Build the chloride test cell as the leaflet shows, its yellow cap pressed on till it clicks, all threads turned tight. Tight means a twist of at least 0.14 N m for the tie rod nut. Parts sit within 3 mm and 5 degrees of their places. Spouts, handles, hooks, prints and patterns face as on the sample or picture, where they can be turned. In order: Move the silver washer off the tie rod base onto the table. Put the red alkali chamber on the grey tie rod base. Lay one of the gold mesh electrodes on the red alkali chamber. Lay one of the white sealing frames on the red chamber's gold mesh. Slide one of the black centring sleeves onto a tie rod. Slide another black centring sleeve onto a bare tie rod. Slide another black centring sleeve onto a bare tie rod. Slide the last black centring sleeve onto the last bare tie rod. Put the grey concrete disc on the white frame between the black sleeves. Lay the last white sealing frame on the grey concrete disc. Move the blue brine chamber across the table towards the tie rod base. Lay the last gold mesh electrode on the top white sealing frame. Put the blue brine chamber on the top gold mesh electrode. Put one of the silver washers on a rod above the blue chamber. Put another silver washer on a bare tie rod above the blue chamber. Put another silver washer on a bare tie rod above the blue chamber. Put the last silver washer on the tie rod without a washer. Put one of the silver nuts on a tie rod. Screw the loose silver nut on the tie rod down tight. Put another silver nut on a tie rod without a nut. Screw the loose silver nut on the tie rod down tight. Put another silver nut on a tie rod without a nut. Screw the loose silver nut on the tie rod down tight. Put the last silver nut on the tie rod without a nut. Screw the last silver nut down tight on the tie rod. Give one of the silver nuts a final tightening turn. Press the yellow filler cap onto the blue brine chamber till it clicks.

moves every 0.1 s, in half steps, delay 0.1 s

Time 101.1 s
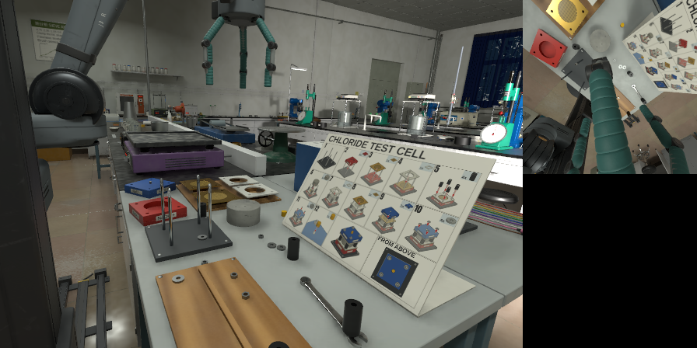C513 R488491419500600500588500548128e437434395

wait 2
R500502500e498492500
Re494484501
Re492478502
Re492472502
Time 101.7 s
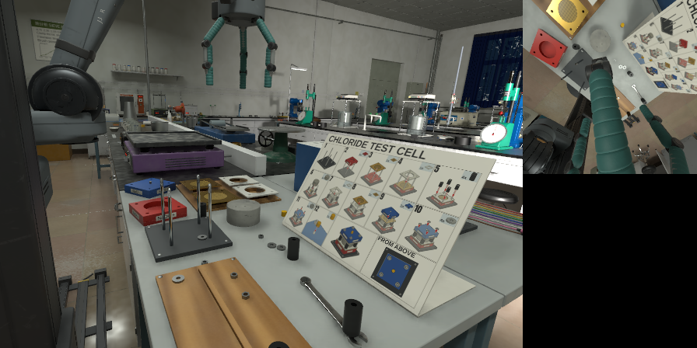C513 R488491419500600500588500548128e436432395

Re490466502
Re492462502
Re492460502
Re493458503
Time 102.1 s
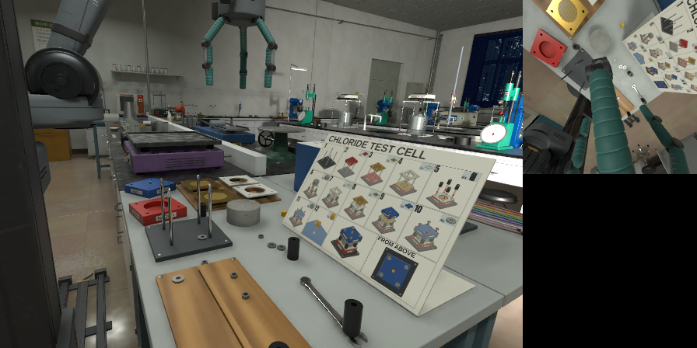C513 R488491419500600499588500548128e435425396

Re494458503
Re496458503
Re497460505
Re497464505
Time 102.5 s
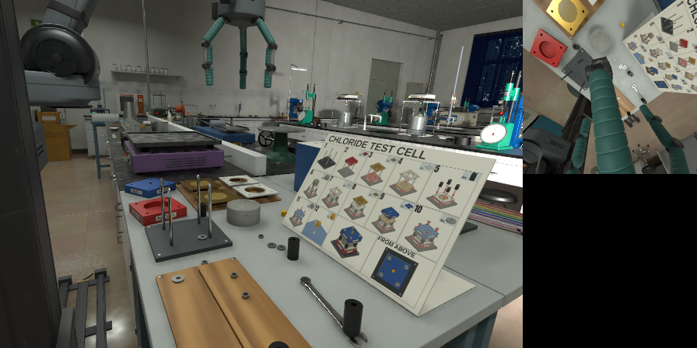C513 R488491419500600499588500548128e434416396

Re499468504
R500498500e501472504
Re500476502
Re500482502
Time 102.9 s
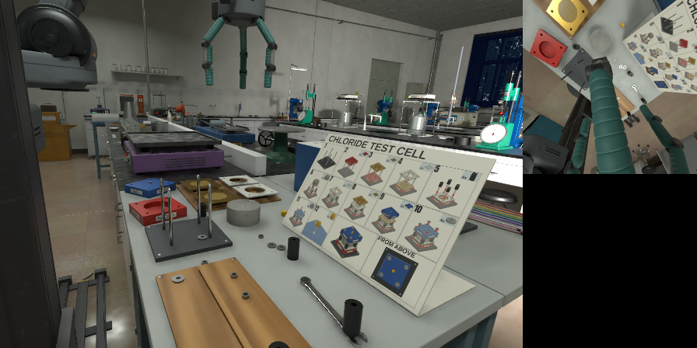C513 R488491419500600499588500548128e434409397

R500498500
hold
hold
R500498500500500500460
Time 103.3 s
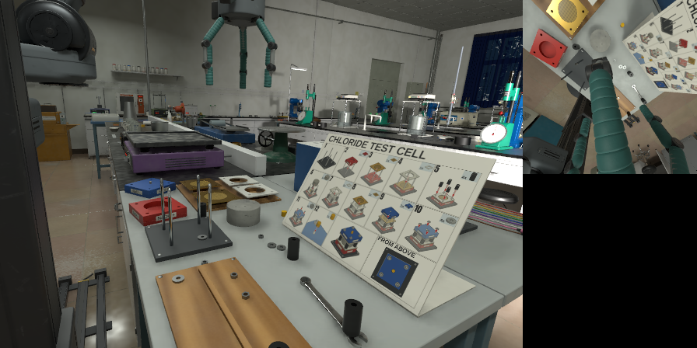C513 R488491419500600500588500548128e434407398

R500498500500500500460
R500498500500500500460
R500498500500500500460
R500500500500500500460
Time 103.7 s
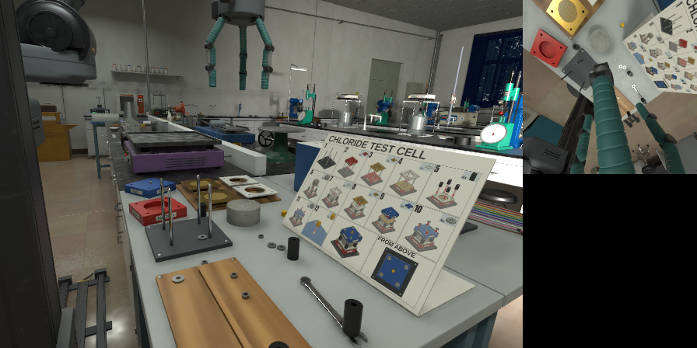C513 R488490419500600500588500548110e434407398

R500500500500500500460
R500500500500500500460
R500500500500500500460
R500500500500500500460
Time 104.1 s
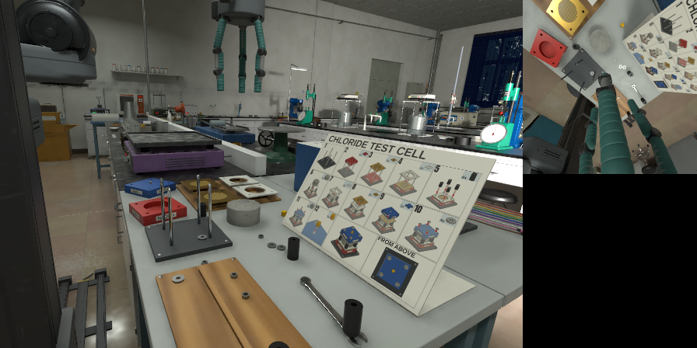C513 R488490419500600500588500548073e434407398

R500500500500500500464
hold
hold
hold
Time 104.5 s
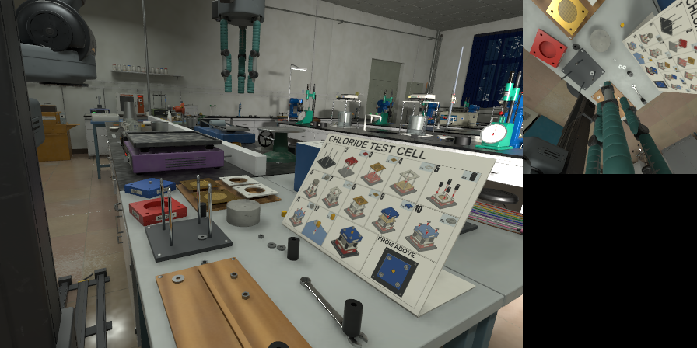C513 R488490419500600500588500548037e434407398

hold
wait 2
B496500500
B484500500
B468500500
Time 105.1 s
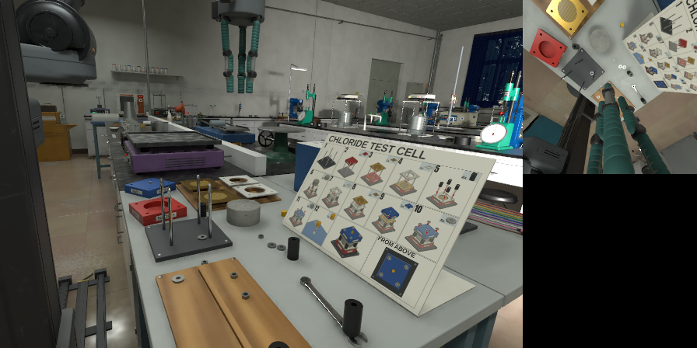C513 R488490418500600499588500548033e434407397

B455500500
B448500500
R503498495 B449501500
B458501500
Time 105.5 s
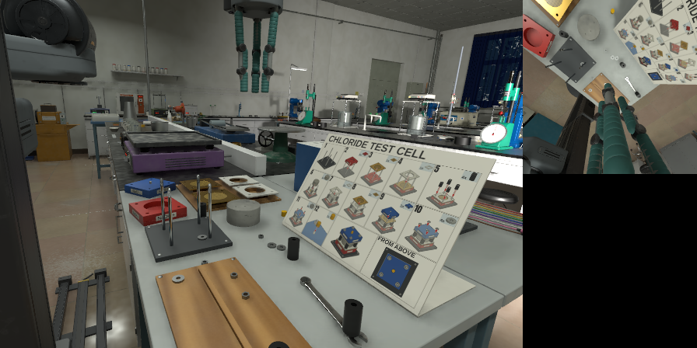C513 R498490400500600499588500548033e442407382

B472500500
B488499500
hold
hold
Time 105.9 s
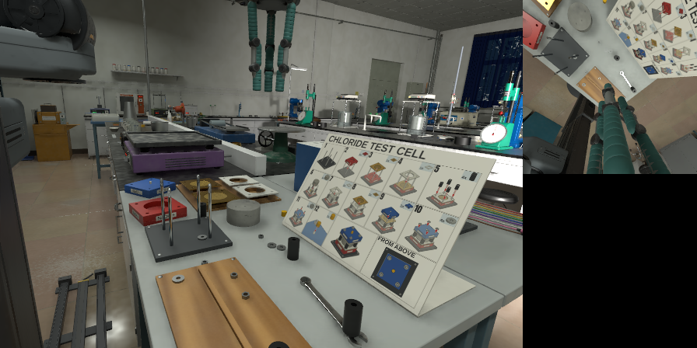C513 R503490391500600500588500548033e449407370

hold
hold
hold
hold
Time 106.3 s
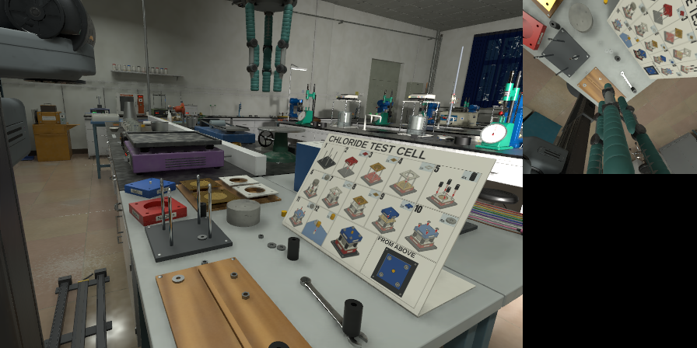C513 R503490392500600500588500548033e448407371

hold
hold
hold
R493502503
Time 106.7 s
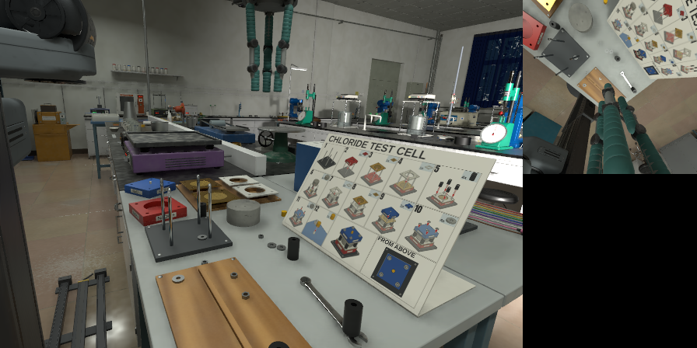C513 R503490392500600499588500548033e449407371

R482508512500502500500
R465530521500504500500
R454556525500506500500
R443578531500506500500
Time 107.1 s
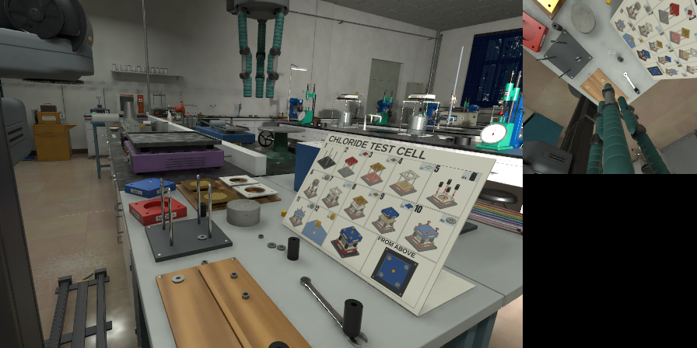C513 R498495395500600500589500547033e446407372

R435588535500506500500
R434592537500508500500
R432594538500508500500
R434592537500508500500
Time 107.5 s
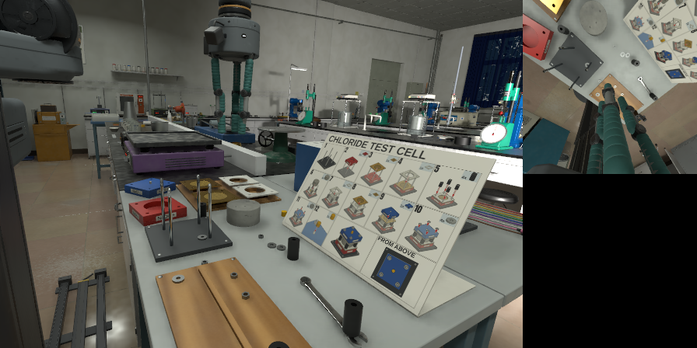C513 R484514403500600500591500542033e441408378

R436590537502506500500
R443580533502506500500
R452566526
R465548519500504498500
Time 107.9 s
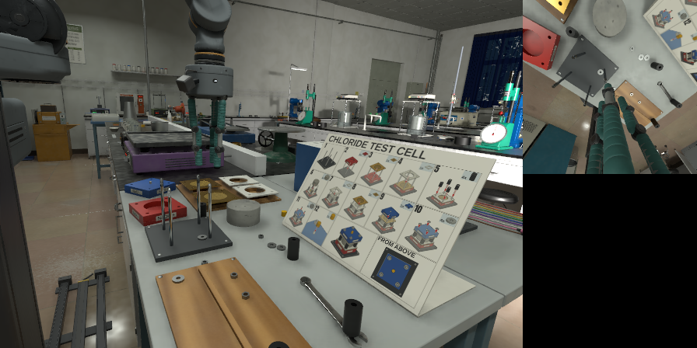C513 R471533410500600500593500537033e441412388

R478532512
R491514506
hold
hold
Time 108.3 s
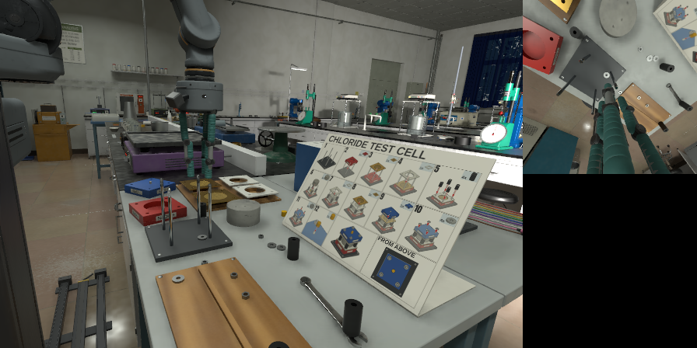C513 R467539413500600499593500536033e441416393

hold
hold
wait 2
R500520500
R498544500
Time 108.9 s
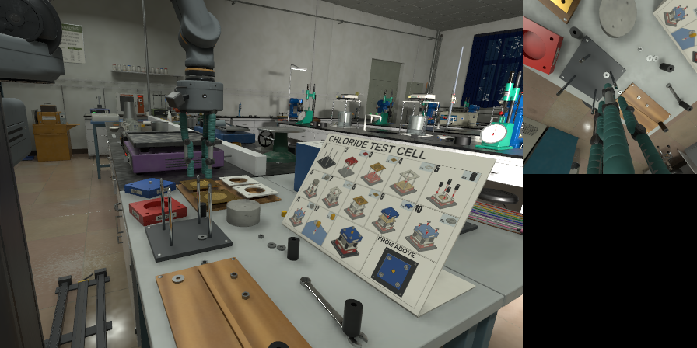C513 R467539413500600500593500536033e441416393

R498566500
R500576500
R500580500
R500582500
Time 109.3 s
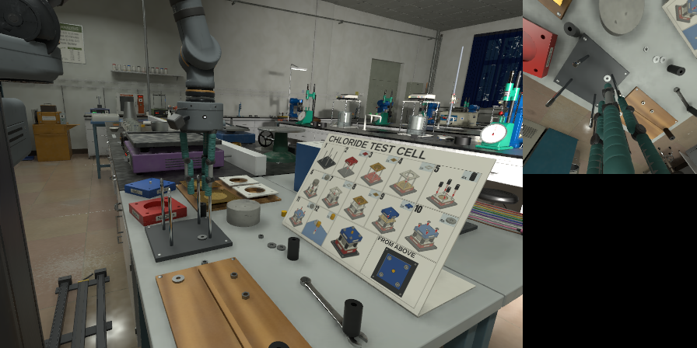C513 R467551413500600499593500536033e448424399

R500582500
R500578500
R500566500
R500554500
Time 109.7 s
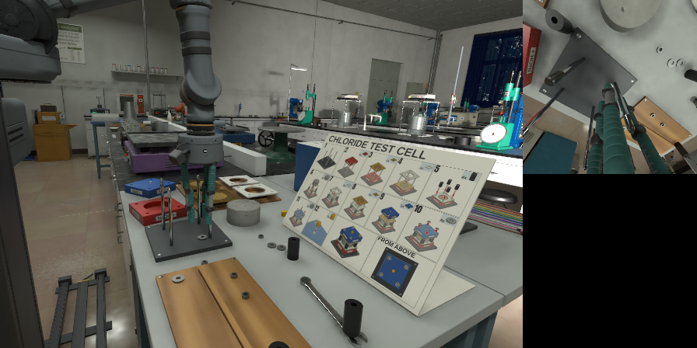C513 R467569413500600499593500536033e456438405

R500538500
R500524500
R500510500
R500504500
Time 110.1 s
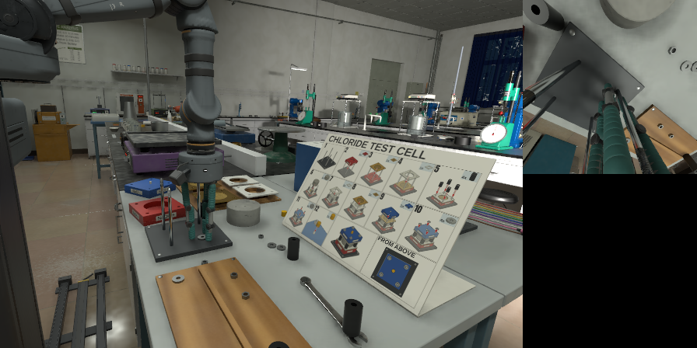C513 R467578413500600500593500536033e459446407

hold
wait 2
R500502500
R500504500
R500500500
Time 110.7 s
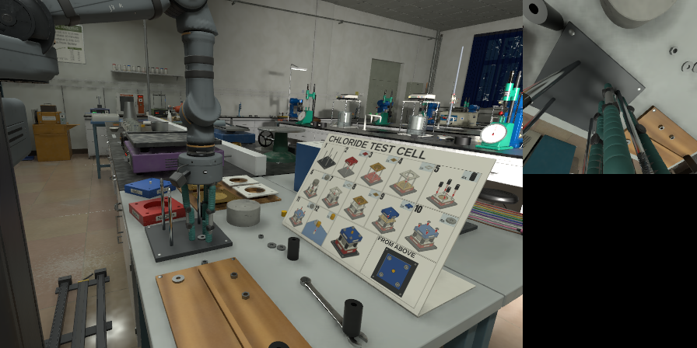C513 R467579413500600500593500536033e459447407

hold
hold
hold
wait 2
R500500500500500500467e511498502
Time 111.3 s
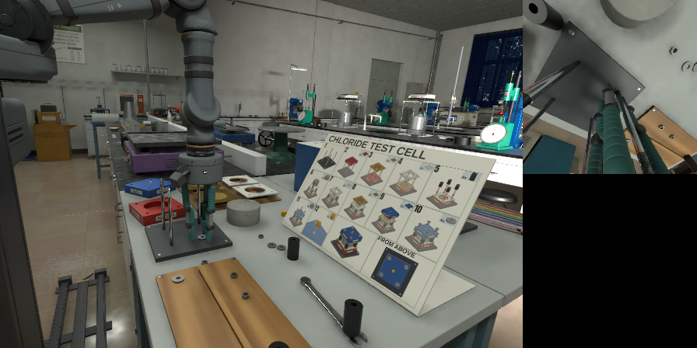C513 R467579413500600500593500536033e458447407

hold
hold
hold
hold
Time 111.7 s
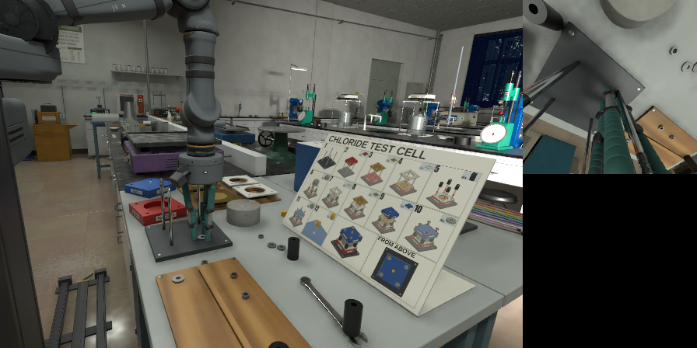C513 R467579413500600500593500536022e460446408

hold
R502500500
hold
hold
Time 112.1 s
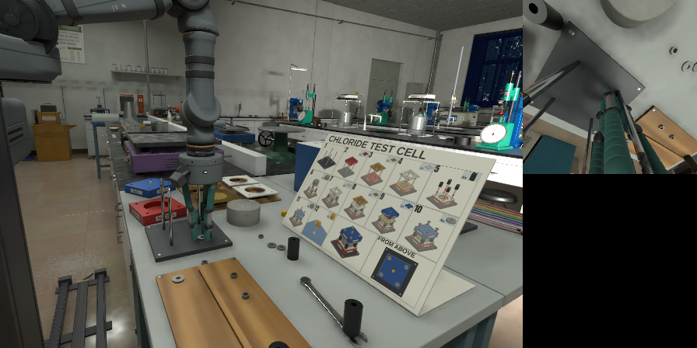C513 R467579413500600500593500536021e460446408

hold
R500496500
R500480500
R498460500
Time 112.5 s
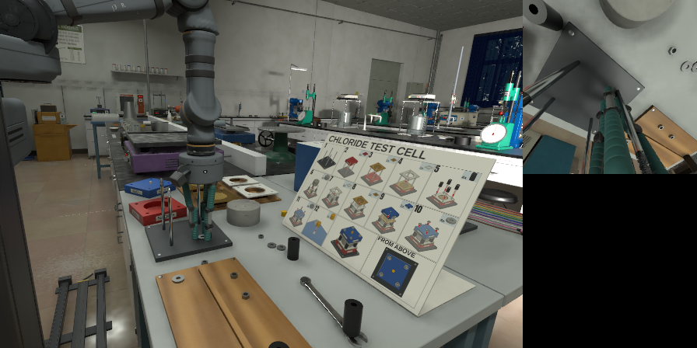C513 R467578413500600500593500536021e459446407

R498436500e468448480
R500422500e458434472
R498414500e462428473
R500412500
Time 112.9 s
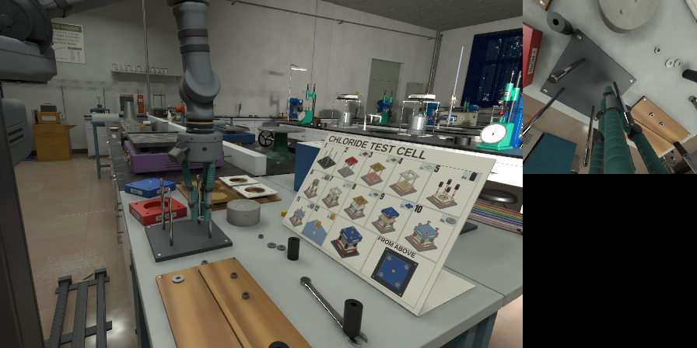C513 R467563413501600500593499536021e453435403

R502416500
R502416502
R507424507
R521438516500500502500
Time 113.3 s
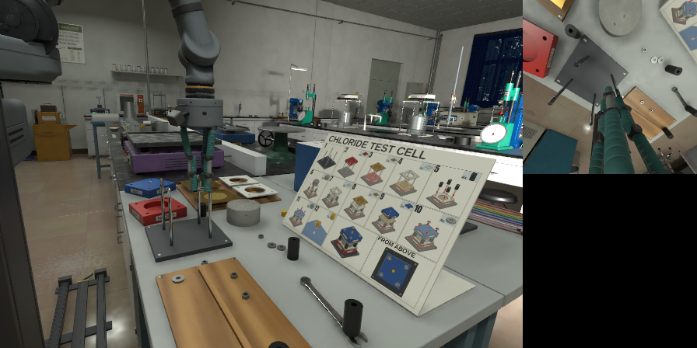C513 R467545413501600500593499536021e445421397

R545470532
R559504541
R554538538
R540560529
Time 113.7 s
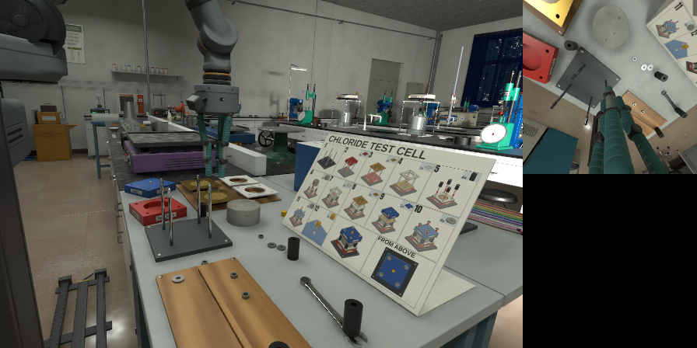C513 R476541419499600500593501536021e446420396

R526574519
R521582514
R519586513
R519584513
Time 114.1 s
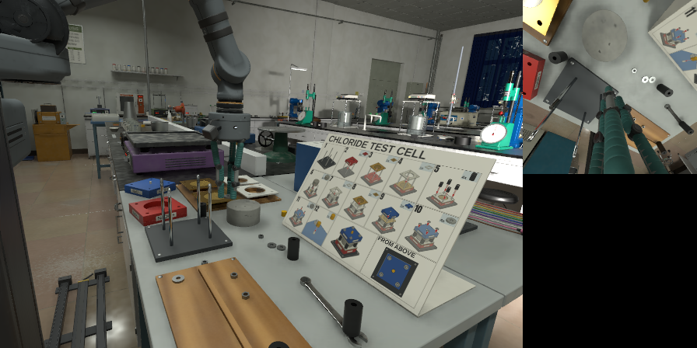C513 R482557423499600500593501536021e456432403

R516584511
R512582510
R509568506
R505552503
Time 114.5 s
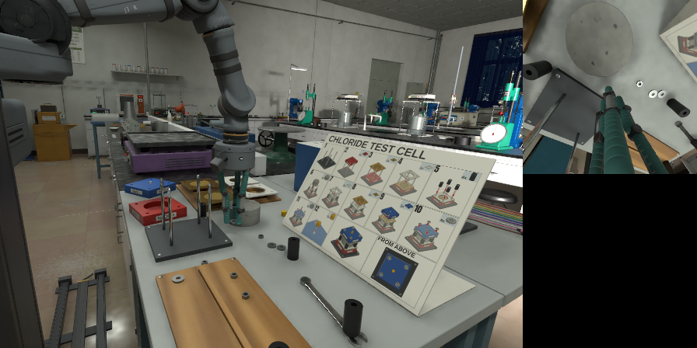C513 R485575426499600500593501536021e464447409

R502534502
R500520500
R500508500
hold
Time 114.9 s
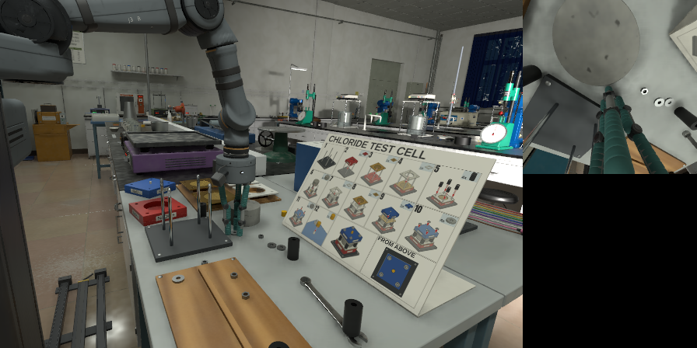C513 R486582426500600500593500536021e466454410

hold
R500500500
R500500500500500500512
hold
hold
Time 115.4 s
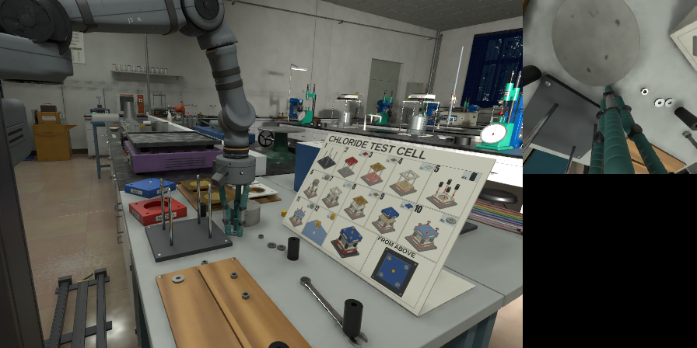C513 R486582426500600500593500536023e466455410

hold
hold
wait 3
R500474500500500500521
R498444500
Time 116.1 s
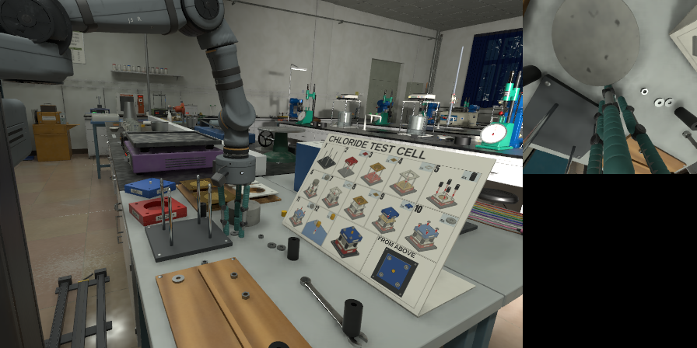C513 R486582426500600500593500536032e466455410

R494410503
R487390509500498500500
R470384526498494500500
R451390540498490502500
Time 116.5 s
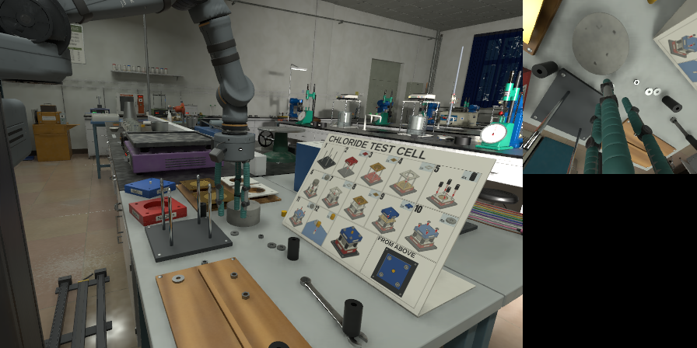C513 R484564427500600501593499536054e460440407

R438398549498488500500
R433412552498486500500
R429454555498486502500
R426500559500486502500
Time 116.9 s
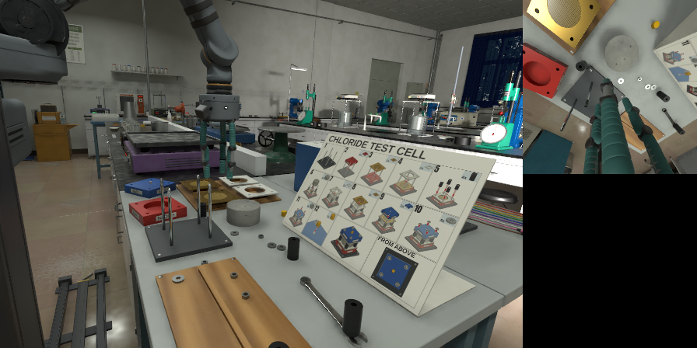C513 R473542436501600500590499544054e445426407

R421544564500484502500
R415566567500484500500
R413576568500484500500
R417576565502484500500
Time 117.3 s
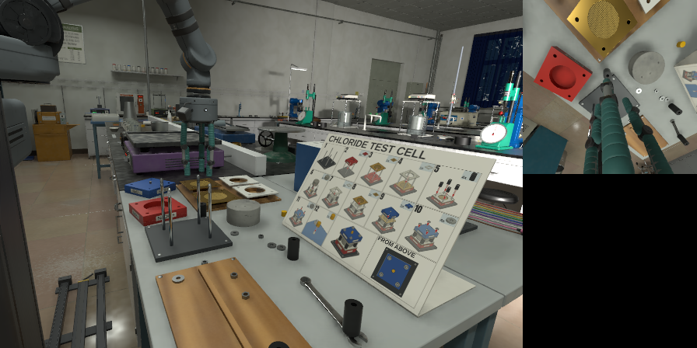C513 R456549449500600500585500553054e435431417

R426572559502486500500
R435562551502488500500
R452546538502490500500
R470528526
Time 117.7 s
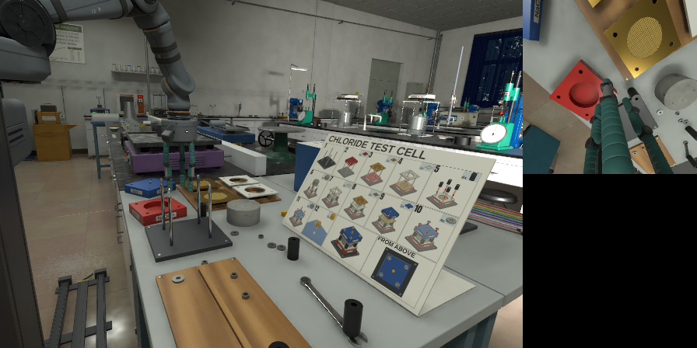C513 R440564462500600499579501562054e426444429

R486512513502498502500
hold
hold
hold
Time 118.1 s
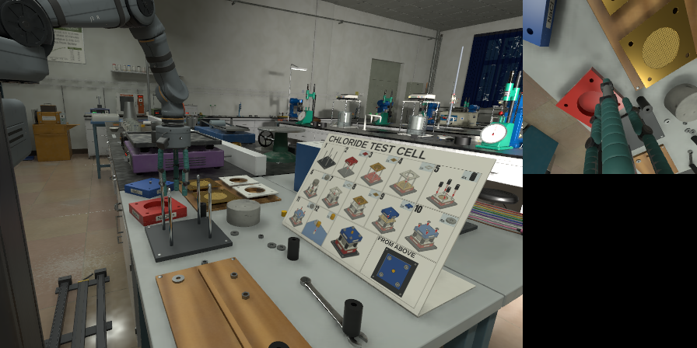C513 R435568465500600500577500564054e423448431

hold
hold
hold
R500516502
R501532504500498500500
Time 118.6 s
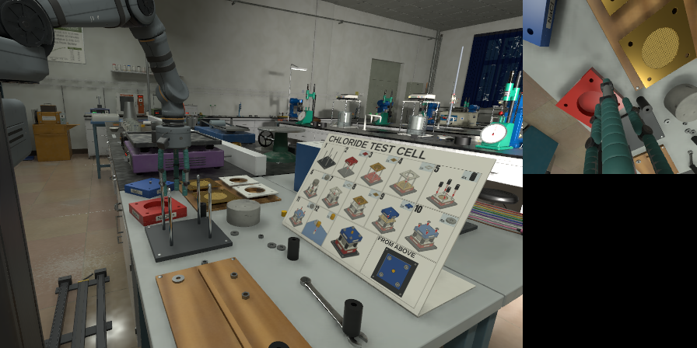C513 R436568465499600500577500564054e423447431

R500540502
R500538500
R500530500
R500522500
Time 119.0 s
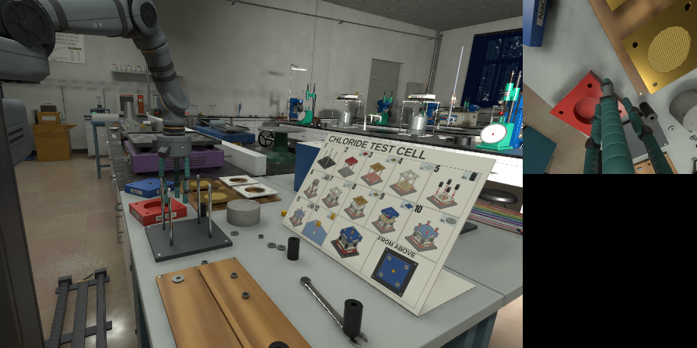C513 R436575466499600500576501565054e424454433

hold
hold
R500500500
hold
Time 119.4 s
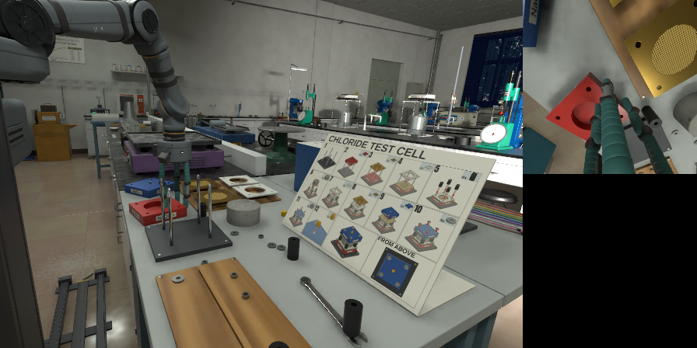C513 R436578466499600500576500565054e424456434

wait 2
R500500500500500500460
R500500500500500500460
R500500500500500500460
R500500500500500500460
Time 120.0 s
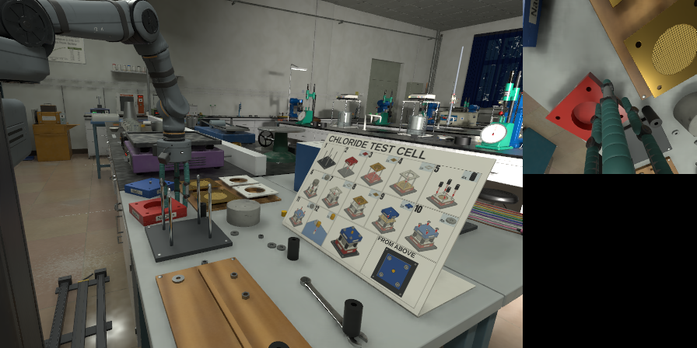C513 R436578466499600500576500565047e424456434

R500500500500500500460
R502500500500500500490
R502500500500500500490
R502500500500500500490
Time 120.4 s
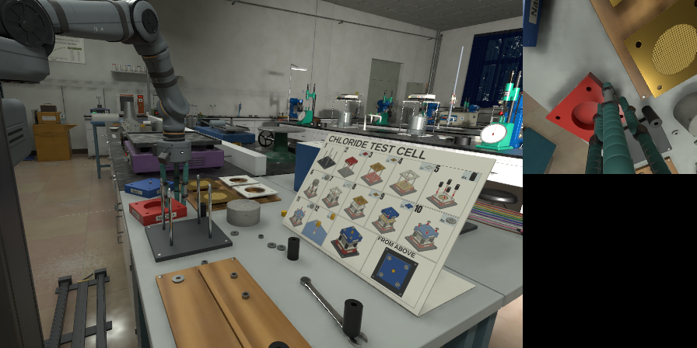C513 R436578466499600500576500565038e424456434

hold
hold
R502488500
R502468498
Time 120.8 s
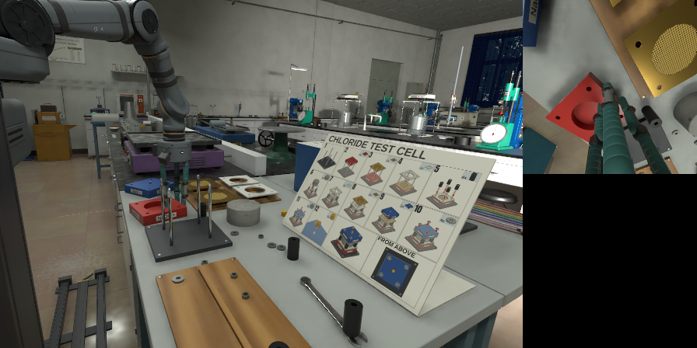C513 R436578466499600500576500565037e424456434

R506438489500502500500
R516408477498504500500
R526390466498506502500
R533386461498508502500
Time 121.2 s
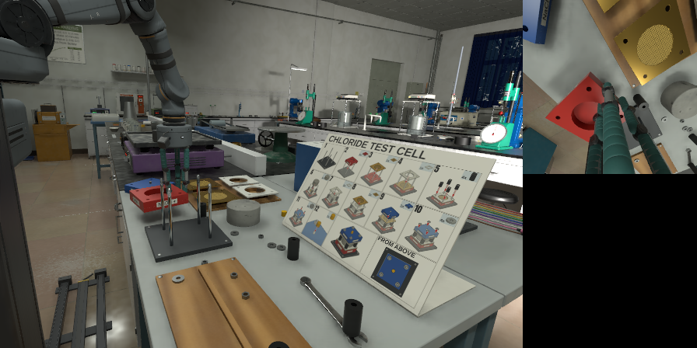C513 R438563463501600501577498563037e424445430

R539390458498508502500
R540394454496508503500
R550414441496510503500
R565444424498514500500
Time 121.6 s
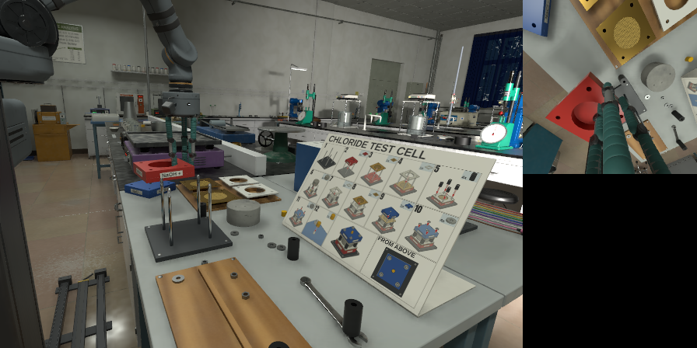C513 R446541454500600501581499559037e427427417

R573474416498516502500
R572494419498514502500
R558504434496512503500
R538506454496508501500
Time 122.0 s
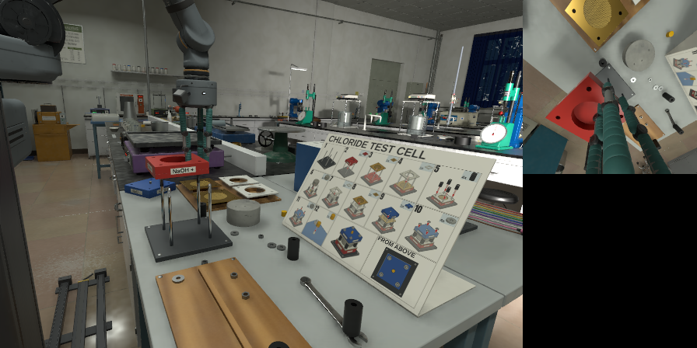C513 R461537437500600502586499550037e435420405

R519504474498506500500
R506500491
R502496498498500502500
hold
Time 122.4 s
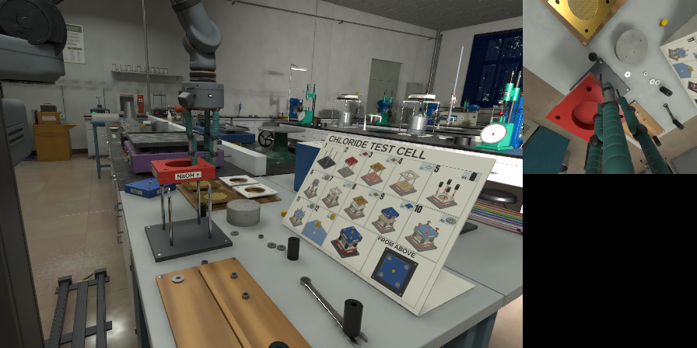C513 R465538432501600501588499547037e439419402

hold
R498498498
R498498498498500502500
hold
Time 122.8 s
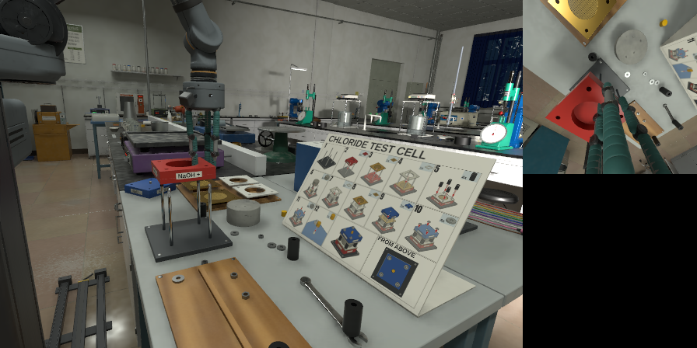C513 R465538432501600501588499548037e439420403

hold
R504496487499500504500
R510498476
R512498469499500504500
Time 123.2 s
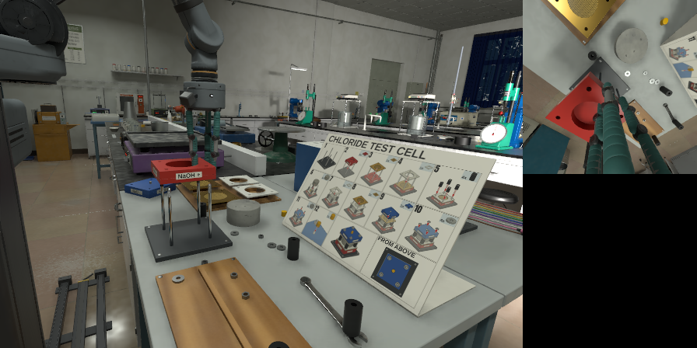C513 R466538431500600500588500548037e439420402

R513498471
R508500480
R502502489498498502500
R499504496
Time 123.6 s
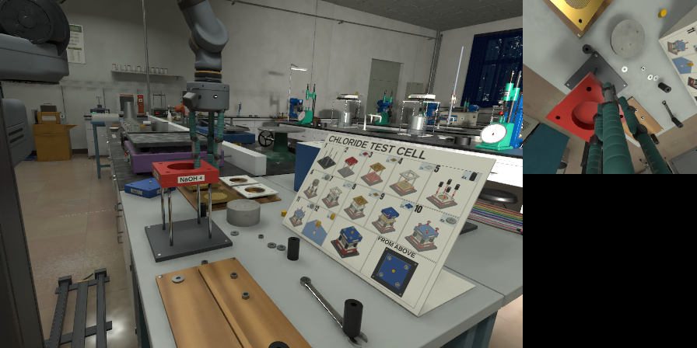C513 R468538426499600500588501548037e442419399

R500504498
R500506500
R500506500
R498504498
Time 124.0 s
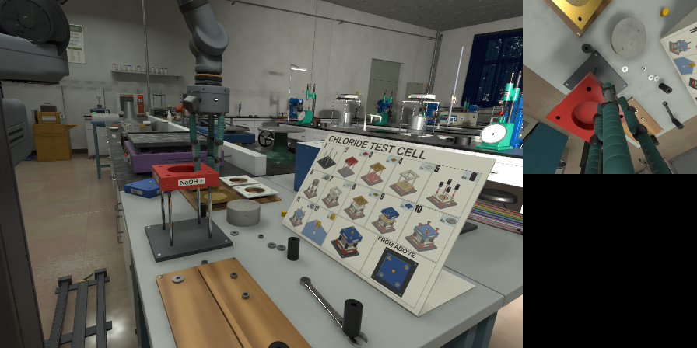C513 R468540425499600500588501548037e443420400

hold
R498496498
hold
R500496498498500502500
hold
R498508498
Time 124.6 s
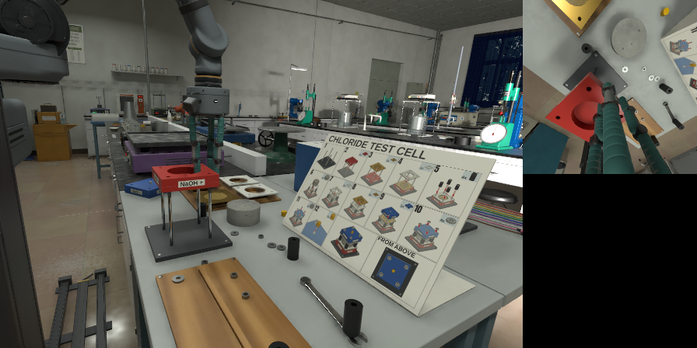C513 R468541425499600500588501548037e443420400

R498526500
R498546498
R500558498
R500564498
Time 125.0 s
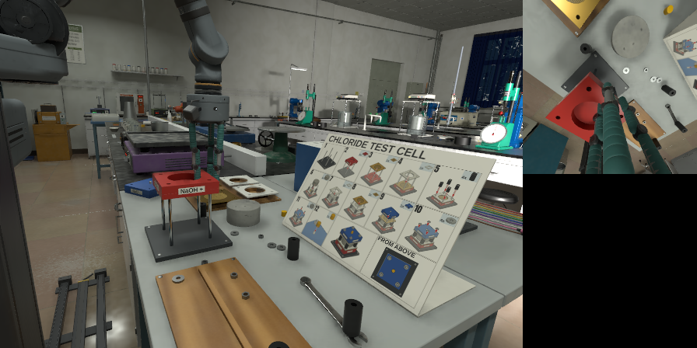C513 R468547426499600500588501548037e446424403

R498566498
R500564498
R500564498
R500558498
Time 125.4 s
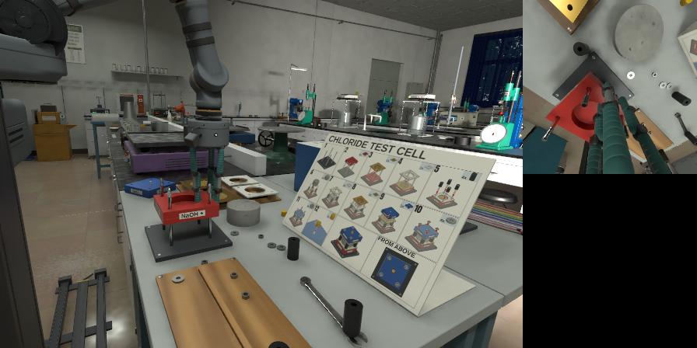C513 R468561426499600500588501548037e452434409

R498548498
R498534498
R500522498
R500512498
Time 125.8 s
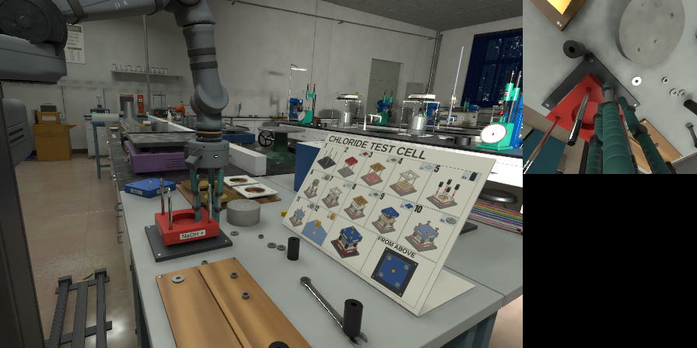C513 R468573426498600500588501548037e455443412

hold
hold
hold
hold
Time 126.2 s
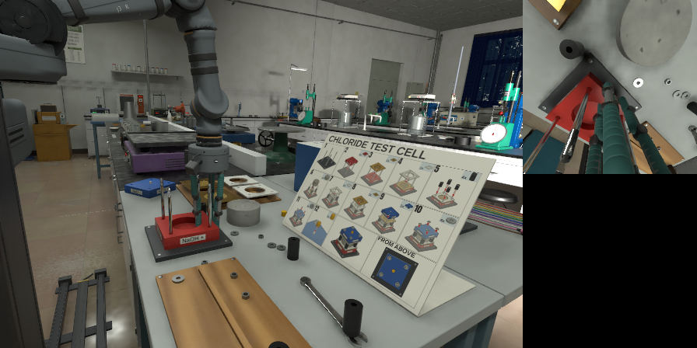C513 R468575426499600500588501548037e456445413

hold
R500500498500500500515
hold
hold
hold
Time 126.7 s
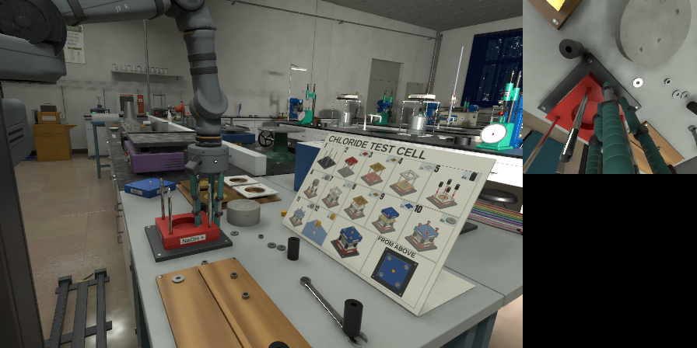C513 R468575425499600500588501548043e456445413

hold
hold
hold
hold
R500476500500500500496
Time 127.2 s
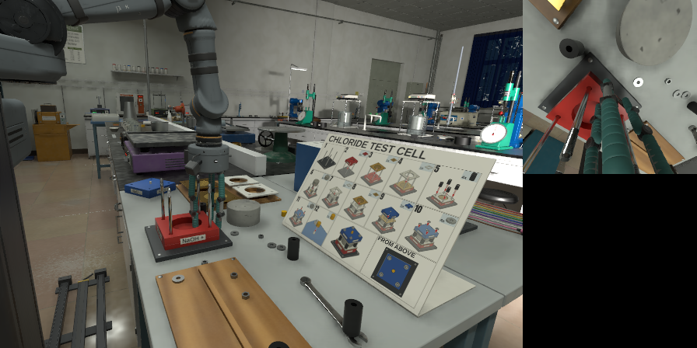C513 R468575425498600500588501548053e456445413

R500446500
R498414500
R498394500
R500386500
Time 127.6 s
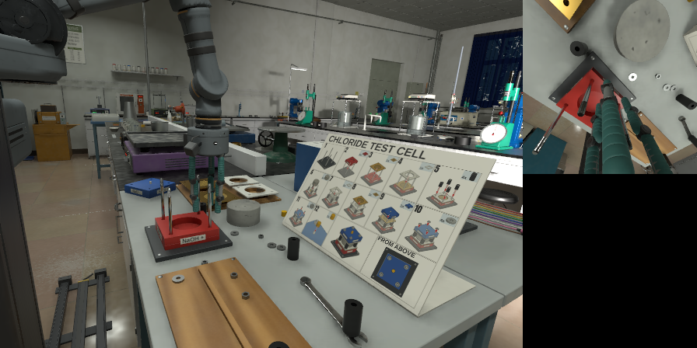C513 R468561425499600500588501548049e453436410

R500392500
R500418500
R500446500
R500474500
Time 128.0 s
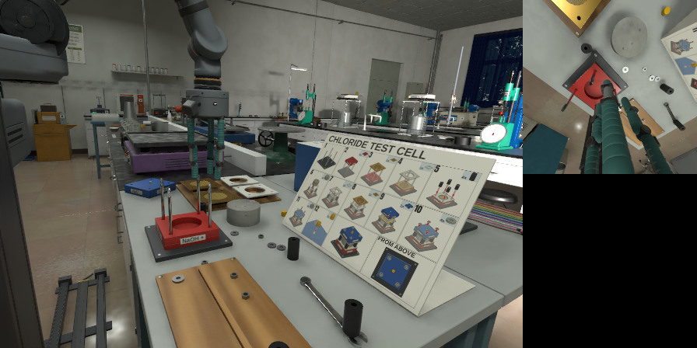C513 R468541425499600500588501548049e444421401

hold
hold
hold
R500500500
B503500497
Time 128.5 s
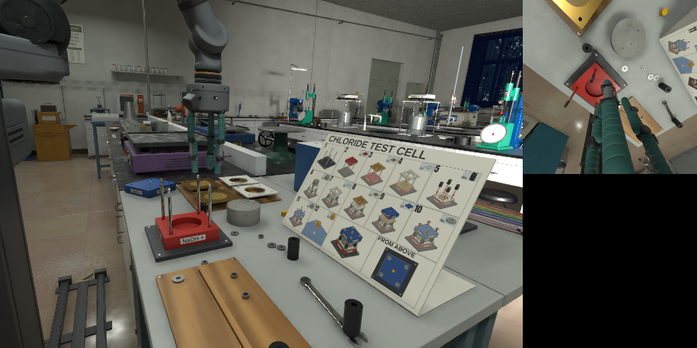C513 R468539425499600500588501548049e443419400

B508500492
B514500487
B519501481
B525501476
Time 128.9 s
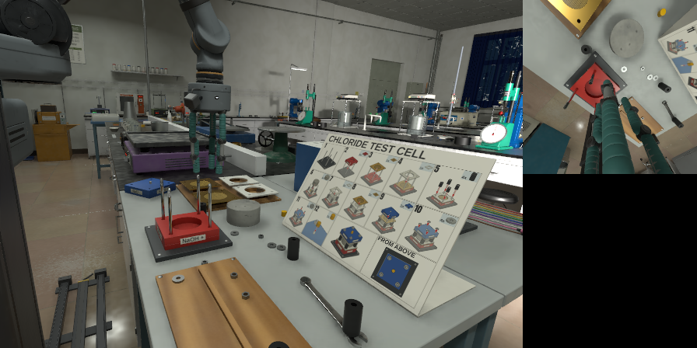C513 R469539426499600500589501546049e443419402

B531500471
R500500502 B537502466
B542504461
B547504457
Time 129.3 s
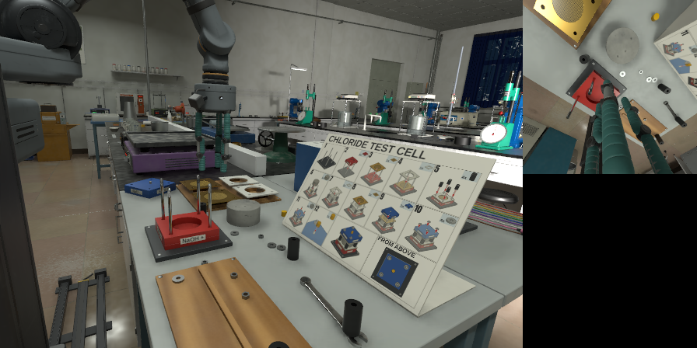C513 R472539432498600500592501539049e444419409

B551506453
B555510450
B559513446
B563515444
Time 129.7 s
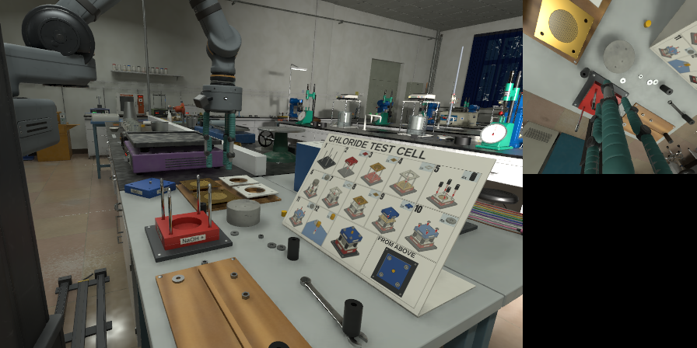C513 R475539441498600500597501526049e444419422

B566518441
B566522440
B566526438
B567530437
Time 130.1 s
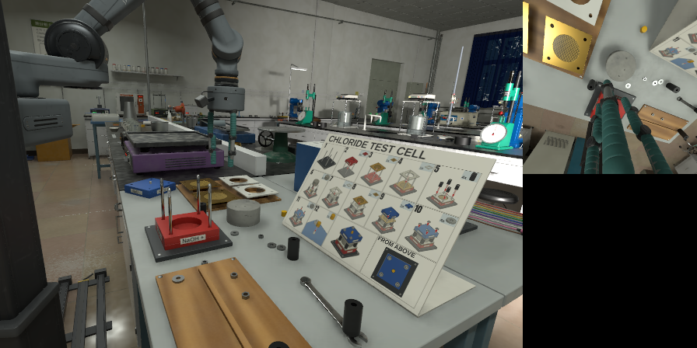C513 R476539450499600500600501509049e442419437

B566533437
B564536438
B562539438
B559540439
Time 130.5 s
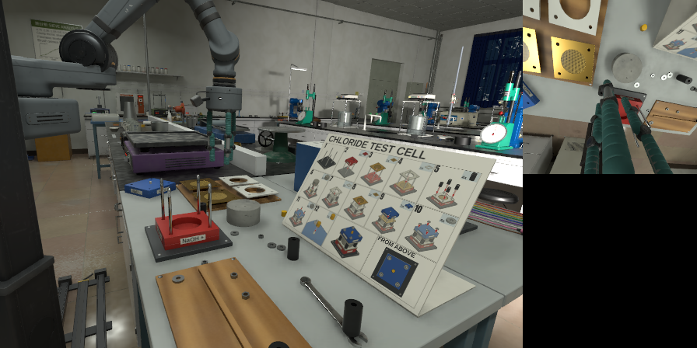C513 R473539458499600501599501490049e438419451

B554541440
B550542442
B546542445
B541541448
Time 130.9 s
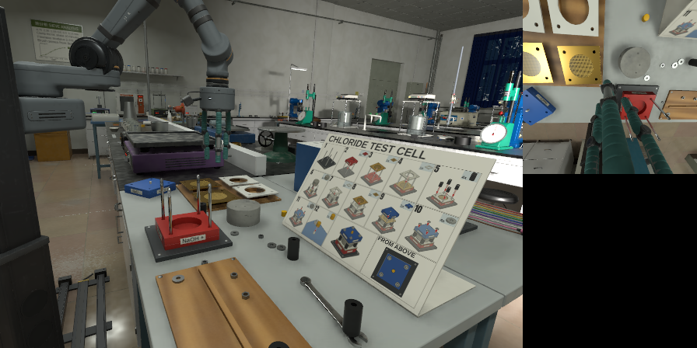C513 R467539463499600501596501472049e431419463

B536539452
B531537455
B527534459
B523530464
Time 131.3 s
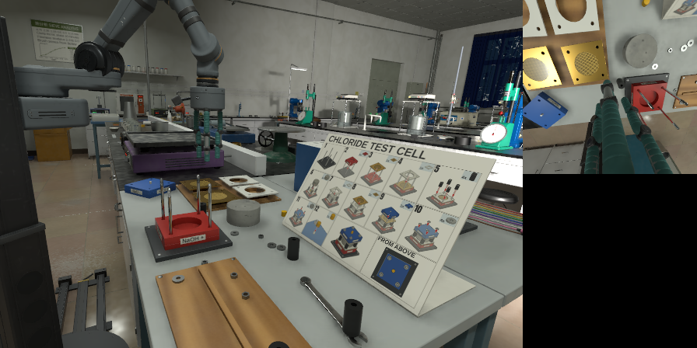C513 R460539466499600501591501458049e424419471

B518527469
B515523474
B512518479
B508513484
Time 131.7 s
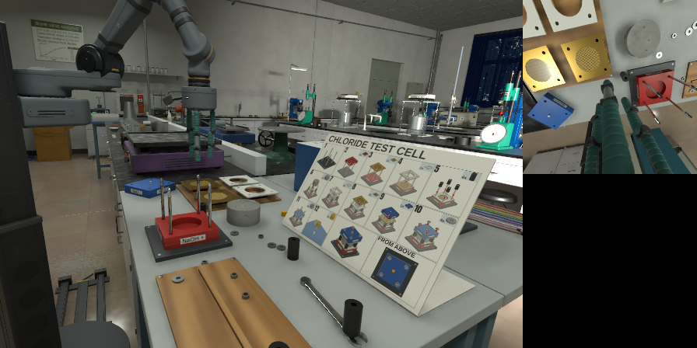C513 R454539467499600501586501449049e419419475

B505509490
B502504495
hold
hold
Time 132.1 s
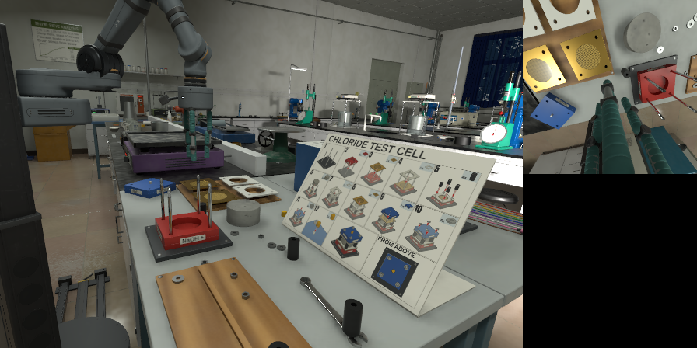C513 R452539467499600501584501446049e417419477

hold
hold
hold
R499498504500516500500
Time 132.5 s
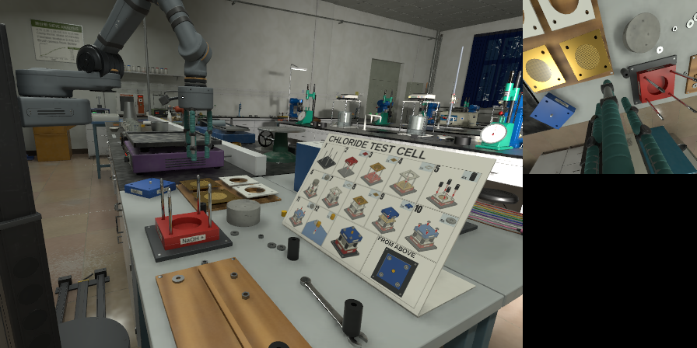C513 R452539466499600501584501447049e417419476

R500502508500536500500
R500518512500560500500
R499538516500578500500
R500548520498588500500
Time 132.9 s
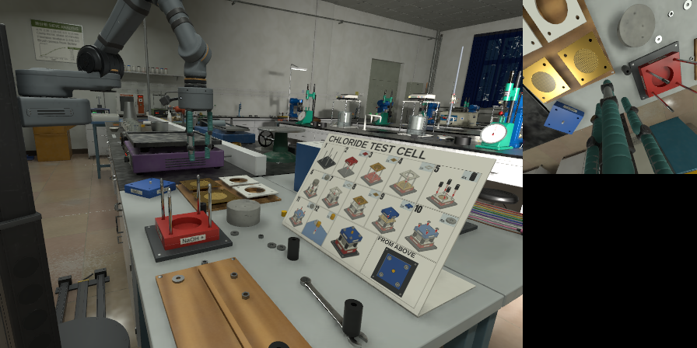C513 R452540468500600501568501427049e418420478

R500552520498592500500
R500552520498594500500
R500550518500594498500
R500552518500594498500
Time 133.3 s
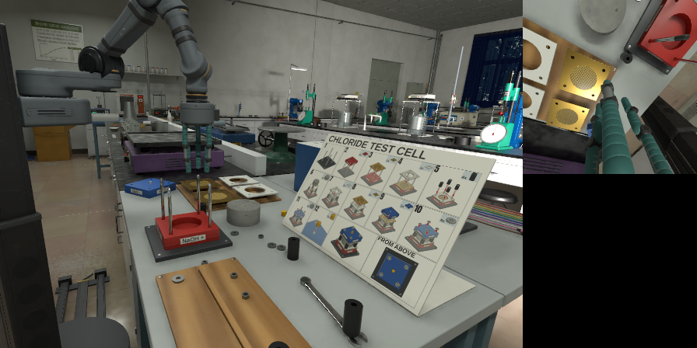C513 R452551472499600501508501400049e422427481

R500552518500592500500
R500548518498586500500
R499540516498576500500
R498530513500558500500
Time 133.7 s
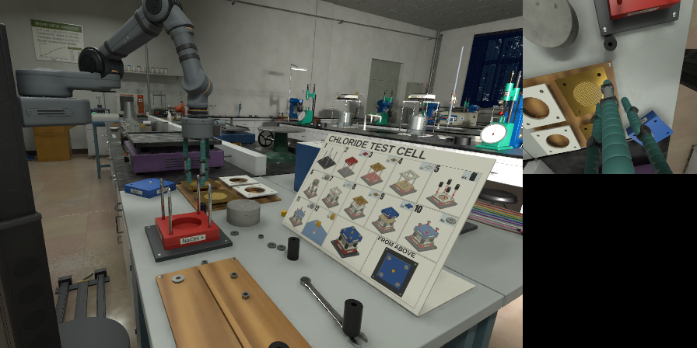C513 R452562476500600500444500417049e426436484

R500522508500540498500
R499516506500530498500
R501512506500524500500
R501508504500514500500
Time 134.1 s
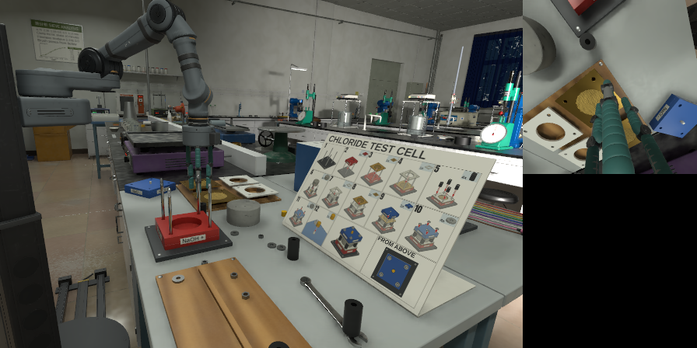C513 R451568478500600500419500441049e427440485

hold
hold
hold
hold
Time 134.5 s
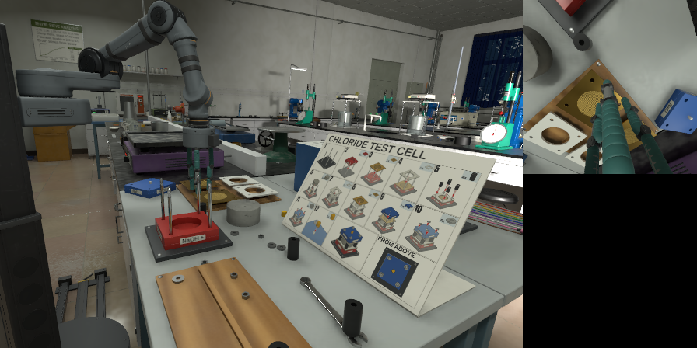C513 R451569479500600500415500447049e428441486

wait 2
R498518498
R494534499500498500500
R494536499
R500526500
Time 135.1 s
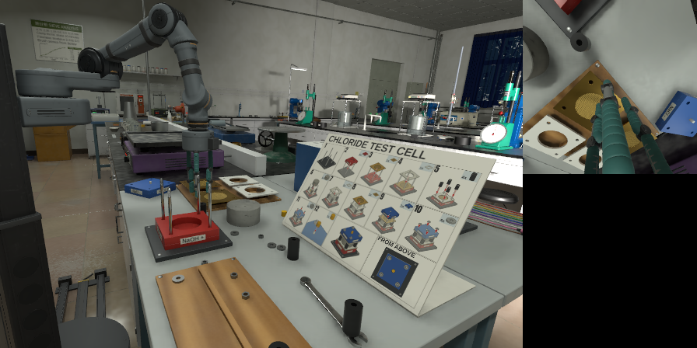C513 R451573479500600500416500446049e429444485

R500512500
hold
hold
R500502500
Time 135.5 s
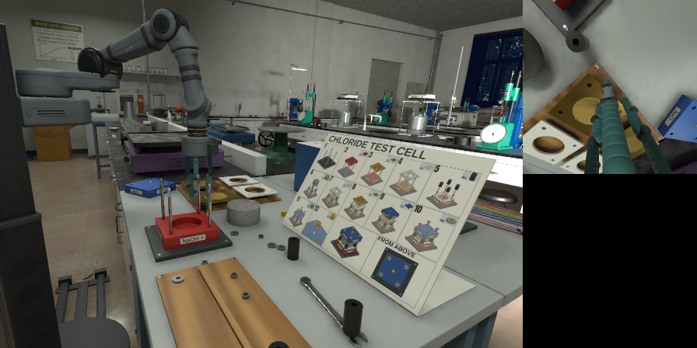C513 R450576479501600500416500446049e430447485

hold
hold
R491502496500502502493
R482502491500504502500
R475502488500506500500
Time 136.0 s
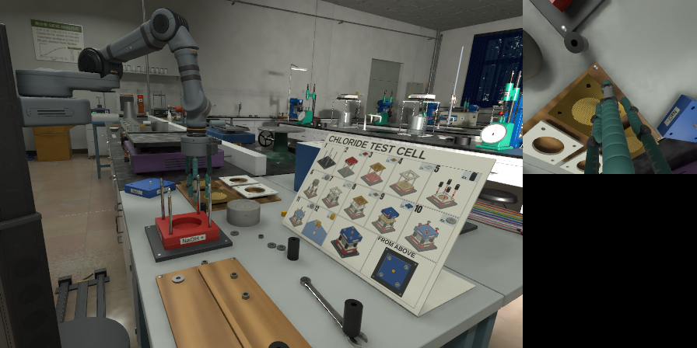C513 R450576478500600500416500447047e430447484

R469502490498508500500
R467502490498508502500
R472502491500508502500
R480502494
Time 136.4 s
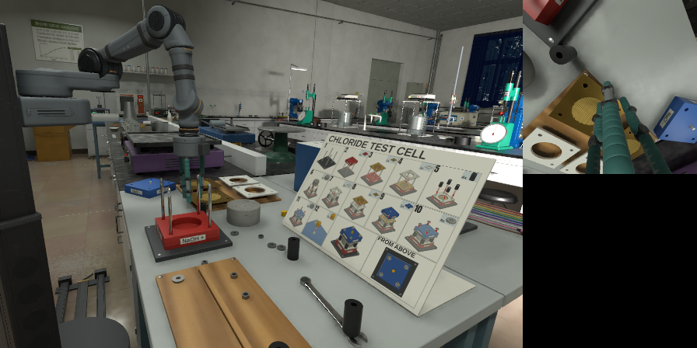C513 R444576476501600500413501451042e428445482

R491502496
hold
hold
hold
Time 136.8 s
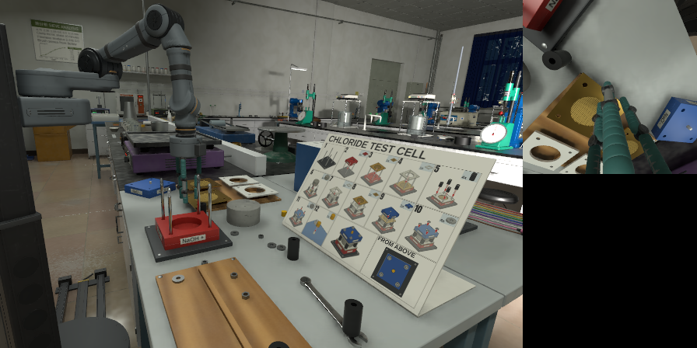C513 R442576476500600500412500452042e427445481

hold
hold
hold
R502500498
hold
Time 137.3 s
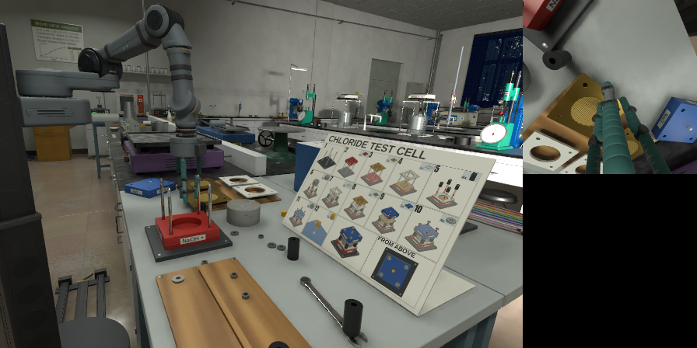C513 R442576476500600500412500452042e427445481

hold
hold
R500500500500500500503
hold
R500498502502500498500
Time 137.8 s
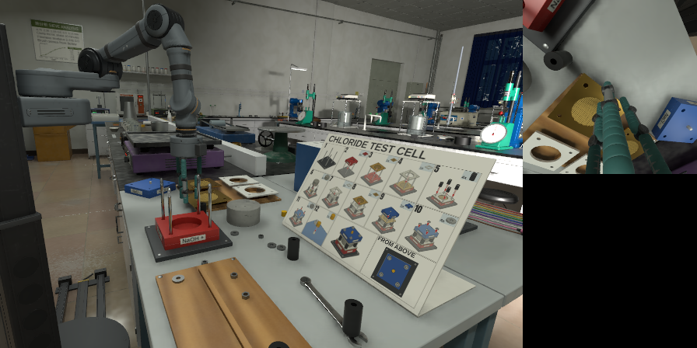C513 R442576475500600500412500452042e427445481

R498492500506500491500
R498486498509500484500
R496484499510498480500
R494488501512498477500
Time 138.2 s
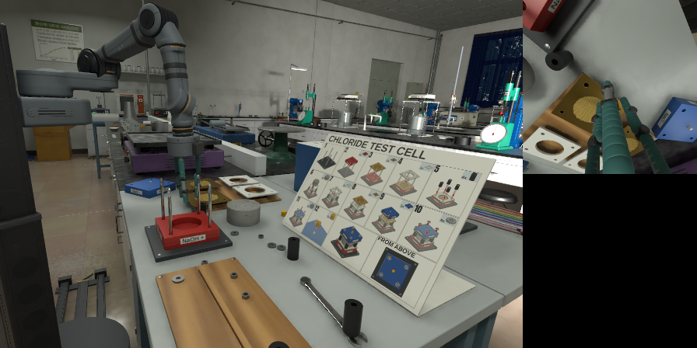C513 R442575475506600504412508453045e420445481

R495490497514498477500e417518490
R497490493515498475500e424518478
R496488491518498468500e411522472
R490486490523496461500e404530458
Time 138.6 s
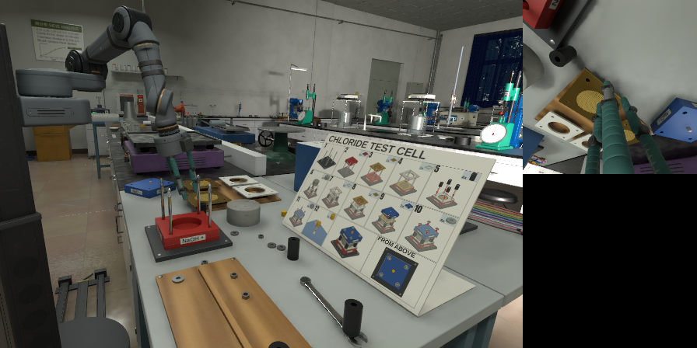C513 R441572475523596515416527453045e402448479

R485488485524496457500e417540439
R484494479526498454500e441546418
R486502478526498454500e463556403
R488508478526498454500e470574396
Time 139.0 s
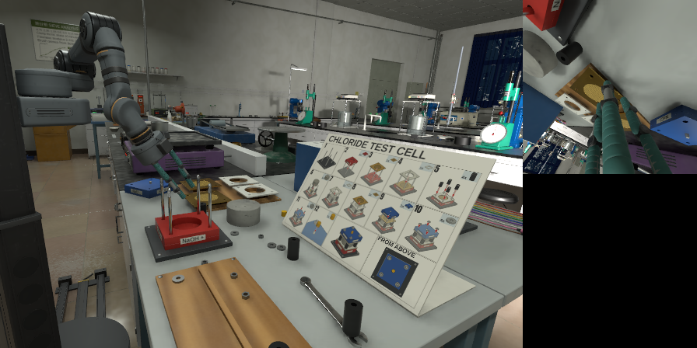C513 R438570473550581531430559459045e385456467

R491516485526496456500e470598406
R494520491526496456500
R498520498525496461500
R500518502520498468500e487600452
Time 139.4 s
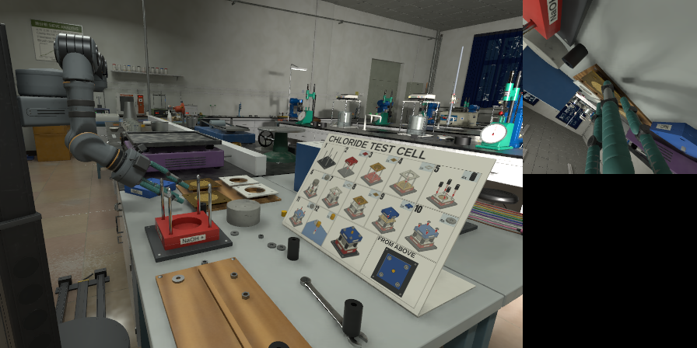C513 R437572469572553545455585472045e378476448

R505520505512500479500
R509520502e506540480
R505512505
hold
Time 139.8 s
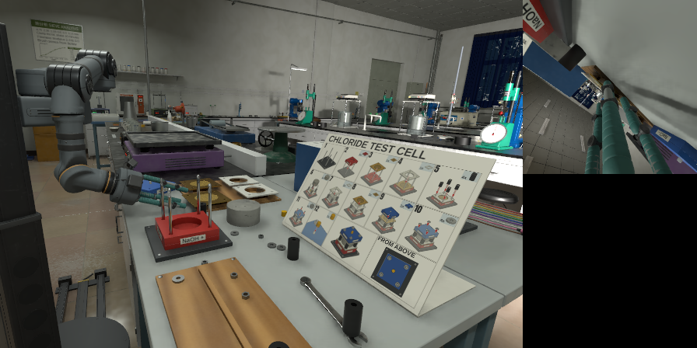C513 R438577470579536551470593481045e377492442

R500500502500500500500
R500500500
hold
hold
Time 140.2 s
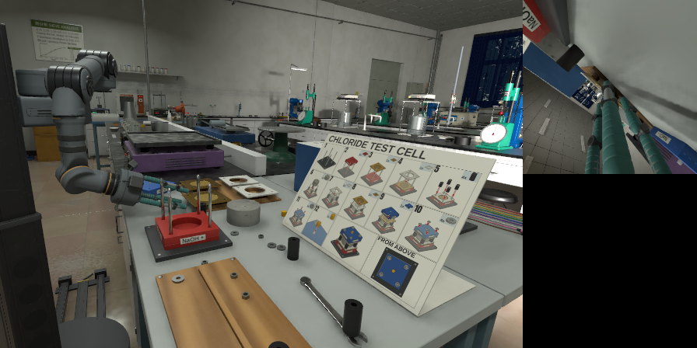C513 R438577470579536550470593481045e377492442

hold
R510506508500500500484e512506498
R521512516e524508499
R526510519500498500500e532506496
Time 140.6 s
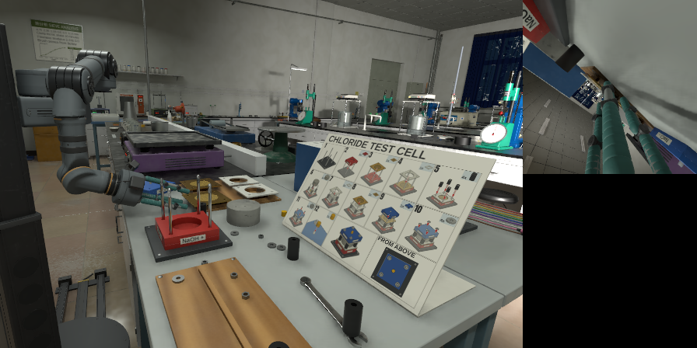C513 R439578471579536550470593481040e378493441

R521504516e525502501
Re512500500
R503500504
hold
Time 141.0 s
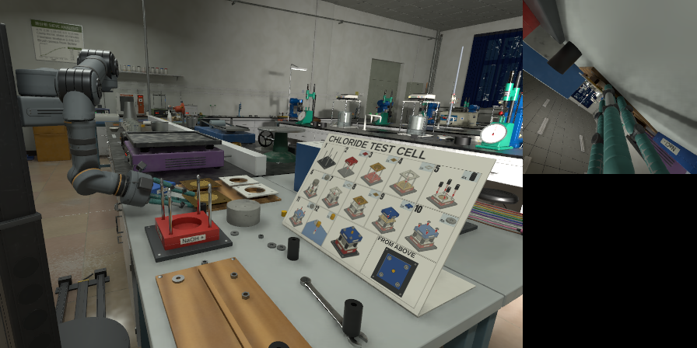C513 R443579474578536551470593480029e383494441

hold
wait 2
R500498500500500500471
hold
R500494500502500498500
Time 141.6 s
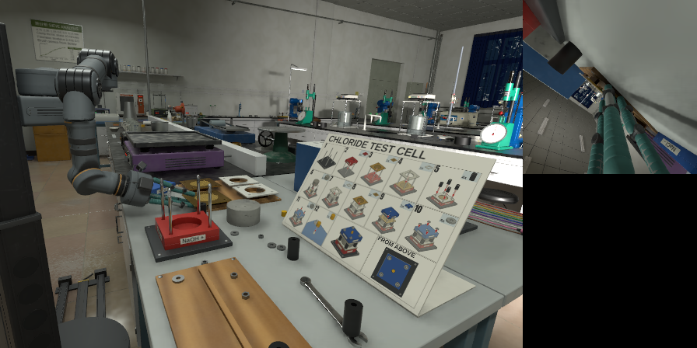C513 R443579474578536551470593480027e383494441

R500490498503500495500
R500486498503500495500
R498484500505500495500e499500484
R498478500506500491500e498502478
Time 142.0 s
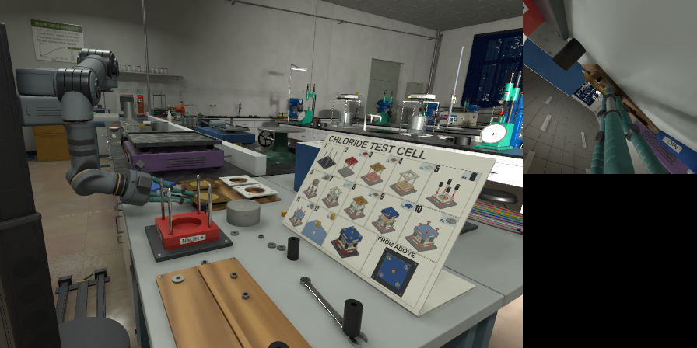C513 R443576474579532552473595482013e383494441

R500472498508500488500
R500464498509500486500
R498462498509500486500
R498454498511500484500
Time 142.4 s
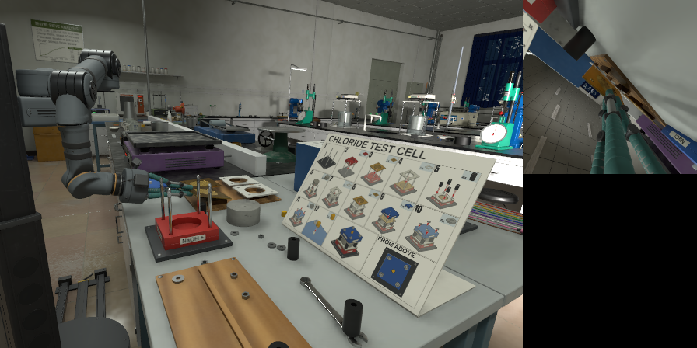C513 R443570474582521553482598489009e382495437

R498450498512500479500
R500450500514500479500
R501450494514500479500
R500452469509502486500
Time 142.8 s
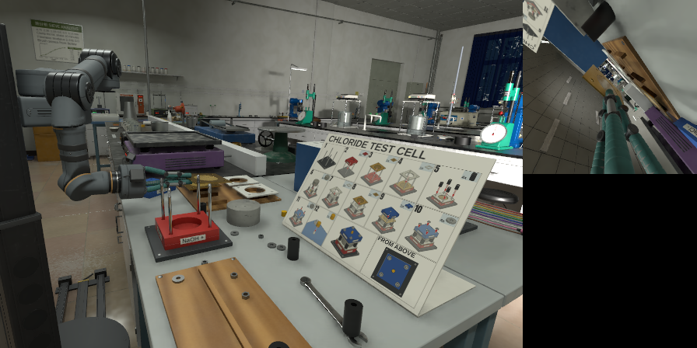C513 R442560473584505555496600497009e380497436

R498454439
R498450417501504496500
R499446409
R498442405502504498500
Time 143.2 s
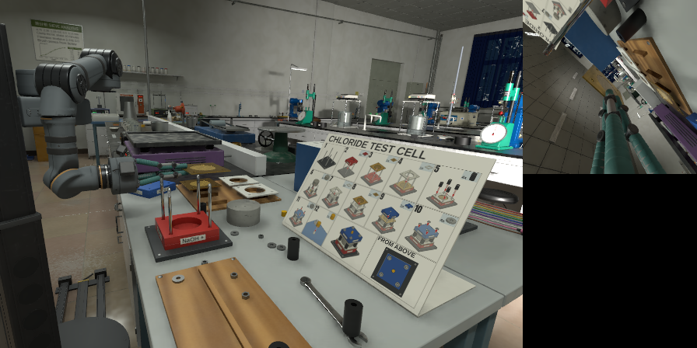C513 R442549460585500553500600500009e378492432

R498444405504504497500
R499450402503506495500
R499460398501506496500
R498476394501506496500
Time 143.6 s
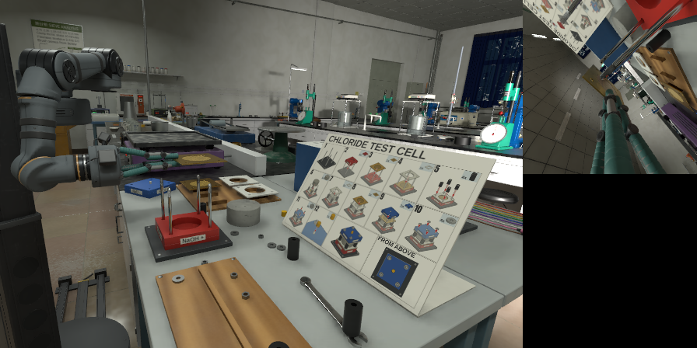C513 R442538439586499551501600501009e377485425

R498494394501506496500
R499516402
R498532419502506498500
R500536445
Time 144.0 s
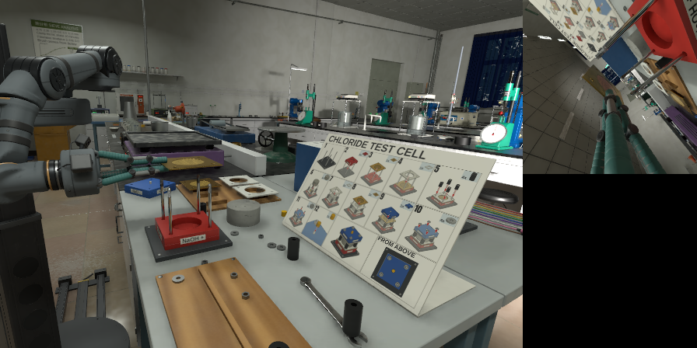C513 R441539417587498550502600501009e376491416

R500530467
R500516488
hold
hold
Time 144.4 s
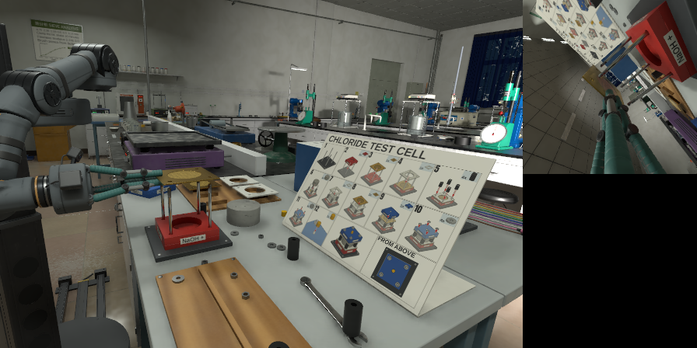C513 R441544411588498548502600501009e376499411

R500498502502502498500
hold
hold
hold
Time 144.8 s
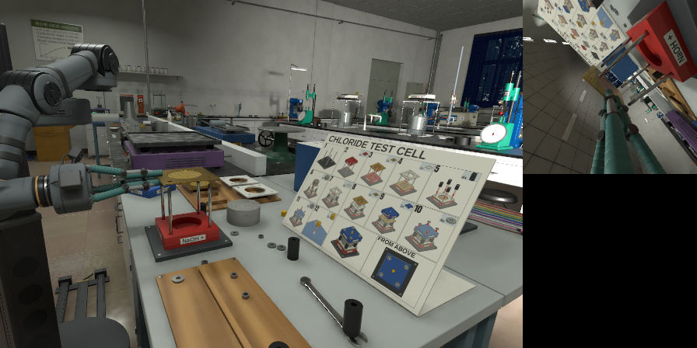C513 R441544411588497547502600501009e375499411

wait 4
R497508507500504498500
R496518511498508500500
R498514509500506500500
R499504504
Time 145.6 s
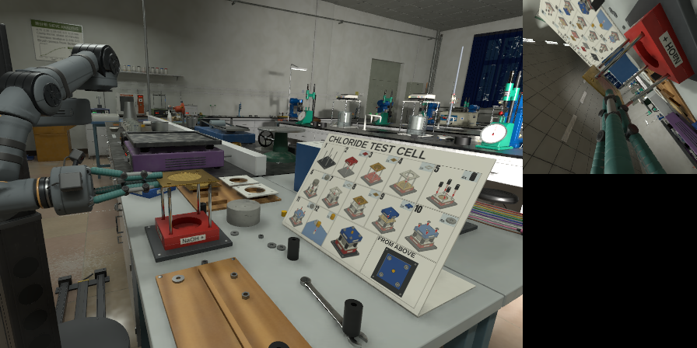C513 R441546412590498544502600501009e374499413

hold
hold
hold
R498502502
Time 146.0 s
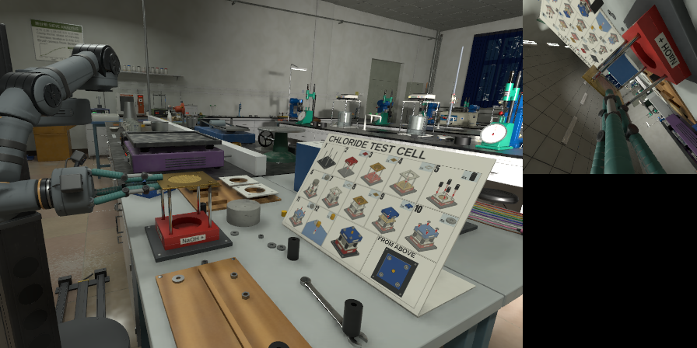C513 R441547412590498544502600501009e374499413

R500506500
R500508500
R500508500
hold
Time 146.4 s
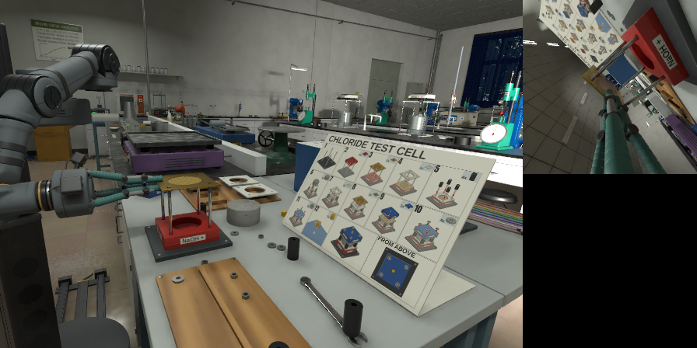C513 R440548413590498544502600501009e374501413

hold
hold
R500520500
R500540500
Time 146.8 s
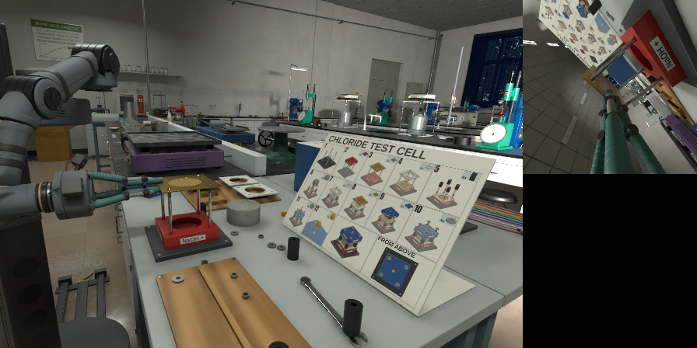C513 R440549413590498544502600501009e374501413

R500552500
R500554500
R498554500
R498548500
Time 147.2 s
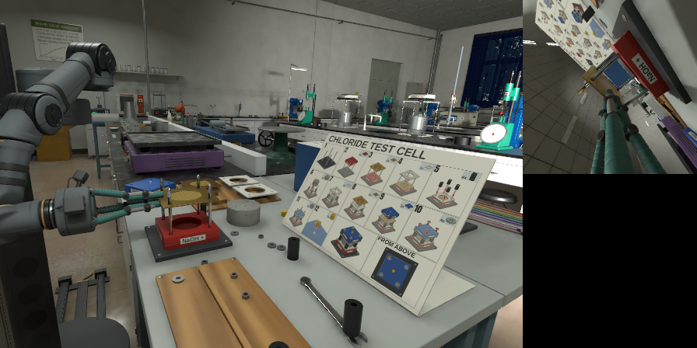C513 R441559413590497544502600501009e374511411

R500536500
R500522500
R500512500498500502500
R498504500497500505500
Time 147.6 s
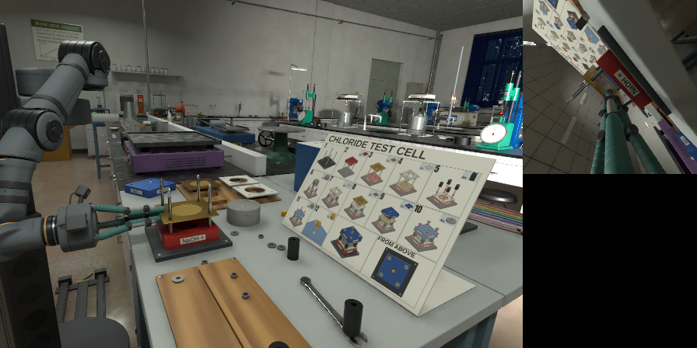C513 R440567413590498544502600501009e374519411

R500500500495500507500
R500498500495500507500
R500500502497500505500
R500500502497500505500e502486512
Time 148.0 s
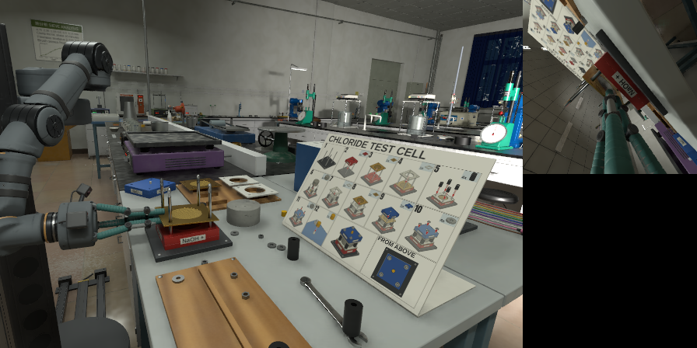C513 R440568412590505544496600497008e374515412

R500500500497500507500e502484510
R500500500495500507500
R500500500497500505500
R500500500497500505500
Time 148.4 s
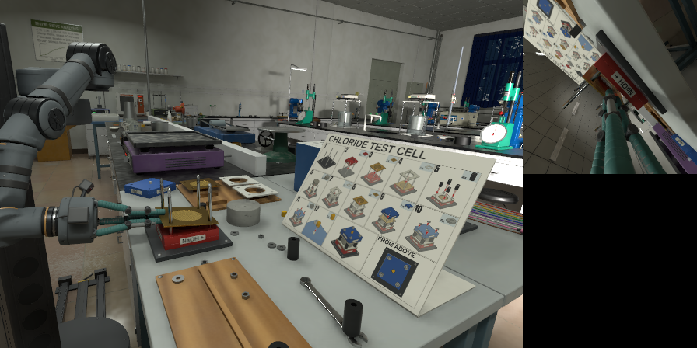C513 R441569413589511543491599494008e374512413

hold
hold
hold
hold
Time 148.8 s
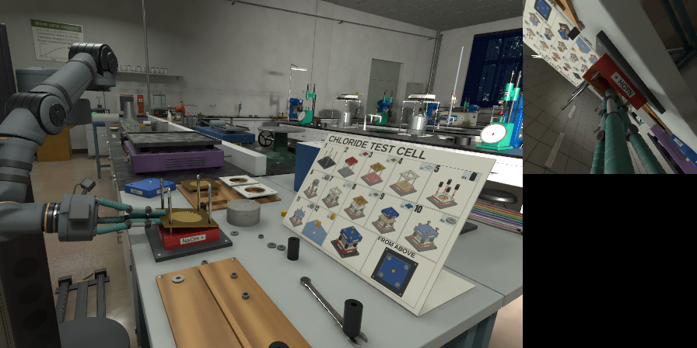C513 R441569413589515543488599492008e375510414

R498500500
R498506500
R500498500
hold
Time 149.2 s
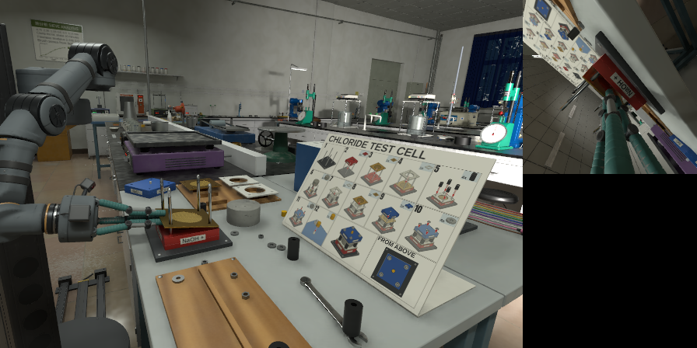C513 R440570413589514543488599492008e375511414

hold
hold
hold
hold
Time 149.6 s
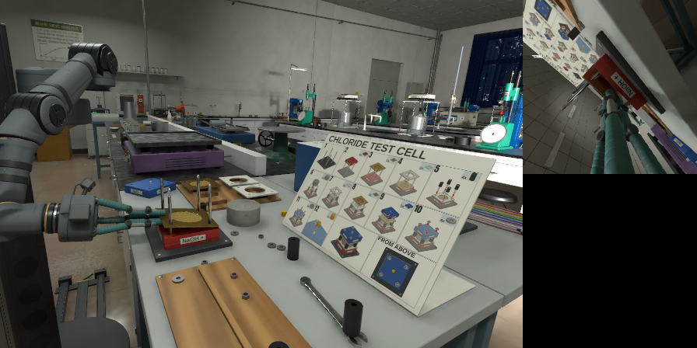C513 R441569413589514543488599492008e375510414

R497494494500494502515
R496490489498490511500
R496490489490494524500
R495494495481498536500
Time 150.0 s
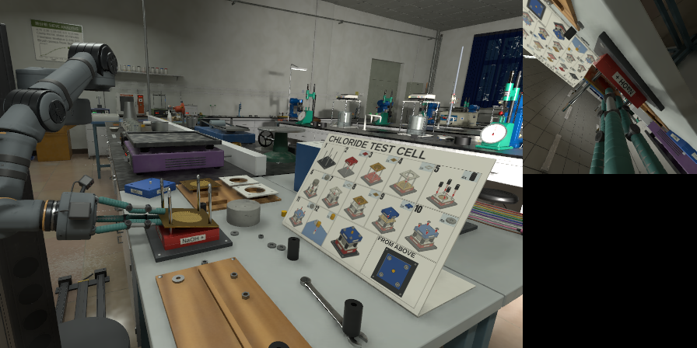C513 R440568411586521547482598490018e376508413

R494498503476498545500
R498500500475500548500
R498502498475500548500
R497504496476500543500
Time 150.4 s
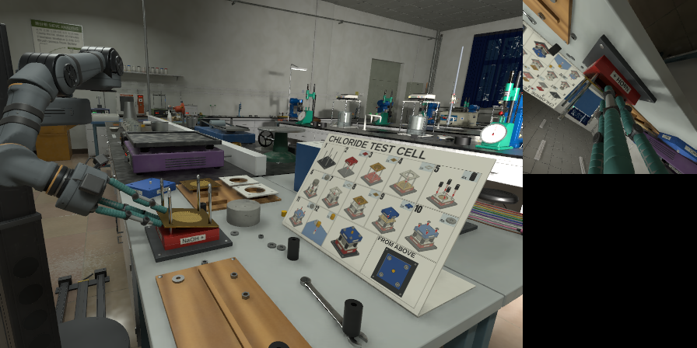C513 R439568411573555540452584474024e380488421

R498506498483500530500
R498508498492500514500
R497508496
R497504496
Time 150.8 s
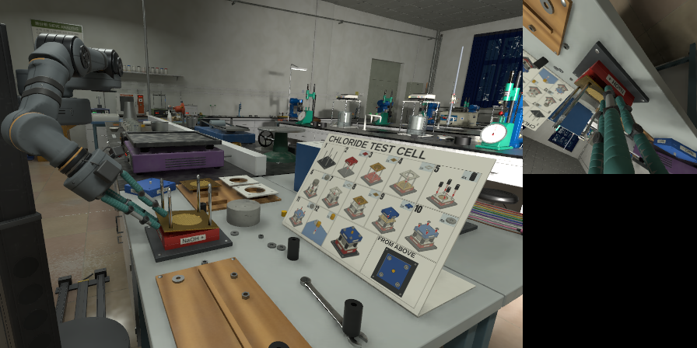C513 R439569410562571534438571466024e384477428

R498502498
R496504499
R496504499498498502500
R493502495497500505500
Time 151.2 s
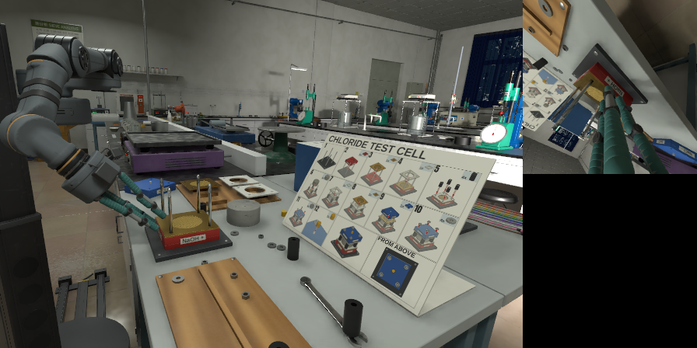C513 R438570410562571534438571466024e384477427

R489494494496500509500
R484488493494500513500
R489490494
hold
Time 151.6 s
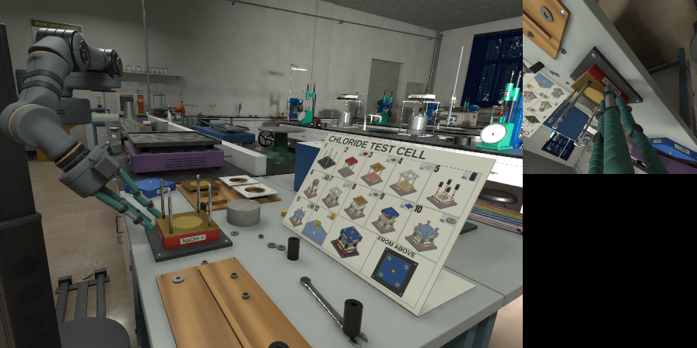C513 R435568408557576531433565464024e384474428

hold
R500500500498500500500
hold
hold
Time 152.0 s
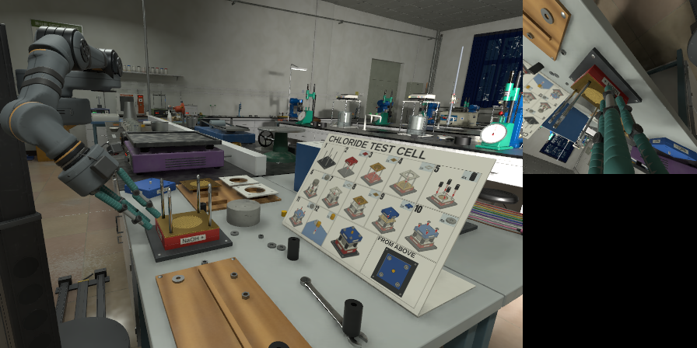C513 R435568408556577531433564463024e384473429

R500476502500498502528
R505448507
R510418518499496504500
R514398530500494508500
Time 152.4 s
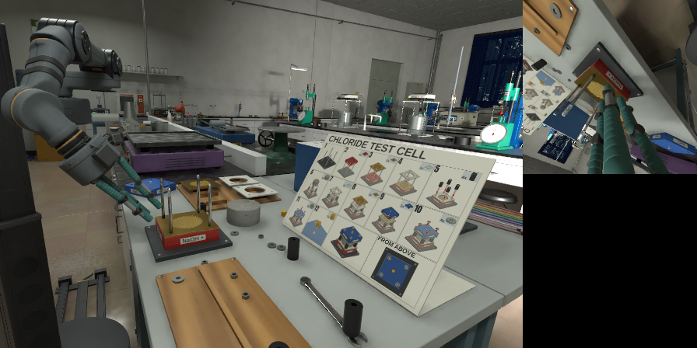C513 R436561409555577531432563462033e384468430

R517394533500494510500e513422544
R519404537500492512500
R524434550501490516500
R533466565500488522500
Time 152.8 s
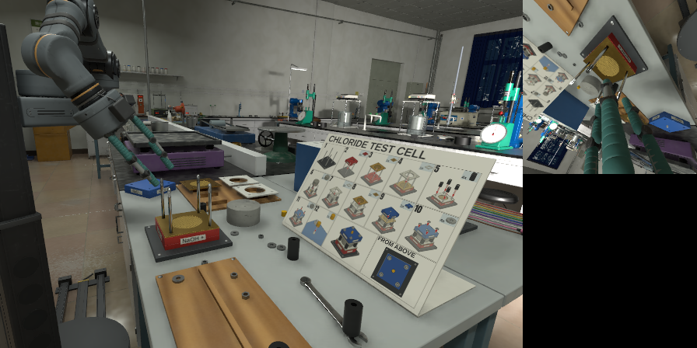C513 R439540417547582532429557458052e387452440

R545488587497486529500
R553496604492484532500
R554506612486484533500
R554514610482484532500
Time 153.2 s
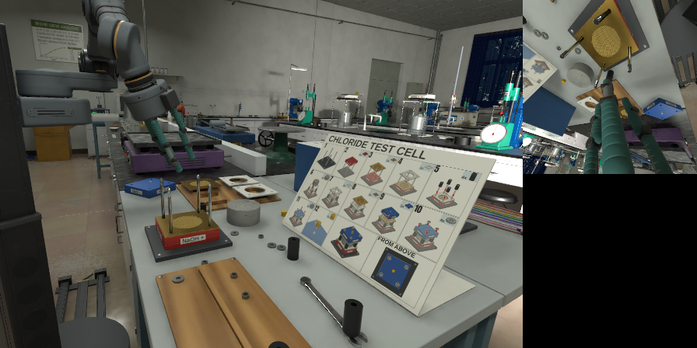C513 R449537436525591533423539449052e398444452

R556528607479486529500
R554544601476490523500
R552554600477494517500e552538590
R552556600480500512500
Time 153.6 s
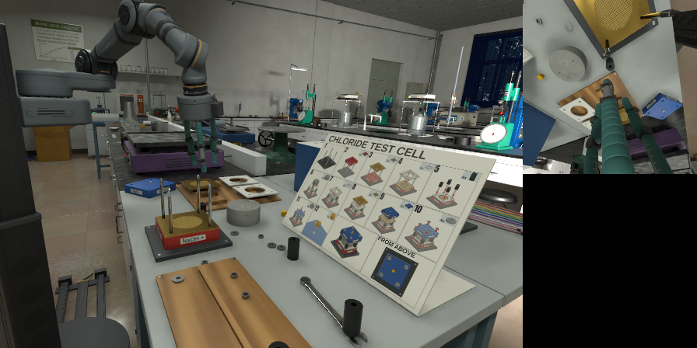C513 R461545458503598518423514438052e412445471

R552556598483508509500
R554556598487512505500
R555556595490516502500
R553554596492516500500
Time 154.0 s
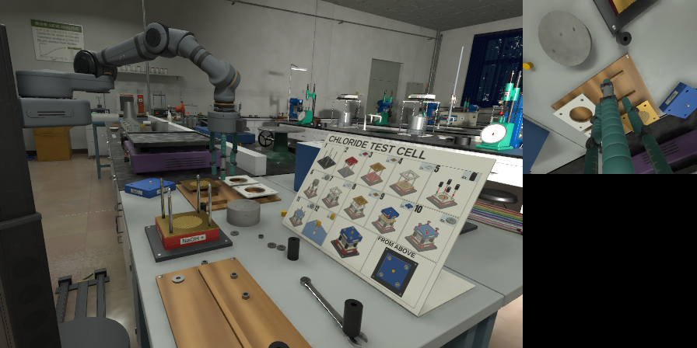C513 R472557480497600507419502441052e423455488

R547550587491516498500
R541544576493514495500
R531530553495510495500
R521518533497506496500
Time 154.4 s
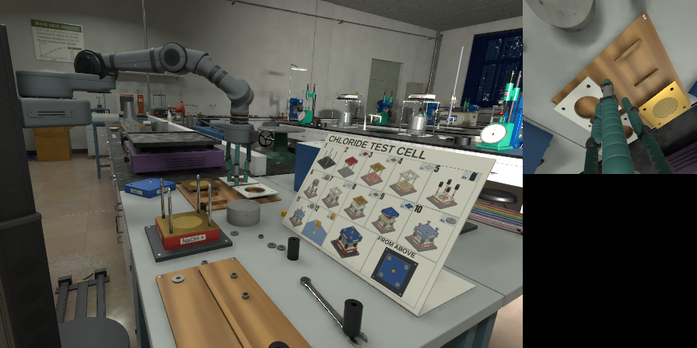C513 R482567497498600500414499450052e430467501

R511508514
R503504504502502498500
hold
hold
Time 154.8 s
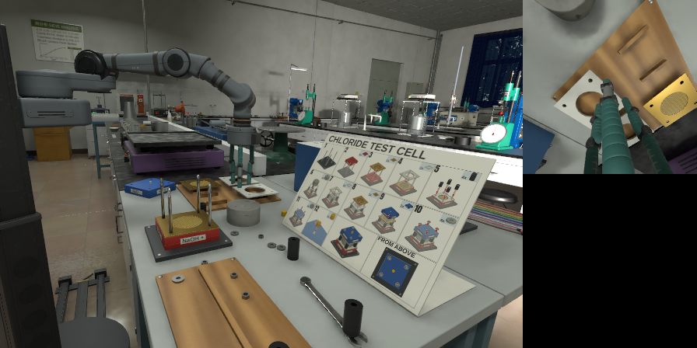C513 R484569500500600500412500452052e431470505

hold
hold
hold
hold
R502518498
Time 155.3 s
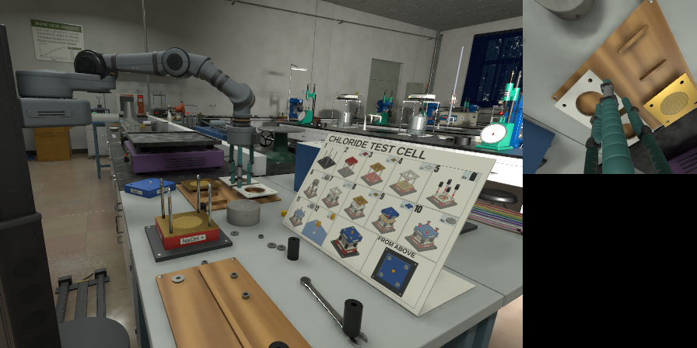C513 R484569500500600500412500452052e431470504

R501534496
R501536496
R500526500
R498514500
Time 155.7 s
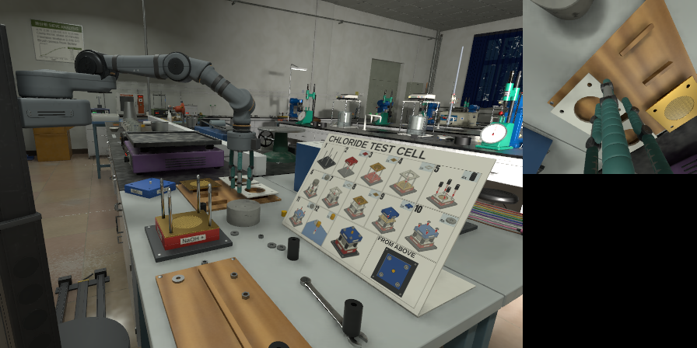C513 R484574500500600500412500452052e432473504

hold
hold
hold
R500500500500500500460
R500500500500500500460
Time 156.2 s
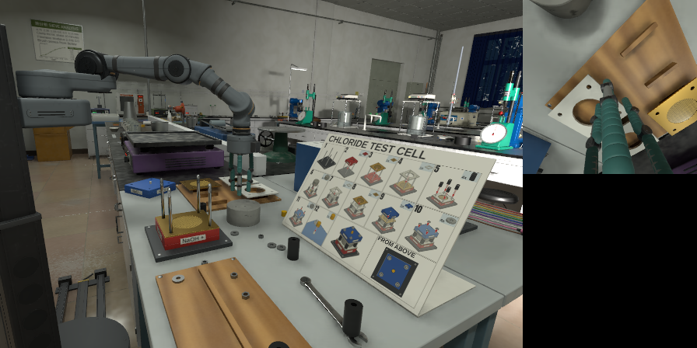C513 R484576500500600500412500452052e432475504

R500500500500500500460
R500500500500500500460
R500500500500500500461
hold
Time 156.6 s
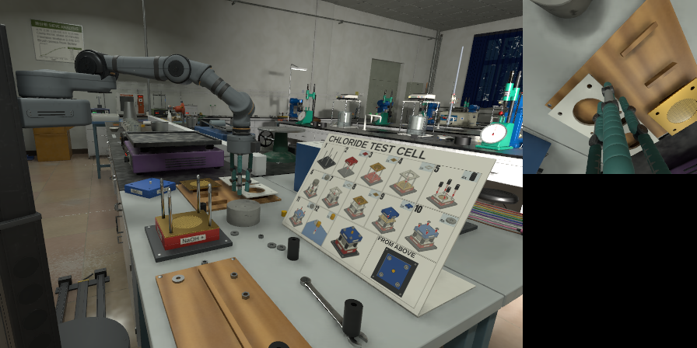C513 R484576500500600500412500452038e432475504

hold
hold
hold
hold
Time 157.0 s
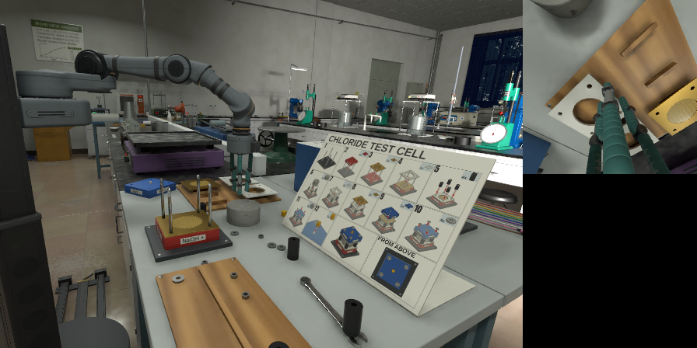C513 R484576500500600500412500452037e432475504

R500488500e496500503
R500468500
R500452500
R500446500
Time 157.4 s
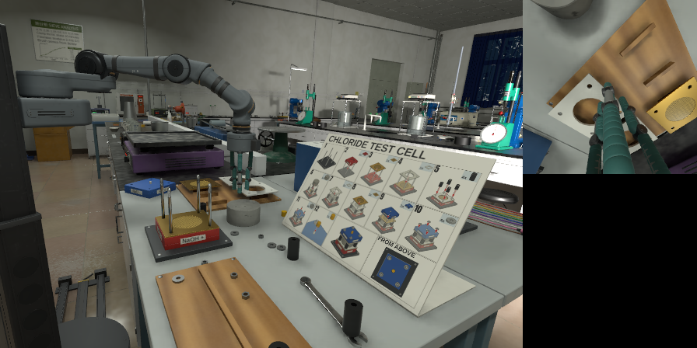C513 R484573500500600500412500452037e431473504

R500458500
R500480500
R500496500
hold
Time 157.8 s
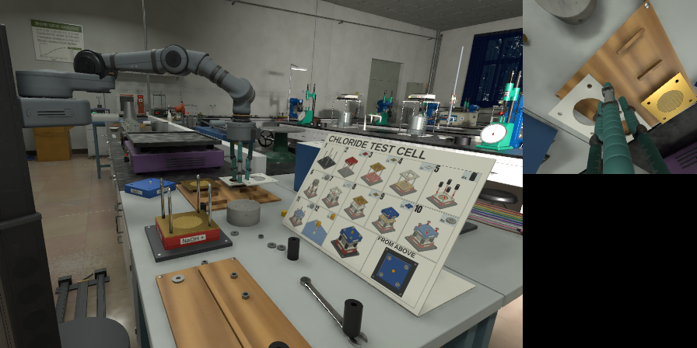C513 R484565500500600500412500452037e430467504

hold
B499499501
B497494505
B494488510
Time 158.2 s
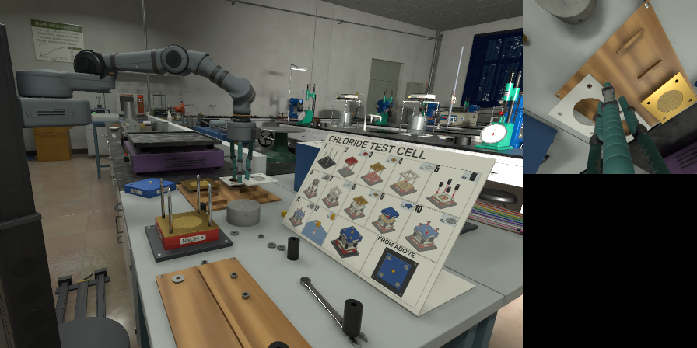C513 R484565500500600500412500452037e430468504

B490482515
B486476520
B482470526
B478465530
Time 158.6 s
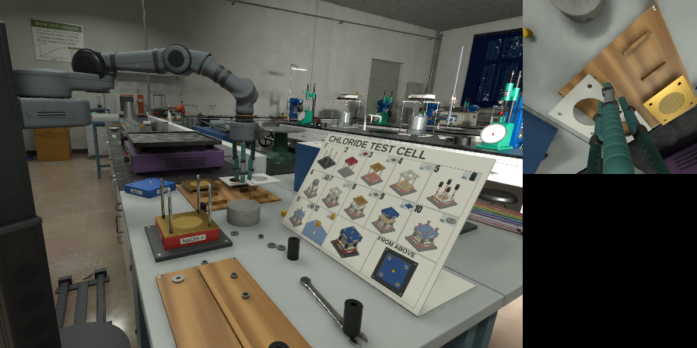C513 R487565499500600500415500447037e432468501

B474460534
B471456538
B467453541
B462451544
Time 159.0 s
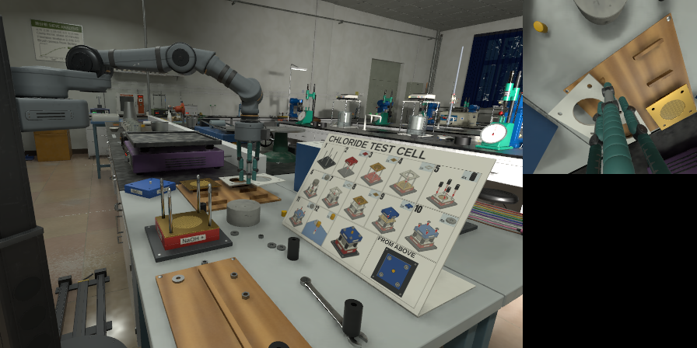C513 R491565497500600500421500439037e437468494

B458449546
B455448549
B451448550
B449449551
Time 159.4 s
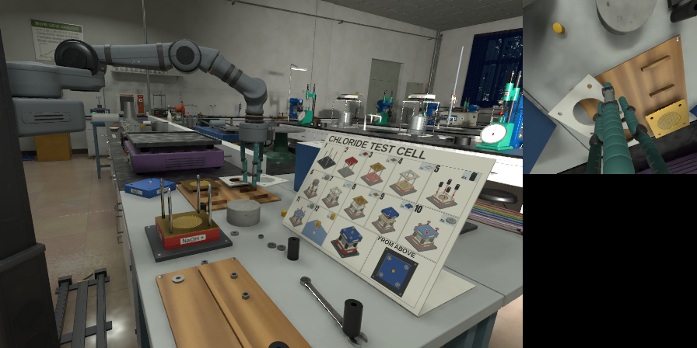C513 R495565492500600500431500428037e442468482

B447451551
B445453551
B445457549
B445461547
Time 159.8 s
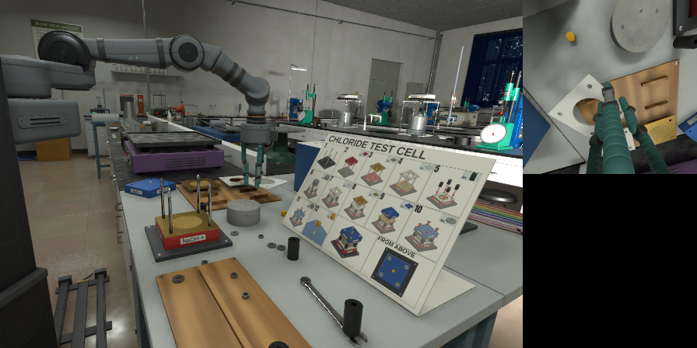C513 R497565485500600500442500418037e446468467

B447464545
B448467544
B452472540
B456476536
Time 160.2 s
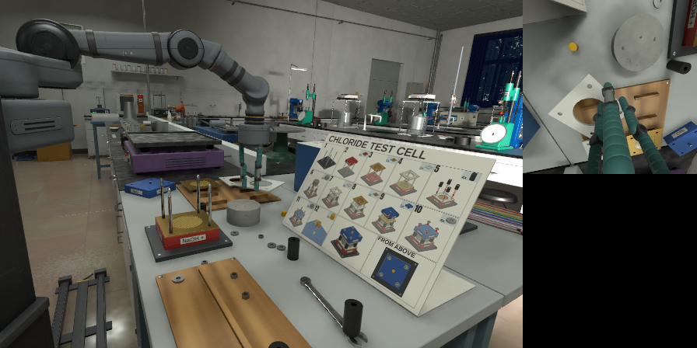C513 R495565477500600500454500411037e448468452

B460480533
B465484528
B470488523
B477491518
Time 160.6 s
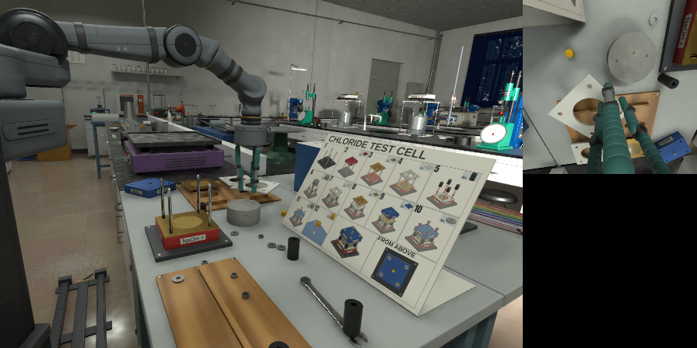C513 R493565470500600500462500407037e448468441

B483493514
B490496509
hold
hold
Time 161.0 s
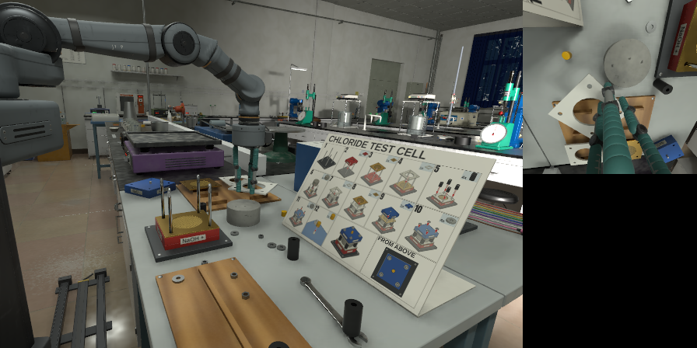C513 R492565468500600500466500406037e448468436

R498498500500498500500
R497486494500490500500
R495470487500480500500
R491462477500464500500
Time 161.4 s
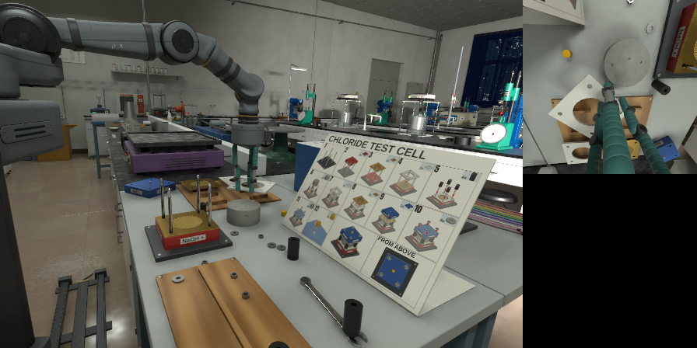C513 R491563467500600500471500404037e448466436

R486462470500448500500
R485462466500438500500
R485462464500434500500
R485464462500434500500
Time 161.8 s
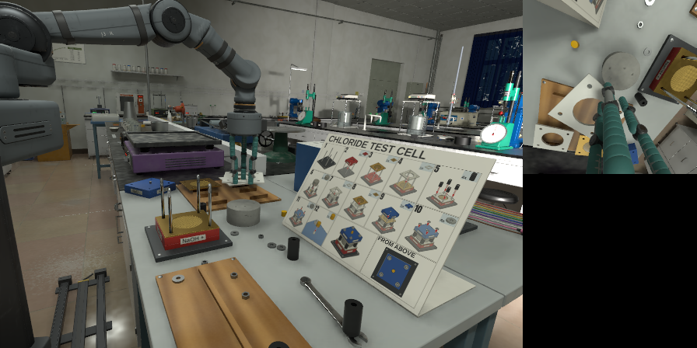C513 R488555461500600500510500401037e444457432

R484464460500434500500
R485464462498434500500
R483464463498432500500
R483468463500432500500
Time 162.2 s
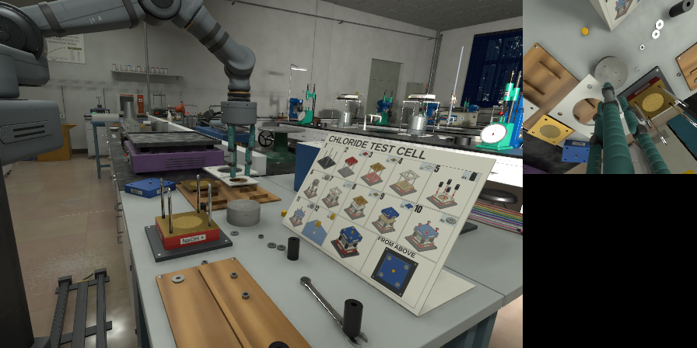C513 R485547453501600500557500418037e440446426

R485474462500432502500
R485480462498434502500e488474478
R485484462498434500500e484482479
R483488463500432500500e488478478
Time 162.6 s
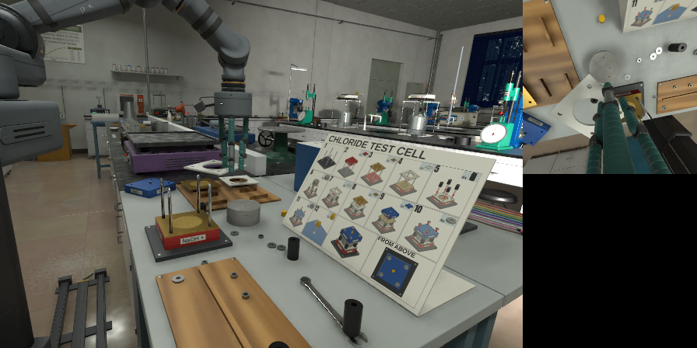C513 R481542444500600500590500455037e437438421

R483492463500432500500e488476478
R485498462500434500500
R485500464498434500500
R488500468498440500500
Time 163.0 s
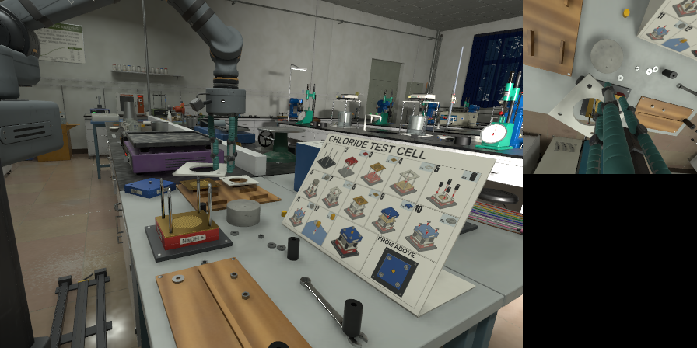C513 R478541436501600501600499504037e434434416

R488502472498450502500
R490502480500462502500
R493502483500472500500
R495500487500478500500
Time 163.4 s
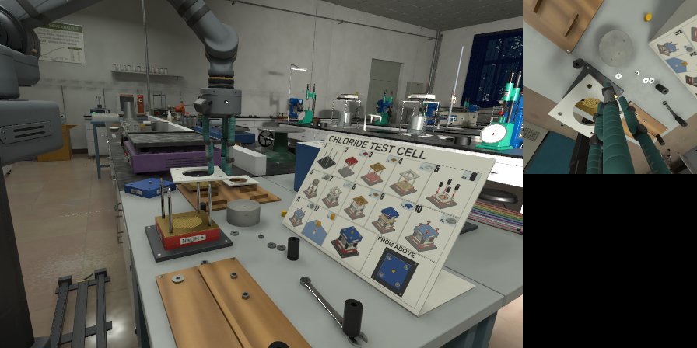C513 R476541431500600501593500538037e433431413

R496500491498482500500
R497500494
hold
R500500500500500502500
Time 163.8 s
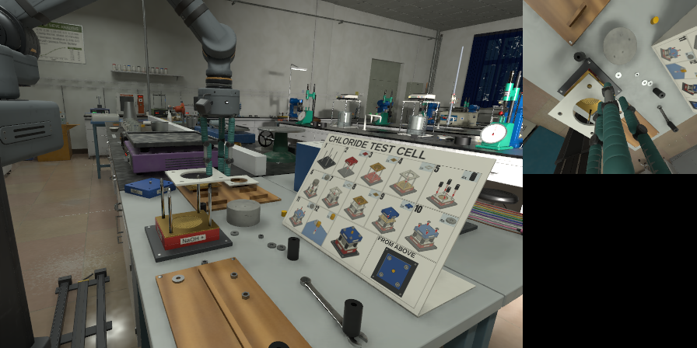C513 R475541429500600500588500547037e432430412

hold
hold
R500498500
hold
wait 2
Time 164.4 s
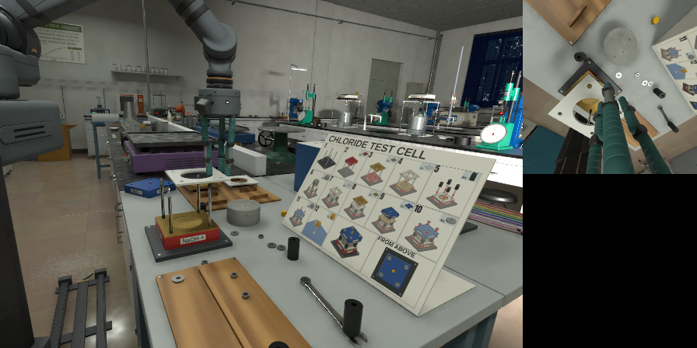C513 R475541429500600500588500547037e432430412

R488500492
R477502486
R472502481498498498500
R472502481
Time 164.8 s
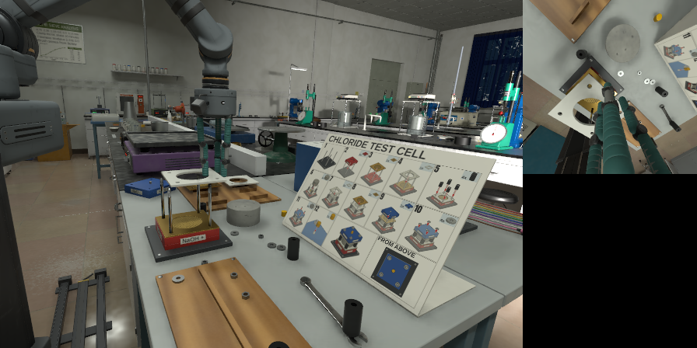C513 R472542427500600500588500547037e431429411

R481502487
R493504493
R498506498
R498508500
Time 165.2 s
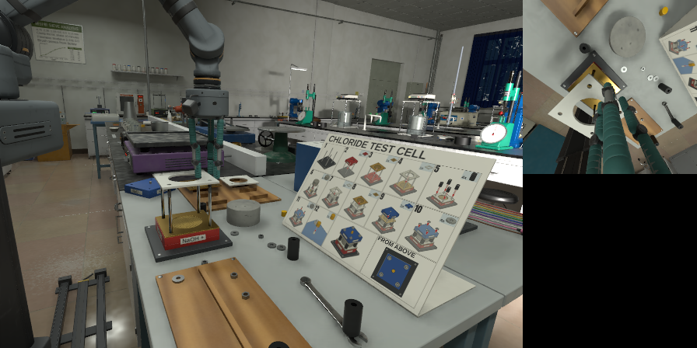C513 R469542425501600499588500548037e428428410

R498508500
R500508500
R500506500
hold
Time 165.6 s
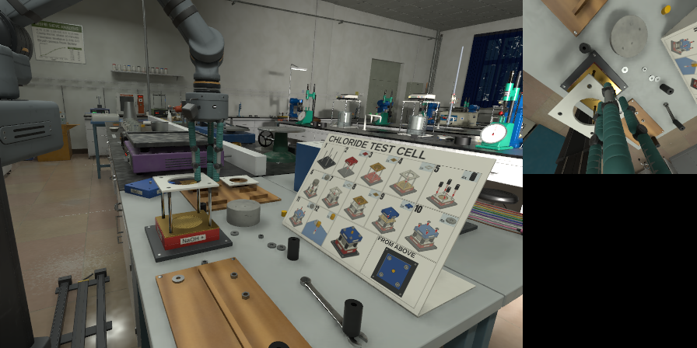C513 R468544425500600499588500548037e429429410

hold
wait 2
R500518500
R500540498
R500556500
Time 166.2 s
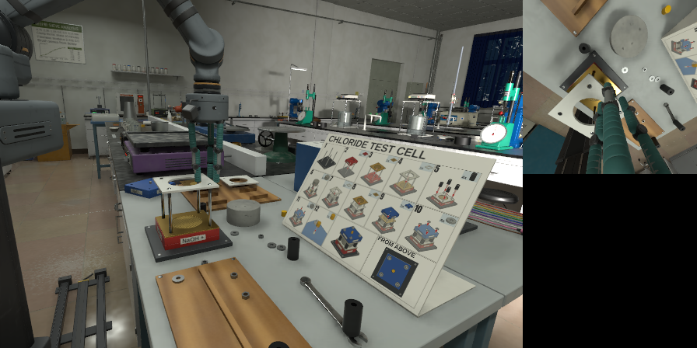C513 R468546425500600499588500548037e429430410

R500562500
R500566500
R500564500
R500554498
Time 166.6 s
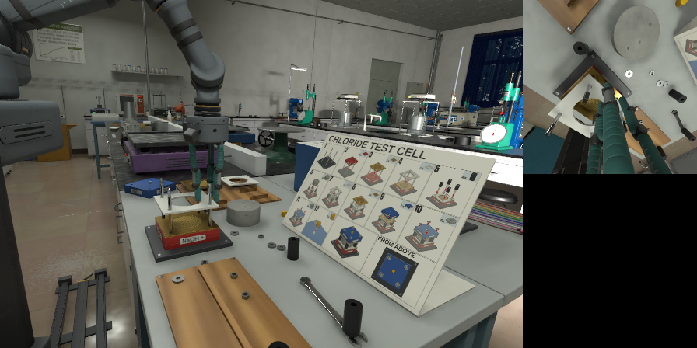C513 R468559425500600499588500548037e435439412

R500542500
R500528500e506526501
R500520500
hold
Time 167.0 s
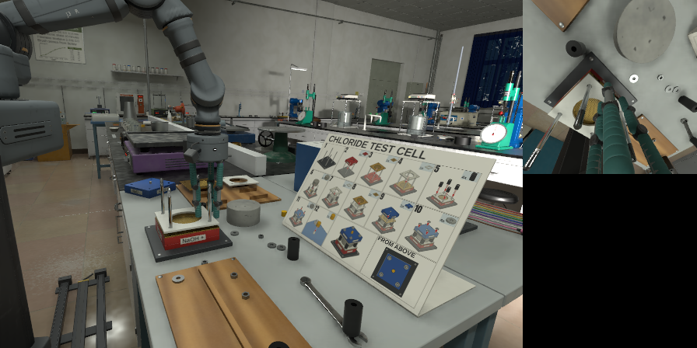C513 R468569425500600499588500548037e438446414

hold
R500500500
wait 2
R500500500500500500513
hold
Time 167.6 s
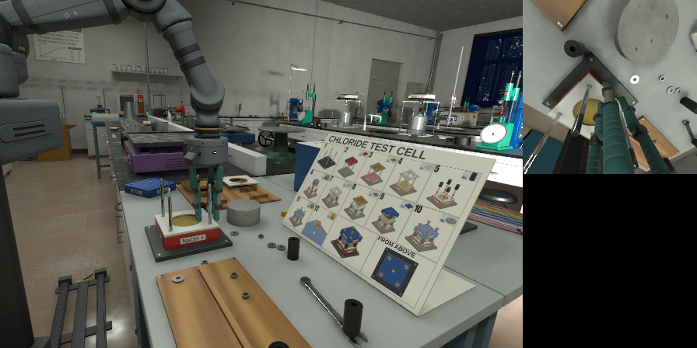C513 R468570425500600499588500548037e438447414

hold
hold
hold
hold
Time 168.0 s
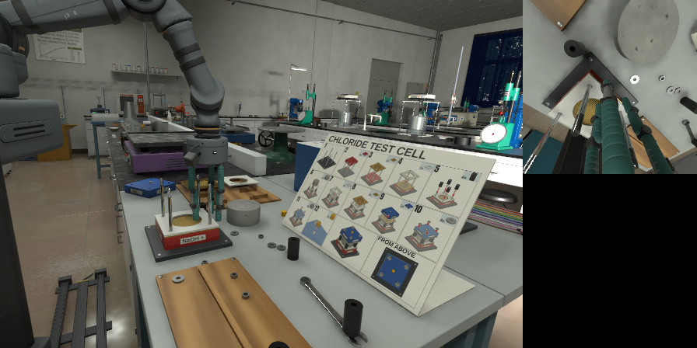C513 R468570425500600499588500548050e438447414

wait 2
R500480500500500500492
R500454500
R500426500
R498408498
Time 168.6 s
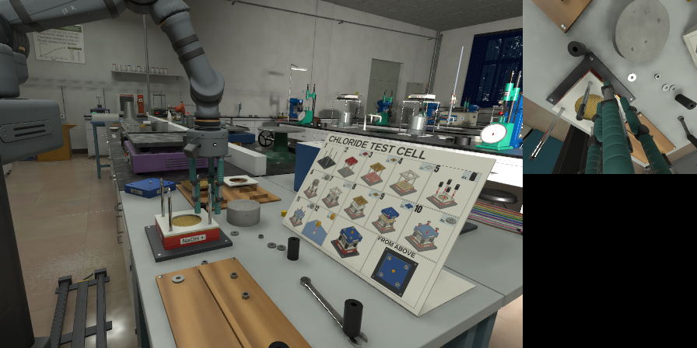C513 R468564425501600499588500548042e436444413

R500400500
R500406500
R500430500
R500456500
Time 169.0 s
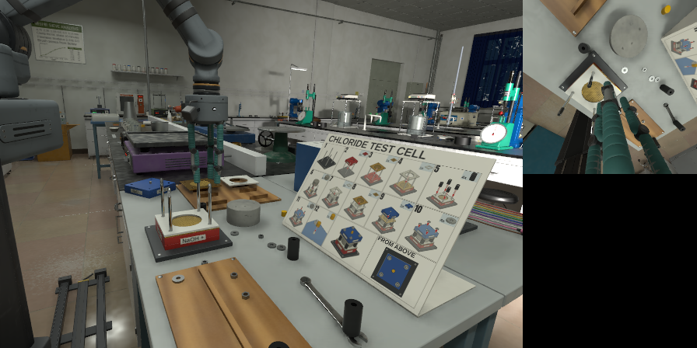C513 R468543425501600500588499548042e429430410

R500478500
hold
hold
hold
hold
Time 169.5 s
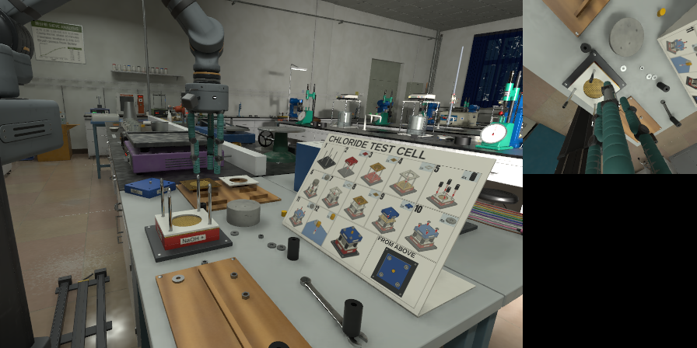C513 R468539425500600499588500548042e427426409

B499500500
B497499494
B493497483
R502500500 B487495470
B482493458
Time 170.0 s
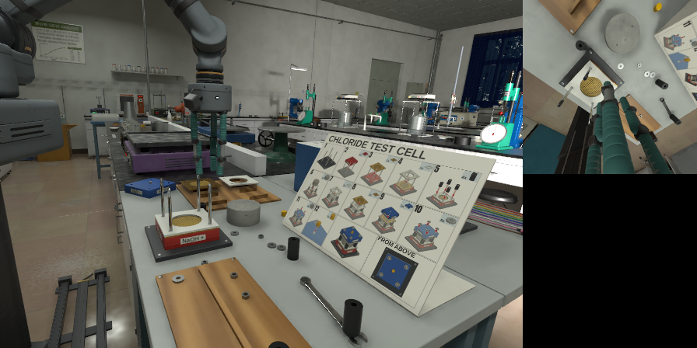C513 R472539421501600499589500545042e429426407

B478491448
B474489439
B471486432
B470483427
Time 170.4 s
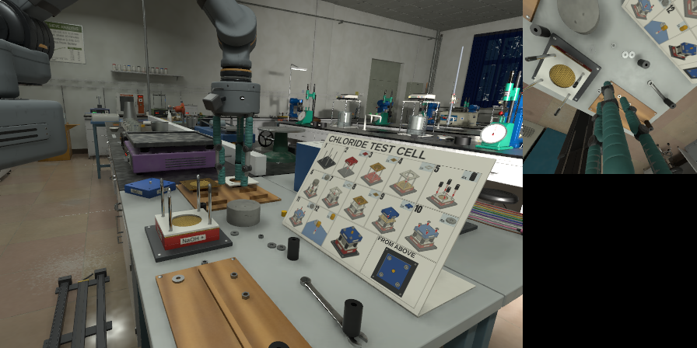C513 R490539398500600499595500530042e444426393

B470480423
B471478422
B472478424
B474477427
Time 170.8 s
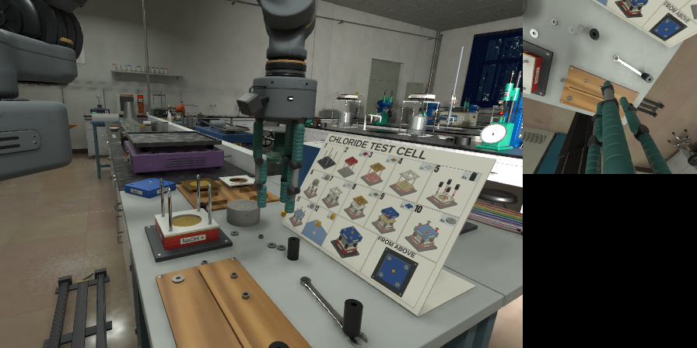C513 R512539362500600499600500507042e465426369

B478477432
B482479438
B486481446
B489485458
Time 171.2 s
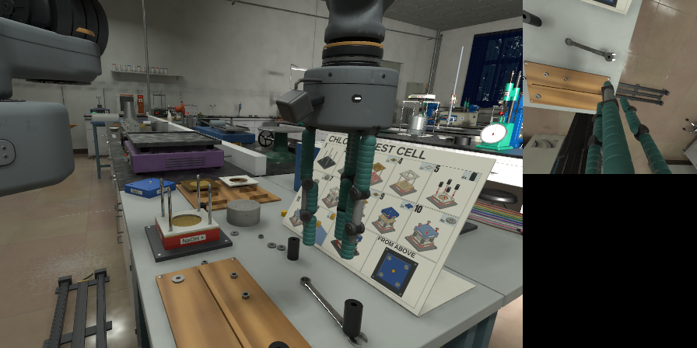C513 R525539329500600500599500487042e481426343

B492489469
B496493481
hold
hold
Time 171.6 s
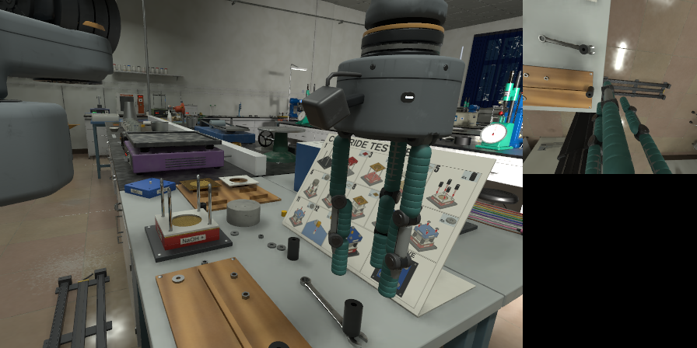C513 R530539316500600500598500479042e488426331

hold
hold
hold
hold
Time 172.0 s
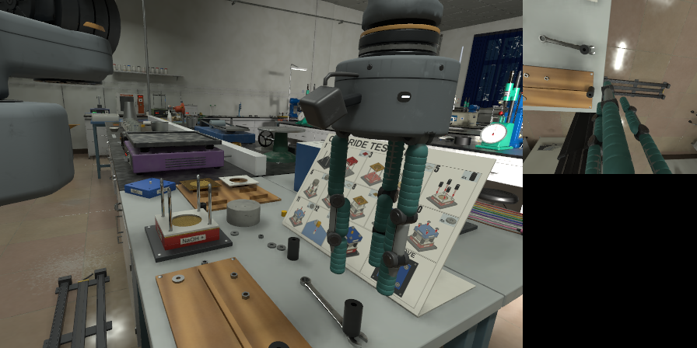C513 R529539316500600499598500480042e488426331

hold
hold
R490500502
R480504504500502500500
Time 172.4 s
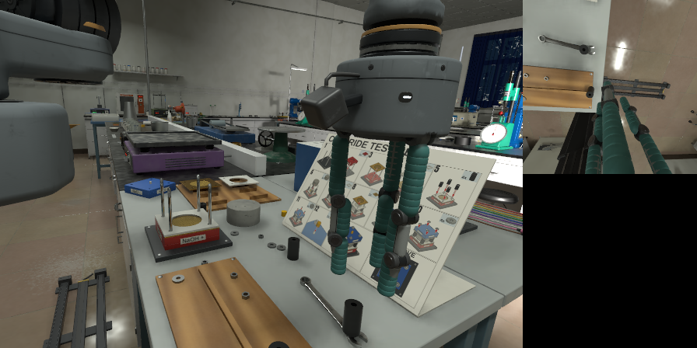C513 R529539316500600499598500480042e488426331

R466524505500504500500
R454548507500506500500
R441570509500506500500
R435578511500506500500
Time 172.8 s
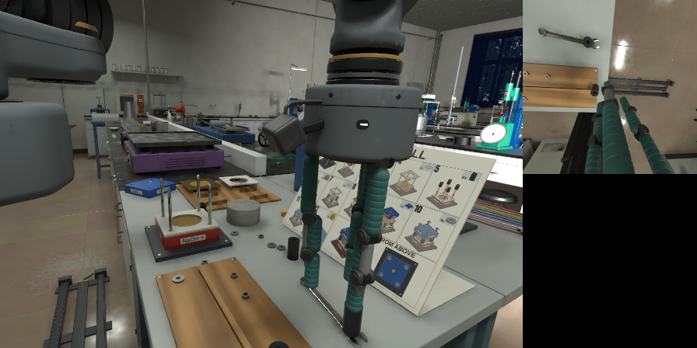C513 R521546318500600499597500476042e485427331

R441572509500506500500
R451560508500506500500
R465542507
R476528505500502500500
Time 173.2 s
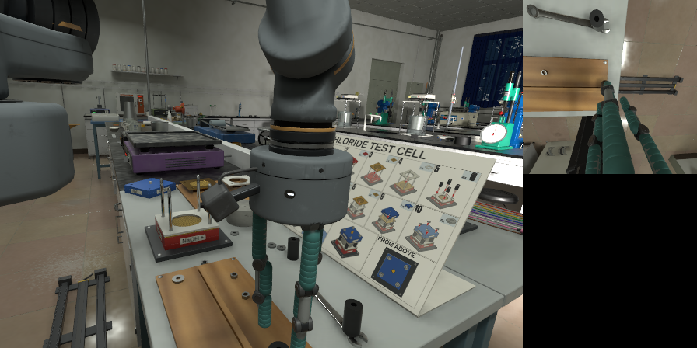C513 R509561320500600500596500472042e485433329

R488514502
hold
hold
hold
hold
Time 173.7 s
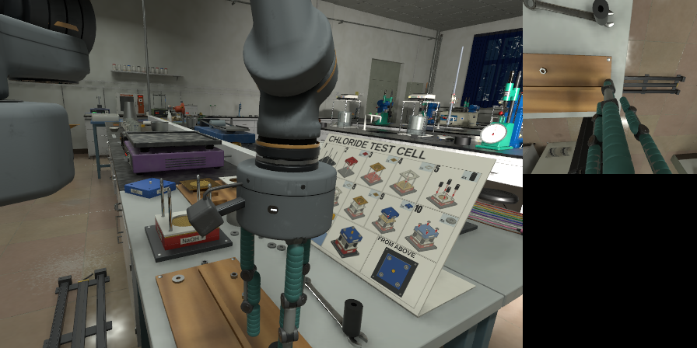C513 R507564320500600500596500472042e485436329

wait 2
R504514501
R507528503
R507532503
R502528500
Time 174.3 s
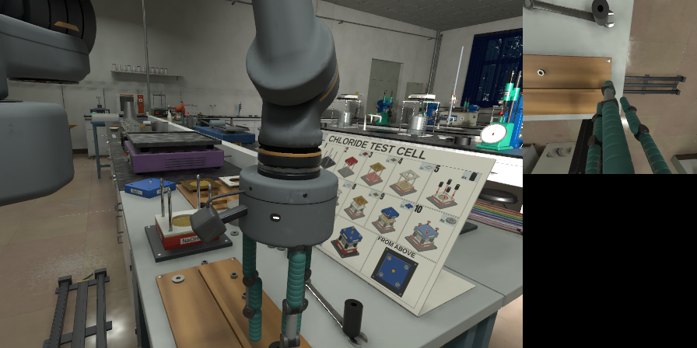C513 R508566320500600500596500472042e487438328

R500522500
R498516500
R500510500
hold
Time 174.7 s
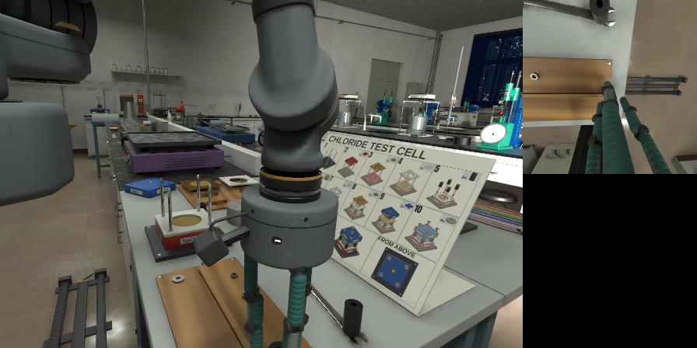C513 R508571321500600500596500472042e489442328

hold
hold
R498500500500500500460
R500500500500500500460
R500500500500500500460
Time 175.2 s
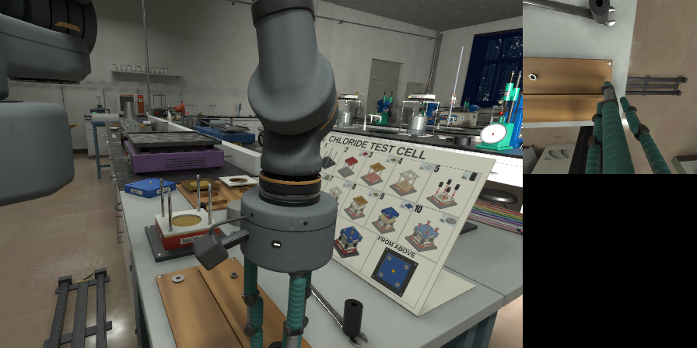C513 R508572320500600500596500472042e489443328

R500500500500500500462
hold
hold
hold
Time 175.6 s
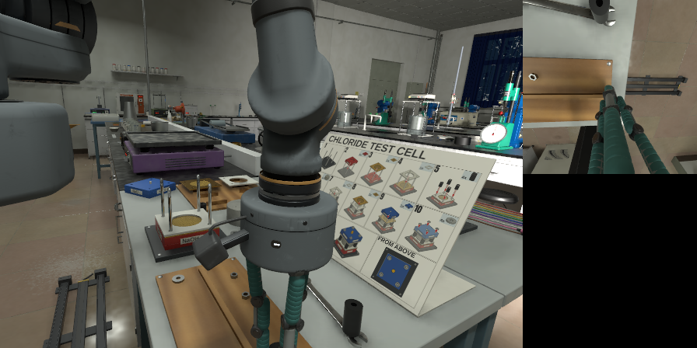C513 R508572320500600500596500472025e489443328

hold
hold
hold
R500490502
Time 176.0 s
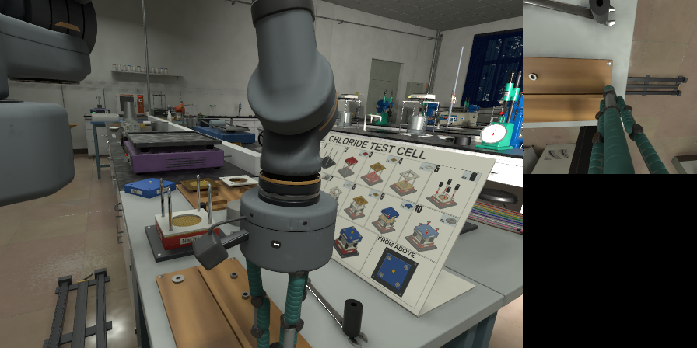C513 R508572320500600500596500472024e489443328

R499472504
R490456520500502500500
R479450547500506500500
R466452576500508500500
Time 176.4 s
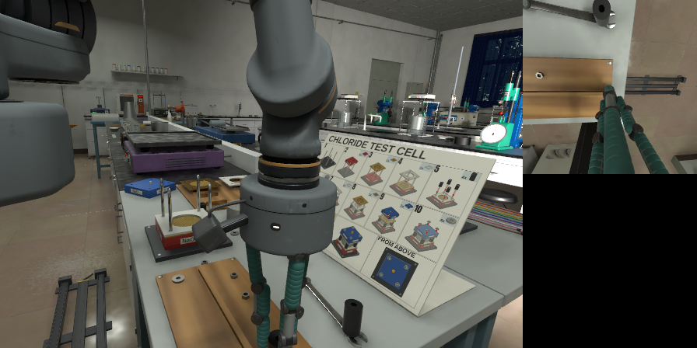C513 R507567322500600500596500471024e487438330

R455458594500510502500
R449460604500512502500
R445462604500512502500e439468573
R441464605502512502500e427470567
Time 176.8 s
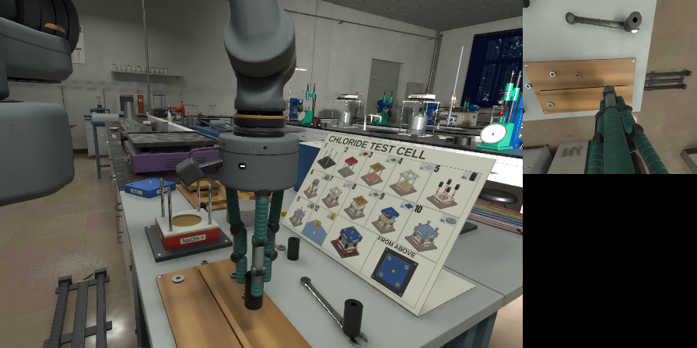C513 R499557341500600499593499464024e476429344

R439464604502512502500e429470563
R438462602502512500500
R438464600502512502500
R436464598500512502500
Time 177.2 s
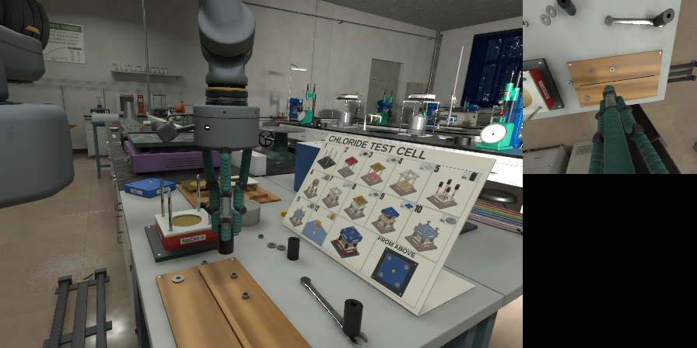C513 R486549363501600499590499456024e460422358

R432462599500512502500
R429462597502512502500
R429464595502512502500
R434466588502512502500
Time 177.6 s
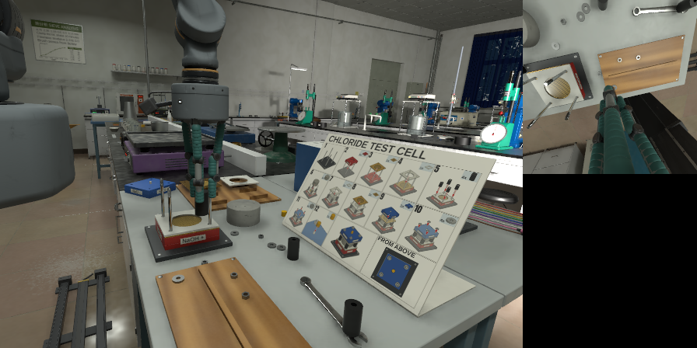C513 R471541384500600499586499448024e444417368

R440472577502510502500
R450480559502508502500
R467488541502506500500
R482494524
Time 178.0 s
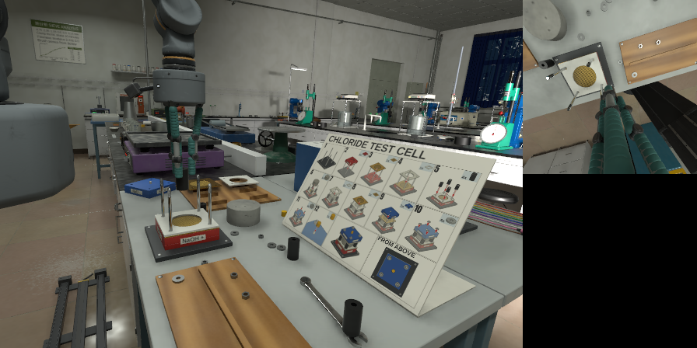C513 R458535401500600499581500442024e433415373

R494498509
hold
hold
hold
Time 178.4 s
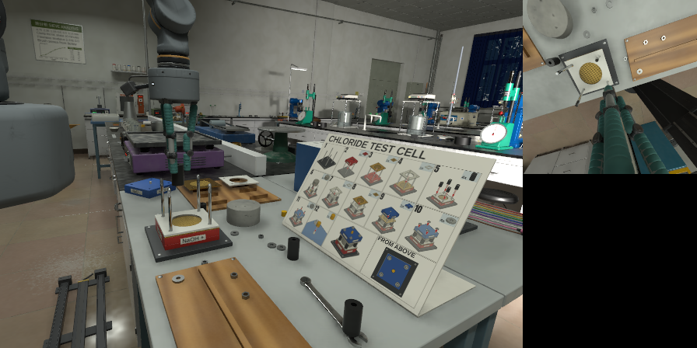C513 R456534404500600500581500441024e431415374

hold
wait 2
R487502496
R476504494
R476504494
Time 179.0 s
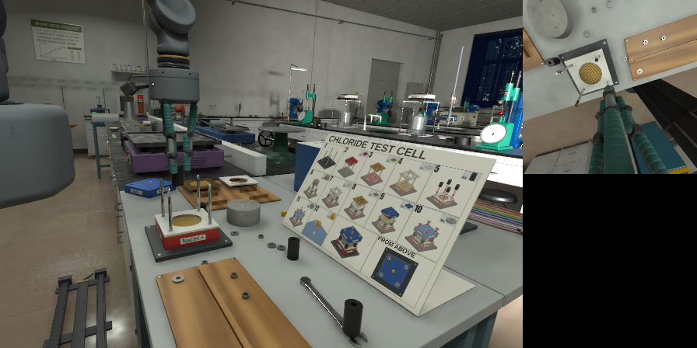C513 R455534403500600500581500441024e430415374

R483504495
R491506498
R498508500
R500510500
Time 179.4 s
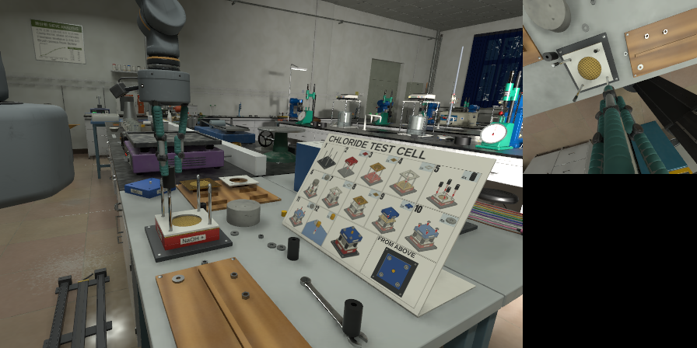C513 R451535402500600500581500441024e428415374

R500510500
R500506500
hold
hold
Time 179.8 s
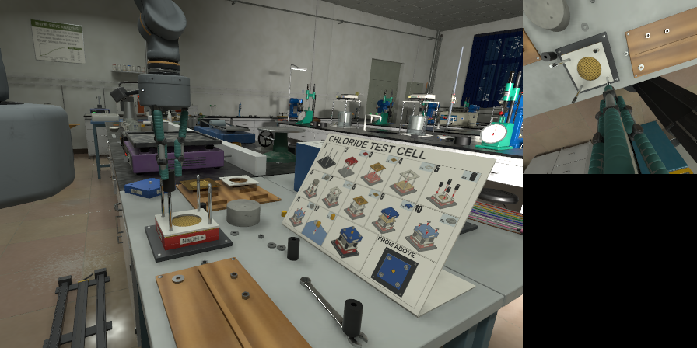C513 R451537402500600500581500441024e429416375

R500524500
R500552500
R500572500e525548534
R500578500500502500500e525554534
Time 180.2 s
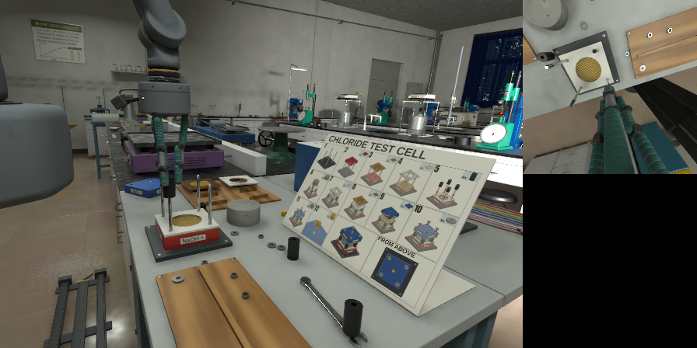C513 R451543402500600500581500441024e431419378

R500574500e522552530
R500560500
R500542500
R502526500
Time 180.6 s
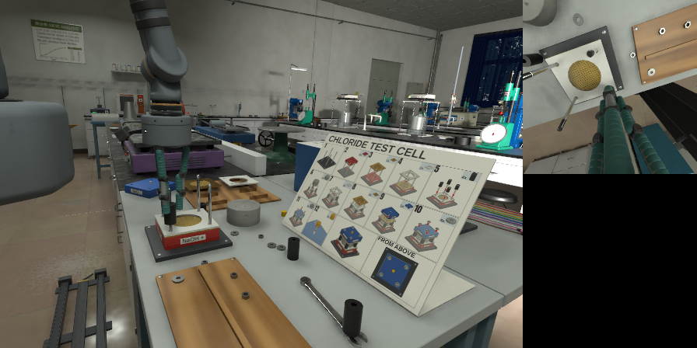C513 R451558403500600500580500440024e436430385

R500512500
hold
hold
R500500500500500500518
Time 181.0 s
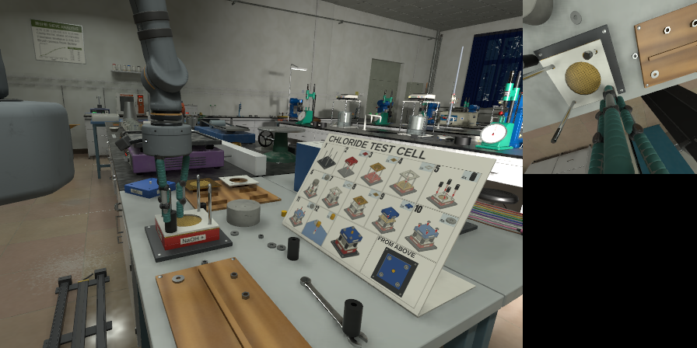C513 R451562403500600500580500440024e437433386

hold
hold
hold
hold
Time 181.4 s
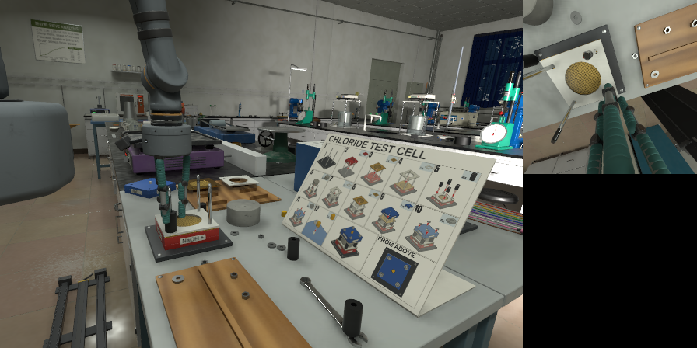C513 R451562403500600500580500440038e437433386

hold
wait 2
R500474500
R502446500
R506414497
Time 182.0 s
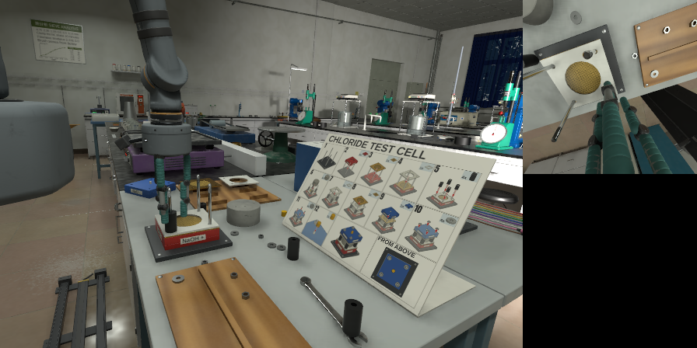C513 R451560403500600500580500440042e437431385

R512400489
R532420477
R552456463
R578494448
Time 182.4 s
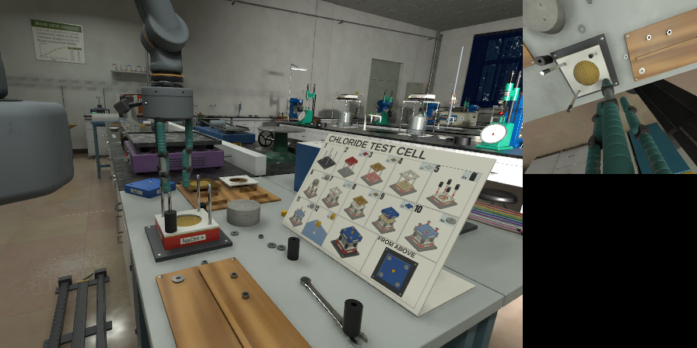C513 R454541400501600501580500440042e432418376

R596518437498502502500
R604530429
R606532426
R606534426500502498500e586530469
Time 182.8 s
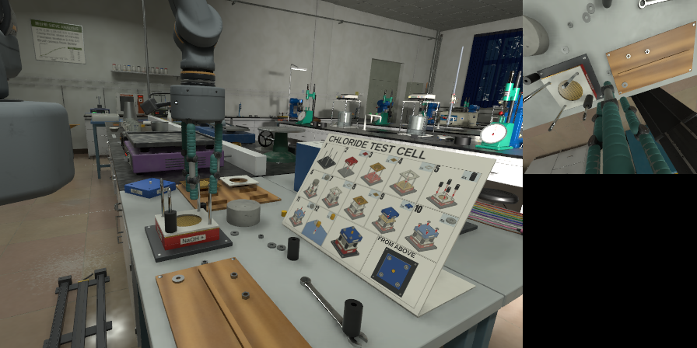C513 R473543387499600500580501440042e448419371

R604534429e583534466
R604532429500502498500e585534463
R607532430
R606534428500502498500
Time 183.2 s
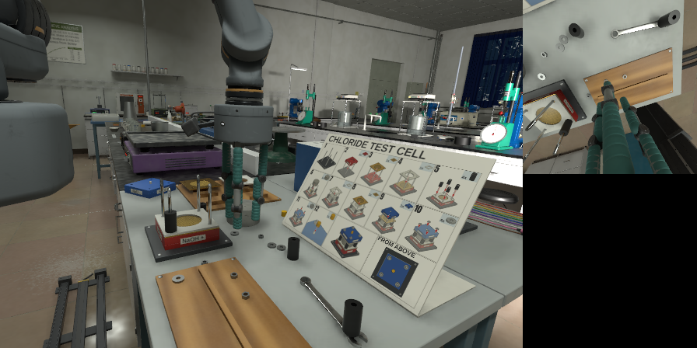C513 R495550372499600500579501439042e467426363

R604534429
R604532429
R603532431500502498500
R594530437
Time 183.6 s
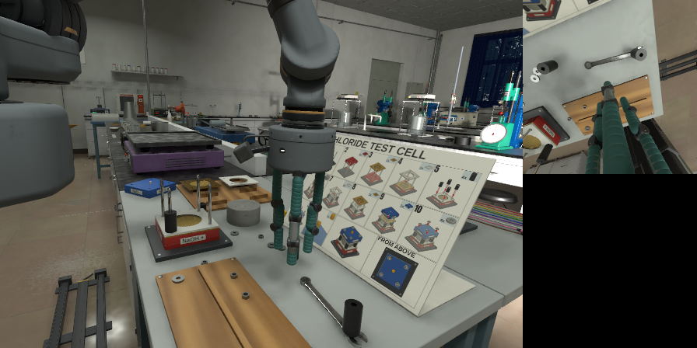C513 R518558356499600500579501438042e486435354

R583526443
R559518460
R538512474
R517506491
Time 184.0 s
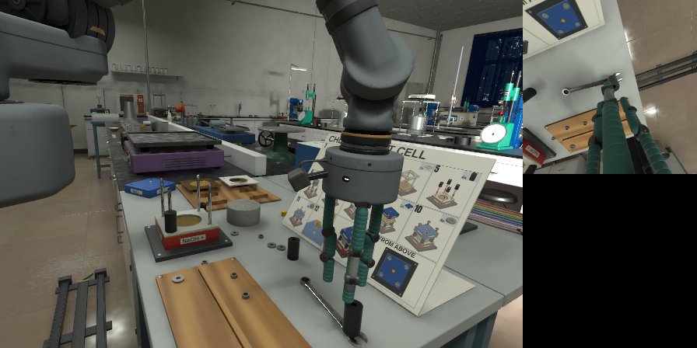C513 R536563344499600500578501437042e500443346

hold
hold
hold
hold
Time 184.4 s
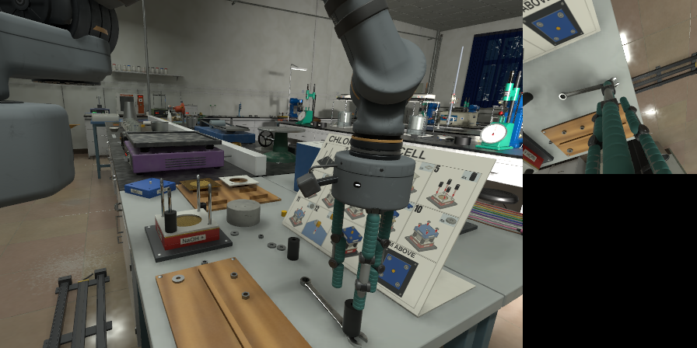C513 R538564343500600500578500438042e501444345

hold
R500500500
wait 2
R500522500
R502542500
R500542500
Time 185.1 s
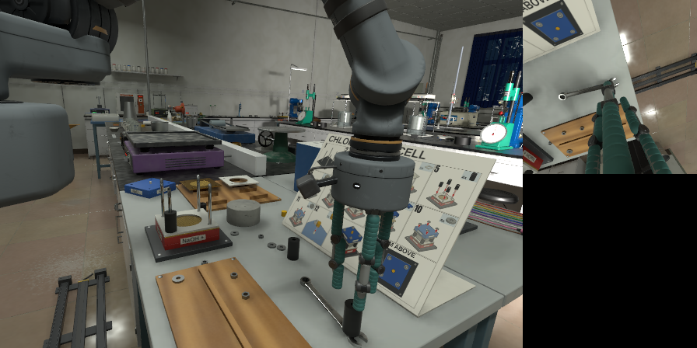C513 R538566343500600500578500437042e502445345

R502528498
R500514498
hold
Re492506502
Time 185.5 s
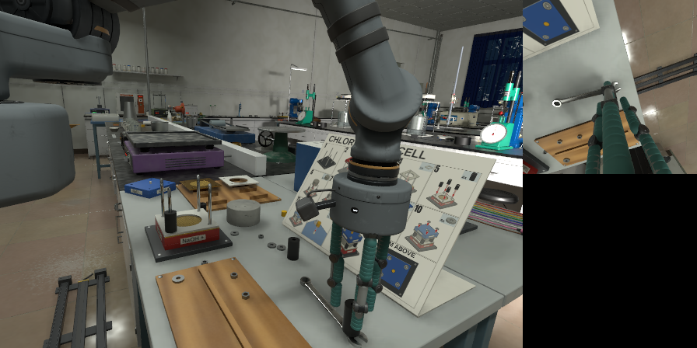C513 R538572343500600500578500437042e504450345

hold
hold
hold
R500502500500502500460
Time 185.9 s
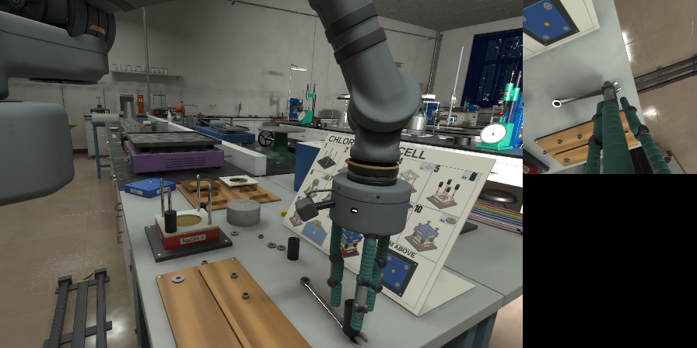C513 R538572343500600500578500437042e503451345

R500500500500500500460
R498500500500500500460
hold
R500500500
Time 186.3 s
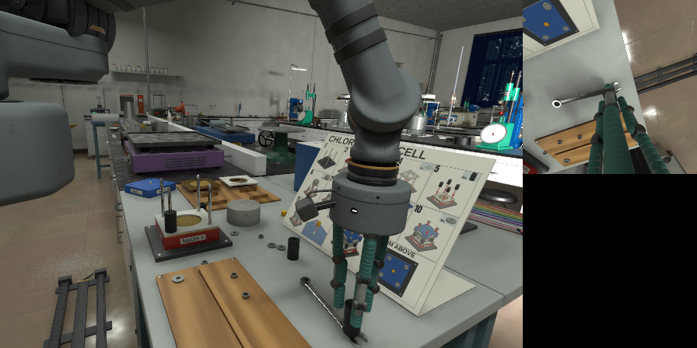C513 R538572343500600500578500437028e503451345

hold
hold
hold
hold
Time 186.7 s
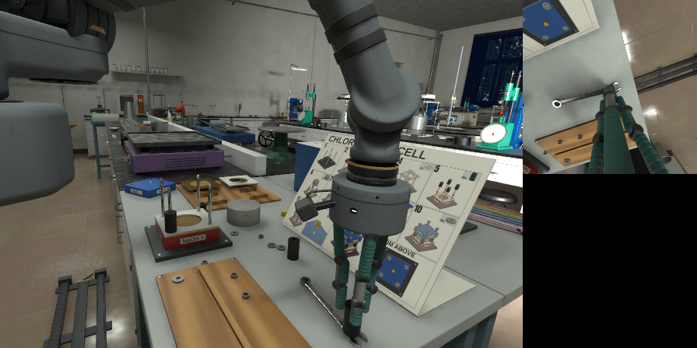C513 R538572343500600500578500437025e503451345

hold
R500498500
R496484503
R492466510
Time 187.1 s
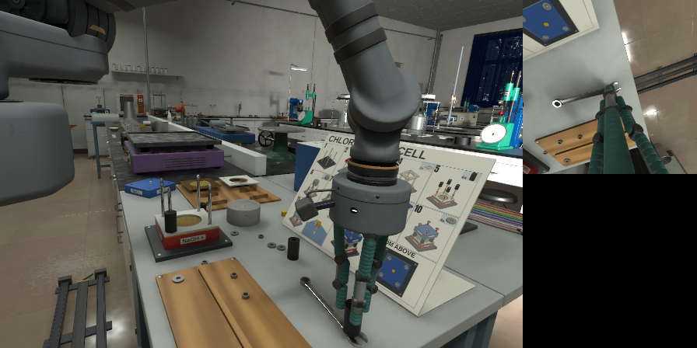C513 R538572343500600500578500437024e503451345

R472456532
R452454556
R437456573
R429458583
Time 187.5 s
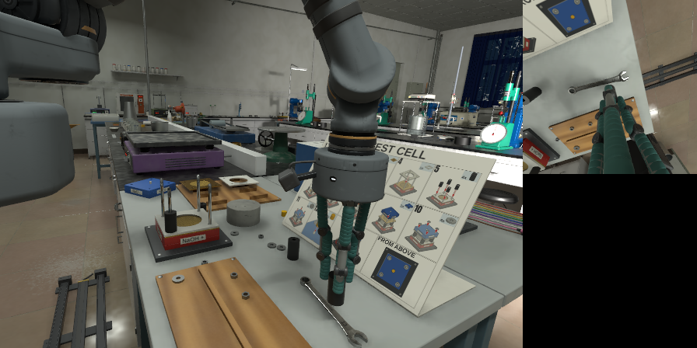C513 R531563351501600500578500437026e496443349

R425460584
R425460584
R427462584
R427462586
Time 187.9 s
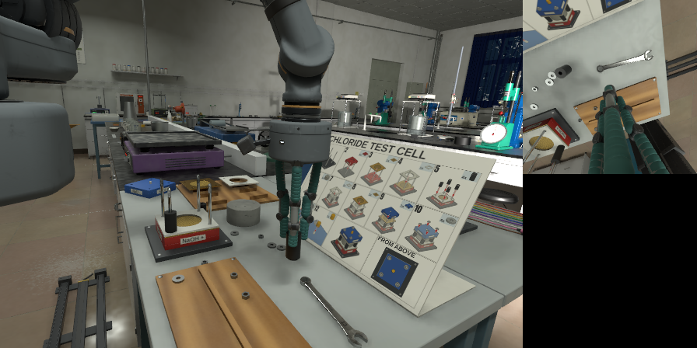C513 R515554369501600500578499437025e482434361

R425460586
R425460584
R427462584
R427462584
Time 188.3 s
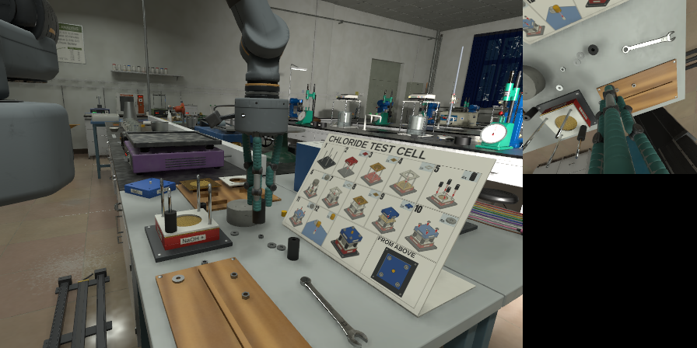C513 R499545387501600500578499437024e467426371

R427460586
R429460583e432490529
R435466574
R446476559
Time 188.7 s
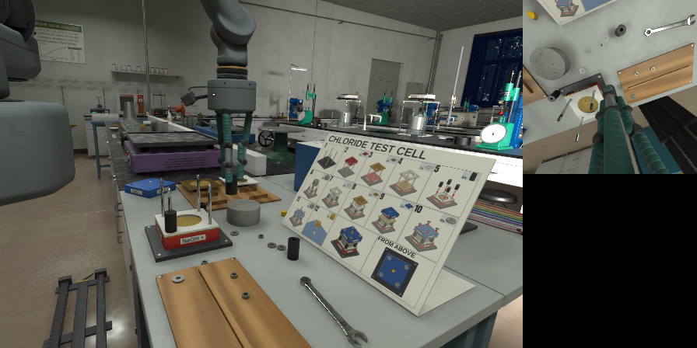C513 R483537405500600500578499437024e452422378

R464484544
R477492529
R487498515
R495500505
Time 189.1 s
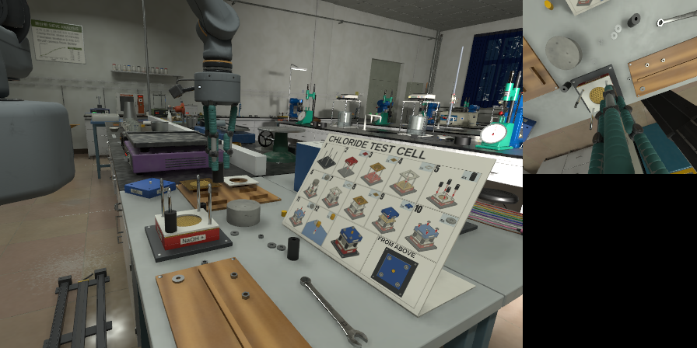C513 R476534414500600500578500437024e445422382

hold
hold
hold
hold
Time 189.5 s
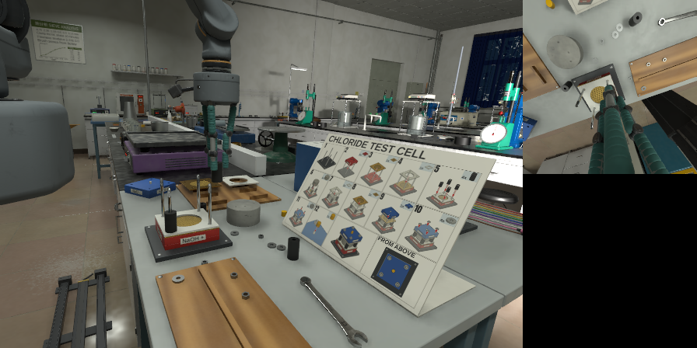C513 R476534414500600500578500437024e444422382

hold
R489500498
R479502498
R479504498
R485504499
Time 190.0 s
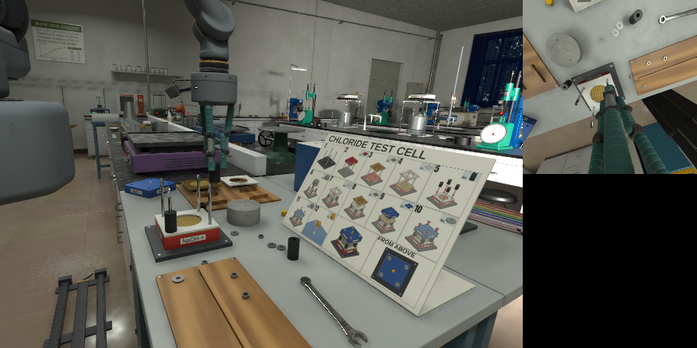C513 R474534414500600500578500437024e443421382

R494506499
R500508498
R500510498
R500510500
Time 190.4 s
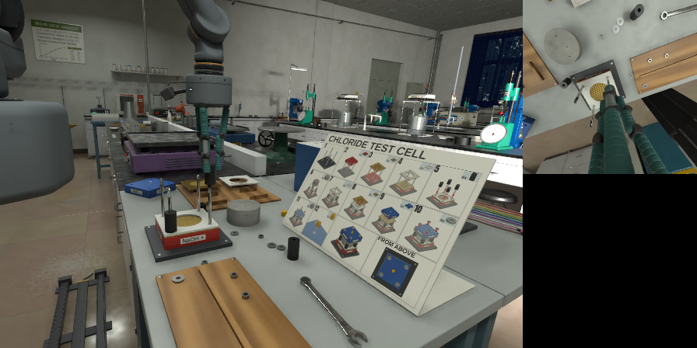C513 R472536414500600500578500437024e442422382

hold
hold
R502500502
R508490500
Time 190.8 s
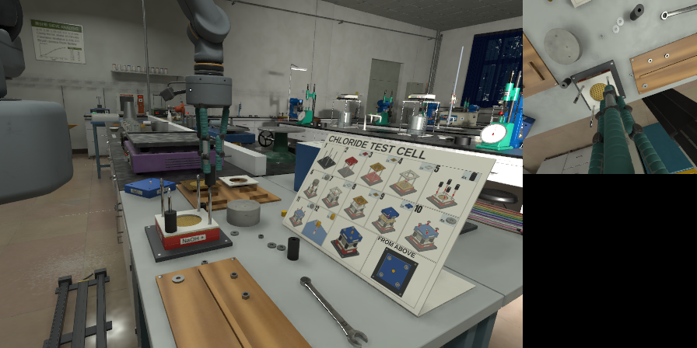C513 R472536414500600500578500437024e442422382

R519488502
R523492504
R517498503
hold
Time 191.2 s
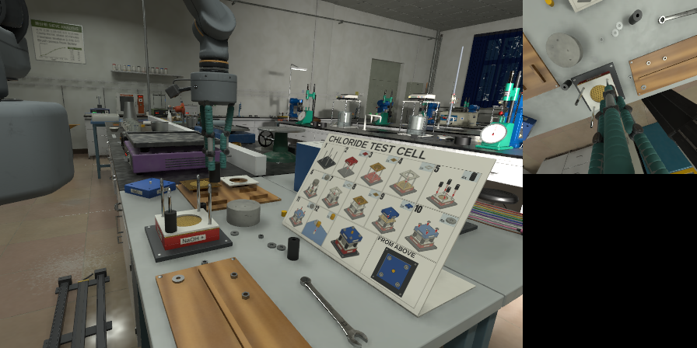C513 R475534414500600500578500437024e444422382

R500500500
hold
hold
hold
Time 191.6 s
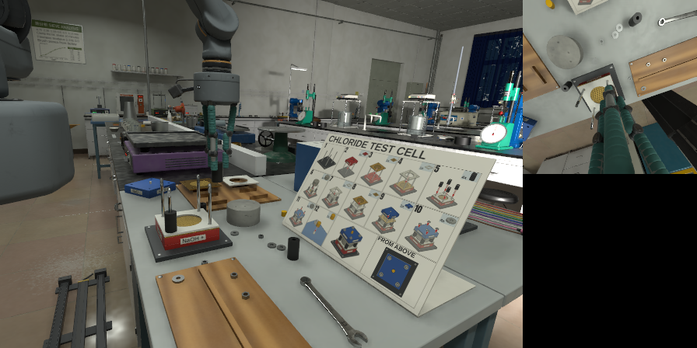C513 R476534414500600500578500437024e445422382

hold
R487500498
R477502496
R477504496
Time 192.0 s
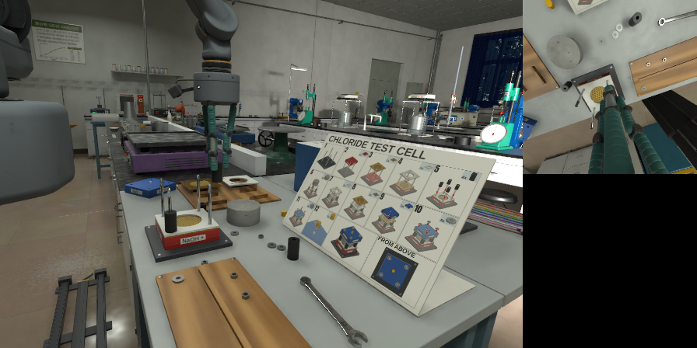C513 R475534414500600500578500437024e444421382

R484506499
R494506499
R500508500
R500510500
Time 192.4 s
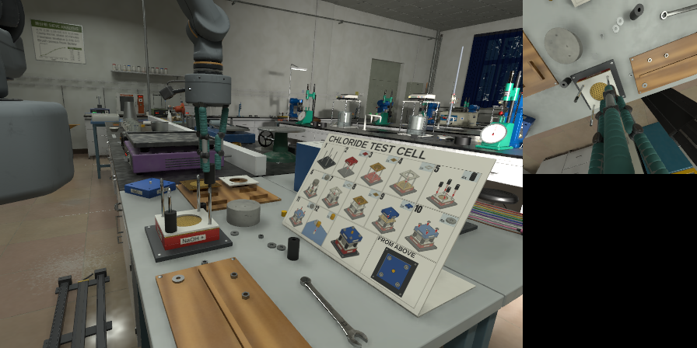C513 R471535414500600500578500437024e442421382

R500510500
hold
hold
hold
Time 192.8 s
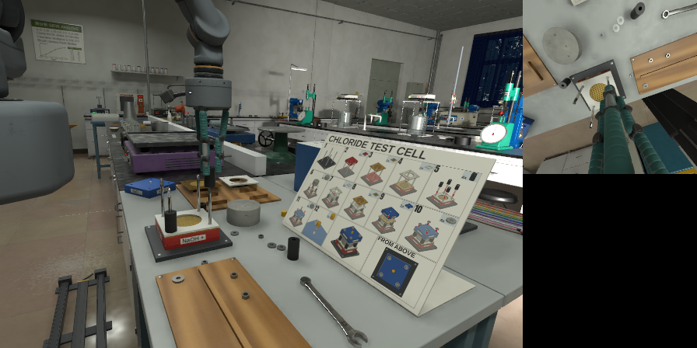C513 R471537414500600500578500437024e442422382

R500524500
R500552500
R500572500
R500580500
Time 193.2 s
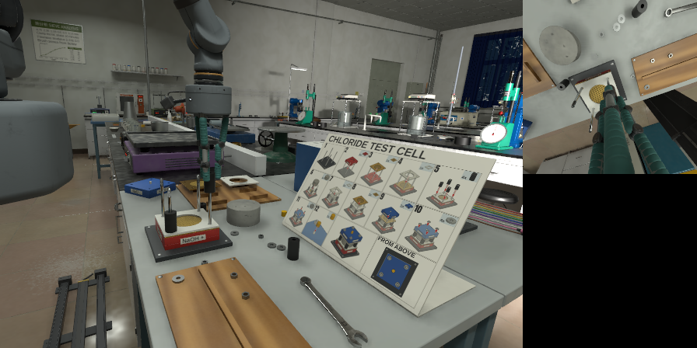C513 R471542414500600500578500437024e444425384

R500574500
R502560498
R500542500
R500528498
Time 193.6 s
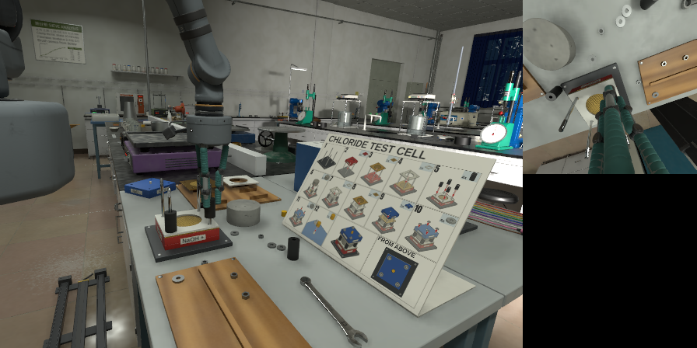C513 R471558414500600500578500437024e449435390

hold
hold
R500502500
hold
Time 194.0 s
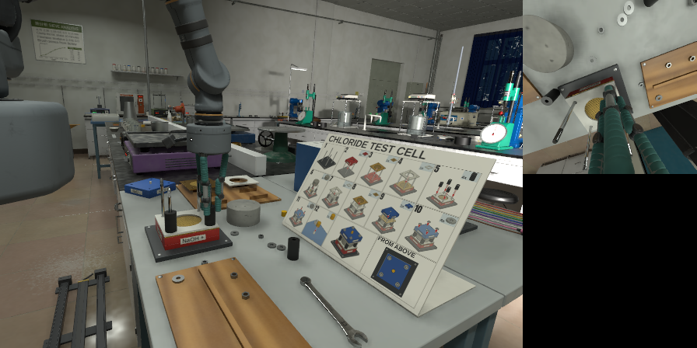C513 R471561414500600500578500437024e450437391

R500502500500500500518
hold
hold
hold
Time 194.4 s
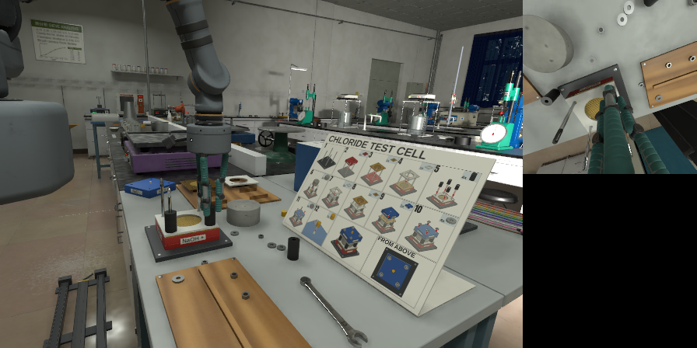C513 R471562414500600500578500437029e450438391

hold
hold
hold
hold
R500476500
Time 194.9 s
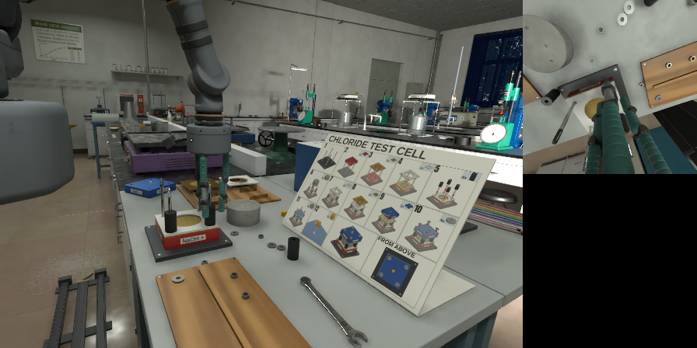C513 R471562414500600500578500437042e450437391

R502448500
R506418497e475446468
R511404496e477442464
R527418491e494454469
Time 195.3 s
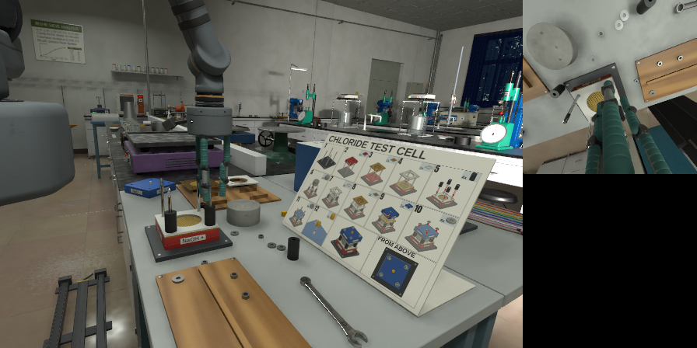C513 R472549413500600501578500437042e447431387

R546450485e516478479
R571496480
R591532474
R598556471
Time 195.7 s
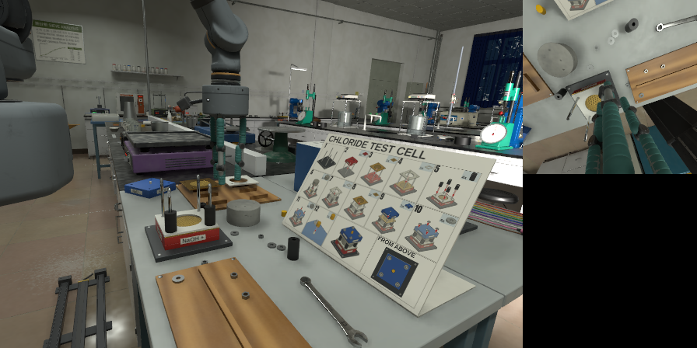C513 R484542410500600500578500437042e450425382

R602564468
R602566468
R600564468
R590558472
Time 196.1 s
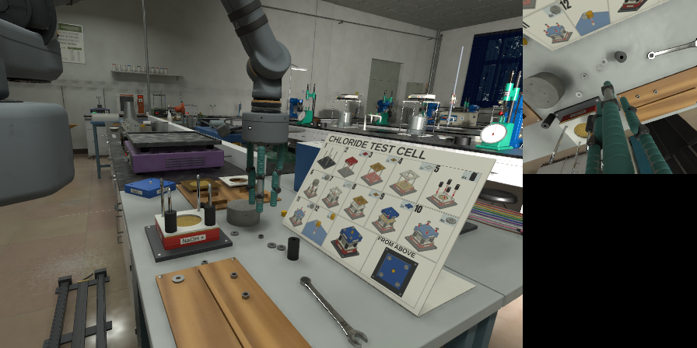C513 R505555403499600500578500437042e470436382

R579550476
R556536483
R535522489
R515510495
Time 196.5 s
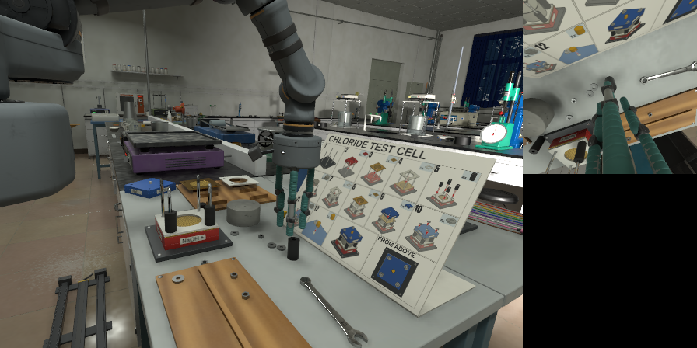C513 R520565398499600500578501437042e485446381

hold
hold
hold
hold
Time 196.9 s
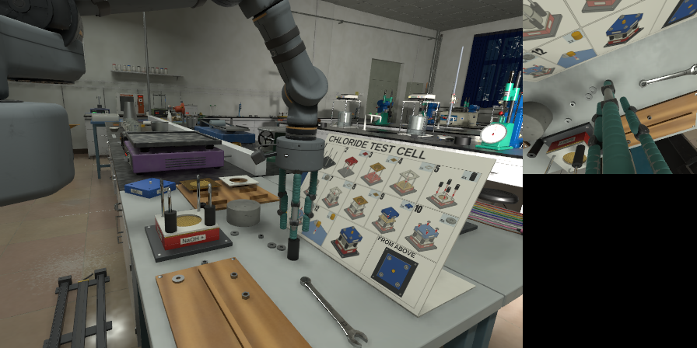C513 R521566398500600500578500437042e486448380

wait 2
R502522502
R504542501
R502542500
R502528500
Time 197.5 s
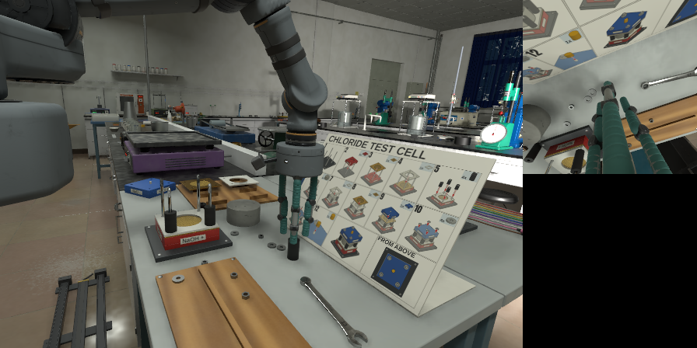C513 R522570398500600500578500437042e488451381

R500514500
hold
hold
hold
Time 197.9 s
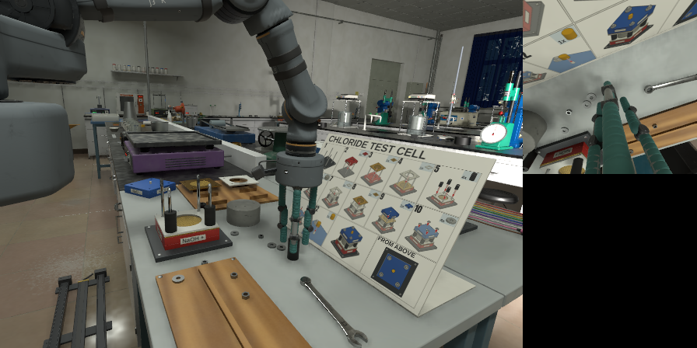C513 R522574398500600500578500437042e489454381

R500500500500500500460
R500500500500500500460
R500500500500500500460
hold
hold
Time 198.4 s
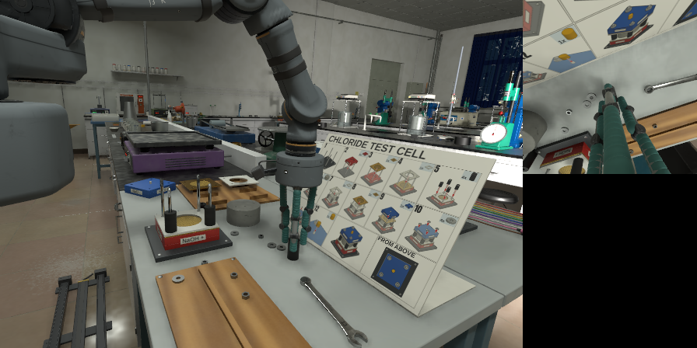C513 R522574398500600500578500437028e489454381

hold
hold
hold
hold
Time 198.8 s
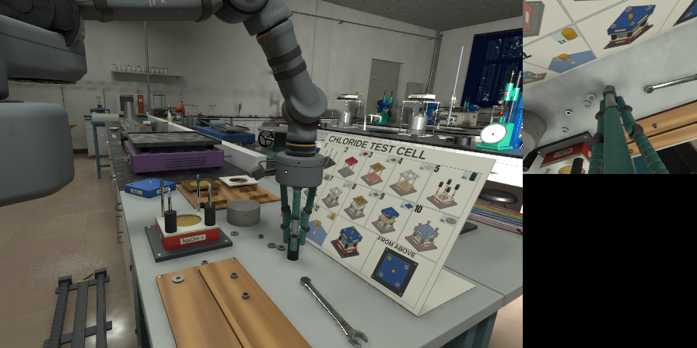C513 R522574398500600500578500437024e489454381

hold
R498490500
R494474503e483482497
R478458514
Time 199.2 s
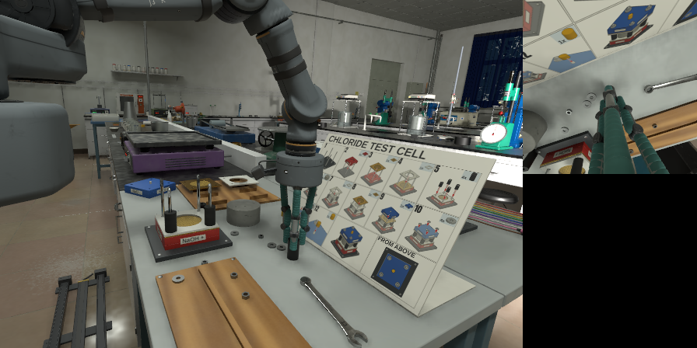C513 R522573398500600500578500437024e488454381

R451446530
R429442544
R415444555
R409446558
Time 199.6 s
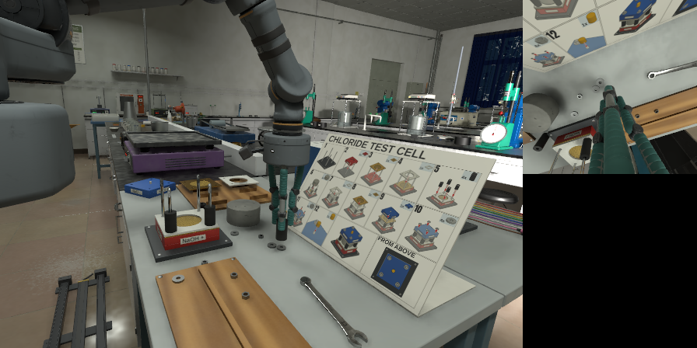C513 R513563404501600501578500437024e478445383

R409444558
R409444556
R409444556
R409444556
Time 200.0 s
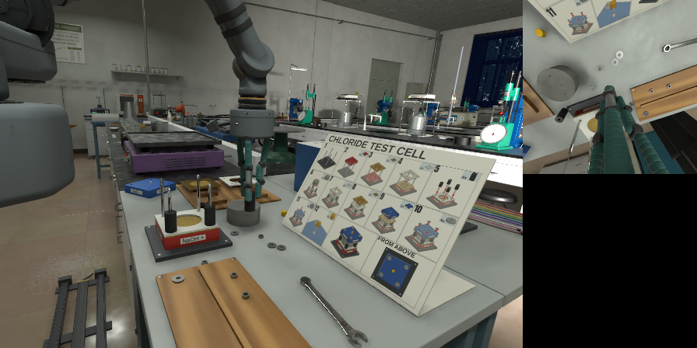C513 R493550416501600500578500437024e461435389

R409444558
R415450555
R426456549
R442468538
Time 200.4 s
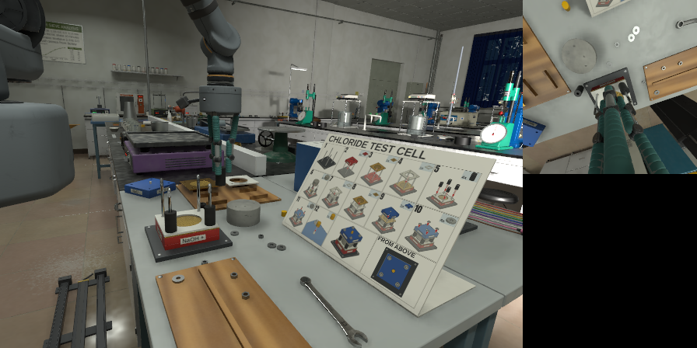C513 R474539428501600500578500437024e446428392

R460484524
R478492514
R491498508e492504502
R498500502e496508501
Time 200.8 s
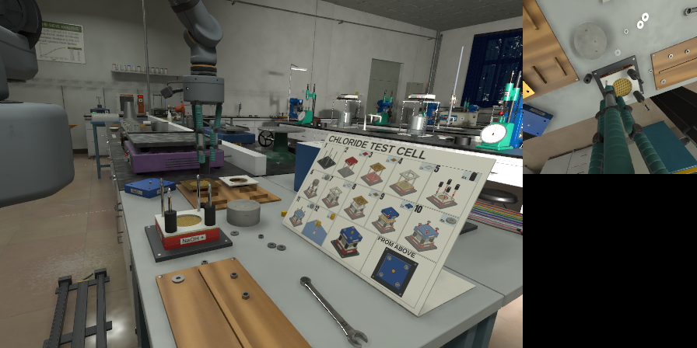C513 R465534434501600500578500437024e439426393

hold
hold
hold
hold
hold
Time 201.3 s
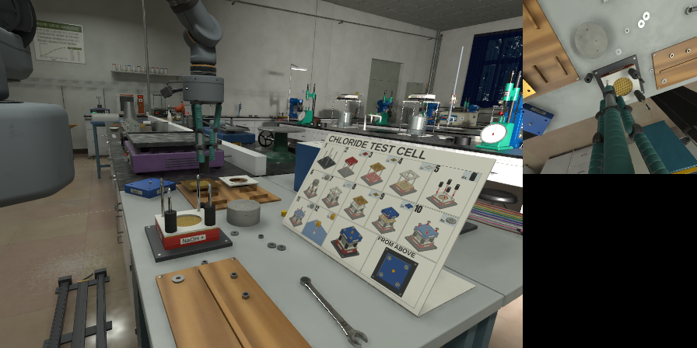C513 R465534435500600500578500437024e439427393

R489500498
R479502498
R479504498
R485504499
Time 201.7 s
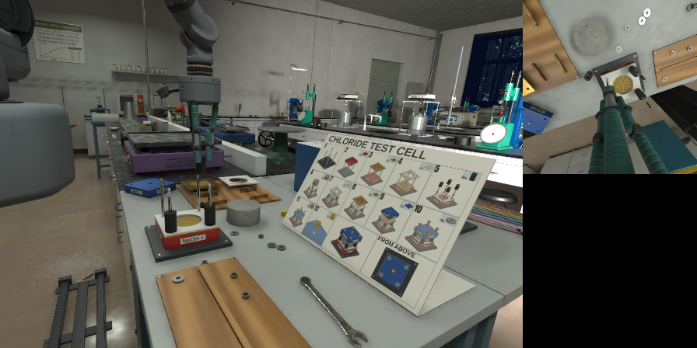C513 R462534434500600500578500437024e437427393

R494506499
R500508500
R502510500
R500510500
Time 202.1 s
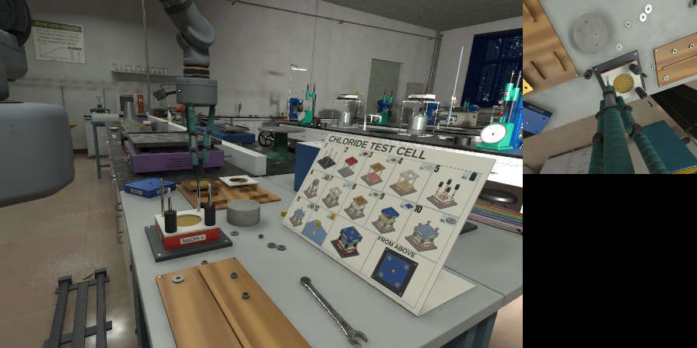C513 R461536434500600500578500437024e436427393

hold
R500502500
hold
hold
R500524500
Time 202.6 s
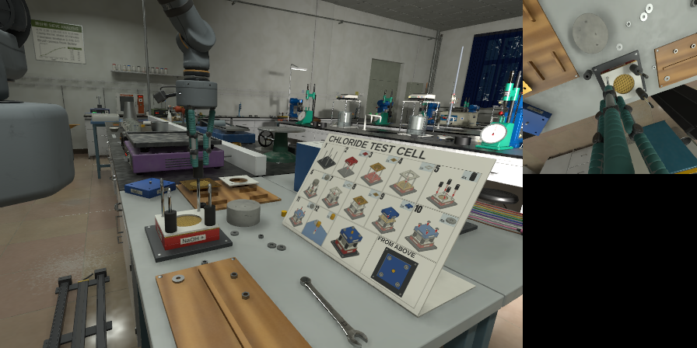C513 R461537434500600500578500437024e436428393

R500550500
R500572500
R500580500
R500574500
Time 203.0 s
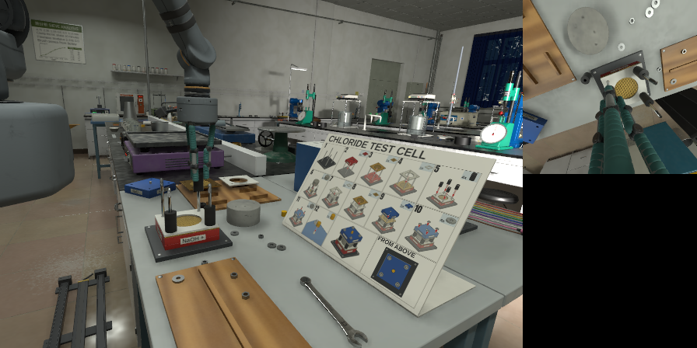C513 R461549434500600500578500437024e438433397

R500562500
R500542498
R500526500
R500512498
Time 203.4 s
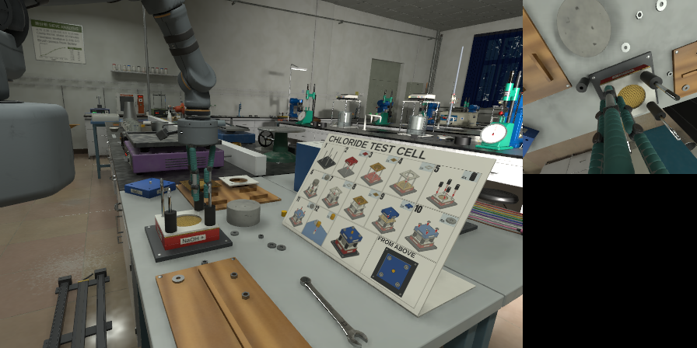C513 R461561434500600500578500437024e441442401

hold
R500500500
hold
R500500500500500500518
hold
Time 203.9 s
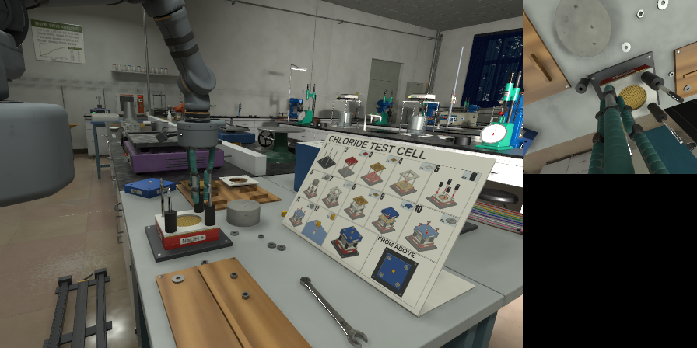C513 R461561434500600500578500437024e441443401

hold
hold
hold
hold
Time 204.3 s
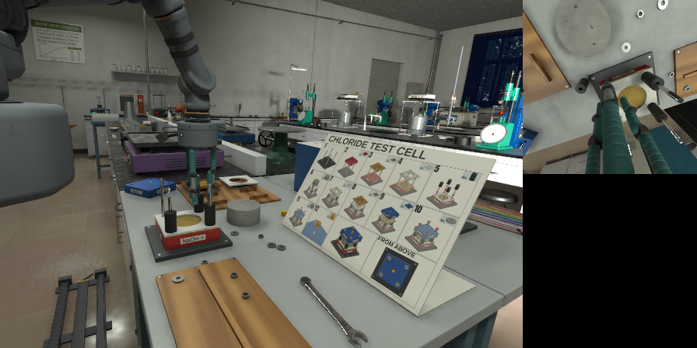C513 R461561434500600500578500437042e441443401

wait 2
R500480500
R500456500
R499428504
R498412511
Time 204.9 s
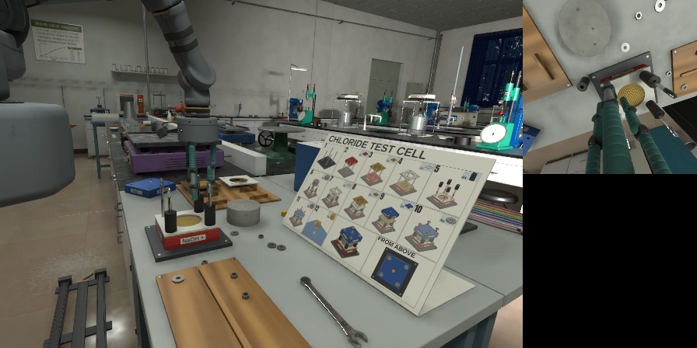C513 R461557434500600501578500437042e440439400

R499418525
R497442537
R496484554
R494524562
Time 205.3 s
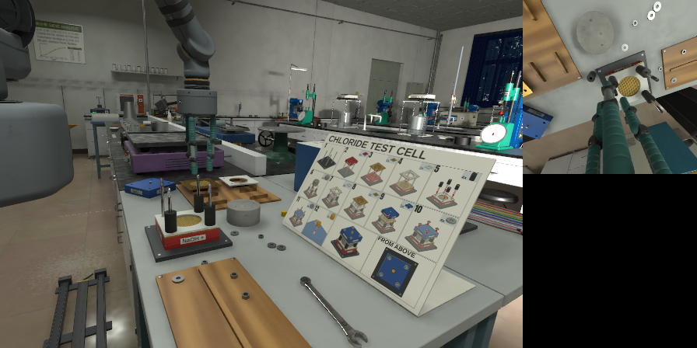C513 R460541439500600501578500437042e437431397

R496564552
R496588533e508574541
R500592518e508570531
R498580513e507560523
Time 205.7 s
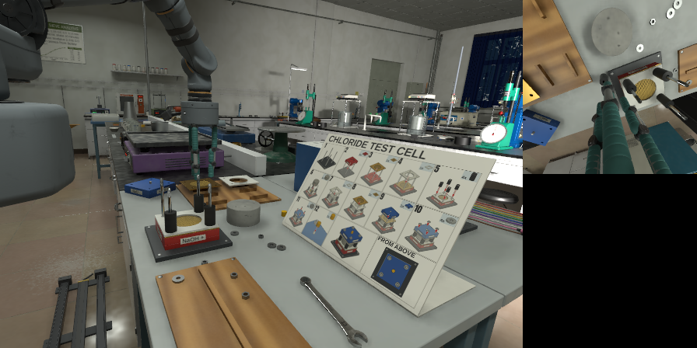C513 R459552449500600499578499437042e439443406

R502558508502500500500e505544513
R501538506
R498518502
hold
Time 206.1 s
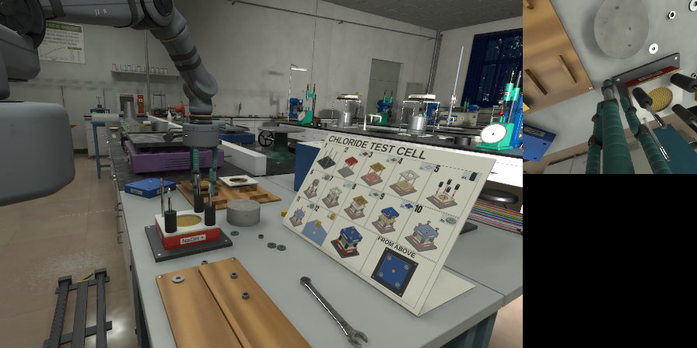C513 R459565451500600500578500437042e440453410

R500500500
hold
hold
hold
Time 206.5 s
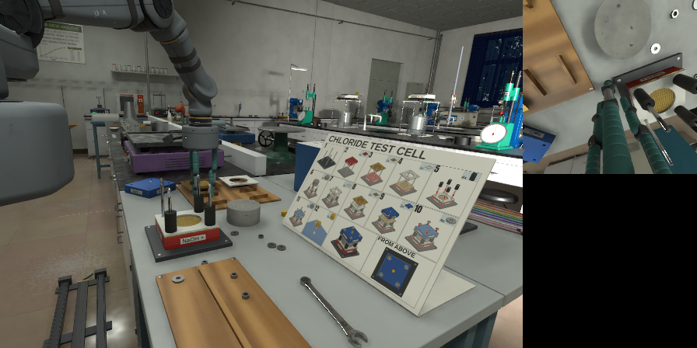C513 R459565452500600500578500437042e440454410

R500500498
hold
hold
hold
R500522500
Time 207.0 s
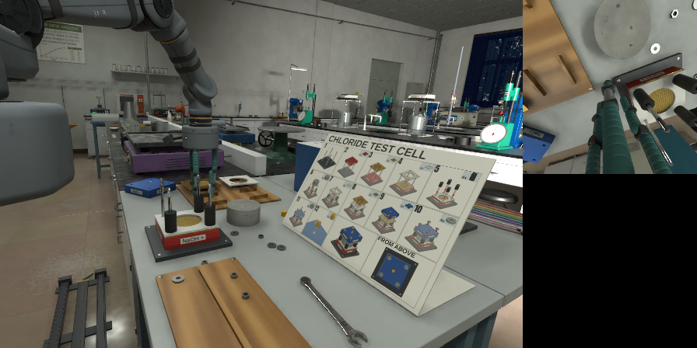C513 R459565451500600500578500437042e440454410

R500544500
R500544500
R502530502
R500514500
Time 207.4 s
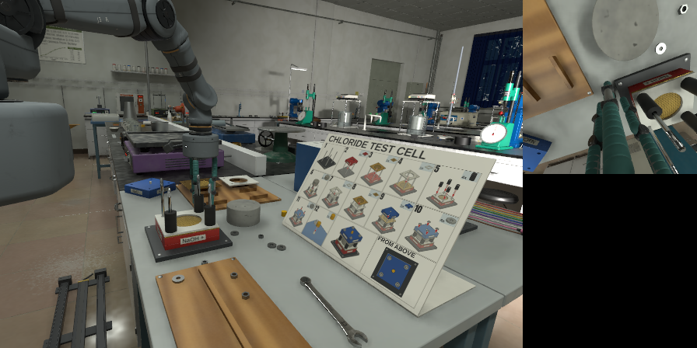C513 R459572451500600500578500437042e441459412

hold
hold
hold
hold
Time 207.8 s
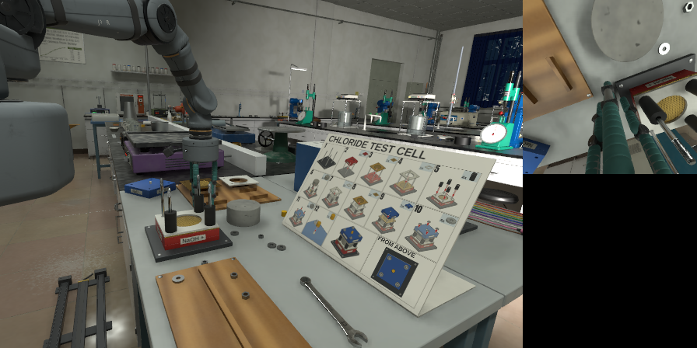C513 R459574451500600500578500437042e441460412

R500500500500500500460
R500500500500500500460
R500500500500500500460
R500500500500500500462
hold
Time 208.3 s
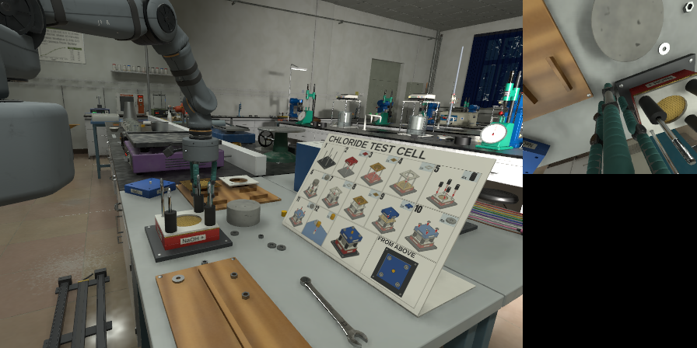C513 R459574451500600500578500437030e441460412

hold
hold
hold
hold
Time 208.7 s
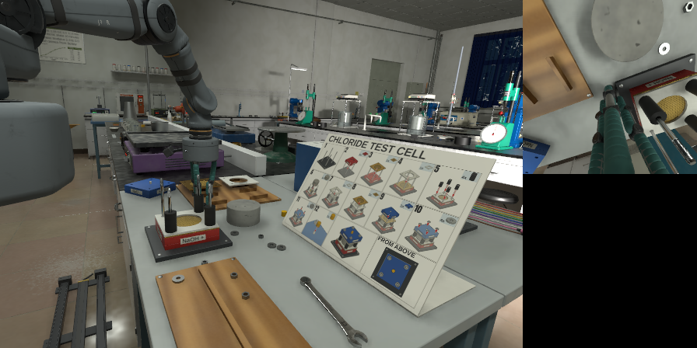C513 R459574451500600500578500437025e441460412

hold
R500490500
R500470502
R500440500
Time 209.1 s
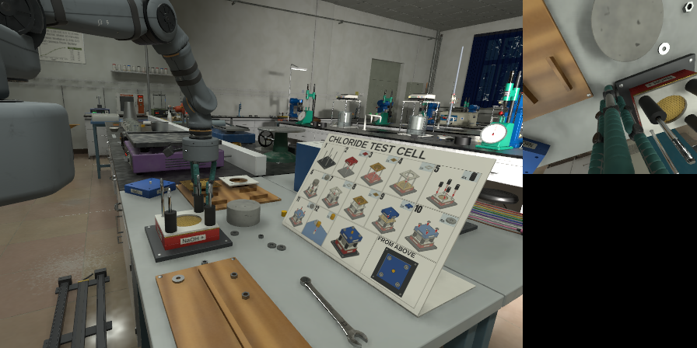C513 R459573451500600500578500437024e441459412

R499410496
R493394485
R484394469
R471406445
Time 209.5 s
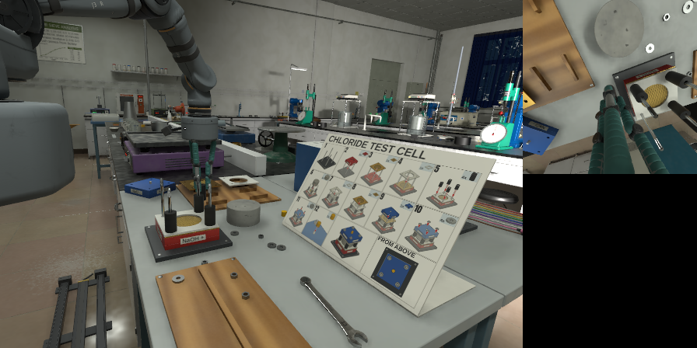C513 R458556450500600501578500437024e439446407

R456424421
R450440410
R452452411
R464468428
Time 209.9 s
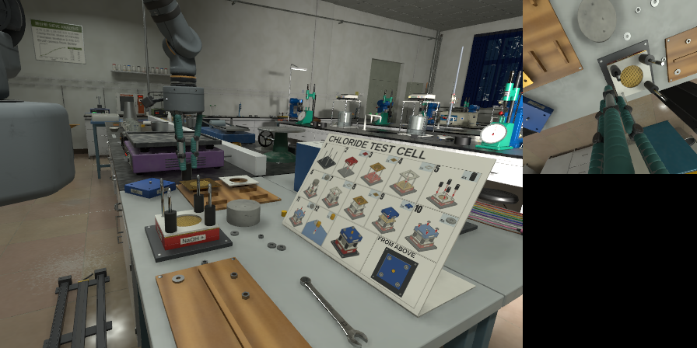C513 R450539435500600502578501437024e430427394

R474482450
R484494472e484492481
R494500489
hold
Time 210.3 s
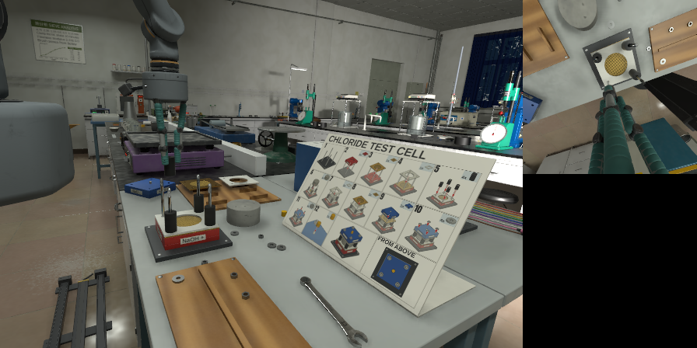C513 R444534424500600501578500437024e424420385

R500500500
hold
hold
hold
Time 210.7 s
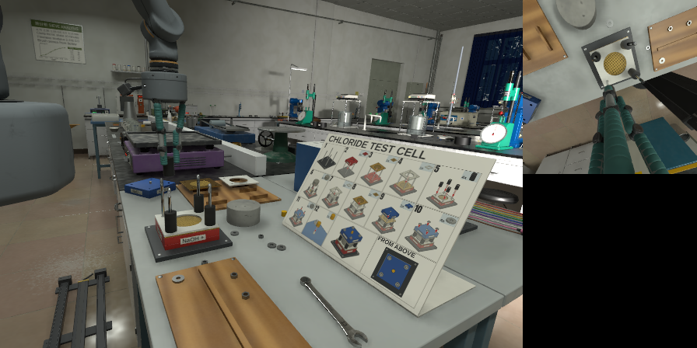C513 R444534424500600500578500437024e424421385

hold
R487502498
R477502496
R477502496
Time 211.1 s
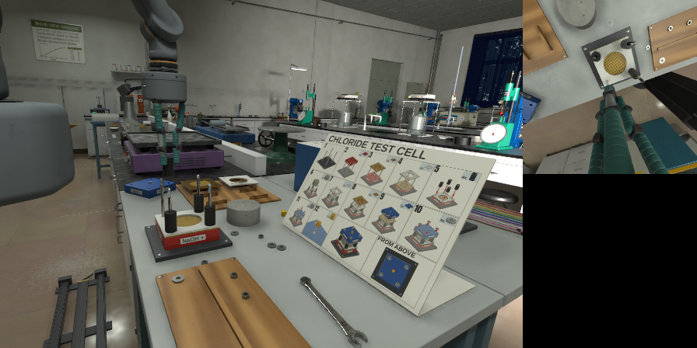C513 R443534424500600500578500437024e424421385

R483504497
R494508499
R500508500
R500510500
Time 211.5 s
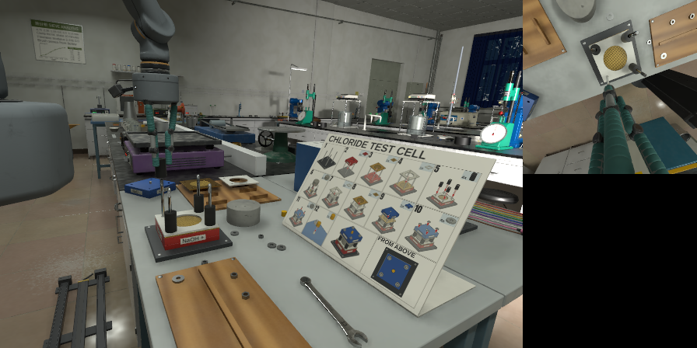C513 R440535423500600500578500437024e421421384

R500510498
R498506498
hold
R500500500
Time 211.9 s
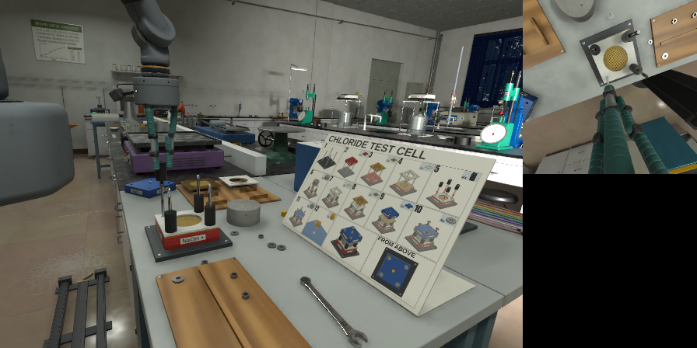C513 R439537423500600500578500437024e422421385

hold
R500504500
R500524500
R500548500
R500570500
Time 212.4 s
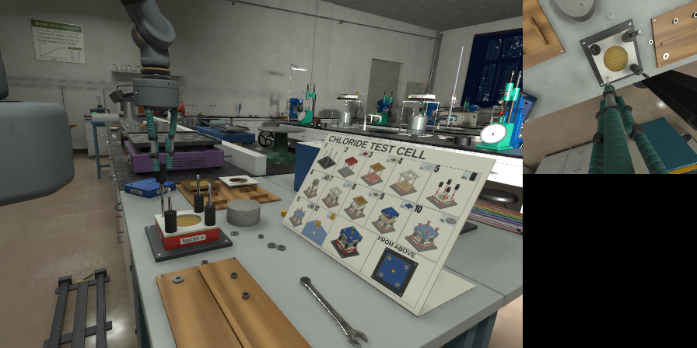C513 R439539423500600500578500437024e422423386

R500580500
R500574500
R500560500
R500542500
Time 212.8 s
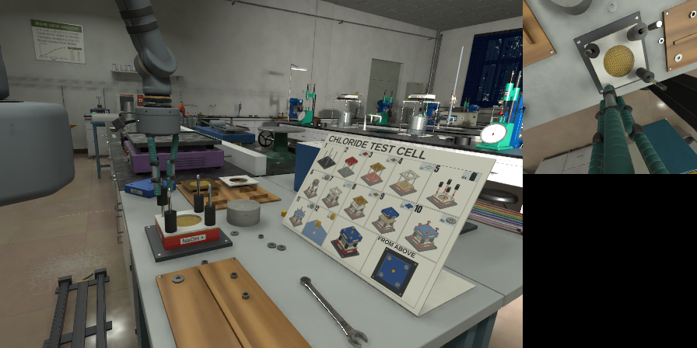C513 R440555423500600500578500437024e426432393

R500526500
R500512500
hold
hold
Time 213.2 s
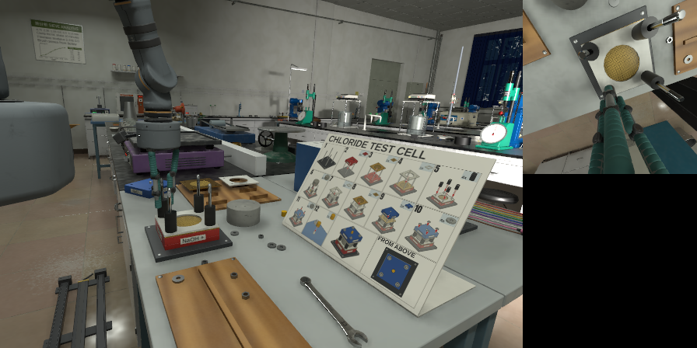C513 R439562423500600500578500437024e427437396

R500500500500500500518
hold
hold
hold
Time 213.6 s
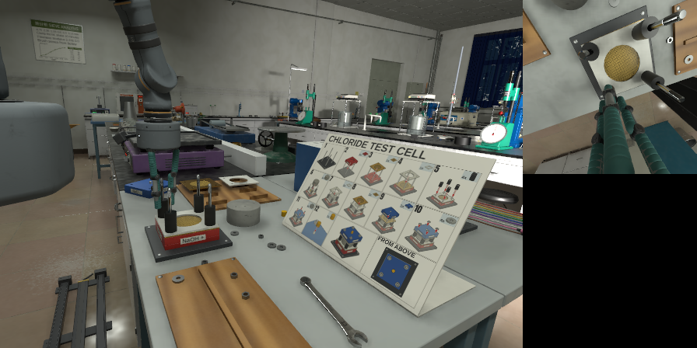C513 R439562423500600500578500437032e427437396

hold
hold
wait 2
R500478500500500500540
R500452500500500500540
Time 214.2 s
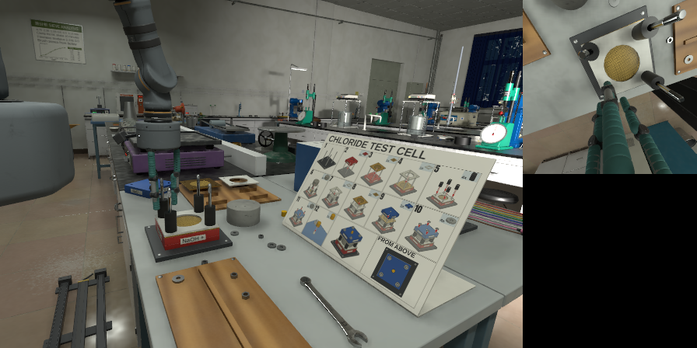C513 R439562423500600500578500437042e427437396

R504426501500500500540
R507412503498500500540
R516420509498500500540
R532440516500500500540
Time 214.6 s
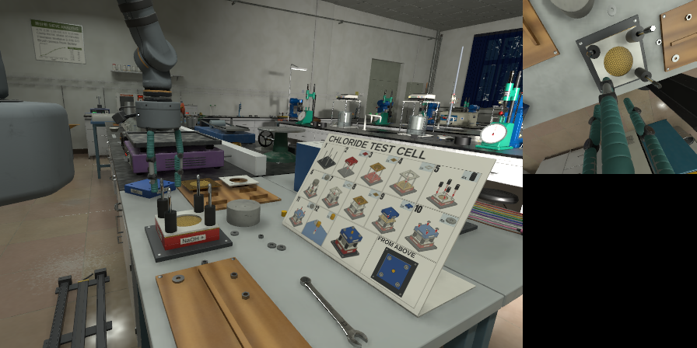C513 R440547423500600500578500437064e425427390

R554470528500502500540e527502503
R575492540498502500532
R591508550
R600520554500502502500
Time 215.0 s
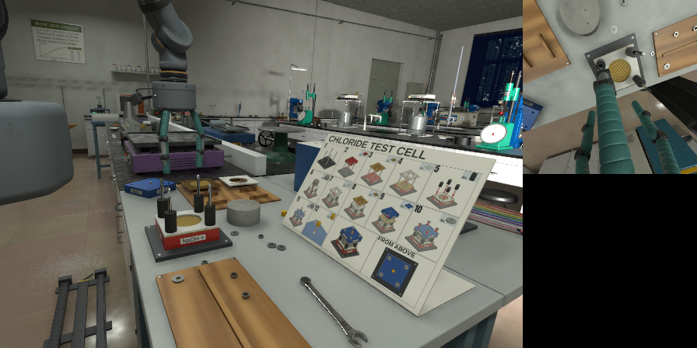C513 R451539429500600500577500436100e430426391

R598540552
R591558548502502500500
R582570545
R580572544504502497500
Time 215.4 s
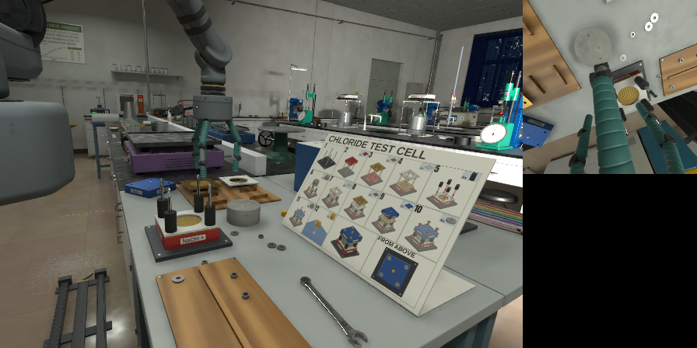C513 R471547440499600499576500435114e447438401

R570566537
R557556532504502499500
R541540525
R526526517
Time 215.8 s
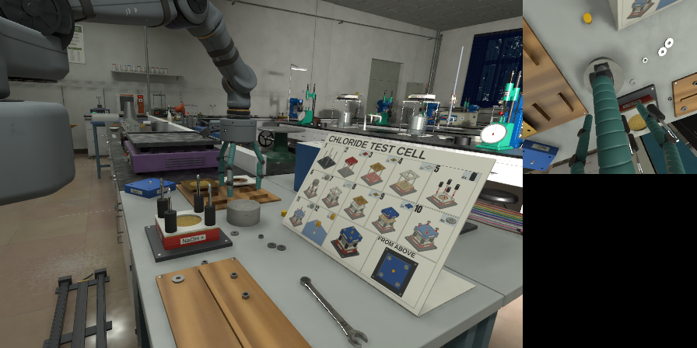C513 R487561447499600499575500434114e460454407

R512512508
hold
hold
hold
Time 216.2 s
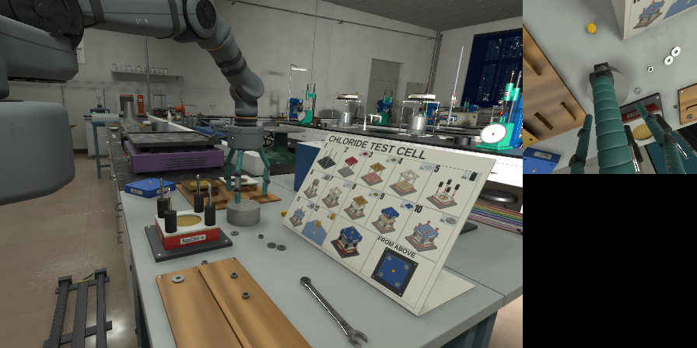C513 R490564449500600500575500434114e463458408

hold
hold
hold
hold
R500518502
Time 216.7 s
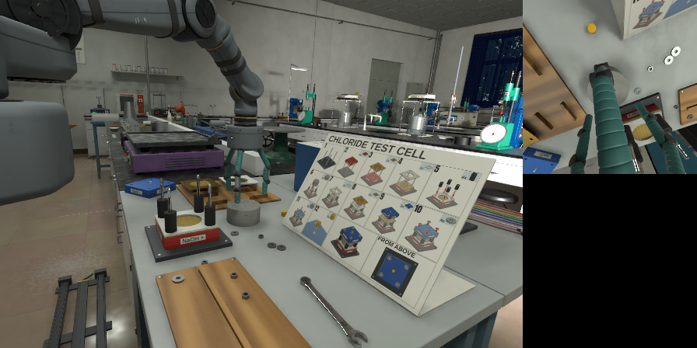C513 R490564449500600500575500434114e463458408

R501536504
R501538504
R500528502
R500514500
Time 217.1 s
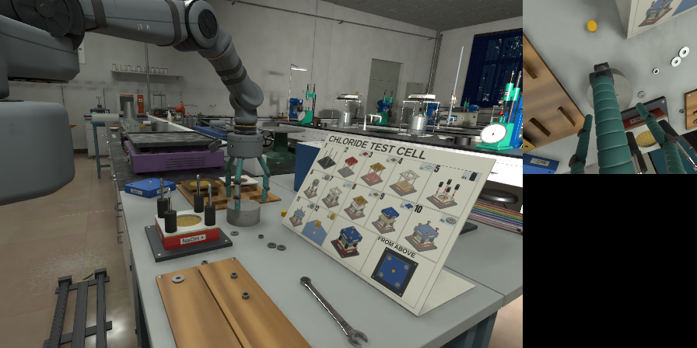C513 R490570450500600500575500434114e463463409

R500504500
hold
hold
R500500500500500500460
R500500500500500500460
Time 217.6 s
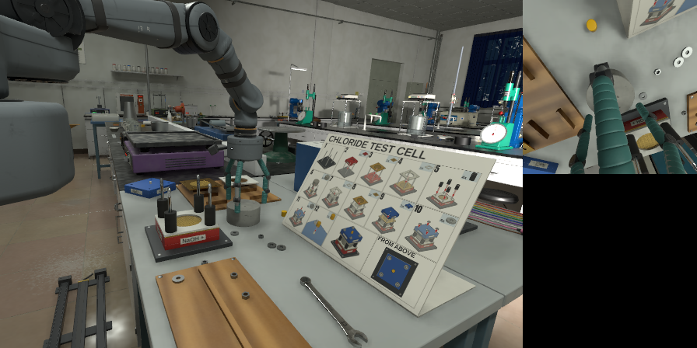C513 R490572450500600500575500434114e464464410

R500500500500500500460
R500500500500500500460
R500500500500500500460
R498500498500500500490
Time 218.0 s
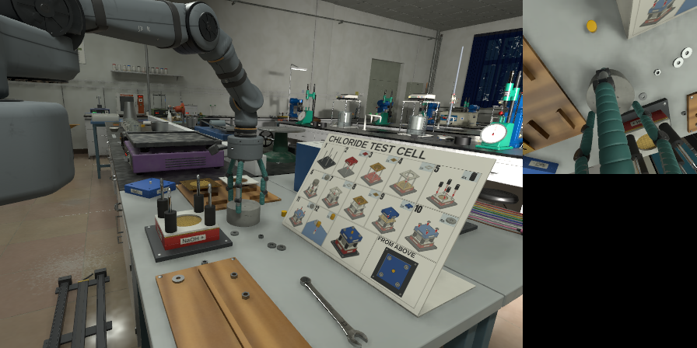C513 R490571450500600500575500434097e464464410

R498500498500500500490
R498500498500500500490
hold
hold
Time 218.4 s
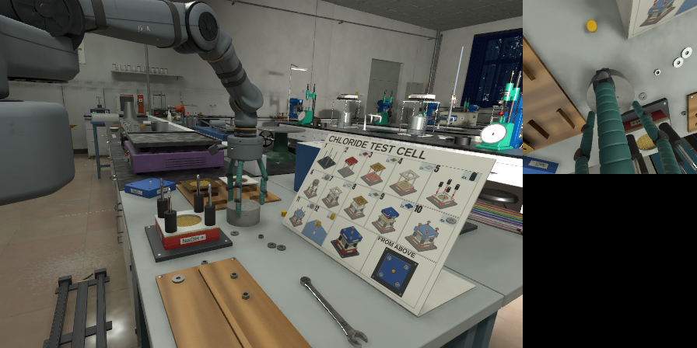C513 R490571450500600500575500434097e463464410

hold
hold
R498490498
R497470496
R490436492
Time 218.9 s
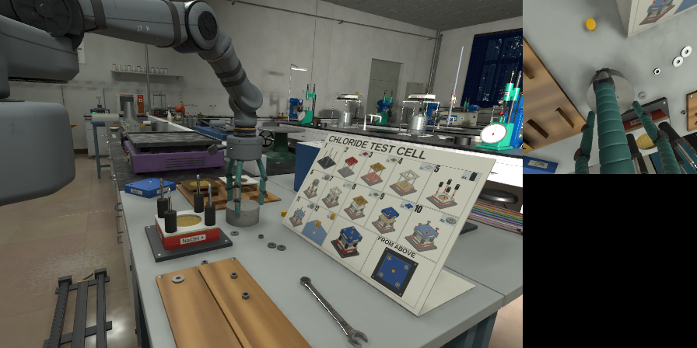C513 R490571450500600500575500434097e463463410

R478404480500498500500e469420476
R465384468500494500500e457410468
R460378463500494500500e455400460
R455382460498494500500
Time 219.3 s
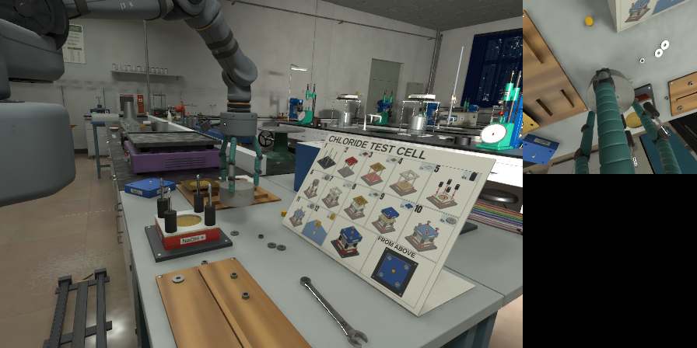C513 R485552445500600501577500436097e457449405

R452390454498494500500
R440410444498492500500
R425438431500490500500
R416468423498488500500
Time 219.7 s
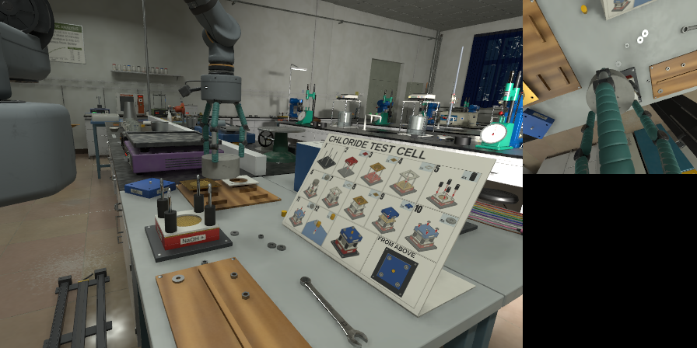C513 R473532434500600500580500440097e446429394

R418490426498488500500
R435502439498490500500
R455502458
R475500476496496503500
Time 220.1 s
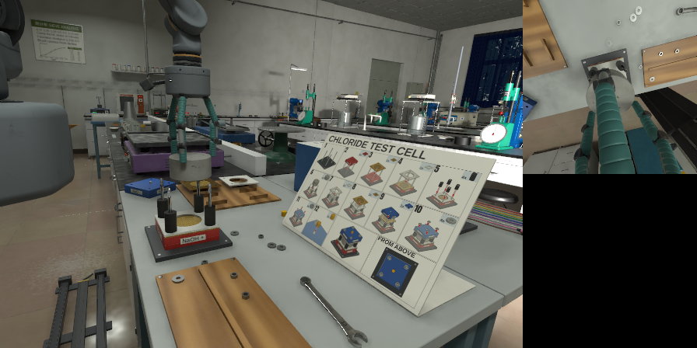C513 R457531420501600501585500447097e433419383

hold
R500496498500500500500
hold
hold
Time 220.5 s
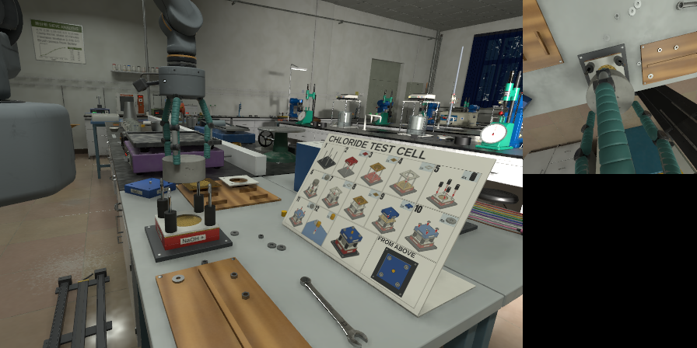C513 R456532418500600500585500447097e431418382

hold
hold
hold
R502512500500498500500
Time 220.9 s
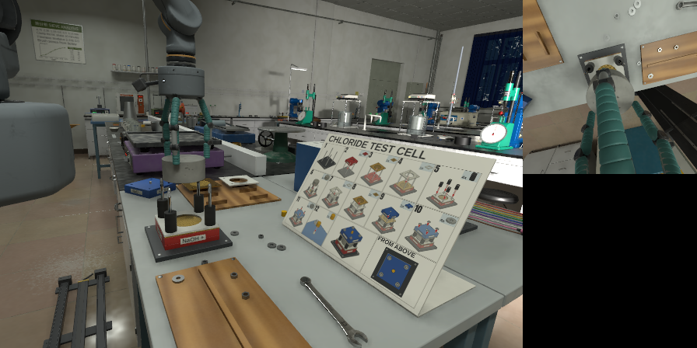C513 R455531418500600500585500447097e431418382

R502530498
R502542498
R500544500
R500546498e512534522
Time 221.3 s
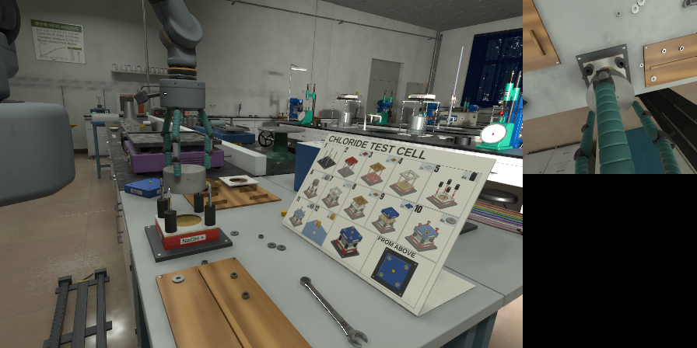C513 R456539418500600500585500448097e433421385

R500546498e510536518
R500546498
R500544498
R500538498
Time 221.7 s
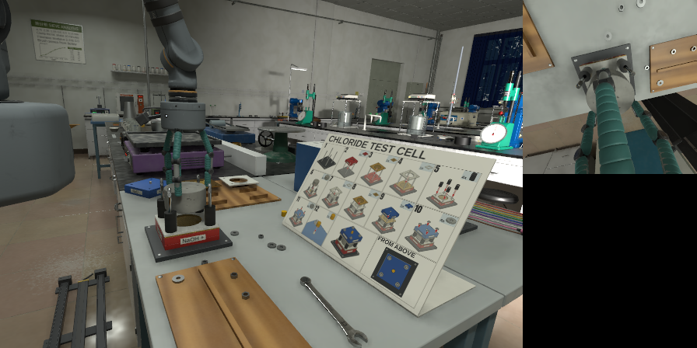C513 R456551418500600500586500448097e436428389

R500530500
R500520500
R500512498
R500504498
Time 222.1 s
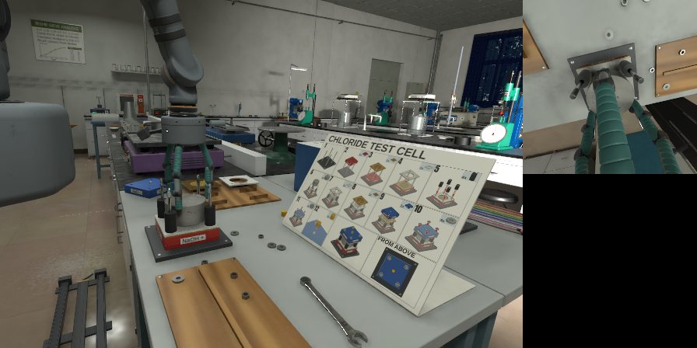C513 R456558419500600500586500448097e438434393

hold
hold
R500500498500500500510
R500500498500500500509
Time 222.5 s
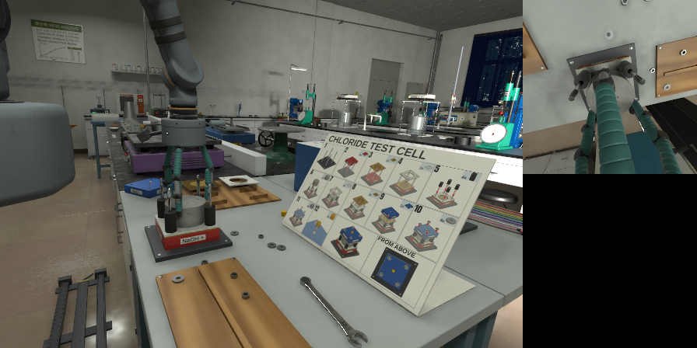C513 R456559418500600500586500448097e438435393

hold
hold
hold
hold
R500494500
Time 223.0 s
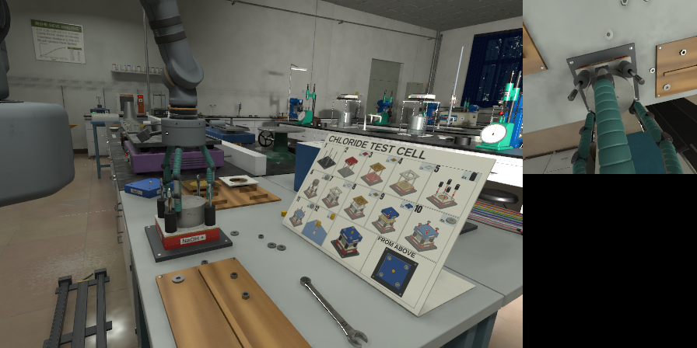C513 R456559418500600500586500448106e438435393

R500486500
R500486500
hold
hold
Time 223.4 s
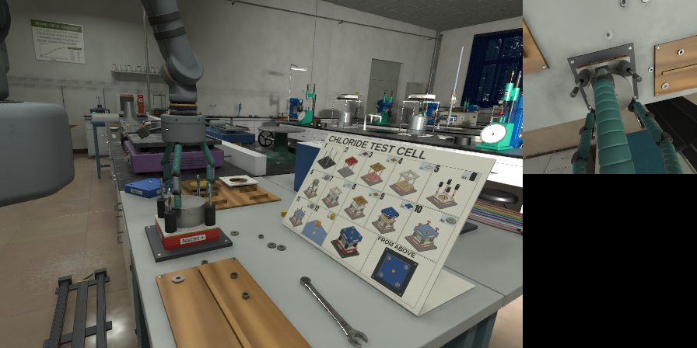C513 R456557418500600500585500448106e438433392

R500500500
hold
R500488500500500500460
R500470500500500500460
R500450500500500500460
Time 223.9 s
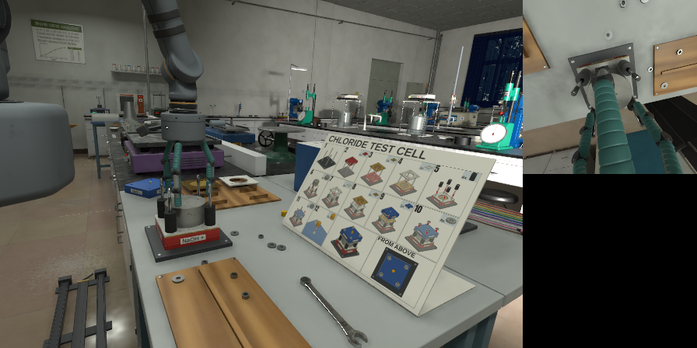C513 R456555418500600500586500448102e438432392

R500432500500500500460
R500432500500500500461
R500448500
R500470500
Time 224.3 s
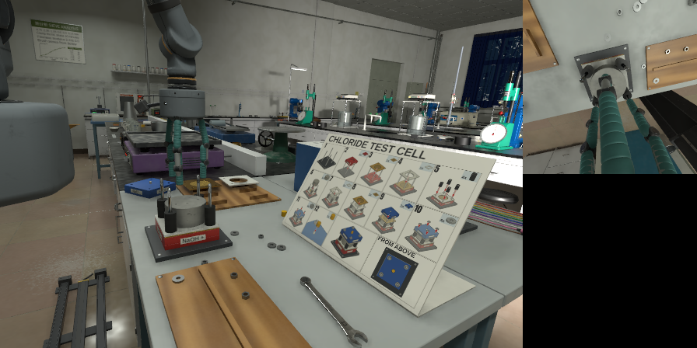C513 R456542418500600501586500448069e434424387

hold
hold
hold
hold
B501501499
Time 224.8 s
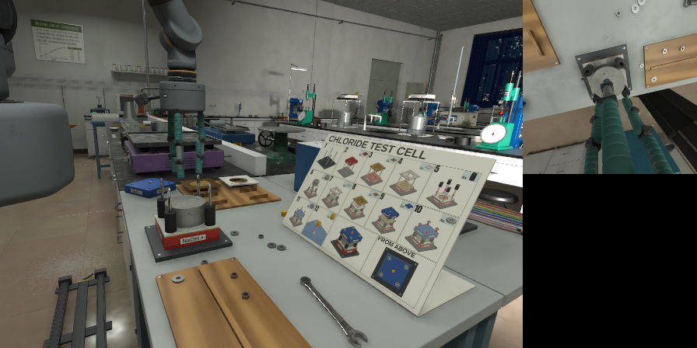C513 R456539418500600500585500448052e433422385

B503505498
B506511495
B509517492
B512522489
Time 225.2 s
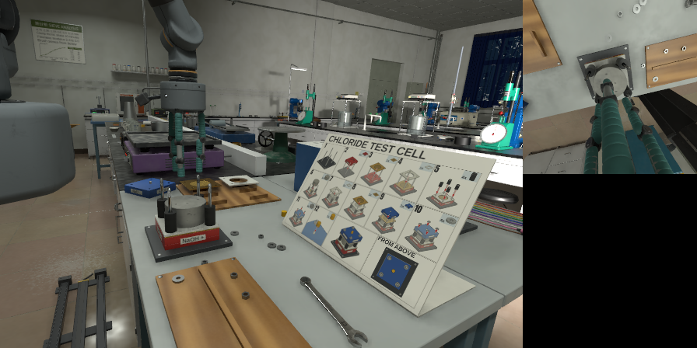C513 R456539421500600500585500447052e433422387

B516527486
B518533484
R500500502 B520539481
B522543479
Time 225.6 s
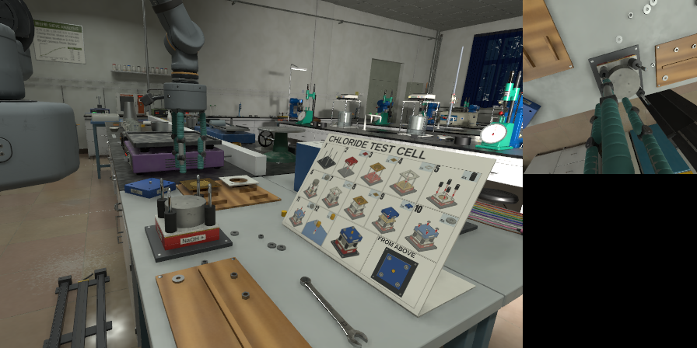C513 R454539431500600500583500444052e430422398

B523547477
B524551475
B525556474
B526560473
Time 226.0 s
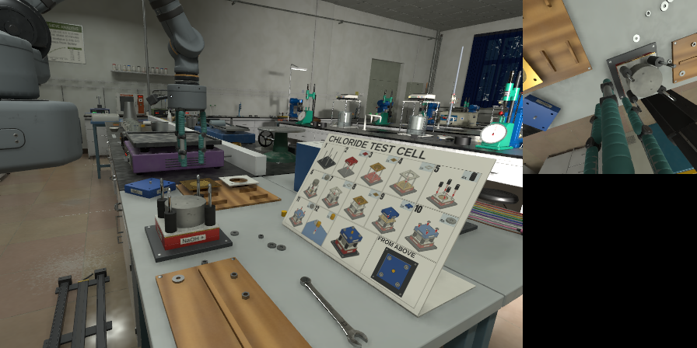C513 R451539449500600500578500438052e425422416

B526563471
B525566469
B524568469
B523570469
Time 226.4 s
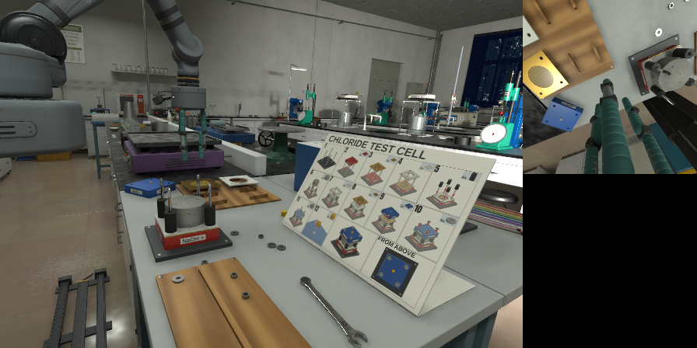C513 R447539470500600500573500431052e419422439

B521571469
B520571468
B518570469
B515569470
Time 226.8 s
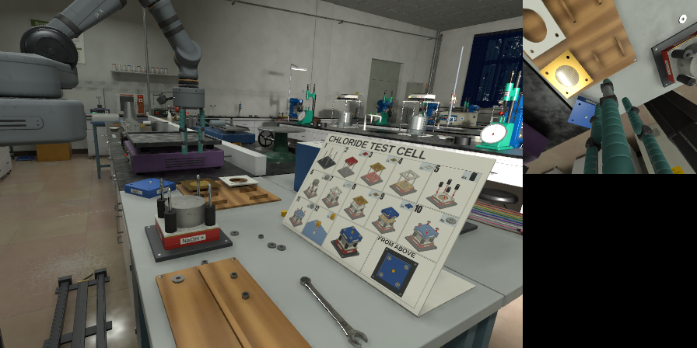C513 R441539492500600500566500425052e411422464

B513567471
B512565471
B510562473
B508558475
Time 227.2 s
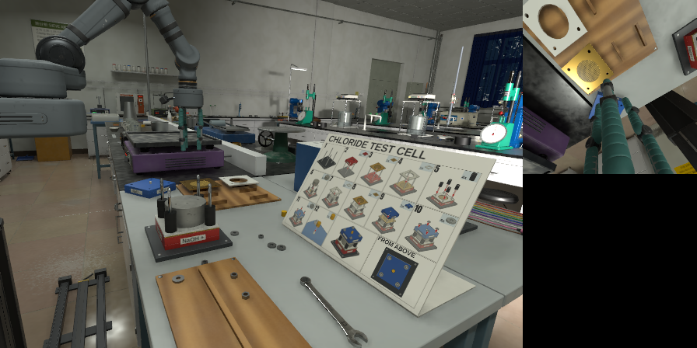C513 R436539511500600500559500419052e404422486

B506554477
B504550478
B504544480
B503539483
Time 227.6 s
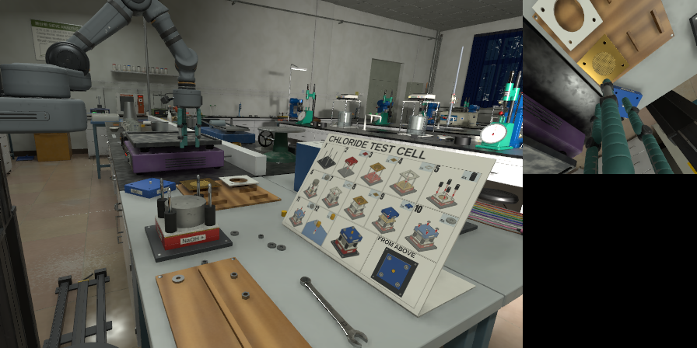C513 R431539525500600500553500415052e397422503

B501533486
B501527488
B501521491
B500515494
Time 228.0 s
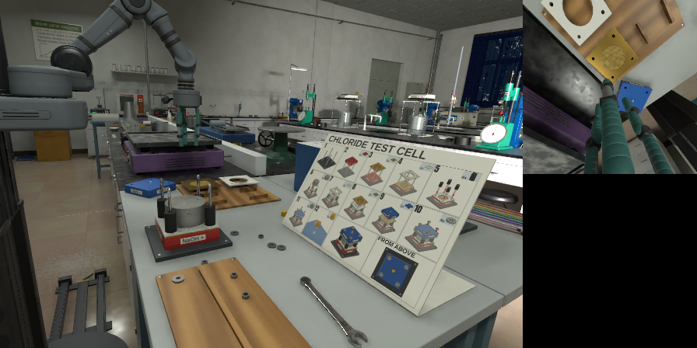C513 R429539533500600500550500413052e394422514

B500508497
hold
hold
R516496497
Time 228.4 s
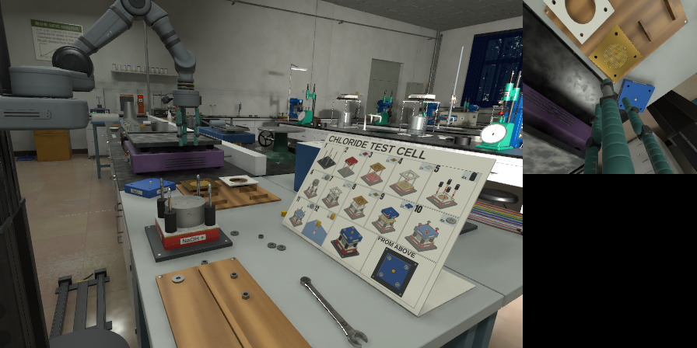C513 R428539535500600500549500413052e392422517

R532496496
R556516493500502500500
R578538491
R597552487500502500500
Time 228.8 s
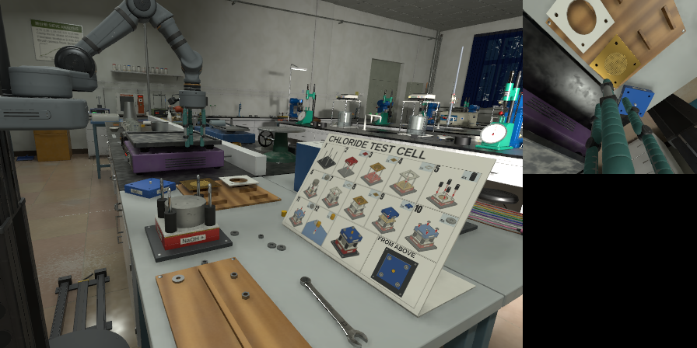C513 R437541534500600500548500412052e397424517

R605558486
R607560485502502500500
R608558487502504498500
R608558487
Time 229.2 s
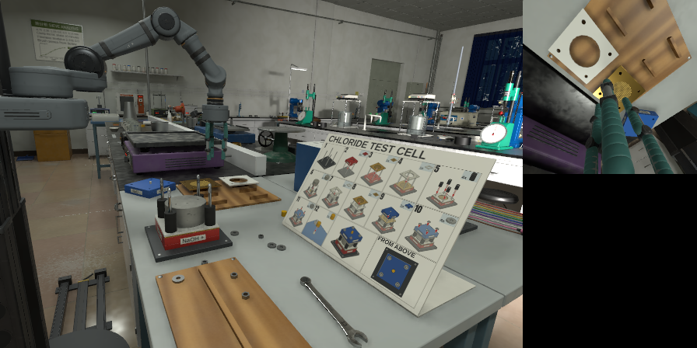C513 R459553531499600499547500412052e417437516

R607558485502502498500
R597552487
R582544490502502498500
R558532495
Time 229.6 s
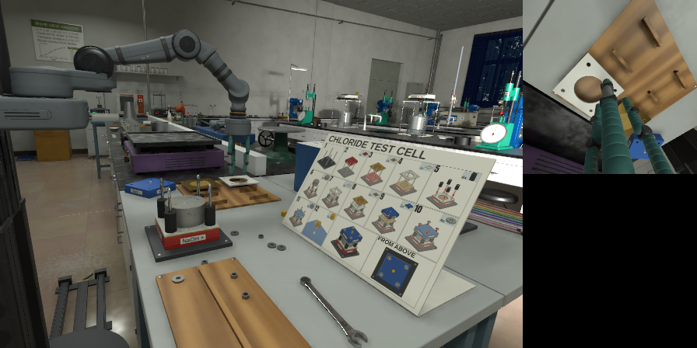C513 R480565528499600499546500411052e434454513

R536520497
R518508499
hold
hold
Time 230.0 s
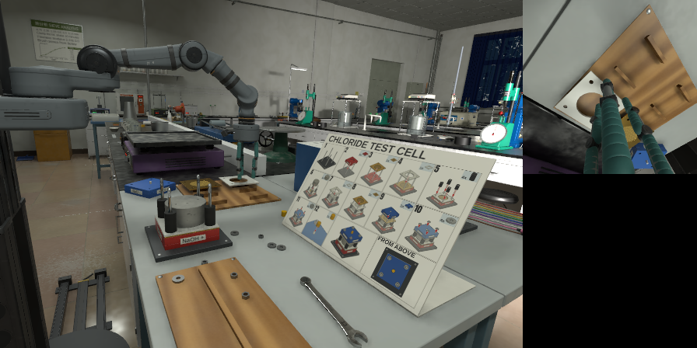C513 R487569527499600499545500411052e440463511

hold
R500500502
hold
hold
R500500500
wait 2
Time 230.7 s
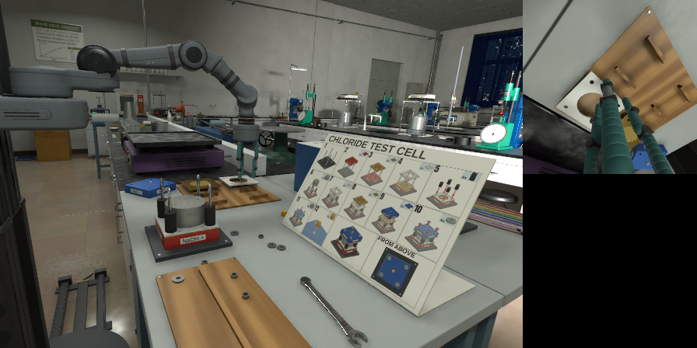C513 R487569527500600500545500411052e440463511

R498518498
R495536497
R495538497
R498526500
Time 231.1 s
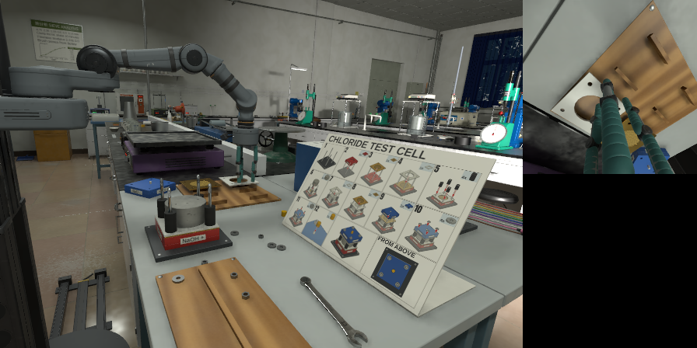C513 R486573527500600500545500411052e441465511

R500514500
hold
hold
hold
R500500500500500500460
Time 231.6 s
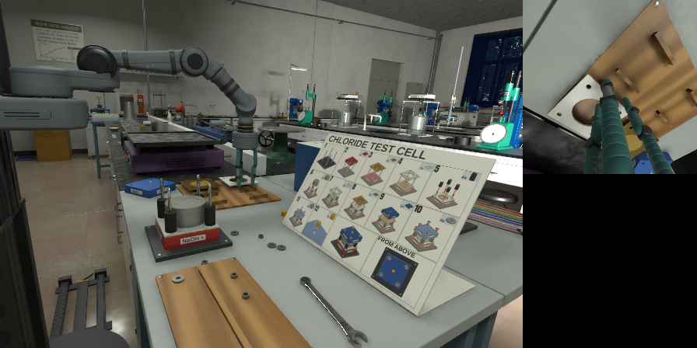C513 R486576527500600500545500411052e441468511

R500500500500500500460
R500500500500500500460
R500500500500500500460
R500500500500500500461
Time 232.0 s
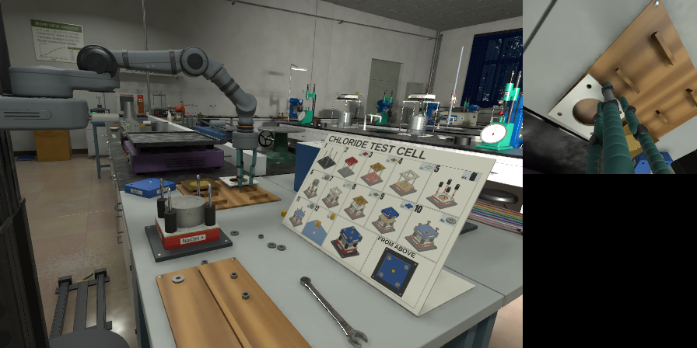C513 R486576527500600500545500411038e441468511

hold
hold
hold
hold
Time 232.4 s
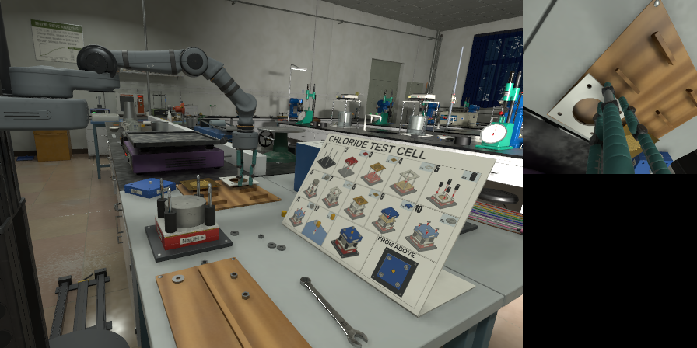C513 R486576527500600500545500411037e441468511

hold
R499490496
R498472492
R497458472
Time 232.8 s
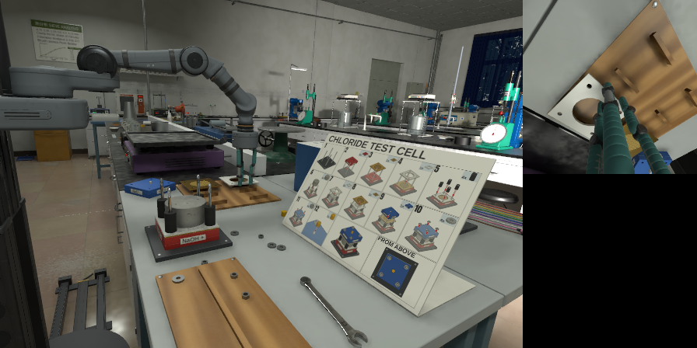C513 R486575526500600500545500411037e441467511

R490452439
R486452409e488442449
R484454397
R483458393
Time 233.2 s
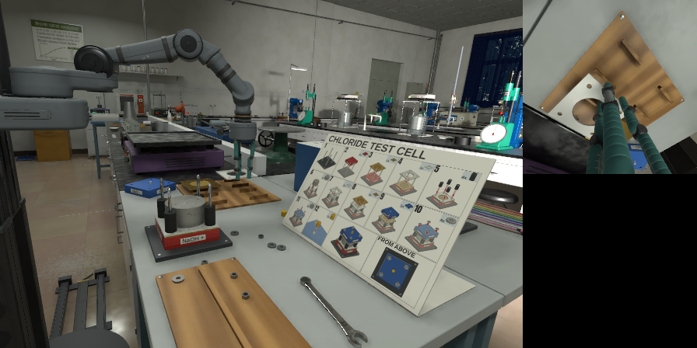C513 R484565512501600500545500411037e439456504

R485460393
R485460393500498502500
R485458391
R483458391
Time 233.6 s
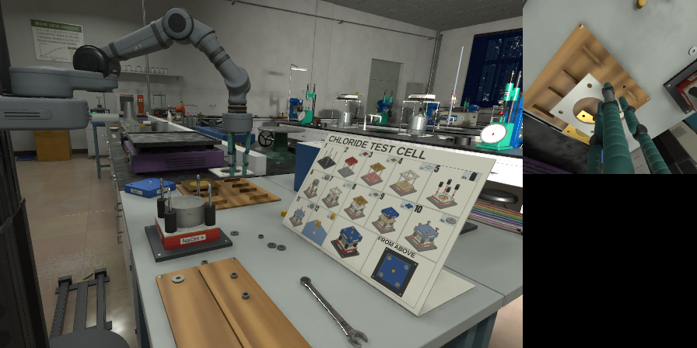C513 R481556489501600501546500411037e436444491

R483460391
R485460393
R485458393
R485460391498498500500
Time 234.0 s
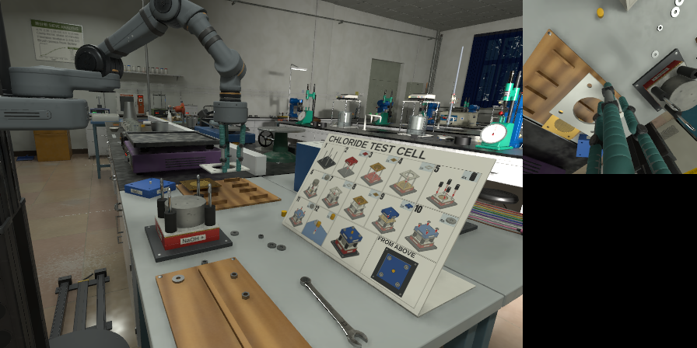C513 R477547466500600501546500411037e433436476

R483464391
R483472391
R485480389
R484490385e495504432
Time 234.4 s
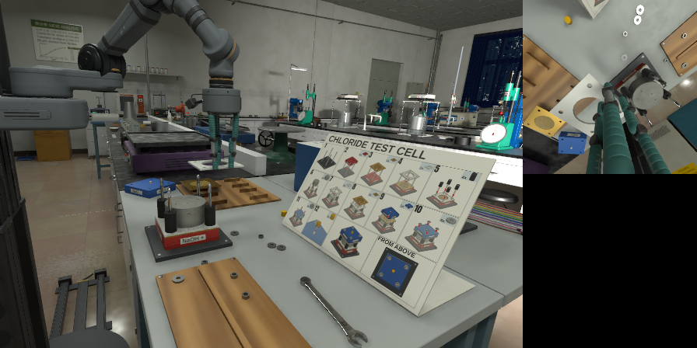C513 R473540442500600500547500412037e431430462

R484498385
R485504393500500500500
R487506401
R489508423
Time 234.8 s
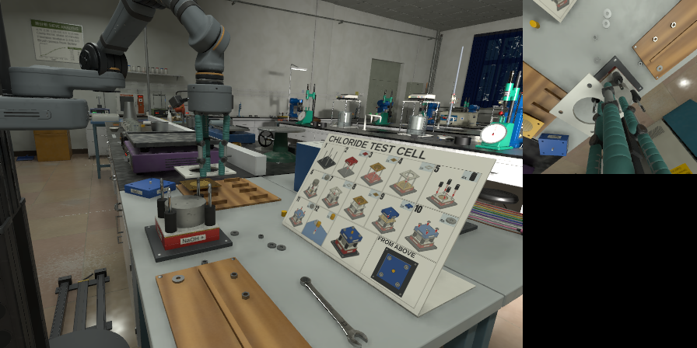C513 R470540418500600500547500412037e430432447

R492506447
R495504473
hold
R500500498
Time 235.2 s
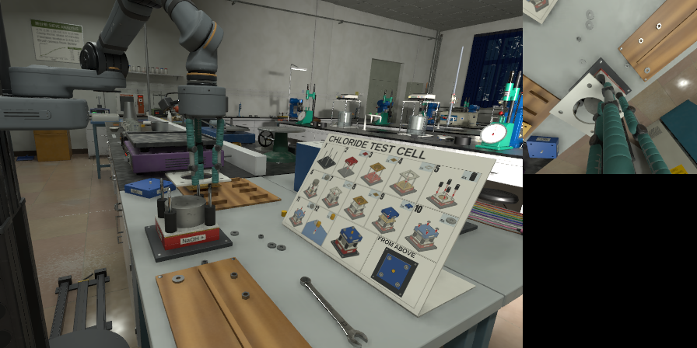C513 R468541408500600500547500412037e430434438

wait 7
R500500502
hold
hold
hold
R489498494502498502500
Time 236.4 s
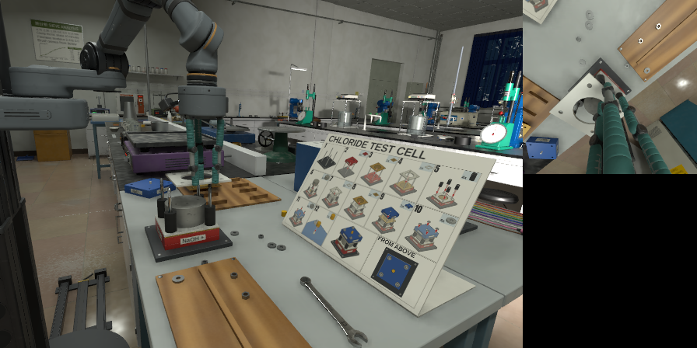C513 R468541408500600500547500412037e430434438

R476496490505498503500
R471498485507498503500
R473500485
R480504492
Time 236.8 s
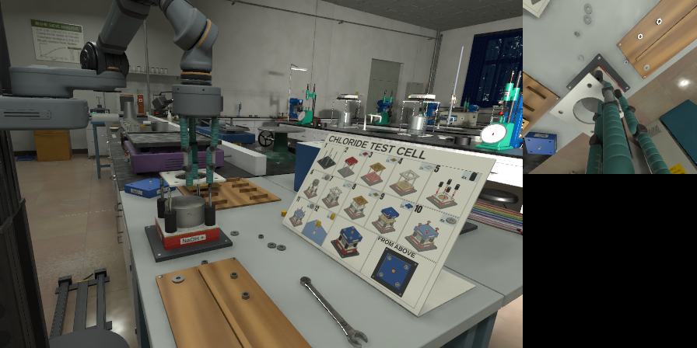C513 R464541406499600502548503412037e429433436

R489504498
R498504500
R500506500
R500510500
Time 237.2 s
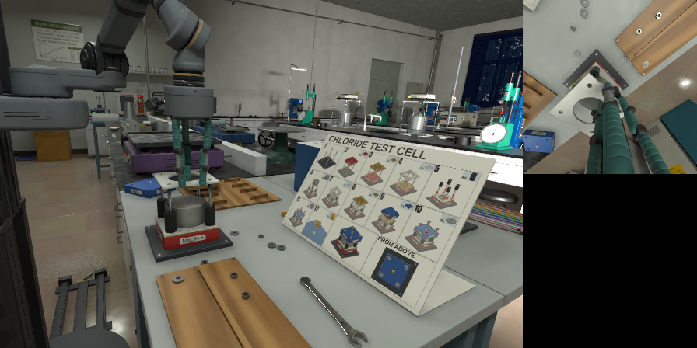C513 R462542405499600503548503413037e428433435

R500510500
R500506500
hold
hold
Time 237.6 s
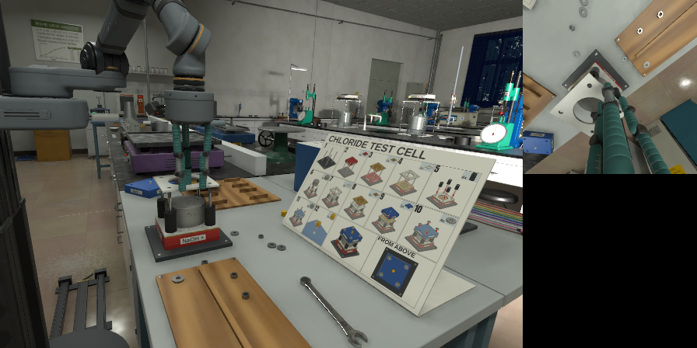C513 R462544405498600503548503413037e428434434

R500518500
R500540500
R500548500
R500542500
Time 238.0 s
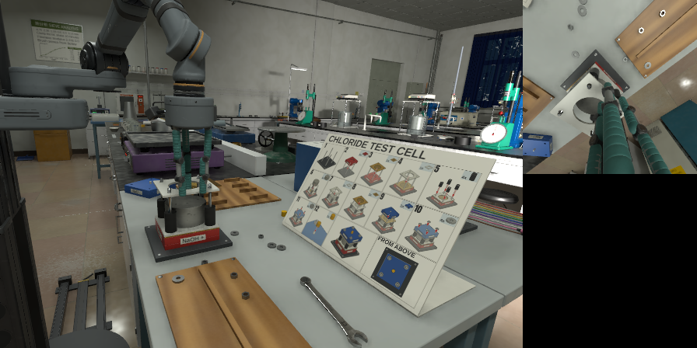C513 R462548405498600503548503413037e430436433

R500532500
R498522500
hold
R500502500
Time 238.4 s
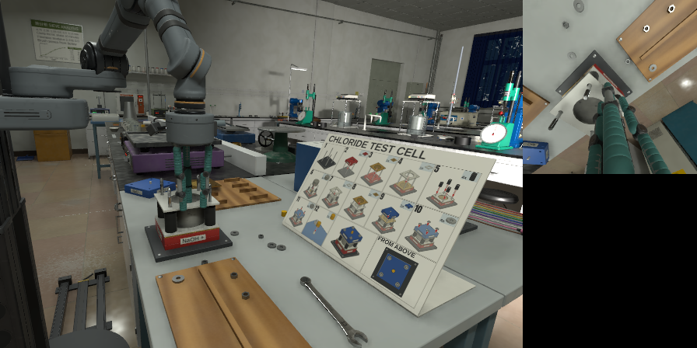C513 R462556405498600503548503413037e431441432

hold
hold
R500500500500500500513
hold
hold
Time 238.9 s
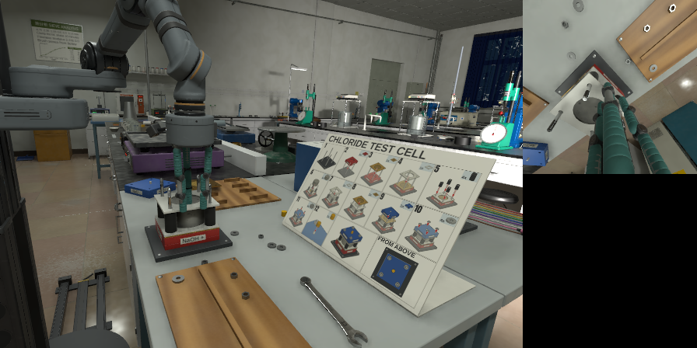C513 R462556405499600503548503413039e432441432

hold
hold
hold
R498474502500500500474
R497448507
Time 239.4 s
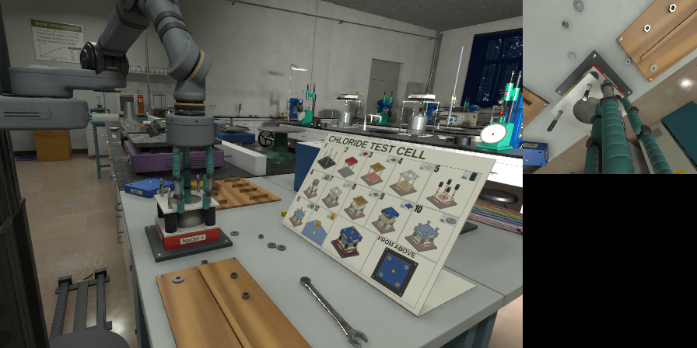C513 R462556405498600503548503413050e432441432

R490430520500496500500
R481428538500494500500
R469446569500490500500
R456472598500486502500e460460577
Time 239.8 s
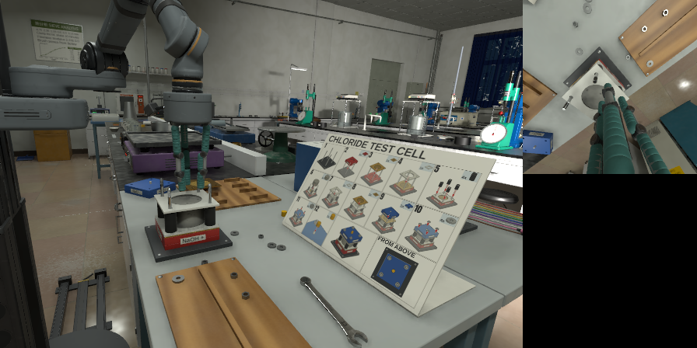C513 R460543409499600503550503414029e427431438

R446494612500484502500
R441506615500484500500
R440518611500484500500
R440526610500484502500
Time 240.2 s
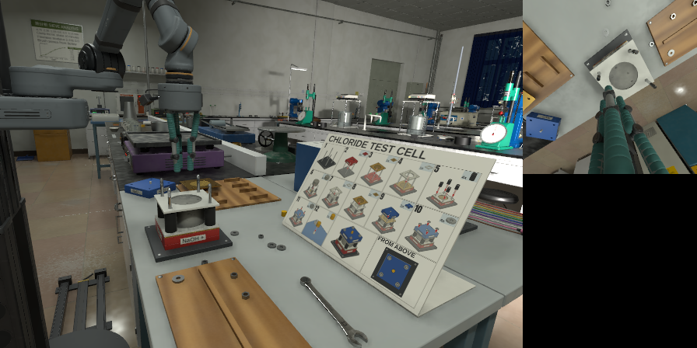C513 R449540432500600502560502420024e417423454

R439532608500484502500
R439536608498484502500
R437536606498484502500
R435536604500484500500
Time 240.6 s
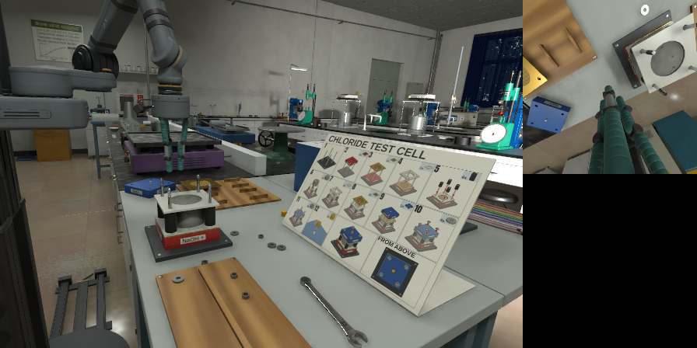C513 R436546455499600501569501428024e411421468

R435536604500484500500
R432536603500484500500
R432536603500482500500
R430536601500482500500
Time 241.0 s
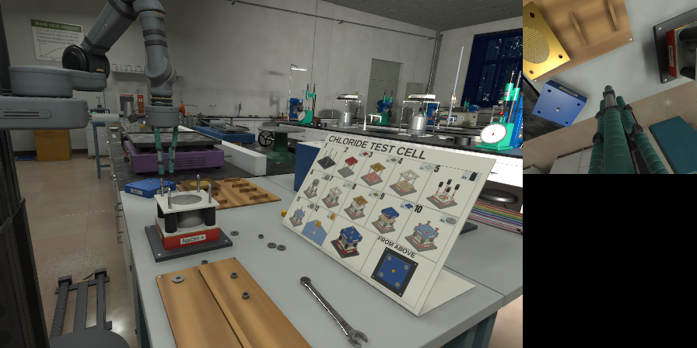C513 R422554478499600500577501436024e408424482

R428536600500484500500
R429534597500486500500
R436530588502486500500
R445526574502488500500
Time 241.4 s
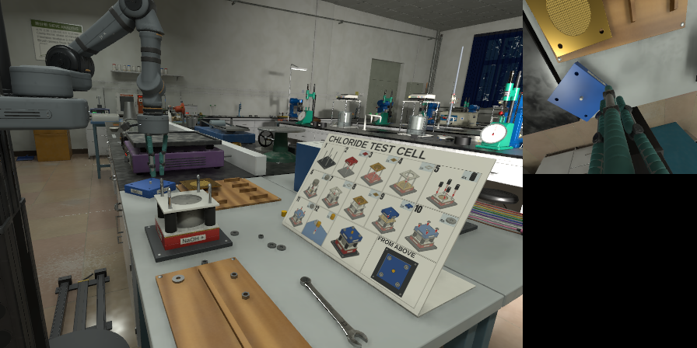C513 R407563500500600500584500446024e400430499

R462518554500490500500
R476510535500494500500
R491506518
R497500507
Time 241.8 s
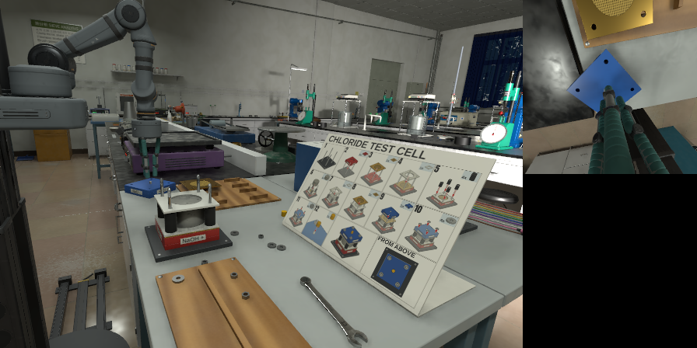C513 R398567512500600499588500452024e391435510

hold
hold
R502500502500498500500
hold
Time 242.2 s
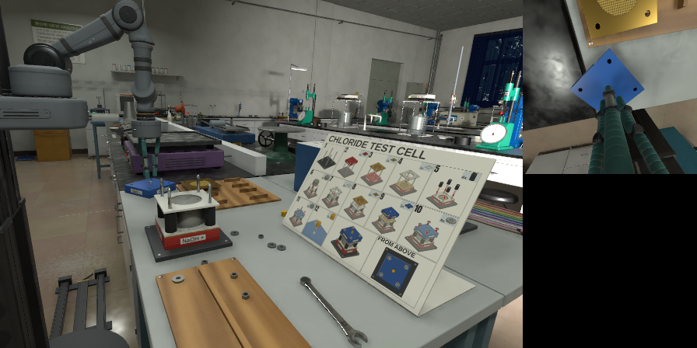C513 R397567513500600500588500453024e389435510

hold
hold
hold
R500518500500500500495
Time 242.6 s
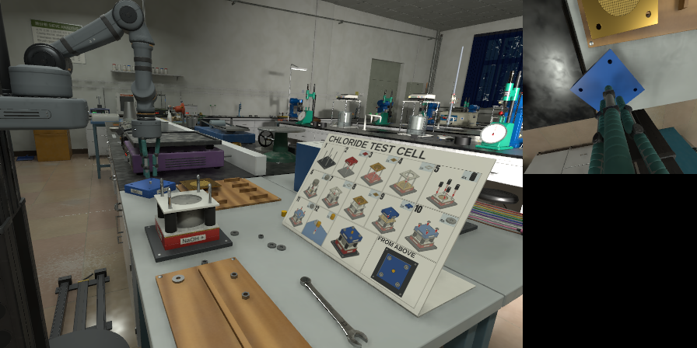C513 R397567513500600500588500453024e389435510

R500536500
R498536500
R498526500
R500514500
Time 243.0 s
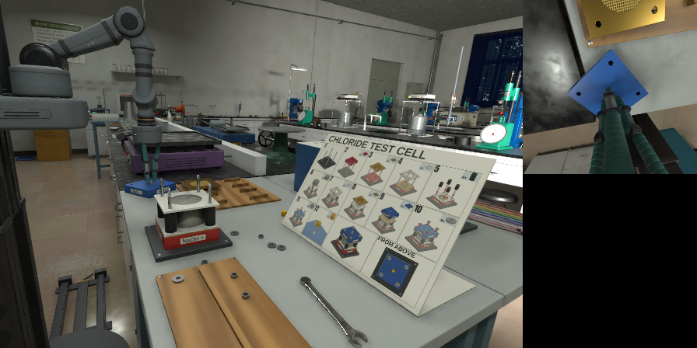C513 R397573513500600500588500453019e389440510

hold
hold
R500500500500500500481
hold
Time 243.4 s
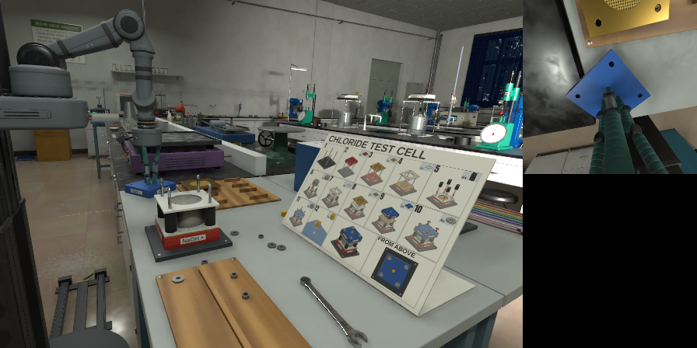C513 R397574513500600500588500453019e389442510

hold
hold
hold
hold
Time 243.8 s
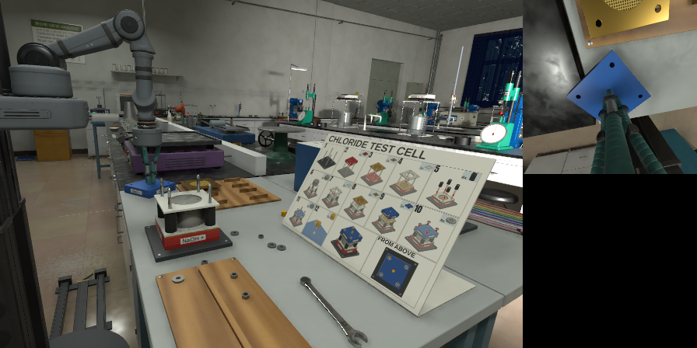C513 R397574513500600500588500453009e389442510

hold
hold
hold
hold
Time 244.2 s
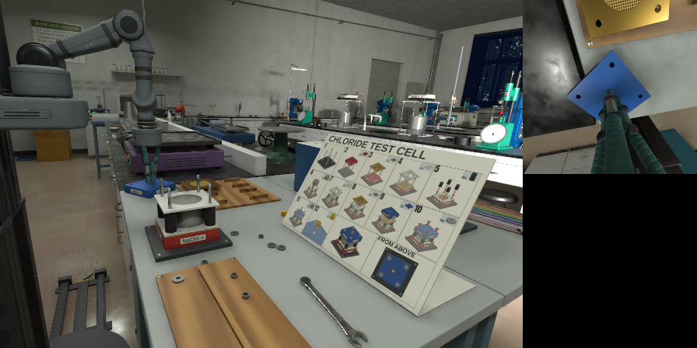C513 R397574513500600500588500453008e389442510

R500490498
R501474496
R509464482
R519464460
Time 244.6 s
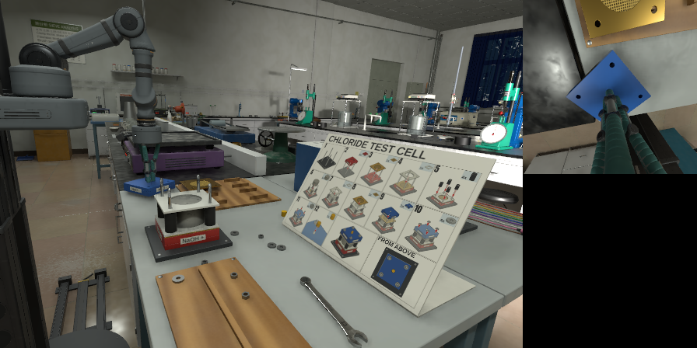C513 R397571512500600500588500453008e389440510

R529476437
R535490426
R534502422
R534506424
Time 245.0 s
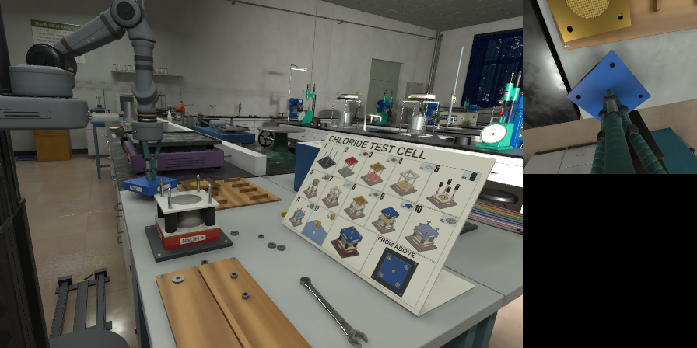C513 R404568498500600500588500453008e394435500

R534504424500500500500
R534502424
R534502422
R536504422
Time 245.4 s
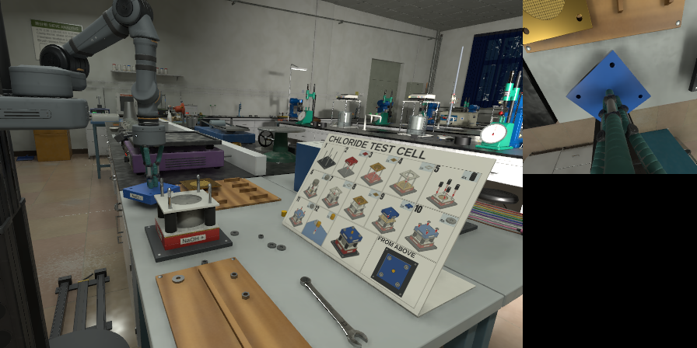C513 R411569482500600500589500454008e403437485

R532506433
R525512450
R515516471
R506514487
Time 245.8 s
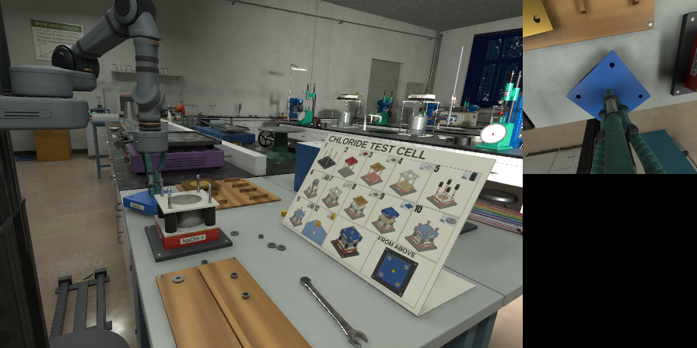C513 R416572469499600500589501454008e409439472

R502508498
hold
R500498500
hold
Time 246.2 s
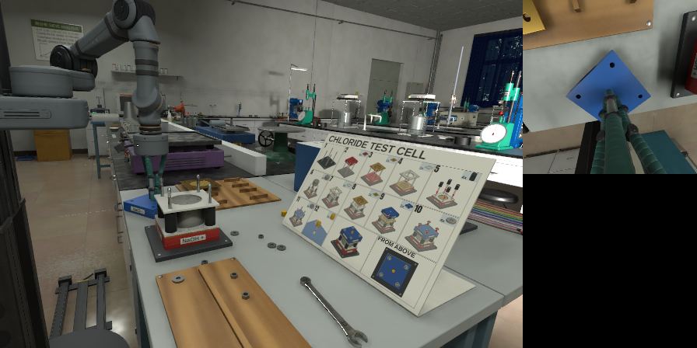C513 R417574468500600500589500453008e409442471

hold
R500500500500500500516
hold
hold
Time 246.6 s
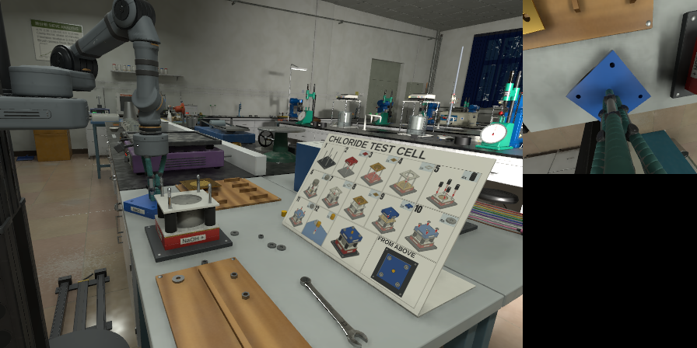C513 R417574468500600500589500454011e409442471

hold
hold
hold
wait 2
R498486500500500500524
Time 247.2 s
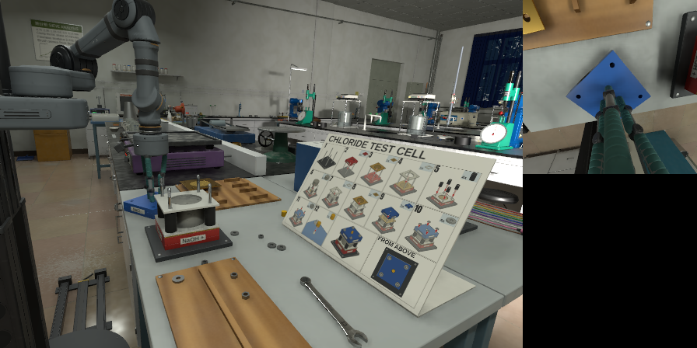C513 R417574468500600500589500454024e409442471

R498470500
R500466500
R500472500
R500484500
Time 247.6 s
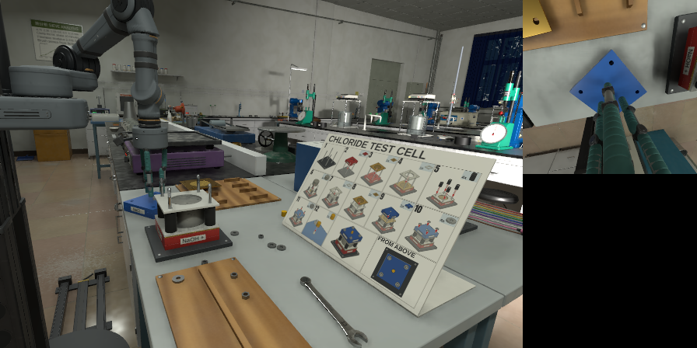C513 R417569468500600500588500453041e409437472

hold
hold
B500501501
B500506507
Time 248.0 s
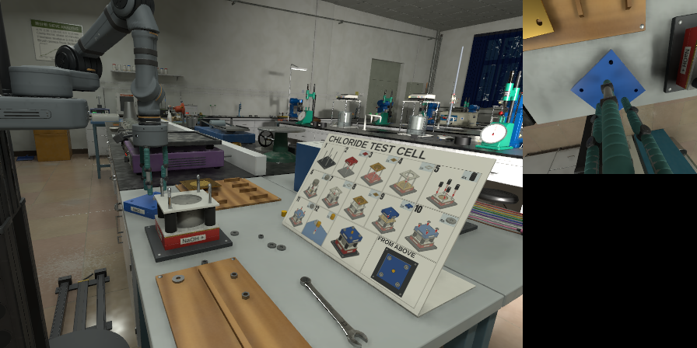C513 R417567468500600500589500454048e409435472

B500514520
B500523536
B501532549
B503539559
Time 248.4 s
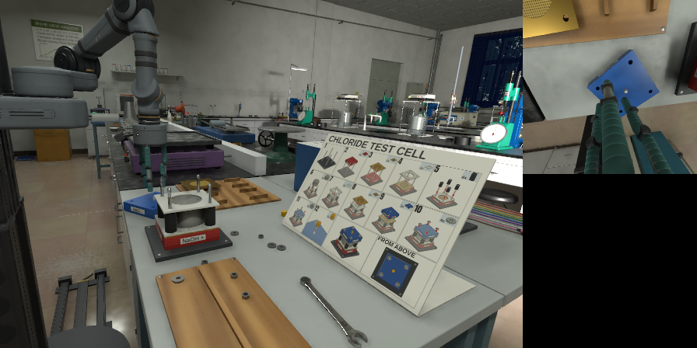C513 R412568480500600500592500460048e405435480

B505545567
B507547572
B509548573
B512546571
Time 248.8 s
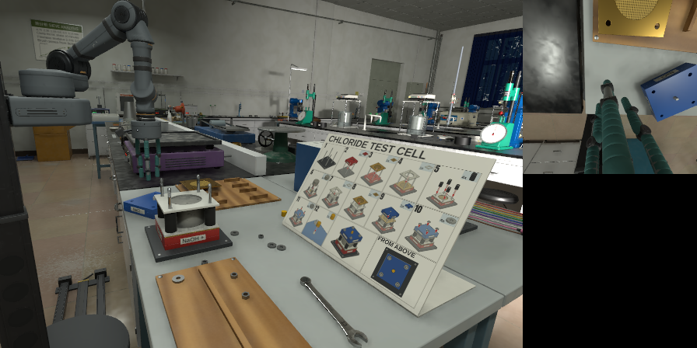C513 R396567513500600500598500480048e389435510

B514541566
B513535558
B512528546
B510519533
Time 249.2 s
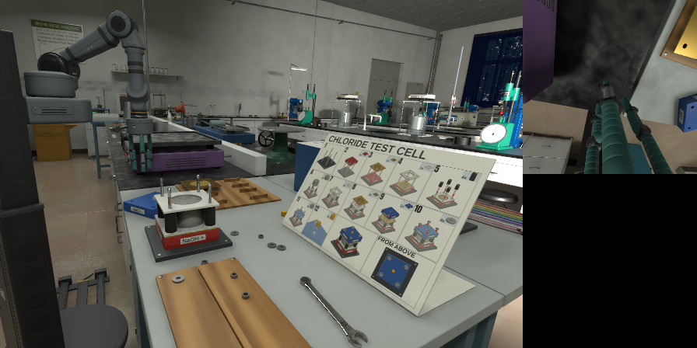C513 R378567542500600500600500498048e370435538

B505510519
hold
hold
hold
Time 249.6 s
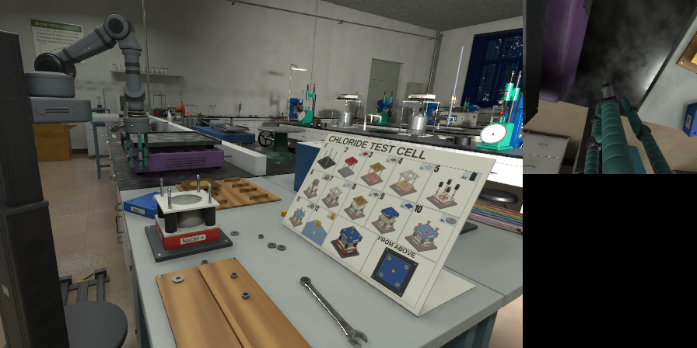C513 R373567548500600500600500503048e364435547

hold
hold
hold
hold
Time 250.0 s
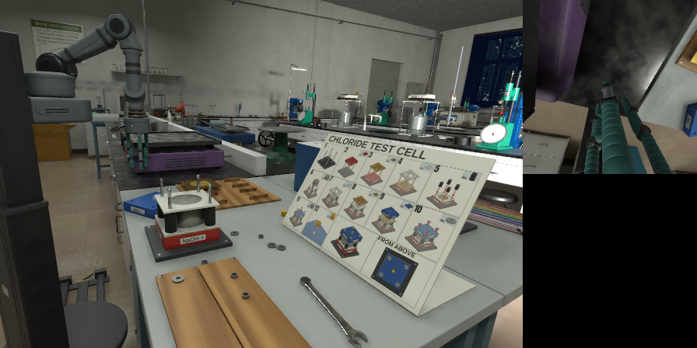C513 R373567548500600500600500503048e365435547

hold
hold
R509490494500514500500
R522482488500530500500
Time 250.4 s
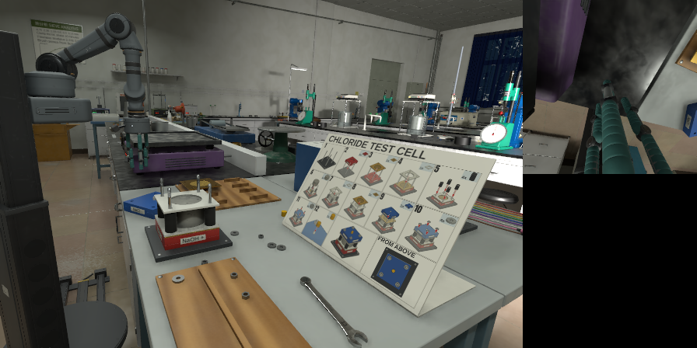C513 R373567548500600500600500502048e365435547

R541488478500552500500
R553498471500570500500
R563504465500580500500
R564506463500586500500
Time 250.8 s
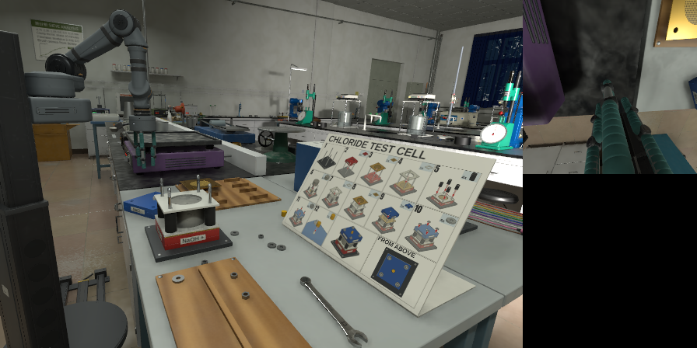C513 R383565543500600500592500460048e371433544

R564506463500588500500
R566506465500586500500
R566506465500586498500
R566506463500588498500
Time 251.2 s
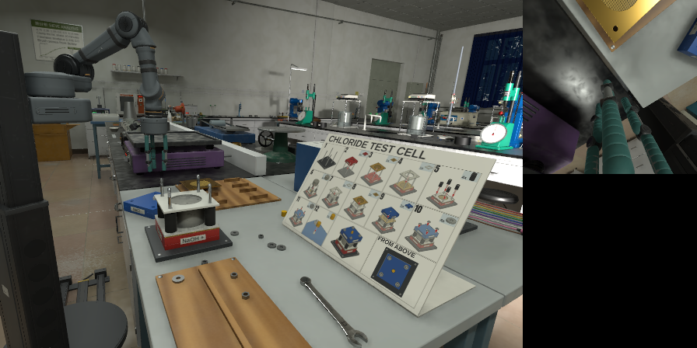C513 R397566535499600500549500413048e379436538

R564506463500588498500
R565504465500586498500
R566504465500588500500
R566506465502586500500
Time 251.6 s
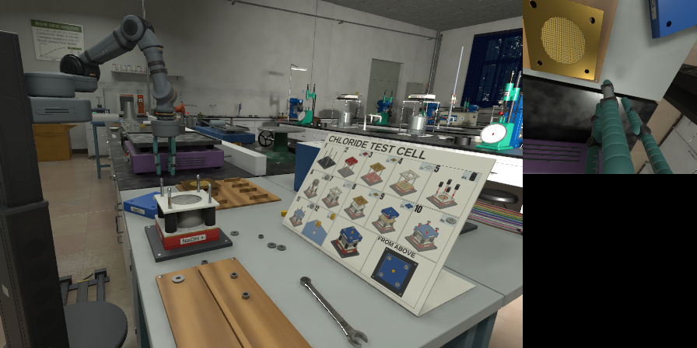C513 R411567527499600500486499401048e387439532

R564506463500586498500
R561504466500582498500
R550504474500568498500
R539504480500550498500
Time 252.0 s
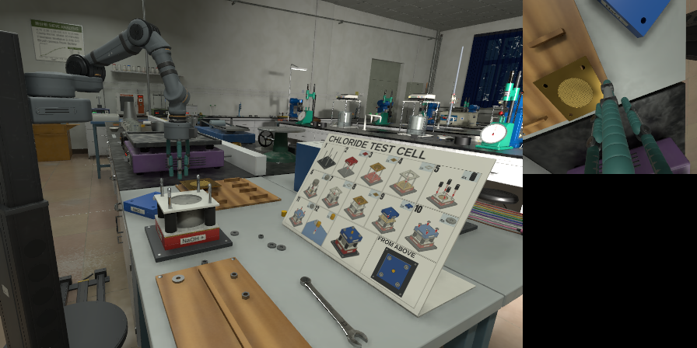C513 R424569519499600500431500428048e394444527

R528502484500536498500
R518500490500526498500
R509500494
R504500499500504500500
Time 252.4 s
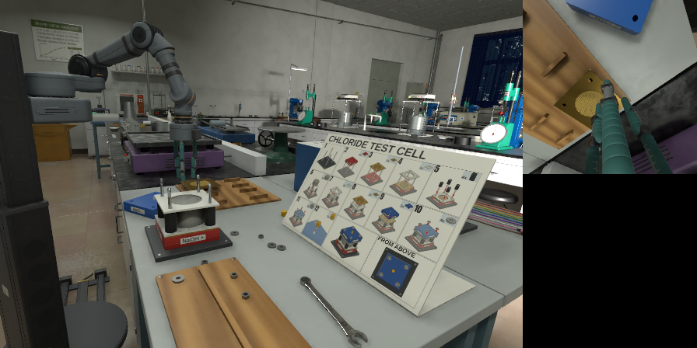C513 R429569516500600500415500447048e397446525

hold
hold
hold
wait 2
R498518498500498500500
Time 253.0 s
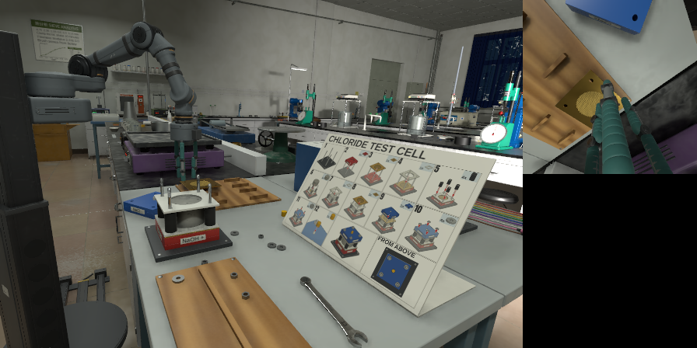C513 R430569516500600500415500448048e398447525

R498536498
R498536500
R500524500
R500512500
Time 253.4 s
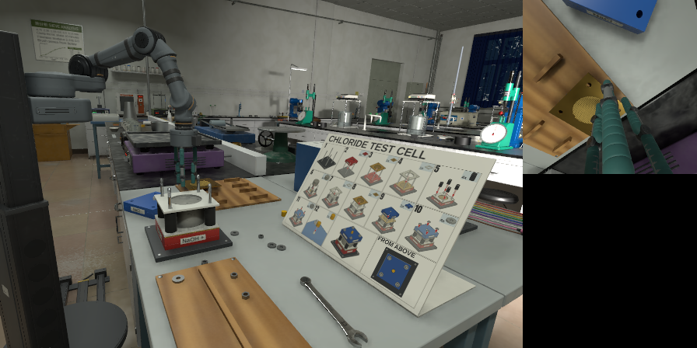C513 R429575516499600500415499447048e399451524

hold
hold
hold
R493502495500502500494
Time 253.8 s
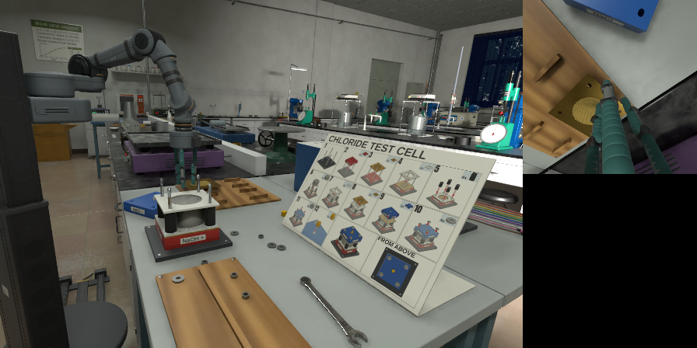C513 R429576516500600500415500447048e400452524

R484502491
R475502488498504502500
R467502488498508502500
R467502488500508502500
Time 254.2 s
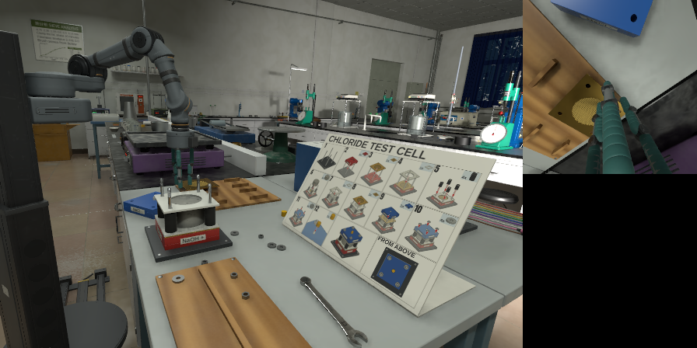C513 R426576515500600500414500449043e398451523

R471502489500506502500
R483502495
hold
hold
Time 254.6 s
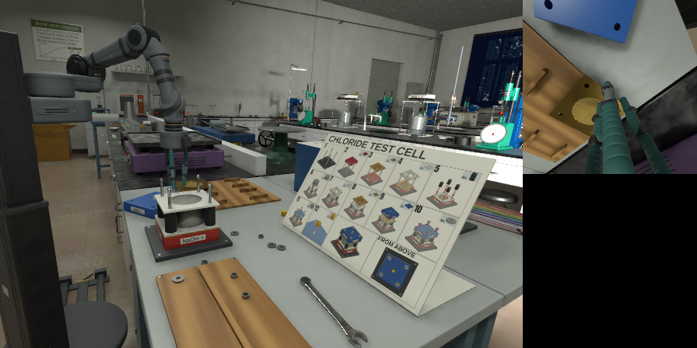C513 R422576513501600500412501452042e396449521

hold
hold
R498500500500500500500
R496494499505500493500
R496486499511500484500
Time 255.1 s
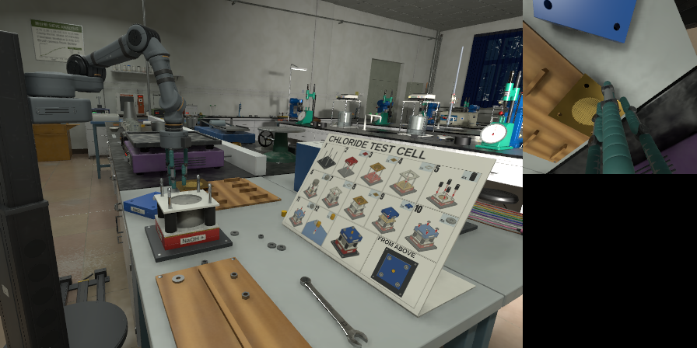C513 R422576513501600500412501452042e395449521

R495482497515500475500
R493482495518498468500
R493484495518498466500
R495486495517498470503e420514465
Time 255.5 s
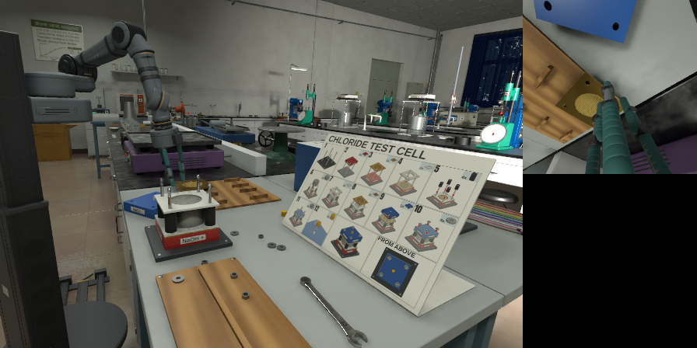C513 R421573513518598511414521453042e381449517

R497490494516498477503e462498463
R499494494514500477500e492496457
R495496493513500475500e504498448
R490496490515498471500e502508436
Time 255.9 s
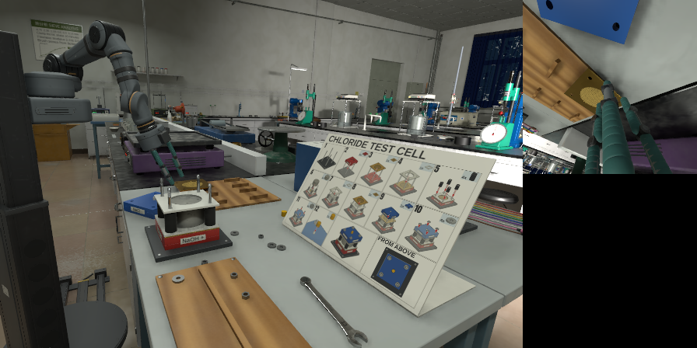C513 R419570512536591522421542456045e370450509

R488496488518498468500e500524418
R487500484521498463500e494546395
R487506484523496459500
R489514488524496457500e466606378
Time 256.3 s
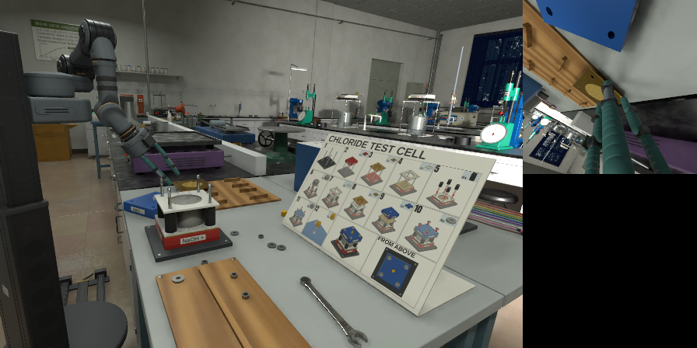C513 R417570510556576533433565463045e370455492

R493520493526496454500
R498520498524496457500
R499520504521496463500
R503522507514498477500
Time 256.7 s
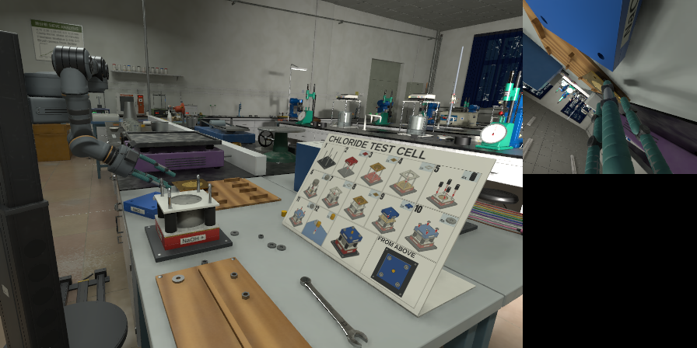C513 R415573508575548545459588475045e361479471

R507522507506500491500e501554465
R505514505e508526466
Re503506483
hold
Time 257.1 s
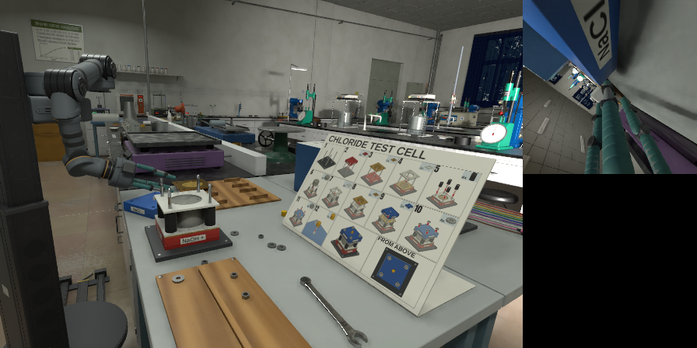C513 R416577509580536548469593482045e359493465

R498498502500500500500
hold
hold
hold
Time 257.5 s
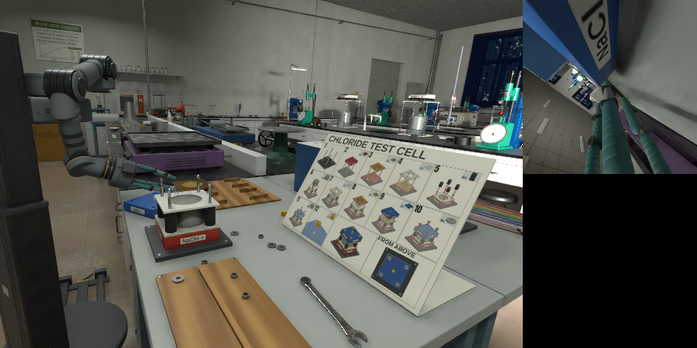C513 R416577509580536549469593481045e359492465

hold
R514506508500500500483
R527512515e533514502
R530512517e537512493
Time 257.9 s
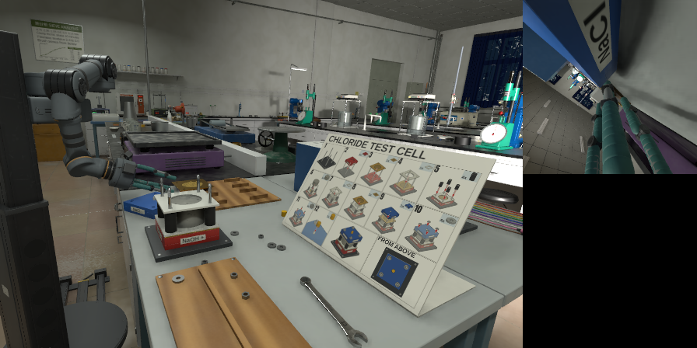C513 R417578509580536549469593482045e360493465

R523506512e528508497
R512500508500498500500
hold
hold
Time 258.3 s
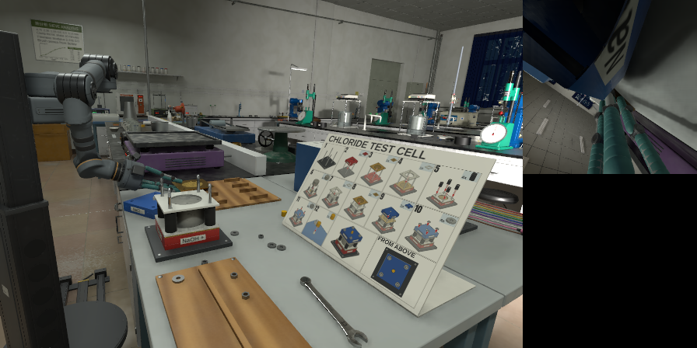C513 R422579512579536549469593482028e367495465

hold
hold
hold
R500500500500500500472
R500498500500500498500
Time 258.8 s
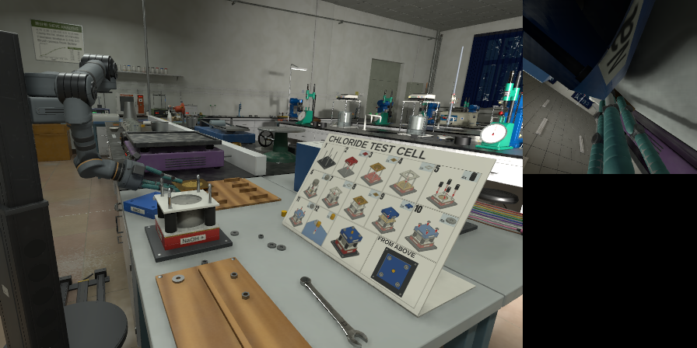C513 R422579512579536549469593481028e367495465

R500494500
R500490500502500498500
R500486500505500495500
R500484498505500493500e493506483
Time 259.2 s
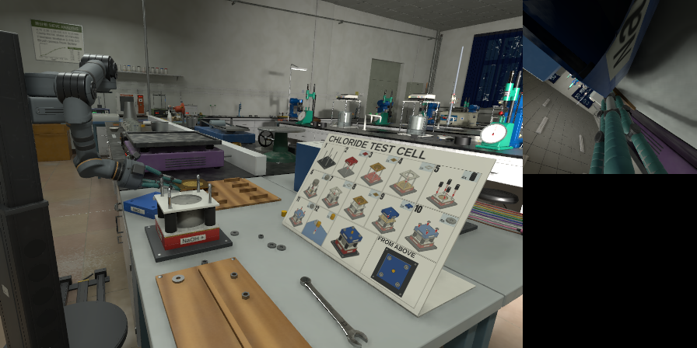C513 R422578512580535549471594481015e366494465

R500478498506500491500e491510473
R500472498508500488500
R497466496508500486500
R498460498508500486500
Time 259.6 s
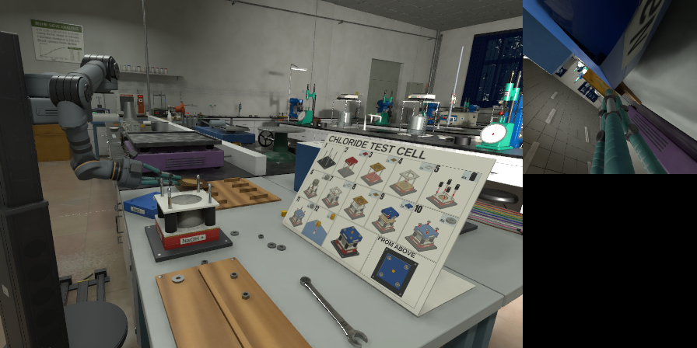C513 R422573512582525551478597487009e364497461

R498454500511500484500
R498452500512500479500
R500450498514502477500
R501450494514502479500
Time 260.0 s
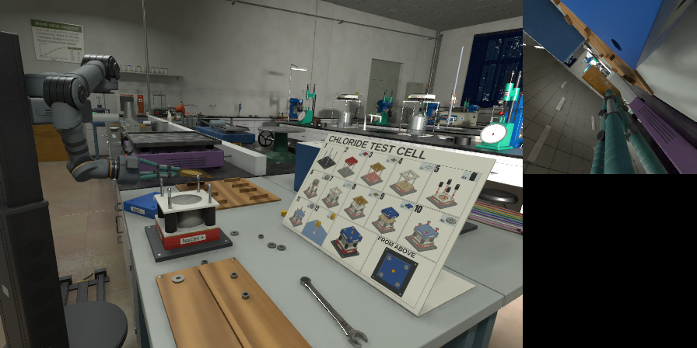C513 R422564512584512553490599494009e361498459

R506460466509500486500
R513470432
R519472407502502498500
R519472397
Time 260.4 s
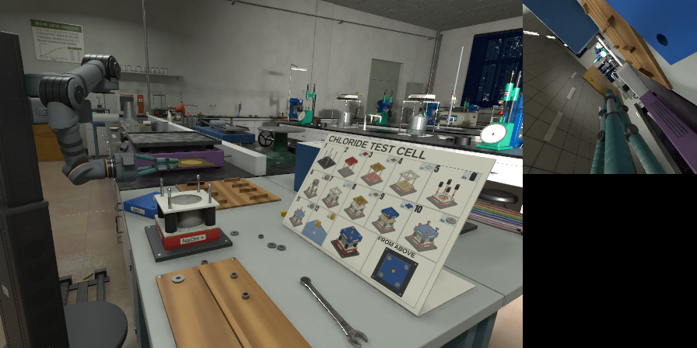C513 R423555505585501553499600500008e361497456

R518470395501504496500
R520468392
R522468392502504498500
R520470394502504498500
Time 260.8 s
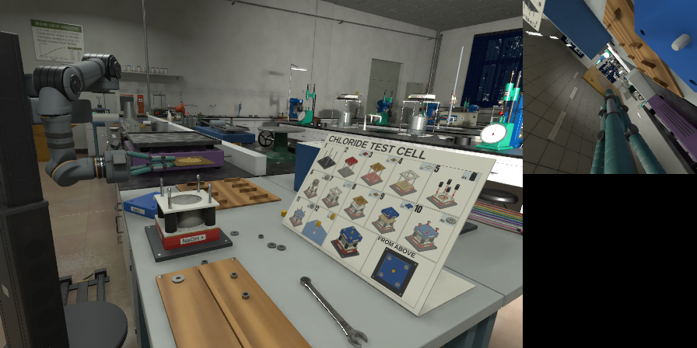C513 R427549482585500552500600500008e364491450

R520470394
R520470394502504498500
R520468392502506498500
R520470392
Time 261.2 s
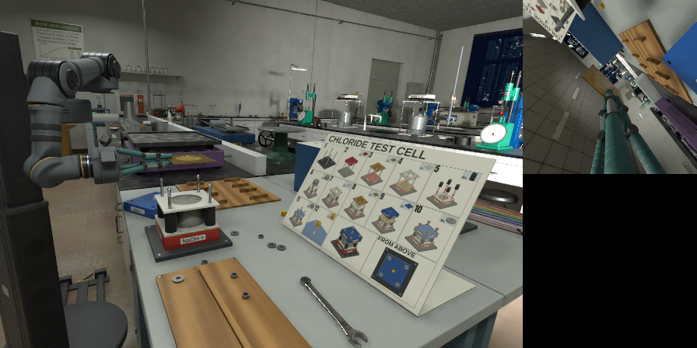C513 R432543460586499551500600501008e366489443

R520470392
R520472394501504496500
R520488394501506496500
R520506394
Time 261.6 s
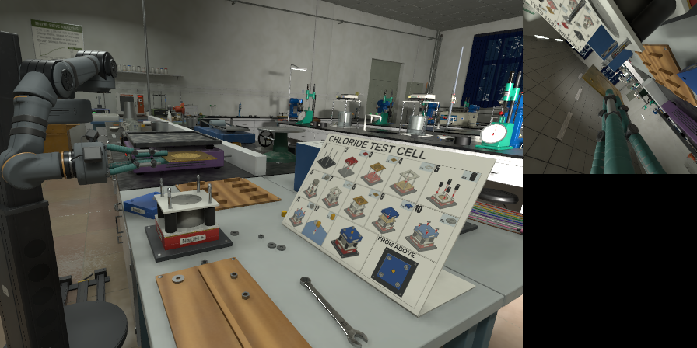C513 R436537437586499550501600501008e368490434

R517520399
R515528409502506498500
R510530437
R508528466500506498500
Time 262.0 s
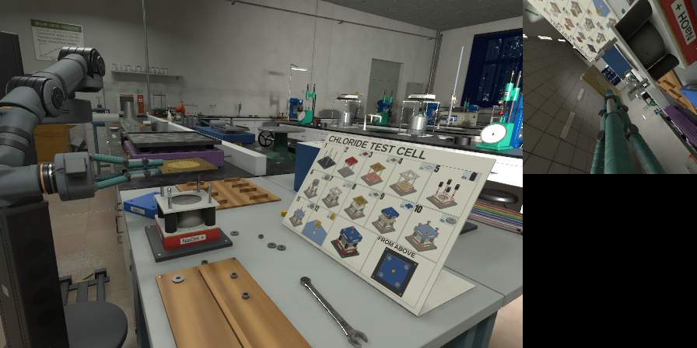C513 R440540416587497550502600502008e368503422

R504518487
hold
hold
hold
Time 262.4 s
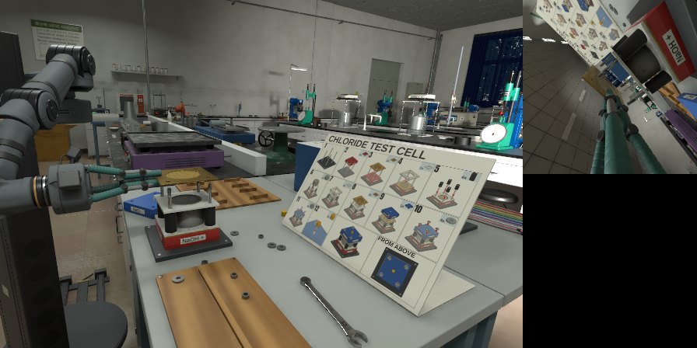C513 R440544411588497548502600501008e367508420

hold
R500498502502500498500
hold
hold
R500498500
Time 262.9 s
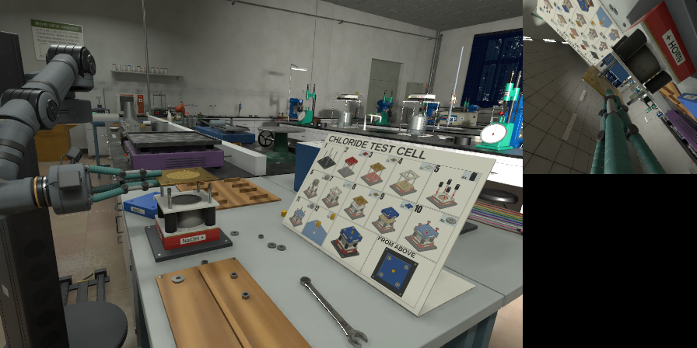C513 R441544411588497547502600502008e367508420

hold
R500500502
R501508506500504498500
R502516512498506498500
R502512512
hold
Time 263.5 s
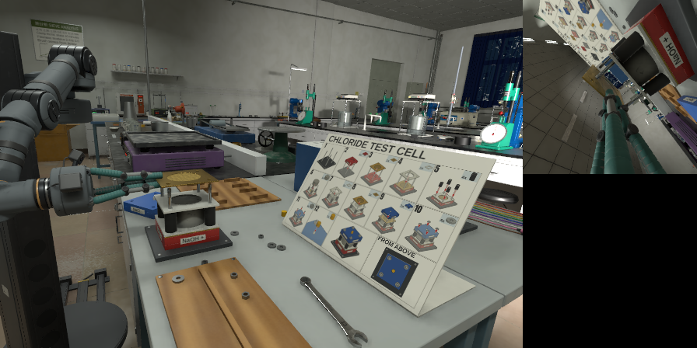C513 R441546412589497545503600501008e367508421

R498498500500500500500
hold
hold
R500498502502500498500
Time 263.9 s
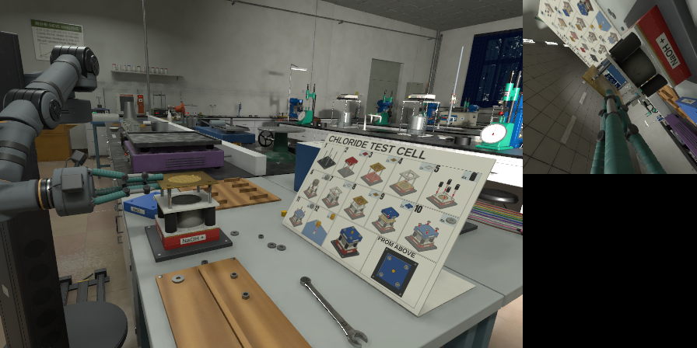C513 R441547412589498545502600500008e367508422

hold
R500500498
R500504500
R500508502
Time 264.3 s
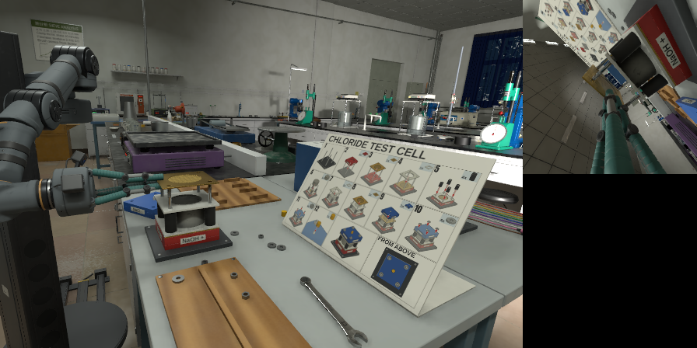C513 R441547413589498545502600500008e367508422

R500508500
R498506500
hold
R500498500
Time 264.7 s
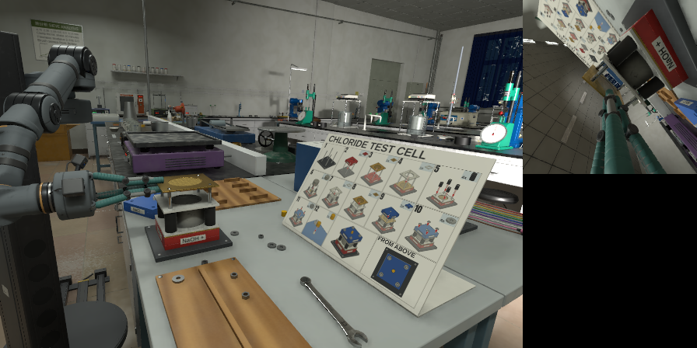C513 R441549413589498545502600500008e367510422

hold
R500498500
hold
R500500500
R500508500
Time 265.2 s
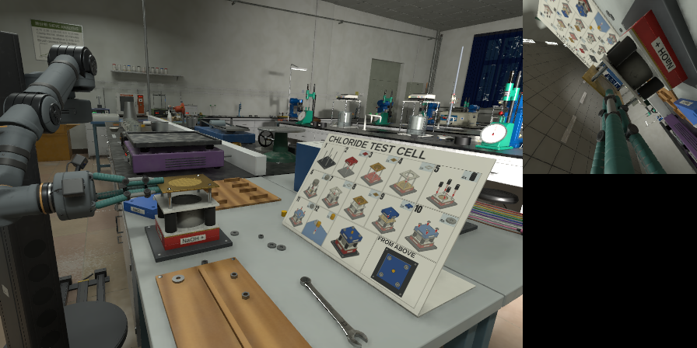C513 R441549413589498545502600500008e367510422

R498518500
R498516500500500500500
R500508500497502505500
R500502502495500507500
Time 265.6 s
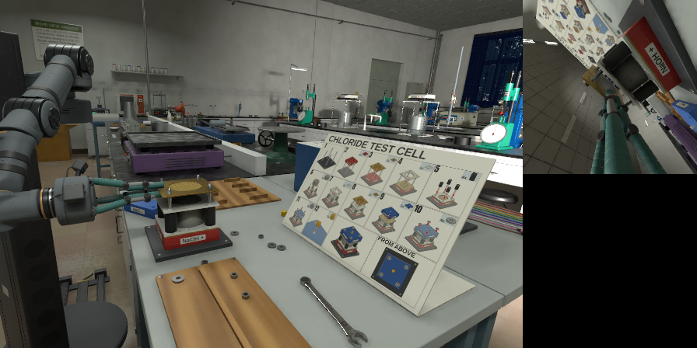C513 R441552412589498545502600500008e366513421

R500500502495500507500
R500500500497500507500
R498500500497500507500
R498500502497500505500
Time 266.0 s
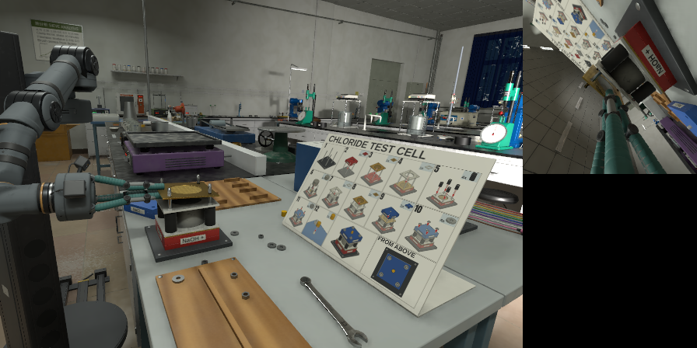C513 R441553412589506544495600497008e367508422

R500500502495500505500
R500500502495498507500
R500500500497500507500
R500500500
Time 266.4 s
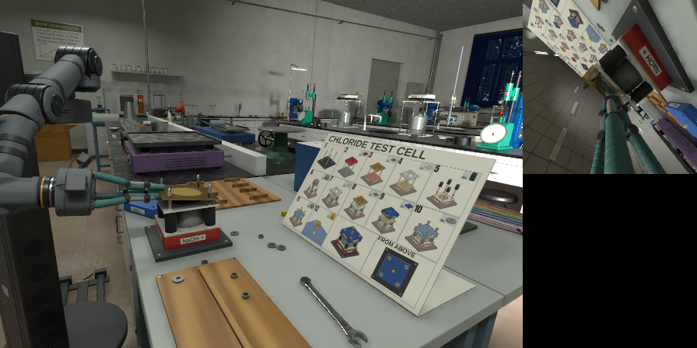C513 R441553413589512544490599493008e368504423

R500498500500500500500
R500498500
hold
hold
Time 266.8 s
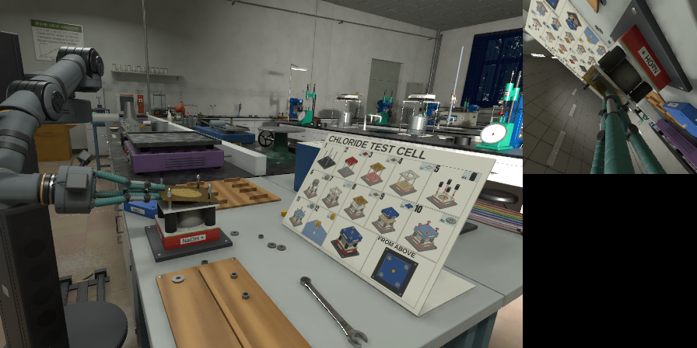C513 R441553413589515544487599492008e368503423

R500502500
R500506500
R500510500
R500508502
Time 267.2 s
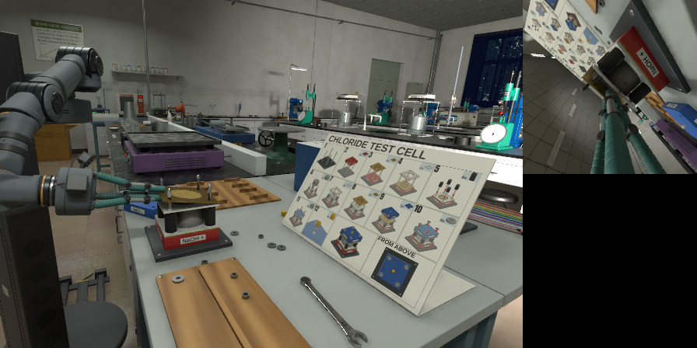C513 R441554413589515544488599492008e368504423

R500506502
R500498500
R500496500
hold
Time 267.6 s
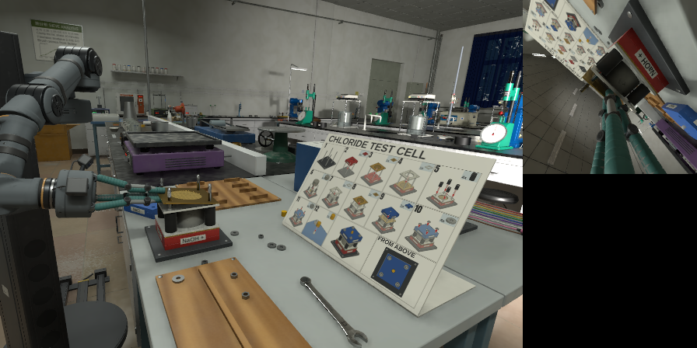C513 R441555413589514544488599493008e368505423

hold
hold
hold
R499496494499496504516
R496492491498492511500
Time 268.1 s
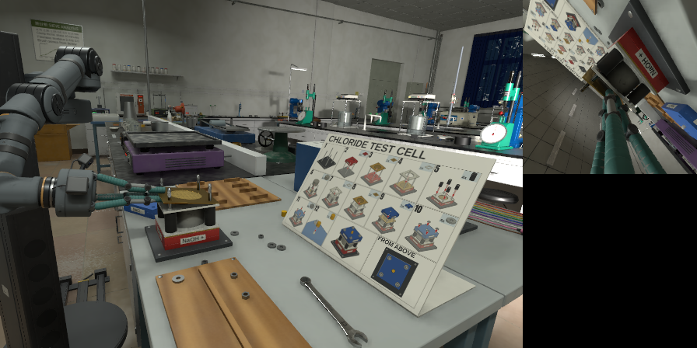C513 R441555413588515544487599493008e368505423

R496492489488494523500
R497494494481496536500
R498496502474498546500
R496500503473500548500
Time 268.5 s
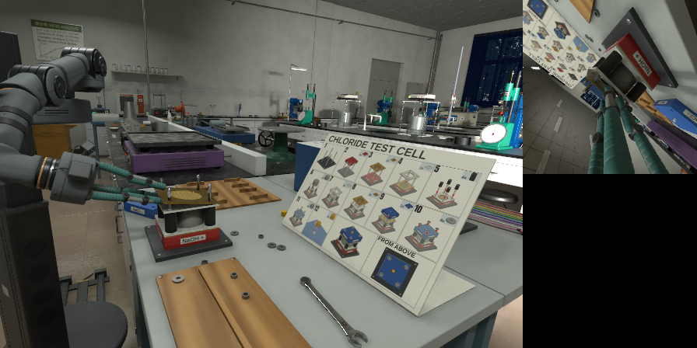C513 R440553411581537545468593482025e371494423

R498502500473500548500
R498506498476500543500
R500506498485500527500
R498506498494500513500
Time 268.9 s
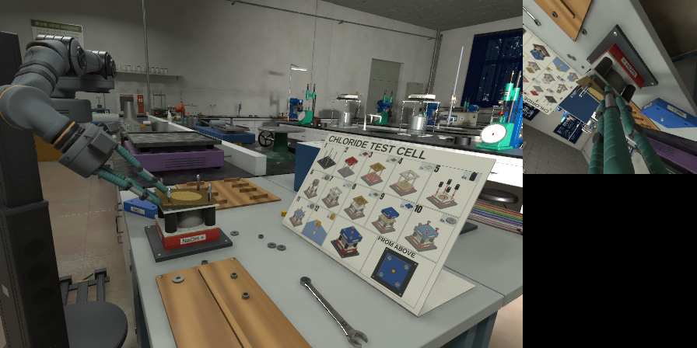C513 R440554411564568535440573467025e378476434

R495506497
R497504496
R498504498
R498504500
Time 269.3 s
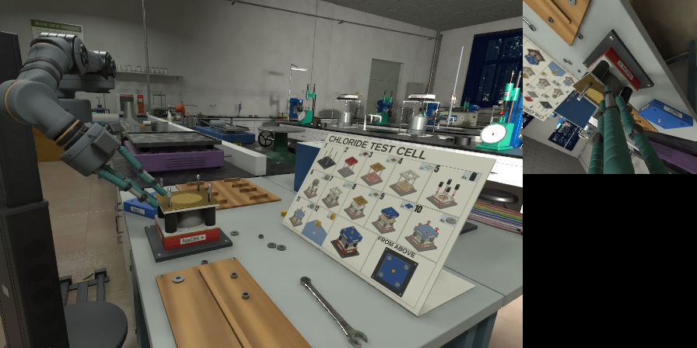C513 R439555410562571534438571466025e380475435

R494504499498498500500
R491502496497500505500
R487494494496500509500
R486488492492500512500
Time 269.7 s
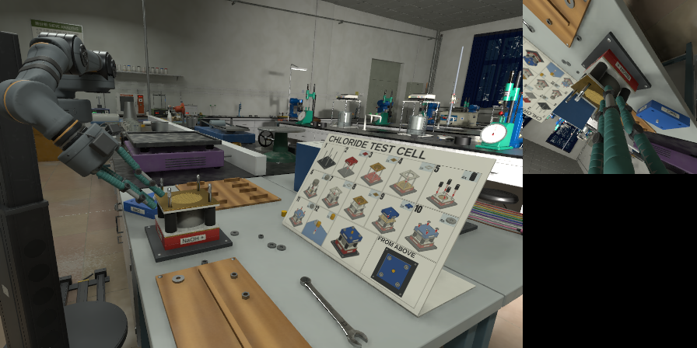C513 R437556410560573533436569465025e379475435

R491490494494500509500
hold
hold
hold
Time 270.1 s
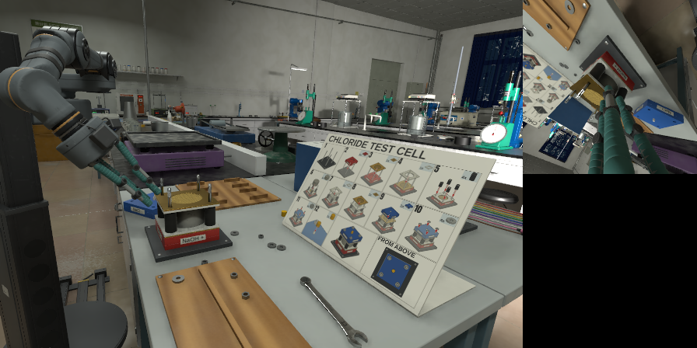C513 R436554409556577531433564463025e380471437

hold
R498482500
R498460500
R500440500
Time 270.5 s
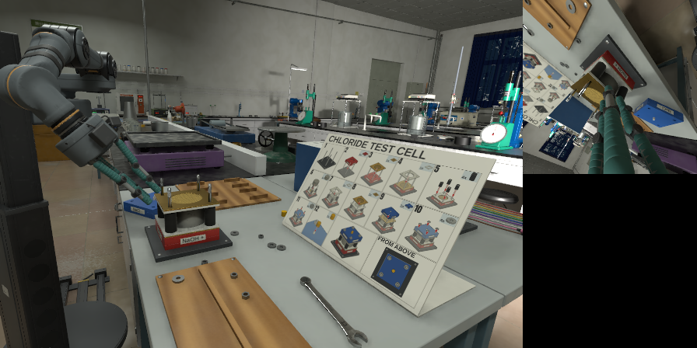C513 R436552409556577531433564463025e380470437

R500430500
R500440500
R500460500e499480504
R502480500e500496502
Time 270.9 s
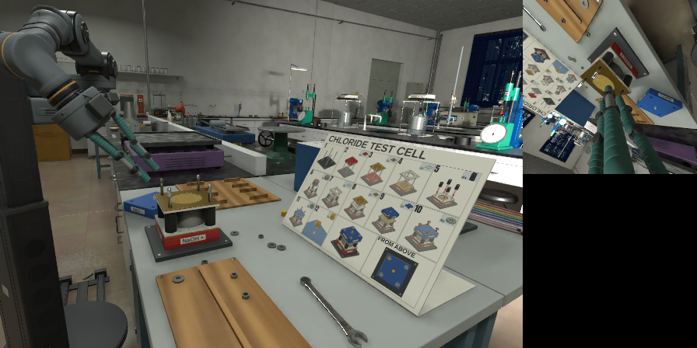C513 R435539409556577530433564463025e379461439

hold
hold
hold
hold
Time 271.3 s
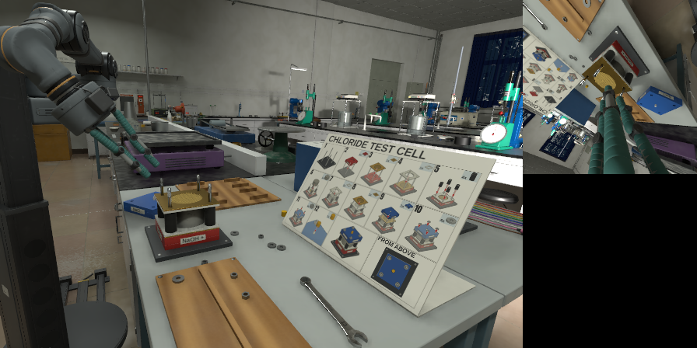C513 R436537408556577531433564463025e379461439

hold
B499499501
B497495504
B494489507
B491484511
B487478516
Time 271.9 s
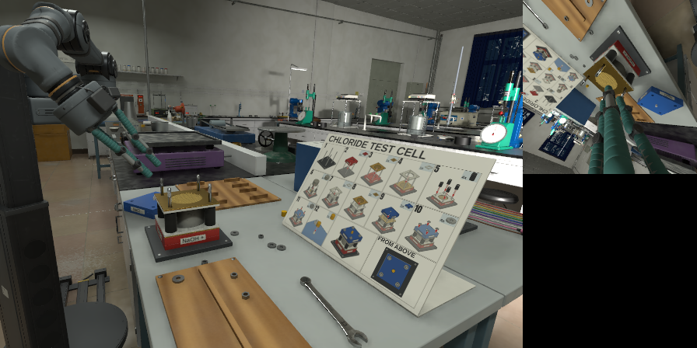C513 R437537408556577531433564462025e381461438

B484473520
B480468523
B477464527
B473460530
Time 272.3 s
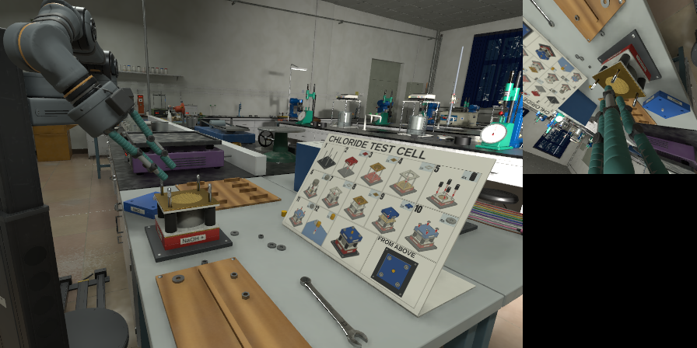C513 R448537404554577534436564458025e390461430

B469456532
B466453535
B462451538
B459449540
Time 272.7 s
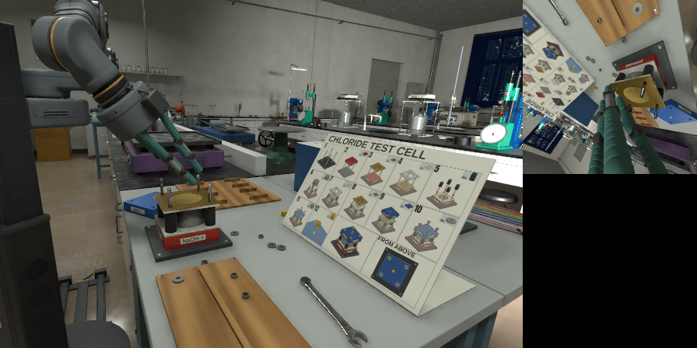C513 R466537396551577539440564452025e405461417

B456448541
B452448542
B449448543
B447449544
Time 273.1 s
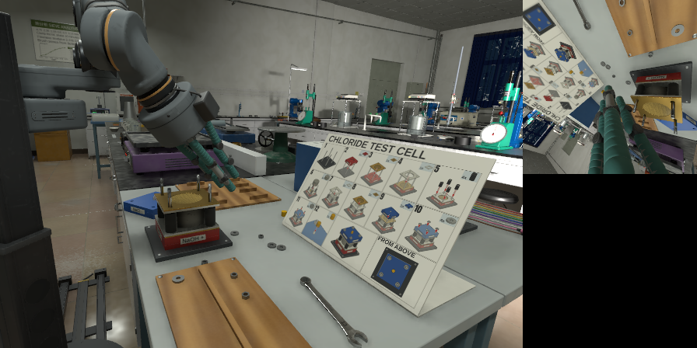C513 R486537388545577545446564445025e424461401

B445451544
B444454543
B443456543
B444458542
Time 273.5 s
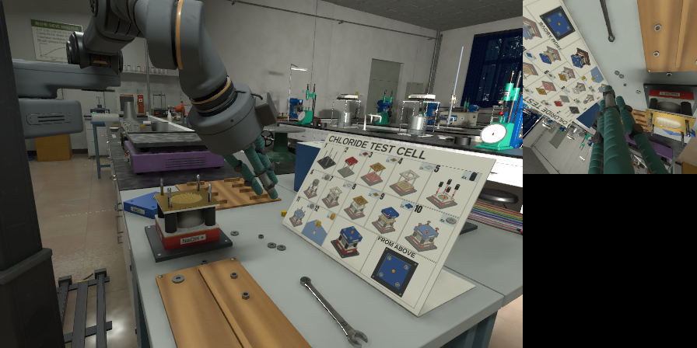C513 R506537378539577551454564439025e442461384

B445462540
B446466538
B448469536
B451473534
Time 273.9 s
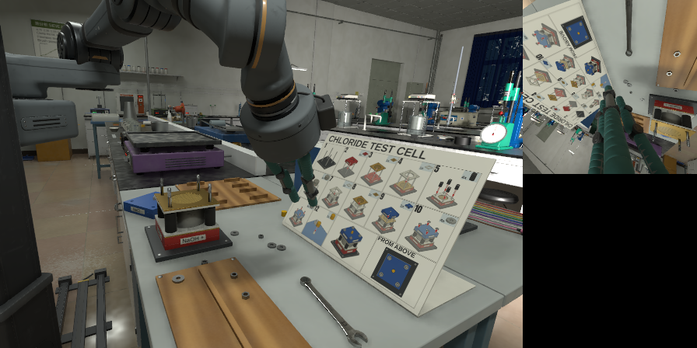C513 R522537371532577555462564433025e458461368

B456477531
B460479528
B464483525
B469487521
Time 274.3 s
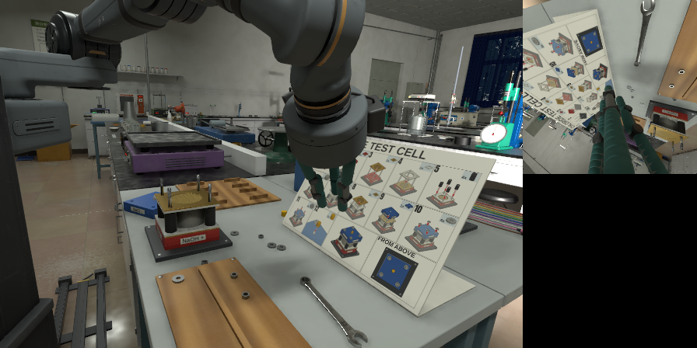C513 R533537365527577558468564430025e469461357

B475489517
B480492513
B486495510
B492497506
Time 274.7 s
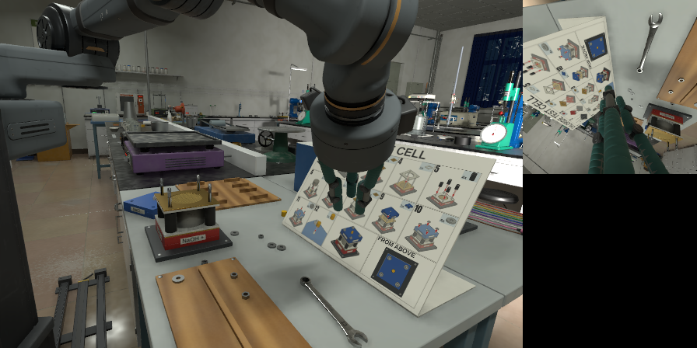C513 R538537362524577560472564429025e475461350

hold
hold
hold
hold
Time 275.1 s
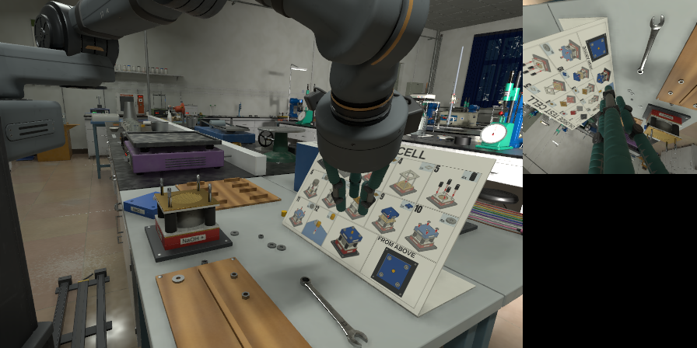C513 R539537362523577560473564428025e476461349

hold
R486490511499502504500
R468480527498506509500
R443486552500510518500
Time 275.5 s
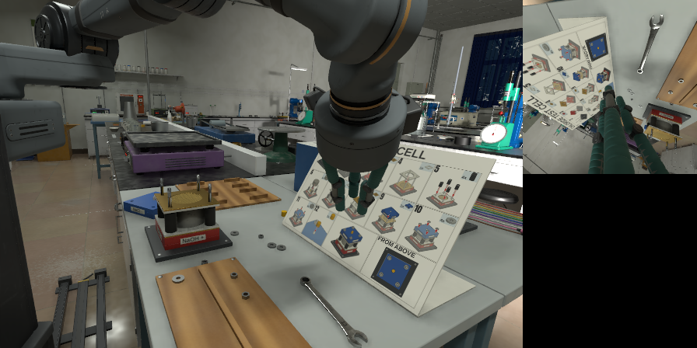C513 R538537362523577559472564428025e475460350

R420496571499512529500
R408504581497512535500
R402506584495512536500
R399506587494510534500
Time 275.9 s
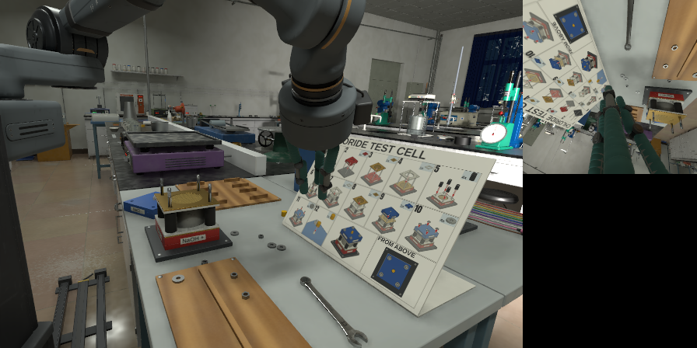C513 R523535376514581557455556431025e467451361

R399504587492506534500
R398504585488504533500
R400504585485502529500
R398504585483498526500
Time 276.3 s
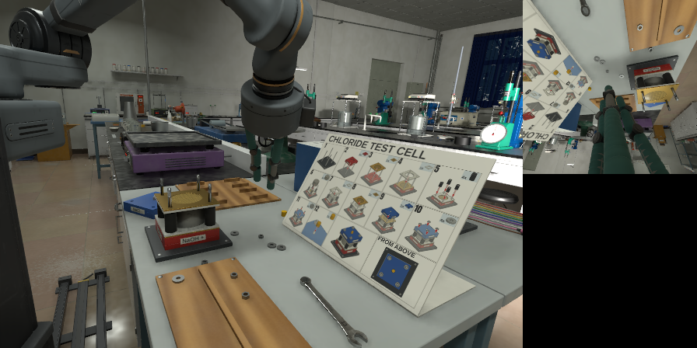C513 R502536394498586551439539431025e457442375

R398504585480496524500
R400506583479492518500
R400506585476490515500
R402504582476488511500e436480578
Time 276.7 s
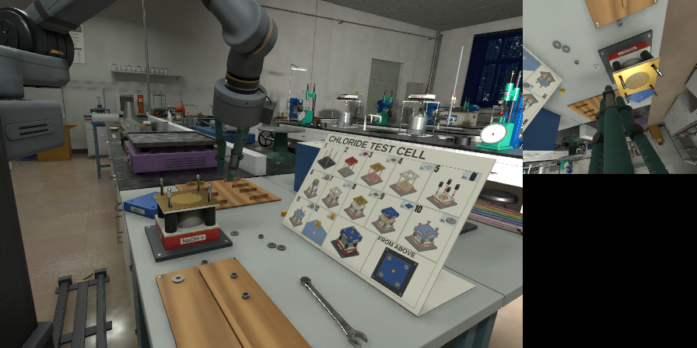C513 R480537412483591539435519426025e446435391

R400504585477486507500
R402512580478488502500
R405522580477490498500
R411536578481492496500
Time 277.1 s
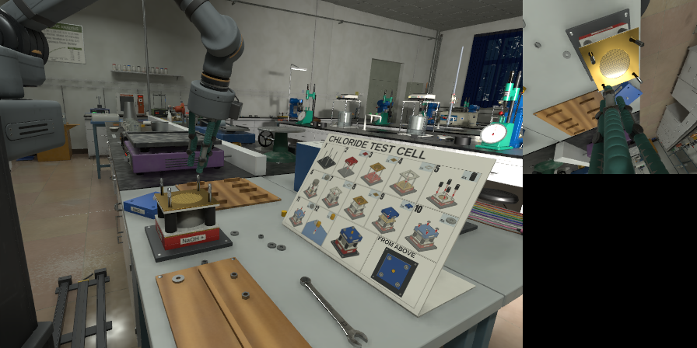C513 R459538430476595520442503419025e432431407

R415550576484492491500
R414560572486492489500
R416562571487490486500
R418562573491490483500
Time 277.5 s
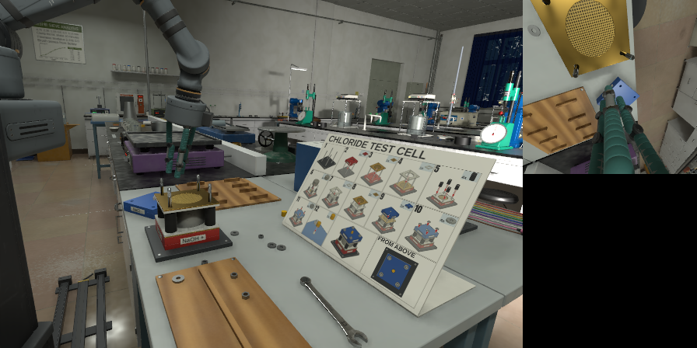C513 R440549446481598506447495415025e419433422

R420562573494492481500
R429556565499494482500
R440548557501496484500
R457534541502498487500
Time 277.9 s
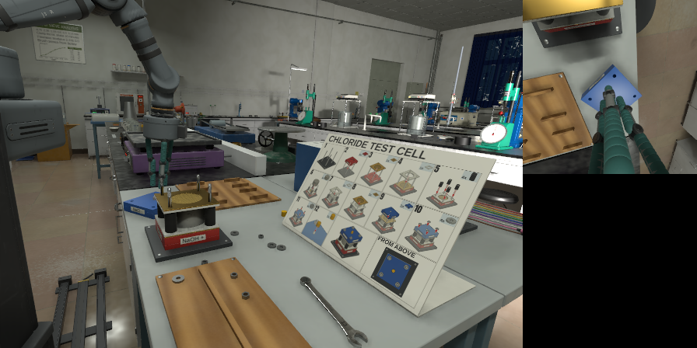C513 R423562462493600499452496412025e405441436

R472520526502498491500
R486510513
hold
hold
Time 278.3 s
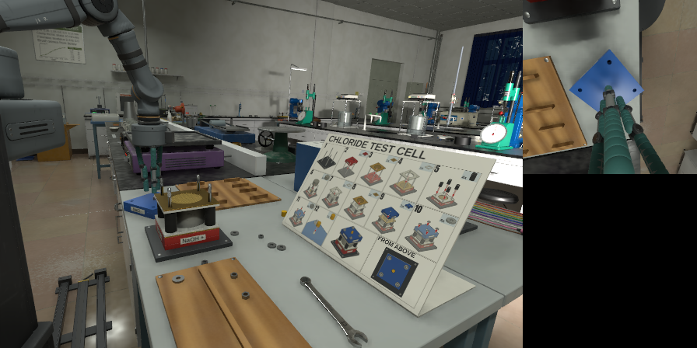C513 R417567468500600500453500411025e397445441

hold
hold
hold
hold
R504518499500500500494e500518498
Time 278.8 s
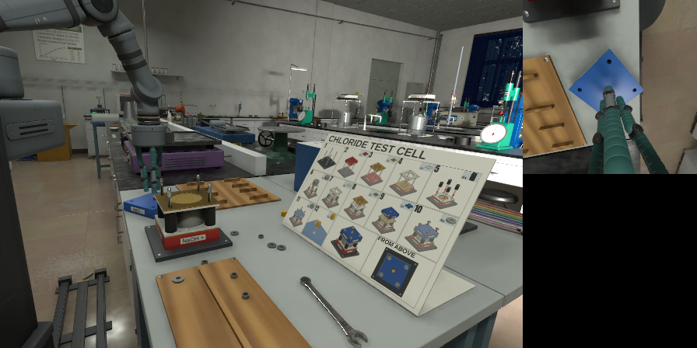C513 R417567468500600500454500411025e397445440

R506534499e504530501
R504536497e510528508
R502526500e508518509
R500514500e500510502
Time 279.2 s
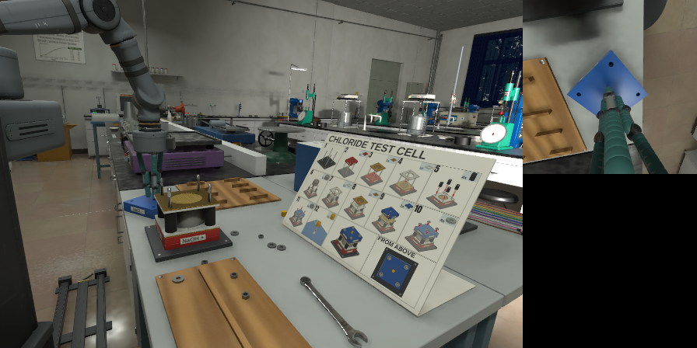C513 R417573468500600500454500411019e398450441

hold
hold
hold
hold
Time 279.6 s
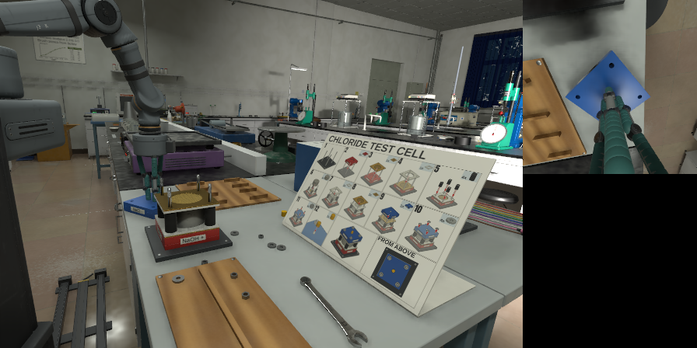C513 R417574468500600500453500411019e399451442

hold
hold
R500502502
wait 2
R500502502500500500481
hold
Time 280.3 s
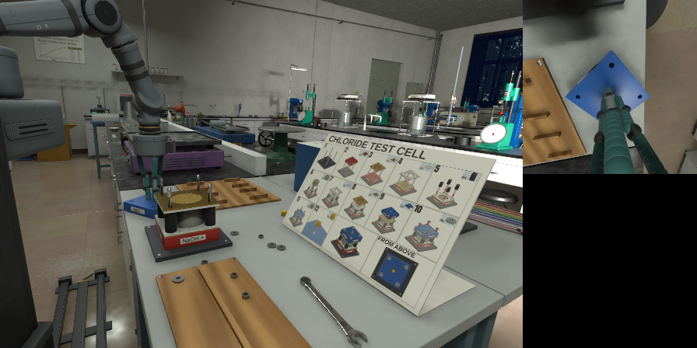C513 R417574468500600500453500411019e399451442

hold
R500500500
hold
hold
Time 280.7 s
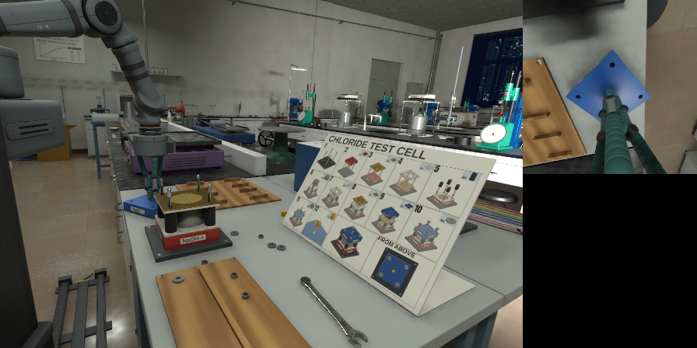C513 R417575468500600500454500411009e399451442

hold
hold
hold
hold
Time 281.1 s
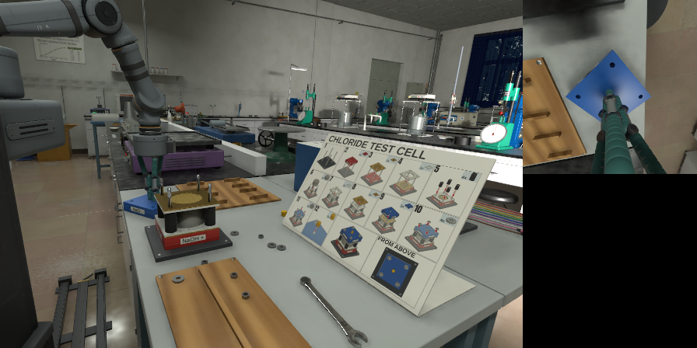C513 R417575468500600500454500411008e399451442

R500490500
R500474500
R500448500
R500420500
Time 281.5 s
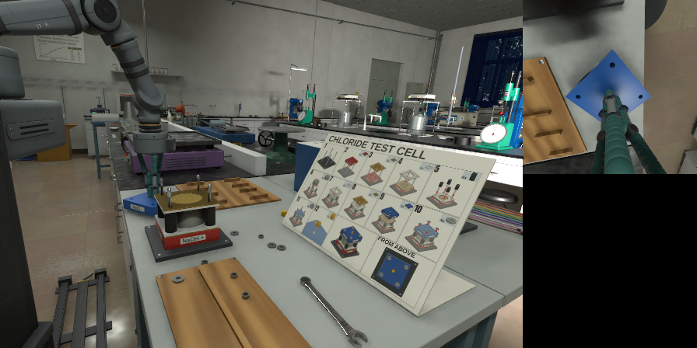C513 R417571468500600500453500411008e398450441

R500394500
R500382500
R500384500
R502390502
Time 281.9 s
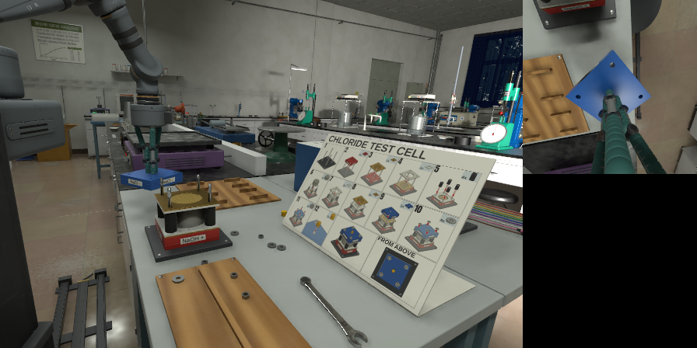C513 R417549468500600500453500411008e394435435

R502410500
R500436500
R500464500
R500484502
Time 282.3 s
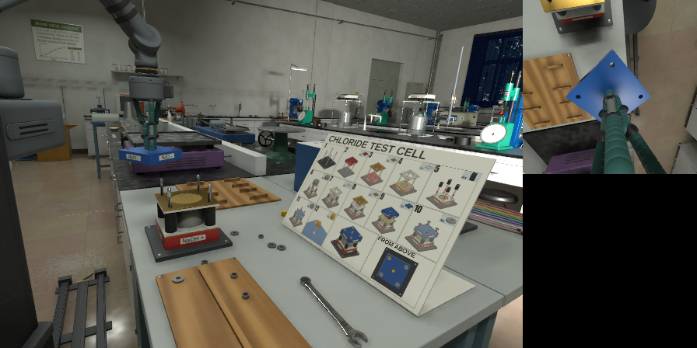C513 R417533468500600500453500412008e390424430

hold
hold
hold
B498499500
B490496500
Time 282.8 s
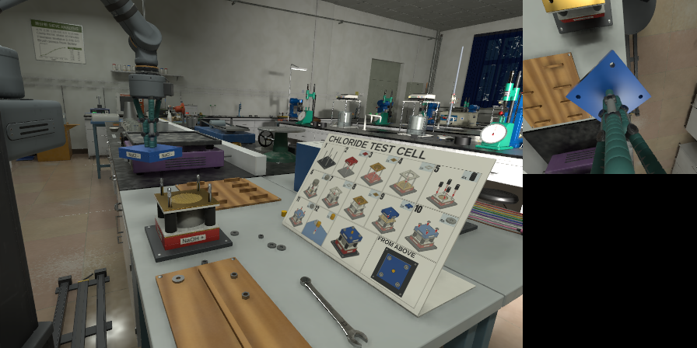C513 R417532468500600500453500412008e390423429

B478492500
B466488500
R504492491 B456484500
B449481500
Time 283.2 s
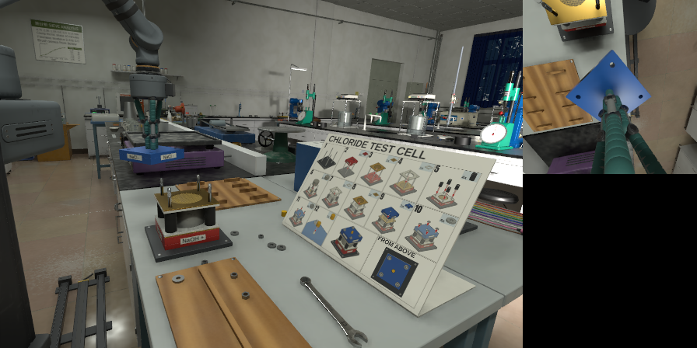C513 R421533461501600499453500411008e394423422

B443479501
B440478501
B439477500
B440478500
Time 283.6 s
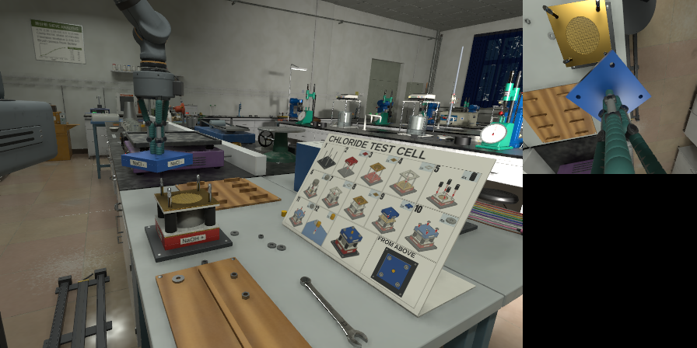C513 R433532438500600500454500411008e406423399

B444480501
B450482501
R496498503500500500500 B458485500
B468488500
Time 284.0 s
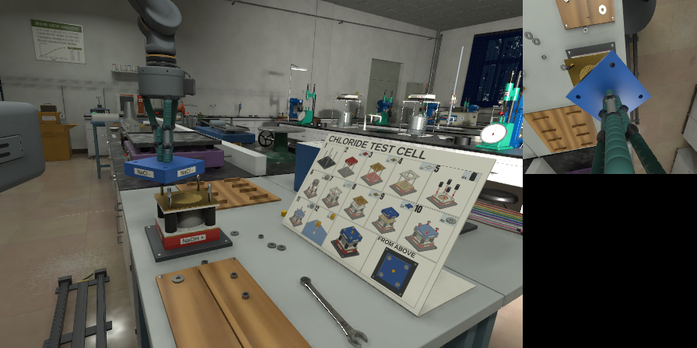C513 R446532415500600500454500411008e418423376

B479492500
B490497500
hold
hold
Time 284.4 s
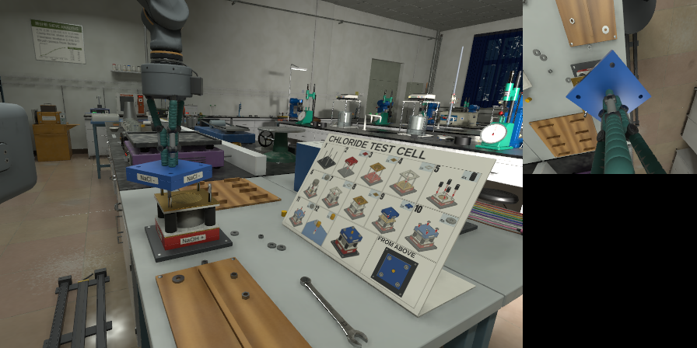C513 R451532405500600500454500411008e424423367

hold
hold
hold
hold
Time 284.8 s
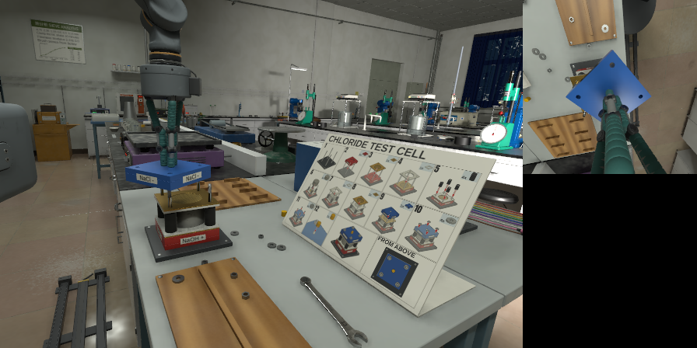C513 R451532406500600500454500411008e423423367

hold
R503490504500508500500
R509486504500520500500
R518492511500536500500
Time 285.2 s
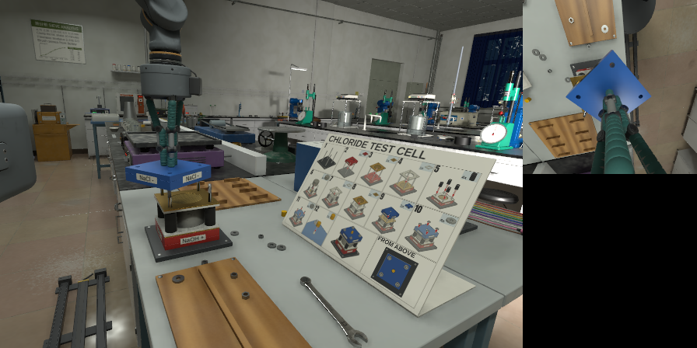C513 R451532406500600500452500412008e423423367

R521502516500546500500
R521508516500548500500
R517508515500542500500
R514506509502534500500
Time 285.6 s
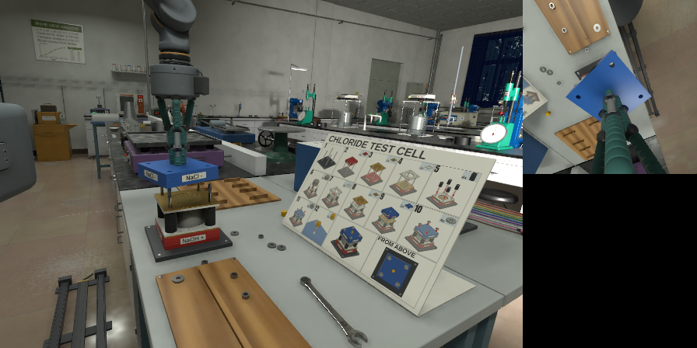C513 R455532409500600500427500431008e426425370

R511504506502526500500
R509502506500520500500
R507500505500516500500
R505500503500510500500
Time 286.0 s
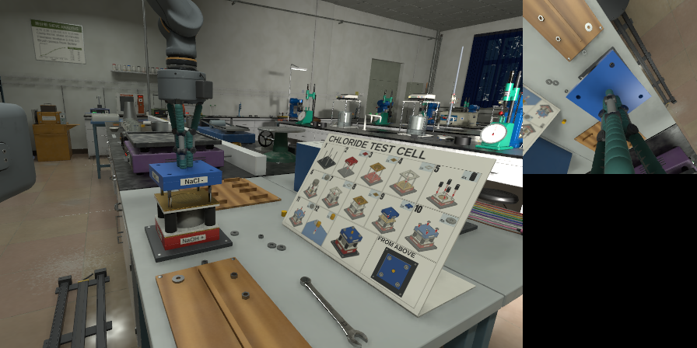C513 R458534411500600500414500448008e429428371

hold
hold
hold
hold
hold
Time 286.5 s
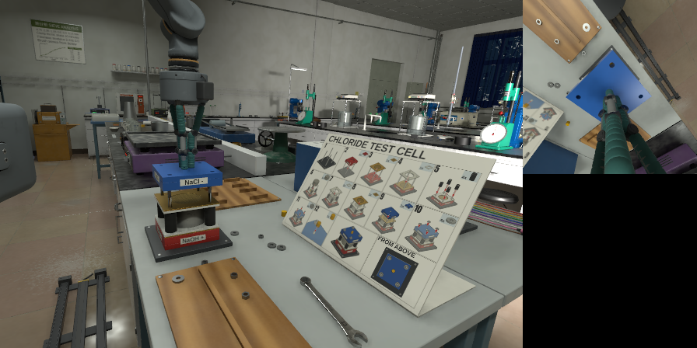C513 R458534412500600500412500452008e429428372

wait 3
R500494498
hold
R500496498
hold
hold
R494498511498502500500
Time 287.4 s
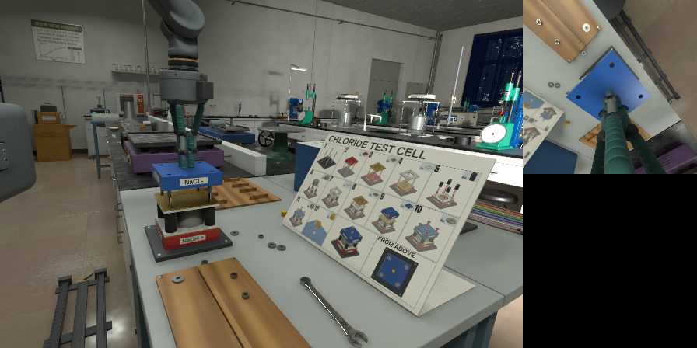C513 R458534411500600500412500452008e429428372

R490500522496502499500
R488502531
R490500531498500500500
R493500518
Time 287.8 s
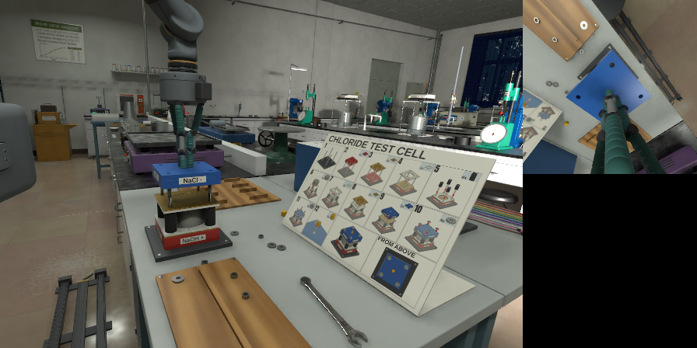C513 R457535416500600498412499453008e429430375

R498500509
R498502502
R498502500
R500506498
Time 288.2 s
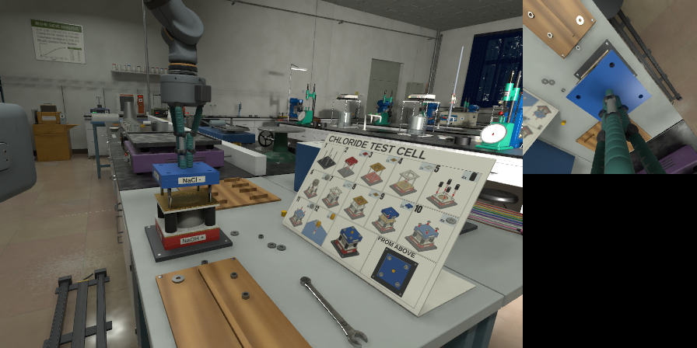C513 R456536418500600497412498453008e429432378

R500506498
R500502498
hold
hold
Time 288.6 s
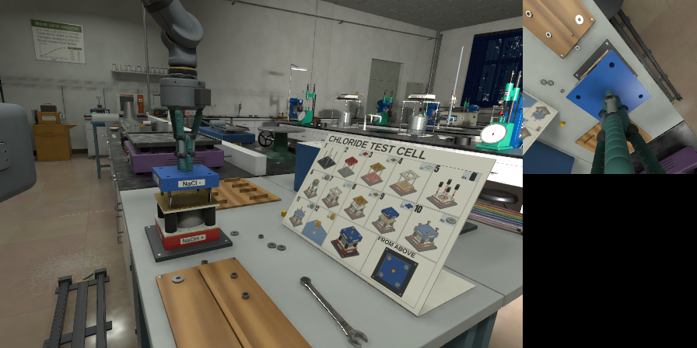C513 R456538418500600497412499453008e429432378

R500514500
R500532500
R500536500
R500530500
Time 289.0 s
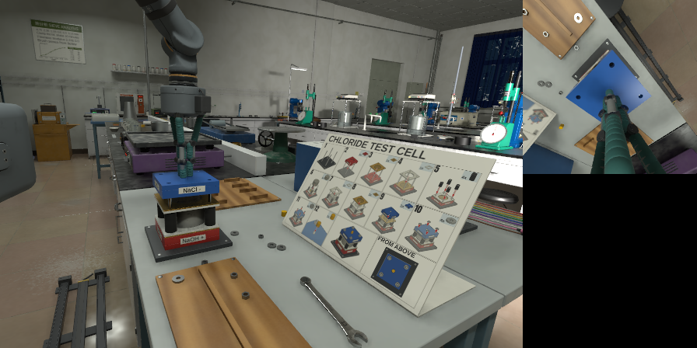C513 R456542418500600497412498453008e430435379

R500522498
R500514498
R500506498
hold
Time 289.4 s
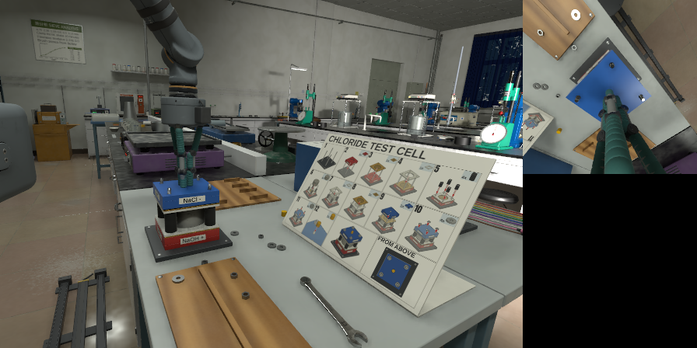C513 R456547418500600498412499453008e431438381

hold
R500500500498500500516
hold
hold
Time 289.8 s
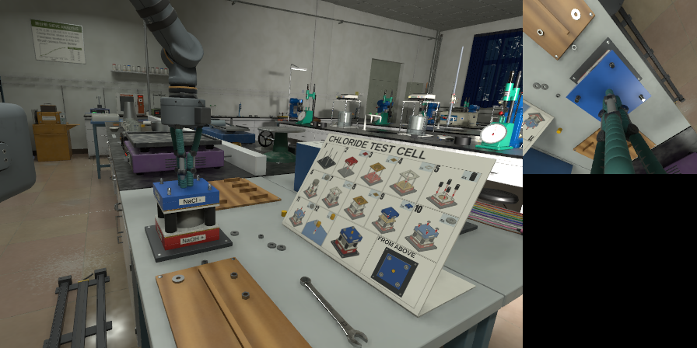C513 R456547418500600497412499453011e430438381

R500502498500500500500
hold
hold
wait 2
R501480496498500500509
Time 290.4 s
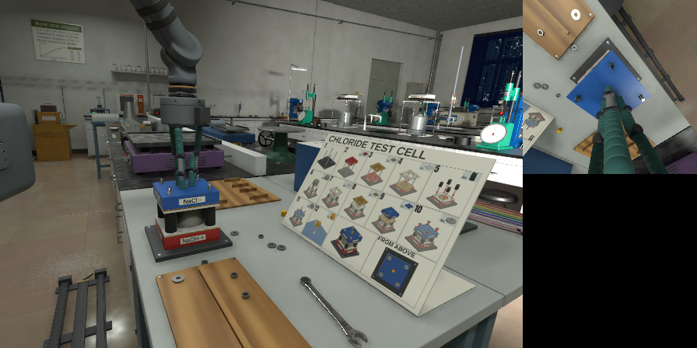C513 R456547418500600498412499453024e430438381

R504458487
R506456456500504500500
R511472422502506500500
R515492397502508500500
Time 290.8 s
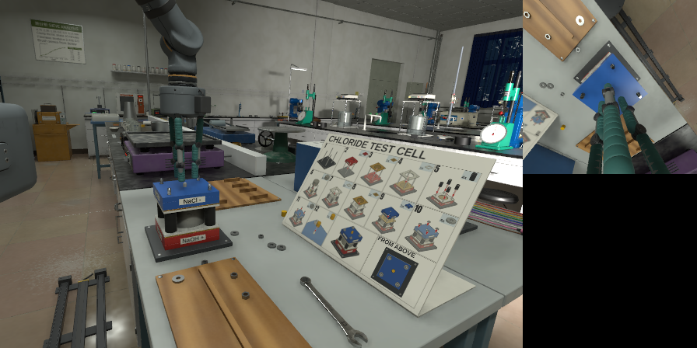C513 R456541414500600497411499454033e429432376

R515510389500508502500
R513538402500506500500e515498452
R513566420500506500500e522522467
R510588427498506500500
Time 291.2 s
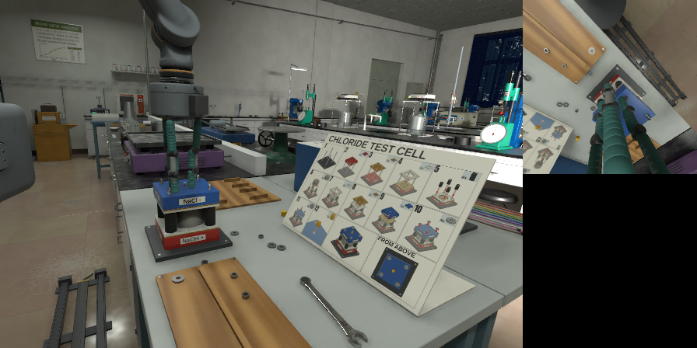C513 R460543392500600500409500459033e431427363

R512600424498506500500
R511596431500504498500
R509584439500504498500
R506558456
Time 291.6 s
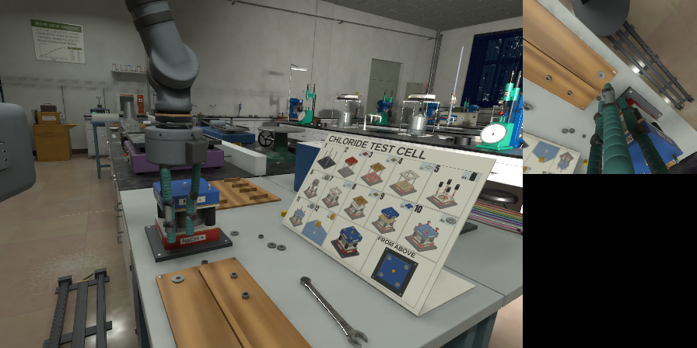C513 R462563377499600500407499462033e440437360

R505538473500502500500
R502518487
hold
hold
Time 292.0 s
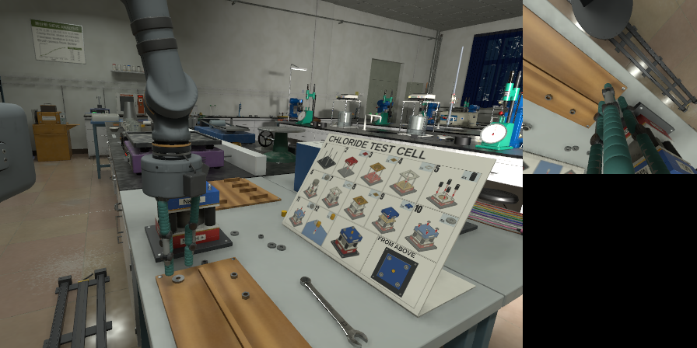C513 R463572370499600500407499464033e445444358

hold
hold
R502500500
hold
hold
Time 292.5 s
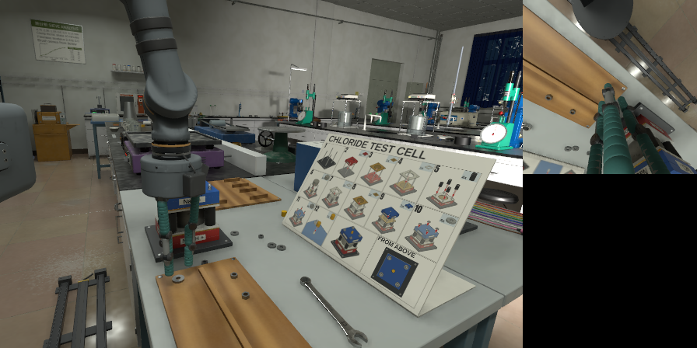C513 R463572370499600500407499464033e445444358

hold
R503518504
R503536506
R503538506
R502528502
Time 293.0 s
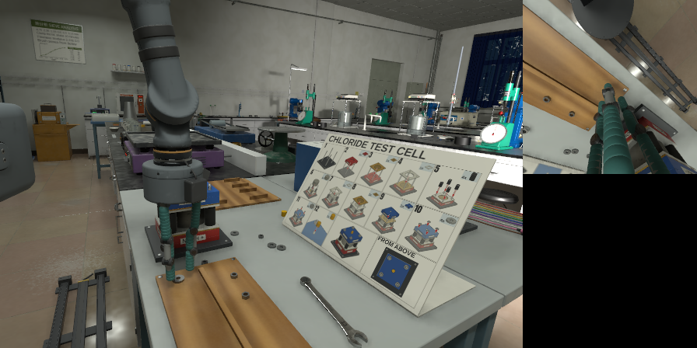C513 R463576371499600500407499464033e447447360

R502514500
R500504500
hold
hold
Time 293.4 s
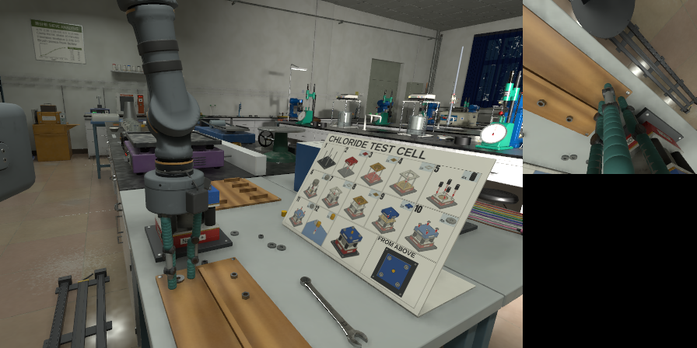C513 R463580371500600500407500464033e448450360

R500502500500500500467
hold
hold
hold
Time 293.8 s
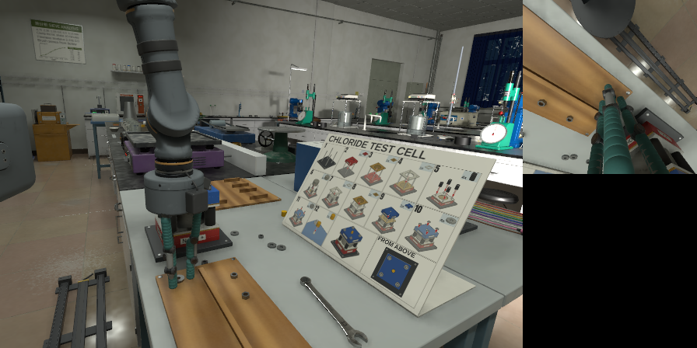C513 R464580371500600500407500464026e448450360

R498500500
hold
hold
hold
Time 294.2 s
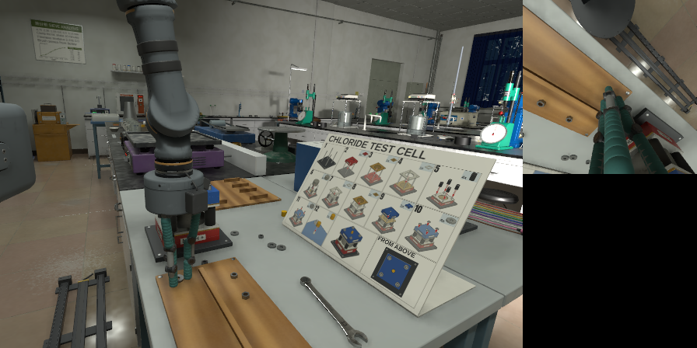C513 R463580371500600500407500464021e448450360

hold
hold
R500490500
R500474502
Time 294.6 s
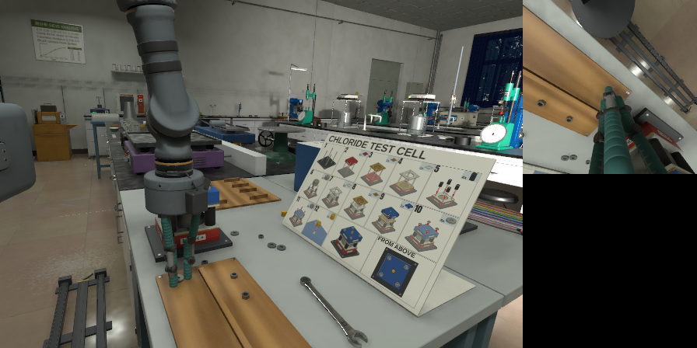C513 R463580371500600500407500464021e448450360

R496450511
R488426523
R479410539
R474404554e439436502
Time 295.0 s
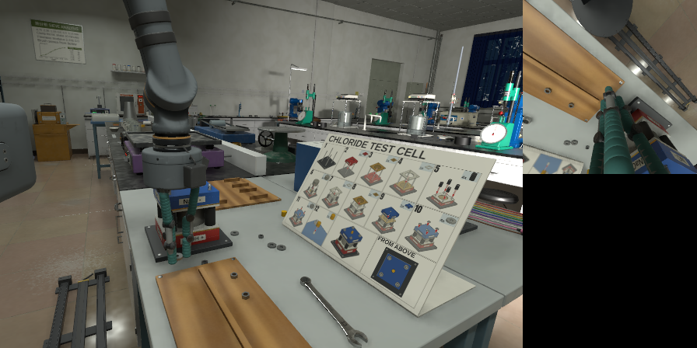C513 R462567374500600500407500464021e443441360

R471404563
R470404565
R470420565
R468446567
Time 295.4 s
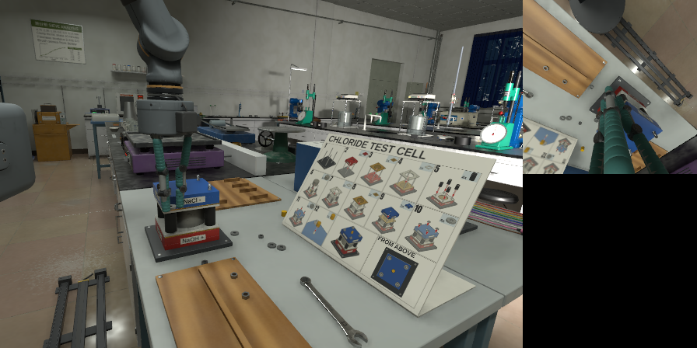C513 R456546387501600500407500464021e431428360

R473474560
R481492547
R489500527
R496502511
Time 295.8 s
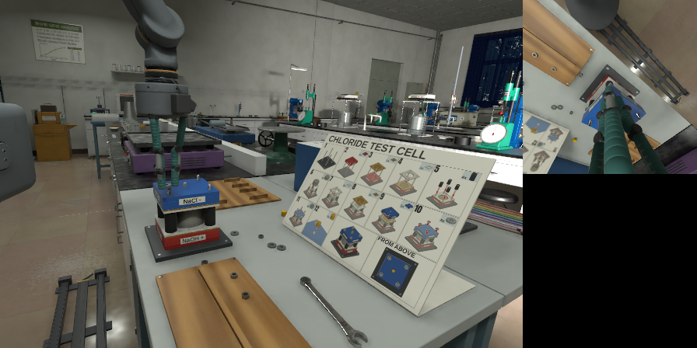C513 R451541398500600499407500464021e425426365

hold
hold
hold
hold
hold
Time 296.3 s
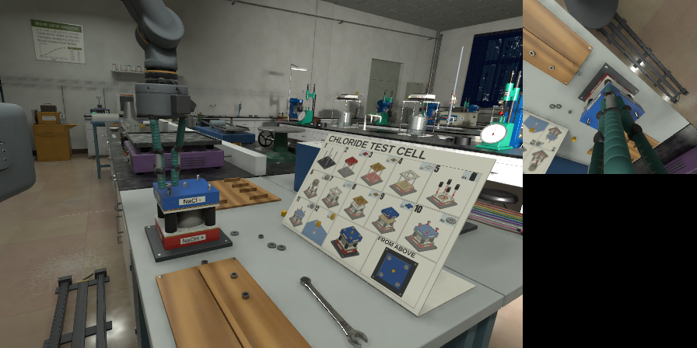C513 R450542399500600500407500464021e425427365

hold
R500500502
R501502506
R502502510
R502502512
R502504512
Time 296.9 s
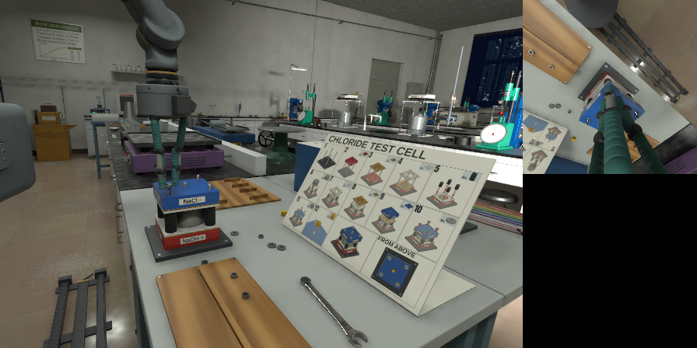C513 R451542400500600500407500464021e425427366

R502506510
R502508508
R501510504
R500510500
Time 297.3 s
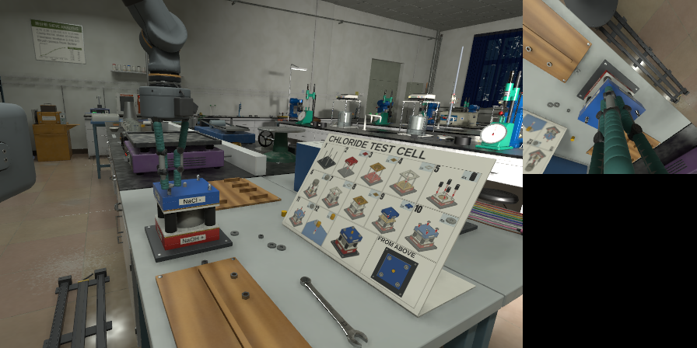C513 R451543402500600500407500464021e426429368

R500512500
R500512500
R500510500
R498508500
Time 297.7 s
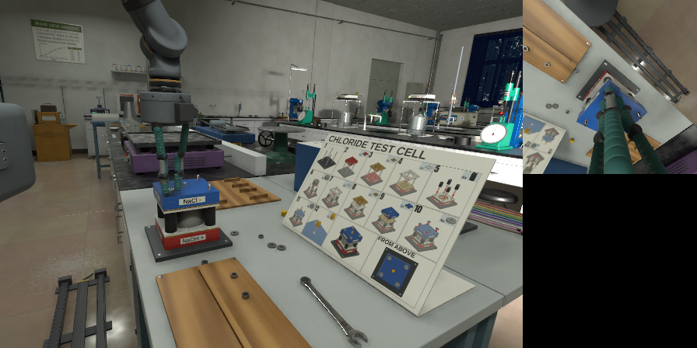C513 R451546402500600500407500464021e426430369

R498510500
R500508500
hold
hold
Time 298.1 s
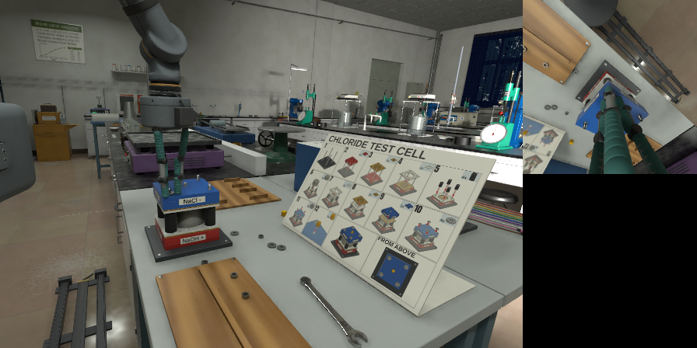C513 R451547403500600500407500464021e427431370

hold
hold
R500500500500500500512
hold
hold
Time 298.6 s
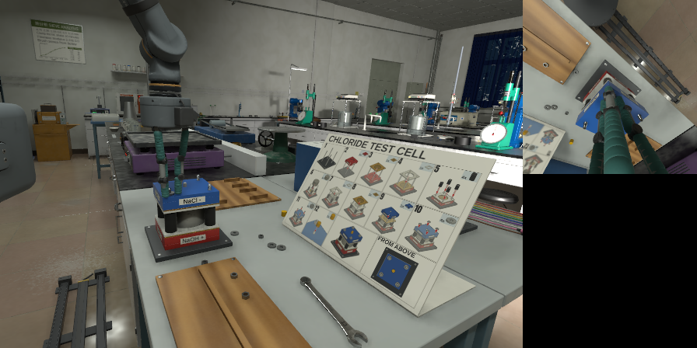C513 R451547402500600500407500464025e427431370

hold
hold
hold
hold
hold
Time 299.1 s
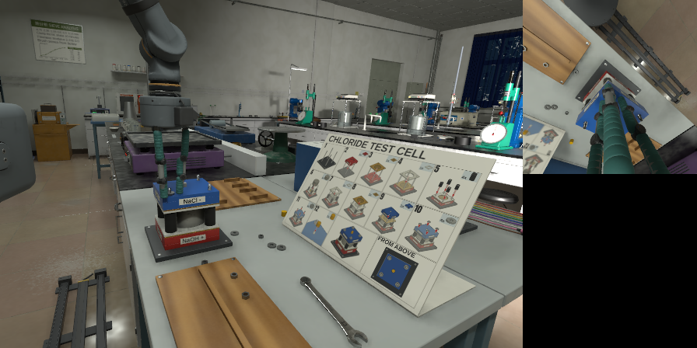C513 R451547402500600500407500464032e426431369

R502478500
R508456500500494500500
R533456504500480500500
R564472506500464500500
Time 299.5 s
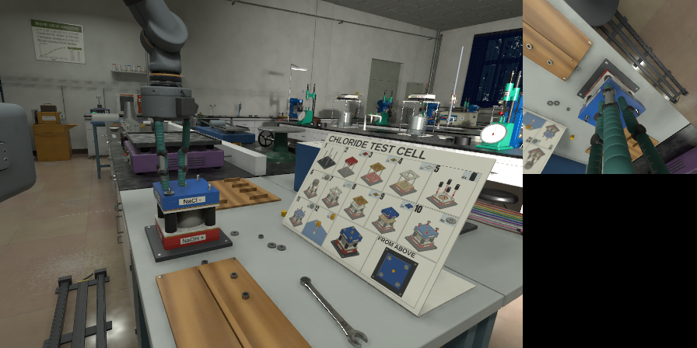C513 R452541403500600500408500460033e426428368

R598494510500446500500
R616514512500434502500
R620534511500432502500
R616548512500432500500
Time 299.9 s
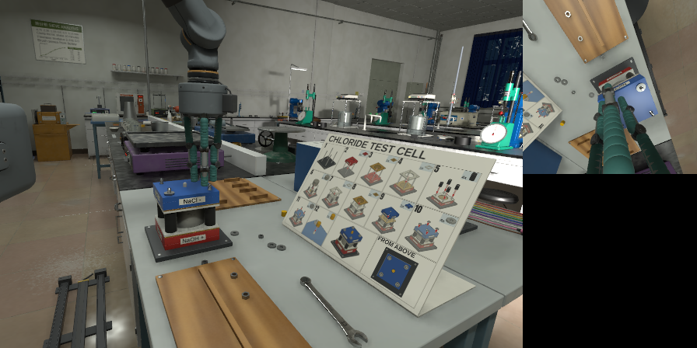C513 R473541404499600500431499427033e438430371

R606566510502436498500
R600578509502442498500e584576524
R595584508502444500500
R591586509504446499500
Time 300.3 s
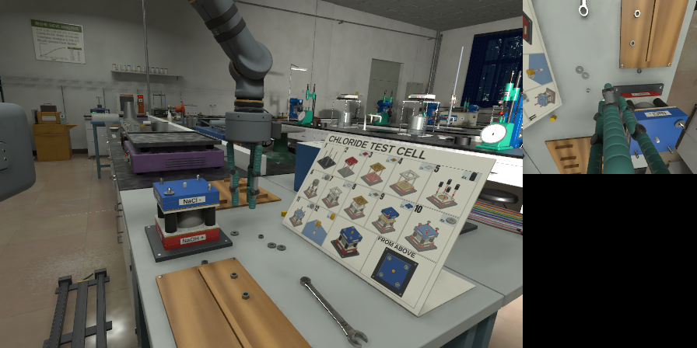C513 R496556406499600498471498404033e458443377

R583580508504452497500
R571568509504458497500
R550548507504468497500
R531530504502480498500
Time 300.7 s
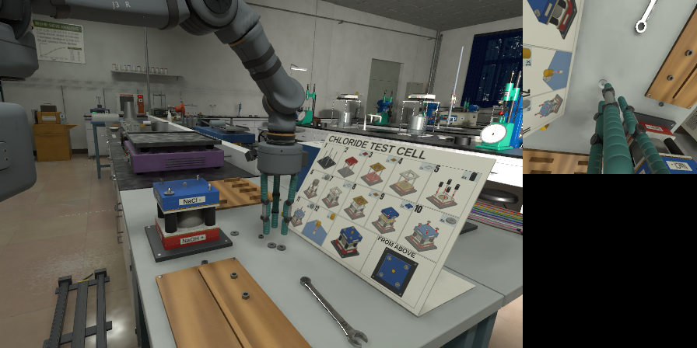C513 R513571408499600499504499400033e475460381

R515514503502490498500
R505504503
hold
hold
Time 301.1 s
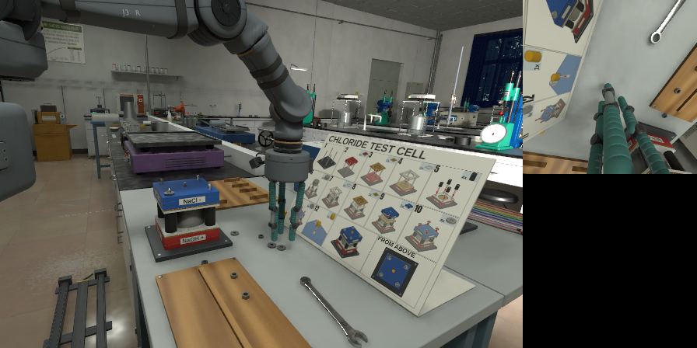C513 R516574408500600500511500401033e479464381

hold
hold
hold
R498520500
R498538500
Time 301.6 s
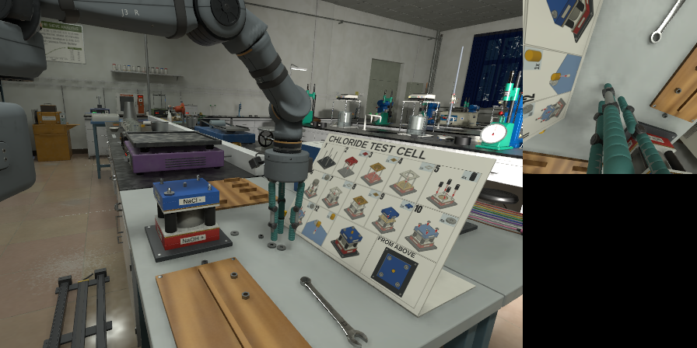C513 R516574408500600500511500401033e478464381

R500538500
R500526500
R500514500
hold
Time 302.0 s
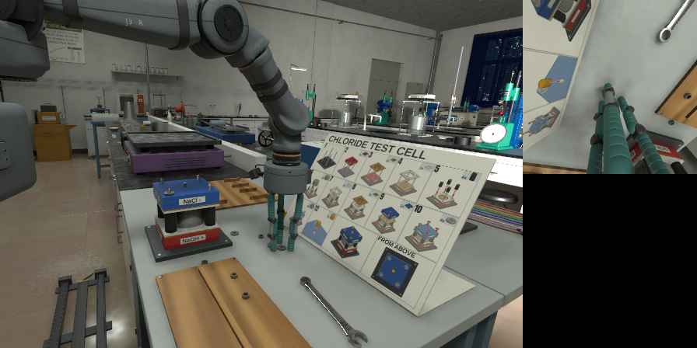C513 R516582408500600500511500401033e480469382

hold
R500502500500500500467
hold
hold
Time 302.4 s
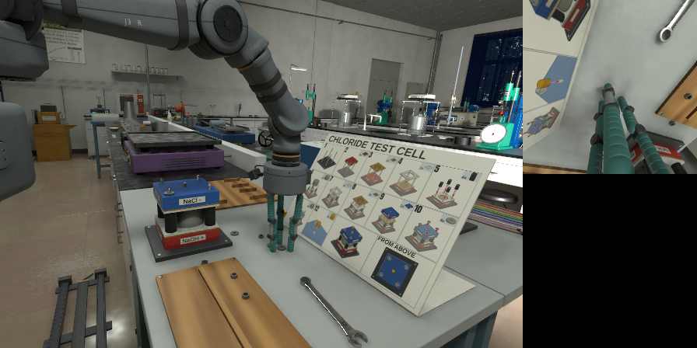C513 R516582408500600500511500401031e479470382

hold
hold
hold
hold
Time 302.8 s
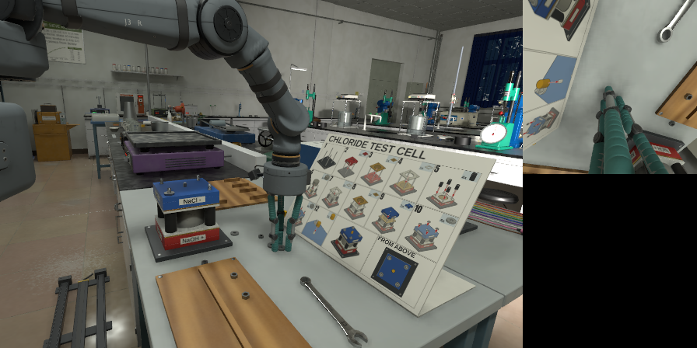C513 R516582408500600500511500401021e479470382

hold
hold
hold
R498490502
R496470501
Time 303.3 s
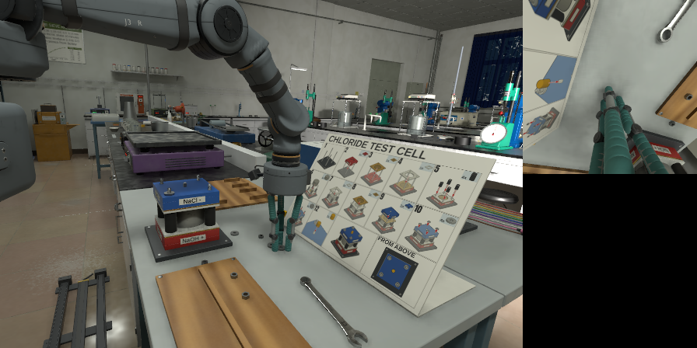C513 R516582408500600500511500401021e480470382

R480444502
R454420503
R428408508
R414406509
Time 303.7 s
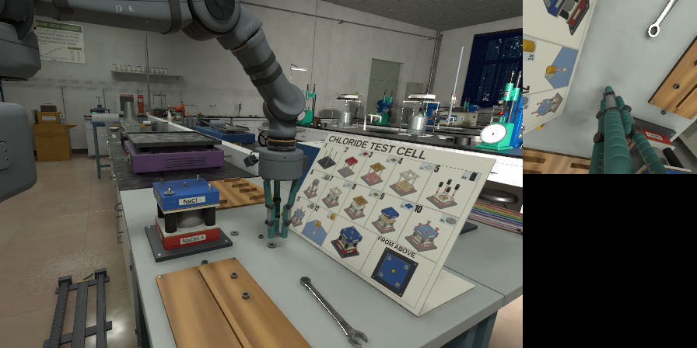C513 R511571409501600501511501401021e474459381

R408406508
R406406508
R408418508
R410436507
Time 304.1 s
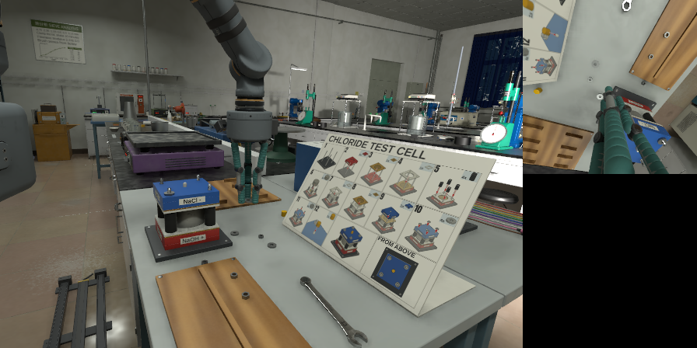C513 R492550411501600501511501401021e457441379

R422462507e437474492
R442486507e457492498
R466500505
hold
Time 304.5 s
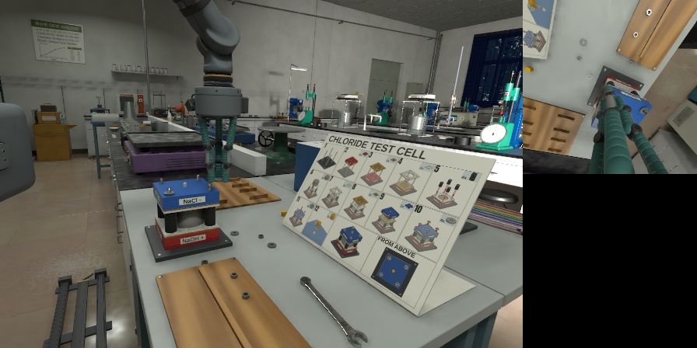C513 R476541412501600500511500401021e443433377

R498502500
hold
hold
hold
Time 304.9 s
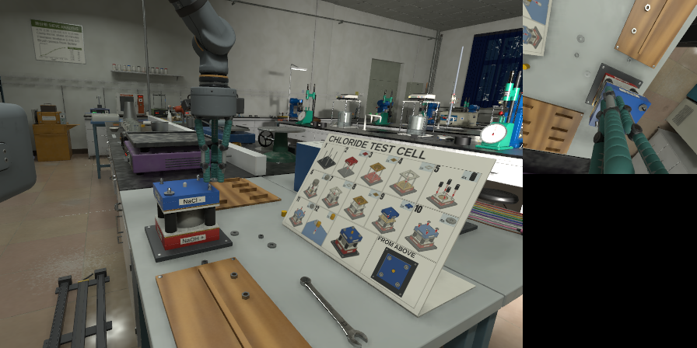C513 R474541413500600500511500401021e442433377

hold
hold
R498500500
R494502501
R491504504
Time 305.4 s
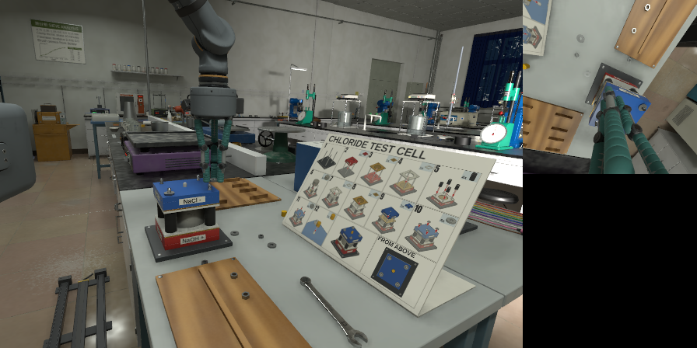C513 R474542413500600500511500401021e442433377

R489504504
R491504504
R492506502
R496510501
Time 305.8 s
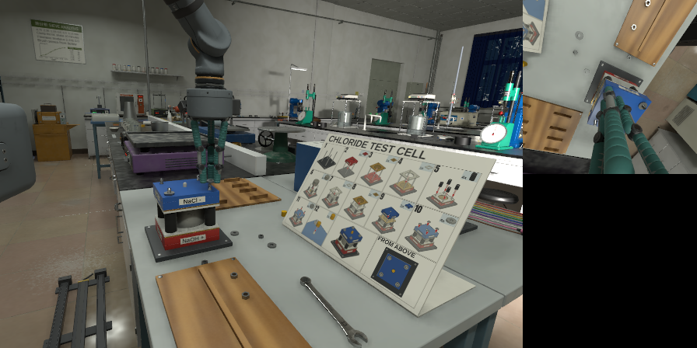C513 R472542413500600500511500401021e441433378

R498510500
R500510500
R500512500
R500512500
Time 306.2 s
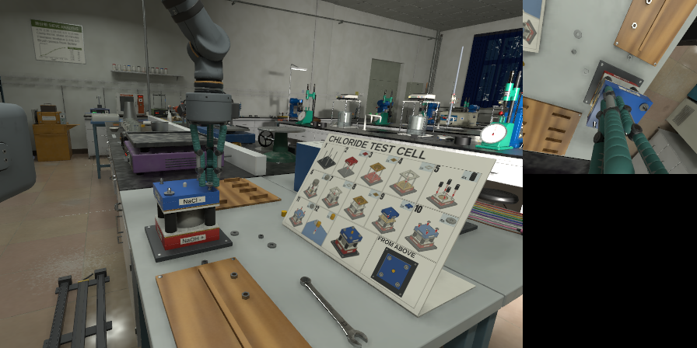C513 R472545413500600500511500401021e441434378

R500510500
R500508500
R500508500
hold
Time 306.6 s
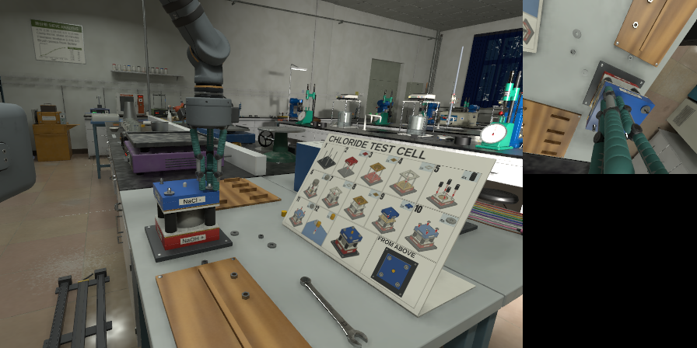C513 R471547413500600500511500401021e442436379

hold
R500500500500500500512
hold
hold
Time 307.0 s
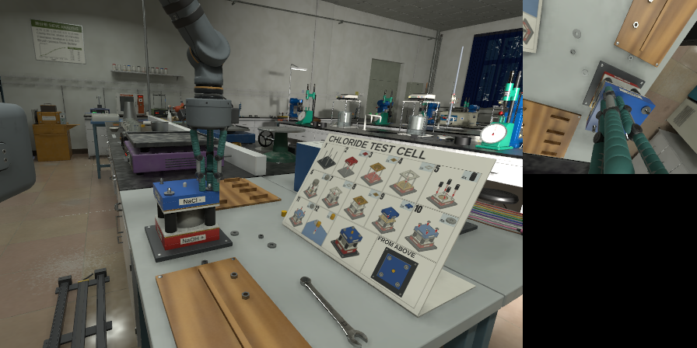C513 R471547413500600500511500401023e442436379

hold
hold
hold
R500480500
R504460501
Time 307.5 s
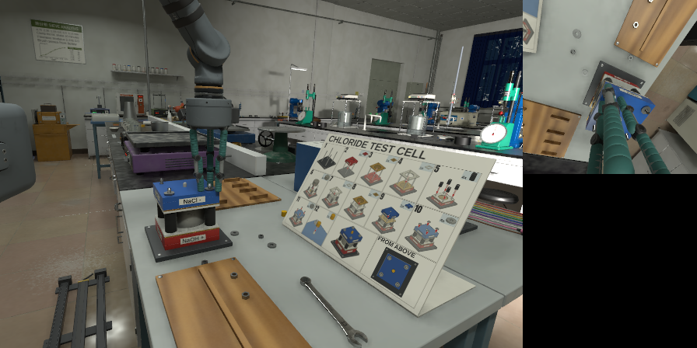C513 R472547413500600500511500401032e442436379

R522456500
R542472496
R568506495
R583538496
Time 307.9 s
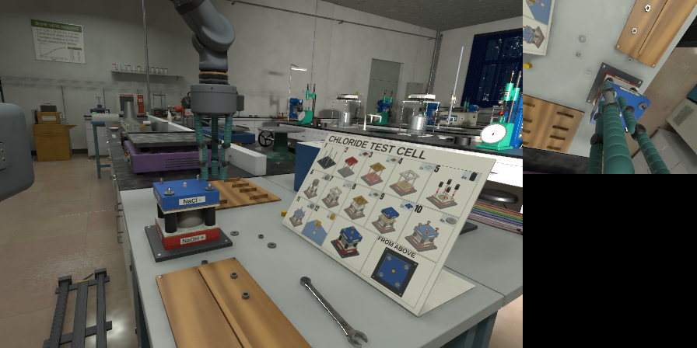C513 R476539413501600500511500401033e443432377

R585568496
R578584495
R574592494
R572594494
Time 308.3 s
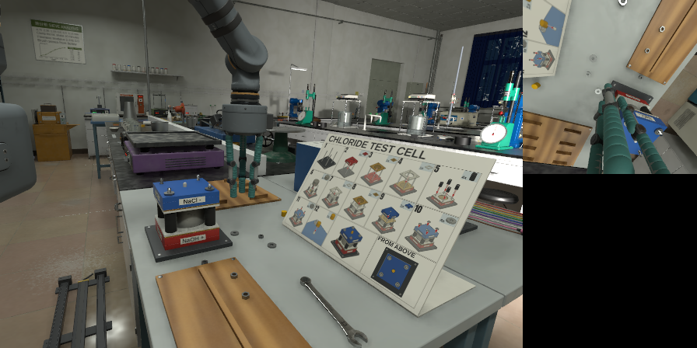C513 R493552412500600499511499401033e458443380

R564584496
R553570498
R536550499
R522532500
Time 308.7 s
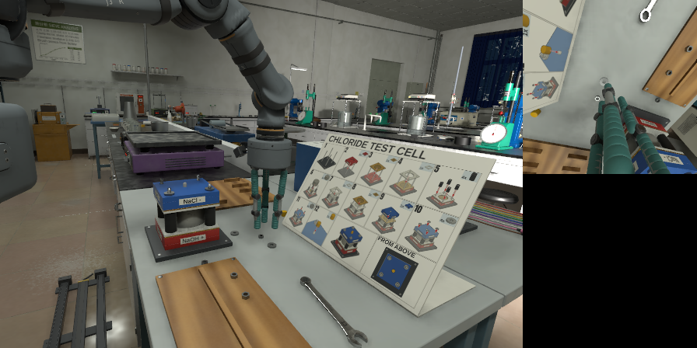C513 R507570411499600499511499401033e472459383

R510514500
R504504499
R500500500
hold
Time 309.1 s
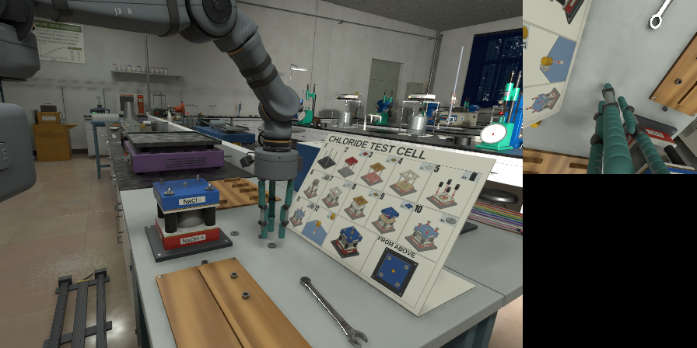C513 R510574411500600500511500401033e475463383

hold
hold
hold
R500520502
R498538502
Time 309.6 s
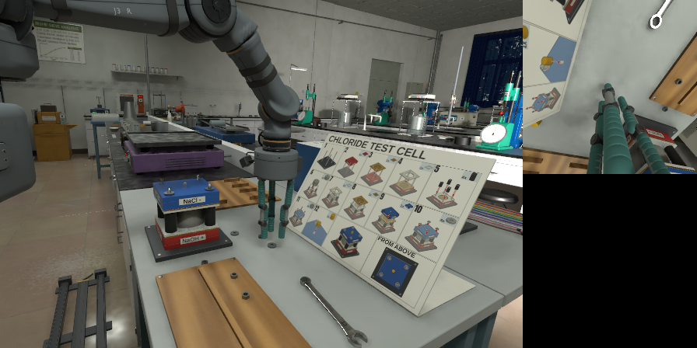C513 R510574411500600500511500401033e474463383

R498538502
R502526502
R502514500
R500504500
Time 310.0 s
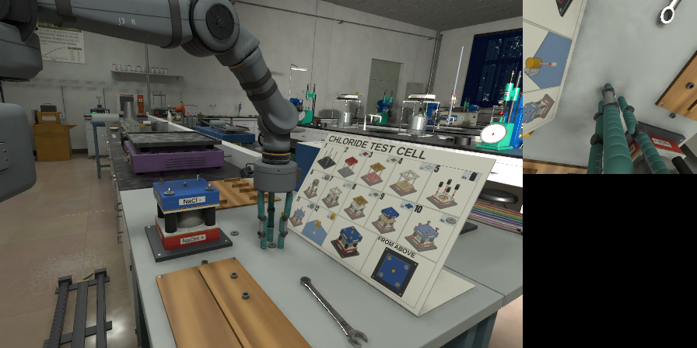C513 R510582411500600500511500401033e476468384

hold
hold
R500502500500500500467
hold
hold
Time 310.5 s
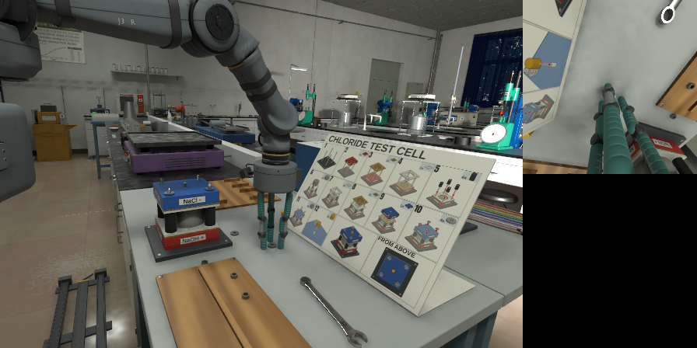C513 R510582411500600500511500401032e476469384

hold
hold
hold
hold
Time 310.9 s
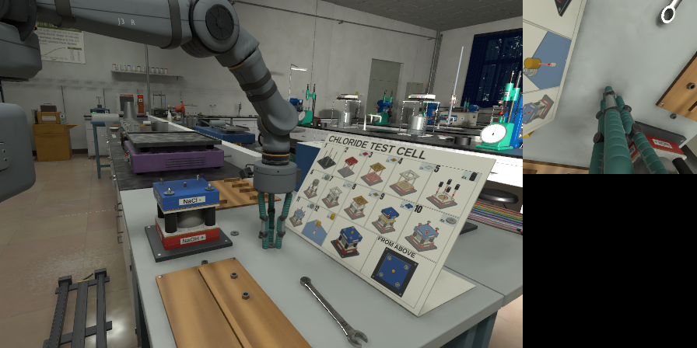C513 R510582411500600500511500401021e476469384

hold
hold
hold
R498490500
R496472503
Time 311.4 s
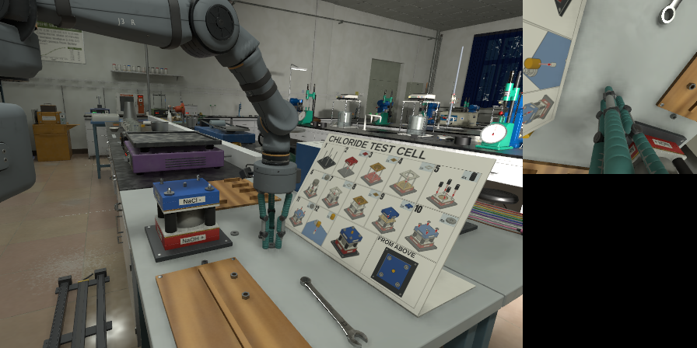C513 R510582411500600500511500401021e476469384

R483448507
R461428518
R438414528
R427408533
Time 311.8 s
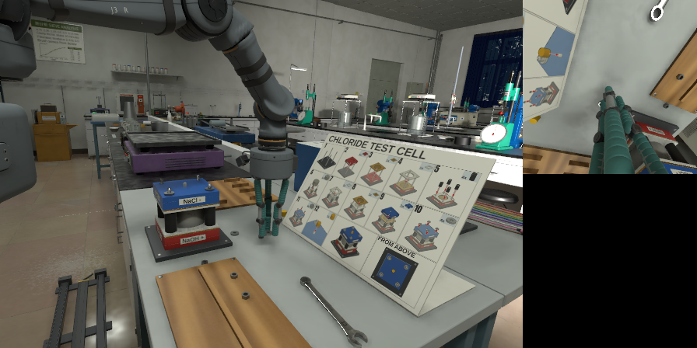C513 R506572413500600501511500401021e471460384

R423410535e430438506
R421410536
R414418539
R404434543
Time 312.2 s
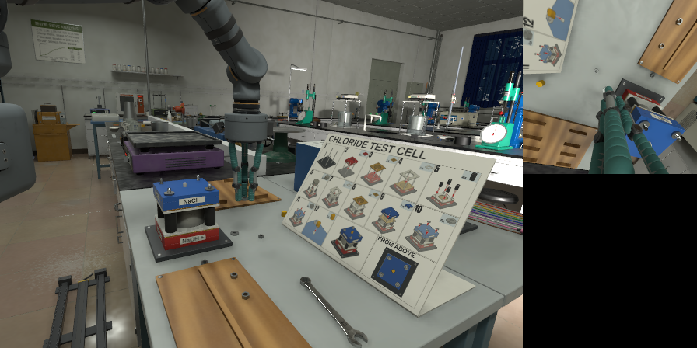C513 R490552420501600500511500401021e456445384

R403458545
R411478544
R427492535
R450498524500500502500
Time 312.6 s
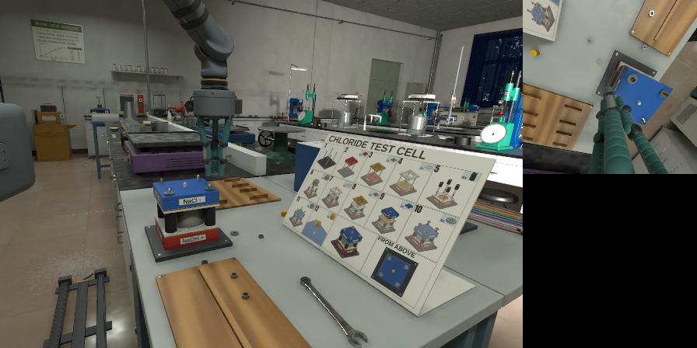C513 R470542430501600500511500401021e442439387

R472500514
R489500504
hold
hold
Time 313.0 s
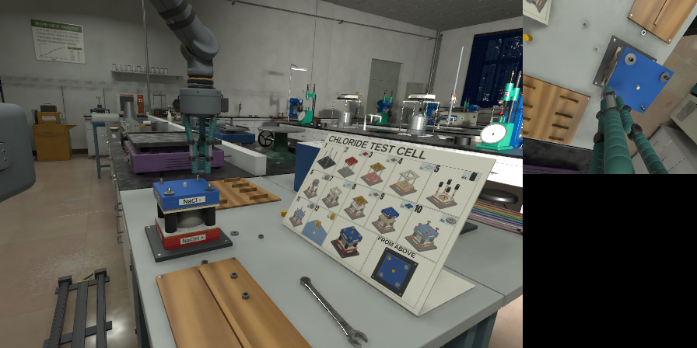C513 R463542433500600500511500401021e437439389

hold
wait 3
R498500502
R495502505
R491502506
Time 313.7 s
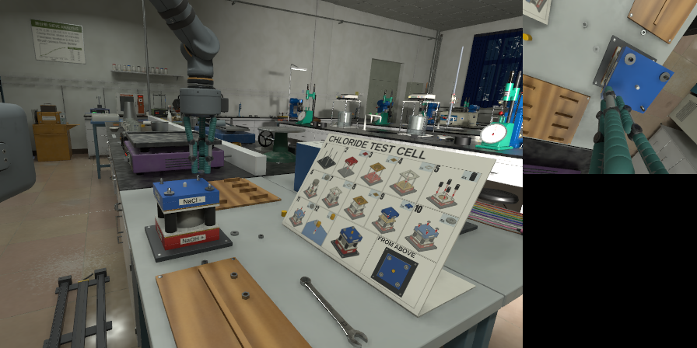C513 R463542433500600500511500401021e437439389

R489504506
R491504506
R494506503
R498510502
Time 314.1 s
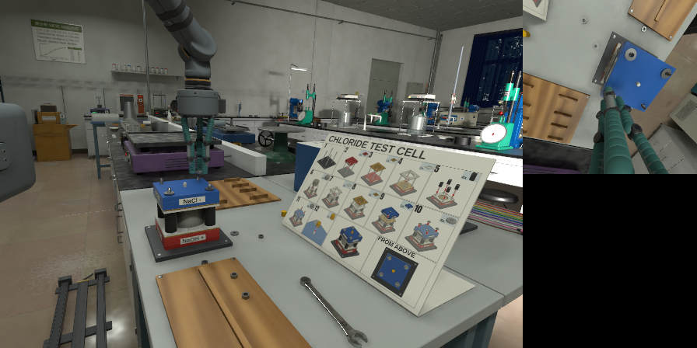C513 R461542434500600500511500401021e436440389

R498512500
R500512500
R500512500
R500510500
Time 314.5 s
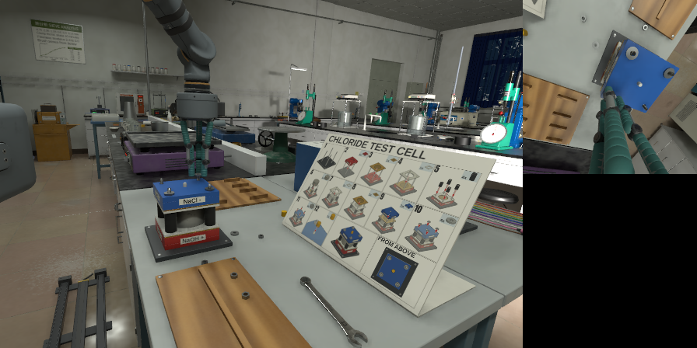C513 R461545435500600500511500401021e436441390

R500510500
R500510500
R500508500
hold
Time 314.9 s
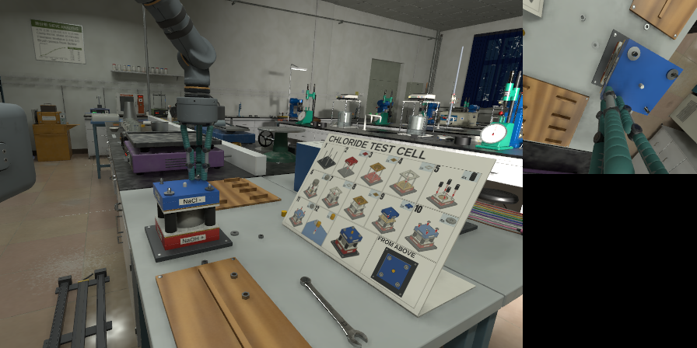C513 R460547435500600500511500401021e436442391

hold
R500500500500500500512
hold
hold
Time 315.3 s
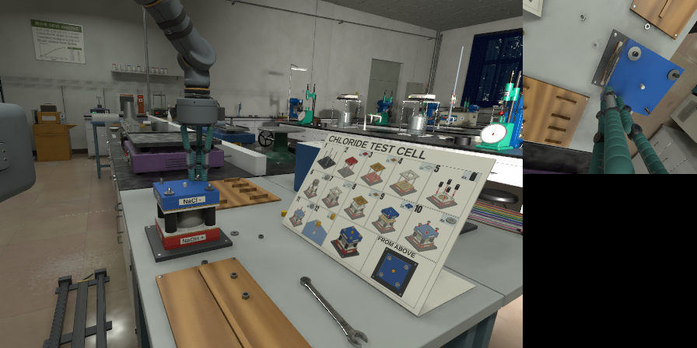C513 R461547435500600500511500401021e436443391

hold
R502502500
hold
hold
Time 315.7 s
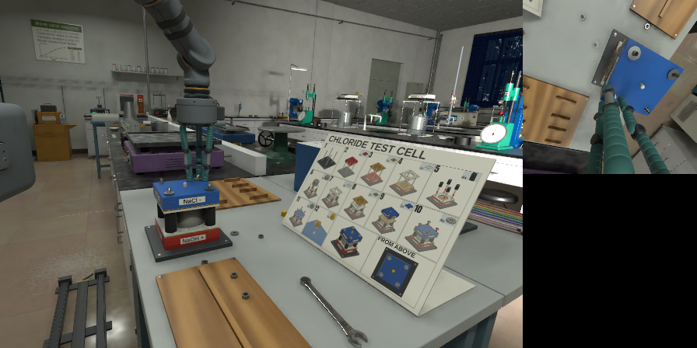C513 R460547435500600500511500401032e436442391

R502480500
R506460499500504500500
R519456494500520500500
R536470487500538500500
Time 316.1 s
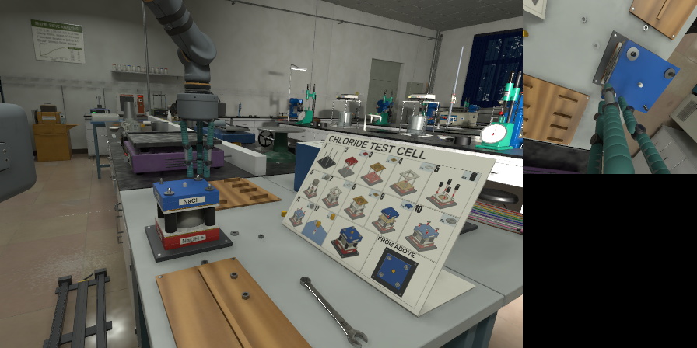C513 R461543435500600500509500400033e436440390

R557494481500560500500
R571518476500574502500
R577544475500580502500
R571566478500574500500e549554501
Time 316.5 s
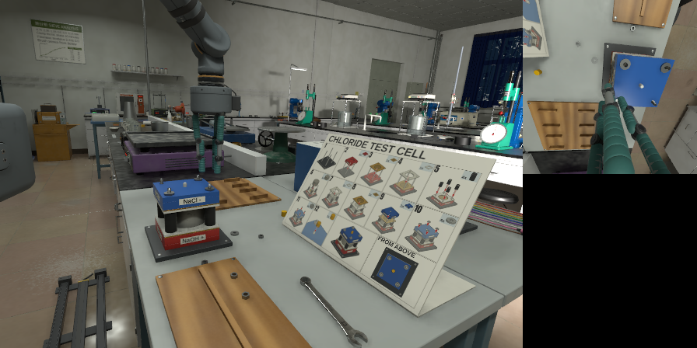C513 R472541431500600500469500405033e443440387

R554590483500556498500e540572508
R533606490500536498500
R517604495500520500500
R510588498502512500500
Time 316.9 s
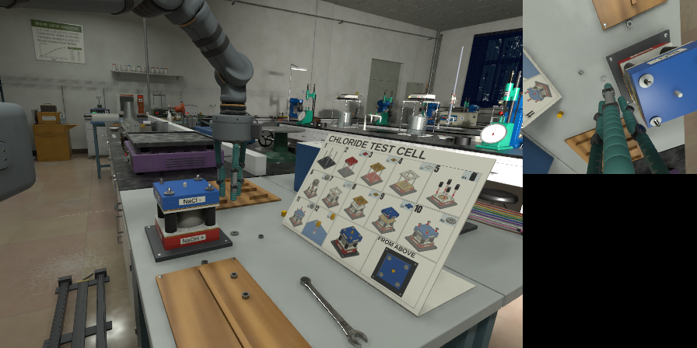C513 R484559427499600499432499427033e452454389

R506562499502506498500
R502540498502502498500
R500518500
R500506500
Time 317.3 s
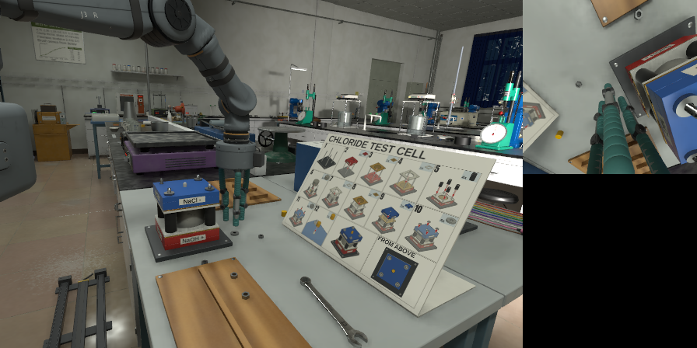C513 R486573426499600500428499431033e455464390

hold
hold
hold
hold
hold
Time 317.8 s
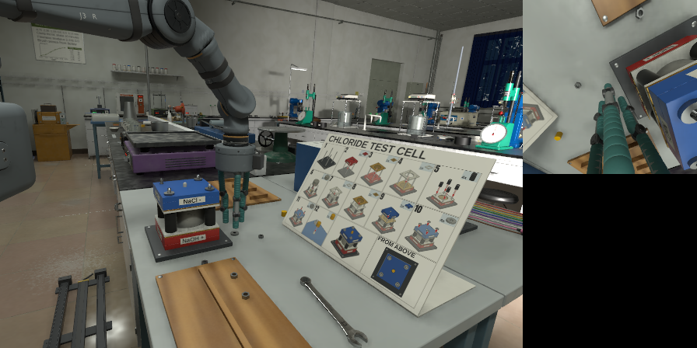C513 R486574426500600500428500431033e455465390

R500520502
R500538502
R500538502
R500526502
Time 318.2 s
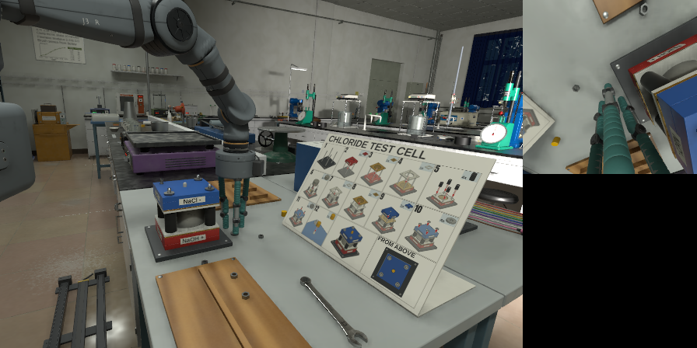C513 R486579426500600500428500431033e456468391

R500514500
hold
hold
R498502500500502500467
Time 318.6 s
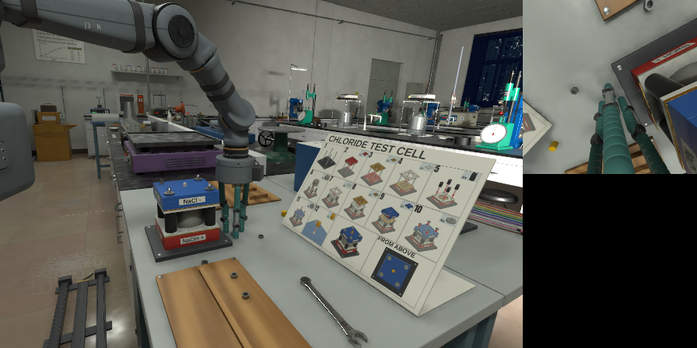C513 R486582426500600500428500431033e456471391

hold
hold
hold
hold
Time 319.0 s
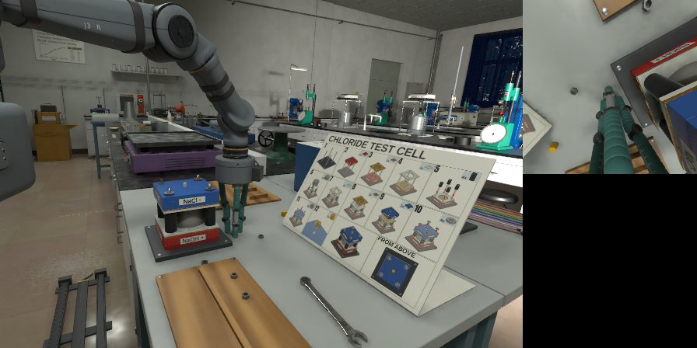C513 R485582426500600500427500431022e456471391

hold
hold
hold
hold
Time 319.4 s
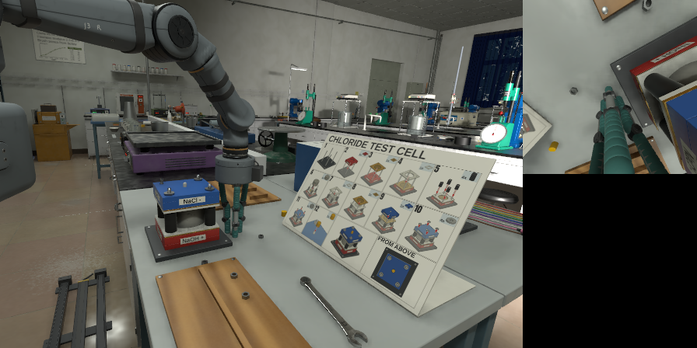C513 R485582426500600500427500431021e456471391

hold
R502490500
R500472500
R498446500
R496418499
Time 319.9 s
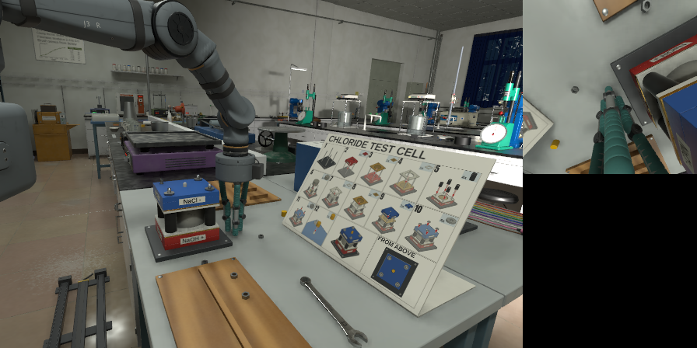C513 R486579426500600500427500431021e456468391

R491398498
R489386498
R477386496
R460390494
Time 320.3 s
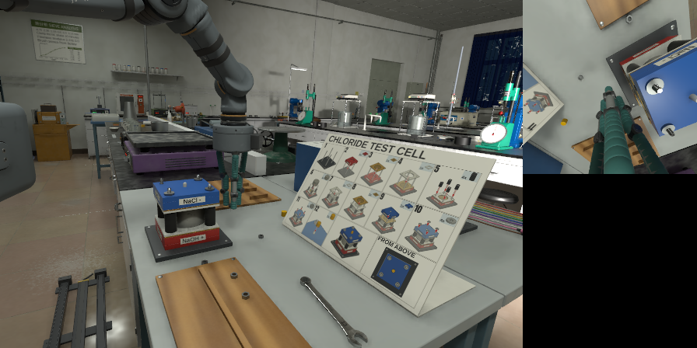C513 R484559426501600501427501431021e452453388

R435414490
R410446487e431452479
R393476484e423470480
R382494482e419476479
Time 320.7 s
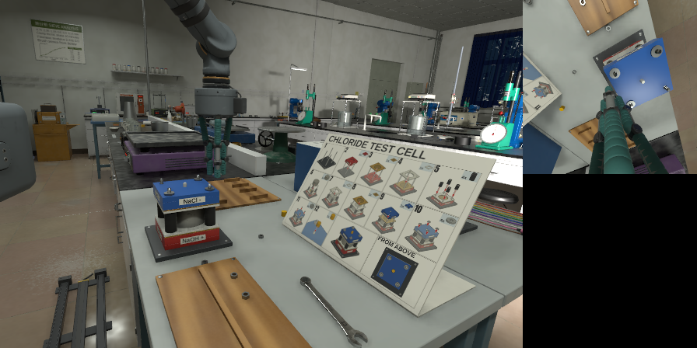C513 R471540424500600501427501431021e440438382

R389502483e425484482
R403508484e435486482
R424508488
R449508491
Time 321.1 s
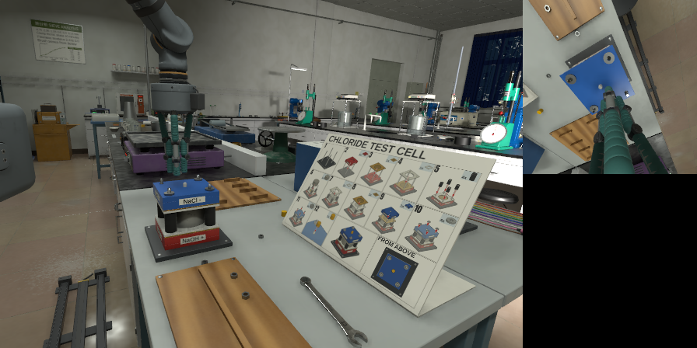C513 R448540421501600501427501431021e424434378

R471506496
hold
hold
hold
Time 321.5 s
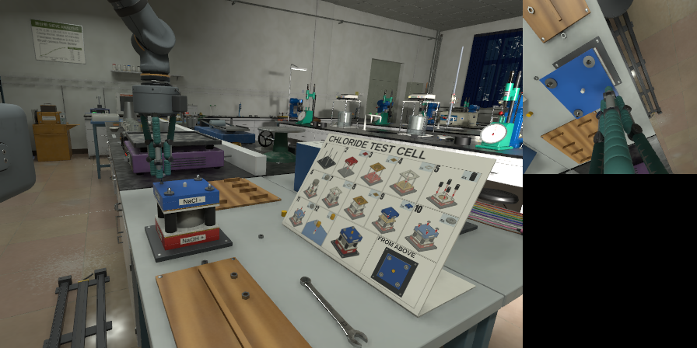C513 R440541420500600500427500431021e419433377

hold
hold
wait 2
R498500502
R497502507
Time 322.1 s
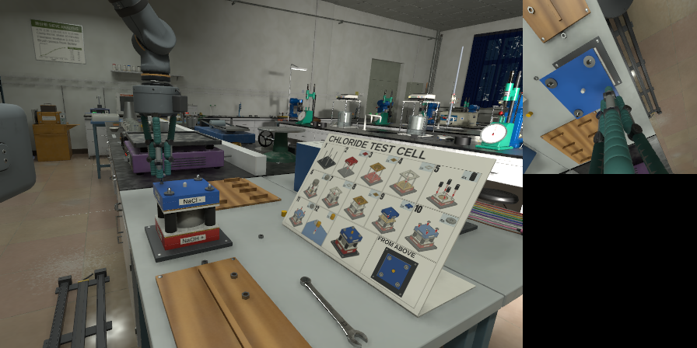C513 R441541420500600500427500431021e419433377

R498504511
R498504511
R498502511
R496504511
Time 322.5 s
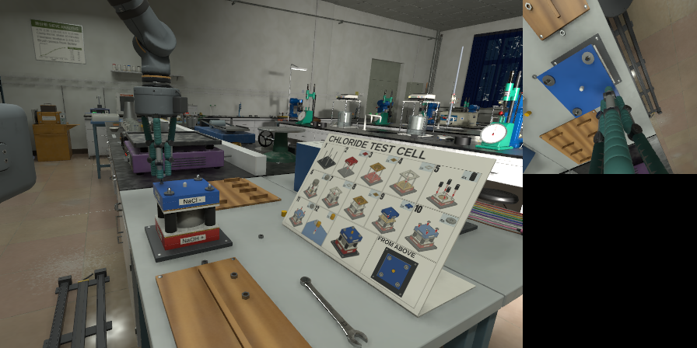C513 R440542422500600500427500431021e419434378

R497508507
R501510504
R500512502
R500512500
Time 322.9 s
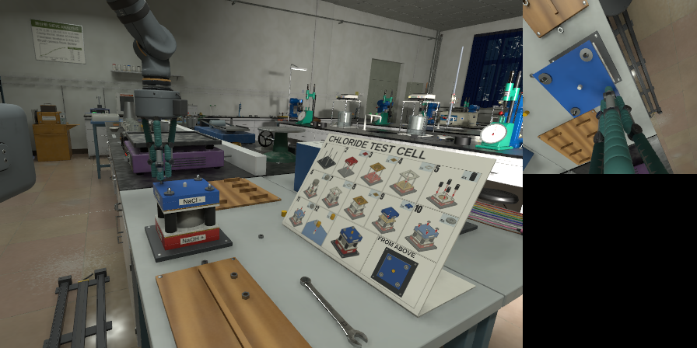C513 R440544423500600500427500431021e419436380

R500510500
R500510500
R500510500
R500510500
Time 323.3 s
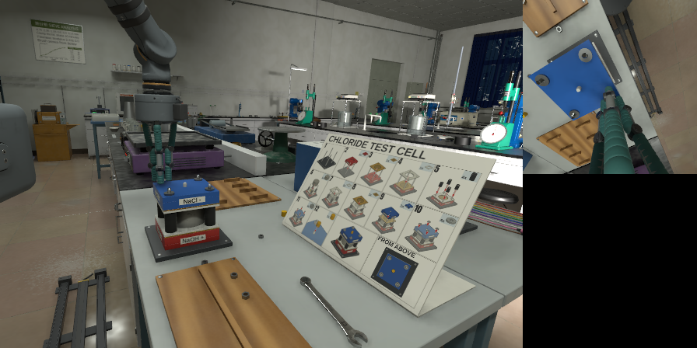C513 R440546423500600500427500431021e420437380

R500506500
R500502500
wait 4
R500502500
hold
hold
R500502500500500500512
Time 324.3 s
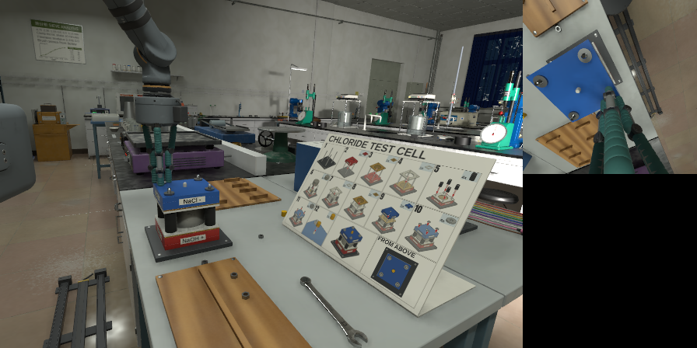C513 R440547423500600500427500431021e420438381

hold
hold
hold
hold
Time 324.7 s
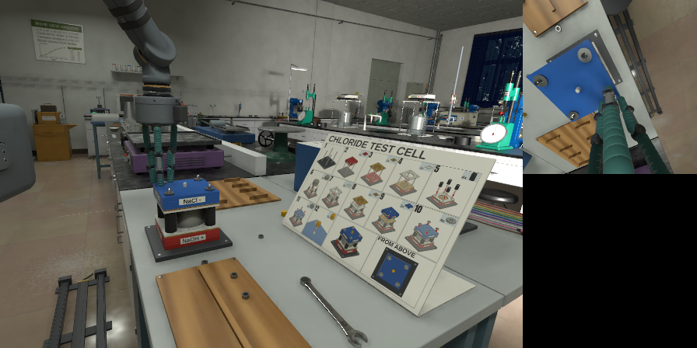C513 R440547423500600500427500431032e420438381

hold
R502478498498498500490
R507456493
R526454475500494500493
R545470448500490500500
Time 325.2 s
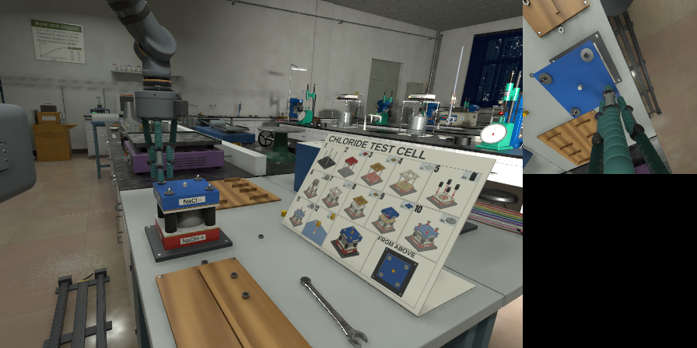C513 R440543423500600500428500431024e419435379

R567486426500486502500
R579502411500482502500
R586518406500480500500
R582532407498482498500
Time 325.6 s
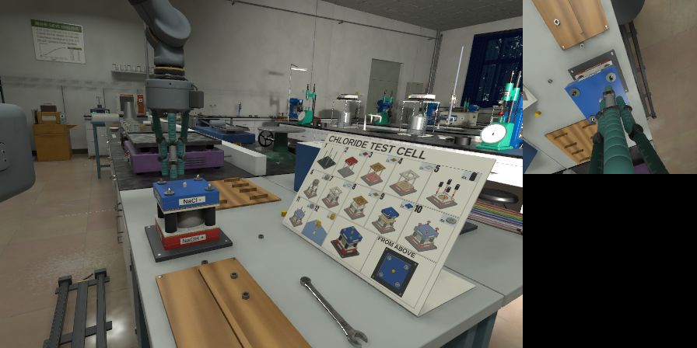C513 R453539408499600501435500424024e427429370

R579546411498482498500
R577560414500482500500
R575566416500482500500e570542470
R575566416498484498500
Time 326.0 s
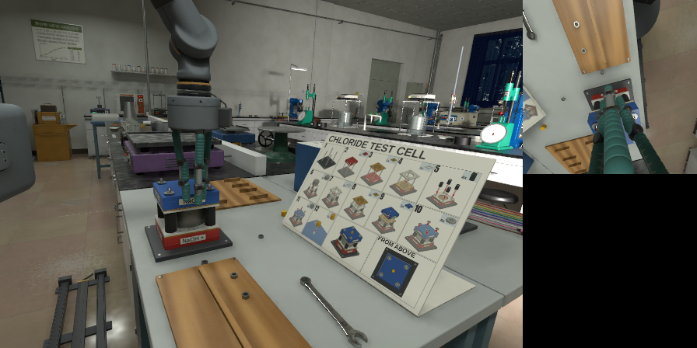C513 R470549389499600501447500415024e440431363

R573566416500482498500
R574566418500482498500
R567560426500486498500
R559550436500488498500
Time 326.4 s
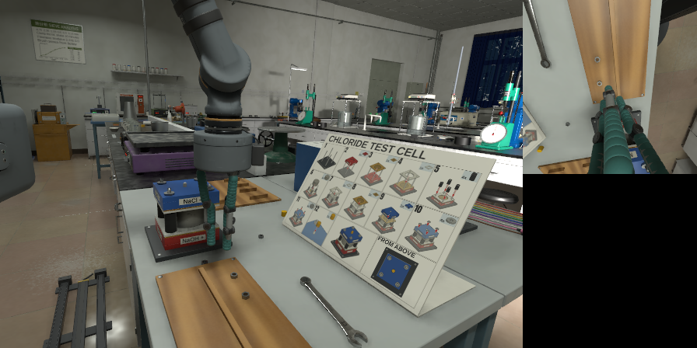C513 R486563371499600500458500409024e456441356

R542536453500490498500
R525522471500494498500
R513510485
hold
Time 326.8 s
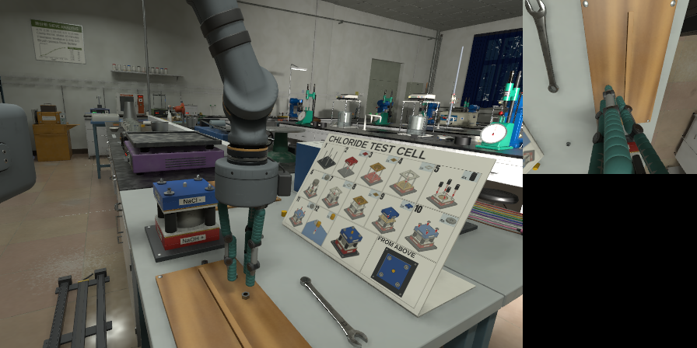C513 R496572360499600500465500406024e466448351

hold
hold
hold
hold
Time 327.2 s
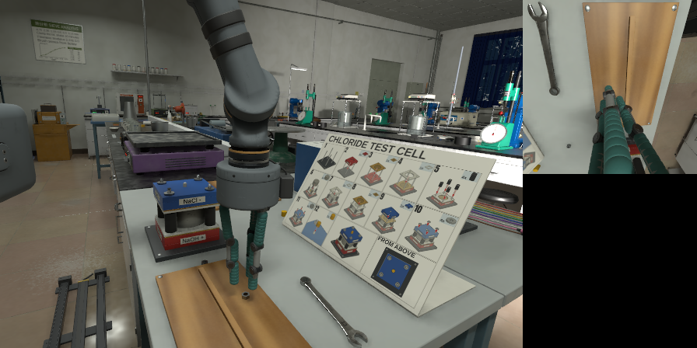C513 R496572359500600500465500406024e466448351

hold
R498520502500502500500
R498540502500506500500
R498542502
R500528502
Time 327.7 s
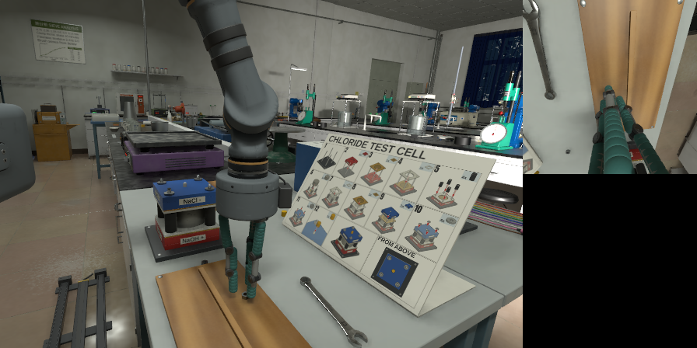C513 R496577359500600500462500407024e468451351

R500514500
hold
hold
R500502500500500500476
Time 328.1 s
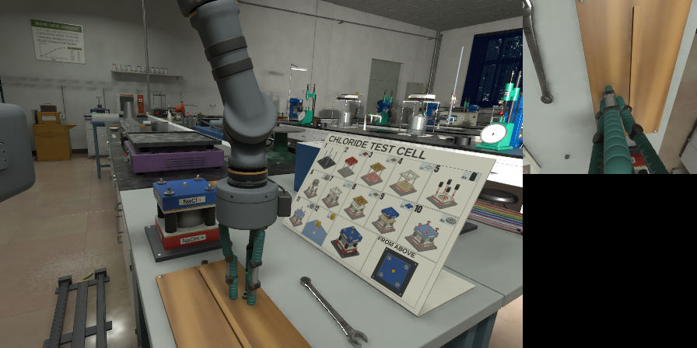C513 R496580360500600500462500407024e469454352

hold
hold
hold
hold
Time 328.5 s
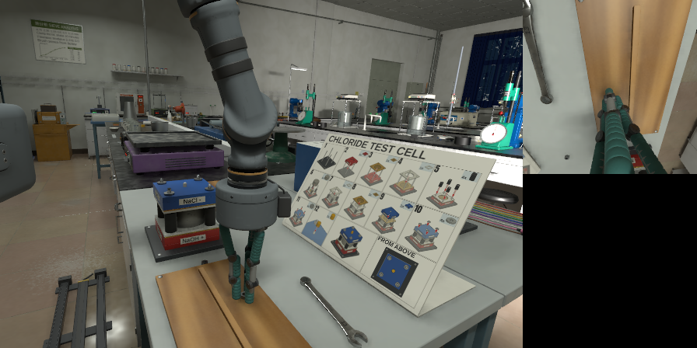C513 R496580360500600500462500407013e469454352

hold
hold
hold
hold
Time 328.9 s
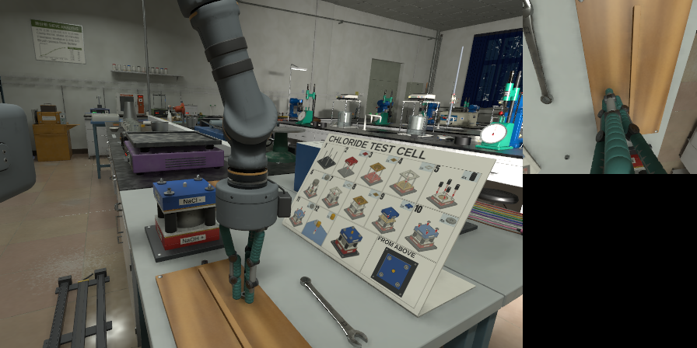C513 R496580360500600500462500407012e469454352

hold
R498490502500498500500
R497472505500492500500
R486456513500472500500
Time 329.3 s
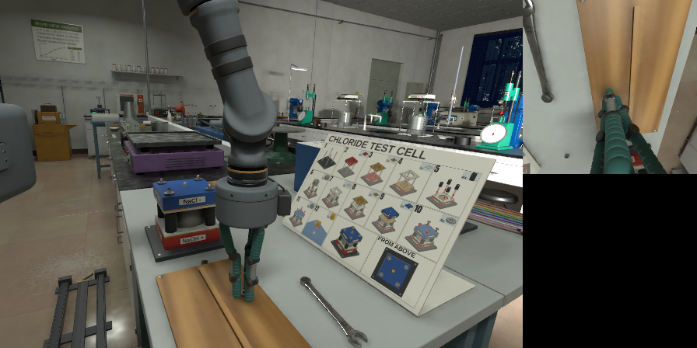C513 R496578360500600500464500407012e468454352

R470450526498440500500
R457450539498416500500
R450454546498404502500e452462524
R448456547500400502500e451468520
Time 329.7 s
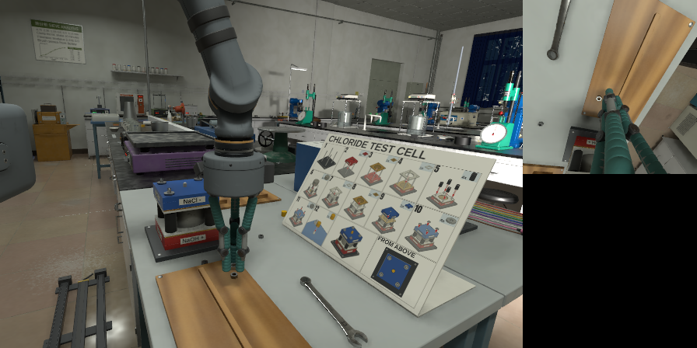C513 R489568366501600500511500401012e461445354

R450456546500398500500
R450458546500398500500
R450456548500398502500
R450458546500398502500
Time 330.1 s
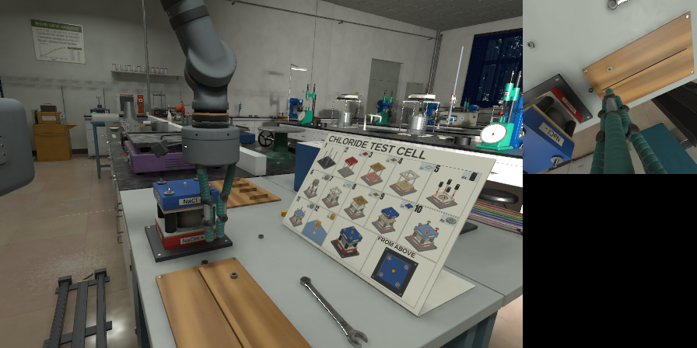C513 R478558376501600500576499435012e450437359

R448458547500398502500
R448456547500398500500
R450456546500398500500
R450460548498398500500e452480513
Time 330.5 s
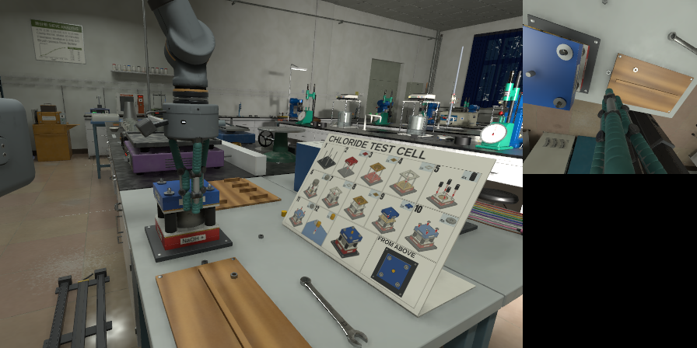C513 R467549387501600500600499506012e440429363

R450464548498398502500e454488513
R450472546500398502500
R452482544500402502500
R457494539500414500500
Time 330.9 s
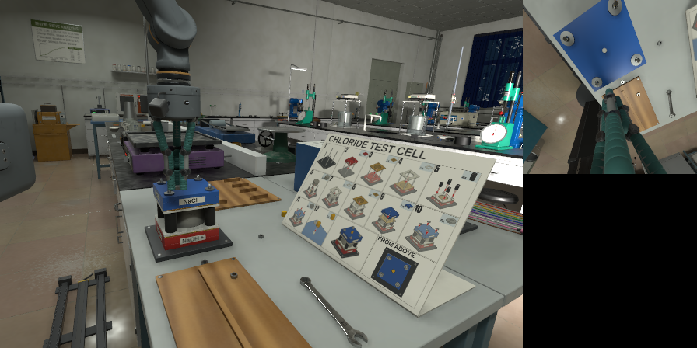C513 R456542397500600500568500573012e430426365

R468500533502432500500
R478502523502452502500
R485504515500466502500
R490504510500478500500
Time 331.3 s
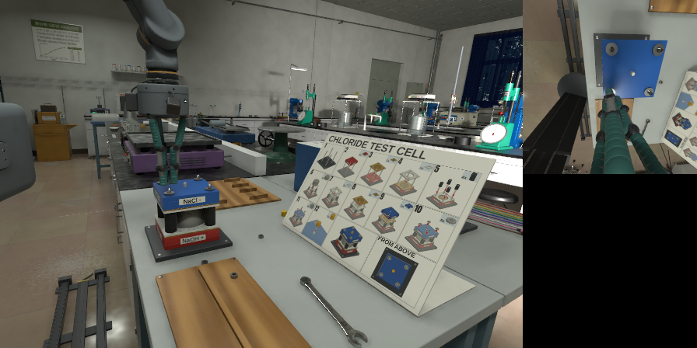C513 R450541403500600500528500596012e426426369

hold
hold
R500500498500500500500
hold
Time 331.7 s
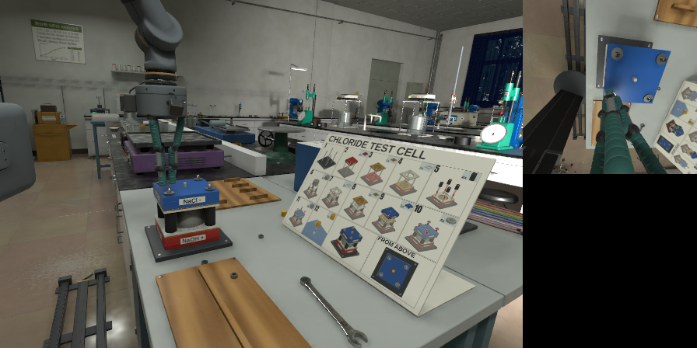C513 R449542404500600500522500598012e425426370

hold
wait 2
R502500500
R506500497
R509500494
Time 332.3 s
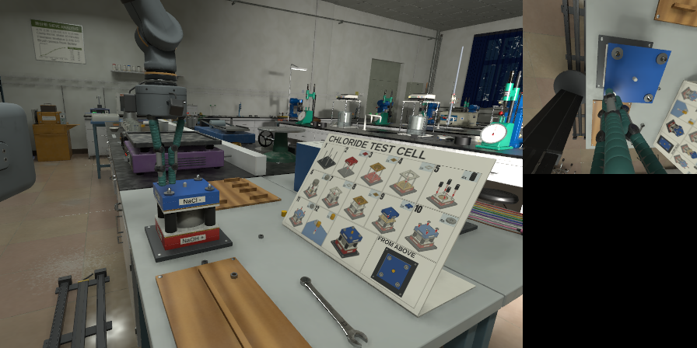C513 R449542404500600500522500598012e425426370

R511502494
R509504494
R506506497
R502508498
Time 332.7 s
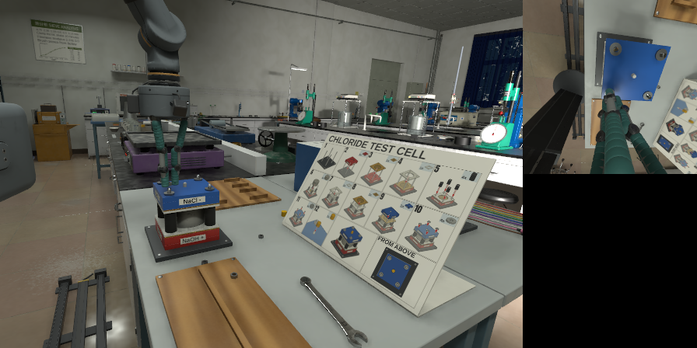C513 R451542403500600500522500598012e427426370

R500510500
R500510500
R500508500
R500506500
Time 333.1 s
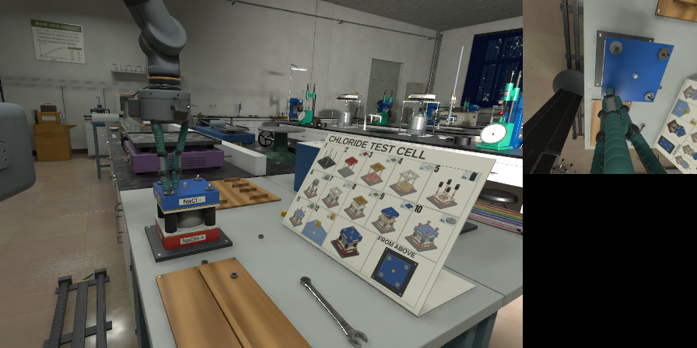C513 R451544402500600500522500598012e427427370

R500504500
hold
hold
R502500500500522500500
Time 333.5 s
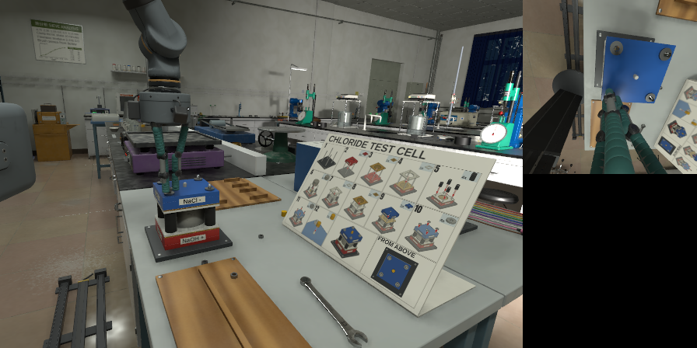C513 R451545402500600500522500598012e428428371

R500500500500550500500
R500500500500580500500
R500500500500602500500
R500500500500614500500
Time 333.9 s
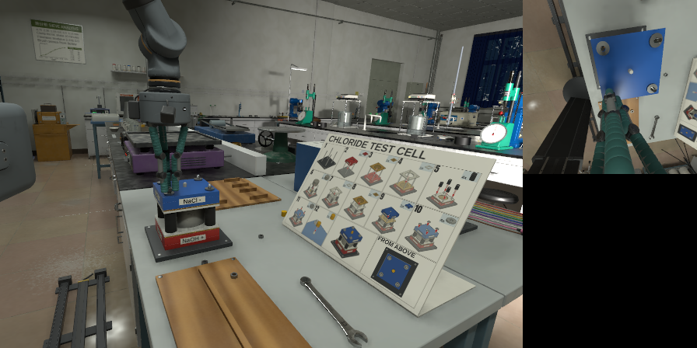C513 R451545402500600500553500585012e427428370

R500500500500616500500
R500500500500616500500
R500500500500614500500e492508491
R500500502500616500500
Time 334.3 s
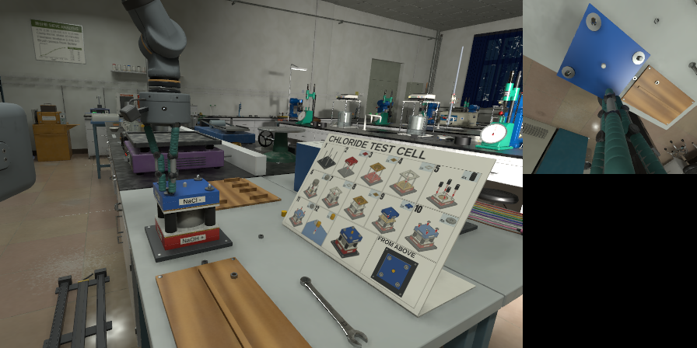C513 R451545402500600500599500516012e427429370

R500500502500616500500
R500500502500616500500
R500500502500616500500
R500500502500616500500
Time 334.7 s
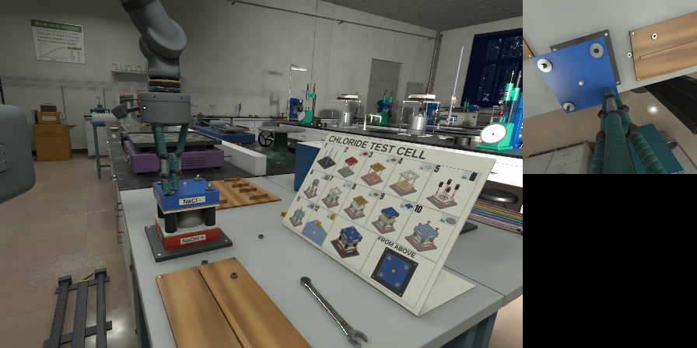C513 R451545402500600499577499436012e426430369

R500500502500616500500
R500500502500616500500
R500500502500616500500
R500500502500616500500
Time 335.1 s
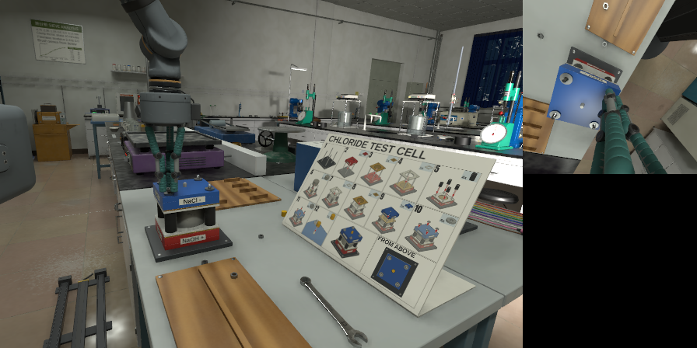C513 R451545402500600500501500400012e426431369

R502500502500616500500
R502500502500616500500
R502500502500616500500
R502500502500616500500
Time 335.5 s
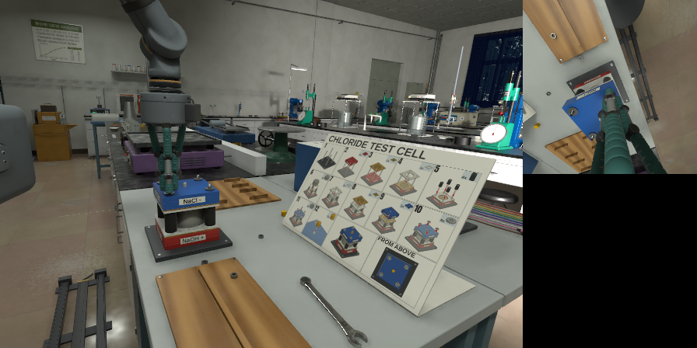C513 R451545402500600500425500434012e426431368

R502500502500616500500
R502500502500616500500
R502500502500608500500
R502500502500568500500e496516491
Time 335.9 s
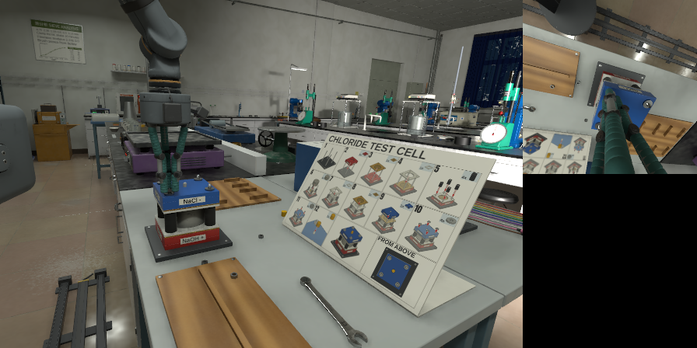C513 R451545402500600500401500514012e425432367

R502500502500524500500
hold
R502500502500500500500
hold
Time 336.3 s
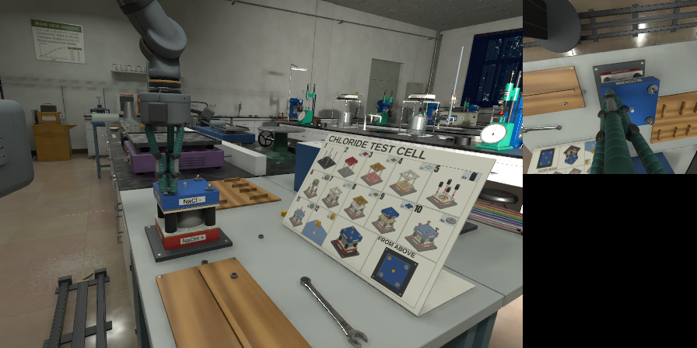C513 R451546402500600500410500543012e425434366

hold
R502500502500496500510
R502500502500486500500
R502500502500446500500
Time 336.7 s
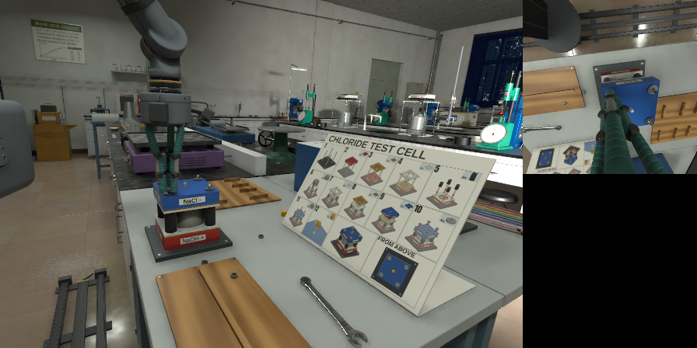C513 R451545403500600500409500541013e425434366

R498500500500406500500
R498500498502386500500
R498500498502382500500
R498498498500382500500
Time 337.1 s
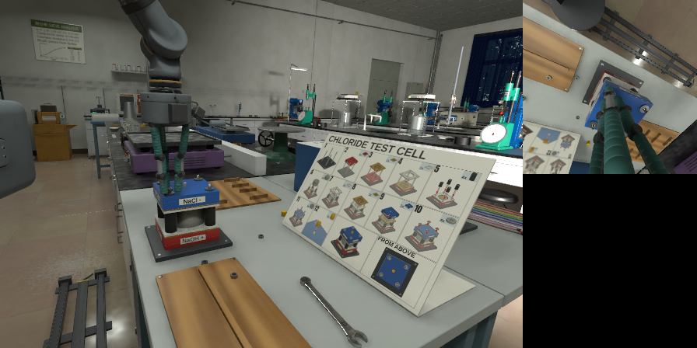C513 R451545403500600500403500475022e425433367

R500500500500384500500
R500500500500384500500e500498502
R500500498500384500500
R500500498500384500500
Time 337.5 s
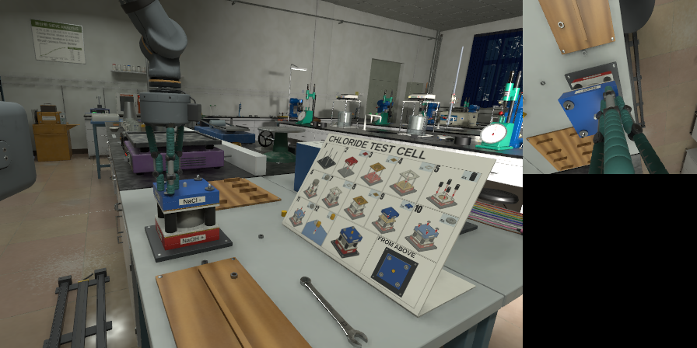C513 R451545403500600500457500410022e425432368

R500500500502382500500
R500500500500384500500
R500500500500382500500e501500504
R500500500500384500500
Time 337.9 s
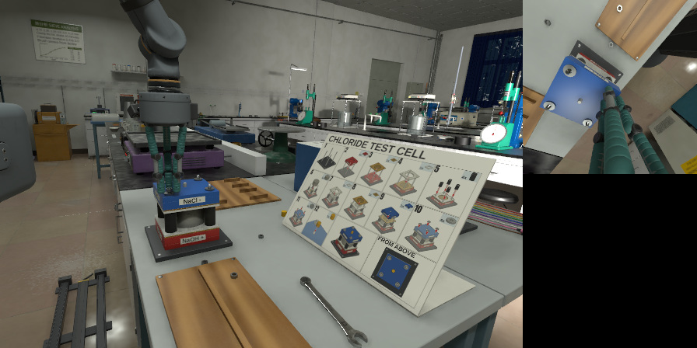C513 R451545402500600500540500409022e426430368

R500500500500384500500
R500500500500384500500
R500500500500384500500
R500500500500384500500
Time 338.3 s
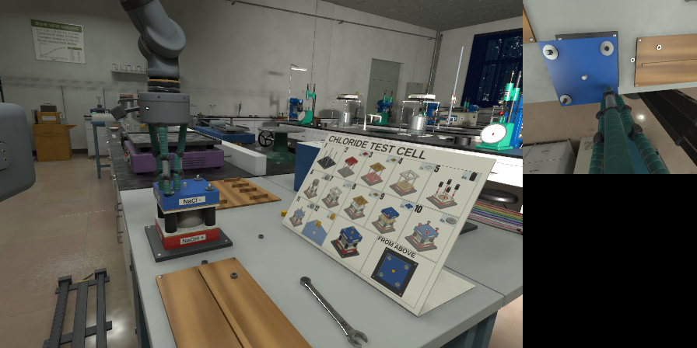C513 R451545402500600500596500472022e426430369

R500500500500384500500e500500500
R500500500500382500500
R500500500500382500500
R500500500500382500500
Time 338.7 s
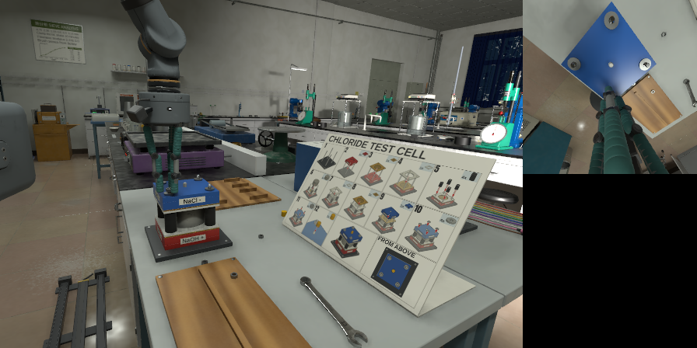C513 R451545402500600500584500555022e426429369

R502500502500382500500
R500500500500384500500
R500500500500392500500
R500500500500432500500
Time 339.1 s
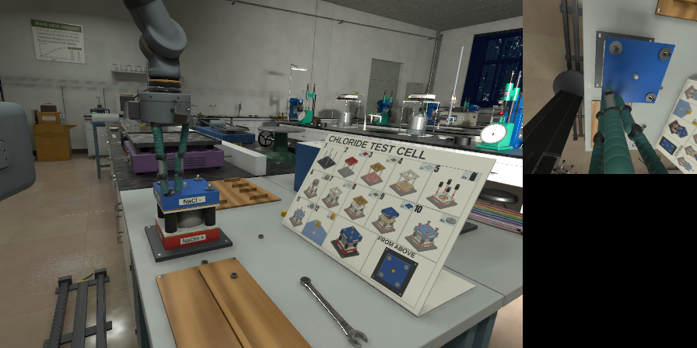C513 R451545403500600500513500599022e428427371

R500500500500476500500
R500500500500496500500
hold
hold
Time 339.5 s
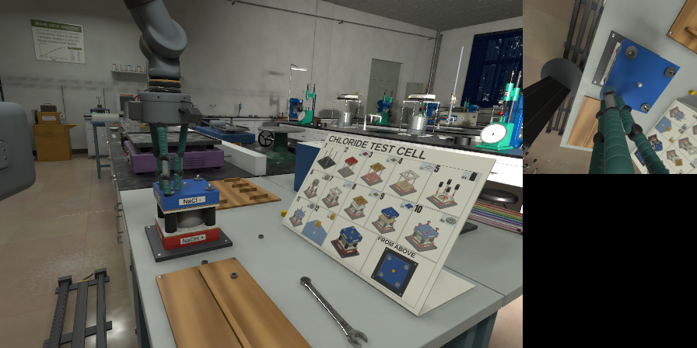C513 R451545403500600500492500600022e428427371

R500500500500504500478
R500500500500512500500
R500500500500552500500
R500500500500594500500e492506491
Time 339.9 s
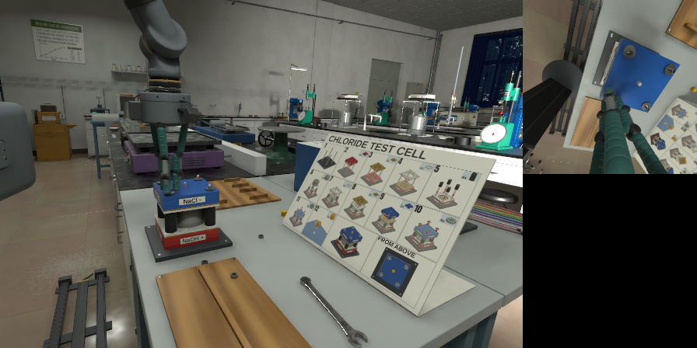C513 R451545403500600500500500600013e428427371

R500500500500614500500
R500500500500616500500
R500500500500616500500
R500500500500618500500
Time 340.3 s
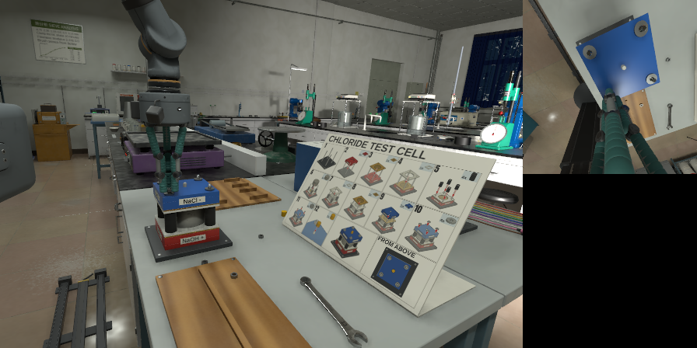C513 R451545402500600500574500568012e427428370

R500500500500618500500
R500500500500618502500
R500500500500616502500e497510494
R500500500500618500500
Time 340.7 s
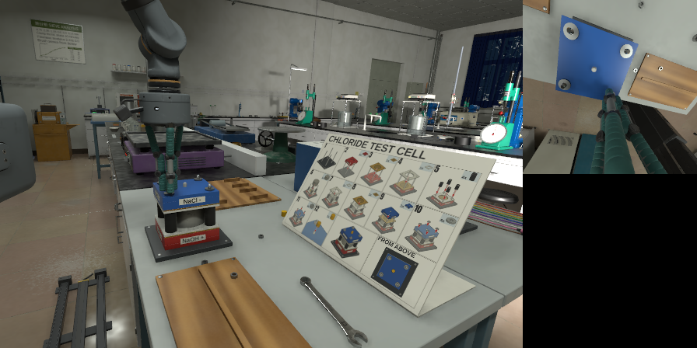C513 R451545402500600500599500487012e427429370

R500500500500618500500
R500500500500616500500
R500500500500618500500
R500500500500618500500
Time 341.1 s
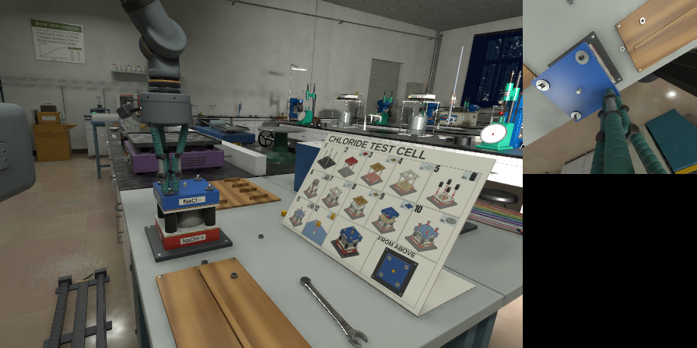C513 R451545402500600500554500416012e426430369

R500500500500618500500
R500500500500618500500
R500500500500618500500e496508491
R500500500500618500500
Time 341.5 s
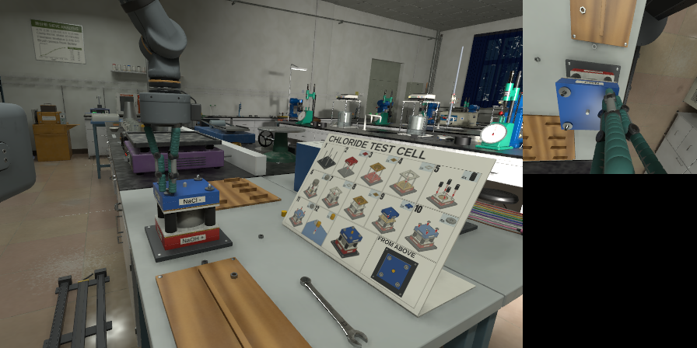C513 R451546402500600500470500405012e426431368

R500500500500616500500
R500500500500618500500
R500500500500618500500
R500500500500616500500
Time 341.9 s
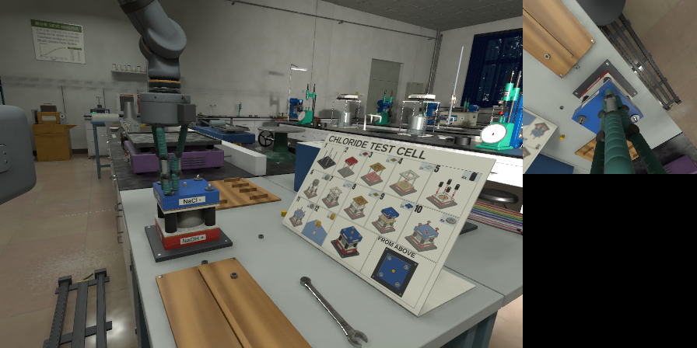C513 R451546402500600500407500462012e425432367

R500500500500616502500
R500500500500610502500e498508492
R500500500500570500500
hold
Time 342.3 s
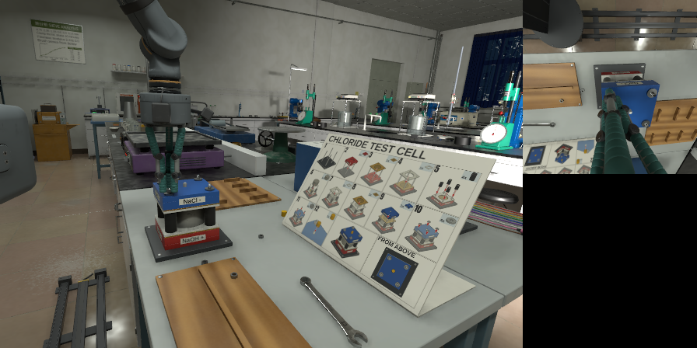C513 R451546402500600500409500540012e425433366

R500500500500504500500
hold
R500500500500498500510
R500500500500496500509
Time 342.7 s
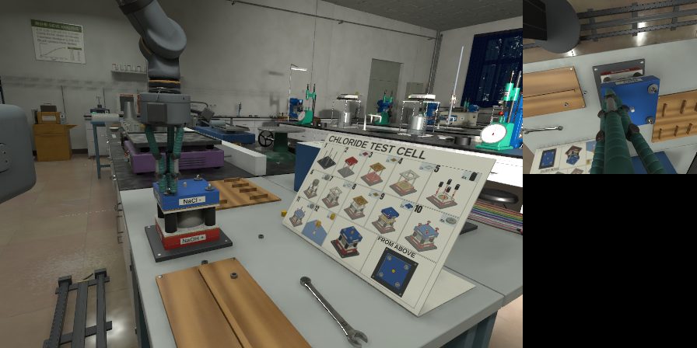C513 R451546402500600500410500545012e424434366

R500500500500486500500
R500500500500446500500
R500500500500406500500
R500500500500388500500
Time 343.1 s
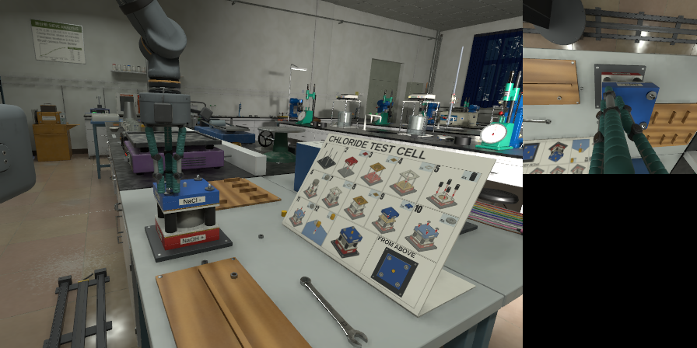C513 R451546402500600500402500518021e424433366

R498500500500384500500
R500500500500382500500
R500500500500384500500
R500500500500384500500e500498500
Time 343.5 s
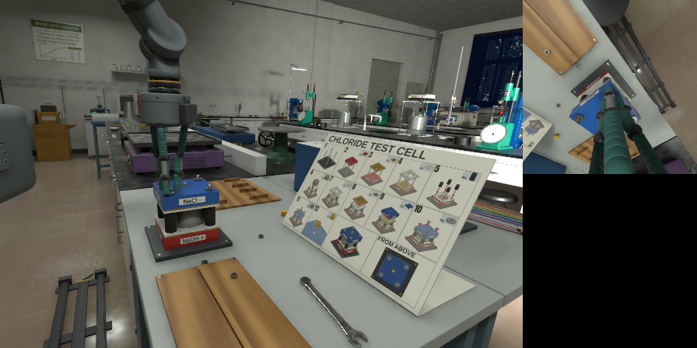C513 R451546402500600500422500437021e425432367

R500500500500384500500
R500500498500382500500
R500500500502384500500
R500500500500384500500
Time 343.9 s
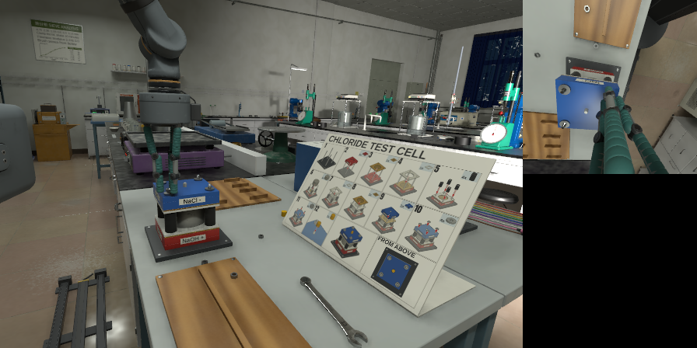C513 R451546402500600500498500400021e425431368

R500500500500384500500
R500500500500384500500e500498502
R500500500500384500500
R500500500500384500500
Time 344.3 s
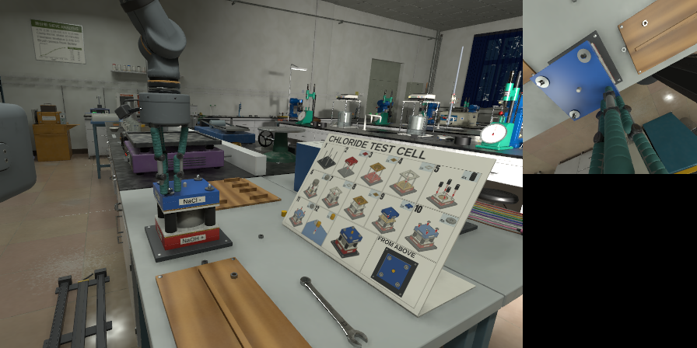C513 R451546402500600500574500433021e426430369

R500500500500384500500
R500500500500382500500
R500500500500382500500e500500500
R500500500500384500500
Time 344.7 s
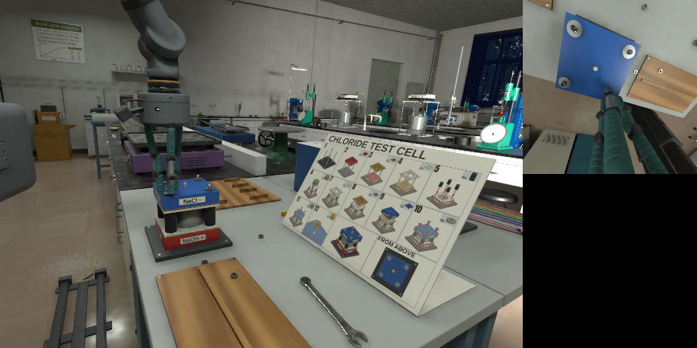C513 R451546402500600500599500513021e426429370

R500500500500382500500
R502500500500382500500
R502500500500384500500
R500500500500384500500
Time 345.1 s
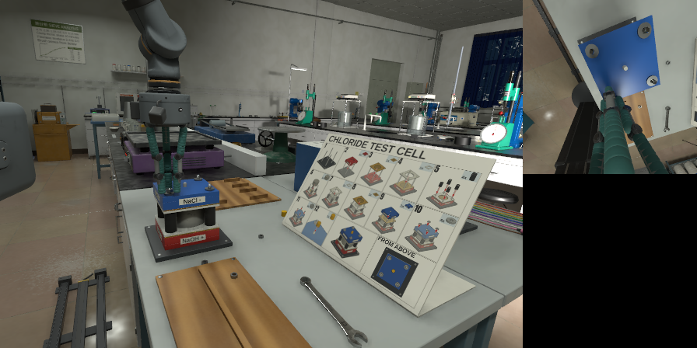C513 R451546402500600500554500584021e427428370

R500500500500392500500
R498500500500430500500
R500500500500474500500
hold
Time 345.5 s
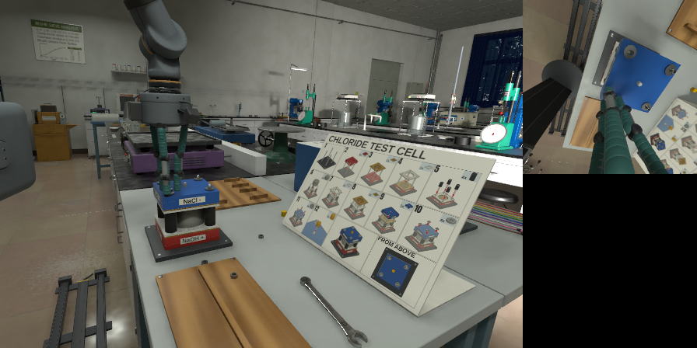C513 R451546402500600500494500600021e428427371

hold
R500500500500504500479
R500500500500512500500
R500500500500550500500
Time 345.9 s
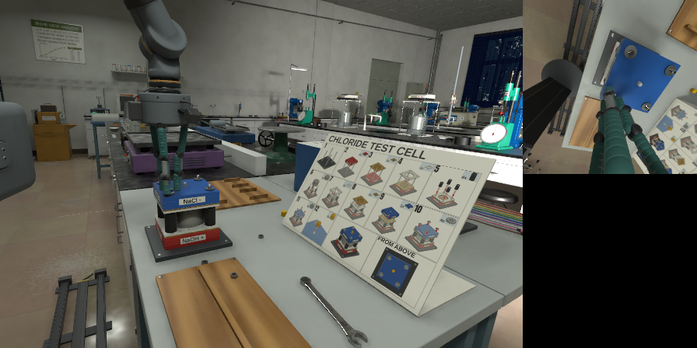C513 R451546402500600500495500600019e428427371

R500500500500592500500e495508495
R500500500500614500500
R500500500500618500500
R500500500500618500500
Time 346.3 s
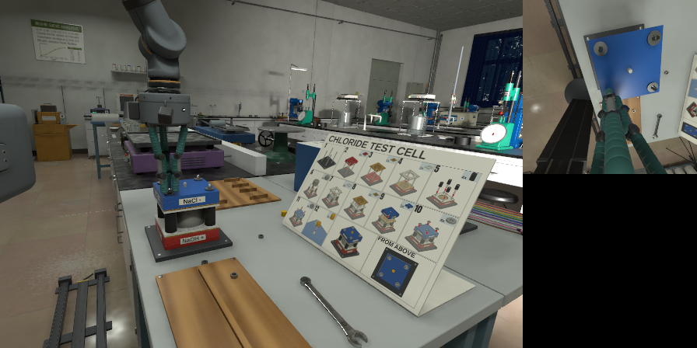C513 R451546402500600500558499581012e427428370

R500500500500618500500
R500500500500618502500
R500500500500616502500e497510494
R500500500500618500500
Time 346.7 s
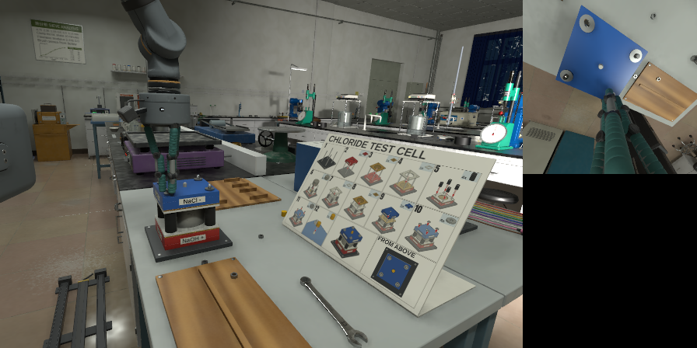C513 R451546402500600500600500508012e427429370

R500500500500616500500
R500500500500616500500
R500500500500618500500
R500500500500618500500
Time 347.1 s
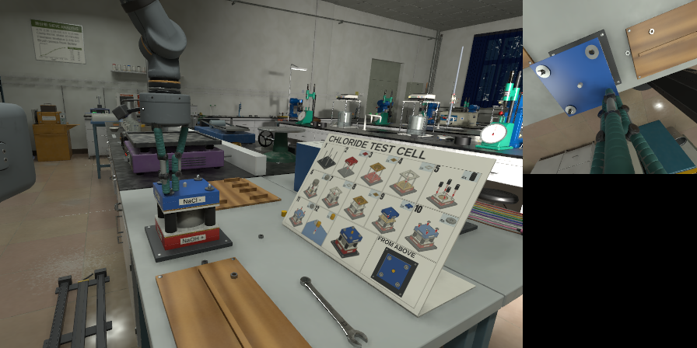C513 R451546402500600500571500429012e426430369

R500500500500618500500
R500500500500618500500
R500500500500618500500
R500500500500618500500
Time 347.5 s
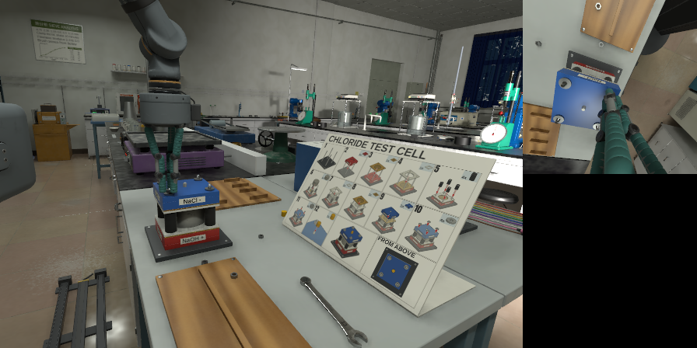C513 R451546402500600500491500400012e426431369

R500500500500616500500
R500500500500616500500
R500500500500616500500
R500500500500618500500e493512487
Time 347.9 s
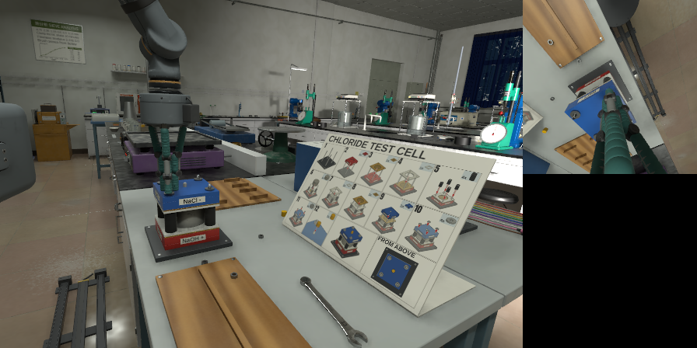C513 R451546402500600500418500443012e425431368

R498500500500618500500
R498500500500618500500
R500500500500608500500
R500500500500568500500
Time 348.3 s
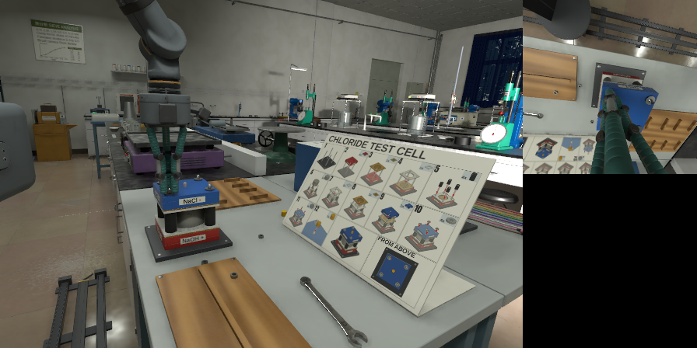C513 R451546402500600500403500525012e424433367

R500500500500526500500
hold
hold
R498500500500496500510
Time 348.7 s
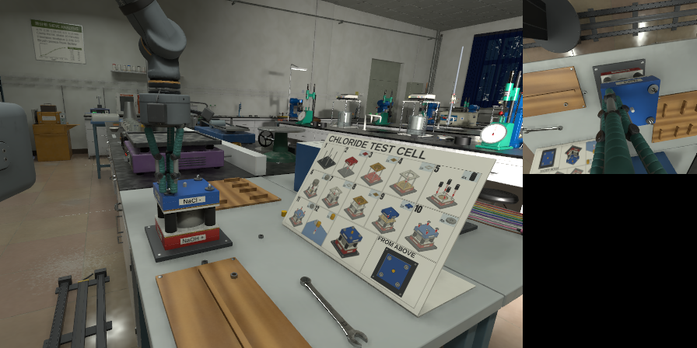C513 R451546402500600500410500544012e424433366

R498500500500484500509
R500500500500446500500
R502500500500406500500
R500500500500388500500
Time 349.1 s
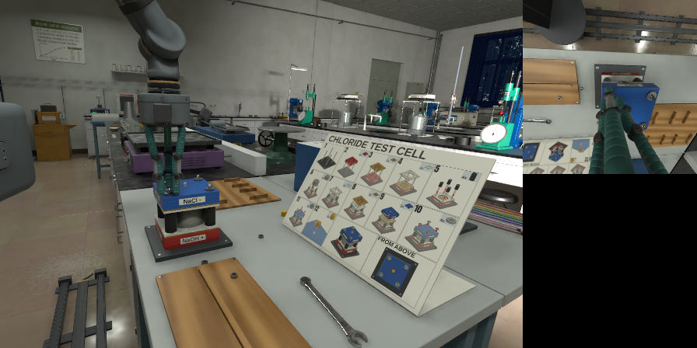C513 R451546402500600500402500518021e424433367

R500500500500384500500e500498500
R500500500500382500500
R500500500500384500500
R500500500500384500500
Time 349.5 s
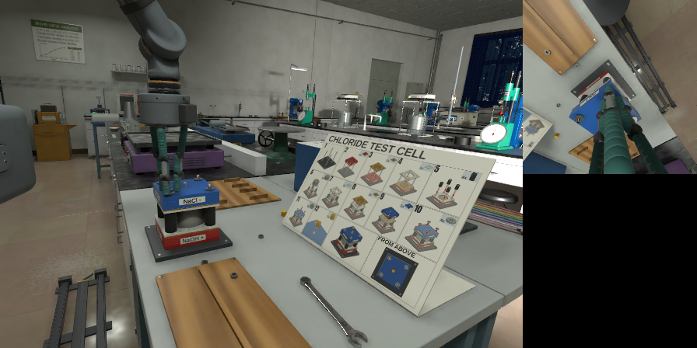C513 R451546402500600500422500437021e425433367

R502500500500384500500
R500500500500382500500
R500500500500382500500
R500500500500384500500
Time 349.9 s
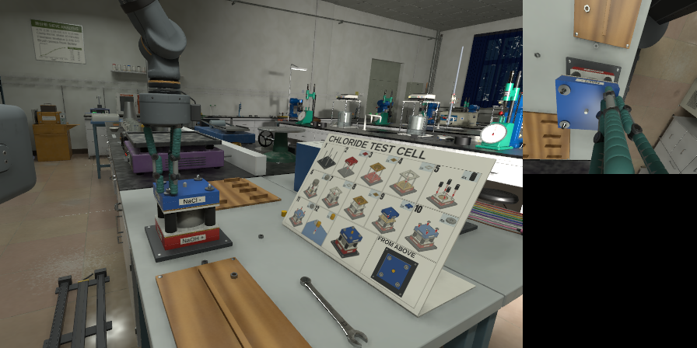C513 R451546402500600500498500400021e425431368

R500500500500384500500
R500500500500384500500
R500500500500382500500e498502498
R500500500500382500500
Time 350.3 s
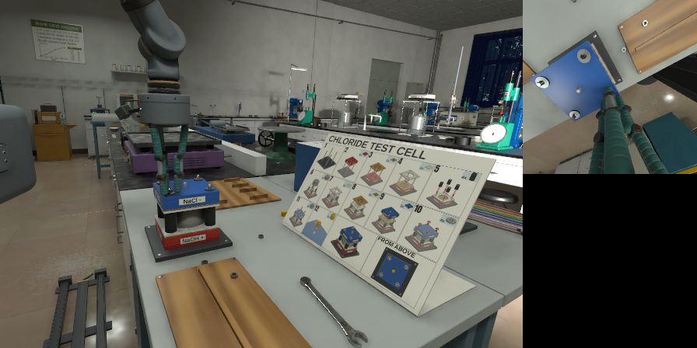C513 R451546402501600500574500433021e426430369

R500500498500382500500
R500500500500384500500
R500500502500384500500
R500500500500384500500
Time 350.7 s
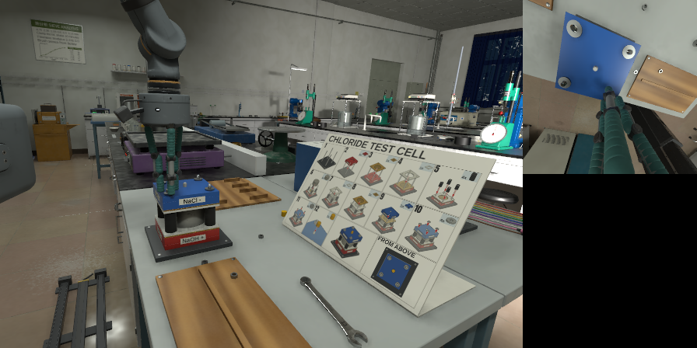C513 R451546402500600500599500513021e426429369

R500500500500382500500e500500500
R500500500500382500500
R500500498500384500500
R502500500500384500500
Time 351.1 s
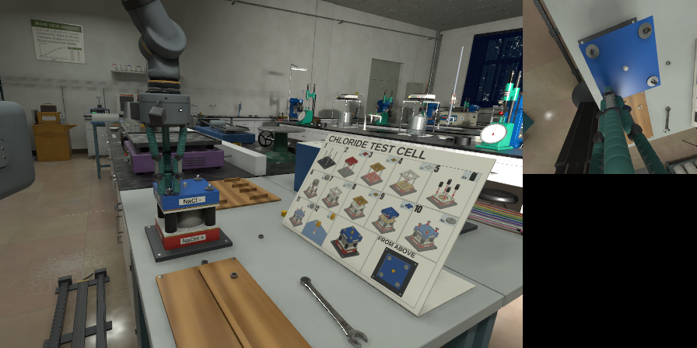C513 R451546402500600500554500584021e427429370

R500500502500390500500
R500500500500432498500
R498500498500476498500
hold
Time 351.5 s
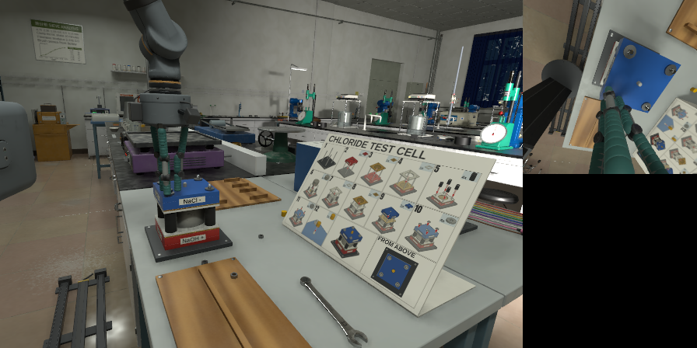C513 R451546402500600500494500600021e428428371

R500500500
R502500502500502500479
hold
R500500500500512500500
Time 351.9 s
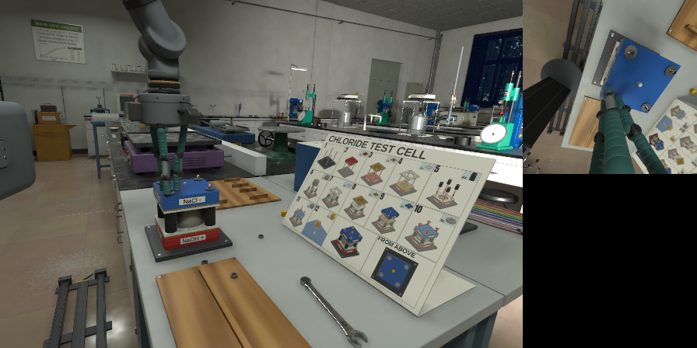C513 R451546403500600500494500600016e428428371

R500500500500550500500
R500500500500592502500
R500500500500612502500
R500500500500618500500
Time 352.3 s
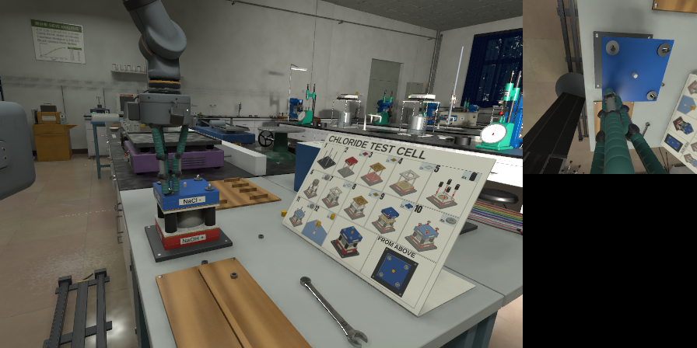C513 R451546402500600500539500592012e428428371

R500500500500618500500e492508491
R500500500500616500500
R500500500500616500500
R500500500500616500500
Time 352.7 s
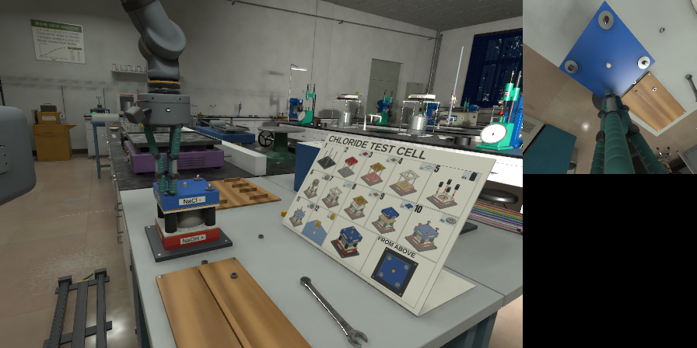C513 R451546402501600500596500529012e427429370

R500500500500616502500
R500500500500618502500
R500500500500618500500
R500500500500618500500e493508495
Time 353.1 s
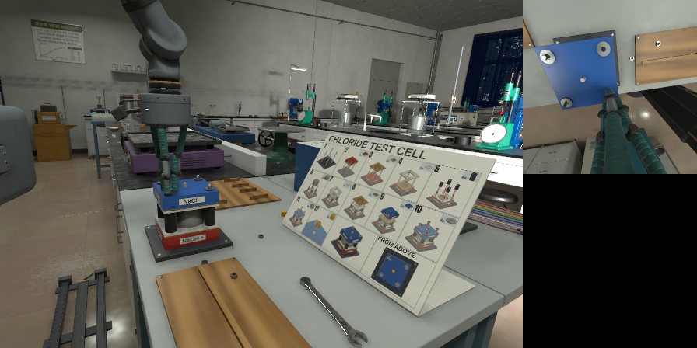C513 R451546402500600500584500446012e426430369

R500500500500616500500
R500500500500616500500
R500500500500618500500
R500500500500616500500
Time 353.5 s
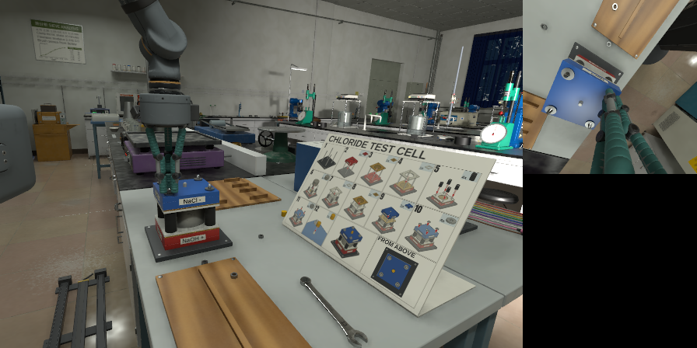C513 R451546402500600500513500401012e426431368

R500500500500616500500
R500500500500618500500e497508493
R500500500500618500500
R500500500500616500500
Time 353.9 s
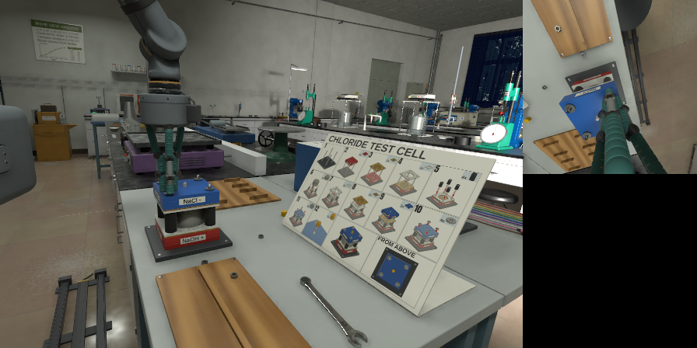C513 R451546402500600500433500426012e425432368

R500500500500618500500
R500500500500618500500
R500500500500616502500
R500500500500608502500
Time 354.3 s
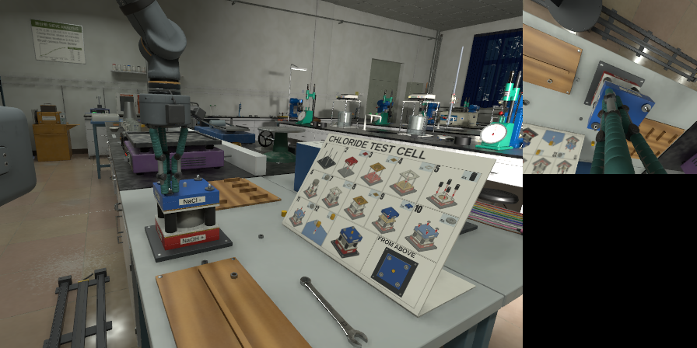C513 R451546402500600500400500503012e425433367

R500500500498568500500
R500500500498526500500
hold
hold
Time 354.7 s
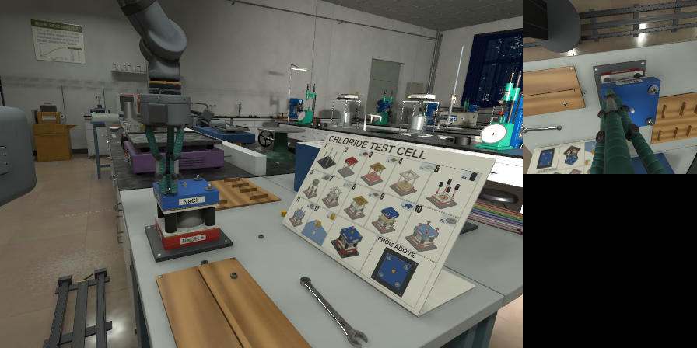C513 R451546402500600500410500543012e425433367

R500500500500496500510
R500500500500484500509e497504494
R500500500500448500500
R498500498500410500500
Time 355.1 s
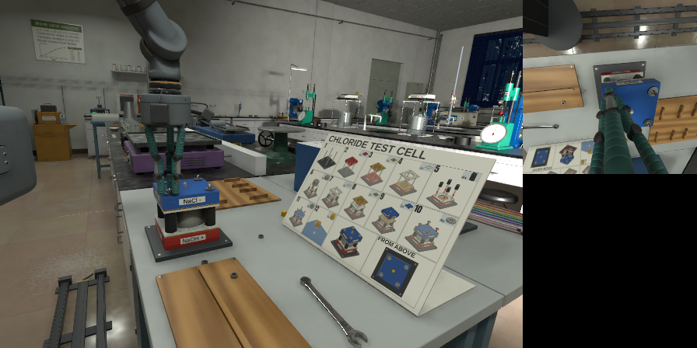C513 R451546402500600500406500534021e425434367

R500500500502392500500
R500500502500388500500
R500500500500388500500
R500500500500388500500
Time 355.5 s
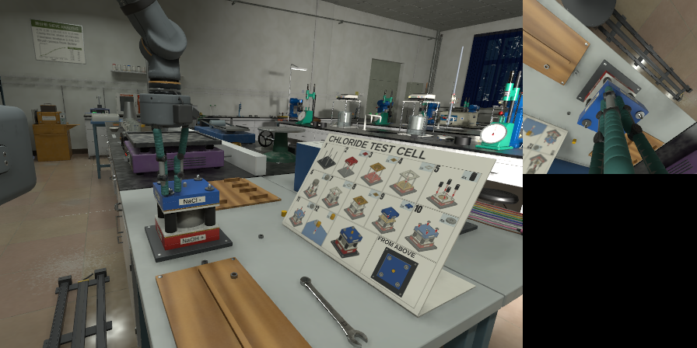C513 R451546403500600500409500458021e425433367

R500500500500388500500e500498498
R500500500500388500500
R500500498500388500500
R500500500500388500500
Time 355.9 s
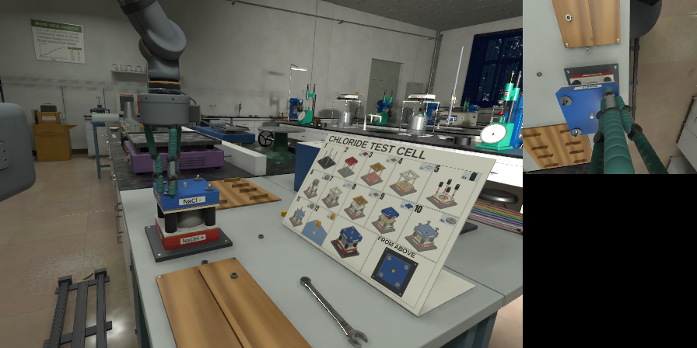C513 R451546402500600500470500405021e425432368

R500500502500388500500
R500500500500388500500
R500500500500388502500
R500500498500388502500e502500500
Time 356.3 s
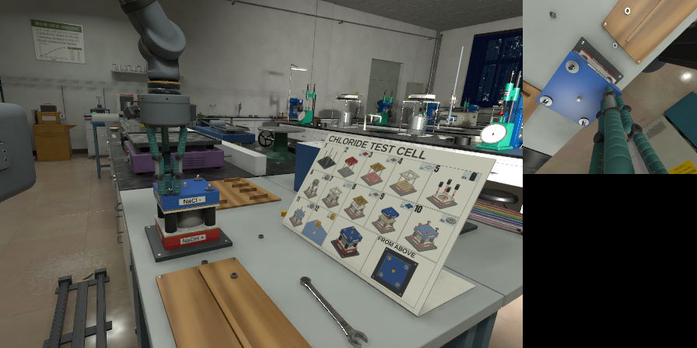C513 R451546402501600500550500414021e426431369

R502500500500388500500
R500500500500386500500
R500500500500388500500
R500500500500390500500
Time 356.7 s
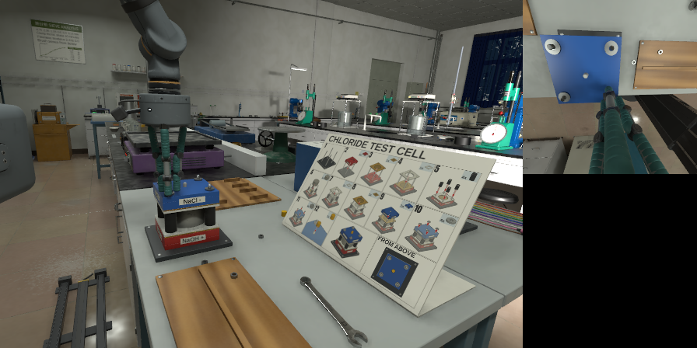C513 R451546402500600500598500479021e426430369

R500500500500388500500
R500500500500396500500
R500500500500434500500
R500500500500476500500
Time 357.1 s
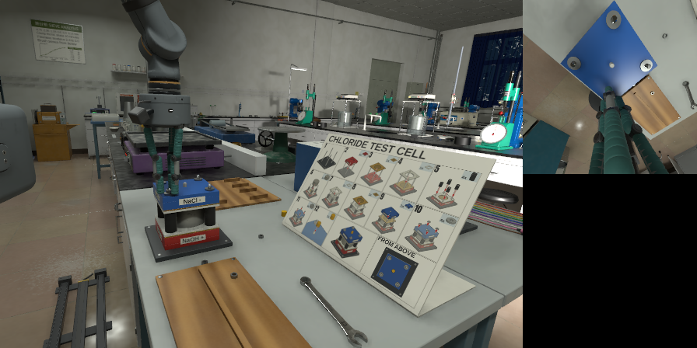C513 R451546402500600500585500553021e427429370

hold
hold
R500500500500502500479
R500500500500512500500
R500500500500550500500
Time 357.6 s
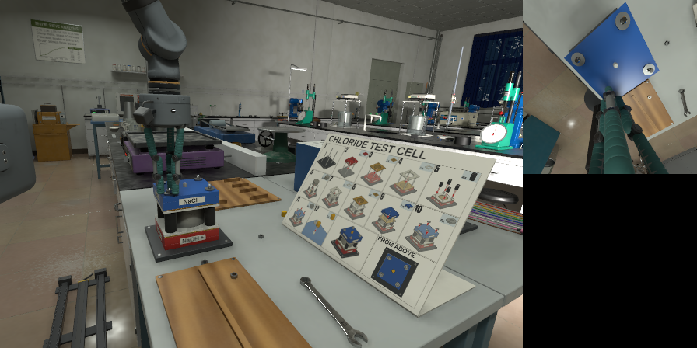C513 R451546402500600500583500556020e427429370

R500500500500590500500e495508495
R500500500500608500500
R500500500500608500500
R500500500500582500500
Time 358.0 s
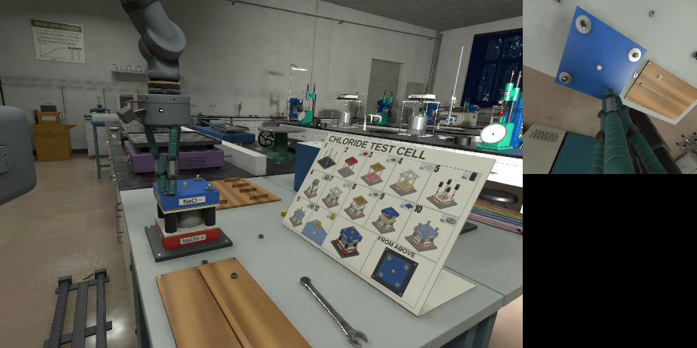C513 R451546402501600500600499505012e426430370

R500500500500554502500
R500500500500540502500
R500500500500538500500
R500500500500536500500
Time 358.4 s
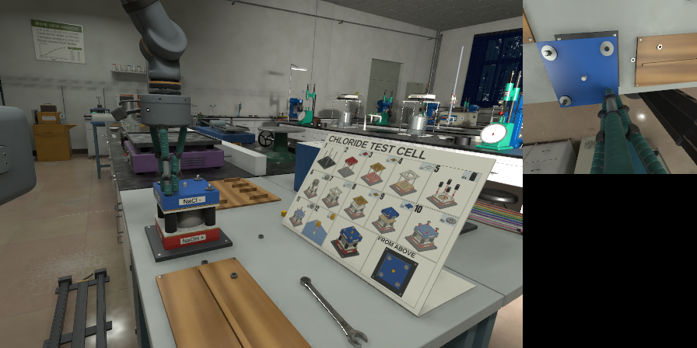C513 R451546402500600500591500458012e427430369

R500500500500542500500
R500500500500568500500
R500500500500596500500
R500500500500610500500
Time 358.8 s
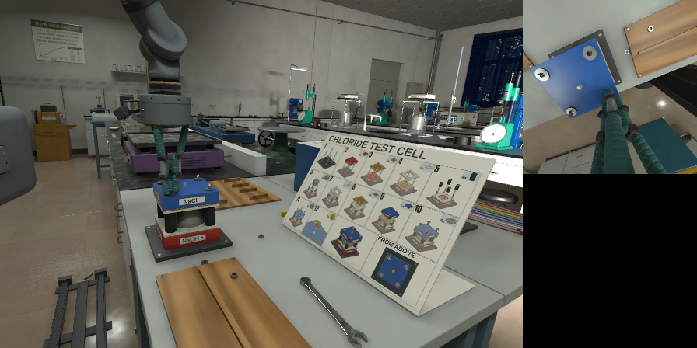C513 R451546402500600500569500428012e426430369

R500500500500612500500
R500500500500612500500
R500500500500612500500
R500500500500612500500
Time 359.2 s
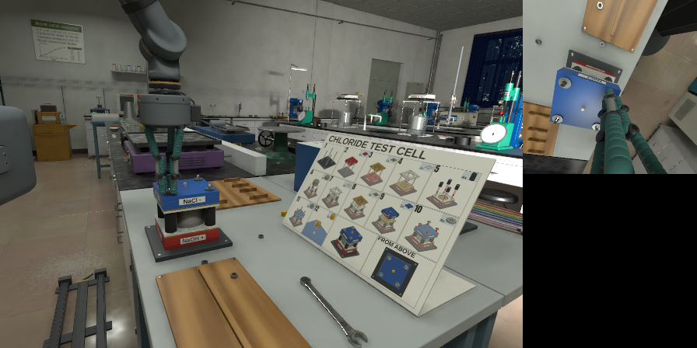C513 R451546402500600500494500400012e426431369

R500500500498608500500
R500500500500582500500
R500500500500554500500
R500500500500540500500
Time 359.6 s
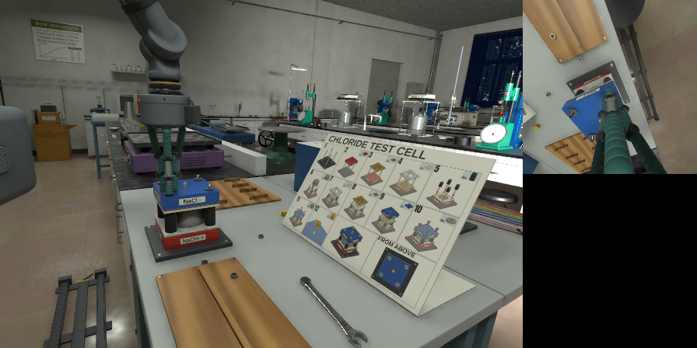C513 R451546402500600500428500431012e426432368

R500500500500538500500
R500500500500538500500e496512489
R500500500500542500500
R500500500500566500500
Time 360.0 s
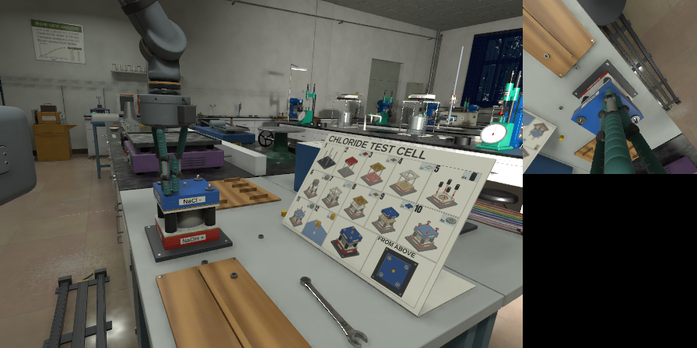C513 R451546402500600500411500455012e425433368

R500500500500594500500
R500500500500610500500
R500500500500606500500
R500500500500568500500
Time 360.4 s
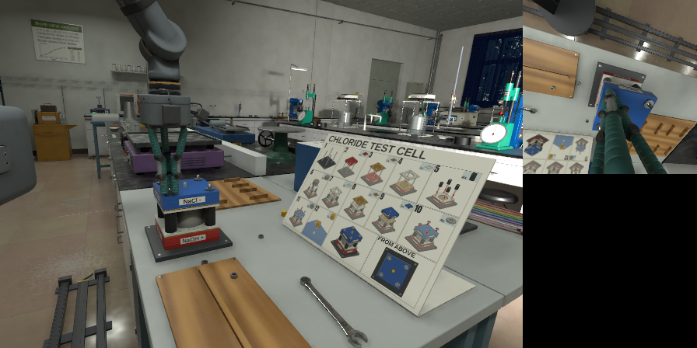C513 R451546402500600500401500516012e425433367

R500500500500492500500
hold
hold
hold
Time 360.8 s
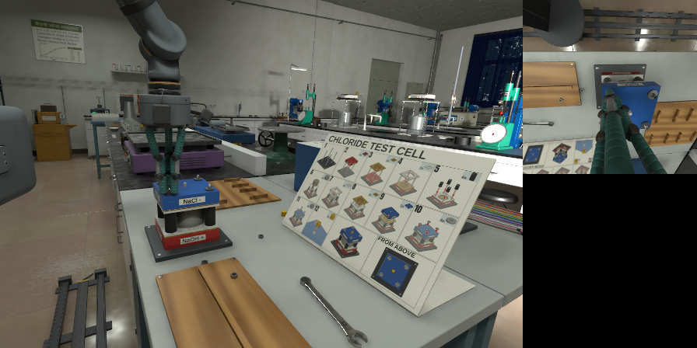C513 R451546402500600500405500531012e425433367

hold
R500500500500500500512
hold
hold
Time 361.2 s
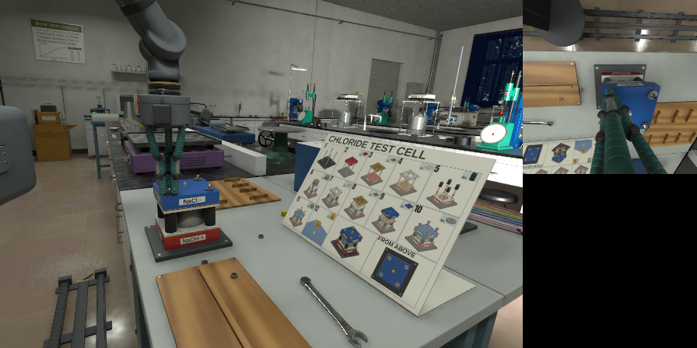C513 R451546402500600500405500531016e425433367

hold
hold
hold
R502478500500498500500
R507458495500496500500
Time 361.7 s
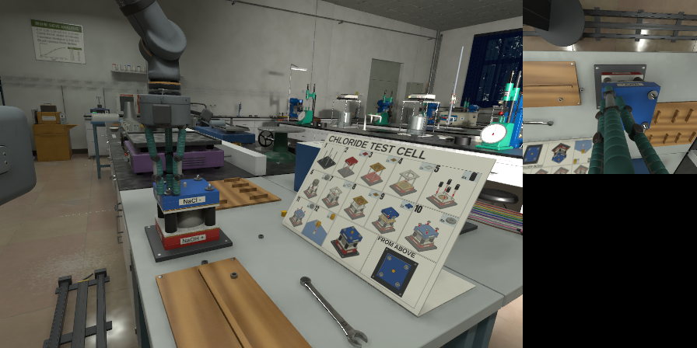C513 R451546402500600500405500531024e425433367

R523462483500488500500
R543484469500480500500
R565518455500472500500
R575548447500464500500
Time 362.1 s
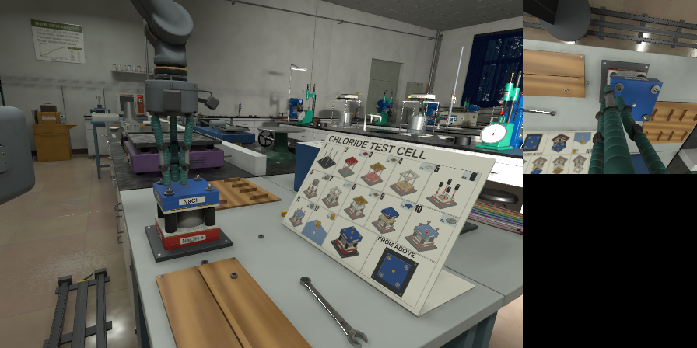C513 R457540398501600501402500520024e426429363

R579568444498462500500
R577576444500462500500
R577580446500464500500
R575578447500464498500
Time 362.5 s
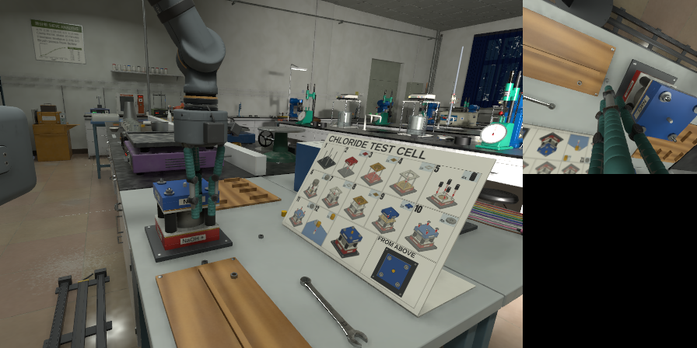C513 R474555386499600500400499492024e441436362

R566570452500468498500e558558485
R555560459502472498500e548550485
R539542472502480498500e537536489
R525526483500488498500
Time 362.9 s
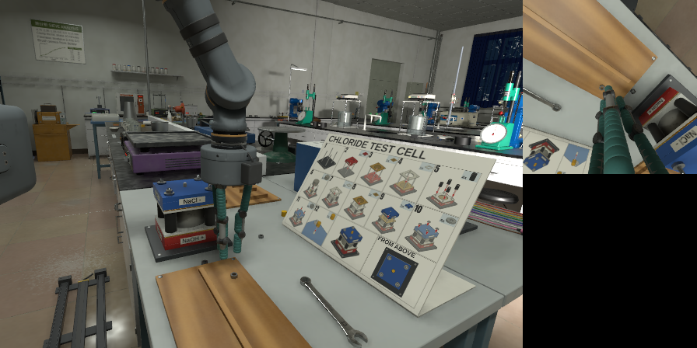C513 R487570376499600500405499470024e455448360

R513510493500494498500
hold
hold
hold
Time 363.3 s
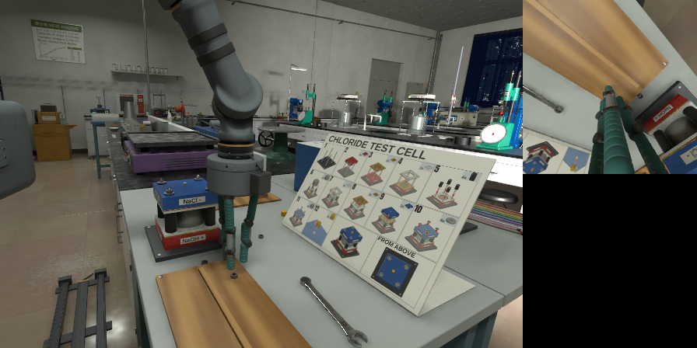C513 R490572374500600500406500466024e458451359

hold
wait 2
R500520500500502500500
R502540502
R502540502
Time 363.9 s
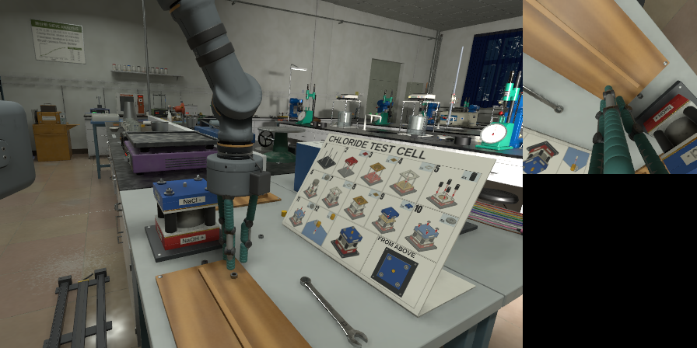C513 R490573374500600500406500467024e458452359

R500528500
R500514500
hold
hold
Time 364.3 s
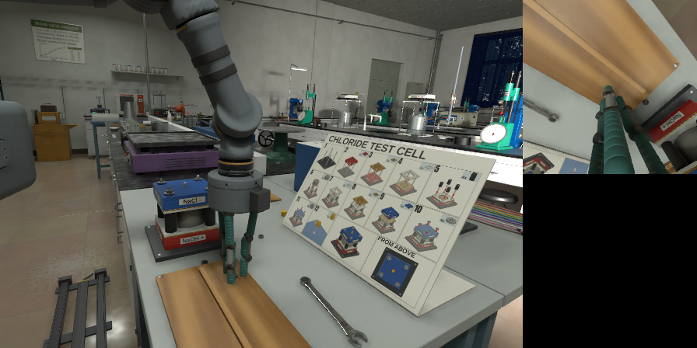C513 R490580375500600500406500467024e460457360

R500500500500500500476
hold
hold
hold
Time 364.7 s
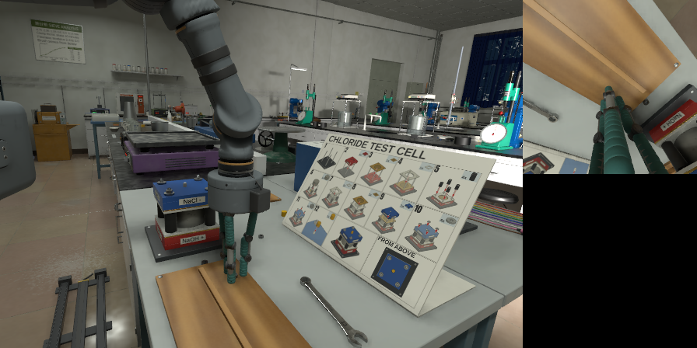C513 R490580375500600500406500467018e460457360

hold
hold
hold
hold
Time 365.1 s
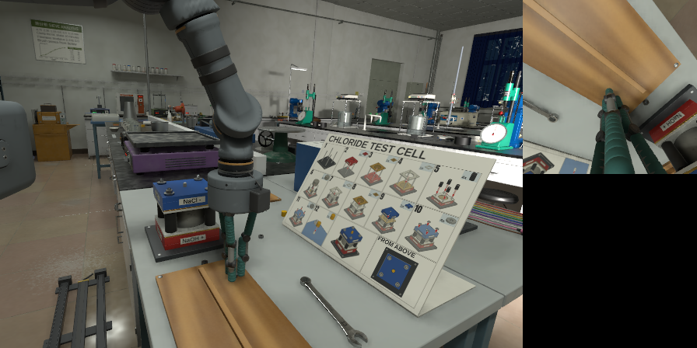C513 R490580375500600500406500467012e460457360

hold
hold
R500498500
R498480502500494500500
R494460509500484500500
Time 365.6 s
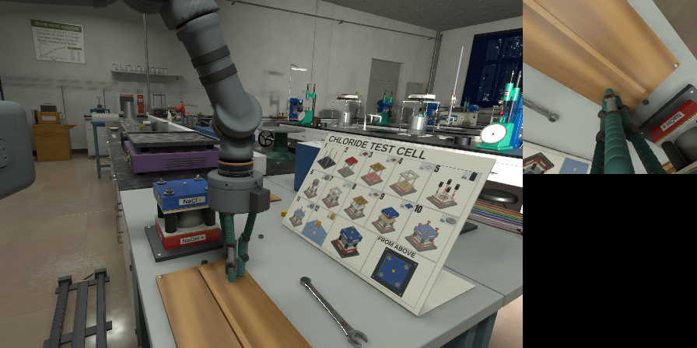C513 R490580375500600500406500467012e460457360

R487444525500454500500
R479436539500422500500
R475434550500404500500
R473436552500398502500
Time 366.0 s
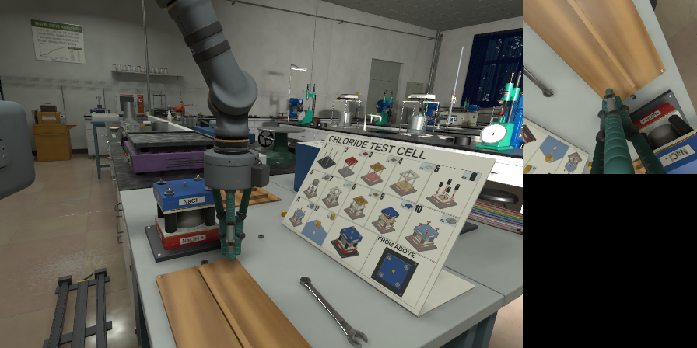C513 R487569379501600500422501438012e455448361

R472436554500394502500
R473438552500396500500
R471438552500394500500e465468517
R471440552498394500500
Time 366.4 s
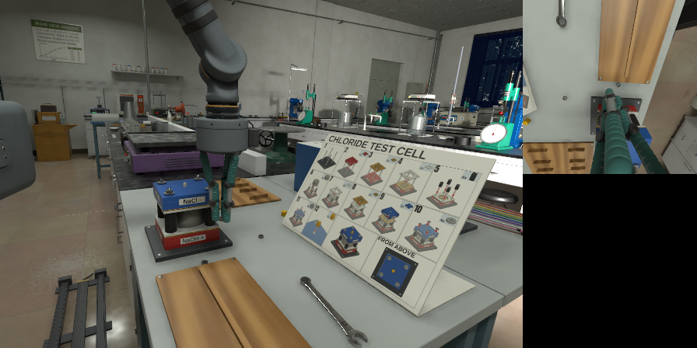C513 R482555391501600500487500401012e448439366

R472444554500394500500
R474450554500394502500
R474466554500394502500
R474482554500396500500
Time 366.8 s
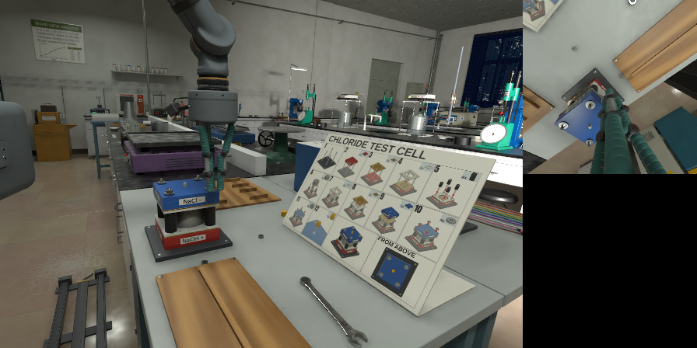C513 R475542402500600500561500421012e441433370

R472492554500394500500
R472496554500394500500
R473500552500394502500e489512529
R473502552502394502500
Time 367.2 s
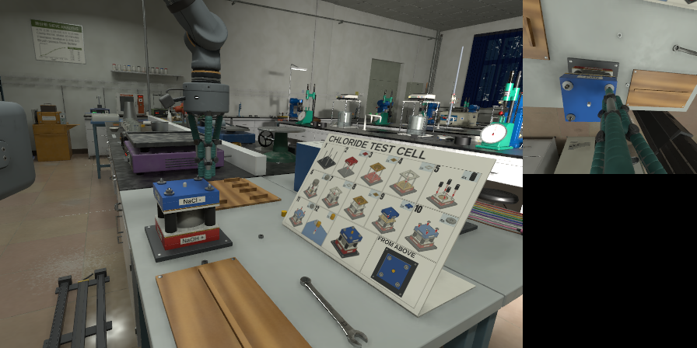C513 R469539414500600499599500488012e438432377

R471502552502394500500
R473504552502396500500
R473506552500398500500
R477508547500404500500
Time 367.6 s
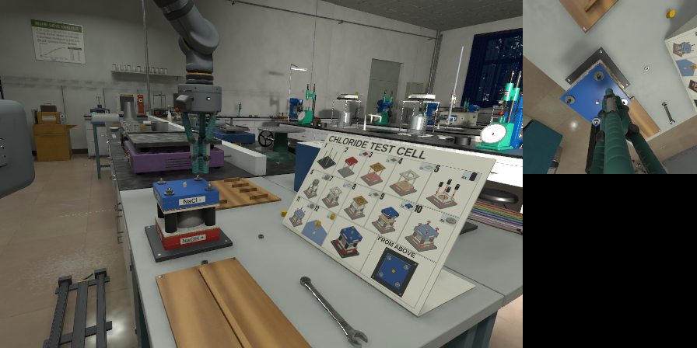C513 R464540425500600500579500561012e437435384

R481506538502424500500
R485506527502446502500
R490504520502460502500
R494502513502470500500
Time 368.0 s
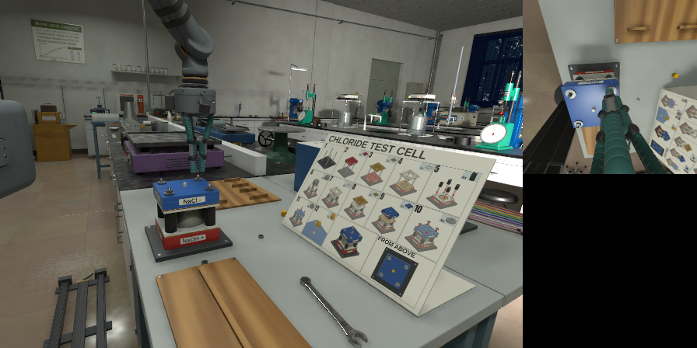C513 R459541434500600499533500594012e436437390

R498502509500484500500
hold
R500500500
hold
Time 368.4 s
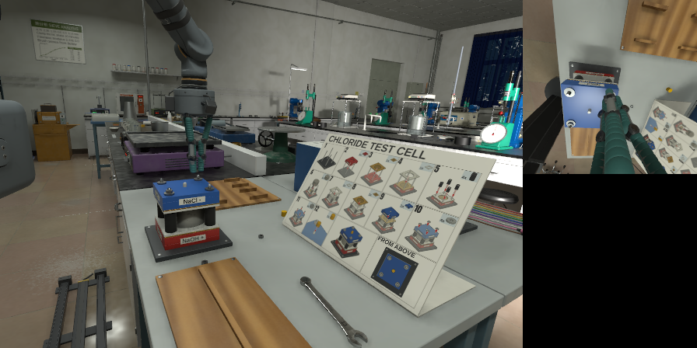C513 R458542436500600500519500598012e436438391

hold
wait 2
R502500498
R505502495
R509502492
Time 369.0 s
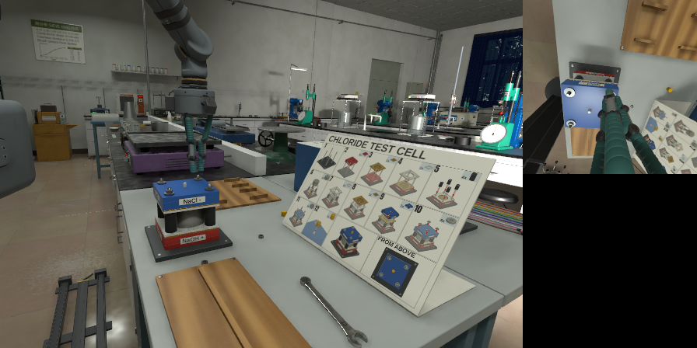C513 R459542436500600500519500598012e436438391

R509504492
R507506495
R504508497
R500508500
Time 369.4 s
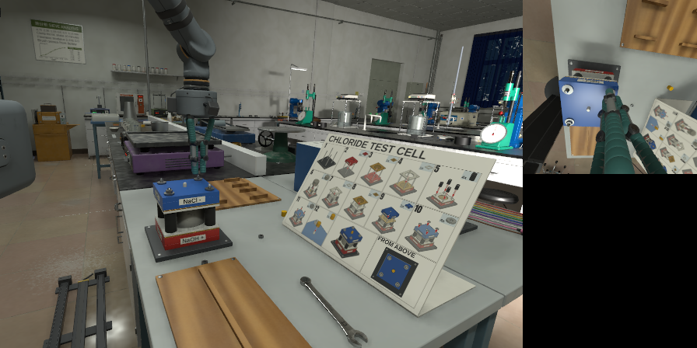C513 R460543434500600500519500598012e437438390

R500508500
R500510500
R500508500
R498506498
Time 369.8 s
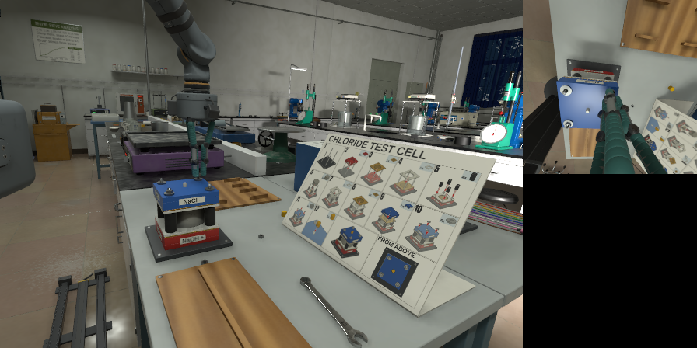C513 R460545434500600500519500598012e437439391

hold
R500504500
hold
hold
R498502500500524500500
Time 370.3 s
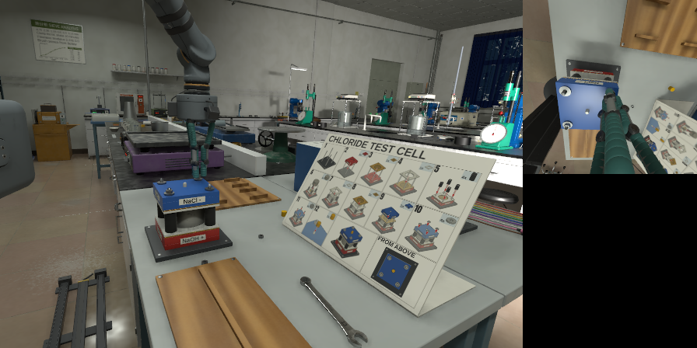C513 R460545434500600500519500598012e437439391

R498500500500550500500
R498500500500580500500e491514496
R498500500500602500500
R498500500500612500500
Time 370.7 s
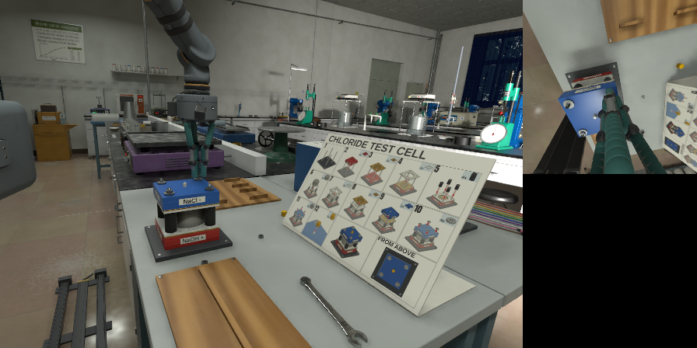C513 R460545434500600500560500580012e436440390

R498500500500616500500
R498500502500616500500
R498500502500616502500
R498500502500614502500
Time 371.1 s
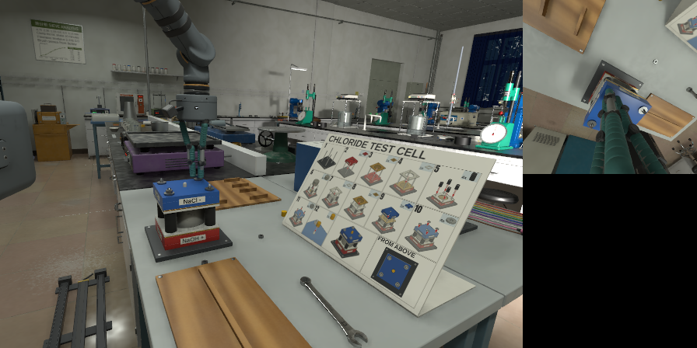C513 R460545434500600500600500508012e435442390

R500500502500616500500e493516495
R500500502500616500500
R500500502500614500500
R500500502500614500500
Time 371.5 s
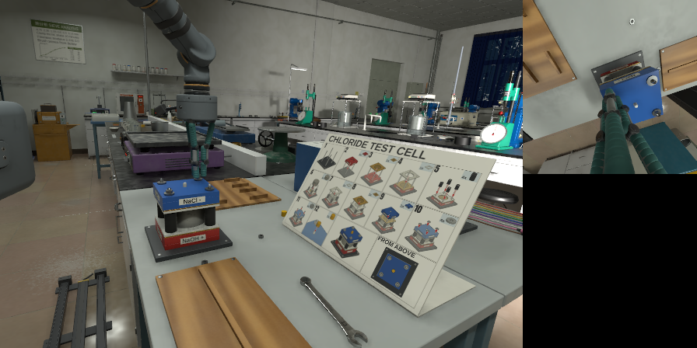C513 R460545434500600500571500430012e434445389

R500500502500616500500
R500500502500616500500
R500500502500616500500e492518491
R500500502500614500500
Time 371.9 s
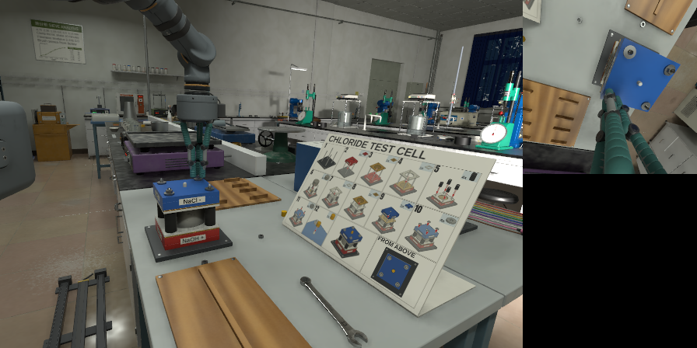C513 R460545434500600500494500400012e433447388

R500500502500616500500
R500500502500616500500
R500500500500616500500
R500500500500616500500
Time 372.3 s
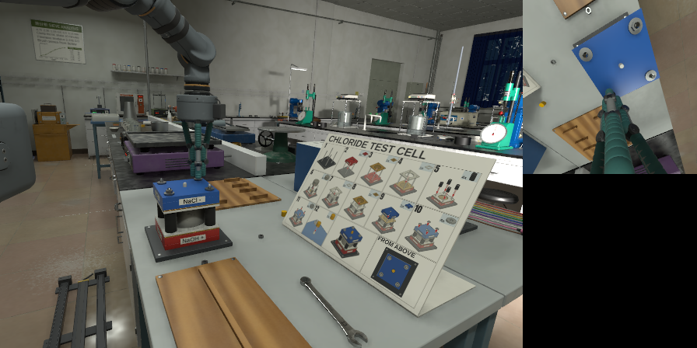C513 R461545434500600500421500439012e432451387

R500500500500616500500
R500500500498614500500e495522497
R500500500498608500500
R500500500500568500500
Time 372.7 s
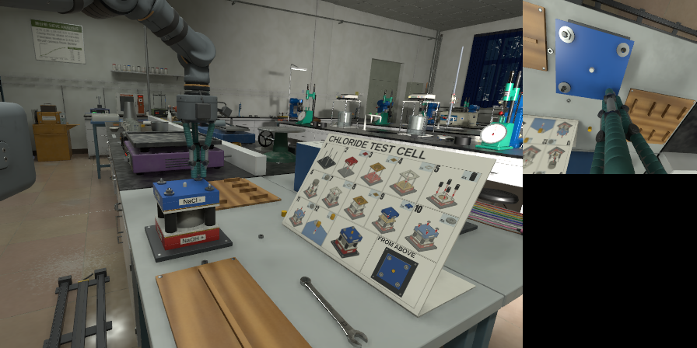C513 R461545434500600500402500519012e431454386

hold
R500500500500504500500
hold
hold
R500500500500496500510
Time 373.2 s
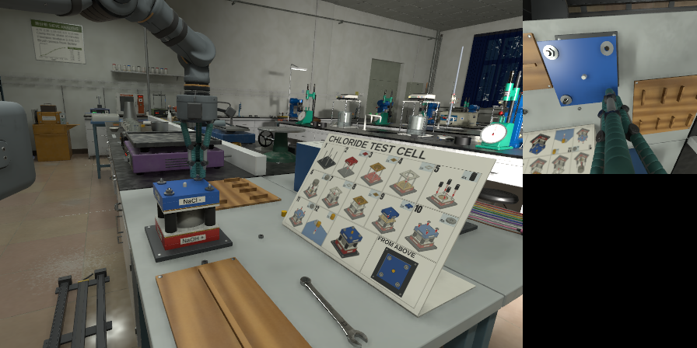C513 R461545434500600500408500539012e431455386

R500500500500484500509
R500500500500446500500
R500500500500406500500
R502500500500386500500
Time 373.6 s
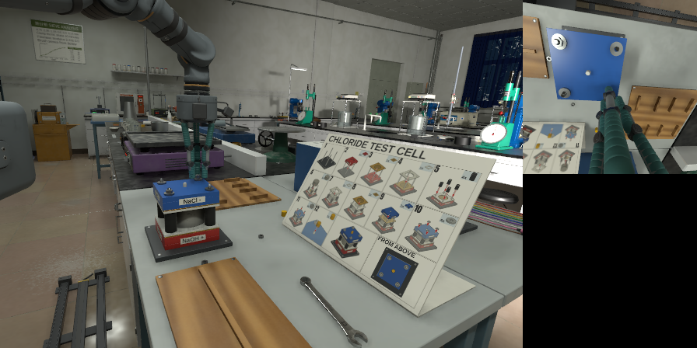C513 R460545434500600500401500513021e431454386

R500498500500384500500
R500500500502384500500
R498500502502384500500
R500500500500384500500
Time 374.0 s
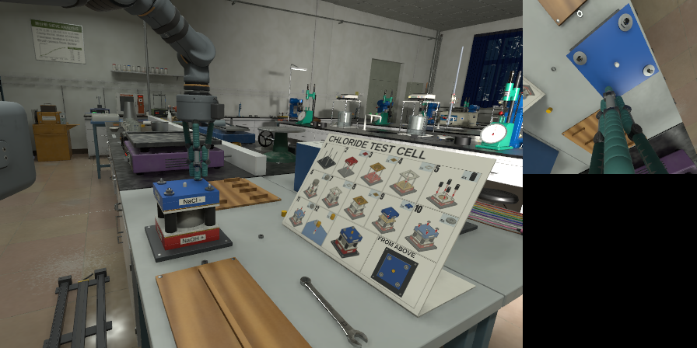C513 R460545434500600500426500433021e432451387

R500498500500384500500e502490502
R502500500500382500500
R500500500500382500500
R500500500500384500500
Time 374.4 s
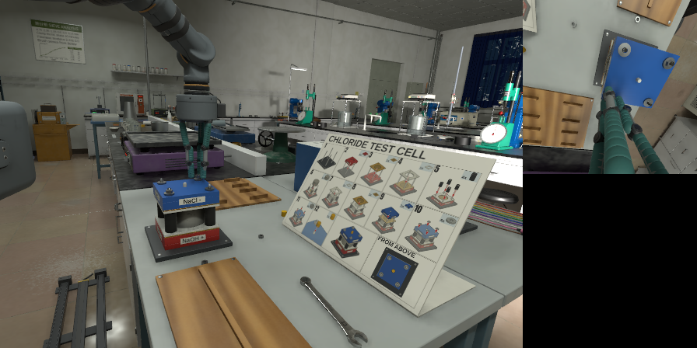C513 R461545434500600500504500400021e433448388

R500500500500384500500
R500500500500384502500
R500500500500384502500e504494499
R500500500500384500500
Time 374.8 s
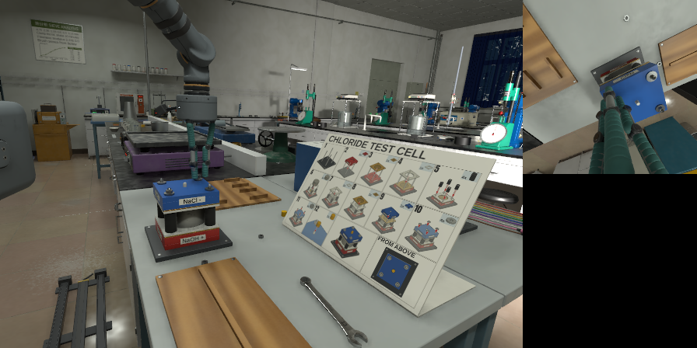C513 R460545434500600500578500438021e434445389

R498500498500384500500
R500500500500384500500
R502500500500382500500
R502500500502382500500
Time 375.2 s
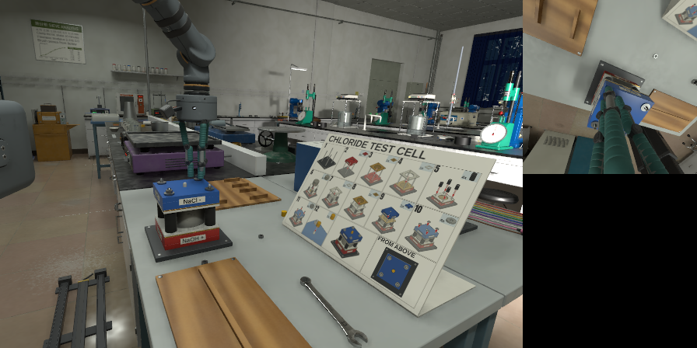C513 R460545434500600500598500519021e435443390

R500500500500384500500
R500498500500384500500
R500498500500384500500e505494503
R500500500500384500500
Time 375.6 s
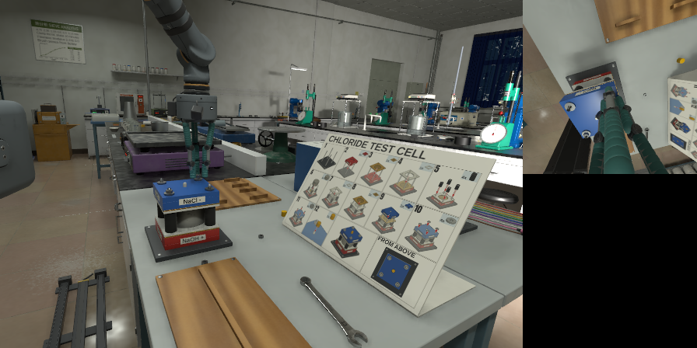C513 R461545434500600500548500588021e437440390

R500500500500392500500
R500500500500432500500
R500500500500474500500
hold
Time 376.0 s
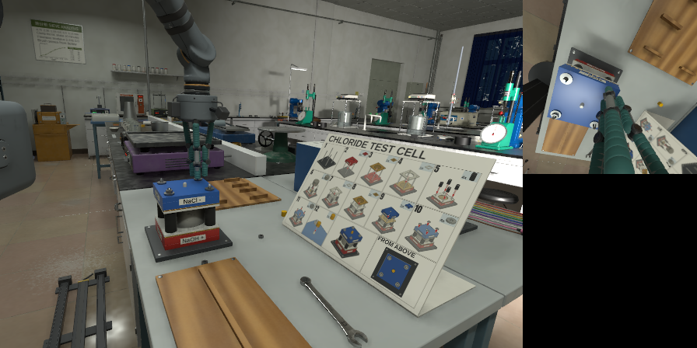C513 R460545434500600500488500599021e438439391

hold
R500500500500504500479
R502502500500514500500
R500502500500552500500
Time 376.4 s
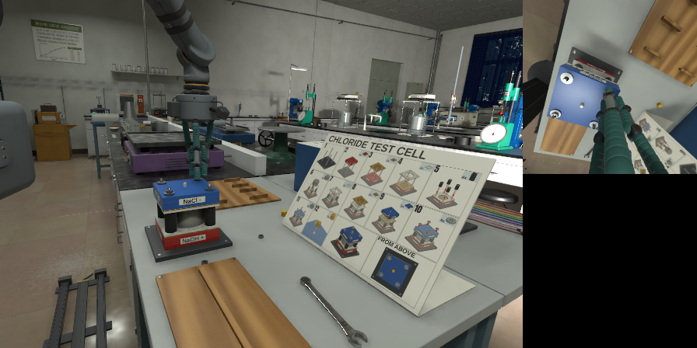C513 R460545434500600500489500599018e438438391

R500500500500592500500
R500500500500612500500
R500500500500616500500e491512494
R500500500500618500500
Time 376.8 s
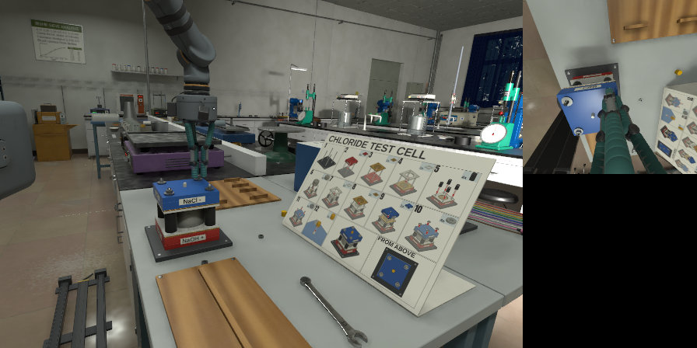C513 R460545434500600500553500585012e437440391

R500500500500618500500
R500500500500618502500
R500500500500618502500
R500500500500618500500e493518497
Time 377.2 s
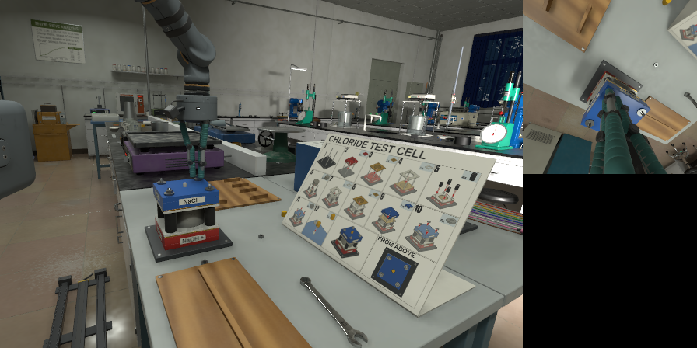C513 R460545434500600500599500514012e435442390

R500500500500616500500
R500500500500616500500
R500500500500618500500
R500500500500616500500
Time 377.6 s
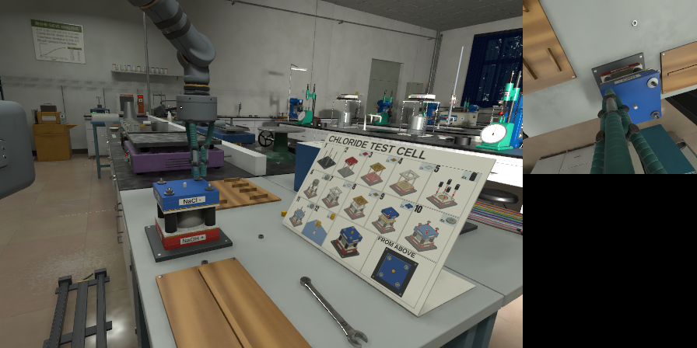C513 R460545434500600500574500433012e434445389

R500500500500616500500
R500500500500616500500e495516497
R500500500500616500500
R500500500500618500500
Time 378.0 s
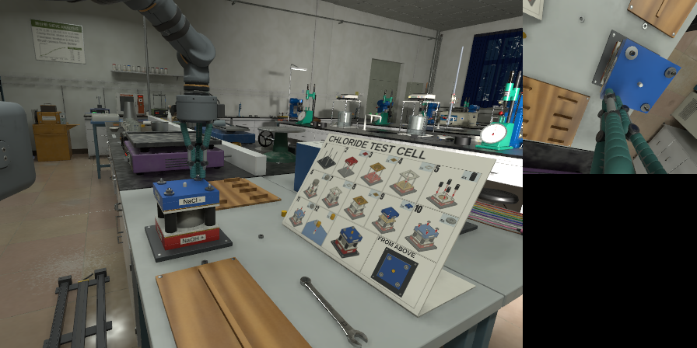C513 R460545434500600500497500400012e433447388

R500500500500618500500
R500500500500618500500e493518493
R500500500500616500500
R500500500500618502500
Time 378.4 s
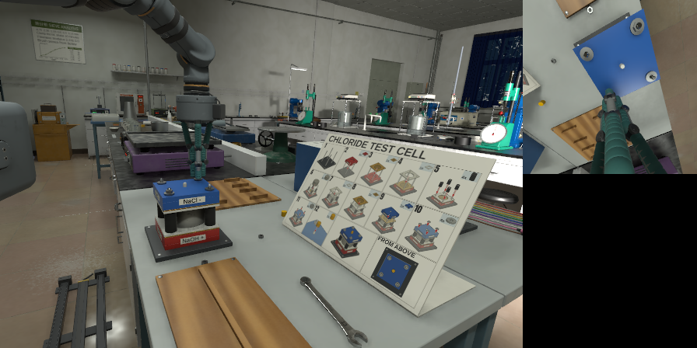C513 R460545434501600500422500438012e432451387

R500500500500618502500
R500500500500616500500
R500500500498610500500
R500500500498568500500
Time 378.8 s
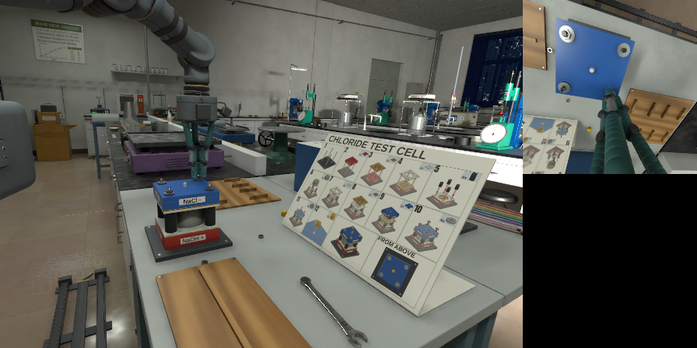C513 R461545434500600500402500519012e431453386

R500500500500526500500
hold
hold
R500500500500496500510
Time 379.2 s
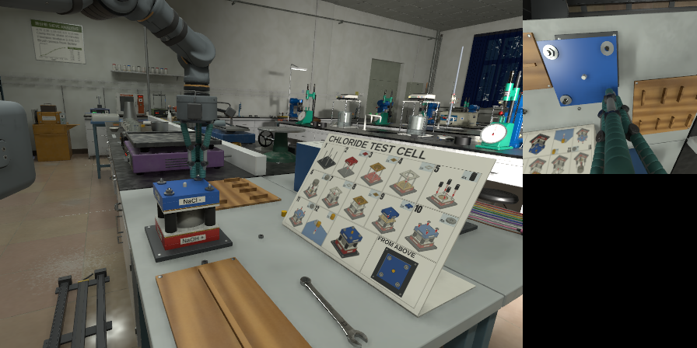C513 R461545434500600500408500539012e431454386

R500500500500484500509
R500500500500446500500e500500500
R500500500500406500500
R500500500500388500500
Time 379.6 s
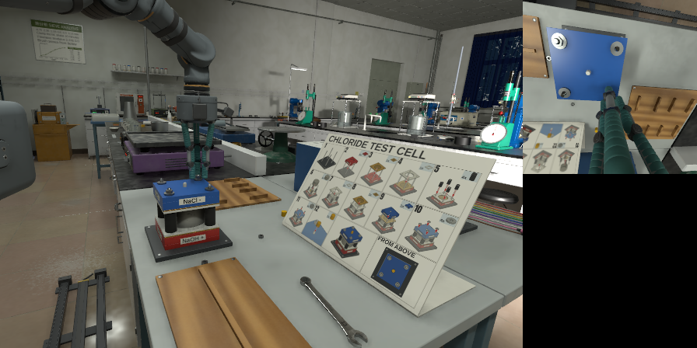C513 R461545434500600500401500512021e431454386

R500498502500384500500
R500500502500382500500
R500500500502382500500
R500500500502384500500
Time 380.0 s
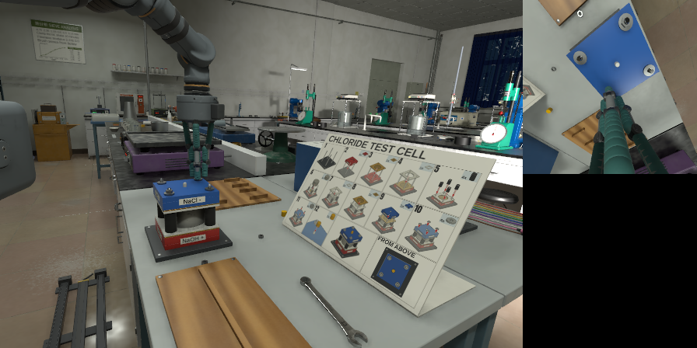C513 R461545435500600500426500432021e432451387

R500500498500384500500e502492502
R500500500500382500500
R500500500500382500500
R500500500500384500500
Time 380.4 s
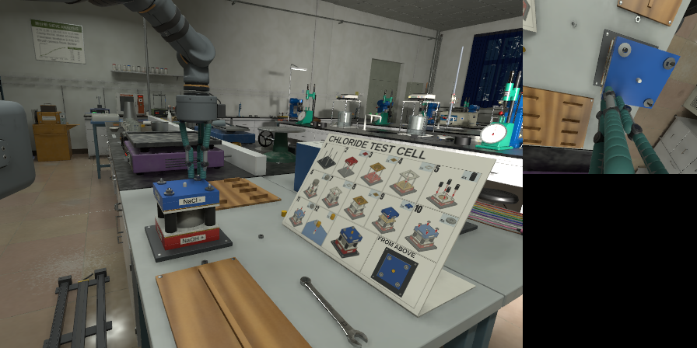C513 R460545434500600500504500400021e433448388

R500500500500384500500
R500500500500384500500
R500500500500382500500
R500498500500384500500e505490503
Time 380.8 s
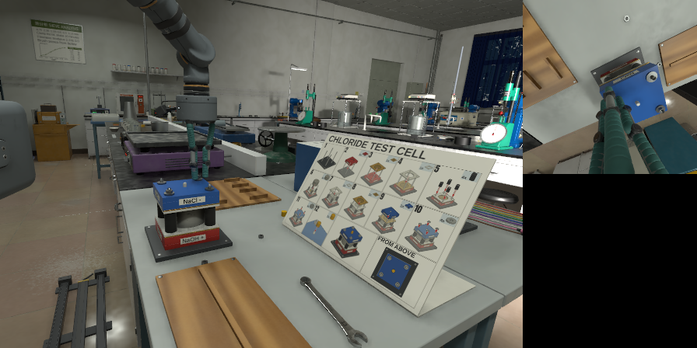C513 R460546434500600500578500438021e434445389

R500500500500382500500
R500500500500382500500
R500500500500384500500
R500500500500384500500
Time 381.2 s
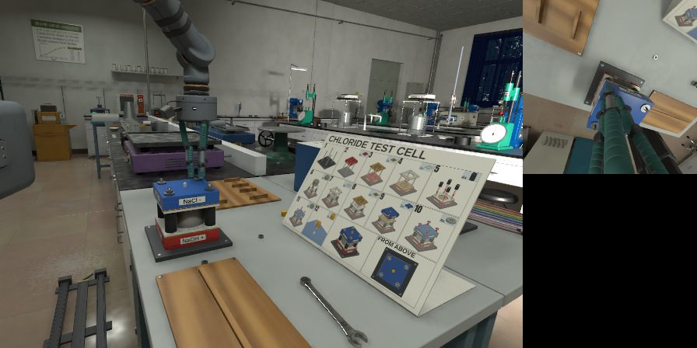C513 R460545434500600500598500520021e435443389

R500500500500384500500e505496503
R500498500500384500500
R500500500500384500500
R500500500500382500500
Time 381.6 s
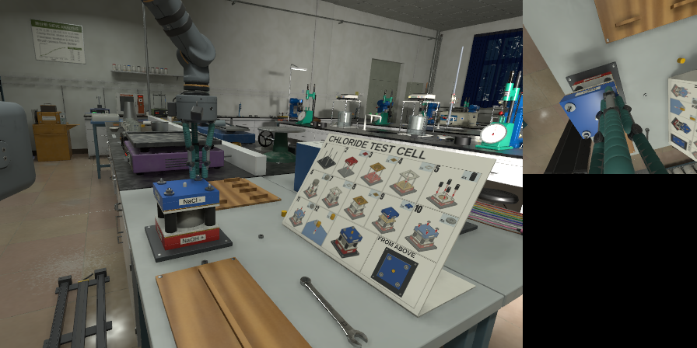C513 R460545434500600500548500587021e436441390

R500502500500390500500
R500500500500432500500
R500498500500476500500
hold
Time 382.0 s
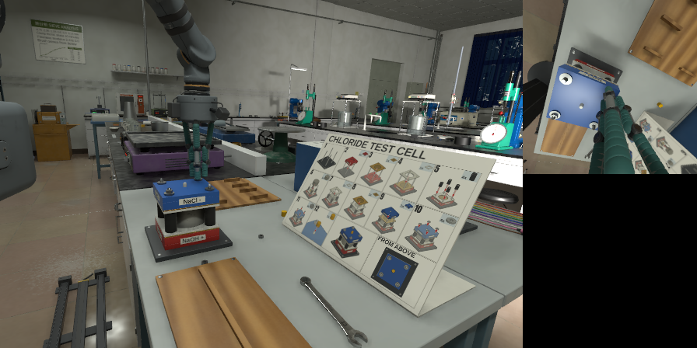C513 R460545435500600500487500599021e438439391

hold
R500502500500504500479
R500502500500512500500
R500500500500550500500
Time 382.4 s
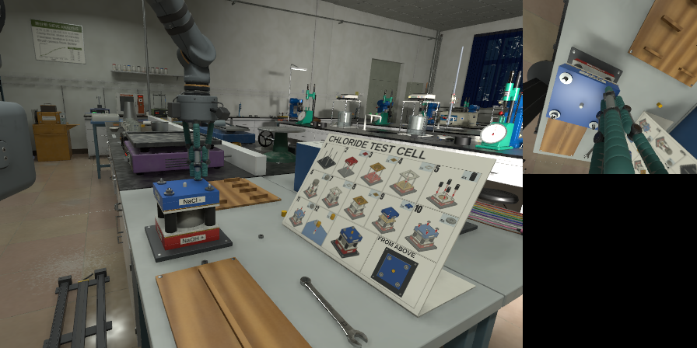C513 R461545434500600500489500599018e438439391

R500500498500592500500
R500498500500614500500e491514496
R500498500500618500500
R500498500500618500500
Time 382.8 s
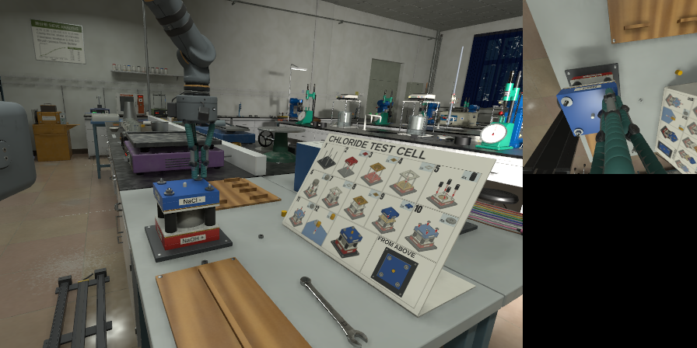C513 R460546434500600500553500585012e437440390

R500498500500616500500
R500498500500616502500
R500498500500616502500
R500498500500618500500e493518497
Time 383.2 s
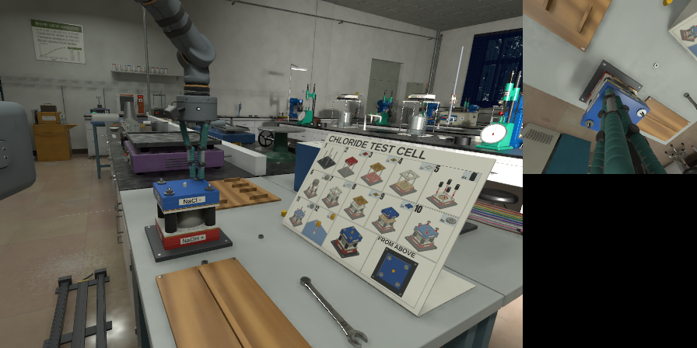C513 R460546434500600500599500515012e435442390

R500498500500618500500
R500498500500618500500
R500498500500616500500
R500498500500616500500
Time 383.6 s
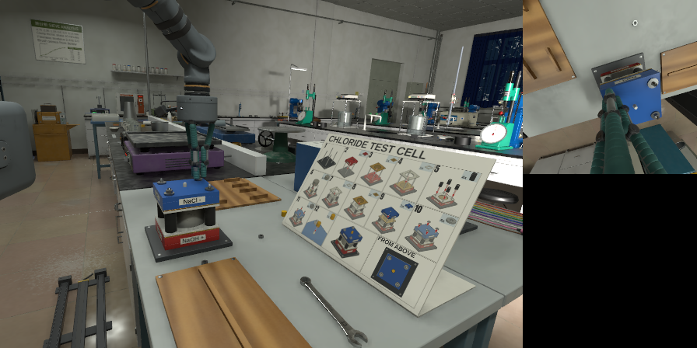C513 R460546434500600500574500433012e434445389

R500498500500616500500
R500498500500618500500e493516493
R500498500500618500500
R500500500500616500500
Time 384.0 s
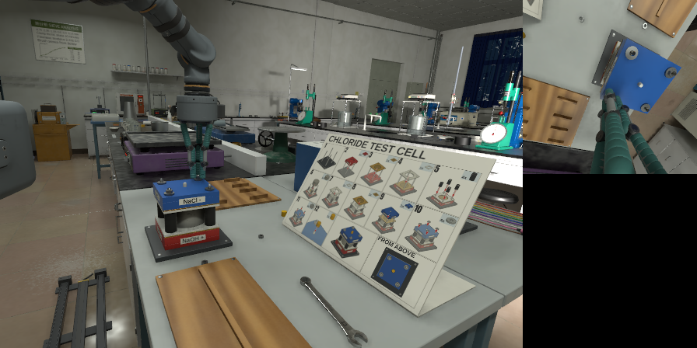C513 R460546434500600500497500400012e433448388

R500500500500616500500
R500500500500616500500
R500500500500616500500
R500500500498618500500e495520497
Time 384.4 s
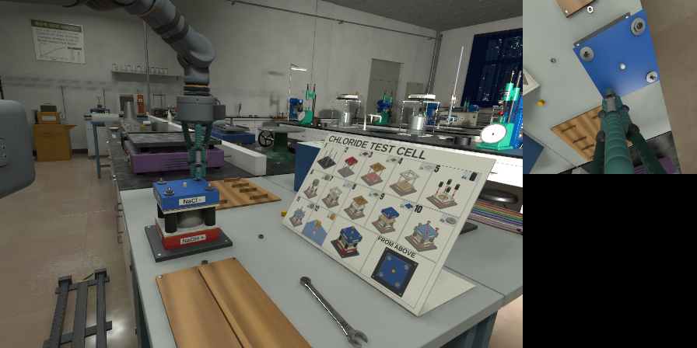C513 R461546434500600500422500437012e432450387

R500500500498618500500
R500500500500616500500
R500498500500608500500
R500498500500568500500
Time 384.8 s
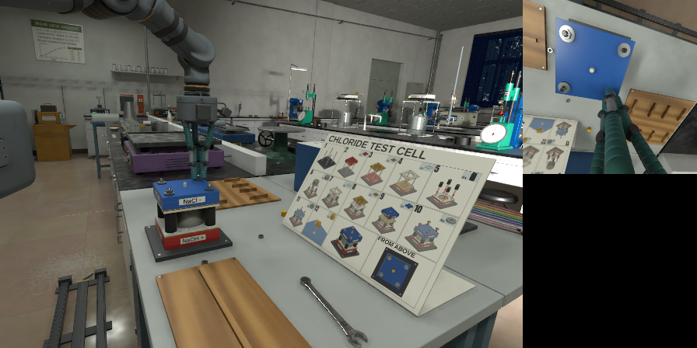C513 R461546434500600500402500518012e431454386

R500498500500526500500
hold
hold
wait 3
R500496500
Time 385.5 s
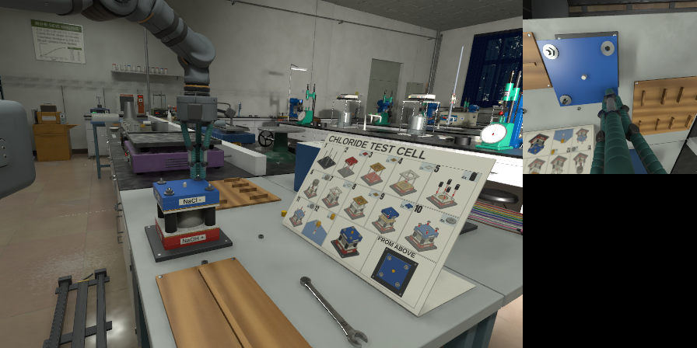C513 R461546434500600500408500538012e431455386

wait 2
R500496500500496500510
R500496500500486500509
R500498500500446500500
R500502500500406500500
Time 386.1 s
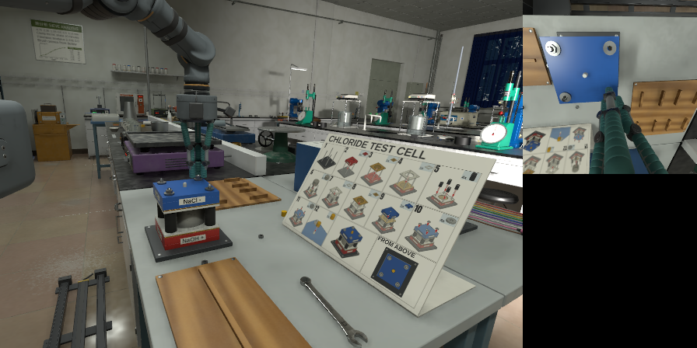C513 R461545434500600500404500529021e431454386

R500500500500386500500
R500500498500384500500e500490498
R498500498500384500500
R498500500500384500500
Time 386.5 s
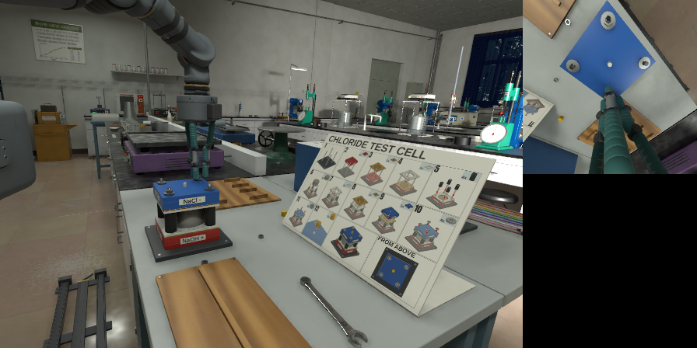C513 R461545434500600500414500450021e432452387

R500500500500382500500
R502500500500382502500
R500498500500382502500
R500500500502384500500
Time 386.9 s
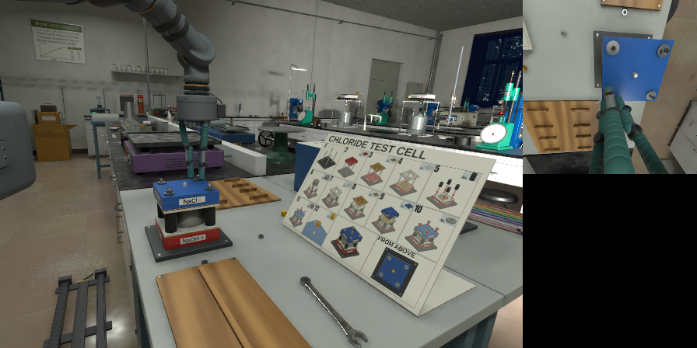C513 R461545434500600500483500402021e433449388

R500500500502384500500e502490500
R500500500500384500500
R500500500500382500500
R500500500500384500500
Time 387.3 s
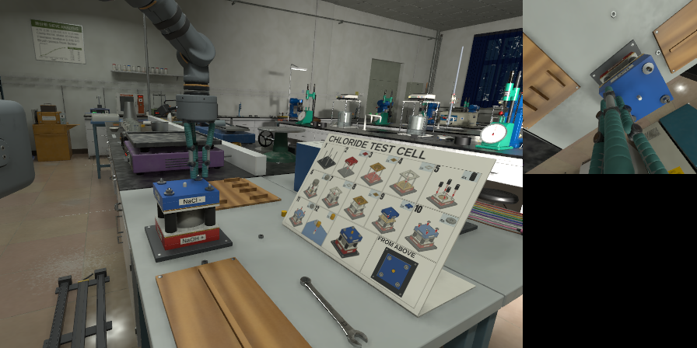C513 R460545434500600500564500423021e434446388

R500500500500384500500
R500500500500382500500
R500500500500382500500e505494503
R500500500500384500500
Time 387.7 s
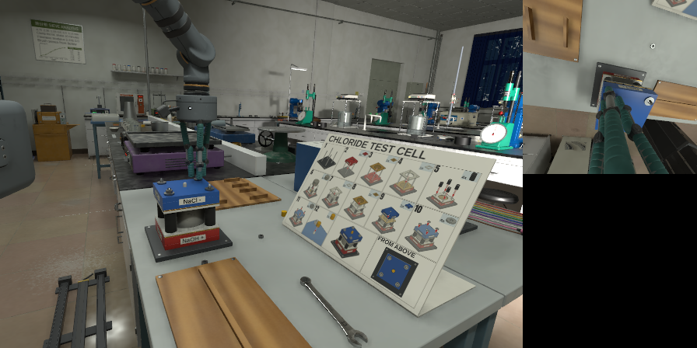C513 R460545434500600500600500499021e435443389

R500500498500384500500
R500500500500384500500
R502500500500384500500
R500500500500384500500
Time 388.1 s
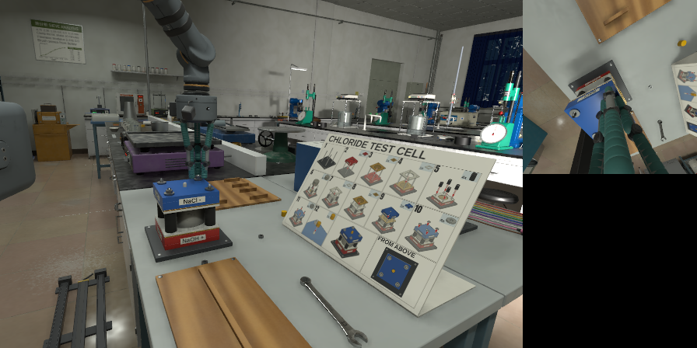C513 R460545434500600500566500575021e436441390

R500500500500382500500e505492503
R500500500500390500500
R500500500500432500500
R500500500500476500500
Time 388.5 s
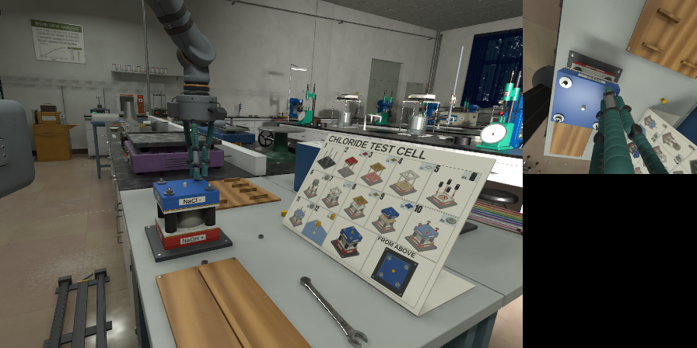C513 R460545434500600500491500600021e437439391

hold
hold
hold
hold
hold
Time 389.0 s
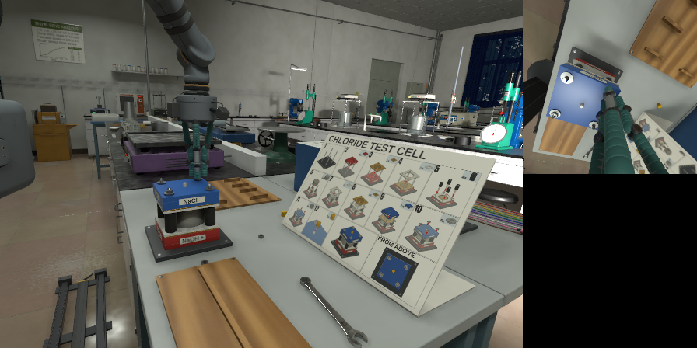C513 R460545434500600500487500599021e438439391

R500502500
hold
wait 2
R500500500500502500479
R500500500500510500500
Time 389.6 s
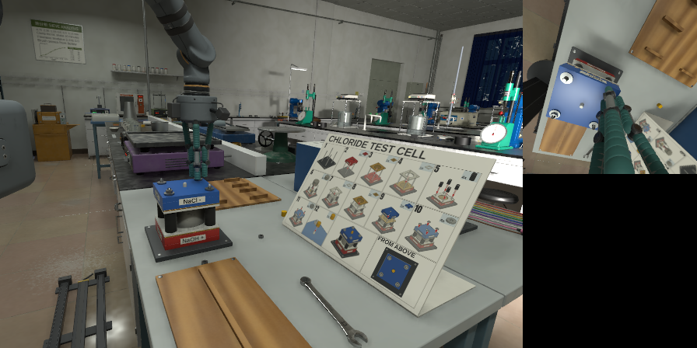C513 R460546434500600500487500599021e438439391

R500500500500550500500
R500500500500592500500
R500500500500614500500
R500500500500616500500e491514494
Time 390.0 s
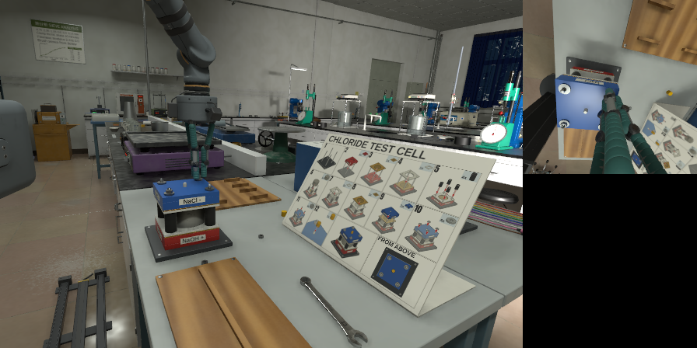C513 R460546434500600500523500597013e437439391

R500500500500618500500
R500500500500616500500
R500500500500616502500
R500500500500618502500
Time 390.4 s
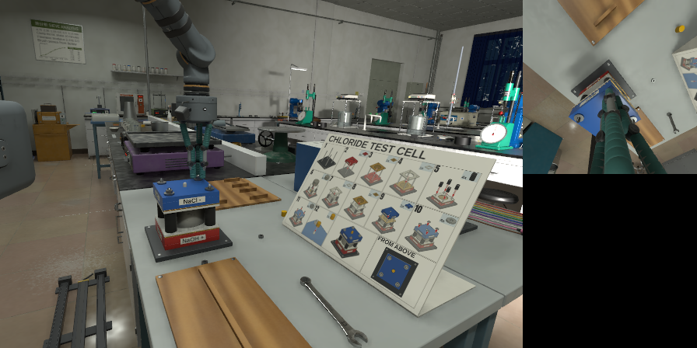C513 R460546434501600500589500546012e435442390

R500500500500618500500e490514492
R500500500500616500500
R500500500500616500500
R500500500500616500500
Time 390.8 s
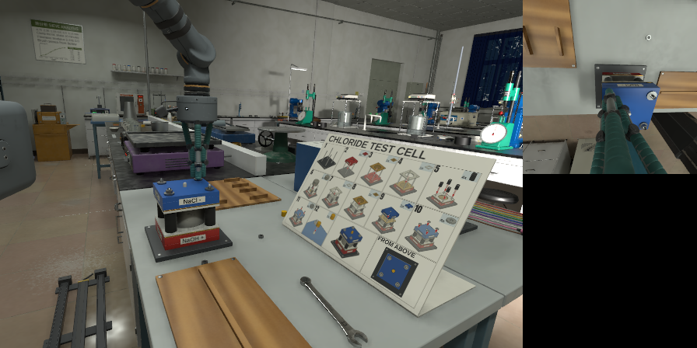C513 R460546434500600500592500461012e434445389

R500500500500616500500
R500500500500618500500
R500500500500618500500e493520495
R500500500500616500500
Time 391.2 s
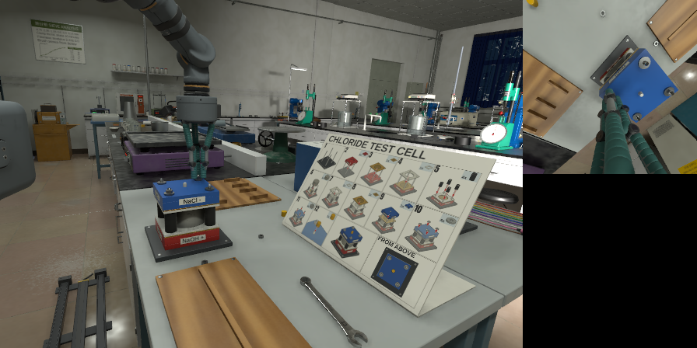C513 R460546434500600500530500405012e433447388

R500500500500616500500
R500500500500618500500
R500500500500618500500
R500500500500616500500
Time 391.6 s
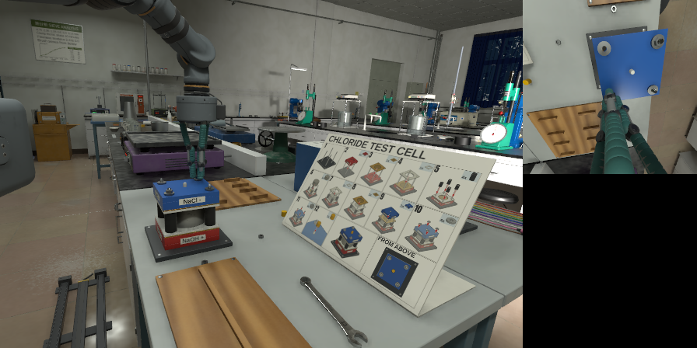C513 R460546434500600500447500415012e432450387

R500500500500618500500
R500500500500618500500e495518495
R500500500500618502500
R500500500500608502500
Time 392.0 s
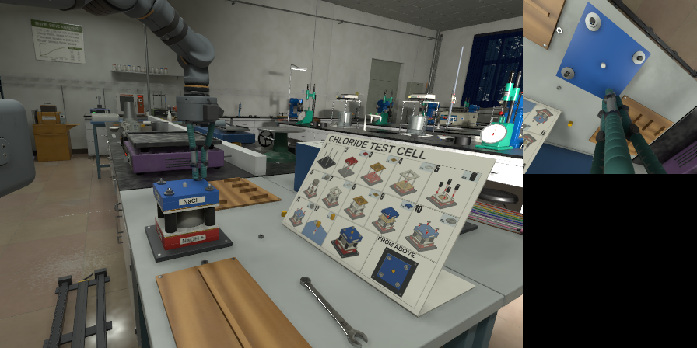C513 R461546434500600500401500486012e431453386

R500500500500568500500
R500500500500526500500
hold
hold
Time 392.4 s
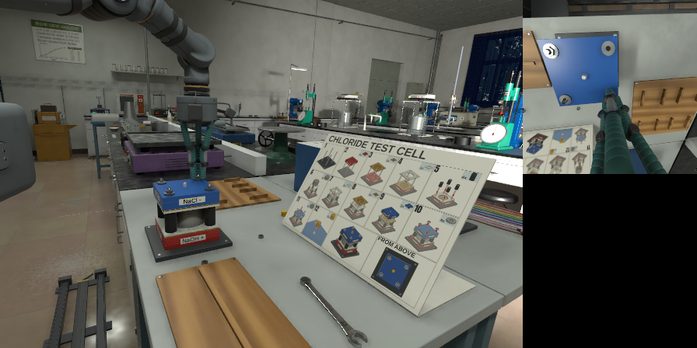C513 R461546434500600500407500538012e431455386

R500500500500494500510
R500500500500484500509
R500500500500446500500
R500500500500406500500
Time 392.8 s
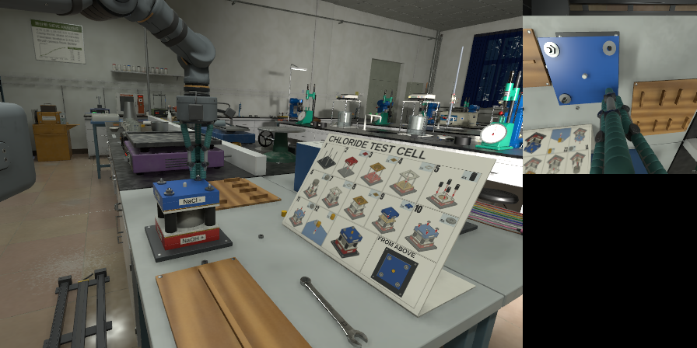C513 R461546434500600500406500533017e431455386

R500498500500388500500
R500500500500384500500
R500500500500384500500e503490504
R500500500500384500500
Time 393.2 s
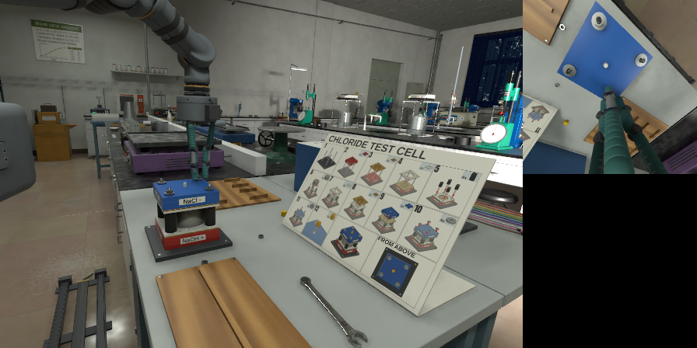C513 R461546434500600500409500458021e432451387

R500500500502384500500
R500500500502384500500
R500500500500382500500
R500500500500382500500e505490503
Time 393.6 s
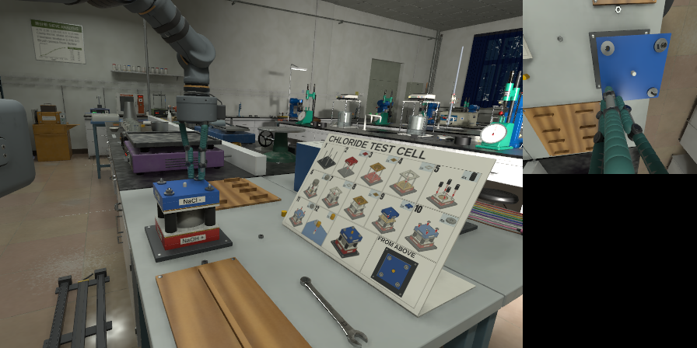C513 R460546434500600500472500404021e433449388

R500500500500384500500
R500498500500384500500
R500498500500384500500
R500500500500384500500
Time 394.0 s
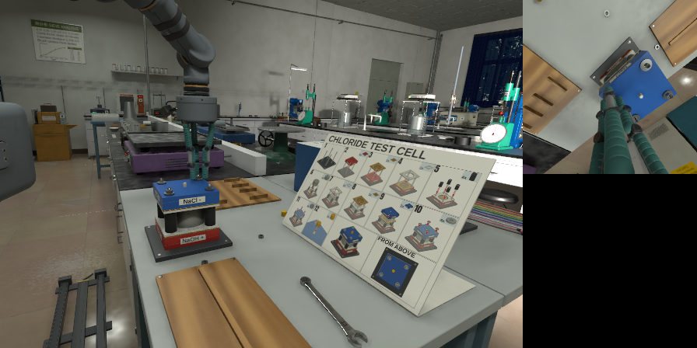C513 R460546434500600500556500417021e434446388

R500500500500382500500e505492505
R500500500500384500500
R500500500500382500500
R500500500500384500500
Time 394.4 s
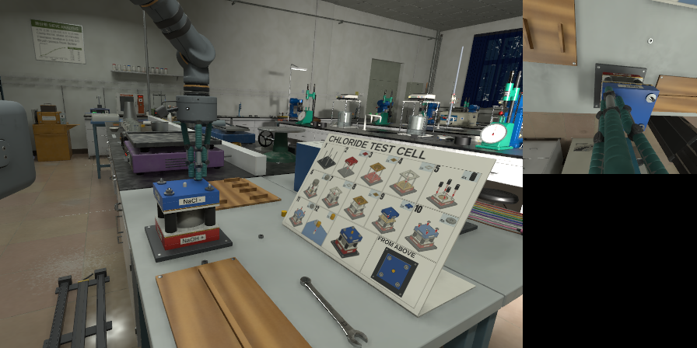C513 R460546434500600500599500489021e435443389

R500500500500384500500e505492503
R500500500500382500500
R500500500500384500500
R502500500500384500500
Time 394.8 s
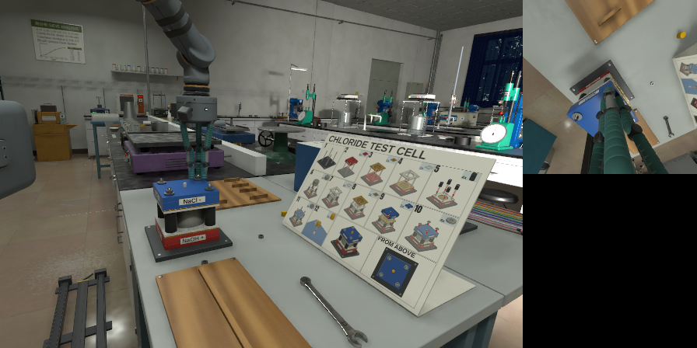C513 R460546434500600500573500569021e436441390

R502500500500384500500
R500500500500392500500
R498500498500430500500e500498500
hold
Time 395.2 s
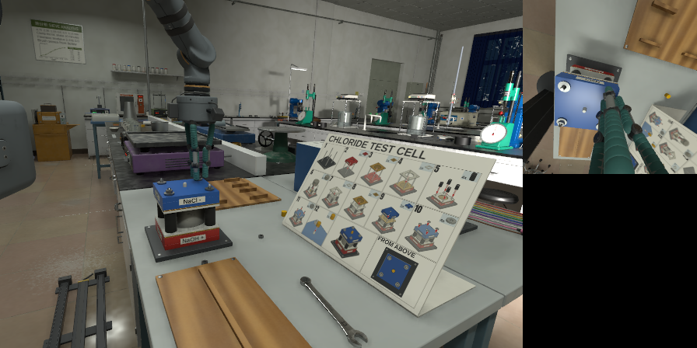C513 R461546434500600500498500600021e438439391

R500500500500496500500
hold
hold
R500500500500504500479
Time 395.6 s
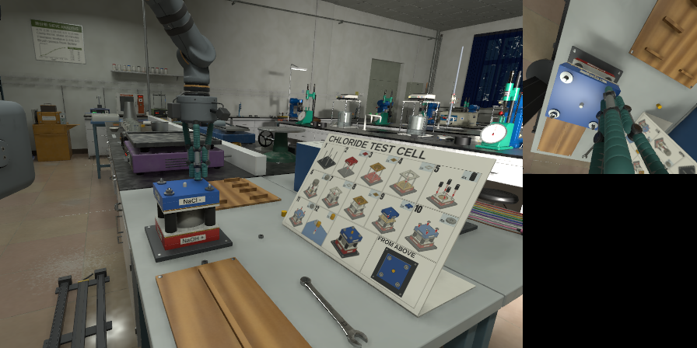C513 R461546434500600500486500599021e438439391

R498500500500512500500
R498500500500550500500
R500500500500594500500
R502500500500614500500
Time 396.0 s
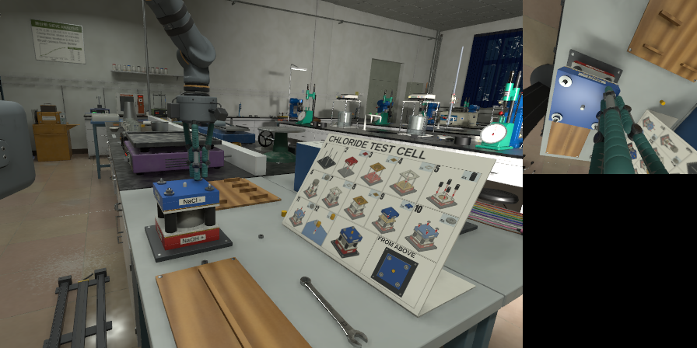C513 R460546434500600500502500600021e437439391

R500500500500616500500
R500500500500616500500
R500500500500618502500e495514495
R500500500500618502500
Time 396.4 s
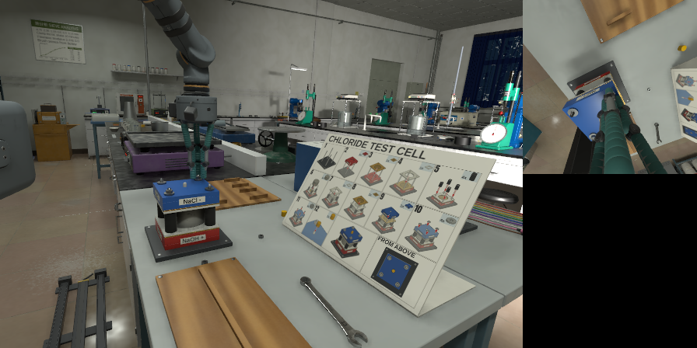C513 R460546434500600500577500564014e436441390

R500500500500616500500
R500500500498616500500
R500500500500618500500e493518497
R500500500500618500500
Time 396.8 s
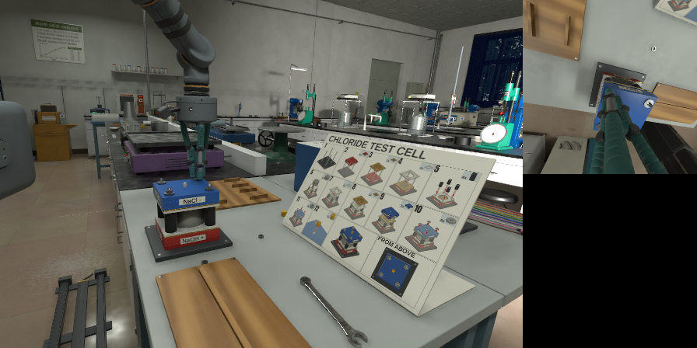C513 R460546434500600500598500482013e435444390

R500500500500616500500
R500500500500618500500
R500500500500618500500
R500500500500618500500
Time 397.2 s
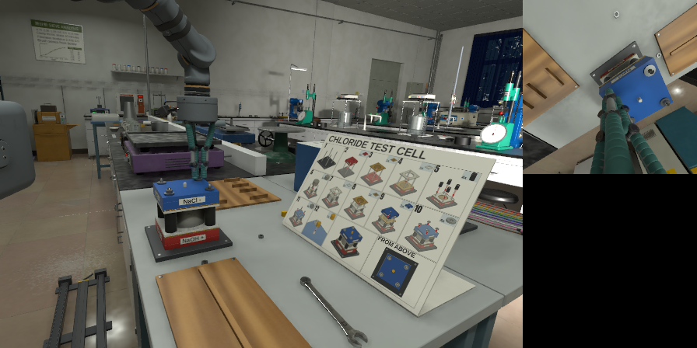C513 R460546434500600500550500413012e434447389

R500500500500618500500e492516491
R500500500500616500500
R500500500500616500500
R500500500500618500500
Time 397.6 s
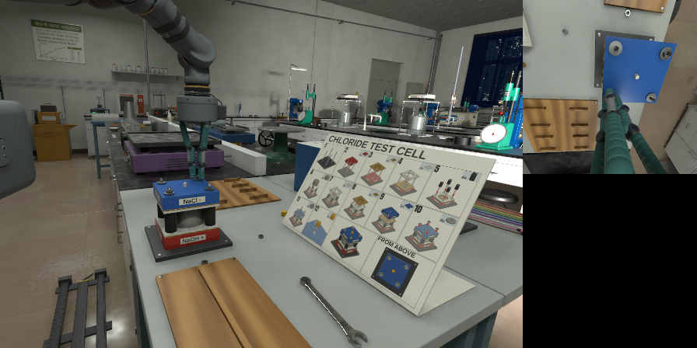C513 R461546434500600500466500406012e433450387

R500500500500618500500
R500500500498618500500
R500500500498614500500e495522497
R500500500500490500500
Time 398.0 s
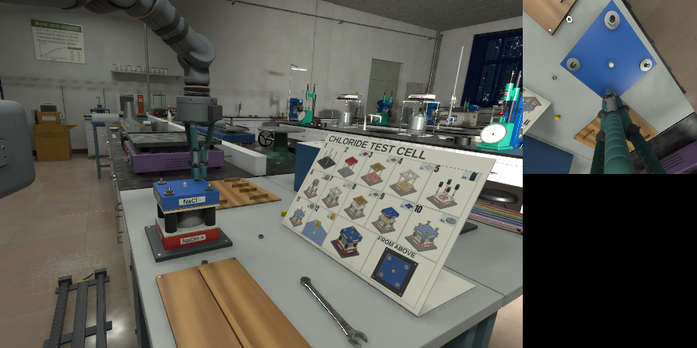C513 R461546434500600500406500465012e432452387

hold
hold
hold
hold
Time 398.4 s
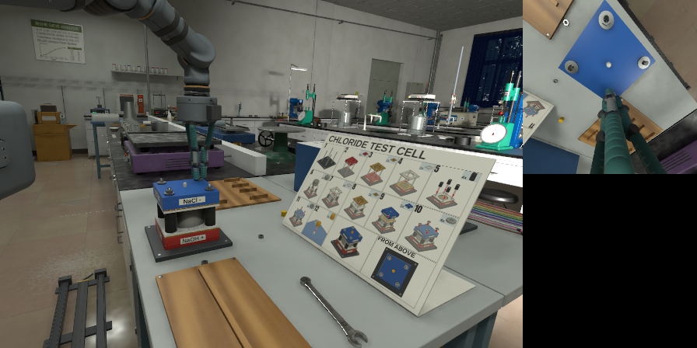C513 R461546434500600500408500461012e432453387

R500500500500500500512
hold
hold
hold
hold
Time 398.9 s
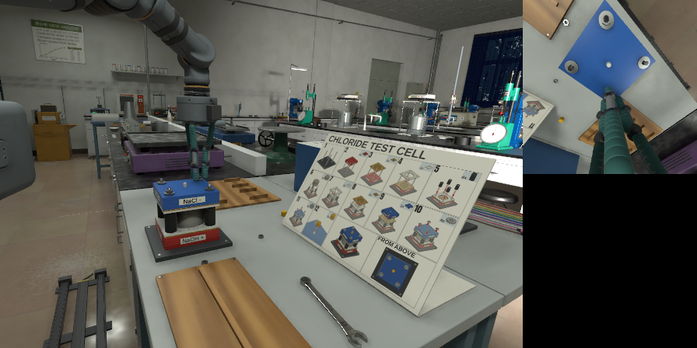C513 R461546434500600500408500461023e432453387

hold
R501476494
R505456483500504500500
R513460453500514500500
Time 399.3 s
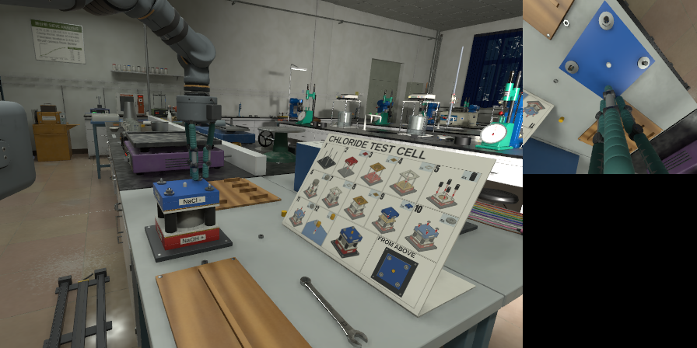C513 R461544434500600500408500461024e432451386

R521482420500522500500
R528498395500530500500
R532510380498534500500
R532530382498534500500
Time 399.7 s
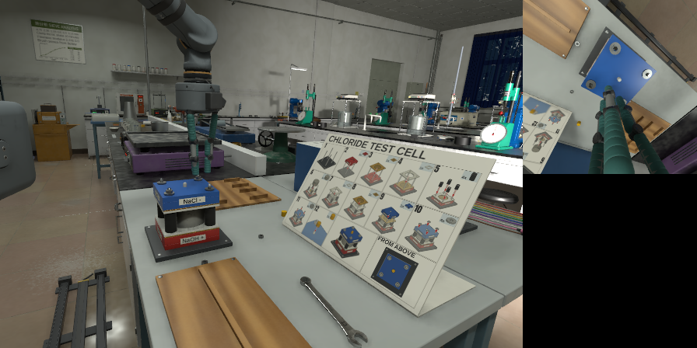C513 R465539419500600501403501475024e431443374

R528554395498530500500
R521586419498522500500
R516608444498516500500
R511610461498512500500
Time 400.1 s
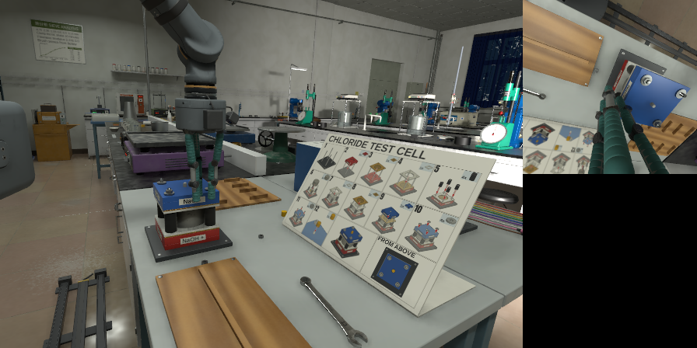C513 R471551396500600501400500497024e435444362

R508598470498508498500
R506572478500506498500
R503544485
R501520494
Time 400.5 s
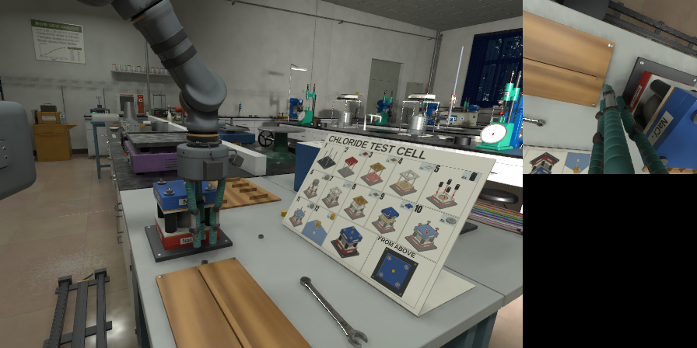C513 R472571389500600500400500504024e441456362

R500506498
hold
hold
hold
hold
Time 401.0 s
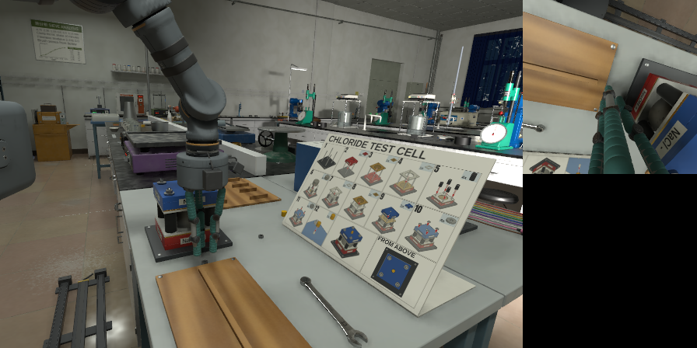C513 R473574388500600500400500504024e442457362

hold
R498520509
R494538513
R496540511
R499530504
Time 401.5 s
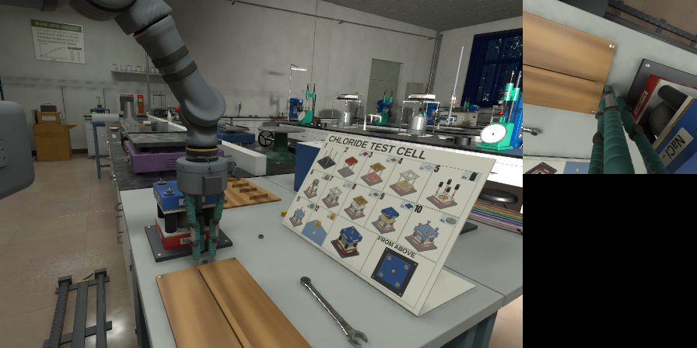C513 R472578390500600500400500504024e442461364

R500516500
hold
hold
R500502500500500500476
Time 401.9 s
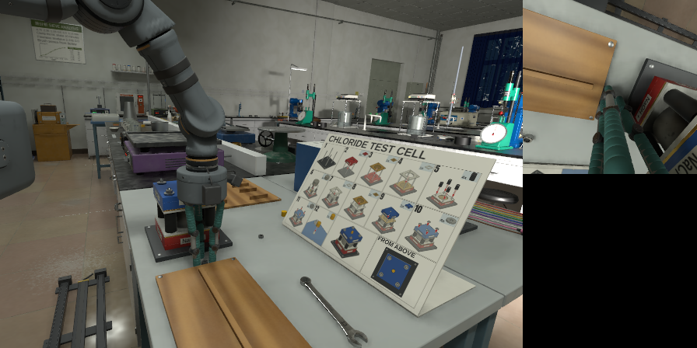C513 R472582390500600500400500504024e442464365

hold
hold
hold
hold
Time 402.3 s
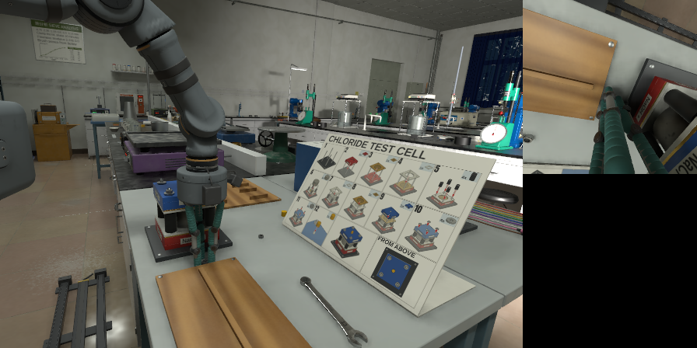C513 R472582390500600500400500504019e442464365

hold
hold
hold
R500498500
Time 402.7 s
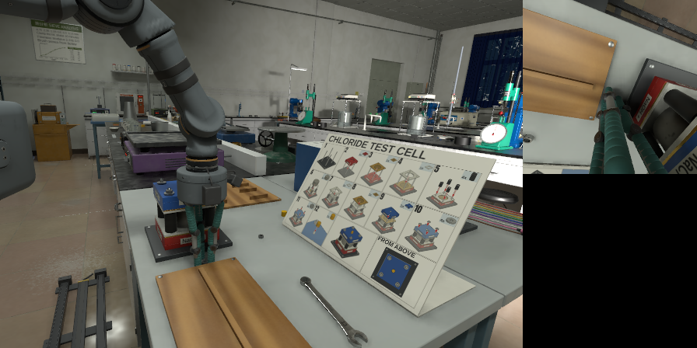C513 R472582390500600500400500504018e442464365

R500482500500498500500
R500460502500492500500e493474493
R500436508500466500500
R498422513500436500500
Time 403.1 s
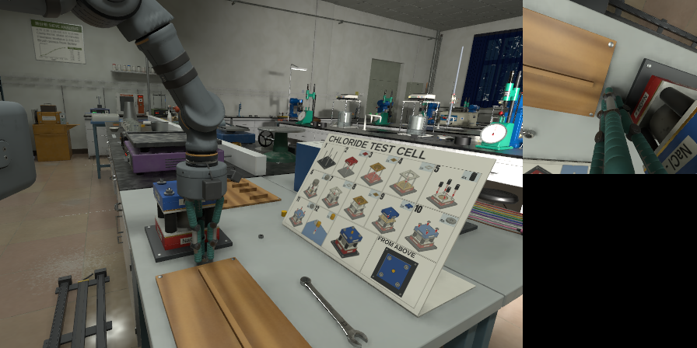C513 R472578391500600500400500502016e441461364

R499424516500416500500
R500430520498404500500
R498434523498398500500e487462505
R498436523500398500500e488468502
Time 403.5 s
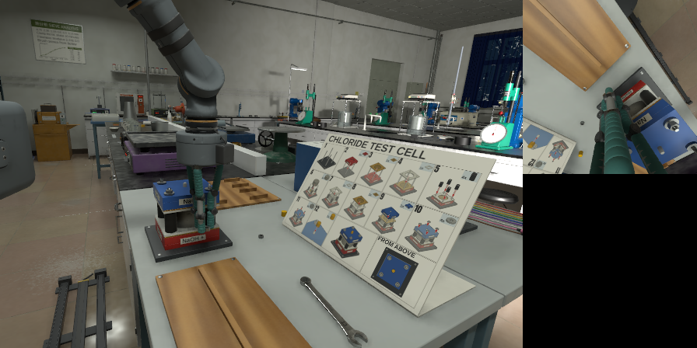C513 R472562394501600500416501446016e438449363

R498440521500398502500
R500444518500398500500
R500454520500398500500
R498462521500398500500
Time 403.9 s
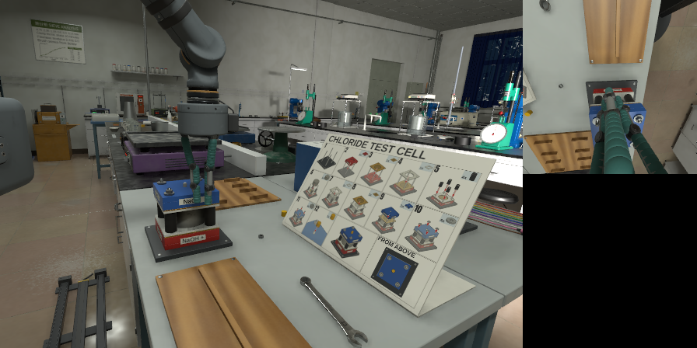C513 R471548398500600500476500403016e436442364

R498472521500396500500
R500480520500396500500e500498512
R500488520500398500500
R498492521500398500500
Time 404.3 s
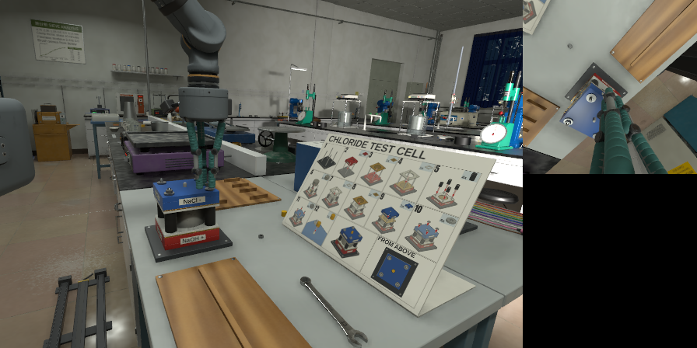C513 R471542403500600500549500413016e435438366

R498494523500398500500
R500498520500398500500
R500502520500398500500
R498502521500398500500
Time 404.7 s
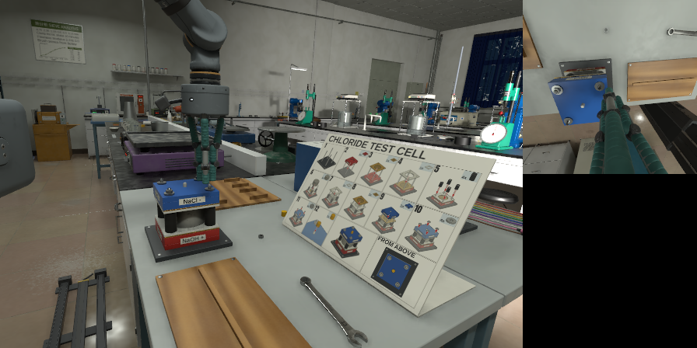C513 R471541407500600500596500471016e436438370

R498502519500400500500e501506514
R500502518502406500500
R499502516502420500500
R498502513500436500500
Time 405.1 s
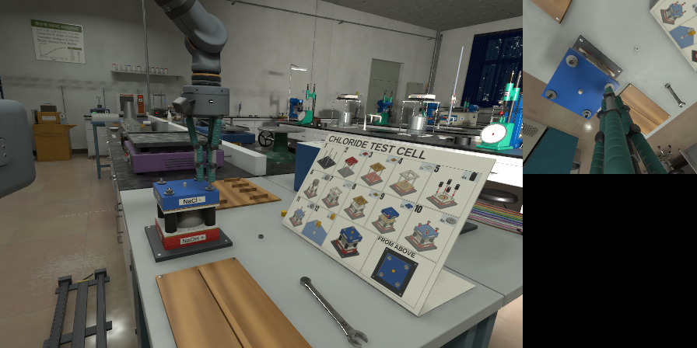C513 R471541411500600500591500542016e436438373

R500502510500452500500
R500502508500464500500
R499502506500468500500
R499502506500468500500
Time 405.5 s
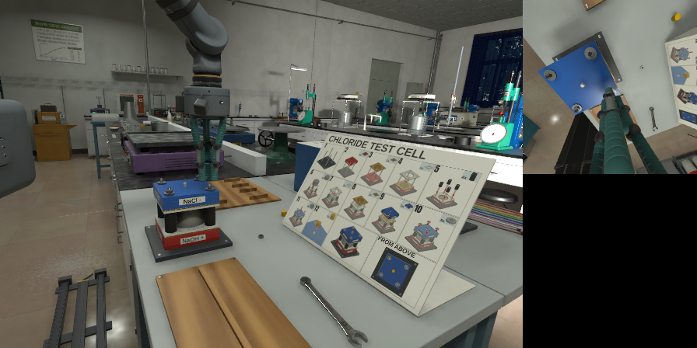C513 R470541414500600500568500574016e437438375

R501502506500466500500
R499502506500468500500
R499500504500472500500
R499500504500478500500
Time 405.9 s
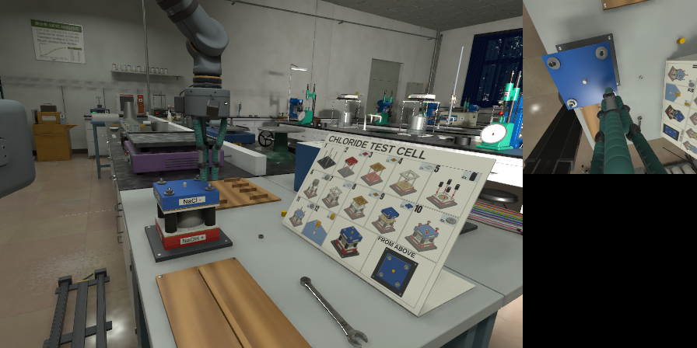C513 R470542415500600500548500588016e438438377

R500500502500486500500
hold
hold
R500500500
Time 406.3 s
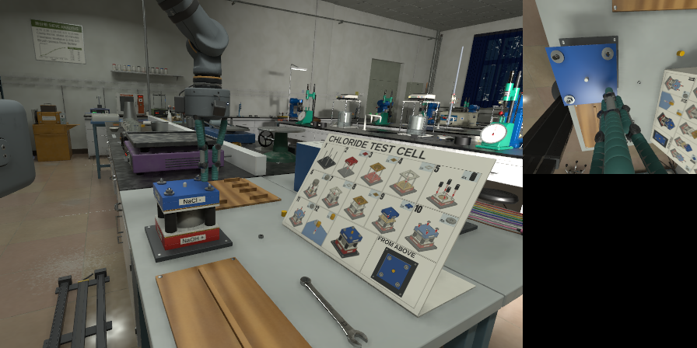C513 R470542416500600500537500593016e438438377

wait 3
R502500500
R506500497
R509502496
R511502496
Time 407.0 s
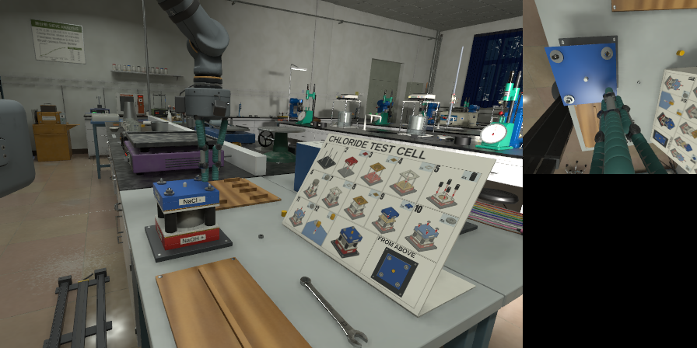C513 R471542416500600500538500593016e438438377

R511502496
R511504496
R507508497
R504508499
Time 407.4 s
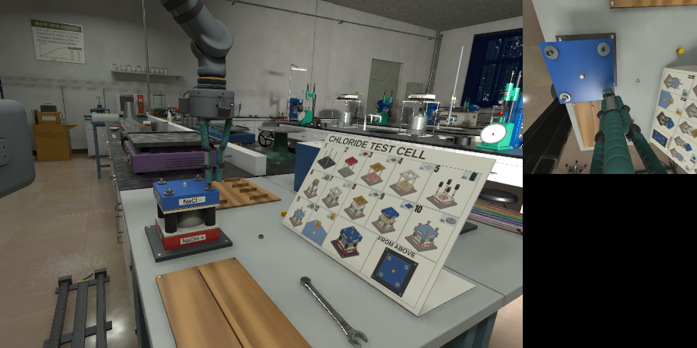C513 R473543415500600500538500593016e440439377

R500508500
R500508500
R498510500
R498514500
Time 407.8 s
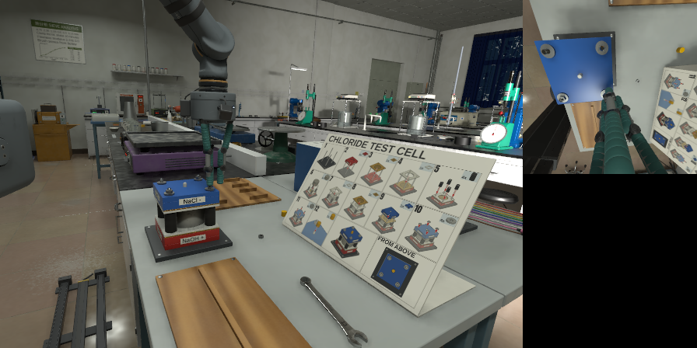C513 R474544415500600500538500593016e440439377

R500502502
hold
hold
hold
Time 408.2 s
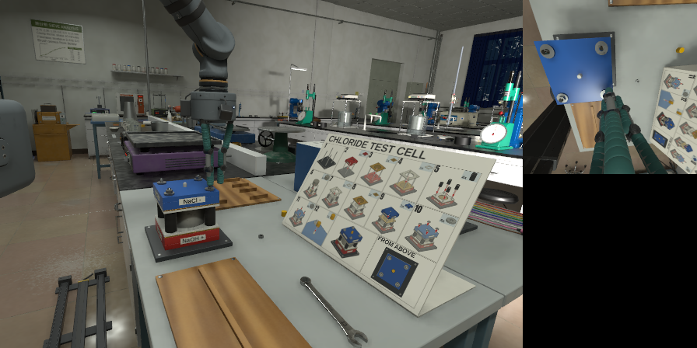C513 R474544415500600500538500593016e441439377

hold
hold
R494494499
R488488500
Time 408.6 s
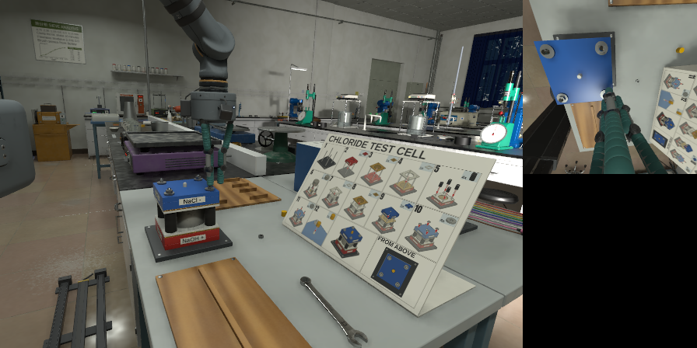C513 R474544415500600500538500593016e440439377

R483488505
R481496506500502500500
R487500505
hold
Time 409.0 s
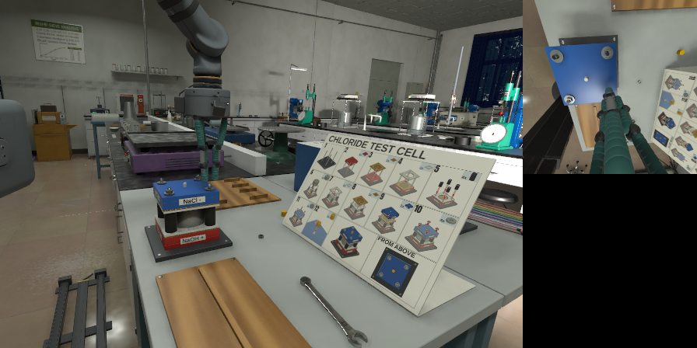C513 R470542415500600500538500592016e438438377

hold
hold
hold
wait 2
R504500499
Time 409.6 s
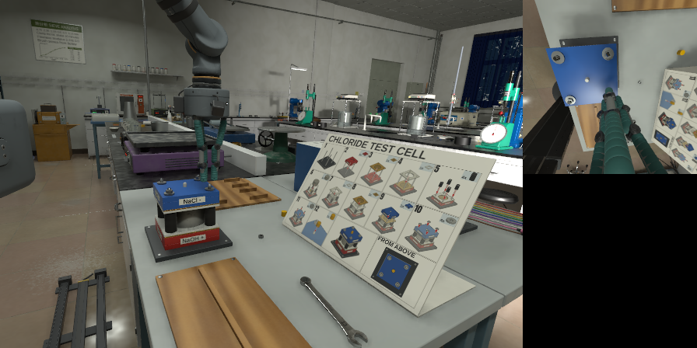C513 R470542416500600500538500592016e438438377

R507500497
R509502496
R511502496
R512502498
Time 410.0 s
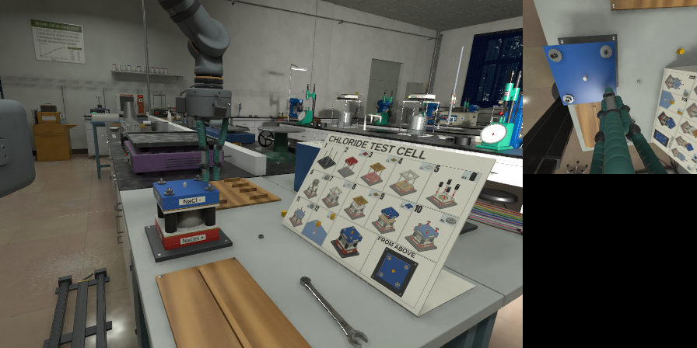C513 R471542415500600500538500592016e438438377

R512504498
R510506498
R506506499
R500508500
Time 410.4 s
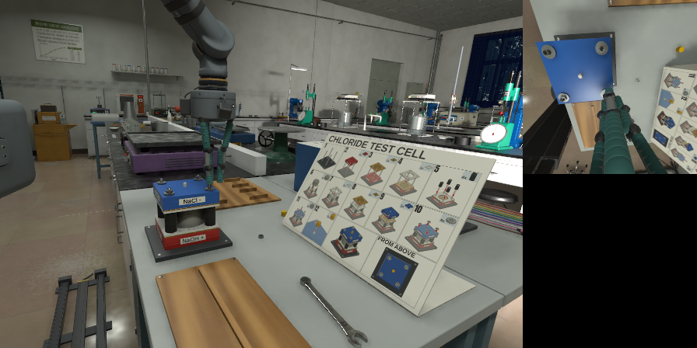C513 R474543415500600500539500592016e440439377

R500510500
R500510500
R500512500
R500502502
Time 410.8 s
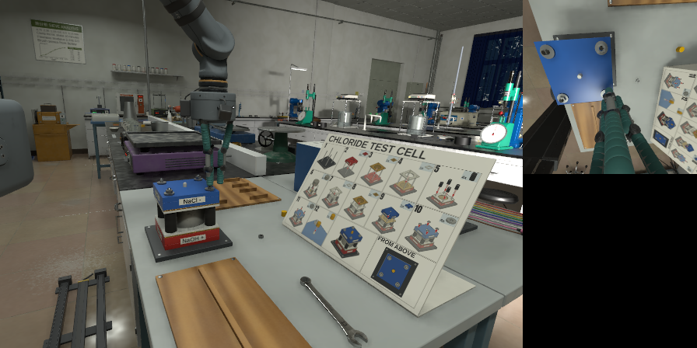C513 R474544415500600500539500592016e441439377

R500502500
hold
hold
hold
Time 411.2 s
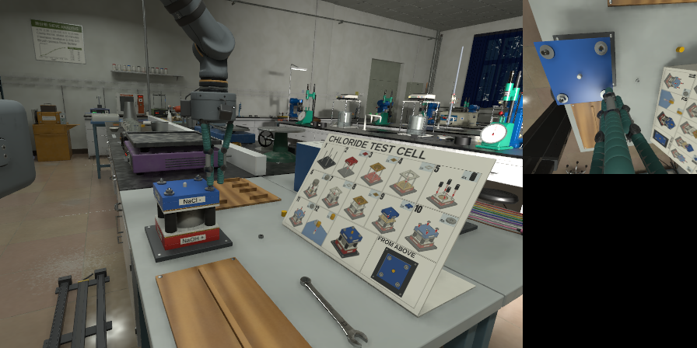C513 R474544415500600500538500592016e441439377

hold
R494494501
R490488502
R485488505502498500500
R481496508
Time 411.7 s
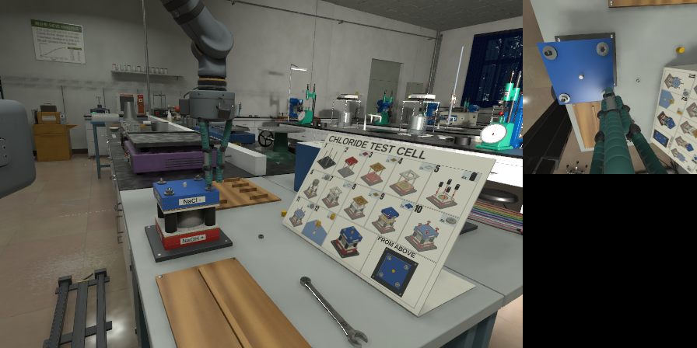C513 R473543415500600500539500592016e440438377

R487500505
hold
hold
hold
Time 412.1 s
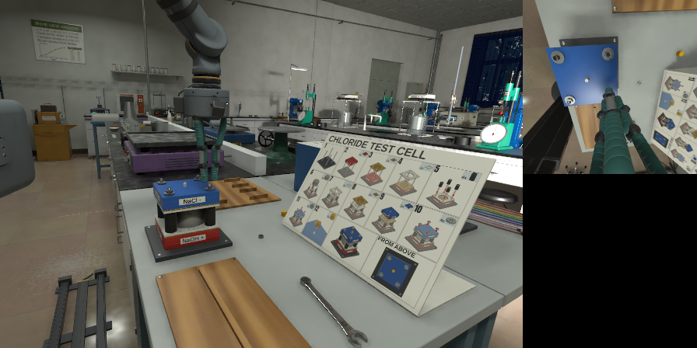C513 R470542416500600501538499593016e438437377

hold
hold
hold
R502500500
R508500498
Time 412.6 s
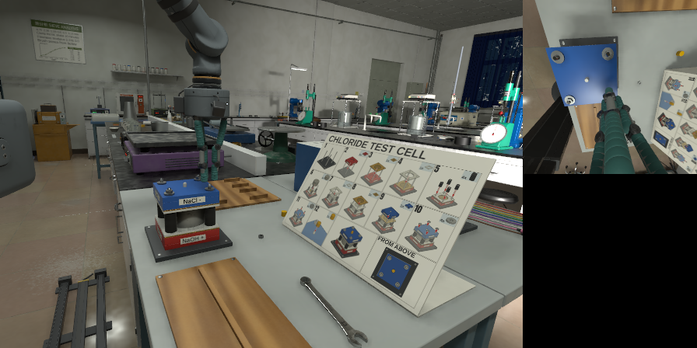C513 R470542416500600501538499593016e438437377

R511500496
R511502496
R511502496
R509504496
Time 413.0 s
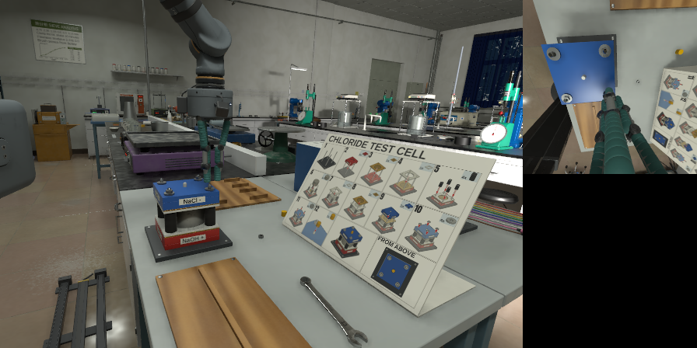C513 R472542415500600501538499593016e439438377

R507506497
R504508499
R502510500
R500510500
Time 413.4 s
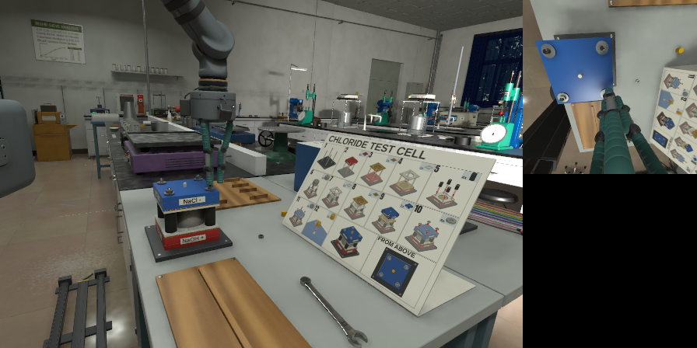C513 R474544414500600501538499593016e440438377

R500510500
R500512500
R500500502
hold
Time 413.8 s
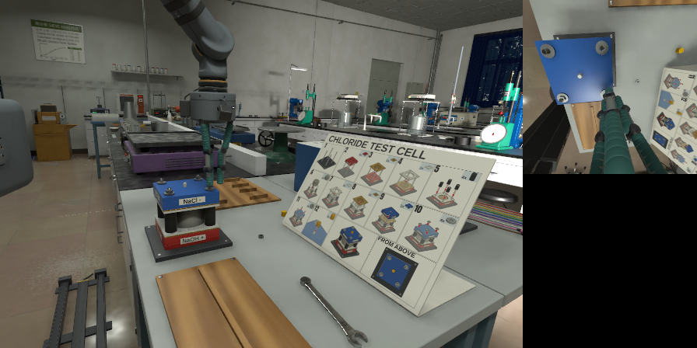C513 R474544414500600501538499593016e441439377

hold
R498500498
hold
hold
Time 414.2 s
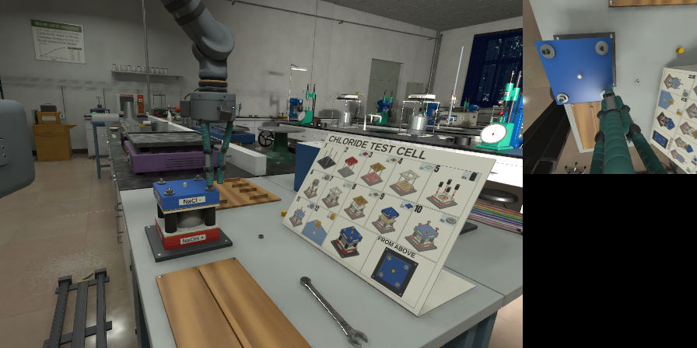C513 R474544414500600501538499593016e441439377

R500498500
R500494500
R500494498
R501498496
hold
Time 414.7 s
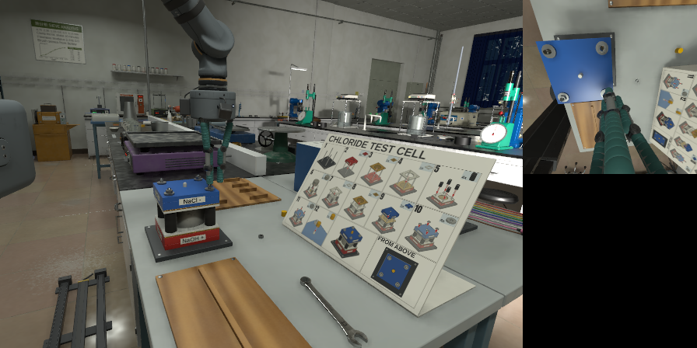C513 R474543414500600501538499593016e440438377

hold
hold
R500502500
R500506500
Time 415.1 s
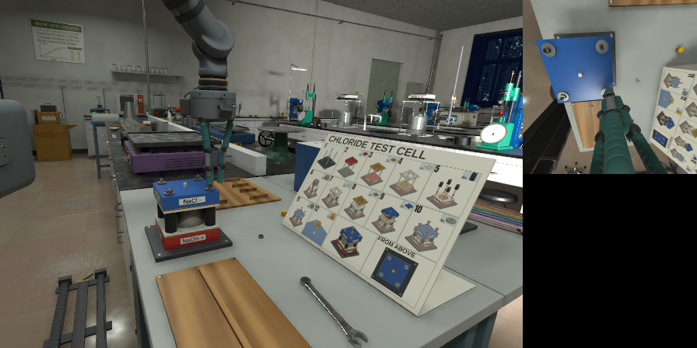C513 R474543414500600501538499593016e440438376

R500510500
R500510500
R498508500
R500506500
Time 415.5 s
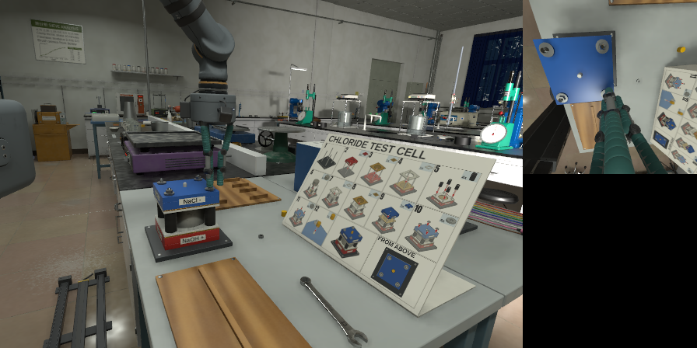C513 R474545414500600500538499593016e441439377

R498504500
hold
hold
R498502498500524502500
R497502496500550502500
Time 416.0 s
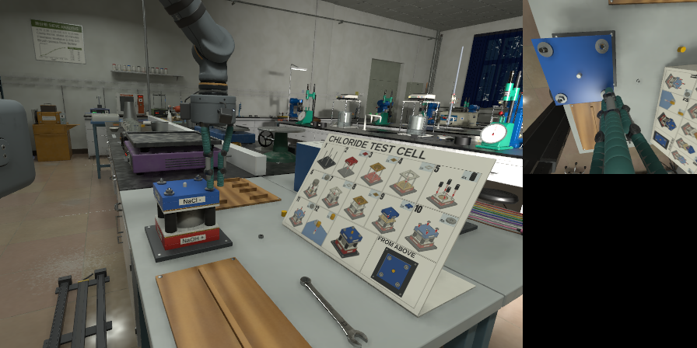C513 R474545414500600501538499593016e441439377

R497500494500580502500
R497500494498604500500
R495500495498616502500
R493502495500616502500e492510491
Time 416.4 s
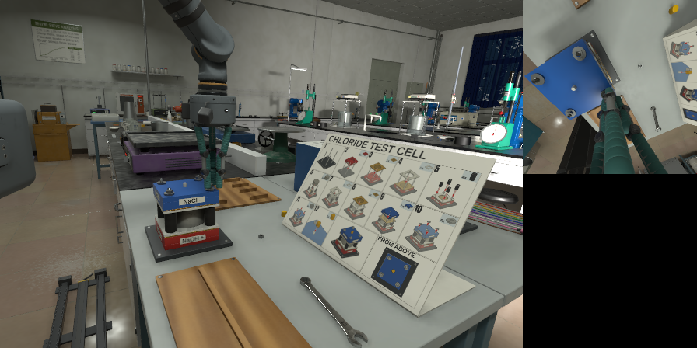C513 R474545413500600500581500559016e440439376

R491500498500616500500
R492500500500616500500
R492500502500616502500
R493500503500618502500e491510496
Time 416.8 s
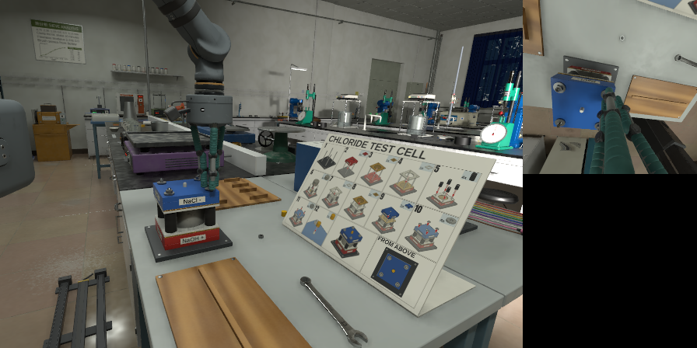C513 R472545411501600500597499477016e438441374

R493500505500618500500
R493500505500618500500
R495502507502616500500
R496502509502618500500
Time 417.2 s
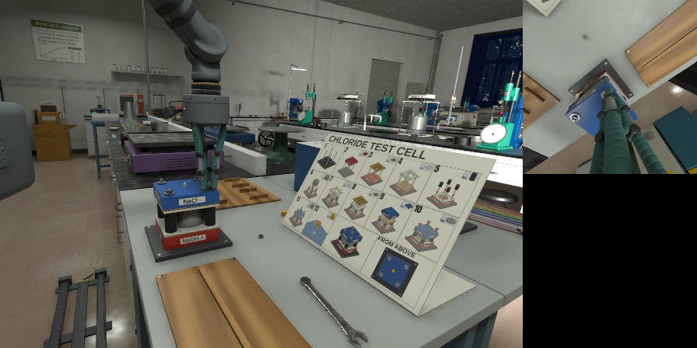C513 R470545412500600499546499411016e436442374

R498502509500618500500
R500502510500616500500
R502502510500614500500
R504502509500616500500
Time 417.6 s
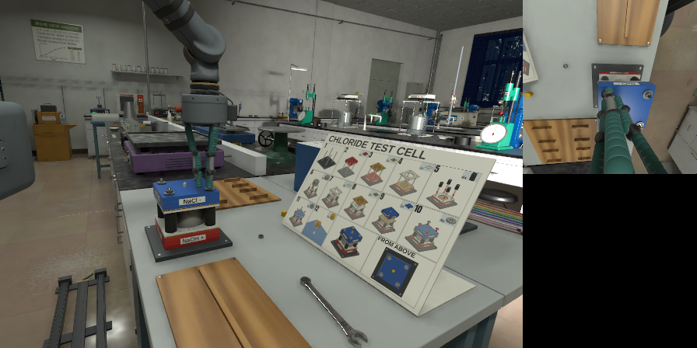C513 R469545413500600499462499408016e436444374

R505502507500616500500
R507502507500618500500
R507502505500616500500
R509502502500616500500
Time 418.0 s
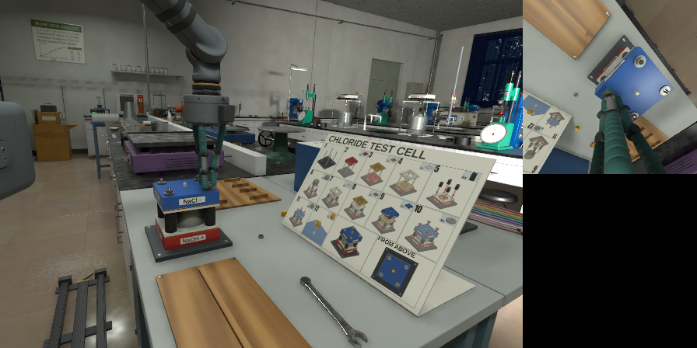C513 R470545415500600499405500469016e436446375

R508502500500616500500
R508502500498610500500
R506500499498570500500
Re494522491
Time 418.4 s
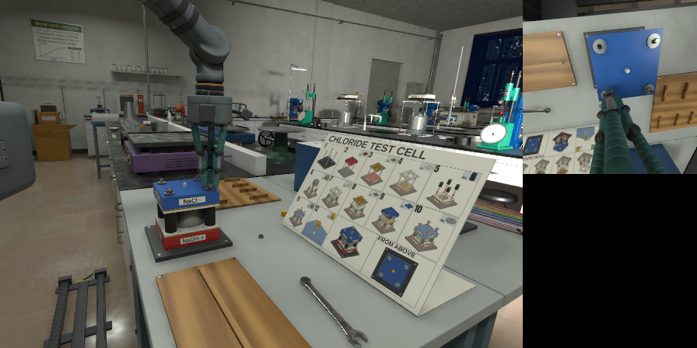C513 R472546416500600500414500550016e437448375

R500500498
R500500498500500500500e497514493
hold
hold
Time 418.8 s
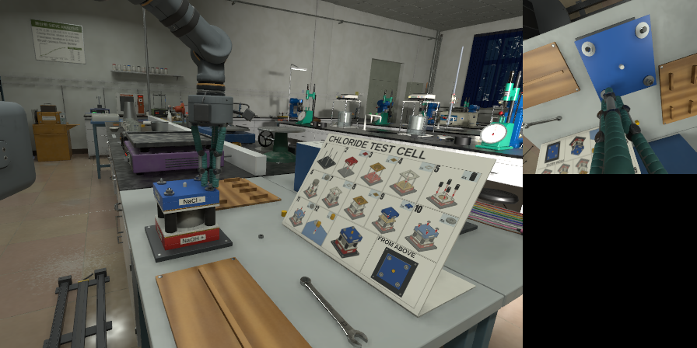C513 R472546416500600500420500560016e436450374

R500500498500496500510
R500500498500484500500
R497500496500446500500
R495500497500408500500
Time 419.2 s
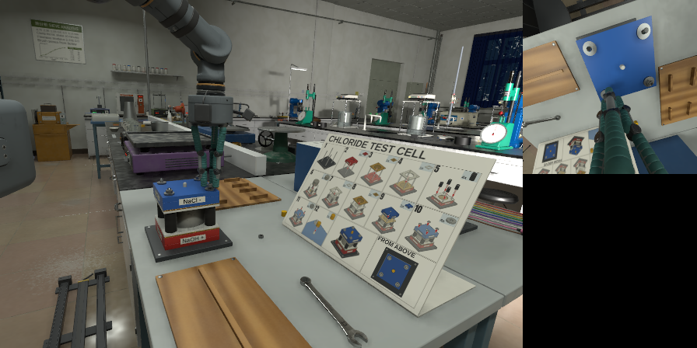C513 R472546416500600500417500556020e436450374

R495500497500390500500
R497498494500386500500
R501498494502386500500e501492496
R501500494502386500500
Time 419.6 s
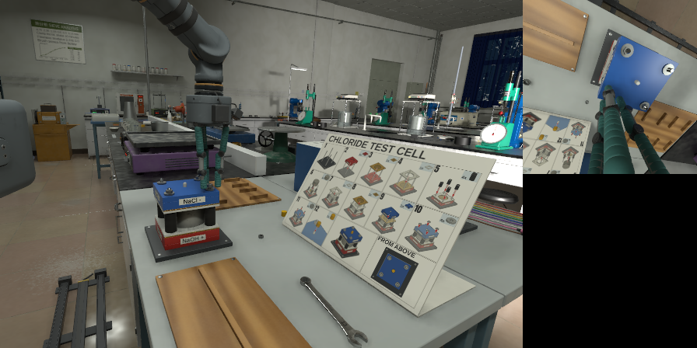C513 R471545415500600499401500484026e436447374

R501500496500386500500
R504500499500386500500
R504500501500386500500
R502500500500386500500
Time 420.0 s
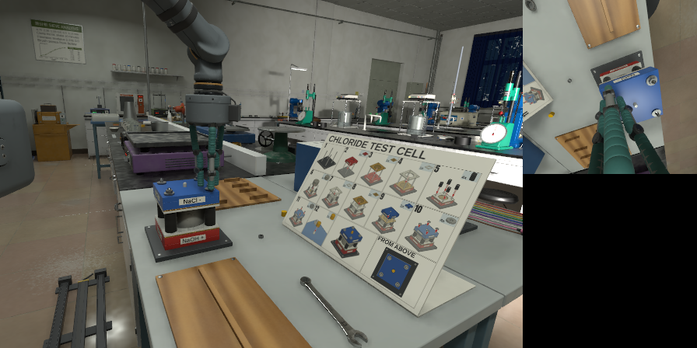C513 R471545414500600500447500415026e437445374

R500500500502384500500e500494500
R500500498500384500500
R500500498500386500500
R502500502500386500500
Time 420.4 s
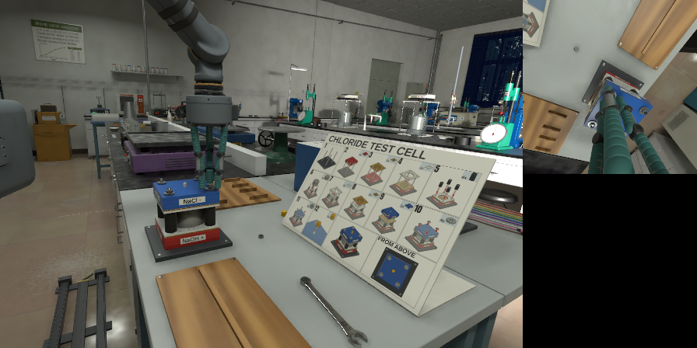C513 R472545414501600500529500404026e437444375

R500500502500386500500
R500500500500384500500e502494502
R498500498500384500500
R500500500500386500500
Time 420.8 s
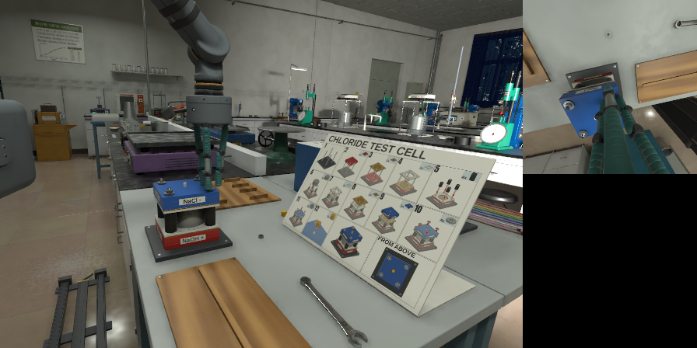C513 R472546414500600500591500458026e438441376

R500500500500386500500
R502500500500386500500
R500500500500386500500e502496502
R500500500500394500500
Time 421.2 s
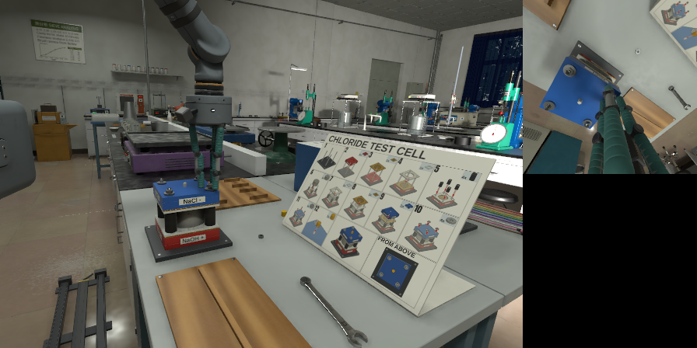C513 R472546414500600500591500541026e439439376

R498500500500432500500
R500500500
hold
hold
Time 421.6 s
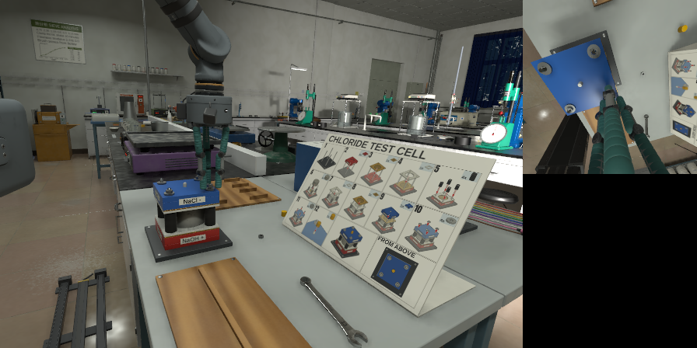C513 R472546414500600500559500581026e440439377

R500500500500502500474
R500500500500512500500
R500500500500550500500
R500500500500590500500
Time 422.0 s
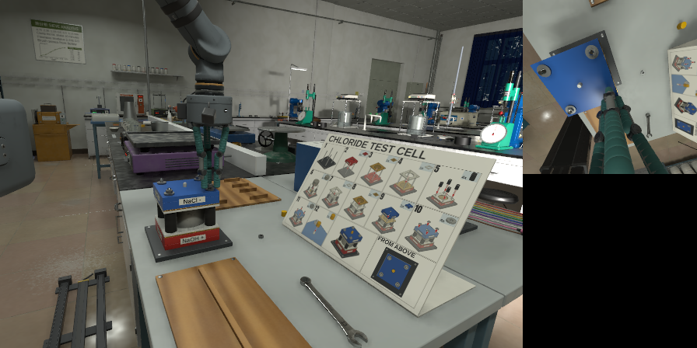C513 R472545414500600500566500575015e440439377

R500500502500612500500
R500500502500616500500e493514495
R500500502500616500500
R500500502500614500500
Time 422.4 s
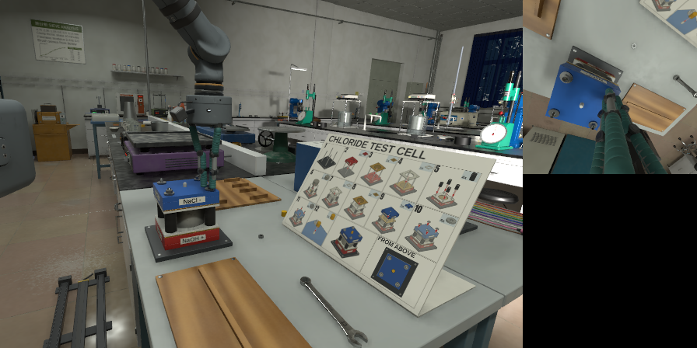C513 R472546414500600500600500504012e439440376

R500500502500614500500
R500500502500614500500
R500500502502614500500
R500500502502616500500e493510493
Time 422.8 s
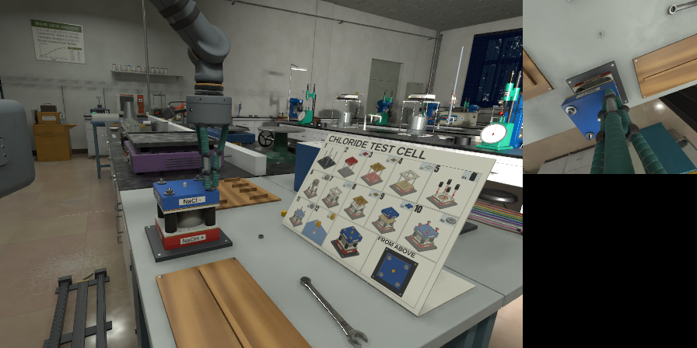C513 R472546414500600500569500428012e438442376

R500500502500614500500
R500500502500614500500
R500500502500614500500
R500500502500614500500
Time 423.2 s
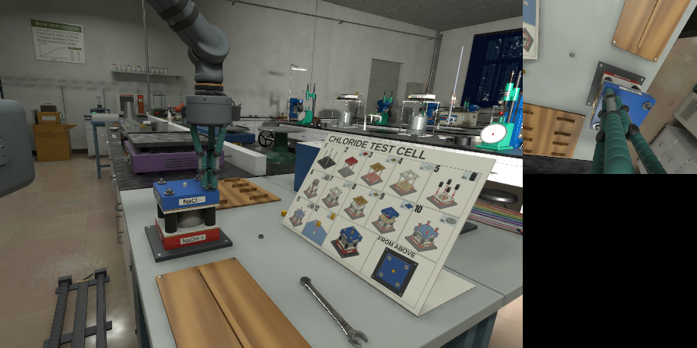C513 R472546414500600500492500400012e437444375

R500500502500616500500
R500500502500614500500
R500500502500614500500
R500500502500616500500
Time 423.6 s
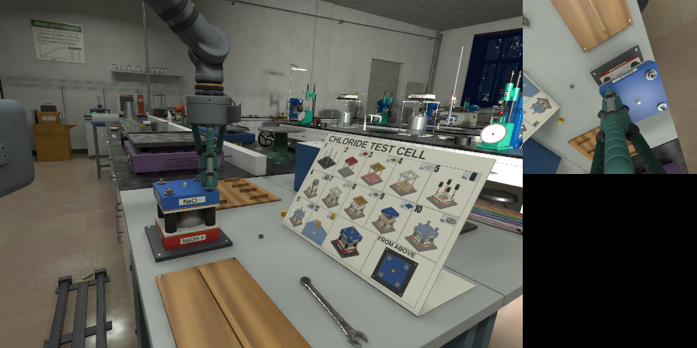C513 R472546414500600500420500441012e437445374

R500500502500616500500
R500500502500616500500e497522493
R500500502500614500500
R500500502500606500500
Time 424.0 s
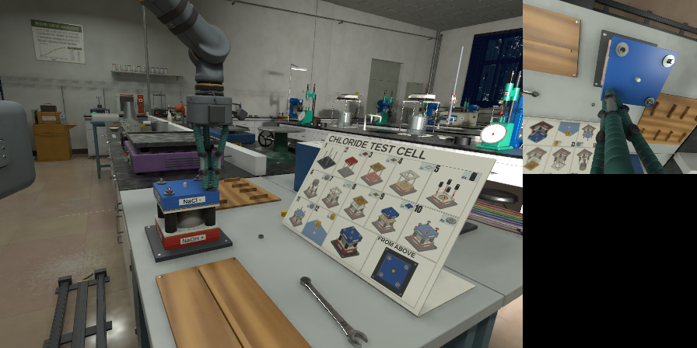C513 R472546414500600500403500522012e436448374

R500500502500568500500
hold
hold
hold
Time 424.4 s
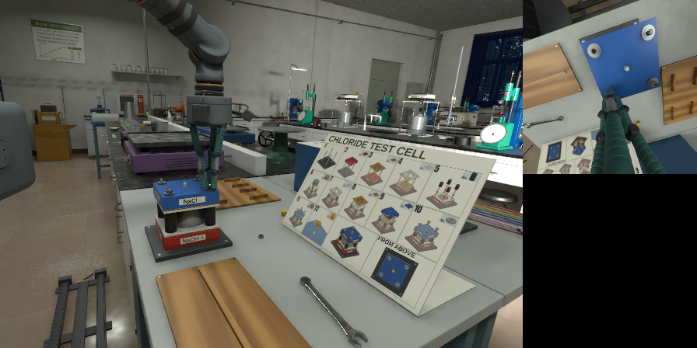C513 R472546414500600500419500559012e436449373

R500498502500496500510
R500498502500484500509
R500500502500446500500
R500502498500406500500e502500502
R500500498500388500500
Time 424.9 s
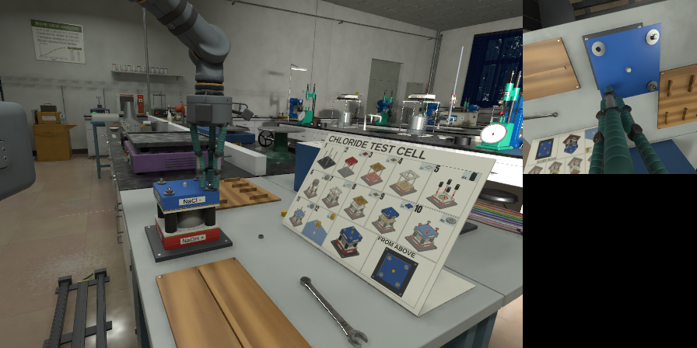C513 R472546414500600500410500544021e436449373

R498500498500384500500
R500500500500382500500
R500500500500384500500
R502500500500384500500
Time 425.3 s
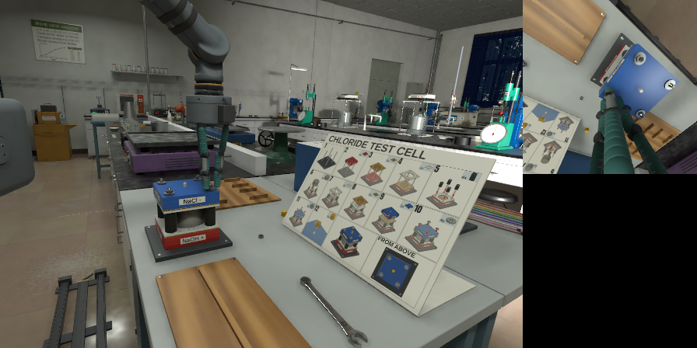C513 R472546414500600499408500461021e436447374

R500500500502382500500e502494500
R500500500500382500500
R500500498500384500500
R500500500500384500500
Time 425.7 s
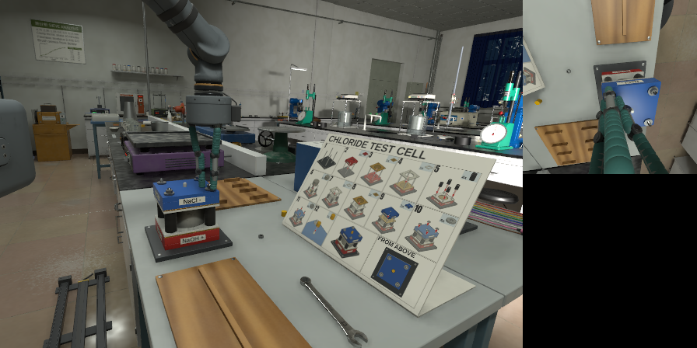C513 R472546414501600500470500405021e437445374

R500500500500384500500
R500500500500384500500e502494502
R500500500500384500500
R500500500500384500500
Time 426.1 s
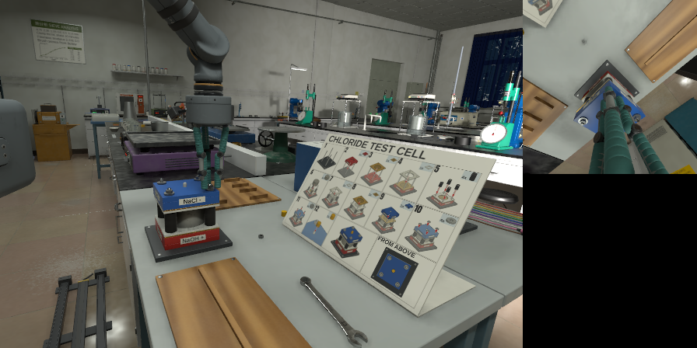C513 R472546414501600500553500415021e437443375

R500500500500384500500
R500500500500384500500
R500500500500384500500e505496503
R500500500500382500500
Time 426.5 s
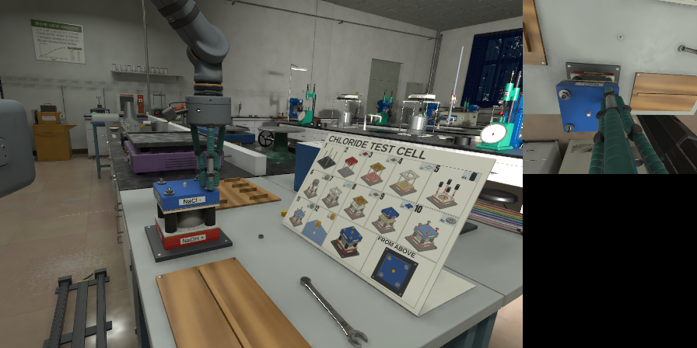C513 R472546414501600501599499485021e438440376

R500500500500384500500
R500500500500382500500
R500500500500384500500
R500500500500382500500e502496502
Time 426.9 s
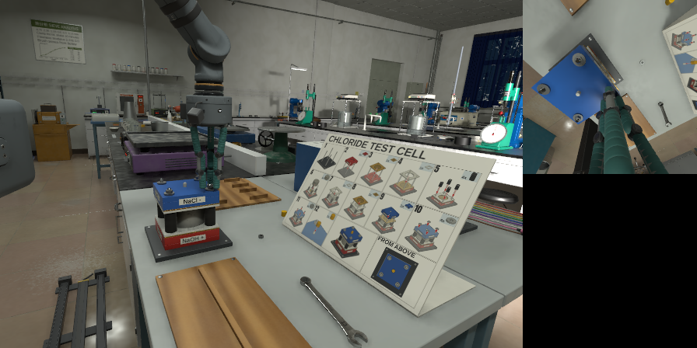C513 R472546414500600501575500566021e439439376

R500500500500390500500
R500500500500432500500
R502500500500476500500
R500500500
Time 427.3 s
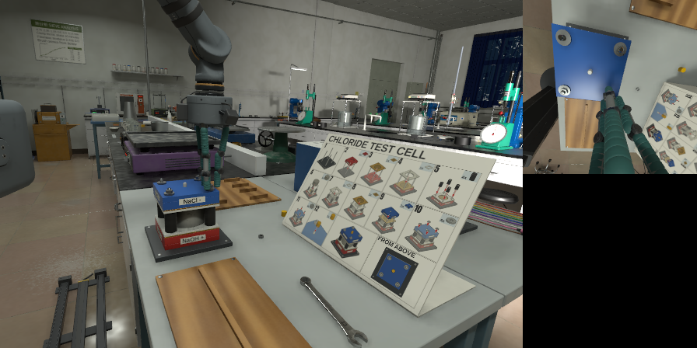C513 R472546414499600500512500599021e440438377

hold
hold
hold
R500500500500502500479
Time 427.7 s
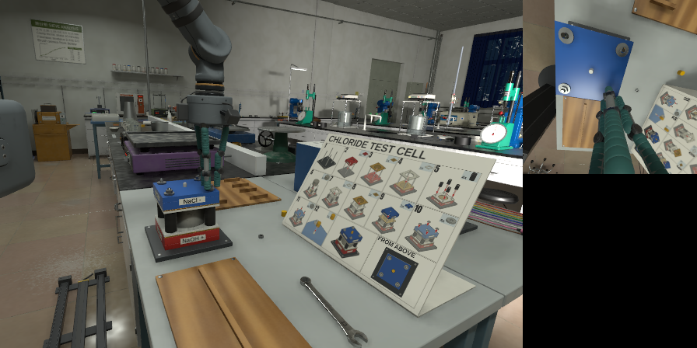C513 R472546414499600500511500599021e440438377

R500500500500512500500
R500500500500550500500
R500500500500592500500
R500500502500614500500
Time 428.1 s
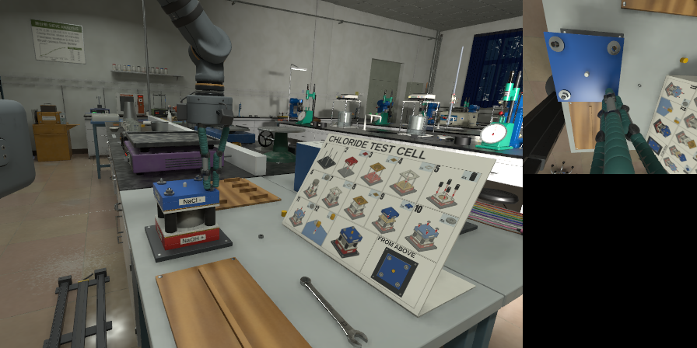C513 R472546414499600500535500594013e440438377

R500500502500618500500e493512495
R500500502500616500500
R500500502500616500500
R500500502500616500500
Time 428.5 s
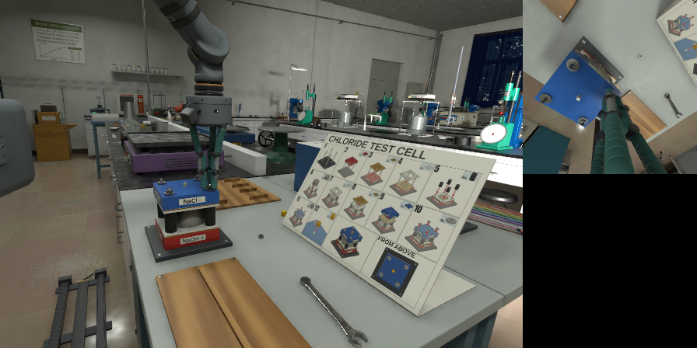C513 R472546414500600500594500534012e439440376

R500500502500618500500
R500500502500618500500
R500500502500616500500
R500500502502616500500e493514493
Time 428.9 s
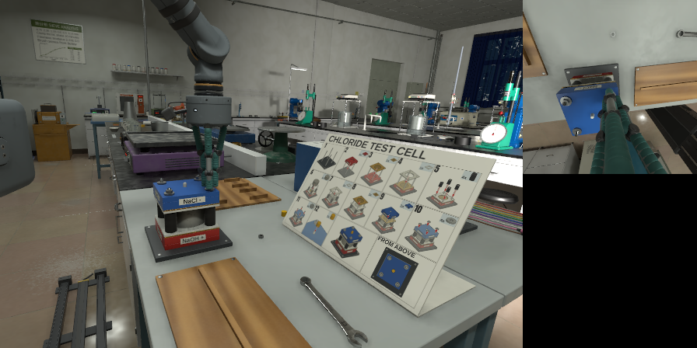C513 R472546414501600500587499450012e438441376

R500500502502618500500
R500500502502618500500
R500500502500616500500
R500500502500618500500
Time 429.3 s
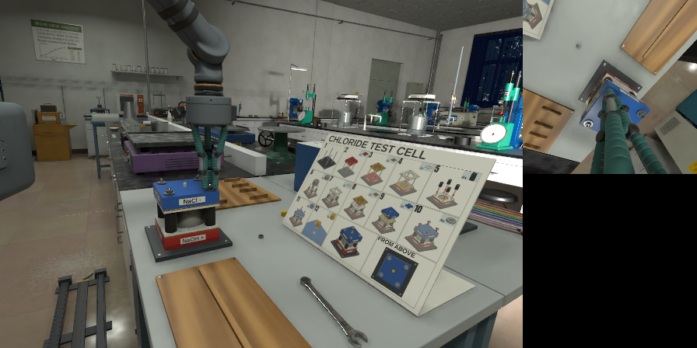C513 R472546414501600500517500402012e437443375

R500500502500618500500
R500500500500616500500
R500500500500616500500
R500500500500616500500
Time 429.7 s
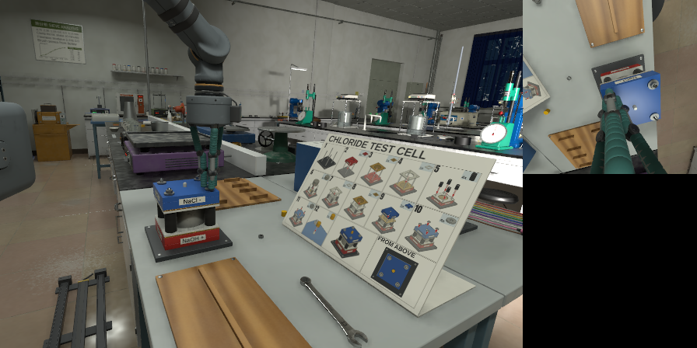C513 R472546414500600499436500423012e437445375

R500500500500618500500
R500500502500618500500
R500500502500618500500
R500500502500616500500
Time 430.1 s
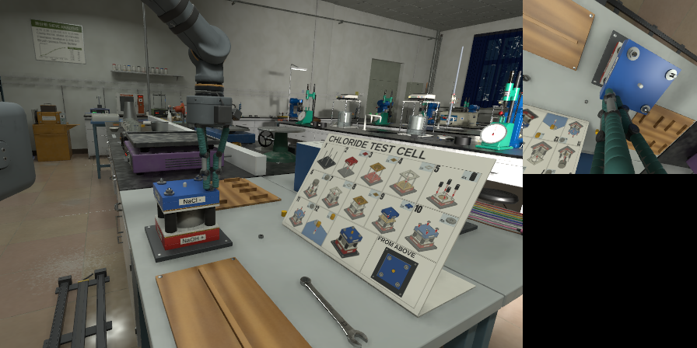C513 R472546414500600500400500500012e437446374

R500500502500608500500
R500500502500568500500
R500500502500526500500e497524493
hold
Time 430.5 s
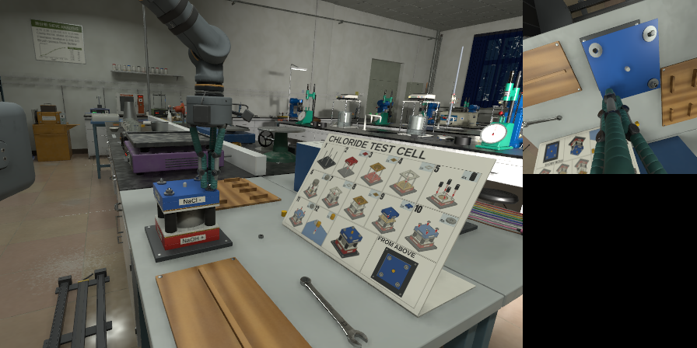C513 R472546414500600500419500558012e437447374

hold
hold
R500500502500496500510
R500500502500484500509
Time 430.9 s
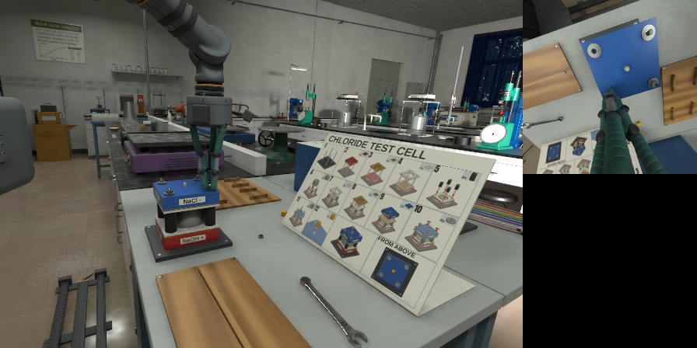C513 R472546414500600500419500559012e436450373

R500500500500446500500
R498500498500406500500
R498500498500386500500
R500500500500384500500
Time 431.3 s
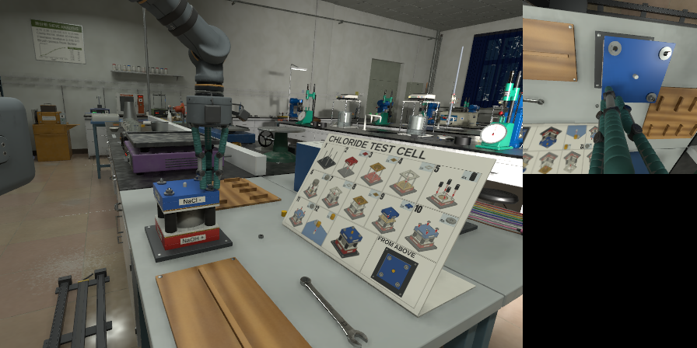C513 R471546414500600499401500514021e436449373

R500500500500384500500e500494502
R500500500500384500500
R500500498502384500500
R502498500502384500500
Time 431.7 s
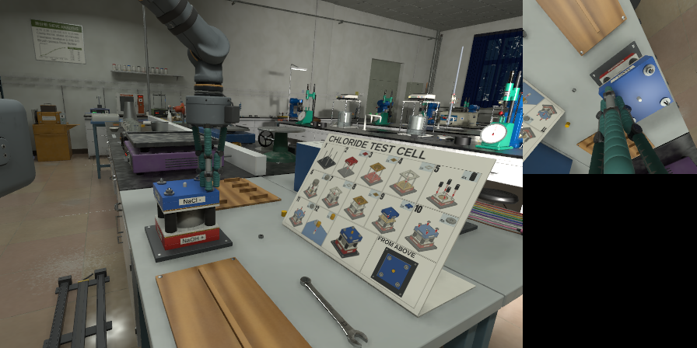C513 R472546414501600499425500433021e436447374

R500500500500384500500
R500500500500382500500
R500500500500382500500e502494502
R500500500500384500500
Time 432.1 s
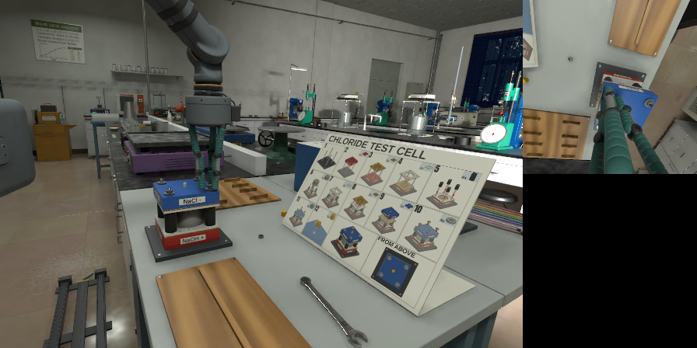C513 R472546414501600500503500400021e437444375

R500500500500384500500
R500500500500382500500
R500500500500384500500e502496502
R500500500500384500500
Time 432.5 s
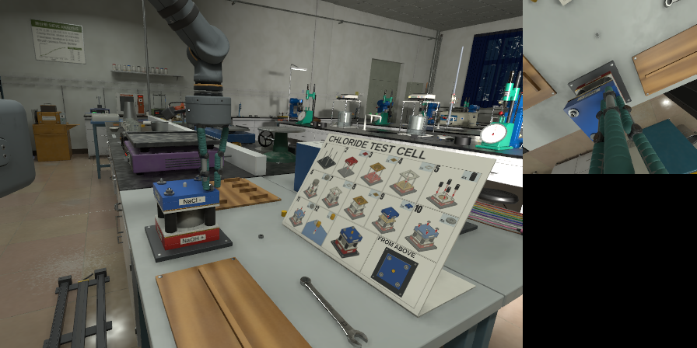C513 R472546414501600500578500437021e438442375

R500500500500384500500
R500500500500384500500
R502500500500382500500
R500500500500382500500
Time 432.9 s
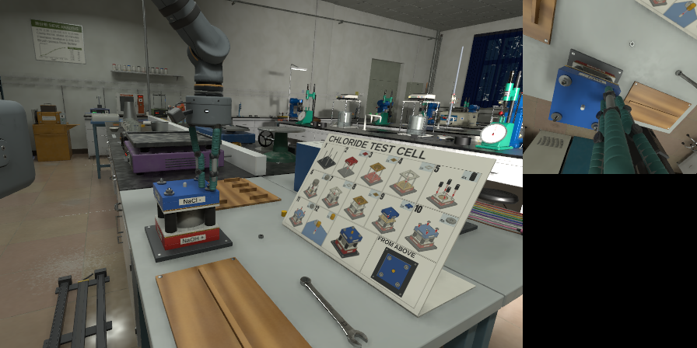C513 R472546414500600501598500518021e439441376

R500500500500384500500e502494502
R500500500500384500500
R500500500500382500500
R500500500500390500500
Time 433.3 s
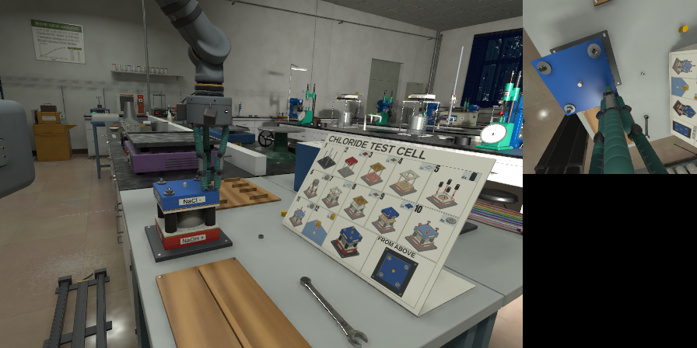C513 R472546414500600500550500587021e440439377

R500500500500432500500
R500500500500476500500
hold
hold
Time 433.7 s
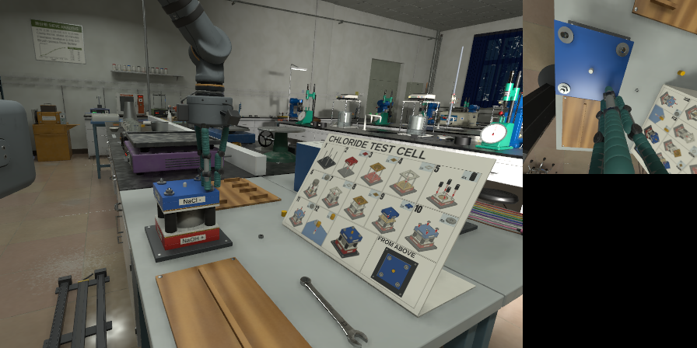C513 R472546414499600500510500599021e441438377

R500500500500502500479
R500500500500512500500
R500500498500552500500e495508495
R500500500500592500500
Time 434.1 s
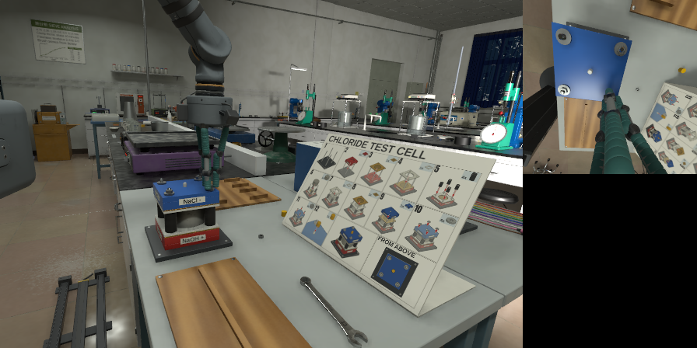C513 R472546414499600500519500598013e441438377

R500500500500612500500
R500500500500616500500
R500500500500616500500
R500500500500618500500e493514495
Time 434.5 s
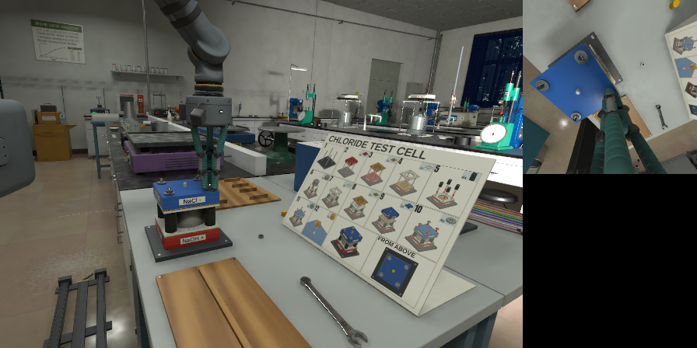C513 R472546414500600500584500554012e439439376

R500500500500618502500
R500500500500618502500
R500500500500616500500
R500500500500616500500
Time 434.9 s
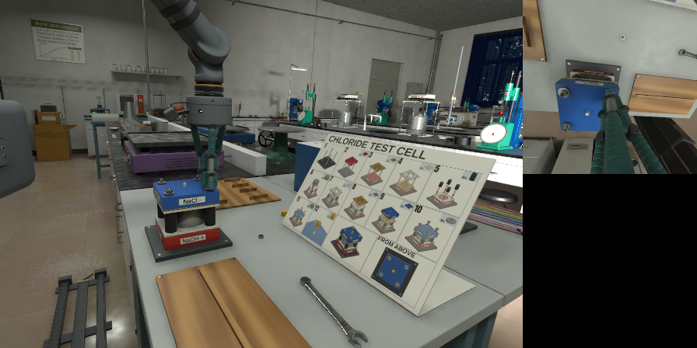C513 R472546414500600500595500470012e438442376

R500500500500616500500e493512495
R500500500500618500500
R500500500500618500500
R500500500500618500500
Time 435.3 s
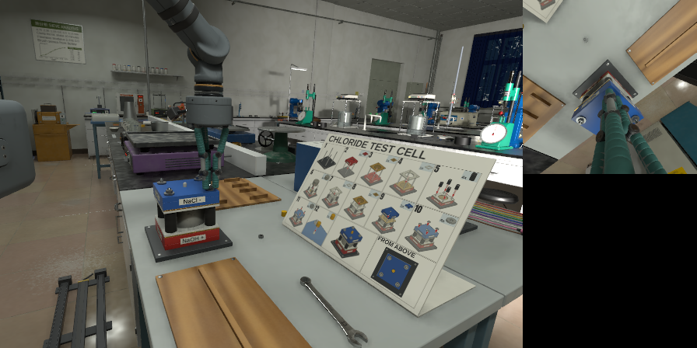C513 R472546414500600500539500408012e437444375

R500500500500618500500
R500500500500616500500
R500500500500616500500
R500500500500616500500
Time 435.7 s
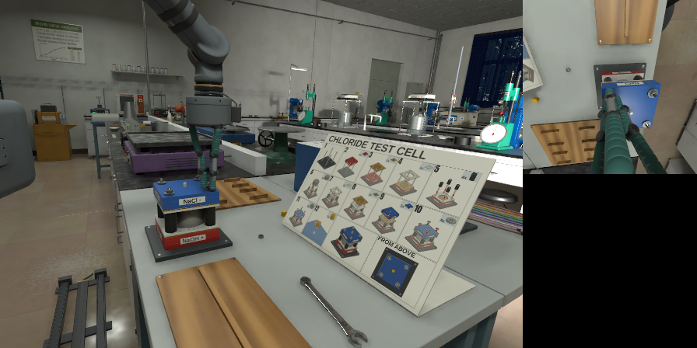C513 R472546414500600500455500411012e437445375

R500500500500616500500
R500500500500616500500e497518493
R500500500500618500500
R500500500500618500500
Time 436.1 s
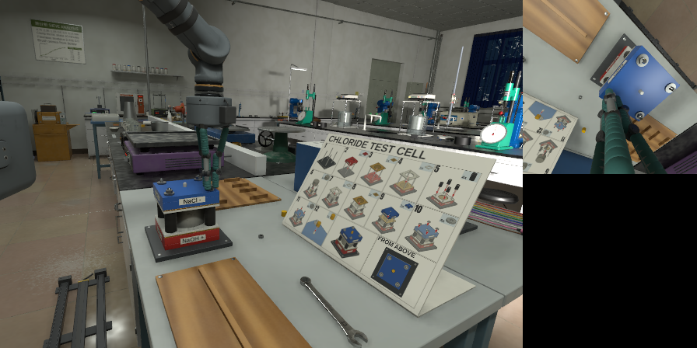C513 R472546414500600500403500477012e436447374

R500500500500616502500
R500500500500608502500
R500500500500570500500e500512498
hold
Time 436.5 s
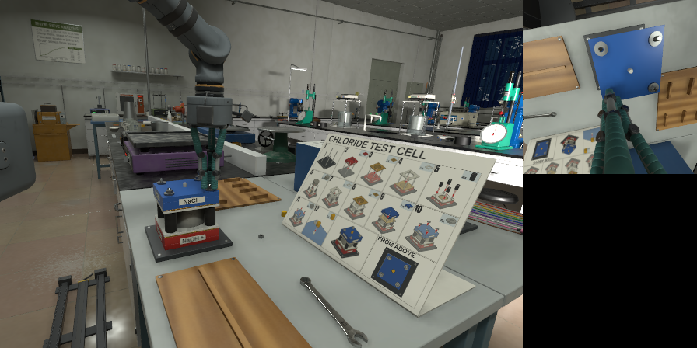C513 R472546414500600500416500554012e436449373

hold
R500500500500500500500
R500500500500500500510
R500500500500496500509
R500500500500484500500
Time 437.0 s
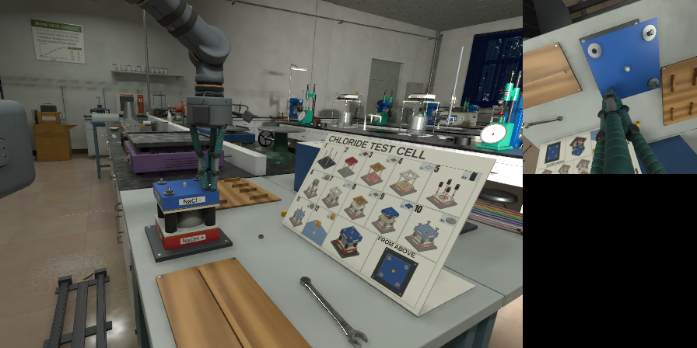C513 R472546414500600500419500558012e436450373

R498500500500446500500
R498500500500406500500
R500500500500386500500
R500500500500384500500
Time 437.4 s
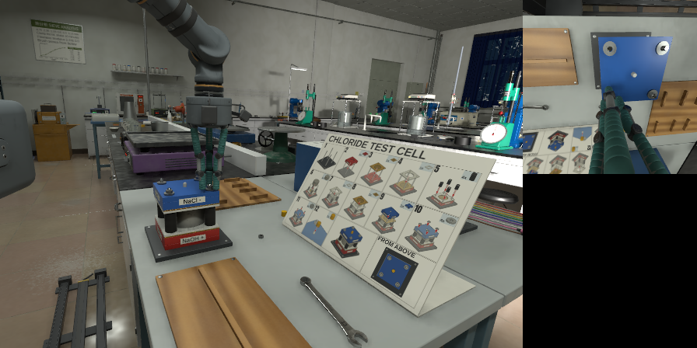C513 R471546414500600500403500524021e436449373

R500500500500384500500e500494502
R500498500500384500500
R500498500500384500500
R500500500502384500500
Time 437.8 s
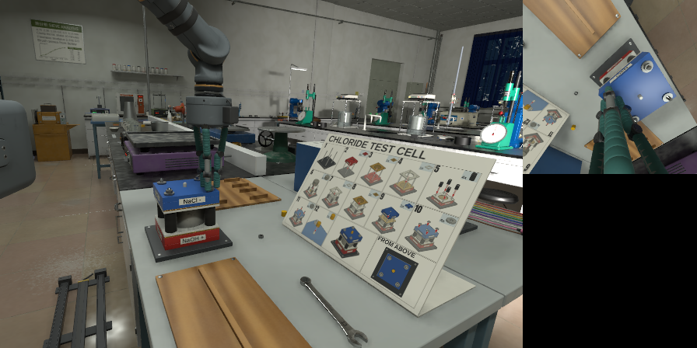C513 R471546414500600499419500441021e436447374

R500502500502382500500
R502500500500382500500e503494504
R500498500500384500500
R500500500500384500500
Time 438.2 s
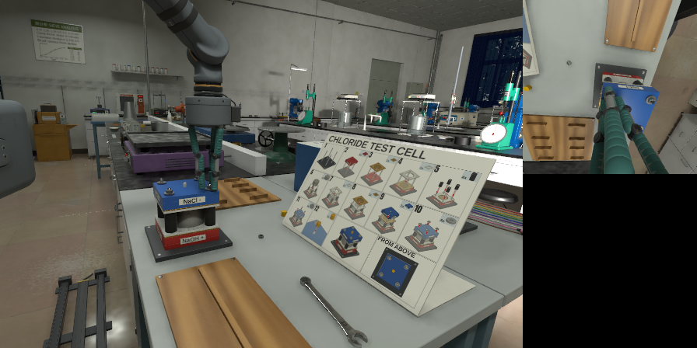C513 R472546414501600500492500400021e437444374

R500500500500384500500
R500500500500382500500e502494502
R500500500500382500500
R500500500500384500500
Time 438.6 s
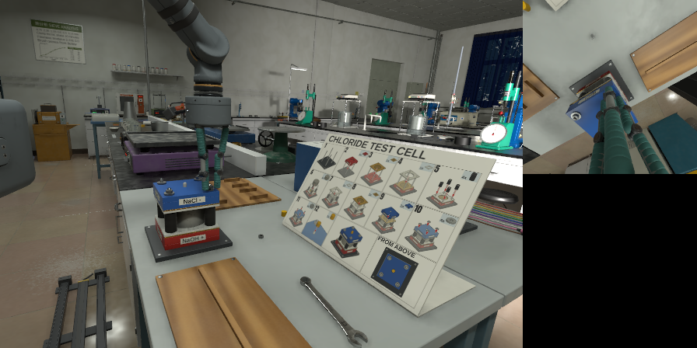C513 R472546414501600500571500430021e437442375

R500500500500384500500
R502500500500384500500
R500500500500384500500e502498502
R500500500500384500500
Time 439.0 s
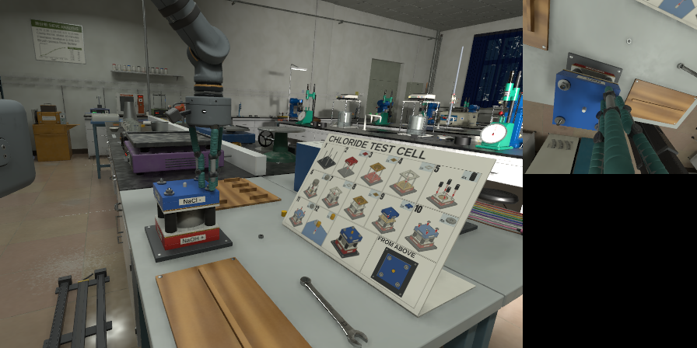C513 R472546414500600500600500509021e439440376

R500500500500382500500
R500500500500382500500
R500500500500384500500
R500500500500392500500
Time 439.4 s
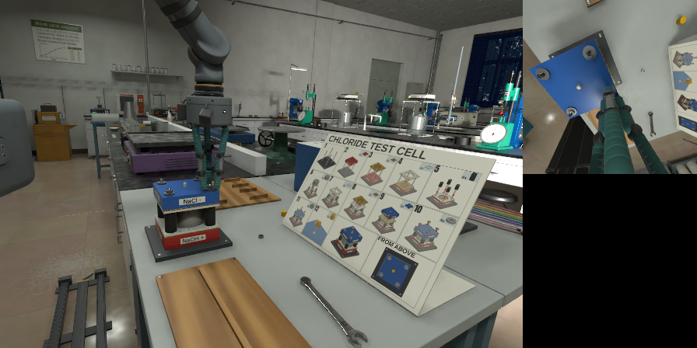C513 R472546414500600500557500582021e440439377

R500500500500432500500
R500500500500474500500
hold
hold
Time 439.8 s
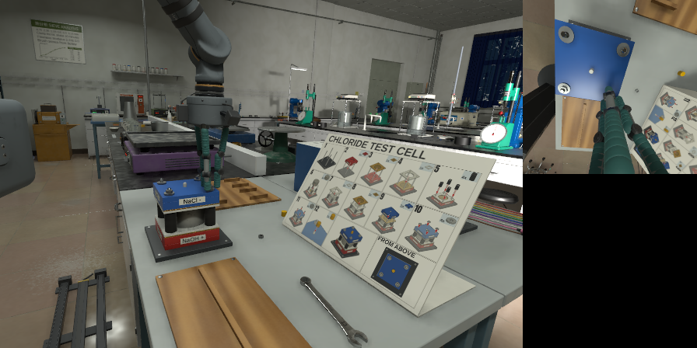C513 R472546414500600500509500600021e441438378

R500500500500504500479
R500500500500512500500
R500500500500552500500e493508493
R500500500500594500500
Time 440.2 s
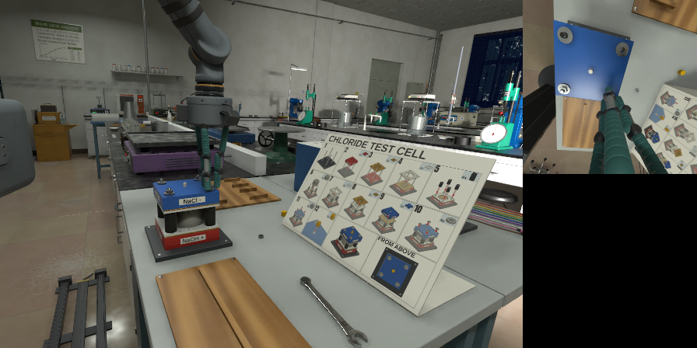C513 R472546414500600500513500599016e441438377

R500500500500612500500
R500500500500616500500
R500500500500618500500
R500500500500618502500e495512493
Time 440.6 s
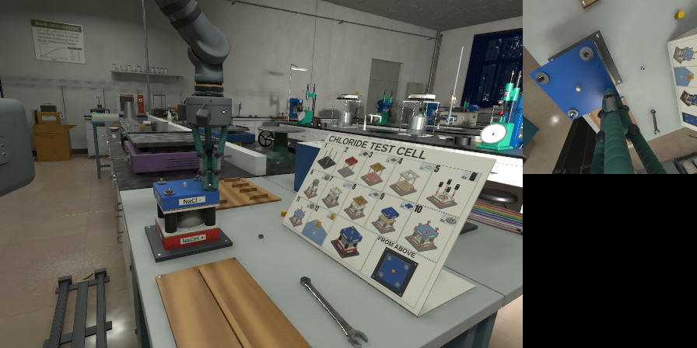C513 R472546414500600500578500563012e439440376

R500500500500618502500
R500500500500616500500
R500500500500618500500
R500500500500616500500
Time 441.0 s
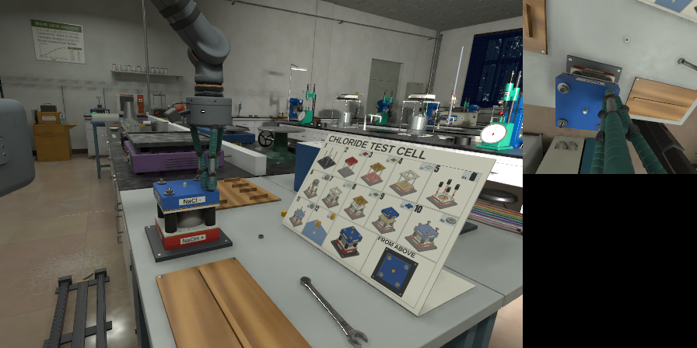C513 R472546414500600500598500481012e438442376

R500500500500618500500
R500500500500618500500e493514497
R500500500500618500500
R500500500500618500500
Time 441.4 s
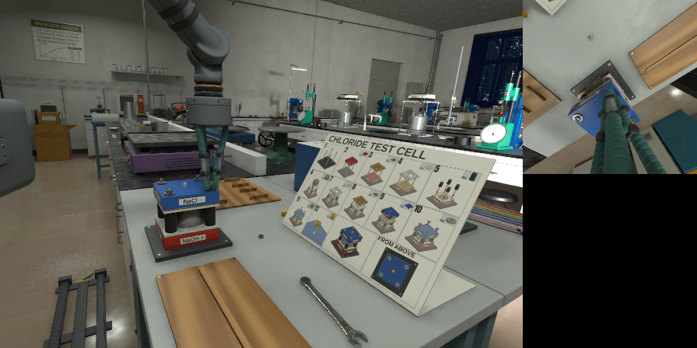C513 R472546414501600500549500413012e437443375

R500500500500618500500
R500500500500618500500
R500500500500616500500
R500500500500616500500
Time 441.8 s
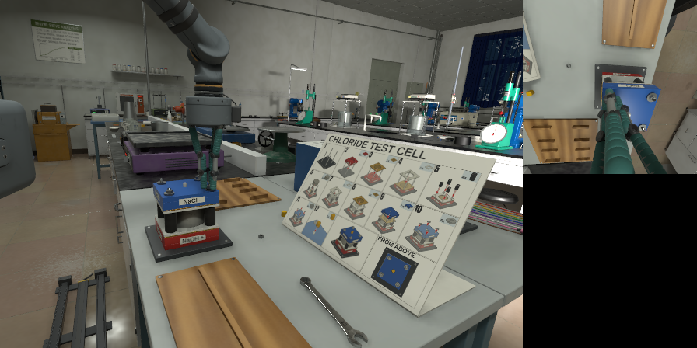C513 R472546414501600500464500407012e437445375

R500500500500616500500
R500500500500618500500e497518493
R500500500500618500500
R498500500500618500500
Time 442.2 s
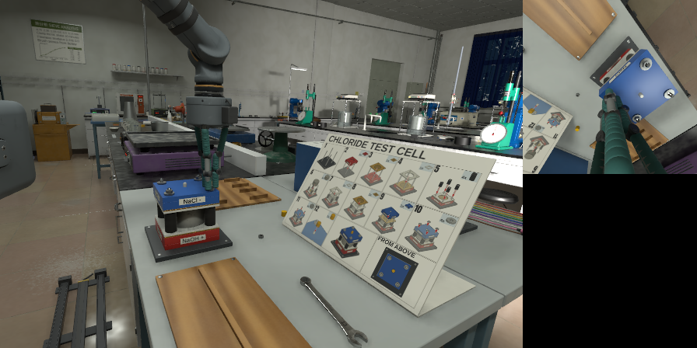C513 R472546414500600499406500467012e436447374

R498500500500616500500
R498500500500608502500
R498500500500570502500
R500500500500500500500
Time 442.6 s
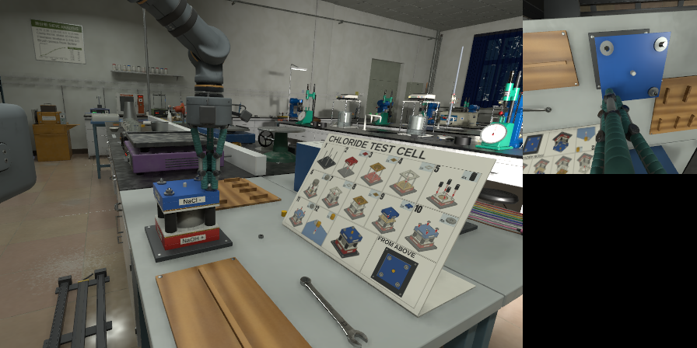C513 R472546414500600500412500547012e436449373

hold
hold
hold
hold
R500500500500500500512
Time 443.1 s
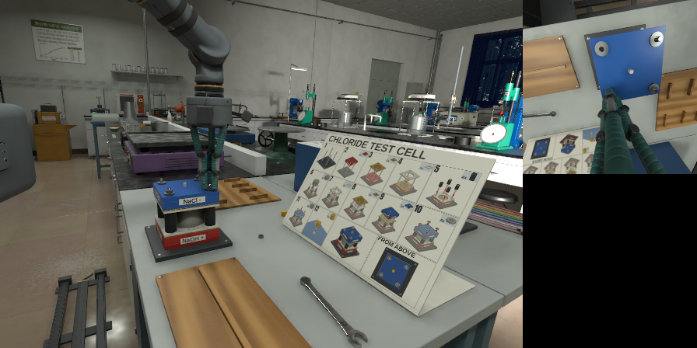C513 R472546414500600500412500547012e436449373

hold
hold
R500500500
hold
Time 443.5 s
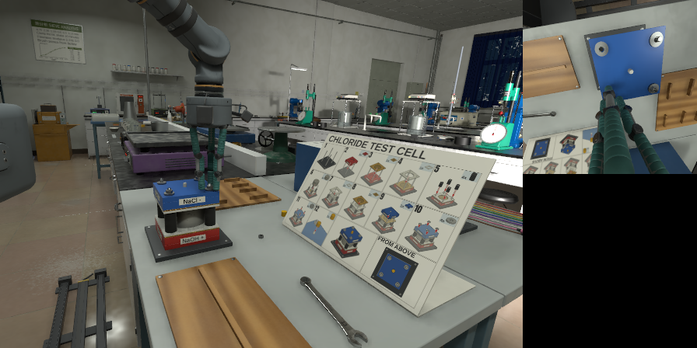C513 R472546414500600500412500547024e436449373

hold
R502476502500498500500
R511456504500492500500
R534464510500476500500
R558492515500460500500
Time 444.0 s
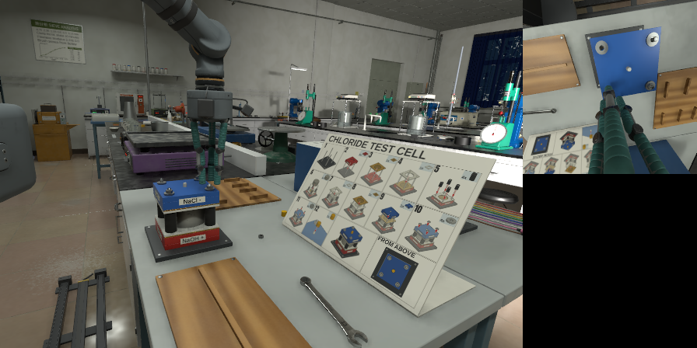C513 R472542414500600500411500545024e436446373

R573536520500450500500
R578574522500446500500
R573598520502446500500
R569606519502450500500
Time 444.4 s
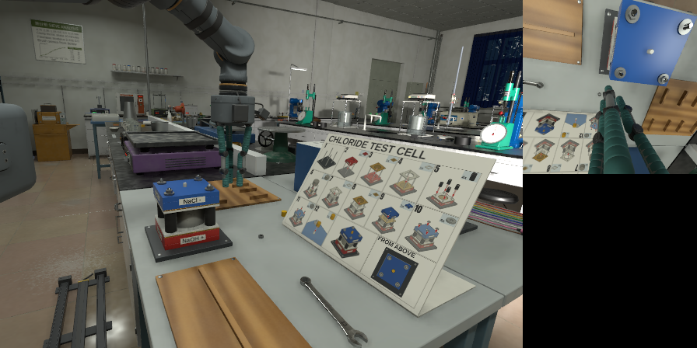C513 R487548418500600499401500512024e448453379

R562600516502456500500
R554588516504462499500
R539564513504472497500
R524542508504482497500
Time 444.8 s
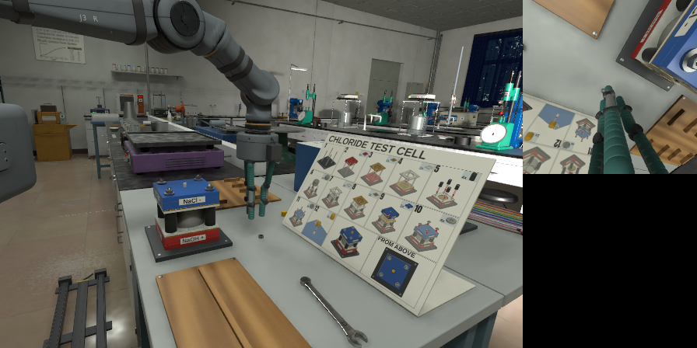C513 R500568421499600499402499479024e462469385

R511520504
R504506501502498500500
hold
hold
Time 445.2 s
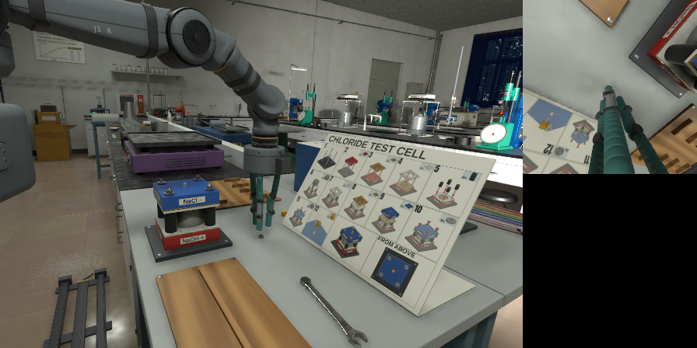C513 R503574422500600500404500471024e465474386

hold
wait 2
R500520500
R498540500
R500540500
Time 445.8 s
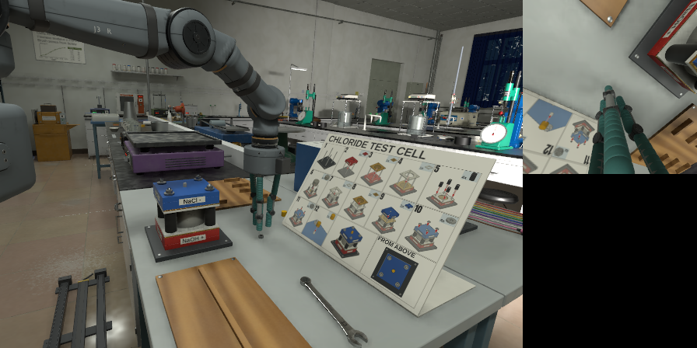C513 R503575422500600500404500471024e465475386

R500528502
R500514500
hold
Re493506495
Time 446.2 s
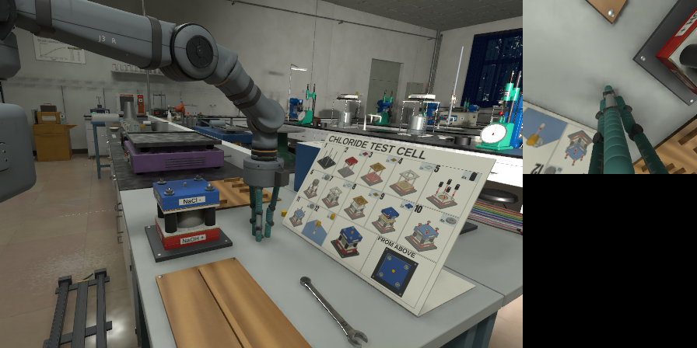C513 R503582422500600500404500471024e466479387

hold
hold
R500502500500498500490
R500502500500498500476
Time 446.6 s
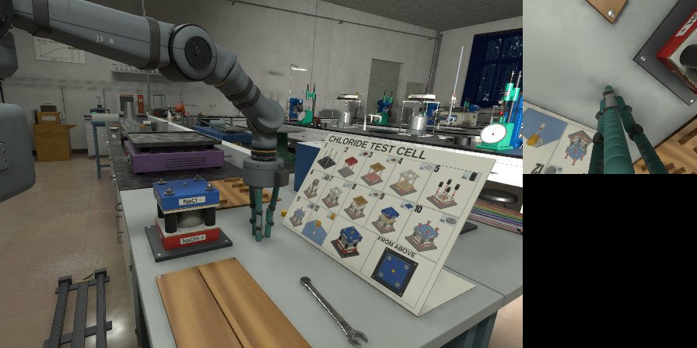C513 R503582422500600500404500471024e465480387

R500502500500500500500
R500500502
hold
hold
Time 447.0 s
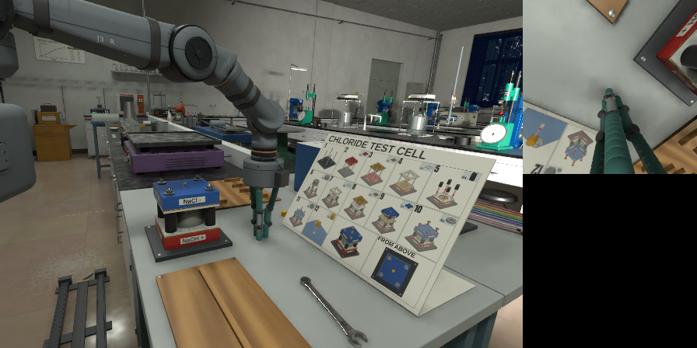C513 R503582422500600500404500470012e466480387

hold
hold
hold
hold
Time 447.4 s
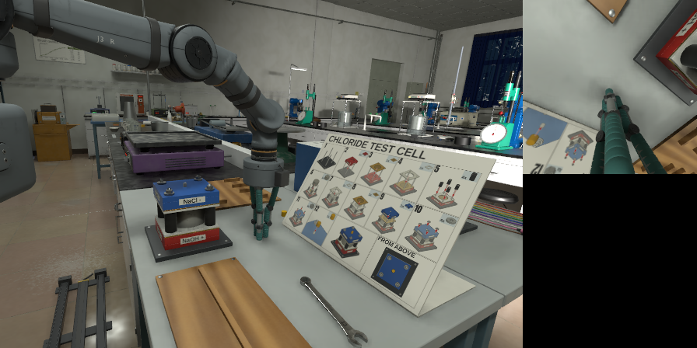C513 R503582422500600500404500470012e466480387

R500498500
R498482500500496500500
R492462500500486500500
R478438500500458500500
R461422499500430500500
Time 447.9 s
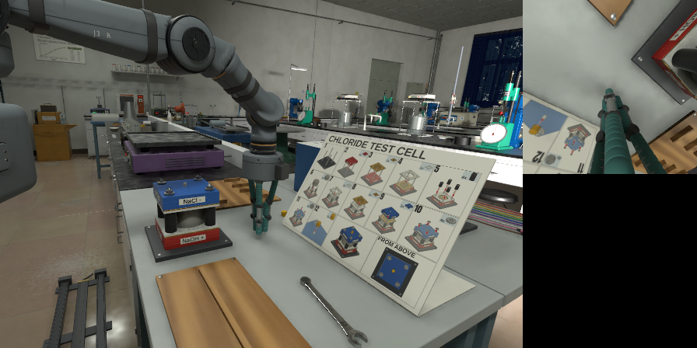C513 R502576422500600501407500463012e464476386

R451416501498412500500
R447416500498402500500e456424492
R445418502498398500500e456430494
R445420500498396500500
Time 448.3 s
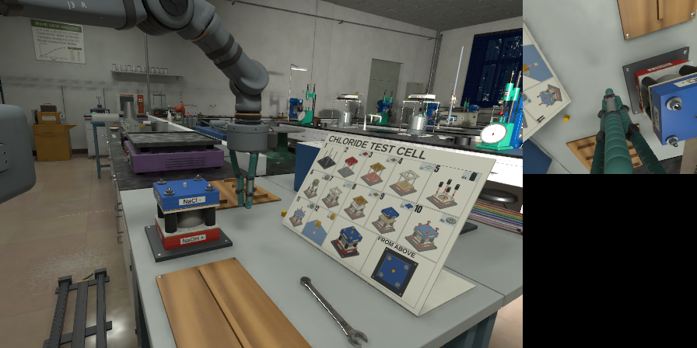C513 R492559423501600501450501413012e456460385

R447424500498396500500
R447432500498398500500
R445450502498396500500
R445470500498396500500
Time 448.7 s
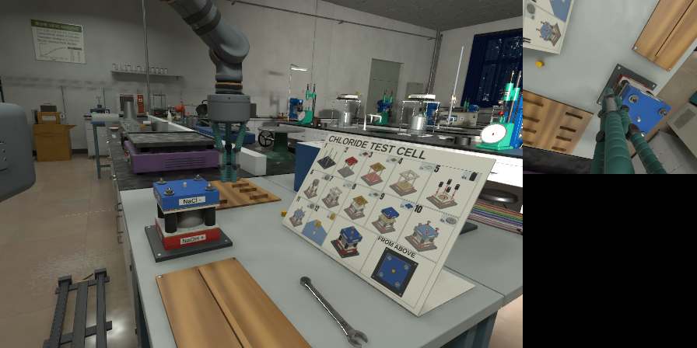C513 R481543423501600501524501403012e446445382

R445484502498398502500
R445492502498398500500
R447498500498398500500e467486500
R447500500500398500500e467492498
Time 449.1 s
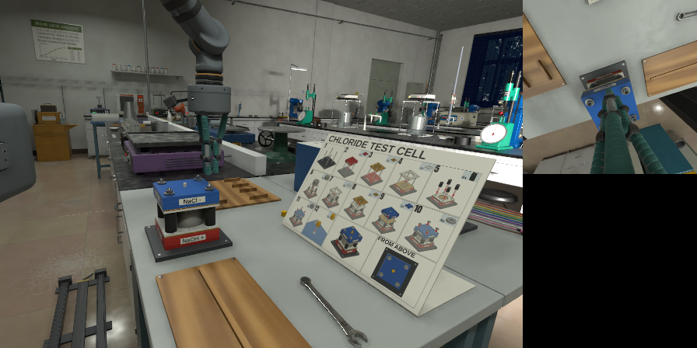C513 R469540423500600500585500447012e439438382

R445500500500398502500
R445500502500398500500
R447500502500398500500
R447502502498398500500
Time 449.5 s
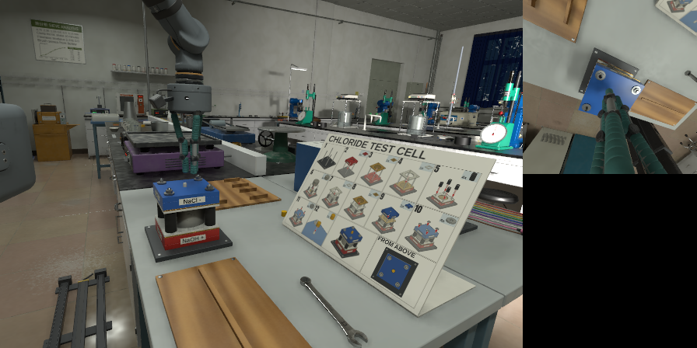C513 R457540424500600500598500520012e432435381

R447504502500398500500
R447504500500398500500
R451504499500404502500
R455504501500414500500
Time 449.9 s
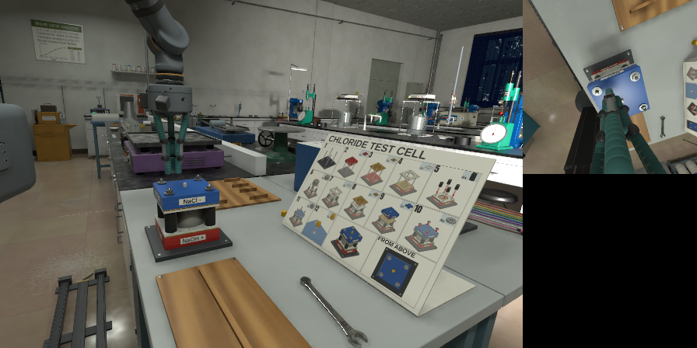C513 R446541424500600500557500582012e425432382

R467506500500434500500
R476506503500452500500
R482504501500464502500
R486502501500472500500
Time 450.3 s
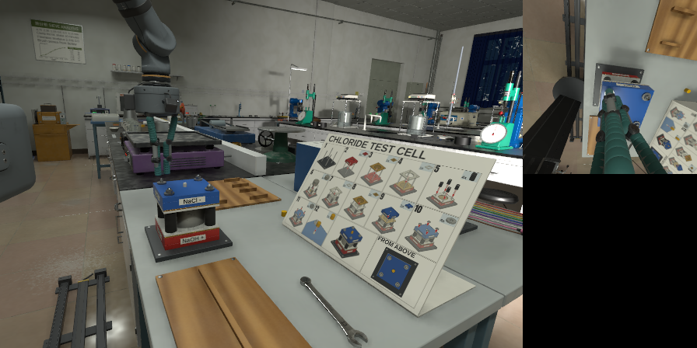C513 R439542424500600500515500599012e421430382

R494500499500484500500
hold
R500500500
hold
hold
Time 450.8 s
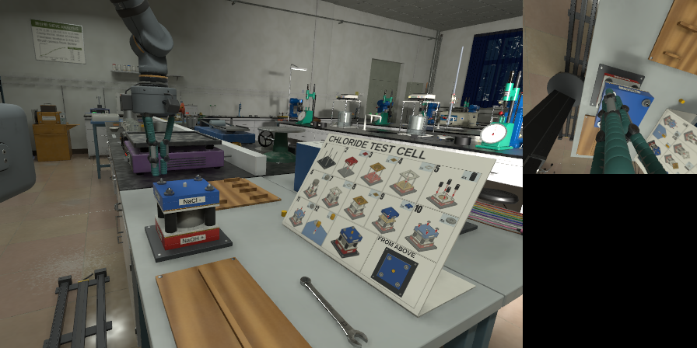C513 R438542424500600500505500600012e421430382

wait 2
R502502500
R506502497
R509502496e501506494
R511502496
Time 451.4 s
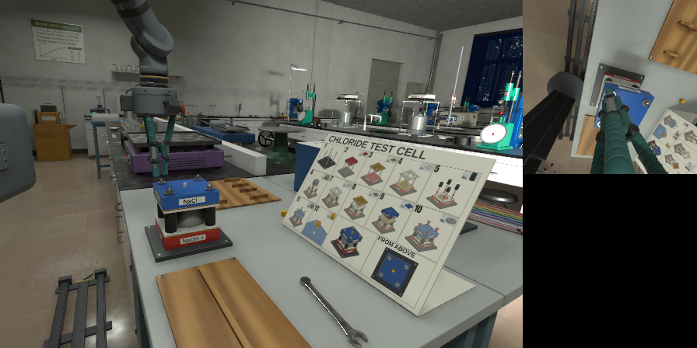C513 R438542424500600500505500600012e421430382

R507506497
R506508497
R502510500
R500508500
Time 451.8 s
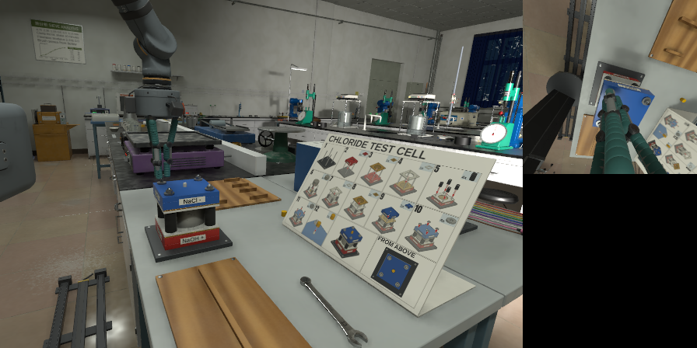C513 R440543423500600500505500600012e422432382

R500508500
R500508500
R500508500
hold
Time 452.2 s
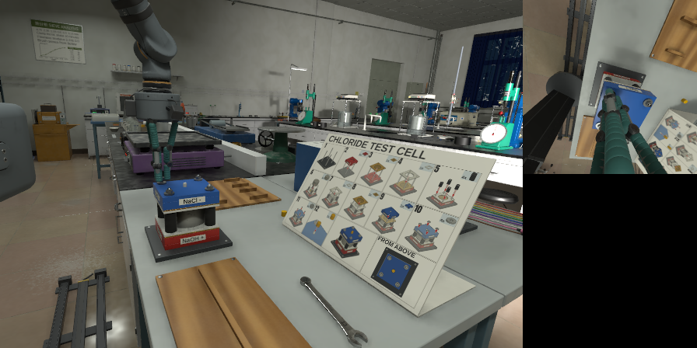C513 R440545423500600500505500600012e422433383

hold
R500502500500524500500
R500500500500550500500
R500500500500580500500
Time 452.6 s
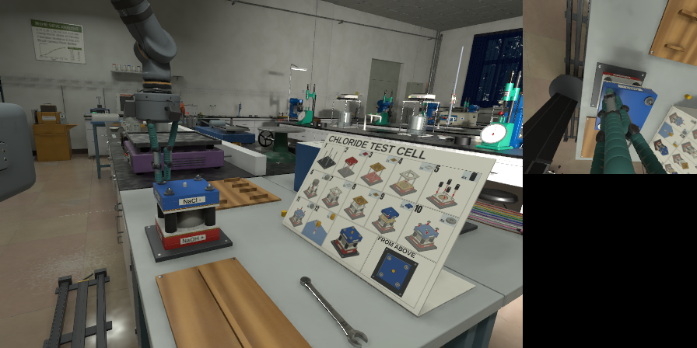C513 R440545423500600500517500599012e422433383

R498500500500602500500
R498500500500614500500
R498500500498616500500
R498500500498616500500
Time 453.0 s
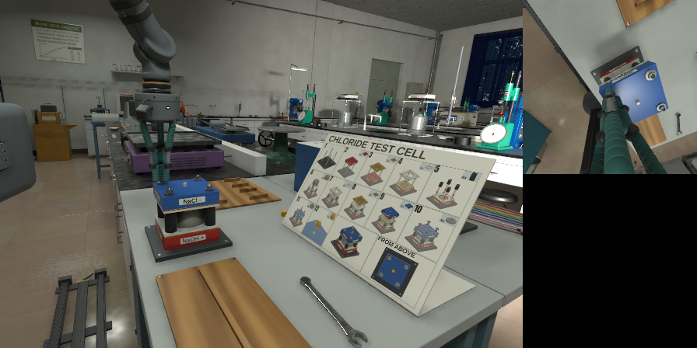C513 R440545423500600500579500561012e421434382

R498500500500618500500e492510491
R498500502500616500500
R498500502500616500500
R498500502500616500500
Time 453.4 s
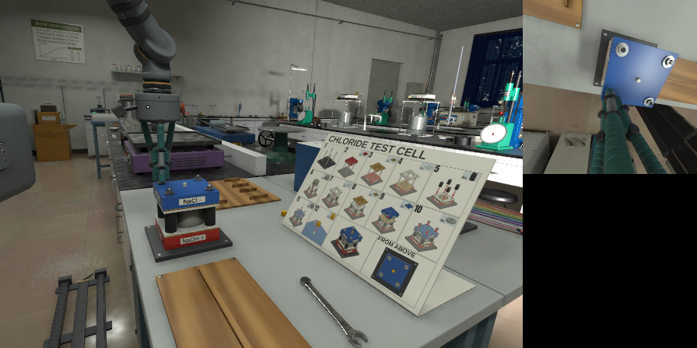C513 R440545423500600499598500479012e420436381

R498500502500614500500
R499500504500614500500
R499500504502616500500e495516495
R499500504502618500500
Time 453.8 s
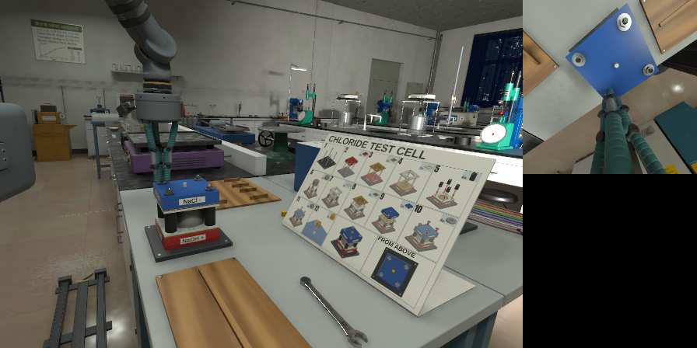C513 R440545423500600499548499412012e420437380

R499500504502616500500
R499500504500616500500
R501500504500614500500
R501500504500616500500
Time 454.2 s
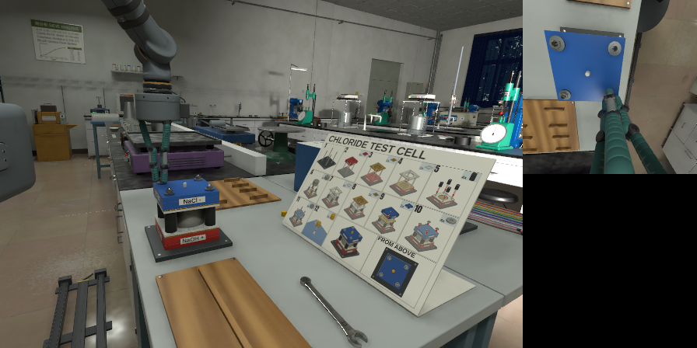C513 R440545423500600500465500406012e419439379

R501500504500616500500
R501500504500616500500e494514491
R501500504500616500500
R500500502500616498500
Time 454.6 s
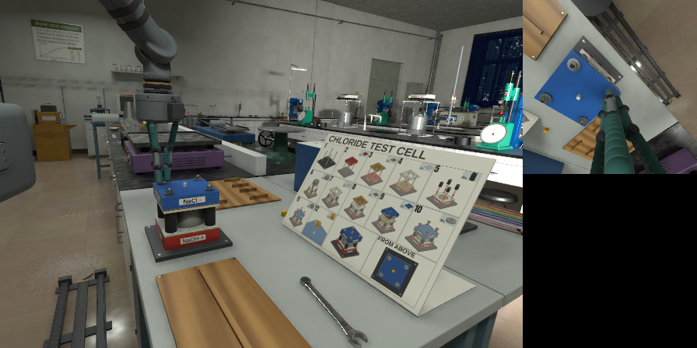C513 R440546423500600500406500466012e418441378

R500500502500608498500
R500500502500570500500
hold
hold
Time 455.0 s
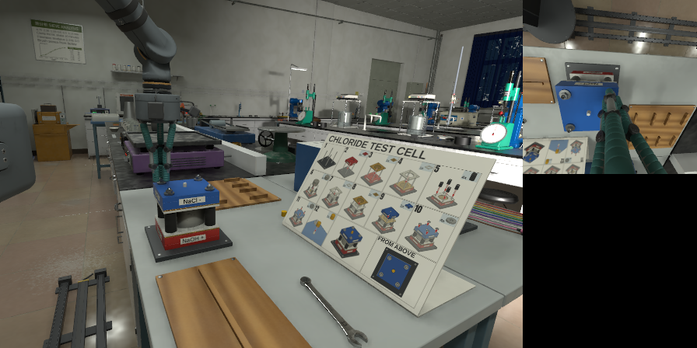C513 R440546423500600500404500527012e417443377

hold
R500500502500496500510
R500500502500486500500
R500500502502446500500
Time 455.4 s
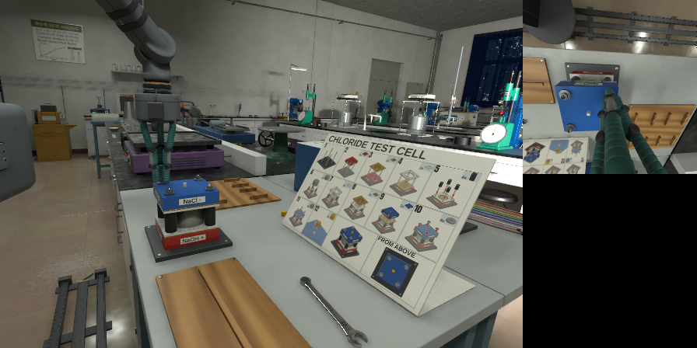C513 R440545423500600500403500525015e417443377

R500500500502406500500
R498500498500386500500
R498500500500384500500
R500500500500384500500
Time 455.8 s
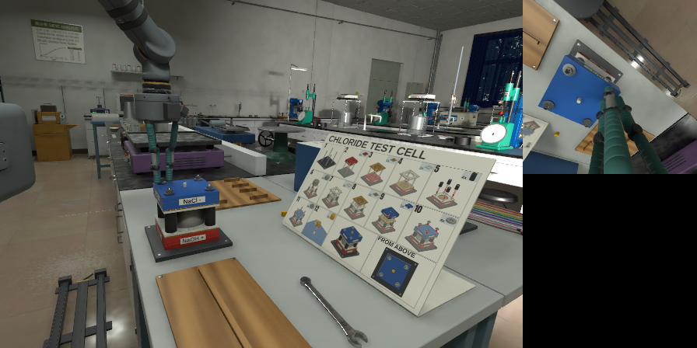C513 R440546423500600500409500459022e418441378

R500500498500384500500e503494504
R500500498500382500500
R500498500500382500500
R502498500500384500500
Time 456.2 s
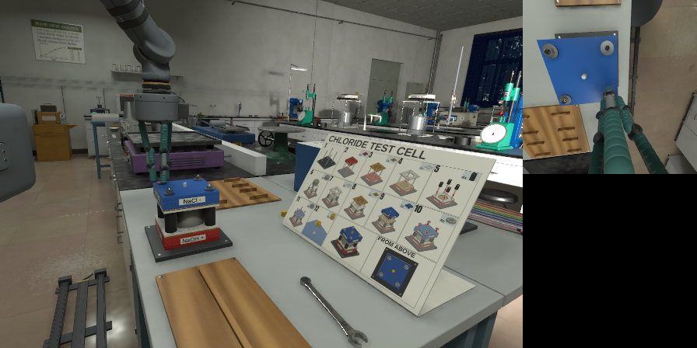C513 R440546423500600500472500404022e418439379

R500500500500384500500e503494504
R500502500500384502500
R500500500500384502500
R500500500500382500500
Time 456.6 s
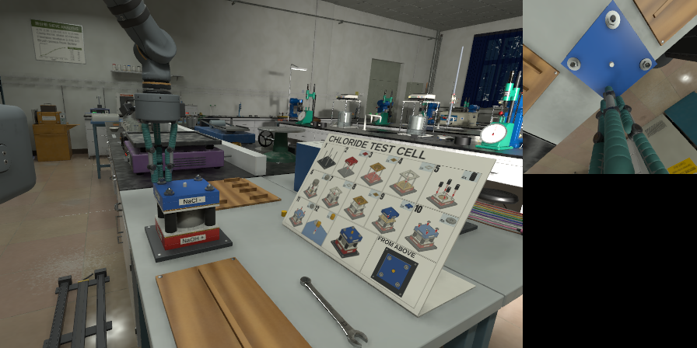C513 R440546423500600500555500417022e419438380

R500500500500384500500
R500500500500384500500e500496500
R500500500500384500500
R500500498500384500500
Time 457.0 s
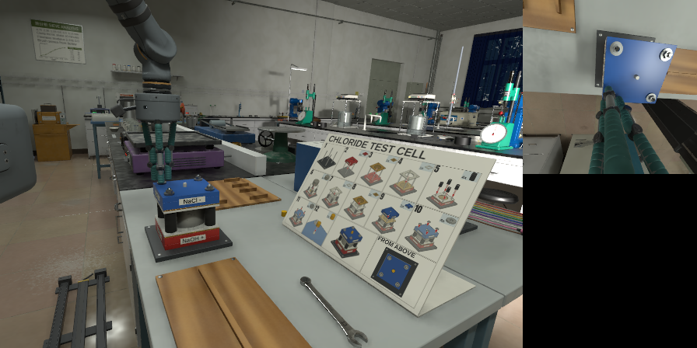C513 R440545423500600500599500488022e420436381

R500500500500382500500
R502500502500382500500
R500500500500384500500
R500500500500384500500
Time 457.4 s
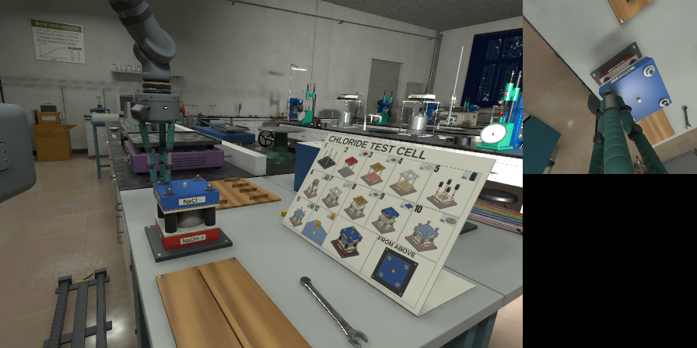C513 R440546423500600500573500568022e421434382

R500500498500382500500e502496502
R500500500500382500500
R500500500500392500500
R500500500500432500500
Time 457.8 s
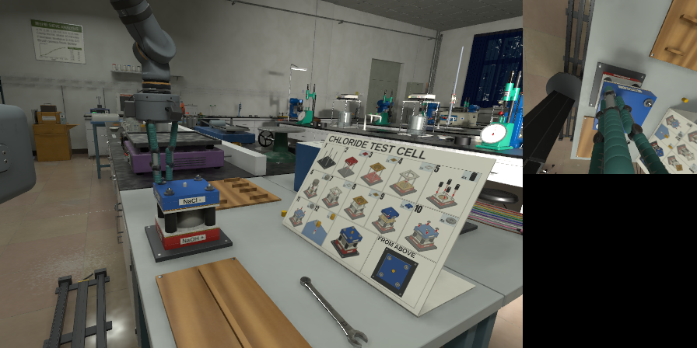C513 R440545423500600500496500600022e422433383

R500500500500476500500
R500500500500496500500
hold
hold
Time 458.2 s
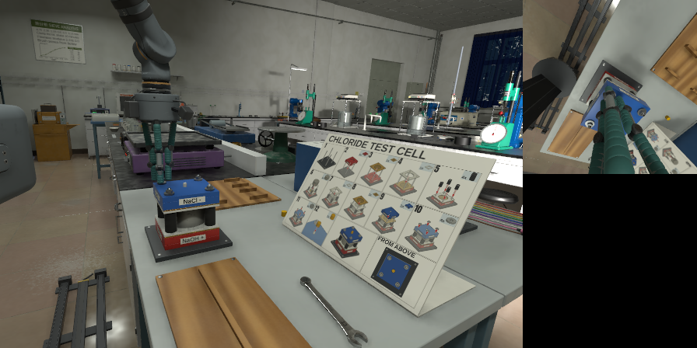C513 R440546423500600500476500597022e422432383

R500500500500502500478
R500500500500512500500
R500500500500552500500
R500500500500594500500
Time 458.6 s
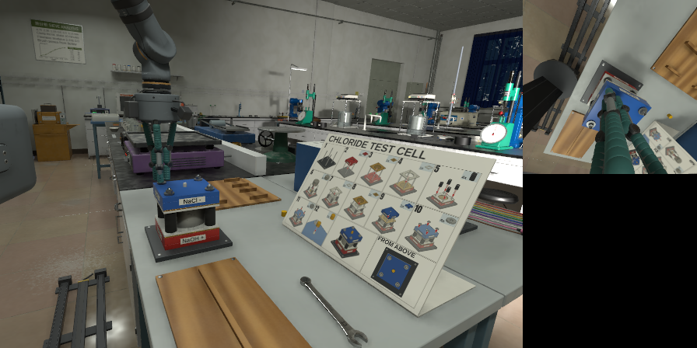C513 R440546423500600500484500599013e422432383

R500500500500612500500
R500500500500616500500
R500500500500616502500e497512494
R500500500500618502500
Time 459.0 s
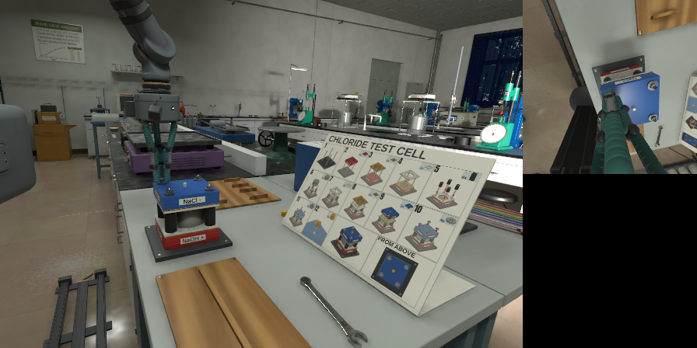C513 R440546423500600500561500579012e421433383

R500500500500616500500
R500500500500616500500
R500500500500618500500
R500500500500618500500e495512495
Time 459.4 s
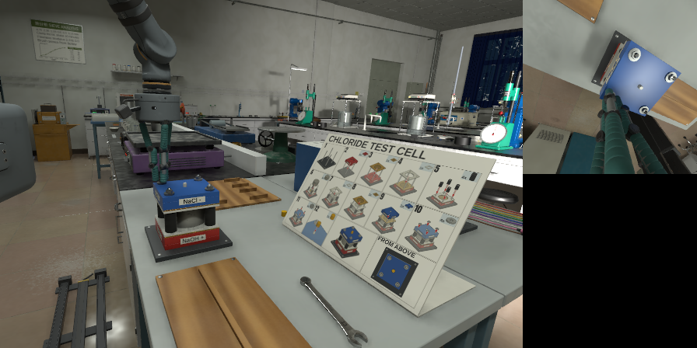C513 R440546423500600500600500505012e420435381

R500500500500618500500
R498500500500616500500
R500500500500616500500
R500500500500616500500
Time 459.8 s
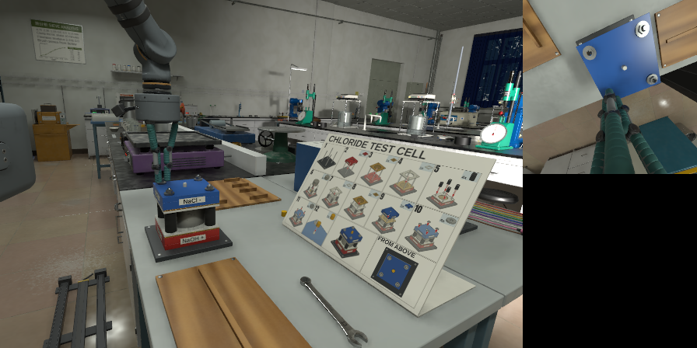C513 R440546423500600500568500427012e420437380

R500500500500616500500e494512491
R498500500500616500500
R498500500500618500500
R498500500500618500500
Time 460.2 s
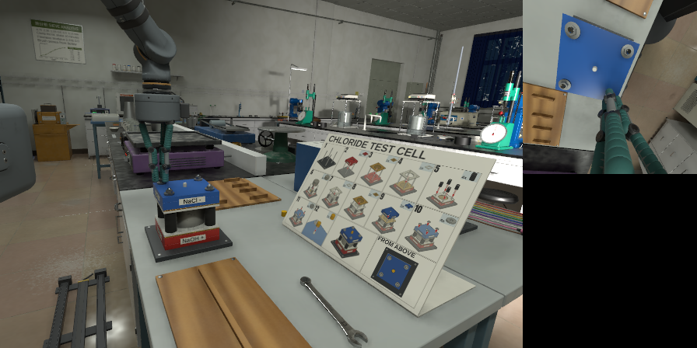C513 R440546423500600500488500401012e419439379

R498500500500616500500
R498500500500616500500
R498500500500616500500
R498500500500616500500e495514495
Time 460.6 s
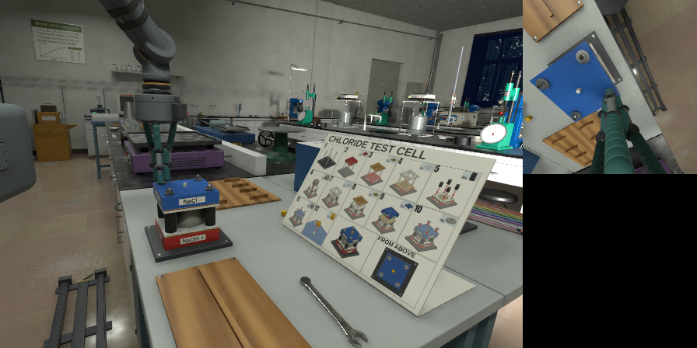C513 R440546423500600500417500444012e418440378

R498500500500618500500
R498500500500610500500
R498500500500568500500
R498500500500524502500
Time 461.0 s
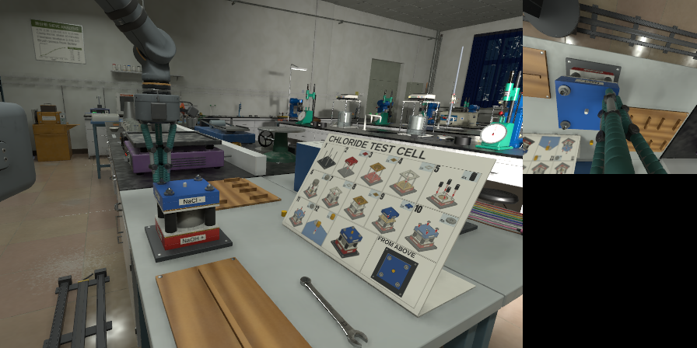C513 R440546423501600500402501522012e417443377

hold
R498498500500500500500
hold
hold
R498498500500496500510
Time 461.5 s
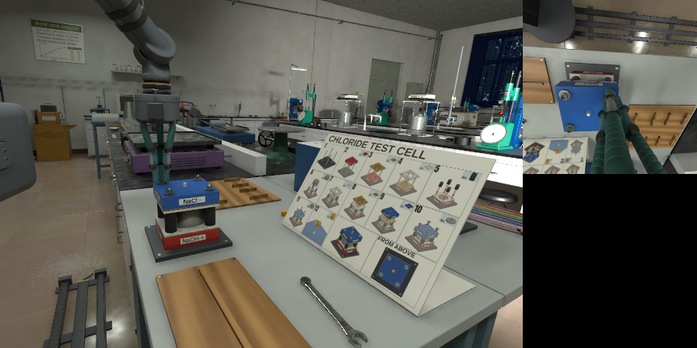C513 R440546423500600500403500526012e417443377

R498498500500484500509
R500500500500446500500
R502502500500408500500
R502500500500388500500
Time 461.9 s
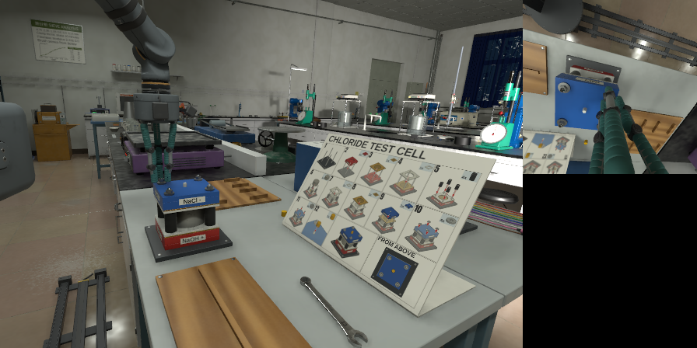C513 R439546423500600500400500499021e417442377

R502500500500384500500
R502500500500382500500e502496502
R500500500500382502500
R500500500500384502500
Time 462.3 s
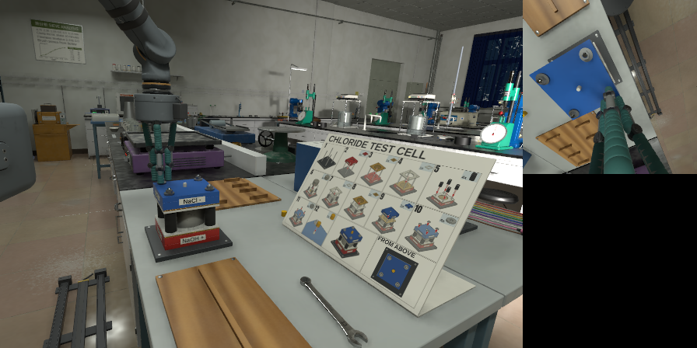C513 R440546423500600500436500423021e418440378

R502500500502384500500
R500500500502384500500
R500498500500382500500
R500500500500384500500
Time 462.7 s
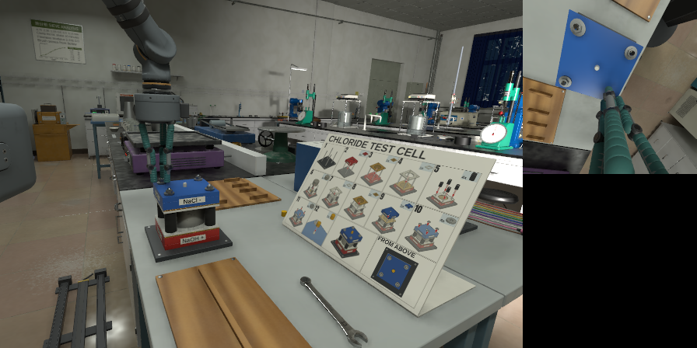C513 R440546423500600500517500401021e419438379

R500500500500384500500e503496504
R500500500500384500500
R500500500500384500500
R502500500500382500500
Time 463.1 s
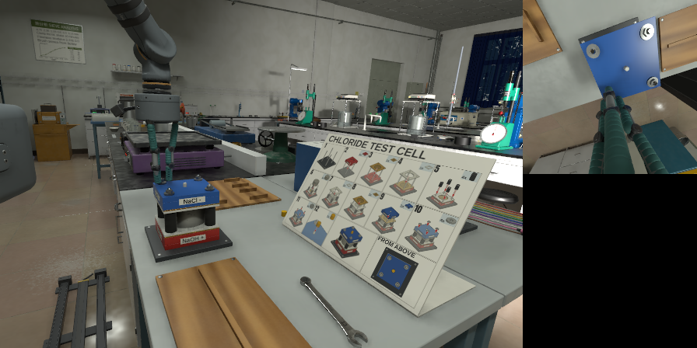C513 R440546423500600500586500449021e419437380

R502500500500384500500
R500500502500384500500
R498500500500382500500e500498502
R500500500500382500500
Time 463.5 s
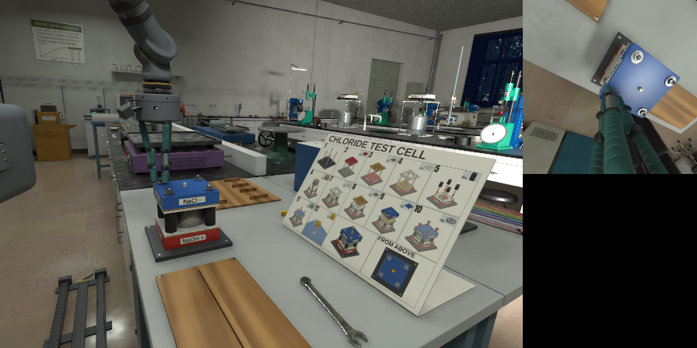C513 R440546423500600500595500533021e421435382

R500500498500384500500
R502500500500384500500
R500500502500384500500
R500500500500384500500
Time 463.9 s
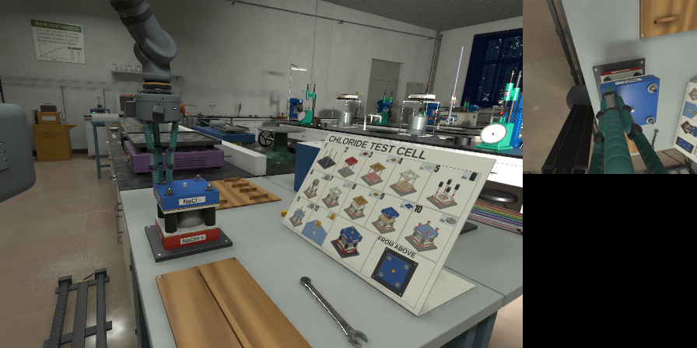C513 R440546423500600500536500593021e421434382

R500500498500392500500
R500500500500432500500
R500500500500474500500
hold
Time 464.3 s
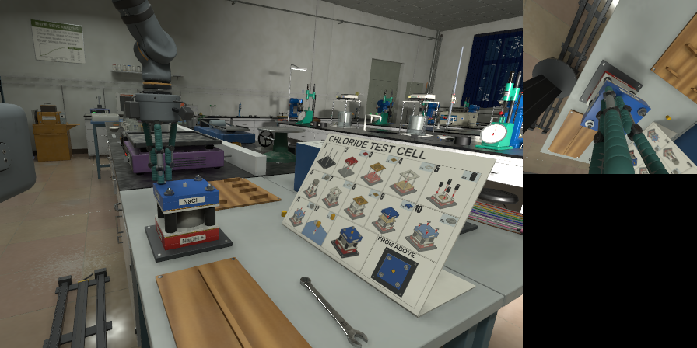C513 R440546423500600500475500597021e423432384

hold
R500500500500504500479
R500500500500512500500
R500500500500552500500
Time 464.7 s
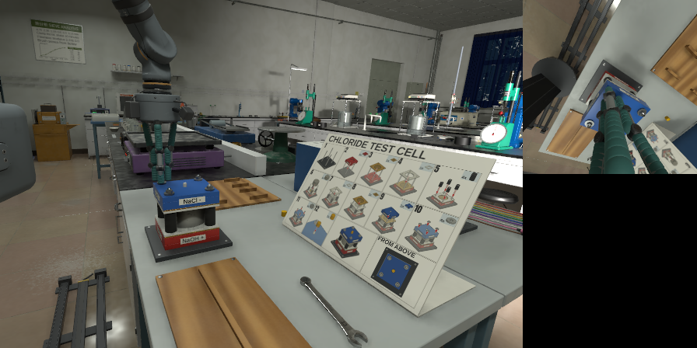C513 R440546423500600500476500597016e423432384

R500500500500594500500e493514493
R500500500500614500500
R500500500500616500500
R500500500500618500500
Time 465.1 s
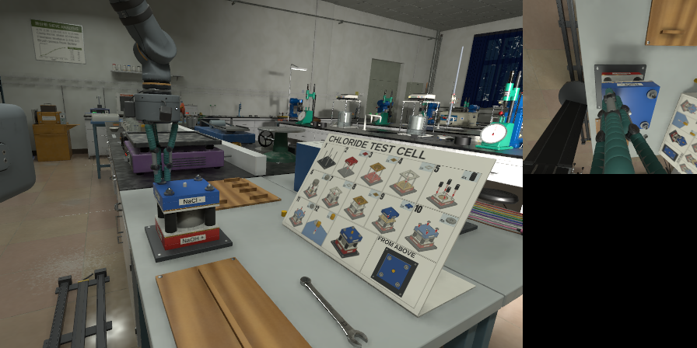C513 R440546423500600500542500591012e421434382

R500500500500616500500
R500500500500616500500
R500500500500616502500
R500500500500616502500
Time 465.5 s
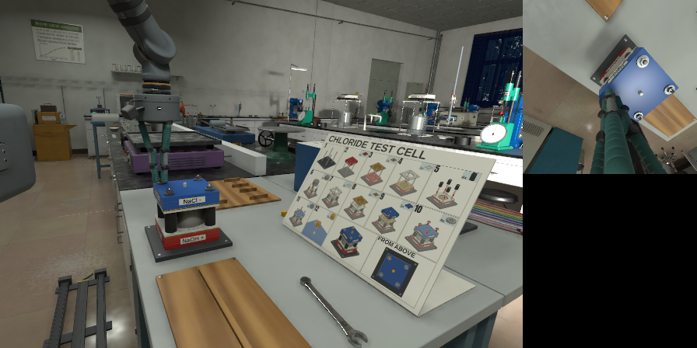C513 R440546423500600500596500527012e421435382

R500500500500618500500e495510495
R500500500500618500500
R500500500500618500500
R500500500500616500500e495510493
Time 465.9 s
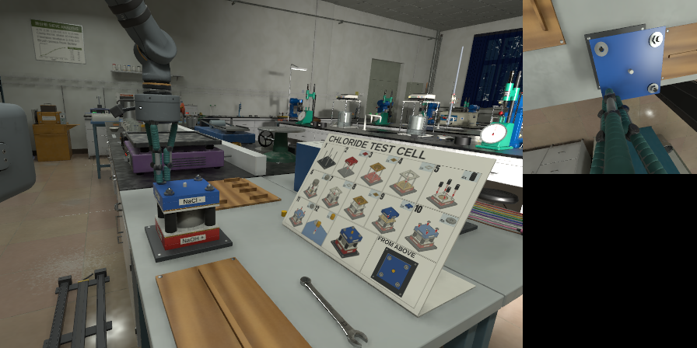C513 R440546423500600500582500443012e420437381

R500500500500616500500
R500500500500618500500
R500500500500618500500
R500500500500616500500
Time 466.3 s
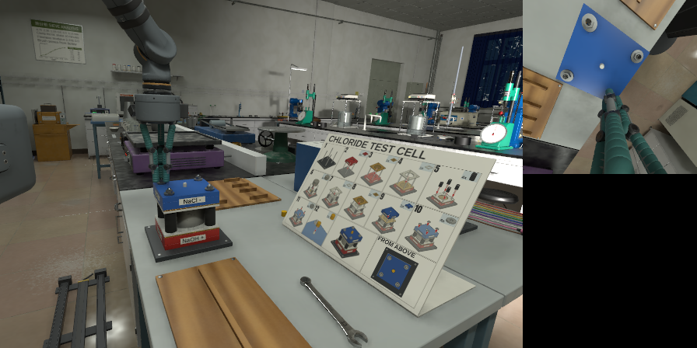C513 R440546423500600500510500401012e419438379

R500500500500616500500e495510493
R500500500500616500500
R500500500500618500500
R500500500500618500500
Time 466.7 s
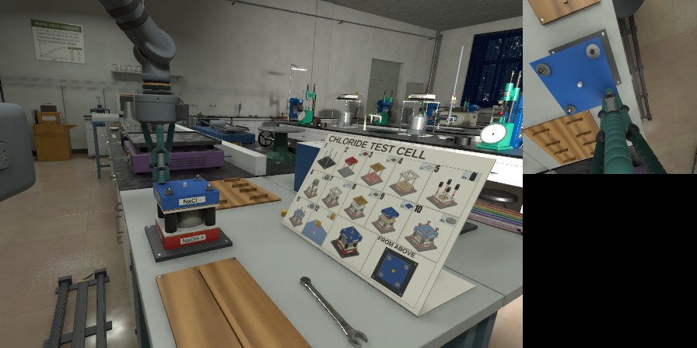C513 R440546423500600500431500428012e418440378

R500500500500618500500
R500500500500616500500
R500500500500610500500
R500500500500570500500e497512496
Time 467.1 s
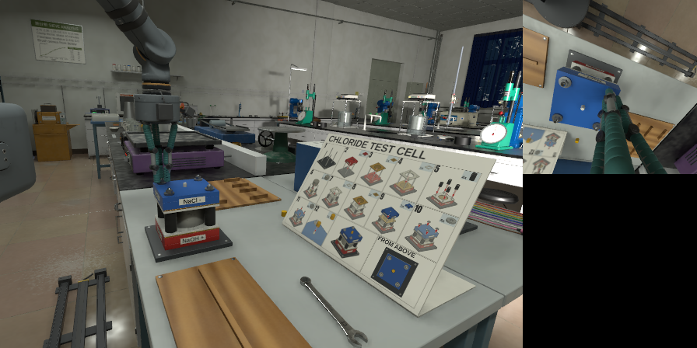C513 R440546423501600500400501506012e418442378

hold
R500500500500504500500
hold
hold
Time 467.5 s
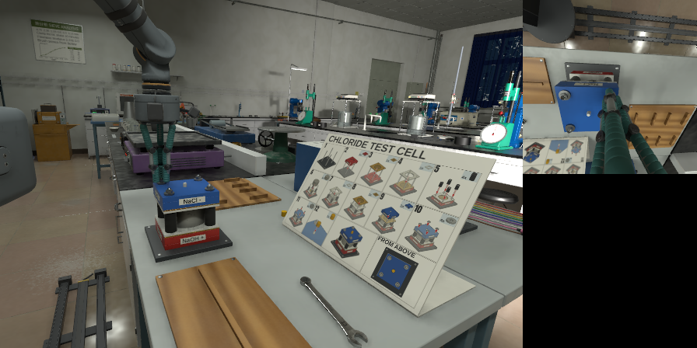C513 R440546423501600500404501527012e417443377

R500500500500496502510
R500500500500484502509
R500500500500446500500
R500500500500406500500
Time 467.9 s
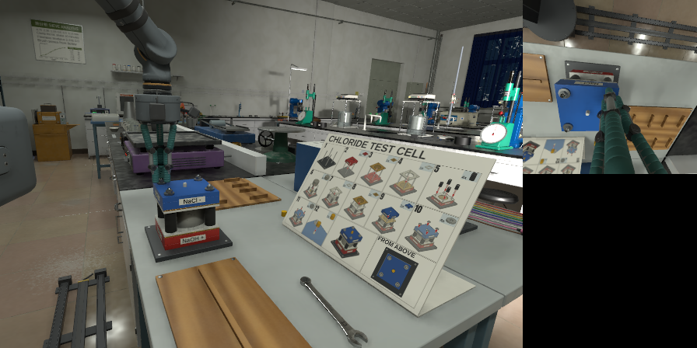C513 R440546423500600500401500517019e418443377

R500498502500386500500
R500500502500384500500
R500500500502384500500
R500500498502382500500e500498498
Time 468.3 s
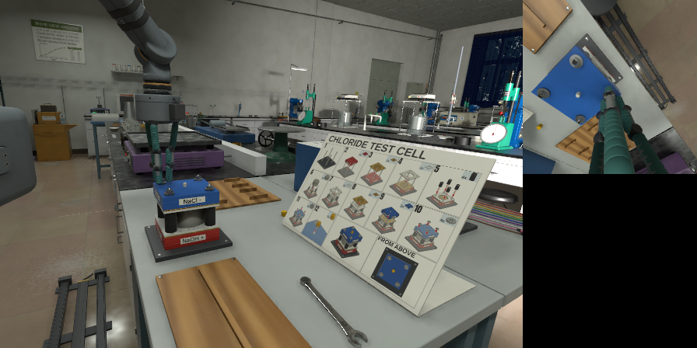C513 R440546423500600500420500439021e418441378

R500498500500382500500
R500500500500384500500
R502502500500384500500
R500500500500384500500
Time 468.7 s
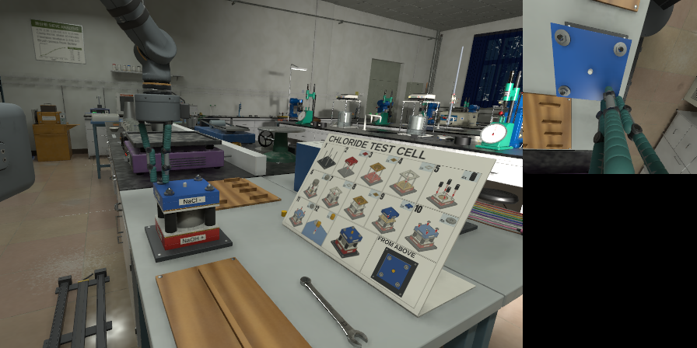C513 R440546423500600500495500400021e419440379

R498498500500382500500
R500500500500384500500
R500502500500384500500
R500500500500384502500
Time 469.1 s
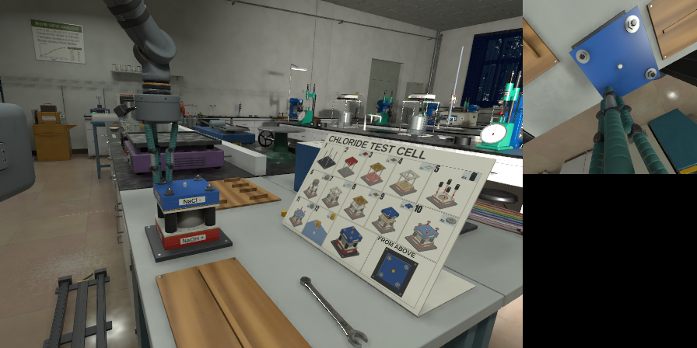C513 R440546423500600500573500432021e419437380

R500500500500384502500e504496501
R502500500500384500500
R500500500500382500500
R500500500500382500500
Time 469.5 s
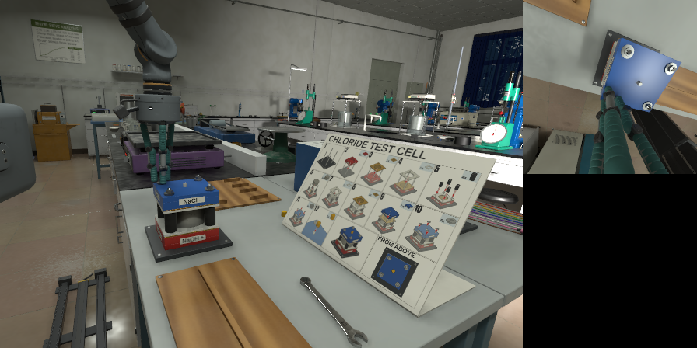C513 R440546423500600500599500511021e420436381

R500500500500384500500
R500500500500384500500
R500500500500384500500
R500500500500384500500e503496504
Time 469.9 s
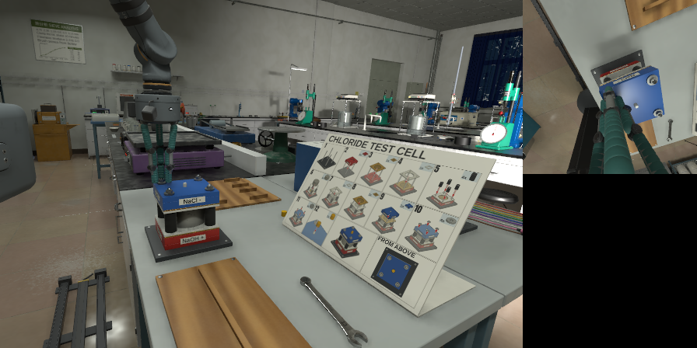C513 R440546423500600500556500583021e421434383

R500500500500384500500
R500500498500390500500
R500500500500432500500
R500500500500476500500
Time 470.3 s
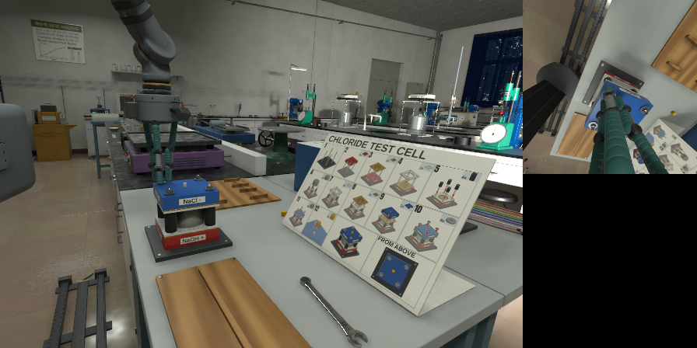C513 R440546423500600500479500598021e422433383

R500500500500496500500
hold
hold
R500500500500502500479
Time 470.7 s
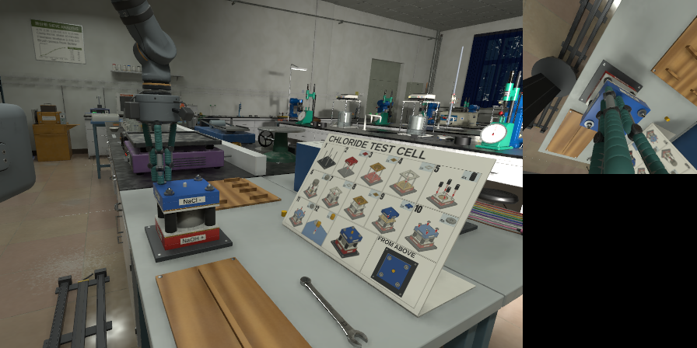C513 R440546423500600500474500597021e422432384

R500500500500512500500
R500500500500552500500
R500500500500594500500
R500500500500614500500
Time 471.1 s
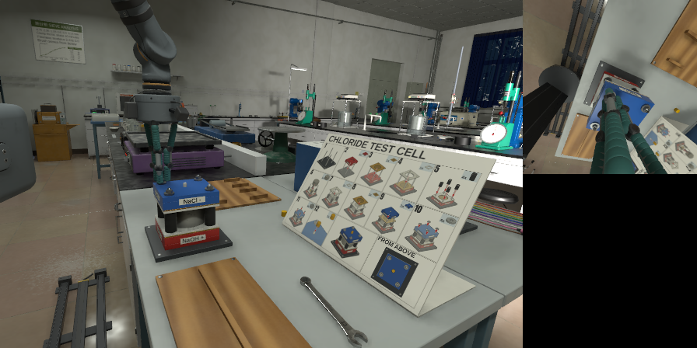C513 R440546423500600500500500600013e422433383

R500500500500616500500e492512491
R500500500500616500500
R500500500500616500500
R500500500500616500500
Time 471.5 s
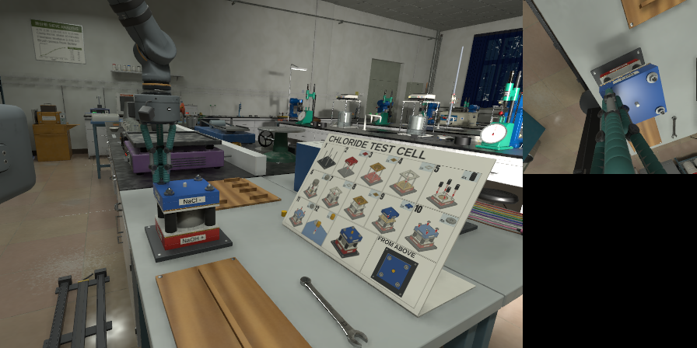C513 R440546423500600500576500565012e421435382

R500498500500618502500
R500498500500618500500
R500498500500618500500
R500500500500616500500e495512493
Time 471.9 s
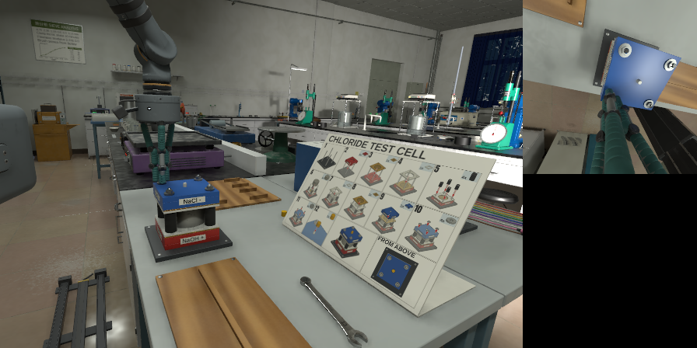C513 R440546423500600499599500483012e420436381

R500500500500616500500
R500500500500616500500
R500500500500616500500
R500500500500616500500
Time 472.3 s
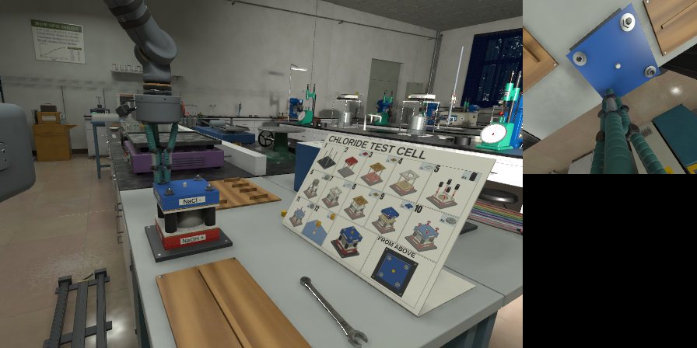C513 R440546423500600500552500414012e420438380

R500500500500618500500e494512491
R500500500500618500500
R500500500500618500500
R500500500500618500500
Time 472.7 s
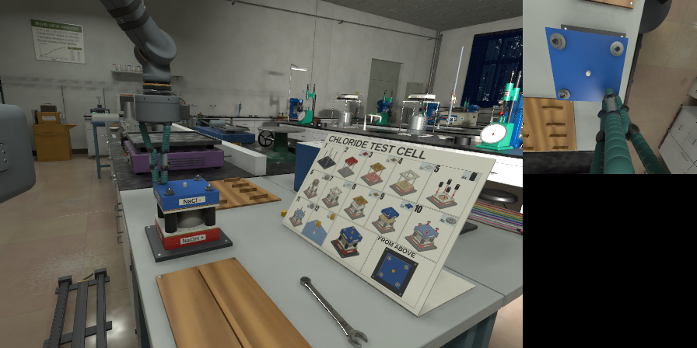C513 R440546423500600500468500405012e419440379

R500500500500616500500
R500500500498616500500
R500500500498618500500
R500500500500616500500e495512493
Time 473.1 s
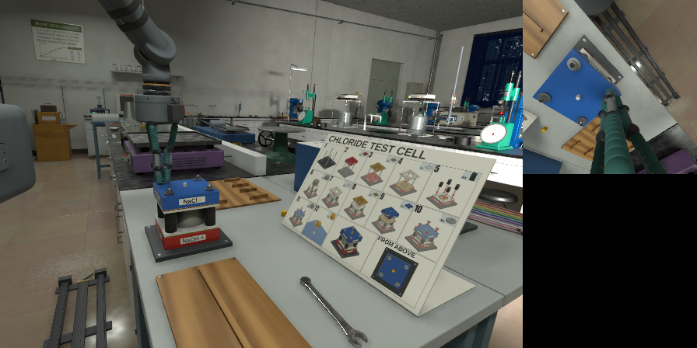C513 R440546423500600500407500464012e418441378

R500500500500608500500
R500500500500570500500
hold
R500498500500504500500
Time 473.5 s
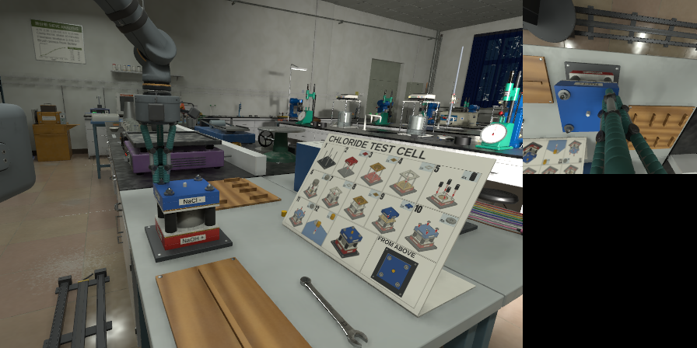C513 R440546423500600500403500526012e418443377

hold
R500498500500498500510
R500498500500496500509
R500498500500486500500
R500500500500446500500
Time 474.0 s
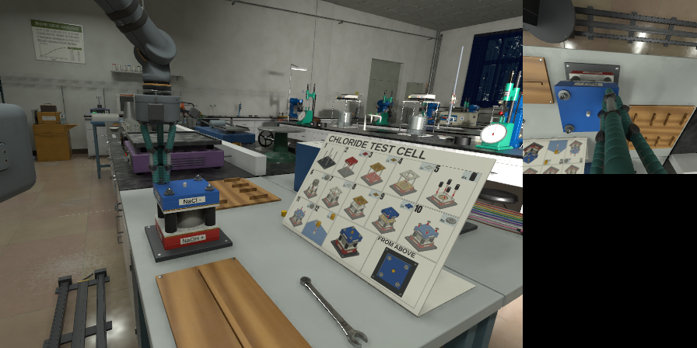C513 R440546423500600500403500525015e417443377

R500502502500406500500
R500502500500388500500
R500500500500384500500
R500498500502382500500e502494502
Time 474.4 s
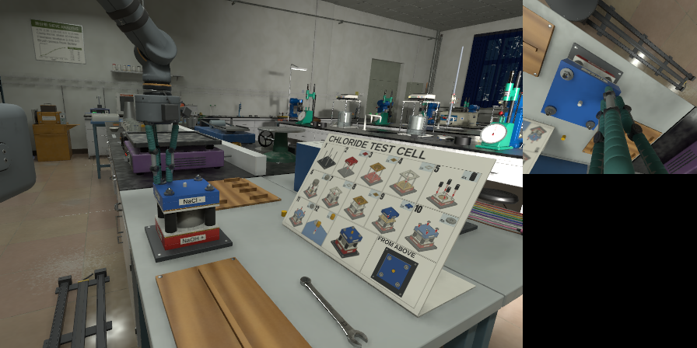C513 R440546423500600500405500468021e418442378

R500500500500382500500
R500500500500384500500
R500500500500384500500
R500500500500384500500
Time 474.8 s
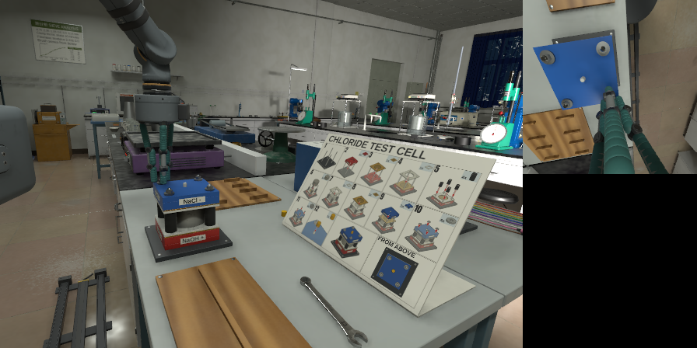C513 R440546423500600500464500407021e419440379

R500500500500382500500
R500500500500384500500e500496500
R500500500500384502500
R500500500500382502500
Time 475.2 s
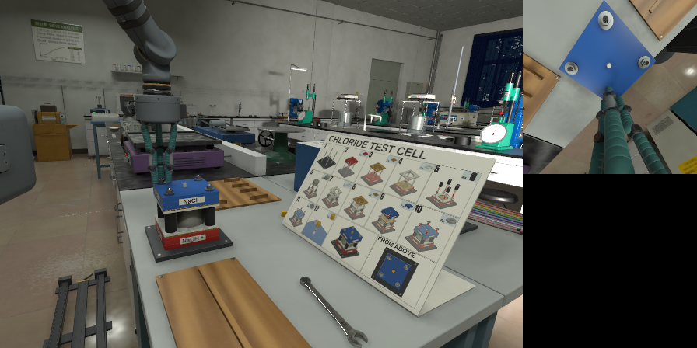C513 R440546423500600500547500412021e419438380

R500500500500384500500
R500500500500384500500
R500500500500384500500
R500500500500384500500
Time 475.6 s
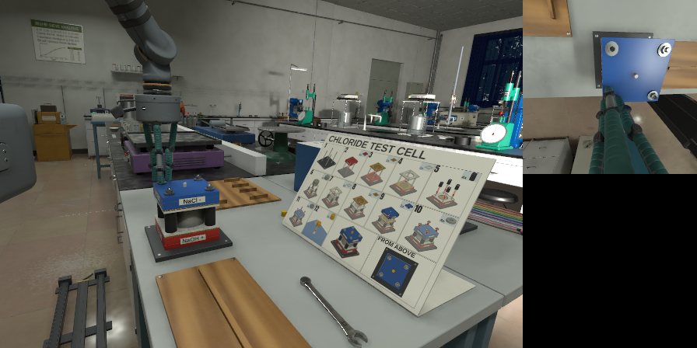C513 R440546423500600500598500480021e420436381

R500500500500382500500e500498502
R500500500500382500500
R500500498500384500500
R502500500500384500500
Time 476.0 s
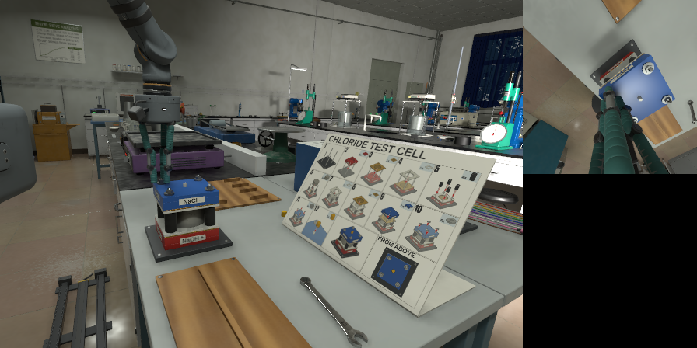C513 R440546423500600500579500562021e421435382

R500500500500384500500
R500500500500384500500
R500500500500392500500
R500500500500430500500
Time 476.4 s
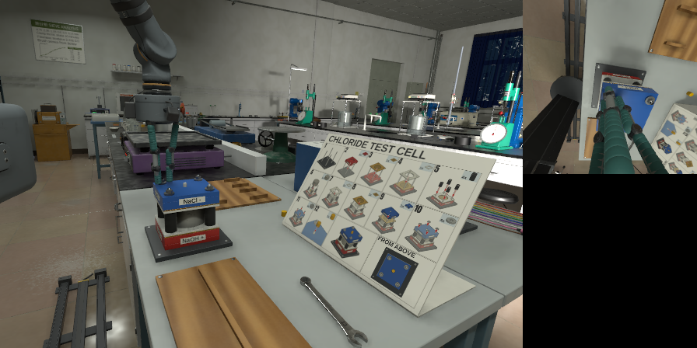C513 R440546423500600500505500600021e422433383

hold
hold
hold
R500500500500502500479
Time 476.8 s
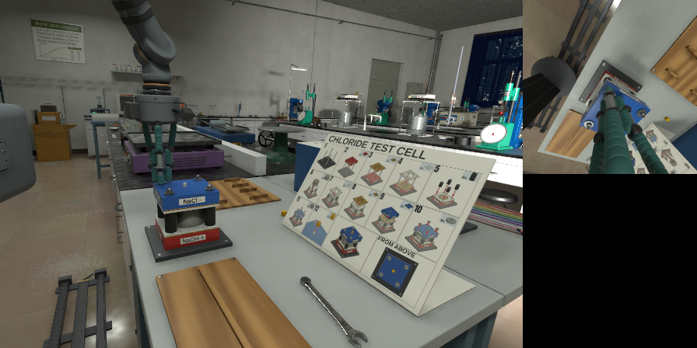C513 R440546423500600500474500597021e423432384

R500500500500512500500
R500500500500552500500
R500500500500592500500e493514493
R500500500500612500500
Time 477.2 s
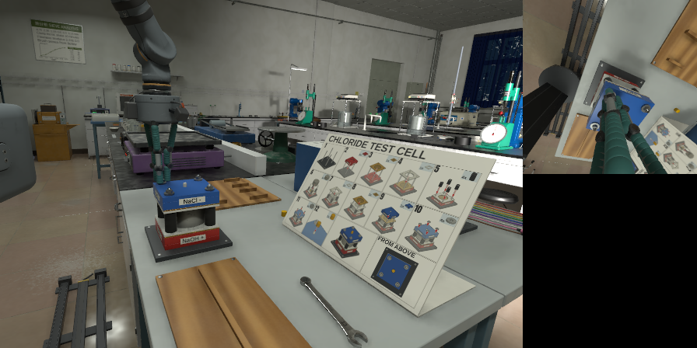C513 R440546423500600500500500600013e422432384

R500500500500618500500
R500500500500618500500
R500500500500616500500
R500500500500618500500
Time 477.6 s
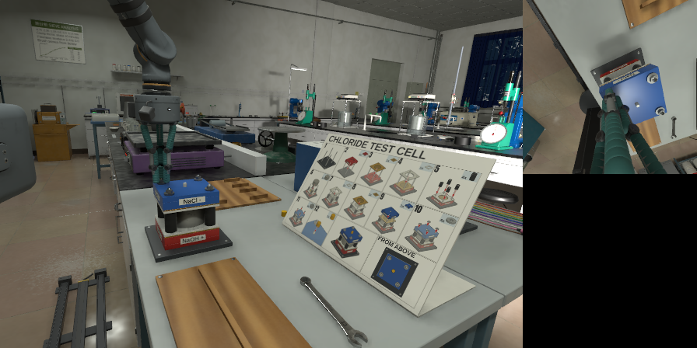C513 R440546423500600500576500565012e421435382

R500500500500618500500
R500500502500618500500
R500500502500616500500e495512493
R500500502500616500500
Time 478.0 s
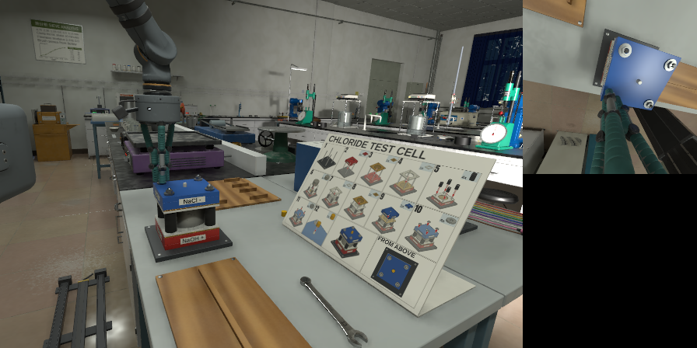C513 R440546423500600499599500484012e420436382

R500500500502616500500
R500500502502616500500
R500500502500616500500
R500500502500618500500
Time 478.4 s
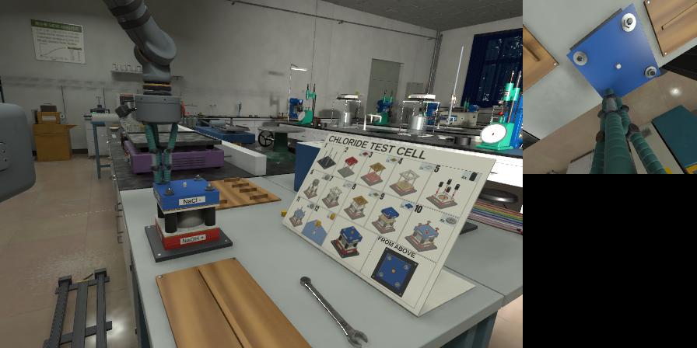C513 R440546423500600500552500415012e419438380

R500500502500618500500e494510491
R500500502500618500500
R500500502500616500500
R500500502500616500500
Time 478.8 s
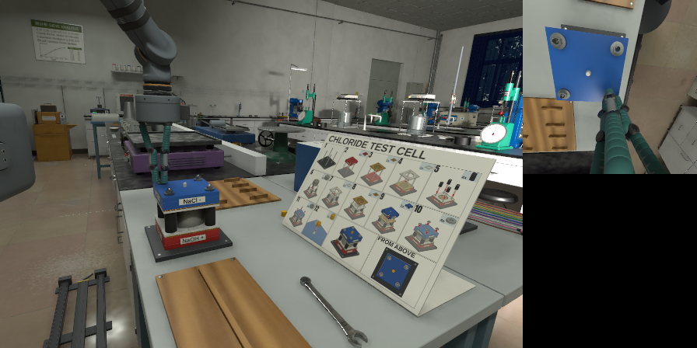C513 R440546423500600500468500405012e419440379

R500500502500616500500
R500500502500618500500
R500500502500612500500e494512491
R500500500500496500500
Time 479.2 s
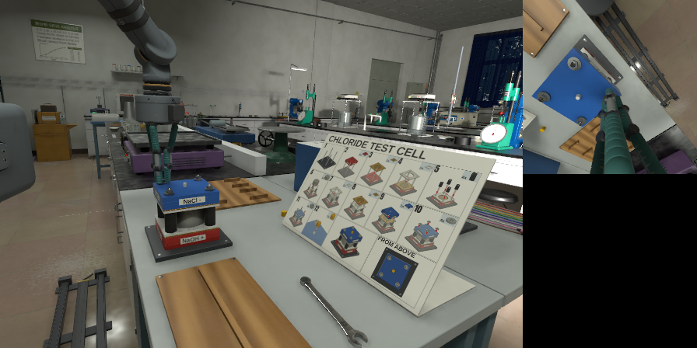C513 R440546423500600500408500461012e418441378

R500500500500450500500
hold
hold
hold
R500500500500500500512
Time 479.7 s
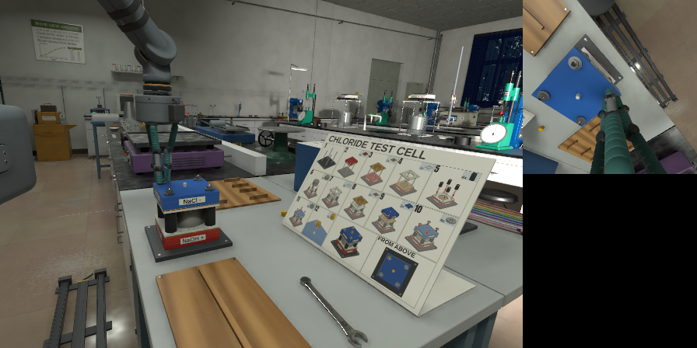C513 R440546423500600500413500451012e418442378

hold
hold
hold
hold
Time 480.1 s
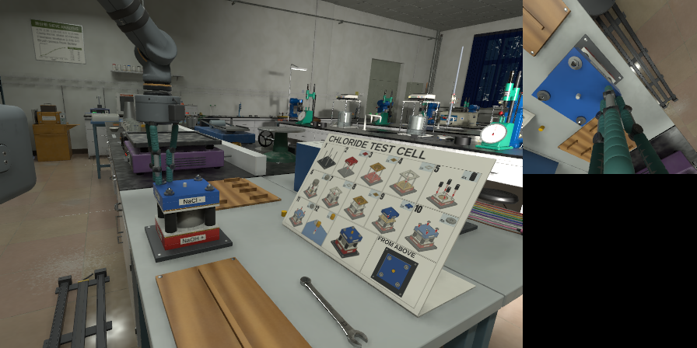C513 R440546423500600500413500451024e418442378

hold
R502478498500494500500
R504458491500484500500
R513462475500458500500
R521480461500432500500
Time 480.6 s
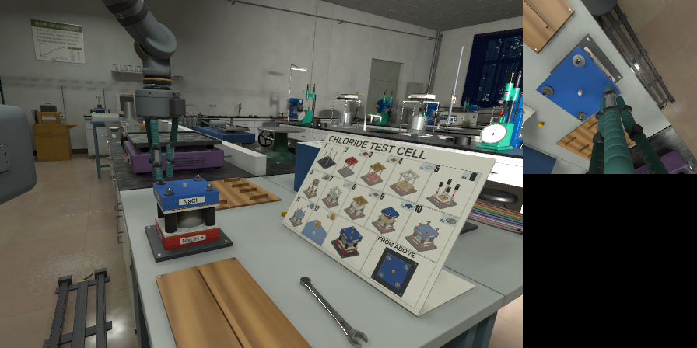C513 R440542423500600500416500446024e418439376

R528494454500416500500
R527504450500412500500
R527508450500412500500
R527510450500412500500
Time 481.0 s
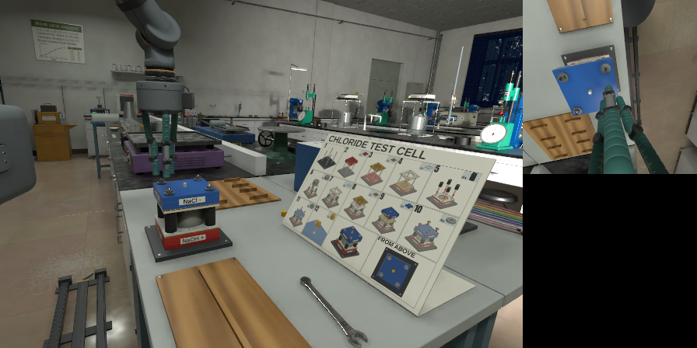C513 R446540413500600501458500409024e420433371

R525516459500424500500
R518524466500438500500
R510526480498462498500
R504524491498484498500
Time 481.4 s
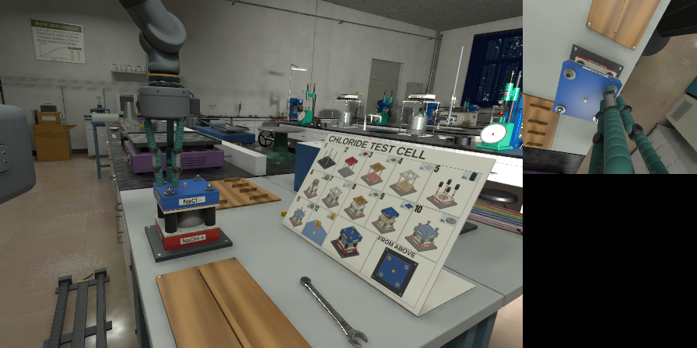C513 R450543404499600501513501401024e424431367

R500514498500496500500
hold
R502500500500500500500
hold
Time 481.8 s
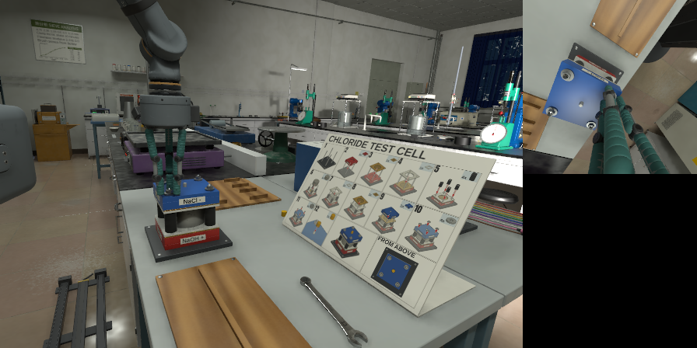C513 R451547403500600500521501402024e425433367

R500500502500500500476
R500500502500502500500
R500500502500510500500
R500500502500544500500
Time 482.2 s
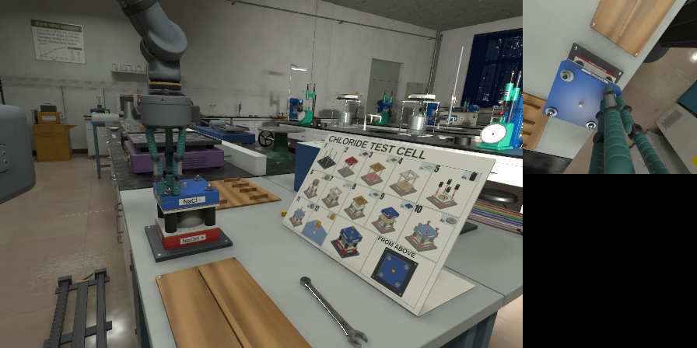C513 R451547403500600500521500402022e425433368

R500500502500576500500
R501502504500572500500
R501500504500550500500
R501500504502538500500
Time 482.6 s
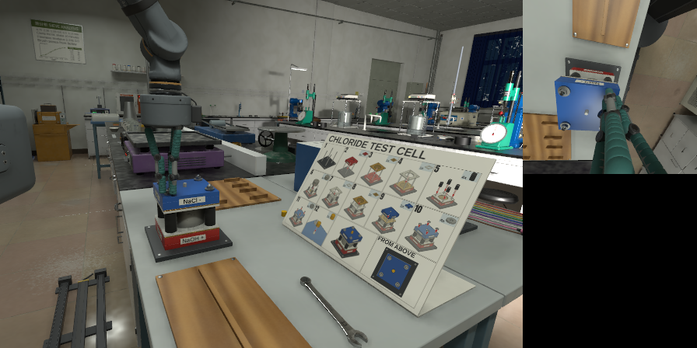C513 R451546402499600500480500402012e425433368

R501500504502536498500
R500500502500490500500
hold
hold
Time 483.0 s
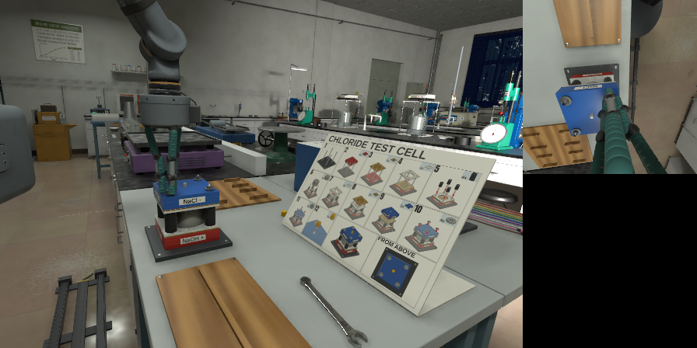C513 R451546402500600500466500406012e425433368

R500500502500500500500
hold
R500500502500500500512
hold
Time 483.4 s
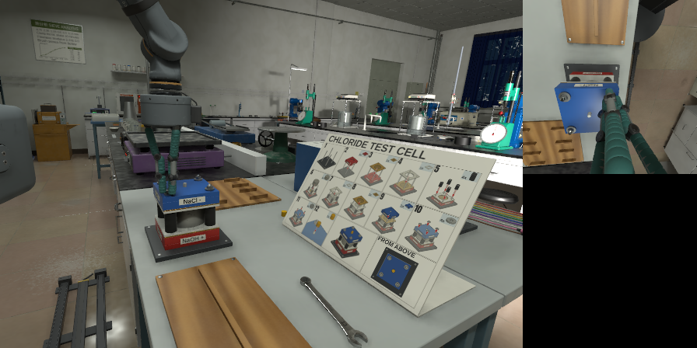C513 R451546402499600500471499404012e425433368

hold
hold
hold
hold
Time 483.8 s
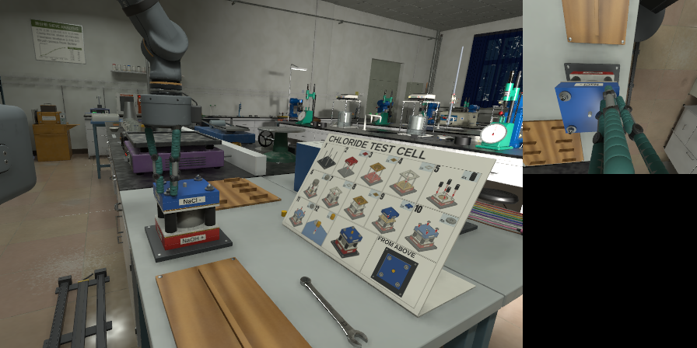C513 R451546403499600500471499404024e425433368

hold
hold
R500484498500500500506
R500470498
R500466500
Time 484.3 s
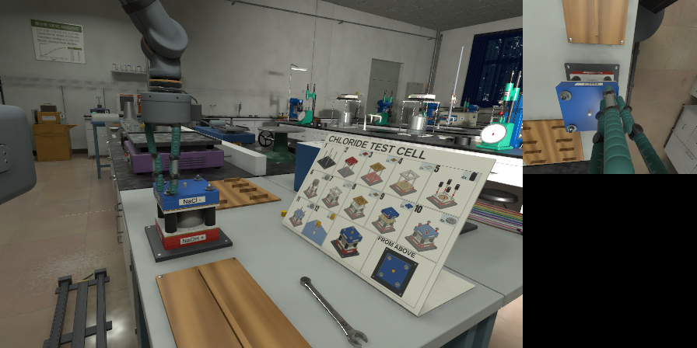C513 R451544403499600500471500404026e425432367

R500472500
R500482500
hold
hold
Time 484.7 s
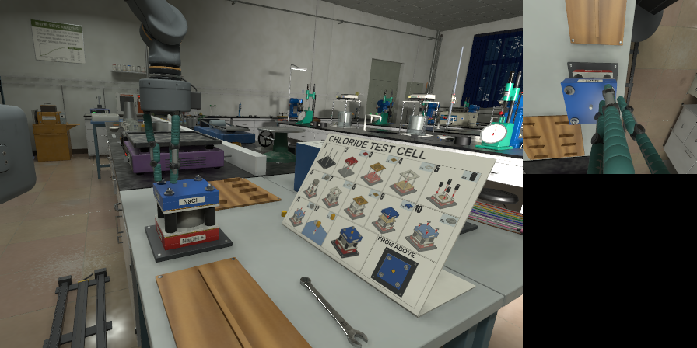C513 R451539402499600500471500404030e424429366

hold
B501500499
B505501494
B510504487
B515506480
B521508474
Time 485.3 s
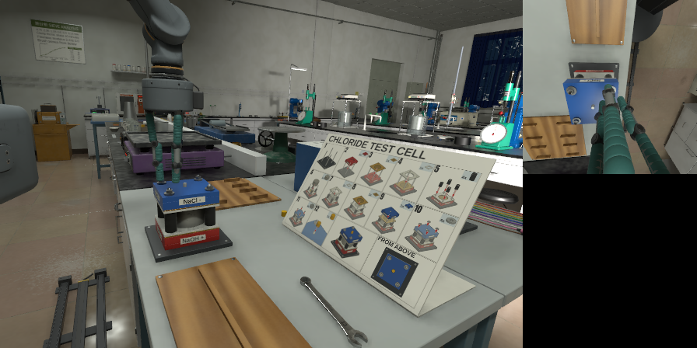C513 R452539403499600500470500405030e424429367

B526510468
B531513461
B535516455
B539520450
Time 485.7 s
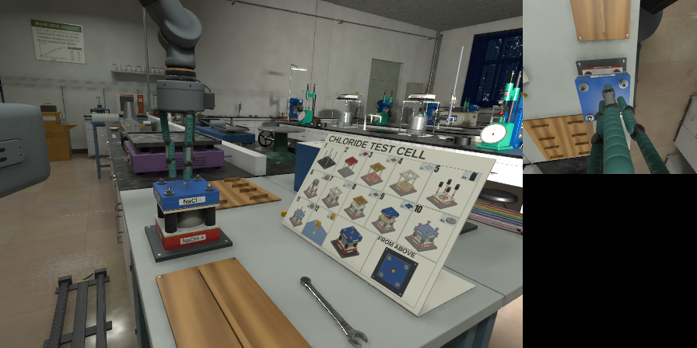C513 R458539411499600500461500408030e427429377

B543524446
B547527441
B550532437
B552537433
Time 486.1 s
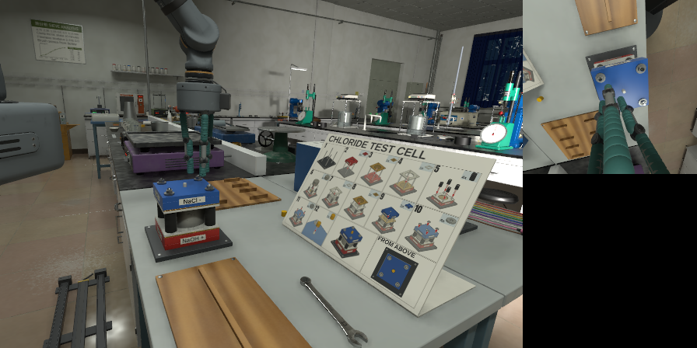C513 R466539421499600500447500415030e430429393

B552542431
B552546429
B551550427
B550554425
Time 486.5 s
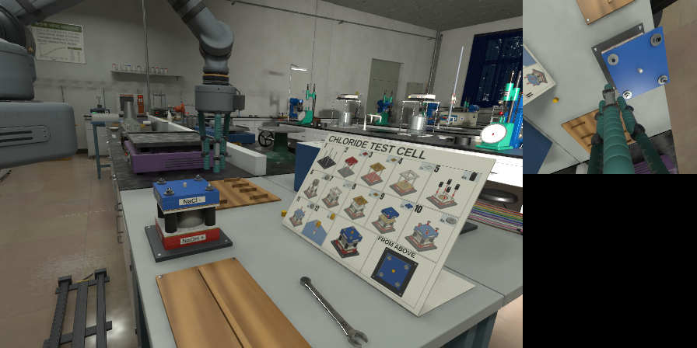C513 R473539433499600500430499428030e432429413

B547557425
B543559427
B539561427
B534561429
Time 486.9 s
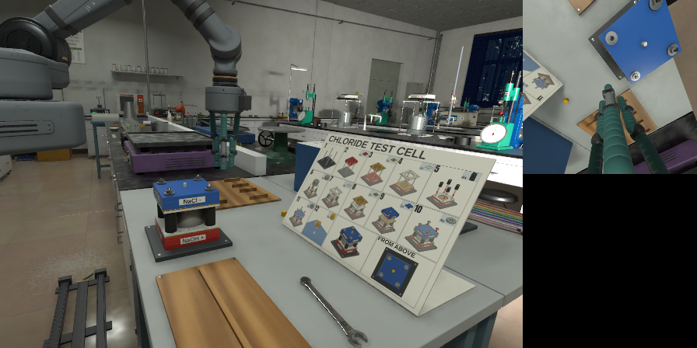C513 R476539441499600500416499446030e432429431

B530560430
B526559433
B521556436
R500500500 B517552441
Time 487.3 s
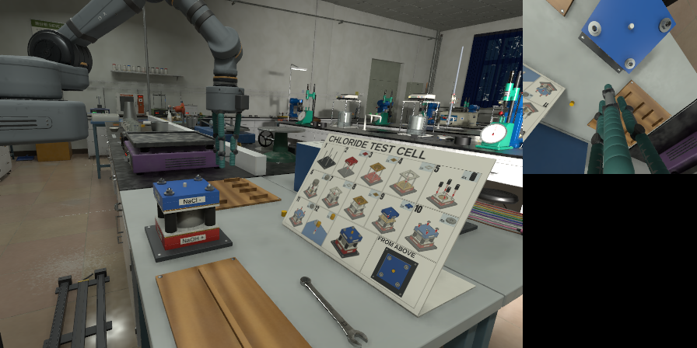C513 R476539445499600500407499464030e430429444

B513549445
B509544450
B507539455
B505534460
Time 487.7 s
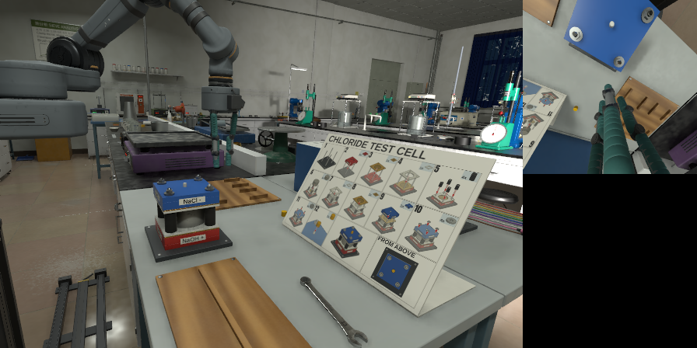C513 R472539446499600500402499481030e427429452

B503528466
B502522473
B501517480
B500512486
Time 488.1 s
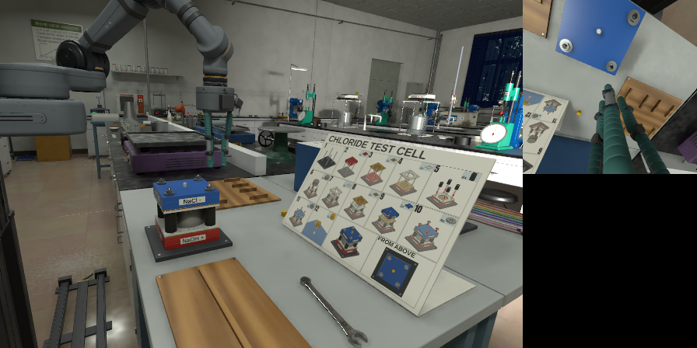C513 R469539445499600500400499491030e425429456

B500506493
hold
hold
hold
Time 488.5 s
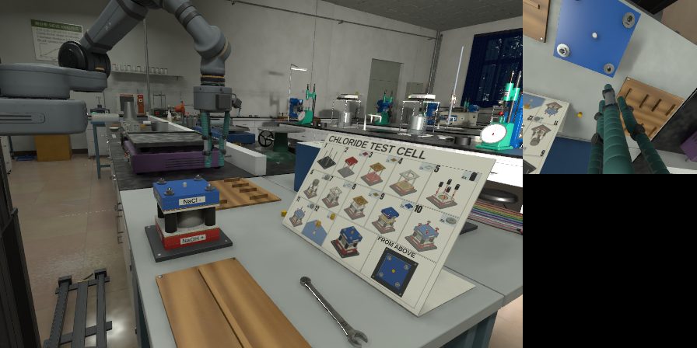C513 R468539445499600500400500494030e424429457

hold
R500500502
R513498504
R528498509500502500500
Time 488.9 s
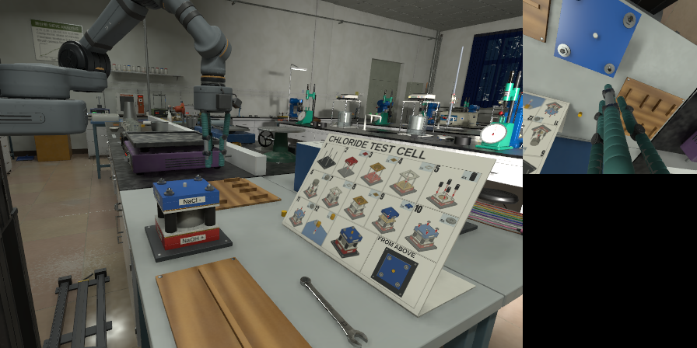C513 R468539444499600500400499493030e424429457

R550516517
R570540523500504500500
R587556528
R596564530500504498500
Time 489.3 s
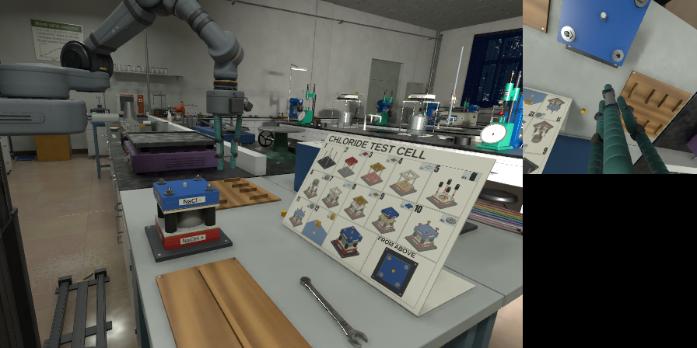C513 R478543448499600500400499495030e432434458

R598566532500504498500
R598564532502506498500
R600564532501506496500
R598564532501504496500
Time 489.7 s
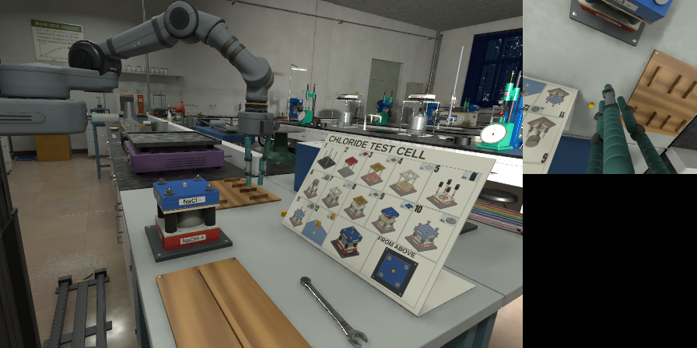C513 R498556454498600500400498499030e450451460

R587558530501504496500
R574548524
R554534516501502496500
R534522510
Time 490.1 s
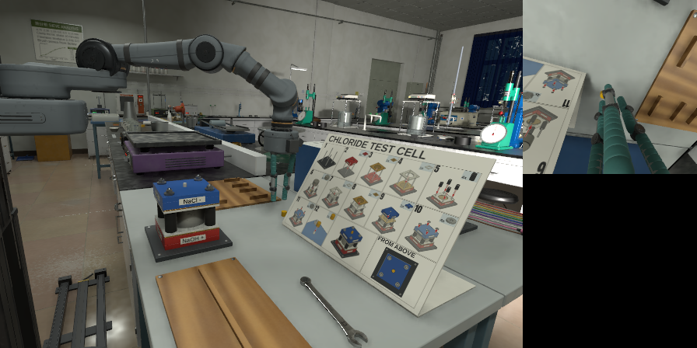C513 R517568460499600500400499502030e464470460

R517510505
R507502503
hold
hold
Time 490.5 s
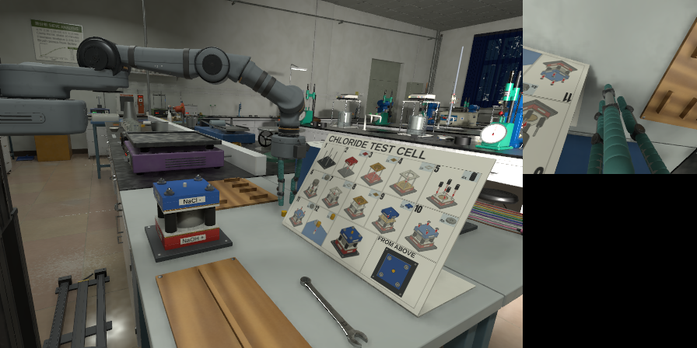C513 R521571462500600500400500502030e467476459

hold
hold
hold
R500516500
R500532498
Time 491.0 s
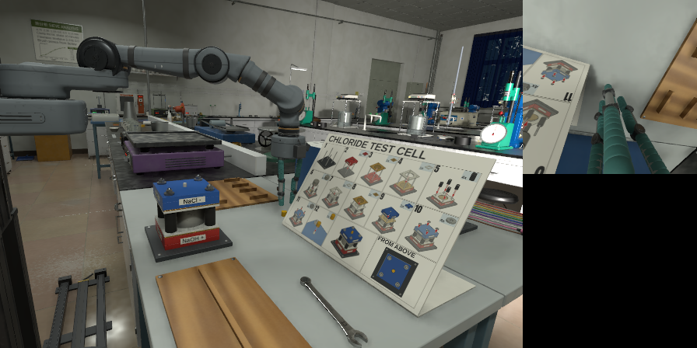C513 R521571462500600500400500502030e466476459

R501540496
R502534498
R500526500
R500520500
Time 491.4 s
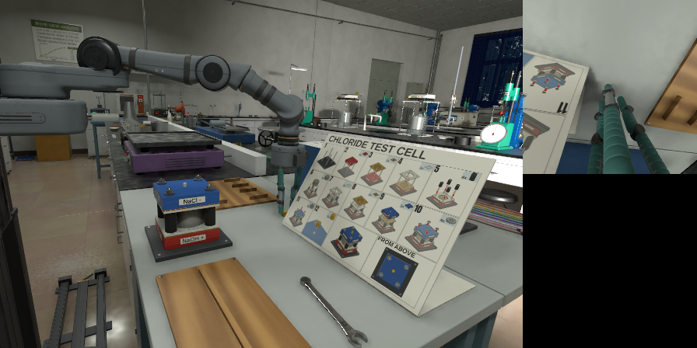C513 R521579461500600500400500502030e467481458

hold
R500504500
hold
hold
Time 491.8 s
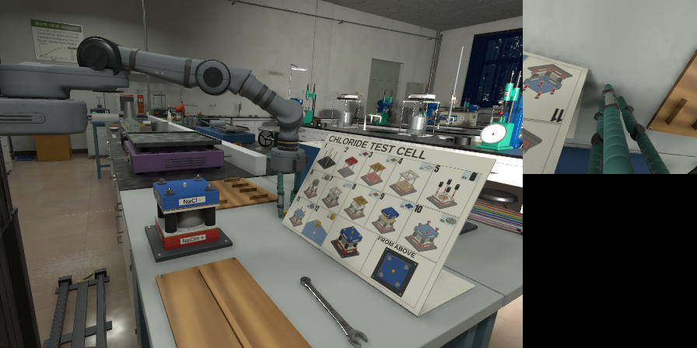C513 R521581461500600500400500502030e467484458

hold
R500500500500500500470
hold
hold
hold
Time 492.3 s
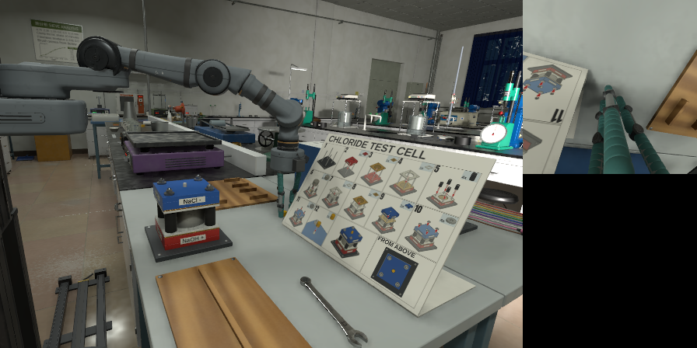C513 R521581461500600500400500502022e467484458

hold
hold
hold
hold
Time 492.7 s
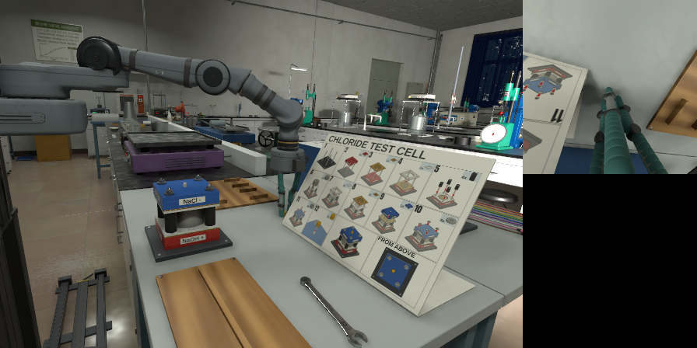C513 R521581461500600500400500502017e467484458

hold
hold
R500490500
R498472498
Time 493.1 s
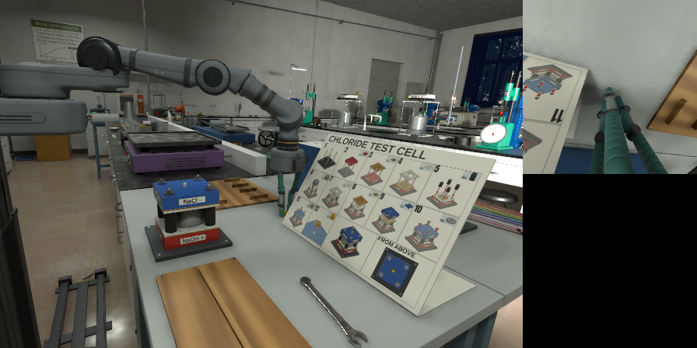C513 R521581461500600500400500502016e467484458

R484452489
R458438472
R432434456e451414497
R416434445
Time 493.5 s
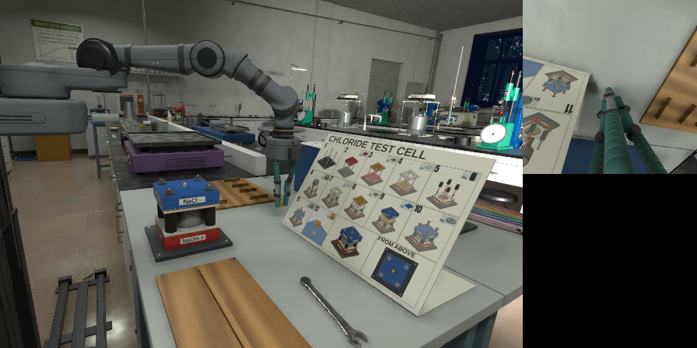C513 R516570457501600501400501502016e464472459

R411438438
R410440436
R411438438
R411438438
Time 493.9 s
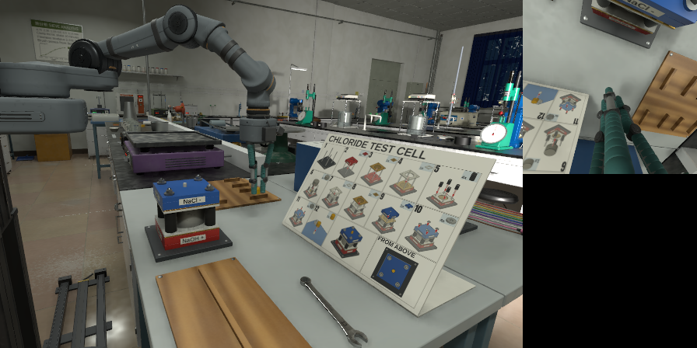C513 R497557444502600501400502502016e449453455

R409442438
R406446437
R405456433
R401470432
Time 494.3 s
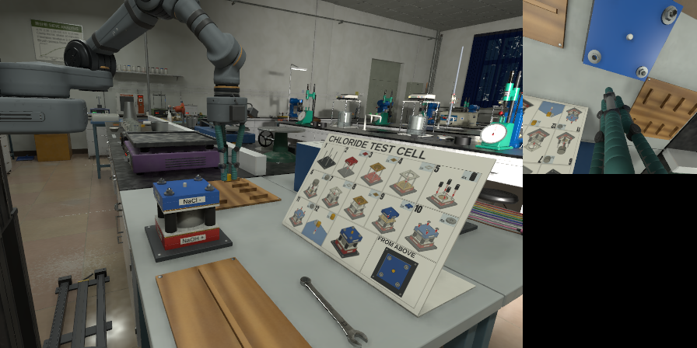C513 R477544431502600500400502502016e434437449

R405482433
R415492441
R434498454e465488476
R455502468e475498485
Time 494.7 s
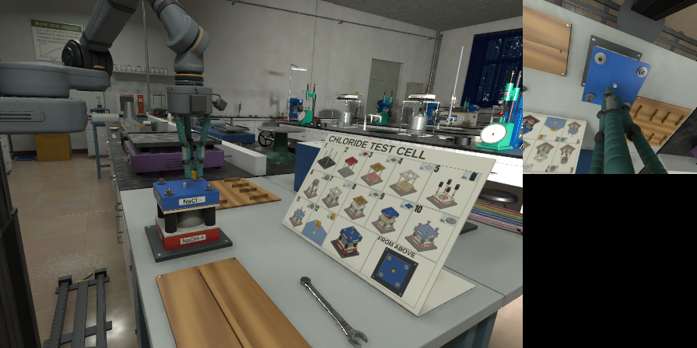C513 R458541418501600501400501502016e421428442

R476502482498500502500
R490500492
hold
hold
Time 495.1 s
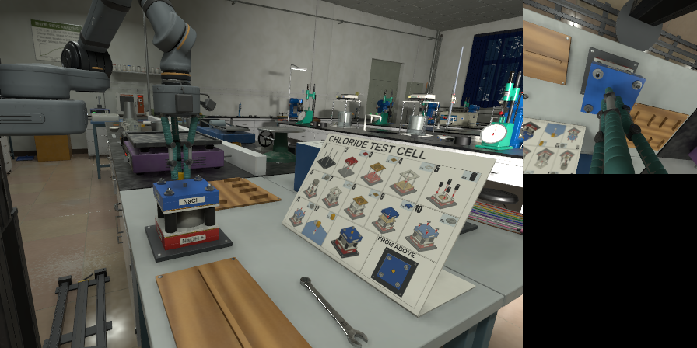C513 R453541414500600500400500502016e417428440

hold
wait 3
R504506511
R510510520
R510510520
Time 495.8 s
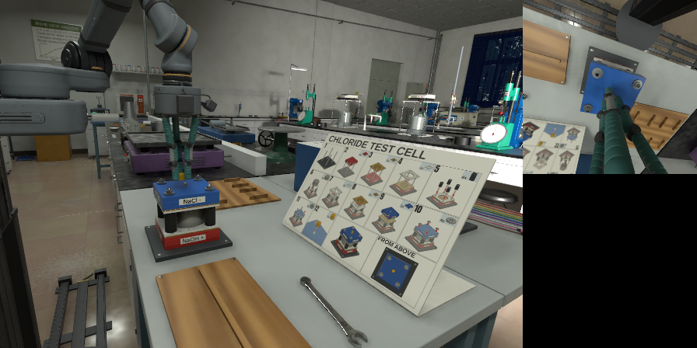C513 R454542416500600500400500502016e418428440

R507510513
R501510506
R500508502
R500508500
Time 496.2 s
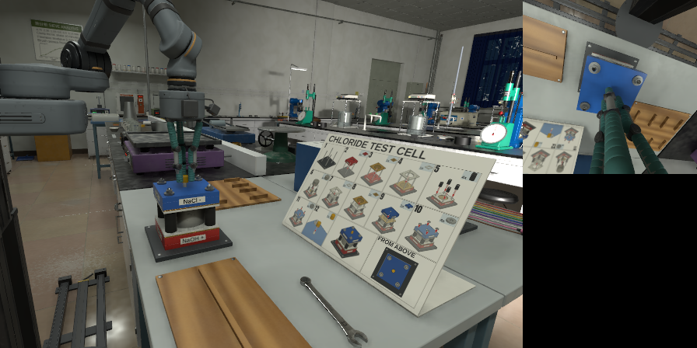C513 R455544418500600500400500502016e419429441

R500508502
hold
R500502500
hold
hold
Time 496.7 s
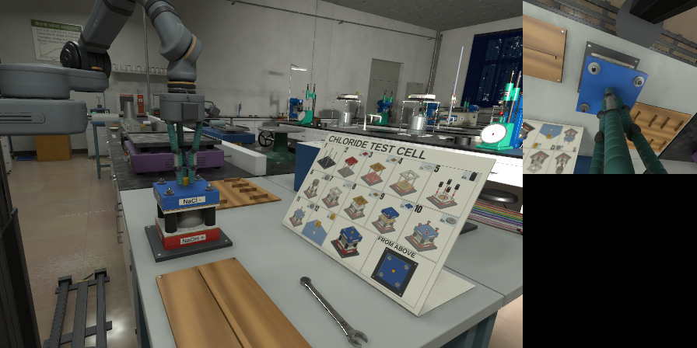C513 R455545418500600500400500502016e420430441

R500504500
R500508500
R500510500
R500510500
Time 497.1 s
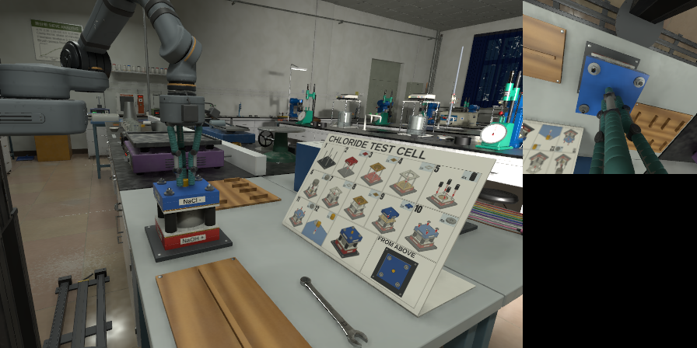C513 R455546418500600500400500502016e420431441

R500510500
R500512500
R500514500
R500516500
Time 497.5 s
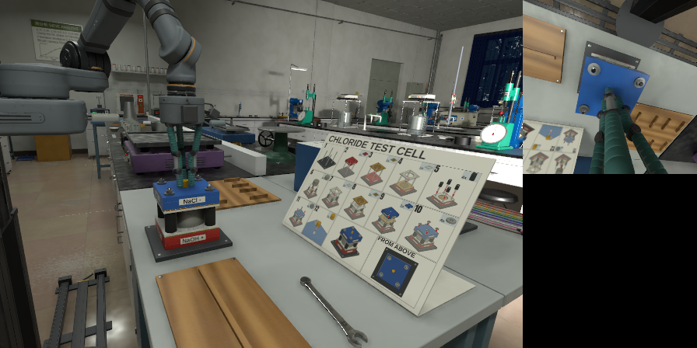C513 R455546418500600500400500502016e420431441

R500518500
hold
hold
R500510502
R500506502
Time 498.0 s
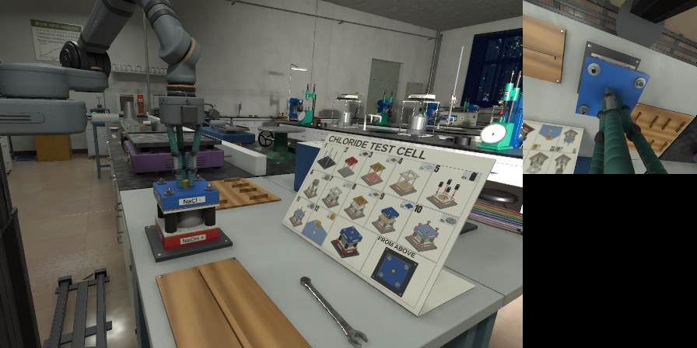C513 R455547418501600500400501502016e420431441

R500502502
R500500502
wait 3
R500500502500500500516
hold
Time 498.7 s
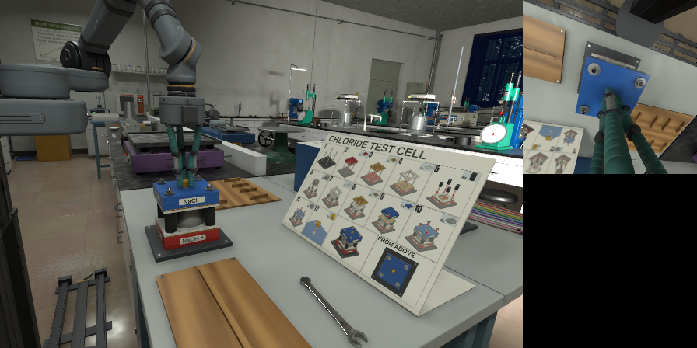C513 R455547418500600500400500502016e420431441

hold
R500500500
hold
hold
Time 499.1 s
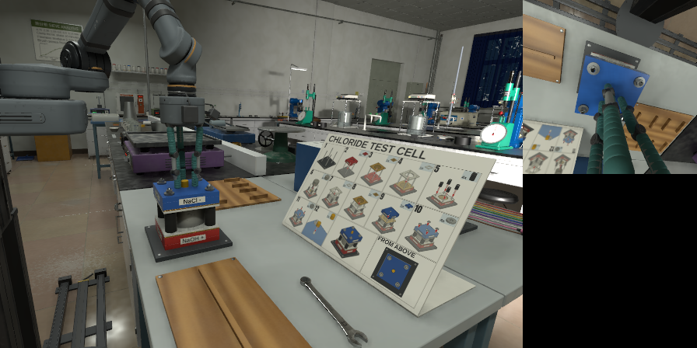C513 R455547419500600500400500502033e420431441

hold
hold
R500478500500500500532
R496452501
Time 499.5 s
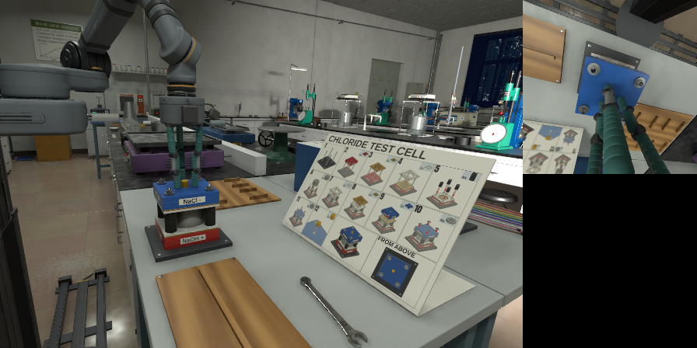C513 R455546418500600500400500502033e420431441

R480434504
R461428508
R439432510
R429446512
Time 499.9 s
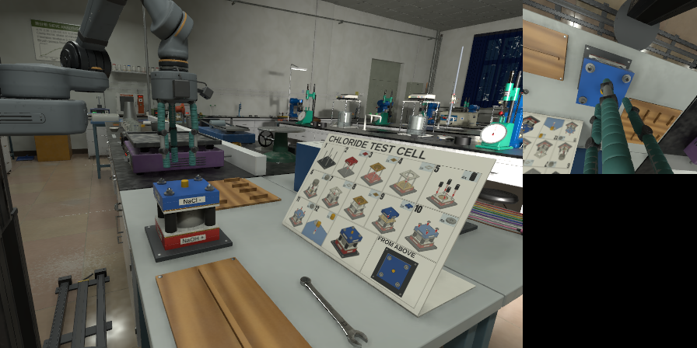C513 R449532419501600499400501502058e413422445

R441462509
R458474506
R480488504
R494498501
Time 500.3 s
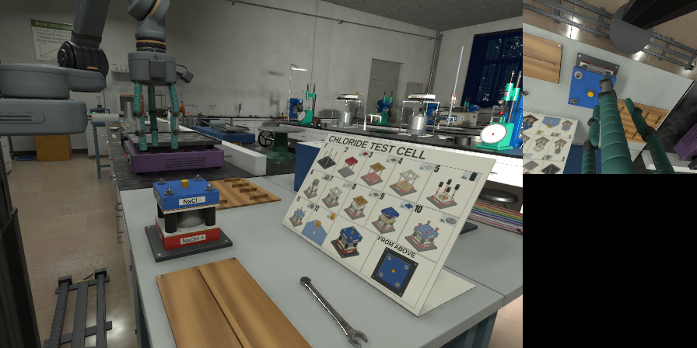C513 R438524421501600500400501502065e401414449

hold
hold
hold
hold
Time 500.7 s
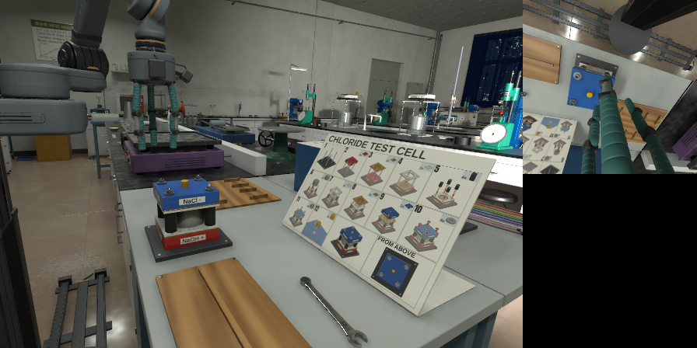C513 R438524421500600500400500502065e400414449

hold
hold
hold
hold
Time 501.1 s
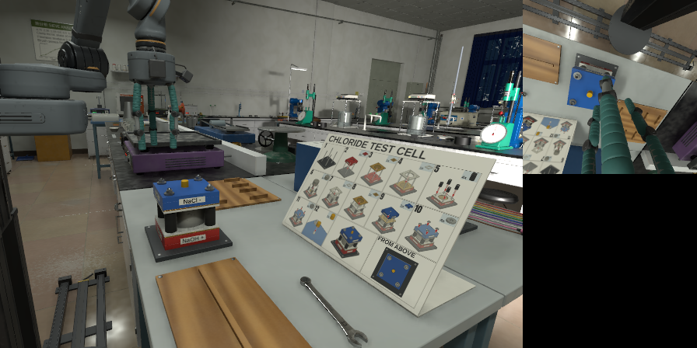C513 R438524421500600500400500502065e401414449

hold
hold
hold
hold
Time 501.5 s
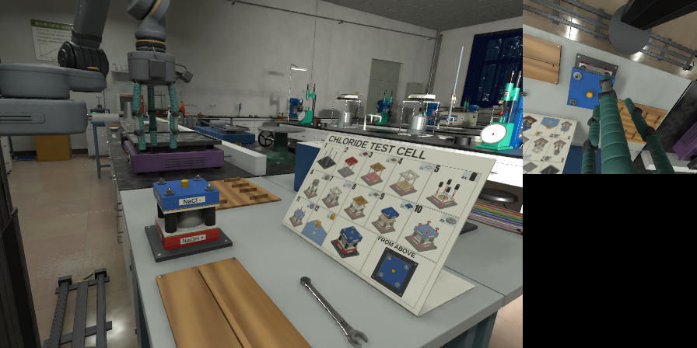C513 R438524421500600500400500502065e401414449

done
